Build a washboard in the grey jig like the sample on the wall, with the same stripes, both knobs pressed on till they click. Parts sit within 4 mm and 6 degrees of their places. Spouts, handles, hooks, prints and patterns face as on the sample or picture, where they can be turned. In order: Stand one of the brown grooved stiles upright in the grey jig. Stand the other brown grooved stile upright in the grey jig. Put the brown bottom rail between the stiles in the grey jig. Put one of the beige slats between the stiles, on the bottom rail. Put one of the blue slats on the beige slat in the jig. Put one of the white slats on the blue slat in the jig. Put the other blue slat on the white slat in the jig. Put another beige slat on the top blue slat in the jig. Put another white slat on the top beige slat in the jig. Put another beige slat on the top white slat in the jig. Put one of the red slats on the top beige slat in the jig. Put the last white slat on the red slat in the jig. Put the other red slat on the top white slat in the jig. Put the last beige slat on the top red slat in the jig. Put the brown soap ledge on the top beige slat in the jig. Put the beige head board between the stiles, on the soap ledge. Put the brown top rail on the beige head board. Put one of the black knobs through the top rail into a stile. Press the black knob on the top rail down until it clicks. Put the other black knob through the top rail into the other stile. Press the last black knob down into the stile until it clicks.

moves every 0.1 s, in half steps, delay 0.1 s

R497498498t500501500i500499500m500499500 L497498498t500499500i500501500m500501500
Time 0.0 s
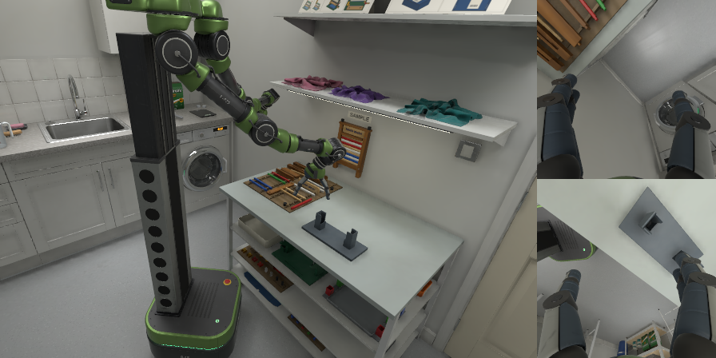C527 R554668538500600500600500494126t500425646i512574647m488574647e494586510 L489656723500600500400500506126t500575645i512426647m488426647e463598647

R503498480501506498500t500509500i500491500m500491500 L496504479501502498500t500491500i500509500m500509500
R516500452500518497500t500512500i500488500m500488500 L493514452505506496500t500488500i500512500m500512500
R529502412501534496500t500511500i500489500m500489500 L494524411509514494500t500489500i500511500m500511500
R538504376500546493500t500510499i500490499m500490499 L498524372514520491500t500489500i500511500m500511500
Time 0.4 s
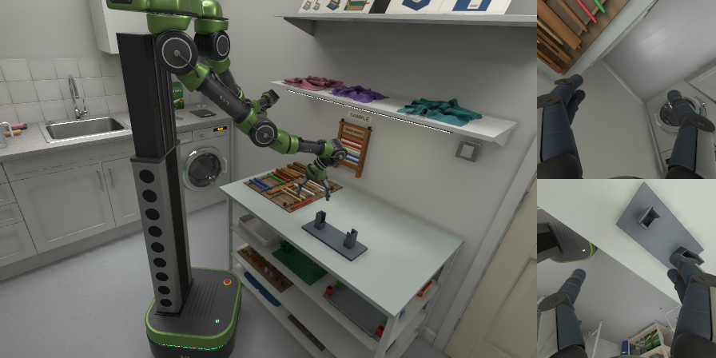C527 R557669533501600500599499485109t500436646i512562647m488562647e494587506 L488658717502600502400501509110t500564646i512437647m488437647e460603640

R541504348500556490500t500511500i500489500m500489500 L502516344518526489500t500489500i500511500m500511500
R539502337501562488500t500511500i500489500m500489500 L504502331521530486500t500489500i500511500m500511500
R531500331500566490500t500512500i500488500m500488500 L504488334522532484500t500489500i500511500m500511500
R524498334500566490500t500511500i500489500m500489500 L504472341520534483500t500489500i500511500m500511500
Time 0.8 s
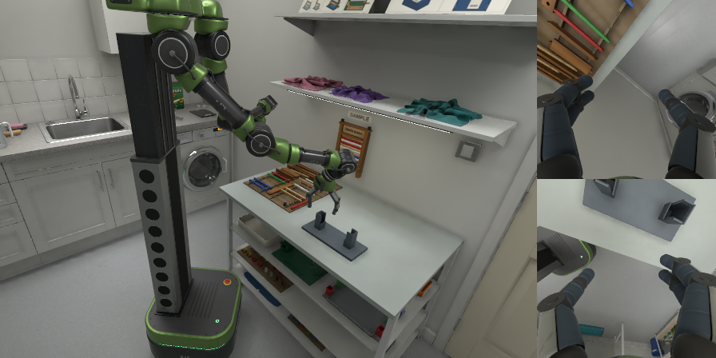C527 R564669506506600499588494453084t500448646i512550647m488550647e492592492 L490659691510599513404506526086t500552646i512449647m488449647e447615612

R514496334500568490500t500511500i500489500m500489500 L502466364518530483500t500489500i500511500m500511500
R508496332500570490500t500511500i500488500m500488500 L498466392515524486500t500489500i500512500m500512500
R498496332502572491500t500512500i500488500m500488500 L497474430510516490500t500489500i500512500m500512500
R491494331500572493500t500501500i500499500m500499500 Lt500488500i500512500m500512500
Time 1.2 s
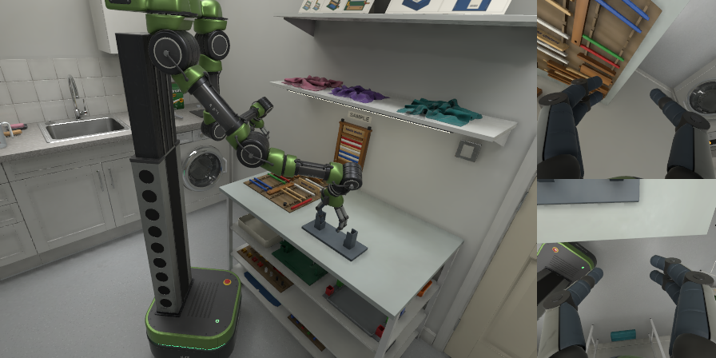C527 R567669478510599496561491422058t500462646i512537647m488537647e487595478 L490654671520596520410511541059t500539646i512463647m488463647e433617595

R481492331502572494500t500513497i500490498m500490498 L498494489t500488500i500512500m500512500
R476490332502574494500t500504500i500496500m500496500 Lt500487500i500513500m500513500
R466490335503576492500t500514497i500489498m500489498 Lt500487500i500513500m500513500
R456488338505578494500t500526491i500478494m500478494 Lt500493498i500505499m500506499
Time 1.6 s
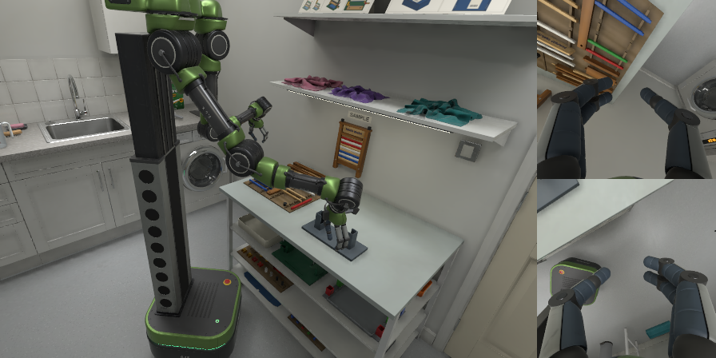C527 R563668449511599493522491403043t500470645i512530646m488530646e481598467 L490653669522595520410511543031t500524646i512477647m488477647e431617594

R445486339508578493500t500498501i500501501m500501501 Lt500479492i500516495m500516495
R438484342509580492500i500506502m500506502 Lt500493498i500505499m500505499
R432482344509580492500 Lt500484494i500513496m500513496
R424480348510582493500 Lt500506503i500497502m500497502
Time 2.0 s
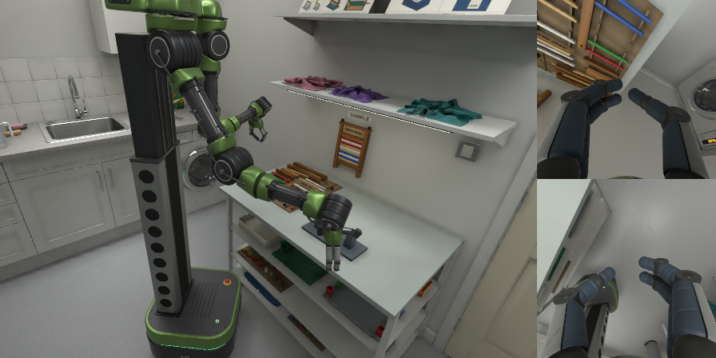C527 R554665422512599493476496403041t500471645i512528647m488528647e472601457 L490653669522595520410511543007t500511642i512487645m488487645e431617594

R417478353513582492500 Lt500509504i500495502m500495502
R410476356516582489500
R403474363517582488500 Lt500506502
R395472367520584487500
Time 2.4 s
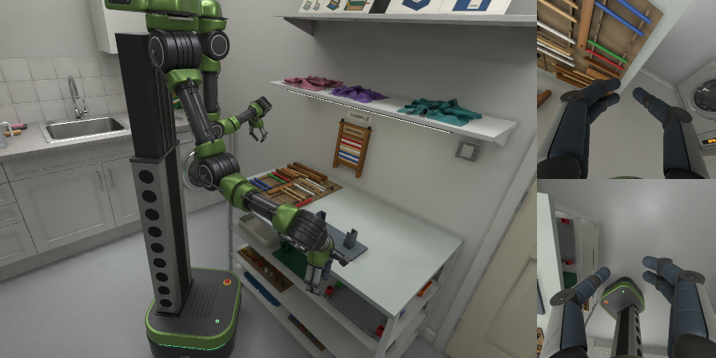C527 R537661394515599496429508430045t500468646i512530647m488530647e461603450 L490653669522595520410511543019t500519645i512482646m488483646e431617594

R388468372521584486500
R384468378522584484500
R380464383522584481500
R376460388524584478500
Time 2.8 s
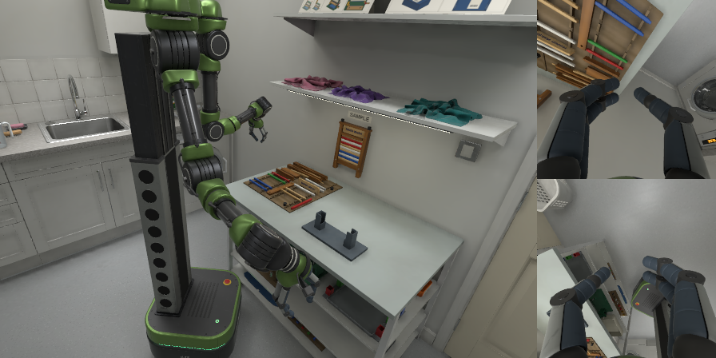C527 R521657376522597500408521468045t500468646i512530647m488530647e450605446 L490653669522595520410511543020t500519645i512482647m488482647e432617594

R370458393524582475500
R366456402526580472500
R362452407526578469500
R360448413525576466500
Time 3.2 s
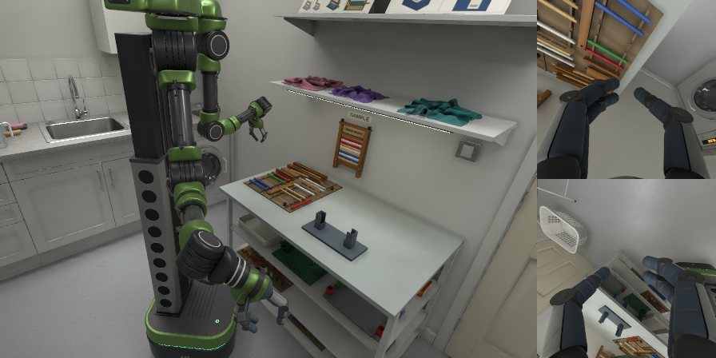C527 R499649358538593500409537518045t500468646i512530647m488530647e440606444 L490653669522595520410511543020t500519645i512482647m488482647e432617594

R357444421523574465500
R354442428522572464500
R353440436520570460500
R351438442518568459500
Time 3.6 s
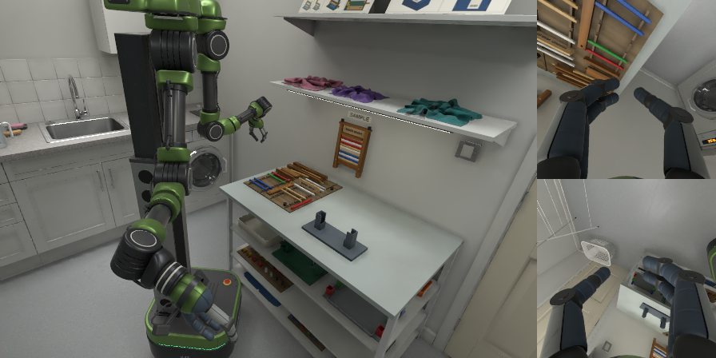C527 R472638343558581491440550562045t500468646i512530647m488530647e430607445 L490653669522595520410511543020t500519645i512482647m488482647e432617594

R351438449515564456500
R352438457514560458500
R370444468510550463500
R394454478507538470500
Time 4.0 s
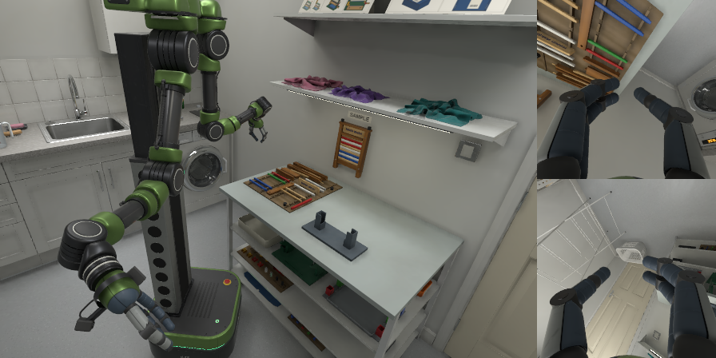C527 R451629336569569477473554580045t500468646i512530647m488530647e422608448 L490653669522595520410511543020t500519645i512482647m488482647e432617594

R431468489503524480500
R464482495
R487492500500506497500
R499498502500502500500
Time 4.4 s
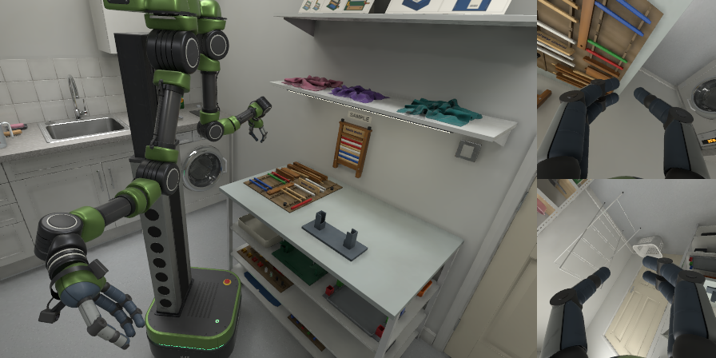C527 R442625334572562470487555583045t500468646i512530647m488530647e419608449 L490653669522595520410511543020t500519645i512482647m488482647e432617594

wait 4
R498498503
hold
L499502504
hold
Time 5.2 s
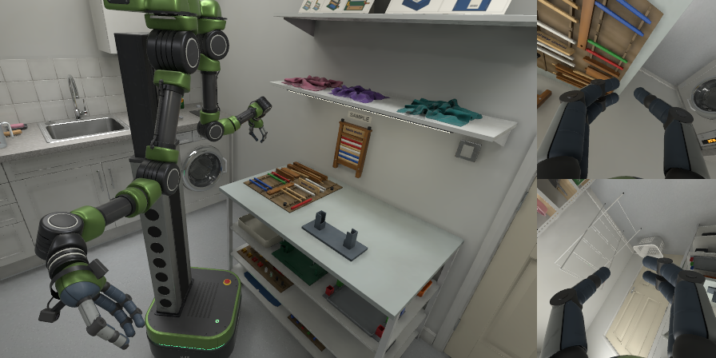C527 R442625334572563470487555583045t500468646i512530647m488530647e419609449 L490653669522595520410511543020t500519645i512482647m488482647e432617594

hold
L499500502
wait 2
B500500503
B500500509
B500501516
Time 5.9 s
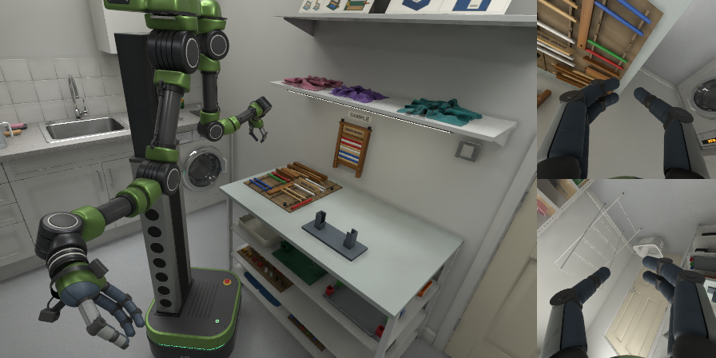C527 R443625334572563470487555583045t500468646i512530647m488530647e420609449 L489653670522595521410511542020t500519645i512482647m488482647e431617594

B500502522
R499496504 B500502528
B499502535
B499502541
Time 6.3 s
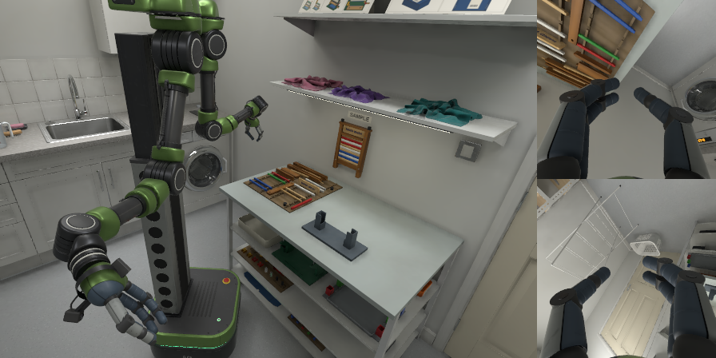C527 R457625338574563475481555582045t500468646i512530647m488530647e427609451 L481653675520595522407511536020t500519645i512482647m488482647e427617596

B499502546
B500502551
B500503556
B500504562
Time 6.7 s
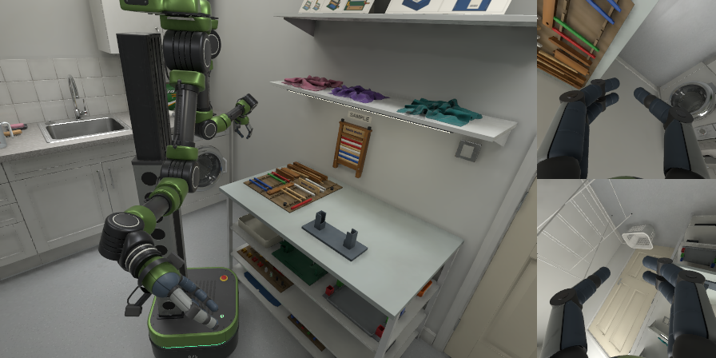C527 R484625347577563485470555578045t500468646i512530647m488530647e440609455 L462653684517595524403511523020t500519645i512482647m488482647e419617599

B499504566
B499504571
B499504574
B499504578
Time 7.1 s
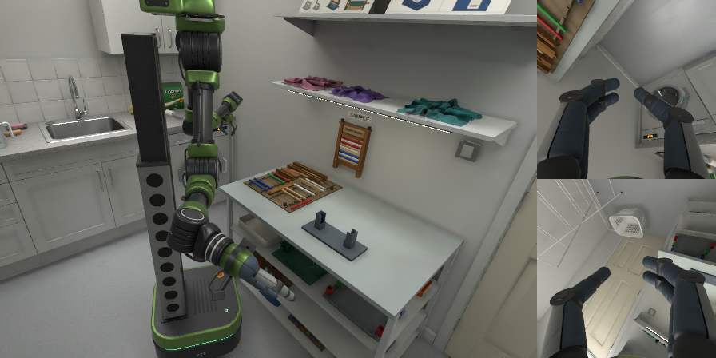C527 R521625366578563500456555571045t500468646i512530647m488530647e457609464 L434653693512595527401511504020t500519645i512482647m488482647e408617601

B499504581
B499504584
B499504586
B499505588
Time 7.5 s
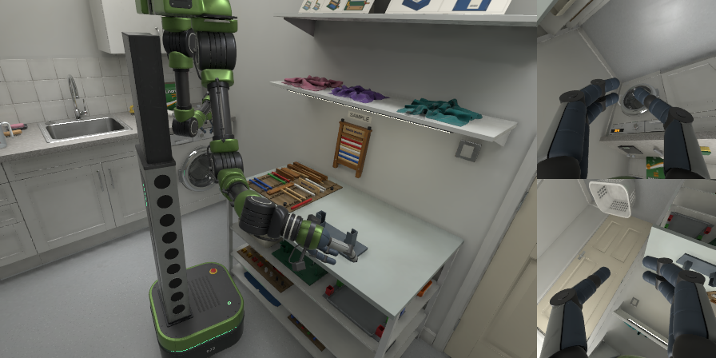C527 R563625402575563521439555557045t500468646i512530647m488530647e474609479 L393653695504595529403511478020t500519645i512482647m488482647e394617600

B499505590
B499505591
B499505591
B499505591
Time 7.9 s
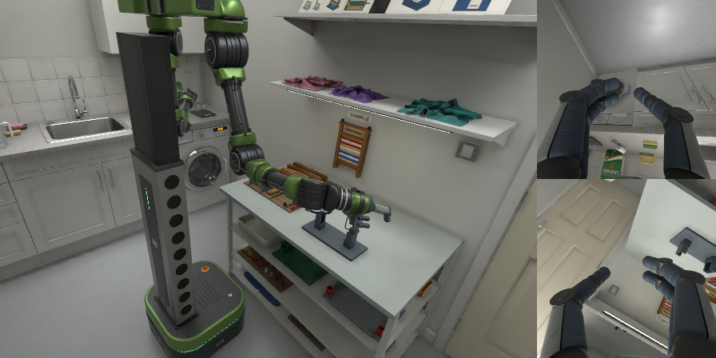C527 R593625448567563539426555540045t500468646i512530647m488530647e488609499 L355653688497595530412511454020t500519645i512482647m488482647e380617596

B499505591
B498505590
B499505588
B499504586
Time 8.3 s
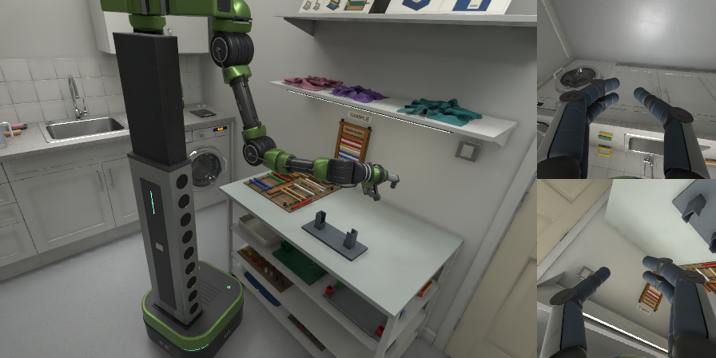C527 R610625493557563553419555522045t500468646i512530647m488530647e496609522 L323653673490595528425511435020t500519645i512482647m488482647e367617588

B499504585
B499504582
B499505579
B499504575
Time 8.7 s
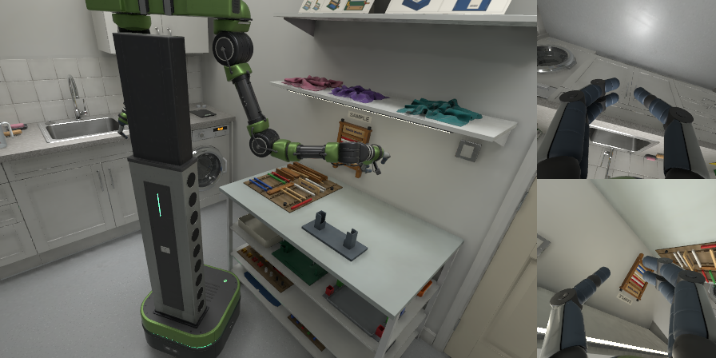C527 R616625543543563565416555502045t500468646i512530647m488530647e499609544 L295653650484595525442511419020t500519645i512482647m488482647e358617578

B499504572
B499503567
B499504563
B499503558
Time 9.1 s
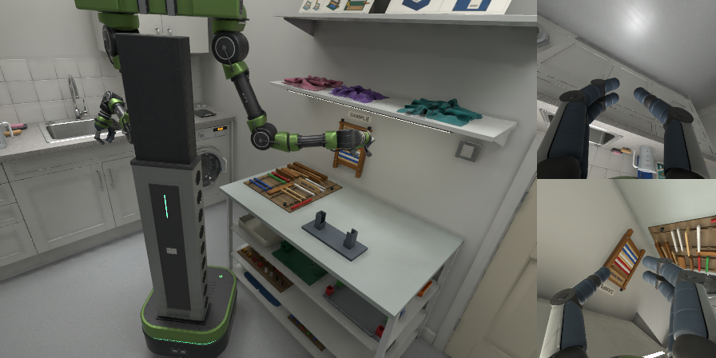C527 R611625585529563572417555485045t500468646i512530647m488530647e496609562 L275653626479595521459511409020t500519645i512482647m488482647e352617568

B500503553
B500502547
B500502542
B499502536
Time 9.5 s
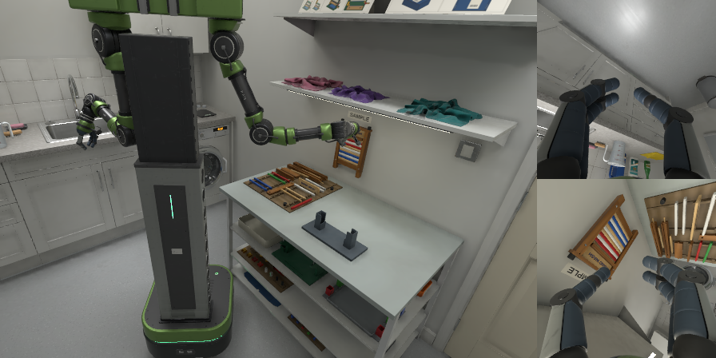C527 R603625615518563576421555473045t500468646i512530647m488530647e493609575 L265653606476595518473511404020t500519645i512482647m488482647e349617561

B500502530
B500501523
B500501517
B499501511
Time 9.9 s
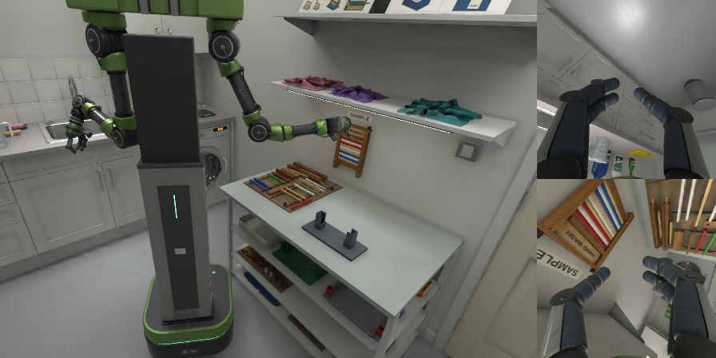C527 R596625631512563577423555467045t500468646i512530647m488530647e490609581 L260653594475595516481511403020t500519645i512482647m488482647e348617556

hold
hold
hold
hold
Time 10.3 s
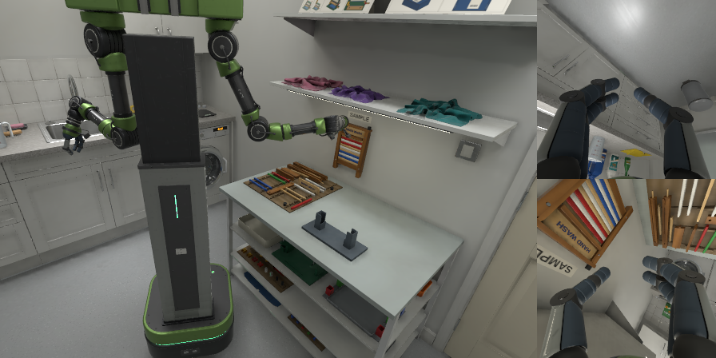C527 R595625634510563577423555466045t500468646i512530647m488530647e490609582 L259653592475595516482511402020t500519645i512482647m488482647e347617556

hold
hold
R498504499 L498506499
R498512499e500514500 L498514499e500514500
R498526499e500528500 L498528499e500528500
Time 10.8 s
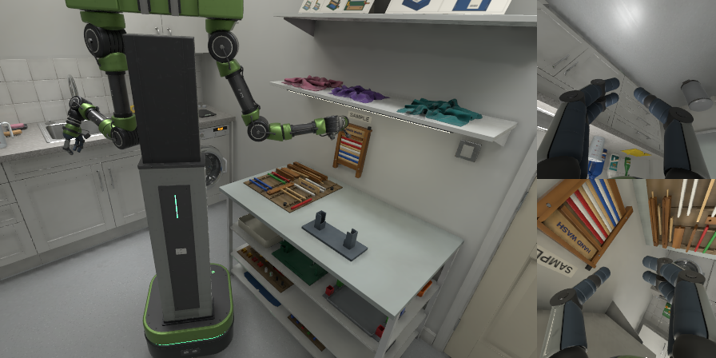C527 R595626634511563577423555466045t500468646i512530647m488530647e490609582 L259655592475595516482511402020t500519645i512482647m488482647e347617556

R498538499e500544500 L498540499e500544500
R498548499e500550500 L498550499e500550500
R498558499e500554500 L498560499e501552498
R498562499e498554499 L498566499e503554500
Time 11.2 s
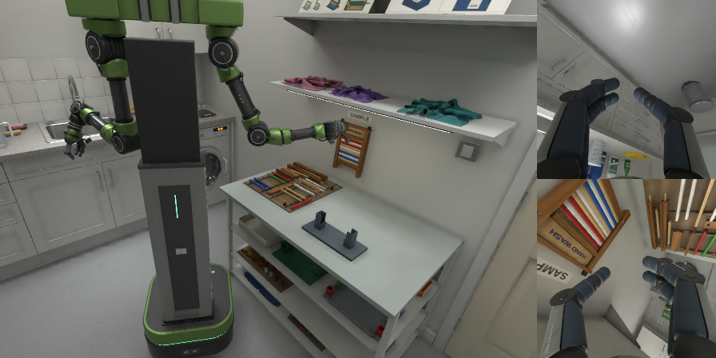C527 R595634634510563577423555466045t500468646i512530647m488530647e490617582 L259662593475595516482511402020t500519645i512482647m488482647e347625556

R497560498e498554499 L500562497e501554498
R497554498e500554500 L500556497e500554500
R500550497e500554500 L498552499e500554500
R500552497e500554500 L498554499e500554500
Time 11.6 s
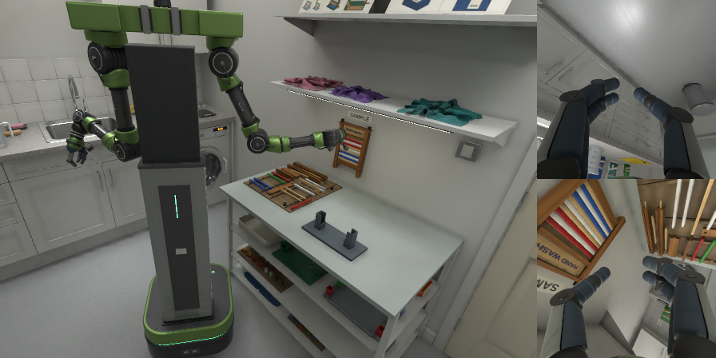C527 R595644634510563577423555466045t500468646i512530647m488530647e490626582 L259672592475595516482511402020t500519645i512482647m488482647e348634556

R498552499e500554500 L498556499e500554500
R498552499e500554500 L498554499e500554500
R498552499e500554500 L498554499e500554500
R498552499e500554500 L498554499e500554500
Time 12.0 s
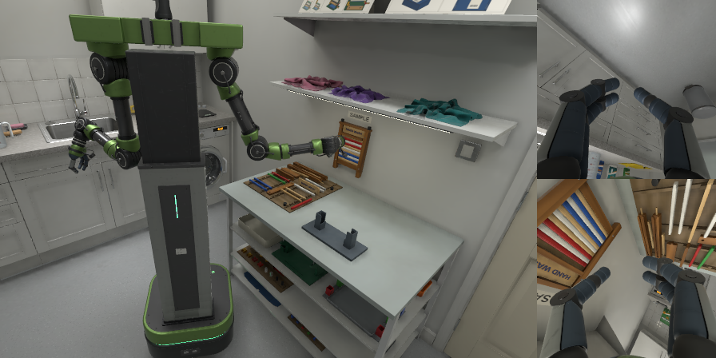C527 R595653634510563577423555466045t500468646i512530647m488530647e490635582 L259681592475595516482511402020t500519645i512482647m488482647e348643556

R498550499e500554500 L498552499e500554500
R498550499e500554500 L498552499e500554500
R498550499e500554500 L498552499e500554500
R498554499e500554500 L498556499e500554500
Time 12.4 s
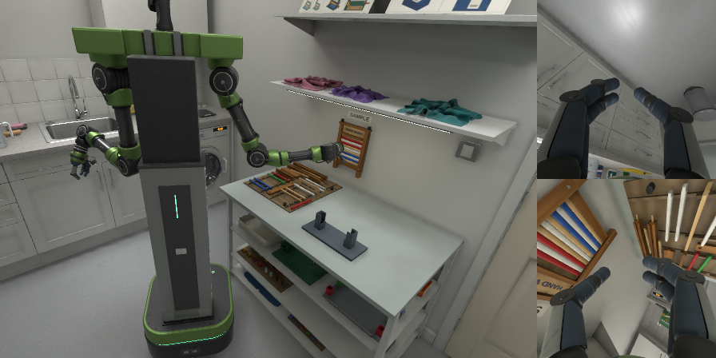C527 R595662634510563577423555466045t500468646i512530647m488530647e490644582 L259690592475595516482511402020t500519645i512482647m488482647e348652556

R498552499e500554500 L498554499e500554500
R498552499e500554500 L498554499e500554500
R498552499e500554500 L498554499e500554500
R498550499e500554500 L498552499e500554500
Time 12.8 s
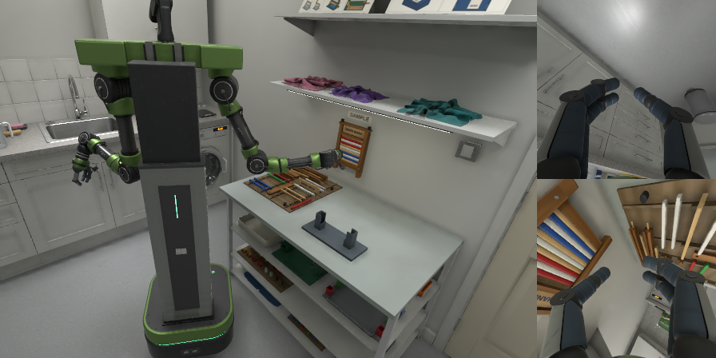C527 R595671634510563577423555466045t500468646i512530647m488530647e490653582 L259700592475595516482511402020t500519645i512482647m488482647e348661556

R498550499e500554500 L498552499e500554500
R498544499e500554500 L498548499e500554500
R500538497e500550500 L498540499e499552502
R500526497e500538500 L498528499e499538502
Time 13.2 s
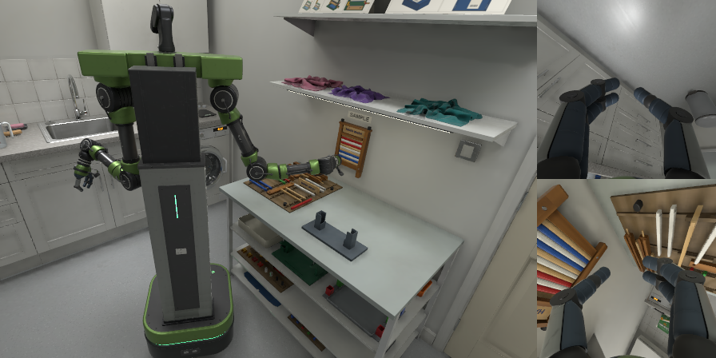C527 R595680634510563577423555466045t500468646i512530647m488530647e490662582 L259708592475595516482511402020t500519645i512482647m488482647e347670556

hold
hold
hold
hold
hold
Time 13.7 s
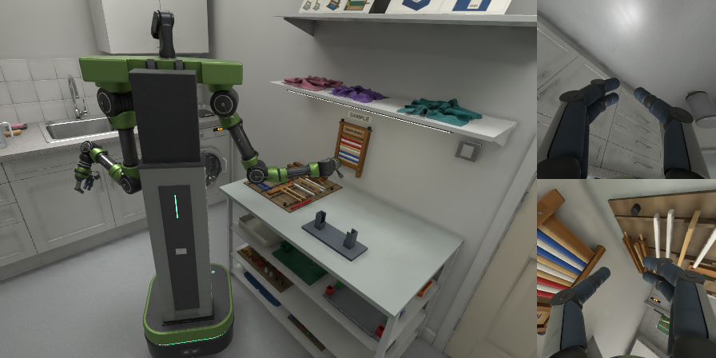C527 R595681633511563577423555466045t500468646i512530647m488530647e490665582 L259710592475595516482511402020t500519645i512482647m488482647e347673556

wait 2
R499500522492496504500t500504499i500497499m500497499
R498504546484492511500t500515496i500489497m500489497
R496522582471488518500t500504499i500497499m500497499
R494546605460486523500t500515496i500488498m500488498
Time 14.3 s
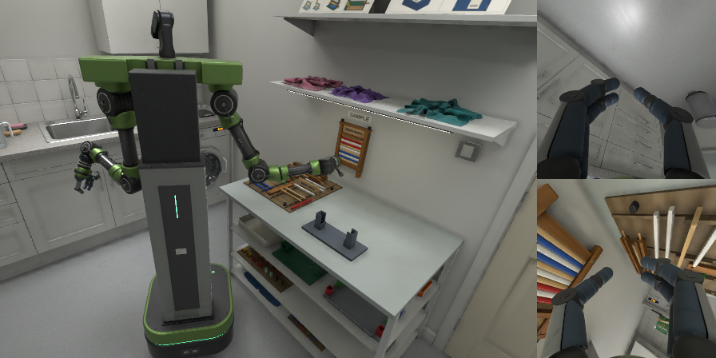C527 R595683640504569573422548460029t500477644i512524645m488524645e493663584 L259710592475595516482511402020t500519645i512482647m488482647e347673556

R488564620452486524500t500495502i500503502m500503502
R482572624446486522500
R473574620446488519500
R467572608448488513500
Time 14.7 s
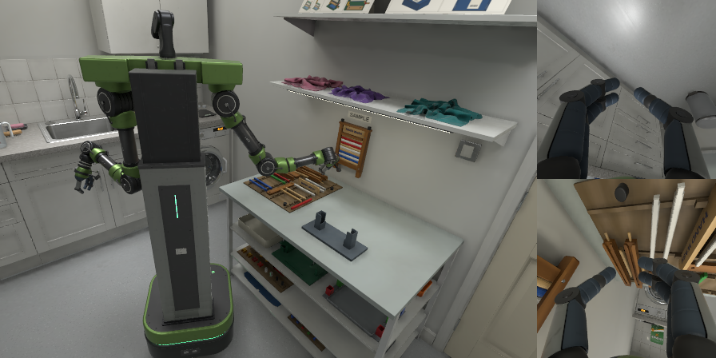C527 R592695660488586549421522442035t500474645i512526647m488526647e503656596 L259710593475595516482511402020t500519645i512482647m488482647e347673556

R469566582460490507500i500501500m500501500
R476554552472494504500
R486534525
hold
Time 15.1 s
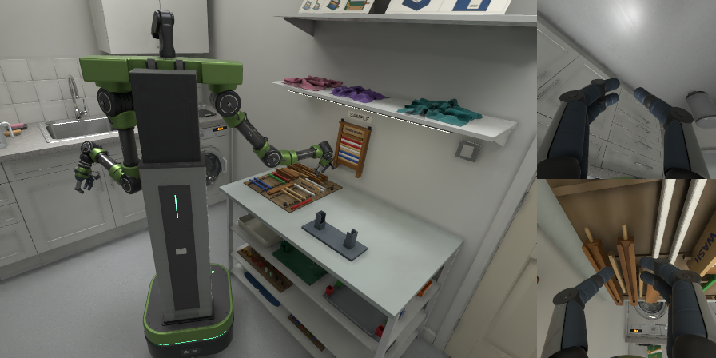C527 R588706671483594531423507436037t500473645i512526647m488526647e506652606 L259710593475595516482511402020t500519645i512482647m488482647e347673556

R497502500498500499500
L500500497
hold
hold
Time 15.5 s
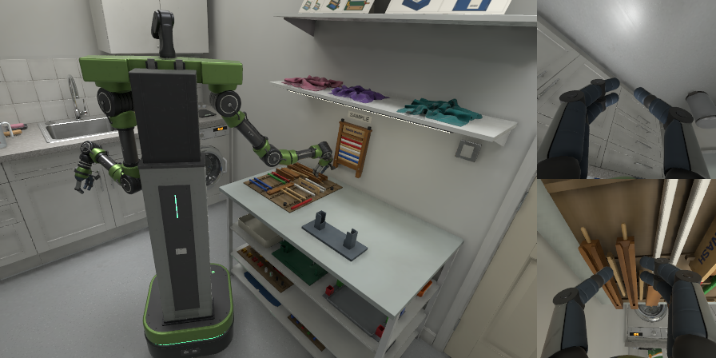C527 R588706671483594530423507436037t500473645i512526647m488526647e506652606 L259710592475595516482511402020t500519645i512482647m488482647e347673556

R501514498
R501530498
R501540498
R500540497
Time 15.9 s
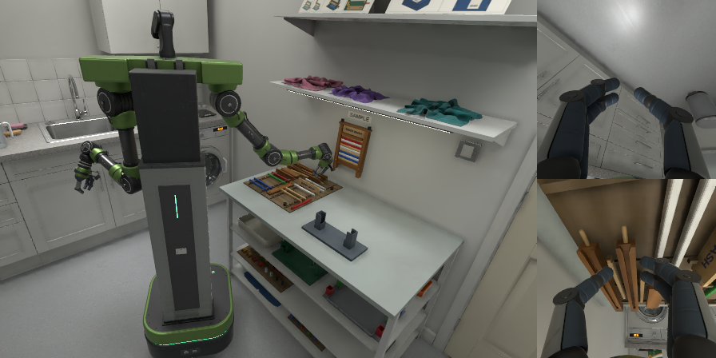C527 R588711672483594530424507436037t500473645i512526647m488526647e506651606 L259710592475595516482511402020t500519645i512482647m488482647e347673556

R500534497
R497526498
R498514499
hold
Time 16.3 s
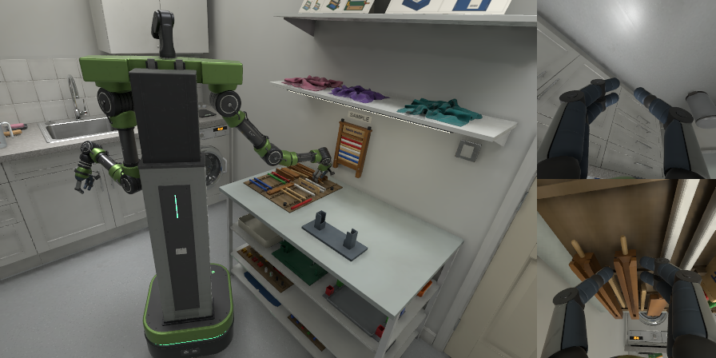C527 R588716671483594530424507436037t500473645i512526647m488526647e507651607 L259710592475595516482511402020t500519645i512482647m488482647e347673556

hold
R500498497500498500500
hold
hold
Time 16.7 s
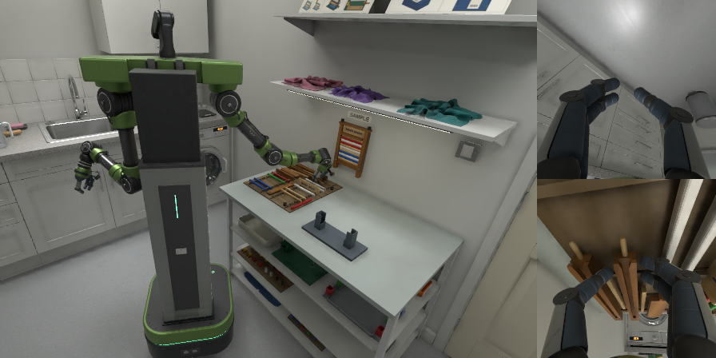C527 R588716671483594530424506435037t500473645i512526647m488526647e507650607 L259710593475595516482511402020t500519645i512482647m488482647e347673556

hold
R498496499t500505500i500495500m500495500
hold
Rt500505500i500495500m500495500
R498496499501502498500t500505500i500494500m500494500
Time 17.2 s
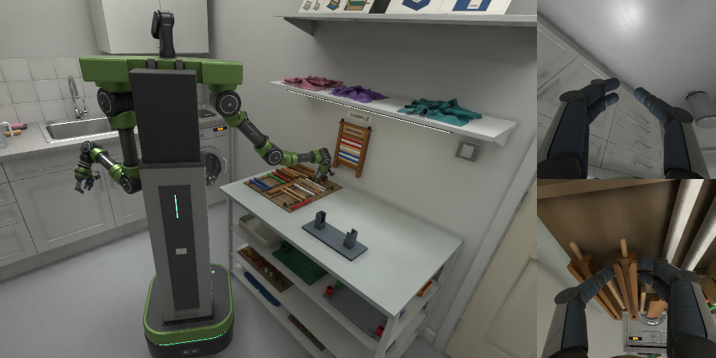C527 R588716671482594530424506435029t500477645i512523647m488523647e507650607 L259710593475595516482511402020t500519645i512482647m488482647e347673556

Rt500505500i500495500m500495500
Rt500500499i500498500m500499500
Rt500515494i500488496m500488496
R498498496t500530485i500477490m500477490
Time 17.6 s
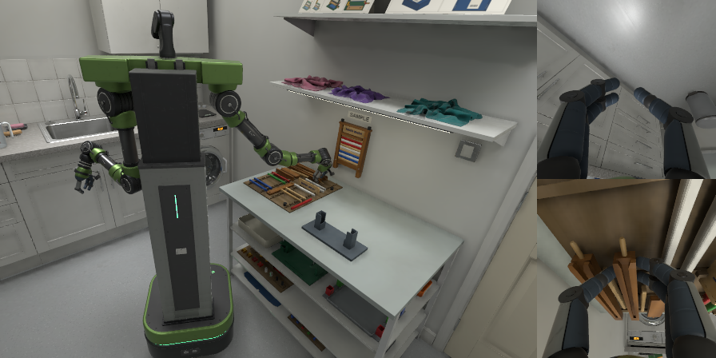C527 R588716672483594530424507436026t500478646i512520647m488521647e507651607 L259710593475595516482511402020t500519645i512482647m488482647e347673556

Rt500540476i500468484m500468484
R500494497500498500500t500537477m500468484
R497476500497498490500i500468484m500467484
R493454502496498479500i500467483m500467483
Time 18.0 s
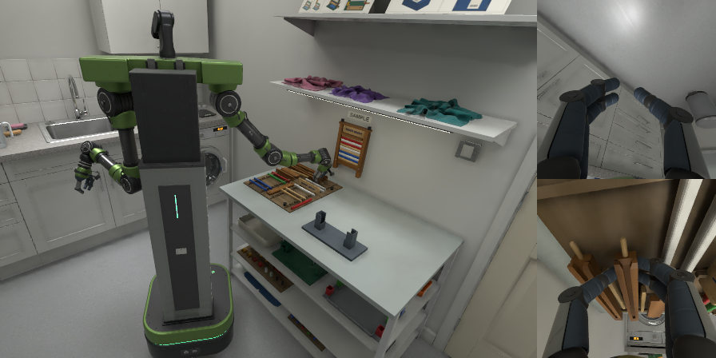C527 R588716671483594530424507435021t500482643i512520647m488520647e506651607 L259710593475595516482511402020t500519645i512482647m488482647e347673556

R489430504493498470500t500535479
R485416506490498463500
R480396513487496453500
R473382520485492444500
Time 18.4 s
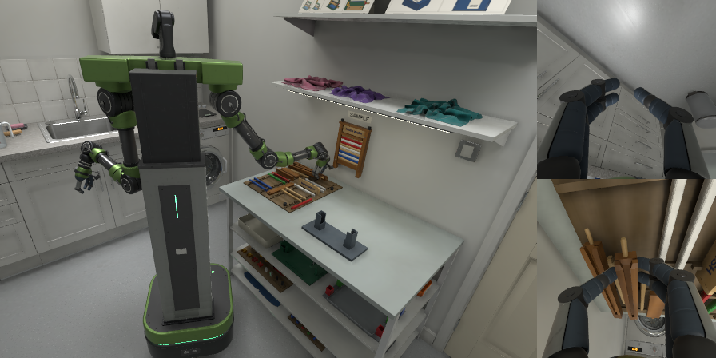C527 R587705672500597525427517434021t500482643i512520647m488520647e497658605 L259710592475595516482511402020t500519645i512482647m488482647e347673556

R463370530483490440500
R457366538478488439500
R447366551472490444500
R442370561461492451500
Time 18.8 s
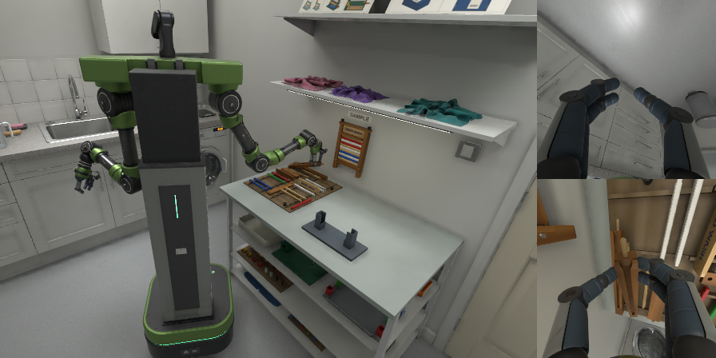C527 R582683678532593515440533427021t500482643i512520647m488520647e486662607 L259710593475595516482511402020t500519645i512482647m488482647e347673556

R433376573456498455500
R429382579454500458500
R427386581457500463500
R432390574466500469500
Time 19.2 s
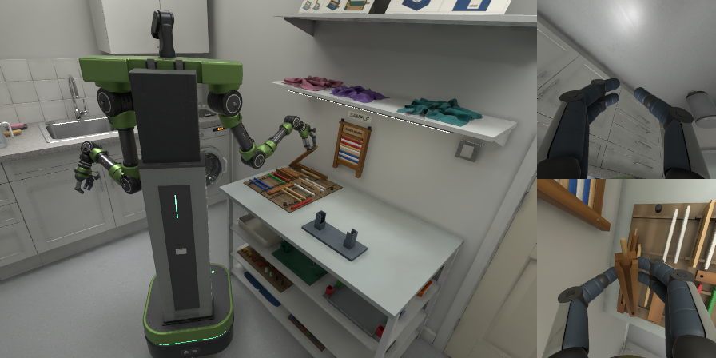C527 R571663690556583494450528418021t500482643i512520646m488520647e482659620 L259710593475595515482511402020t500519645i512482647m488482647e347673556

R455400547479500482500
R481418516
R499444494497500498500
hold
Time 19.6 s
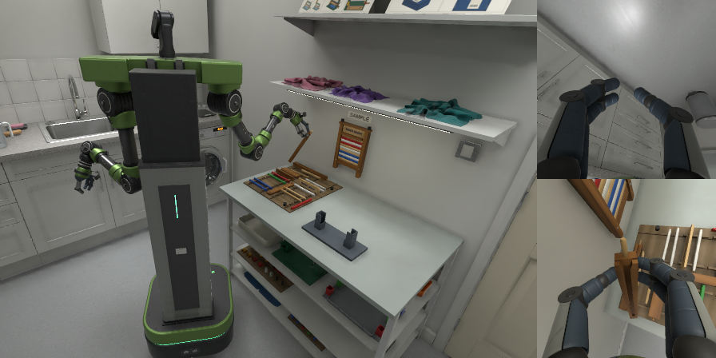C527 R565647697565574484453522415021t500482643i512520647m488520647e482654629 L259710593475596516482511402020t500519645i512482647m488482647e347673556

hold
hold
Rt500535480m500466482
hold
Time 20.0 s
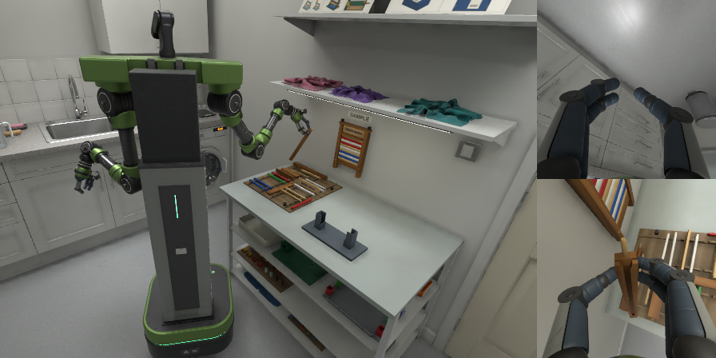C527 R565645697565574483453522414021t500482643i512520647m488520647e482654629 L259710592475595516482511402020t500519645i512482647m488482647e347673556

B499499500
B496497500
B491495500
B485492500
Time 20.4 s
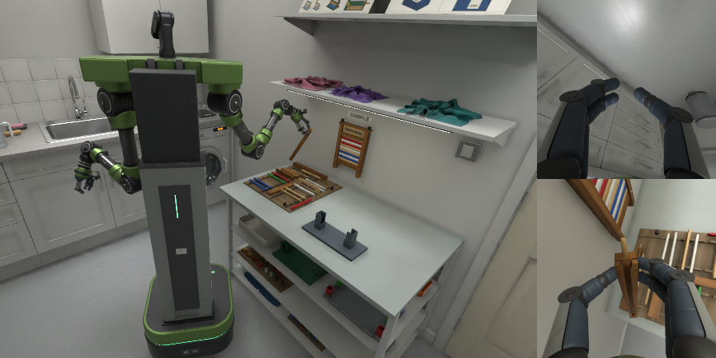C527 R566645696565574483453522414021t500482643i512520647m488520647e483654628 L260710591475596515482511402020t500519645i512482647m488482647e349673554

B480488500
B475484500
B470482500
R503500500 B465480500
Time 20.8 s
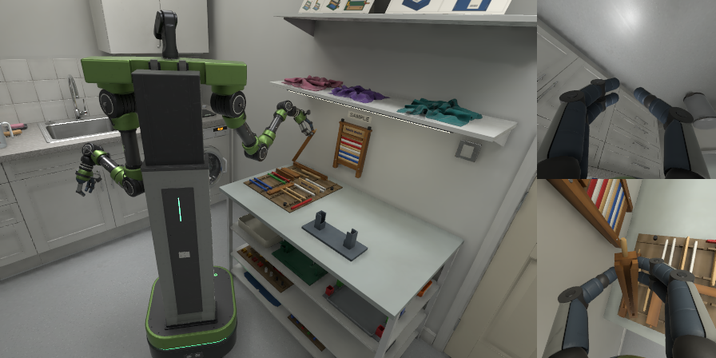C527 R572645688565574484453522414021t500482643i512520647m488520647e491654619 L267710584475596516482511402020t500519645i512482647m488482647e357673546

B462477500
B458474500
Rt500534481 B454472500
B449470500
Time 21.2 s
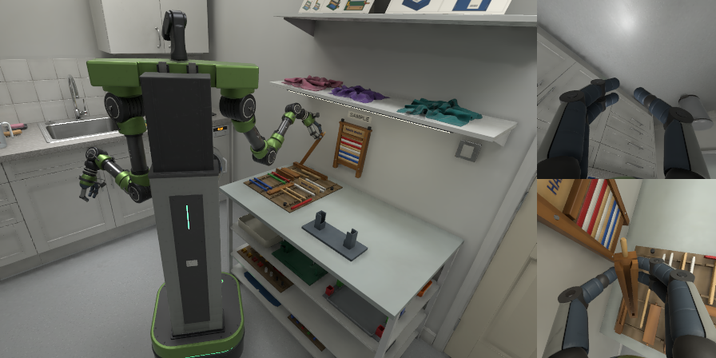C527 R585645675565574483453522414021t500482643i512520647m488520647e504654605 L279710570475596515482511402020t500519645i512482647m488482647e370673531

B446468500
B443466501
B441464501
B439463500
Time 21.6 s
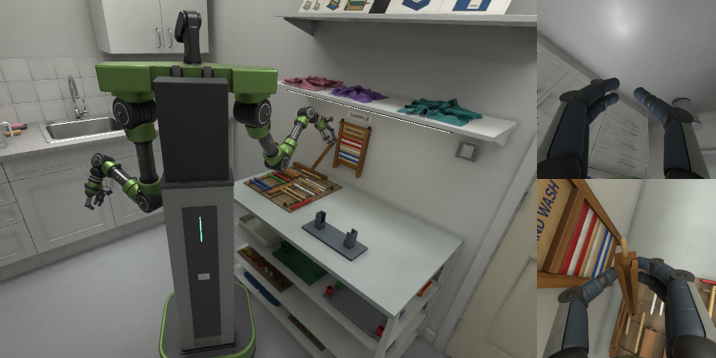C527 R603645656565574484453522414021t500482643i512520646m488520647e522654585 L297710551475595516482511402020t500519645i512482647m488482647e388673512

B437462500
B435461500
B433460500
B433460500
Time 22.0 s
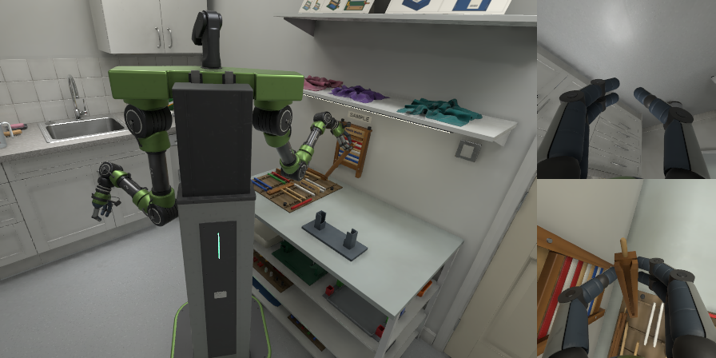C527 R626645630565574484453522414021t500482643i512520646m488520647e543654562 L320710526475596515482511402020t500519645i512482647m488482647e409673489

B432459500
B432459500
B433459500
B434460500
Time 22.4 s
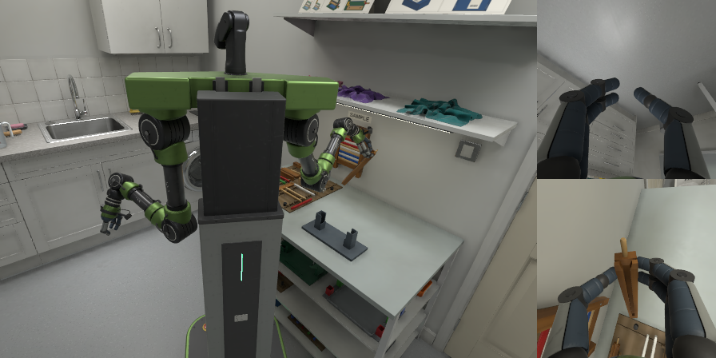C527 R645645609565574484453522414021t500482643i512520646m488520647e565654538 L340710504475595516482511402020t500519645i512482647m488482647e431673465

Rt500534482i500466482m500465481 B435461500
B436462500
B439463501
B441464501
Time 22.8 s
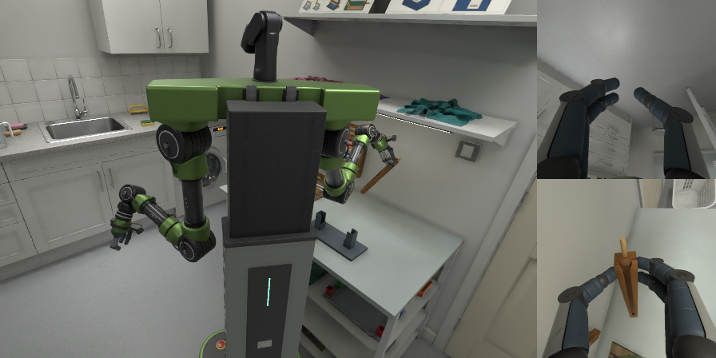C527 R666645587565574484453522414021t500481644i512519646m488520646e586654516 L361710482475595516482511402020t500519645i512482647m488482647e451673443

B443466500
B446468500
B450470500
B454472500
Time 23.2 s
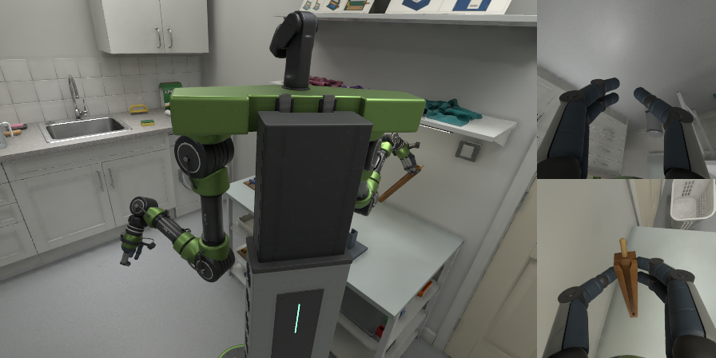C527 R684645567565574484453522414021t500481644i512519646m488519646e603654497 L379709462475595516483511402020t500519645i512482647m488482647e469673423

B457474500
B461477500
B466479500
B470482500
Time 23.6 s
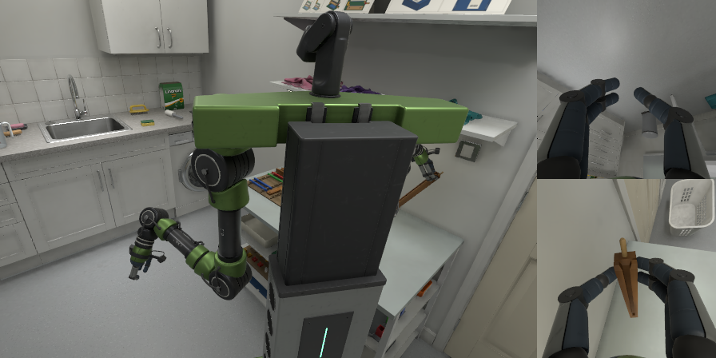C527 R699645551565574484453522414021t500481644i512519646m488519646e616654483 L394709446475595516482511402020t500519645i512482647m488482647e482673409

B475485500
B480488500
B486491500
B490494500
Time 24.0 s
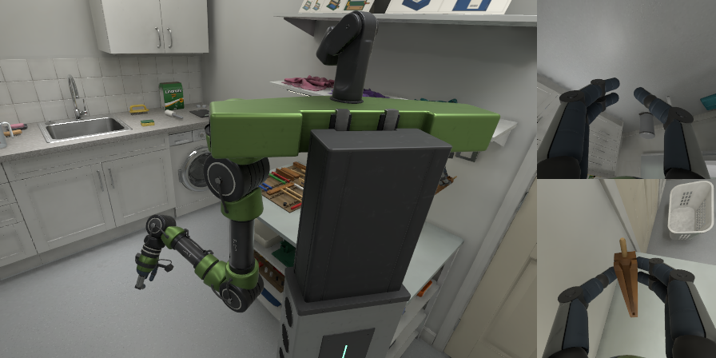C527 R706645544565574484453522414021t500481644i512519646m488519646e623654476 L400709439475595516482511402020t500519645i512482647m488482647e489673402

hold
hold
hold
hold
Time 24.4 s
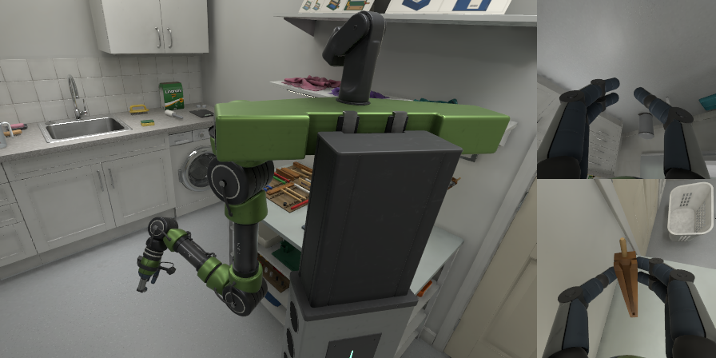C527 R707645543565574484453522414021t500481644i512519646m488519646e624654475 L401710437475595516482511402020t500519645i512482647m488482647e489673401

hold
hold
hold
hold
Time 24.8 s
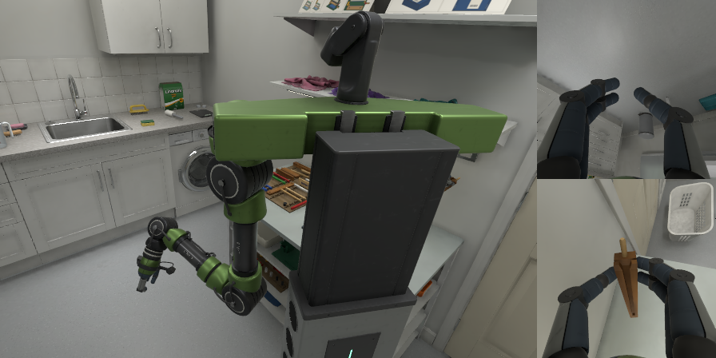C527 R707645542565574484453522414021t500481644i512519646m488519646e624654475 L401710437475595516482511402020t500519645i512482647m488482647e490673401

hold
R486486492498486499500
R472474484498472496500
R449460475495454494500
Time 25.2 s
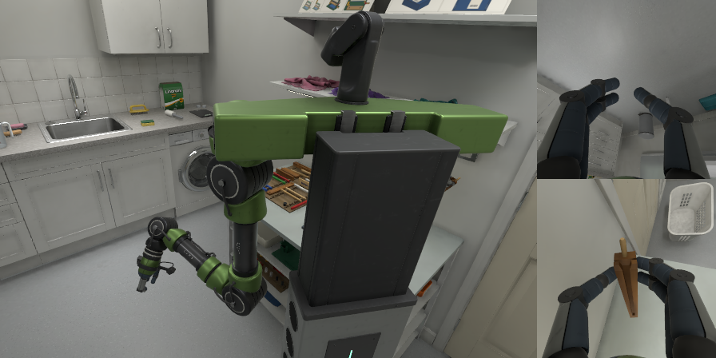C527 R705644542566574487459522411021t500481644i512519646m488519646e623655473 L401710438475595515483511402020t500519645i512482647m488482647e490673401

R432450471494442491500
R414444471493432490500
R404442475494428488500
R394444481494428488500
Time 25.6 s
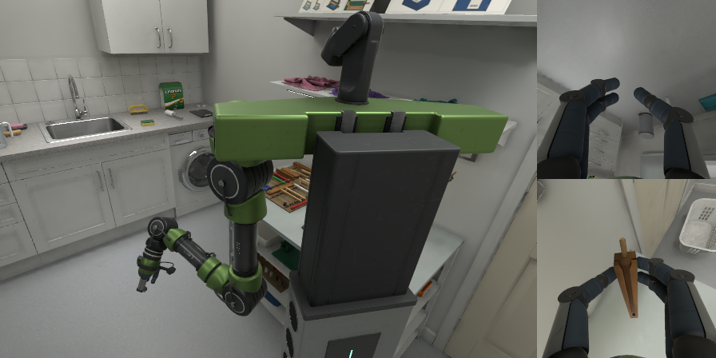C527 R693635538571569510495519402021t500481644i512519646m488519646e619661464 L401710437475595515483511402020t500519645i512482647m488482647e490673401

R386444485495428486500
R380448490498428486500
R374450491500428487500
R369454495500426487500
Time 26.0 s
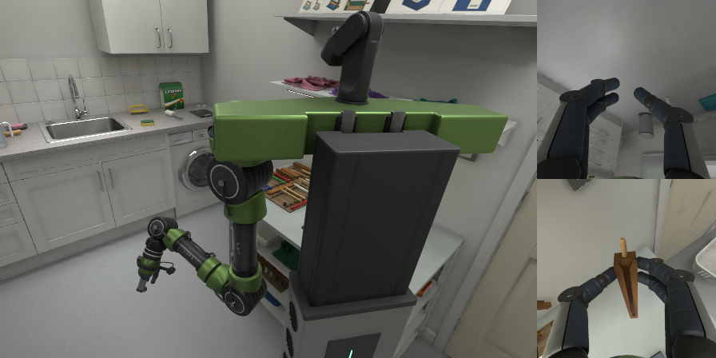C527 R676627537568564535532517407021t500481644i512519646m488519646e615664459 L401710437475595515483511402020t500519645i512482647m488482647e490673401

R366456500501426488500
R363460503502426487500
R361464506504428488500
R358470506506428489500
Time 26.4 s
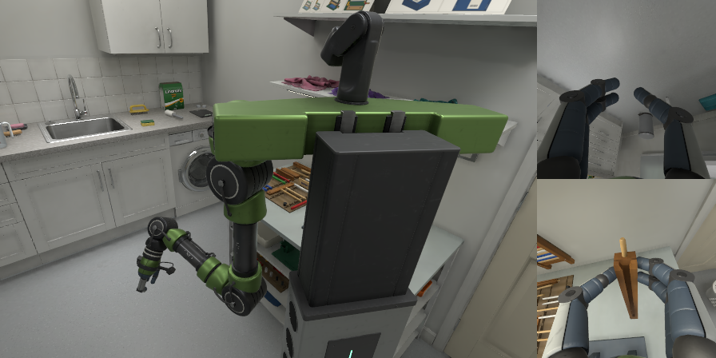C527 R653620538553559561569513428021t500481644i512519646m488519646e613666457 L401710437475595515483511402020t500519645i512482647m488482647e490673401

R356474510507426490500
R357480511507426490500
R359484512509426492500
R360492513510426493500
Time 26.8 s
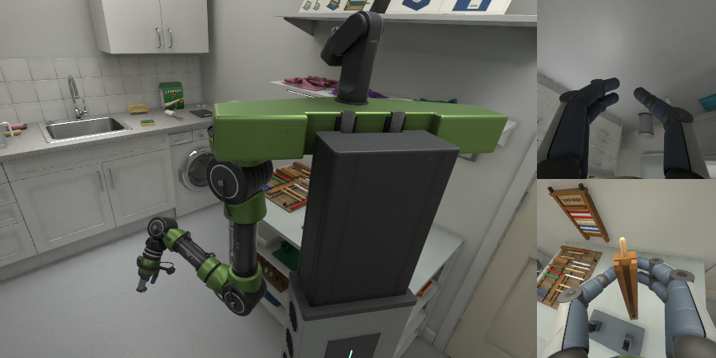C527 R628616540527553581593509463021t500481644i512519646m488519646e611666458 L401710437475595515483511402020t500519645i512482647m488482647e490673401

R362498514512426494500
R366506515512426494500
R369512515511426496500
R375520514511426498500
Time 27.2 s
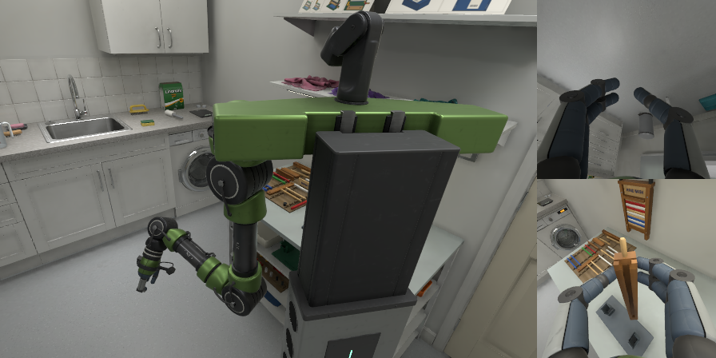C527 R604615543493547588600505505021t500481644i512519646m488519646e608666458 L401710437475595515483511402020t500519645i512482647m488482647e490673401

R380528513513426500500
R390538513513428500500t500534483m500466481
R400542510513432502500
R420540507510442503500
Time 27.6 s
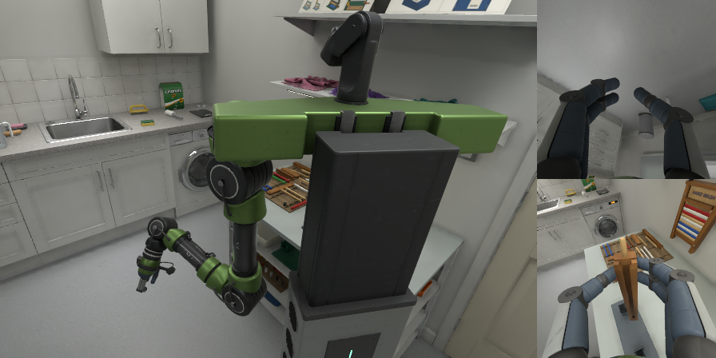C527 R583620546457541580589502546021t500481644i512519646m488519646e605666459 L401710437475596515483511402020t500519645i512482647m488482647e490673401

R442532504508456503500
R467520500504474501500t500536481
hold
R497500498500496500500
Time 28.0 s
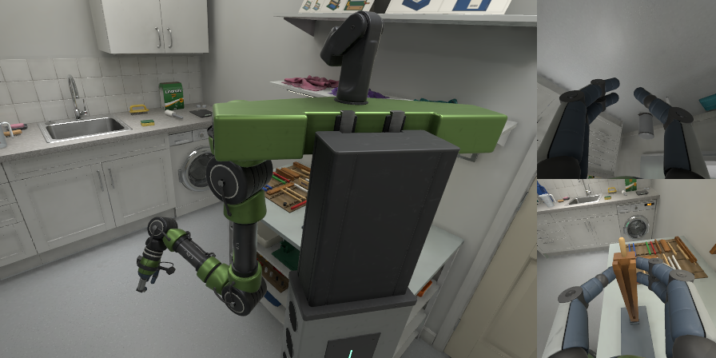C527 R573626546438537569575501567021t500480645i512518646m488518646e604666460 L401710437475596515483511402020t500519645i512482647m488482647e490673401

hold
hold
hold
hold
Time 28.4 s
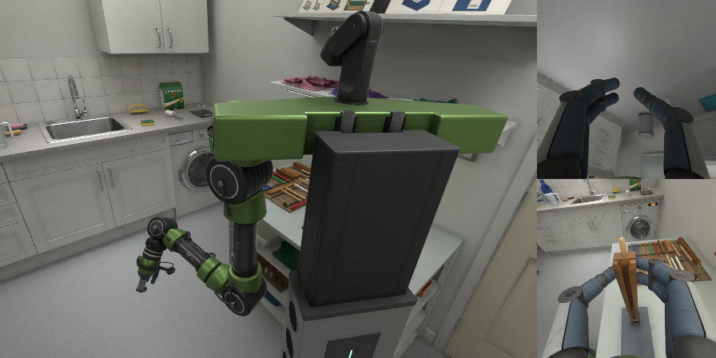C527 R573626546437537569574501567021t500480645i512518646m488518646e604666461 L401710437475596516483511402020t500519645i512482647m488482647e490673401

hold
R502500497
hold
hold
R502498497
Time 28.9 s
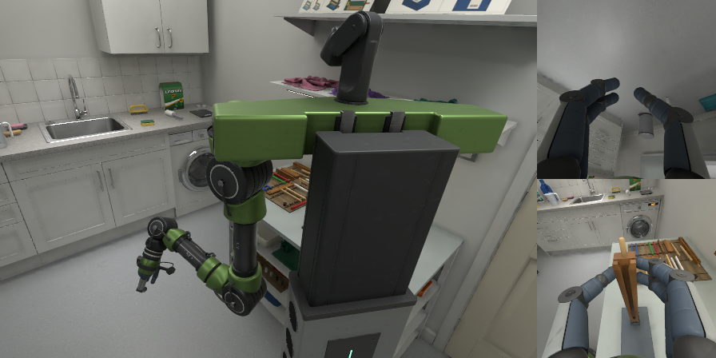C527 R573626546437537569574501567021t500480645i512518646m488518646e604666461 L401710437475596516483511402020t500519645i512482647m488482647e490673401

hold
hold
R503504500503498502500
R506512499504496505500
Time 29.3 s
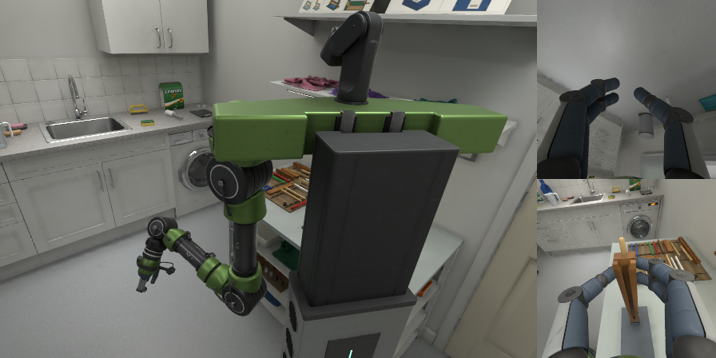C527 R573626546437536569574501567021t500480645i512518646m488518646e604666461 L401710437475596515483511402020t500519645i512482647m488482647e490673401

R506520499504496505500
R504524498
R501526498
R500528497
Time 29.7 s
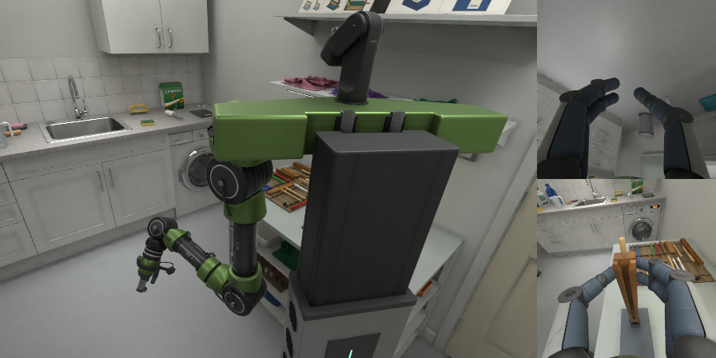C527 R574630547435534568573502569021t500480645i512518646m488518646e604667458 L401710437475596515483511402020t500519645i512482647m488482647e490673401

R500536497
R500546497
R500558497
R501566498
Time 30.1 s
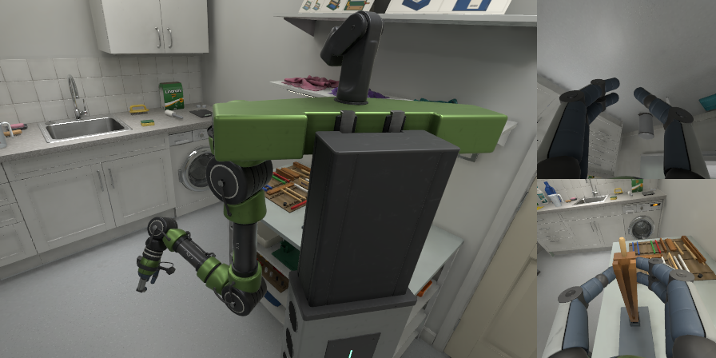C527 R574639547435534568573502569021t500480645i512518646m488518645e602669454 L401710437475596515483511402020t500519645i512482647m488482647e490673401

R501570498
R502568497
R501554496
R500536497m500468483
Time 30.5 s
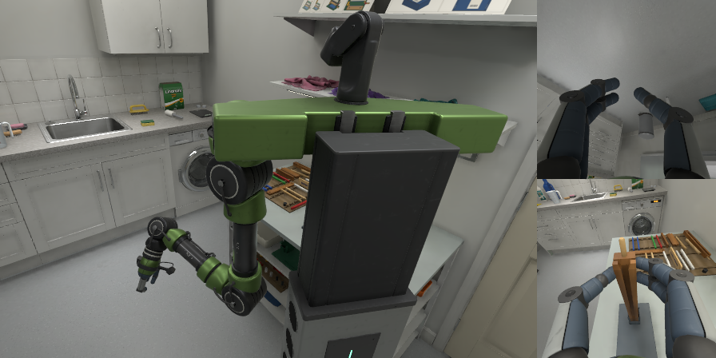C527 R574649547435534568573502569021t500480645i512518646m488518646e600670448 L401710437475596515483511402020t500519645i512482647m488482647e490673401

R501520498
R501512498
R501508498
hold
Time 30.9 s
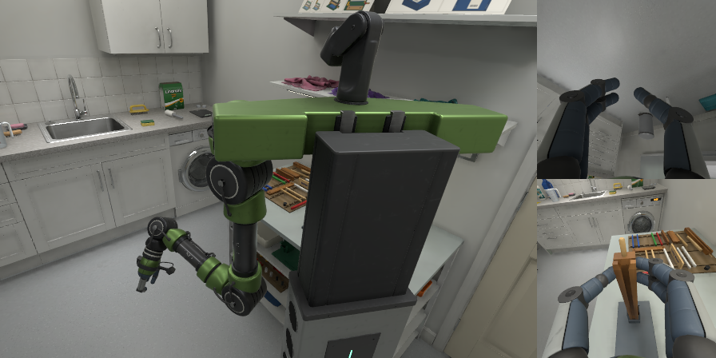C527 R574652547435534568573502569021t500480645i512518646m488518646e600671446 L401710437475596515483511402020t500519645i512482647m488482647e490673401

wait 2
R500498497500498500500t500528487i500475488m500475488
Rt500510497i500491497m500491497
Rt500499500i500501500m500501500
R504498495t500498500i500502500m500502500
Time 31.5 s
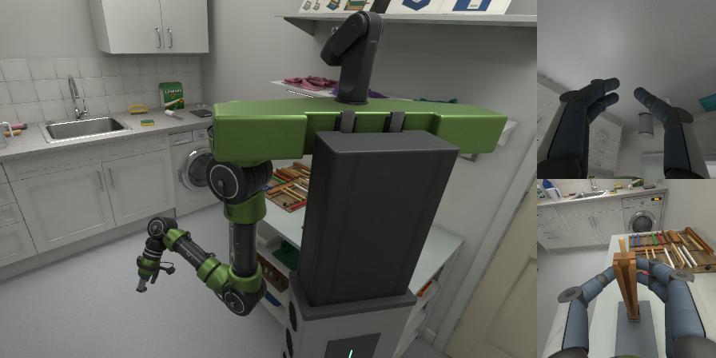C527 R574652547434534567572502569023t500479645i512519646m488519646e600671447 L401710437475596516483511402020t500519645i512482647m488482647e490673401

R516490482t500497500i500503500m500503500
R531482466500502500500t500497500i500504500m500503500
R539468451502502501500t500494500i500507500m500506500
R533454445
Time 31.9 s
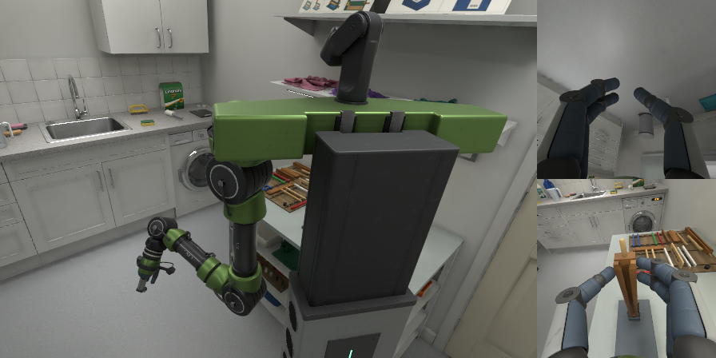C527 R577651543435534568572502569030t500476645i512523646m488522646e600671445 L401710437475596515483511402020t500519645i512482647m488482647e490673401

R503428440m500505500
R466406432
R429396427
R411398429500498500500
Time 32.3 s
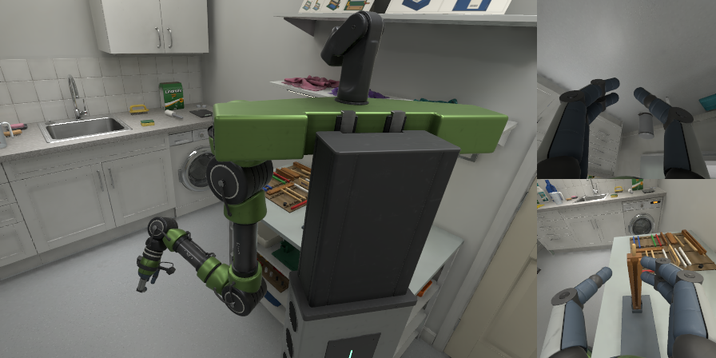C527 R576639533435533568573502568040t500471645i512528646m488528646e600671442 L401710437475595515483511402020t500519645i512482647m488482647e490673401

R415418439
R433438455
R460466473
R482482487
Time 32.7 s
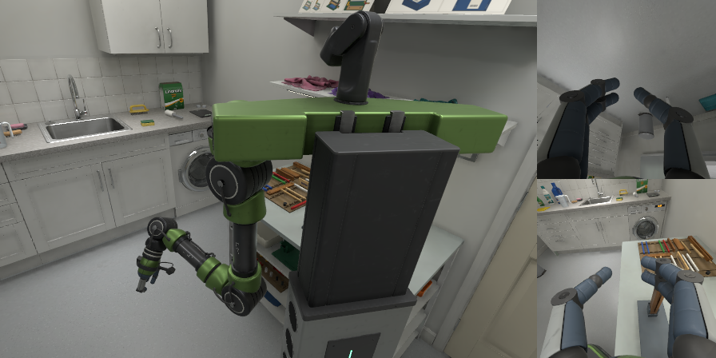C527 R563625524435534568573501569040t500471645i512528646m488528646e598671443 L401710437475596515483511402020t500519645i512482647m488482647e490673401

hold
hold
hold
hold
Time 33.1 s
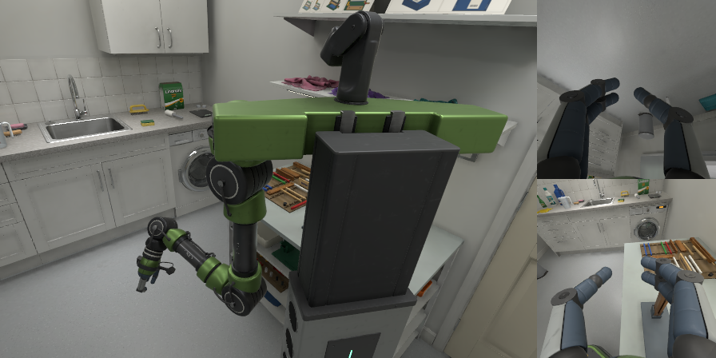C527 R562624523435533568572502569040t500471645i512528646m488528646e598671443 L401710437475596515483511402020t500519645i512482647m488482647e490673401

B503502500
B508504500
B514508500
B520511500
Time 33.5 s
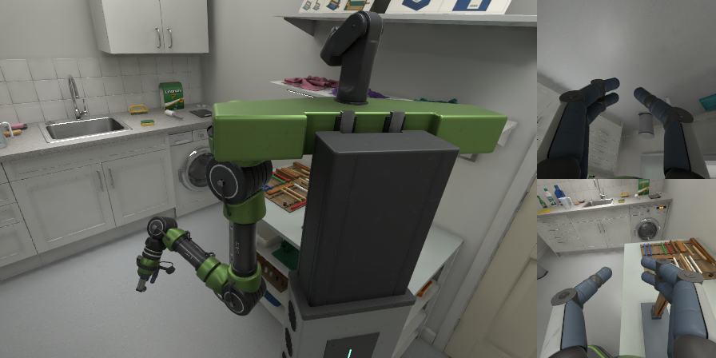C527 R561624524434533568572502569040t500471645i512528646m488528646e596671446 L400709439475595516482511402020t500519645i512482647m488482647e488673403

B526515500
B531518500
B536521500
R498500499 B541523500
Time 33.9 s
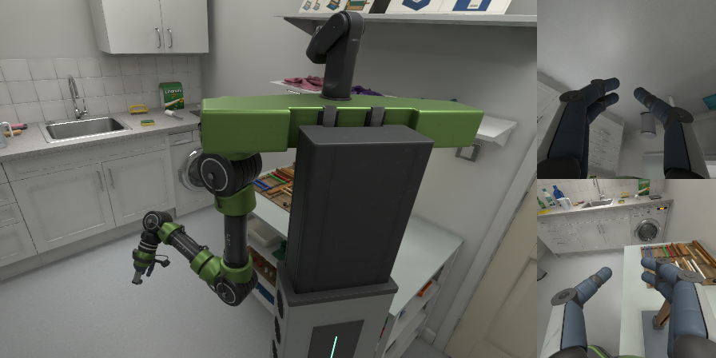C527 R552624534434533568572502569040t500471645i512528646m488528646e586671456 L391710448475595516482511402020t500519645i512482647m488482647e478673414

B546526500
B550529500
B554531500
B557532500
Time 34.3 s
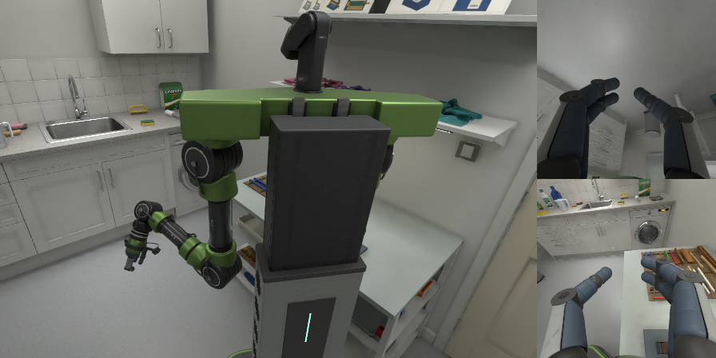C527 R537624551434533568572502569040t500471645i512528646m488528646e571671473 L377709465475595516482511402020t500519645i512482647m488482647e463673431

B560534500
B563536500
B565537500
B566538500
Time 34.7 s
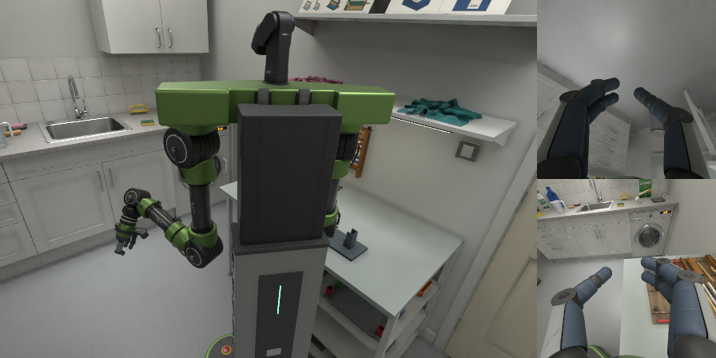C527 R518624572434533568572502569040t500471645i512528646m488528646e552671495 L358710487475595516482511402020t500519645i512482647m488482647e444673453

B567538500
B568539499
B568538499
B567538500
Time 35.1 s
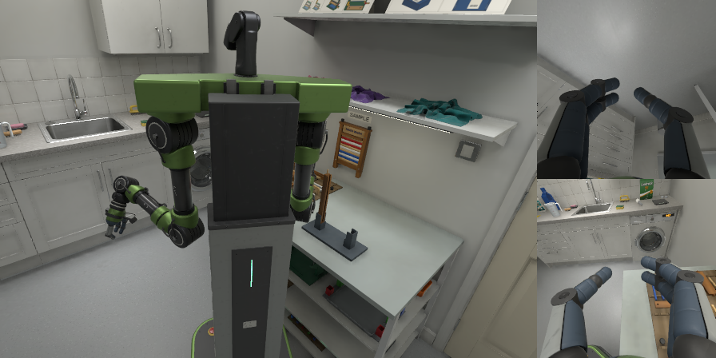C527 R497624596435533568572502569040t500471645i512528646m488528646e531671519 L337710511475596516482511402020t500519645i512482647m488482647e423673477

B566537500
B564537500
B562536500
B559534500
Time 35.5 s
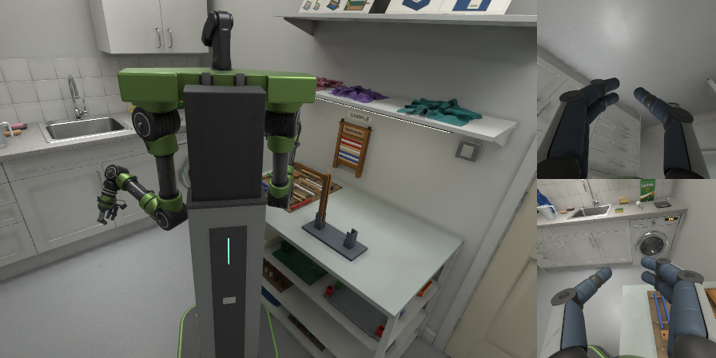C527 R475624622435533568572502569040t500471645i512528646m488528646e511671542 L314710537475596515482511402020t500519645i512482647m488482647e403673500

B556532500
B552530500
B549527500
B544525500
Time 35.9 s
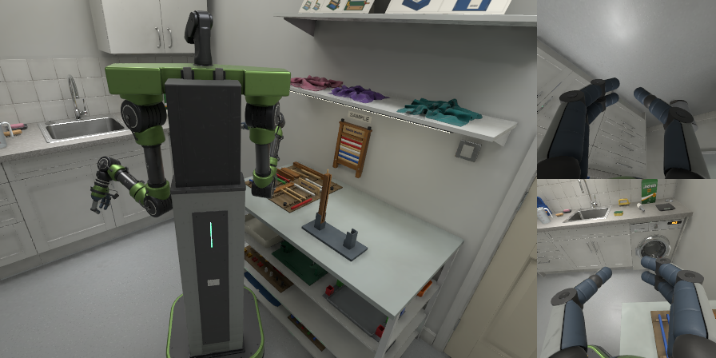C527 R460624639435533568572502569040t500471645i512528646m488528646e494671561 L299710554475596515482511402020t500519645i512482647m488482647e386673519

B539522500
B534520500
B529516500
B524514500
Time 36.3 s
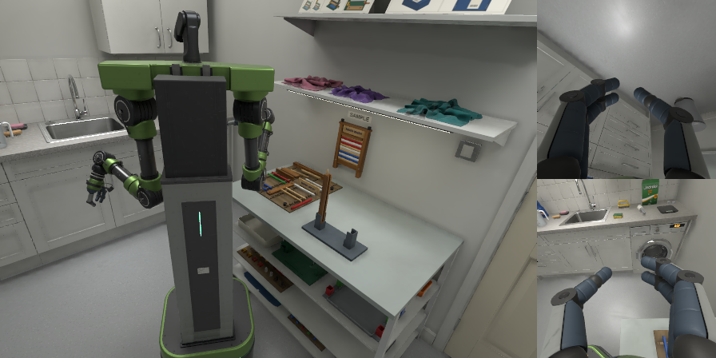C527 R448624653435533568572502569040t500471645i512528646m488528646e483671574 L287710567475596515482511402020t500519645i512482647m488482647e375673532

B518510500
B512507500
hold
hold
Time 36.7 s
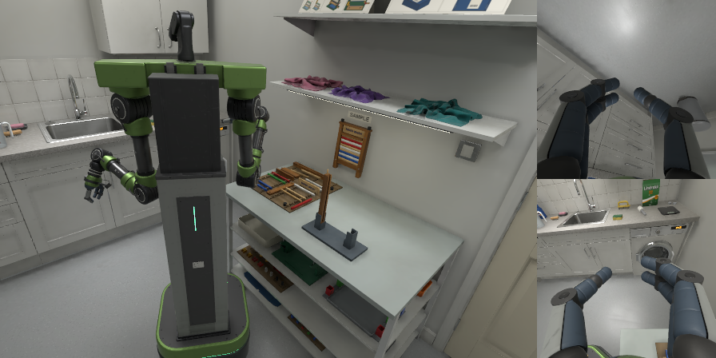C527 R443624659435534568572502569040t500471645i512528646m488528646e479671578 L282710573475596515482511402020t500519645i512482647m488482647e371673536

hold
hold
hold
hold
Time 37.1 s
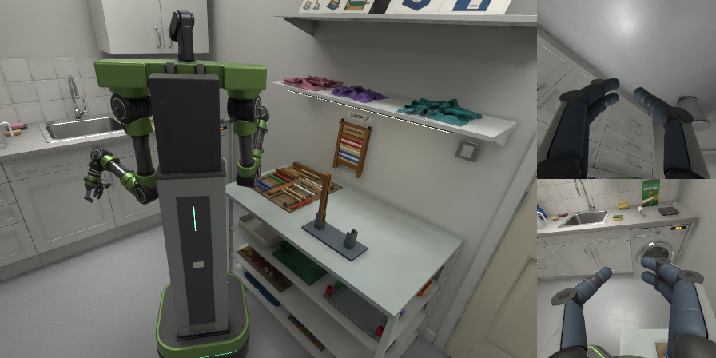C527 R443624658435533568572502569040t500471645i512528646m488528646e479671578 L283710572475595516482511402020t500519645i512482647m488482647e371673536

hold
hold
hold
hold
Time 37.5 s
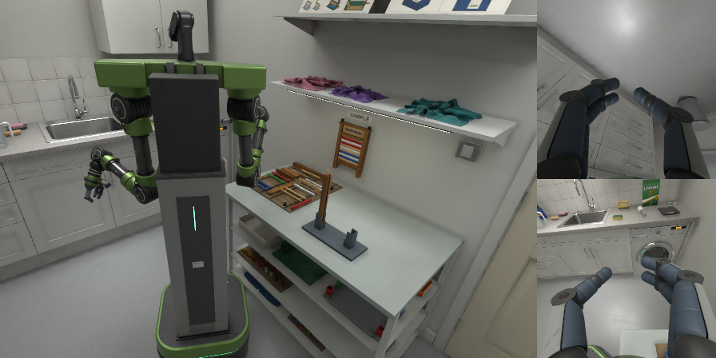C527 R443624658435533568572502569040t500471645i512528646m488528646e479671578 L282710573475596516482511402020t500519645i512482647m488482647e371673536

hold
hold
R516514515486514505500
R537532535470530510500
R566554559450548517500
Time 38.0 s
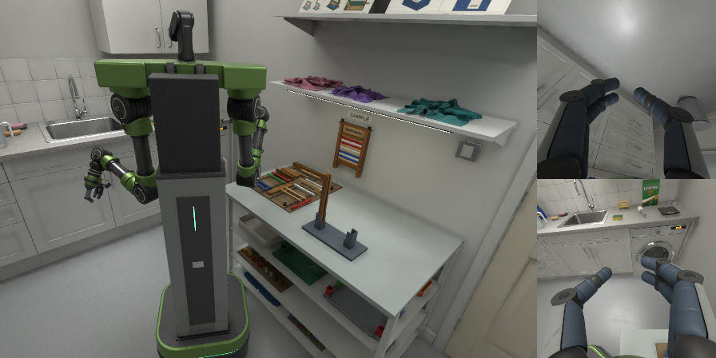C527 R444625660437535569575505566040t500471645i512528646m488528646e479672577 L282710573475596516482511402020t500519645i512482647m488482647e371673536

R588568573439560522500
R606576582435564527500
R615580580437566528500
R623580576441566529500
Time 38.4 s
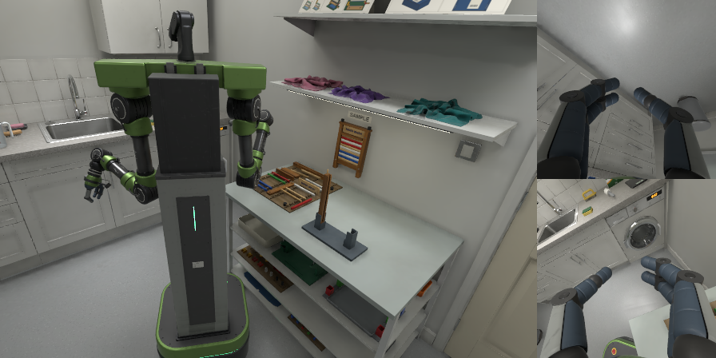C527 R462639674456555571589536526040t500471645i512528646m488528646e481671578 L283710573475596516482511402020t500519645i512482647m488482647e371673536

R627580570443566530500
R633580562446566532500
R635580556450564533500
R640578550452564534500
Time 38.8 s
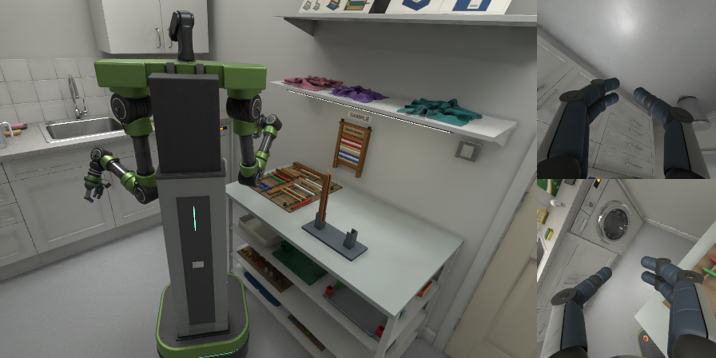C527 R481651684469569565584552484040t500471645i512528646m488528646e484671581 L283710573475596516482511402020t500519645i512482647m488482647e371673536

R643578542457564535500
R647574534458564536500
R650574527460564537500
R652572521463564537500
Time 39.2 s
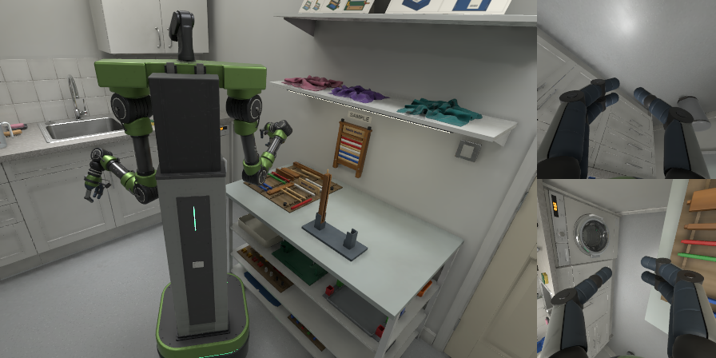C527 R505665691475579555558558443040t500471645i512528646m488528646e490669585 L283710573475596516482511402020t500519645i512482647m488482647e371673536

R652572514465564537500
R654570505470564537500
R657568497471564538500
R658566488474564538500
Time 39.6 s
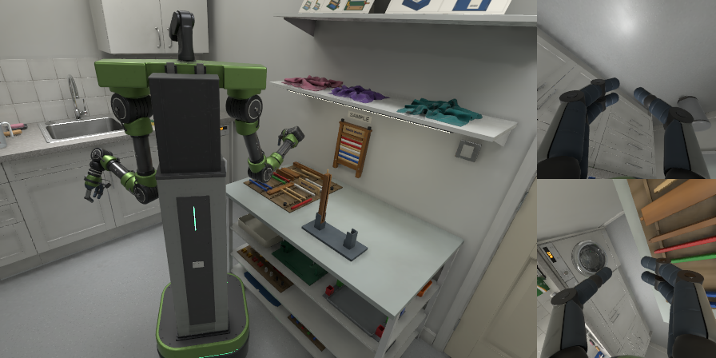C527 R534679693475585547514551415040t500471645i512528646m488528646e498666589 L283710573475596516482511402020t500519645i512482647m488482647e371673536

R656564482474564538500
R655562473478566536500
R655560466480566537500
R653560455484566535500
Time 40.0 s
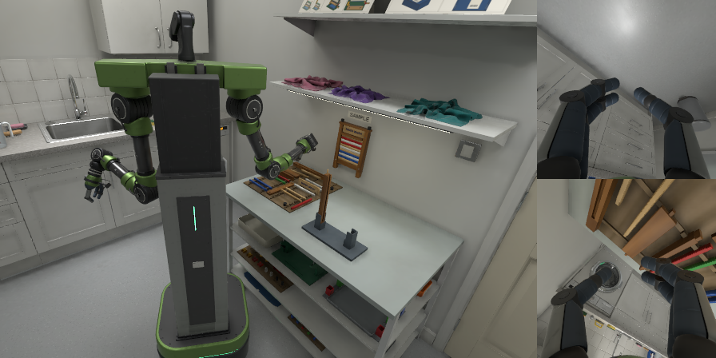C527 R556689691472585545476539411040t500471645i512528646m488528646e508662591 L283710573475595516482511402020t500519645i512482647m488482647e371673536

R651560448485564536500
R646558442488562536500
R637556437490560533500
R610550442492552527500
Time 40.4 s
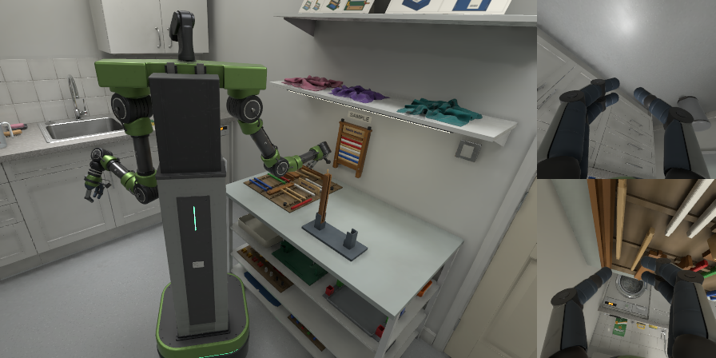C527 R585700681470582549435520427040t500471645i512528646m488528646e519657591 L283710573475595516482511402020t500519645i512482647m488482647e371673536

R579542454496540522500
R545526473498524513500
hold
hold
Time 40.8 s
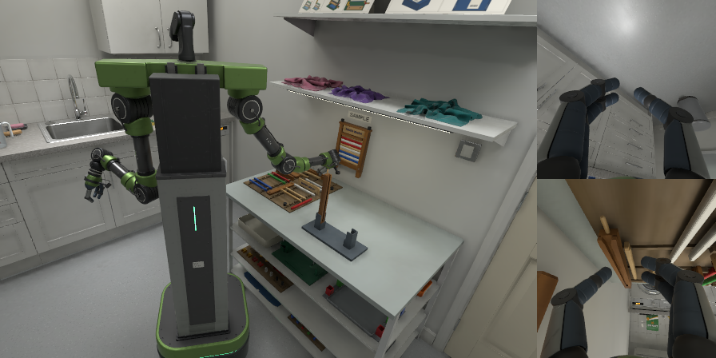C527 R595706676471580553421511440040t500471645i512528646m488528646e524654591 L283710573475595516482511402020t500519645i512482647m488482647e371673536

hold
hold
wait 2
R497496498
hold
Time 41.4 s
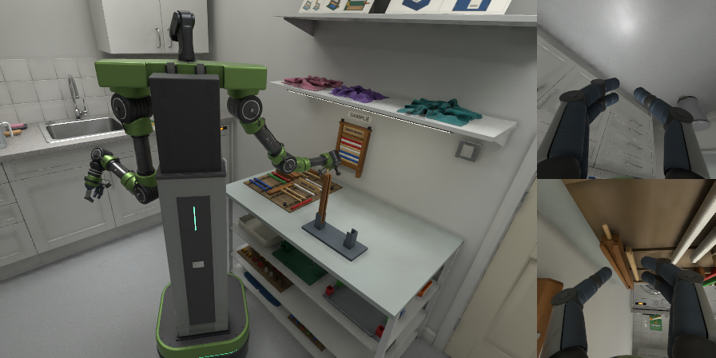C527 R595706676471580553421511440040t500471645i512528646m488528646e524654591 L283710573475595516482511402020t500519645i512482647m488482647e371673536

hold
hold
R507506510500502500500
R516514522
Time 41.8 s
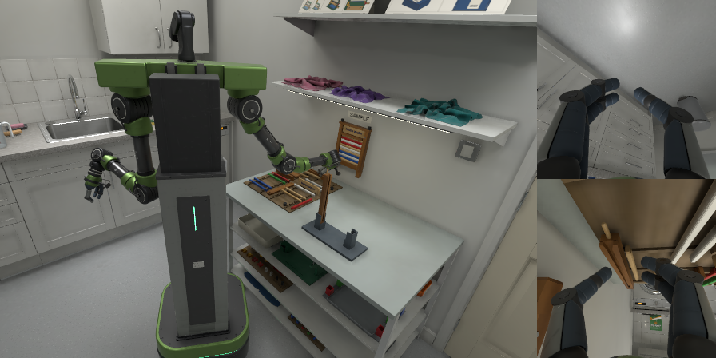C527 R595706676472580553421511440040t500471645i512528646m488528646e524654591 L283710573475595516482511402020t500519645i512482647m488482647e371673536

R523522530
R521528526500502500500
R514532515
R506532505
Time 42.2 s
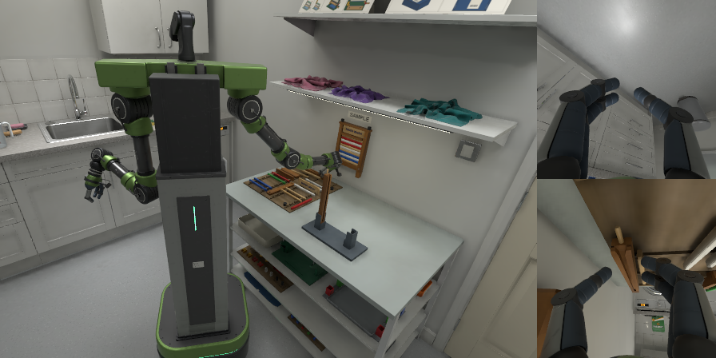C527 R599712681472580553420511441040t500471645i512528646m488528646e530647596 L283710573475595515482511402020t500519645i512482647m488482647e371673536

R501528498
R500522497
R498512499
R498506499
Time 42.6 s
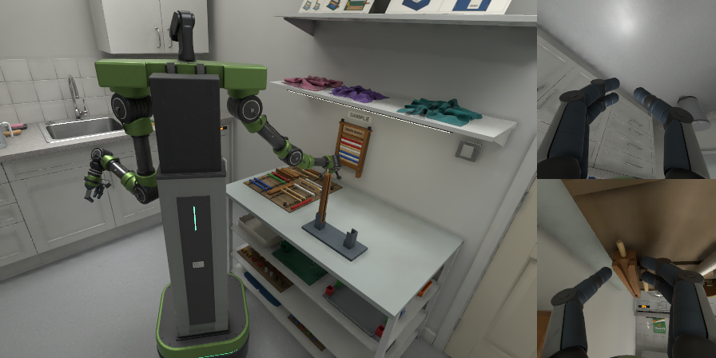C527 R599716681472580553420511441040t500471645i512528646m488528646e532645597 L283710573475595516482511402020t500519645i512482647m488482647e371673536

Rm500500501
hold
Rm500501501
Rm500502501
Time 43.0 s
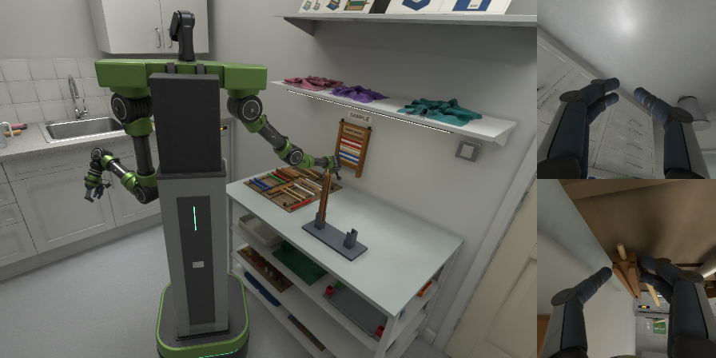C527 R599716681472580553420511441039t500471645i512528646m488527646e532645597 L283710573475595516482511402020t500519645i512482647m488482647e371673536

hold
hold
hold
hold
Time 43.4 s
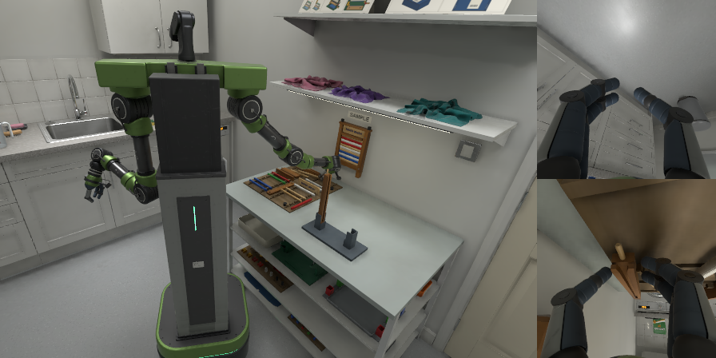C527 R599716681472580553420511441040t500471645i512528646m488528647e532645597 L283710573475595516482511402020t500519645i512482647m488482647e371673536

R500496497501500498500t500504500i500496500m500494499
hold
Rt500504500i500496500
Rt500504500i500496500m500501500
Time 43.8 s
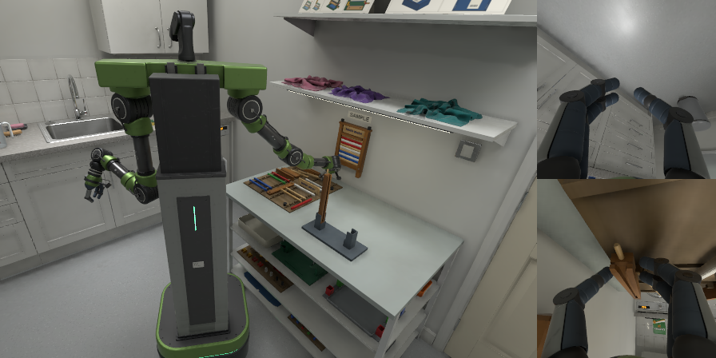C527 R599716681473580553420512441033t500474645i512524646m488524646e531645597 L283710573475595516482511402020t500519645i512482647m488482647e371673536

R498498499t500499500i500496500
Rt500499500i500496500
Ri500496500
Ri500496500
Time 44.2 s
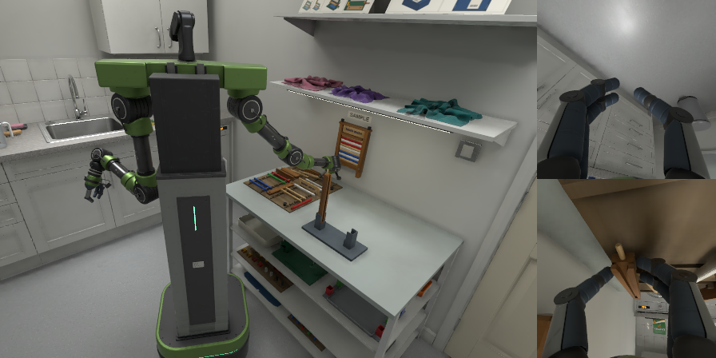C527 R599716681473580553420512441032t500474645i512520646m488526646e531645597 L283710573475595516482511402020t500519645i512482647m488482647e371673536

Ri500496500
Ri500496500
Ri500496500
R498494499t500507498i500495498m500495499
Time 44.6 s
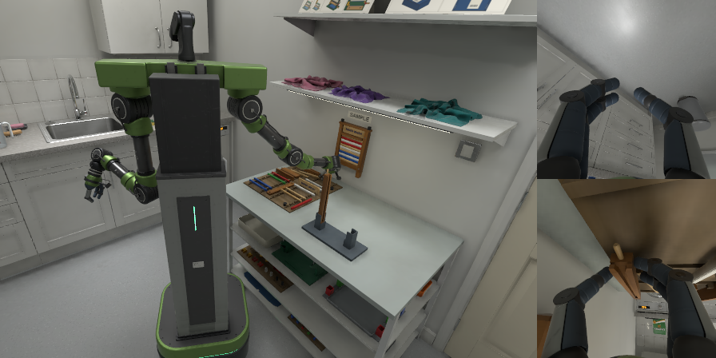C527 R599716681473580553420512441031t500473645i512517647m488526646e531645597 L283710573475595516482511402020t500519645i512482647m488482647e371673536

R498482499498500493500t500524491i500484493m500482495
R496468499498498483500t500537481i500474487m500471489
R492450501496498475500t500537479i500469483m500471487
R490438503497498468500t500535480i500465482
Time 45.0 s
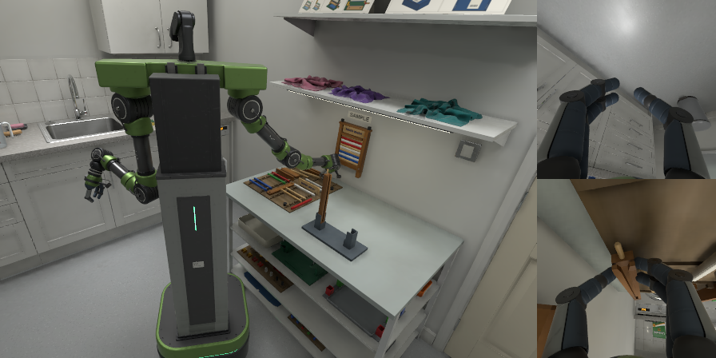C527 R599712681478583552422517440021t500480643i512517646m488520645e527650595 L283710573475595515482511402020t500519645i512482647m488482647e371673536

R487422508495496459500t500533482i500465481m500472488
R484410511495494454500i500464480m500474489
R478398516493492445500i500462479
R473390522491490441500
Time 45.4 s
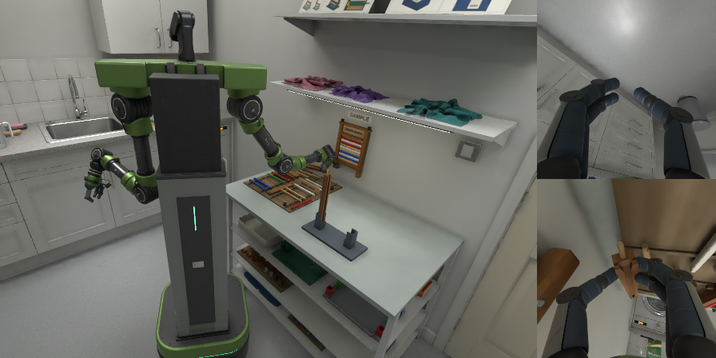C527 R597699683498587549430534437019t500482642i512518647m488518645e517657592 L283710573475595515482511402020t500519645i512482647m488482647e371673536

R466386529489486437500
R461382539483484440500
R453378550472488447500
R446376562462494454500
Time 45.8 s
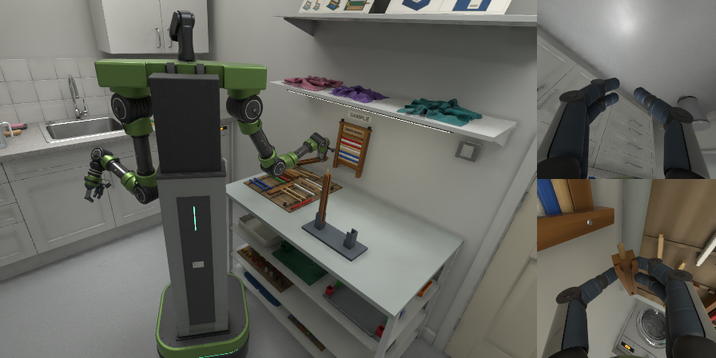C527 R592679689526588541450548428019t500482642i512518647m488518645e509660594 L283710573475595516482511402020t500519645i512482647m488482647e371673536

R439378575455498459500
R435384581456500462500t500531484i500462478
R432386581460500467500
R439390572466500472500
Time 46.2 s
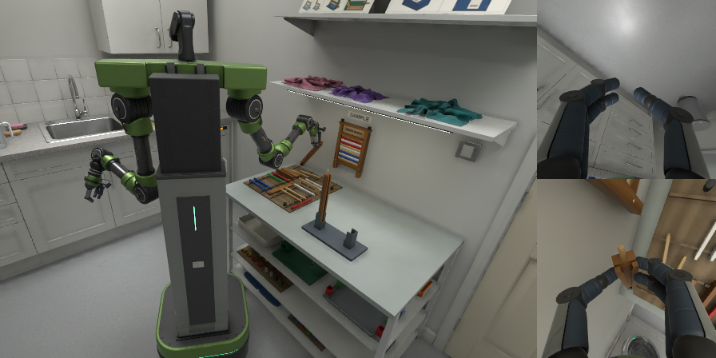C527 R582660702546587519461538416019t500482642i512518647m488517645e507653610 L283710573475595515482511402020t500519645i512482647m488482647e371673536

R461400543479500482500
R485418514
R499448494
hold
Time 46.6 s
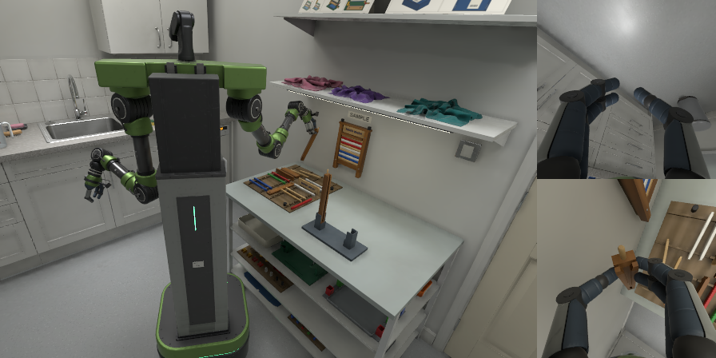C527 R577646707553584510464533413019t500482642i512518647m488517645e506646619 L283710573475595516482511402020t500519645i512482647m488482647e371673536

R501490496t500530485i500461477m500475488
hold
hold
hold
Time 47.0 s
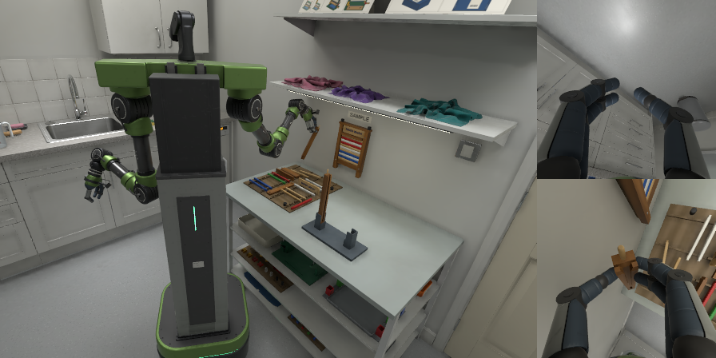C527 R578645707553584511464533413019t500481642i512518647m488517645e506646619 L283710573475595515482511402020t500519645i512482647m488482647e371673536

B496501500
B484504500
B468507500
B455510500
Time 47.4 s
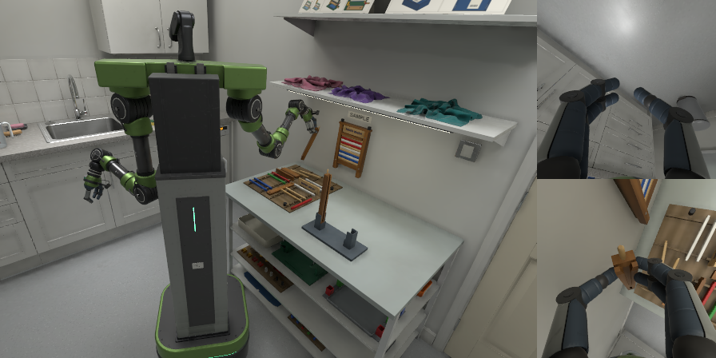C527 R577646703552585510464532412019t500481642i512518647m488517645e506646613 L283710568475596515482510402020t500519645i512482647m488482647e371673530

B449511500
B452511500
B462509500
B479505500
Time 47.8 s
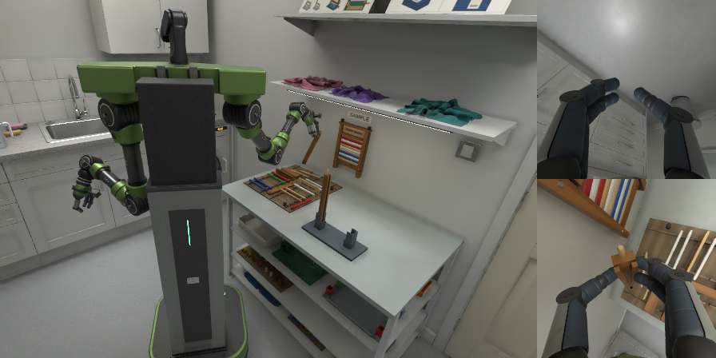C527 R577643679552584511464534413019t500481642i512518647m488517645e506646593 L282709545475595516482512402020t500519645i512482647m488482647e370673511

Ri500461476
hold
hold
hold
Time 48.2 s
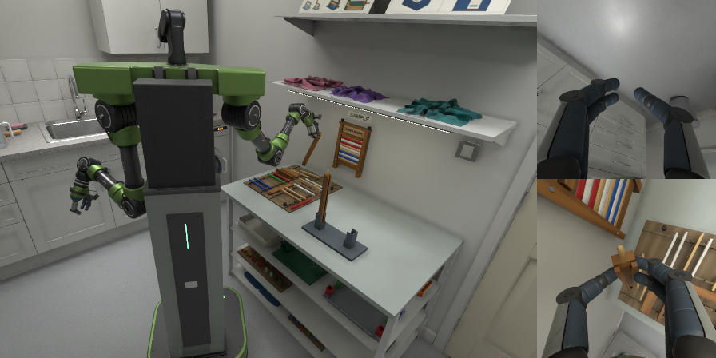C527 R577646681552585510464533412019t500481642i512518647m488517645e506646592 L282710547475596515482511402020t500519645i512482647m488482647e370673509

hold
hold
hold
Rt500530486i500461475
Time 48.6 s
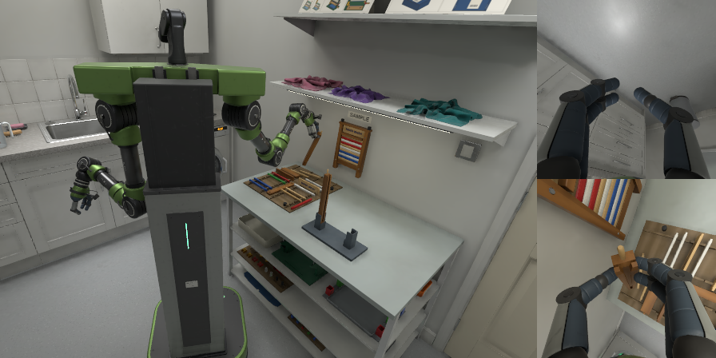C527 R577645679552584511464533413019t500481642i512518647m488517645e506646592 L282710545475595516482511402020t500519645i512482647m488482647e370673509

hold
hold
hold
R499494492
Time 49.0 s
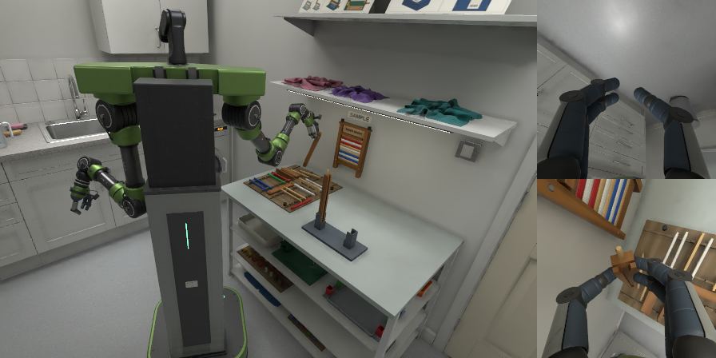C527 R577645680552584511464533413019t500480643i512517646m488516645e506646592 L282710546475595515482511402020t500519645i512482647m488482647e370673509

R501492468495506496500
R505488439490512493500
R511482401487516490500
R515476369486518489500
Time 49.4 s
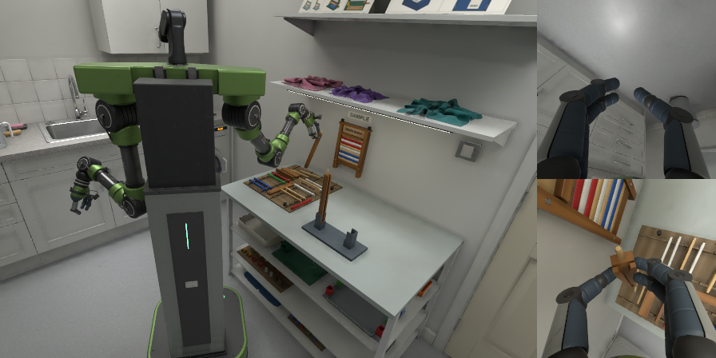C527 R578644672555583504461531413019t500480644i512517646m488516645e505648590 L282710546475595515482511402020t500519645i512482647m488482647e370673509

R519472347486516492500
R520470336486516492500
R522470334488514493500
R520472336488514493500
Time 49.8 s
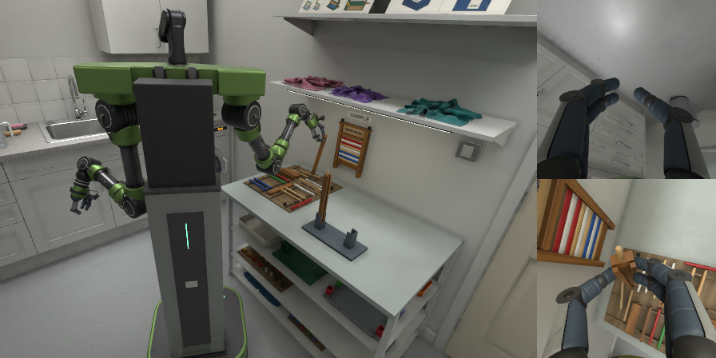C527 R582639646559580493455526415019t500480644i512516646m488516645e505655580 L282710545475595516482511402020t500519645i512482647m488482647e370673509

R520472336489512494500
R520472336488512496500
R522472334488512496500
R522472334488512496500
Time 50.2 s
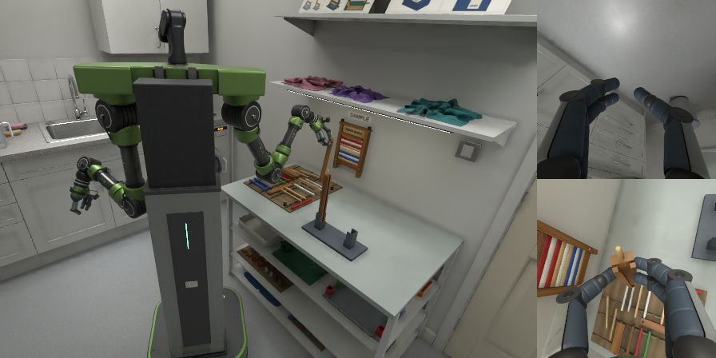C527 R585635618561578484450522416019t500480644i512516646m488516645e506660570 L282710546475595516482511402020t500519645i512482647m488482647e370673509

R520472333491510496500
R519472334491510496500
R520474336491510496500
R520476336488512496500
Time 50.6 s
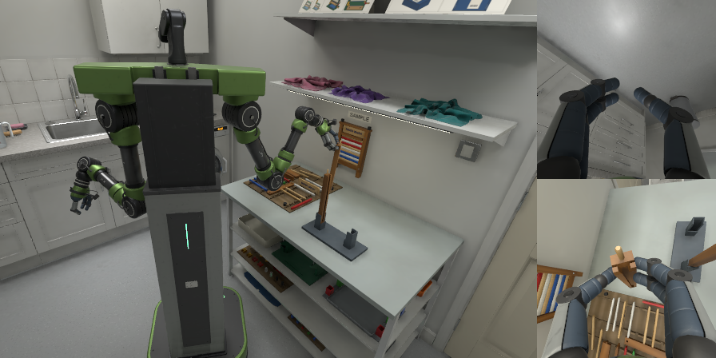C527 R589630590562575477446519418019t500480644i512516646m488516645e507663559 L282710546475595516482511402020t500519645i512482647m488482647e370673509

R522476337488512496500
R520476336488512496500
R520478336488512496500
R520478336488512496500
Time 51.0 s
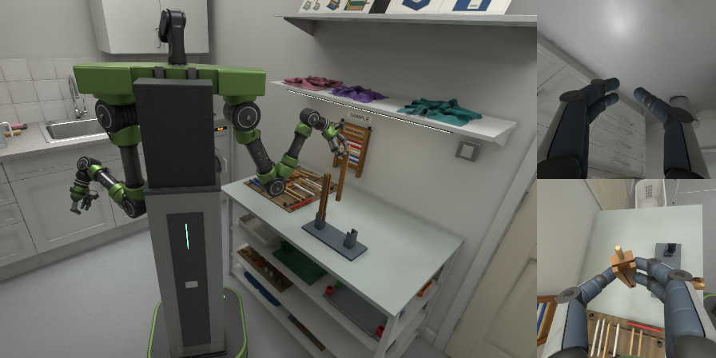C527 R593627563562572468441515421019t500479644i512516646m488515645e510665550 L282710546475595516482511402020t500519645i512482647m488482647e370673509

R520480336488514496500
R520482336487514498500
R521488338485516496500
R519494347482518497500
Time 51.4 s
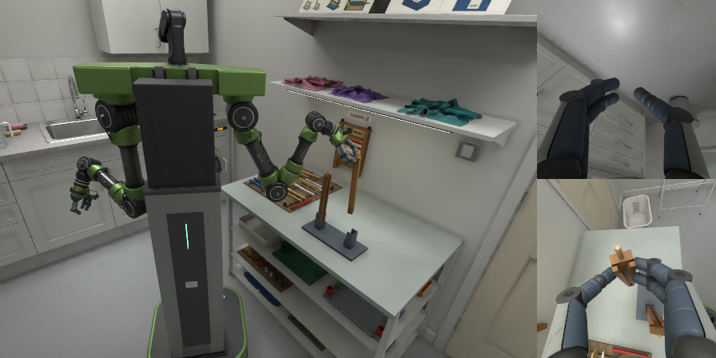C527 R596624535560568458435510425019t500479644i512516646m488515645e513664539 L282710545475595516482511402020t500519645i512482647m488482647e370673509

R515506376481518496500
R510512413481518496500
R505512454
hold
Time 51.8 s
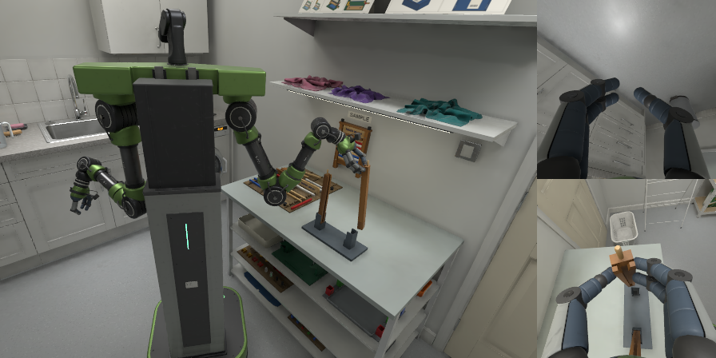C527 R599625517557562446428505430019t500479644i512516646m488515645e511666534 L282710545475595516482511402020t500519645i512482647m488482647e370673509

hold
R498498499498502499500
hold
hold
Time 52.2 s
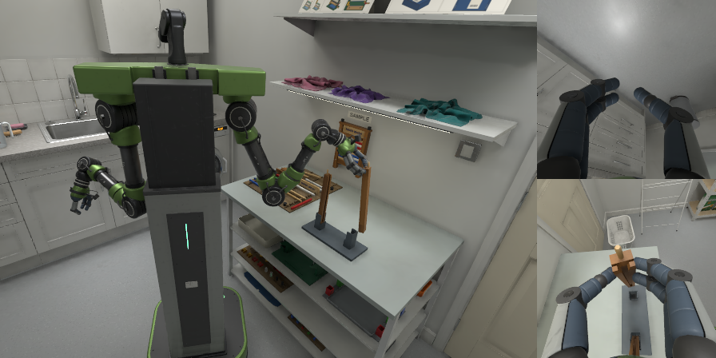C527 R599625517556561444427504431019t500479644i512516646m488515645e511666535 L282710545475595516482511402020t500519645i512482647m488482647e370673509

hold
R499498502502504501500
R499498502505508504500
R500496503505512506500
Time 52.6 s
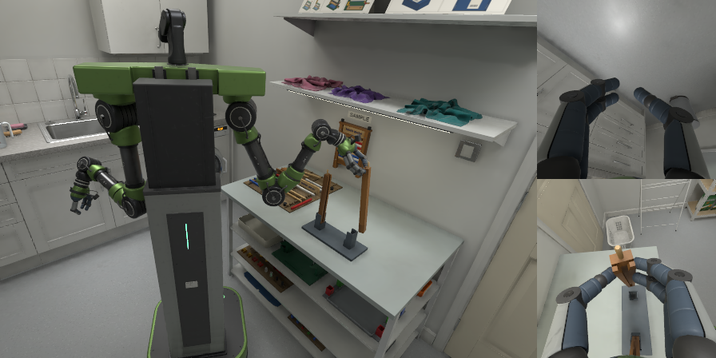C527 R599625517555562444426504433019t500479644i512516646m488515645e511666535 L282710545475595516482511402020t500519645i512482647m488482647e370673509

R500496503507514508500
R502496504507516508500
R499494504507516508500
R499494504507516508500
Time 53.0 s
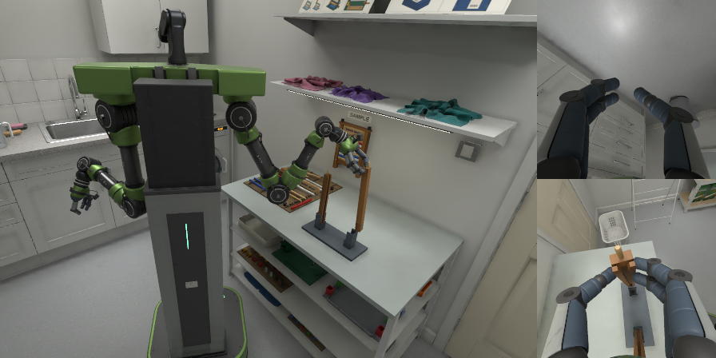C527 R599625518547567442420503440019t500479644i512516646m488515645e516663536 L282710545475595516482511402020t500519645i512482647m488482647e370673509

R499494504507514508500
R499494504508514506500
R499494502506512505500
hold
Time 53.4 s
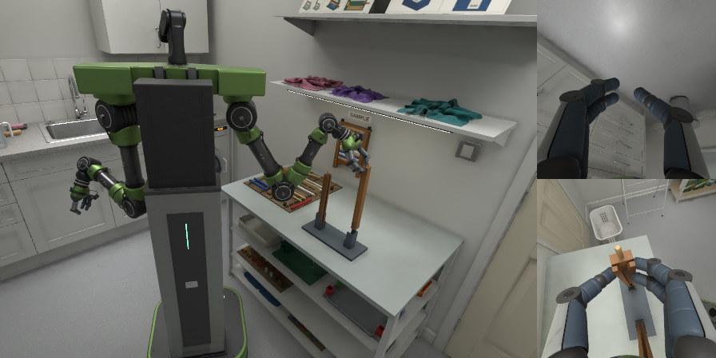C527 R599625518539571441416502447019t500479644i512516646m488515645e521661538 L282710545475595516482511402020t500519645i512482647m488482647e370673509

R498498499
hold
hold
R497510500500502503500
R497520500
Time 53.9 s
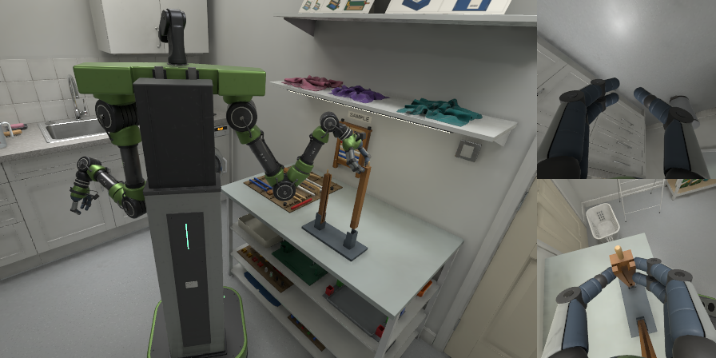C527 R599625519538571441415502448019t500479644i512516646m488515645e521660538 L282710545475595516482511402020t500519645i512482647m488482647e370673509

R497526500
R497524500
R498522499
R498520499
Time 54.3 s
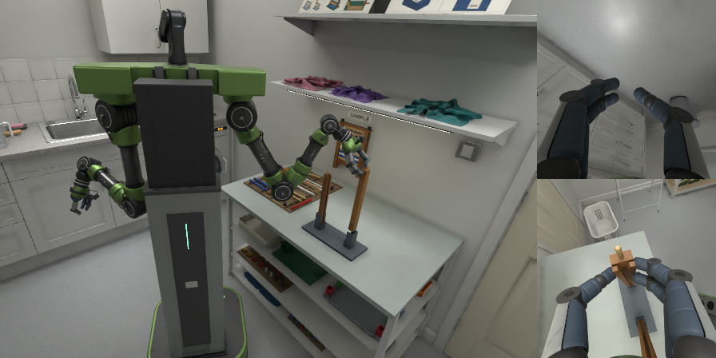C527 R599629519536572441414501449019t500479644i512516646m488515645e518662538 L282710545475595516482511402020t500519645i512482647m488482647e370673509

R498518499
R498520499
R498526499
R498538499
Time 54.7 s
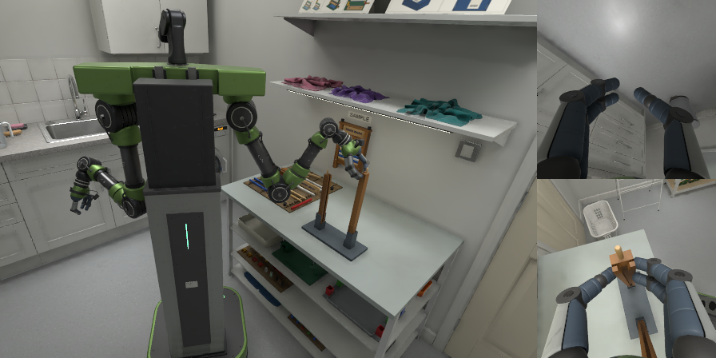C527 R599633519536572441414501449019t500479644i512516646m488515645e515664538 L282710545475595516482511402020t500519645i512482647m488482647e370673509

R498546499
R497548498
R497548498
R498548499
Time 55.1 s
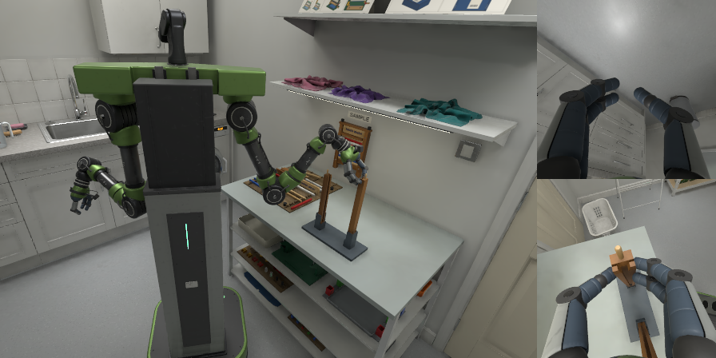C527 R599640519536572441414501449019t500479644i512516646m488515645e508667537 L282710545475595516482511402020t500519645i512482647m488482647e370673509

R498546499
R498542499
R498530499
R498520499
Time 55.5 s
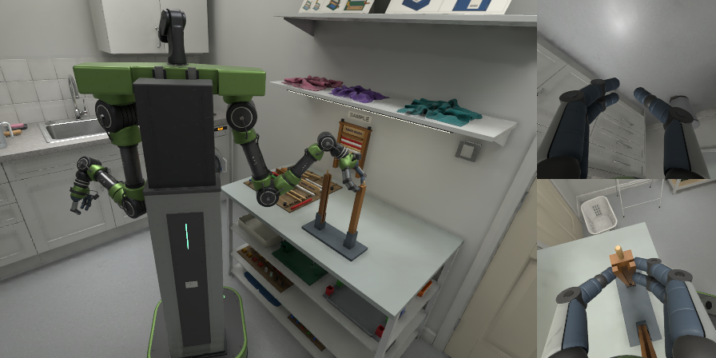C527 R598649519536572441414501449019t500479644i512516646m488515645e502669537 L282710545475595516482511402020t500519645i512482647m488482647e370673509

R498510499
R498508499
R498508499
R498508499
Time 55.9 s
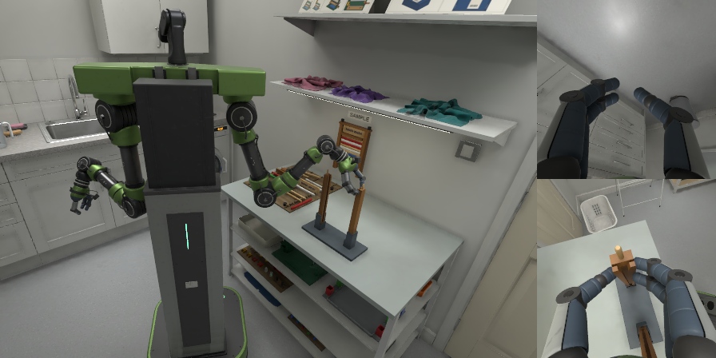C527 R598650519536572441414501449019t500479644i512516646m488515645e500669536 L282710545475595516482511402020t500519645i512482647m488482647e370673509

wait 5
R501500498
hold
hold
hold
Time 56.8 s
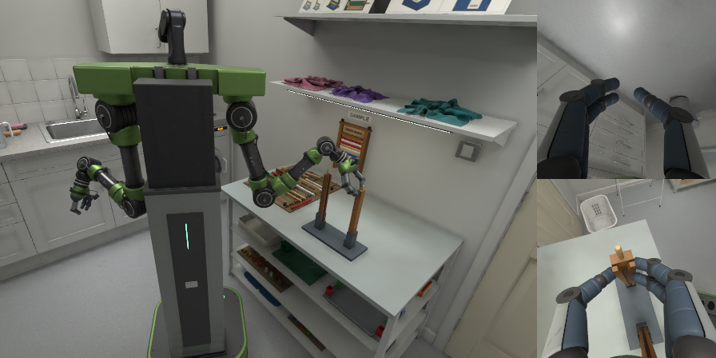C527 R599651519536572441414501449019t500479644i512516646m488515645e500670536 L282710545475595516482511402020t500519645i512482647m488482647e370673509

Rt500525490i500470483m500483492
Rt500509498i500489496m500494498 L500500500497500500500
Rt500499500i500501500m500501500 L500500500500500500500
R497498500t500498500i500502500m500503500 L497500498502496501500
R490484513t500497500i500503500m500504500 L489500492504480505500
R482468527t500496500i500503500m500505500 L475498484506458512500
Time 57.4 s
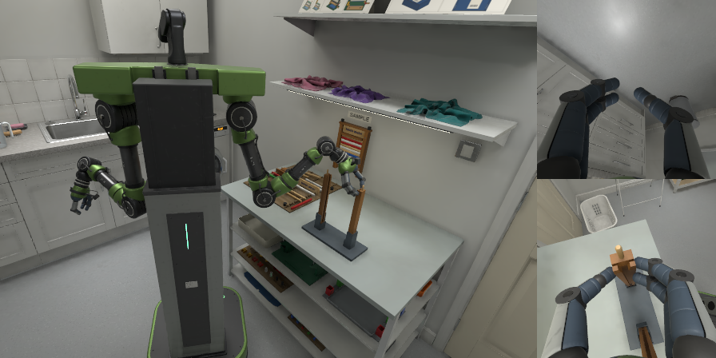C527 R598651519536572441414501449024t500477644i512519646m488516645e500670536 L282710545474595515483511402020t500519645i512482647m488482647e370673509

R479454544500498500500t500493500i500509500m500509501 L458498476518432523500
R477450560499494502500t500495500m500508501 L443498470529412534500
R479454589499486502500t500498501m500507502 L433498470543400537500
R478460616499478502500 L429498472554394535500
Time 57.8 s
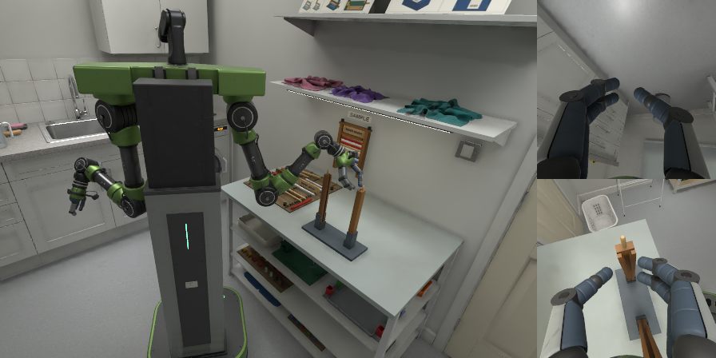C527 R595643529538572442416500446038t500471645i512527646m488525646e504668540 L273709541452587511526526407020t500519645i512482647m488482647e369673510

R470470640499470504500 L430496477563390529500
R459480649499466504500m500501500 L432496481569388521500
R448490651499464504500m500501500 L435494487573386512500
R437502648499464504500 L437494488575386503500
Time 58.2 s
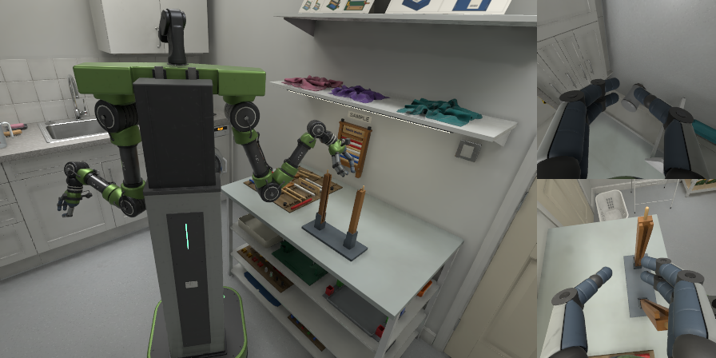C527 R590639550546572447426498433039t500471645i512528646m488527647e503667548 L262708538436576506563557448020t500519645i512482647m488482647e364673513

R426512642499464504500 L437494491573386492500
R416520637499464504500 L437492491570388483500
R406526629499462504500 L433490493563390472500
R399530622498460506500 L432490491557392463500
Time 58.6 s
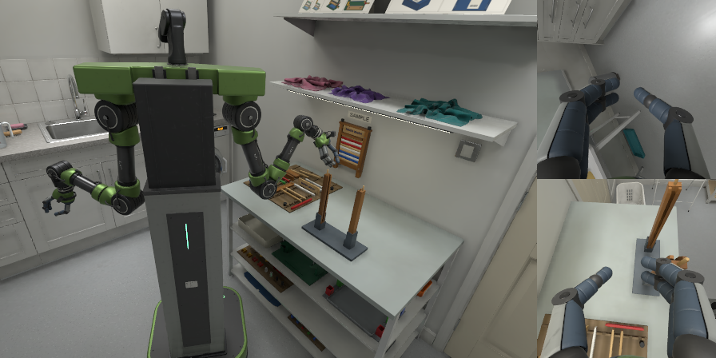C527 R578641575554572457441496419039t500471645i512528646m488528647e495669552 L251707537438579496576561523020t500519645i512482647m488482647e352672515

R392536614498458506500 L428488493550396453500
R387540608496458505500 L425488494542402444500
R380544598498456503500 L419488495531412436500
R376546590498456503500 L416488495520420433500
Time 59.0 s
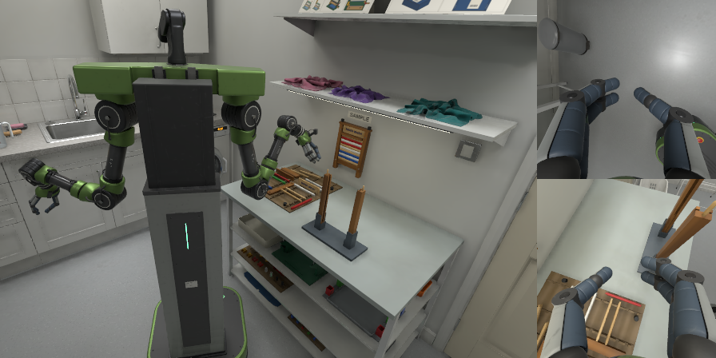C527 R560647596561573469462493408039t500471645i512528646m488528647e485671550 L240706536468594491557527578020t500519645i512482647m488482647e328665516

R370548580498454503500 L412486494516416442500
R365550574496452505500 L412486494511404456500
R361552566496448505500 L412486494508388479500
R360554558496446505500 L412486494505374496500
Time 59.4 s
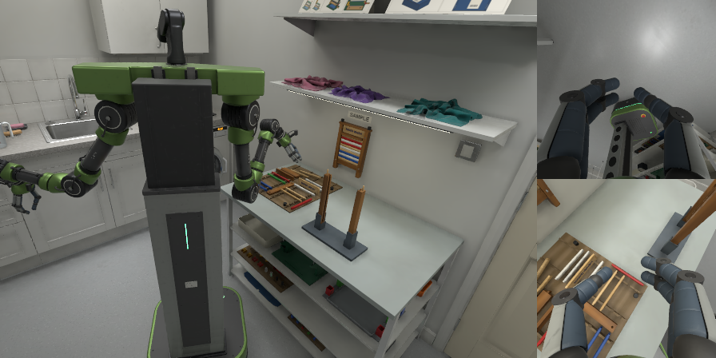C527 R534656611567573487492490401039t500471645i512528646m488528647e477673541 L223704535507600493507506600020t500519645i512482647m488482647e304650515

R359552552496442505500 L413488493501366506500
R359548549498440503500 L415488494500362510500
R359542549499438504500 L419490495497366510500
R363534550502440504500 L425492494494376511500
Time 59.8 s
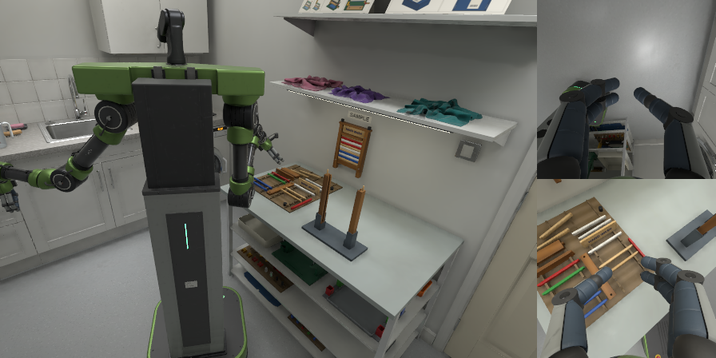C527 R513664620567574506522488403039t500471645i512528646m488528647e474673531 L210703534508600499442506581020t500519645i512482647m488482647e302648516

R388522546502448504500 L439494495494398511500
R417510541502460504500 L458494496494426508500
R454504525502474504500 L478496496495456506500
R480500513
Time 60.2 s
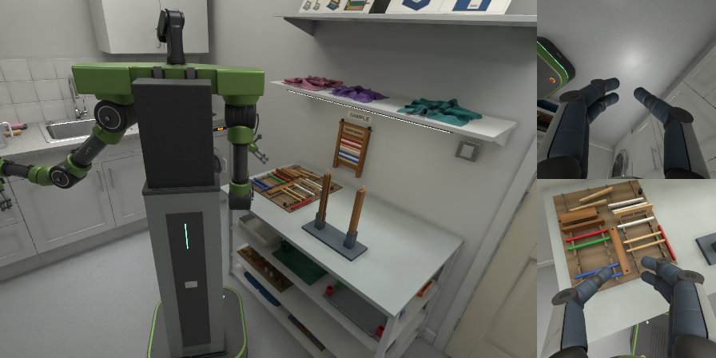C527 R494667628562575525549489413039t500471645i512528646m488528647e475673529 L200702534505600500407504536020t500519645i512482647m488482647e300645519

hold
hold
hold
hold
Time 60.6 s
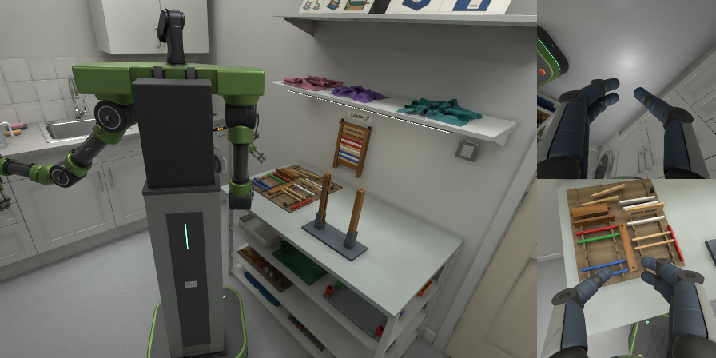C527 R492667629560575528552490415039t500471645i512528646m488528647e475673528 L199702533503600499405504531020t500519645i512482647m488482647e300645519

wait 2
R506500499 L506496499
hold
R506500499 L506496499
hold
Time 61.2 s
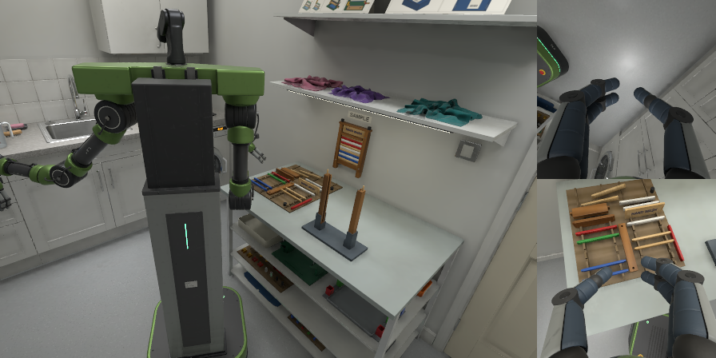C527 R493667629560575528552490415039t500471645i512528646m488528647e475673528 L199702534503600499405503531020t500519645i512482647m488482647e300646519

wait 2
R502492497e500492500 L502488497e498490499
R502480497e500478500 L502476497e498478499
R504466498e500466500 L501462498e498464499
R503462500e500462500 L503460500e497460500
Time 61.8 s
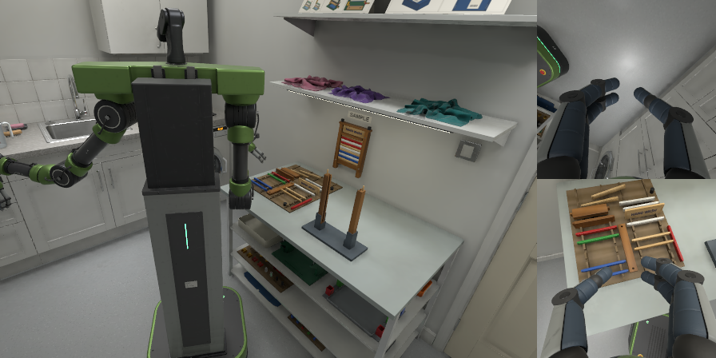C527 R493665629560575528552490415039t500471645i512528646m488528647e475670528 L199699533503600499405503531020t500519645i512482647m488482647e300643519

R503472500e500472500 L503470500e497470500
hold
hold
hold
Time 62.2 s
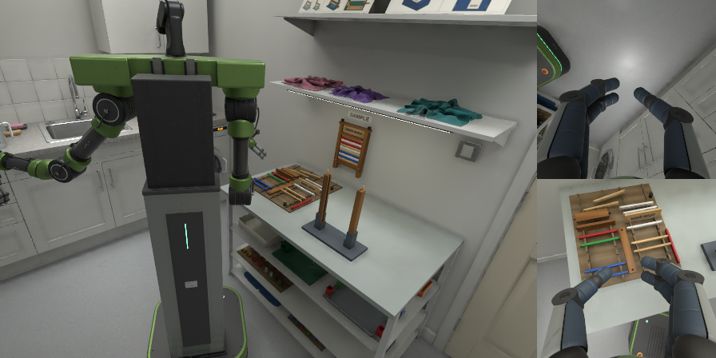C527 R493661629560575528552490415039t500471645i512528646m488528647e475667528 L199695533503600499405504531020t500519645i512482647m488482647e300640519

hold
B500500497
B499501491
B499501485
B498502480
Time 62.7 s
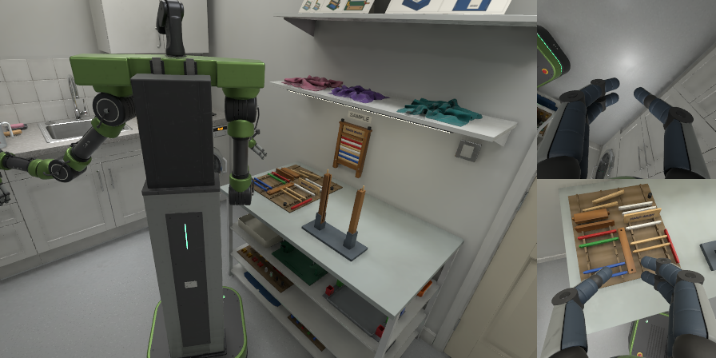C527 R495661628560575527550490414039t500471645i512528646m488528647e475667527 L200695537503600499406504533020t500519645i512482647m488482647e300640521

B498502475
B497503469
B497503463
B496503458
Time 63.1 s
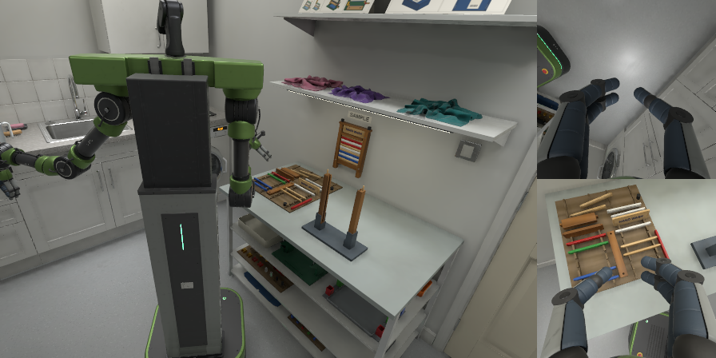C527 R503661621562575522544490411039t500471645i512528646m488528647e476667521 L202695553503600498408504540020t500519645i512482647m488482647e302640530

B496504453
B496504449
R502500497 B496505444
B495505439
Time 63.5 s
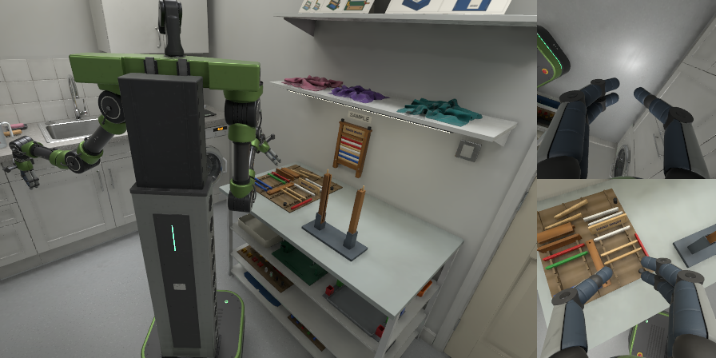C527 R517661607565575513531490406039t500471645i512528646m488528647e477667512 L210695581503600498415504552020t500519645i512482647m488482647e306640546

B494506435
B494506431
B494506428
B494506424
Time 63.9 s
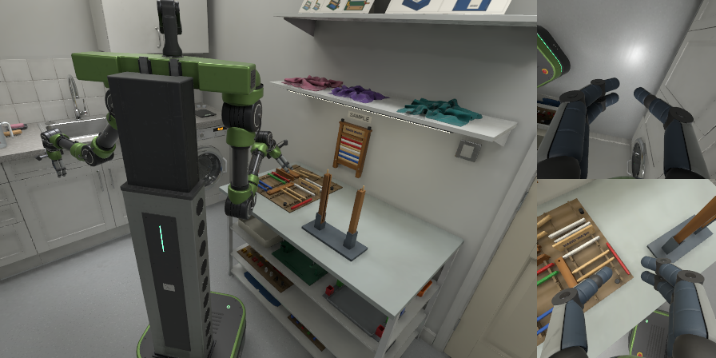C527 R533661585566575501513490401039t500471645i512528646m488528647e475667499 L226695617503600498426504567020t500519645i512482647m488482647e314640565

B494506421
B494507418
B493507416
B493508414
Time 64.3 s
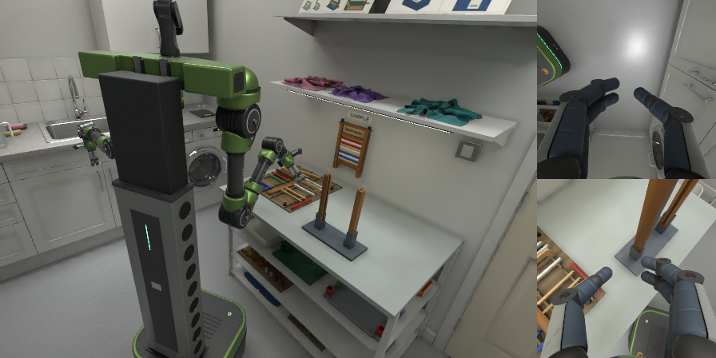C527 R547661556564575486490490401039t500471645i512528646m488528647e471667484 L255695656502600497443504582020t500519645i512482647m488482647e329640586

B493508412
B493508410
B492507409
B492507409
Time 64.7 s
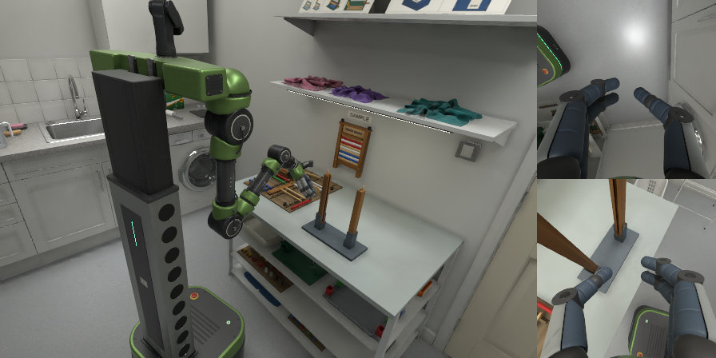C527 R553661520559575470466490407039t500471645i512528646m488528647e462667469 L296695690501600497466504594020t500519645i512482647m488482647e350640604

B493508408
B493508408
B493508408
B492508410
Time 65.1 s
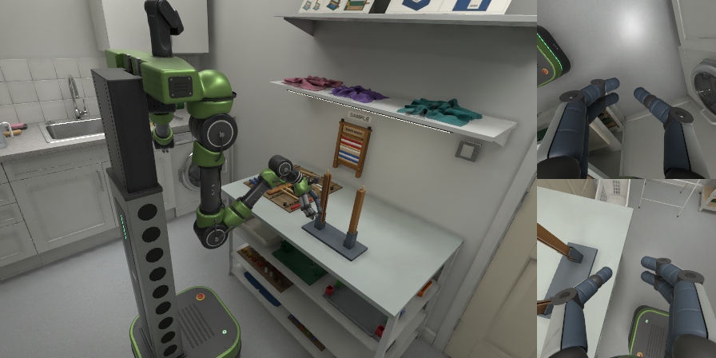C527 R551661482549575456443490419039t500471645i512528646m488528647e449667457 L346695713500600496491504600020t500519645i512482647m488482647e376640616

B493508411
B493507412
B493507413
B493507415
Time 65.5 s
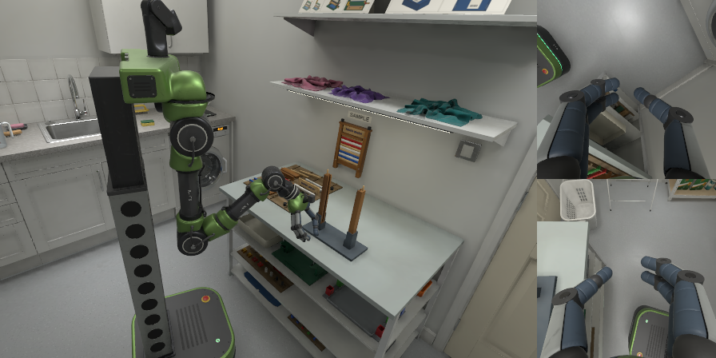C527 R538661447536575445424490436039t500471645i512528646m488528647e434667449 L399695723499600496517504599020t500519645i512482647m488482647e404640621

B493507418
B494507421
B494507424
B494506428
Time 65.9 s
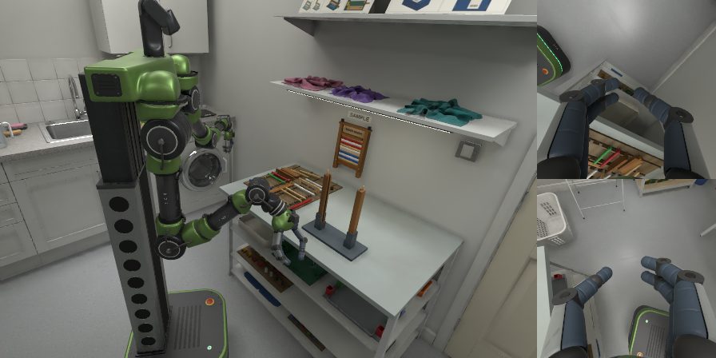C527 R520661419523575438411490455039t500471645i512528646m488528647e419667445 L448695720498600497539504592020t500519645i512482647m488482647e429640620

B494506431
B495505435
B495505439
B495504444
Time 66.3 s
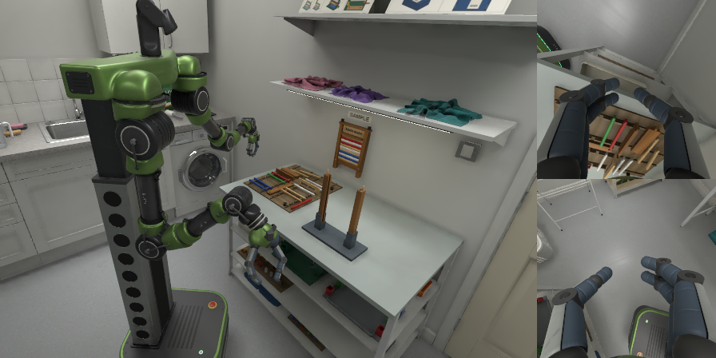C527 R498661398509575435404490475039t500471645i512528646m488528647e407667445 L492695707498600497558504582020t500519645i512482647m488482647e449640614

B495505448
B496504453
B497504458
B497503463
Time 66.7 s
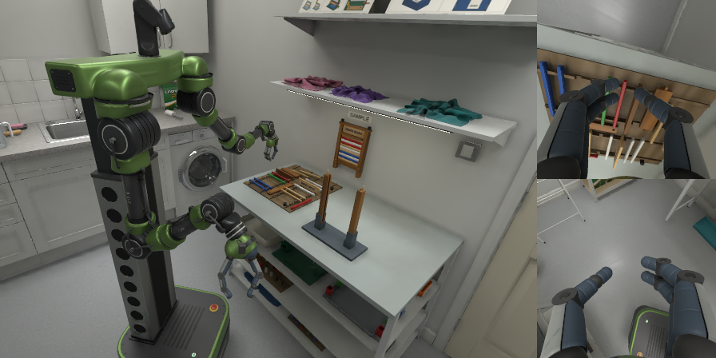C527 R483661388501575434401490487039t500471645i512528646m488528647e398667446 L515695695497600498567504574020t500519645i512482647m488482647e462640608

B497503468
B498502474
B499501480
B499501485
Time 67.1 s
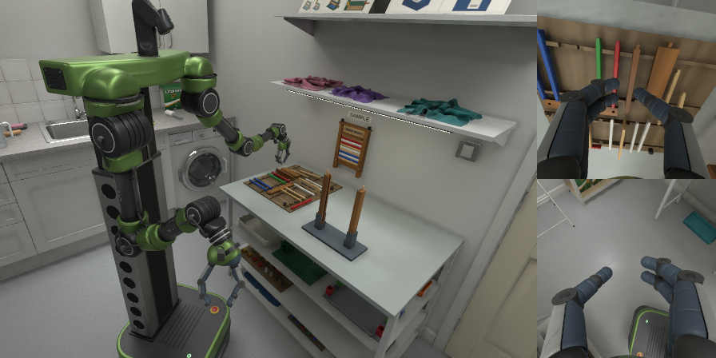C527 R472661382495575434401490496039t500471645i512528646m488528647e392667447 L531695685497600498573504568020t500519645i512482647m488482647e470640604

B499501491
hold
hold
hold
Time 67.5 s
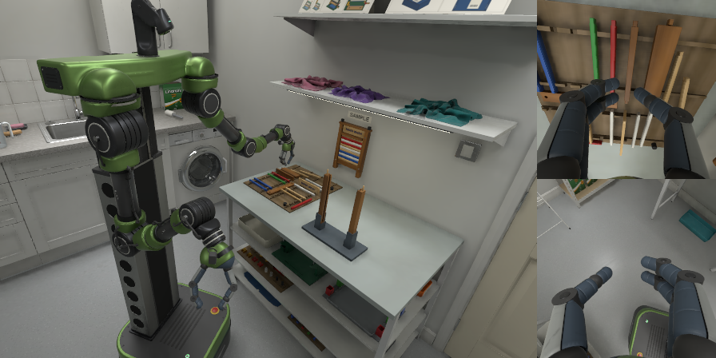C527 R469661381494575434401490498039t500471645i512528646m488528647e391667447 L534695683497600498575504566020t500519645i512482647m488482647e471640603

hold
L498502499
L497524500
L500550503
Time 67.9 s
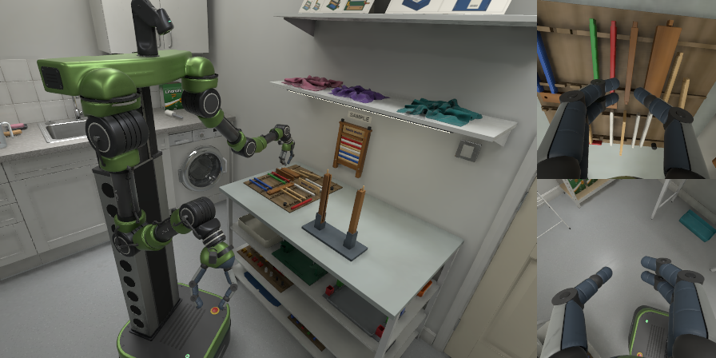C527 R469661381494575434401490498039t500471645i512528646m488528647e391667447 L534696683497600498575504566020t500519645i512482647m488482647e471640603

L500568503
L499566502
L498546499
hold
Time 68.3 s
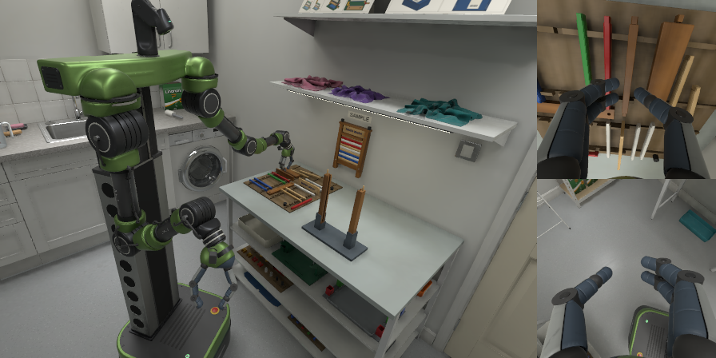C527 R470661381494575434401490498039t500471645i512528646m488528647e391667447 L535708683497600498575504566020t500519645i512482647m488482647e472638604

hold
hold
hold
hold
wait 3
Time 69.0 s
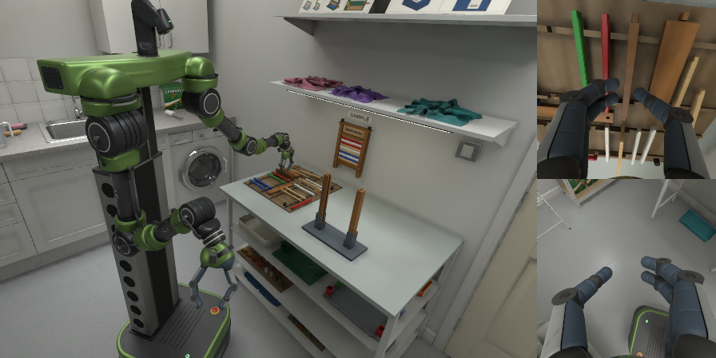C527 R469661381494575434401490498039t500471645i512528646m488528647e391667447 L535708683497600498575504566020t500519645i512482647m488482647e472638604

L507506490500502500500
L515514484
L516522482
L507526488
L501526496
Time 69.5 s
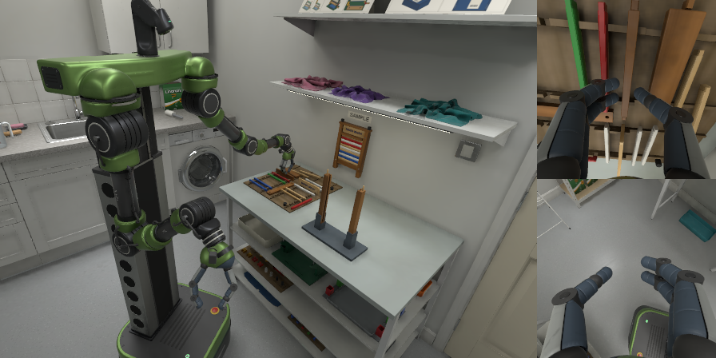C527 R469661381494575434401490498039t500471645i512528646m488528647e391667447 L537711681497600498575504566020t500519645i512482647m488482647e473637604

L497524498
hold
L497506498
hold
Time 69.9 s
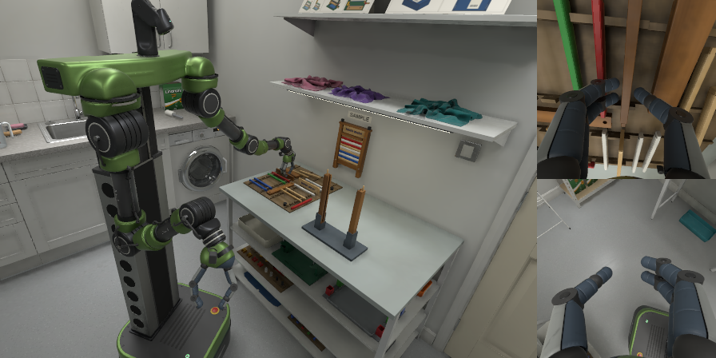C527 R469661381494575434401490498039t500471645i512528646m488528647e391667447 L537715681497600498575504566020t500519645i512482647m488482647e474637604

hold
hold
L498498499500500497500t500495500i500505500m500505500
hold
Li500505500m500505500
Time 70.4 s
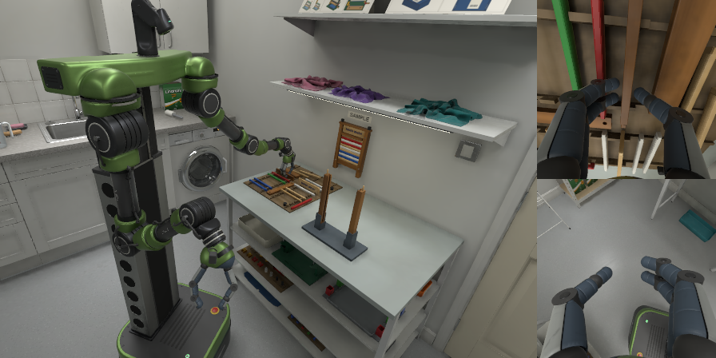C527 R469661381494575434401490498039t500471645i512528646m488528647e391667447 L537715681498600498575503566016t500517645i512484647m488484647e474637604

L497496500500500500500t500495500i500505500m500505500
Lt500495500i500505500m500505500
Lt500501500i500501500m500502500
L497498498t500491496i500507497m500507497
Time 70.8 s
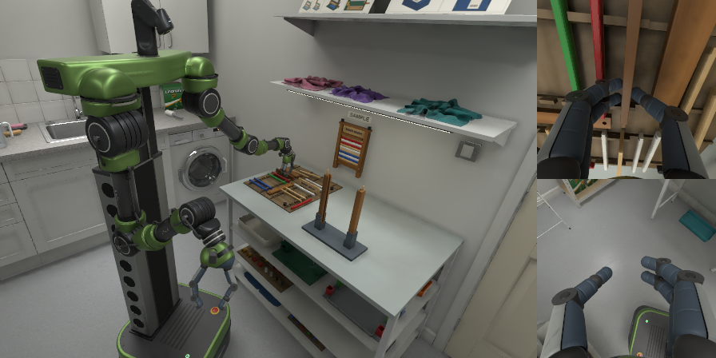C527 R469661381494575434401490498039t500471645i512528646m488528647e391667447 L537715681498600498575503566009t500514646i512487647m488488647e474637604

L497494498t500482490i500515493m500515493
L498478499t500474486i500520490m500520490
L498456499
L498442499i500520490m500520490
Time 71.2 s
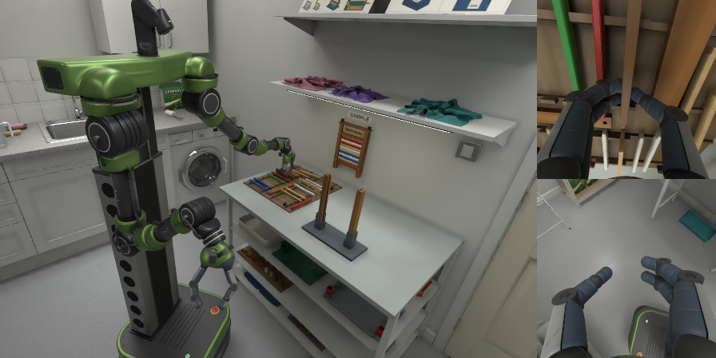C527 R469661381494575434401490498039t500471645i512528646m488528647e391667447 L537713681498600497575503566006t500512644i512488646m488489646e473638604

L498442499t500477488
L497460498
hold
hold
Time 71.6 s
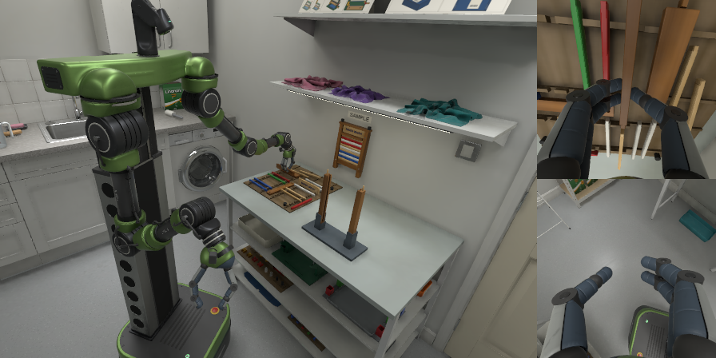C527 R469661381494575434401490498039t500471645i512528646m488528647e391667447 L537705681498600498575503566006t500512644i512489646m488489646e472639602

L497496500
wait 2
R497494498 L498492499
R497482498e500482500 L498478499e503480502
R498464499e500464500 L498460499e502462501
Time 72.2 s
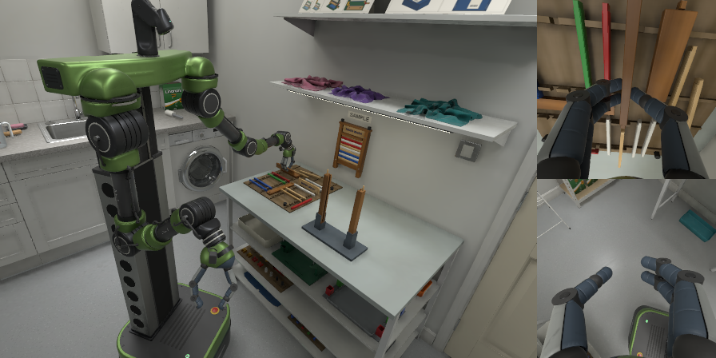C527 R469661381494575434401490498039t500471645i512528646m488528647e392666447 L537705681498600497575503566006t500512644i512489646m488489646e472639603

R498448499e500448500 L498444499e502446501
R497442500e501444498 L497440498e502442501
R496446499e499444502 L497444498e502442501
R497460498e497456500 L497458498e502454501
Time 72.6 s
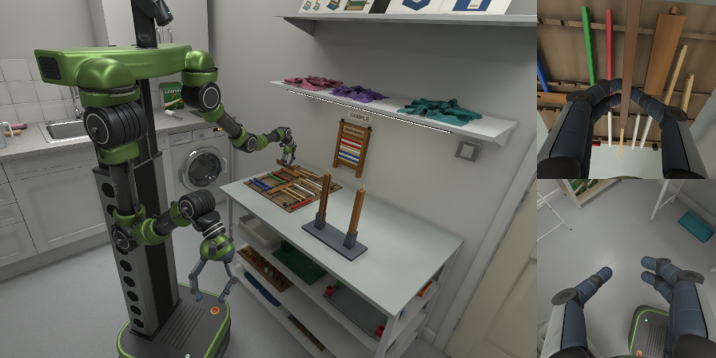C527 R469652381494575434401490498039t500471645i512528646m488528647e392657447 L537696681498600498575503566006t500512644i512489646m488489646e472630602

hold
hold
hold
L500490493508518509500
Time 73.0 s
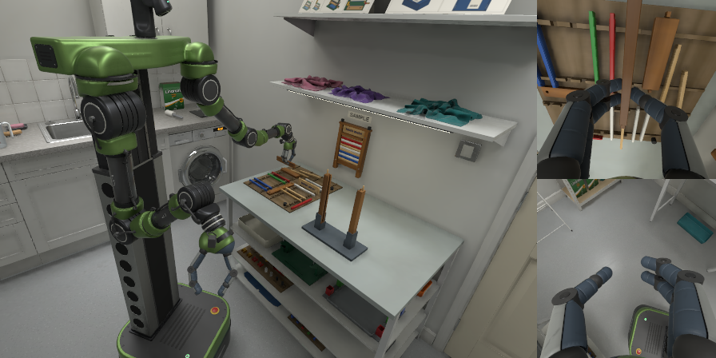C527 R469649381494575434401490498039t500471645i512528646m488528647e391654447 L537692681498600497575503566006t500512644i512489646m488489646e472626603

L504482485518538519500
L510468480532562531500
L516456479541578538500
L524442481548590543500
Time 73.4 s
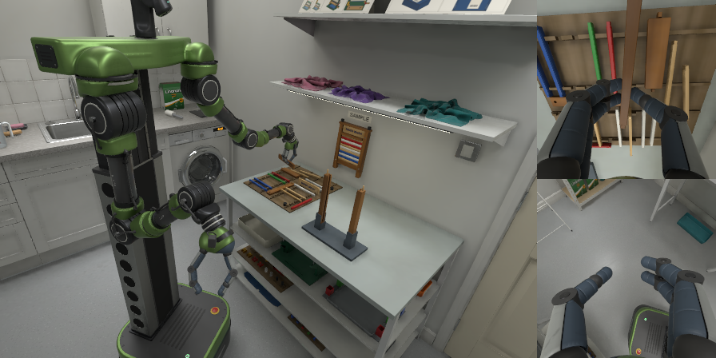C527 R469649381494575434401490498039t500471645i512528646m488528647e391654447 L538689679487599511588506547006t500512644i512489646m488489646e474629598

L535432483549594544500
L546422485549594544500
L556416485549594544500
L567410480551594543500
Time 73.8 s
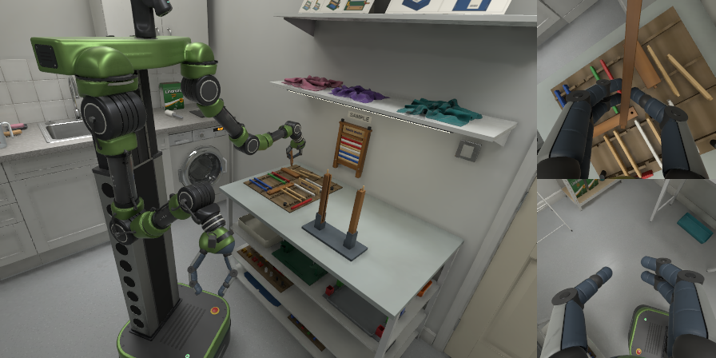C527 R469649381494575434401490498039t500471645i512528646m488528647e391654447 L544678677479585548597524499006t500512644i512489646m488489646e476632591

L577408477552596544500
L586404469552596544500
L594402461552596544500
L601402448551594543500t500478489
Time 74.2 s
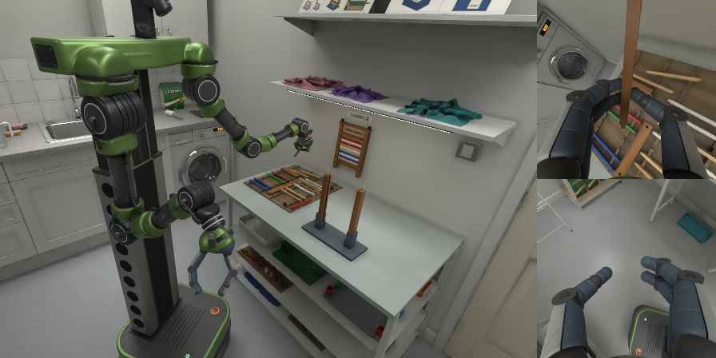C527 R469649381494575434401490498039t500471645i512528646m488528647e391654447 L558662674496562578575553461006t500512644i512489646m488489646e479633585

L607404437552594541500
L608406426550594540500
L606410414550594540500
L603418402550592540500
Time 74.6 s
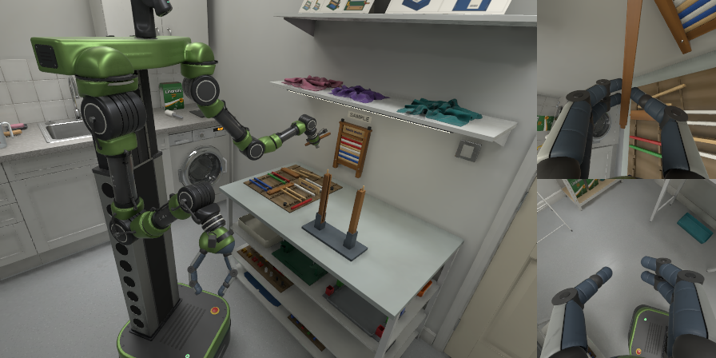C527 R469649381494575434401490498039t500471645i512528646m488528647e391654447 L577646664530540586533581451006t500512644i512489646m488489646e484633580

L597426393550590540500
L593434382549590539500
L586440375549588539500
L578446366549590539500
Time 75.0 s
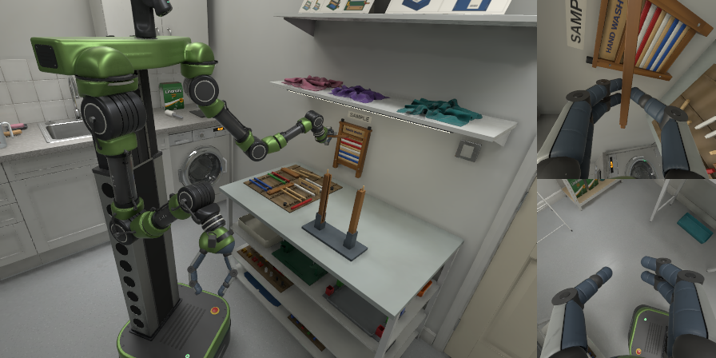C527 R469649381494575434401490498039t500471645i512528646m488528647e391654447 L595634645565528570490595471006t500512644i512489646m488489646e488631576

L570452360549590539500
L557458353547590540500
L546466347549590541500
L533472342549592541500
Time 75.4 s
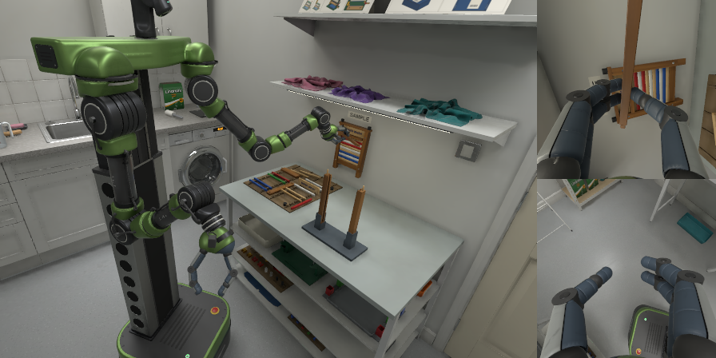C527 R469649381494575434401490498039t500471645i512528646m488528647e391654447 L607626621587531537463592511006t500512644i512489646m488489646e492629571

L522478340552594541500
L507484340551596543500
L493490345551596543500i500520490m500521489
L478492352551596543500
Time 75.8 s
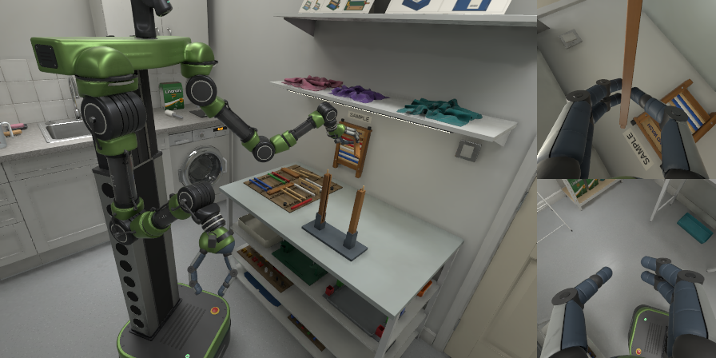C527 R469649381494575434401490498039t500471645i512528646m488528647e391654447 L611624590586551495463568563006t500512644i512489646m488489646e497627565

L466498358551596543500
L453500365551596543500
L443502375551594543500
L432500387551594543500
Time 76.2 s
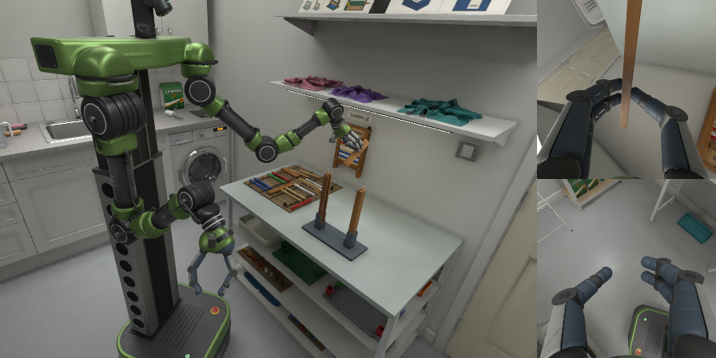C527 R469649381494575434401490498039t500471645i512528646m488528647e391654447 L605624569565572474489542590006t500512644i512489646m488489646e500624557

L422504397551594543500
L414504408551596543500
L408506416551596543500
L399514425551594543500
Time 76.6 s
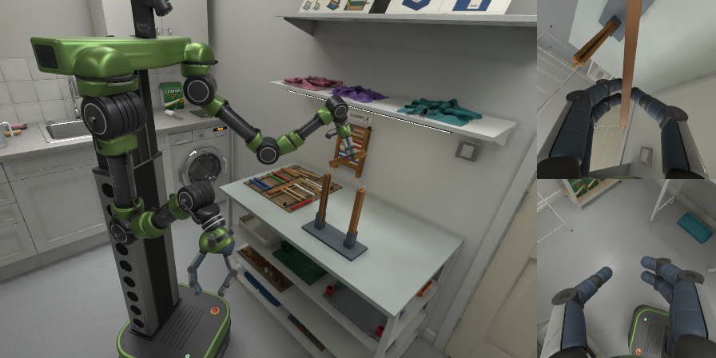C527 R469649381494575434401490498039t500471645i512528646m488528647e391654447 L592625551528592473534517592006t500512644i512489646m488489646e501624549

L396524432547586540500
L406534445538568533500
L424534461526546522500
L453524480513524512500
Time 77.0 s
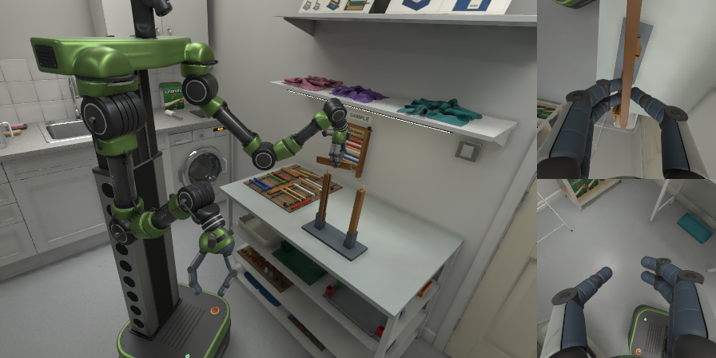C527 R469649380494575434401490498039t500471645i512528646m488528647e391654447 L574631540497600494573507568006t500512644i512489646m488489646e496628541

L476512492
hold
hold
hold
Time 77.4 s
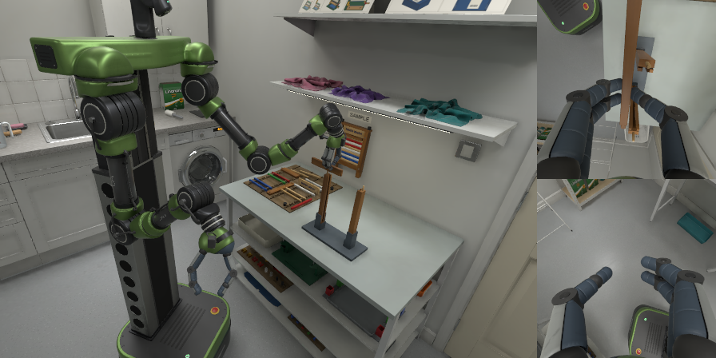C527 R469649381494575434401490498039t500471645i512528646m488528647e391654447 L571633539494600496575507565006t500512644i512489646m488489646e494630540

hold
L522496487502500501500
L549496471503502502500
L576494455504502505500
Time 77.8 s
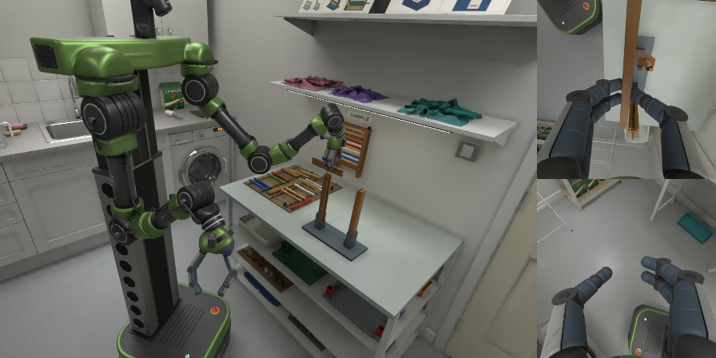C527 R469649381494575434401490498039t500471645i512528646m488528647e391654447 L576632536493600497576507565006t500512644i512489646m488489646e497628539

L585496449505502506500
L580510453
L563528462505502504500
R496498502 L535538476
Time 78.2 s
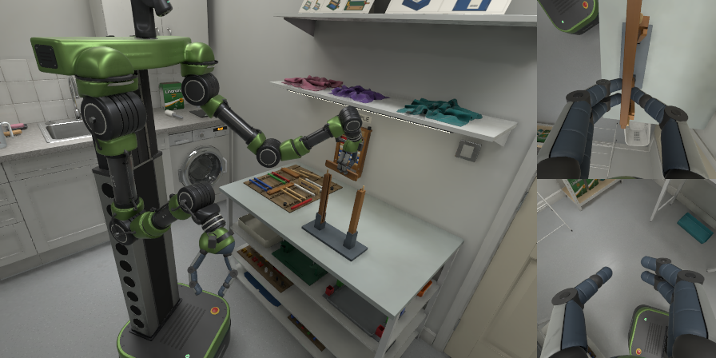C527 R470649380494575434401490498039t500471645i512528646m488528647e391654447 L589635529489599500576508565006t500512644i512489646m488489646e505617534

L514538491
L501528498
L499520502
L498514499t500479489i500521489
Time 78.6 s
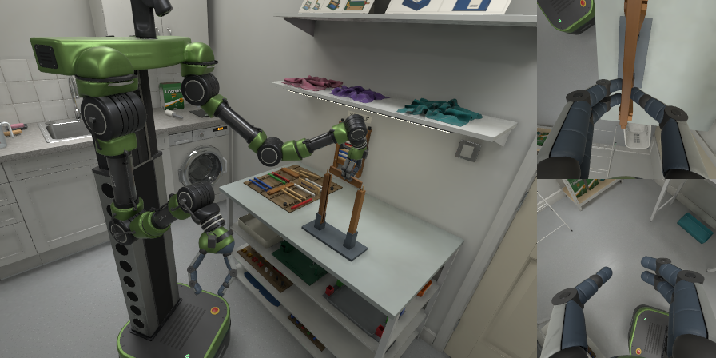C527 R469649381494575434401490498039t500471645i512528646m488528647e391654447 L590640528489599500576508564006t500512644i512489646m488489646e505617533

L498512499
L498510499
L498510499
L498508499498500499500
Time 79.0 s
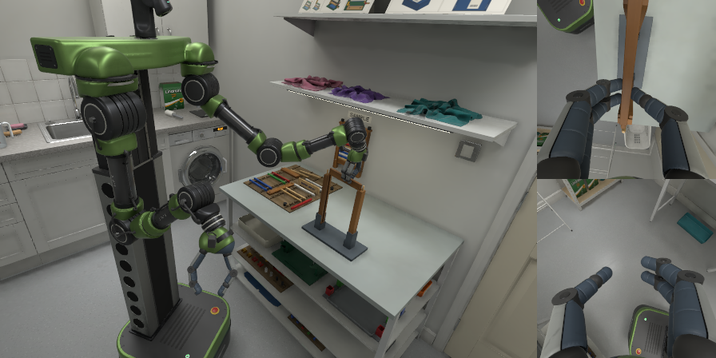C527 R469649381494575434401490498039t500471645i512528646m488528647e391654447 L590642528489599500576508564006t500512644i512489646m488489646e504618534

L497508500497500498500
L497508500496500495500
L496510502496500495500
L495520504494500495500
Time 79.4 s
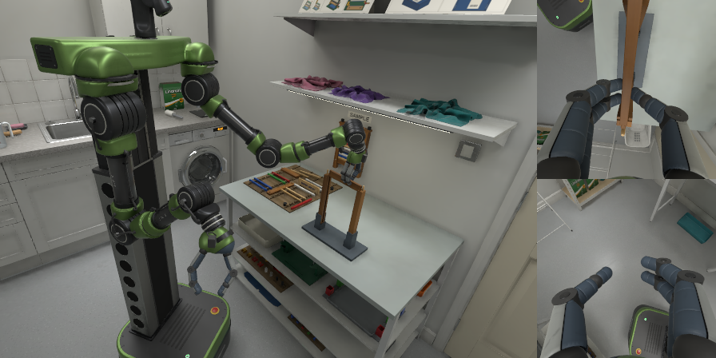C527 R469649381494575434401490498039t500471645i512528646m488528647e391654447 L590644528492600498576508564006t500512644i512489646m488489646e503620534

L494534505492500494500
L495562504
L496590502
L497612500
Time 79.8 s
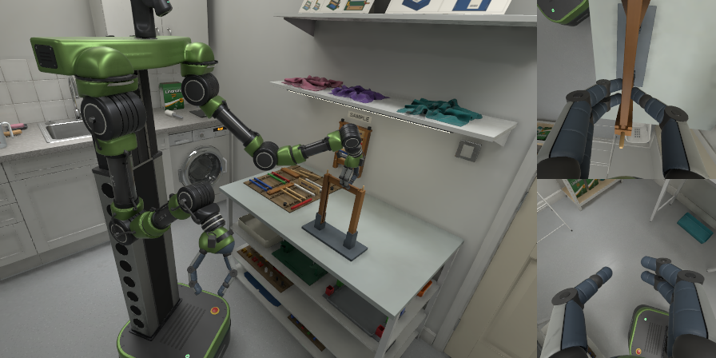C527 R469649381494575434401490498039t500471645i512528646m488528647e391654447 L590653528494600495576508564006t500512644i512489646m488489646e500624536

L498622499
L498624499
L497624500
L497622500
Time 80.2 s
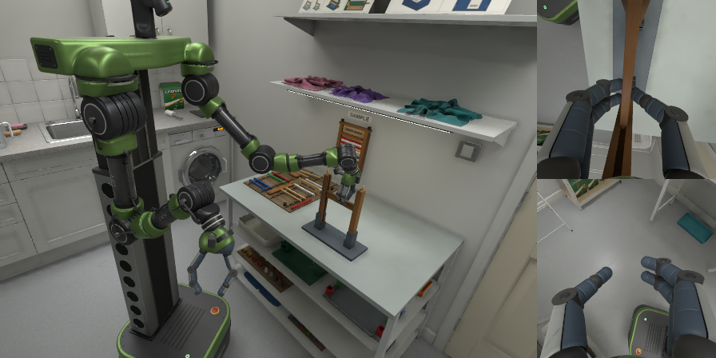C527 R469649381494575434401490498039t500471645i512528646m488528647e391654447 L590674528493600495576508564006t500512644i512489646m488489646e496628537

L497622500
L497622500
L498616499500500497500
L498594499
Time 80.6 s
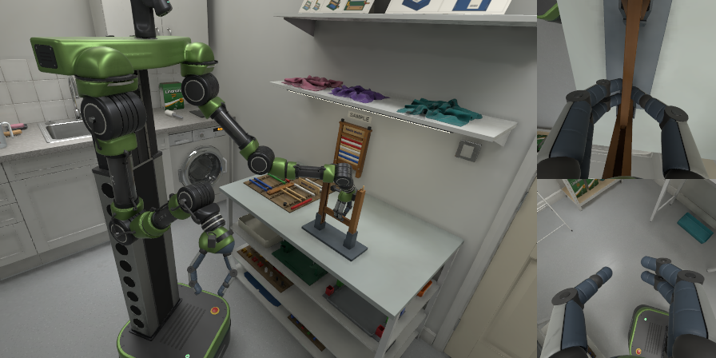C527 R469649381494575434401490498039t500471645i512528646m488528647e391654447 L590697528494600495576508564006t500512644i512489646m488489646e496628537

L498566499
L498538499
L498522499
hold
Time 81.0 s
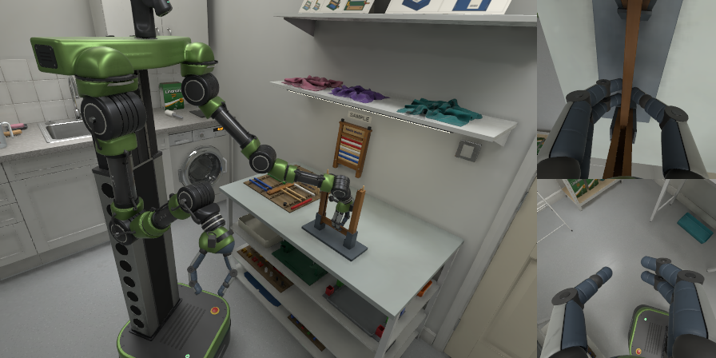C527 R469649381494575434401490498039t500471645i512528646m488528647e391654447 L590705528494600495576508564006t500512644i512489646m488489646e497627536

L498504499
hold
hold
hold
Lt500484493i500516493m500516492
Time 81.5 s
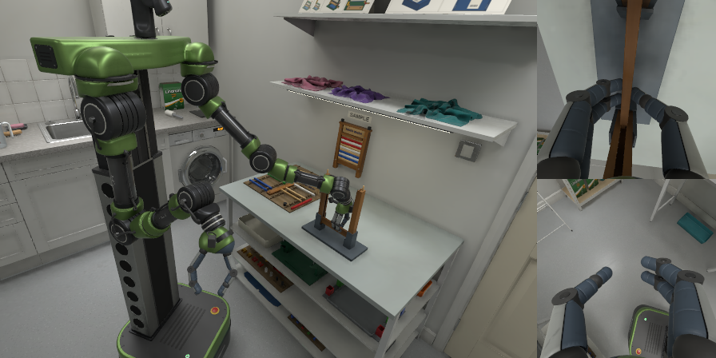C527 R469649381494575434401490498039t500471645i512528646m488528647e391654447 L590705528495600495576508564006t500512644i512489646m488489646e497626536

L497498500501500498500t500494498i500506498m500506498
L497498500500500500500t500501500i500499500m500499500
L497494498t500502500i500498500m500498500
L490474493t500503500i500497500m500497500
L478454483
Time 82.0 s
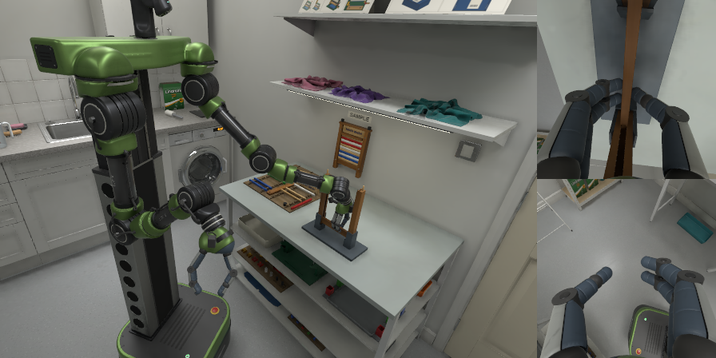C527 R469649381494575434401490498039t500471645i512528646m488528647e391654447 L590705528495600495576508564011t500515645i512487646m488487646e497627536

L445452457t500501499
L411464431
L386482425499500502500t500496499i500499500m500498500
L379496445t500498500i500498500
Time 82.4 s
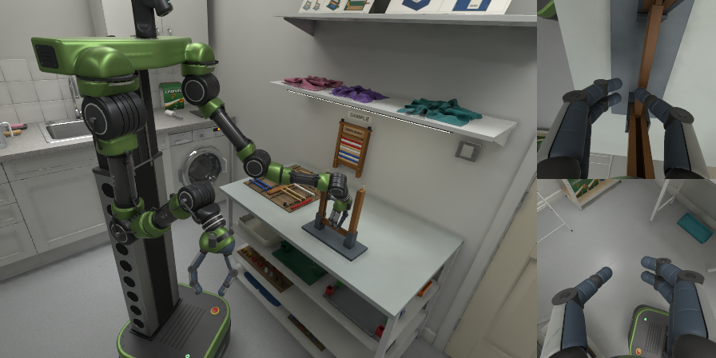C527 R469649381494575434401490498039t500471645i512528646m488528647e391654447 L578698519495600495576507564015t500517644i512485646m488486646e484637534

L380514500t500500501m500498500
L387528558498500503500t500501501
L400530605496500505500i500499500m500499500
L412526629496502505500t500501500
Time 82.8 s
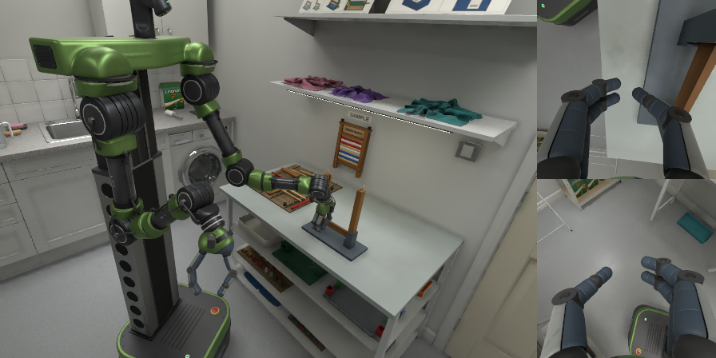C527 R469649380494575435401490498039t500471645i512528646m488528647e391654447 L559701524494600494576509564017t500517645i512484646m488484646e466647540

L426518639496502505500
L441514646
L458510651
L467508655
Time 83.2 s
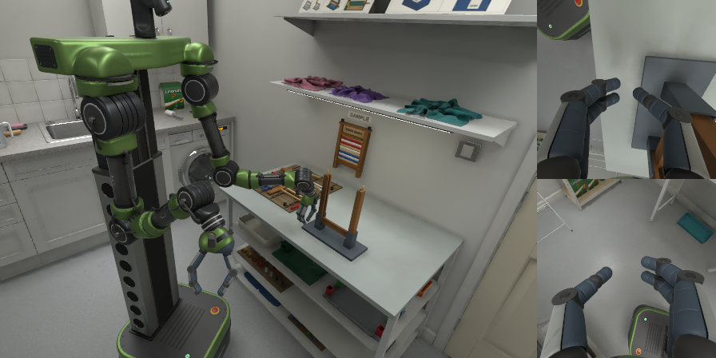C527 R469649381494575434401490498039t500471645i512528646m488528647e391654447 L549704544492599492577511563017t500518645i512483646m488483646e454652548

L477506658501502498500
L482506658502500497500
L487506658504500495500
L487506658504498495500
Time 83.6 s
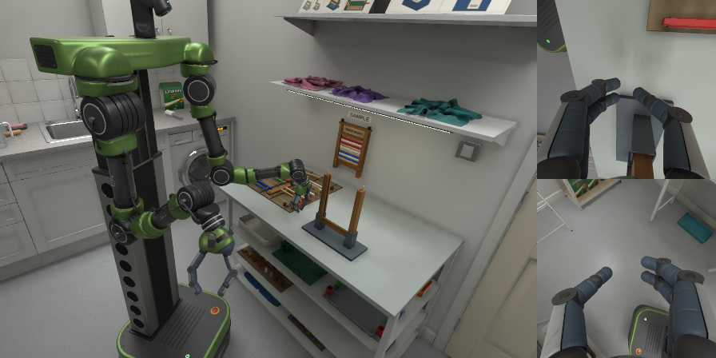C527 R469649381494575434401490498039t500471645i512528646m488528647e391654447 L546705571493599492577511563018t500518645i512483646m488483646e451652553

L487508658505498494500
L486508656508496493500
L484512652508496493500
L481514643509496494500
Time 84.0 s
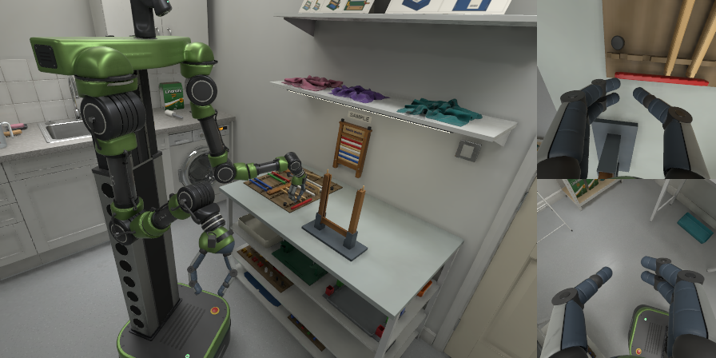C527 R469649381494575434401490498039t500471645i512528646m488528647e391654447 L544707601497600495576506565018t500518645i512483646m488483646e453652558

L483518617508496496500
L485520584
L490514547504498498500
L494506521
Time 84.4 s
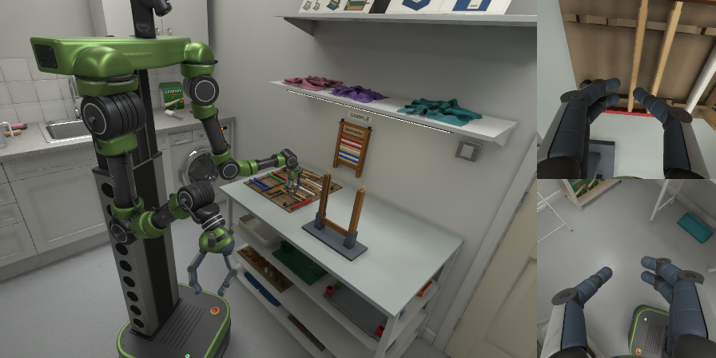C527 R469649381494575434401490498039t500471645i512528646m488528647e391654447 L542710617498600497575503566018t500518645i512483646m488483646e455650563

hold
hold
hold
hold
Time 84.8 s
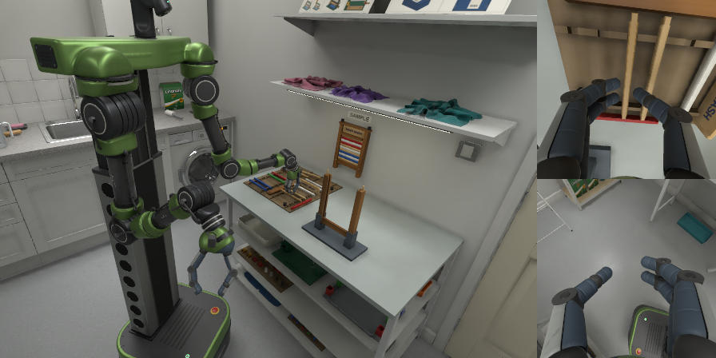C527 R469649381494575434401490498039t500471645i512528646m488528647e391654447 L541711619499600498575502566018t500518645i512483646m488483646e455650563

L507508490
L513516482501502498500
L513524482
L506526489
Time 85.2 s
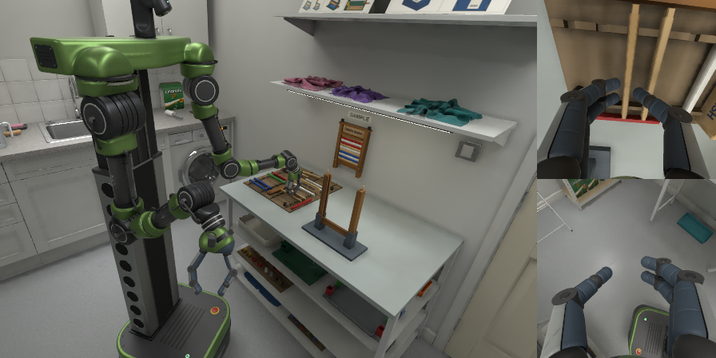C527 R469649381494575434401490498039t500471645i512528646m488528647e391654447 L543714616499600499575501566018t500518645i512483646m488483646e455650563

L501526496500500500500
L498524499
hold
hold
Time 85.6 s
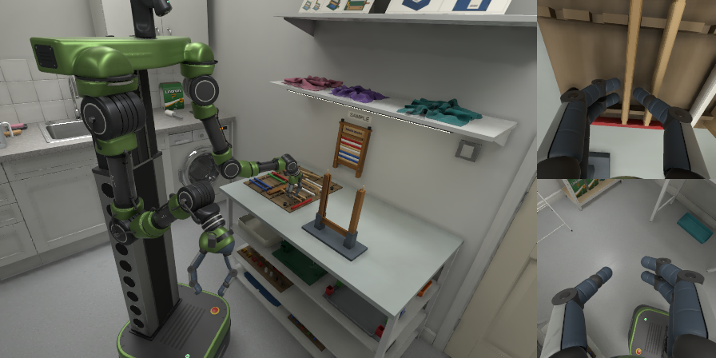C527 R469649381494575434401490498039t500471645i512528646m488528647e391654447 L543718616499600499575502566018t500518645i512483646m488483646e456650563

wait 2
L497498500501500498500t500496500i500505500m500505500
hold
Lt500496500
L498498499500500500500t500496500i500505500m500505500
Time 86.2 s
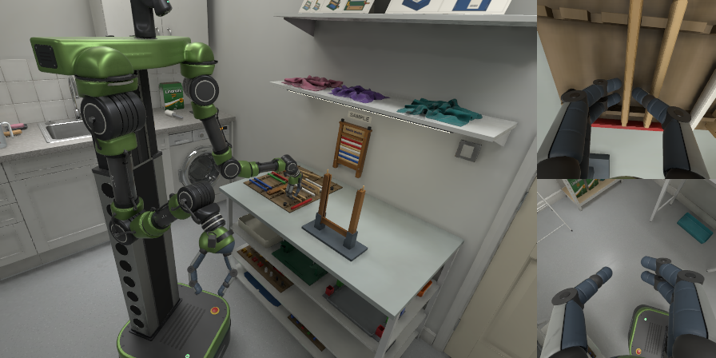C527 R469649381494575434401490498039t500471645i512528646m488528647e391654447 L543718616499600499575501566011t500515645i512487647m488487647e456650563

Lt500501500i500505500m500505500
Lt500497499i500503499m500503499
Lt500489495i500507496m500507496
L500496500t500481491i500511494m500511494
L500474500t500481491i500513494m500513494
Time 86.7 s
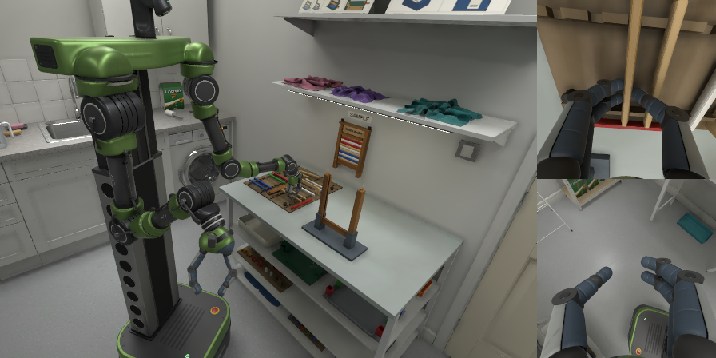C527 R469649381494575434401490498039t500471645i512528646m488528647e391654447 L543718616499600499575501566007t500513645i512489646m488489646e456650563

L501450498
L513422492502502501500i500514494
L529406482504506505500
L552390467507510508500
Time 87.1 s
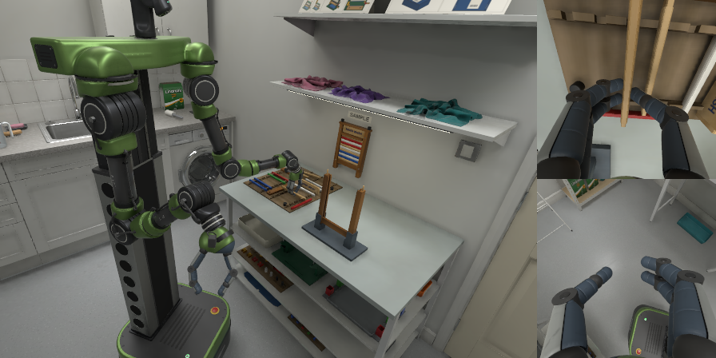C527 R469648381494575434401490498039t500471645i512528646m488528647e391654447 L545707615499600500576501565006t500512644i512489646m488489646e457650563

R498500499 L570378450510512510500
L581372435512512511500
L581370425512510511500
L575372416510508510500
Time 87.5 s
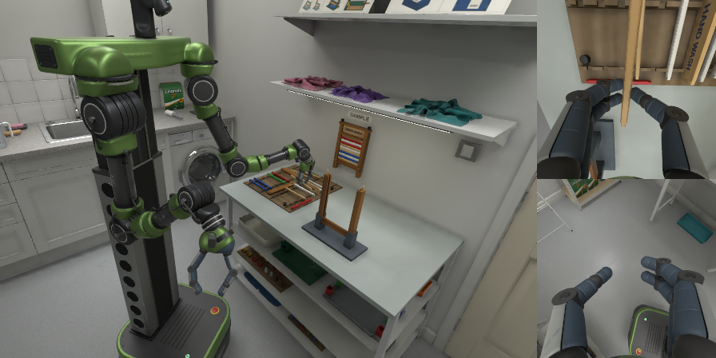C527 R470649381494575434401490498039t500471645i512528646m488528647e391654447 L560684604492599507581502559006t500512644i512489646m488489646e468646563

L568372409511506508500
L560374403510504507500
L555376396508502506500
L548380391506502505500
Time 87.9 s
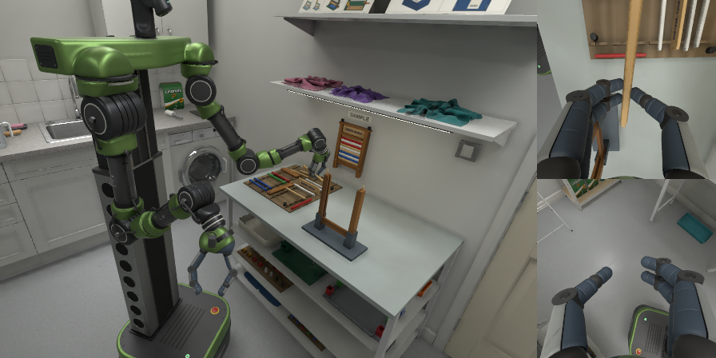C527 R469649381494575434401490498039t500471645i512528646m488528647e391654447 L569666590488599513582502557006t500512644i512489646m488489646e481640558

L545382386506500505500
L538384381505498504500
L532384380505496504500
L524388374502496504500
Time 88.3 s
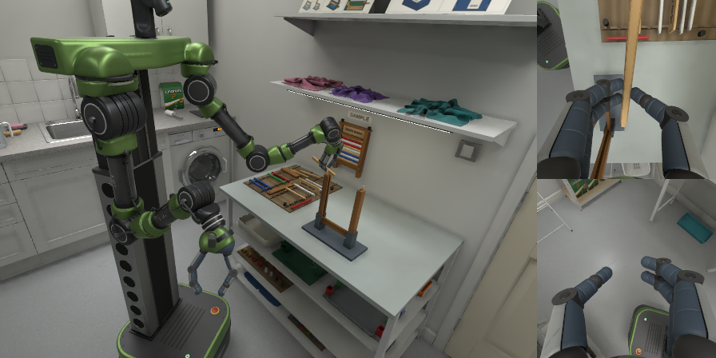C527 R469649381494575434401490498039t500471645i512528646m488528647e391654447 L577646571486598516581502558006t500512644i512489646m488489646e493632550

L520390370502496504500
L516394368500494503500
L514398368500492503500
L512404367499490504500
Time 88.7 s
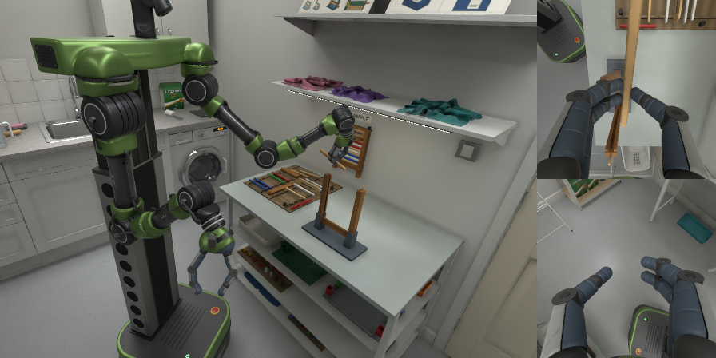C527 R469649381494575434401490498039t500471645i512528646m488528647e391654447 L580626546483597516579503561006t500512644i512489646m488489646e503621539

L512414370498490506500
L515434386498490506500
L516454412498490506500
L511476448
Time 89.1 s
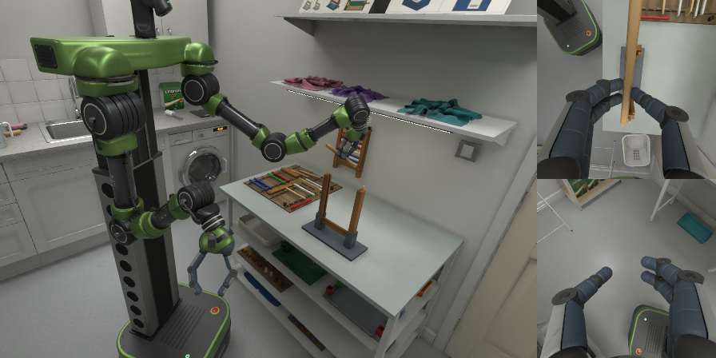C527 R469649380494575434401490498039t500471645i512528646m488528647e391654447 L583616528479597515576506565006t500512644i512489646m488489646e510608528

Lt500484493m500514494
hold
hold
hold
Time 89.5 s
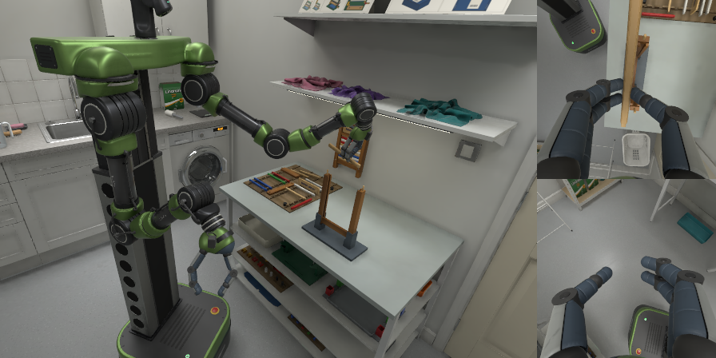C527 R469649381494575434401490498039t500471645i512528646m488528647e391654447 L584615526478597514575507566006t500512644i512489646m488489646e511605526

hold
hold
L498500503
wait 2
L497498500
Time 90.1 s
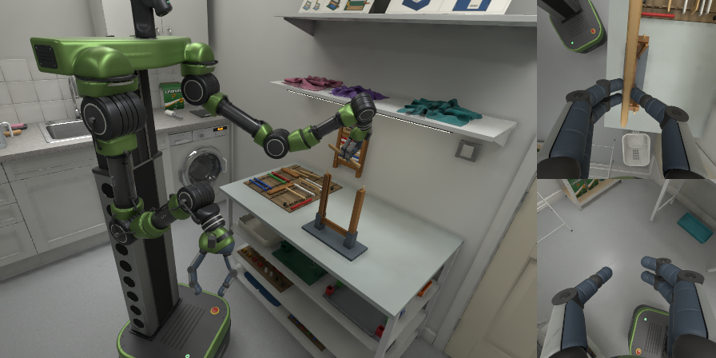C527 R469649381494575434401490498039t500471645i512528646m488528647e391654447 L584615526478597514575507566006t500512644i512489646m488489646e511605527

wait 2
R497504500 L497502500
R497516500e503518500 L497516500e501514498
R497534500e503536500 L497534500e501534498
R497552500e501552498 L497552500e500550500
R500564500e497554500 L497562500e498558499
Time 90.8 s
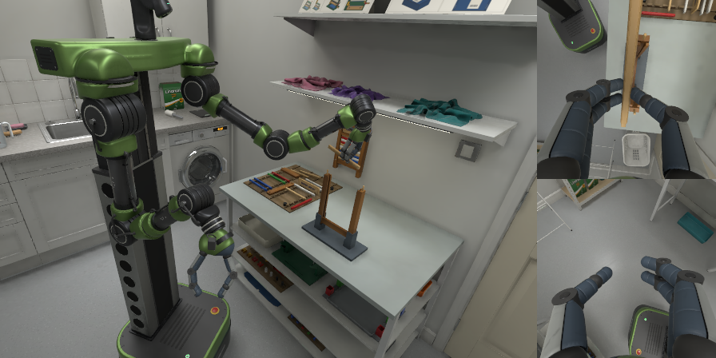C527 R469652381494575434401490498039t500471645i512528646m488528647e391659448 L584619526478597514575507566006t500512644i512489646m488489646e511610527

R500562500e497554500 L497560500e498556499
R499556502e500554500 L497556500e500554500
R497550500e504554498 L497550500e501550498
R497542500e508554496 L497542500e504546498
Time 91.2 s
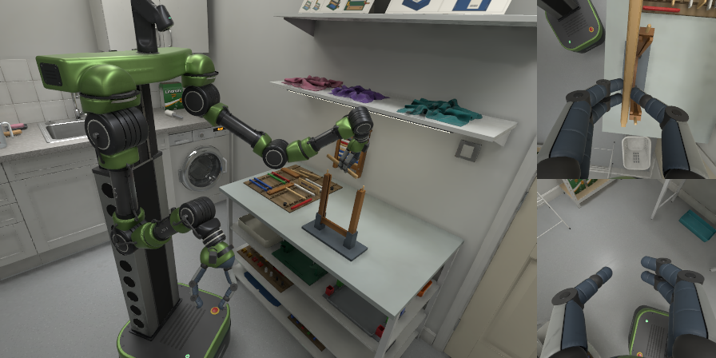C527 R469663381494575434401490498039t500471645i512528646m488528647e390668448 L584630526478597514575507566006t500512644i512489646m488489646e511620527

R497526500e512542494 L499526502e504532498
hold
hold
R497500500
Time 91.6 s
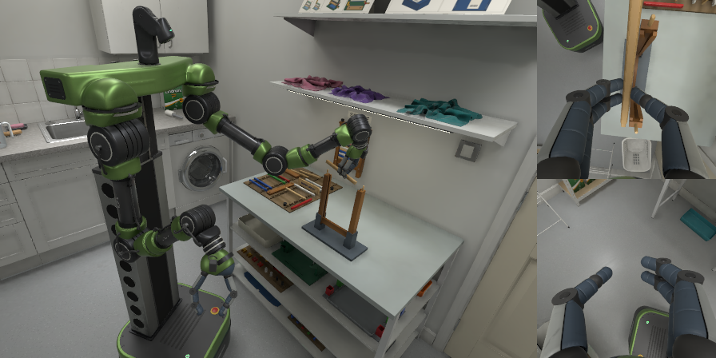C527 R469667381494575434401490498039t500471645i512528646m488528647e391673447 L584634526479597514575507566006t500512644i512489646m488489646e511624527

hold
hold
L497500500
hold
hold
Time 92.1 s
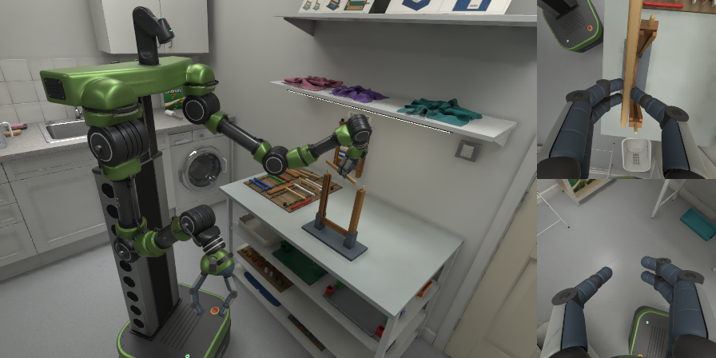C527 R469667380494575434401490498039t500471645i512528646m488528647e391673447 L584634526478597514575507566006t500512644i512489646m488489646e511624527

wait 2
L520502507
L539508511502500501500
L542524511
L528538509
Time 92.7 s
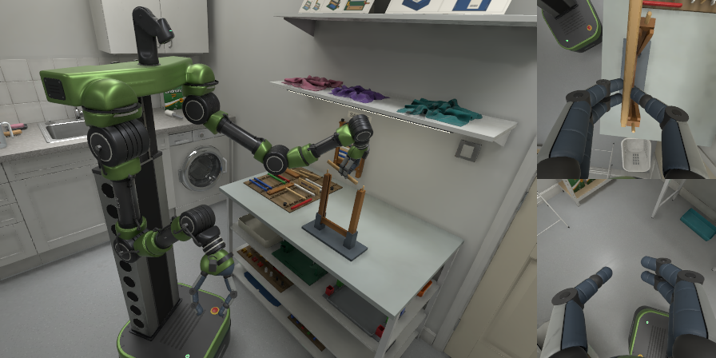C527 R469667381494575434401490498039t500471645i512528646m488528647e391673447 L589636527478596515574507566006t500512644i512489646m488489646e514620527

L511546506
L499546504
L495552504
L493560502500500497500
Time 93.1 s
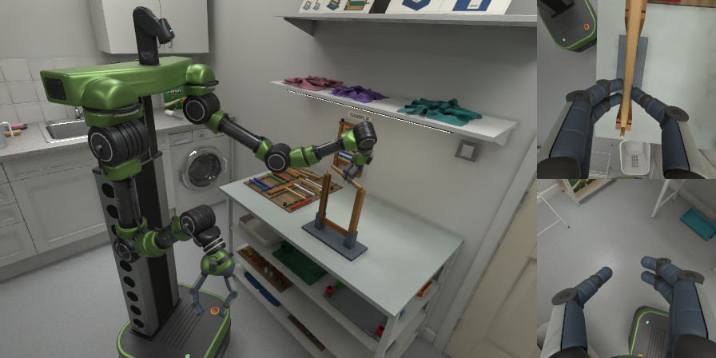C527 R469667381494575434401490498039t500471645i512528646m488528647e391673447 L590643528478596515575507566006t500512644i512489646m488489646e512623528

L496556502496500495500
L496548502492500491500t500485493i500515493
L498534503484500485500
L495530504477500480500
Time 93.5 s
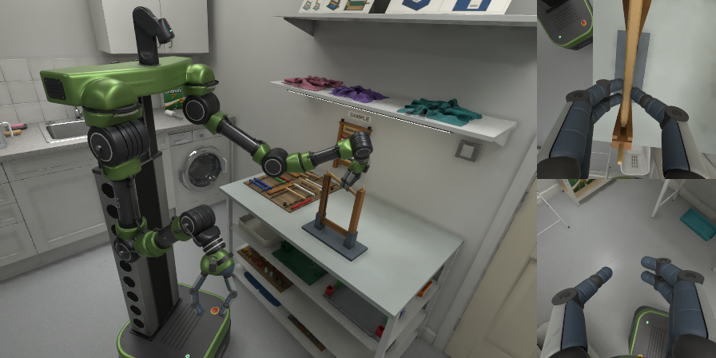C527 R469667380494575434401490498039t500471645i512528646m488528647e391673447 L590652528481597512575507566006t500512644i512489646m488489646e509629530

L494536505474500478500
L494550505477500480500
L495576504484500485500
L497600500
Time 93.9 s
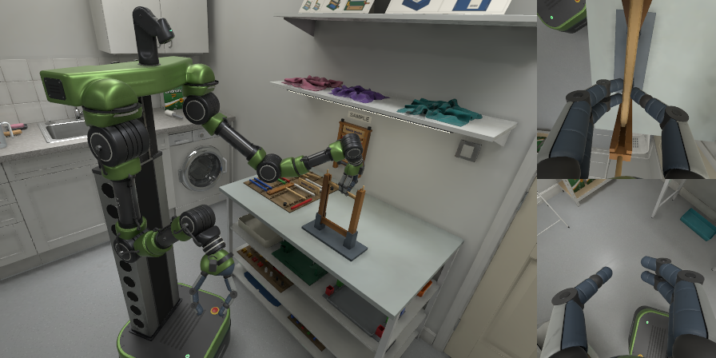C527 R469667381494575434401490498039t500471645i512528646m488528647e391673447 L590659528492600499576507565006t500512644i512489646m488489646e503639534

L499616502
L497620500
L497620500
L497618500498500499500
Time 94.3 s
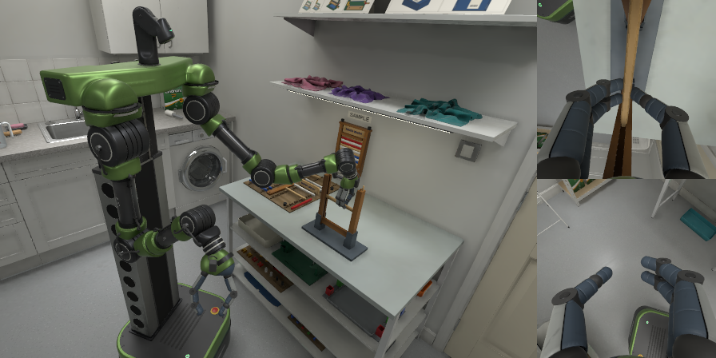C527 R469667380494575434401490498039t500471645i512528646m488528647e391673447 L590679528494600496576507565006t500512644i512489646m488489646e497645536

L497608500
L499592502
L499568502
L497544500
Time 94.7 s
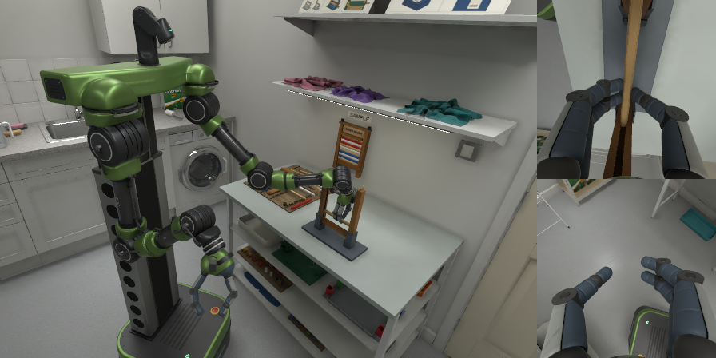C527 R469667381494575434401490498039t500471645i512528646m488528647e391673447 L590698528494600496576507565006t500512644i512489646m488489646e495648537

L497520500
hold
hold
hold
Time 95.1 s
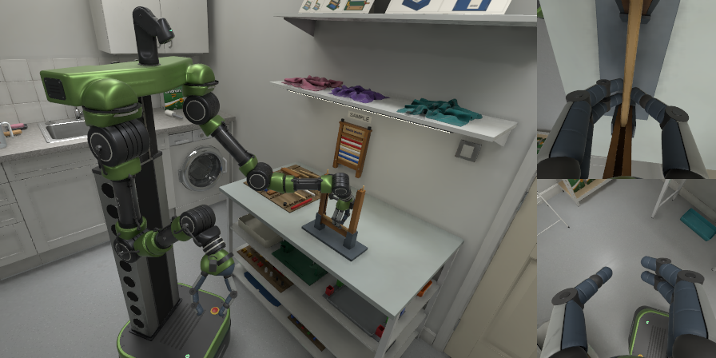C527 R469667381494575434401490498039t500471645i512528646m488528647e391673447 L590701528495600496576507565006t500512644i512489646m488489646e494648537

hold
Lt500485494m500515493
hold
L498496499
hold
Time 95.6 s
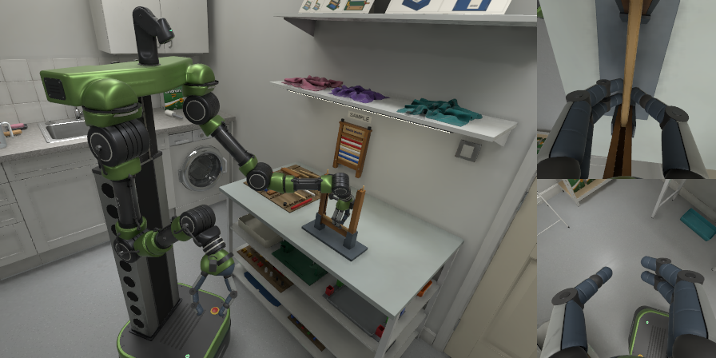C527 R469667381494575434401490498039t500471645i512528646m488528647e391673447 L590701528495600496576507565006t500513645i512489646m488489646e494648537

hold
L499498502501500498500t500492497i500507497m500507497
Lt500499500i500500501m500500501
Lt500502500i500498500m500498500
L497494498500500500500t500503500i500497500m500497500
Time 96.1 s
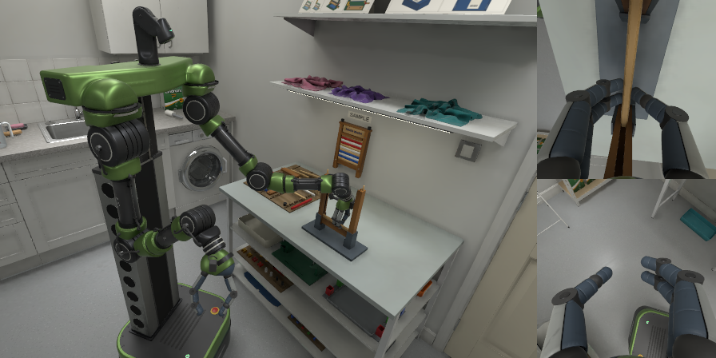C527 R469667381494575434401490498039t500471645i512528646m488528647e391673447 L590701528495600496576506565009t500514645i512488647m488488647e494648537

L487474490
L472454477
L438452449i500498500m500498500
L409460422
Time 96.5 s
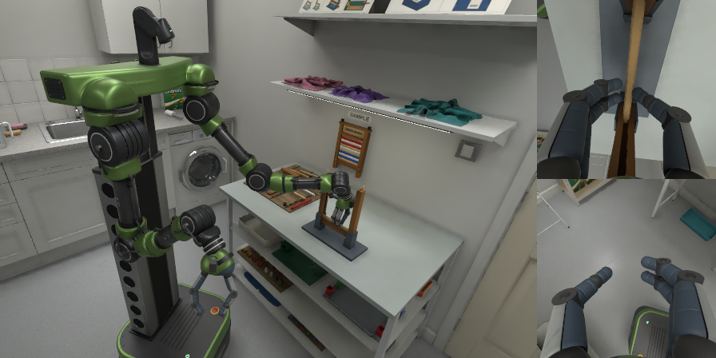C527 R469667381494575434401490498039t500471645i512528646m488528647e391673447 L588696526495600496576506565013t500516645i512486646m488486646e492650535

L399452412501500496500t500501500m500498500
L413428423500498490500i500499500
L449390452492486477500i500499500
L483360482482470467500m500499500
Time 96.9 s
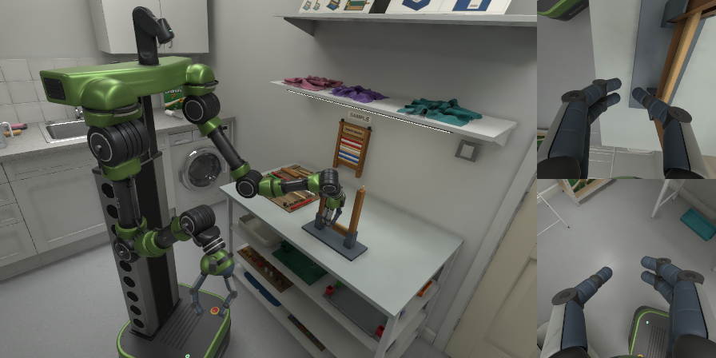C527 R469667380494575434401490498039t500471645i512528646m488528647e391673447 L573687513500600496576503566016t500517645i512484646m488484646e481657531

L513348512467452458500t500501500i500499500
L532350534453436453500
L543362552444426451500
L551372565440422450500
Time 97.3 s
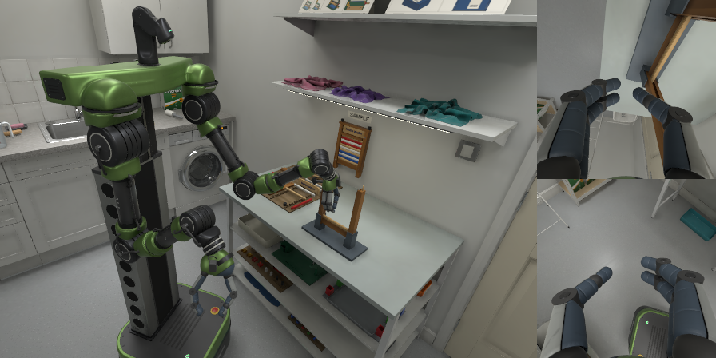C527 R469667380494575434401490498039t500471645i512528646m488528647e391673447 L575662514527594481554501584017t500518645i512483646m488483646e482657533

L552382581437422451500
L551388593436420452500
L546392606436420452500
L541396615435420454500
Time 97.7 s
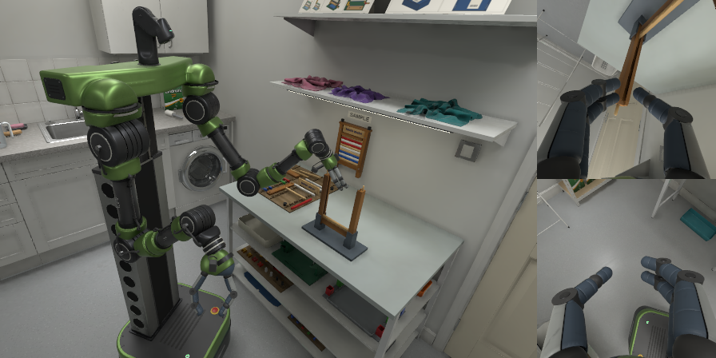C527 R469667380494575434401490498039t500471645i512528646m488528647e391673447 L585642527563572471515526596018t500518645i512483646m488483646e485656540

L534402625437422453500
L525410634439424455500
L515418641441426456500
L504424645441428456500
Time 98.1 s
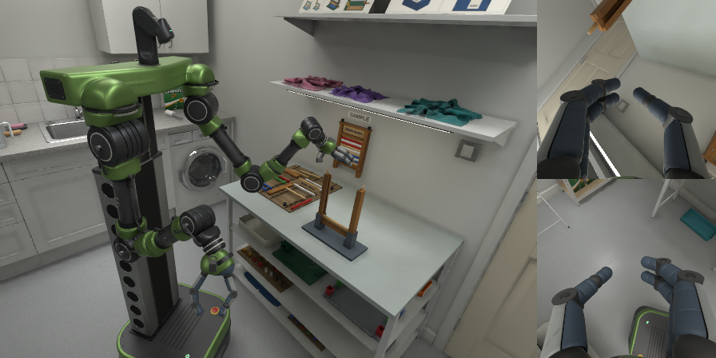C527 R469667381494575434401490498039t500471645i512528646m488528647e391673447 L592625549589542485485559579018t500518645i512483646m488483646e487655547

L493432650442430457500
L483438650442430457500
L474446652444430458500
L464454653444430458500
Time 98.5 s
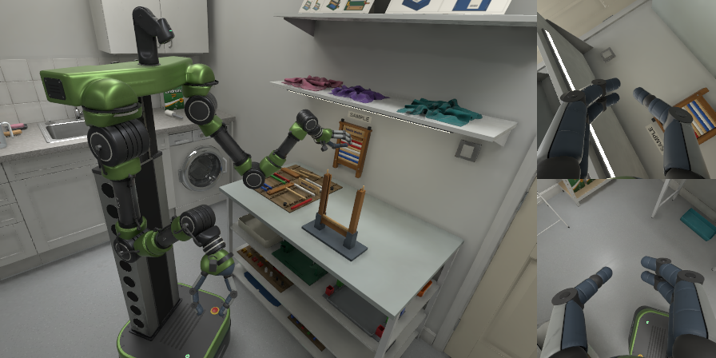C527 R469667381494575434401490498039t500471645i512528646m488528647e391673447 L591613575597518514477586546018t500518645i512483646m488483646e487655555

L454464653444432458500
L445474651444432458500
L434482648444432458500
L427490645444432458500
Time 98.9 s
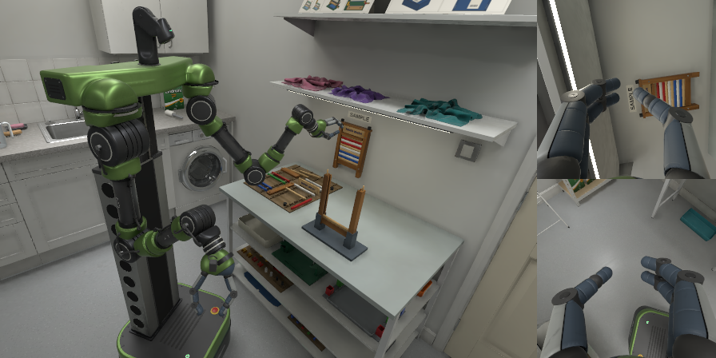C527 R469667381494575434401490498039t500471645i512528646m488528647e391673447 L584607601587506548489599507018t500518645i512483646m488483646e486655563

L419500642444430458500
L413510637444430458500
L405522631442430457500
L398532624443430455500
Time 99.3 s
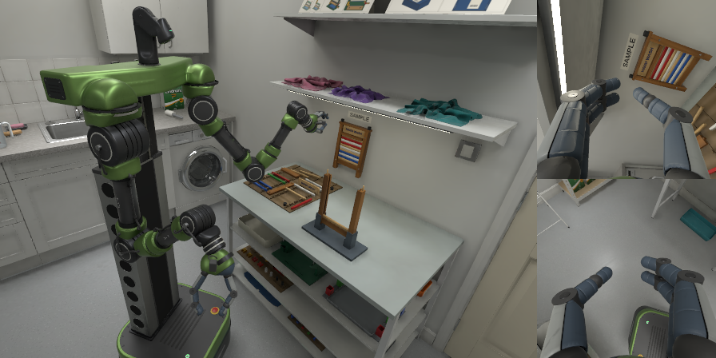C527 R469667381494575434401490498039t500471645i512528646m488528647e391673447 L570607626563509577517595475018t500518645i512483646m488483646e483655570

L391542616442428454500
L387550608440426453500
L385562597439424452500
L384572588439424452500
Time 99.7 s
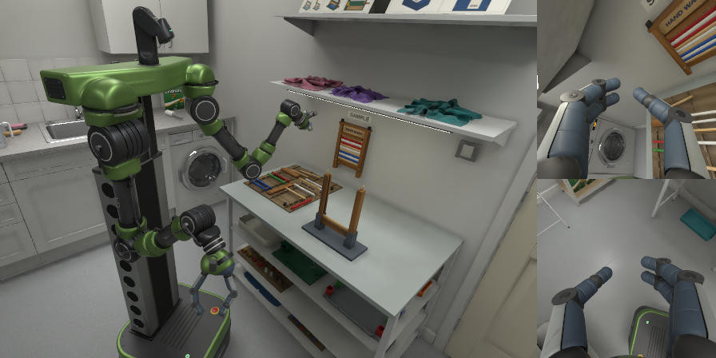C527 R469667381494575434401490498039t500471645i512528646m488528647e391673447 L552615647531526591554574461018t500518645i512483646m488483646e478656577

L384584576437422451500
L385592564435422449500
L389600549435420449500
L393608537435420449500
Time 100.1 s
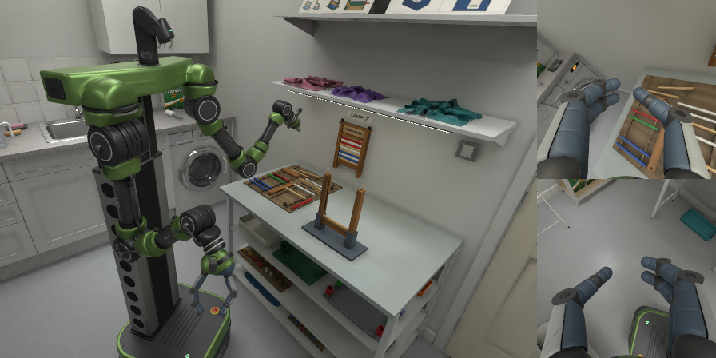C527 R469667381494575434401490498039t500471645i512528646m488528647e391673447 L532631659502554584587540472018t500518645i512483646m488483646e470658582

L399616525435420449500
L406622515435420449500
L414632501436422452500
L422640491439422455500
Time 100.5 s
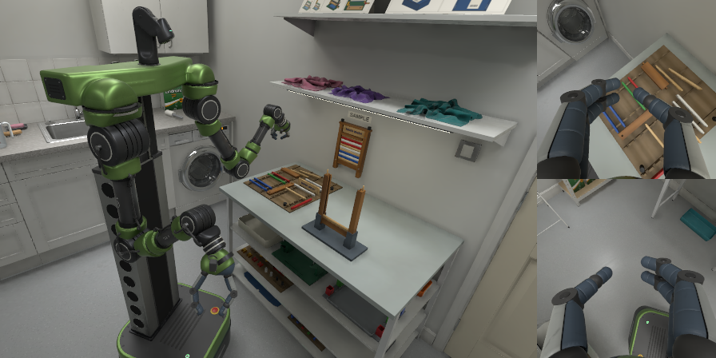C527 R469667381494575434401490498039t500471645i512528646m488528647e391673447 L515651663489583555599507508018t500518645i512483646m488483646e460662583

L430646480443428460500
L437650471449434465500
R498500499 L443650460456446472500
L446650452463456480500
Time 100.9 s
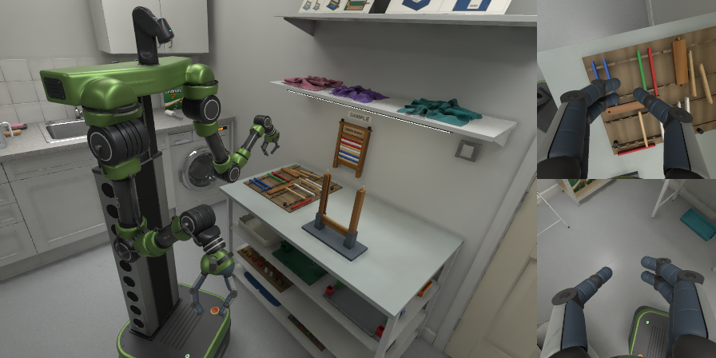C527 R469667381494575434401490498039t500471645i512528646m488528647e392673447 L504677659495598520588495548018t500518645i512483646m488483646e449668576

L449644447471468488500
L453636445478476493500
L461612449486486499500
L469586457490492500500
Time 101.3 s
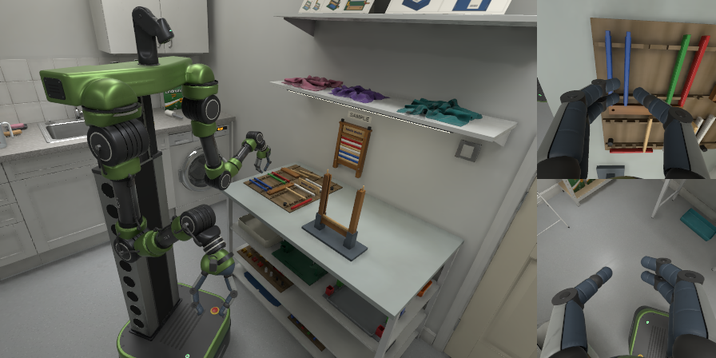C527 R469667381494575434401490498039t500471645i512528646m488528647e392673447 L496701650500600502577499564018t500518645i512483646m488483646e440672565

L480550473496496502500
hold
hold
L498500499
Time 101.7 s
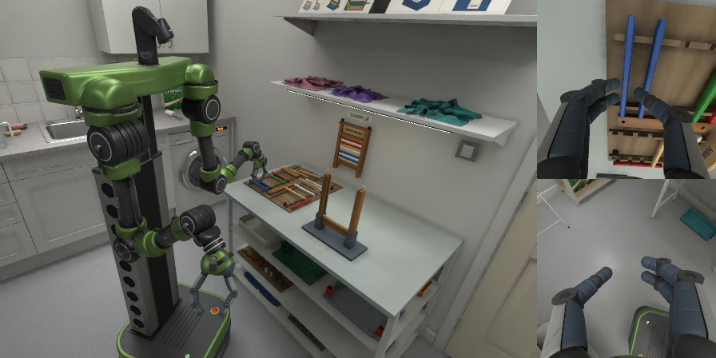C527 R469667381494575434401490498039t500471645i512528646m488528647e392673447 L493710646499600499575501566018t500518645i512483646m488483646e438672561

hold
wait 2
L506508489
L511518478497502500500
L511528478
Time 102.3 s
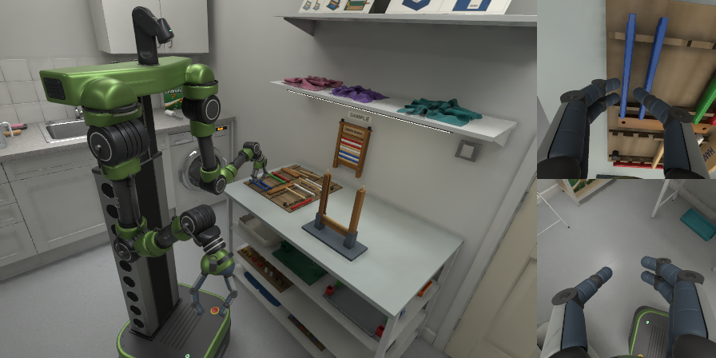C527 R469667381494575434401490498039t500471645i512528646m488528647e392673447 L494712644499600499575502566018t500518645i512483646m488483646e438672560

L505530486
L501530496
L498524499
L497516500
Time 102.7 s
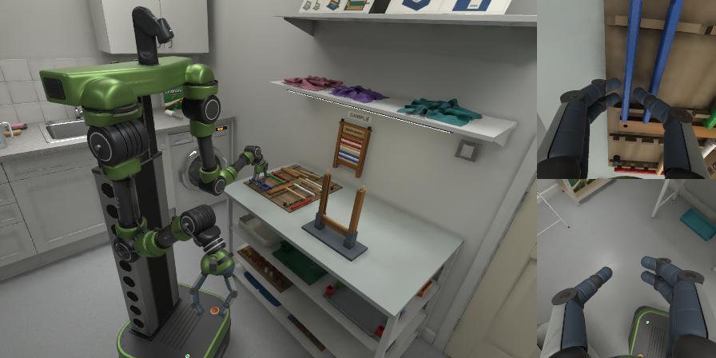C527 R469667381494575434401490498039t500471645i512528646m488528647e392673447 L494717643499600498575502566018t500518645i512483646m488483646e438673559

hold
hold
hold
L498498499501500498500t500497500i500504500m500503500
Lm500504500
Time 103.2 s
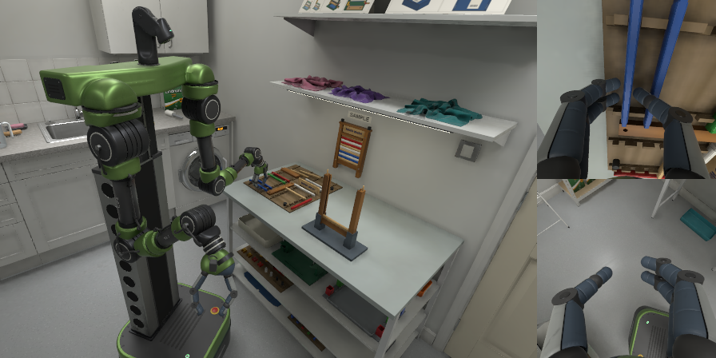C527 R469667381494575434401490498039t500471645i512528646m488528647e392673447 L494718643499600498575502566015t500517645i512485646m488484646e437673559

Lt500496500i500504500m500504500
Lt500496500i500505500m500504500
Lm500504500
Lt500501500i500502500m500504500
Lt500497499i500503499m500502499
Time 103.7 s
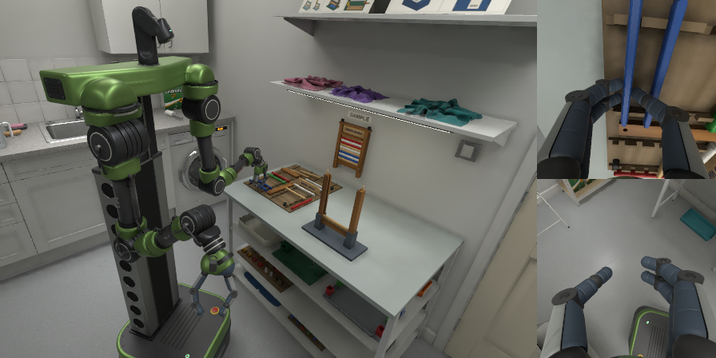C527 R469667381494575434401490498039t500471645i512528646m488528647e392673447 L494718643499600499575501566010t500515645i512488647m488488647e437673559

L500496500t500490496i500508497m500507497
L500476500t500482492i500513495m500511495
L500452503502502501500t500481491i500514494m500513494
L506430515510516510500i500515494m500514494
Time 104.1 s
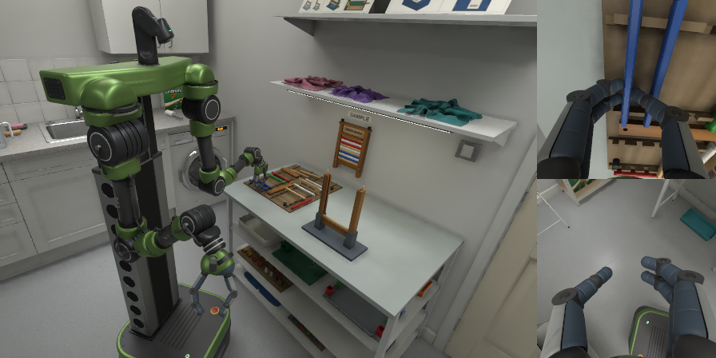C527 R469667381494575434401490498039t500471645i512528646m488528647e392673447 L494715643499600499575501566007t500512644i512489647m488489646e438673559

L514420528517534520500i500515493
L528408543528556533500
L541400555536574542500
L556392559543584547500
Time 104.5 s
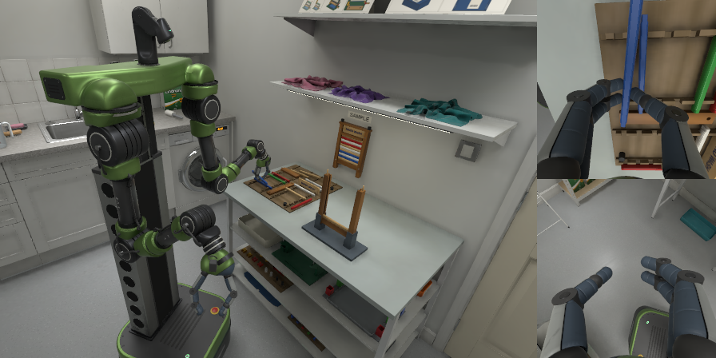C527 R469667381494575434401490498039t500471645i512528646m488528647e392673447 L497703648488599511587505549006t500512644i512489646m488489646e443671566

L567388557546588549500
L579386549546590549500
L586386542547590547500
L597388530545590546500
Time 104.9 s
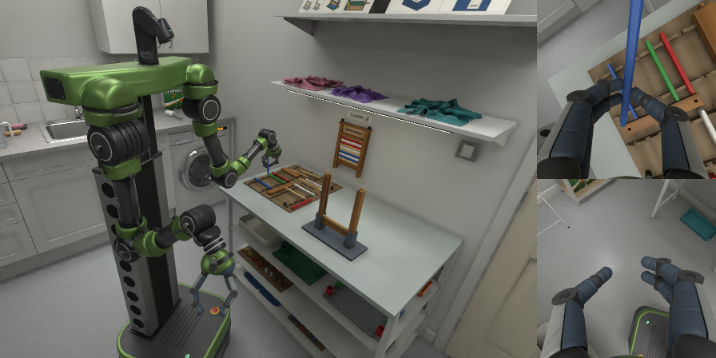C527 R470667381494575434401490498039t500471645i512528646m488528647e392673447 L511681660476583551596529498006t500512644i512489646m488489646e454667574

L606388522545590546500
L614392508544588545500
L620396497544586545500
L622402484542584541500
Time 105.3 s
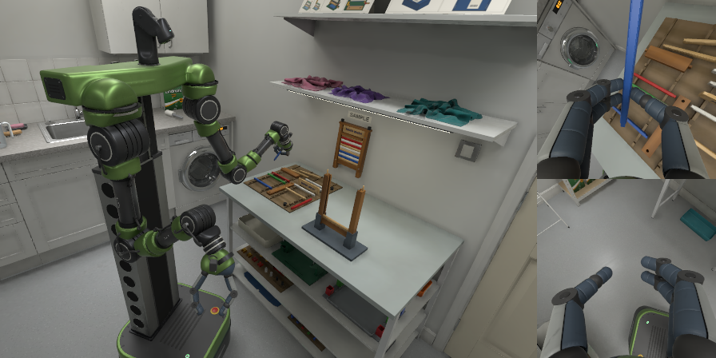C527 R470667381494575434401490498039t500471645i512528646m488528647e392673447 L530663663491561579574558464006t500512644i512489646m488489646e465663577

L625406473542584541500
L624412460540582540500
L625418449540582540500
L622426436537580540500
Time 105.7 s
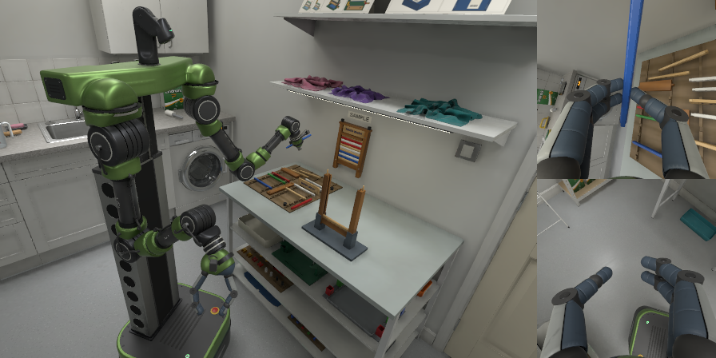C527 R469667381494575434401490498039t500471645i512528646m488528647e391673447 L549649659516543589541579454006t500512644i512489646m488489646e475658577

L622430426537578540500t500484493
L618436416537578537500
L615442406537578537500
L606448397537578537500
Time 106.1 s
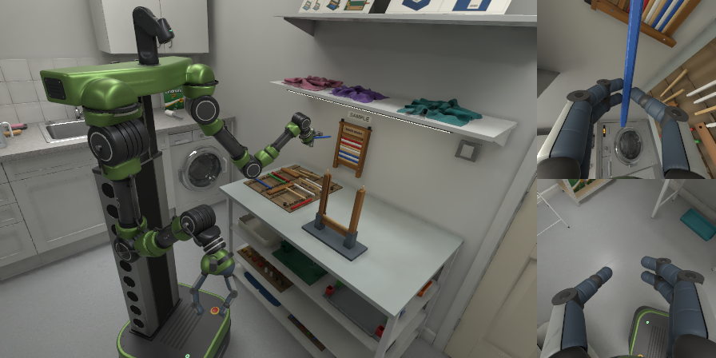C527 R470667381494575434401490498039t500471645i512528646m488528647e391673447 L571638646547532582501593463006t500512644i512489646m488489646e483654575

L602454389536576539500
L597462380536576539500
L590466373537578540500
L580472365537580540500
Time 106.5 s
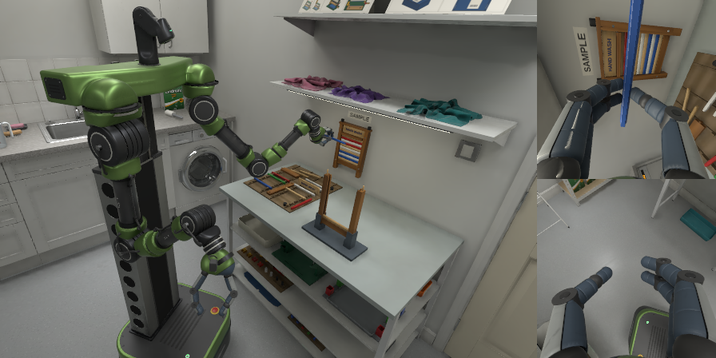C527 R469667381494575434401490498039t500471645i512528646m488528647e391673447 L592630624575531558465594495006t500512644i512489646m488489646e491649570

L571478361537580540500
L560484355536580542500
L551490351538580543500
L540494345539582544500
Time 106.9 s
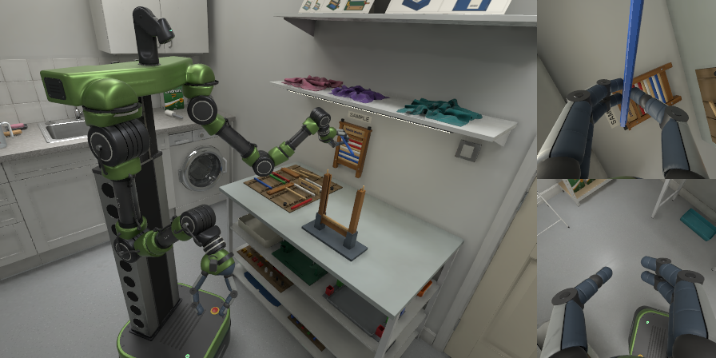C527 R469667381494575434401490498039t500471645i512528646m488528647e391673447 L603628603586540531451582530006t500512644i512489646m488489646e498644564

L530498343541584545500
L516502342541588548500
L504504344541590548500
L489508347542590551500
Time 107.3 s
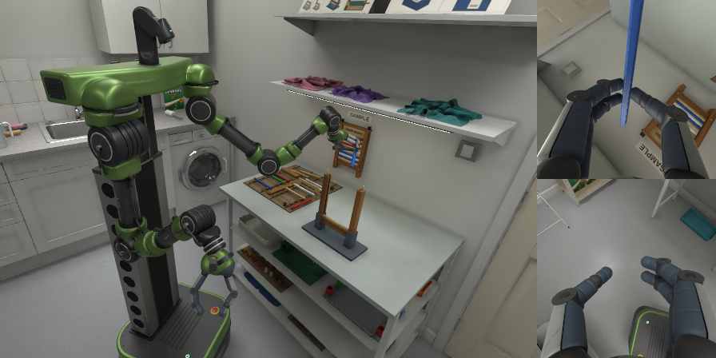C527 R469667381494575434401490498039t500471645i512528646m488528647e391673447 L608628576580559500458557570006t500512644i512489646m488489646e504639555

L477510353542590551500
L466510362543590552500
L457510373543590552500
L449506385543590552500
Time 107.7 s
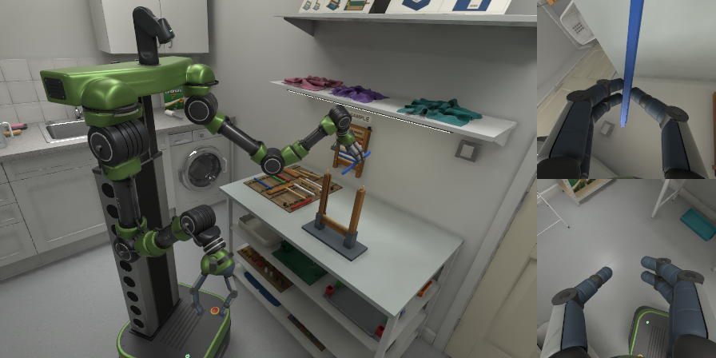C527 R469667381494575434401490498039t500471645i512528646m488528647e391673447 L604631551553583482490527596006t500512644i512489646m488489646e509633545

L443504395543588552500
L441500409545586553500i500515493m500515493
L440500420544584555500
L441500436541582555500
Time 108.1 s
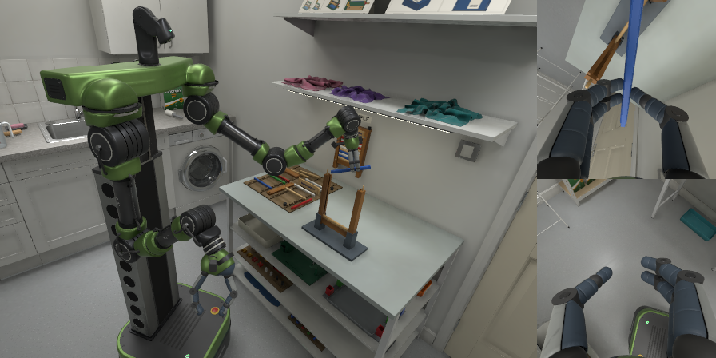C527 R469667381494575434401490498039t500471645i512528646m488528647e391673447 L594632533516598488535506594006t500512644i512489646m488489646e511628534

L444502448538578556500
L457506468531564548500
L469510482523546537500
L482508494513526522500
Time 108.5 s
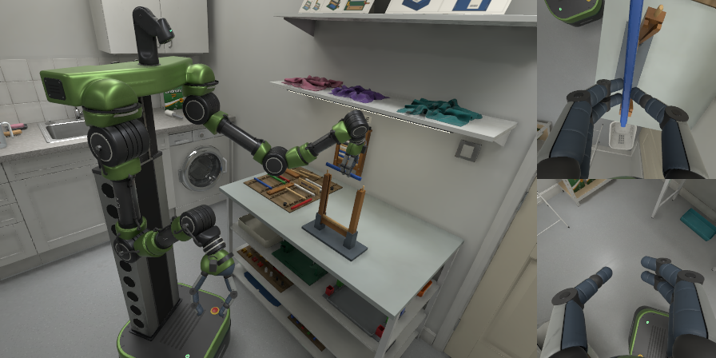C527 R469667380494575434401490498039t500471645i512528646m488528647e391673447 L585633525484598509570504572006t500512644i512489646m488489646e511624527

hold
hold
hold
hold
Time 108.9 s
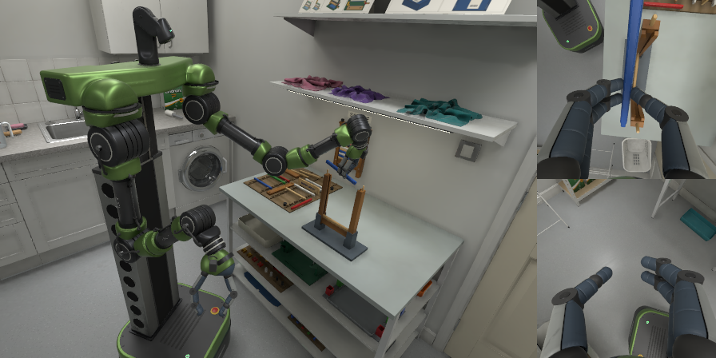C527 R469667381494575434401490498039t500471645i512528646m488528647e391673447 L583634525478597515575507566006t500512644i512489646m488489646e511624526

L520504510500498500500
L541510518
L544524518
L530534513498498499500
L510540507
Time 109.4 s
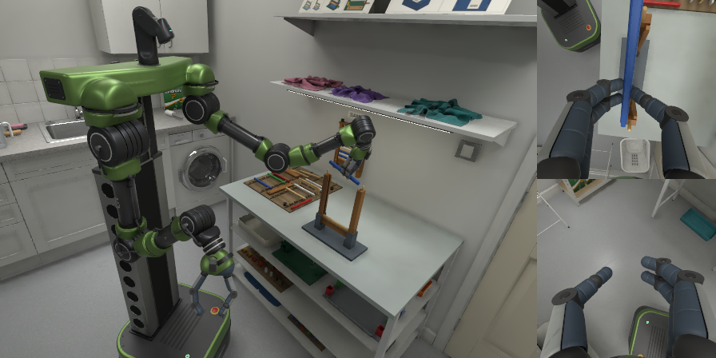C527 R469667381494575434401490498039t500471645i512528646m488528647e391673447 L589636527478596515574507567006t500512644i512489646m488489646e514620528

L499538504
L495540504
L496544502
L497546500
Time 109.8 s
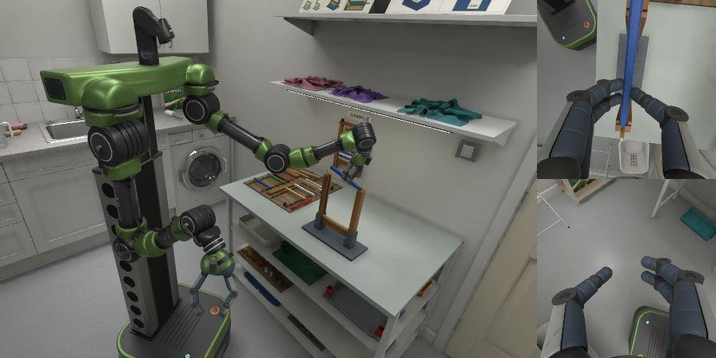C527 R469667381494575434401490498039t500471645i512528646m488528647e391673447 L590643528478597514574507567006t500512644i512489646m488489646e512624528

L497546500
L497538500497500498500
L496530502493500492500
L495524504485500486500
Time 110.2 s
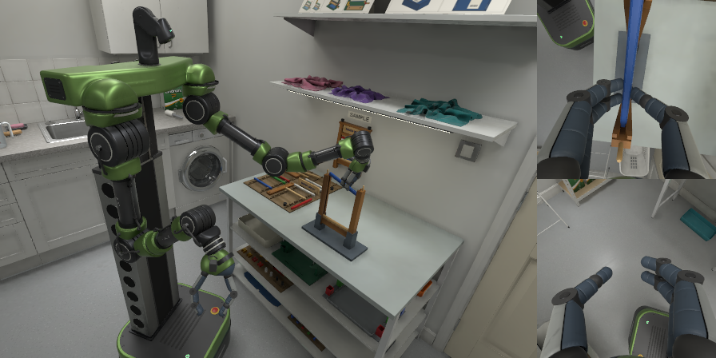C527 R469667381494575434401490498039t500471645i512528646m488528647e391673447 L590651528479597513574507567006t500512644i512489646m488489646e510627529

L494524505479500482500
L494528505474500478500
L495538506476500479500
L495568504482500484500
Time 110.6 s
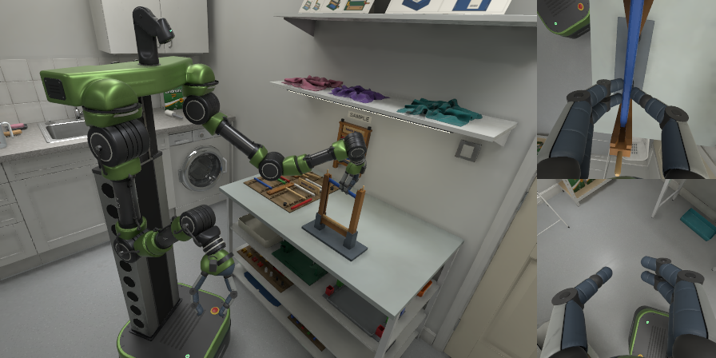C527 R469667381494575434401490498039t500471645i512528646m488528647e391673447 L590656528489599501575507566006t500512644i512489646m488489646e505636534

L497596500t500485494i500516493
L497620500
L498626499
L497628500
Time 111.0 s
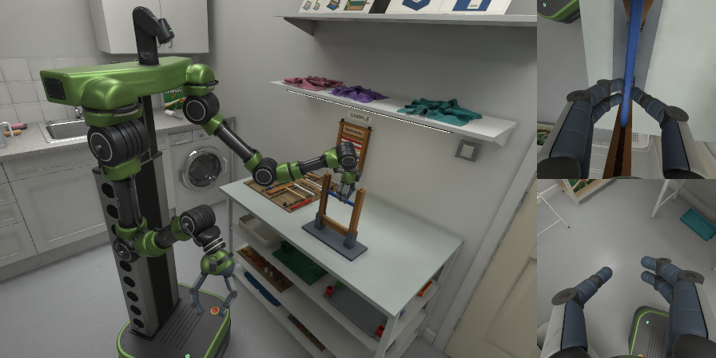C527 R469667381494575434401490498039t500471645i512528646m488528647e391673447 L590672528494600496575507566006t500513645i512490646m488489646e499644536

L497622500
L497600500500500497500
L497574500
L497546500
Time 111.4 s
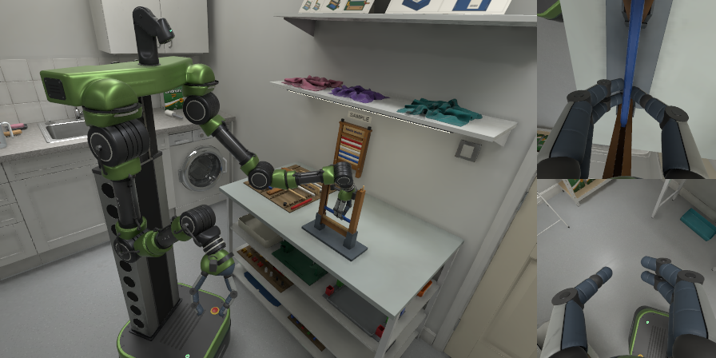C527 R469667381494575434401490498039t500471645i512528646m488528647e391673447 L590692528494600495575507566006t500513645i512490646m488489646e495647536

L497528500
hold
L498504499
hold
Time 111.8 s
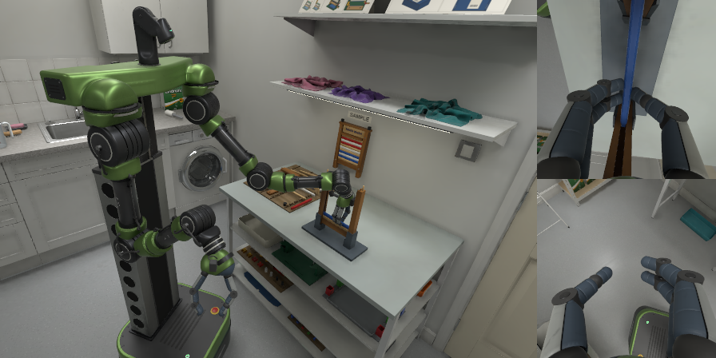C527 R469667381494575434401490498039t500471645i512528646m488528647e391673447 L590697528495600495575507566006t500513645i512490646m488489646e495648537

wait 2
Lt500492497i500508497m500507497
Lt500499500i500501500m500501500
Lt500502500i500499500m500498500
L497496500t500503500i500497500m500497500
L489476492t500503500i500497500m500497500
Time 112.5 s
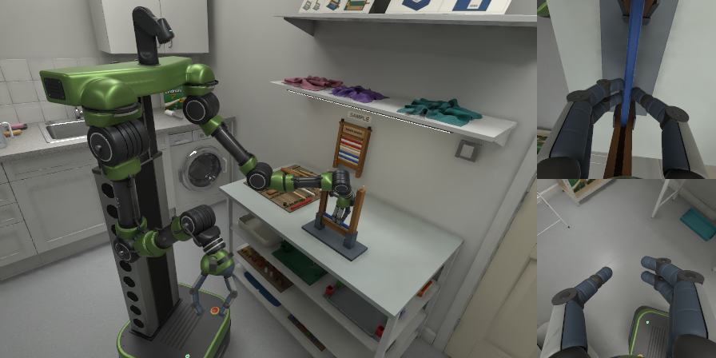C527 R469667381494575434401490498039t500471645i512528646m488528647e391673447 L590697528495600495575507566010t500515645i512488647m488488646e495648536

L473454480
L440450450
L406462425
L379480428i500498500m500498500
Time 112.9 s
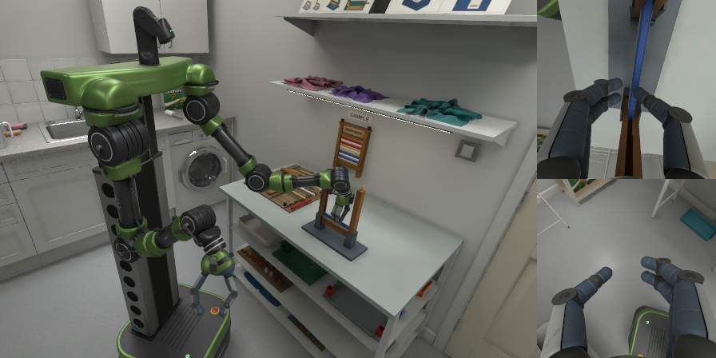C527 R470667381494575434401490498039t500471645i512528646m488528647e391673447 L584691523495600495575507566015t500518645i512486647m488486646e489652534

L369490458501500498500
L371502516505500496500i500498500
L377512571508500493500m500499500
L391518616508500493500
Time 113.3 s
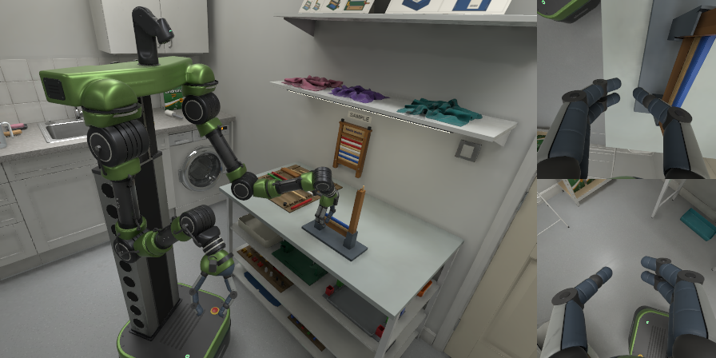C527 R469667380494575435401490498039t500471645i512528646m488528647e391673447 L563690518498600497575504566017t500518645i512484647m488484646e472663536

L407520638508500493500t500501500
L429518652509500492500
L447518658509500492500
L465518661509500492500
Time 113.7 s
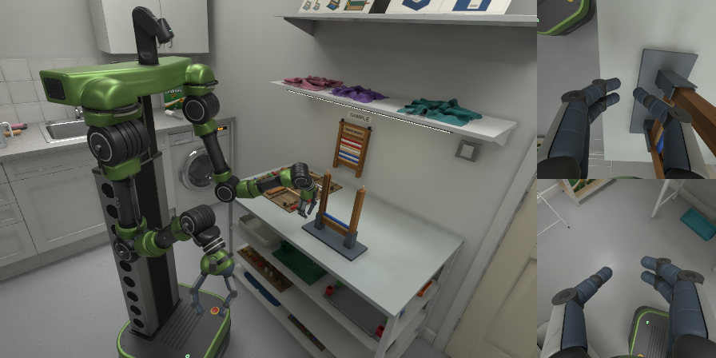C527 R469667381494575434401490498039t500471645i512528646m488528647e391673447 L548693541503600501575497566018t500518645i512484647m488484646e454671546

L478520663509500492500
L492520664509500492500
L501520666510500490500
L511520666510500490500
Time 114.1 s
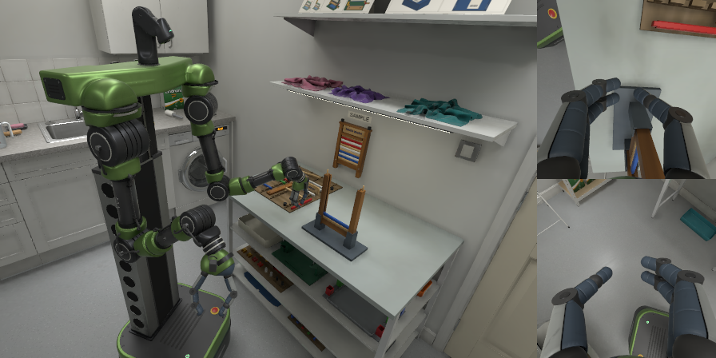C527 R469667381494575434401490498039t500471645i512528646m488528647e391673447 L546697572508599506575490565018t500518645i512483647m488484646e447672551

L520520664510500490500
L528520663510500490500
L532522661510500490500
L538524660510500490500
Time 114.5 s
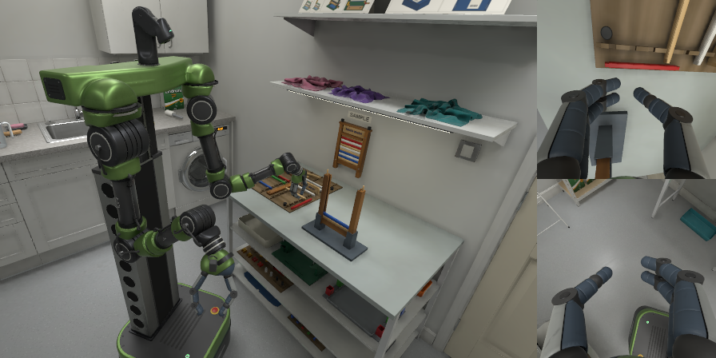C527 R469667381494575434401490498039t500471645i512528646m488528647e392673447 L549700597513599510574484565018t500518645i512483647m488484646e450671556

L542526658511498488500
L546530652512498487500
L548536643514500485500
L541538613514500485500
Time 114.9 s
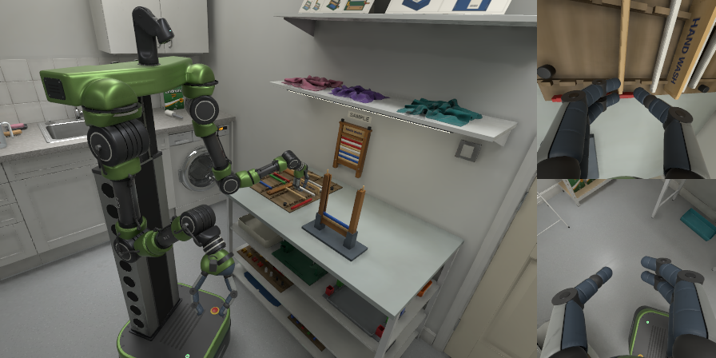C527 R469667381494575434401490498039t500471645i512528646m488528647e391673447 L556705623519597516573476564018t500518645i512483647m488484646e459668564

L530538580512500487500
L516526542510500490500
hold
hold
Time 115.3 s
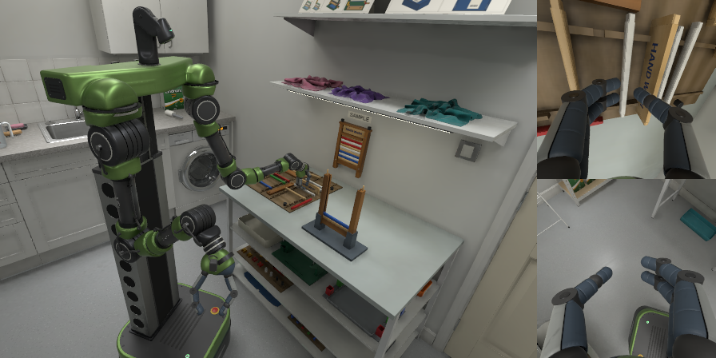C527 R470667381494575434401490498039t500471645i512528646m488528647e391673447 L561711637525594522571467562018t500518645i512483647m488484646e462666568

hold
hold
hold
hold
L510506490i500501500
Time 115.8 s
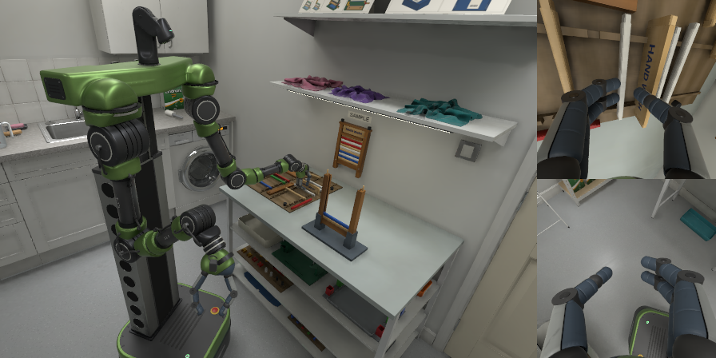C527 R469667381494575434401490498039t500471645i512528646m488528647e391673447 L562711637526594523571466562018t500518645i512483647m488484646e462666568

L518514483t500496499i500504499m500503499
L518524483t500498500i500501500m500501500
L508528489t500494498i500505498m500504499
L501526496t500500501i500499500m500500501
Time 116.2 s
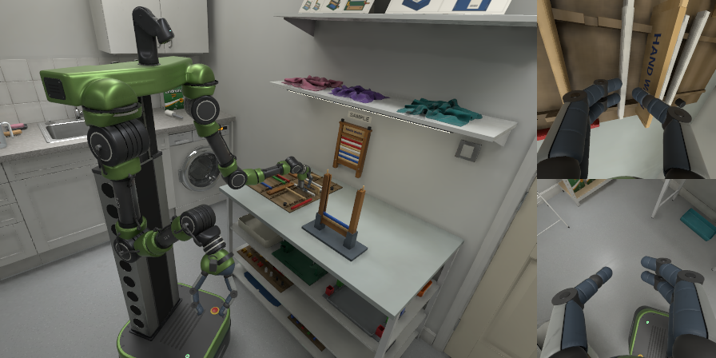C527 R470667381494575434401490498039t500471645i512528646m488528647e391673447 L564715635525594523571466562013t500516645i512486646m488485646e463666568

L498522499
L497514500
Lm500499500
hold
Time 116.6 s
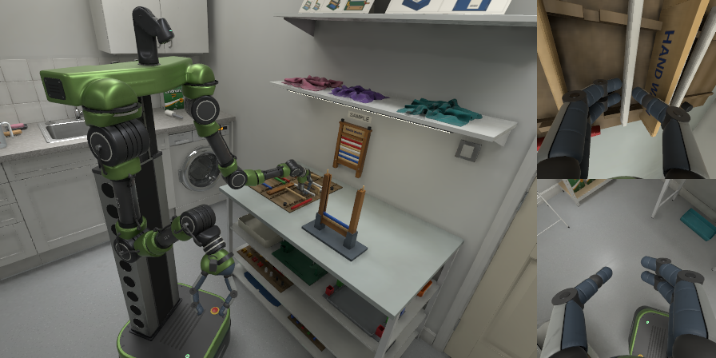C527 R469667381494575434401490498039t500471645i512528646m488528647e391673447 L564718635526594523571466562015t500516646i512485646m488485647e463666568

L498498499
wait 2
Lt500494500i500504500m500505500
L498498499497500500500
L498498499498500499500t500494500i500504500m500505500
L498498499501500498500t500496498i500502499m500503499
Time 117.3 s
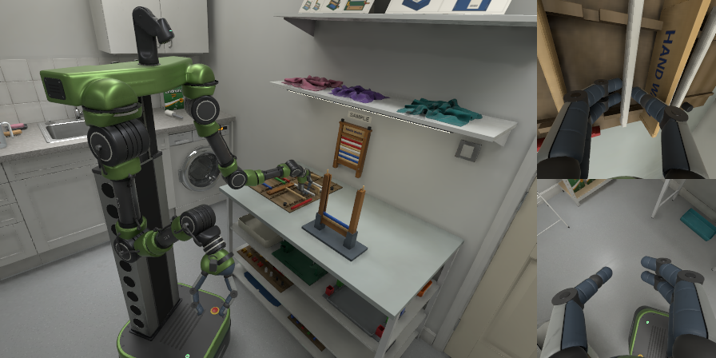C527 R469667381494575434401490498039t500471645i512528646m488528647e391673447 L564718635525594522571466562010t500514646i512487647m488487647e463666568

Lt500489495i500507497m500508497
L498494499t500483491i500513495m500513494
L497474500500500500500t500481490i500515494m500515493
L500450497m500516493
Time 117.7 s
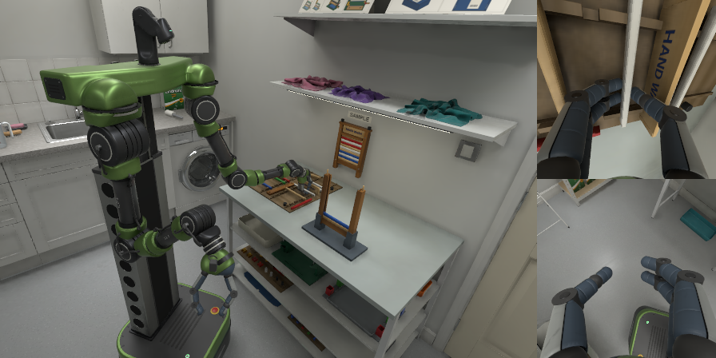C527 R470667381494575434401490498039t500471645i512528646m488528647e391673447 L565718635526594523571465562007t500511645i512487646m488487647e463666568

L512424487499502504500t500483492i500515493
L531412468500504507500i500516493
L555402443500506513500
L571400421502508517500
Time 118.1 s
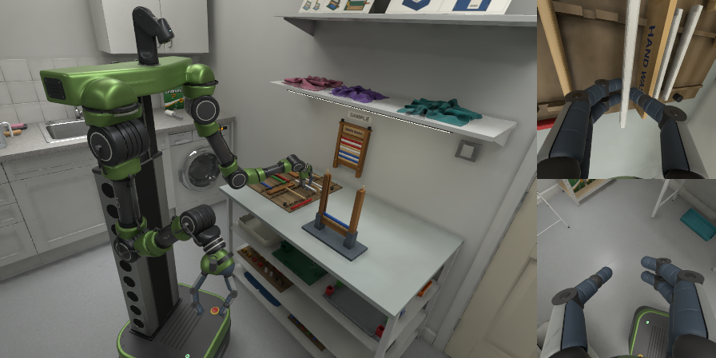C527 R469667381494575434401490498039t500471645i512528646m488528647e391673447 L568706632524595522572467561006t500510644i512487647m488487647e467664568

L579396401503508520500
L577396390503506520500
L569396384503504520500
L561396378504504518500
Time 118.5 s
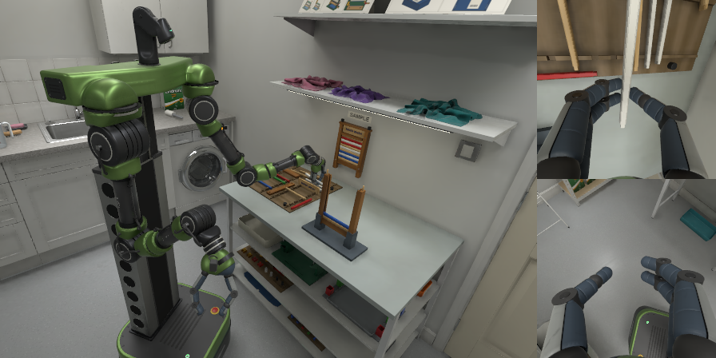C527 R470667381494575434401490498039t500471645i512528646m488528647e391673447 L582687614513596523578476557006t500510644i512487647m488487647e481658565

L550398373502502517500
L542398369502500514500
L532400367502498514500
L524402364502498514500
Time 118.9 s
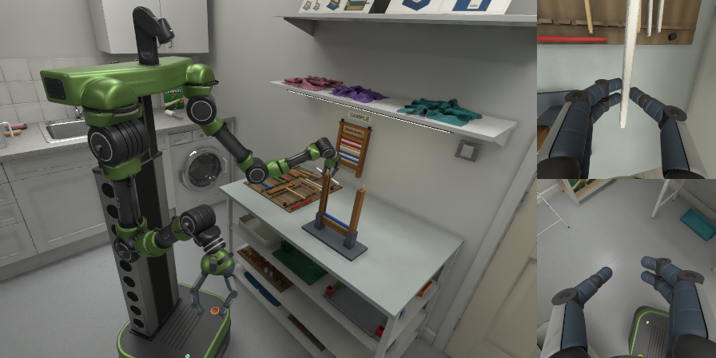C527 R470667381494575434401490498039t500471645i512528646m488528647e391673447 L590670592504597525581482556006t500510644i512487647m488487647e493650558

L515406359500498513500
L508408359500496510500t500485493m500517492
L499410357500494510500
L492412357500494510500
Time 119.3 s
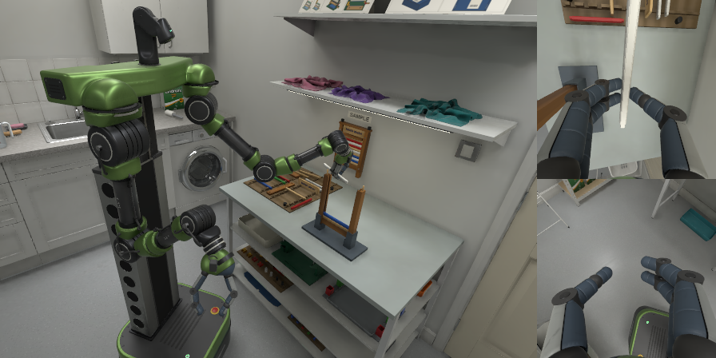C527 R469667381494575434401490498039t500471645i512528646m488528647e391673447 L592655568498597526580487558006t500510644i512487647m488487647e502642547

L483414355498494509500
L476420355500492507500
L469426354498492506500
L464434361499490504500
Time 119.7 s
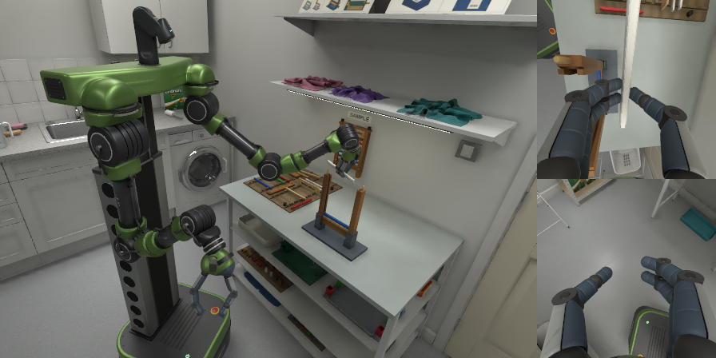C527 R469667381494575434401490498039t500471645i512528646m488528647e391673447 L589643547493596525579490561006t500510644i512487647m488487647e507634534

L466446382499492504500
L471462411499494504500t500485494i500517492
L480478450
L490490477499498502500
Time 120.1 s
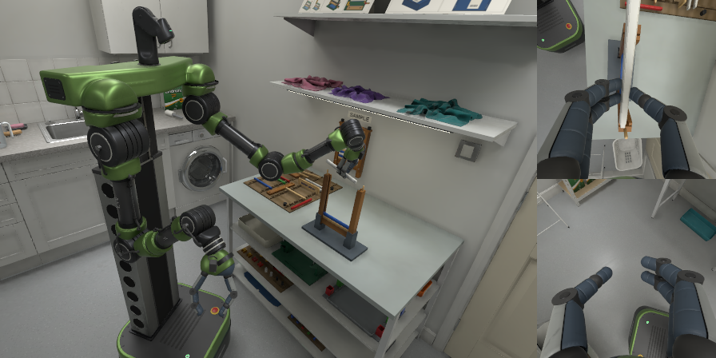C527 R469667380494575434401490498039t500471645i512528646m488528647e391673447 L584634527489596525576492564006t500511644i512487646m488487647e508629524

hold
hold
hold
hold
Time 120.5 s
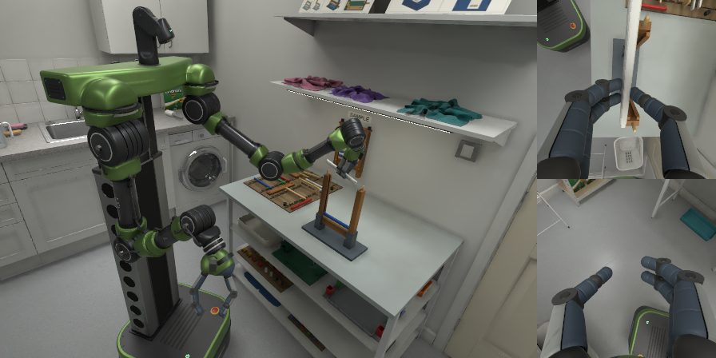C527 R469667381494575434401490498039t500471645i512528646m488528647e391673447 L584634526489596524576493565006t500511645i512488646m488488647e508628524

hold
L520504507
L539512514502502501500
L544524515
L530534510
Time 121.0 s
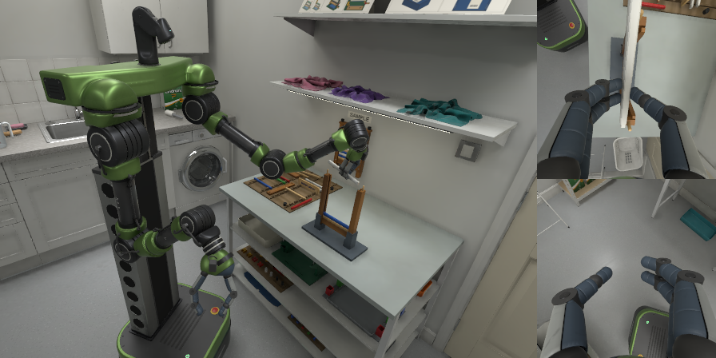C527 R469667381494575434401490498039t500471645i512528646m488528647e391673447 L589636527488596525576493564006t500511645i512488646m488488647e510626525

L511538506
L499534504
L495534504
L495538504
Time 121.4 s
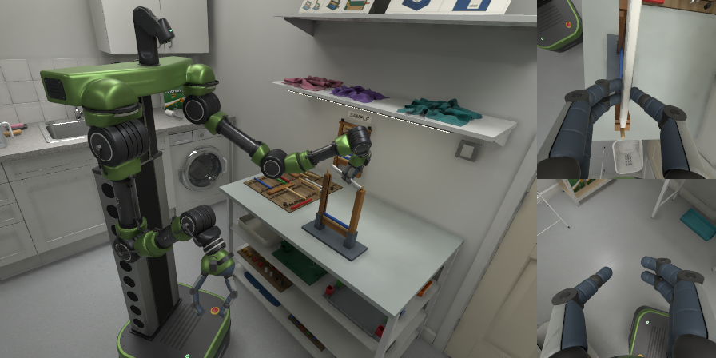C527 R469667381494575434401490498039t500471645i512528646m488528647e391673447 L590642528488596525577493564006t500511645i512488646m488488647e509628526

L496546502
L499550502
L497542500
L497530500498500496500
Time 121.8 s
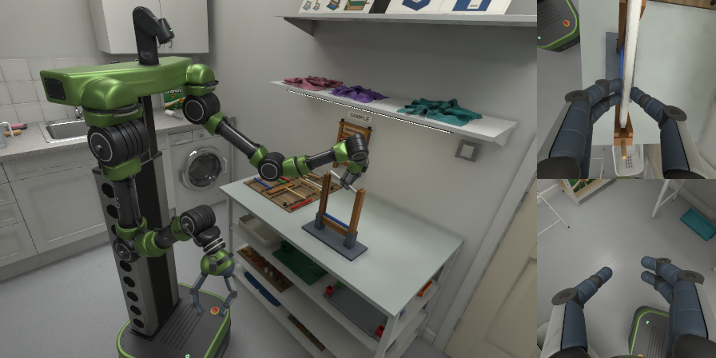C527 R469667381494575434401490498039t500471645i512528646m488528647e391673447 L590651528488596525577493564006t500511645i512488646m488488647e507631526

L496522502490500490500
L495520504482500484500
L494522505476500479500
L494524505474500478500
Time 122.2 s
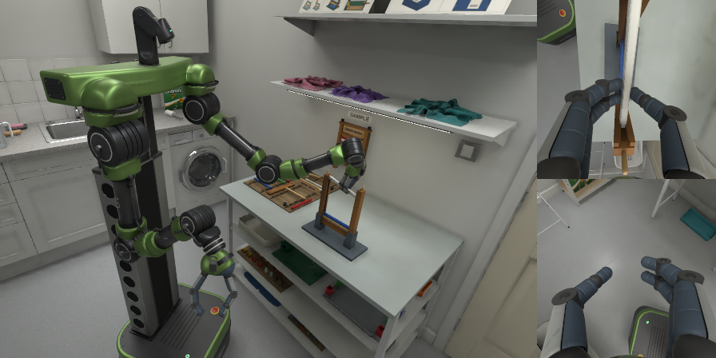C527 R469667381494575434401490498039t500471645i512528646m488528647e391673447 L590654528495598517576492565006t500511645i512488646m488488647e503637529

L495532504479500482500
L498542503484500485500
L497556500490500490500
L497568500
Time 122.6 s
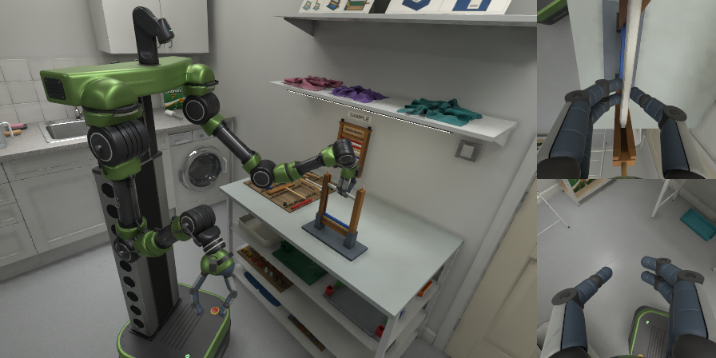C527 R469667381494575434401490498039t500471645i512528646m488528647e391673447 L590663528505600506575492565006t500511645i512488646m488488647e498644533

L497588500497500498500
L498604499
L499616502
L497616500
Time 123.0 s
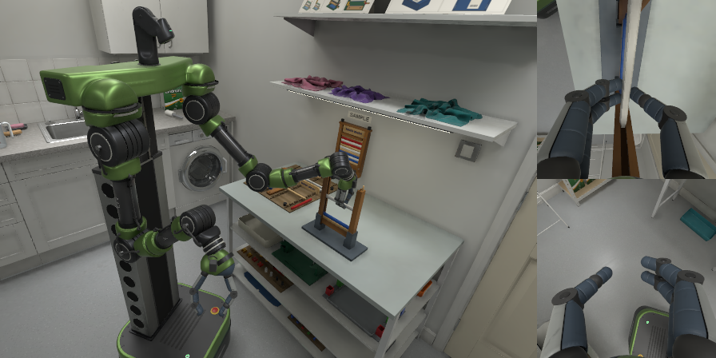C527 R469667381494575434401490498039t500471645i512528646m488528647e391673447 L590680528506600505575492566006t500511645i512488646m488488646e493649534

L497594500
L497568500
L498540499
L497526500t500486494i500517492m500517492
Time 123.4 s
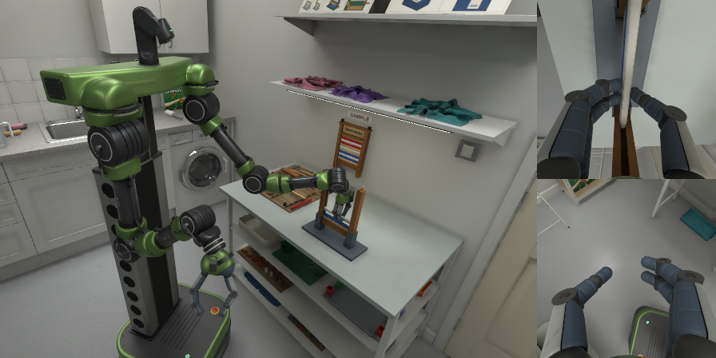C527 R469667381494575434401490498039t500471645i512528646m488528647e391673447 L590692528506600505575492566006t500511645i512488646m488488646e490651535

L497514500
hold
hold
hold
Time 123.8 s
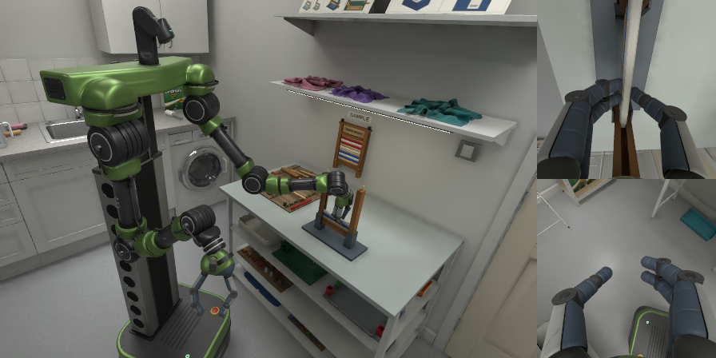C527 R469667381494575434401490498039t500471645i512528646m488528647e391673447 L590694528506600505575492566006t500511645i512488646m488488646e490652535

Lt500489496i500513494m500513494
L500498500501500498500t500496498i500504498m500505498
Lt500501500i500499500m500499500
L497494498500500500500t500502500i500498500m500498500
L489474492t500503500i500497500m500497500
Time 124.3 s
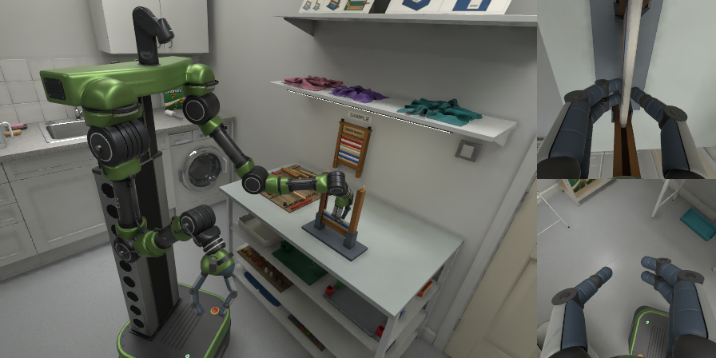C527 R469667381494575434401490498039t500471645i512528646m488528647e391673447 L590694528507600506575491566009t500513645i512486646m488486647e490652535

L473454480t500503500i500497500m500497500
L440452450i500498500
L407458423t500502500
L397452414502500497500
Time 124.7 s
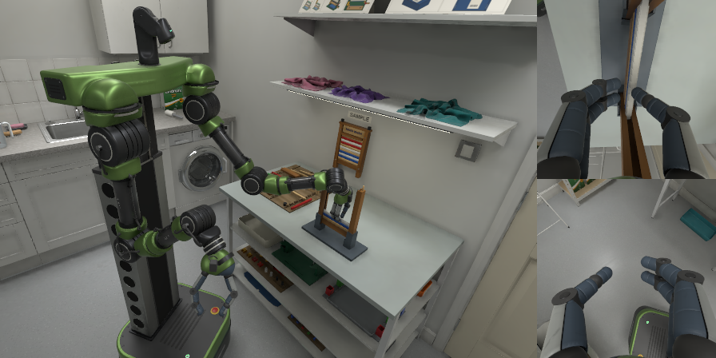C527 R470667381494575434401490498039t500471645i512528646m488528647e391673447 L584687523506600505575492566015t500516645i512484646m488484647e485655532

L407430423502500491500
L436394452497492480500t500501500
L463364483487480470500
L491356516468458459500
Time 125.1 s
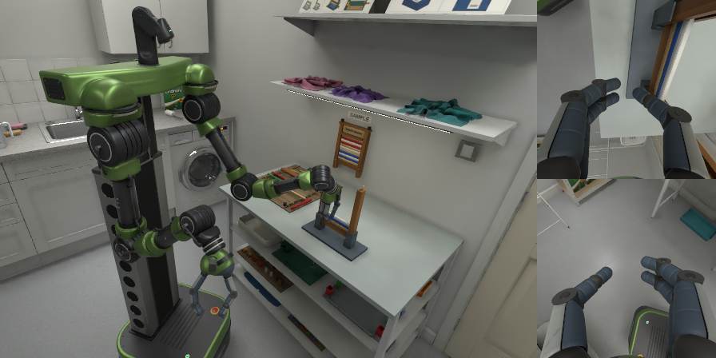C527 R469667380494575434401490498039t500471645i512528646m488528647e391673447 L570675512514599505573486567017t500517645i512484646m488483647e478658529

L511366538451440451500
L530390560439428447500
L543408572434424448500
L551422588433424450500
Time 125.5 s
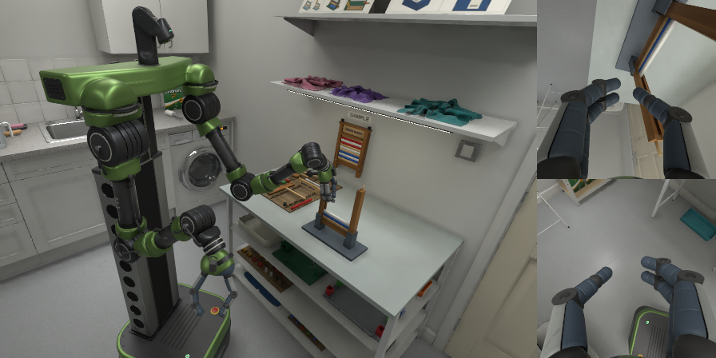C527 R469667380494575434401490498039t500471645i512528646m488528647e391673447 L573653517542590488542492590017t500518645i512484646m488483647e480658532

L553430599431422449500
L552436614433420450500
L548440626434420448500
L540446640435420449500
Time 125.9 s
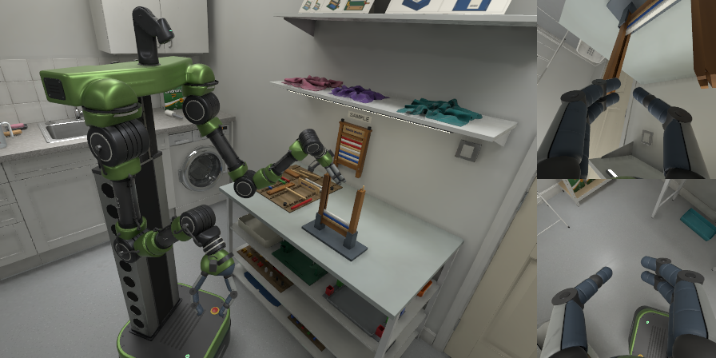C527 R469667381494575434401490498039t500471645i512528646m488528647e391673447 L583641534573566483500524597017t500518645i512484646m488483647e481659540

L530450647435420449500
L520458654437420451500
L509464659439422452500
L498474660442424454500
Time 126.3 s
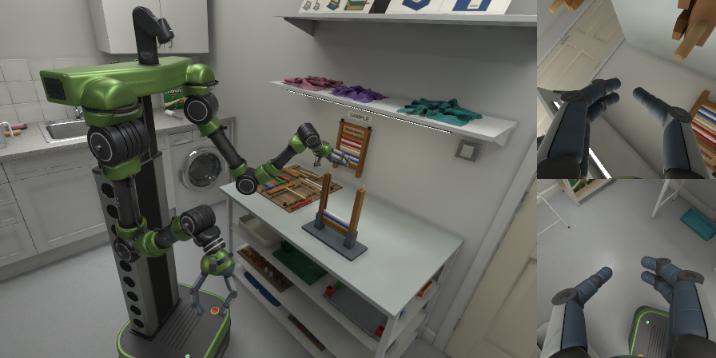C527 R469667381494575434401490498039t500471645i512528646m488528647e391673447 L590631563593536506470566569017t500518645i512484646m488483647e481660549

L485480661443424455500
L473490660445426457500
L464498658447426458500
L454506655448426459500
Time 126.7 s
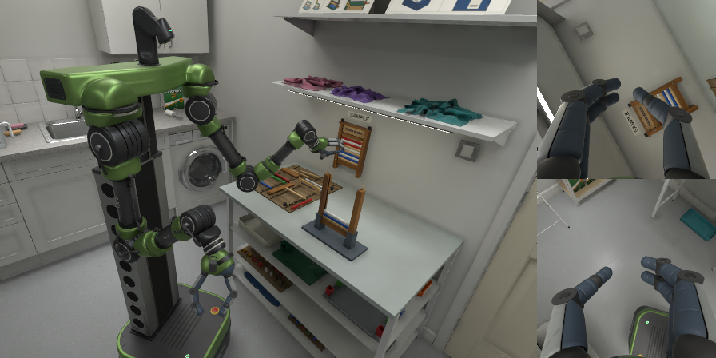C527 R469667381494575434401490498039t500471645i512528646m488528647e391673447 L587629587592520534468588534017t500518645i512484646m488483647e478661556

L446512652450426460500i500499500
L436522647450428460500
L428528641451428459500
L417536635451426459500
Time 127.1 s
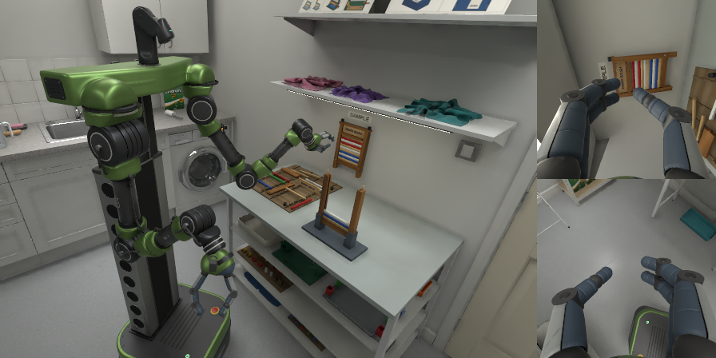C527 R469667381494575434401490498039t500471645i512528646m488528647e391673447 L578631614575515565484599495018t500518645i512483646m488483647e475661562

L412544629451426459500
L405552621450426460500
L400560610453424460500
L395568601450422460500
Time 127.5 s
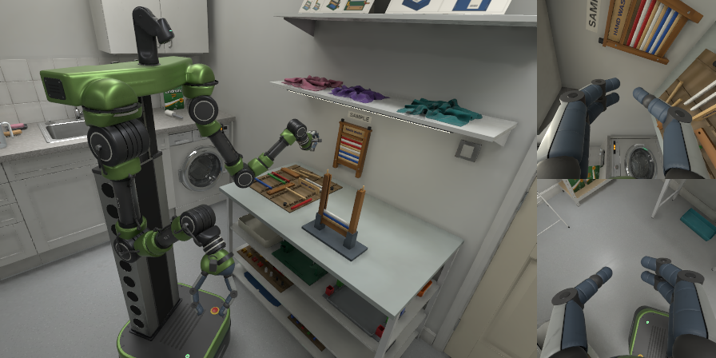C527 R469667381494575434401490498039t500471645i512528646m488528647e391673447 L563639636546523586516593466018t500518645i512483646m488483647e471663568

L390576590451422459500
L387582581449420457500
L385588571449418457500
L384594558448416456500
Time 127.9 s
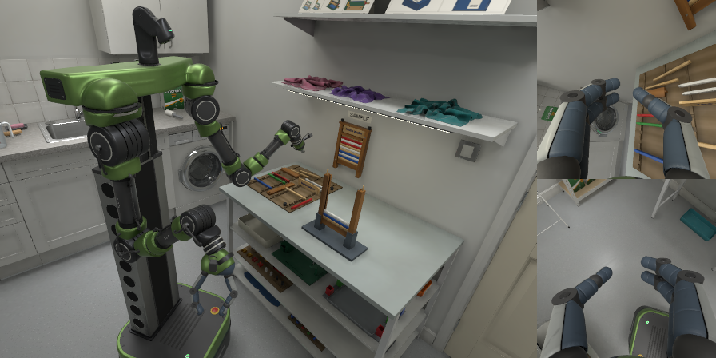C527 R469667381494575434401490498039t500471645i512528646m488528647e391673447 L544653652512542590555573458018t500518645i512483646m488483647e466664572

L385602547448414456500
L388606534449414455500
L392608522447412453500
L400610507447412453500
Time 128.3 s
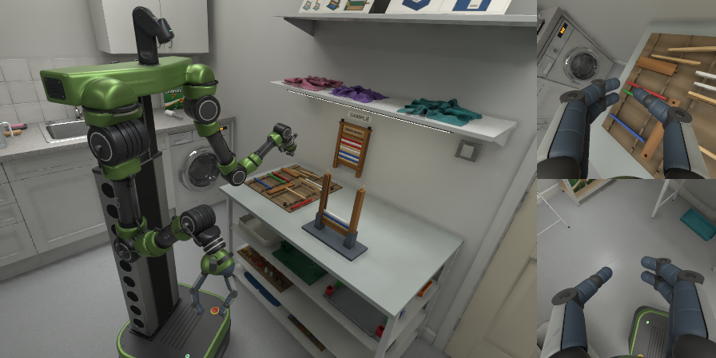C527 R469667381494575434401490498039t500471645i512528646m488528647e392673447 L525671660485568572587543477018t500518645i512483646m488483647e459666574

L408608499447410453500
L418610489447410453500
L426608482449410452500
L436608475450412453500
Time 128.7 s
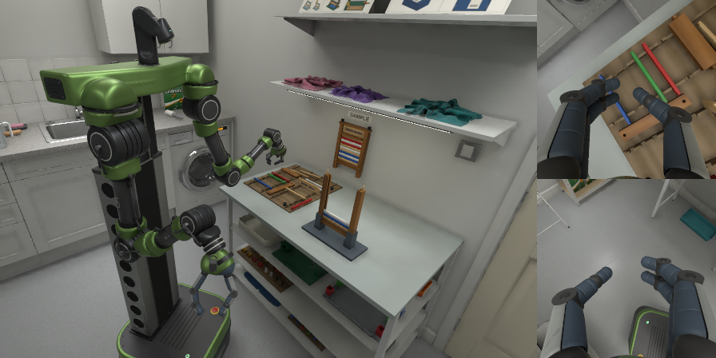C527 R469667381494575434401490498039t500471645i512528646m488528647e392673447 L509691659478591536597516518018t500518645i512483646m488483647e451668574

L444602471455416454500
L458586473463430463500
L470566477473446470500
L482538487483466482500
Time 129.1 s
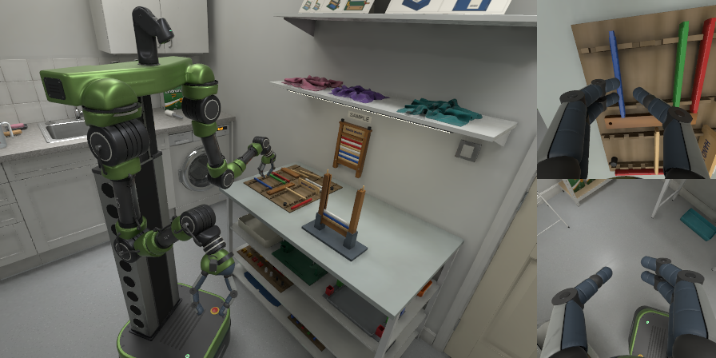C527 R469667381494575434401490498039t500471645i512528646m488528647e392673447 L501708654493600504581503558018t500518645i512483646m488483647e444670570

hold
L497504498
hold
hold
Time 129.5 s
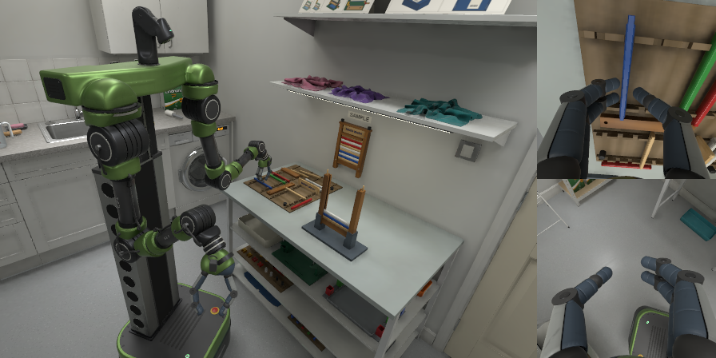C527 R470667381494575434401490498039t500471645i512528646m488528647e392673447 L500712653499600498575502566018t500518645i512483646m488483647e443670569

hold
L505504486
L511512476501502498500
L511520476
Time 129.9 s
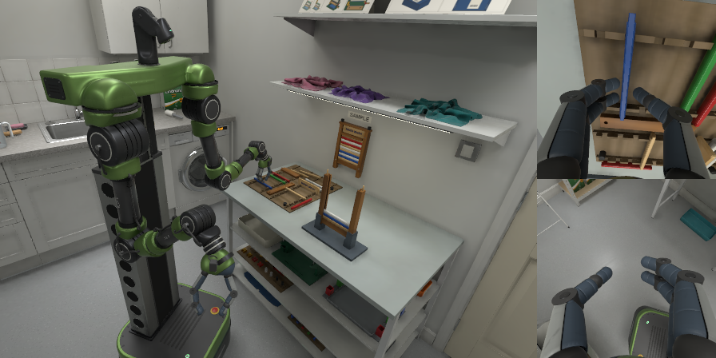C527 R469667381494575434401490498039t500471645i512528646m488528647e392673447 L501712651499600498575502566018t500518645i512483646m488483647e443671568

L505524486
L501524496
L498522499
L498514499
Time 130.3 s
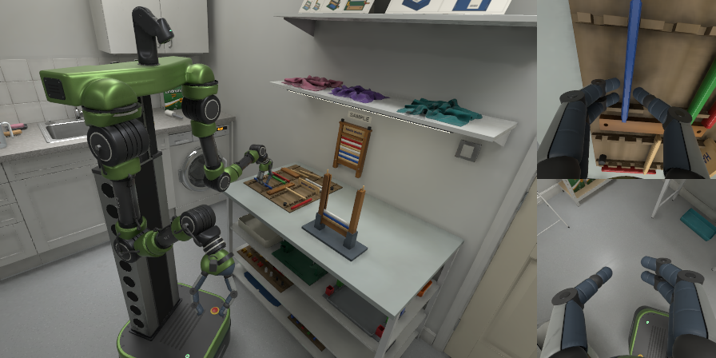C527 R469667381494575434401490498039t500471645i512528646m488528647e392673447 L501717649499600499575501566018t500518645i512483646m488483647e442671566

hold
hold
hold
Lt500496500i500504500m500505500
L497498500503500500500t500495500
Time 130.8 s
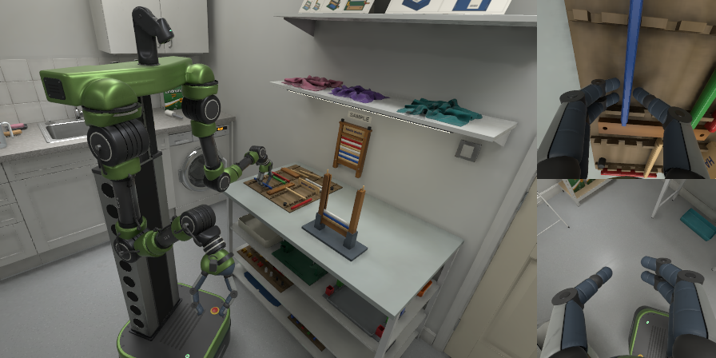C527 R469667381494575434401490498039t500471645i512528646m488528647e392673447 L501718649499600499575501566017t500517645i512483646m488484647e442671566

Li500504500m500506500
L498498499500500500500t500495500i500505500m500506500
Lt500501500i500505500m500501500
L498500499500500500500t500501500i500505500
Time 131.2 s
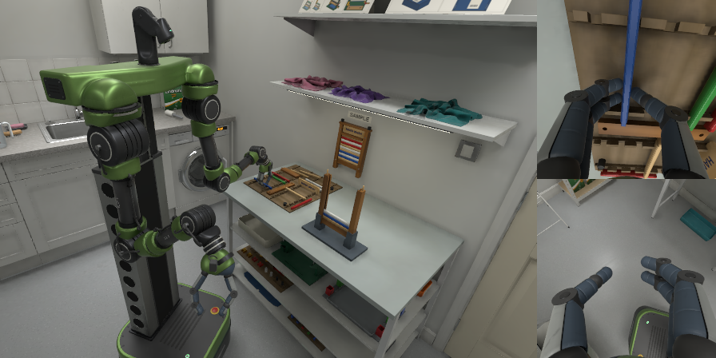C527 R469667381494575434401490498039t500471645i512528646m488528647e392673447 L501718649499600499575501566009t500514646i512488647m488488648e442671566

L498500499500500500500t500495498i500502499m500505498
L497496500t500486495i500507497m500511496
L498474499t500480490i500511494m500515493
L500450503500504503500t500480490i500513494m500516493
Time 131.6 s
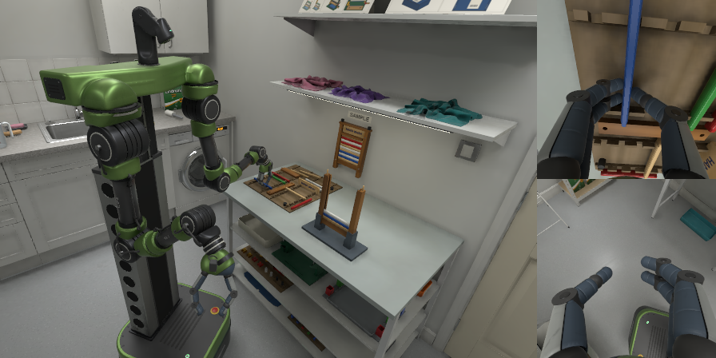C527 R469667381494575434401490498039t500471645i512528646m488528647e392673447 L501717649499600499575501566007t500513645i512489647m488489647e442671566

L508426513509518512500i500514494
L517412528519538522500t500482492m500517493
L532400541532560534500
L545392551539578544500
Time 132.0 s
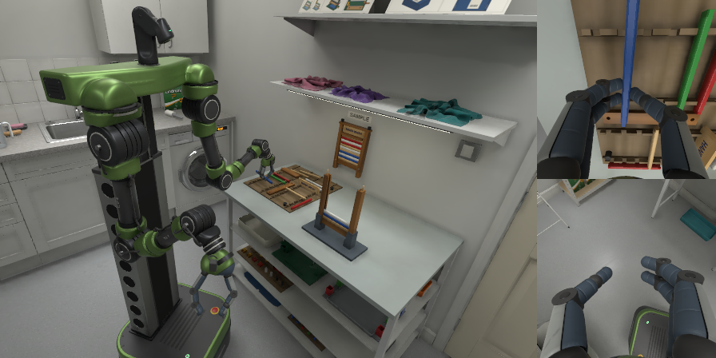C527 R469667381494575434401490498039t500471645i512528646m488528647e392673447 L504704653489599509586504552006t500512645i512488646m488489647e447670571

L559384551544588548500
L570382550546592552500
L582380541547592550500
L592382534547594550500
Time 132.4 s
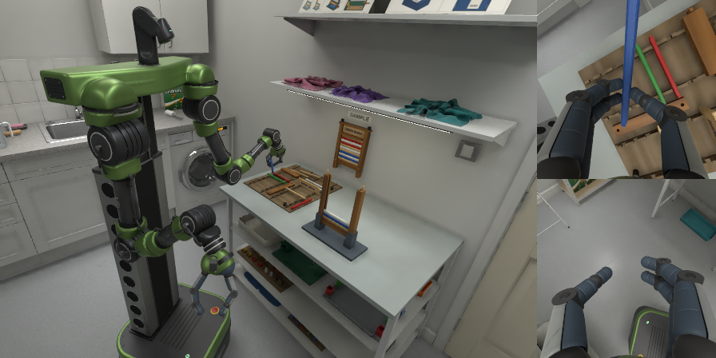C527 R470667381494575434401490498039t500471645i512528646m488528647e392673447 L517682664476584549596528500006t500512645i512488646m488489647e458665578

L603382522546594549500
L610386512546594549500
L620390500545592546500
L625396486544592545500
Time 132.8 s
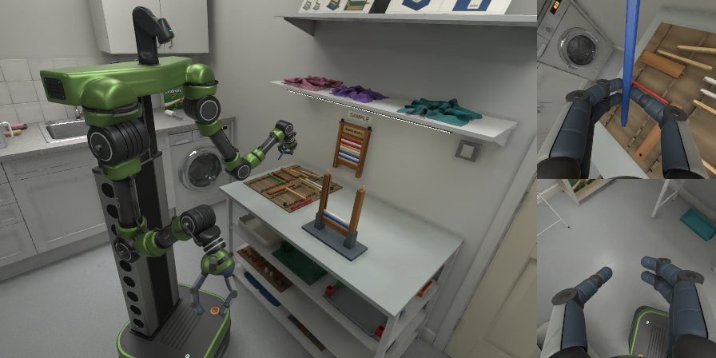C527 R470667381494575434401490498039t500471645i512528646m488528647e392673447 L534665667487564576577554467006t500512645i512488646m488489647e469660581

L628402473542590544500
L629408461541588543500
L628414448539586541500
L628420436539584541500
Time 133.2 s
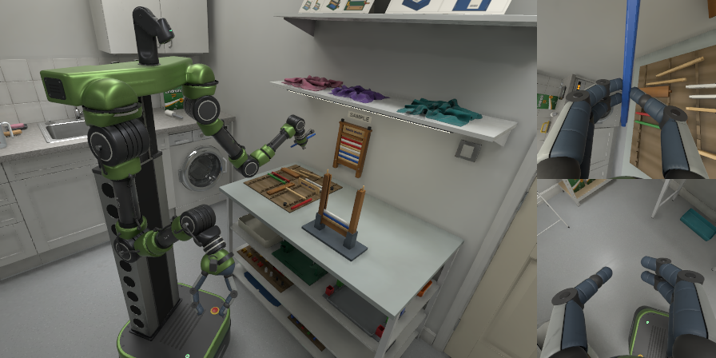C527 R469667381494575434401490498039t500471645i512528646m488528647e391673447 L556649661517544588538579453006t500512645i512488646m488489647e478655580

L625428423539584541500
L623436412539584541500t500483492i500515493m500517492
L617444403536584542500
L613448392536582542500
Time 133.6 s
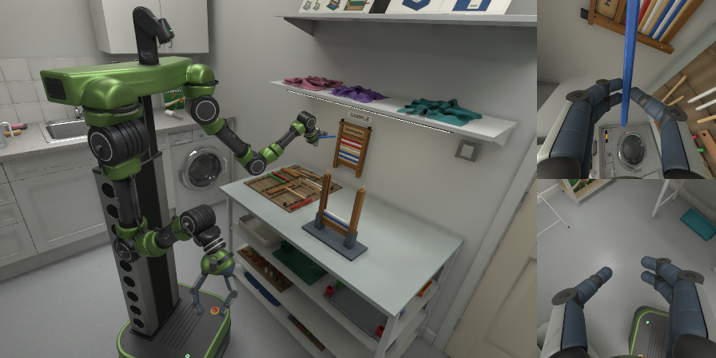C527 R470667381494575434401490498039t500471645i512528646m488528647e391673447 L581636645553533578490594467006t500512645i512488646m488489647e487650577

L604456383535582541500
L596462375535582541500
L588468366536584542500
L580474360536584542500
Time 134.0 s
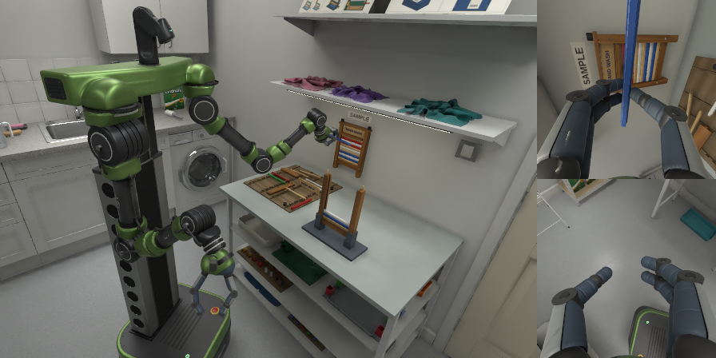C527 R469667381494575434401490498039t500471645i512528646m488528647e391673447 L599630624577535553459591499006t500512645i512488646m488489647e495645572

L570482353536586542500
L561486348535586543500
L547492343537588545500
L534496341538588546500
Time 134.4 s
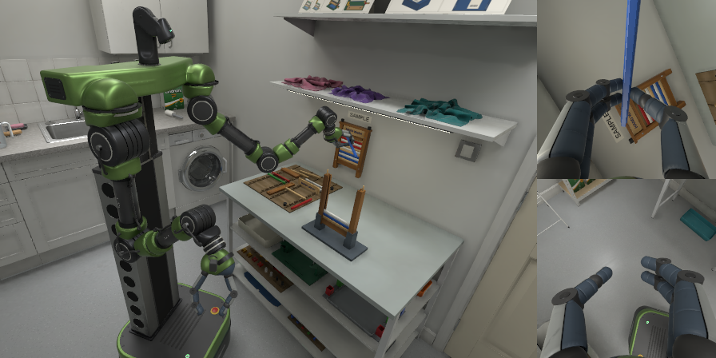C527 R469667381494575434401490498039t500471645i512528646m488528647e391673447 L609629601585547524447577536006t500512645i512488646m488489647e502640565

L519502337540590547500
L508506336540592550500
L492508340539594551500
L479508344539596551500
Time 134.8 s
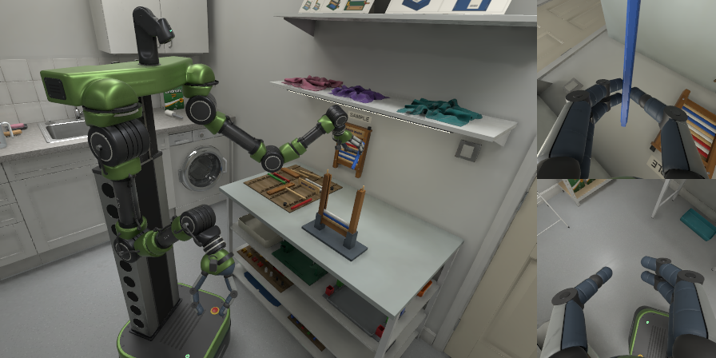C527 R469667381494575434401490498039t500471645i512528646m488528647e391673447 L611631572573568494460550577006t500512645i512488646m488489647e508634556

L464508354541596553500
L454508361541596553500
L446506375542594554500
L439504385542594554500
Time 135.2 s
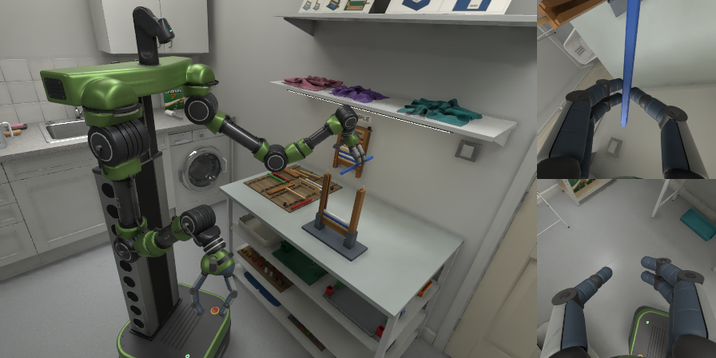C527 R469667381494575434401490498039t500471645i512528646m488528647e391673447 L603633546535592481505518598006t500512645i512488646m488489647e511629545

L434500398542592554500
L429498407541592555500
L430496420541590555500
L431496431539586554500
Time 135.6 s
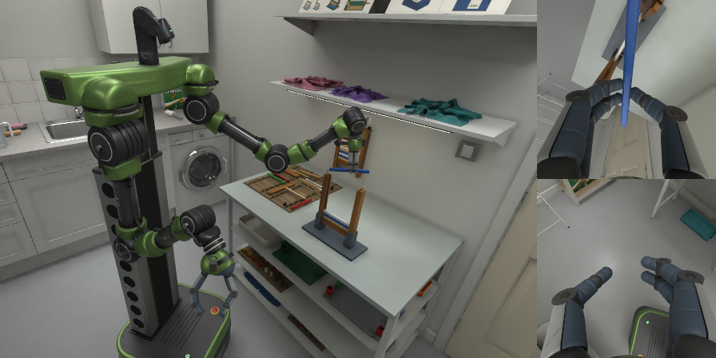C527 R469667381494575434401490498039t500471645i512528646m488528647e391673447 L592633532501600493547506588006t500512645i512488646m488489647e513625534

L444498448534570545500
L455502464525552534500
L473504480514530521500
hold
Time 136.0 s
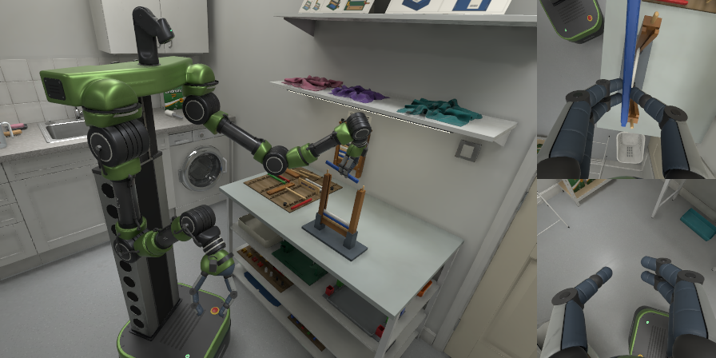C527 R469667380494575434401490498039t500471645i512528646m488528647e391673447 L583633525480597513573506568006t500512645i512488646m488489647e511624526

hold
hold
L520502510500502500500t500484493i500515493
L540508517500504500500
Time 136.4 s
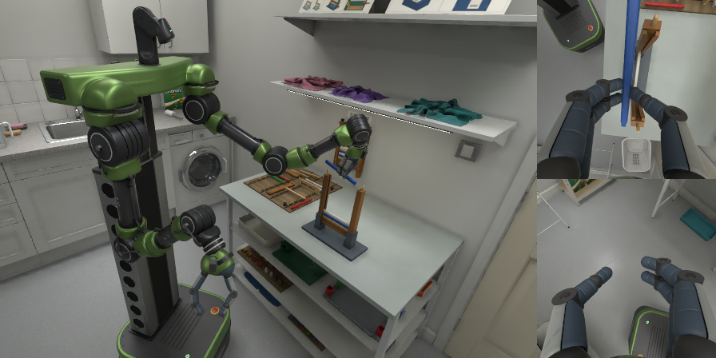C527 R469667381494575434401490498039t500471645i512528646m488528647e391673447 L584634525478597514574507566006t500512645i512488646m488489647e511623526

L544520521
L534532515
L514538511
L504534505
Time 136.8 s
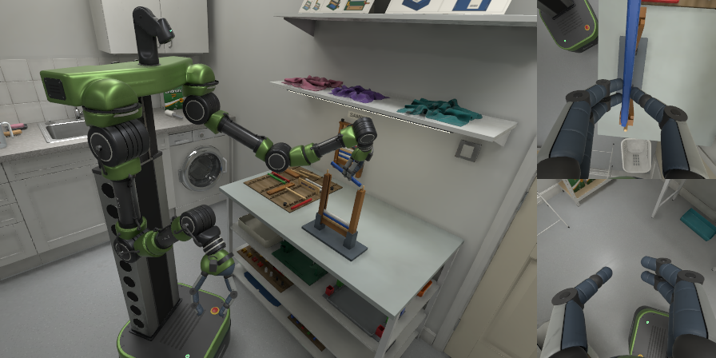C527 R470667381494575434401490498039t500471645i512528646m488528647e391673447 L590638528478596515575507565006t500512645i512489646m488489647e513621528

L496534505
L496536502
L496544502
L497550500
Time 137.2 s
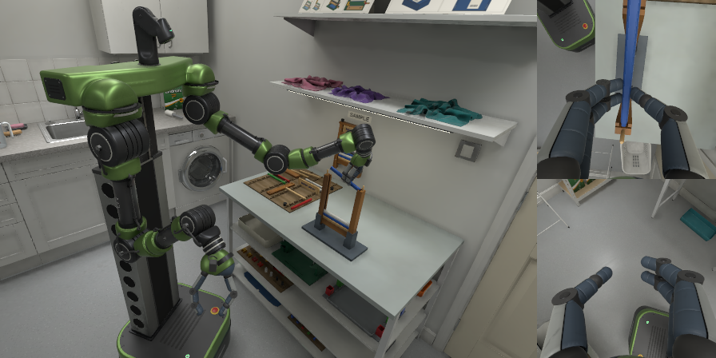C527 R469667381494575434401490498039t500471645i512528646m488528647e391673447 L590646528479597515575507565006t500512645i512489646m488489647e512624528

L497546500
L497534500497500498500
L496524502490502493500
L495520504484502485500
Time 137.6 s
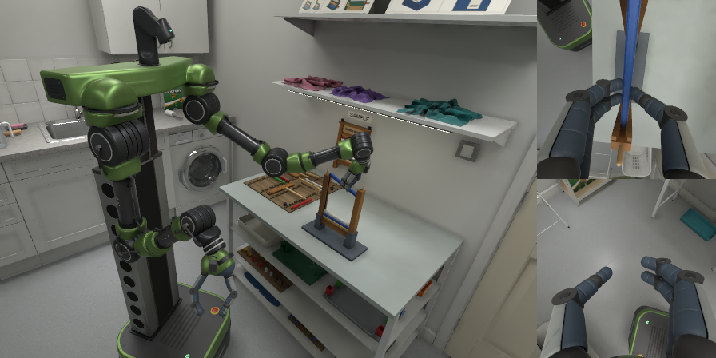C527 R469667381494575434401490498039t500471645i512528646m488528647e391673447 L590652528480597513576507565006t500512645i512489646m488489647e510628529

L494522505477500480500
L494526505474500478500
L494546505477500480500
L495568504484500485500
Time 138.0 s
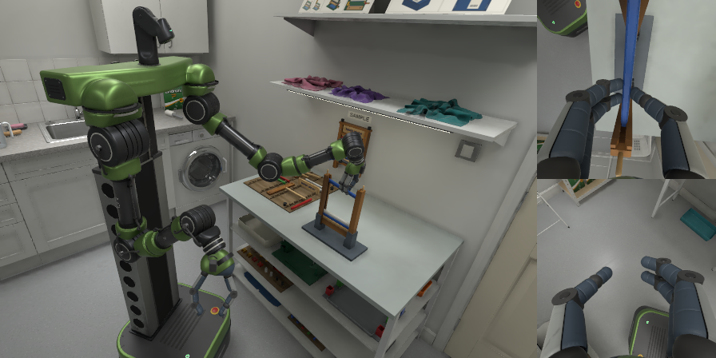C527 R469667381494575434401490498039t500471645i512528646m488528647e391673447 L590657528491600500577507564006t500512645i512488646m488489647e505637534

L496594502
L497610500
L498618499498500499500
L498616499
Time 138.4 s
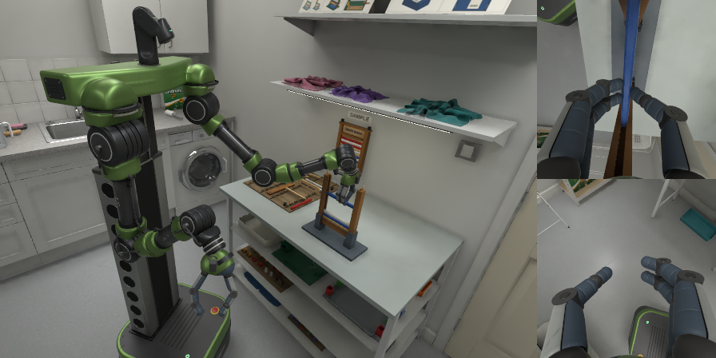C527 R469667381494575434401490498039t500471645i512528646m488528647e391673447 L590677528494600496577507564006t500512645i512488646m488489647e499644536

L497594500
L499566502
L499538502
L499522502
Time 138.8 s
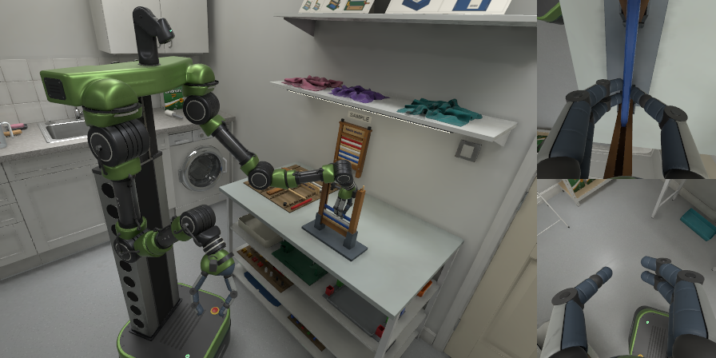C527 R469667381494575434401490498039t500471645i512528646m488528647e391673447 L590688529494600496577507564006t500512645i512488646m488489647e496647536

L497512500
hold
hold
hold
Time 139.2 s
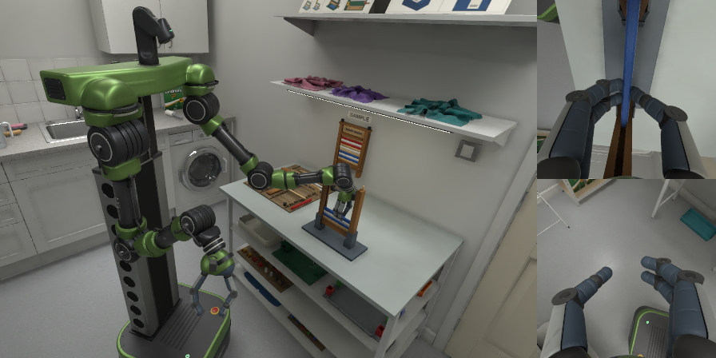C527 R469667381494575434401490498039t500471645i512528646m488528647e391673447 L590689529495600496577507564006t500512645i512488646m488489647e496647537

Lt500492497i500508497m500509496
L497498500501500498500t500499500i500501500m500501500
Lt500501500i500498500m500498500
L496496499500500500500t500502500i500497500m500497500
L490476493t500504500i500496500m500496500
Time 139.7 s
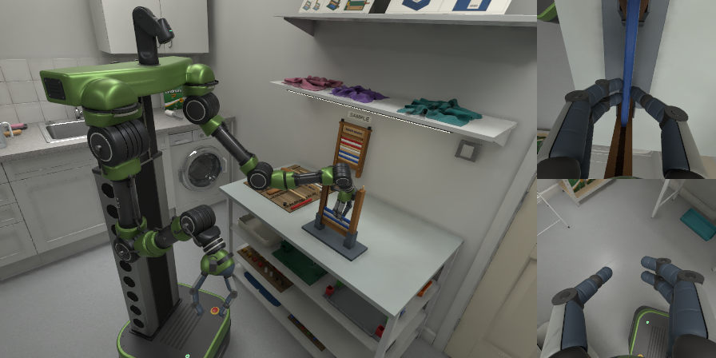C527 R469667381494575434401490498039t500471645i512528646m488528647e391673447 L590689528495600496577506564010t500514645i512486647m488487647e495647536

L479456484
L449452457i500498500m500498500
L417464433
L393482420500502500500m500498500
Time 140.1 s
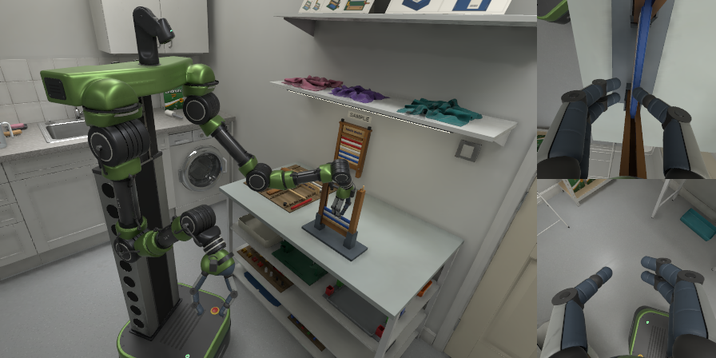C527 R470667381494575434401490498039t500471645i512528646m488528647e391673447 L583683523495600496577506564016t500517645i512484647m488484647e492650534

L384498428500504500500
L387534471500512500500
L398570516502522501500
L405596554502530501500t500501500m500500499
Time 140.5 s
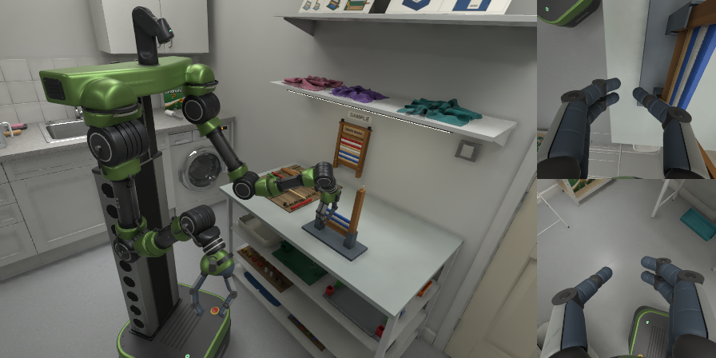C527 R469667380494575435401490498039t500471645i512528646m488528647e391673447 L564687515496600497581506559017t500517645i512484647m488483647e476660534

L410604567501532498500
L410600570501532496500
L411592566502530494500
L423572553502526494500
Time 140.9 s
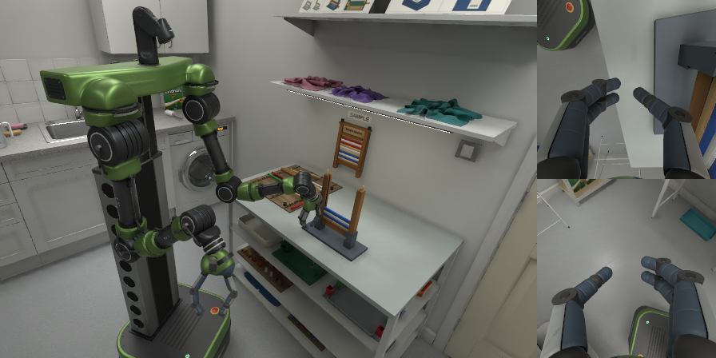C527 R469667381494575434401490498039t500471645i512528646m488528647e391673447 L548706528497600499591503541018t500518645i512484647m488483646e455670543

L439552539502520497500
L463528523501512498500
hold
hold
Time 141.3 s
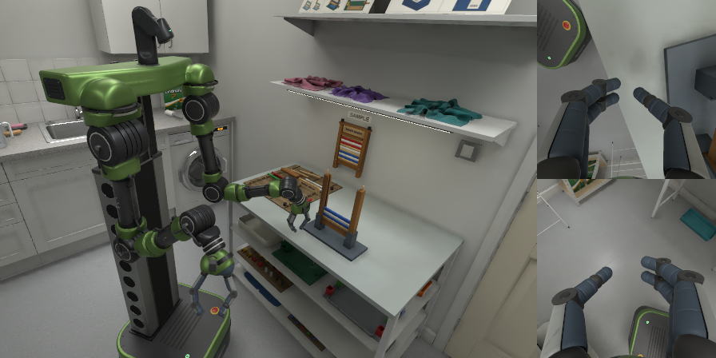C527 R469667381494575434401490498039t500471645i512528646m488528647e392673447 L542711532498600500594502535018t500518645i512484647m488483646e444672546

hold
hold
hold
B499503500
B498513500
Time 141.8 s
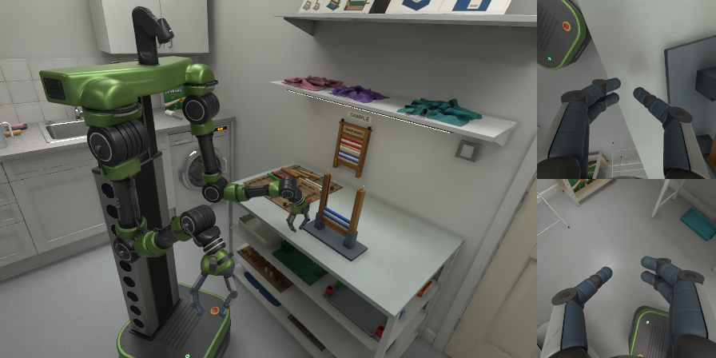C527 R469668381494575435401490498039t500471645i512528646m488528647e391673447 L542711532498600500594502535018t500518645i512484647m488483646e444672547

B495527500
B492541499
B490552499
L498502509498500499500 B489560500
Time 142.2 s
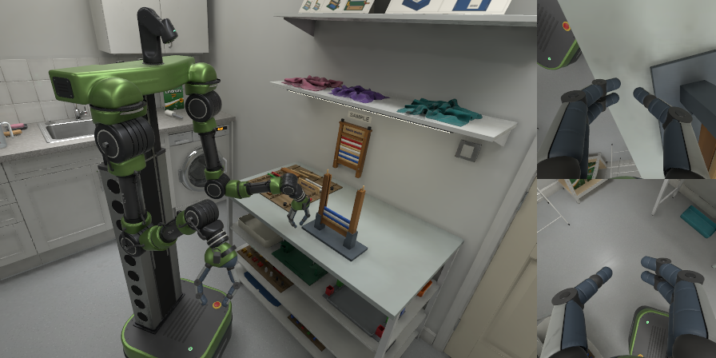C527 R471668395494575435401490498039t500471645i512528646m488528647e393673462 L544711546498600500594502534018t500518645i512484647m488483646e446672561

B488564500
B488563500
B489558499
B490550500
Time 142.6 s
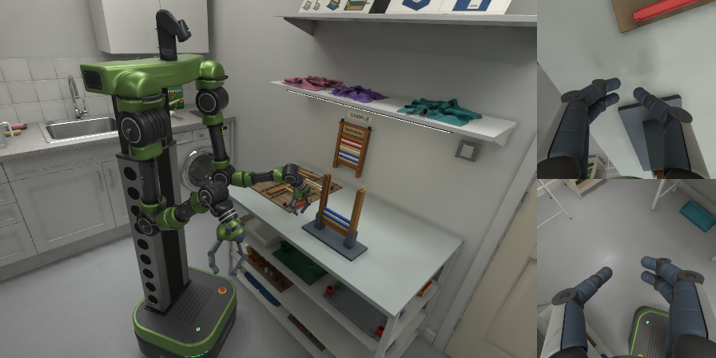C527 R475667425493575434401490498039t500471645i512528646m488528647e397673488 L548711576499600499594502534018t500518645i512484647m488483646e450672587

B492539500
B495527500
hold
hold
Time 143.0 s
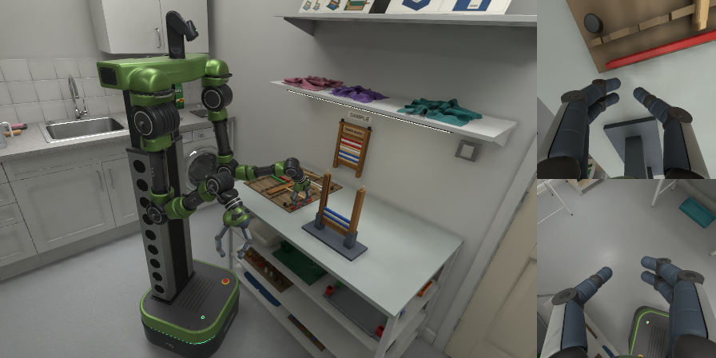C527 R477667434494575434401490498039t500471645i512528646m488528647e399673500 L549711585499600499594502534018t500518645i512484647m488483646e451672600

hold
hold
hold
hold
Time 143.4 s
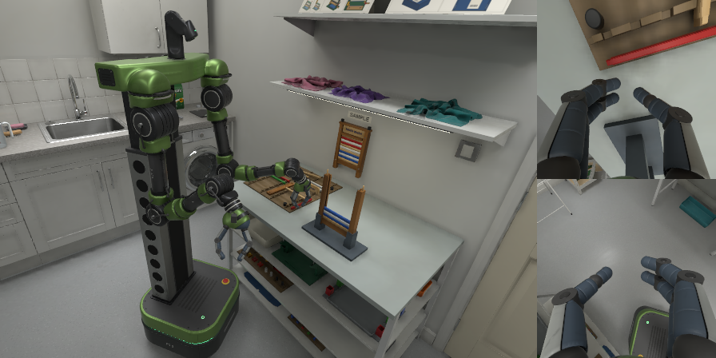C527 R476668432494575435401490498039t500471645i512528646m488528647e399673500 L549711584499600500594501534018t500518645i512484647m488483646e451672599

hold
hold
hold
hold
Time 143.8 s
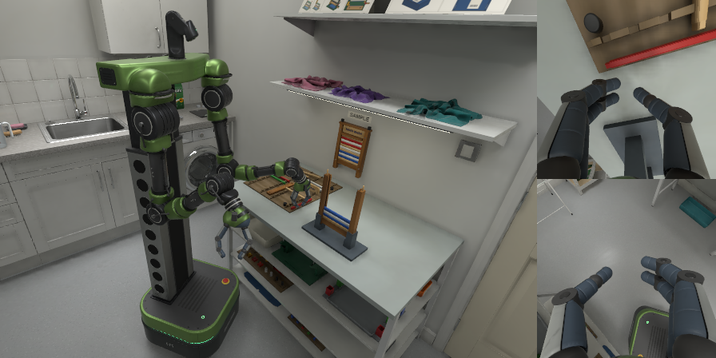C527 R476667433494575434401490498039t500471645i512528646m488528647e399673500 L549711584499600499594501534018t500518645i512484647m488483646e451672599

hold
hold
L500496523500494500500
L504492548500488500500
L508486583500480500500
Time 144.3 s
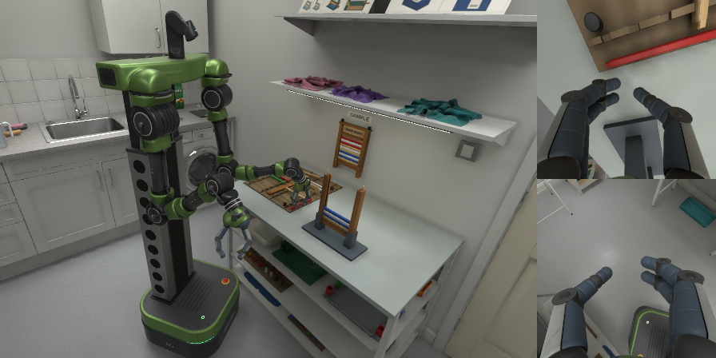C527 R476667433494575434401490498039t500471645i512528646m488528647e399673500 L549711587499600499593502537018t500518645i512484647m488483646e451672599

L508484606500474500500
L504484625500468500500
L498486633500466500500
L490492630500466500500
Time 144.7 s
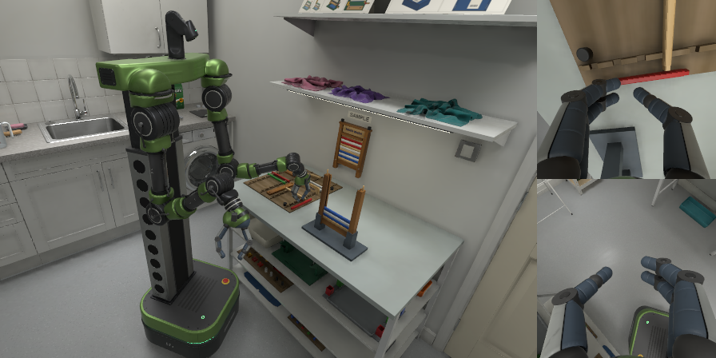C527 R476667433494575434401490498039t500471645i512528646m488528647e399673500 L551708606499600498585502552018t500518645i512484647m488483646e452672602

L488500620502470501500
L485512594502476501500
L487518565503484500500
L490516533
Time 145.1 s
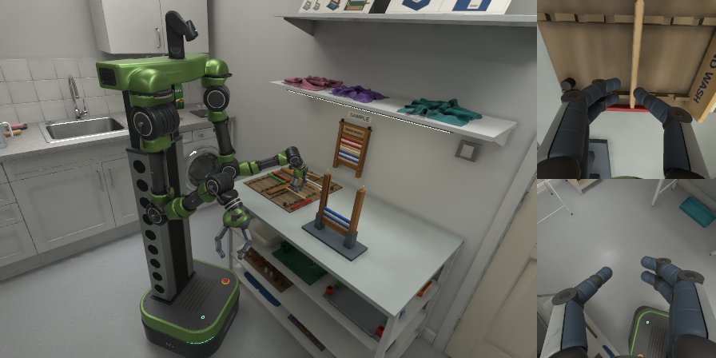C527 R476667433494575434401490498039t500471645i512528646m488528647e399673500 L549709623498600498577503564018t500518645i512484647m488483646e453672604

L495508514501496498500
hold
hold
L507508488
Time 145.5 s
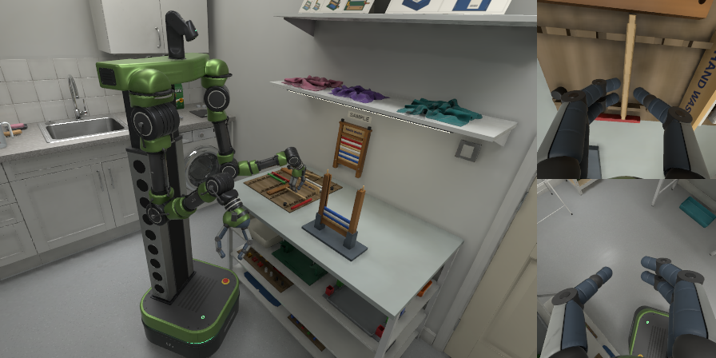C527 R476667433494575434401490498039t500471645i512528646m488528647e399673500 L548711626499600499575502566018t500518645i512484647m488483646e452672604

L513516480502498501500
L514526481
L508528489
L502528497
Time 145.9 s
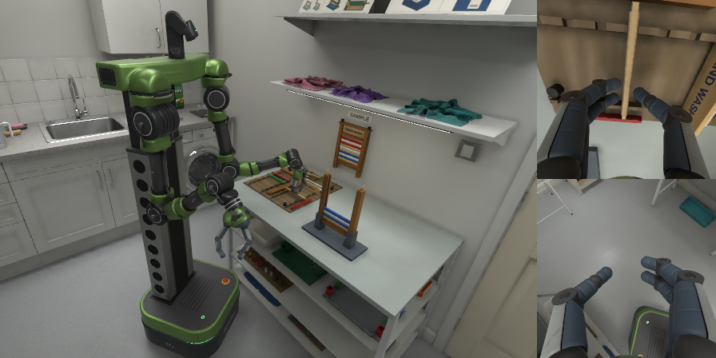C527 R476667433494575434401490498039t500471645i512528646m488528647e399673500 L550714623498600499575502566018t500518645i512484647m488483646e453672603

L498524499
hold
L498508499
hold
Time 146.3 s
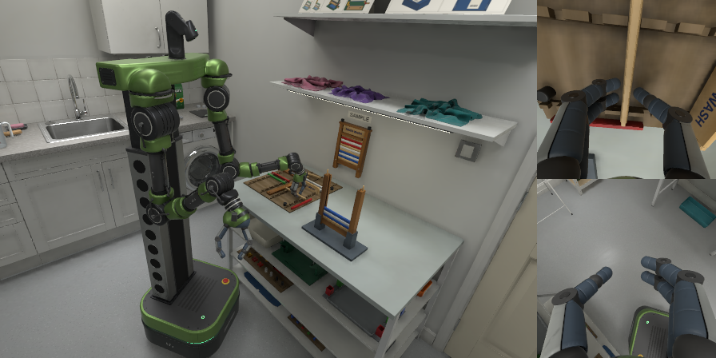C527 R476667433494575434401490498039t500471645i512528646m488528647e399673500 L550718623498600499575502566018t500518645i512484647m488483646e453672603

hold
hold
hold
Lt500495500i500505500m500504500
L497498500501500498500
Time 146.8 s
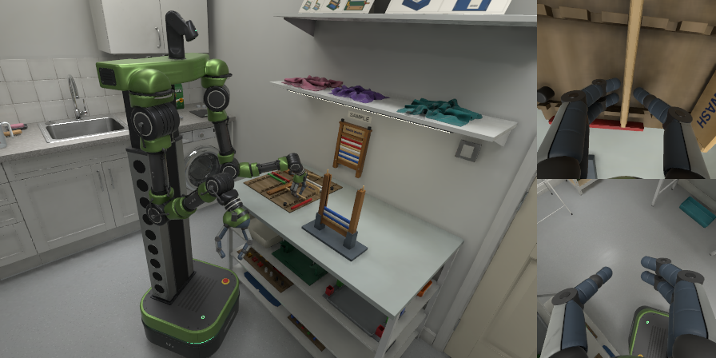C527 R476667433494575434401490498039t500471645i512528646m488528647e399673500 L551718623498600499575502566017t500518645i512484647m488483646e453672603

Lt500495500i500505500
L497498500498500499500t500495500i500505500m500504500
Lt500500499i500501500m500504500
L497498500500500500500t500500499m500504500
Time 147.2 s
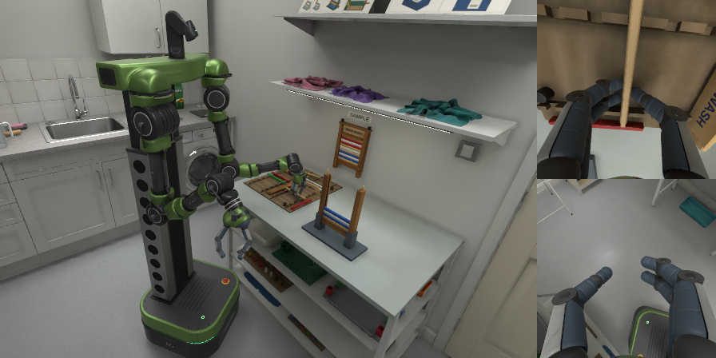C527 R476667433494575434401490498039t500471645i512528646m488528647e399673500 L551718623499600499575502566009t500514646i512488647m488487647e453672603

Lt500495498i500504498m500502499
L500494500500500500500t500487495i500510496m500506497
L500476500t500480492i500515494m500511495
L503452500t500480491i500516493m500514494
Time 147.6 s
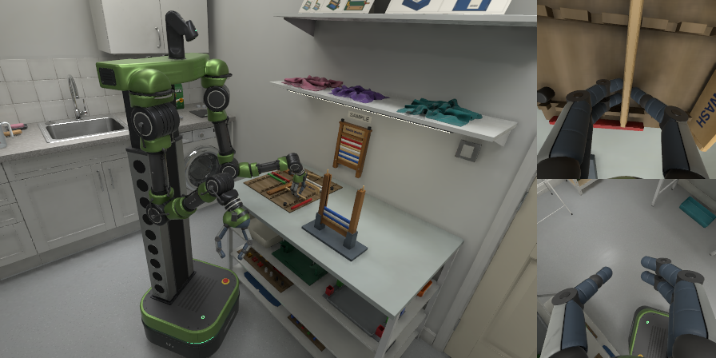C527 R476667433494575434401490498039t500471645i512528646m488528647e399673500 L551717623499600499575502566007t500512645i512488647m488488646e453672603

L517432490500502503500
L538424479502502504500t500482492
L569420457504502508500
L594418438504502511500m500514494
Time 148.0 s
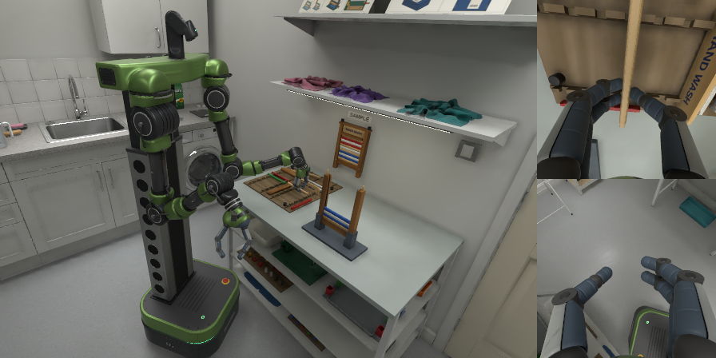C527 R476667433494575434401490498039t500471645i512528646m488528647e399673500 L558704618496600500575503566006t500511645i512488647m488488646e461671603

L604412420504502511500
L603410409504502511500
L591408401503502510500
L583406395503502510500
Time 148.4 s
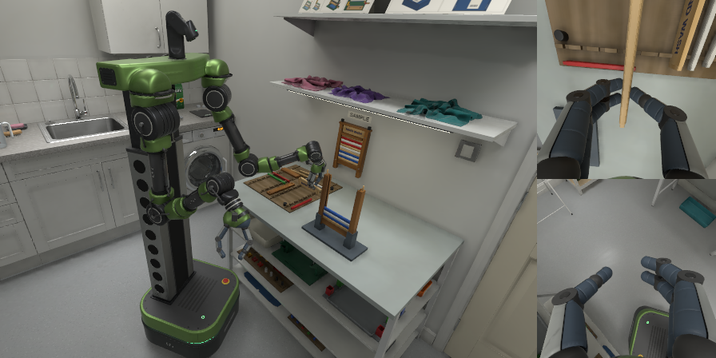C527 R477667433494575434401490498039t500471645i512528646m488528647e399673500 L573691605490599503576506565006t500511645i512488647m488488646e484662599

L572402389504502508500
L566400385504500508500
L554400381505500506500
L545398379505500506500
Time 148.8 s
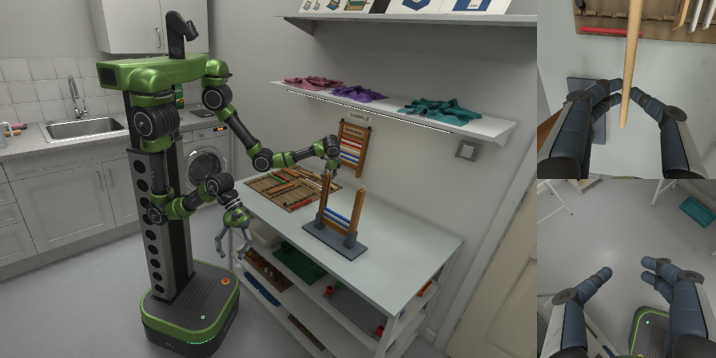C527 R477667433494575434401490498039t500471645i512528646m488528647e399673500 L585675586485599505576508565006t500511645i512488647m488488646e501649589

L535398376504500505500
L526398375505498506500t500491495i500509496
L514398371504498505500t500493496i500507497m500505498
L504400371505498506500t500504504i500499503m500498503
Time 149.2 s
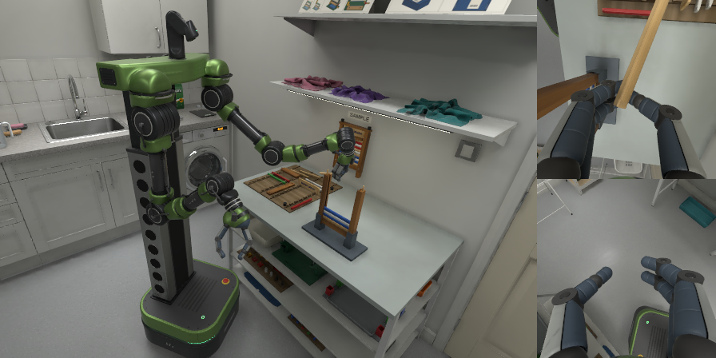C527 R476667433494575434401490498039t500471645i512528646m488528647e398673500 L591658565481598508575509566000t500502641i512496644m488495643e512633576

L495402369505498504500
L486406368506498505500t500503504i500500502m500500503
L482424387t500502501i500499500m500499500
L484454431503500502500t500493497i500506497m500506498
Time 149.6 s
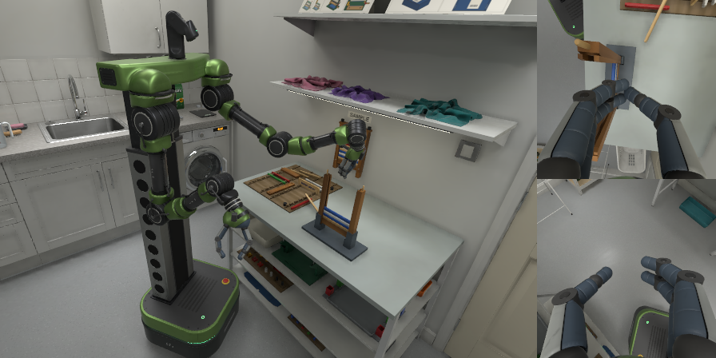C527 R476667433494575434401490498039t500471645i512528646m488528647e398673500 L590642543478597512574508567000t500505645i512495647m488494647e516616562

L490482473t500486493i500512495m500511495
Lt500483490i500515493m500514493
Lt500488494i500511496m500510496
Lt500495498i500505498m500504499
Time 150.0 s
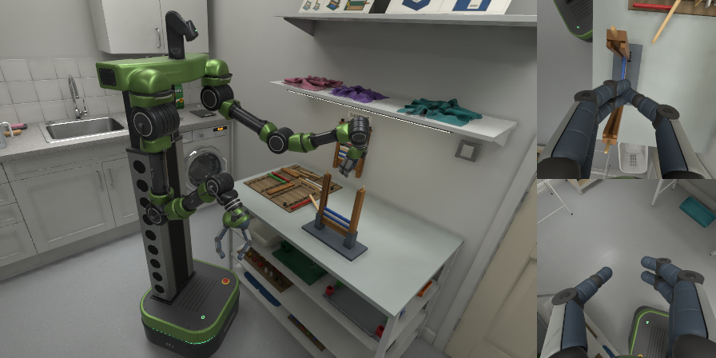C527 R476667433494575434401490498039t500471645i512528646m488528647e398673500 L589640539478597512574508567000t500501643i512497646m488497645e516614560

Lt500501501i500501500m500499501
L499486504t500504501i500498500m500497501
L502472511500502500500t500511501i500491501m500491501
L508492536500508500500t500516501i500485501m500486501
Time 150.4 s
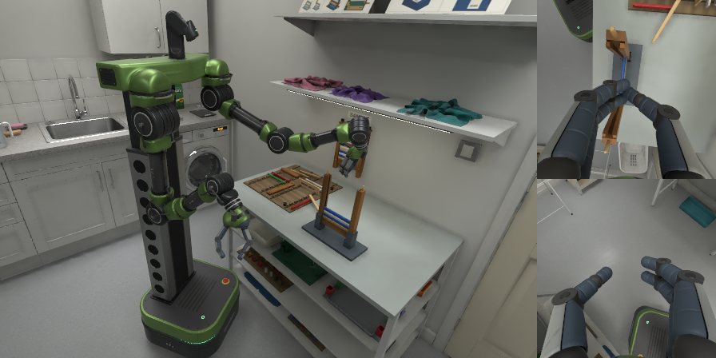C527 R476667433494575435401490498039t500471645i512528646m488528647e398673500 L589639540478597512574508566000t500506645i512495646m488493646e516613560

L514540565498514499500t500516501i500485501m500487501
L515588591497520500500t500510500m500491500
L514614602497522500500
L507622608497522500500t500501500i500499499
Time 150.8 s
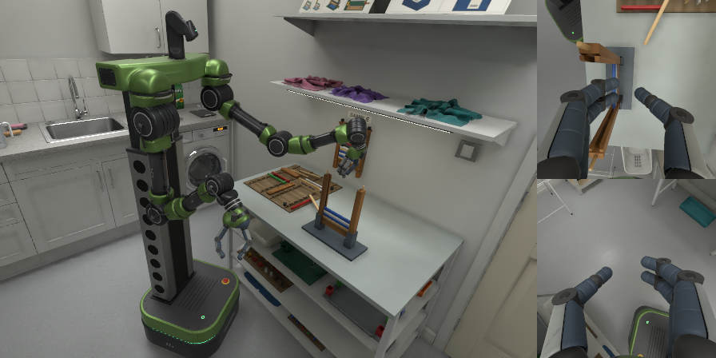C527 R476667433494575435401490498039t500471645i512528646m488528647e398673500 L592652554479597513581510557023t500521645i512480647m488481647e515623568

L497624608498520499500
L487622608498520496500
L480622607498520496500
L470622607498520496500
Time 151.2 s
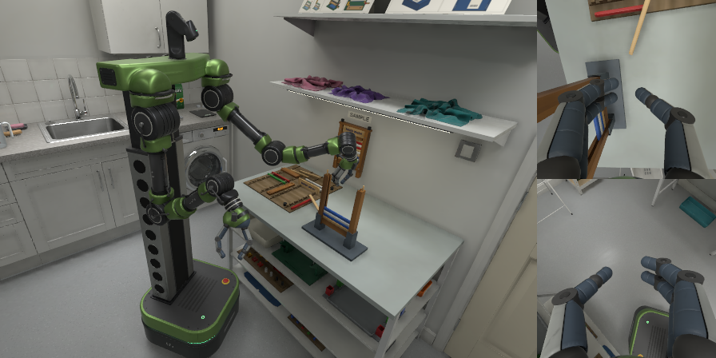C527 R476667433494575435401490498039t500471645i512528646m488528647e398673500 L590673573482597514588509547023t500521645i512481646m488480647e507640580

L463620607498520496500
L454618605499518494500
L446616602499518494500
L437612598498516493500
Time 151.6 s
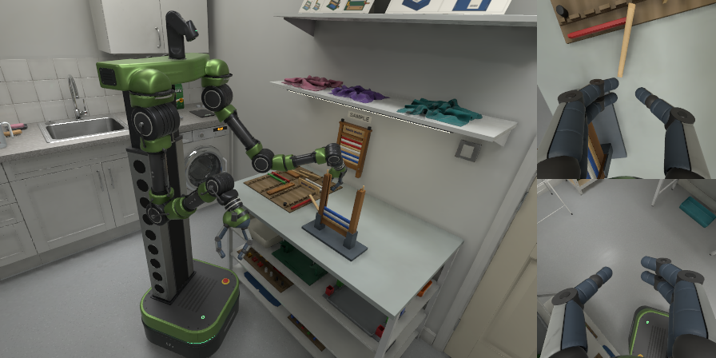C527 R476667433494575434401490498039t500471645i512528646m488528647e399673500 L583693590486598515593507537023t500521645i512481646m488480647e494655590

L432608594499516492500
L438594576500514493500
L449578555499510494500
L467550530
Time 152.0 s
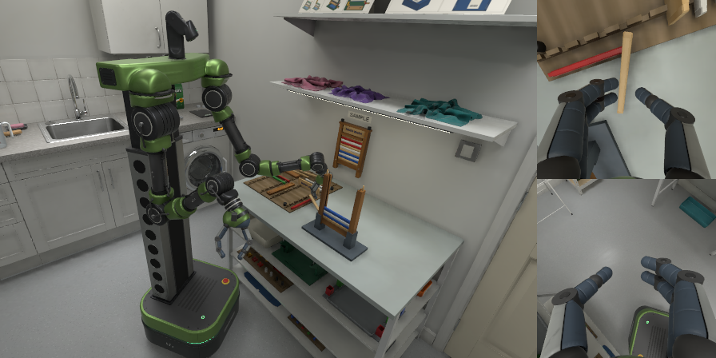C527 R476667433494575434401490498039t500471645i512528646m488528647e399673500 L574708602491598516595504530023t500521645i512481646m488480647e478665598

L485526514
hold
hold
hold
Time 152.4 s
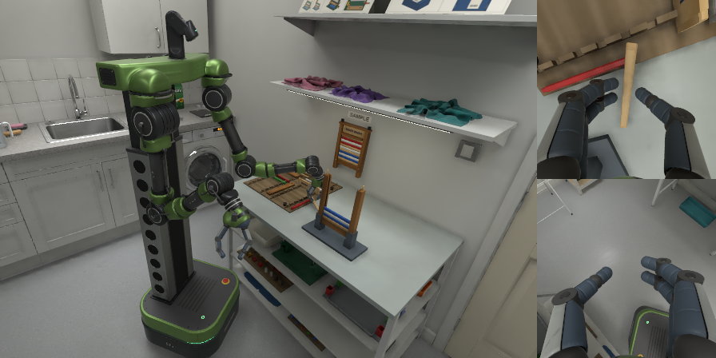C527 R477667433494575434401490498039t500471645i512528646m488528647e399673500 L572711604492598515595504530023t500521645i512481646m488480647e475666599

L497510500
L499522502501500498500
L499530502
L499526502
L498522499
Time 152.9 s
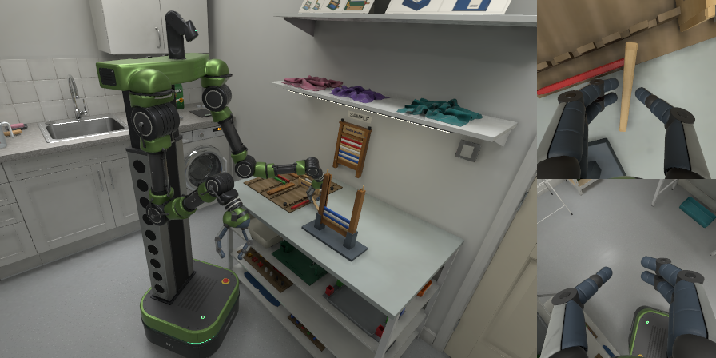C527 R476667433494575434401490498039t500471645i512528646m488528647e399673500 L573715604492598516595503530023t500521645i512481646m488480647e474666599

L498518499
L498512499
L497506500
hold
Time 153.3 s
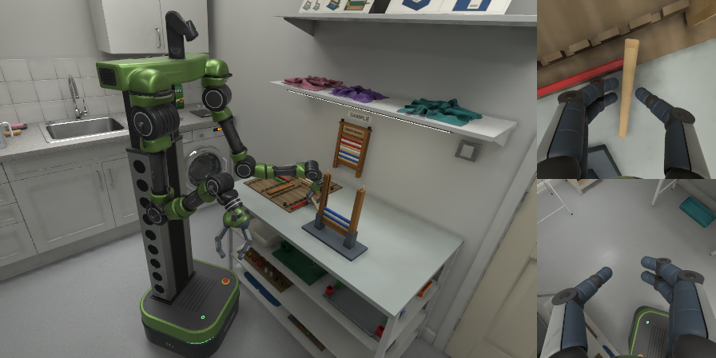C527 R476667433494575434401490498039t500471645i512528646m488528647e399673500 L573718604492598516595503530023t500521645i512481646m488480647e474666599

hold
hold
Lt500496500i500503500m500505500
L500498500501500498500t500495500i500504500
Lm500506500
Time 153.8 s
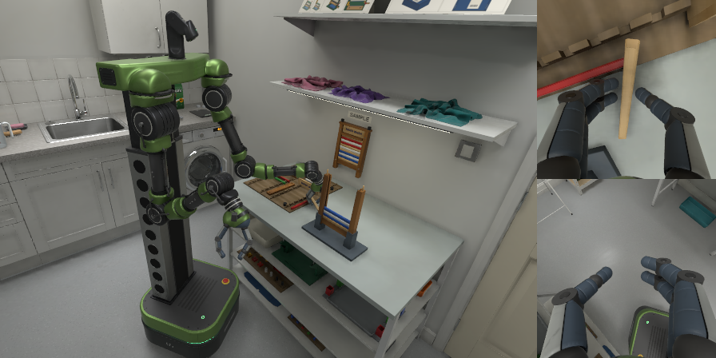C527 R476667433494575434401490498039t500471645i512528646m488528647e399673500 L573718604492598516595503530019t500518645i512483646m488483647e474666599

L500498500500500500500t500495500i500504500m500506500
L497498500t500495500i500504500m500506500
L497498500500500500500t500500501i500504500m500501499
Lt500499499i500501500m500503499
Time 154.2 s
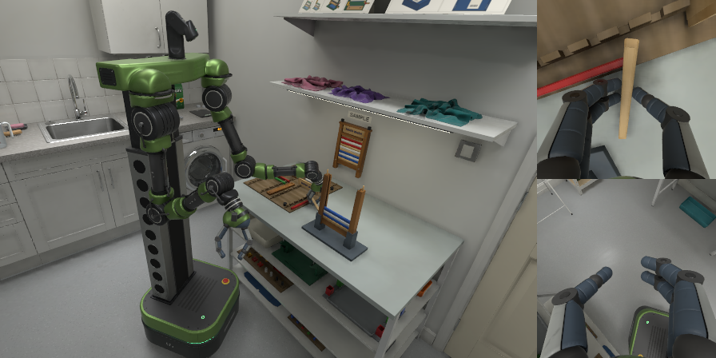C527 R476667433494575434401490498039t500471645i512528646m488528647e399673500 L573718604492598516595503530012t500515646i512486647m488486648e474666599

L497498500500500500500t500491496i500505498m500508497
Lt500483492i500509496m500512495
Lt500480490i500514494m500516493
L500498500t500482491
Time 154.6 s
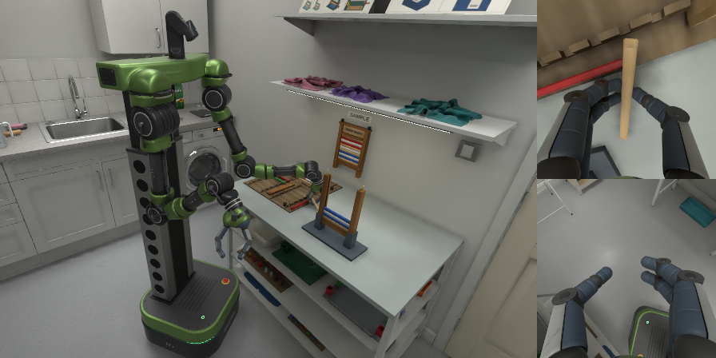C527 R476667433494575434401490498039t500471645i512528646m488528647e399673500 L572718604492598516595503530010t500514645i512486646m488487647e474666599

L500496500t500483492
L500484500
L497470500i500514494
L497456500
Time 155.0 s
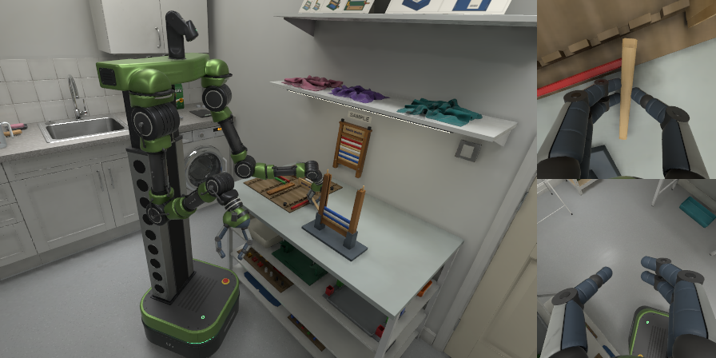C527 R476667433494575434401490498039t500471645i512528646m488528647e399673500 L573717604492598516595503530009t500513644i512486646m488487647e474666599

L498450499
L506438499500498500500
L514426495498494499500
L520414490495490496500
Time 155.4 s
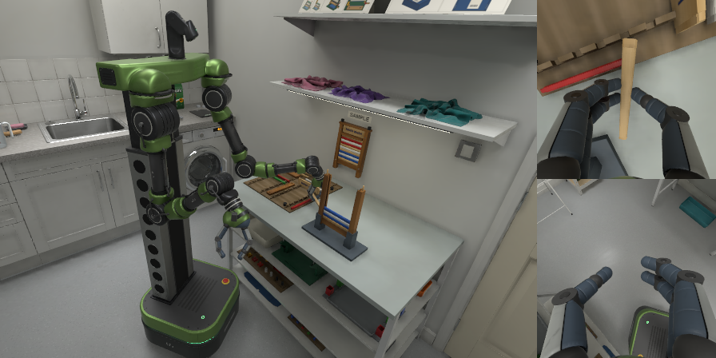C527 R476667433494575434401490498039t500471645i512528646m488528647e399673500 L573706604492598516595503531009t500513644i512486646m488487647e476666598

L523408482492486494500
L525410474488480493500
L529410464486476492500
L531416456483470490500
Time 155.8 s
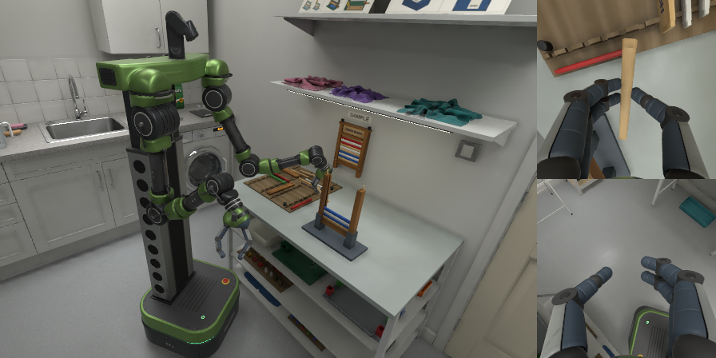C527 R476667433494575434401490498039t500471645i512528646m488528647e399673500 L578692600495599509591501540009t500513644i512486646m488487647e483662597

L534420448481466486500
L535428443478462483500
L538432439475460484500
L538438436473458482500
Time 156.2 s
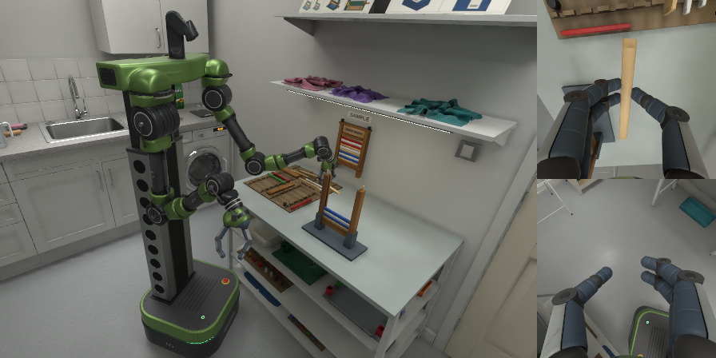C527 R477667433494575434401490498039t500471645i512528646m488528647e399673500 L584680591502600498583500556009t500513644i512486646m488487647e490658594

L540440433473458482500t500484493i500515493m500516493
L541442431473456480500
L543444432473456480500
L541446431471454478500
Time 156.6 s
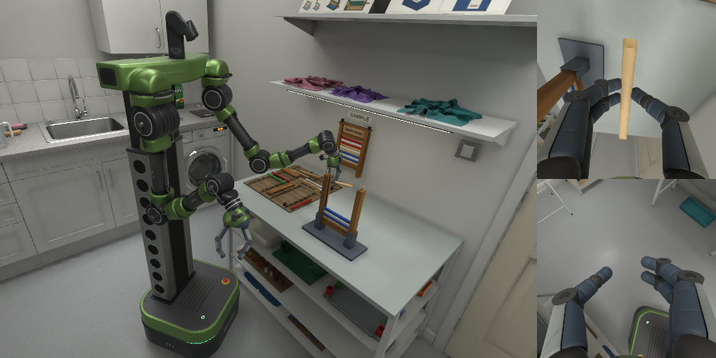C527 R476667433494575434401490498039t500471645i512528646m488528647e399673500 L592669578517597483564503577009t500513644i512487646m488487647e496653590

L541446431471454478500
L540446430470452477500
L541446431471452476500
L540446430469450474500
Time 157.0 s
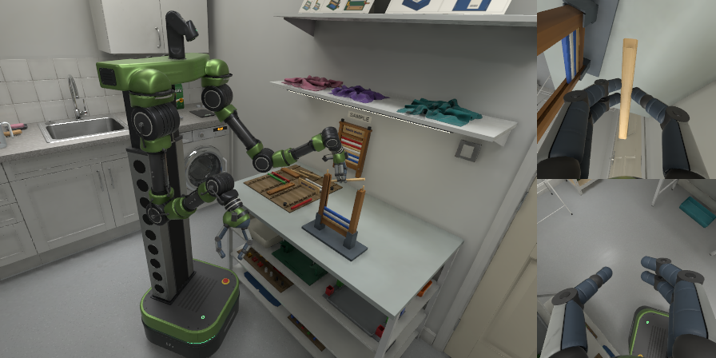C527 R476667433494575434401490498039t500471645i512528646m488528647e399673500 L599661568532591475544509589009t500513644i512487646m488487647e500649585

L540444430470450473500
L537442430469448472500
L533444432469448472500
L528444436467448470500
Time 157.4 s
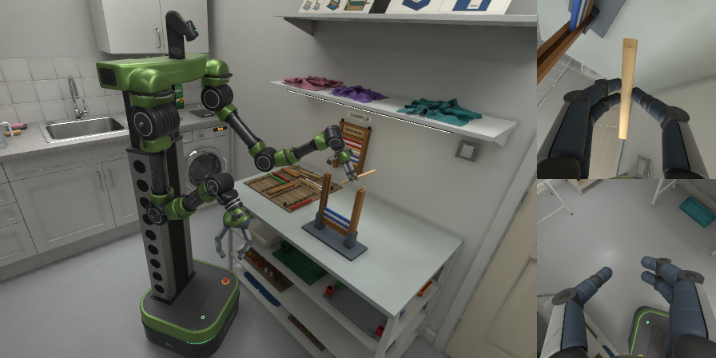C527 R476667433494575434401490498039t500471645i512528646m488528647e399673500 L606652556554580473518521596009t500513644i512487646m488487647e502645579

L523446440467450470500
L517448443467450470500
L513448445467450470500
L507452448468450469500
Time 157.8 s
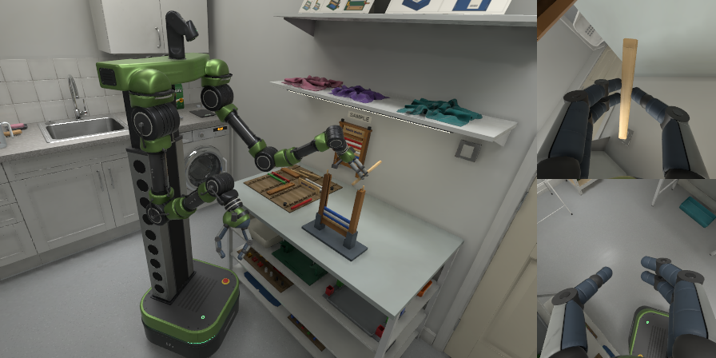C527 R476667433494575434401490498039t500471645i512528646m488528647e398673500 L611643545574564478495538592009t500513644i512487646m488487647e502642572

L501454451468450469500
L495456454468450469500
L488458456468452469500
L481464458468452466500
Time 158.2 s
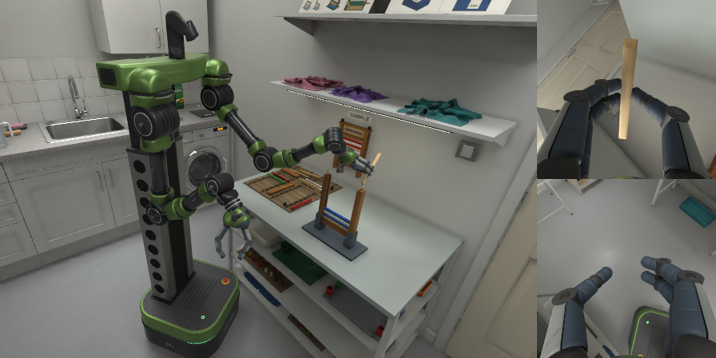C527 R476667433494575434401490498039t500471645i512528646m488528647e398673500 L612635537588546492478556580009t500513644i512487646m488487647e501640565

L474468461468452466500
L466474465468452466500
L461478466468454466500t500485494m500517493
L456484469469454464500
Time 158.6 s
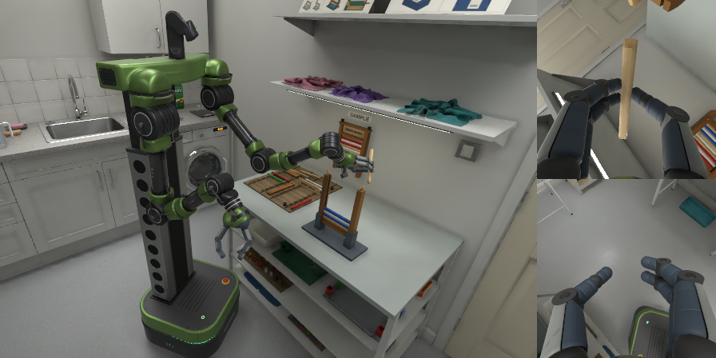C527 R476667433494575434401490498039t500471645i512528646m488528647e398673500 L608630530595529511471575560009t500513644i512487646m488487647e497639559

L452492471469454464500
L446498475469456464500
L441506476469458464500
L437514481469458464500
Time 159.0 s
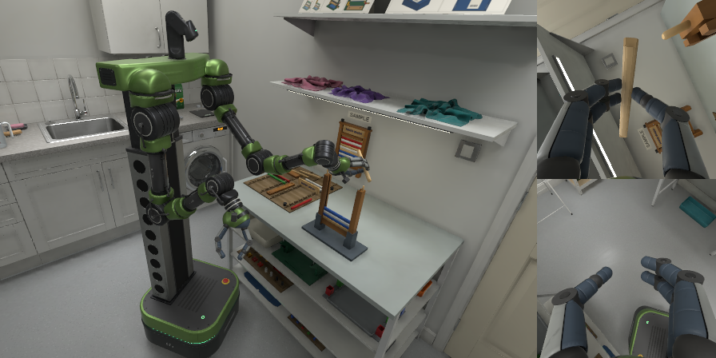C527 R476667433494575435401490498039t500471645i512528646m488528647e399673500 L599628525593511535476591535009t500514645i512487646m488488647e492640553

L434520481467458463500
L433528483467460463500
L432534484469462464500
L437538488472468467500
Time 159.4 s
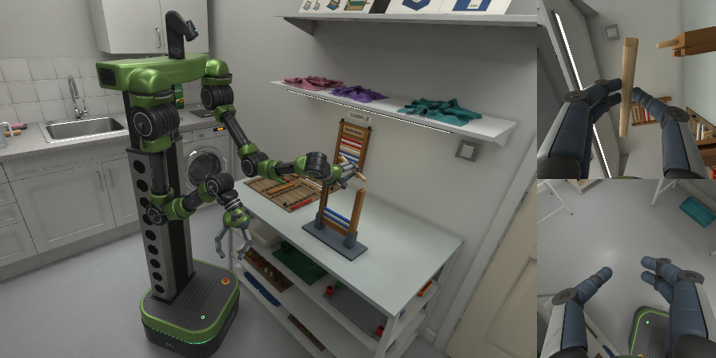C527 R476667433494575435401490498039t500471645i512528646m488528647e399673500 L589632523585501553488598516009t500514645i512487646m488488647e487641550

L446536492476472472500
L465524497
L482512501492490491500
hold
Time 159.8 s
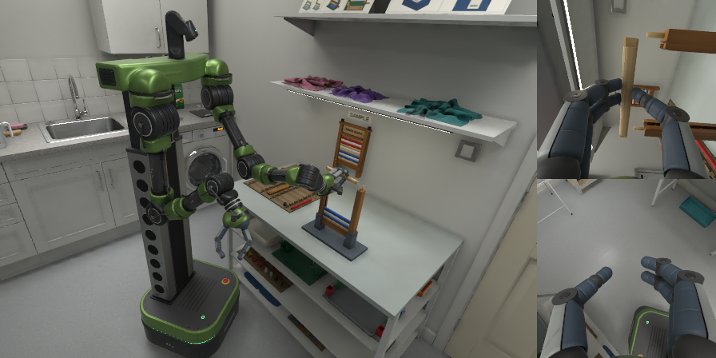C527 R476667433494575435401490498039t500471645i512528646m488528647e399673500 L581637521576497565502600503009t500514645i512487646m488488647e484642549

L498500503
hold
hold
L507496508505502506500
L515496516512502511500
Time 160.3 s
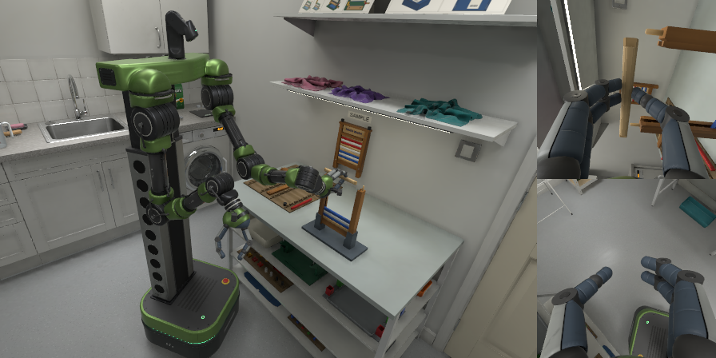C527 R476667433494575435401490498039t500471645i512528646m488528647e399673500 L580637521575497566502600502009t500514645i512487646m488488647e484642548

L523496522518500516500
L526496525521500518500
L528498523521500518500
L525502524521500518500
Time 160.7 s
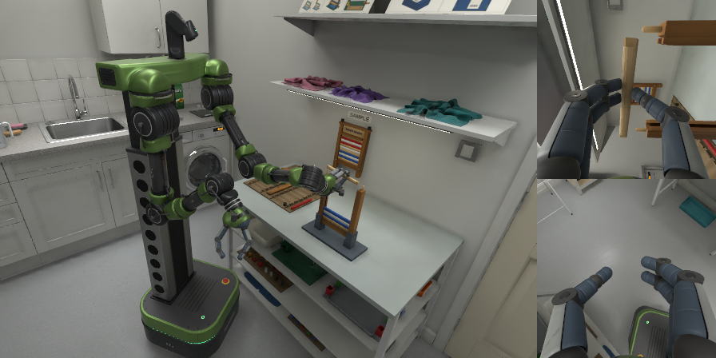C527 R476667433494575435401490498039t500471645i512528646m488528647e399673500 L584637524576497565493599512009t500514645i512487646m488488647e487640549

L518514519515500514500
L512526514510500510500
L504534508
L500534507
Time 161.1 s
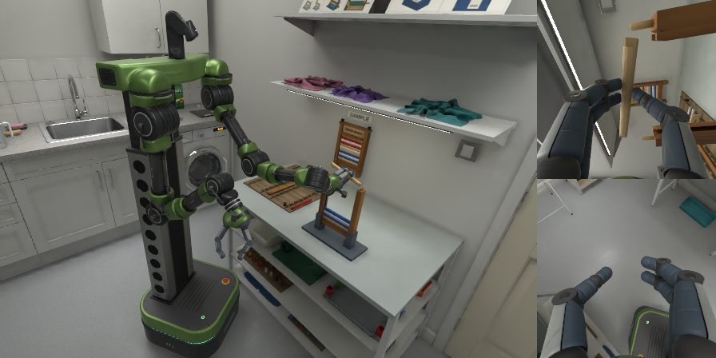C527 R476667433494575435401490498039t500471645i512528646m488528647e399673500 L588640527576497565486597521009t500514645i512487646m488488647e489639549

L496536505
L496538505
L498546503
L498552503i500518492m500514493
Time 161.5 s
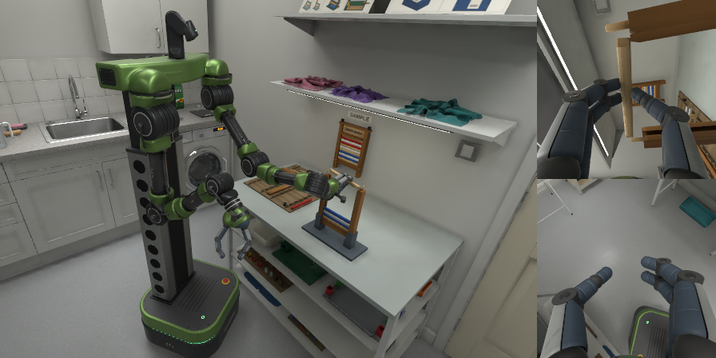C527 R476667433494575435401490498039t500471645i512528646m488528647e399673500 L587646527576497565486597521010t500514645i512484646m488490646e488640550

L499548502500502500500i500521491m500513494
L498540503498502499500
L499524502489502492500
L496522502481500486500i500518492
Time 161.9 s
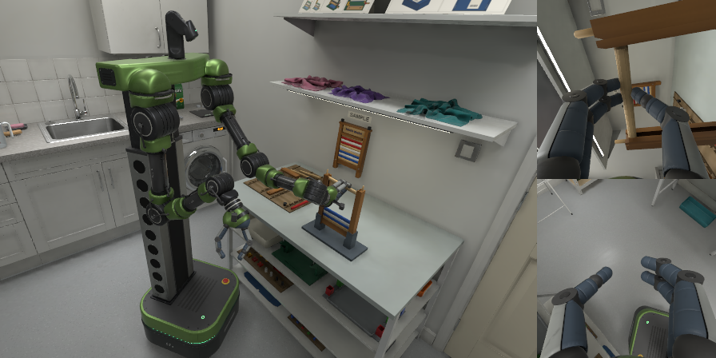C527 R477668433494575435401490498039t500471645i512528646m488528647e399673500 L588654527576497564486597521010t500514645i512485646m488490646e488641551

L496522502474500481500
L498528503474500478500
L499552502479500482500
L499580502487500488500
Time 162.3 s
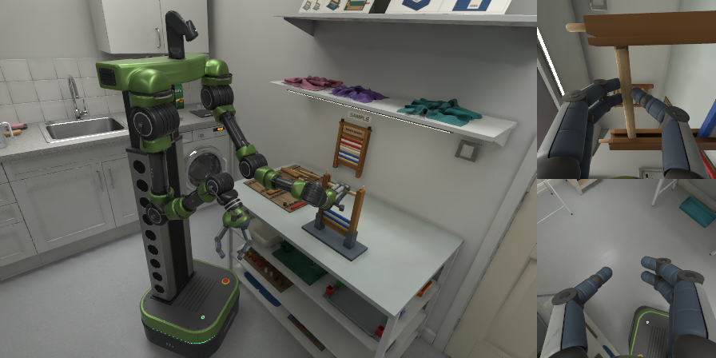C527 R476667433494575435401490498039t500471645i512528646m488528647e399673500 L587658527576498565497600507010t500514645i512485646m488490646e486644553

L499602502492502494500
L497610500495502496500
L497592500
L497568500
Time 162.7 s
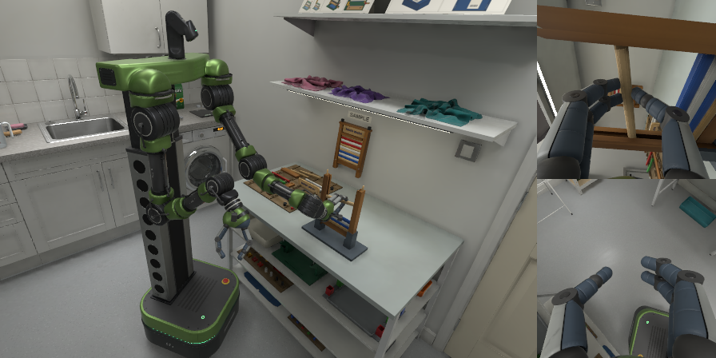C527 R476667433494575435401490498039t500471645i512528646m488528647e399673500 L588677527576497565502600502010t500514645i512485646m488490646e486644552

L497540500
L496526502
hold
L497504500500500500500t500483493m500512495
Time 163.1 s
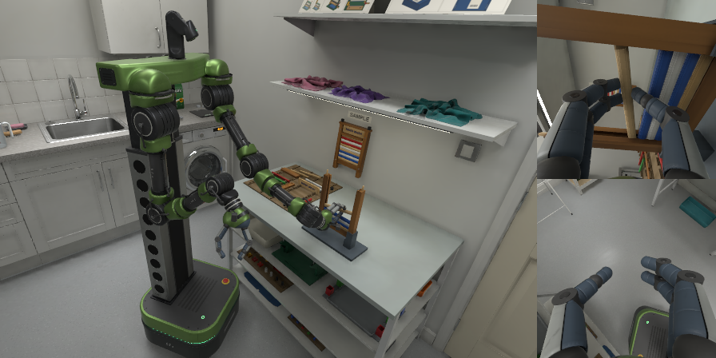C527 R476667433494575434401490498039t500471645i512528646m488528647e399673500 L588683527576497565502600502010t500514645i512485646m488490646e488642551

hold
hold
hold
L497498500499500502500t500487495i500514494m500509496
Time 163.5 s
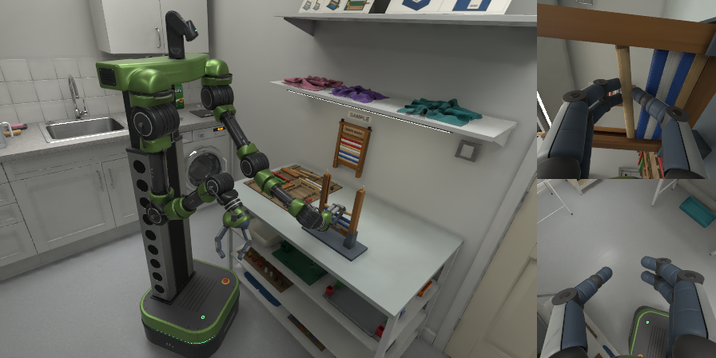C527 R476667433494575434401490498039t500471645i512528646m488528647e399673500 L588683527576497565502600502010t500514645i512485646m488489646e488641551

Lt500496499i500505499m500503499
Lt500501500i500499500m500499500
Lt500502500i500498500m500498500
L496498499t500502500i500498500m500498500
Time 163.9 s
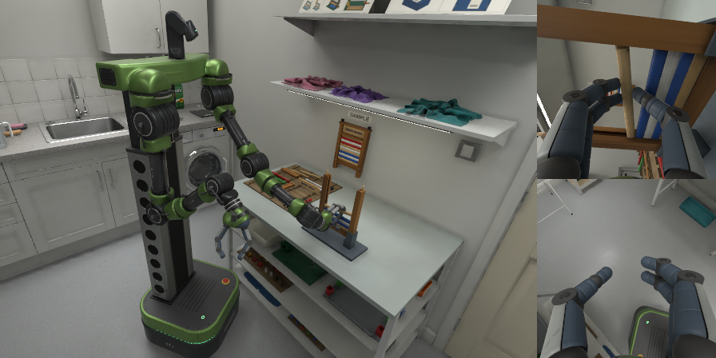C527 R476667433494575435401490498039t500471645i512528646m488528647e399673500 L588683527576498565502600501013t500516646i512483647m488488647e488641550

L491498498501500498500
L489498494
L488498493i500501500
L486496492
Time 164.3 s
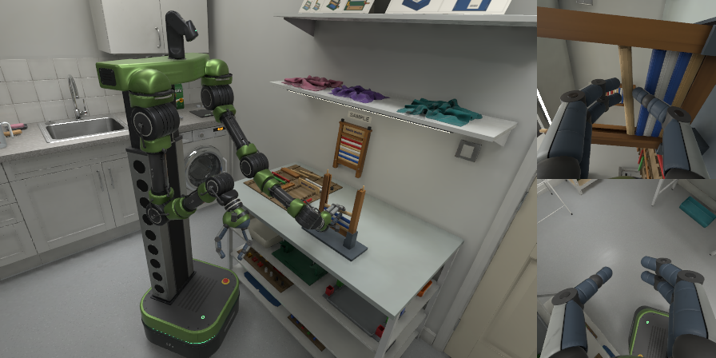C527 R476667433494575435401490498039t500471645i512528646m488528647e399673500 L586683526576497565502600502015t500517646i512483647m488487646e487641550

L483496490
L470488480m500499500
L460478470m500497500
L450470463
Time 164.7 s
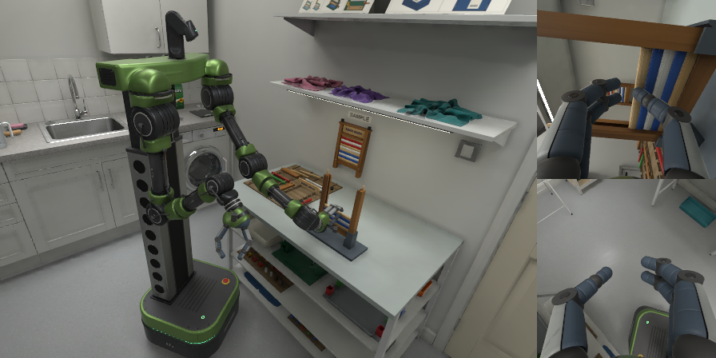C527 R476667433494575435401490498039t500471645i512528646m488528647e399673500 L582682523576497565502600502016t500517646i512484647m488486646e485642549

L452470464t500501500
L465480477
Lm500499500
L496496499i500499500
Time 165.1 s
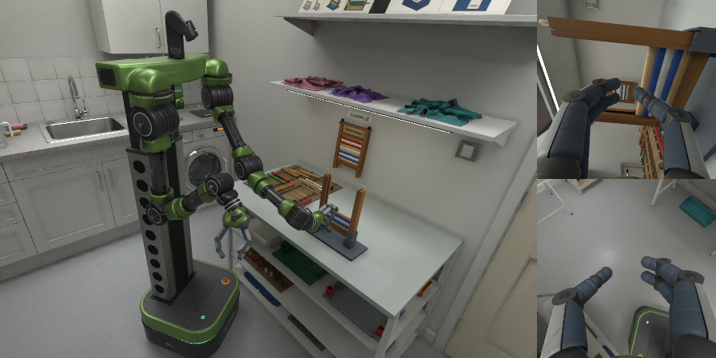C527 R476667433494575435401490498039t500471645i512528646m488528647e399673500 L576678517576497565502600502017t500518646i512484647m488484647e481643548

hold
hold
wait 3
L498500506
hold
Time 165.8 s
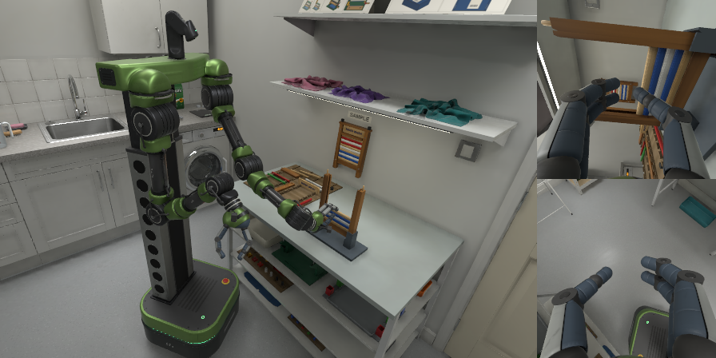C527 R476667433494575435401490498039t500471645i512528646m488528647e399673500 L576678517576497565502600502018t500518646i512483647m488483647e481643547

hold
hold
hold
L481492518t500498499i500502499m500501499
L463486537t500492497i500506498m500506498
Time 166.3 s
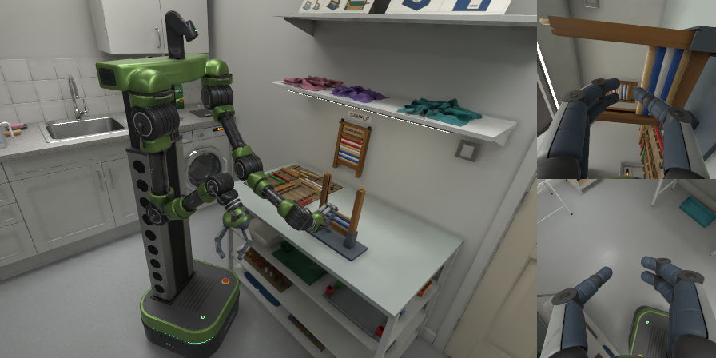C527 R476667433494575435401490498039t500471645i512528646m488528647e399673500 L576678518576497565502600502018t500518646i512483647m488483647e481644548

L435476564t500497499i500502499m500502499
L416468582t500492497i500506498m500506498
L403464597t500488495i500510497m500510497
L402468601500504500500t500500501i500500501m500499501
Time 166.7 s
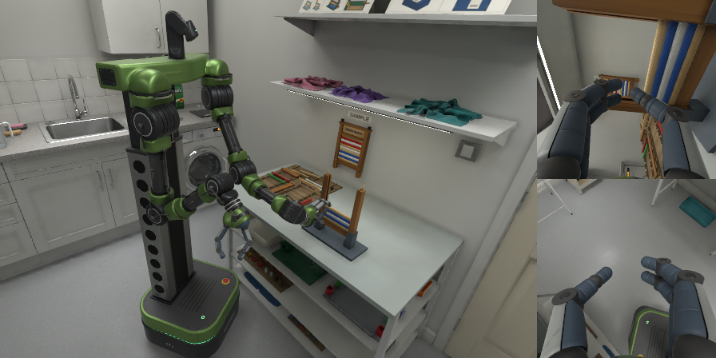C527 R476667433494575435401490498039t500471645i512528646m488528647e399673500 L566674528576498565502600502007t500512643i512487645m488488645e469659563

L422482611495522506500t500497499i500503499m500503499
L445496624489542514500t500509505i500494503m500494503
L469508642486562525500t500506503
L482512654486574529500i500496502
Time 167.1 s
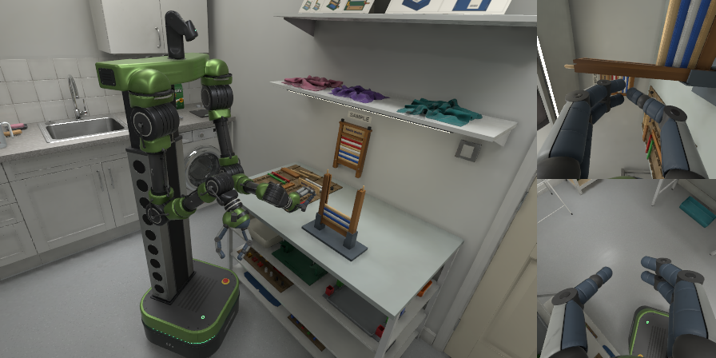C527 R476668433494575435401490498039t500471645i512528646m488528647e399673500 L554672546585505552496600498004t500511644i512489645m488489645e452671587

L491514653488578529500t500503501
L497514645492574527500
L503514630496568525500
L510516617499564524500
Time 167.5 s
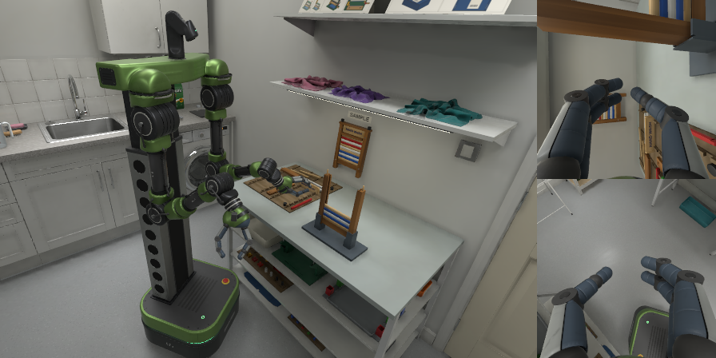C527 R476667433494575434401490498039t500471645i512528646m488528647e399673500 L553676571597524511476597497011t500515646i512486647m488486647e431673606

L515520614502562524500
L520524617505564526500
L528528626510568527500
L536532636513574530500
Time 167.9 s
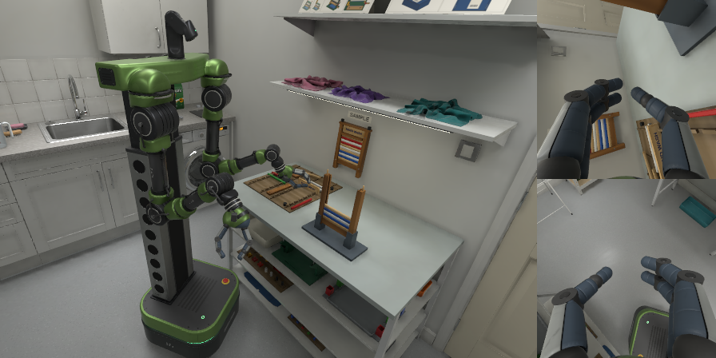C527 R476667433494575435401490498039t500471645i512528646m488528647e399673500 L556680589589538476463592510012t500515646i512486647m488486647e434673602

L542536644520580527500
L548540650524586525500
L553544649530588523500
L554544645535590523500
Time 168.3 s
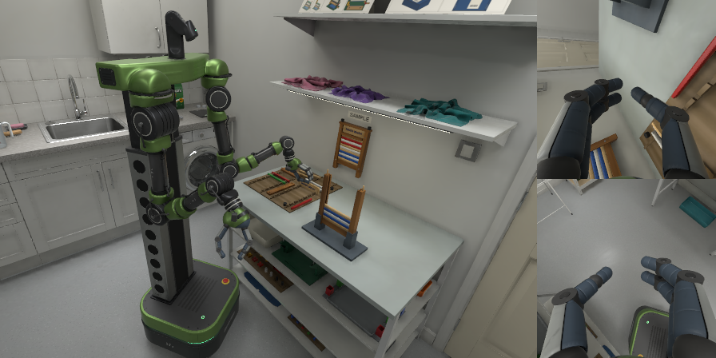C527 R477667433494575434401490498039t500471645i512528646m488528647e399673500 L563687613563555444461584538012t500515646i512486647m488486647e462670611

L557544635538592523500
L557544625538592523500
L557546615541594518500
L557548605544596511500
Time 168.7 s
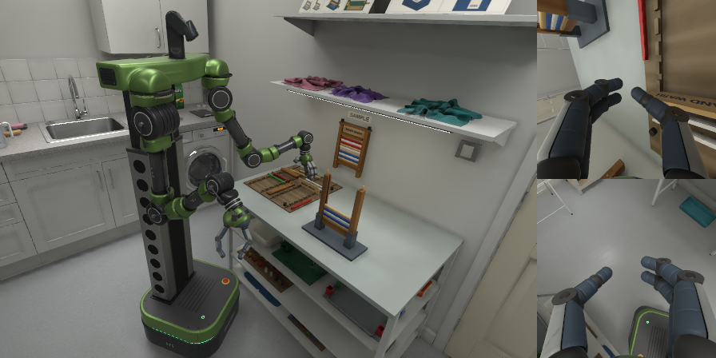C527 R477667433494575434401490498039t500471645i512528646m488528647e399673500 L573696638515574435485567573012t500515646i512486647m488486647e489655626

L553550592549600501500
L549548579550604493500
L541546563549604484500
L533544547545604476500
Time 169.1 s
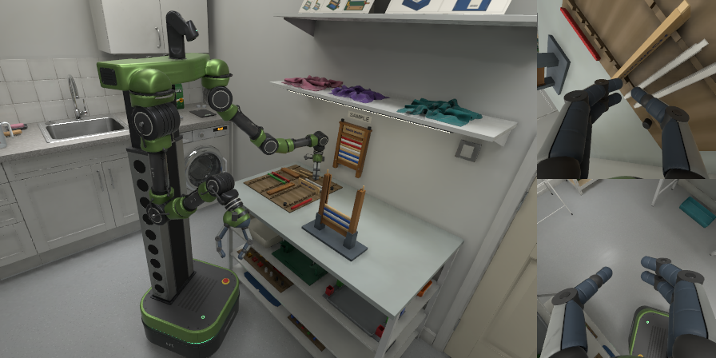C527 R477667433494575434401490498039t500471645i512528646m488528647e399673500 L580704652486587453526549583012t500515646i512486647m488486647e504642630

L522536527538590476500
L512528511528572479500
L504516501516544485500
L501508498509522492500
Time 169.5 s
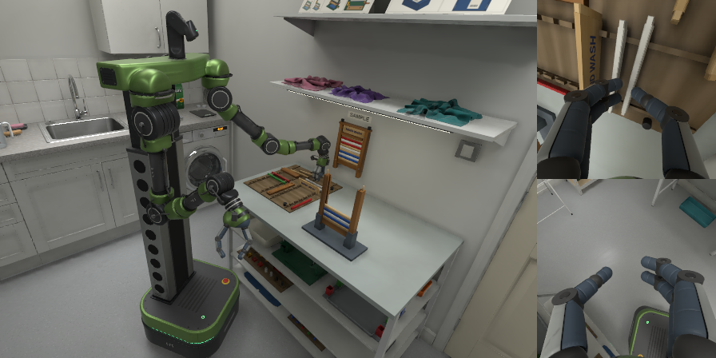C527 R476667433494575434401490498039t500471645i512528646m488528647e399673500 L583710658480596481569528566012t500515646i512486647m488486647e501646626

hold
L500498497
hold
hold
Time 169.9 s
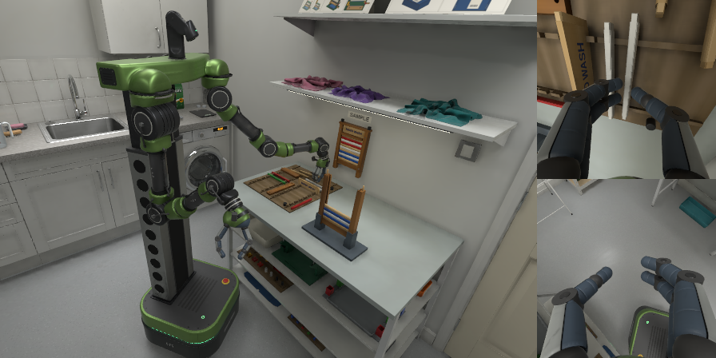C527 R477667433494575434401490498039t500471645i512528646m488528647e399673500 L584711658481597484574525563012t500515646i512486647m488486647e500647625

hold
hold
L496498495
hold
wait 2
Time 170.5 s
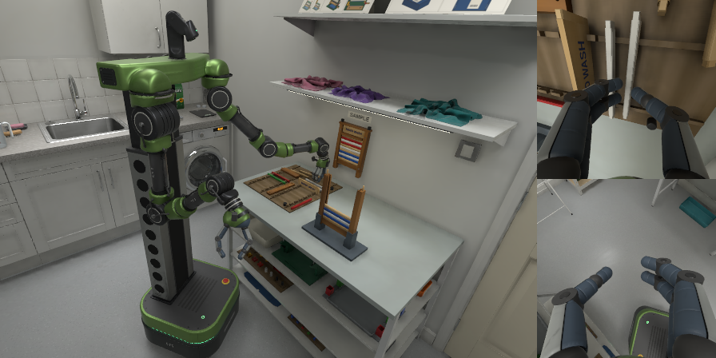C527 R477667433494575434401490498039t500471645i512528646m488528647e399673500 L584711658481597484574525563012t500515646i512486647m488486647e500647625

L503506490t500501500i500498500m500499500
L508514483t500502500m500498500
L509520482
L503522490
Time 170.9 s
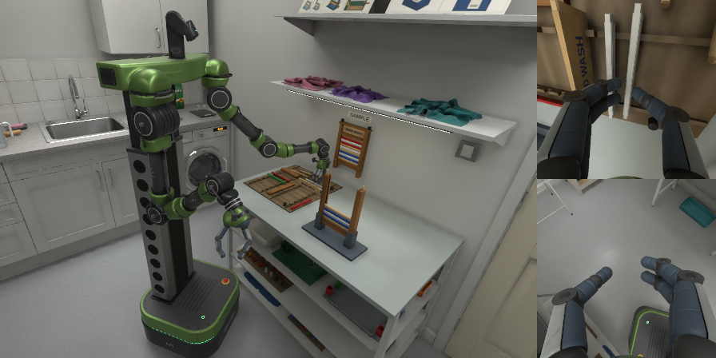C527 R477667433494575434401490498039t500471645i512528646m488528647e399673500 L585713656481597484574525563015t500516646i512485647m488485647e501647624

L499522494
L498520499
L498512499
hold
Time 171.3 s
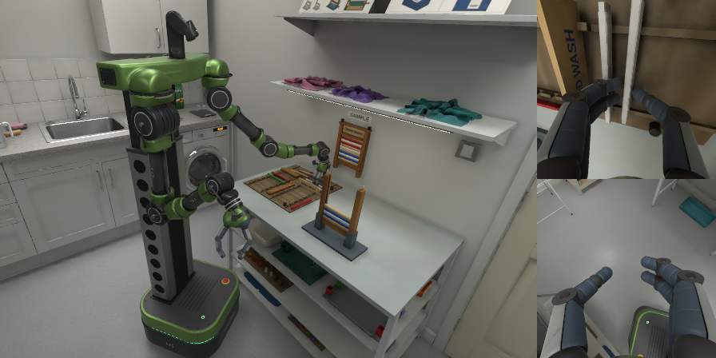C527 R477667433494575434401490498039t500471645i512528646m488528647e399673500 L585717655481597484574525563016t500517646i512485647m488484647e502646624

hold
hold
Lt500494500i500505500m500505500
hold
Li500505500m500505500
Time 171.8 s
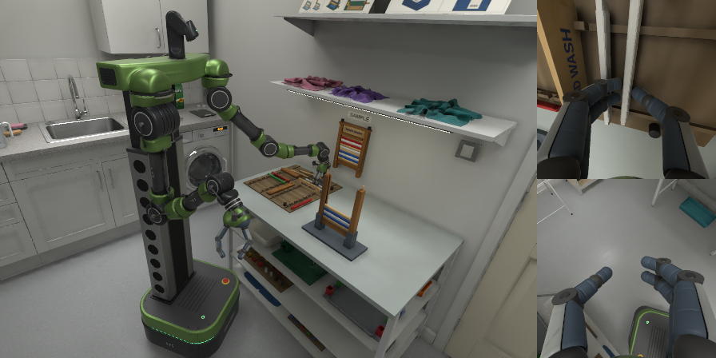C527 R477667433494575434401490498039t500471645i512528646m488528647e399673500 L585717655481597484574525563010t500514646i512487647m488487647e502646624

L497498500501500498500t500498499i500501499m500501499
Lt500492496i500506497m500506497
L498494499t500485493i500511495m500511495
L498472499t500481490i500515493m500515493
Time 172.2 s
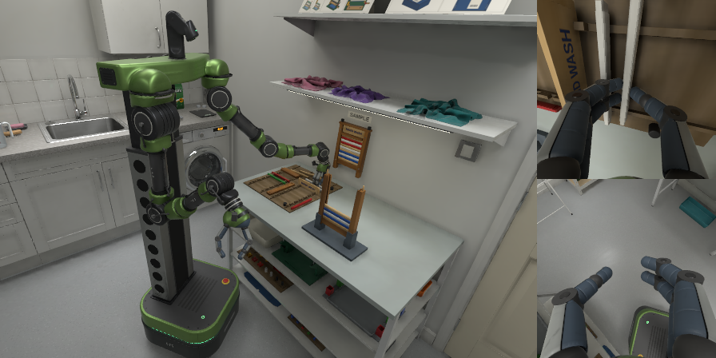C527 R477667433494575434401490498039t500471645i512528646m488528647e399673500 L585717655482597484574524563007t500512645i512488646m488488646e501646624

L499448494i500515494m500515494
L504424478502502501500
L510412453504504505500t500483492
L520402420507508508500
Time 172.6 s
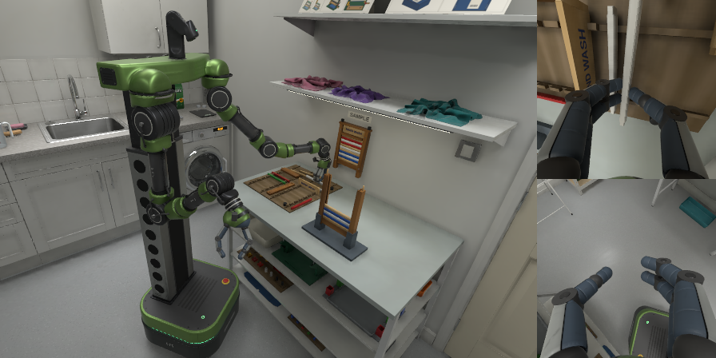C527 R476667433494575434401490498039t500471645i512528646m488528647e399673500 L586707653481597485574524563006t500511644i512488646m488488646e501647622

L526394392510508510500
L527392373513508510500
L523392365513506510500
L517394363512506507500
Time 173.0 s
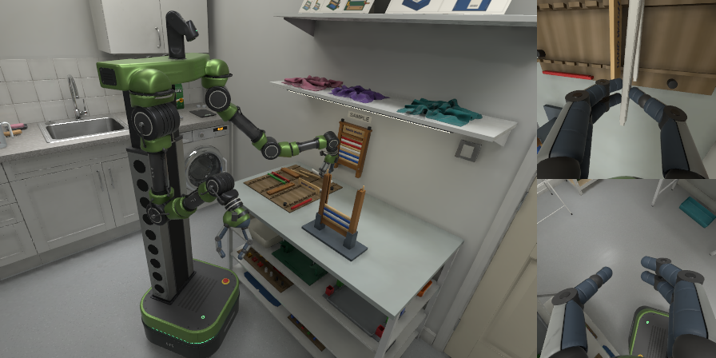C527 R477667433493575434401490498039t500471645i512528646m488528647e399673500 L590690633476597493576523561006t500511645i512488646m488488646e506645613

L513394362512504507500
L508394362511502506500
L507394360511500506500
L503394362510498503500
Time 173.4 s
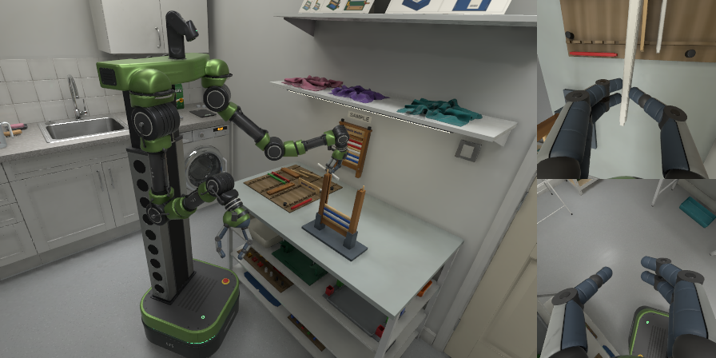C527 R477667433494575434401490498039t500471645i512528646m488528647e399673500 L592672610473596500576522561006t500511645i512488646m488488646e511639601

L500392363512498501500
L498390366510496500500
L500386370510496500500
L506382378508494499500
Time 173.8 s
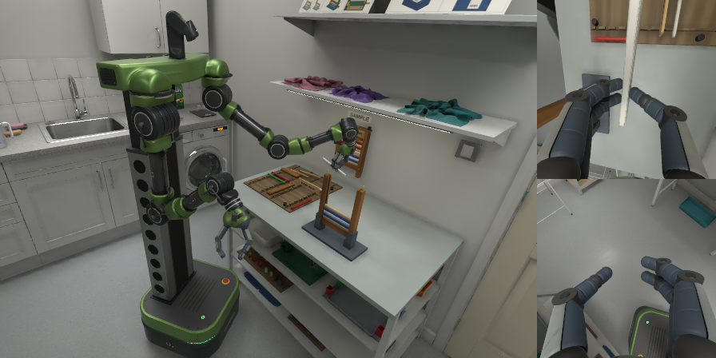C527 R476667433494575434401490498039t500471645i512528646m488528647e398673500 L593654588472596506575518564006t500511645i512488646m488488646e517631588

L511382391510494497500
L517396418507494498500
L518416446507496498500
L512448474
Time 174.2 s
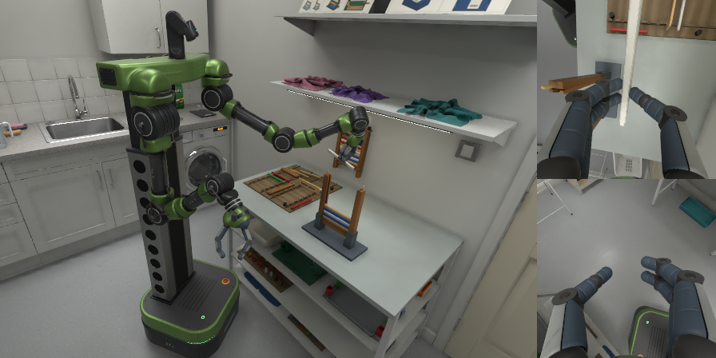C527 R476667433494575434401490498039t500471645i512528646m488528647e398673500 L596636572473596510573513567006t500511645i512488646m488488646e522616577

L507474490
hold
L499498502
hold
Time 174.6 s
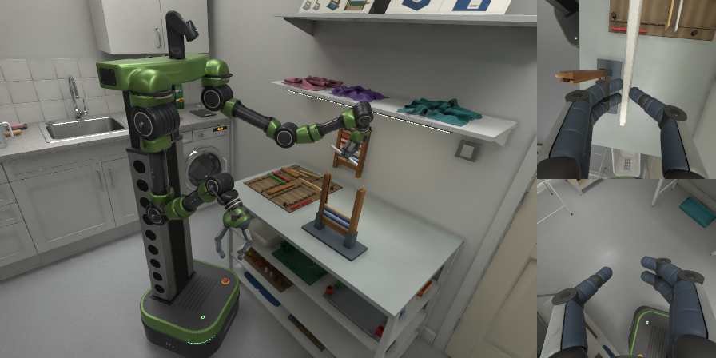C527 R476667433494575434401490498039t500471645i512528646m488528647e398673500 L597633571474596511573513567006t500511645i512488646m488488646e523613576

hold
hold
hold
L498500503
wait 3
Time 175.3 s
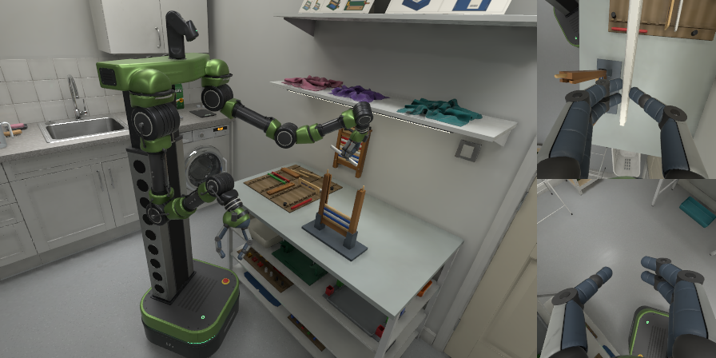C527 R476667433494575434401490498039t500471645i512528646m488528647e398673500 L597633571474596511573513567006t500511645i512488646m488488646e523613576

B500499500
B500492500
B501480500
B501464500
B502451500
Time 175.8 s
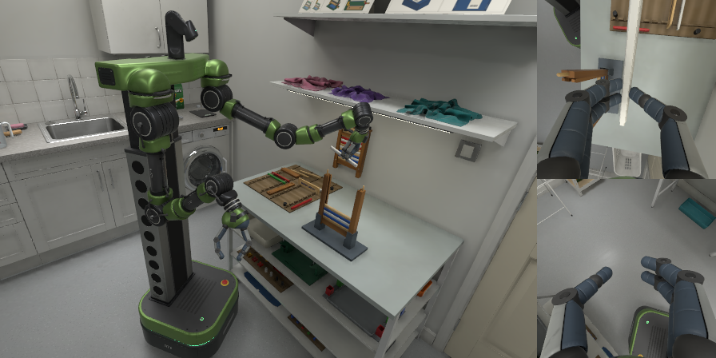C527 R475667428493575434401490498039t500471645i512528646m488528647e396673493 L595634566473596510573513567006t500511645i512488646m488488646e521613569

Lt500484492i500516493 B502442500
B502438500
B502439500
B502444500
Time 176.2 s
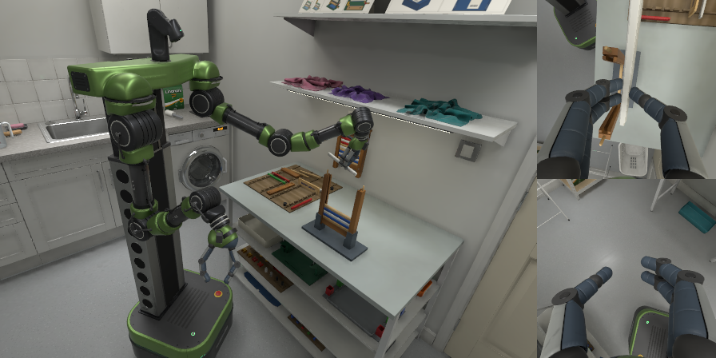C527 R467668402494575435401490498039t500471645i512528646m488528647e389673470 L587633539474596511573512567006t500511645i512488646m488488646e514613546

B501453500
B501465500
L498500509 B501480500
hold
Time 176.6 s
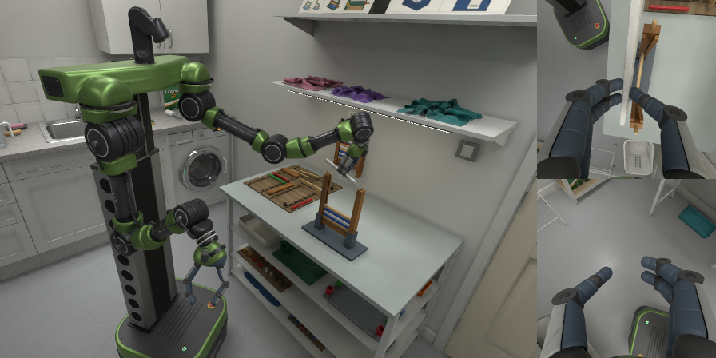C527 R462668387494576435401490498039t500471645i512528646m488528647e385673455 L583633524474596511573512567006t500511645i512488646m488488646e510613531

hold
hold
hold
hold
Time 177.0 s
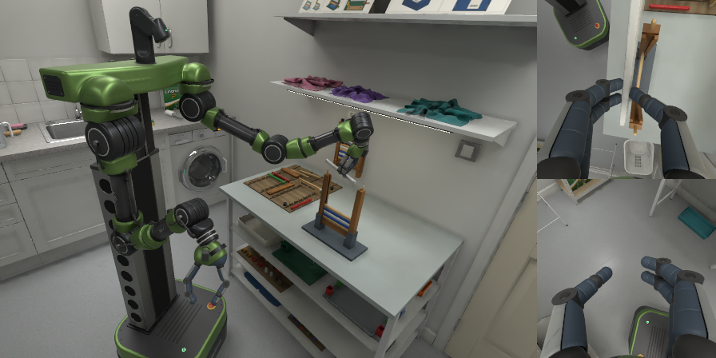C527 R463667389494575434401490498039t500471645i512528646m488528647e385673455 L583633527473596510573513567006t500511645i512488646m488488646e510613531

hold
hold
hold
hold
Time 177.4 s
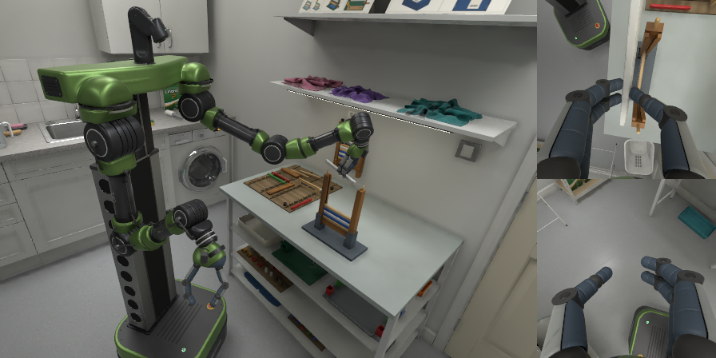C527 R463668388494575435401490498039t500471645i512528646m488528647e385673455 L583633525474596511573513567006t500511645i512488646m488488646e509613531

hold
hold
hold
hold
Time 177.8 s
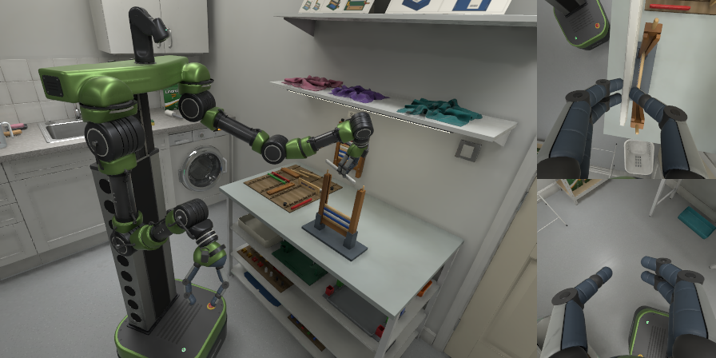C527 R463667388494575434401490498039t500471645i512528646m488528647e385673455 L583633526474596511573513567006t500511645i512488646m488488646e509613531

hold
L522500507502498501500
L544506511503496502500
L548520513505496504500
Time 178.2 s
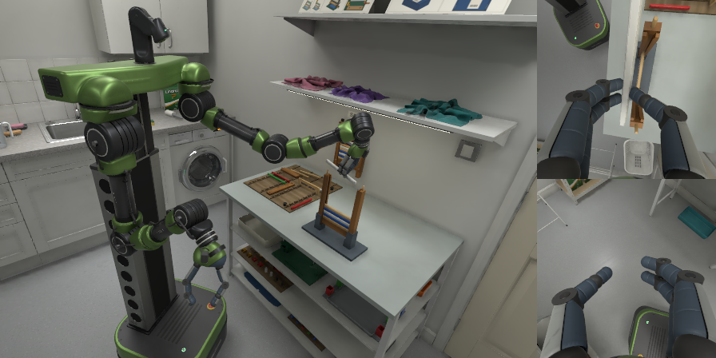C527 R463667388494575434401490498039t500471645i512528646m488528647e385673455 L586634526473596511572513568006t500511645i512488646m488488646e511609531

L533536510t500484493m500515493
L512546507
L501548506
L495554504
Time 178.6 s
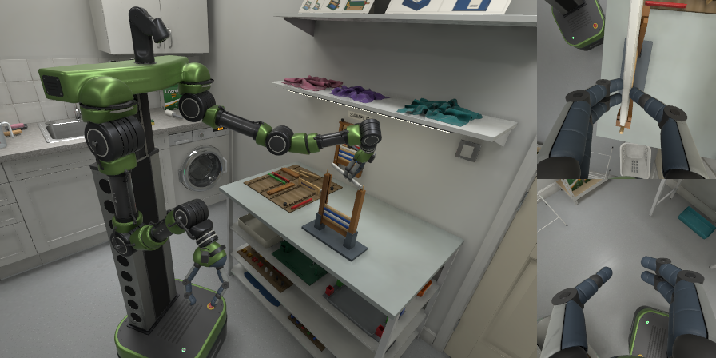C527 R463667388494575434401490498039t500471645i512528646m488528647e385673455 L591640528471595512571513569006t500512645i512489646m488488646e513604532

L496560502498500499500
L496558502495500496500
L496548502492500491500
L495538504482500484500
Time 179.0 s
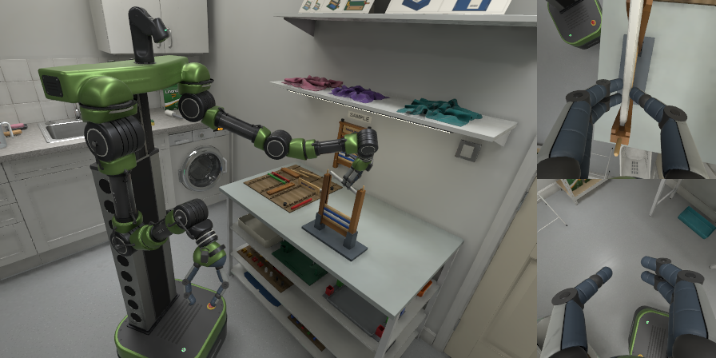C527 R463667388494575434401490498039t500471645i512528646m488528647e385673455 L591650528473596510571513569006t500512645i512489646m488489646e511611533

L492530507476500479500
L492530507474500478500
L492536507476500479500
L495550504482500484500
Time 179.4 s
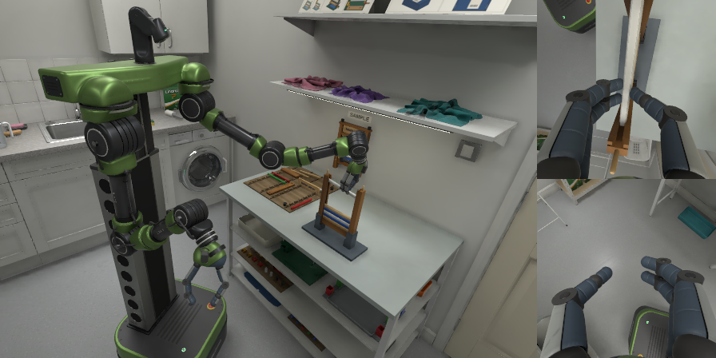C527 R463667388494575434401490498039t500471645i512528646m488528647e385673455 L590656528485599497573513567006t500512645i512489646m488489646e506625538

L496564502487500488500
L497582500
L497596500
L497592500
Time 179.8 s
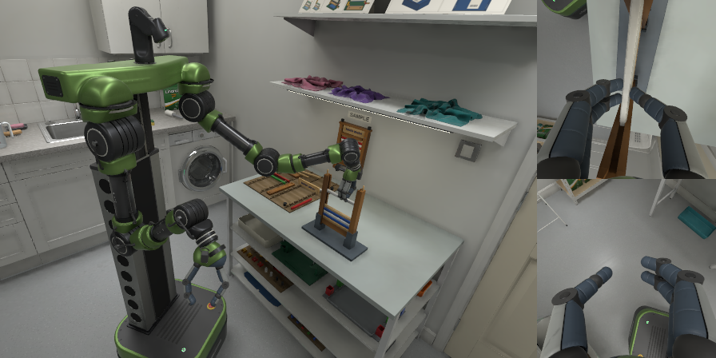C527 R463667388494575434401490498039t500471645i512528646m488528647e385673455 L590669528490599491574513566006t500512645i512489646m488489646e501633540

L497576500
L497552500
L497534500
hold
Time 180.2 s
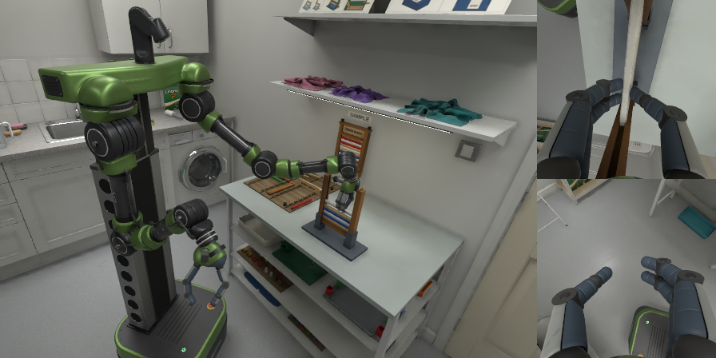C527 R463667388494575434401490498039t500471645i512528646m488528647e385673455 L590680528490599491574513566006t500512645i512489646m488489646e499636540

L497506500
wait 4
L498498499
hold
hold
hold
Lt500488495i500512495m500511496
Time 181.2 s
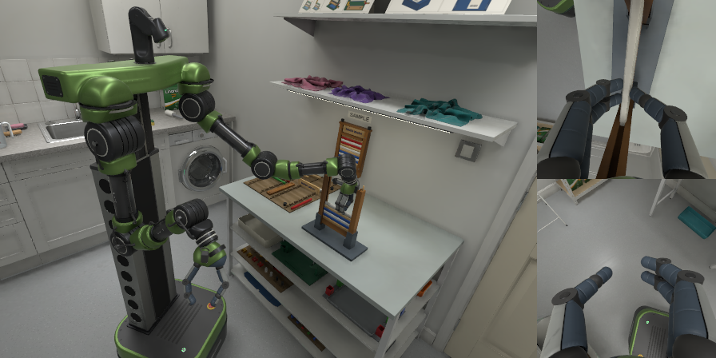C527 R463667388494575434401490498039t500471645i512528646m488528647e385673455 L590681528490599491574513566006t500512645i512489646m488489646e499636540

L497496500501500498500t500496499i500504499m500504499
Lt500501500i500499500m500499500
L496494499500500500500t500502500i500498500m500498500
L487474490t500503500i500497500m500497500
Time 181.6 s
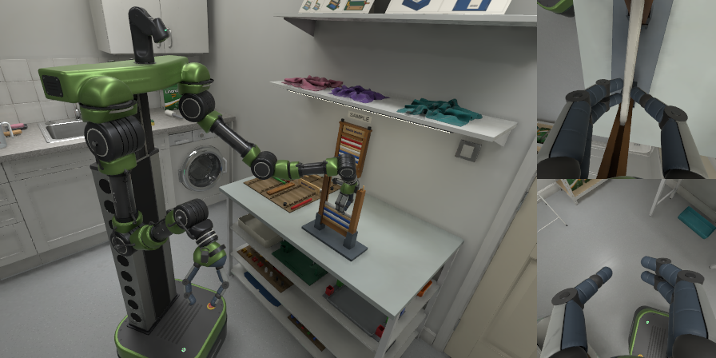C527 R463667388494575434401490498039t500471645i512528646m488528647e385673455 L590681528490599492574513566010t500514646i512487646m488487646e499636540

L472454477i500497500m500497500
L437450448m500498500
L406460422t500502500i500498500
L391462416m500499500
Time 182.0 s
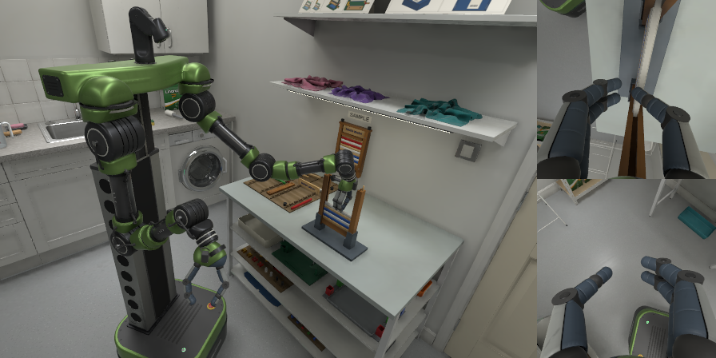C527 R463667388493575434401490498039t500471645i512528646m488528647e385673455 L580673519491599491574513566015t500517646i512484646m488485646e494640537

L398452426i500499500m500499500
L438442456499500502500i500499500
L482438481m500499500
L507454498
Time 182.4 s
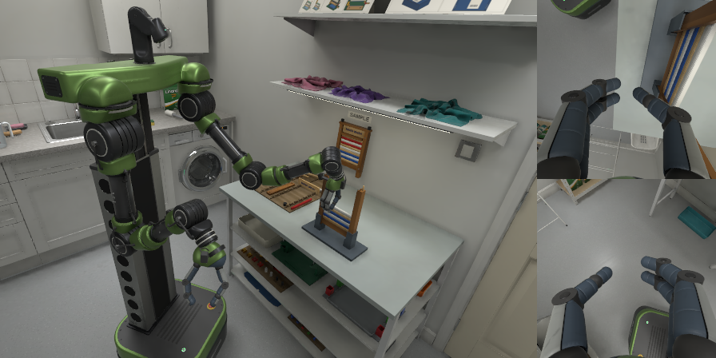C527 R463667388494575434401490498039t500471645i512528646m488528647e385673455 L570664512491599491574513566017t500518646i512483646m488484646e489645533

hold
hold
hold
hold
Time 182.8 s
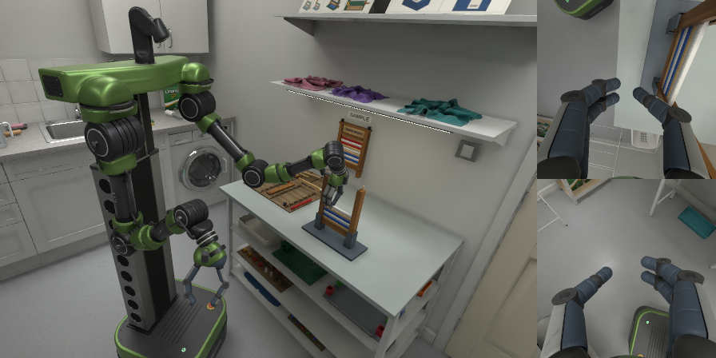C527 R463667388494575434401490498039t500471645i512528646m488528647e385673455 L571663512490599491574514566017t500518646i512483646m488483646e491642533

B502503500
B509512500
B519524500
B528536500
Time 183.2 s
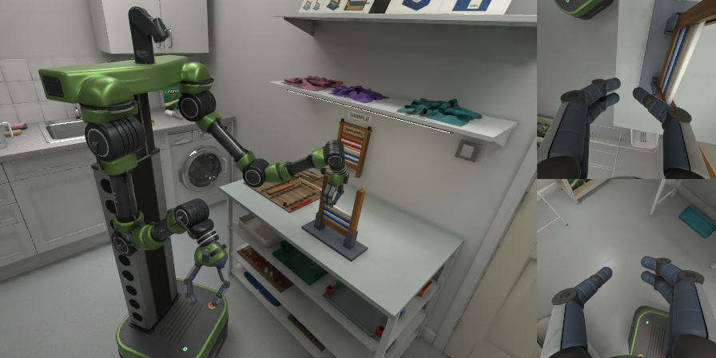C527 R468667391494576435400491498039t500471645i512528646m488528647e390673458 L576662515491599491574513566017t500518646i512483647m488483646e495642536

B534544500
B536548500
B535546500
B531540500
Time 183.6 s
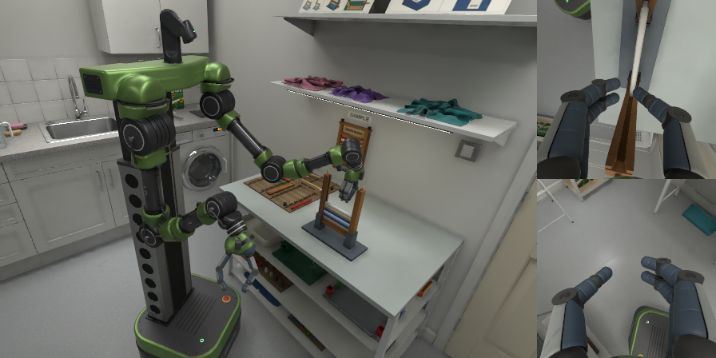C527 R488667404493575434401490498039t500471645i512528646m488528647e409673471 L596663529489599491574514566017t500518646i512483647m488483646e515642549

B524531500
B514519500
hold
hold
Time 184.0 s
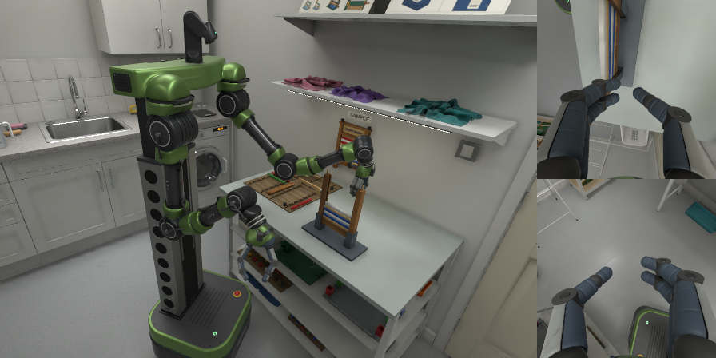C527 R497667411493575434401490498039t500471645i512528646m488528647e418673478 L605663535490599491574514566017t500518646i512483647m488483646e524643555

hold
hold
hold
hold
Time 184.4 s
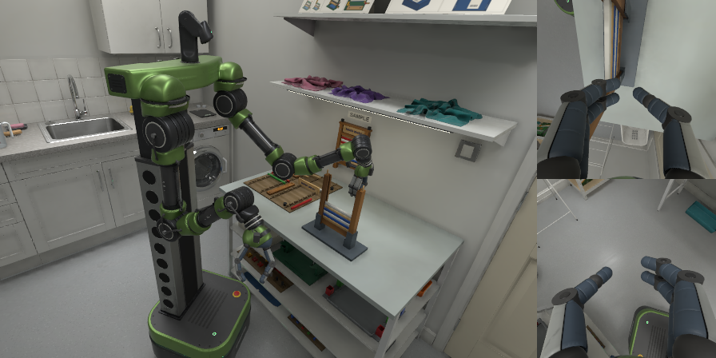C527 R495667410494575435401490498039t500471645i512528646m488528647e418673477 L604662534490599491574513566017t500518646i512483647m488483646e524642555

hold
hold
hold
hold
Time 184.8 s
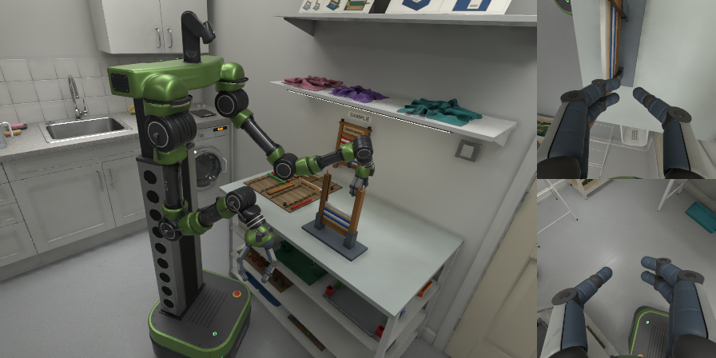C527 R496667410494575434401490498039t500471645i512528646m488528647e418673477 L604662534490599491574514566017t500518646i512483647m488483646e524642555

hold
hold
L494506531501498498500
L488514563501494498500
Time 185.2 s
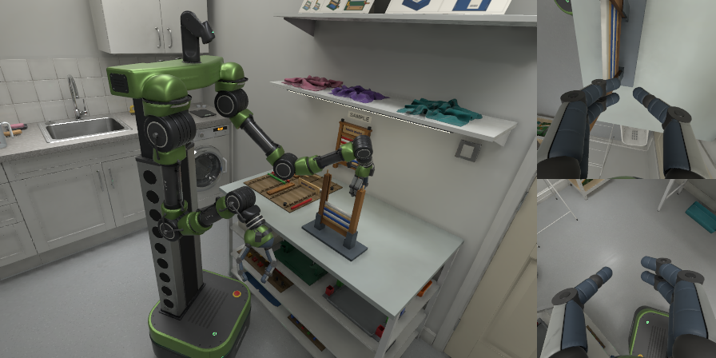C527 R496667410494575434401490498039t500471645i512528646m488528647e418673477 L604663535490599491574513566017t500518646i512483647m488483646e524643555

L480526604502492497500
L475532634502492497500
L472538651502494497500
L472540658504494498500
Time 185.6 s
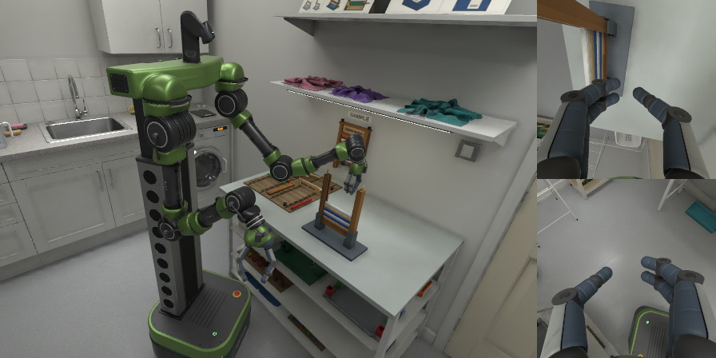C527 R496667410494575434401490498039t500471645i512528646m488528647e418673477 L600669558492599492571511570017t500518646i512483647m488483646e518651565

L473540660
L473540660504494498500
L472538661
L470540660501494498500
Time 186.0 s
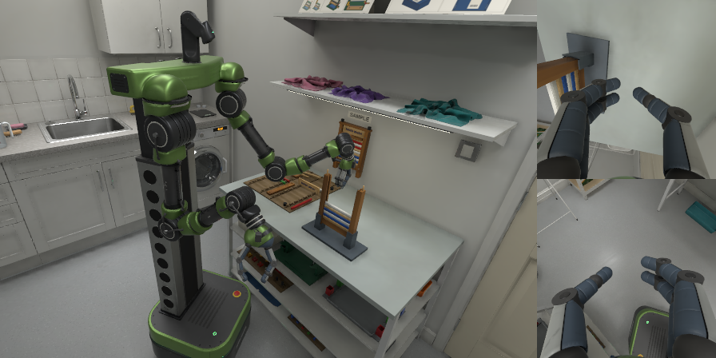C527 R496667410494575434401490498039t500471645i512528646m488528647e418673477 L597675582493600493569510572017t500518646i512483647m488483646e511657577

L470540660501496498500
L472542658502496497500
L472542658504496498500
L472542658504496498500
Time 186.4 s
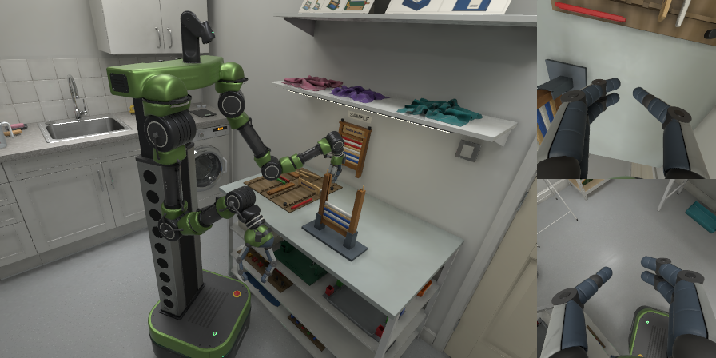C527 R496667410494575434401490498039t500471645i512528646m488528647e418673477 L592683612495600494567508574017t500518646i512483646m488483646e506660587

L472542658504496498500
L472542658502496497500
L472544658504496498500
L472544658504494498500
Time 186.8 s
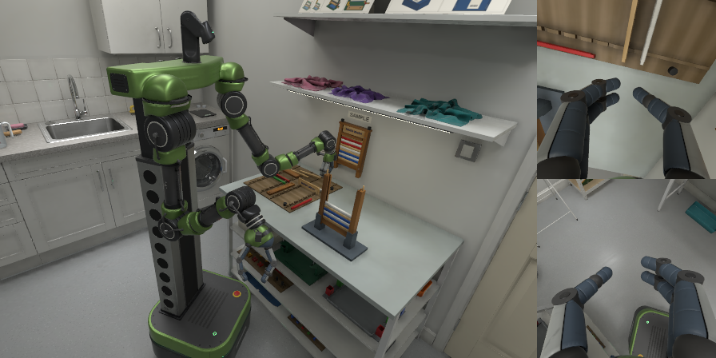C527 R496667410494575434401490498039t500471645i512528646m488528647e418673477 L588690636495600494566507575017t500518646i512483646m488483646e503661596

L473544657
L471544656502494497500
L471546656502494497500
L472548654504494498500
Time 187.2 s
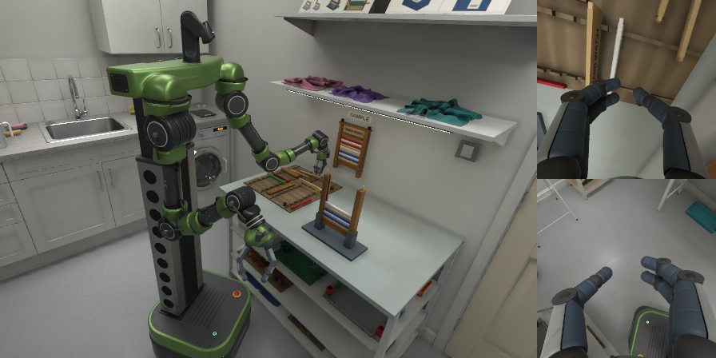C527 R496667410494575434401490498039t500471645i512528646m488528647e418673477 L584698663496600495563506577017t500518646i512483646m488483646e503658607

L472552651504494498500
L475554641505494496500
L478552613505492496500
L483546580505494496500
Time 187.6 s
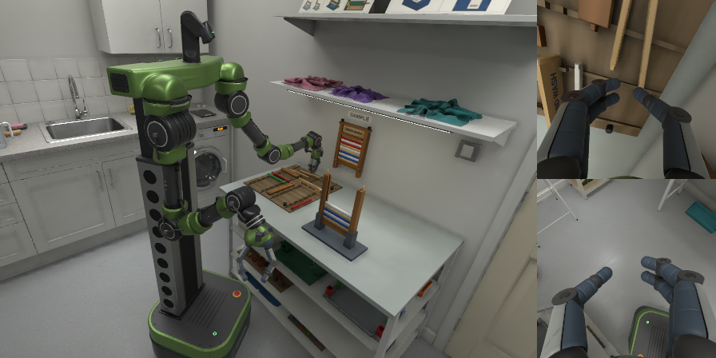C527 R496667410494575434401490498039t500471645i512528646m488528647e418673477 L580707687498600497560504580017t500518646i512483646m488483646e505651619

L491528543
L497512518504498498500
hold
hold
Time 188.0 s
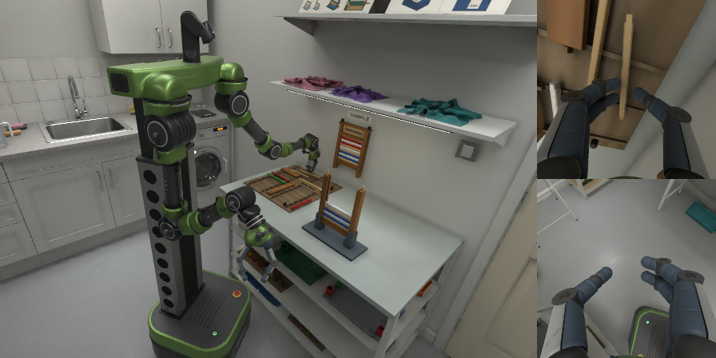C527 R496667410494575434401490498039t500471645i512528646m488528647e418673477 L579711693499600498559502581017t500518646i512483646m488483646e505649622

hold
hold
L505504486
L511512478500498497500
L511522478
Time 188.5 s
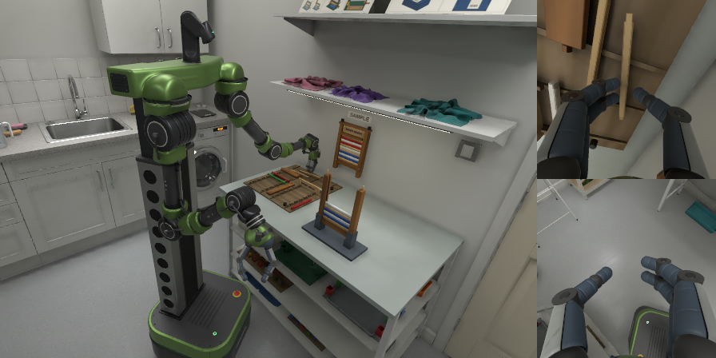C527 R496667410494575434401490498039t500471645i512528646m488528647e418673477 L579712692499600499559502581017t500518646i512483646m488483646e505649621

L507526488
L502526494500500500500
L500522497
L498514499
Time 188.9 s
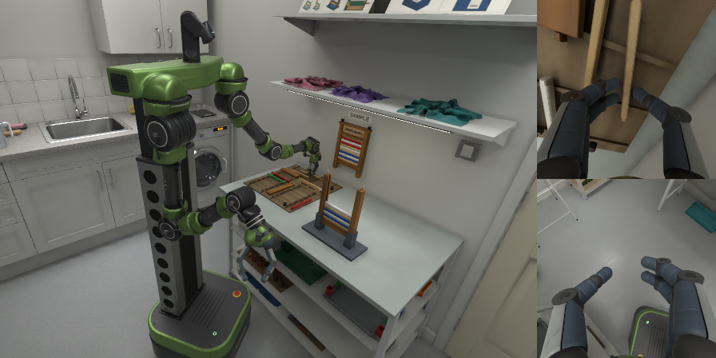C527 R496667410494575434401490498039t500471645i512528646m488528647e418673477 L581717690499600498558502581017t500518646i512483646m488483646e506649620

hold
hold
hold
Lt500495500i500504500m500504500
L498498499501500498500i500505500
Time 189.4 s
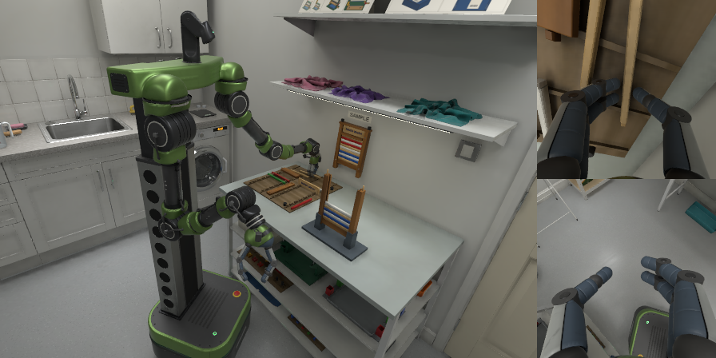C527 R496667410494575434401490498039t500471645i512528646m488528647e418673477 L581718690499600498558502581017t500518646i512483646m488483646e506649621

Lt500495500m500504500
L498498499500500500500t500494500i500505500m500504500
L497496498500500500500t500499500i500501500m500500501
Lt500492497i500505498m500505498
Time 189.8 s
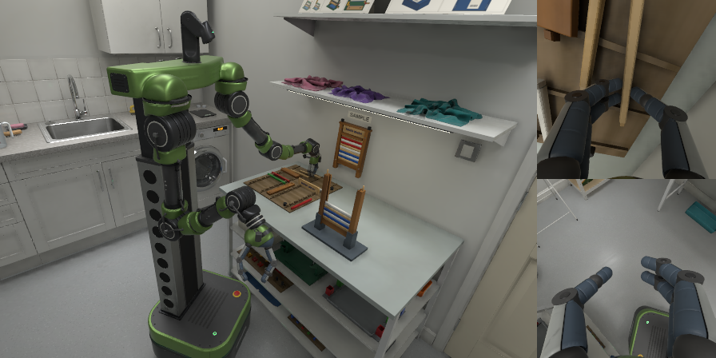C527 R496667410494575434401490498039t500471645i512528646m488528647e418673477 L581718690500600499558501581009t500513646i512487647m488487647e506649620

Lt500486492i500511495m500511495
L497496500t500481490i500515493m500515493
L497482500500500500500
L497464500i500516494m500515494
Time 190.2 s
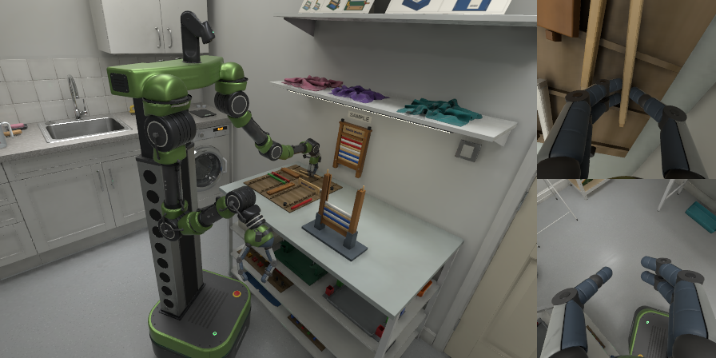C527 R496667410494575434401490498039t500471645i512528646m488528647e418673477 L581718690500600499558501581006t500511645i512488647m488487646e506649620

L498448499
L498442499i500516493
L498446499
L498454499
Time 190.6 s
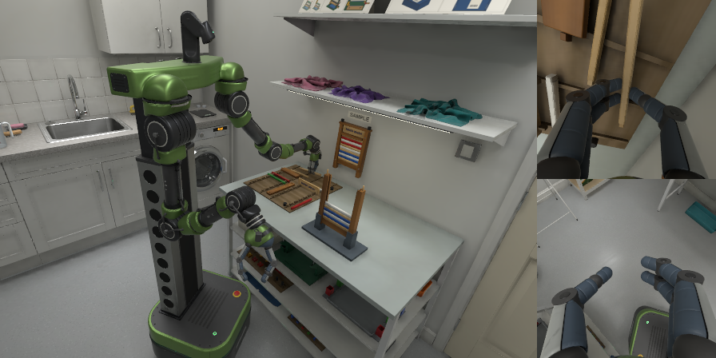C527 R496667410494575434401490498039t500471645i512528646m488528647e418673477 L581710690500600499558501581006t500511645i512488647m488487646e505650620

L498470499
hold
hold
hold
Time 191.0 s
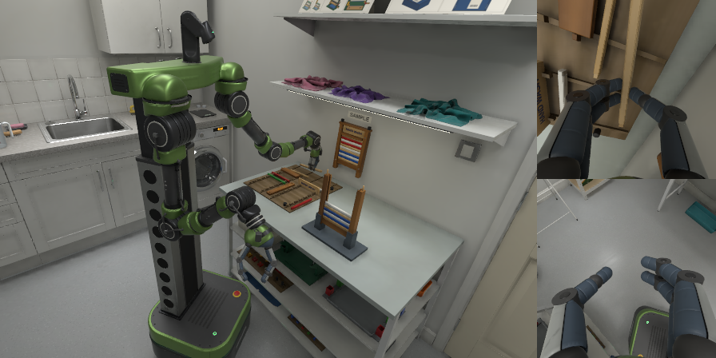C527 R496667410494575434401490498039t500471645i512528646m488528647e418673477 L581706690500600499558501581006t500511645i512488647m488487646e505650620

hold
R497496498 L497494500
R497488498e500488500 L497486500e502486501
R498476499e500476500 L497472500e502474501
R497462500e500460500 L497458498e502458501
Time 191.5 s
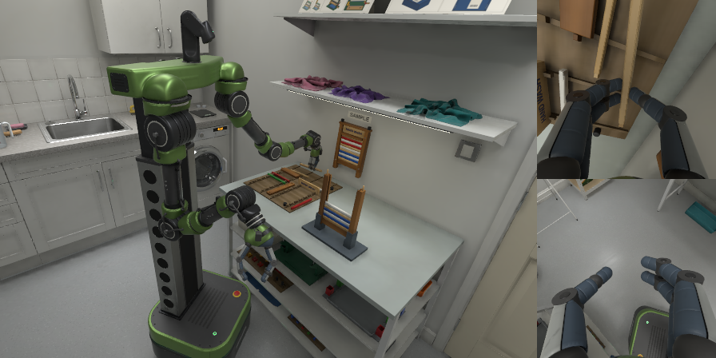C527 R496665410494575434401490498039t500471645i512528646m488528647e418672477 L581704690499600499558501581006t500511645i512488647m488487646e506648620

R497448500e503452500 L497444498e502450501
R496436499e508448496 L497434498e502446501
R497434498e509446494 L498432499e502444501
R497440498e507446498 L498438499e502444501
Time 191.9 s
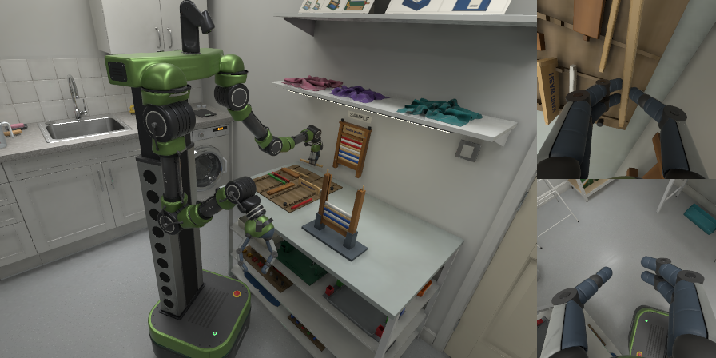C527 R496654410494575434401490498039t500471645i512528646m488528647e419663477 L581693690500600499558501581006t500511645i512488647m488487646e505640620

R498444499e503446500 L498442499e502444501
R498446499e501446498 L498444499e502444501
R498446499e501446498 L497444498e502444501
R497446498e501446498 L497444498e502444501
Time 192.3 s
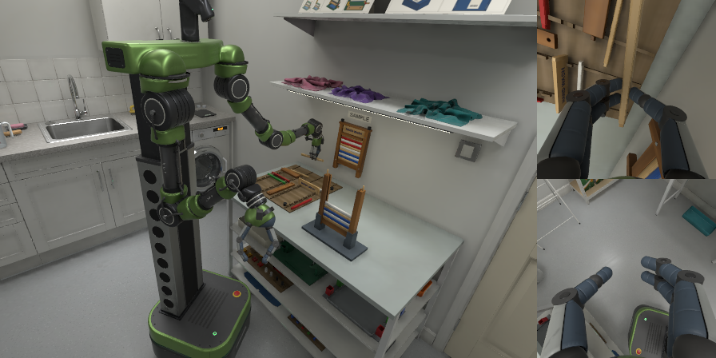C527 R496646410494575434401490498039t500471645i512528646m488528647e419654476 L581685690500600499558501581006t500511645i512488647m488487646e506631620

R497446498e500446500 L497444498t500484492m500515493e502444501
R497446498e500446500 L498444499e502444501
R498448499e500446500 L497444500e502444501
R497448500e500446500 L497444500e502444501
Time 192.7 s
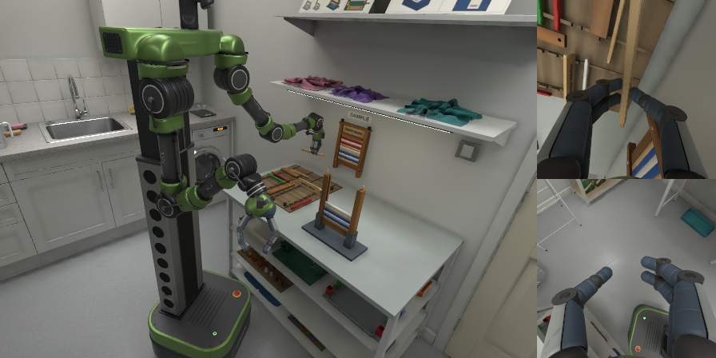C527 R496637410494575434401490498039t500471645i512528646m488528647e419645476 L581675690499600499558501581006t500511645i512488647m488488646e506622620

R497446500e500446500 L496444499e502444501
R496444499e501446498 L497442498e502444501
R497446498e500446500 L497444498e502444501
R497454498e496446502 L498450499e502444501
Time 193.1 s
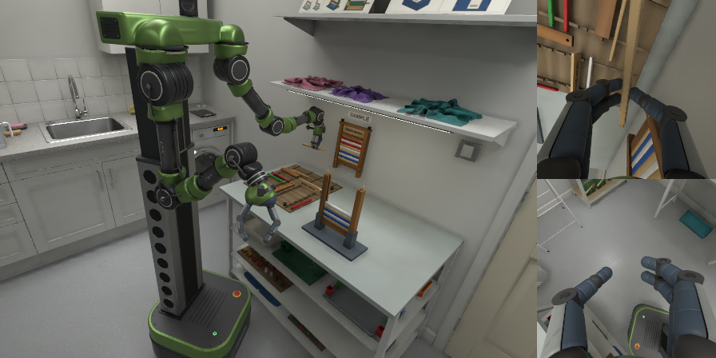C527 R496628411494575434401490498039t500471645i512528646m488528647e419636476 L581666690499600499558502581006t500511645i512488647m488488646e505612620

R497466498e492452504 L498462499e502450501
R497480498e493468502 Le502466501
hold
hold
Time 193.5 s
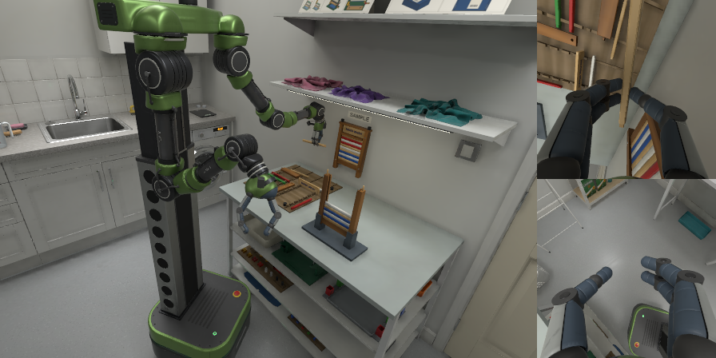C527 R496624410493575434401490498039t500471645i512528646m488528647e418629477 L581662690499600499558501581006t500511645i512488647m488488646e506606620

hold
L512492474499502502500
L528490446499506504500
L547490407497508508500
L557492380497510508500
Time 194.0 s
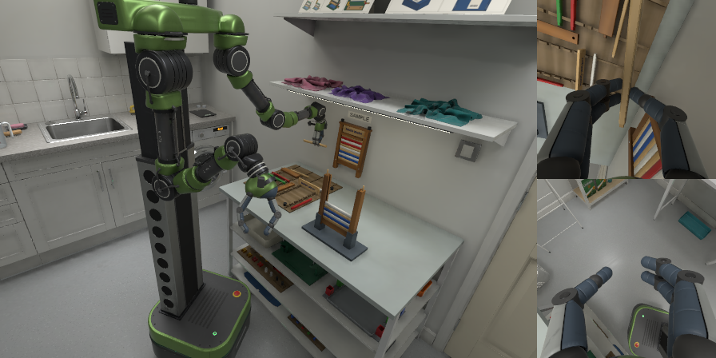C527 R496624410494575434401490498039t500471645i512528646m488528647e418629477 L584661685498600498560503580006t500511645i512488647m488488646e507606617

L560496360497510510500
L554498351497510510500t500484493i500516492
L548500346497510510500
L540502343497510510500
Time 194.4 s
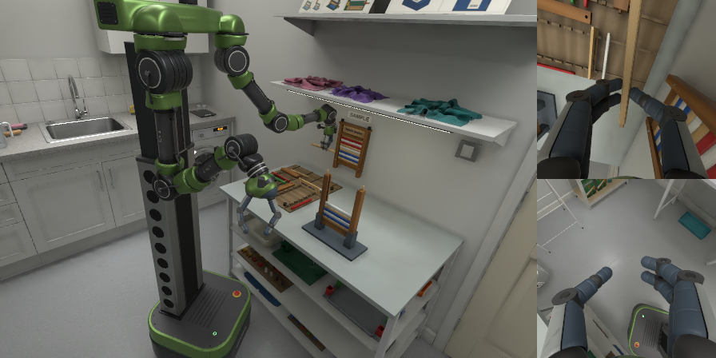C527 R496624410494575434401490498039t500471645i512528646m488528647e418629477 L595661659491600497564508576006t500511645i512488646m488488646e512608607

L533500342500510510500
L525498339500510510500
L518494339501508508500
L512490337501508508500
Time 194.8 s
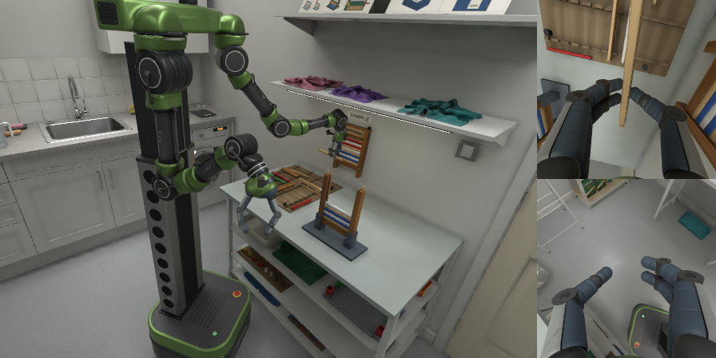C527 R496624410494575434401490498039t500471645i512528646m488528647e418629477 L600662636486599498568511573006t500511645i512488646m488488646e513610596

L508482339504508508500
L504476338504508508500
L500466340507506508500
L497458343505506506500
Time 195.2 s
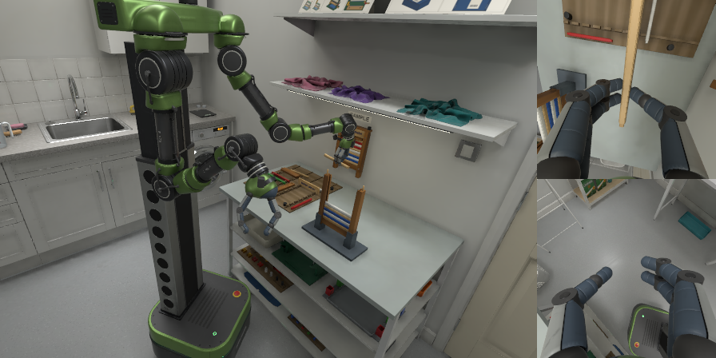C527 R496624410494575434401490498039t500471645i512528646m488528647e418629477 L601659608481598501570513570006t500511645i512488646m488488646e514612584

L493448345505506506500
L491442348506506505500
L487436350506504505500
L481432351506504505500
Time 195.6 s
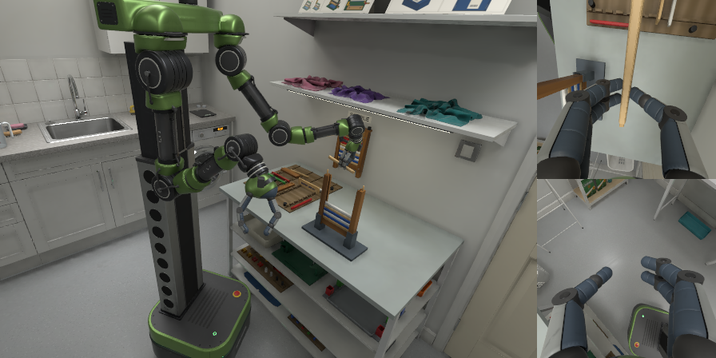C527 R496624410494575434401490498039t500471645i512528646m488528647e418629477 L600651582478597506572512568006t500511645i512488646m488488646e515610573

L474432354505502504500
L469434354506502502500
L459442355504502501500
L452450354504502501500
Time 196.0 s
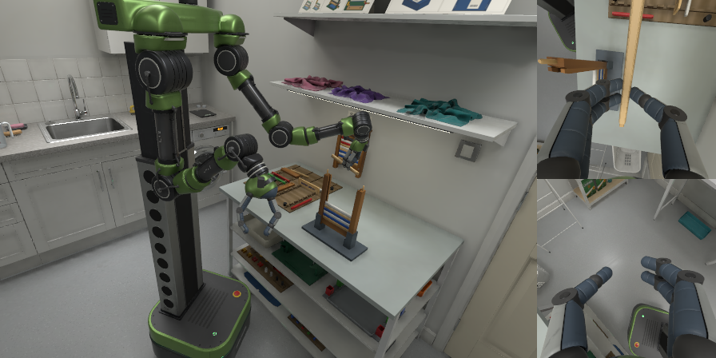C527 R496624410494575434401490498039t500471645i512528646m488528647e418629477 L596638554477597510573510567006t500511645i512488646m488488646e516608561

L444462358504502501500
L439474367506502499500
L442488390
L452496417504500498500
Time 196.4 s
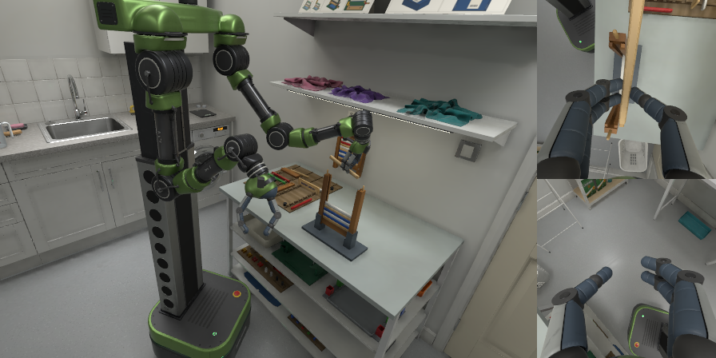C527 R496624410494575434401490498039t500471645i512528646m488528647e418629477 L587634534478597513574508567006t500511645i512488646m488488646e513607550

L469500454
L484500481
hold
hold
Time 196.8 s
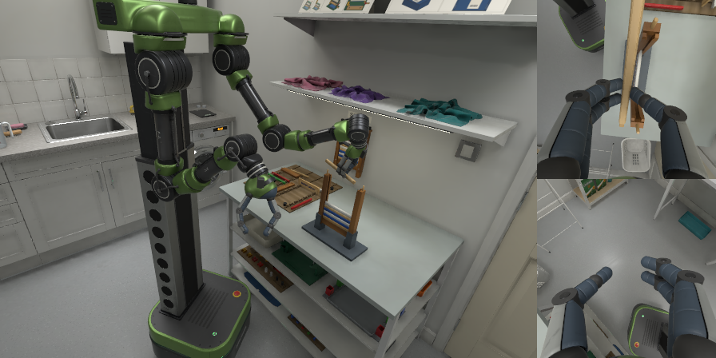C527 R496624410494575435401490498039t500471645i512528646m488528647e418629477 L582633525479597515574506567006t500511645i512488646m488488646e511607547

hold
hold
hold
hold
hold
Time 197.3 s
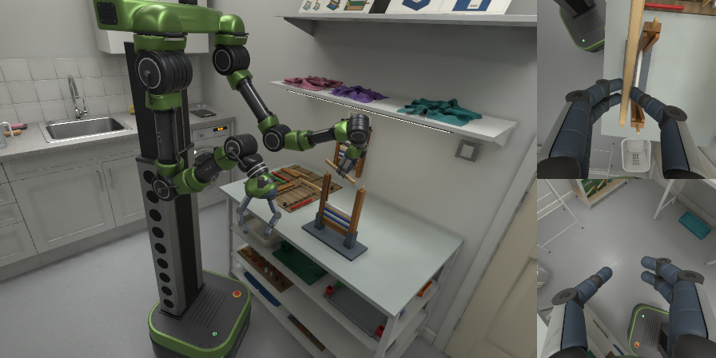C527 R496624410494575434401490498039t500471645i512528646m488528647e418629477 L583634525478597514574507567006t500511645i512488646m488488646e511607548

hold
L522504511500498500500
L542510517
L548524519500496500500
L536534515
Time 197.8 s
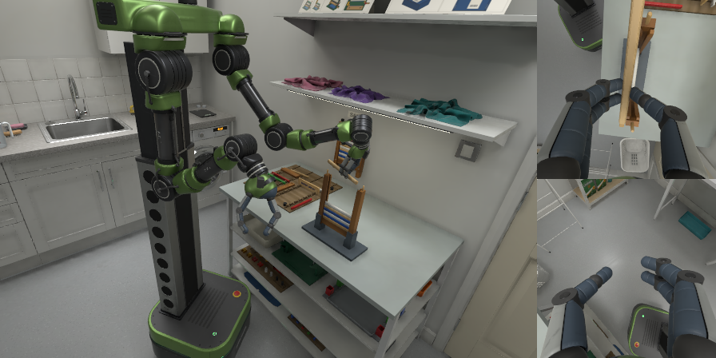C527 R496624410494575434401490498039t500471645i512528646m488528647e418629477 L589636527478596514573507568006t500511645i512488646m488488646e515604548

L518538509t500485494i500516492m500516493
L505534506
L496532505
L495534504500500497500
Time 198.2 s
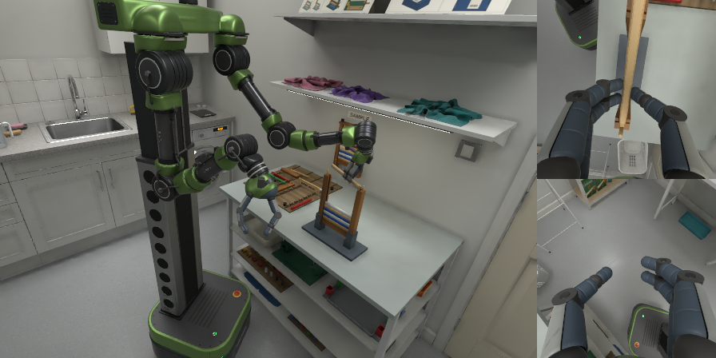C527 R496624410494575434401490498039t500471645i512528646m488528647e418629477 L590642528478596514573507568006t500512645i512489646m488489646e515604549

L496544502
L499552502t500483492i500514494m500514494
L499548502
L498538503498500499500
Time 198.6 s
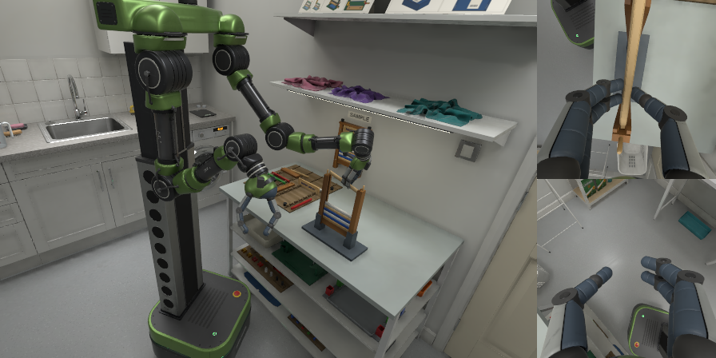C527 R496624410494575434401490498039t500471645i512528646m488528647e418629477 L590650528479597514573506568006t500512646i512489646m488489645e514605549

L498526503492500494500
L496522505485500486500
L495520506477500480500
R498498503 L492526507474498478500
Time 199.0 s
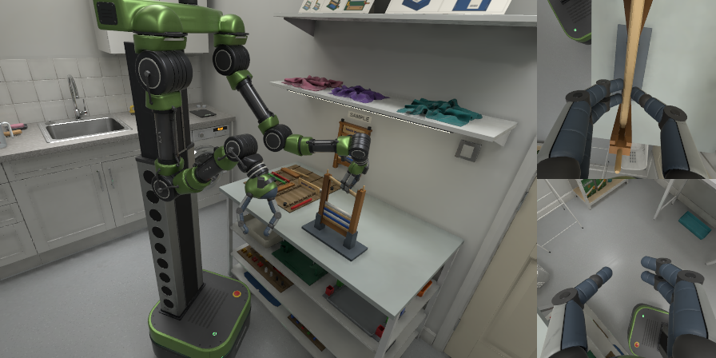C527 R496624410494575435401490498039t500471645i512528646m488528647e418629477 L590654528484599507573507568006t500512645i512489646m488489646e510610552

L494544505477500480500
L496566502484500485500
L499590502490500490500
L499604502
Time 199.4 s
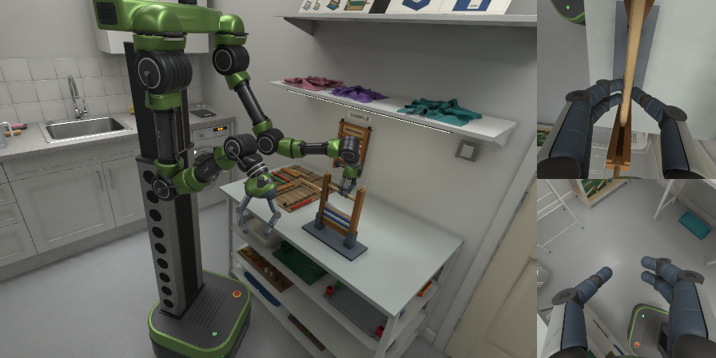C527 R496624410494575434401490498039t500471645i512528646m488528647e418629477 L590664529494600497574507567006t500512645i512489646m488489646e503615557

L499590502497500498500
L499566502
L499540502
L498524503
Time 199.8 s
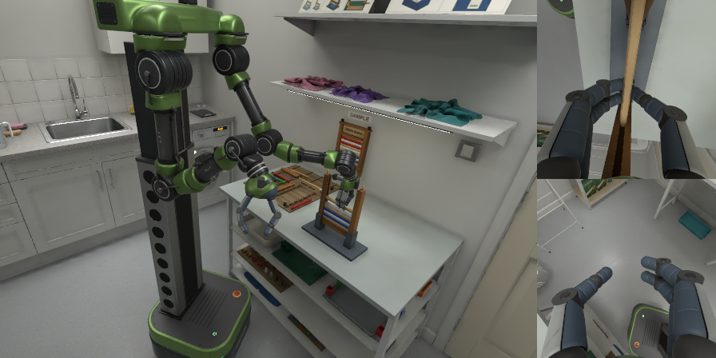C527 R496624410494575435401490498039t500471645i512528646m488528647e418629477 L590677528494600495574507567006t500512645i512489646m488489646e502616558

L499512502
hold
L499502502
hold
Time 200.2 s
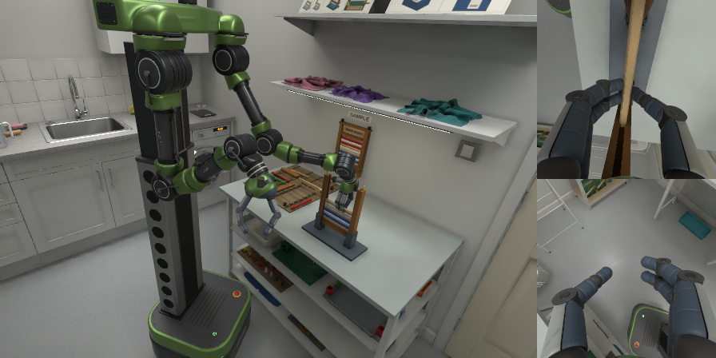C527 R496624410494575434401490498039t500471645i512528646m488528647e418629477 L590679528495600495574507567006t500512645i512489646m488489646e503616558

hold
Lt500491496i500507497m500507497
L499500502501500498500t500501500i500501500m500501500
Lt500502500i500499500m500499500
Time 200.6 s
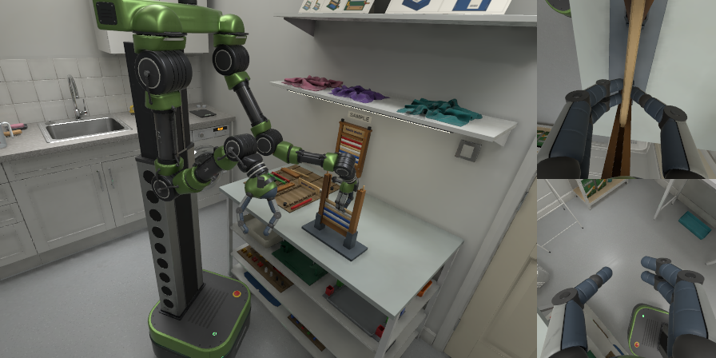C527 R496624410494575434401490498039t500471645i512528646m488528647e418629477 L590679529495600496574507567009t500513645i512488646m488488646e502616558

L496496499500500500500t500503500i500498500m500498500
L488476493
L473454480
L440450450
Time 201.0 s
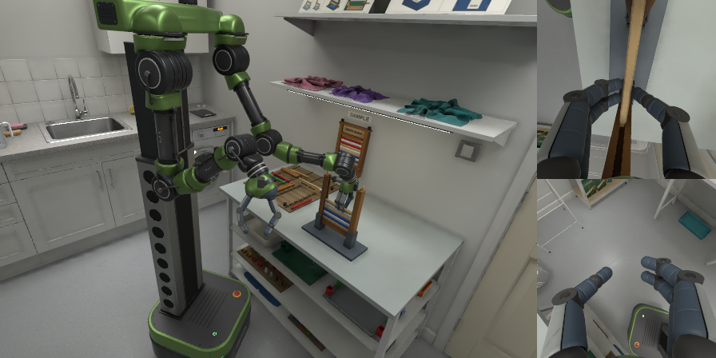C527 R496624410494575434401490498039t500471645i512528646m488528647e418629477 L588674527495600495574507567013t500516646i512487646m488486646e501616557

L406462425500496500500
L387482431500480500500
L384494461500456500500t500501500i500499500m500499500
L396508520497424498500
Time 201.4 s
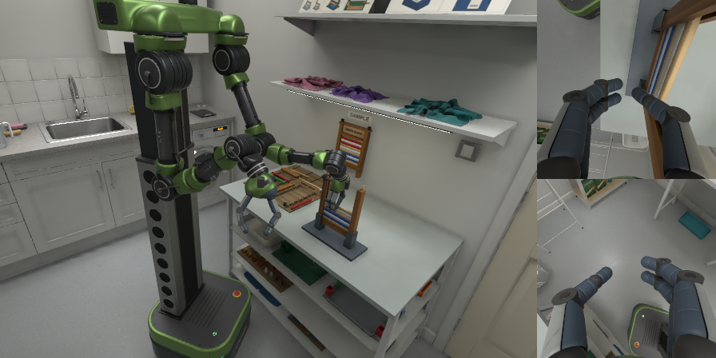C527 R496624410494575434401490498039t500471645i512528646m488528647e418629477 L572671517496600495567506574013t500516645i512486646m488486646e492620556

L406516569490398493500i500498501
L415524611479388482500
L419528632470388470500
L422530641465390467500
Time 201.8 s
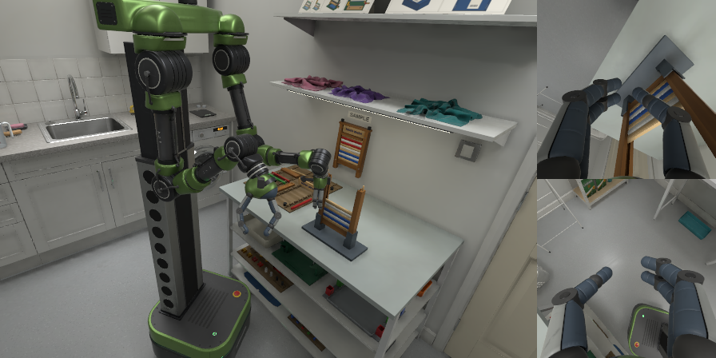C527 R496624410494575435401490498039t500471645i512528646m488528647e418629477 L556675534515598485507514599015t500517645i512485647m488485646e477627568

L428528643463386470500m500499501
L435528641461382479500
L444528638461376486500
L450528637463374493500
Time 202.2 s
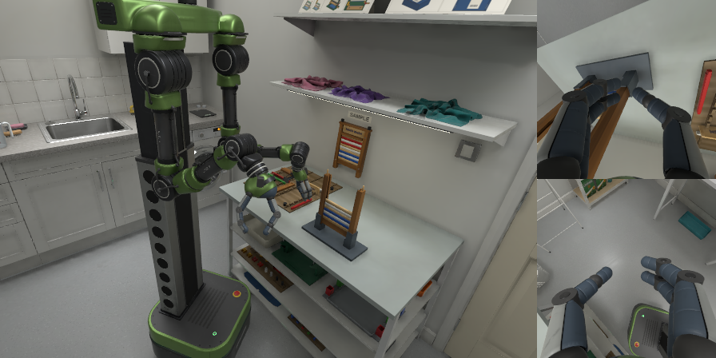C527 R496624410494575434401490498039t500471645i512528646m488528647e418629477 L546680557540590482447538576016t500517645i512484647m488484647e454629581

L456528637465372497500
L457528638467370500500
L462526639470370503500
L463526640471370506500
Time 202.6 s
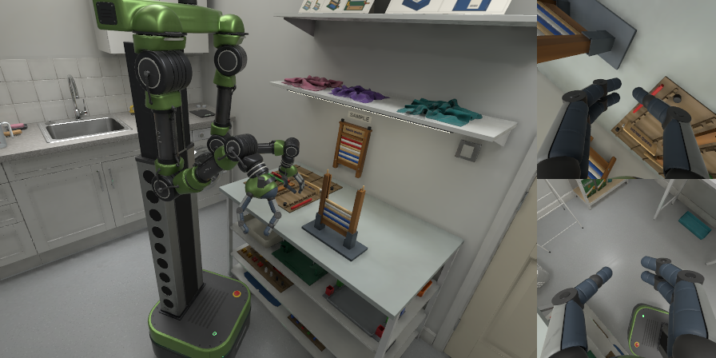C527 R496624410494575434401490498039t500471645i512528646m488528647e418629477 L540684578547588496414547520016t500517645i512484647m488484647e443628580

L468528640472372507500
L471528643472372507500
L475528644473372510500
L477528645472372511500
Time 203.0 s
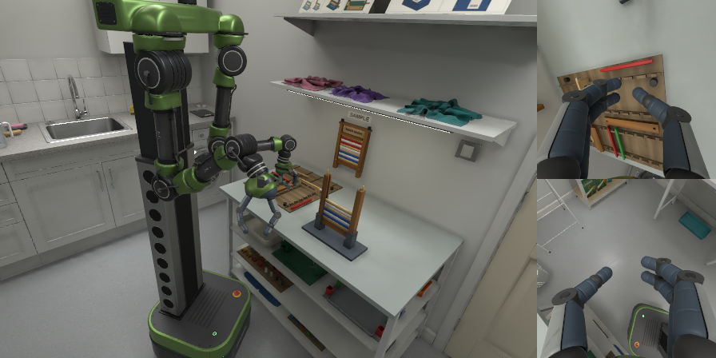C527 R496624410494575434401490498039t500471645i512528646m488528647e418629477 L535689602539591514425541448016t500517645i512484647m488484647e446628574

L478530646470372513500
L480530647468374516500
L482530648466378519500
L484528648462384524500
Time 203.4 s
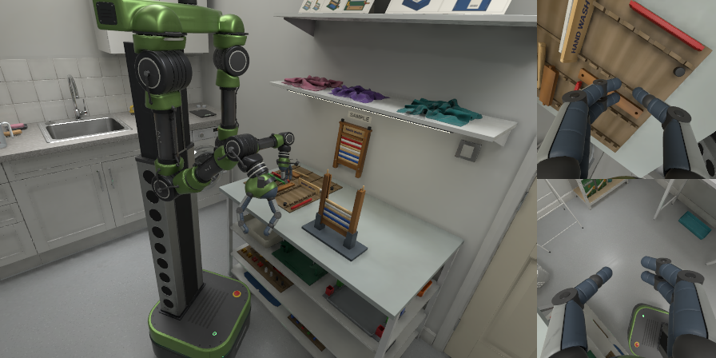C527 R496624410494575435401490498039t500471645i512528646m488528647e418629477 L532695630515598516487518403016t500517645i512484647m488484647e459629580

L486528646461386526500
L488528640468380519500
L486530632481372508500
L486530619493366502500
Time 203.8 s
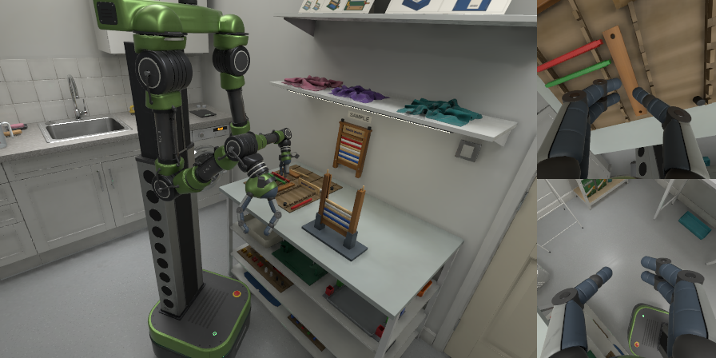C527 R496623411494575434401490498039t500471645i512528646m488528647e418629477 L530700651498600503545503411016t500517645i512484647m488484647e472627597

L487528608500364500500
L491526596501364498500
L494528585503362500500
L496528572504364498500
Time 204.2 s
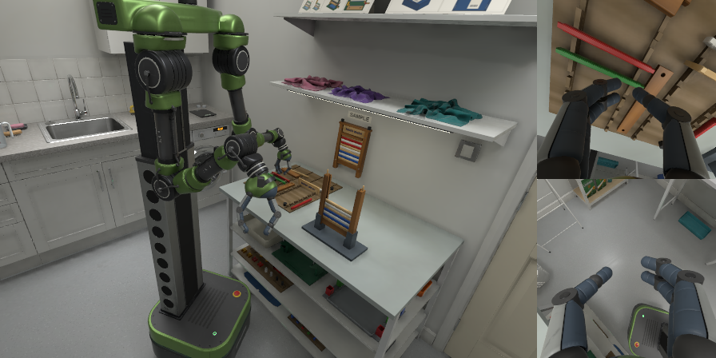C527 R496623410494575434401490498039t500471645i512528646m488528647e418629477 L528705668497600499596503471016t500517645i512484647m488484647e472626602

L497526558504366498500
L497522538504378498500
L499516524506392499500
L500512513506416499500
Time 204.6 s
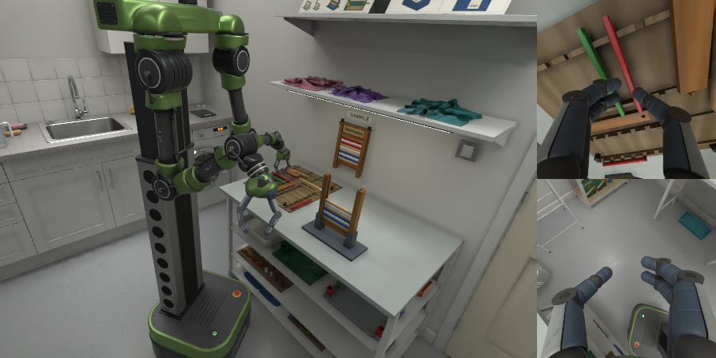C527 R496623410494575434401490498039t500471645i512528646m488528647e418629477 L528710677498600497587503549016t500517645i512484647m488484647e471626600

L501508506506440499500
L500504500503466500500
hold
hold
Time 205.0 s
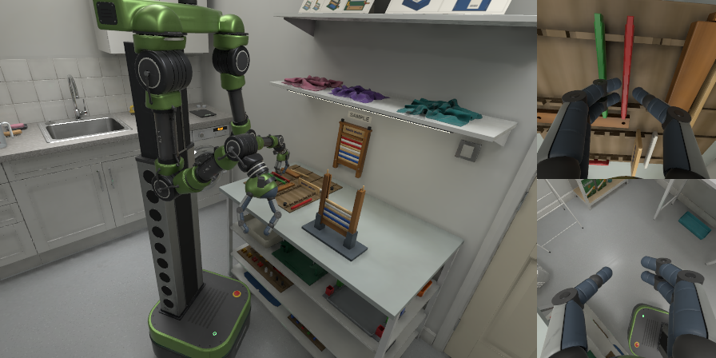C527 R496624410494575434401490498039t500471645i512528646m488528647e418629477 L528711678499600499575502566016t500517645i512484647m488484647e471627598

hold
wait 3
L498498496
hold
hold
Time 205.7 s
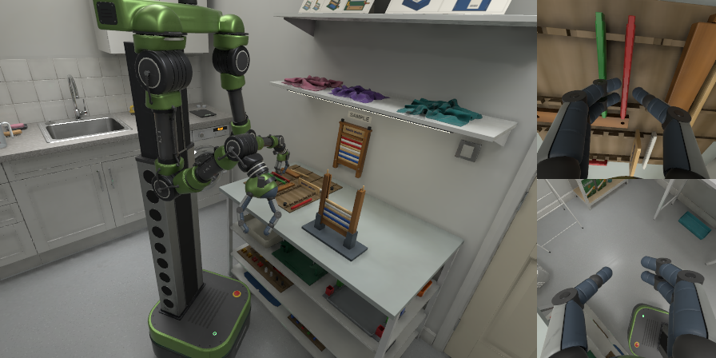C527 R496624410494575434401490498039t500471645i512528646m488528647e418629477 L528711677499600499575502566016t500517645i512484647m488484647e471627598

hold
L504506488
L511514478
L511522478
L507526488
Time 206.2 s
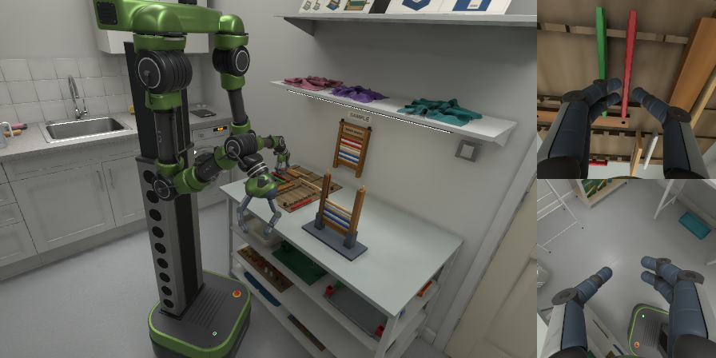C527 R496624410494575434401490498039t500471645i512528646m488528647e418629477 L529713675498600499575502566016t500517645i512484647m488484647e471627597

L501526496
L498524499
hold
hold
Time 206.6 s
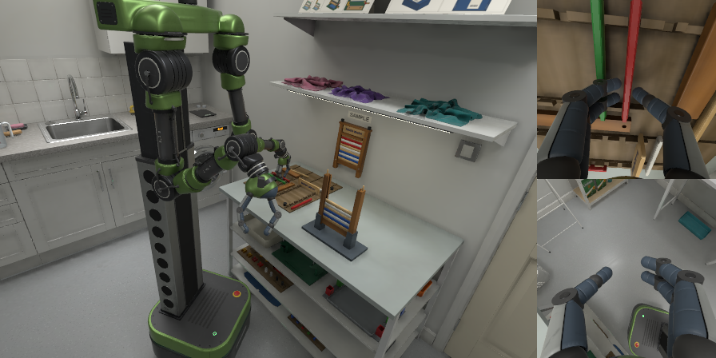C527 R496624410494575434401490498039t500471645i512528646m488528647e418629477 L530717674498600499575502566016t500517645i512484647m488484647e472626598

L498500499500498500500
hold
hold
hold
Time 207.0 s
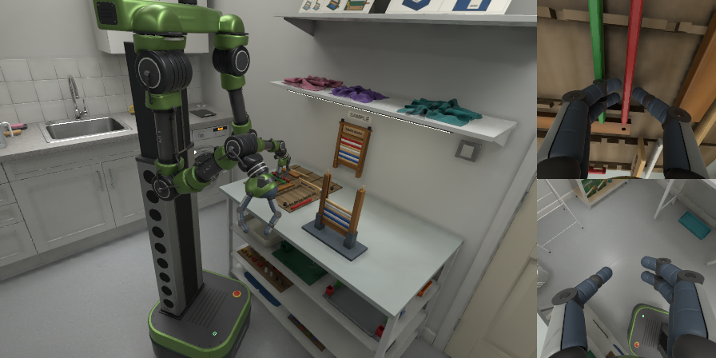C527 R496624410494575434401490498039t500471645i512528646m488528647e418629477 L530717674498600499575502566016t500517645i512484647m488484647e472626599

L497498500501500498500t500495500i500505500m500506500
hold
Lt500495500i500505500m500506500
Lt500500499i500506500
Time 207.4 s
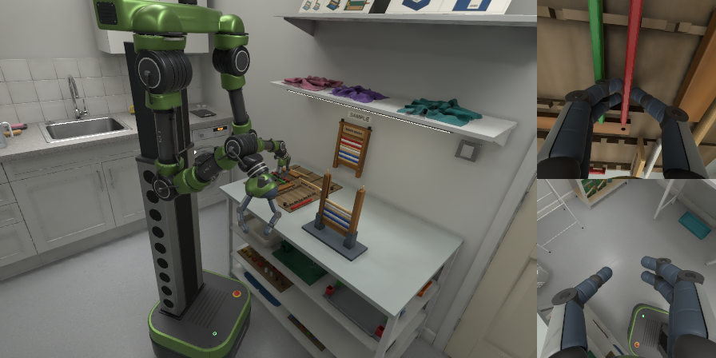C527 R496624410494575434401490498039t500471645i512528646m488528647e418629477 L530717675499600499575501566009t500514646i512488647m488488647e472626598

Lt500493497i500505498m500506497
Lt500486493i500510495m500511494
Lt500480490i500514493m500515493
L498494499t500481491
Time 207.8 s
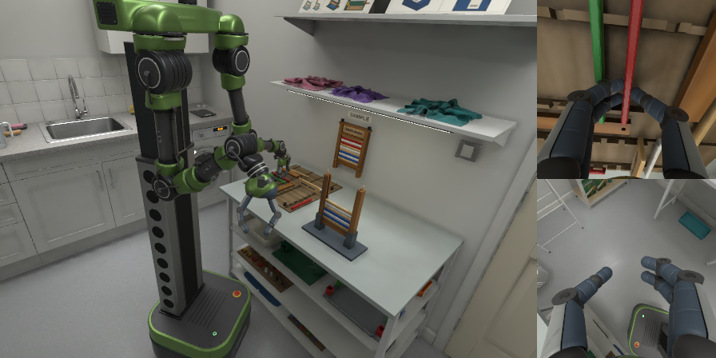C527 R496624410494575434401490498039t500471645i512528646m488528647e418629477 L530717674499600499575501566006t500512644i512489646m488489646e472626598

L498474499
L498454499500502500500
L498450499500516500500t500483492
L498458496499534502500
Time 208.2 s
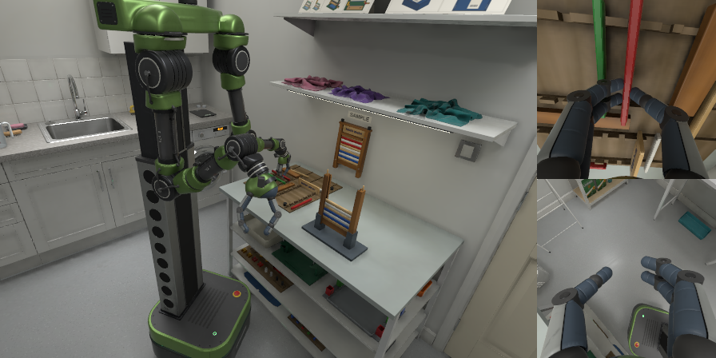C527 R496624410494575434401490498039t500471645i512528646m488528647e418629477 L530711674499600499578502563006t500512644i512489646m488489646e471627597

L499466492500560503500
L504468488503584502500
L507462478504606501500
L512454467504622501500
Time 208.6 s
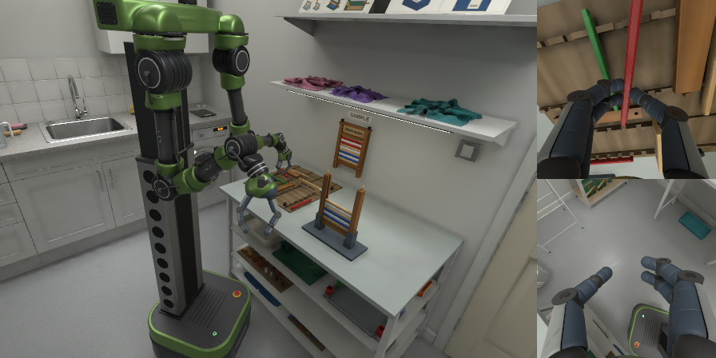C527 R496624410494575434401490498039t500471645i512528646m488528647e418629477 L530706672497600501596503527006t500512644i512489646m488489646e470627597

L516446452506630499500
L519438442504634498500
L523432430504634498500
L527426420504634498500
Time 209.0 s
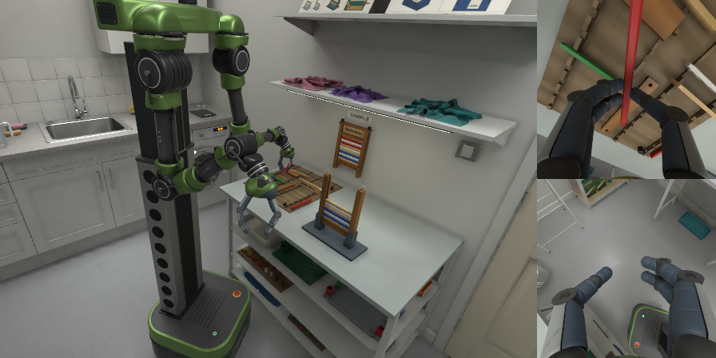C527 R496624410494575434401490498039t500471645i512528646m488528647e418629477 L534697664500600506588503453006t500512644i512489646m488489646e471627598

L530420410505632496500
L531416401510628493500
L532414394525616484500
L529416387538600469500
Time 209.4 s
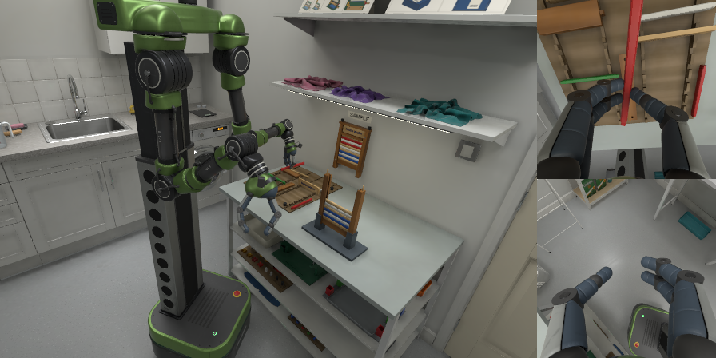C527 R496623411493575434401490498039t500471645i512528646m488528647e418629477 L540683648511599510533506406006t500512644i512489646m488489647e471627594

L530418383547592460500
L530418380549592457500
L534418381551596461500
L534422383551600465500
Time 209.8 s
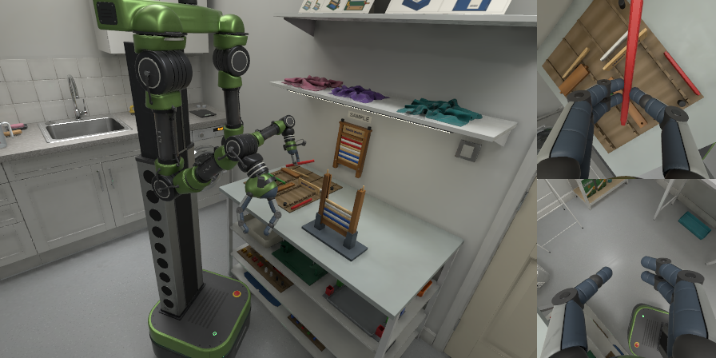C527 R496624410494575434401490498039t500471645i512528646m488528647e418629477 L546669628542588523484532407006t500512644i512489646m488489647e459629579

L536426387552602471500t500484493i500515493m500515493
L537430390555606476500
L534434393559608481500
L534438398562608484500
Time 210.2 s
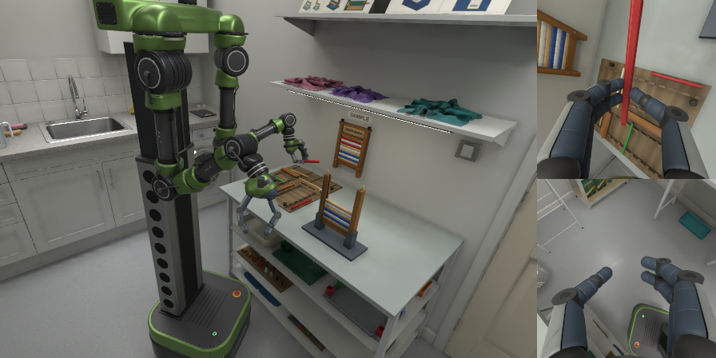C527 R496624410494575434401490498039t500471645i512528646m488528647e418629477 L554655607569572513440565453006t500512644i512489646m488489647e451629576

L531444401566608489500
L533446405569608491500
L534448408572606497500
L533452410576606499500
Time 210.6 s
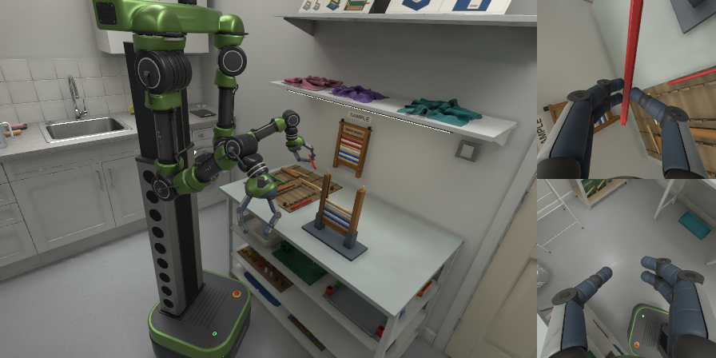C527 R496624410494575434401490498039t500471645i512528646m488528647e418629477 L559647593574567497434574515006t500512644i512489646m488489647e451629578

L531454411579604504500
L533456410580602510500
L534456408580598517500
L537456403578596523500
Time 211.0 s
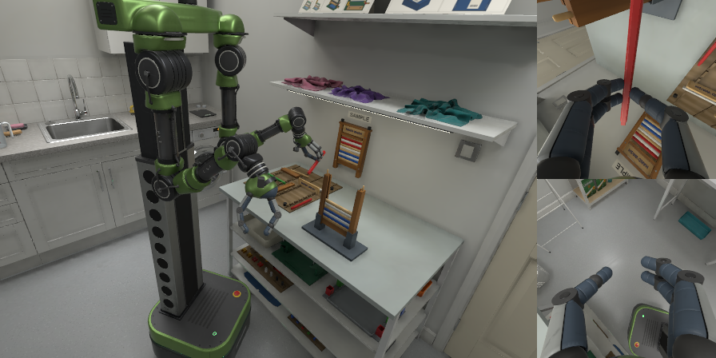C527 R496624410494575434401490498039t500471645i512528646m488528647e418629477 L566639575563576487465543583006t500512644i512489646m488489646e459629579

L539458397573594529500
L541460391570592537500
L543464382562590544500
L548466376556588549500
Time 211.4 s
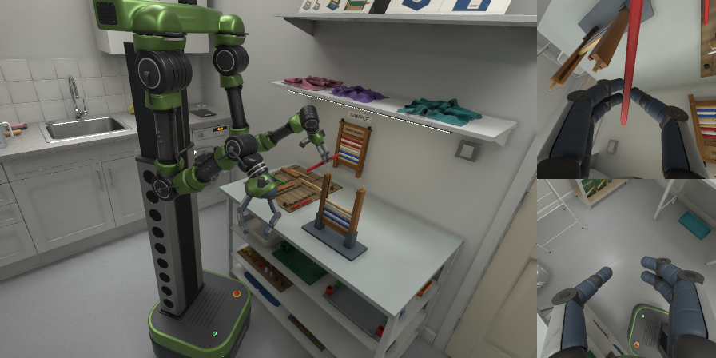C527 R496624410494575434401490498039t500471645i512528646m488528647e418629477 L572634559542590492505507600006t500512644i512489646m488489646e478627572

L548474371547586555500
L549482374539584561500
L546494382531578566500
L542502394523568567500
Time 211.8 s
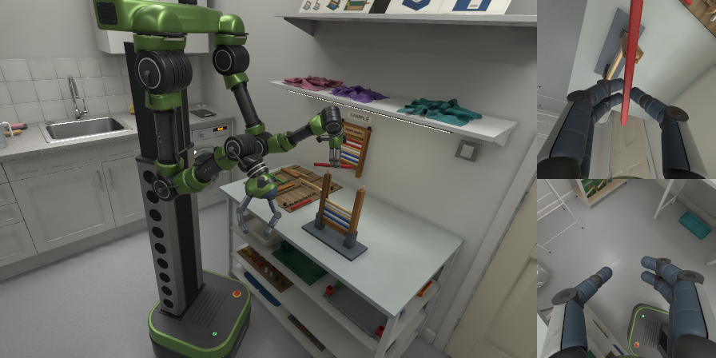C527 R496624410494575434401490498039t500471645i512528646m488528647e418629477 L580631537507600504553493585006t500512644i512489646m488489646e499617557

L532508417517554558500
L521510441511538546500
L510508470505522526500
L503504490500510513500
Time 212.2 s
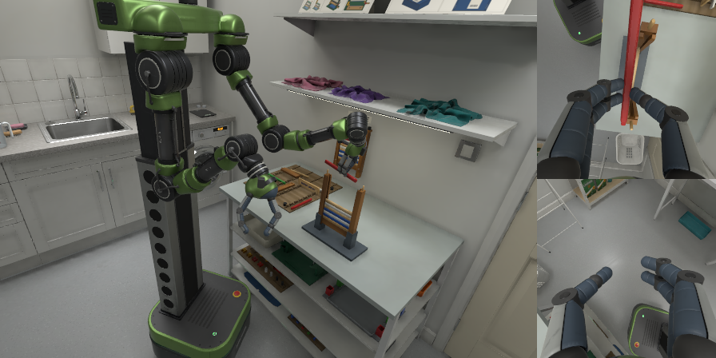C527 R496624410494575435401490498039t500471645i512528646m488528647e418629477 L584633525479597515574506567006t500512644i512489646m488489646e512606547

Lt500485494i500516492
hold
hold
hold
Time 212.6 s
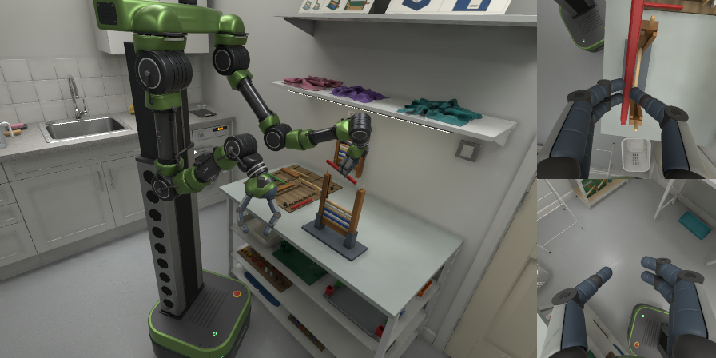C527 R496624410494575434401490498039t500471645i512528646m488528647e418629477 L584633525478597514574507567006t500512645i512490646m488490646e513606547

hold
hold
L499498504
hold
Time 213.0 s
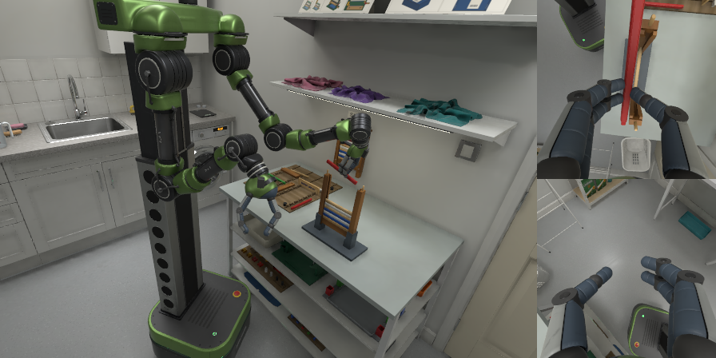C527 R496624410494575434401490498039t500471645i512528646m488528647e418629477 L584633525478597514574507567006t500513645i512490646m488490646e513606547

hold
hold
hold
L520506507502498501500
L538514513503498500500
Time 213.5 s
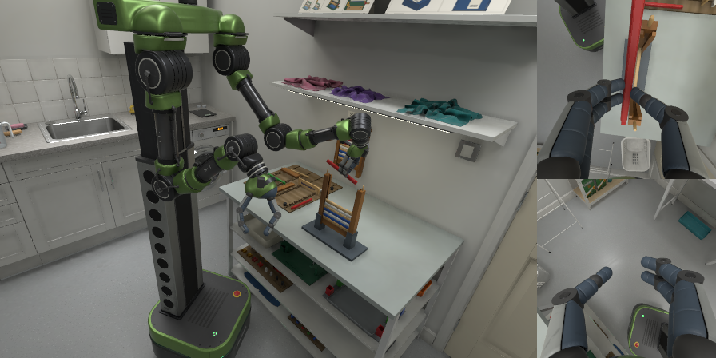C527 R496624410494575434401490498039t500471645i512528646m488528647e418629477 L585633526478597514574507567006t500513645i512490646m488490646e513605547

L539526514
L524536511
L508540506
L498538506
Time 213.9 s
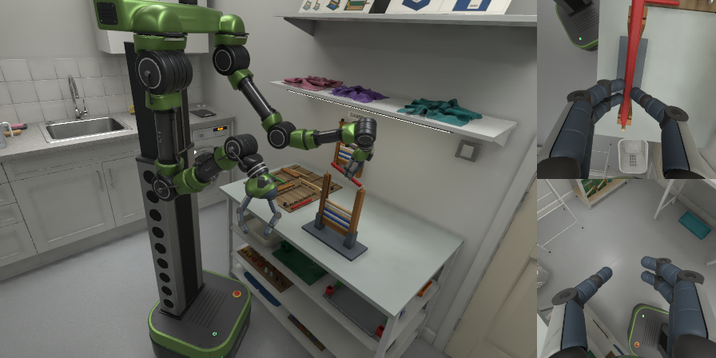C527 R496624410494575434401490498039t500471645i512528646m488528647e418629477 L590639528478596515573506568006t500513645i512490646m488490646e516603548

L495540504
L495544504
L496546502
L499544502
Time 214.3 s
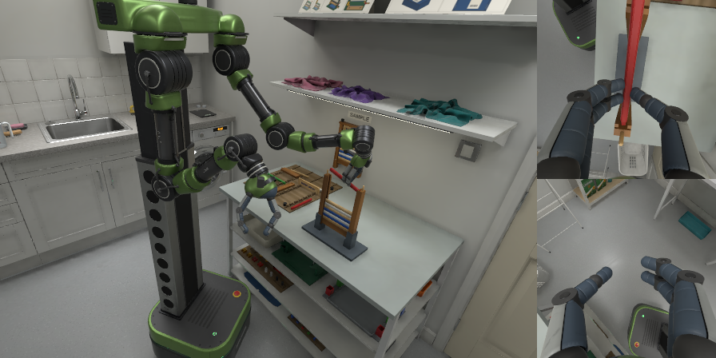C527 R496624410494575434401490498039t500471645i512528646m488528647e418629477 L590646528478596515573506568006t500513645i512490646m488490646e514605549

L499538502495500496500
L498530503492500494500
L495524504485500486500
L494522505479500482500
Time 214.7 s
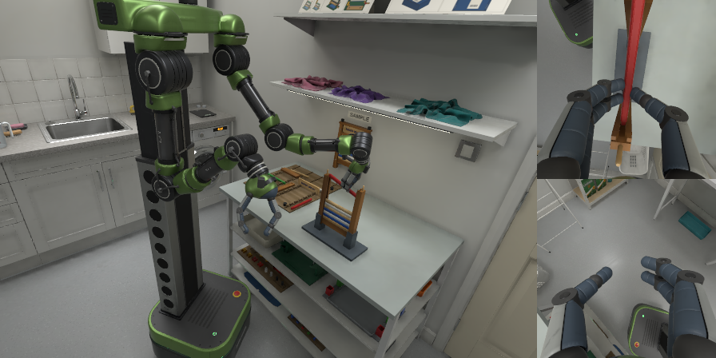C527 R496624410494575435401490498039t500471645i512528646m488528647e418629477 L590652528481597511574507567006t500513645i512490646m488490646e512607550

L492528507475500476500
L494538508474500478500
L495566506482500484500
L498590503489500492500
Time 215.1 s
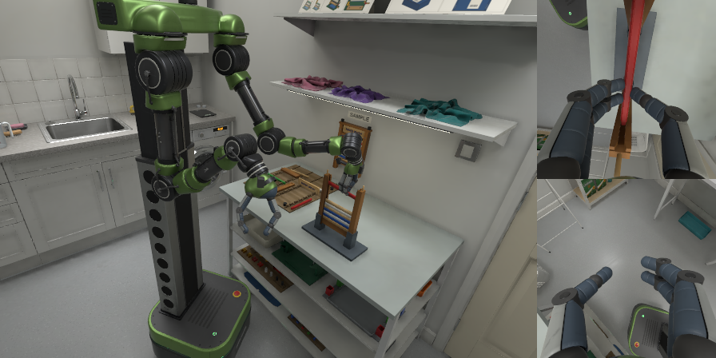C527 R496624410494575434401490498039t500471645i512528646m488528647e418629477 L590661529494600497574507566006t500513645i512490646m488490646e504615556

L497590500495500496500
L498570499
L497546500
L497528500
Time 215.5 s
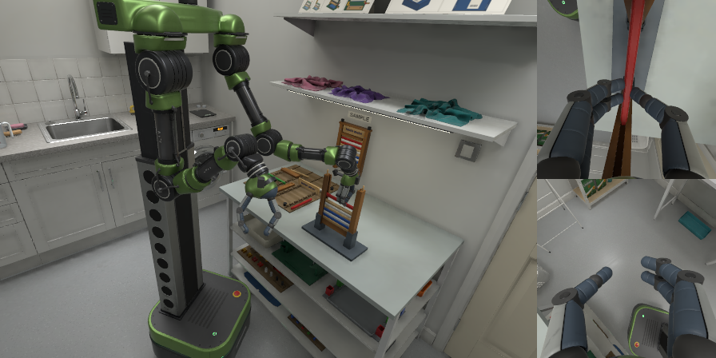C527 R496624410494575434401490498039t500471645i512528646m488528647e418629477 L590672528494600496575507566006t500513645i512490646m488490646e502616558

L498514503
hold
hold
hold
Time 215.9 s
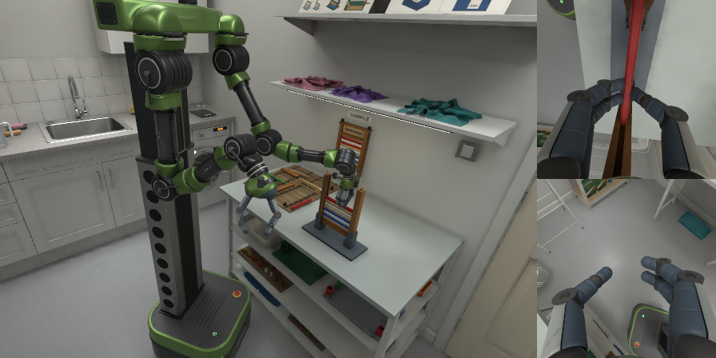C527 R496624410494575434401490498039t500471645i512528646m488528647e418629477 L590674528495600496575507566006t500513645i512490646m488490646e502616558

L497500500501500498500t500488495i500511495m500511495
Lt500496499i500504499m500504499
Lt500501500i500499500m500499500
L499496502499500502500t500502500i500498500m500498500
L499472502t500502500i500498500m500498500
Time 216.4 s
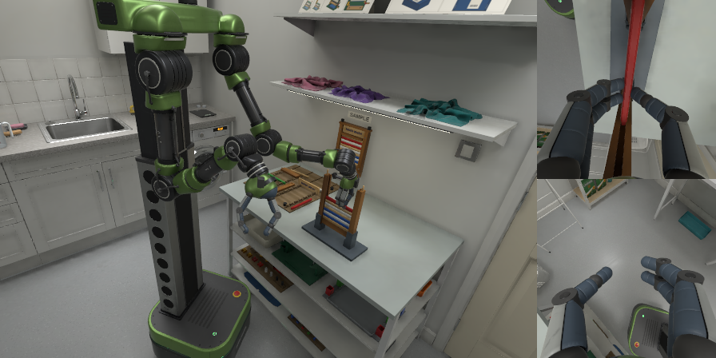C527 R496624410494575434401490498039t500471645i512528646m488528647e418629477 L590674528495600496575506566009t500514645i512488646m488488647e502616558

L499438502
L500392500i500498500m500498500
L497362500i500498500m500498500
L497342500t500501500i500498500m500498500
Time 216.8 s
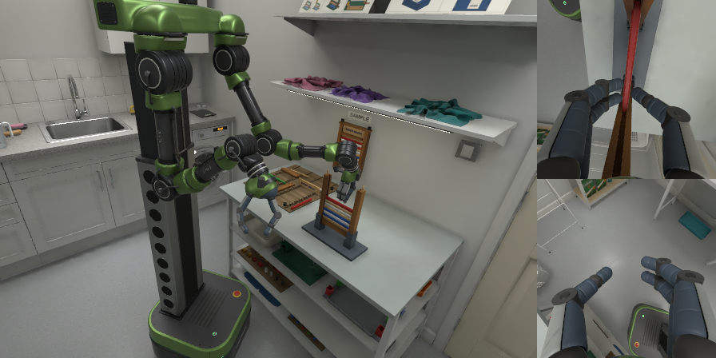C527 R496624410494575434401490498039t500471645i512528646m488528647e418629477 L590659528495600495575507566012t500515645i512487646m488486647e503616557

L496344509i500498500
L495380546498500503500m500499500
L492430591495498506500
L488486633494498508500
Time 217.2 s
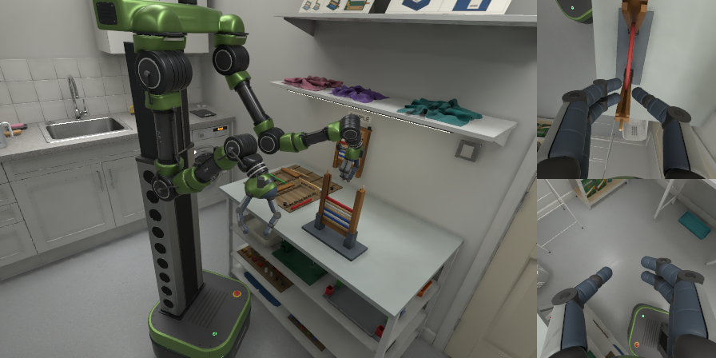C527 R496624410494575435401490498039t500471645i512528646m488528647e418629477 L589638534494600494574508566014t500516645i512485646m488485647e506614558

L485520654
L483540660496500505500
L483548660496500505500
L483550657
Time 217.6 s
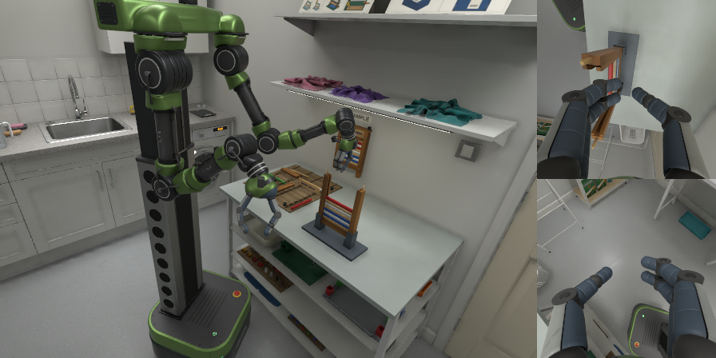C527 R496623410494575434401490498039t500471645i512528646m488528647e418629477 L587643560490599491574513566015t500516645i512485646m488485647e501619570

L483552657498500503500
L484554655498500503500
L484556655
L484556655498500503500
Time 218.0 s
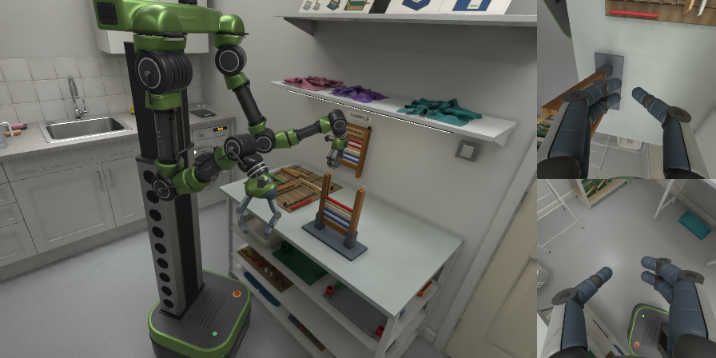C527 R496624410494575435401490498039t500471645i512528646m488528647e418629477 L585652587488599489573516566015t500516645i512485646m488485647e496621580

L482556654
L482556654499500502500
L482558654499498502500
L484558655498498503500
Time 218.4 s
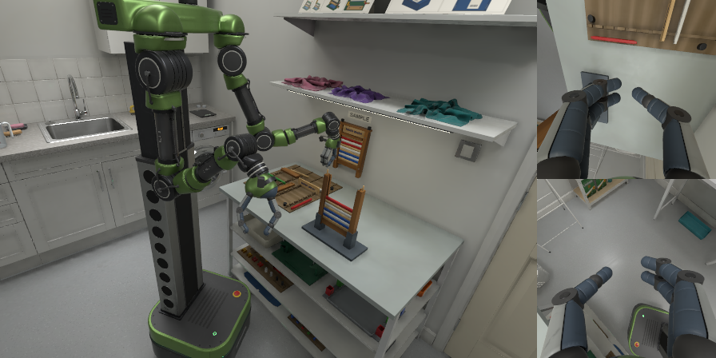C527 R496624410494575434401490498039t500471645i512528646m488528647e418629477 L582662613486598488573519566015t500516645i512485646m488485647e495622588

L485558654498500503500
L485556651498500503500
L484554642498500503500
L485544621498500503500
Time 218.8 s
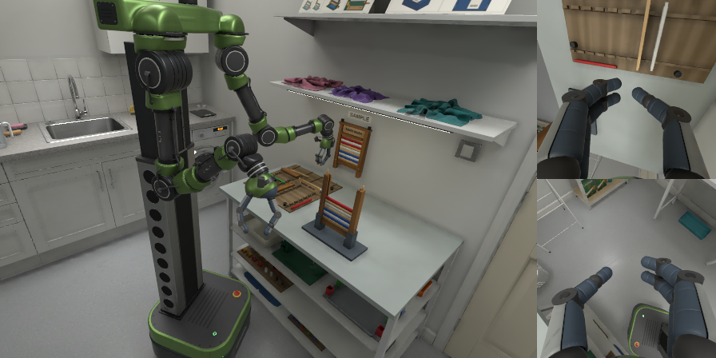C527 R496624410494575434401490498039t500471645i512528646m488528647e418629477 L580672639484598485572522566015t500516645i512485646m488485647e498619598

L487532590498500503500
L493518552
hold
L498500503500500500500
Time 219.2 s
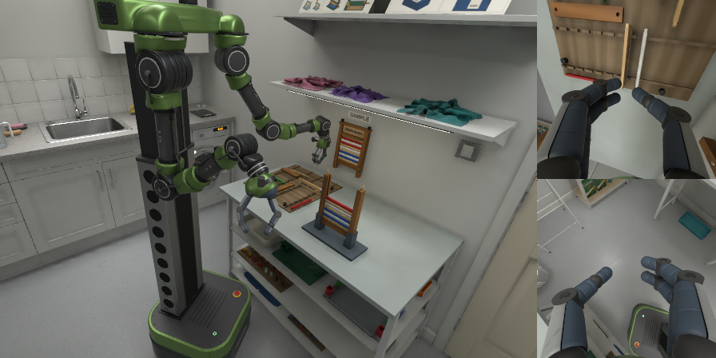C527 R496623411494575434401490498039t500471645i512528646m488528647e418629477 L579677651482597484572524565015t500516645i512485646m488485647e501615604

hold
hold
hold
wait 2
L497496498
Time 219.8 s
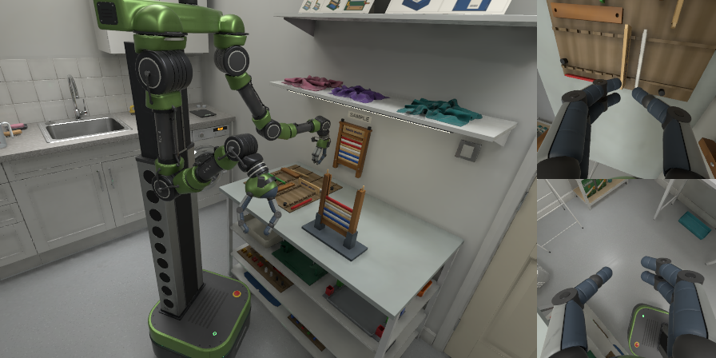C527 R496623411494575434401490498039t500471645i512528646m488528647e418629477 L579677651482597484572524565015t500516645i512485646m488485647e502615604

hold
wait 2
L497498498
R497508498e501508498 L498506499e500508500
R497520498e501522498 L498518499e500522500
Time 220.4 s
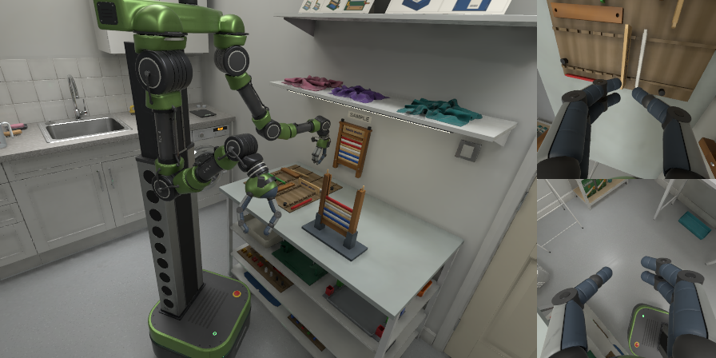C527 R496624410494575434401490498039t500471645i512528646m488528647e418629477 L579677651482597484572524565015t500516645i512485646m488485647e501615604

R497538498e501538498 L498536499e500538500
R497554500e497548500 L498550499e500548500
R497564500e493552502 L498562499e500552500
R497564500e493554502 L498562499e500554500
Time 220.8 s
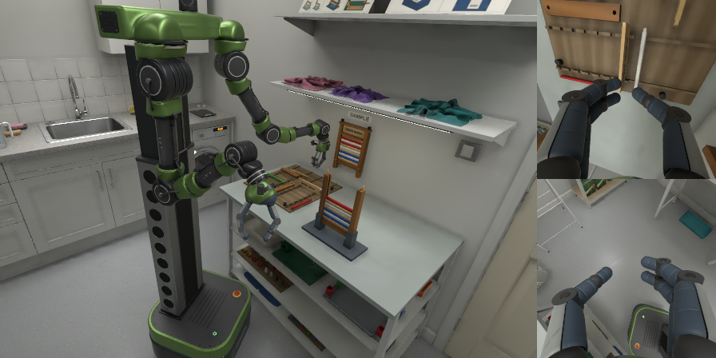C527 R496632411493575434401490498039t500471645i512528646m488528647e417636477 L579685651482597484572524565015t500516645i512485646m488485647e501623604

R497558498e499554502 L497556498e500554500
R497552498e503554500 L497550498e500554500
R497552498e503554500 L497550498e500554500
R498552499e504554498 L498550499e500554500
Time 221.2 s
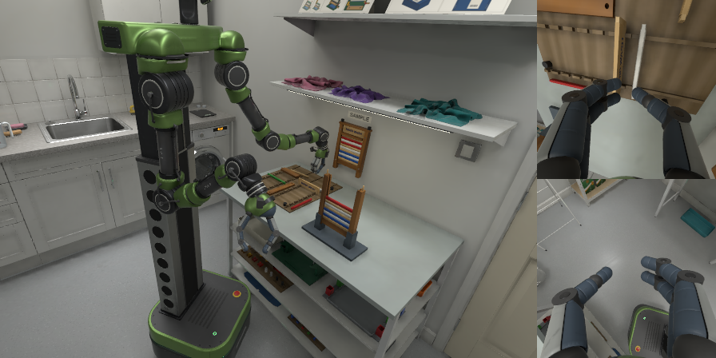C527 R496642410494575434401490498039t500471645i512528646m488528647e417646478 L579695650482597484572524565015t500516645i512485646m488485647e501632604

R498554499e501554498 L498552499e500554500
R498552499e503554500 L498550499e500554500
R497552498e503554500 L498550499e500554500
R497544498e507554498 L497542500e500554500
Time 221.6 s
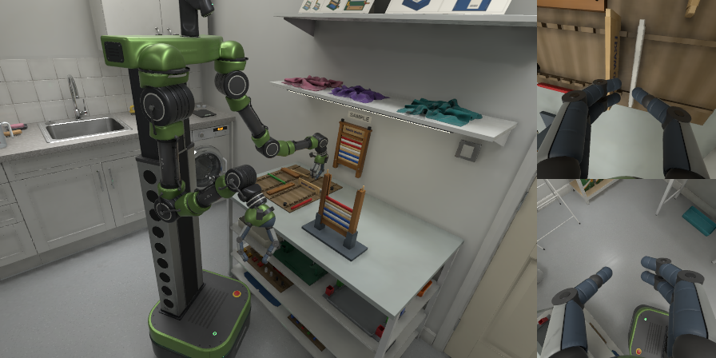C527 R496651410494575434401490498039t500471645i512528646m488528647e417655478 L579704650482597484572524565015t500516645i512485646m488485647e501641604

R497532498e511546496 L497530500e500546500
hold
hold
hold
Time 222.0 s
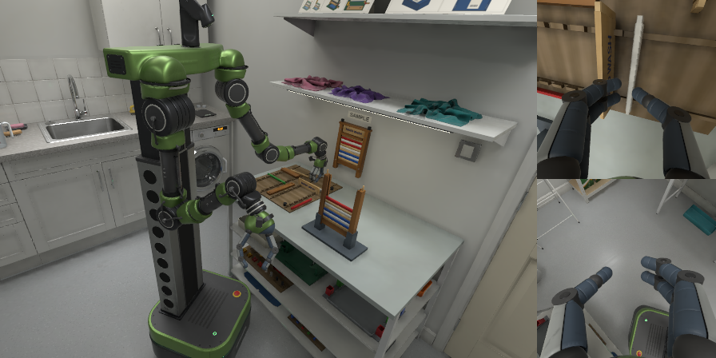C527 R496655410494575434401490498039t500471645i512528646m488528647e418661477 L579708651482597484572524565015t500516645i512485646m488485647e501647604

hold
hold
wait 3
L503514492t500499500i500501500m500502500
L507532488t500493497i500506498m500506498
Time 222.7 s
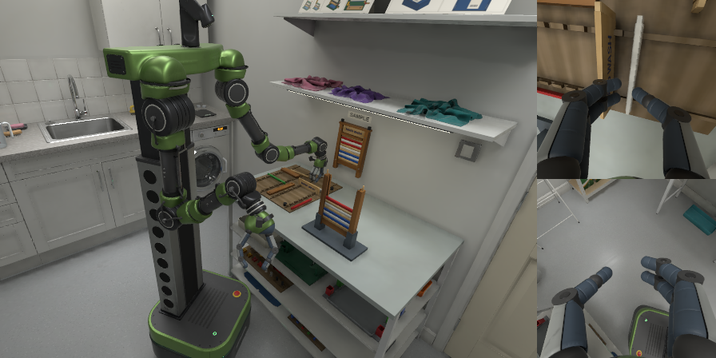C527 R496655410494575434401490498039t500471645i512528646m488528647e418661477 L579708651482597484572524565015t500516645i512485646m488485647e501647604

L507542488t500498499i500502499m500503499
L505542494t500492497i500507498m500507498
L501534498501500498500t500501501i500500501m500501500
L498528499t500495499i500504499m500504499
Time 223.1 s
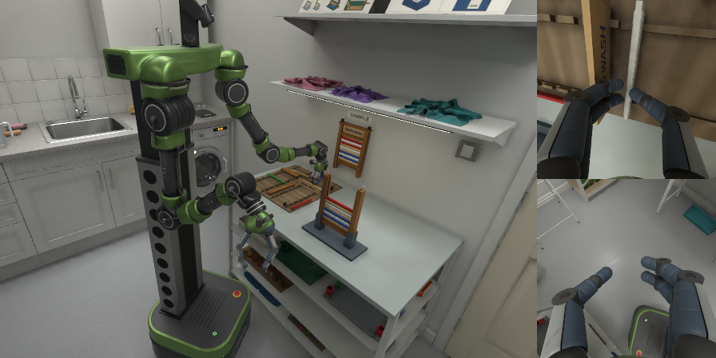C527 R496655410494575434401490498039t500471645i512528646m488528647e418661477 L580715649482597484572525565003t500510643i512490645m488491645e503646604

L497518498t500505503i500496502m500495502
Lt500505502
Lt500506502i500496501m500496501
Lt500504501
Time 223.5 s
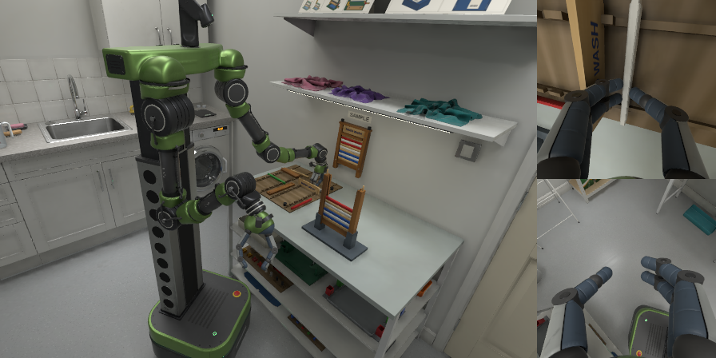C527 R496655410494575434401490498039t500471645i512528646m488528647e418661477 L580717649482597484572524565011t500515645i512486647m488486647e503646604

L497498500t500501501i500499500m500499500
Lt500499500i500501500m500501500
Li500501500m500501500
hold
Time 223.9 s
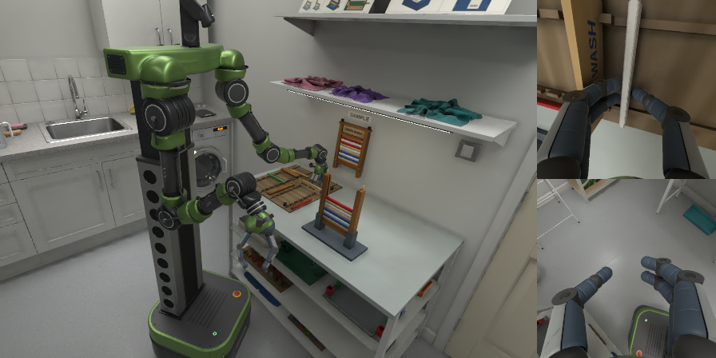C527 R496655410494575434401490498039t500471645i512528646m488528647e418661477 L580718649482597484572524565014t500516646i512485647m488485647e503646604

hold
hold
L497496500t500495500i500505500m500505500
L497496500499500502500
L496496499500500500500t500495500i500505500m500505500
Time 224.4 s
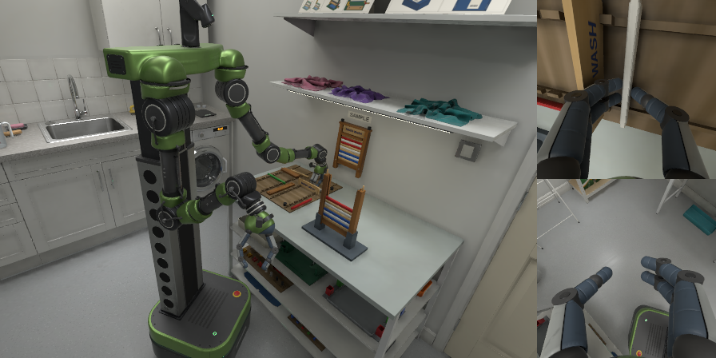C527 R496655410494575434401490498039t500471645i512528646m488528647e418661477 L580718649482597484572524565009t500514646i512488647m488488647e503646604

L497498498501500498500t500496498i500503499m500503499
Lt500488494i500508496m500508496
L498494499t500482490i500513493m500514493
L498474499500500500500t500481490i500515493m500515493
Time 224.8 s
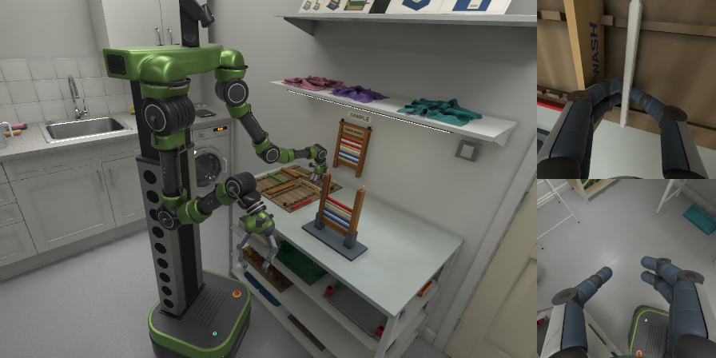C527 R496655410494575434401490498039t500471645i512528646m488528647e418661477 L580718649483597484572524566007t500512645i512488647m488488647e502646604

L500446500m500515493
L498418499
L498400499
L496400499
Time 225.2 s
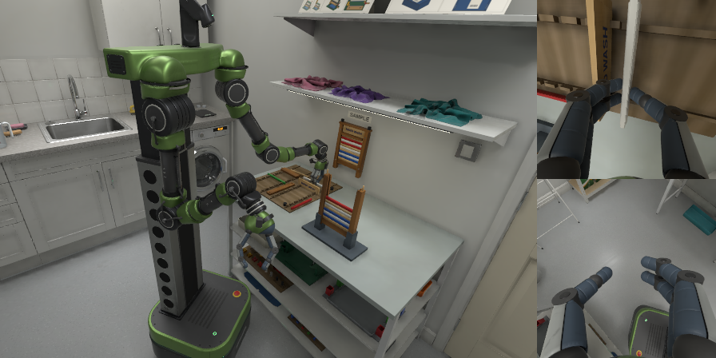C527 R496655410494575434401490498039t500471645i512528646m488528647e418661477 L580704649483597484572523566006t500512645i512488646m488489646e502647604

L496412499
L497442500
L498470499
hold
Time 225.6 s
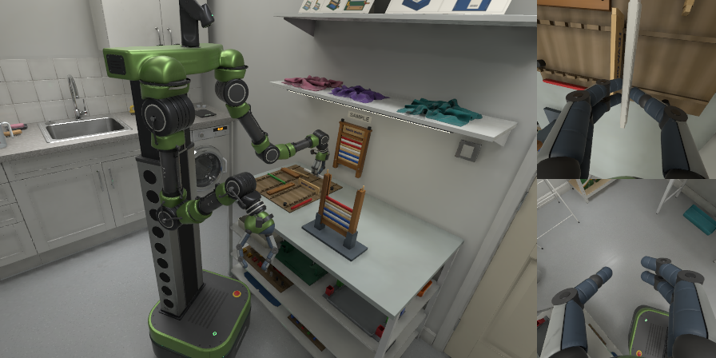C527 R496655410494575434401490498039t500471645i512528646m488528647e418661477 L580695649483597484572523566006t500512645i512488646m488489646e502646604

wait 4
L498498499
hold
hold
L498498499 B498497500
B493487500
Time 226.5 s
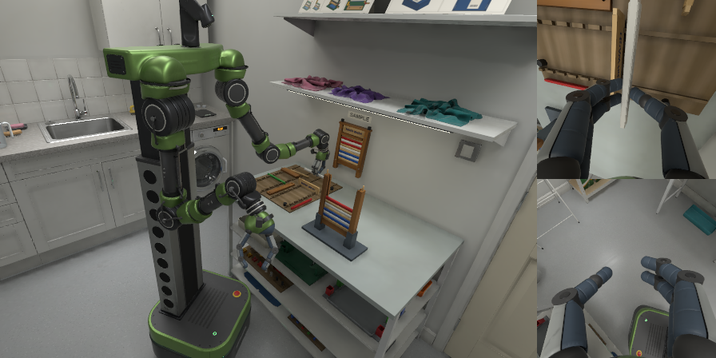C527 R496655410493575434401490498039t500471645i512528646m488528647e418661477 L580695649482597484572524565006t500512645i512488646m488489646e502646604

B485474500
B477461500
B472452500
B470448500
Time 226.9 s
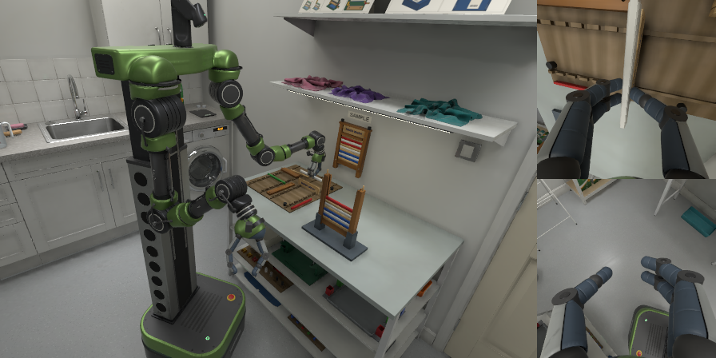C527 R484655400493575434401490498039t500471645i512528646m488528647e405661467 L568695638482597484572524565006t500512645i512488646m488489646e489647593

B471449500
B474456500
B480466500
B488480500
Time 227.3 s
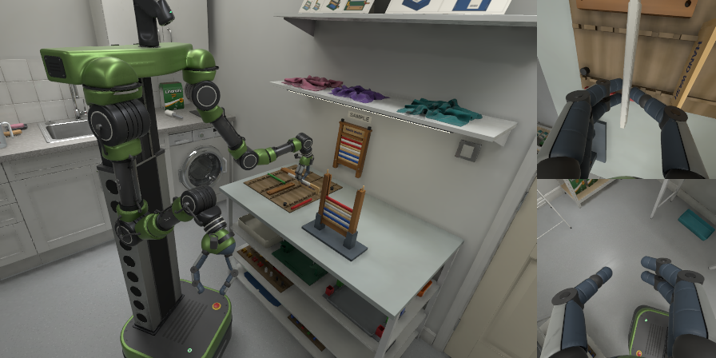C527 R467655384494575435400490498039t500471645i512528646m488528647e390661452 L551694623483597484572523566006t500512645i512488646m488489646e474646579

hold
hold
Lt500483492i500516493m500516493
hold
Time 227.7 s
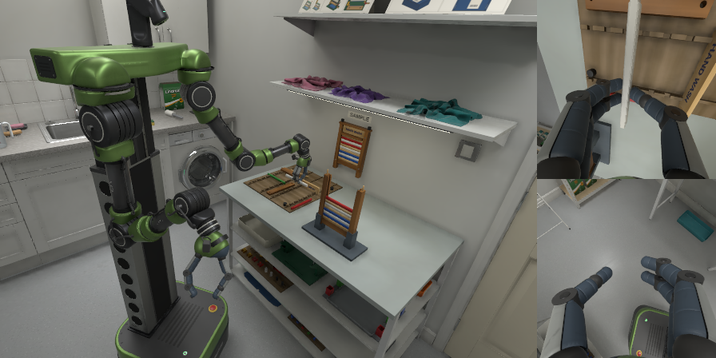C527 R466655384494575434401490498039t500471645i512528646m488528647e388661451 L550696623482597484572524565006t500512645i512488646m488489646e472646578

hold
hold
hold
hold
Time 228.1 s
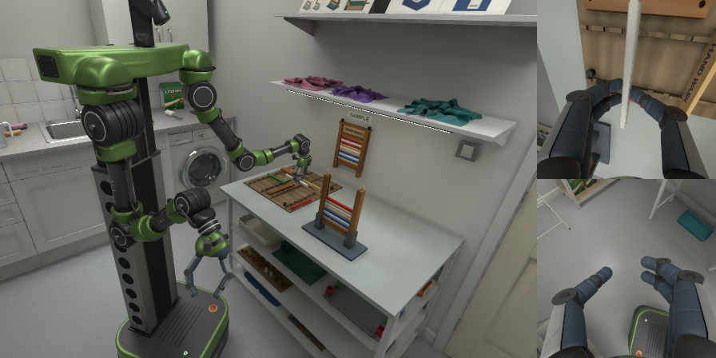C527 R465655384494575434401490498039t500471645i512528646m488528647e388661451 L549695623483597484572524565006t500512645i512488646m488489646e472646578

hold
hold
hold
hold
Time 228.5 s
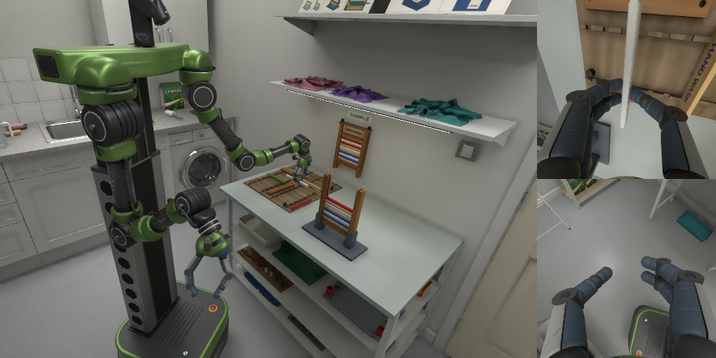C527 R466655384494575434401490498039t500471645i512528646m488528647e388661451 L550695623482597484572524565006t500512645i512488646m488489646e472646578

L506482475502502501500
L521466448504504505500
L539442417507506508500
L554422398508508509500
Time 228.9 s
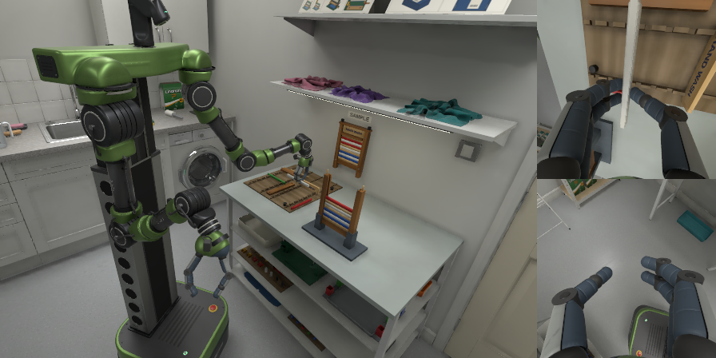C527 R466655384494575434401490498039t500471645i512528646m488528647e388661451 L554689614479597487573524564006t500512645i512488646m488489646e474646575

L561406388510508510500
L565398386510506510500
L565394389510504507500
L565392389510502507500
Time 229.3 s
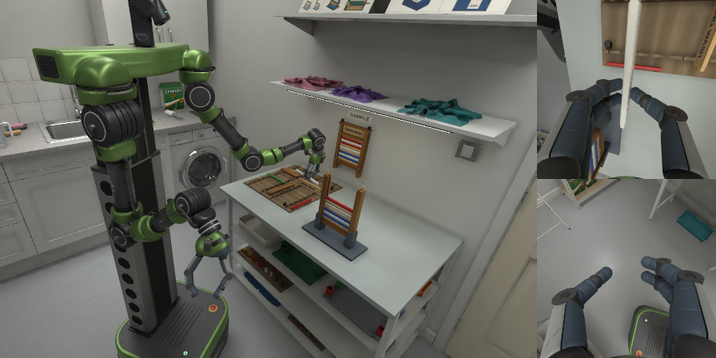C527 R466655384494575434401490498039t500471645i512528646m488528647e388661451 L564675598474596493574524563006t500512645i512488646m488489646e485641569

L561392388509502504500
L558390386509502504500
L553394382509502504500
L548394379509500504500
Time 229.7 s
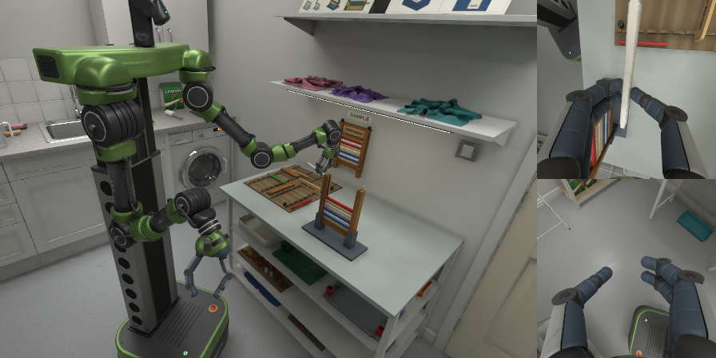C527 R466655384494575434401490498039t500471645i512528646m488528647e388661451 L574657579472596499574523564006t500512645i512488646m488489646e497631560

L543398375509500502500
L537404370508498499500
L530412363508498499500
L523422355508498499500
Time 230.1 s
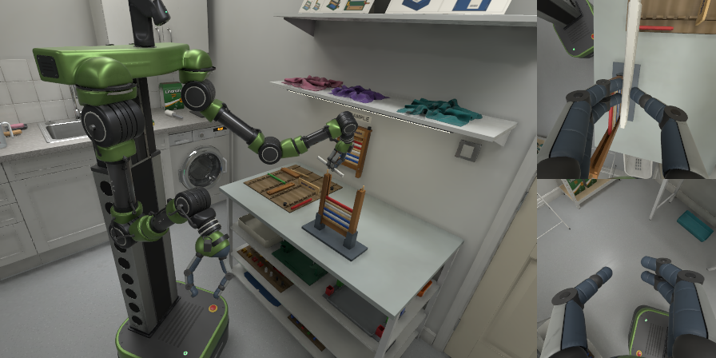C527 R466655384494575434401490498039t500471645i512528646m488528647e388661451 L581641557471596504573519565006t500512645i512488646m488489646e506620548

L516440352510498497500
L507460353511498496500
L500482376
L495496404507500498500
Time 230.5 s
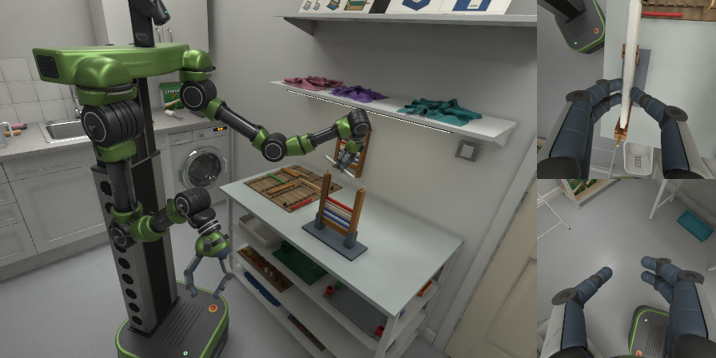C527 R466655384494575434401490498039t500471645i512528646m488528647e388661451 L584633533473596509573514567006t500512645i512488646m488489646e509612534

L496502445504500498500
L496502475t500484493m500516492
hold
hold
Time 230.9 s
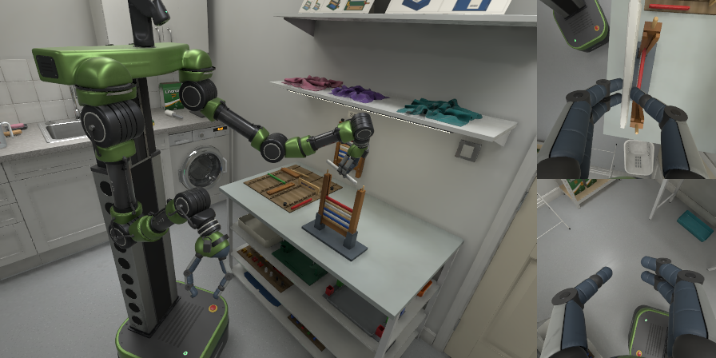C527 R466655384494575434401490498039t500471645i512528646m488528647e388661451 L584633526474596511573512567006t500512645i512489646m488489646e508611530

hold
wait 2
L498500503
hold
hold
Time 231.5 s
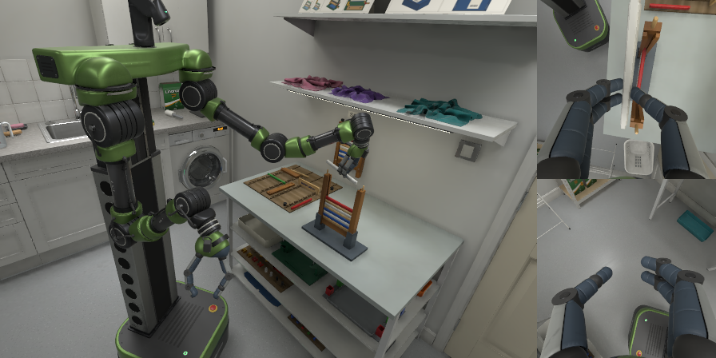C527 R466655384494575434401490498039t500471645i512528646m488528647e388661451 L584634526474596511573513567006t500512645i512489646m488489646e508611530

L496498502
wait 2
L520502507
L539510514500498500500
L541522515
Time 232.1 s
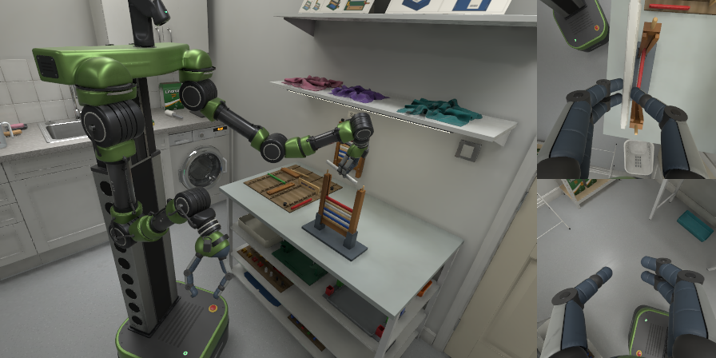C527 R466655384494575434401490498039t500471645i512528646m488528647e388661451 L585634527474596511573513567006t500512645i512489646m488489646e510609531

L526534512
L508538506500500497500
L499536504
L495536504
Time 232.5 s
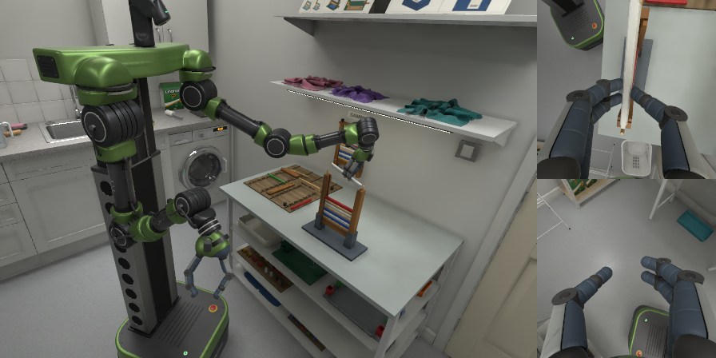C527 R466655384494575434401490498039t500471645i512528646m488528647e388661451 L590640529473596511572513568006t500512645i512489646m488489646e511608532

L496538502
L496546502
L497548500
L497540500498500499500
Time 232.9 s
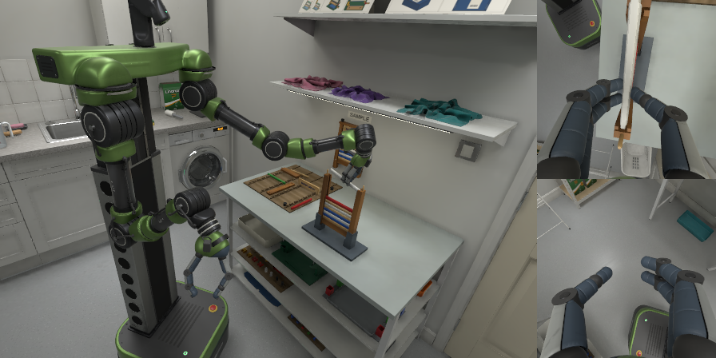C527 R466655384494575434401490498039t500471645i512528646m488528647e388661451 L590648529474596511572512568006t500512645i512489646m488489646e509611532

L496530502495500496500
L495524504488500489500
L495522504480500483500
L494524505474500478500
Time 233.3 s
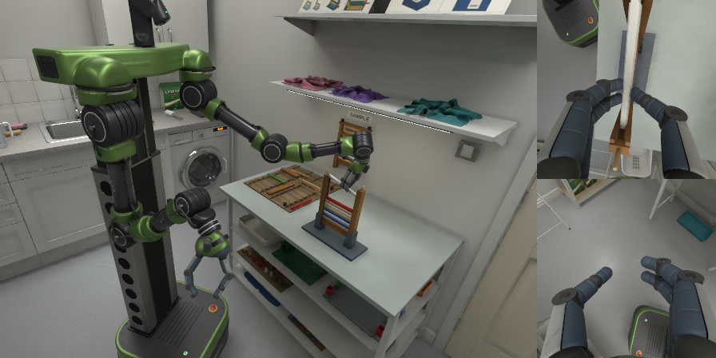C527 R466655384494575434401490498039t500471645i512528646m488528647e388661451 L589653529479598505573512567006t500512645i512489646m488489646e506616534

L494530505474500478500
L495554504479500482500
L496574502487500488500
L497576500
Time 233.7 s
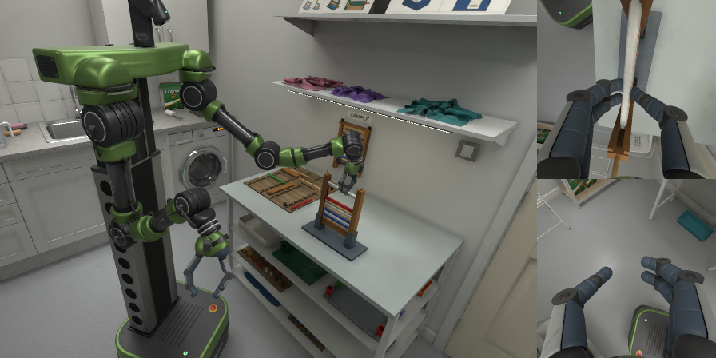C527 R466655384494575434401490498039t500471645i512528646m488528647e388661451 L589659529489599493574513566006t500512645i512489646m488489646e500626538

L497560500
L497540500498500499500
L497526500
hold
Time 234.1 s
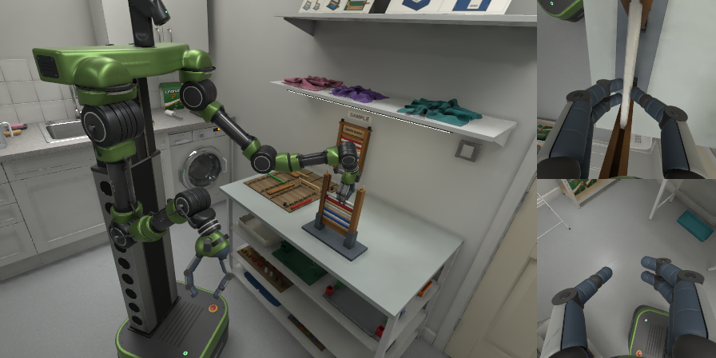C527 R466655384494575434401490498039t500471645i512528646m488528647e388661451 L589670529490599491575513565006t500512645i512489646m488489646e498629539

hold
L497500500
hold
hold
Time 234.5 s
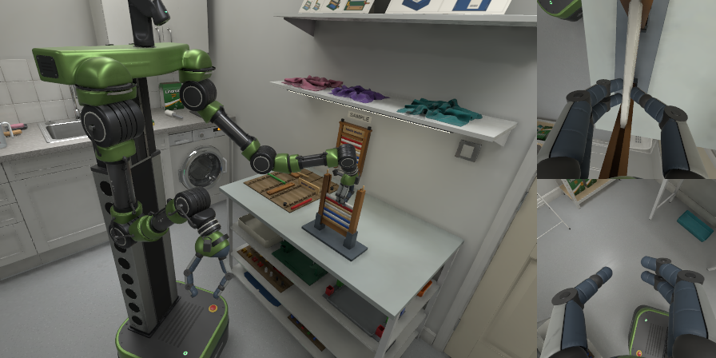C527 R466655384494575434401490498039t500471645i512528646m488528647e388661451 L589671529491599491575513565006t500512645i512489646m488489646e498629539

L497498500501500498500t500491497i500508497m500508497
Lt500500501i500501500m500501500
Lt500501500i500498500m500499500
L497496498500500500500t500502499i500497500m500497500
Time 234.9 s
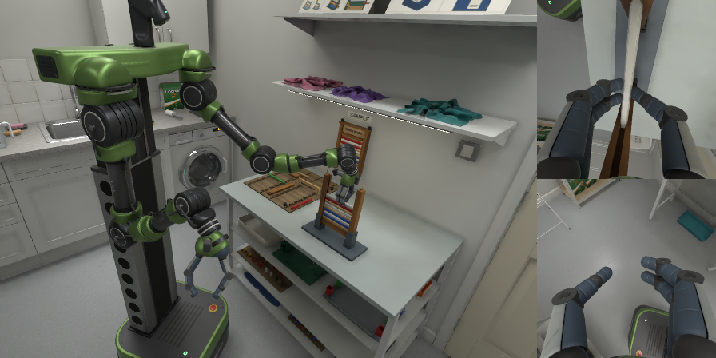C527 R466655384494575434401490498039t500471645i512528646m488528647e388661451 L589671529491599492575512565010t500515646i512488646m488488646e497629539

L489476492
L474456478
L440450450
L406464425500498500500
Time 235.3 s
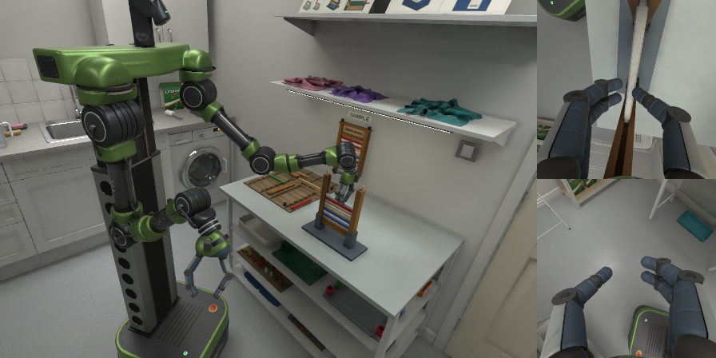C527 R466655384494575434401490498039t500471645i512528646m488528647e388661451 L586665526491599492575512565013t500516645i512486646m488486646e496631538

L381486429500490500500i500499500m500499500
L374504458500480500500t500500501
L380528520502464501500i500499500m500499500
L394548576502450501500t500501500
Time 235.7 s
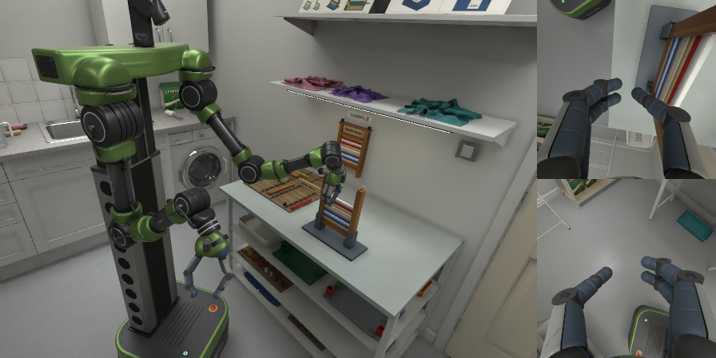C527 R466655384494575435401490498039t500471645i512528646m488528647e388661451 L566665518493599491568511572014t500516646i512485646m488485646e482642535

L413562617503442500500t500501500
L430568637503438500500
L448570646503440500500
L463570647504442501500
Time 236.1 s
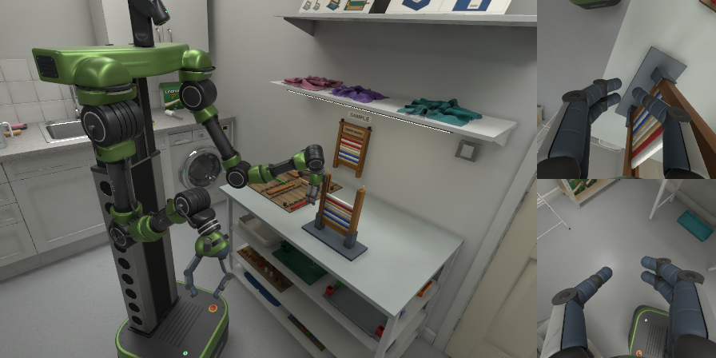C527 R466655384494575434401490498039t500471645i512528646m488528647e388661451 L553677542497599490536510593015t500517645i512485646m488485646e470651544

L476570649506442499500
L486570649506442499500
L495572651506442499500
L502574651504442501500
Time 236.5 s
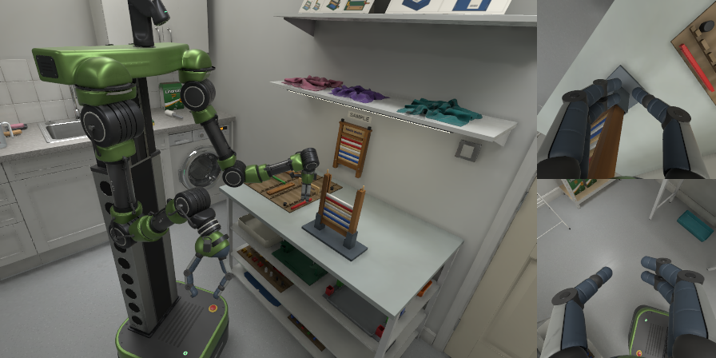C527 R466655384494575434401490498039t500471645i512528646m488528647e388661451 L551688564500600492507508599015t500517645i512485646m488485646e466653552

L509574649504440501500
L514576645506436499500
L519580639507426500500
L520582627508420503500
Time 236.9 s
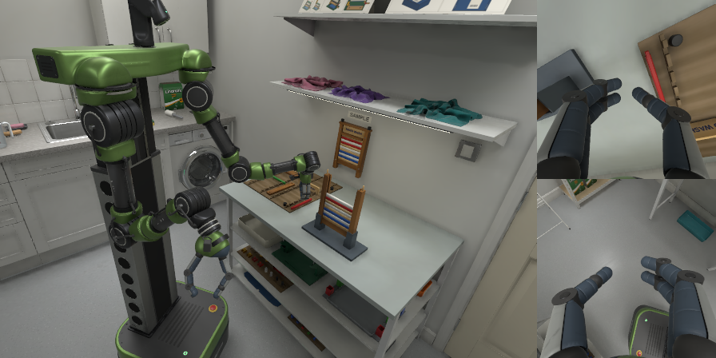C527 R466655384494575434401490498039t500471645i512528646m488528647e388661451 L553702589502600495470506595015t500517645i512485646m488485646e472650560

L517570595506424502500
L509554559506436502500
L502530527504458501500
L498512509
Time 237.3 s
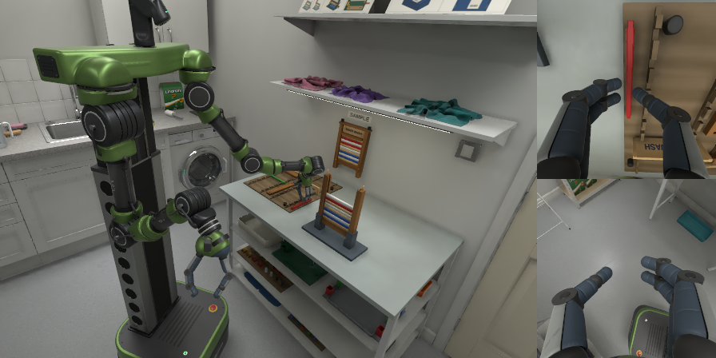C527 R466655384494575434401490498039t500471645i512528646m488528647e388661451 L556713602501600498434502575015t500517645i512485646m488485646e483642567

hold
hold
hold
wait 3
L500496497
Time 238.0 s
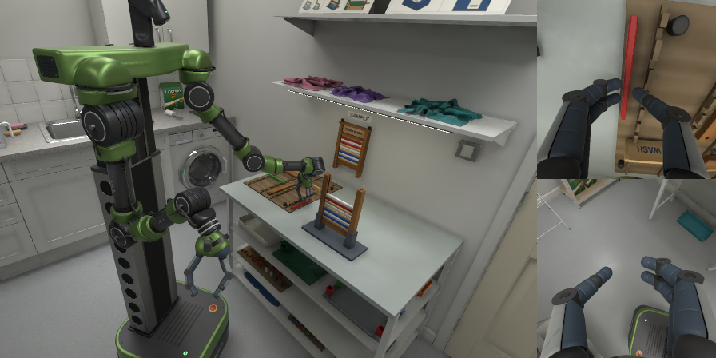C527 R466655384494575434401490498039t500471645i512528646m488528647e388661451 L555713602501600499433502574015t500517645i512485646m488485646e484641568

hold
hold
hold
L499510502500502500500
L500520503
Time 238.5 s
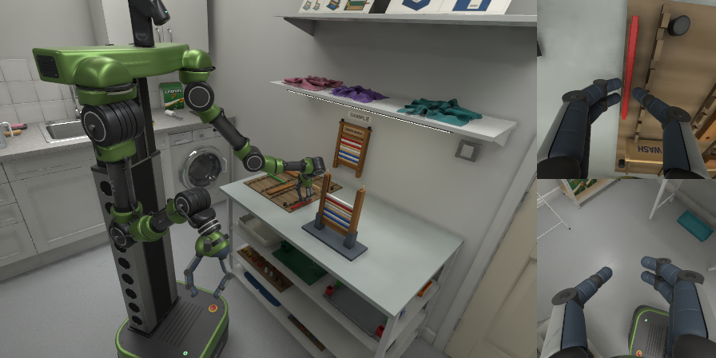C527 R466655384494575434401490498039t500471645i512528646m488528647e388661451 L556713602501600499433502575015t500517645i512485646m488485646e484641568

L500526503
L499524502
L497522500
L497518500
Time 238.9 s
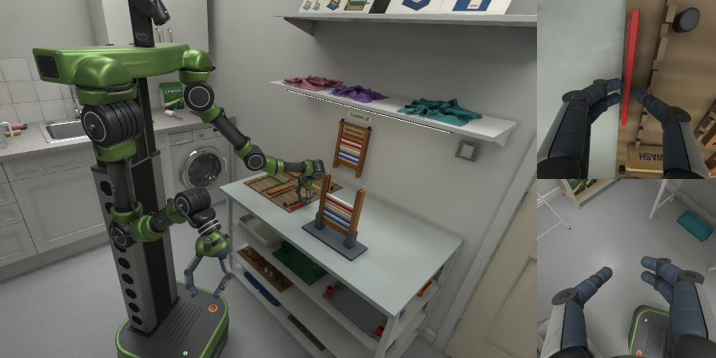C527 R466655384494575434401490498039t500471645i512528646m488528647e388661451 L556717602501600499434502575015t500517645i512485646m488485646e486640568

hold
L498504499
hold
hold
hold
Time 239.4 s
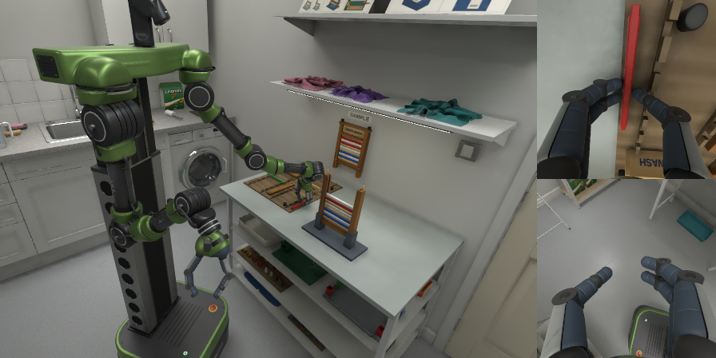C527 R466655384494575434401490498039t500471645i512528646m488528647e388661451 L556719602501600499434502575015t500517646i512485646m488485646e486639568

Lt500495500i500504500m500504500
L498498499502500501500
L498498499500500500500t500495500i500504500m500504500
Lt500499500i500505500m500505500
Lt500495498i500503499m500503499
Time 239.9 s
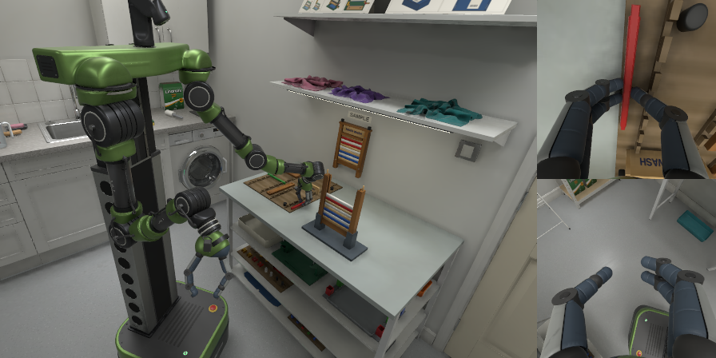C527 R466655384494575434401490498039t500471645i512528646m488528647e388661451 L556719602501600499434502575009t500514646i512488647m488488647e487639568

L497500500500500500500t500488494i500508496m500508496
Lt500481491i500512494m500512494
L497494500t500481491i500514494m500513494
L496474499i500514494m500514494
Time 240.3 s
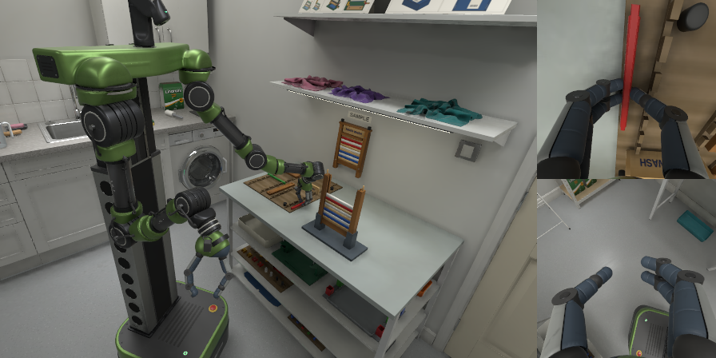C527 R466655384494575434401490498039t500471645i512528646m488528647e388661451 L556719602501600499434502575006t500512645i512489646m488489646e487639568

L498448499498502499500t500483492
L515424496500508497500
L534406491500514497500
L556388482501524496500
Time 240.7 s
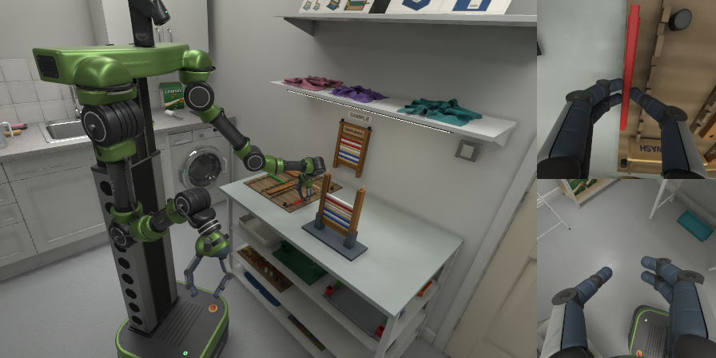C527 R466655384494575434401490498039t500471645i512528646m488528647e388661451 L559707602502600499438503578006t500512645i512489646m488489646e485640568

L570372473501532496500
L575362459500540497500
L571358448498544499500
L566358435499548502500
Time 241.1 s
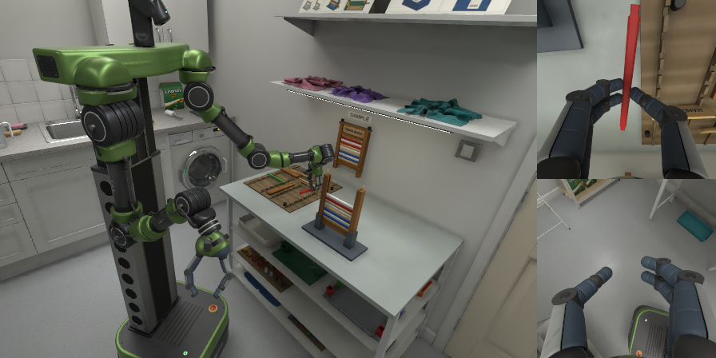C527 R466655384494575434401490498039t500471645i512528646m488528647e388661451 L572684595503600497457504590006t500512645i512489646m488489646e492635565

L559360427499550502500
L552364414499552504500
L545370403499556504500
L537374393500558507500
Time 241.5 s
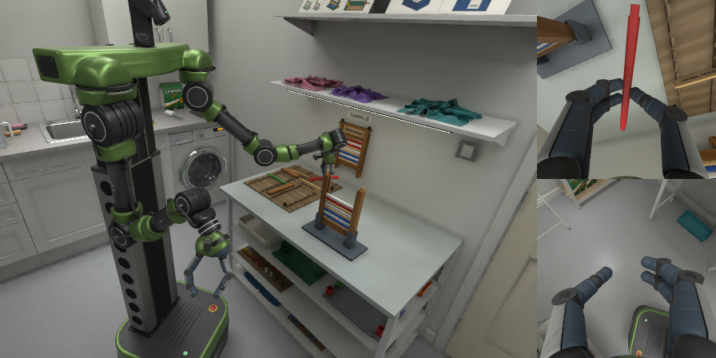C527 R466655384494575434401490498039t500471645i512528646m488528647e388661451 L580664583500600497483503598006t500512645i512489646m488489646e499628559

L530380386500560510500
L523386375500564513500
L516394368501566516500
L508404362502570517500
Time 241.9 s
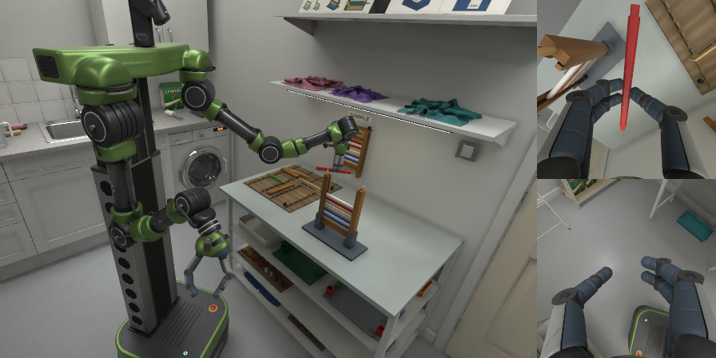C527 R466655384494575434401490498039t500471645i512528646m488528647e388661451 L585645562493600498520503598006t500512645i512489646m488489646e506621550

L500414356504572518500
L494430351506576519500
L490448353507574520500
L488478376507564518500
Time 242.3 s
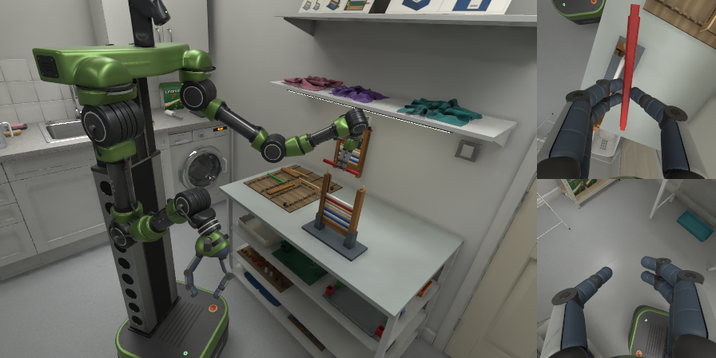C527 R466655384494575434401490498039t500471645i512528646m488528647e388661451 L585632538482598507559505581006t500512645i512489646m488489646e508614536

L488502409506546512500
L491512448502526507500
L494508478500512503500
hold
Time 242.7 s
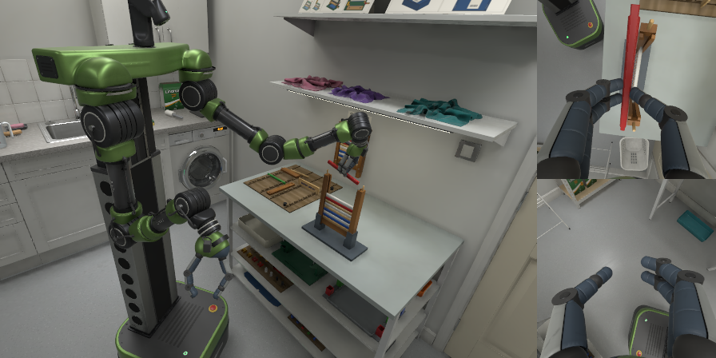C527 R466655384494575434401490498039t500471645i512528646m488528647e388661451 L584633526479597514574507567006t500512645i512489646m488489646e507613529

hold
hold
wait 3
L498498503
hold
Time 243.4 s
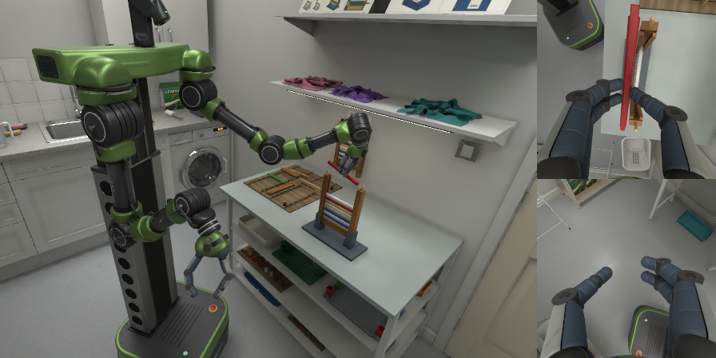C527 R466655384494575434401490498039t500471645i512528646m488528647e388661451 L584633526479597514574507567006t500512645i512489646m488489646e507613529

hold
hold
L514504515
L528512526
L530524527
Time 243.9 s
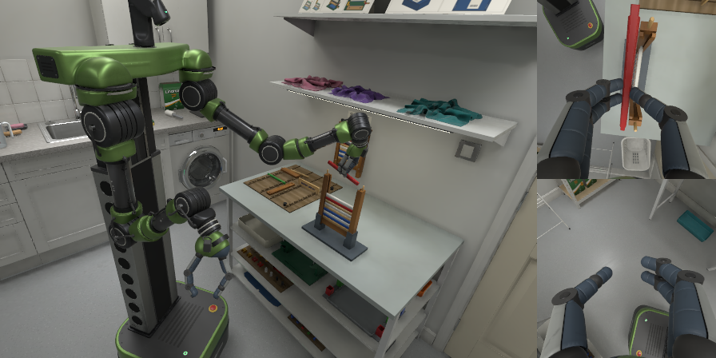C527 R466655384494575434401490498039t500471645i512528646m488528647e388661451 L586634528479597514574507567006t500512645i512489646m488489646e508612530

L518532519
L506536509t500484492i500515493
L499534504
L496534502
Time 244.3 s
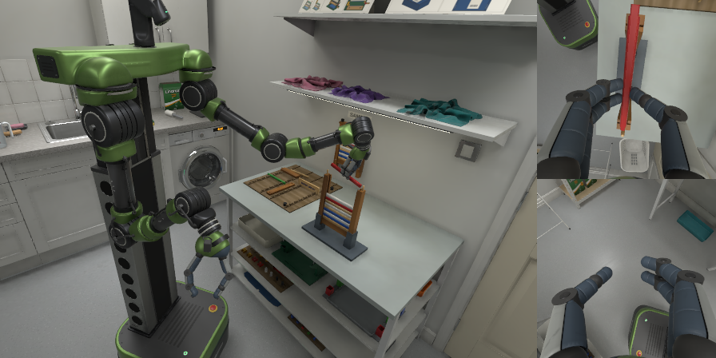C527 R466655384494575434401490498039t500471645i512528646m488528647e388661451 L588639530478597514574507567006t500512645i512489646m488489646e508612532

L496536502
L496544502
L496548502
L497542500500500497500
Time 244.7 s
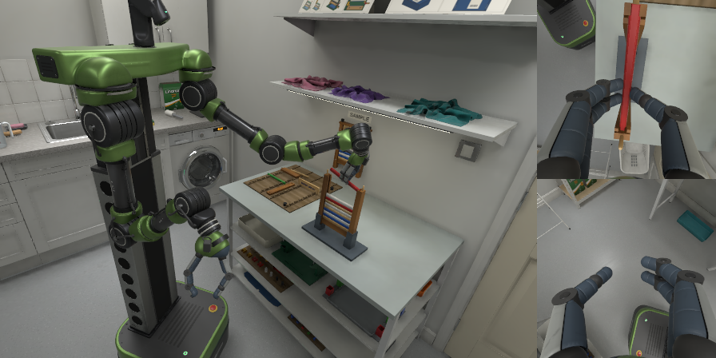C527 R466655384494575434401490498039t500471645i512528646m488528647e388661451 L588645530479597514574507567006t500512645i512489646m488489646e506615532

L497532500498500496500
L496524502492500491500
L495522504484500485500
L494524505477500480500
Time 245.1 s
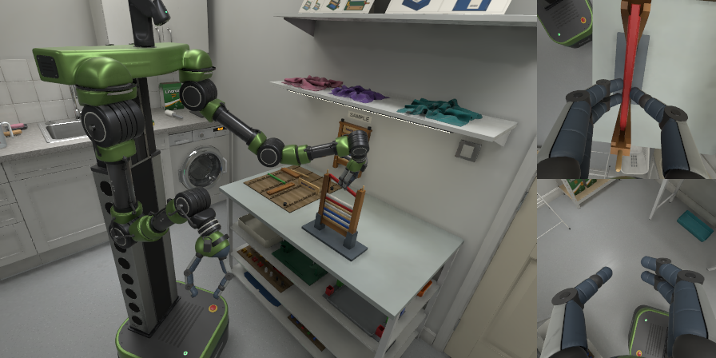C527 R466655384494575434401490498039t500471645i512528646m488528647e388661451 L588652530483598510575506566006t500512645i512489646m488489646e504620534

L492530507476500479500
L494544505479500482500
L495560504484500485500
L497560500t500485493m500515493
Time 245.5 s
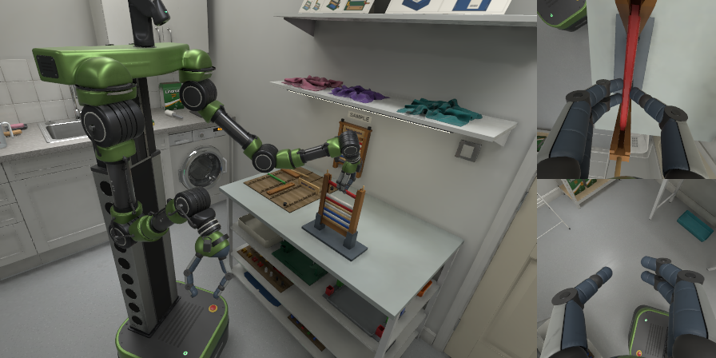C527 R466655384494575434401490498039t500471645i512528646m488528647e388661451 L588659531494600497575507566006t500512645i512489646m488489646e498629538

L497550500495500496500
L498530499
L497520500
L499510502
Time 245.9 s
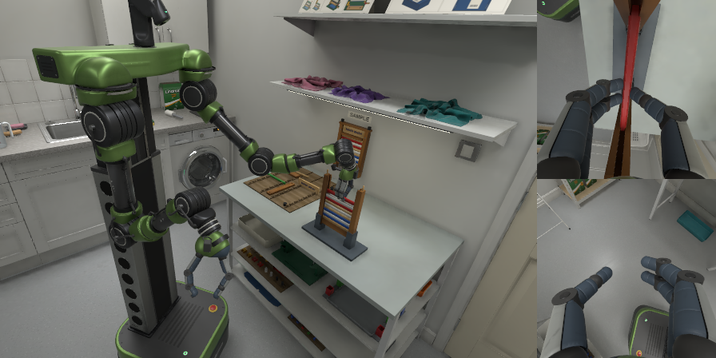C527 R466655384494575434401490498039t500471645i512528646m488528647e388661451 L588666531495600495575507565006t500512645i512489646m488489646e495632539

hold
hold
hold
L497500500501500498500t500492497i500507497m500507497
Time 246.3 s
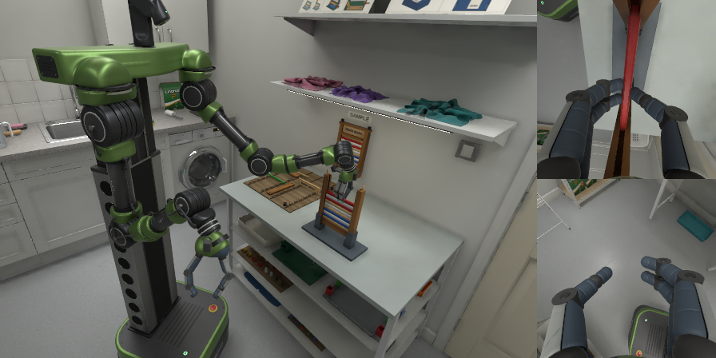C527 R466655384494575434401490498039t500471645i512528646m488528647e388661451 L588667531495600495575507565006t500512645i512489646m488489646e495632539

Lt500499500i500501500m500501500
Lt500501500i500498500m500498500
L497496500499500502500t500503500i500497500m500497500
L497474500i500497500m500497500
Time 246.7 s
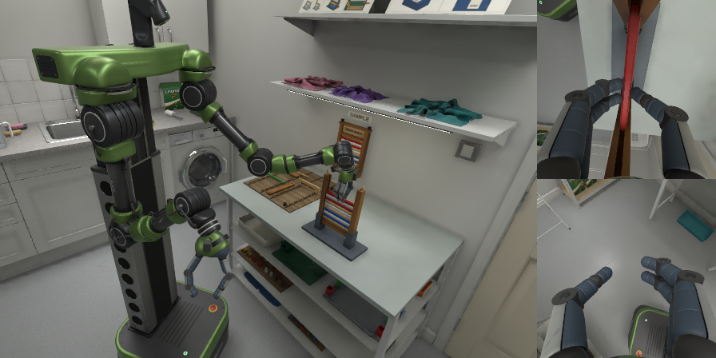C527 R466655384494575434401490498039t500471645i512528646m488528647e388661451 L588667531496600496575506565010t500514645i512487646m488487646e495632539

L497446500t500502500
L500406500
L497380500t500502500i500498500m500498500
L497362500
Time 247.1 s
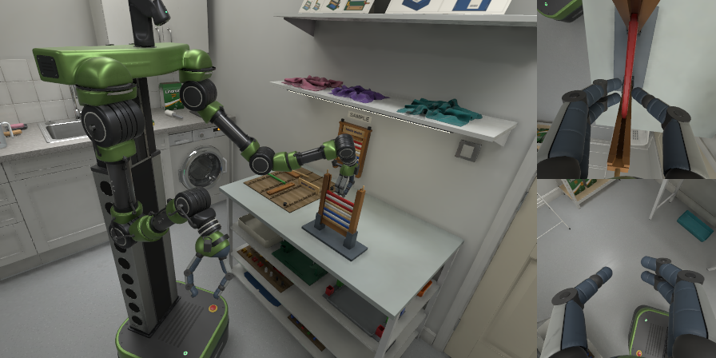C527 R466655384494575434401490498039t500471645i512528646m488528647e388661451 L588654531495600495575507565014t500516645i512485646m488485646e498628538

L497364500
L497386500
L497416500
L497452500
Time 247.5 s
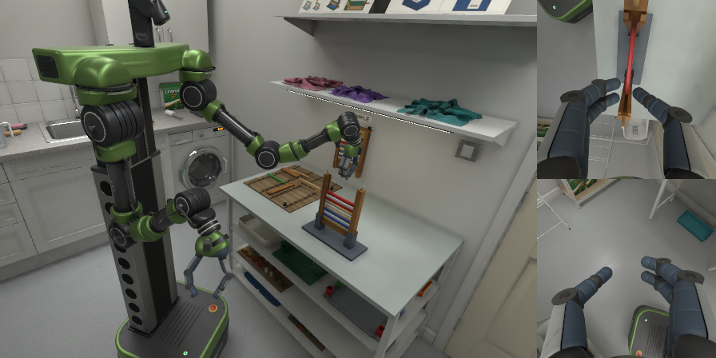C527 R466655384494575434401490498039t500471645i512528646m488528647e388661451 L588634531495600495575507565017t500517645i512483646m488484646e504621537

hold
hold
L497498500
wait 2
B499503500
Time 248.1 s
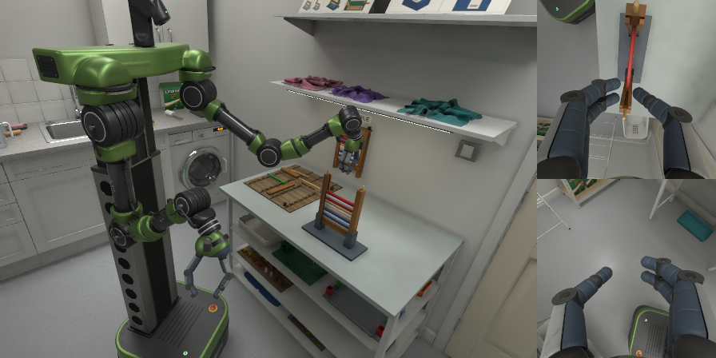C527 R466655384494575434401490498039t500471645i512528646m488528647e388661451 L588632531495600495575507565017t500517645i512483646m488484646e505620537

L497498500 B495512500
B490525500
B486538500
B482549500
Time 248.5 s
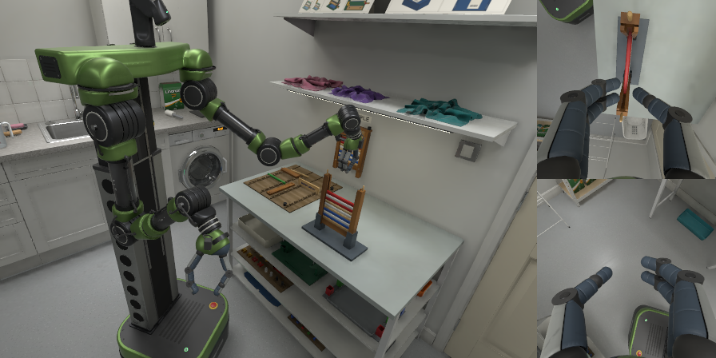C527 R465656392494576435401490498039t500471645i512528646m488528647e387661460 L587632538495600496575507565017t500517645i512483646m488483646e504620546

B479556500
B477561500
B477561500
B477559500
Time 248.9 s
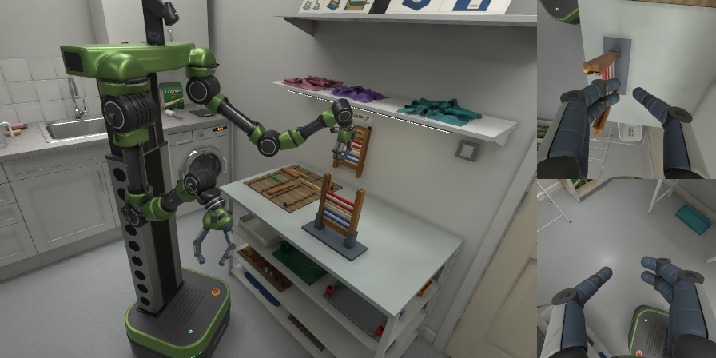C527 R465655419494575434401490498039t500471645i512528646m488528647e387661486 L587632566495600495575507565017t500517645i512483646m488483646e504620572

B479552500
B483544500
B488533500
B492521500
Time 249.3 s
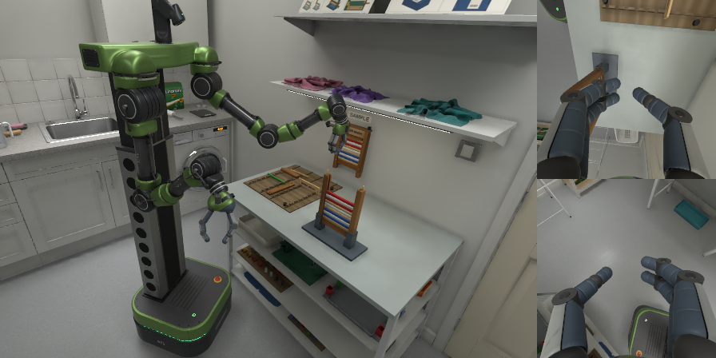C527 R464654440494575434401490498039t500471645i512528646m488528647e386661506 L586632587495600495575507565017t500517645i512483646m488483646e503619592

hold
hold
hold
hold
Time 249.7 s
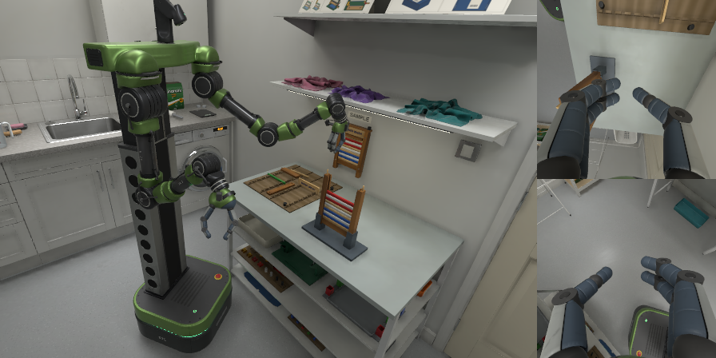C527 R464655440494575435401490498039t500471645i512528646m488528647e386661508 L586632587495600495575507565017t500517645i512483646m488483646e503619594

hold
hold
hold
hold
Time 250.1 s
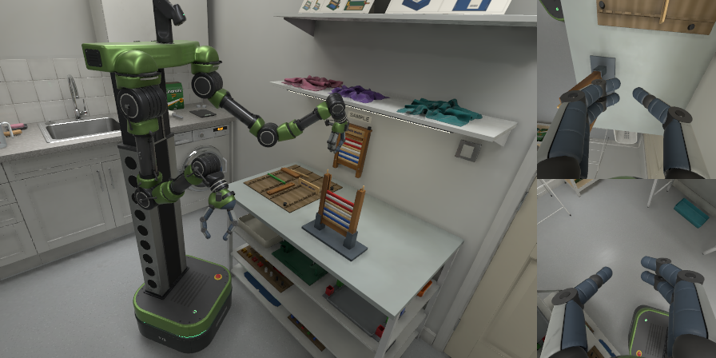C527 R464655442494575434401490498039t500471645i512528646m488528647e386661508 L585632589495600495575507565017t500517645i512483646m488483646e503620594

hold
L491516518500492500500
L484534545500484500500
L473562582500478500500
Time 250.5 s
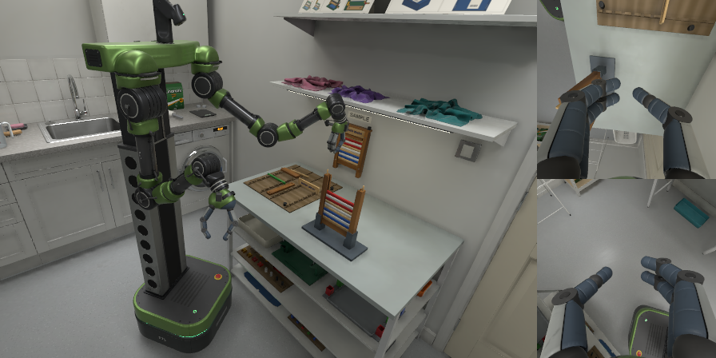C527 R464655441494575435401490498039t500471645i512528646m488528647e386661508 L585634591495600495573507568017t500517645i512483646m488483646e502621596

L467578605500478500500
L463590620500480500500
L461596623500482500500
L461598623500484500500
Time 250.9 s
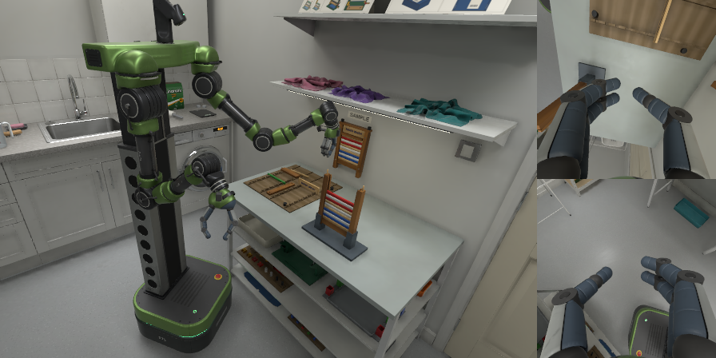C527 R464655441494575434401490498039t500471645i512528646m488528647e386661508 L579651612496600494563507577017t500517645i512483646m488483646e494632605

L461598623500484500500
L462596621501484498500
L462596621501484498500
L460598620503486500500
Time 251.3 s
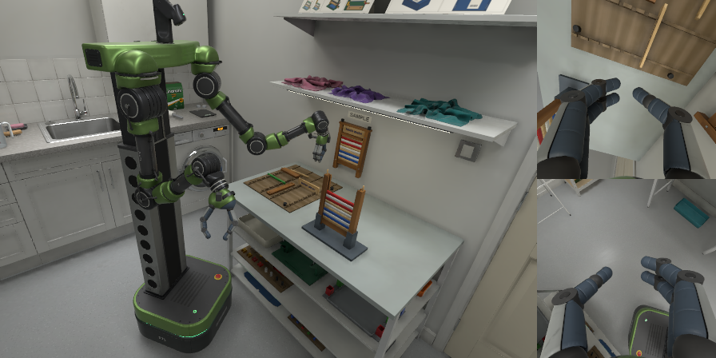C527 R464655441494575434401490498039t500471645i512528646m488528647e386661508 L573665630496600494557507582017t500517645i512483646m488483646e485640614

L460598620502486501500
L462600619500486500500
L462602619500484500500
L463602617501484498500
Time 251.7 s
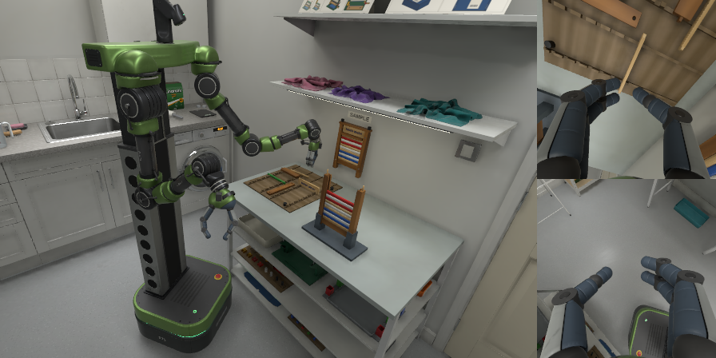C527 R464655441494575434401490498039t500471645i512528646m488528647e386661508 L567683650496600493549508587017t500517645i512483646m488483646e478645621

L463604617501484498500
L465604611501482498500
L466602602501480498500
L474588578503478500500
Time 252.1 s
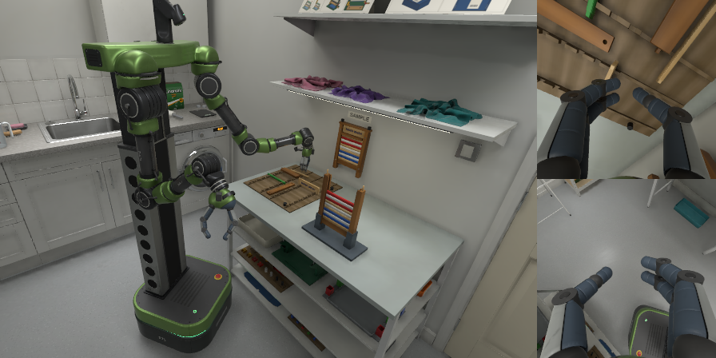C527 R464655441494575434401490498039t500471645i512528646m488528647e386661508 L562701670497600493540508591017t500517645i512483646m488483646e475645628

L481570553503480500500
L490542527
hold
L496502502500498500500
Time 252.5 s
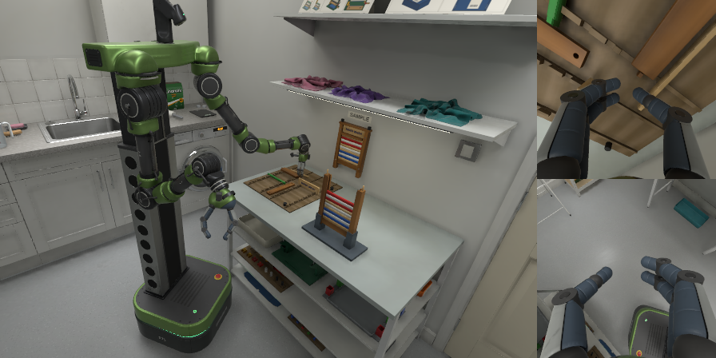C527 R464655441494575434401490498039t500471645i512528646m488528647e386661508 L559710677498600494532507595017t500517645i512483646m488483646e475644631

hold
hold
L498496499
hold
hold
L500496497
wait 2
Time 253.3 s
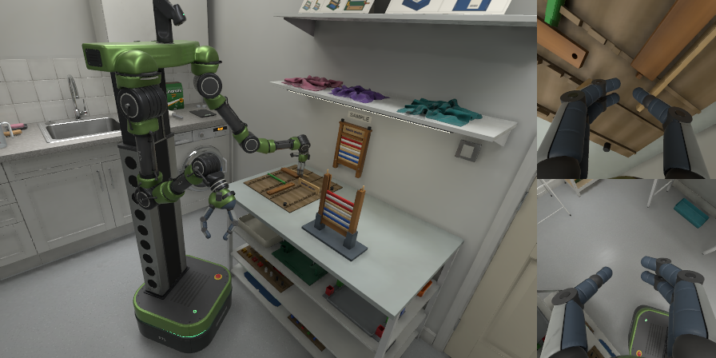C527 R464655441494575434401490498039t500471645i512528646m488528647e386661508 L559710677497600493532507595017t500517645i512483646m488483646e476644631

hold
L498512503501500498500
L496524505
L496532505
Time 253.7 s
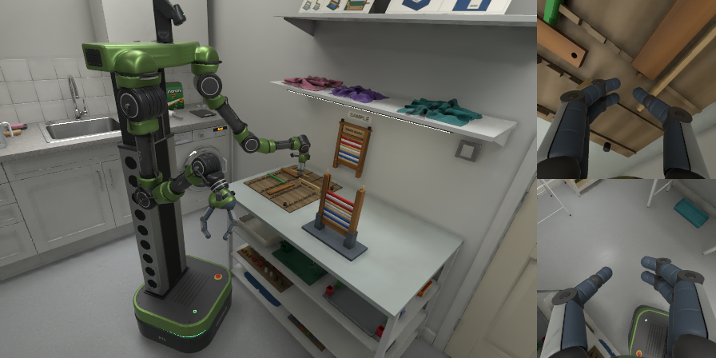C527 R464655441494575434401490498039t500471645i512528646m488528647e386661508 L559712677498600494532507595017t500517645i512483646m488483646e476644631

L498528503
L499522502
L497518500
L493510500
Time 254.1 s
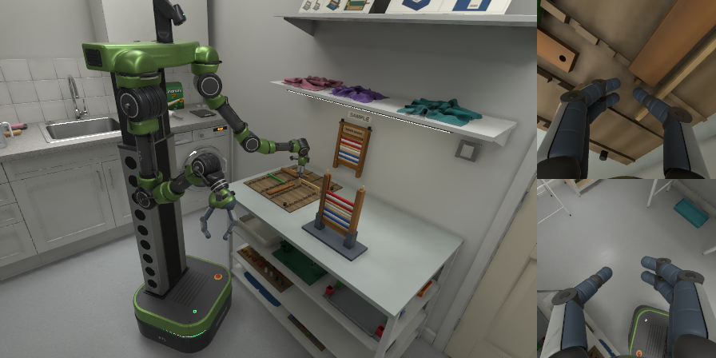C527 R464655441494575434401490498039t500471645i512528646m488528647e386661508 L559717678498600494532507595017t500517645i512483646m488483646e477643632

L488504499
L482500494
L477498490
L477498488
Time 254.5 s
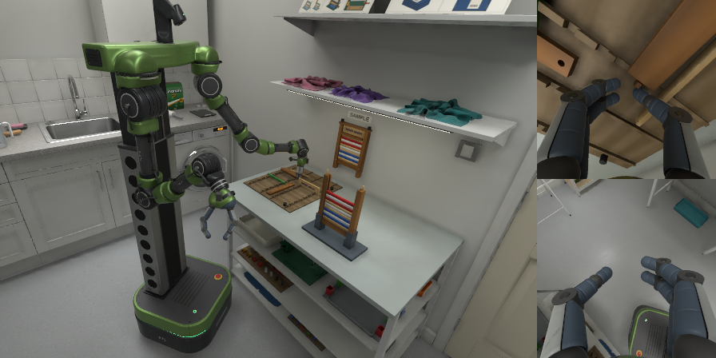C527 R464655441494575434401490498039t500471645i512528646m488528647e386661508 L557718677498600494532507595017t500517645i512483646m488483646e474645631

L480496487
L488496489
L498490493
L504476498
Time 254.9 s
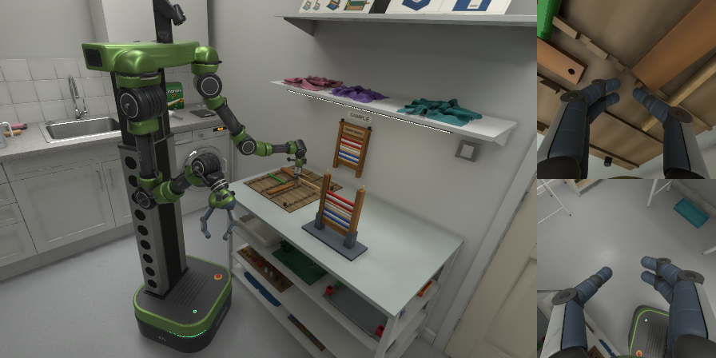C527 R464655441494575434401490498039t500471645i512528646m488528647e386661508 L555717675498600494532506595017t500517645i512483646m488483646e472647629

L503462500498502499500
L502458507500506497500
L501462516500514497500
L502476527501522496500
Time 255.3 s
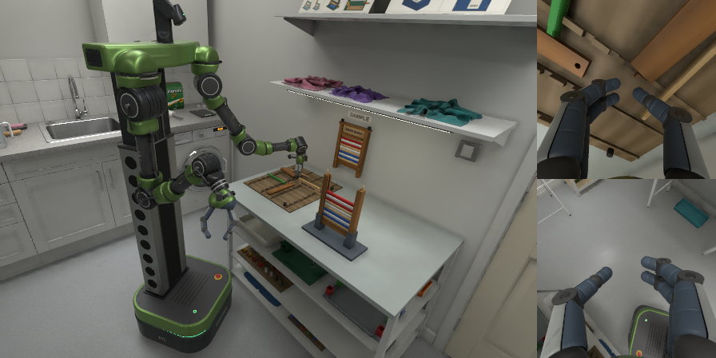C527 R464655441494575434401490498039t500471645i512528646m488528647e386661508 L556711676499600494535506594017t500517645i512483646m488483646e471647630

L507488535501530496500
L507496540501532496500
L509498542500534493500
L507498540500534493500
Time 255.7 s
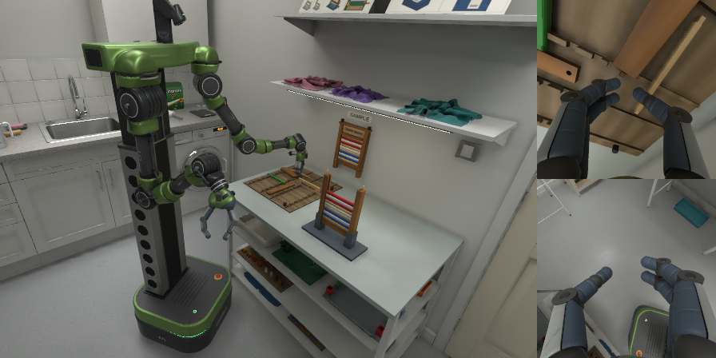C527 R464655441494575434401490498039t500471645i512528646m488528647e386661508 L557710683500600494551505586017t500517645i512483646m488483646e471646633

L507496540500534493500
L507496540502534494500
L506496539502532494500
L505498534501530496500
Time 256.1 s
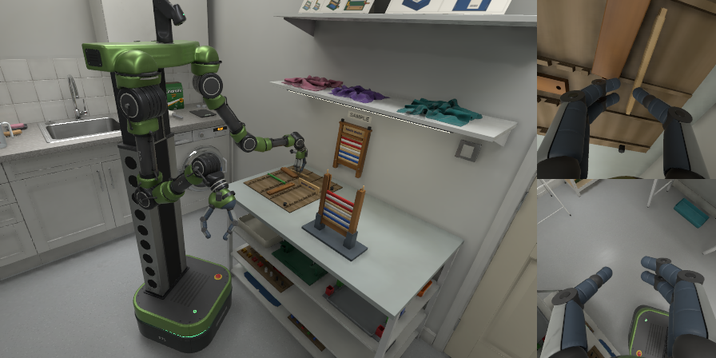C527 R464655441494575434401490498039t500471645i512528646m488528647e386661508 L559710690502600494567503574017t500517645i512483646m488483646e472645637

L504496528499524494500
L502496517
L500498507
L500498500501502498500
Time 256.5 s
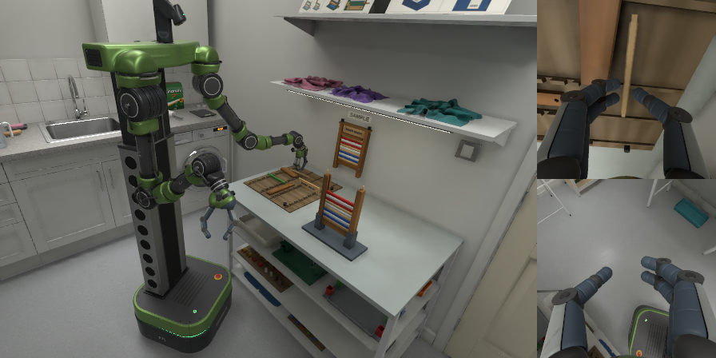C527 R464655441494575434401490498039t500471645i512528646m488528647e386661508 L560710693504600493575502566017t500517645i512483646m488483646e472644639

L498498499
hold
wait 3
L496498499
hold
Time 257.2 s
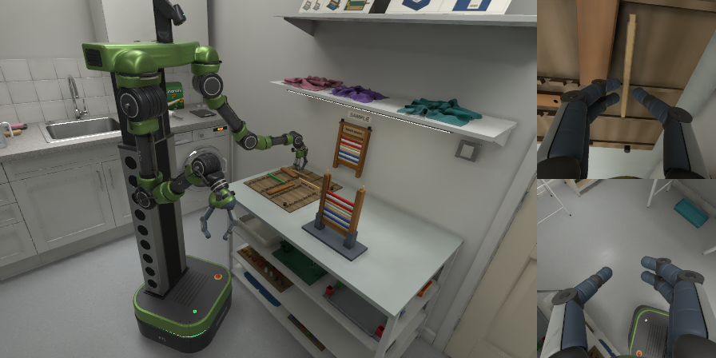C527 R464655441494575434401490498039t500471645i512528646m488528647e386661508 L560710694504600494575501566017t500517645i512483646m488483646e472644639

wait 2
L509500484t500501500m500499500
L522502471t500496499i500503499m500503499
L530508460t500499500i500501500m500501500
L529512462t500494498i500504499m500504499
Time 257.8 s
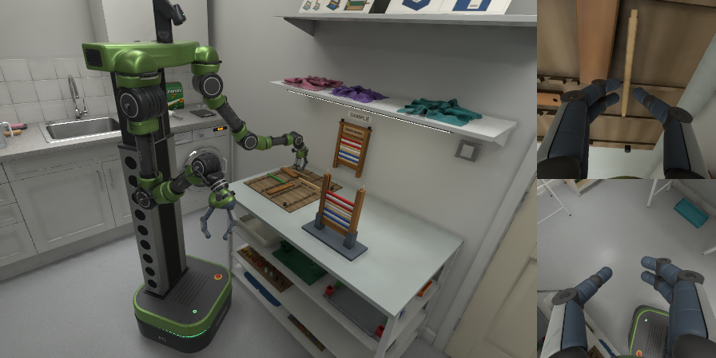C527 R464655441494575434401490498039t500471645i512528646m488528647e386661508 L562711691504600494575501566015t500516645i512484646m488484646e473643638

L520520473t500489495i500509497m500509497
L511522486t500498500i500501500m500501500
L501524496t500505502i500497501m500497501
L498522499m500495502
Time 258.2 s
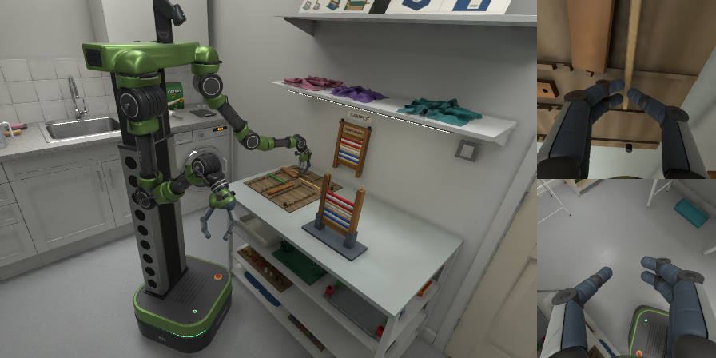C527 R464655441494575434401490498039t500471645i512528646m488528647e386661508 L566714687504600494575501566004t500510642i512489645m488489645e476642638

L496514499t500505502
L498506499
L498500499500500500500
L498498499
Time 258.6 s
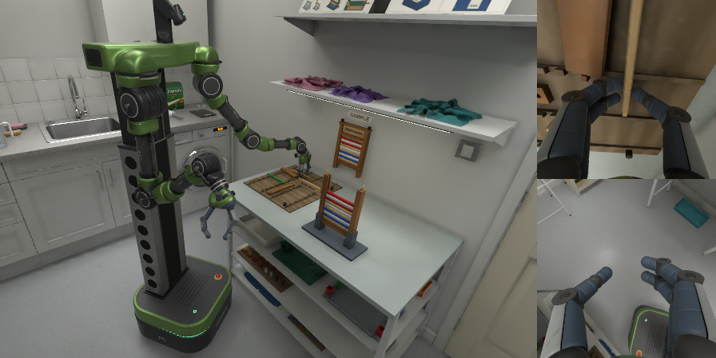C527 R464655441494575434401490498039t500471645i512528646m488528647e386661508 L566717687504600494575501566015t500517645i512485646m488485646e476642638

hold
hold
Lt500495500i500504500m500504500
L498496499501500498500
Lt500495500
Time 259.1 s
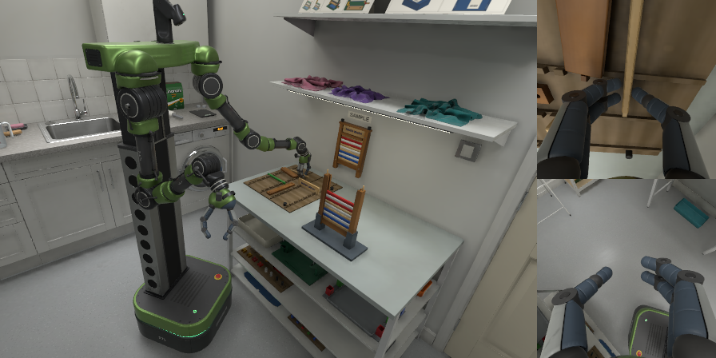C527 R464655441494575434401490498039t500471645i512528646m488528647e386661508 L566717687504600494575501566010t500514646i512487646m488487647e476642638

L498498499500500500500t500500499i500504500m500499500
Lt500496498i500502499m500503499
L497498498500500500500t500489495i500508497m500509497
Lt500482491i500512494m500514494
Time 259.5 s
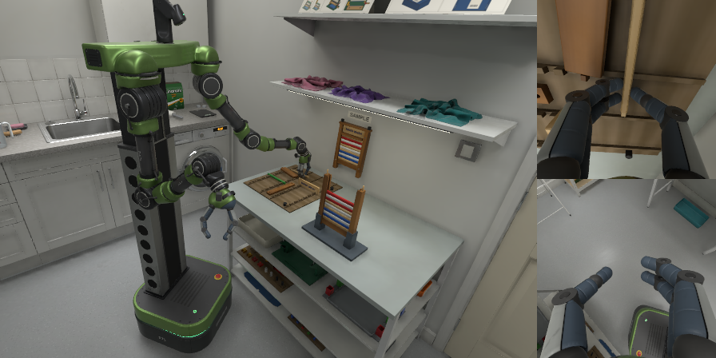C527 R464655441494575434401490498039t500471645i512528646m488528647e386661508 L566717687504600494575501566008t500513645i512488646m488488646e476641638

L496494499500500500500t500482491i500513494m500514494
L497480500t500483492m500514494
L497464500i500513494
L498450499
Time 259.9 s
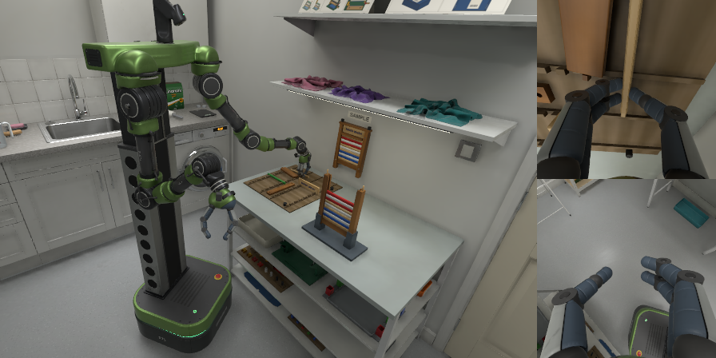C527 R464655441494575434401490498039t500471645i512528646m488528647e386661508 L566715687504600494575501566006t500511644i512488646m488488646e476642638

L498444499
L498446499
L498452499
hold
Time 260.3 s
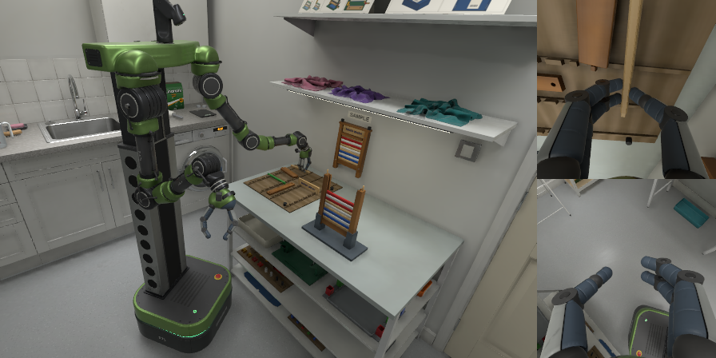C527 R464655441494575434401490498039t500471645i512528646m488528647e386661508 L566706687504600494575501566006t500511644i512488646m488488646e475643637

L498484499
hold
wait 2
L497496500
R496490499e501492498 L496488499e502490501
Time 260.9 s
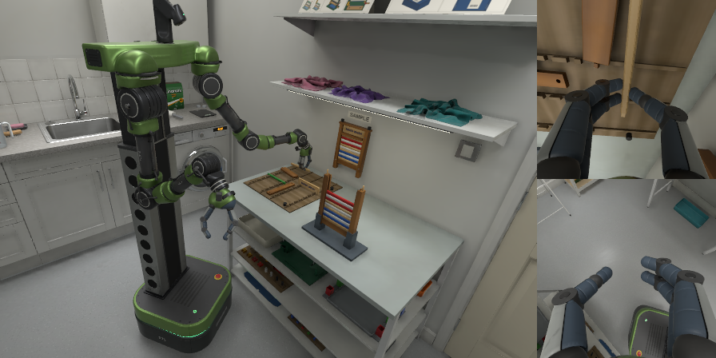C527 R464655441494575434401490498039t500471645i512528646m488528647e386661508 L566705687504600494575501566006t500511644i512488646m488488646e475643637

R496476499e501476498 L497474500e502476501
R498458499e503460500 L498454499e502458501
R498442499e507450498 L498438499e502448501
R498436499e508446496 L497432498t500485493i500514494m500515493e502444501
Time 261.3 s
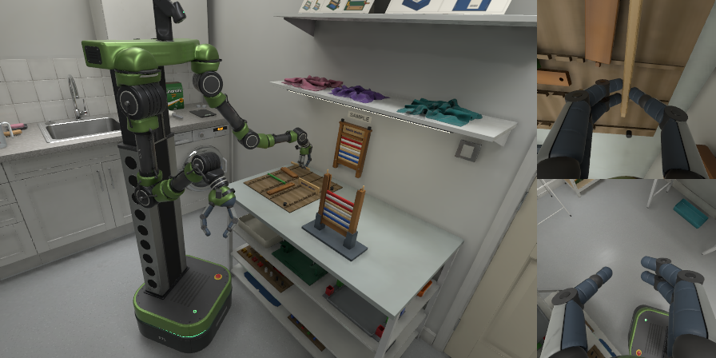C527 R464650441494575434401490498039t500471645i512528646m488528647e386655508 L566700687504600494575501566006t500511644i512488646m488488646e475638637

R497436498e507446498 L497436498e502444501
R497442498e504446498 L497440498e502444501
R497446498e503446500 L498444499e502444501
R498446499e501446498 L498444499e502444501
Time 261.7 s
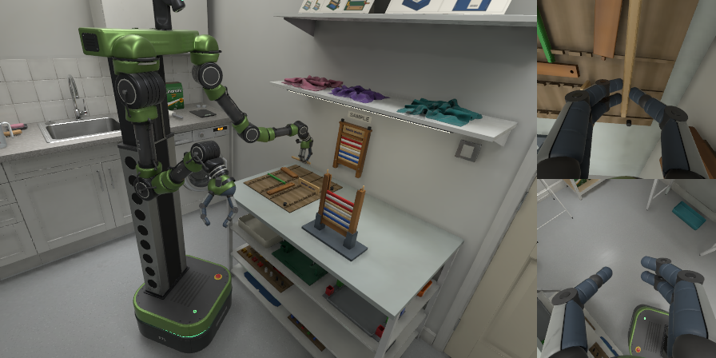C527 R464640441494575434401490498039t500471645i512528646m488528647e387646508 L566689687504600494575501566006t500511644i512488646m488488646e474629637

R498446499e500446500 L498444499e502444501
R497452500e496446502 L496450499e502444501
R496466499e492454504 L496464499e502452501
R496484499
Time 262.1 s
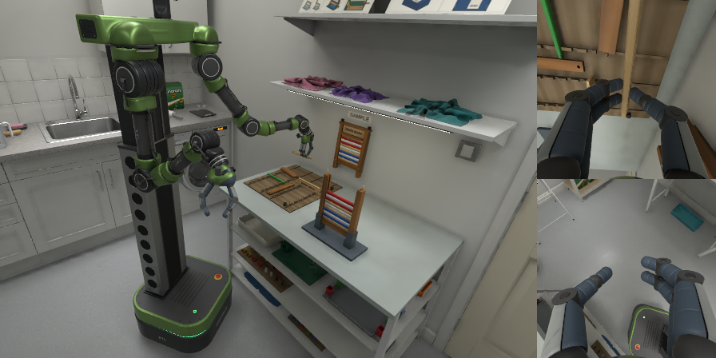C527 R464631442494575434401490498039t500471645i512528646m488528647e386637508 L566681687504600494575501566006t500511644i512488646m488488646e474619637

hold
L498496499
hold
hold
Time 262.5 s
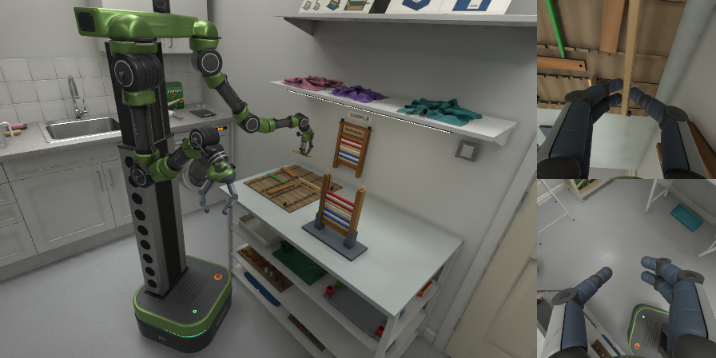C527 R464630442493575434401490498039t500471645i512528646m488528647e386636508 L565680687504600494575501566006t500511644i512488646m488488646e474618637

B503499500
B511495500
B524489500
B537484500
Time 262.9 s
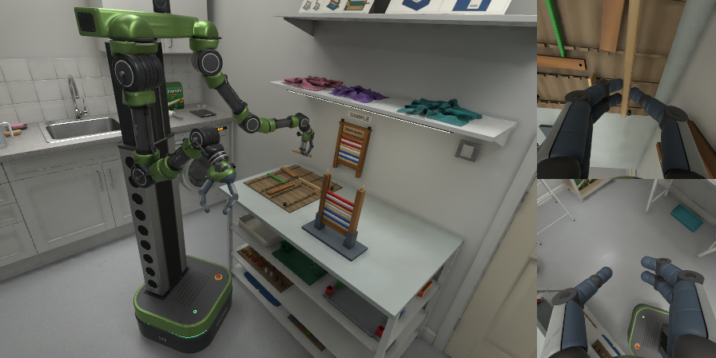C527 R465629440494575434400490498039t500471645i512528646m488528647e389636505 L567679686504600493575501566006t500511644i512488646m488488646e478618634

B546480500
B550479500
B548479500
B542482500
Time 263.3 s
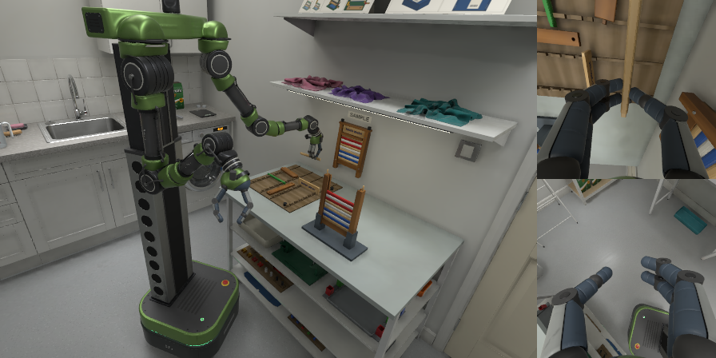C527 R481630425493575435401490498039t500471645i512528646m488528647e405636491 L583679671504600494575501566006t500511644i512488646m488488646e494618619

B531487500
L488494506498500499500 B517493500
hold
hold
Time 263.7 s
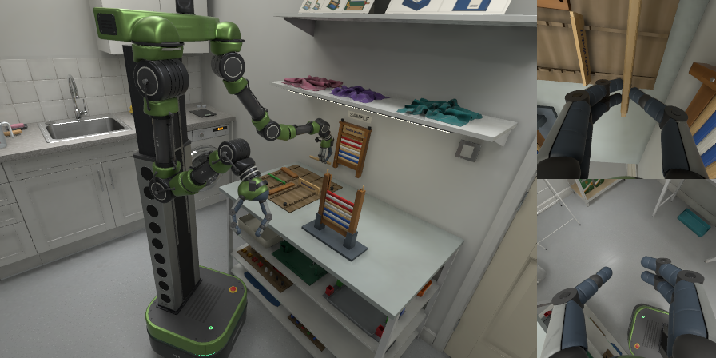C527 R490630417493575435401490498039t500471645i512528646m488528647e411636485 L592679662503600494575501566006t500511644i512488646m488488646e500618613

Lt500486494
hold
hold
hold
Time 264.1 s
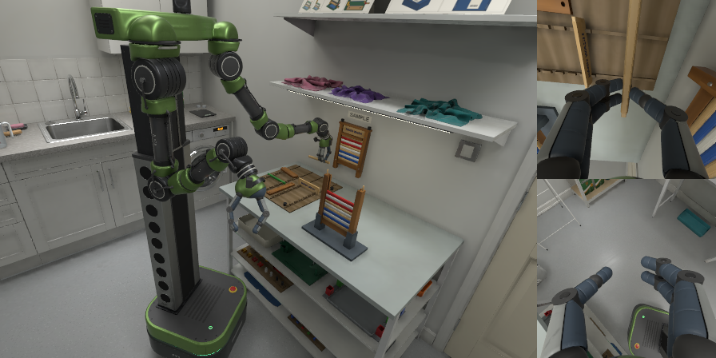C527 R489629419494575434401490498039t500471645i512528646m488528647e412636485 L591679664504600493575502566006t500512644i512488646m488489646e500618614

hold
hold
hold
hold
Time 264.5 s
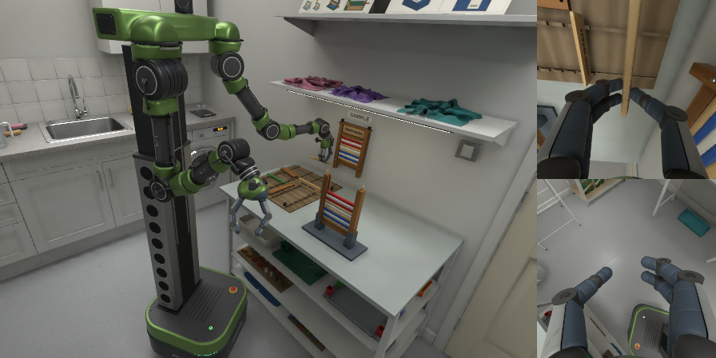C527 R490630418493575434401490498039t500471645i512528646m488528647e412636485 L592679663504600493575502566006t500512644i512488646m488489646e500618613

hold
hold
L498482476502500501500
L494462451503500502500
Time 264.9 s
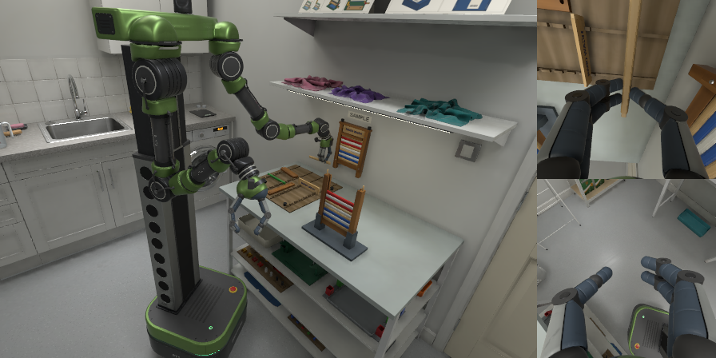C527 R490630418494575434401490498039t500471645i512528646m488528647e412636485 L591679663503600493575502566006t500512644i512488646m488489646e500618613

L492440414504500505500
L491428388505500506500
L490424370505500506500
L490426360505500506500
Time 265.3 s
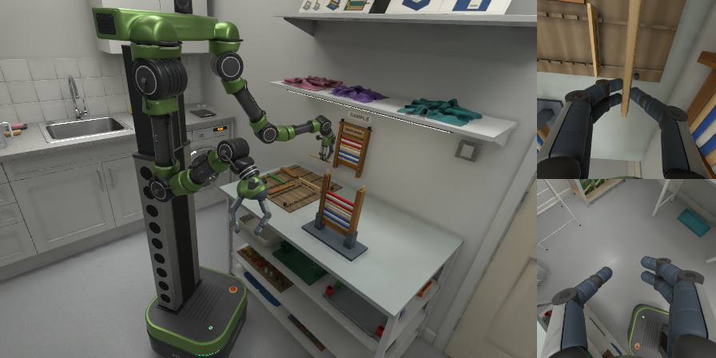C527 R489630418494575434401490498039t500471645i512528646m488528647e412636485 L591668646501600496575502566006t500512644i512488646m488489646e497622605

L489432354505500506500
L490434353504500508500
L490440350504500508500
L490444350504500508500
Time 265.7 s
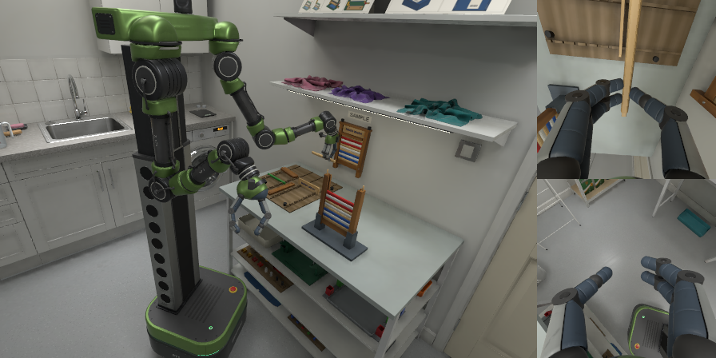C527 R490630418493575434401490498039t500471645i512528646m488528647e412636485 L589659625498600499575502566006t500512644i512489646m488489646e496625595

L489450347504500508500
L489452347504500508500
L490454346504500508500
L490456346505500506500
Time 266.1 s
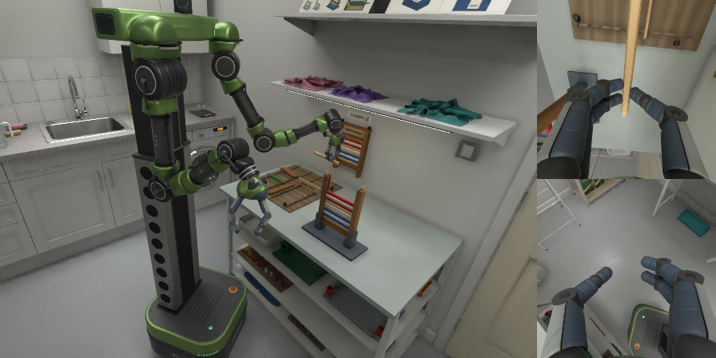C527 R489630418494575434401490498039t500471645i512528646m488528647e412636485 L587649596493600503575503566006t500512644i512489646m488489646e497624585

L490460346505500506500
L489464344507500508500
L489464344506500509500t500486494i500514493
L489466344506500509500
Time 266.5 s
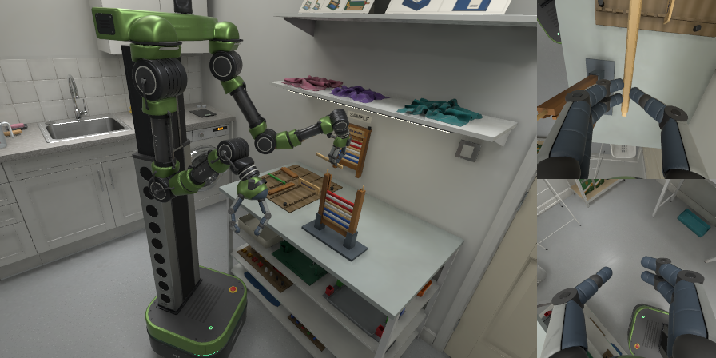C527 R489630418494575434401490498039t500471645i512528646m488528647e412636485 L586644573490599506575504567006t500512644i512489646m488489646e502621574

L489468344506500509500
L489470344506500509500
L489472347506500509500
L490474356507500510500
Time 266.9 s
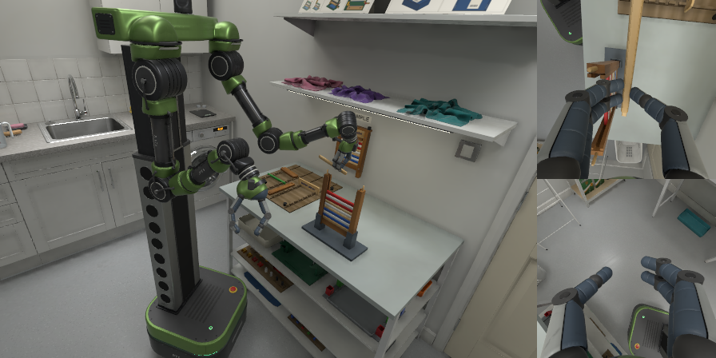C527 R489630418494575434401490498039t500471645i512528646m488528647e412636485 L585639547484598510574505567006t500512644i512489645m488489645e507613561

L491478381507500510500
L494482411508500509500
L495488449505500506500
hold
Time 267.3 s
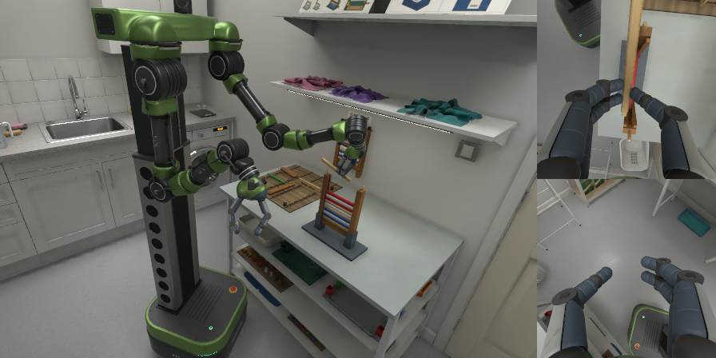C527 R489630418494575435401490498039t500471645i512528646m488528647e411636485 L583635527479597515574506567006t500512644i512489645m488489645e512605550

hold
L498498503
hold
hold
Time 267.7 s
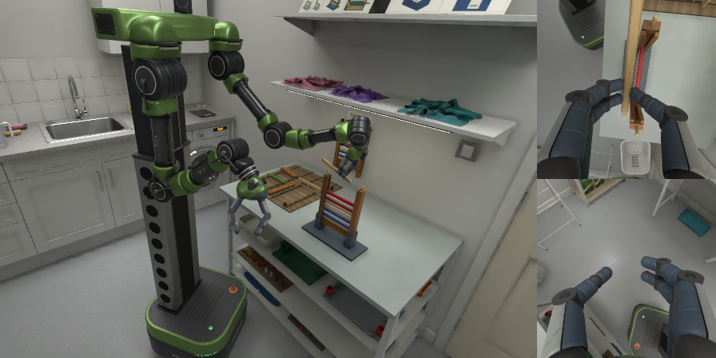C527 R489630418494575434401490498039t500471645i512528646m488528647e411636485 L583635526478596516574506567006t500512644i512489645m488489645e512604549

hold
hold
L500500503
hold
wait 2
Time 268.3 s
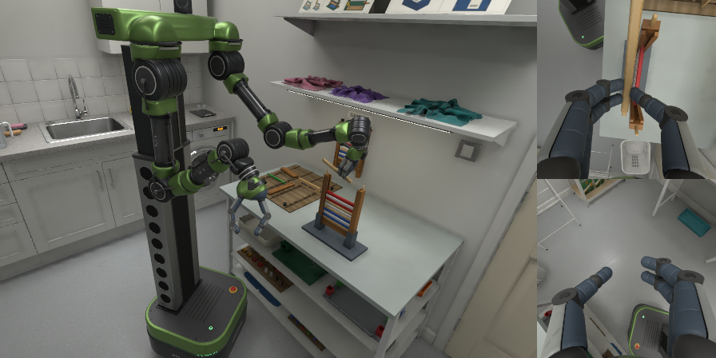C527 R489630418494575434401490498039t500471645i512528646m488528647e411636485 L584635526478596515574506567006t500512644i512489645m488489645e512604549

hold
L521498498500498500500
L545500493
L558510493
L552522494
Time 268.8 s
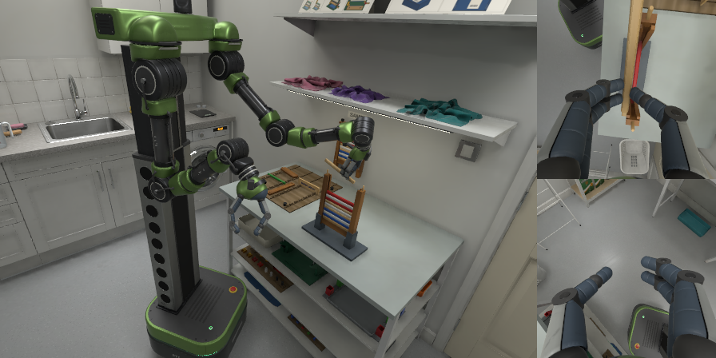C527 R489630418494575434401490498039t500471645i512528646m488528647e411636485 L589636525477596515573507568006t500512644i512489645m488489645e517598548

L532528497
L516528499
L500530503
L496532505
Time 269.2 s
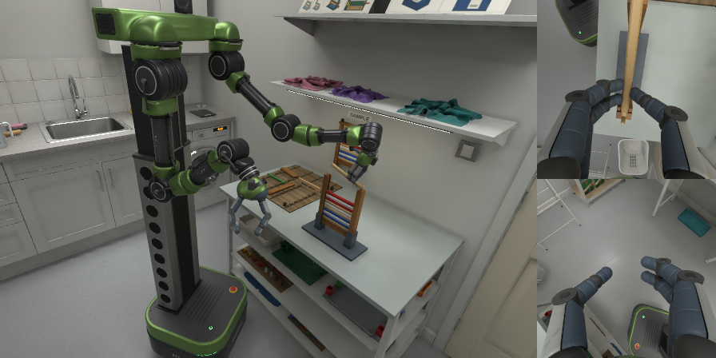C527 R489630418494575434401490498039t500471645i512528646m488528647e411636485 L594641524477596515573507568006t500512644i512489645m488489645e519595547

L494544505
L498552503
L496550502
L499540502498500499500
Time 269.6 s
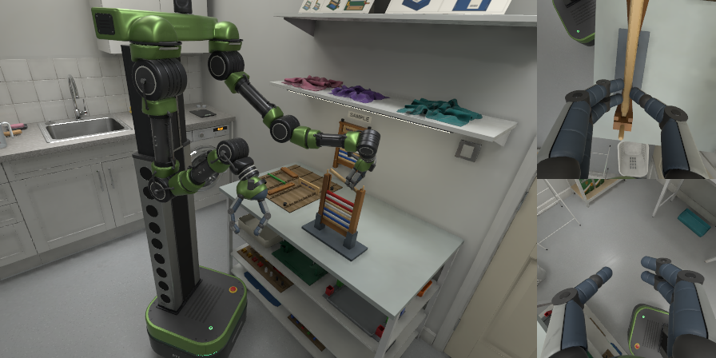C527 R489630418494575434401490498039t500471645i512528646m488528647e411636485 L593650524477596515573506568006t500512644i512489645m488489645e518596548

L496528502494500495500
L495520504490500490500
L494516505482500484500
L495516506477500480500
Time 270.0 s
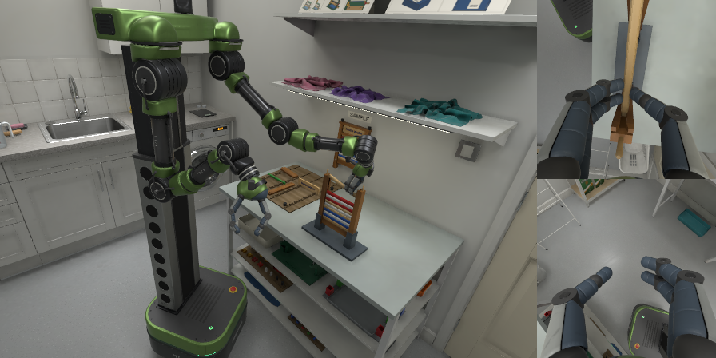C527 R489630418494575435401490498039t500471645i512528646m488528647e411636485 L593654524483598509574507567006t500512644i512489645m488489645e515601550

L495522506476500479500
L495528506477500480500
L495534504484500485500
L496534502490500490500
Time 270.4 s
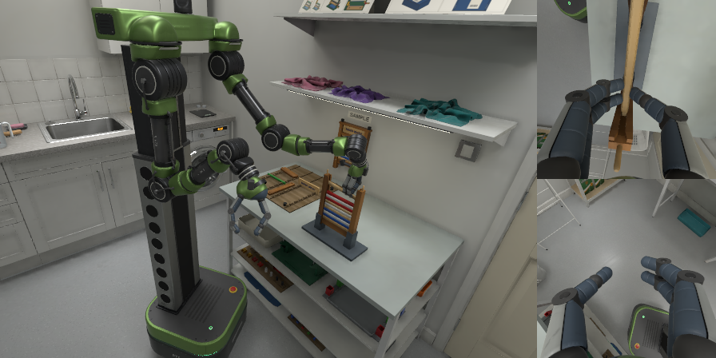C527 R489630418494575434401490498039t500471645i512528646m488528647e411636485 L593658525493600497574507566006t500512644i512489645m488489645e508611556

L497530500
L499524502
hold
hold
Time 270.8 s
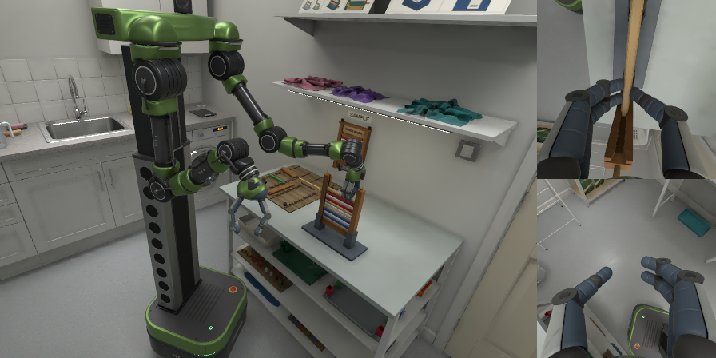C527 R489630418494575434401490498039t500471645i512528646m488528647e412636485 L593663525495600496575507566006t500512644i512489645m488489645e507612557

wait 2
Lt500492497i500507497m500507497
L497500500501500498500t500500501i500501500m500501500
Lt500502500i500499500m500499500
L496496499500500500500t500503500i500497500m500497500
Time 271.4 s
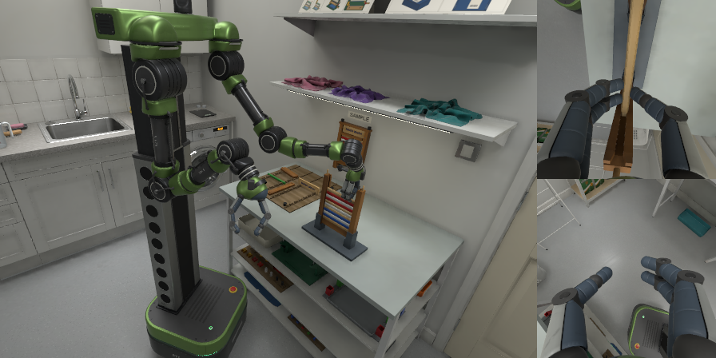C527 R489630418494575434401490498039t500471645i512528646m488528647e412636485 L593663525496600496575506566009t500514645i512488646m488488646e507612557

L488476493t500503499i500496500m500496500
L473456480t500508500i500491500m500491500
L441450449t500516500i500483501m500483501
L408462426500496500500t500518501i500482501m500482501
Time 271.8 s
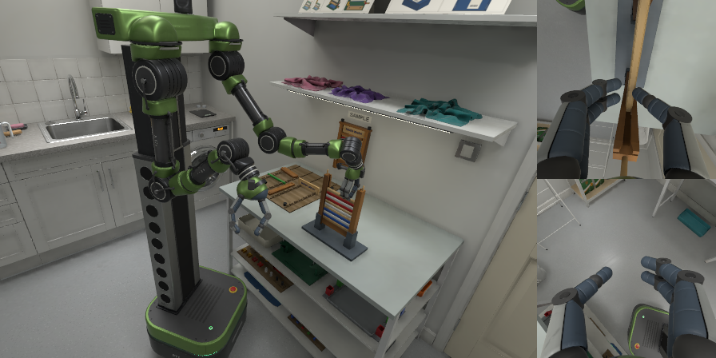C527 R490630418494575434401490498039t500471645i512528646m488528647e412636485 L589657522495600496574507566024t500521645i512480646m488480646e505613556

L389482435500478500500
L386496465498456499500i500492500
L398512524488434486500
L410522577478418469500m500498500
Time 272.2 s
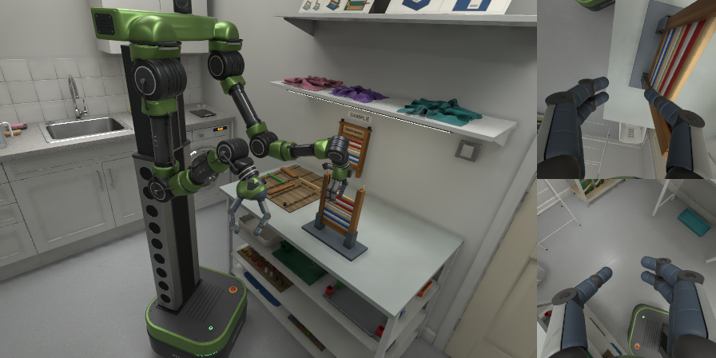C527 R489630417494575435401490498039t500471645i512528646m488528647e412636485 L569656515501600492555506583051t500534646i512466646m488467647e495619555

L420528617467410458500
L428526633457408453500
L436524637451404459500
L444524633445400464500
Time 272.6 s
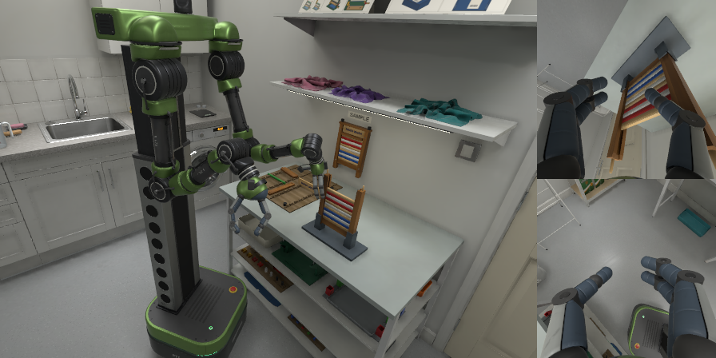C527 R489630418494575434401490498039t500471645i512528646m488528647e412636485 L560660534531593479514517597051t500535646i512466646m488466647e471633574

L452522629442396474500
L458522623439392482500
L466520619437388491500
L470518617435384497500
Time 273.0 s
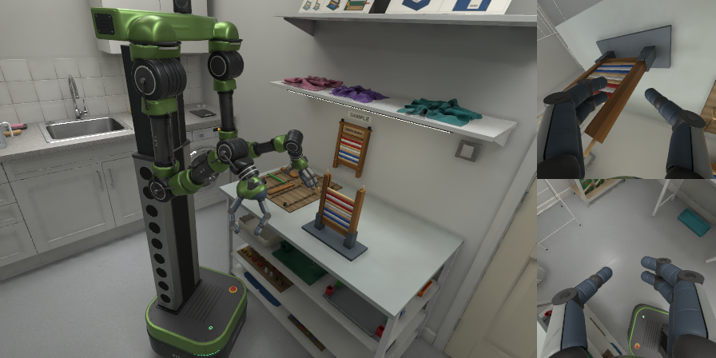C527 R489630418494575435401490498039t500471645i512528646m488528647e412636485 L553664555557579477461551577051t500535646i512466646m488466647e452636587

L474518615436382502500
L475516614437382508500
L479518612437382511500
L482516614439382512500
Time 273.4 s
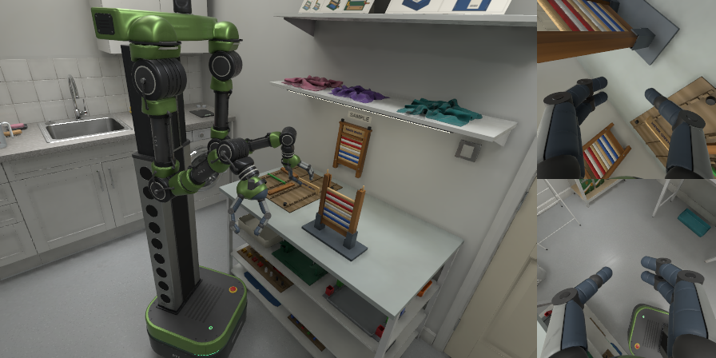C527 R489630418494575434401490498039t500471645i512528646m488528647e412636485 L549667574567574491427567513052t500535646i512466646m488466647e442635588

L486518616442382514500
L486518622445382517500
L488520626447382518500
L491522633449382522500
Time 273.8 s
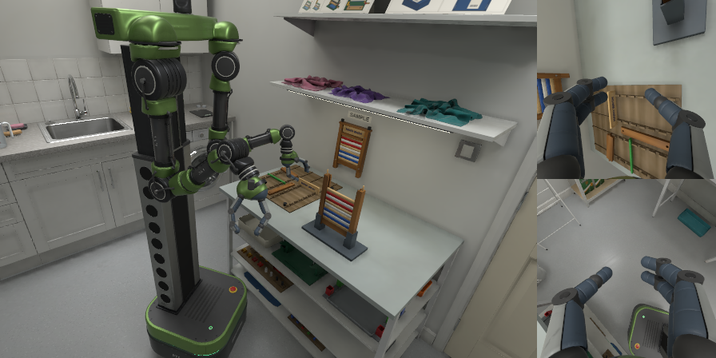C527 R489630418494575434401490498039t500471645i512528646m488528647e412636485 L547670595559580510438553442052t500535646i512466646m488466647e442635585

L492526638451384526500
L494528645453386530500
L495532654457390535500
L497534658459394539500
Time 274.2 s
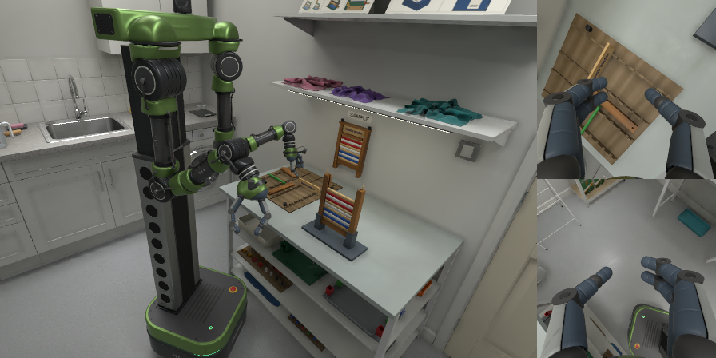C527 R489630418494575435401490498039t500471645i512528646m488528647e412636485 L546675619534592517486523404052t500535646i512466646m488466647e454636588

L496540662459398545500
L498544663461400546500
L498548660469392532500
L496550656480380517500
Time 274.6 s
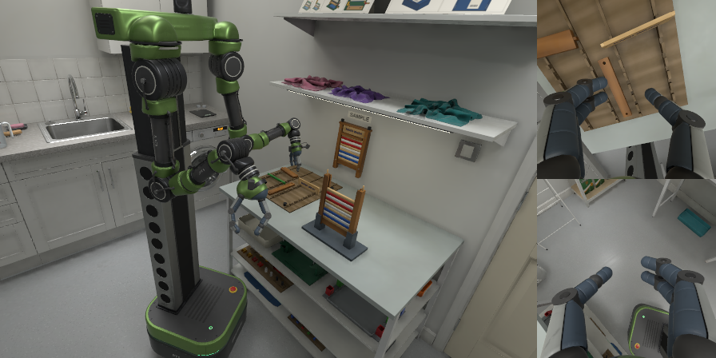C527 R490630418494575434401490498039t500471645i512528646m488528647e412636485 L545684650500600504549503413052t500535646i512466646m488466647e472632604

L490558650494370505500
L488562646500364500500
L488568640503362500500
L488572636504362498500
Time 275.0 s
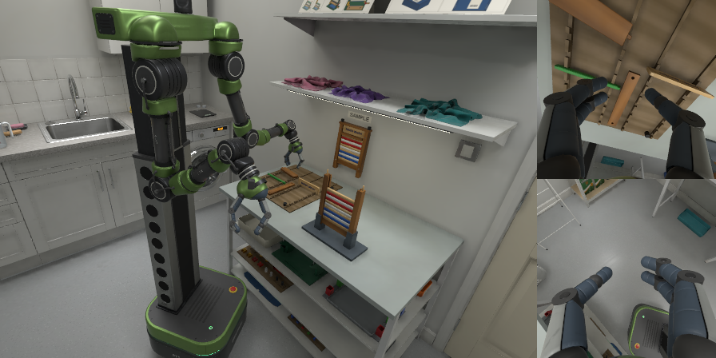C527 R489630418494575434401490498039t500471645i512528646m488528647e412636485 L544693672497600499593503464052t500535646i512466646m488466647e474630613

L487578628504366498500
L487580618506372499500
L488568593506394499500
L491552566506420499500
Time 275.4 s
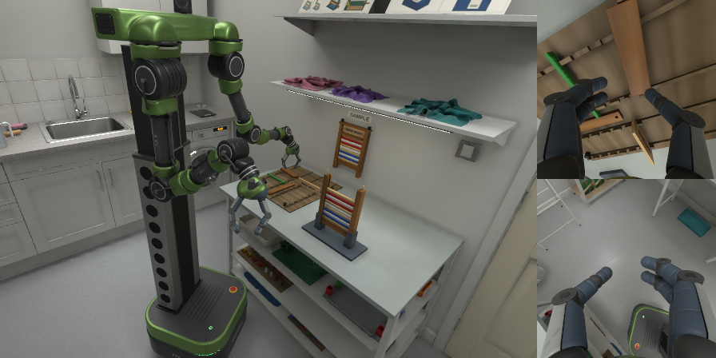C527 R490630418494575434401490498039t500471645i512528646m488528647e412636485 L542708694498600497590504543052t500535646i512466646m488466647e477626621

L495530536507454498500
hold
hold
hold
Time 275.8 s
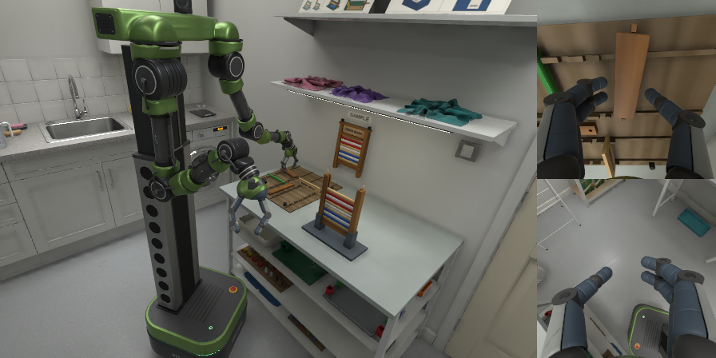C527 R490630418494575434401490498039t500471645i512528646m488528647e412636485 L541711697499600499583502555052t500535646i512466646m488466647e479624623

hold
hold
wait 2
L497498498
L495498496
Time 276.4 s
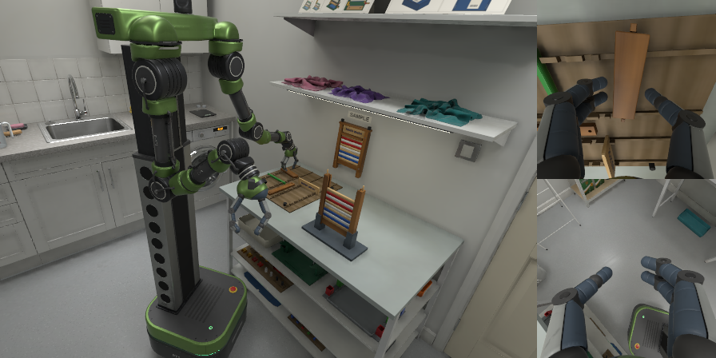C527 R490630418494575434401490498039t500471645i512528646m488528647e412636485 L541711697499600499583501555052t500535646i512466646m488466647e479624623

hold
hold
hold
L501510498
L504522498
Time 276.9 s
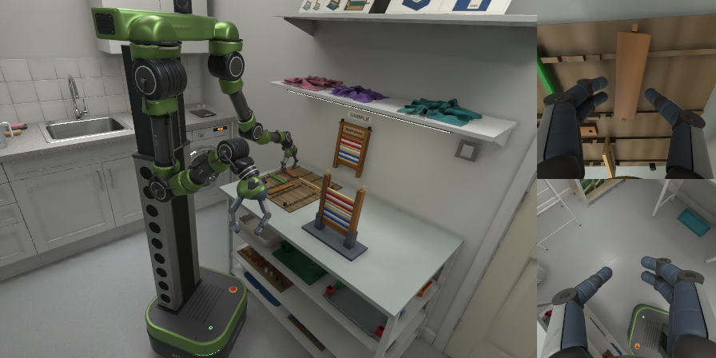C527 R490630418494575434401490498039t500471645i512528646m488528647e412636485 L541711697499600499583501555052t500535646i512466646m488466647e479625623

L504528498
L501524498
L498520499
L497518498500500500500
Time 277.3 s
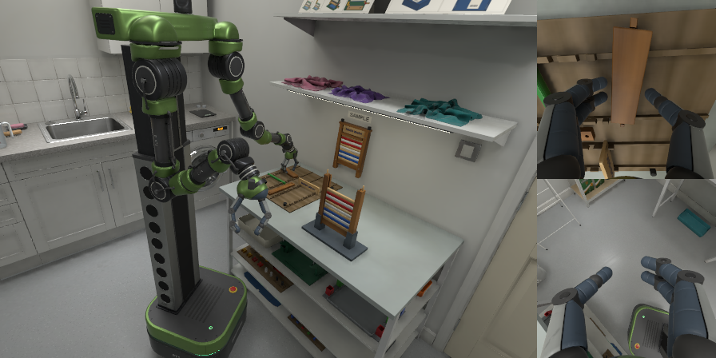C527 R490630418494575434401490498039t500471645i512528646m488528647e412636485 L542716697499600499583502555052t500535646i512466646m488466647e481623625

hold
hold
L498500499
hold
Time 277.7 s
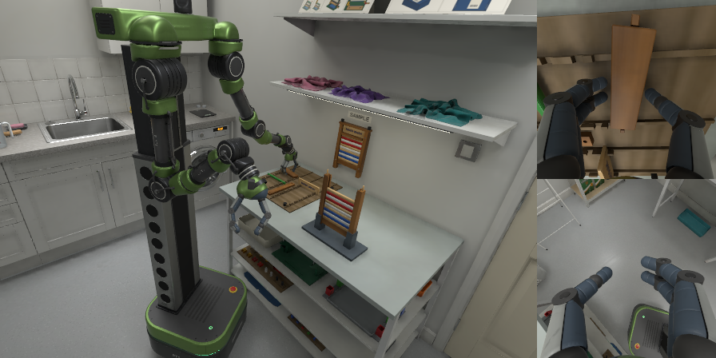C527 R490630418494575434401490498039t500471645i512528646m488528647e412636485 L542718697498600499583502555052t500535646i512466646m488466647e482622626

hold
hold
Lt500495500i500505500m500505500
L498498499500500497500
Lt500495500m500505500
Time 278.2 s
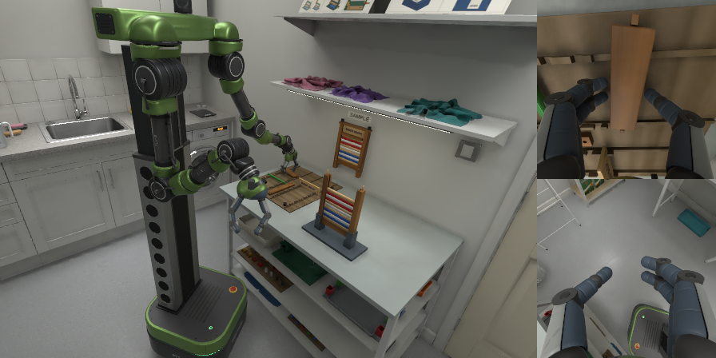C527 R490630418494575434401490498039t500471645i512528646m488528647e412636485 L542718697499600499583502555046t500532646i512469646m488469647e482622626

L498498499500500500500t500494500i500505500m500505500
Lt500494500i500505500m500505500
L498496499500500500500t500499500i500500501m500501500
Lt500490497i500507498m500508498
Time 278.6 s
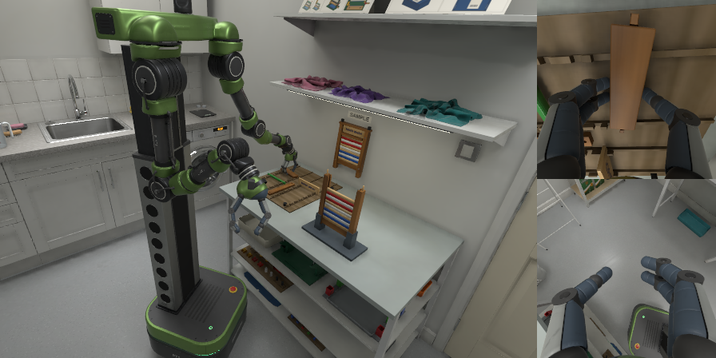C527 R490630418494575434401490498039t500471645i512528646m488528647e412636485 L542718697499600499583502555041t500529646i512471647m488471647e482622626

L496494499500500500500t500480492i500515495m500516495
L497476500t500472489i500522493m500522493
L498454499500502500500t500474489
L500436497500518500500m500523493
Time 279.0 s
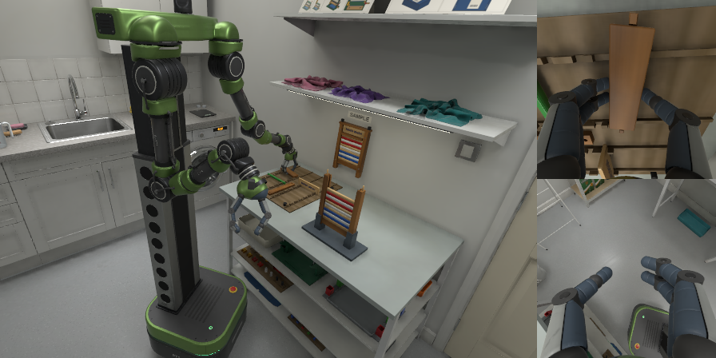C527 R490630418494575434401490498039t500471645i512528646m488528647e412636485 L542714697499600499584502555038t500526645i512472646m488471647e481623624

L499428494502540501500t500475490
L500416487502574501500
L501404478503602502500
L505394464504622501500
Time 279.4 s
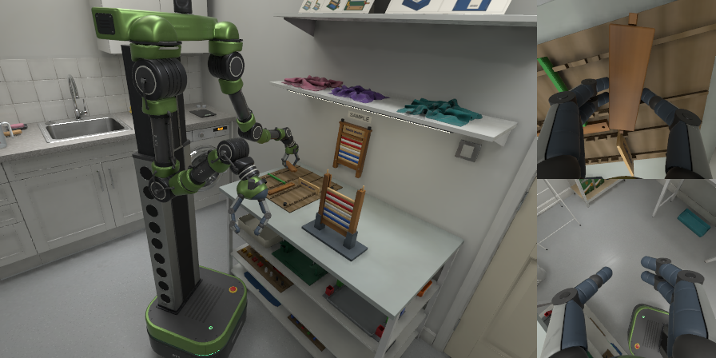C527 R489630418494575434401490498039t500471645i512528646m488528647e412636485 L542702695498600501597502523038t500526644i512472646m488472647e478625622

L508390449504630498500
L512390434504634498500
L515392419504634495500
L518394406506632495500
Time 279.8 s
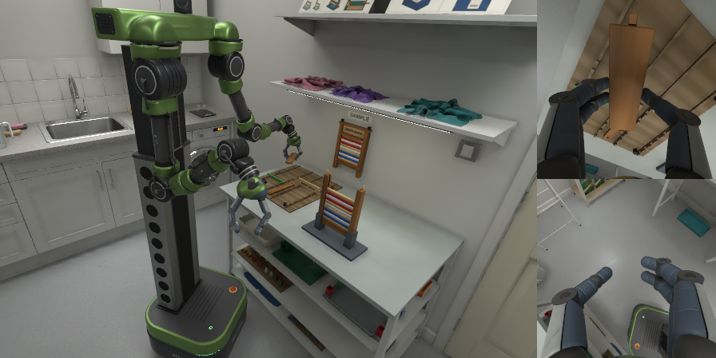C527 R490630418494575434401490498039t500471645i512528646m488528647e412636485 L545682683502600506581502441038t500526644i512472646m488472647e478625621

L519396394512626491500
L518402386527608478500
L518410379540588463500
L517416370549576451500
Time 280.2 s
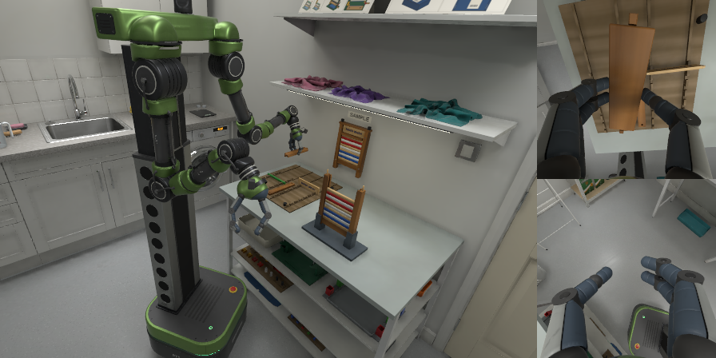C527 R490630418493575434401490498039t500471645i512528646m488528647e412636485 L548667668518597514538507408038t500526644i512472646m488472647e475629613

L516418365553576449500
L518422362556580455500
L520430363558584459500
L522436367563588465500
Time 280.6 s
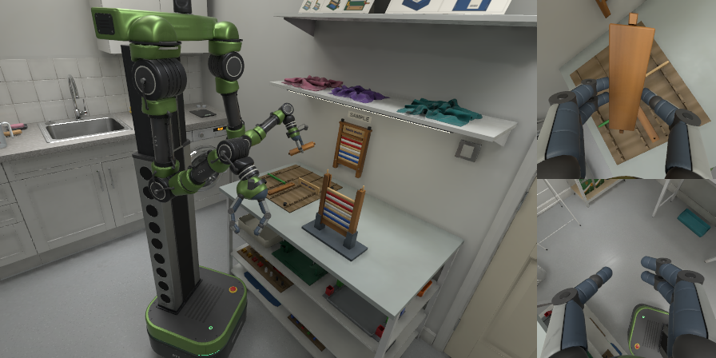C527 R489630418494575434401490498039t500471645i512528646m488528647e412636485 L553654645553580527499533406038t500526644i512472646m488472647e462635595

L522442370566592472500
L522448377573596479500
L520454383578596486500
L520458390583596492500
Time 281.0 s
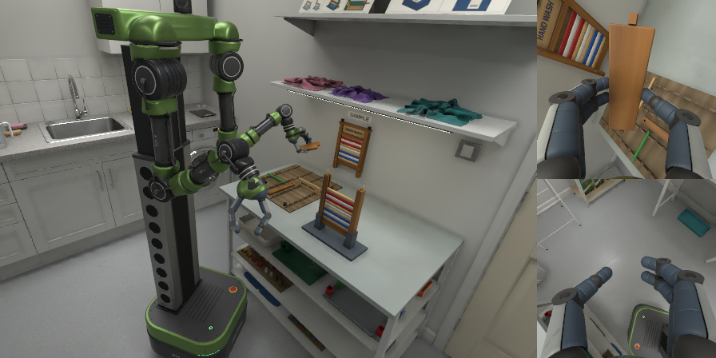C527 R489630418494575434401490498039t500471645i512528646m488528647e412636485 L558644621579559519458573446038t500526644i512472646m488472647e452636587

L518462396586594499500
L519466402589594504500
L518470406591592508500
L517470410595590513500
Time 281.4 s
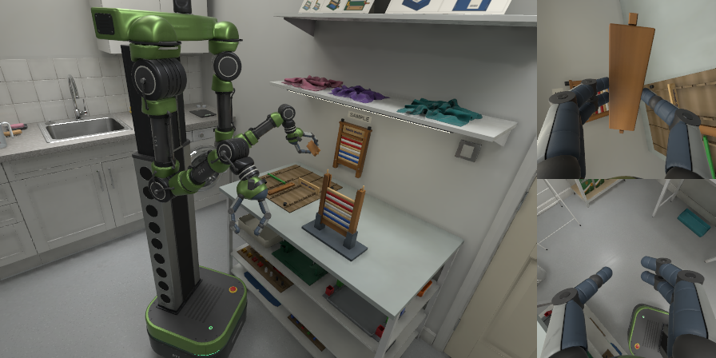C527 R489630418494575434401490498039t500471645i512528646m488528647e412636485 L561638606584555505445583507038t500526644i512472646m488472647e451636586

L519470412595588516500t500476491i500522493
L520470410595586523500
L522472404591584528500
L522474397587582537500
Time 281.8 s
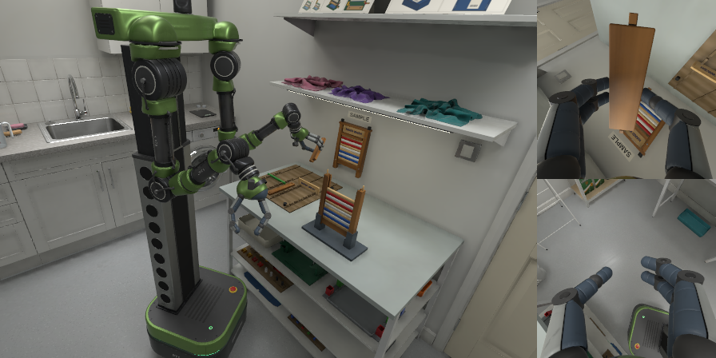C527 R489630418494575434401490498039t500471645i512528646m488528647e412636485 L565634590576565496458554573038t500526644i512472646m488472647e457636586

L524474388582580544500
L529474374577580547500
L533474362569582551500
L534478351559584554500
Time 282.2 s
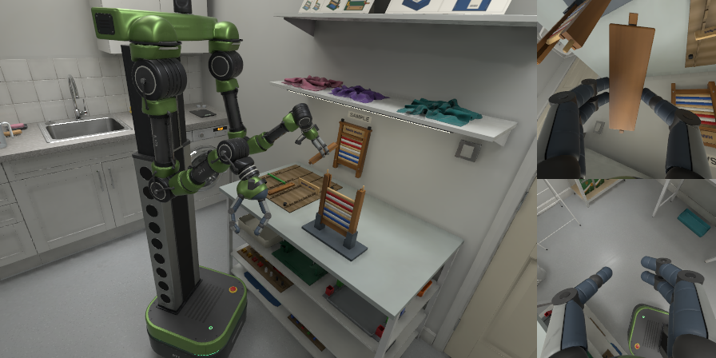C527 R490630418494575434401490498039t500471645i512528646m488528647e412636485 L569630570555584499493505600038t500526644i512472646m488472647e474633578

L535482346549584559500
L536490342541582563500
L536498345533578567500
L534506353527572570500
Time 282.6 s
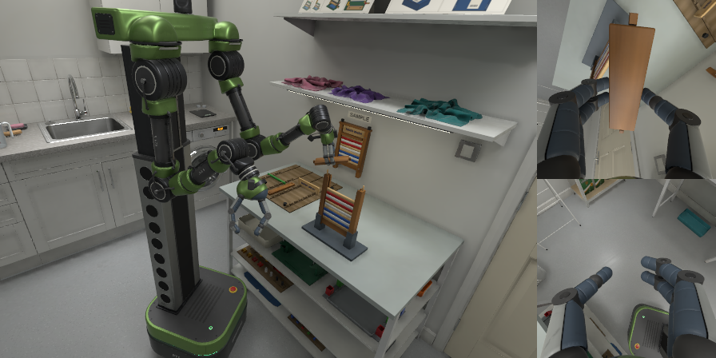C527 R489630418494575434401490498039t500471645i512528646m488528647e412636485 L575629543522597505542486590038t500526644i512472646m488472647e493623562

L532512367523566570500
L525514396517552560500
L518514426510536547500
L509510462504520528500
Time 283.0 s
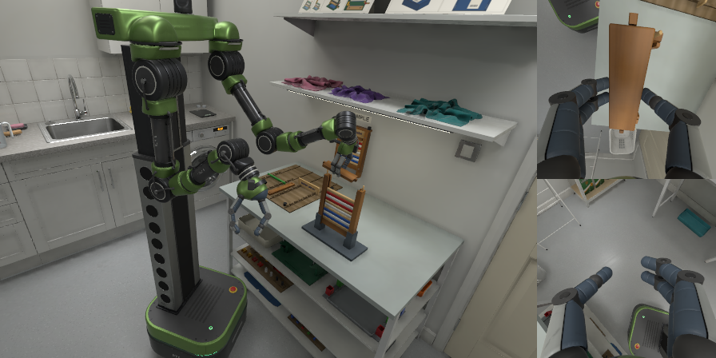C527 R490630417494575435401490498039t500471645i512528646m488528647e411636485 L579631524488598516572498569038t500526644i512472646m488472647e507608549

hold
hold
L498498503
hold
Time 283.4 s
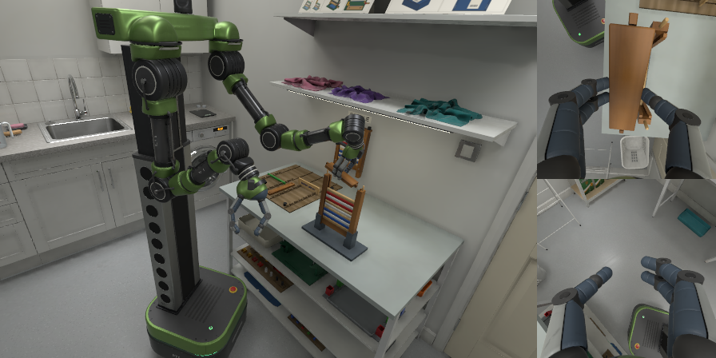C527 R489630418494575434401490498039t500471645i512528646m488528647e411636485 L579632522483597517575502566038t500526644i512472646m488472647e509606547

hold
hold
hold
L498498506
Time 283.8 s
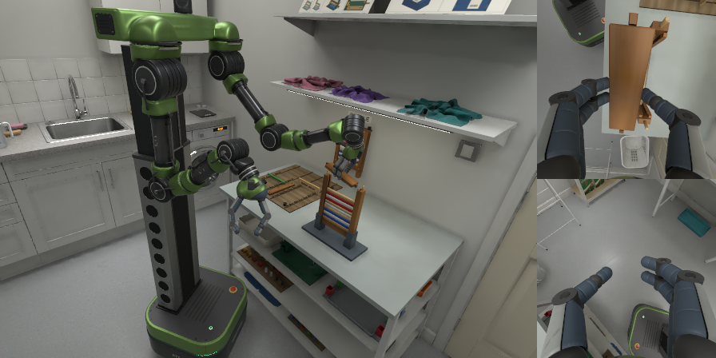C527 R489630418494575435401490498039t500471645i512528646m488528647e412636485 L580632521483597517575502566038t500526644i512472646m488472647e509606547

hold
hold
hold
hold
L514502521
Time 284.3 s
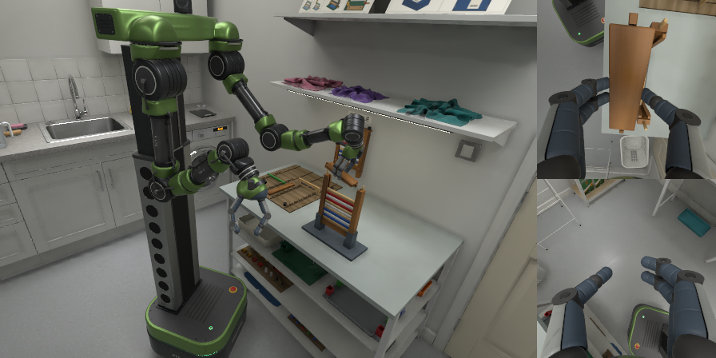C527 R489630418494575434401490498039t500471645i512528646m488528647e411636485 L580632522483597517575502566038t500526644i512472646m488472647e509606548

L530506540497500500500
L543516557t500477492i500523493m500523492
L541524555
L527530540498500499500
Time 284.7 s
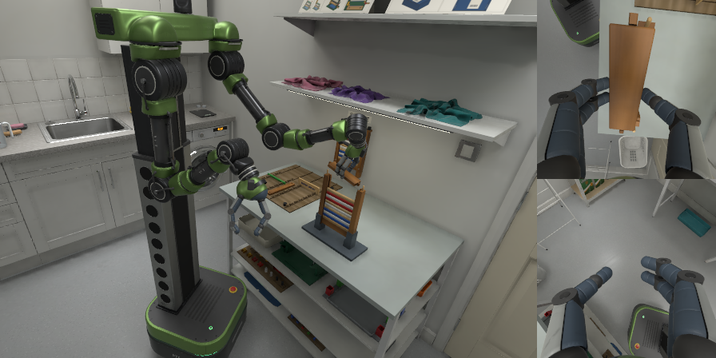C527 R489630418494575435401490498039t500471645i512528646m488528647e412636485 L586634529483597516575503566038t500527645i512472646m488472646e511606551

L512532521
L501532508
L495534504
L495544504
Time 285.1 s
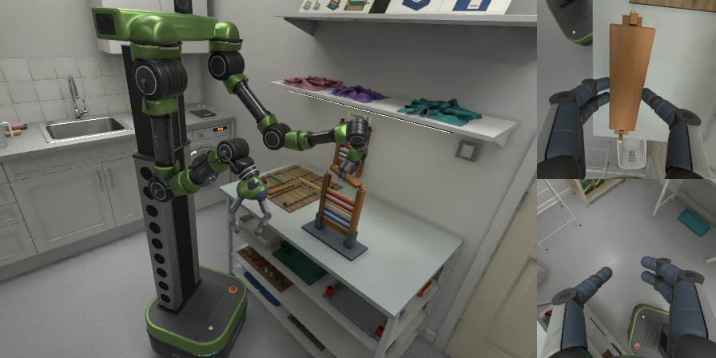C527 R489630418494575434401490498039t500471645i512528646m488528647e411636485 L587640532483597515575503566038t500527645i512472646m488472646e511607553

L495554504
L498552503
L499540502498500499500
L499530502494500495500
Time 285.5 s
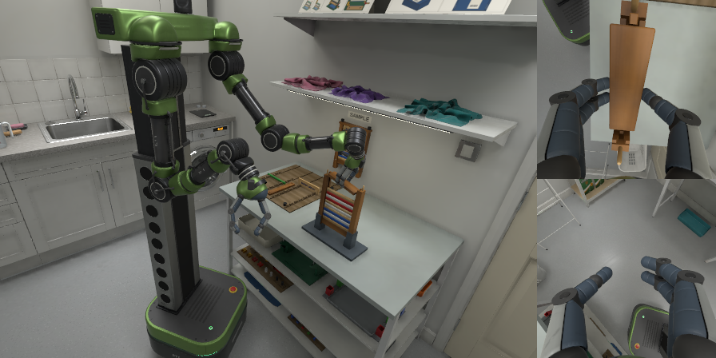C527 R489630418494575434401490498039t500471645i512528646m488528647e411636485 L587649532483597515575503566038t500527645i512472646m488472646e509609554

L496526502490500490500
L494526505485500486500
L494526505482500484500
L494526505480500483500
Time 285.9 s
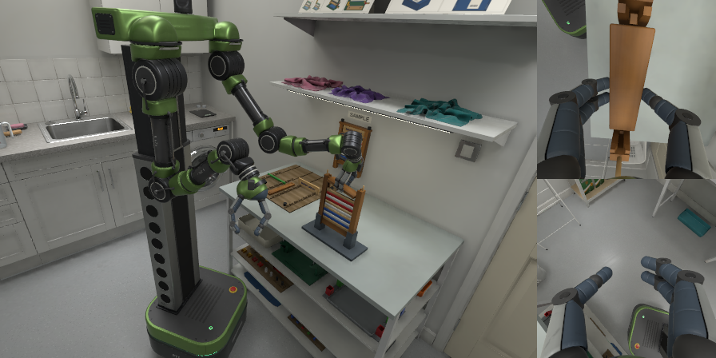C527 R489630418494575435401490498039t500471645i512528646m488528647e411636485 L587654532489599508575503566038t500527645i512472646m488472646e505614557

L495526504480500483500
L495524504484500485500
L496520505
L498516503
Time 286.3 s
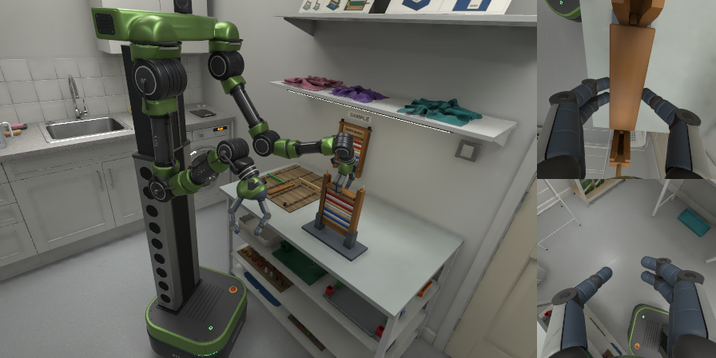C527 R489630418494575434401490498039t500471645i512528646m488528647e412636485 L587659533498600498575503566038t500527645i512472646m488472646e499619562

L499512502
hold
hold
hold
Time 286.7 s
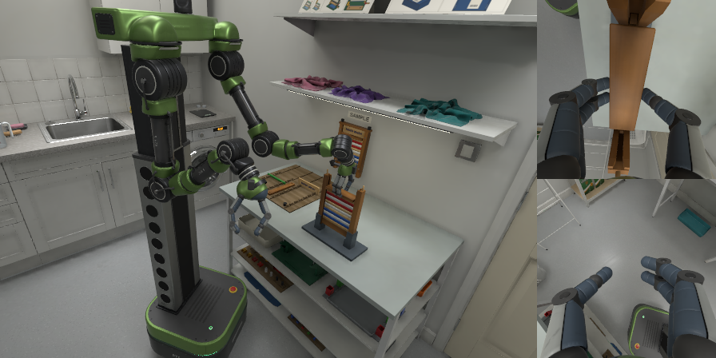C527 R489630418494575434401490498039t500471645i512528646m488528647e412636485 L587660532498600498575503566038t500527645i512472646m488472646e499619562

Lt500482495i500517495m500518495
L497500500503500500500t500494499i500506499m500506499
Lt500501500i500499500m500499500
L497496500500500500500t500502500i500498500m500498500
L499472502t500502500i500496500m500496500
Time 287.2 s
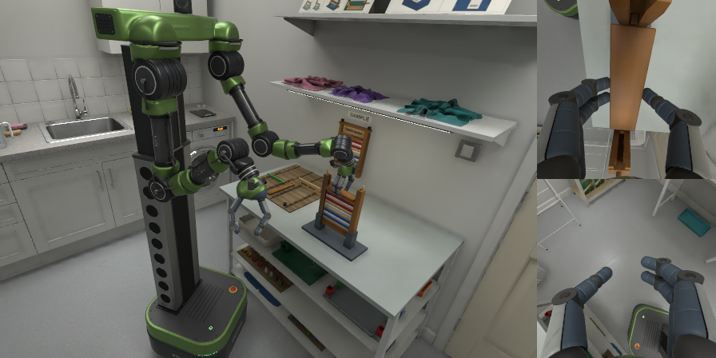C527 R489630418494575434401490498039t500471645i512528646m488528647e412636485 L586660532498600499575502566043t500530645i512470646m488470646e499619562

L499440502t500503500i500496500m500496500
L499396502
L501374508t500503500
L512400541500502503500
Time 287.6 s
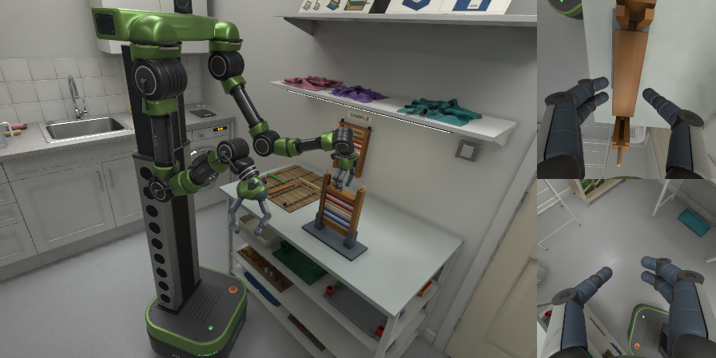C527 R489630418494575434401490498039t500471645i512528646m488528647e412636485 L587646533499600498575502566048t500532645i512467646m488467646e502617560

L525450581502504504500t500502500
L533508617504504505500
L534542635504504505500
L528562643504504505500t500501500
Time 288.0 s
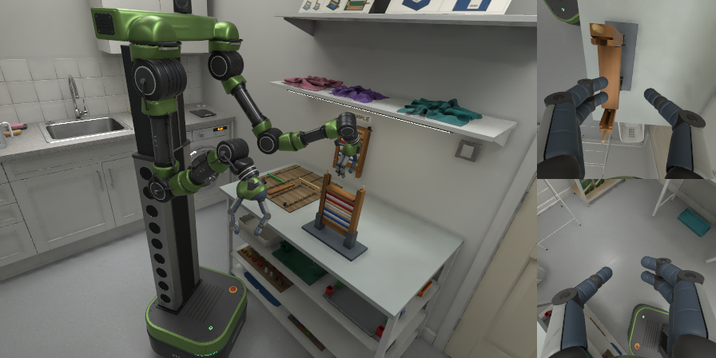C527 R489630418494575435401490498039t500471645i512528646m488528647e412636485 L592644551495600500577504564050t500534645i512467646m488467646e505617566

L521570646502506504500
L512574644
L505576644500504503500
L496578642
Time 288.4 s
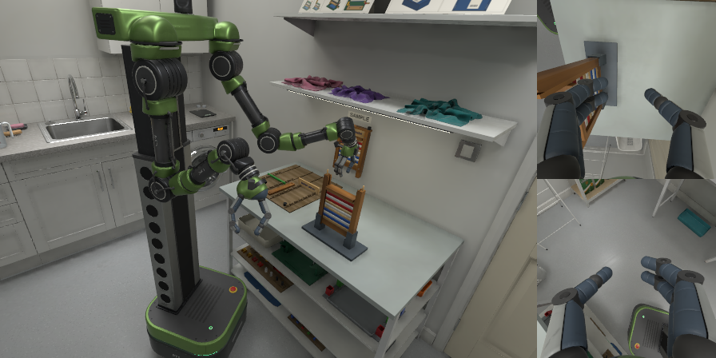C527 R489630418494575434401490498039t500471645i512528646m488528647e412636485 L595655573493600500578505562050t500534645i512467646m488467646e503621577

L489578642
L482580641500502500500
L474580638
L466580637
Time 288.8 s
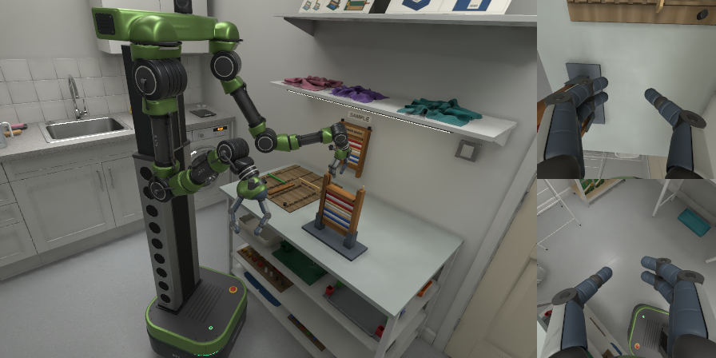C527 R489630418494575434401490498039t500471645i512528646m488528647e412636485 L593669597492600500579506561050t500534645i512467646m488467646e498624587

L458582633498498499500
L452582629
L446584627498496496500
L438586623499496494500
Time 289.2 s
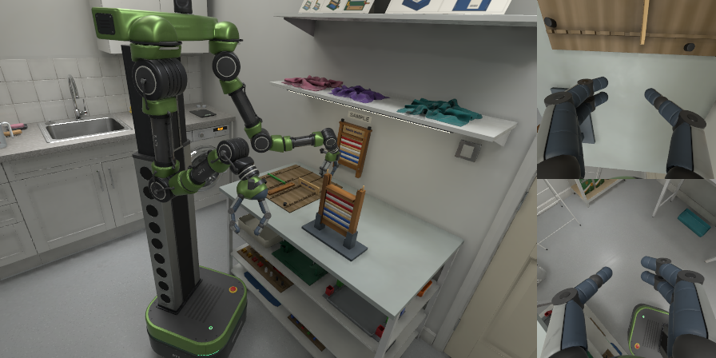C527 R489630418494575434401490498039t500471645i512528646m488528647e412636485 L586683619492600499578507562050t500534645i512467646m488467646e491627594

L432586619499494494500
L426588609499494494500
L424584598499494494500
L434574575501494496500
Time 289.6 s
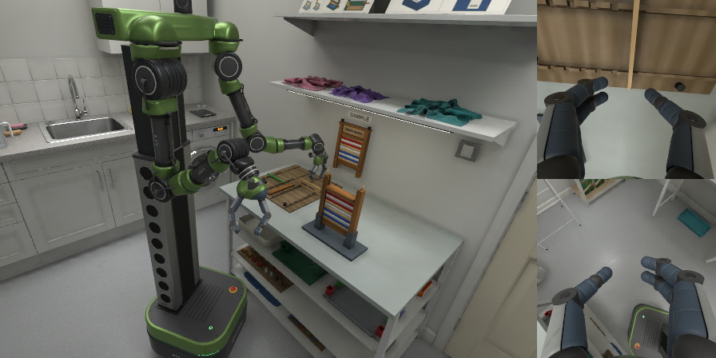C527 R489630418494575434401490498039t500471645i512528646m488528647e412636485 L574698638496600497576505565050t500534645i512467646m488467646e483630598

L451560553
L472536527501496498500
L487516510
hold
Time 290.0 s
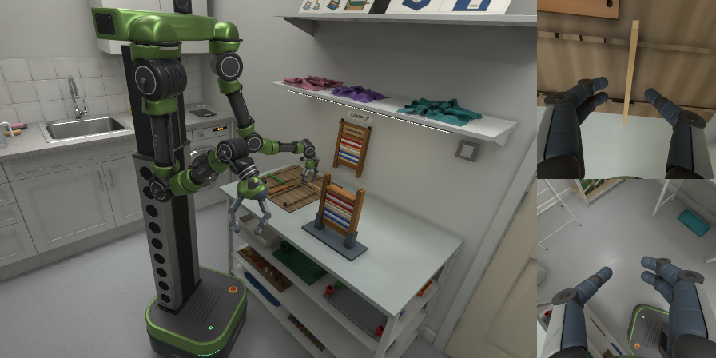C527 R489630418494575434401490498039t500471645i512528646m488528647e412636485 L568706645497600497575504566050t500534645i512467646m488467646e480631600

hold
hold
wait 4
L501510498t500492500i500508500m500508500
L504522498500502497500t500489500i500512500m500512500
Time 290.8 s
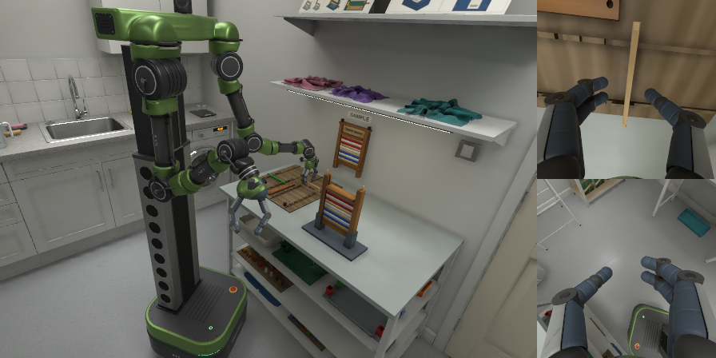C527 R490630418494575434401490498039t500471645i512528646m488528647e412636485 L568707645497600498574504567049t500533645i512468646m488468646e480631600

L503528500t500489500
L501526498t500494499i500505499m500505499
L500520500t500498500i500502500m500502500
L498518499t500494499i500505499m500505499
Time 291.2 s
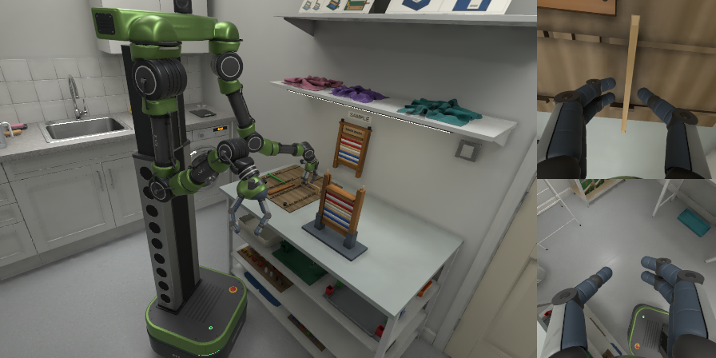C527 R490630418494575434401490498039t500471645i512528646m488528647e412636485 L569711645498600497575503566028t500523645i512478646m488478646e481630600

Lt500485495i500512497m500512497
Lt500498500i500502500m500502500
L497500500t500504501i500498501m500498501
Lt500508503i500494502m500494502
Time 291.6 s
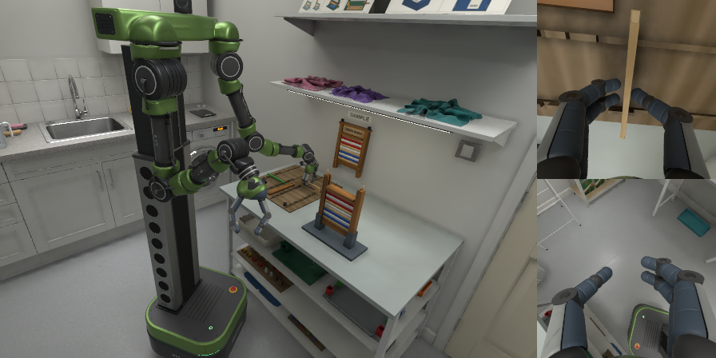C527 R490630418494575434401490498039t500471645i512528646m488528647e412636485 L569713645498600497575503566014t500515643i512484645m488484645e482630600

Lt500505502
hold
Lt500496500i500504500m500504500
L498498499501500498500t500495500
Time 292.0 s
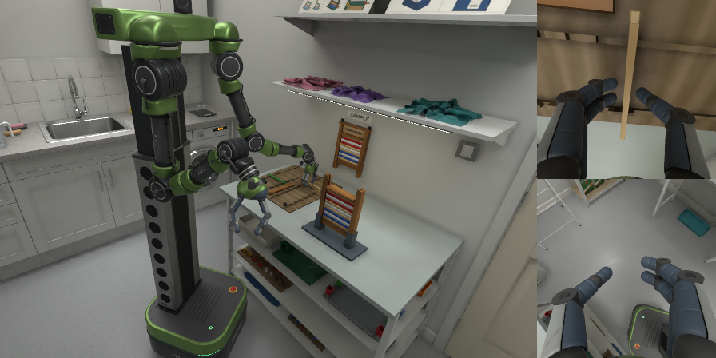C527 R490630418494575434401490498039t500471645i512528646m488528647e412636485 L569713645498600497575503566025t500521646i512480646m488480646e482630601

Lt500495500m500505500
L498498499500500500500t500495500i500504500m500505500
Lt500495500i500504500m500505500
L498498499500500500500t500495500i500504500m500505500
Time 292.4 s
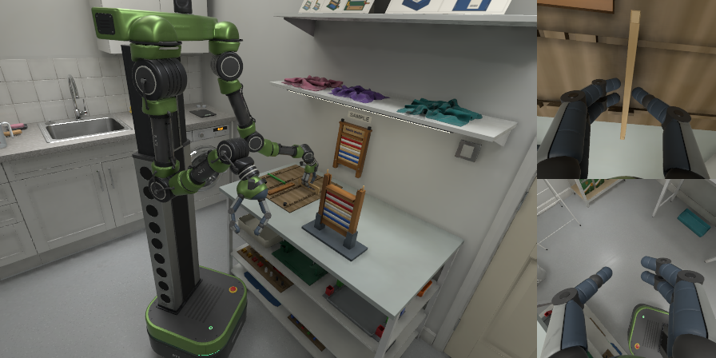C527 R489630418494575434401490498039t500471645i512528646m488528647e412636485 L569713645498600498575503566013t500515645i512485646m488486647e482630600

Lt500495500i500504500m500505500
Lt500495500i500504500m500505500
Lt500495500i500504500m500505500
Lt500501500i500505500m500500499
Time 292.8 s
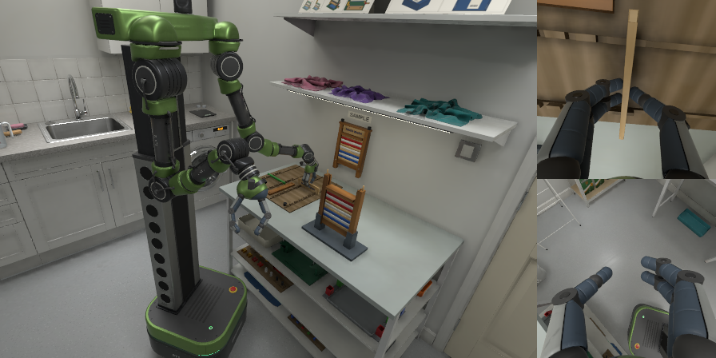C527 R489630418494575434401490498039t500471645i512528646m488528647e412636485 L569713645498600498575503566005t500511646i512488647m488489647e482630600

Lt500495498i500503499m500504498
Lt500487493i500508496m500510495
L497486500499500502500t500479489i500513494m500515494
L497464500t500479489i500515493m500517493
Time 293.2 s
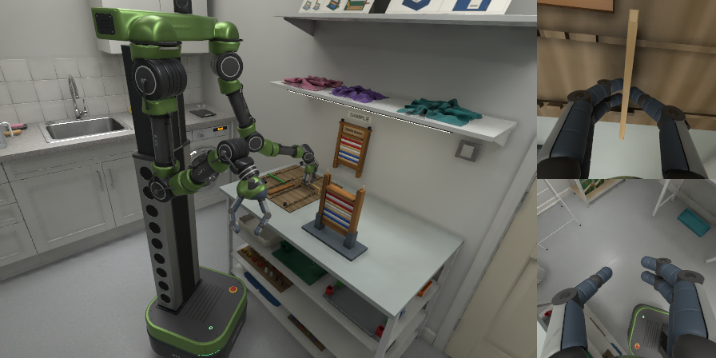C527 R490630418494575434401490498039t500471645i512528646m488528647e412636485 L569713645498600498575503566003t500510645i512490646m488490646e482630600

L498434489
L500410467i500515493
L500390440
L501380418
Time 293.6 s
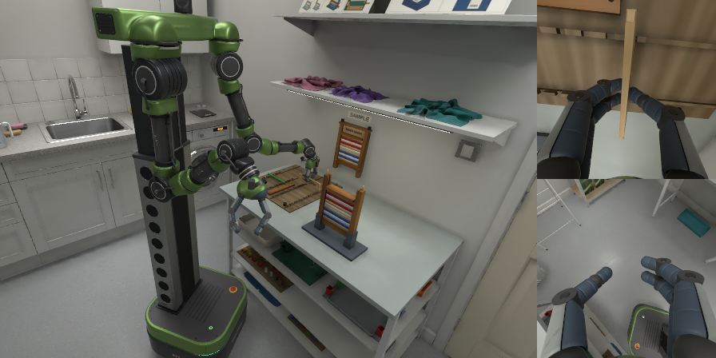C527 R490630418494575434401490498039t500471645i512528646m488528647e412636485 L569700641498600497575504566002t500509645i512490646m488490647e478632598

L502376404499500502500
L501376398
L502378394
L501382391
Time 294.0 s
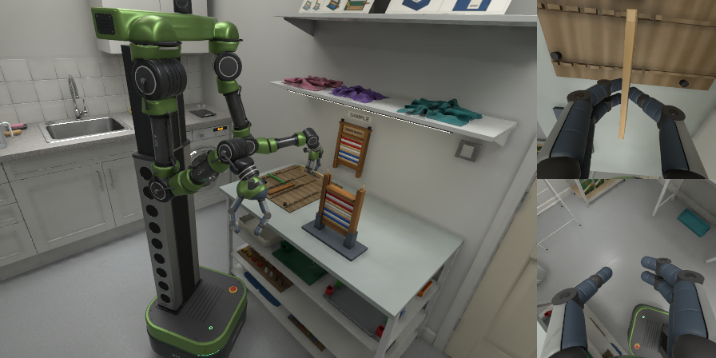C527 R489630418493575434401490498039t500471645i512528646m488528647e412636485 L569679624497600497575504566002t500509645i512490646m488490647e474633593

L502384387
L502386384
L503388382498502503500
L502392380
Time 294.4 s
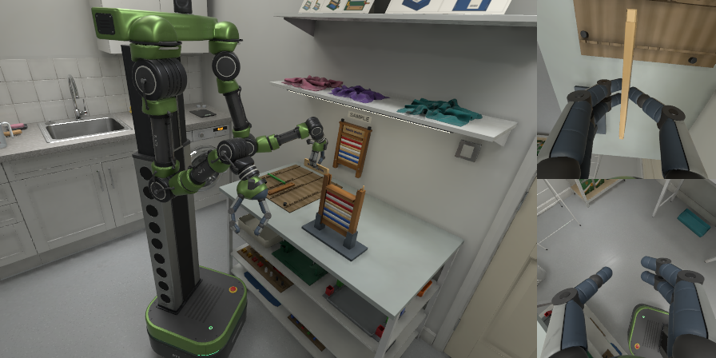C527 R489630418494575434401490498039t500471645i512528646m488528647e412636485 L570660605497600497575504566002t500509645i512490646m488490647e477632589

L502396377
L503400375
L502404370
L503410365497500500500
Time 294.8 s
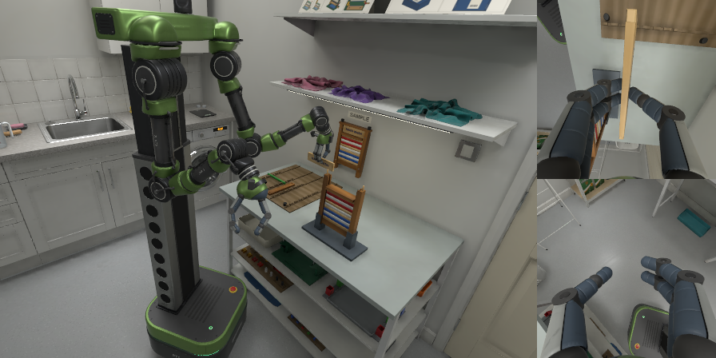C527 R490630418494575434401490498039t500471645i512528646m488528647e412636485 L570643584496600497576505565002t500509645i512490646m488490647e485630583

L503418362
L504428358
L503444355
L502462354
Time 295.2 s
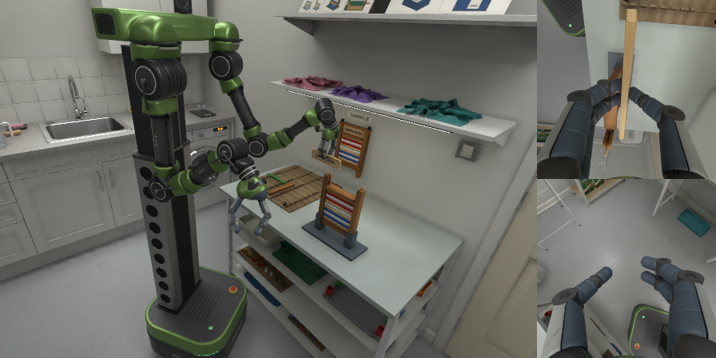C527 R489630418494575434401490498039t500471645i512528646m488528647e412636485 L571630557496600496576505565002t500509645i512490646m488490647e494625573

L501484368
L499502394497500500500
L500510430
L499508464499500502500
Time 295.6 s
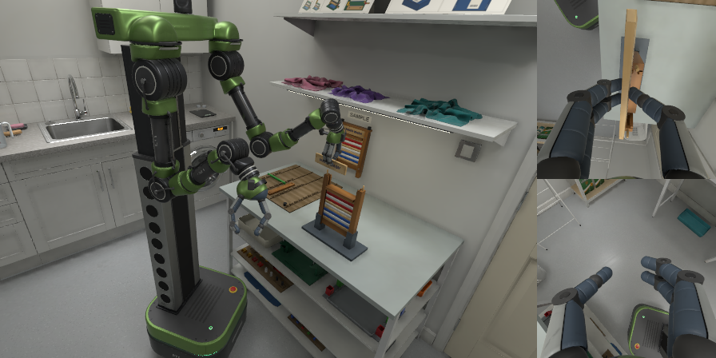C527 R489630418494575435401490498039t500471645i512528646m488528647e412636485 L572630540496600496576506565002t500509645i512490646m488490647e497622564

L500502490499500502500
hold
Lt500482491i500516492m500517492
hold
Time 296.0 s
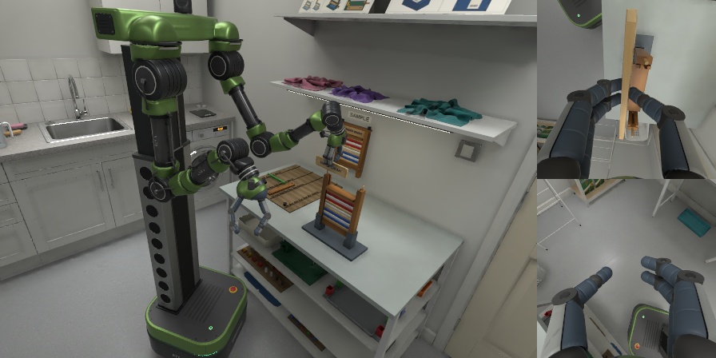C527 R489630418494575434401490498039t500471645i512528646m488528647e412636485 L572630539495600495575507565002t500509645i512490646m488490646e497621564

L497498500
hold
L509498494
L535498483499500502500
L560498473499500504500
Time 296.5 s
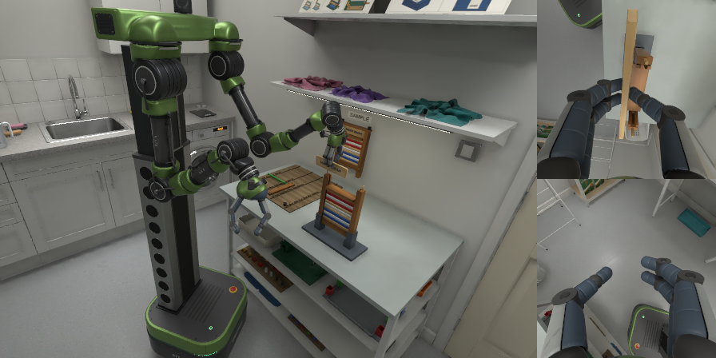C527 R489630418494575434401490498039t500471645i512528646m488528647e412636485 L573630539495600495576507565002t500509645i512490646m488490646e499620563

L580502463499500504500
L573514465499500504500
L551536475
L523544490
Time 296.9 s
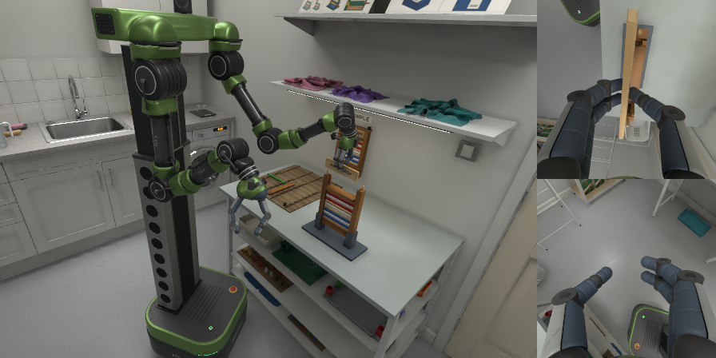C527 R490630418494575434401490498039t500471645i512528646m488528647e412636485 L585632533492600495575510565002t500509645i512490646m488490646e507613559

L504538498
L499524502
L497514500
L500512500
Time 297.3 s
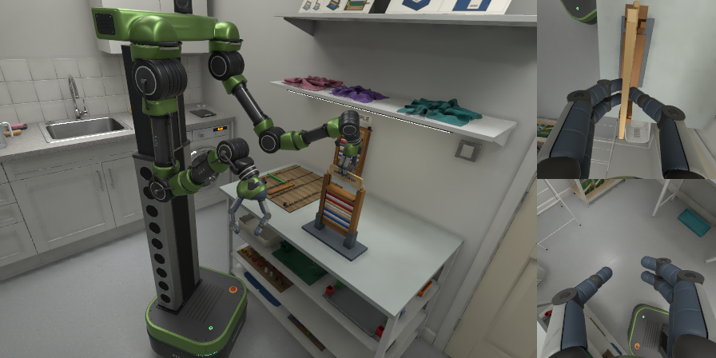C527 R489630418494575434401490498039t500471645i512528646m488528647e411636485 L587638532492600495575510565002t500509645i512490646m488490646e506614559

L501512498
L500512500
L498508499
L497506500498500499500
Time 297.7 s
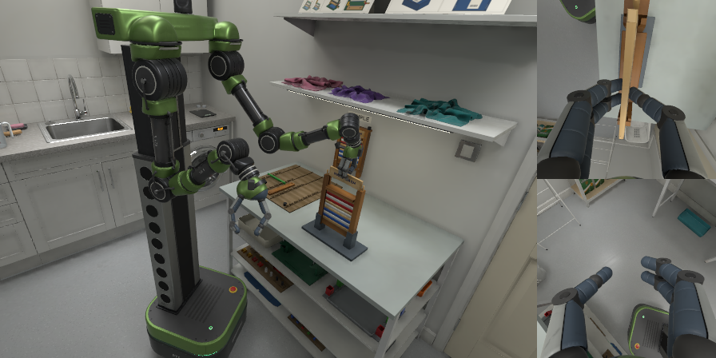C527 R490630418494575435401490498039t500471645i512528646m488528647e412636485 L587640532492600495575510565002t500509645i512490646m488490646e506614560

L496506502497500498500
L498510503
L498512503495500496500
L498520503494500495500
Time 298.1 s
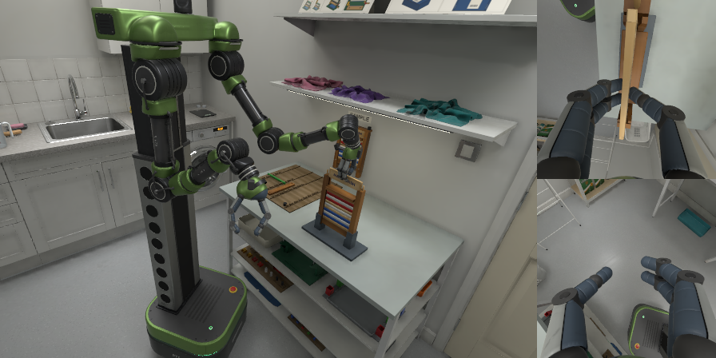C527 R489630418494575434401490498039t500471645i512528646m488528647e412636485 L587642532493600493575510565002t500509645i512490646m488490646e505615560

L495534504492500494500
L495542504
L496542502498500496500
L498534503
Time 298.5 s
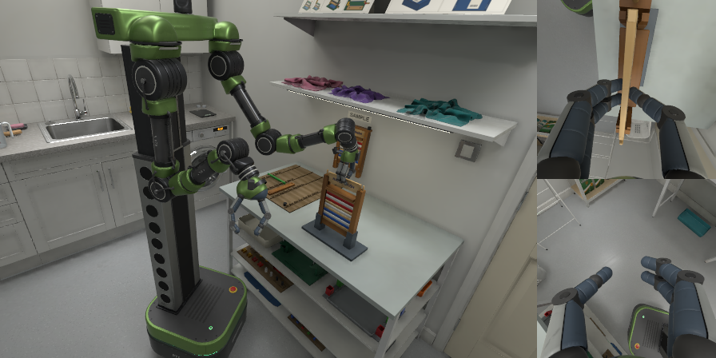C527 R489630418494575434401490498039t500471645i512528646m488528647e412636485 L587647532495599490576510565002t500509645i512490646m488490646e502618562

L496524502
L499514502
hold
hold
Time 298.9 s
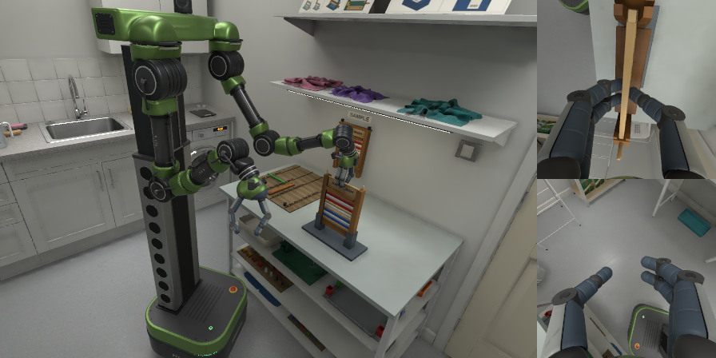C527 R489630418494575434401490498039t500471645i512528646m488528647e412636485 L587652532496599490576509565002t500509645i512490646m488490646e501619563

hold
L497502500t500491496i500508496m500509496
Lt500501500i500501500m500501500
Lt500502500i500499500m500499500
L496496502t500502500i500497500m500497500
L498474503t500503500i500496500m500496500
L498444506t500508500i500491500m500491500
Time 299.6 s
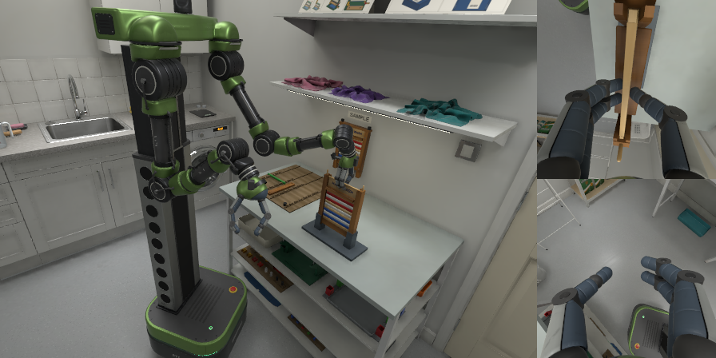C527 R489630418494575434401490498039t500471645i512528646m488528647e412636485 L587651532496599490576509565008t500513645i512487646m488488647e501619563

L500420520499494502500t500513500i500489501m500488500
L502416541499486502500i500490501
L503456580499474502500
L502506614500464503500
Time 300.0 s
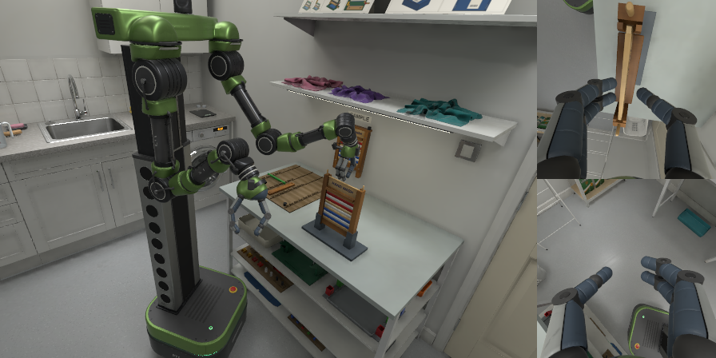C527 R489630418494575435401490498039t500471645i512528646m488528647e412636485 L587639540497599489569510571032t500525645i512476647m488476647e504617564

L499548639500456503500
L496564646500452503500
L487568645500452503500
L479570642500452503500
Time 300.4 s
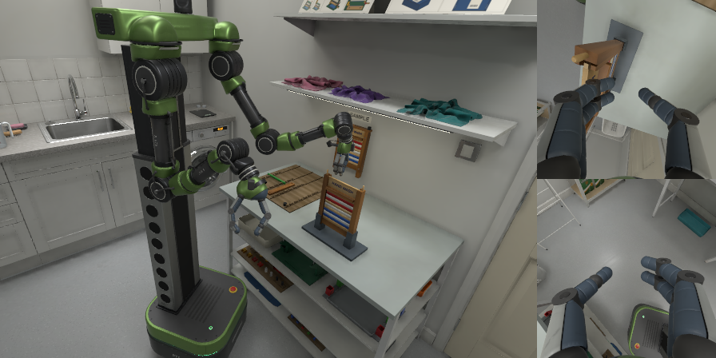C527 R489630418494575434401490498039t500471645i512528646m488528647e412636485 L587650564498599488547512587033t500526645i512476647m488476647e501621574

L470570640502452504500
L464572638503452502500
L457572635503452502500
L449572632504454501500
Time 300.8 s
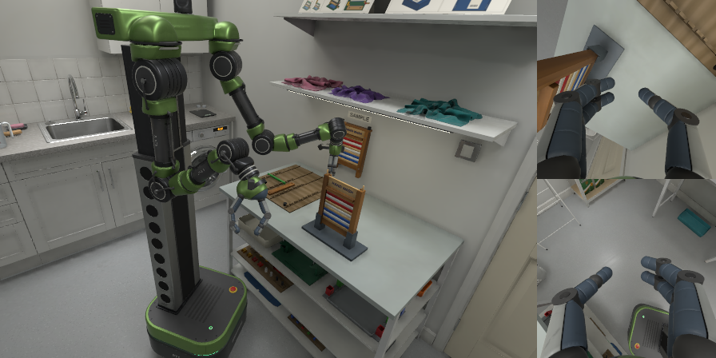C527 R489630418494575434401490498039t500471645i512528646m488528647e412636485 L582660585499599488524512596033t500526645i512476647m488476647e495626583

L442572629504454501500
L434572625504454501500
L428574621503452502500
L421574616503452502500
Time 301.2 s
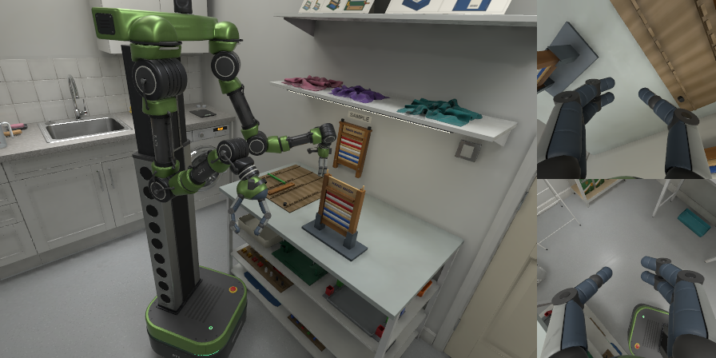C527 R489630418494575434401490498039t500471645i512528646m488528647e412636485 L572673606502599490497510599033t500526645i512476647m488476647e486629589

L413574610505454504500
L407574605506454502500
L401576599506454502500
L396578592506454502500
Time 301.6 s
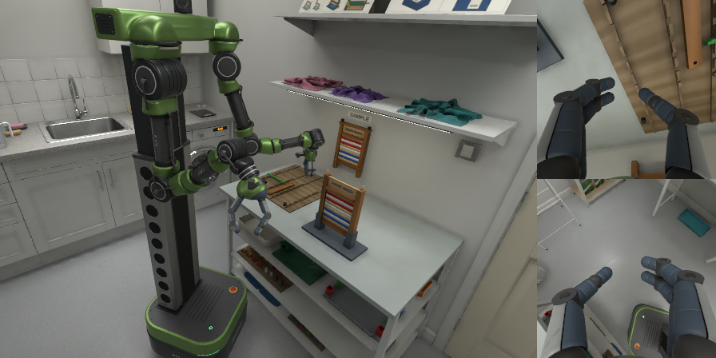C527 R489630418494575434401490498039t500471645i512528646m488528647e412636485 L557686625503600493470508595033t500526645i512476647m488476647e477632593

L391580583506454505500
L388580576506456505500
L388584564506458505500
L395586554506462502500
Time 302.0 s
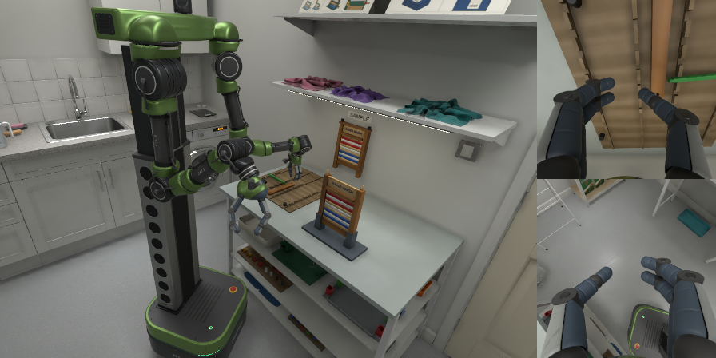C527 R489630418494575434401490498039t500471645i512528646m488528647e412636485 L536702640502600497443504582033t500526645i512476647m488476647e468634593

L417580535506470502500
L442566521504480501500
L470540507
hold
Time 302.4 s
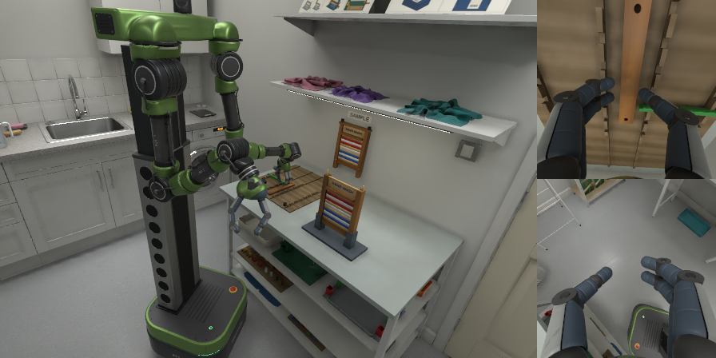C527 R489630418494575434401490498039t500471645i512528646m488528647e412636485 L527712643501600499434502575033t500526645i512476647m488476647e463635593

L496504499
hold
hold
L497510500
L497522500
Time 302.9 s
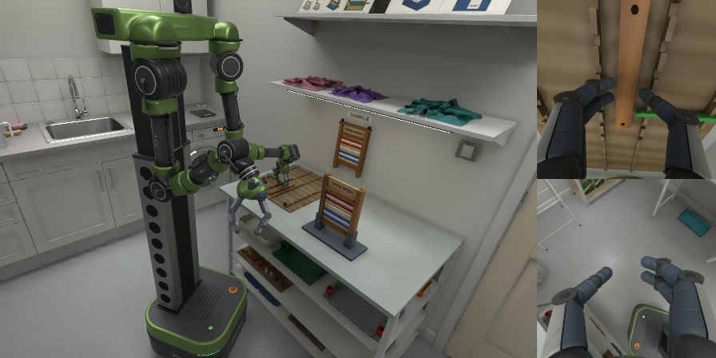C527 R489630418494575434401490498039t500471645i512528646m488528647e412636485 L527713643501600499434501575033t500526645i512476647m488476647e463635592

L497528500
L498524499
L498520499
L498518499
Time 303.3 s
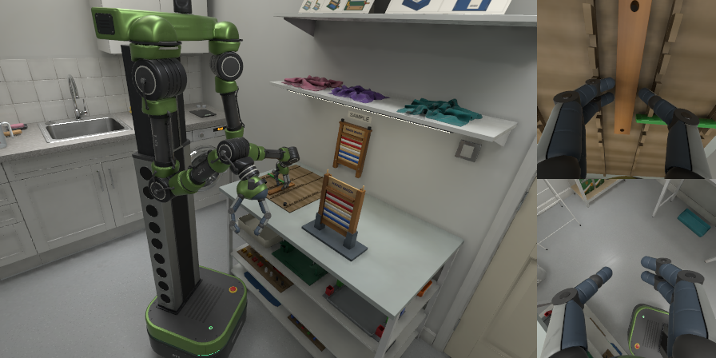C527 R490630418494575434401490498039t500471645i512528646m488528647e412636485 L527718643501600499434501575033t500526645i512476647m488476647e464635593

hold
hold
L499500502500500500500
hold
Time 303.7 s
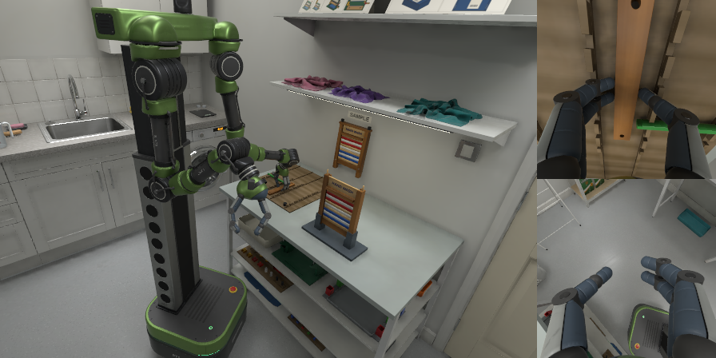C527 R489630418494575434401490498039t500471645i512528646m488528647e412636485 L527719643501600499434501575033t500525645i512476647m488476647e465635593

Lt500500501
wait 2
L498500499498500499500t500496500i500505500m500504500
Lt500495500m500505500
L498500499500500500500t500494500i500506500m500505500
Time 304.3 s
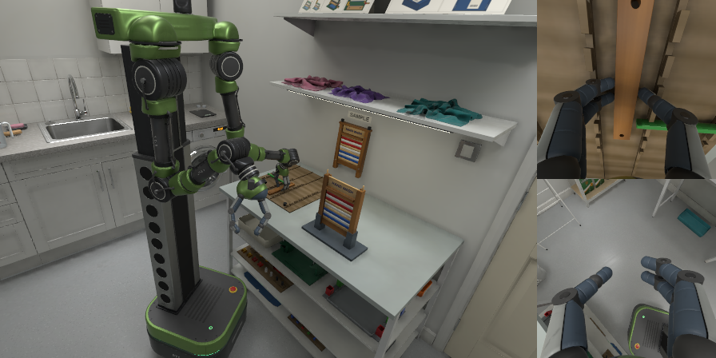C527 R489630418494575434401490498039t500471645i512528646m488528647e412636485 L526719643501600499434502575030t500525646i512478647m488478647e465635593

L498502499502500501500t500498499i500501499m500501499
Lt500490497i500507498m500506498
L498498499498500499500t500482493i500513495m500512496
L498478499t500477490i500517494m500516494
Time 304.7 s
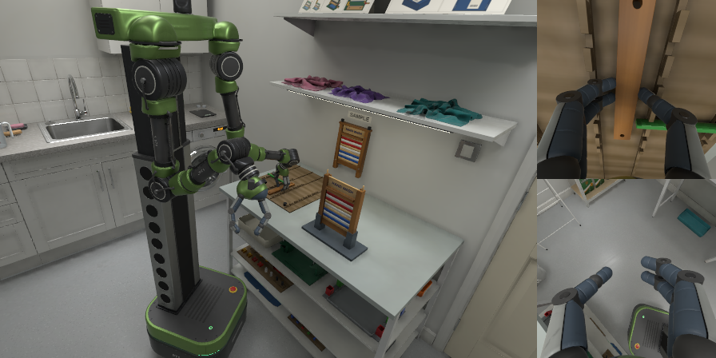C527 R490630418494575434401490498039t500471645i512528646m488528647e412636485 L527719643501600499434501575027t500522645i512479647m488478646e465635593

L500454497498502499500t500479491m500516494
L504428488500508500500i500518494m500517494
L509412472500516500500
L517394450500526500500
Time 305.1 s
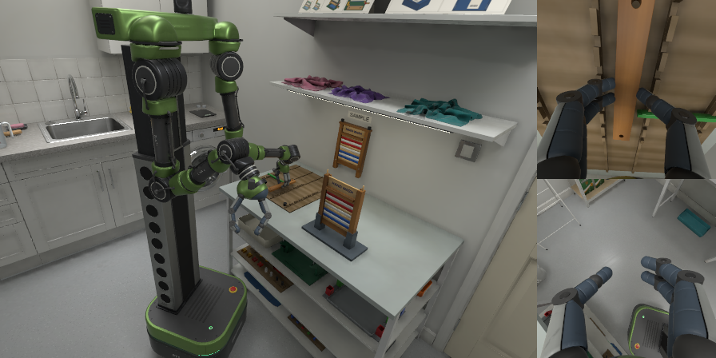C527 R489630418494575434401490498039t500471645i512528646m488528647e412636485 L527710642501600499437501578026t500522645i512479647m488478646e462635592

L526380432500534500500
L531372418500540500500
L533370412500542500500
L534372408500542500500
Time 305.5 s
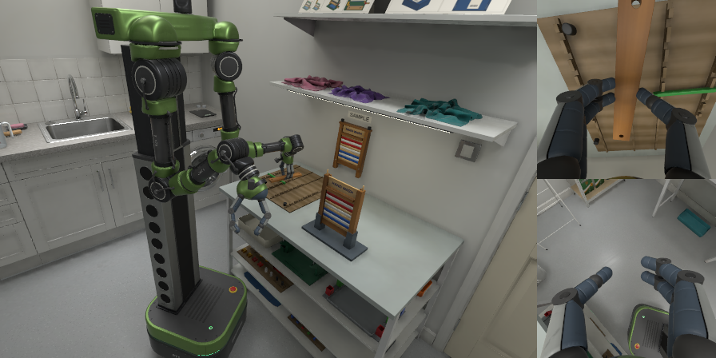C527 R489630418493575434401490498039t500471645i512528646m488528647e412636485 L533686627501600499458501591026t500522645i512479647m488478646e457636588

L536374405498542499500
L537378400502548494500
L539382397504552491500
L539386394508556486500
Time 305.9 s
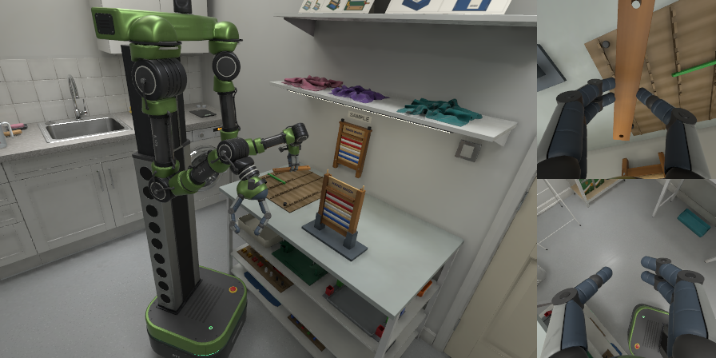C527 R490630418494575434401490498039t500471645i512528646m488528647e412636485 L539668613503600501481500598026t500522645i512479647m488478646e458636587

L540390390509558484500
L539394387509558484500
L543400382510556487500
L545406379508554489500
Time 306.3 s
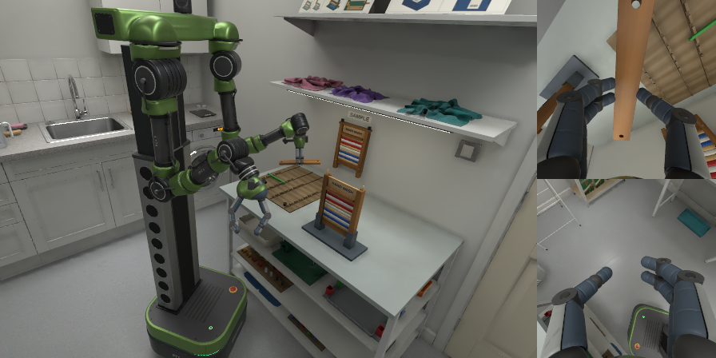C527 R489630418494575434401490498039t500471645i512528646m488528647e412636485 L546650594512599504514494599026t500522645i512479647m488478646e461635586

L549414374506554492500
L550422370506554495500
L550432365503552500500
L553446362502550504500
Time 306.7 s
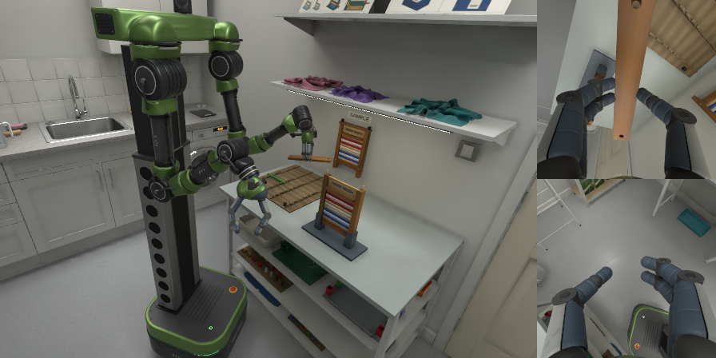C527 R490630418494575434401490498039t500471645i512528646m488528647e412636485 L555636572517598504544489589026t500522644i512479647m488478646e472633579

L555460359499548512500
L557482360498546519500
L555498366496542525500
L545514389498534523500
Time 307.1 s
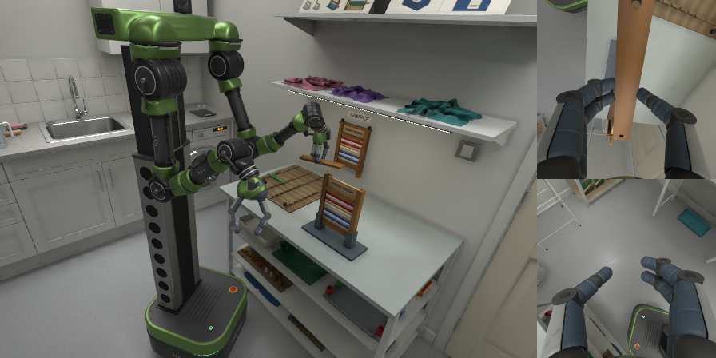C527 R489630418494575434401490498039t500471645i512528646m488528647e412636485 L566632545506600500569496572026t500522644i512479647m488478646e486627568

L534518418497526518500
L517516453497516510500
hold
Lt500481493i500519493m500518494
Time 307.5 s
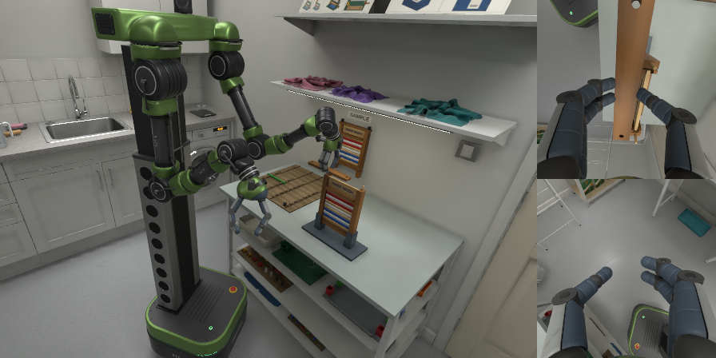C527 R489630418494575435401490498039t500471645i512528646m488528647e412636485 L569635537499600499576501566026t500522644i512479647m488478646e492624563

hold
hold
hold
hold
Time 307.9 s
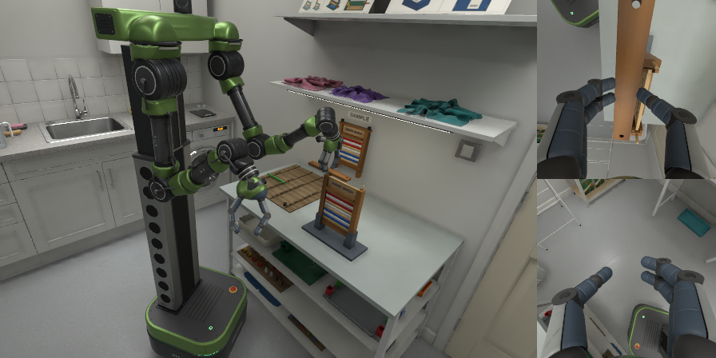C527 R489630418494575434401490498039t500471645i512528646m488528647e412636485 L569635537499600499576501565026t500522645i512479647m488478646e492624563

hold
L498500503
L499500504
hold
hold
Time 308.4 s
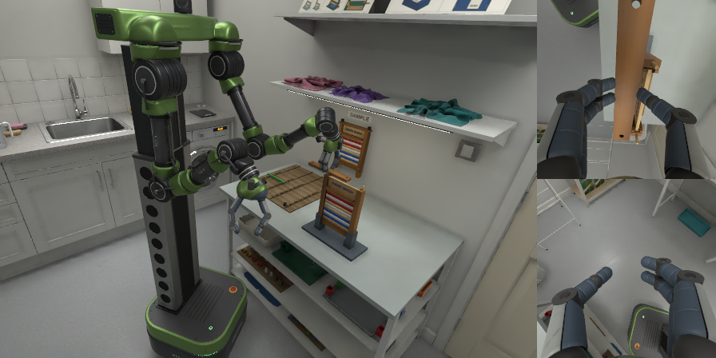C527 R489630418494575434401490498039t500471645i512528646m488528647e412636485 L569635537499600499576501566026t500522645i512479647m488478646e492624564

hold
hold
L522498494
L547498487
L576498479499498502500
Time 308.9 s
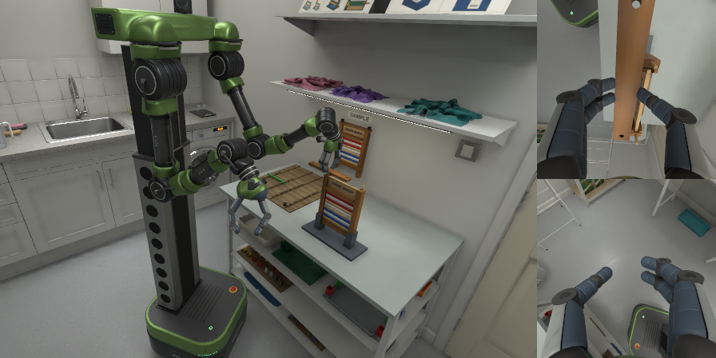C527 R489630418494575434401490498039t500471645i512528646m488528647e412636485 L571635537499600499576501565026t500522645i512479647m488478646e494622563

L585500476
L573502479
L551506485
L525508494500500500500
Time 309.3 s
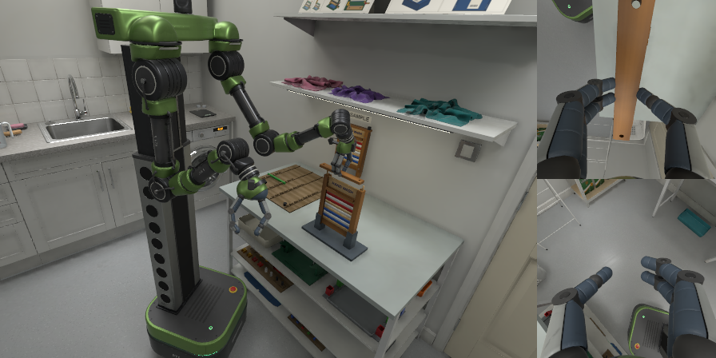C527 R490630418494575434401490498039t500471645i512528646m488528647e412636485 L584636533498600498575503566026t500522645i512479647m488478646e503616559

L508508499
L499512502
L497514500
L497514500
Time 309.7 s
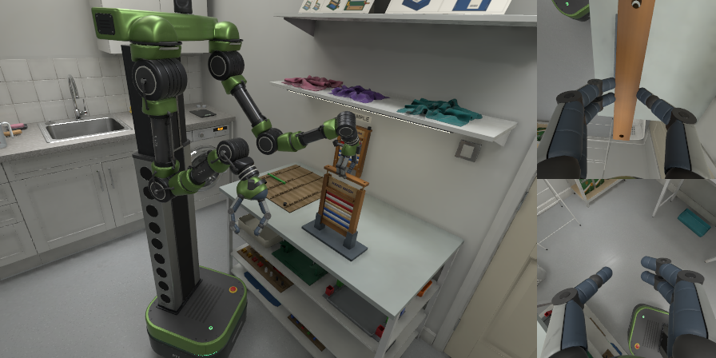C527 R489630418494575434401490498039t500471645i512528646m488528647e411636485 L586638532498600499575503566026t500522645i512479647m488478646e504615559

L499512502
L499514502
L498518503
L496524502
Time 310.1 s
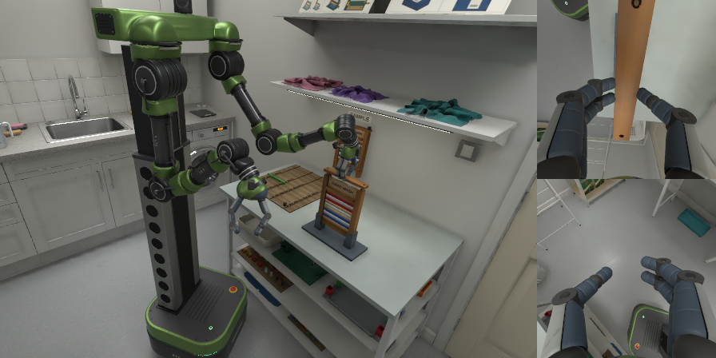C527 R490630418494575434401490498039t500471645i512528646m488528647e412636485 L587640532498600499575503566026t500522645i512479647m488478646e503616560

L496524502
L497516500
hold
L499502502
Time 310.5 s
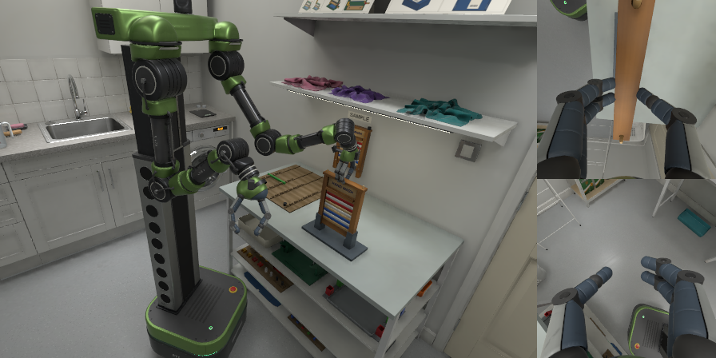C527 R489630418494575434401490498039t500471645i512528646m488528647e412636485 L586644532498600498575503566026t500522645i512479647m488479646e502617560

hold
hold
L499498502
hold
hold
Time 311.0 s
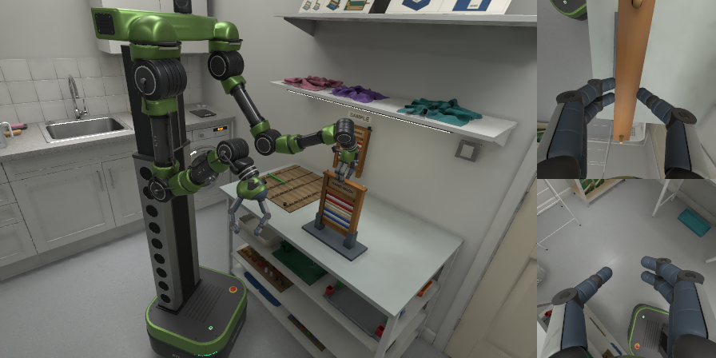C527 R489630418494575434401490498039t500471645i512528646m488528647e412636485 L586644532498600498575503566026t500522645i512479647m488479646e502617560

hold
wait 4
L499502502t500487496i500514495m500513496
L497502500501500498500t500496499i500504499m500504499
L497504500t500501500i500499500m500499500
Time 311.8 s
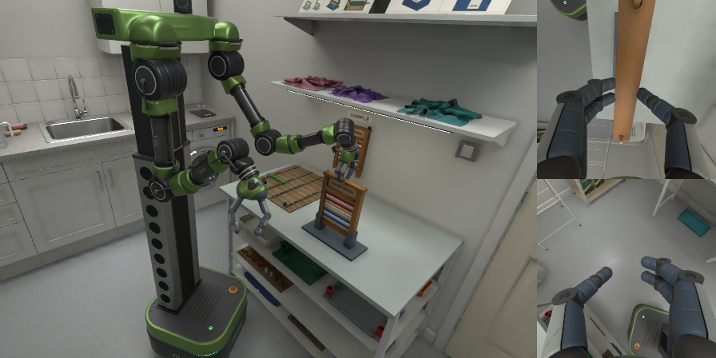C527 R489630418494575434401490498039t500471645i512528646m488528647e412636485 L586644532498600498575503566027t500522645i512479646m488479646e502617560

L497498500500500500500t500502500i500497500m500497500
L495478504499494502500t500503500i500496500m500496500
L487452508498484499500t500503500i500496500m500496500
L463432520496464482500
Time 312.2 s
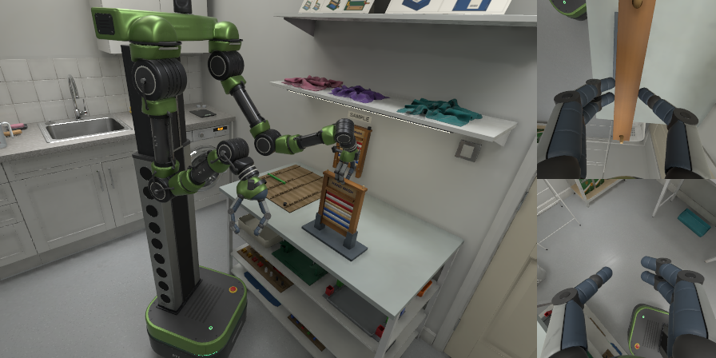C527 R489630418494575434401490498039t500471645i512528646m488528647e412636485 L586642532498600498574503567033t500525645i512476647m488475647e503616560

L437428535493446465500i500498500
L412448554489434447500t500501500m500499500
L397476571483430435500t500501500i500499500
L391516589473426435500t500501500
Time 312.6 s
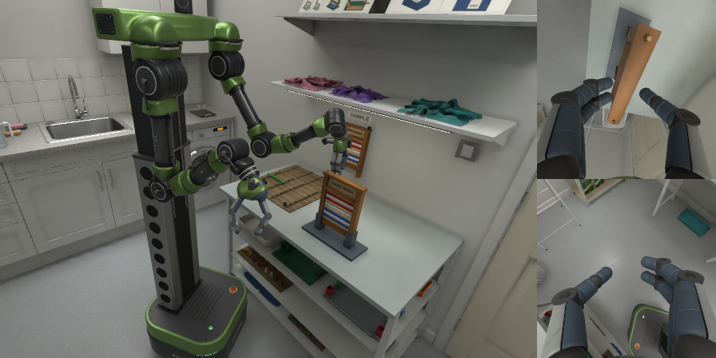C527 R489630418494575435401490498039t500471645i512528646m488528647e411636485 L577632538520598496550493586037t500527645i512473647m488473647e490625564

L392550602461422441500
L401578606445418454500
L411596603433416465500t500501500
L422602594421410479500
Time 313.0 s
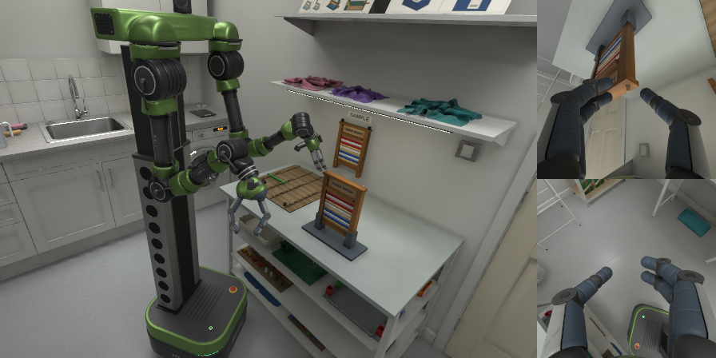C527 R489630418494575435401490498039t500471645i512528646m488528647e412636485 L558642556556582490500512599038t500528645i512473647m488473647e461635582

L430604587416404489500
L437602581414398501500
L444602575419394512500
L449602572424392518500
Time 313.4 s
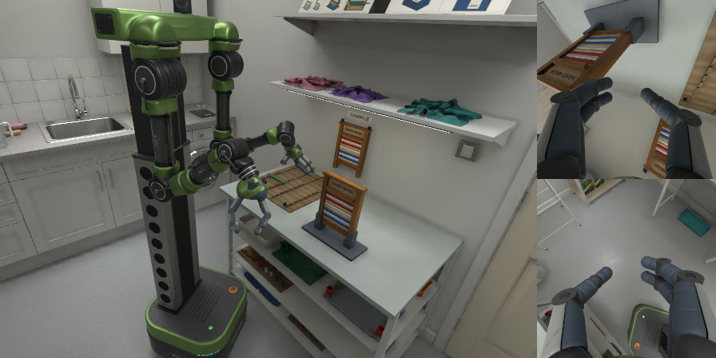C527 R489630418494575434401490498039t500471645i512528646m488528647e412636485 L549657569565575486457552574039t500529645i512473647m488473647e442635590

L451606569429390525500
L454610568438388529500
L455612567445388534500
L458614566454388538500
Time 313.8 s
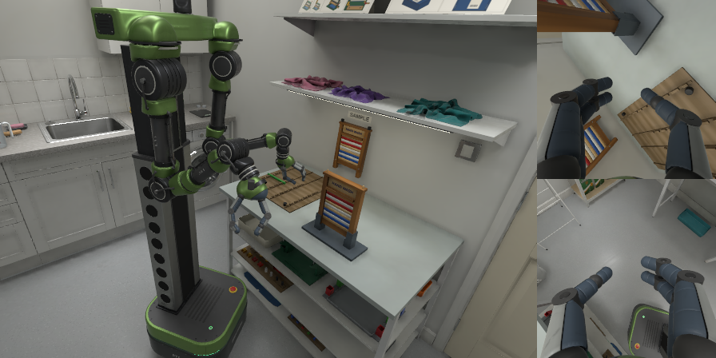C527 R489630418494575434401490498039t500471645i512528646m488528647e412636485 L540678582558581498419558499039t500529645i512473647m488473647e437634588

L459614565459390542500
L465612561465394547500
L469606554467396550500
L477596548471402553500
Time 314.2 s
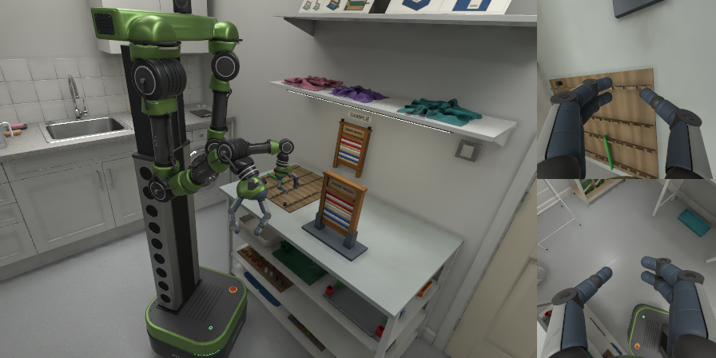C527 R489630418494575434401490498039t500471645i512528646m488528647e412636485 L534696592537593508424534444039t500529645i512473647m488473647e443635585

L483582537473410552500
L488560526479424542500
L492538514486440529500
L495518506492462514500
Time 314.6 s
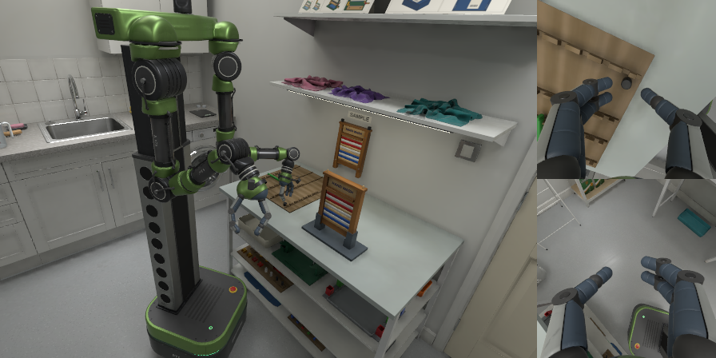C527 R490630418494575434401490498039t500471645i512528646m488528647e412636485 L531710598505600504457506410039t500529645i512473647m488473647e455636588

hold
hold
L498498499500500500500
hold
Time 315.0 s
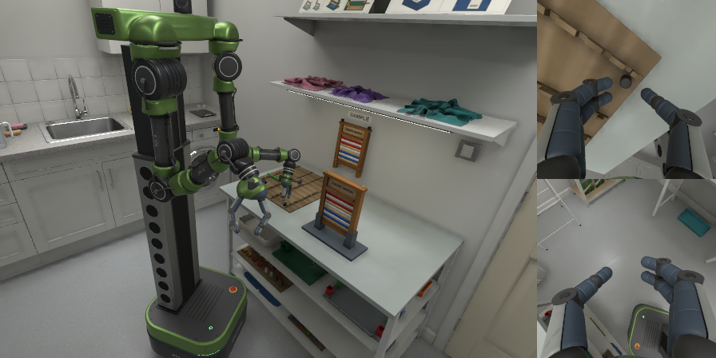C527 R489630418494575434401490498039t500471645i512528646m488528647e412636485 L530711598501600502469502405039t500529645i512473647m488473647e455636588

hold
L499500502500504500500t500496500i500505500m500505500
L499500502500508500500
L497500500500512500500t500496500i500505500m500505500
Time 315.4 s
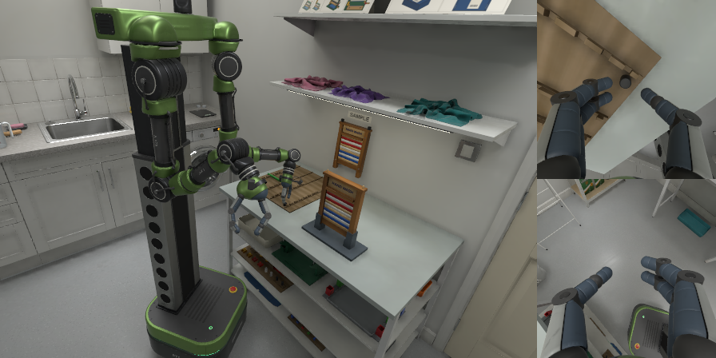C527 R490630418494575434401490498039t500471645i512528646m488528647e412636485 L530711598501600502467502405036t500527645i512474647m488475647e456636588

L498500499500512500500t500496500i500505500m500505500
L498500499500512500500t500496500i500504500
L500500500500512500500t500496500
L500500500500512500500t500495499i500504499m500504499
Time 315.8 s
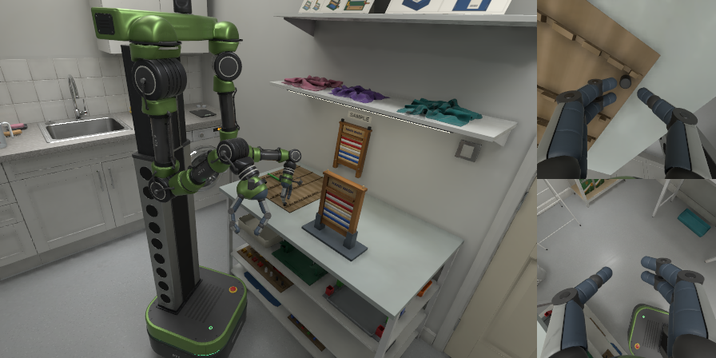C527 R489630418494575434401490498039t500471645i512528646m488528647e412636485 L530711598501600501461502408025t500522645i512480647m488480647e457636588

L499500502500512500500t500498500i500501500m500501500
L497500500500512500500t500495499i500505499m500505499
L497500500500512500500t500501501i500499501m500499501
L498500499500512500500i500499500m500499500
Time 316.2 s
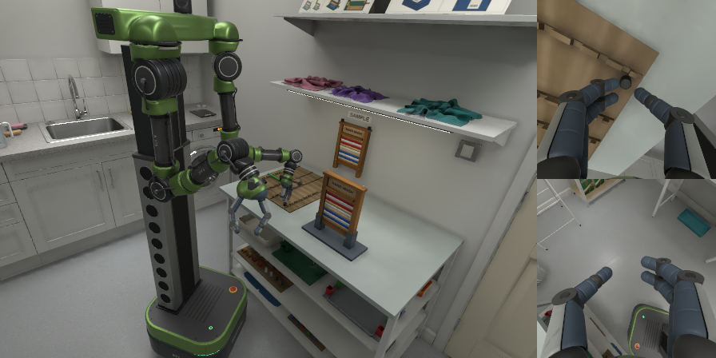C527 R489630418494575434401490498039t500471645i512528646m488528647e412636485 L530712598501600501454501411018t500518645i512483646m488483646e458636589

L500502500500512500500
L500502500500512500500
L497504500500512500500
L497506500500510500500
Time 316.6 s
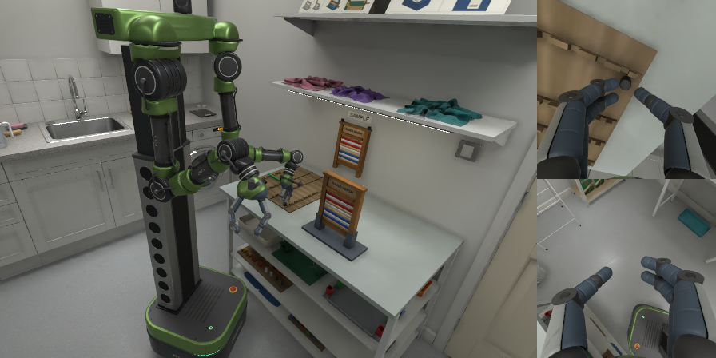C527 R489630418494575434401490498039t500471645i512528646m488528647e412636485 L531712598501600501448502414022t500520646i512481646m488481646e459635589

L497512500500508500500
L498518499
L498524499
L498526499
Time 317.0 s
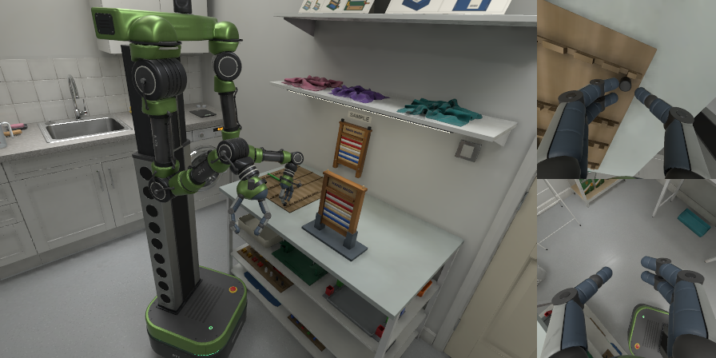C527 R489630418494575434401490498039t500471645i512528646m488528647e412636485 L531714598501600501445501417022t500520646i512481646m488481646e460635589

L499524502
L499516502
hold
hold
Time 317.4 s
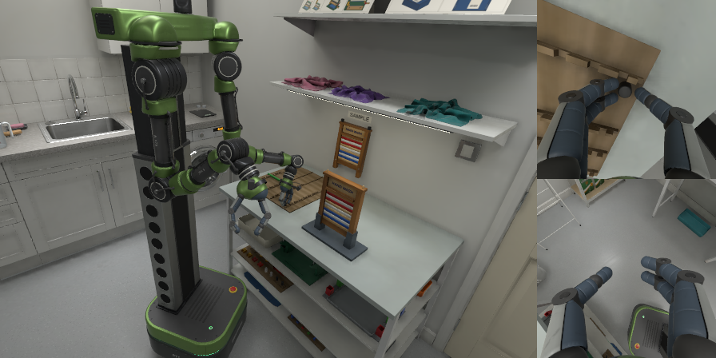C527 R489630418494575434401490498039t500471645i512528646m488528647e412636485 L531718598500600501445501417022t500520646i512481646m488481646e461635589

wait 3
L498498499
hold
hold
L498498499t500495500i500504500m500504500
hold
Lt500495500i500504500m500504500
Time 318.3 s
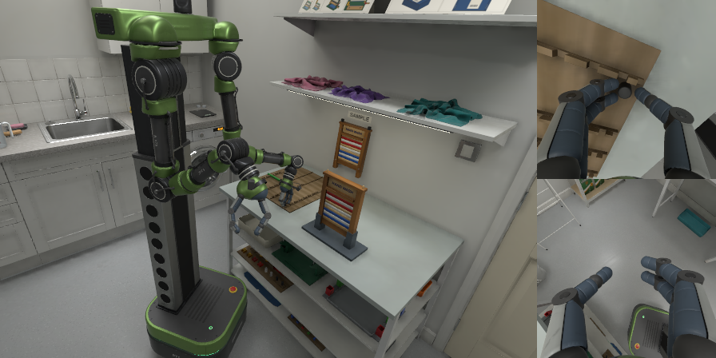C527 R489630418494575434401490498039t500471645i512528646m488528647e412636485 L531718598501600501445501417019t500518646i512483646m488483646e461635589

Lt500495500i500505500m500504500
Lt500495500i500505500m500504500
Lt500500499i500505500m500499500
Lt500496498i500502499m500502499
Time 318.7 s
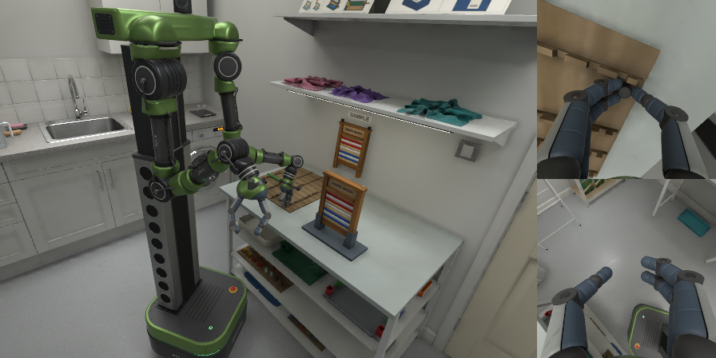C527 R489630418494575434401490498039t500471645i512528646m488528647e412636485 L531718598501600501445501417013t500515646i512486647m488485647e461635589

L498496499t500493497i500504498m500505498
L498478499
L498456499501504496500
L498446499505524486500i500505498
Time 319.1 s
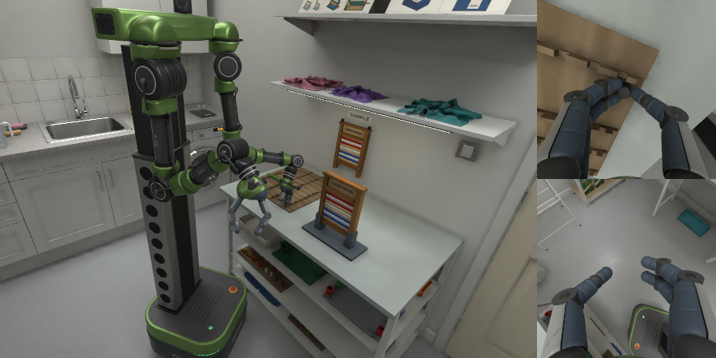C527 R490630418494575434401490498039t500471645i512528646m488528647e412636485 L531715598501600501444502417011t500514645i512486647m488485646e460635589

L499446494512546474500
L502442487517574463500
L507430480522590457500
L515416474528604456500
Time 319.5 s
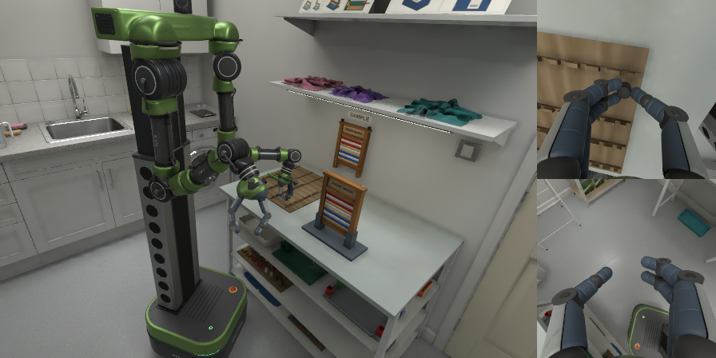C527 R489630418494575434401490498039t500471645i512528646m488528647e412636485 L532704596525597506418524449011t500514645i512486647m488485646e450636586

L520406470531608458500
L526396465533612465500
L530392460539616471500
L533386455544618478500
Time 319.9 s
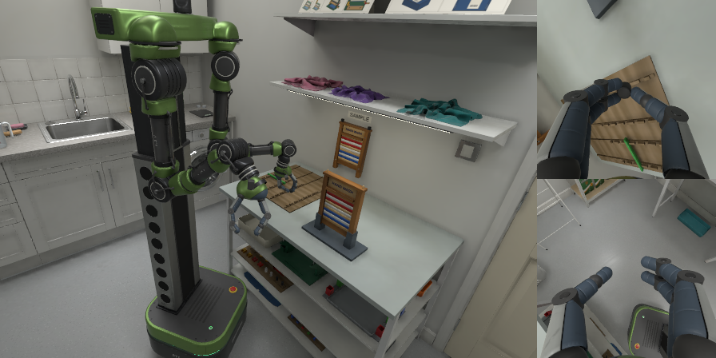C527 R489630418494575434401490498039t500471645i512528646m488528647e412636485 L537688590545589502411545506011t500514645i512486647m488485646e441635587

L536384452549618484500t500494498i500506498m500506498
L540380450554616491500t500493498
L543378445560616497500t500492497i500507497m500507498
L547376440565612503500
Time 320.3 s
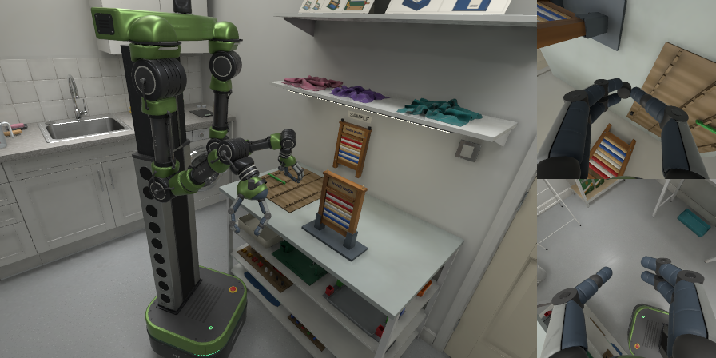C527 R489630418494575434401490498039t500471645i512528646m488528647e412636485 L544668582550586495442538572011t500513645i512486647m488486646e444635589

L553372435564608511500
L558370429561602518500
L562372427555596526500
L567376420545594533500t500494498i500505498m500506498
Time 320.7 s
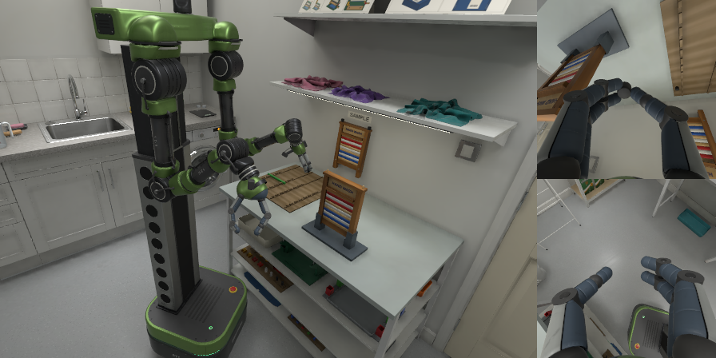C527 R489630418494575434401490498039t500471645i512528646m488528647e412636485 L553647570540592499496503600010t500513645i512486646m488486647e461635583

L569386417535594541500t500495498m500505498
L572406417520594547500
L570434420511596553500
L564470431505600546500m500504498
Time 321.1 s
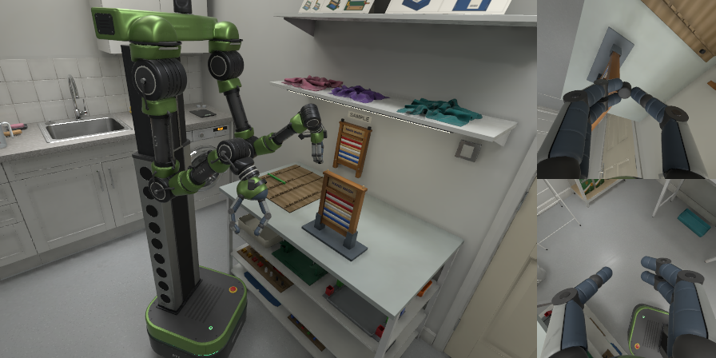C527 R489630418494575434401490498039t500471645i512528646m488528647e412636485 L566630554510600498556496583011t500514645i512486646m488486646e486628571

L554500441504602535500
L539524454500592520500t500493497i500506498m500506498
L524532468498572509500t500492497
L510526483497544500500
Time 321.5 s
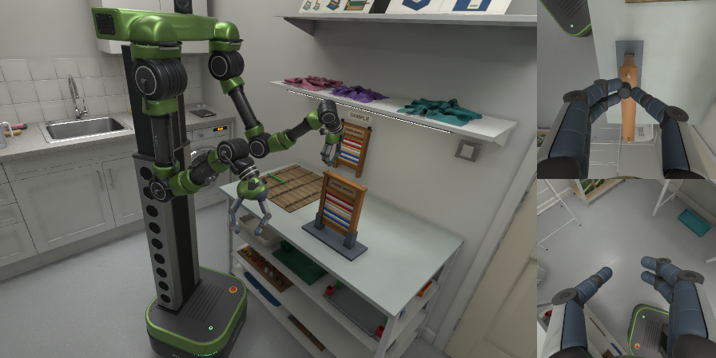C527 R490630418494575434401490498039t500471645i512528646m488528647e412636485 L573632546495600498587505549011t500513645i512486646m488486646e494624568

L502516494
Lt500495499i500505499m500505499
hold
Lm500505498
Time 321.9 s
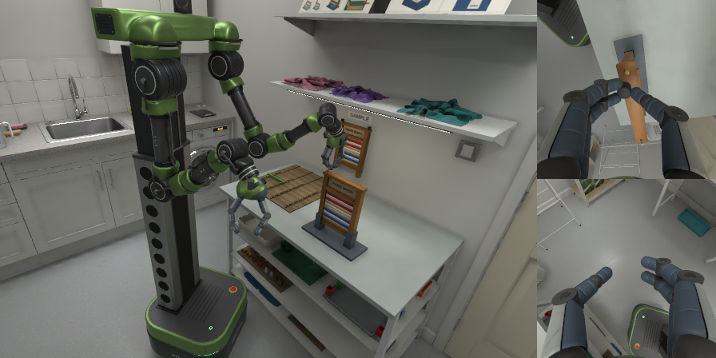C527 R489630418494575434401490498039t500471645i512528646m488528647e412636485 L574634546496600498591504540011t500514646i512486647m488486647e493625569

L499500502500500500500
L496500509
L489502524
L486506529
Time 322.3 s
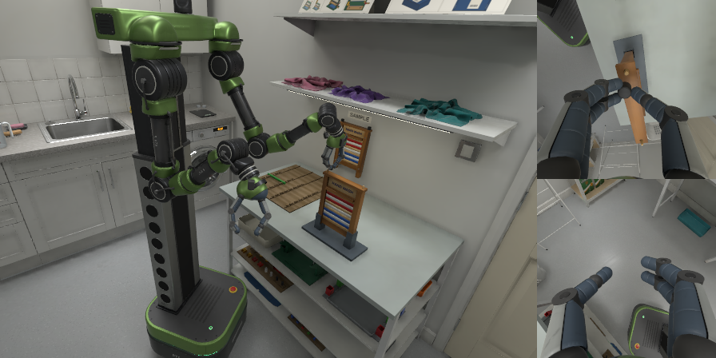C527 R489630418494575434401490498039t500471645i512528646m488528647e412636485 L573634547496600498591504540011t500514646i512486647m488486646e493625569

L486510525
L492510514
hold
L499506502
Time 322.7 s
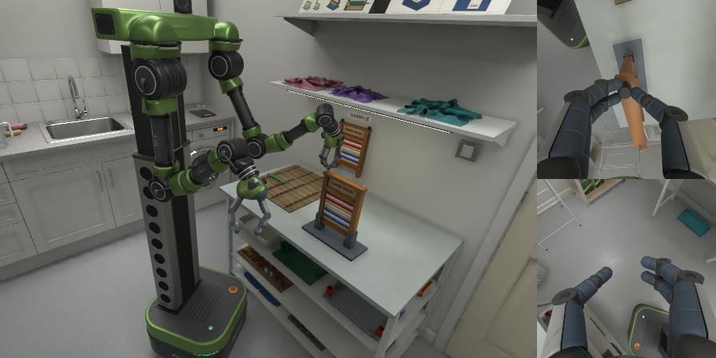C527 R489630418494575434401490498039t500471645i512528646m488528647e412636485 L572636550496600498591504540011t500514646i512486647m488486646e491626571

hold
L497504500
L497504500
hold
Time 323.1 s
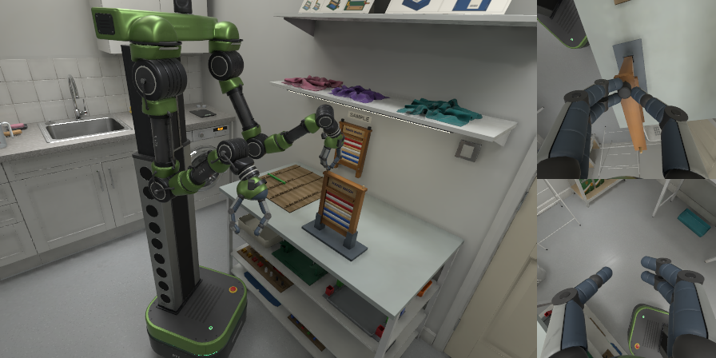C527 R489630418494575434401490498039t500471645i512528646m488528647e412636485 L572637550496600498591504540011t500514646i512486647m488486646e490626571

L499506502
L499510502t500493497i500505498
L499516502t500492496i500506497m500505498
L497516500t500491496
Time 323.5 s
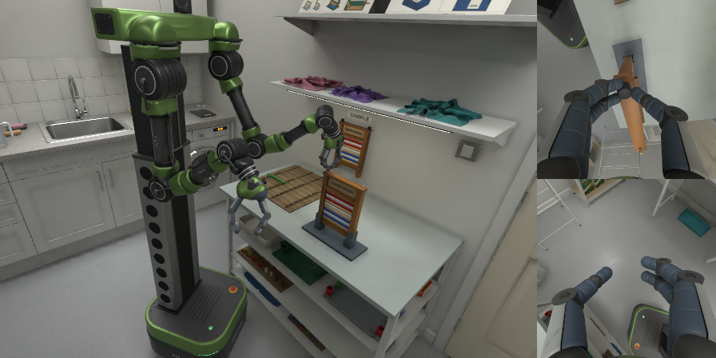C527 R489630418494575434401490498039t500471645i512528646m488528647e412636485 L572638550496600498591504540010t500514645i512487646m488486646e490626571

L496514502t500492497m500506498
hold
Lt500495499i500504499m500504499
hold
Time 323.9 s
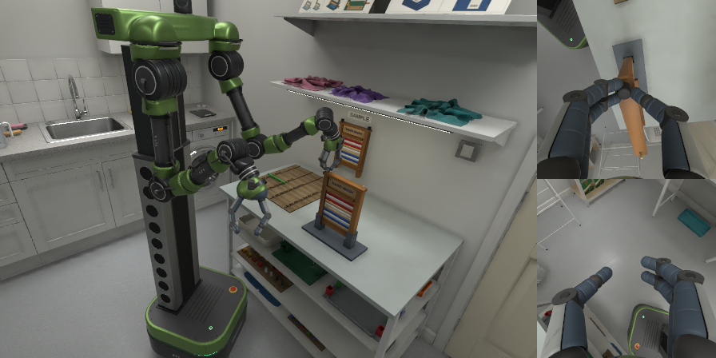C527 R490630418494575434401490498039t500471645i512528646m488528647e412636485 L572640550496600498591505540010t500513645i512486646m488486646e489627572

hold
Lt500497499i500502499m500502499
L497498500501500498500t500500499i500501500m500501500
Lt500501500i500499500m500499500
L497496500500500500500t500503500i500497500m500497500
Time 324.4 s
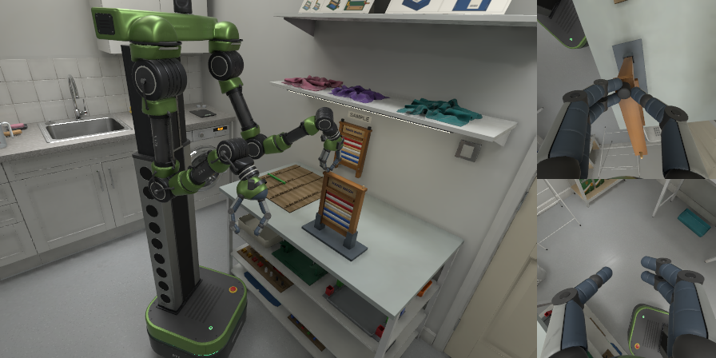C527 R489630418494575434401490498039t500471645i512528646m488528647e412636485 L572640550496600498591504540012t500514645i512486646m488485646e489627572

L497486500t500504500i500496500m500496500
L494474501
L494474501t500503500
Lt500502500
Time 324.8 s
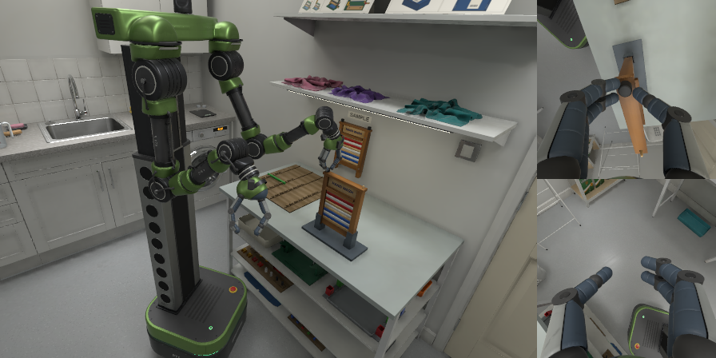C527 R489630418494575434401490498039t500471645i512528646m488528647e412636485 L572637550496600498591504540019t500518645i512482646m488482646e490626571

Lt500502500i500499500
hold
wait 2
Lt500495500i500505500m500504500
hold
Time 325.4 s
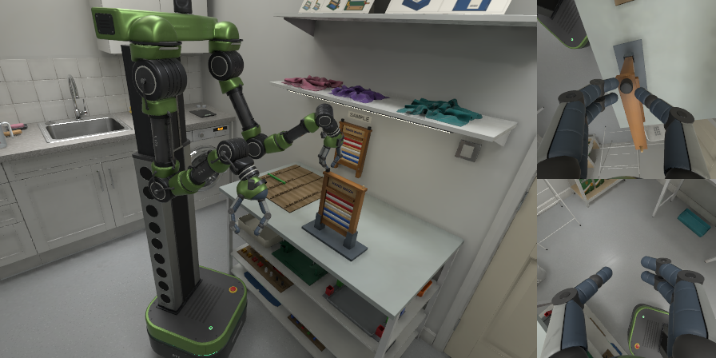C527 R489630418494575434401490498039t500471645i512528646m488528647e412636485 L571636550496600498591504540021t500520645i512482646m488482646e490626571

Lt500495500m500504500
Lt500495500i500505500m500504500
Lt500495500i500505500m500504500
Lt500495500i500505500m500504500
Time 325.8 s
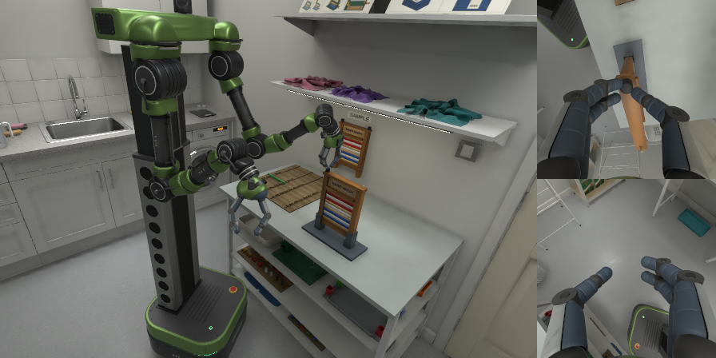C527 R489630418494575434401490498039t500471645i512528646m488528647e412636485 L571636550496600498591504540009t500513645i512488647m488486646e490626571

Lt500495500i500505500m500505500
L497500500t500495500i500505500m500505500
L497504500t500495500i500505500m500505500
L497510500i500504500m500505500
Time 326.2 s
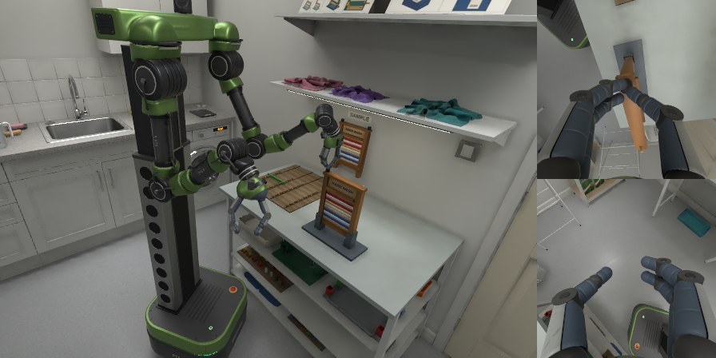C527 R489630418494575434401490498039t500471645i512528646m488528647e412636485 L571636550496600498591504540000t500507646i512494647m488492647e490626571

L497514500t500499500i500501500m500501500
L497520500t500495497i500503498m500503498
L497524500i500502499
L499528502t500494496
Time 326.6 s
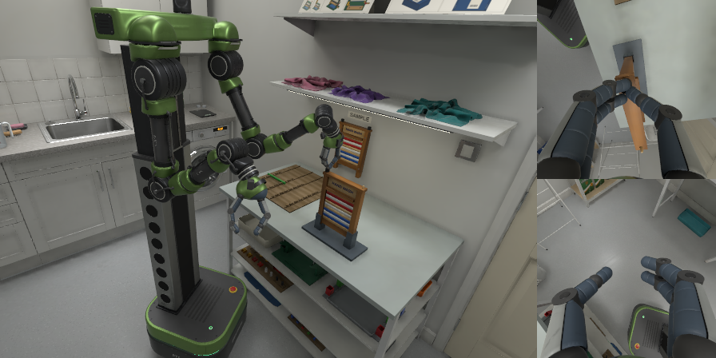C527 R489630418494575434401490498039t500471645i512528646m488528647e412635485 L571637550497600498591504540000t500508645i512497644m488495645e490626571

L499532502t500493497i500502500m500502500
L497536500t500491497m500502500
hold
L496536502t500490496i500503500m500503500
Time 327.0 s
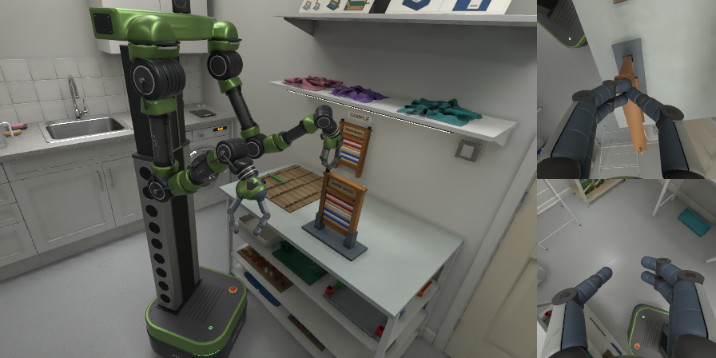C527 R489630418494575434400490498039t500471645i512528646m488528647e412635485 L572637550498600498591503540000t500506645i512499643m488497644e490627572

hold
Lt500490496i500503500m500502500
Lt500489495i500504500m500503499
hold
L496520502t500491495i500502500m500502499
L496494502t500500498i500495502m500494501
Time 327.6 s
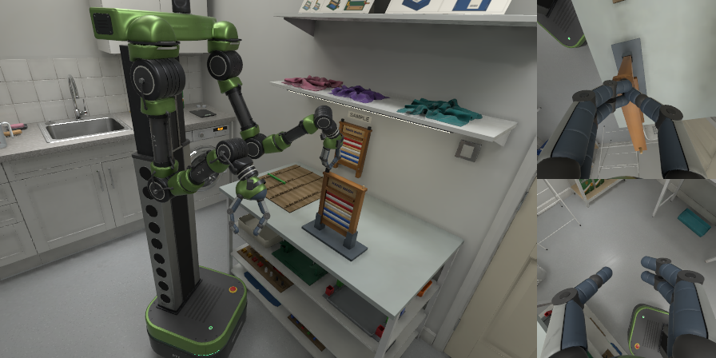C527 R489630418494575435401490498039t500471645i512528646m488528647e412636485 L572637550498600498591502541000t500506644i512498643m488498643e490627572

L502478517499496504500t500510501i500486504m500486503
L514470545499484502500t500514502i500483504m500484503
L525480584500476500500
L535506621501472498500m500493501
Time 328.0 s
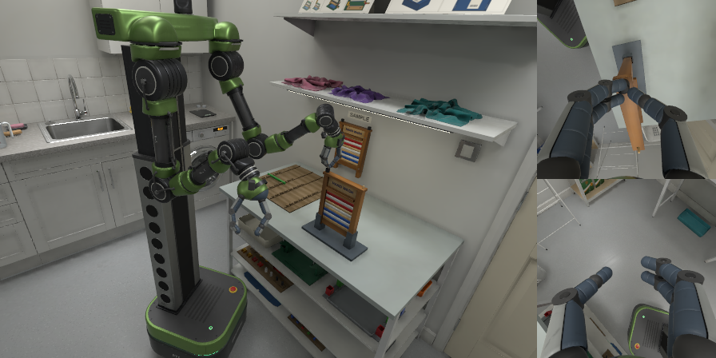C527 R490630418493575435401490498039t500471645i512528646m488528647e412636485 L573635553496600498589504545013t500516645i512486646m488486646e492626573

L544532642501474498500
L551550653501478498500
L554560652501480498500
L554562652501482498500
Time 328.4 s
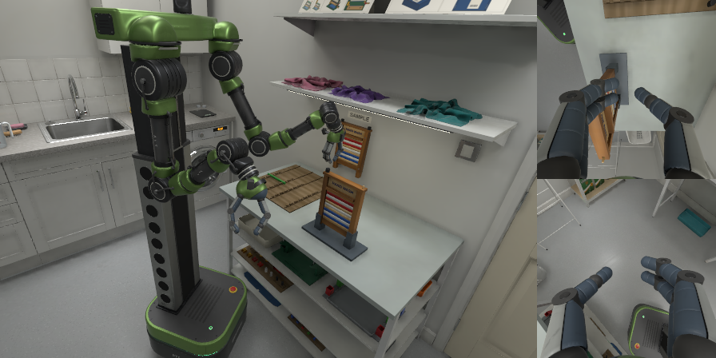C527 R489630418494575434401490498039t500471645i512528646m488528647e412636485 L581640577497600498582504557022t500520645i512481647m488481646e494626581

L550564650501484498500
L549564649501484498500
L549566649501484498500
L549566649502482497500
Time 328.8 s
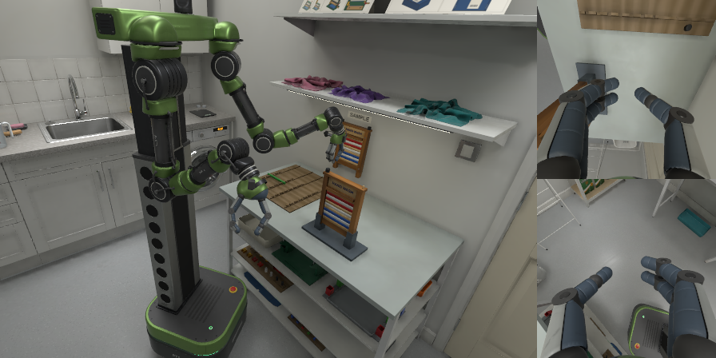C527 R489630418494575434401490498039t500471645i512528646m488528647e412636485 L591653605497600497575504566022t500520645i512481647m488481646e498624590

L552566648502482497500
L550568647502482497500
L551566645502482497500
L548566643502480497500
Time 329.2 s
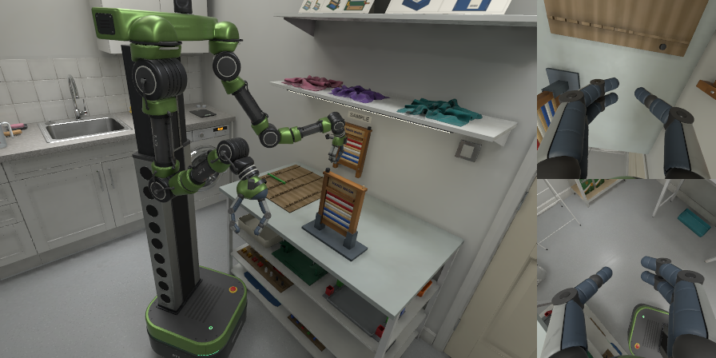C527 R489630418494575434401490498039t500471645i512528646m488528647e412636485 L599663627497600497568504573022t500520645i512481647m488481646e506618599

L543558627502478497500
L534546602502476497500
L523528567502480497500
L512512534
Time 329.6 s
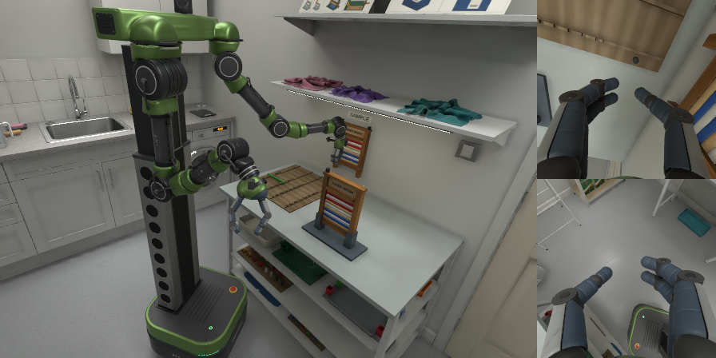C527 R490630418494575434401490498039t500471645i512528646m488528647e412636485 L606673648498600498558503581022t500520646i512481647m488481646e515608608

hold
L498498499
hold
hold
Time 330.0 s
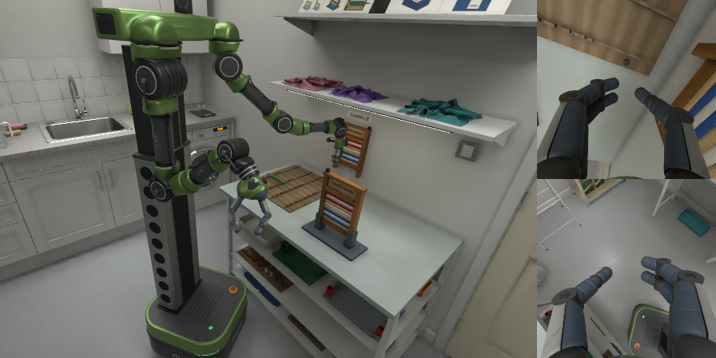C527 R489630418494575434401490498039t500471645i512528646m488528647e412636485 L607674651499600498556502583022t500520645i512481647m488481646e516607609

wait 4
L497496498
hold
hold
R496502499 L498500499
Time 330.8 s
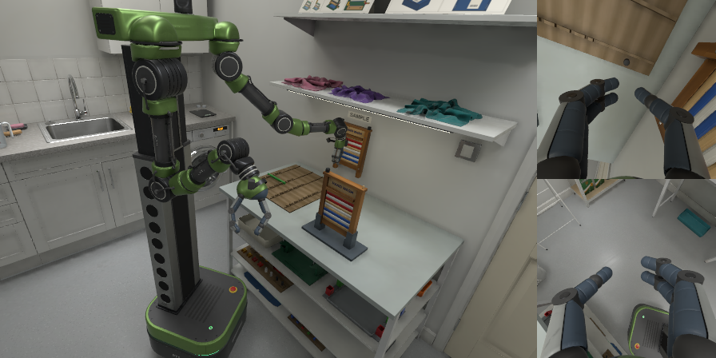C527 R490630418494575434401490498039t500471645i512528646m488528647e412636485 L607674651499600498556502583022t500520645i512481647m488481646e516607609

R496512499e501512498 L498510499e504508501
R496526499e503528500 L498524499e504522501
R498542499e504544498 L497540498e503540500
R498556499e500550500 L497552498e504546501
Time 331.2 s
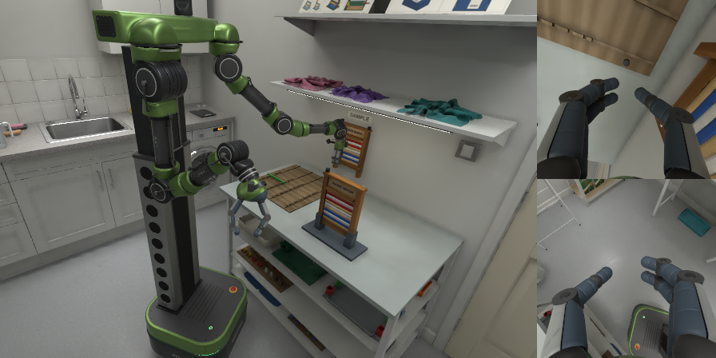C527 R489633418494575434401490498039t500471645i512528646m488528647e411639485 L607678651499600498556502583022t500520645i512481647m488481646e517610609

R498562499e496552502 L497558498e504548501
R497560498e496552502 L496556499e504548501
R497554498e500552500 L497552500500500500500e504548501
R497552498e503552500 L497548500e504548501
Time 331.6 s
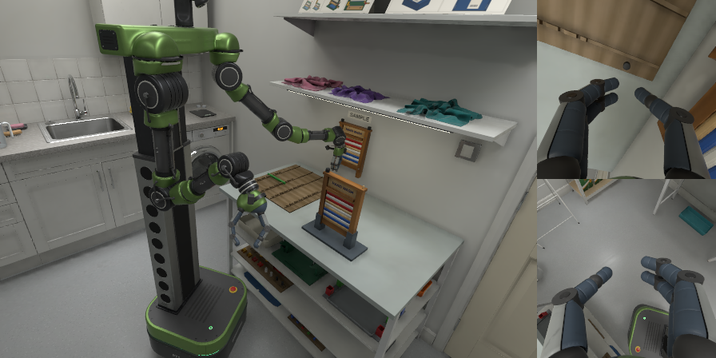C527 R489644418493575434401490498039t500471645i512528646m488528647e410648485 L607688651499600498556502583022t500520645i512481647m488481646e517619609

R498552499e503552500 L498550499e504548501
R498552499e501552498 L498550499e503550500
R498552499e503552500 L497550498e503550500
R496550499e503552500 L497548498e503550500
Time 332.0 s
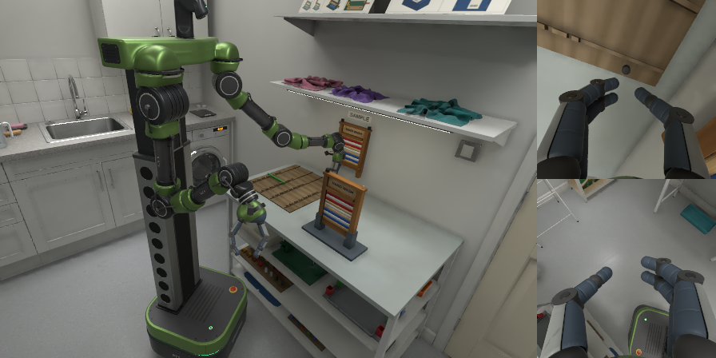C527 R490653418494575434401490498039t500471645i512528646m488528647e410657485 L607697651499600498556502583022t500520645i512481647m488481646e517627609

R496550499e503552500 L497548498e503550500
R496550499e504552498 L498546499e503550500
R498552499e504554498 L497548500e503550500
R498550499e504554498 L497546500e503552500
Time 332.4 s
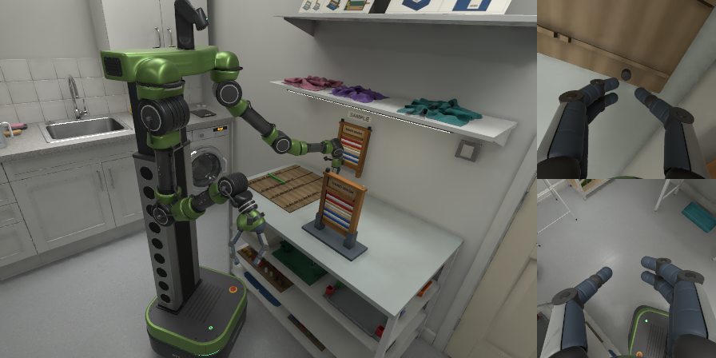C527 R489661418493575434401490498039t500471645i512528646m488528647e410665485 L607705651499600498556502583022t500520645i512481647m488481646e517636609

R498542499e509554494 L497540500e500554500
R497528498e511544496 L497526498e501542498
hold
L497502498
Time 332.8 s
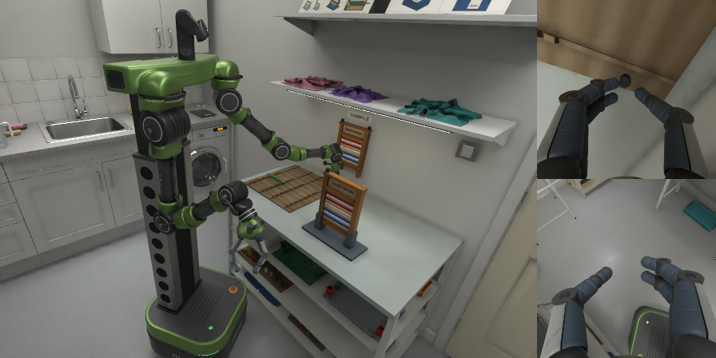C527 R490667418494575434401490498039t500471645i512528646m488528647e412673485 L607711651499600498556502583022t500520645i512481647m488481646e517644609

hold
R497502500
hold
hold
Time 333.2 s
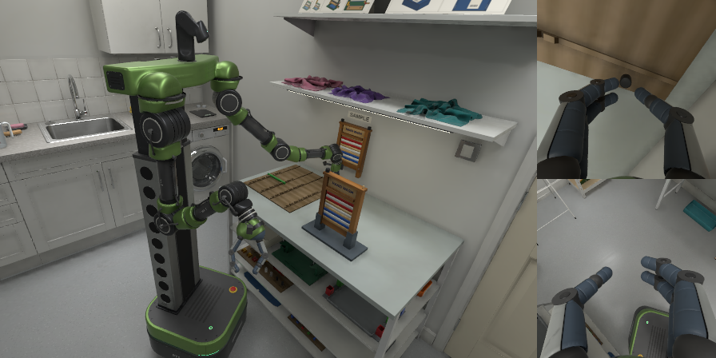C527 R489667418494575434401490498039t500471645i512528646m488528647e412673485 L607711651499600498556502583022t500520645i512481647m488481646e517644609

hold
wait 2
L496510499
L494522501
L494530501
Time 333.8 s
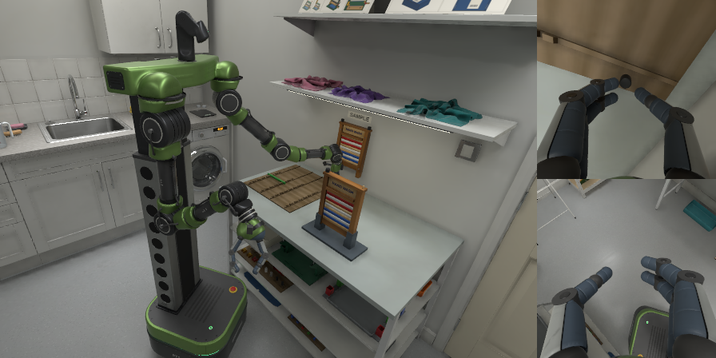C527 R489667418494575434401490498039t500471645i512528646m488528647e412673485 L607714651499600498556502583022t500520645i512481647m488481646e517644609

L496526502
L497522500
L498518499
L497512498
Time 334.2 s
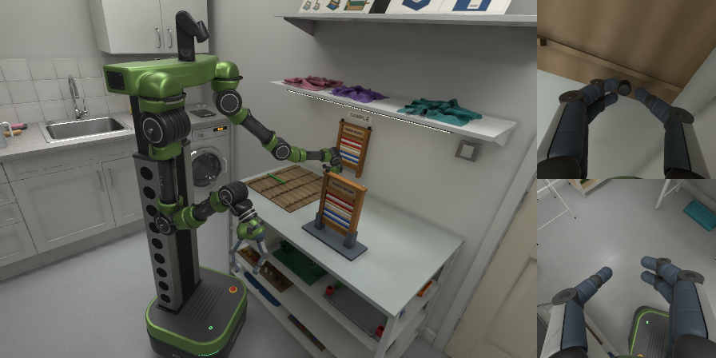C527 R489667418494575434401490498039t500471645i512528646m488528647e412673485 L607718651499600498556502583022t500520645i512481647m488481646e518643610

hold
hold
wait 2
L498496499503498500500t500495500i500505500m500505500
hold
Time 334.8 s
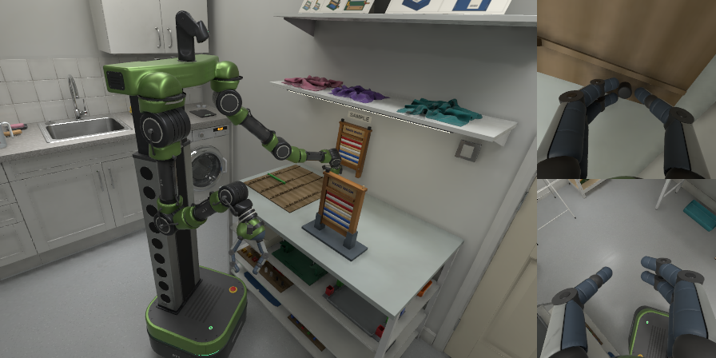C527 R489667418494575434401490498039t500471645i512528646m488528647e411673485 L607718651499600498556502583022t500520646i512481647m488481646e518643610

Lt500495500i500505500
L497498498500500500500t500495500i500506500m500505500
Lt500499500i500506500m500505500
Lt500498499i500502499m500501499
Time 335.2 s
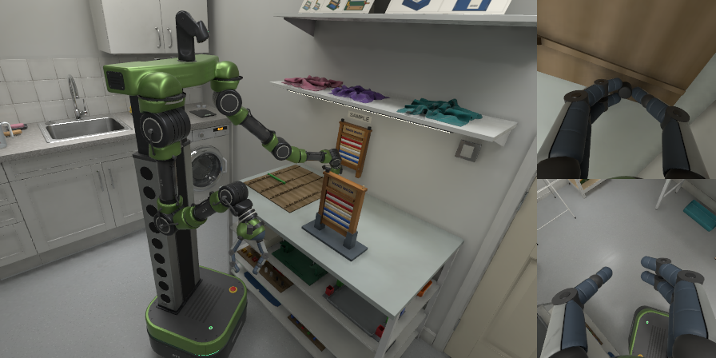C527 R489667418494575434401490498039t500471645i512528646m488528647e411673485 L607718651499600499555501583012t500516646i512487648m488486647e518643609

Lt500495498i500503498m500502499
L497494500t500491496i500505497m500504498
L497474500t500490496i500506497m500506498
L498450496498502499500i500507498
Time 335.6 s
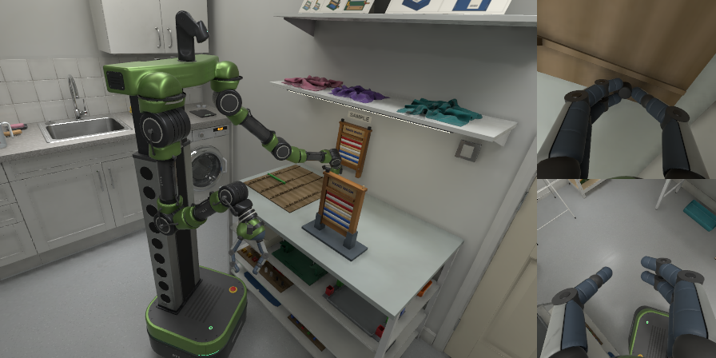C527 R490667418494575434401490498039t500471645i512528646m488528647e411673485 L607717651499600499555501583011t500514645i512487647m488486647e517643609

L496426475498508499500i500507497
L497412448499516502500m500507497
L496404412499520502500
L497398390499520502500
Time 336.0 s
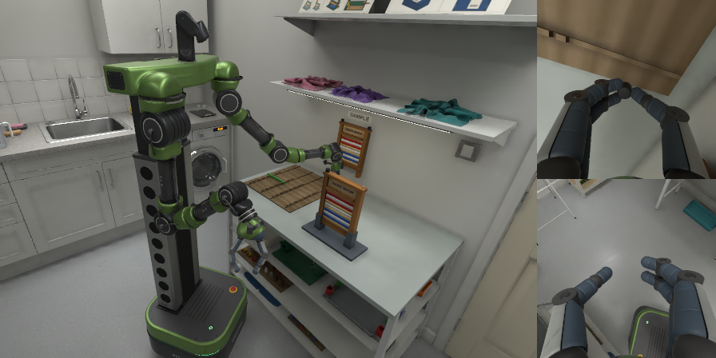C527 R489667418494575434401490498039t500471645i512528646m488528647e411673485 L607702642499600499562502578010t500514645i512487646m488487646e514648606

L494398374499518502500
L495400369499516502500
L495402366499514502500
L495404366499512502500
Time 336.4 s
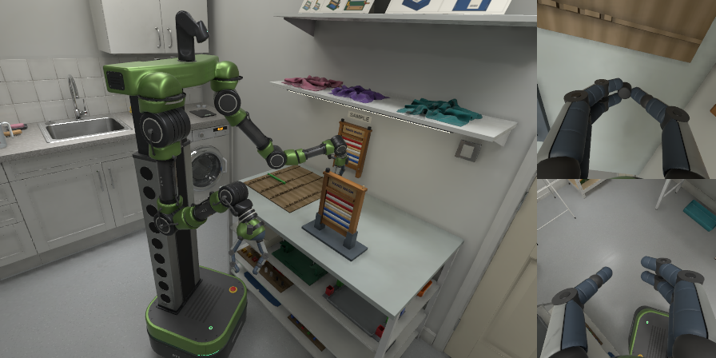C527 R489667418493575434401490498039t500471645i512528646m488528647e412673485 L606688623499600499568502573010t500514645i512487646m488487646e512651597

L494406364499512502500
L496406362499510502500
L496408362499510502500
L496410362499510502500
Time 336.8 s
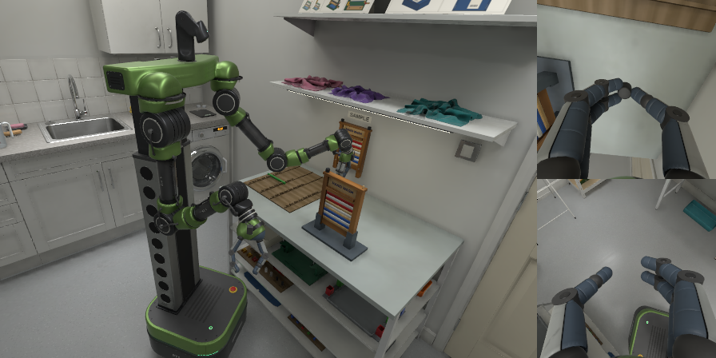C527 R489667418494575434401490498039t500471645i512528646m488528647e411673485 L606672600498600499573502569010t500514645i512487646m488487646e514650588

L496412362499512502500
L496412362499512502500
L495414359497512500500
L495416359497510500500
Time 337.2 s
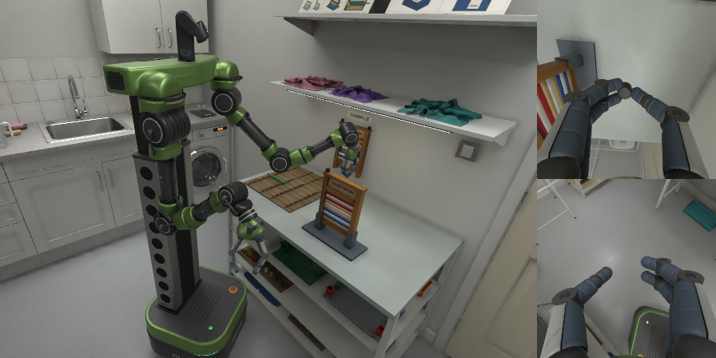C527 R489667418494575434401490498039t500471645i512528646m488528647e411673485 L605657576497600498577503563010t500514645i512487646m488487646e519644577

L494418358500510500500
L495418359500512500500
L495422356500512500500
L496424355499514502500
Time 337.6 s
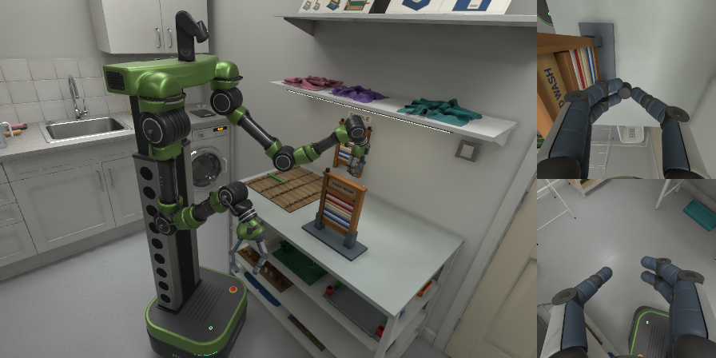C527 R489667418494575434401490498039t500471645i512528646m488528647e411673485 L605644552497600498581503558010t500514645i512487646m488487646e524636564

L496430352499514502500
L496434352497516500500
L494448351497518500500
L494464358497520500500
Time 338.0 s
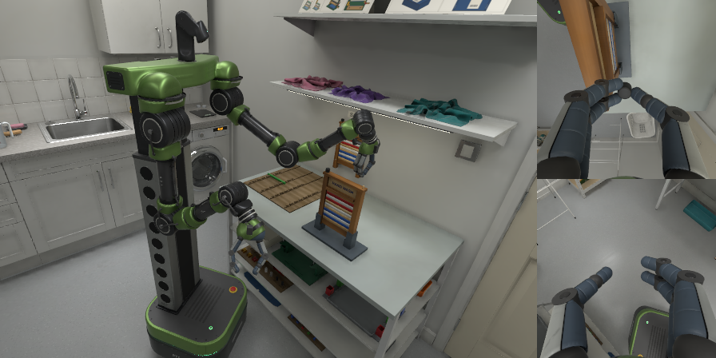C527 R489667418494575434401490498039t500471645i512528646m488528647e411673485 L604632524496600498587504549010t500514645i512487646m488487646e527624551

L495494386499520502500
L495518424499518502500
L497524463
L498514489498506499500
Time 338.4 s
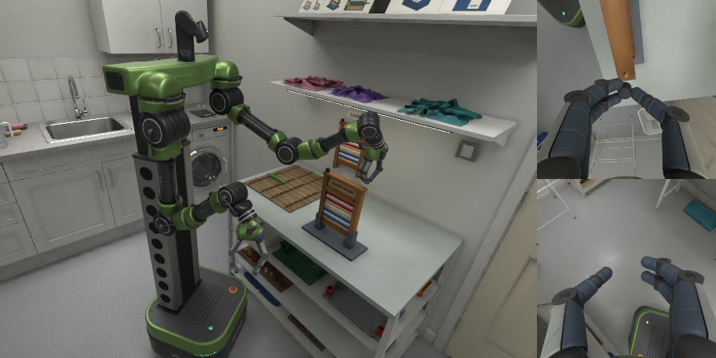C527 R489667418494575435401490498039t500471645i512528646m488528647e411673485 L604634511495600499591505541010t500514645i512487646m488487646e526619543

hold
hold
L497498500
hold
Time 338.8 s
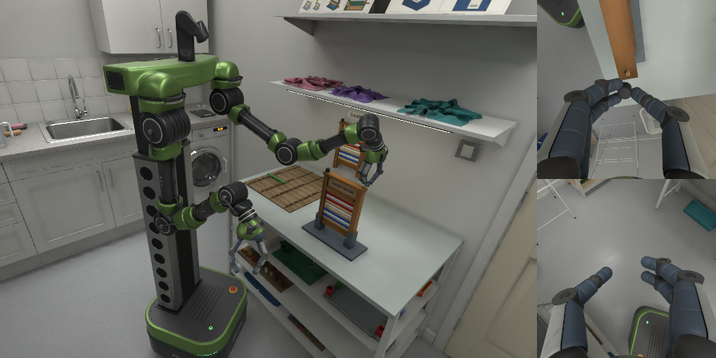C527 R489667418494575434401490498039t500471645i512528646m488528647e411673485 L604634511495600498591505540010t500514645i512487646m488487646e525620543

L496500509
L491502526
L489506532t500493498
L491508526
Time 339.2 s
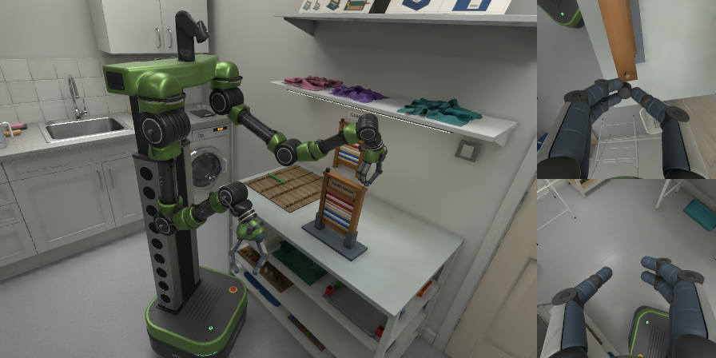C527 R489667418494575435401490498039t500471645i512528646m488528647e411673485 L603635513496600498591505540010t500514645i512487646m488487646e525622545

L495508514
L496506505
L496506502
L497504500
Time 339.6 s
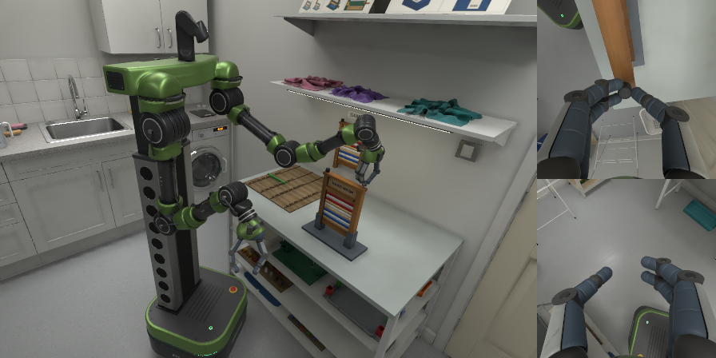C527 R489667418494575434401490498039t500471645i512528646m488528647e411673485 L603636515495600498591505540011t500514645i512487646m488487646e524624546

L499504502
hold
L498504503
hold
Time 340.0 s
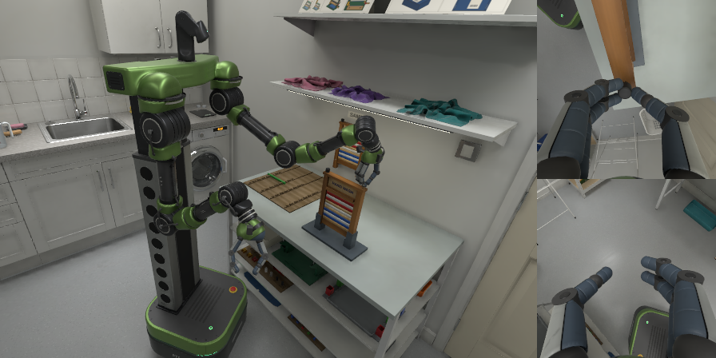C527 R489667418494575434401490498039t500471645i512528646m488528647e411673485 L603637515495600498591505540011t500514645i512487646m488487646e524624546

L499506502
L499510502
L499514502
hold
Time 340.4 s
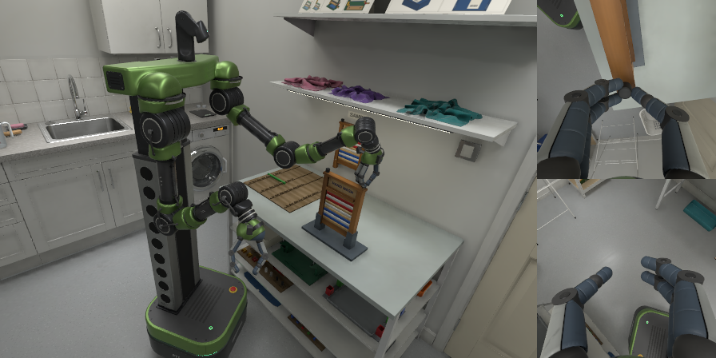C527 R489667418494575434401490498039t500471645i512528646m488528647e411673485 L603639515495600498591505540011t500514645i512487646m488487646e524625546

hold
hold
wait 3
L498500503
hold
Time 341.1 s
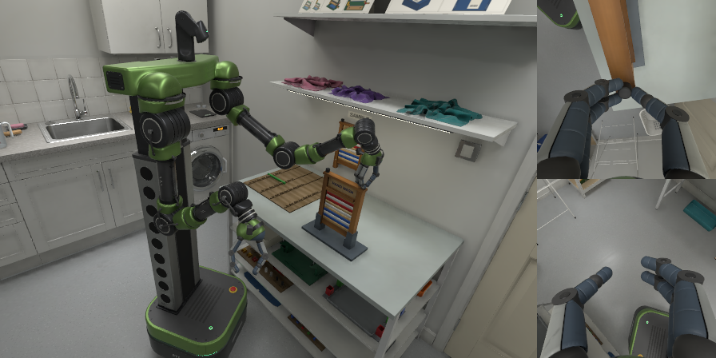C527 R489667418494575434401490498039t500471645i512528646m488528647e411673485 L603639515495600498591505540011t500514645i512487646m488487646e524625546

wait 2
Lt500496499i500503499m500503499
L498500503501500498500t500501500i500501500m500501500
Lt500502500i500498500m500498500
L497498500500500500500t500503500i500497500m500497500
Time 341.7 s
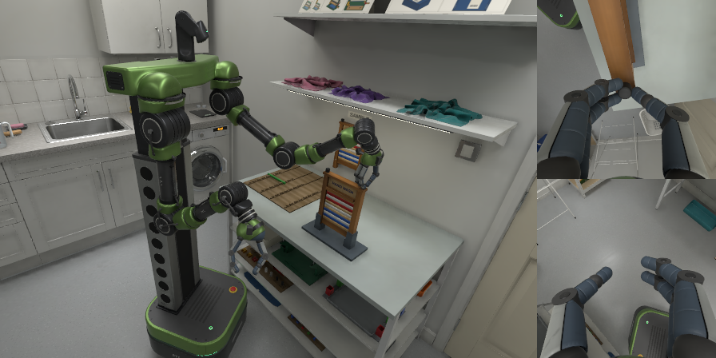C527 R489667418494575434401490498039t500471645i512528646m488528647e411673485 L603640515496600498591504540012t500515646i512486646m488486646e523626546

L497486500t500503500i500496500m500496500
L496474499t500503500i500496500m500496500
L494472501t500503500
Li500498500
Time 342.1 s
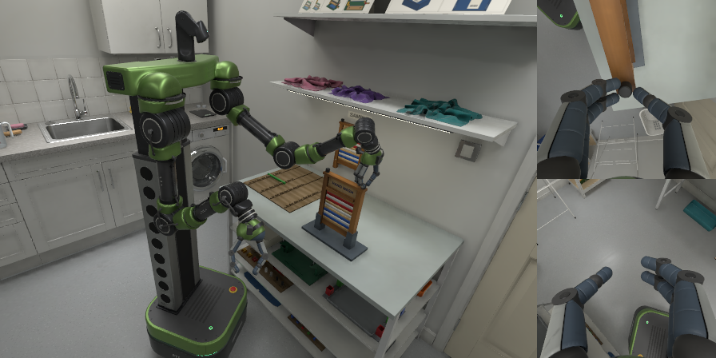C527 R489667418494575434401490498039t500471645i512528646m488528647e411673485 L602637515495600498591505540019t500519646i512482646m488482646e524624546

hold
L499498502i500499500
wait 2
Lt500495500i500505500m500504500
L496498502501500498500
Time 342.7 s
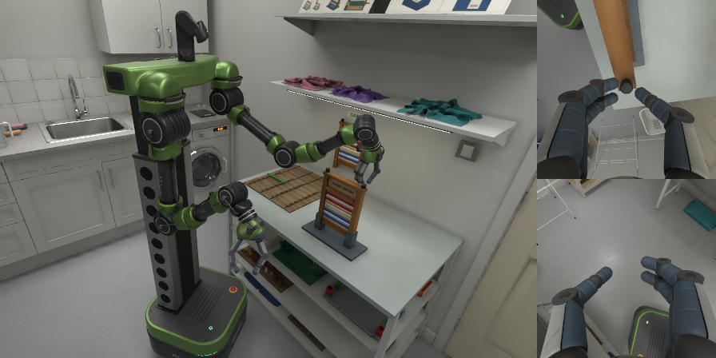C527 R489667418494575434401490498039t500471645i512528646m488528647e411673485 L602636515496600498591505540022t500520646i512481646m488481646e524624545

Lt500495500
L497498500500500500500t500495500i500505500m500504500
L499498502t500495500i500505500m500504500
Lt500495500i500505500m500504500
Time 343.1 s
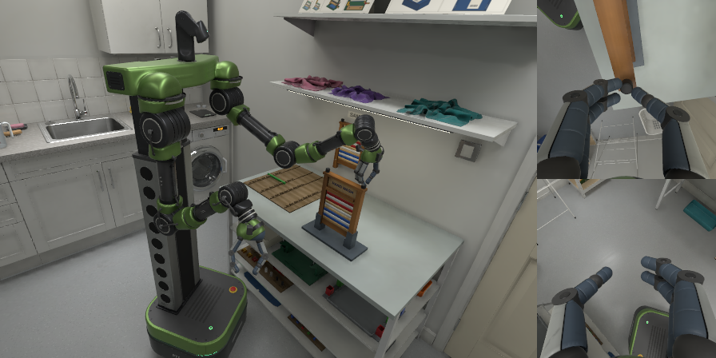C527 R489667418494575434401490498039t500471645i512528646m488528647e411673485 L602636515496600498591504540009t500513646i512487647m488486646e524624545

Lt500495500i500505500m500504500
L498500503t500495500i500505500m500504500
L499504502t500495500i500505500m500504500
L499510502i500505500m500504500
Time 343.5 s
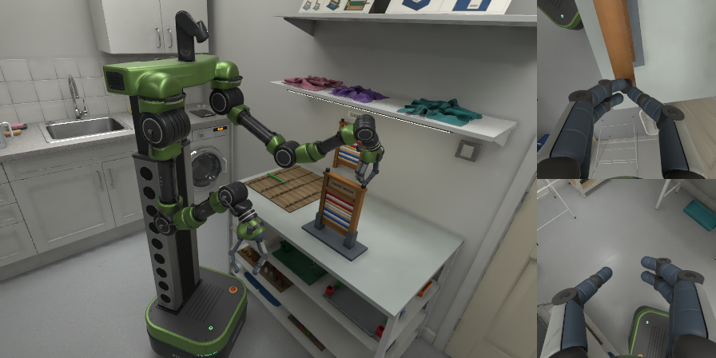C527 R489667418494575434401490498039t500471645i512528646m488528647e411673485 L602636515496600498591505540000t500508646i512492647m488490646e524624546

L497514500t500499500m500504500
L497520500t500498499i500502499m500499500
L499526502t500493497i500505498m500502499
L499530502m500502499
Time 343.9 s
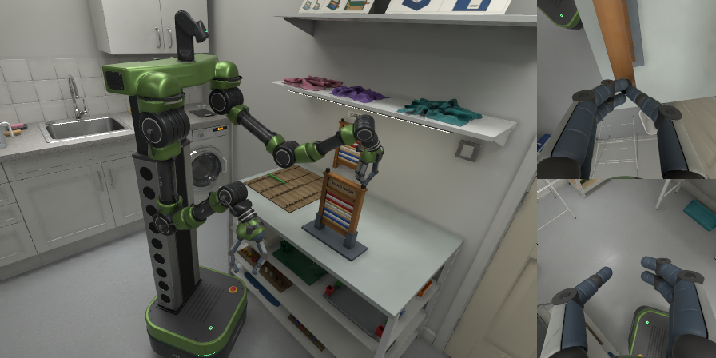C527 R489667418494575434401490498039t500471645i512528646m488528647e411673485 L602636515496600498591504541000t500508646i512493647m488493646e524624546

L499534502i500505498
L497540500
hold
hold
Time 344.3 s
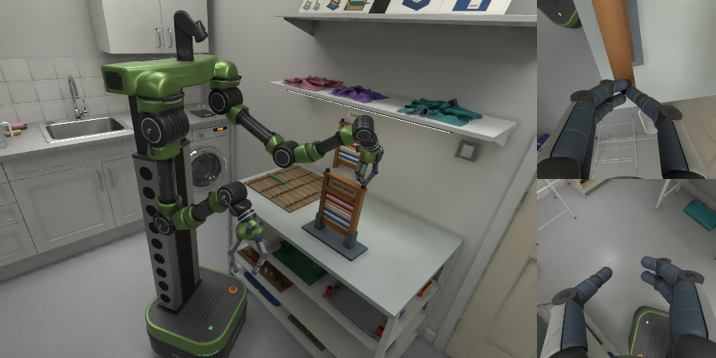C527 R489667418494575434400490498039t500471645i512528646m488528647e412673485 L602637515497600498591503541000t500508646i512493646m488493646e524624546

hold
L499516502t500497499i500501500m500499500
L496492499t500515502i500485503m500483503
L484470488t500534501i500466501m500470502
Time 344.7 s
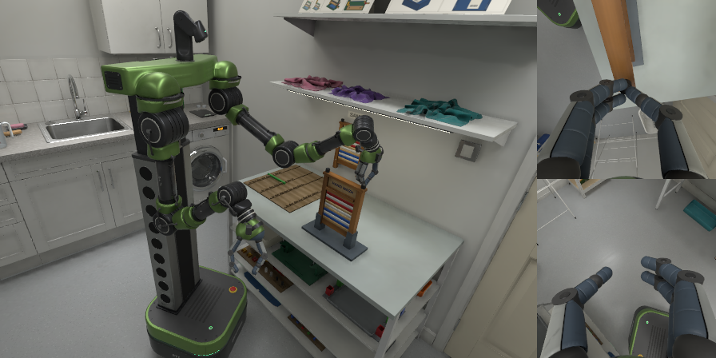C527 R489668418494575435401490498039t500471645i512528646m488528647e412673485 L602637515496600498591505541009t500513646i512488647m488486647e524624546

L468446473t500540500i500460501m500464501
L437438451m500471499
L413448433t500515498
L403464420
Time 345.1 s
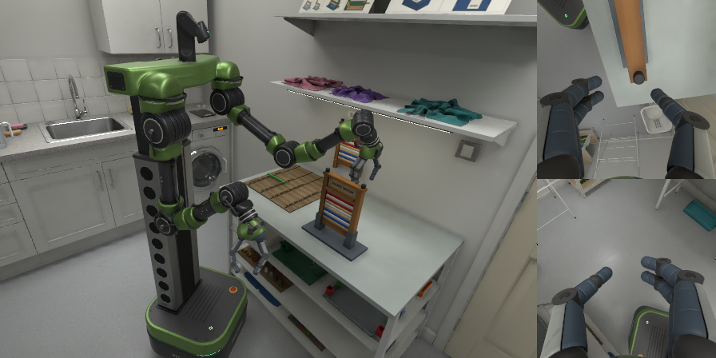C527 R489667418494575434401490498039t500471645i512528646m488528647e411673485 L594629508496600498591504540075t500547646i512454647m488455647e522622540

L404472418
L420478430
L436482445
L461488469499500502500
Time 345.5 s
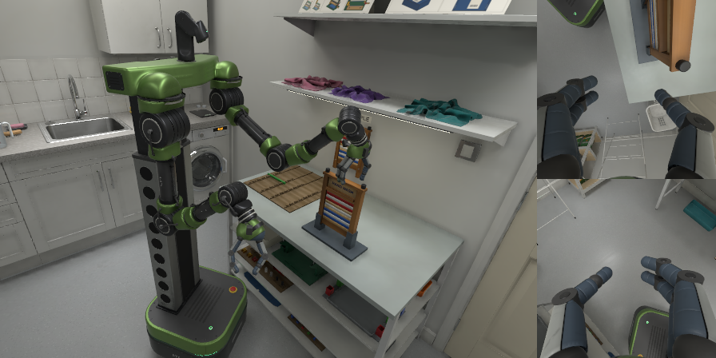C527 R489667418494575435401490498039t500471645i512528646m488528647e411673485 L580625495496600499591504540079t500549645i512453647m488452647e515623532

hold
hold
hold
hold
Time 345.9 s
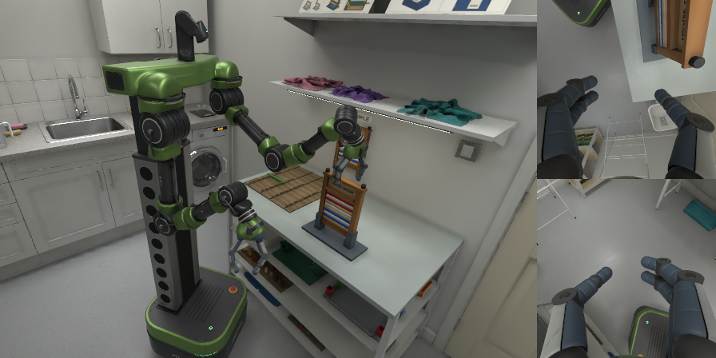C527 R489667418494575434401490498039t500471645i512528646m488528647e411673485 L578624493495600498591505540079t500549645i512453647m488452647e515622531

hold
hold
hold
hold
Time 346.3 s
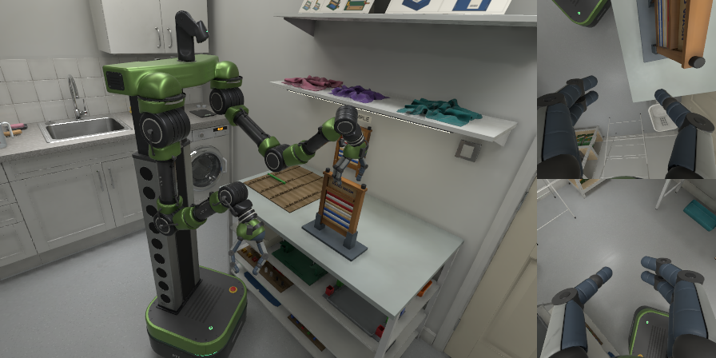C527 R489667418494575435401490498039t500471645i512528646m488528647e411673485 L578624493495600498591505540079t500549645i512453647m488452647e515622531

hold
hold
hold
hold
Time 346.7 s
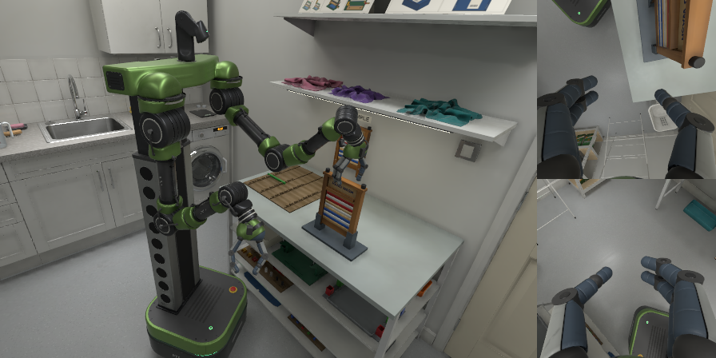C527 R489667418494575435401490498039t500471645i512528646m488528647e411673485 L578624493495600498591505540079t500549645i512453647m488452647e515622531

done
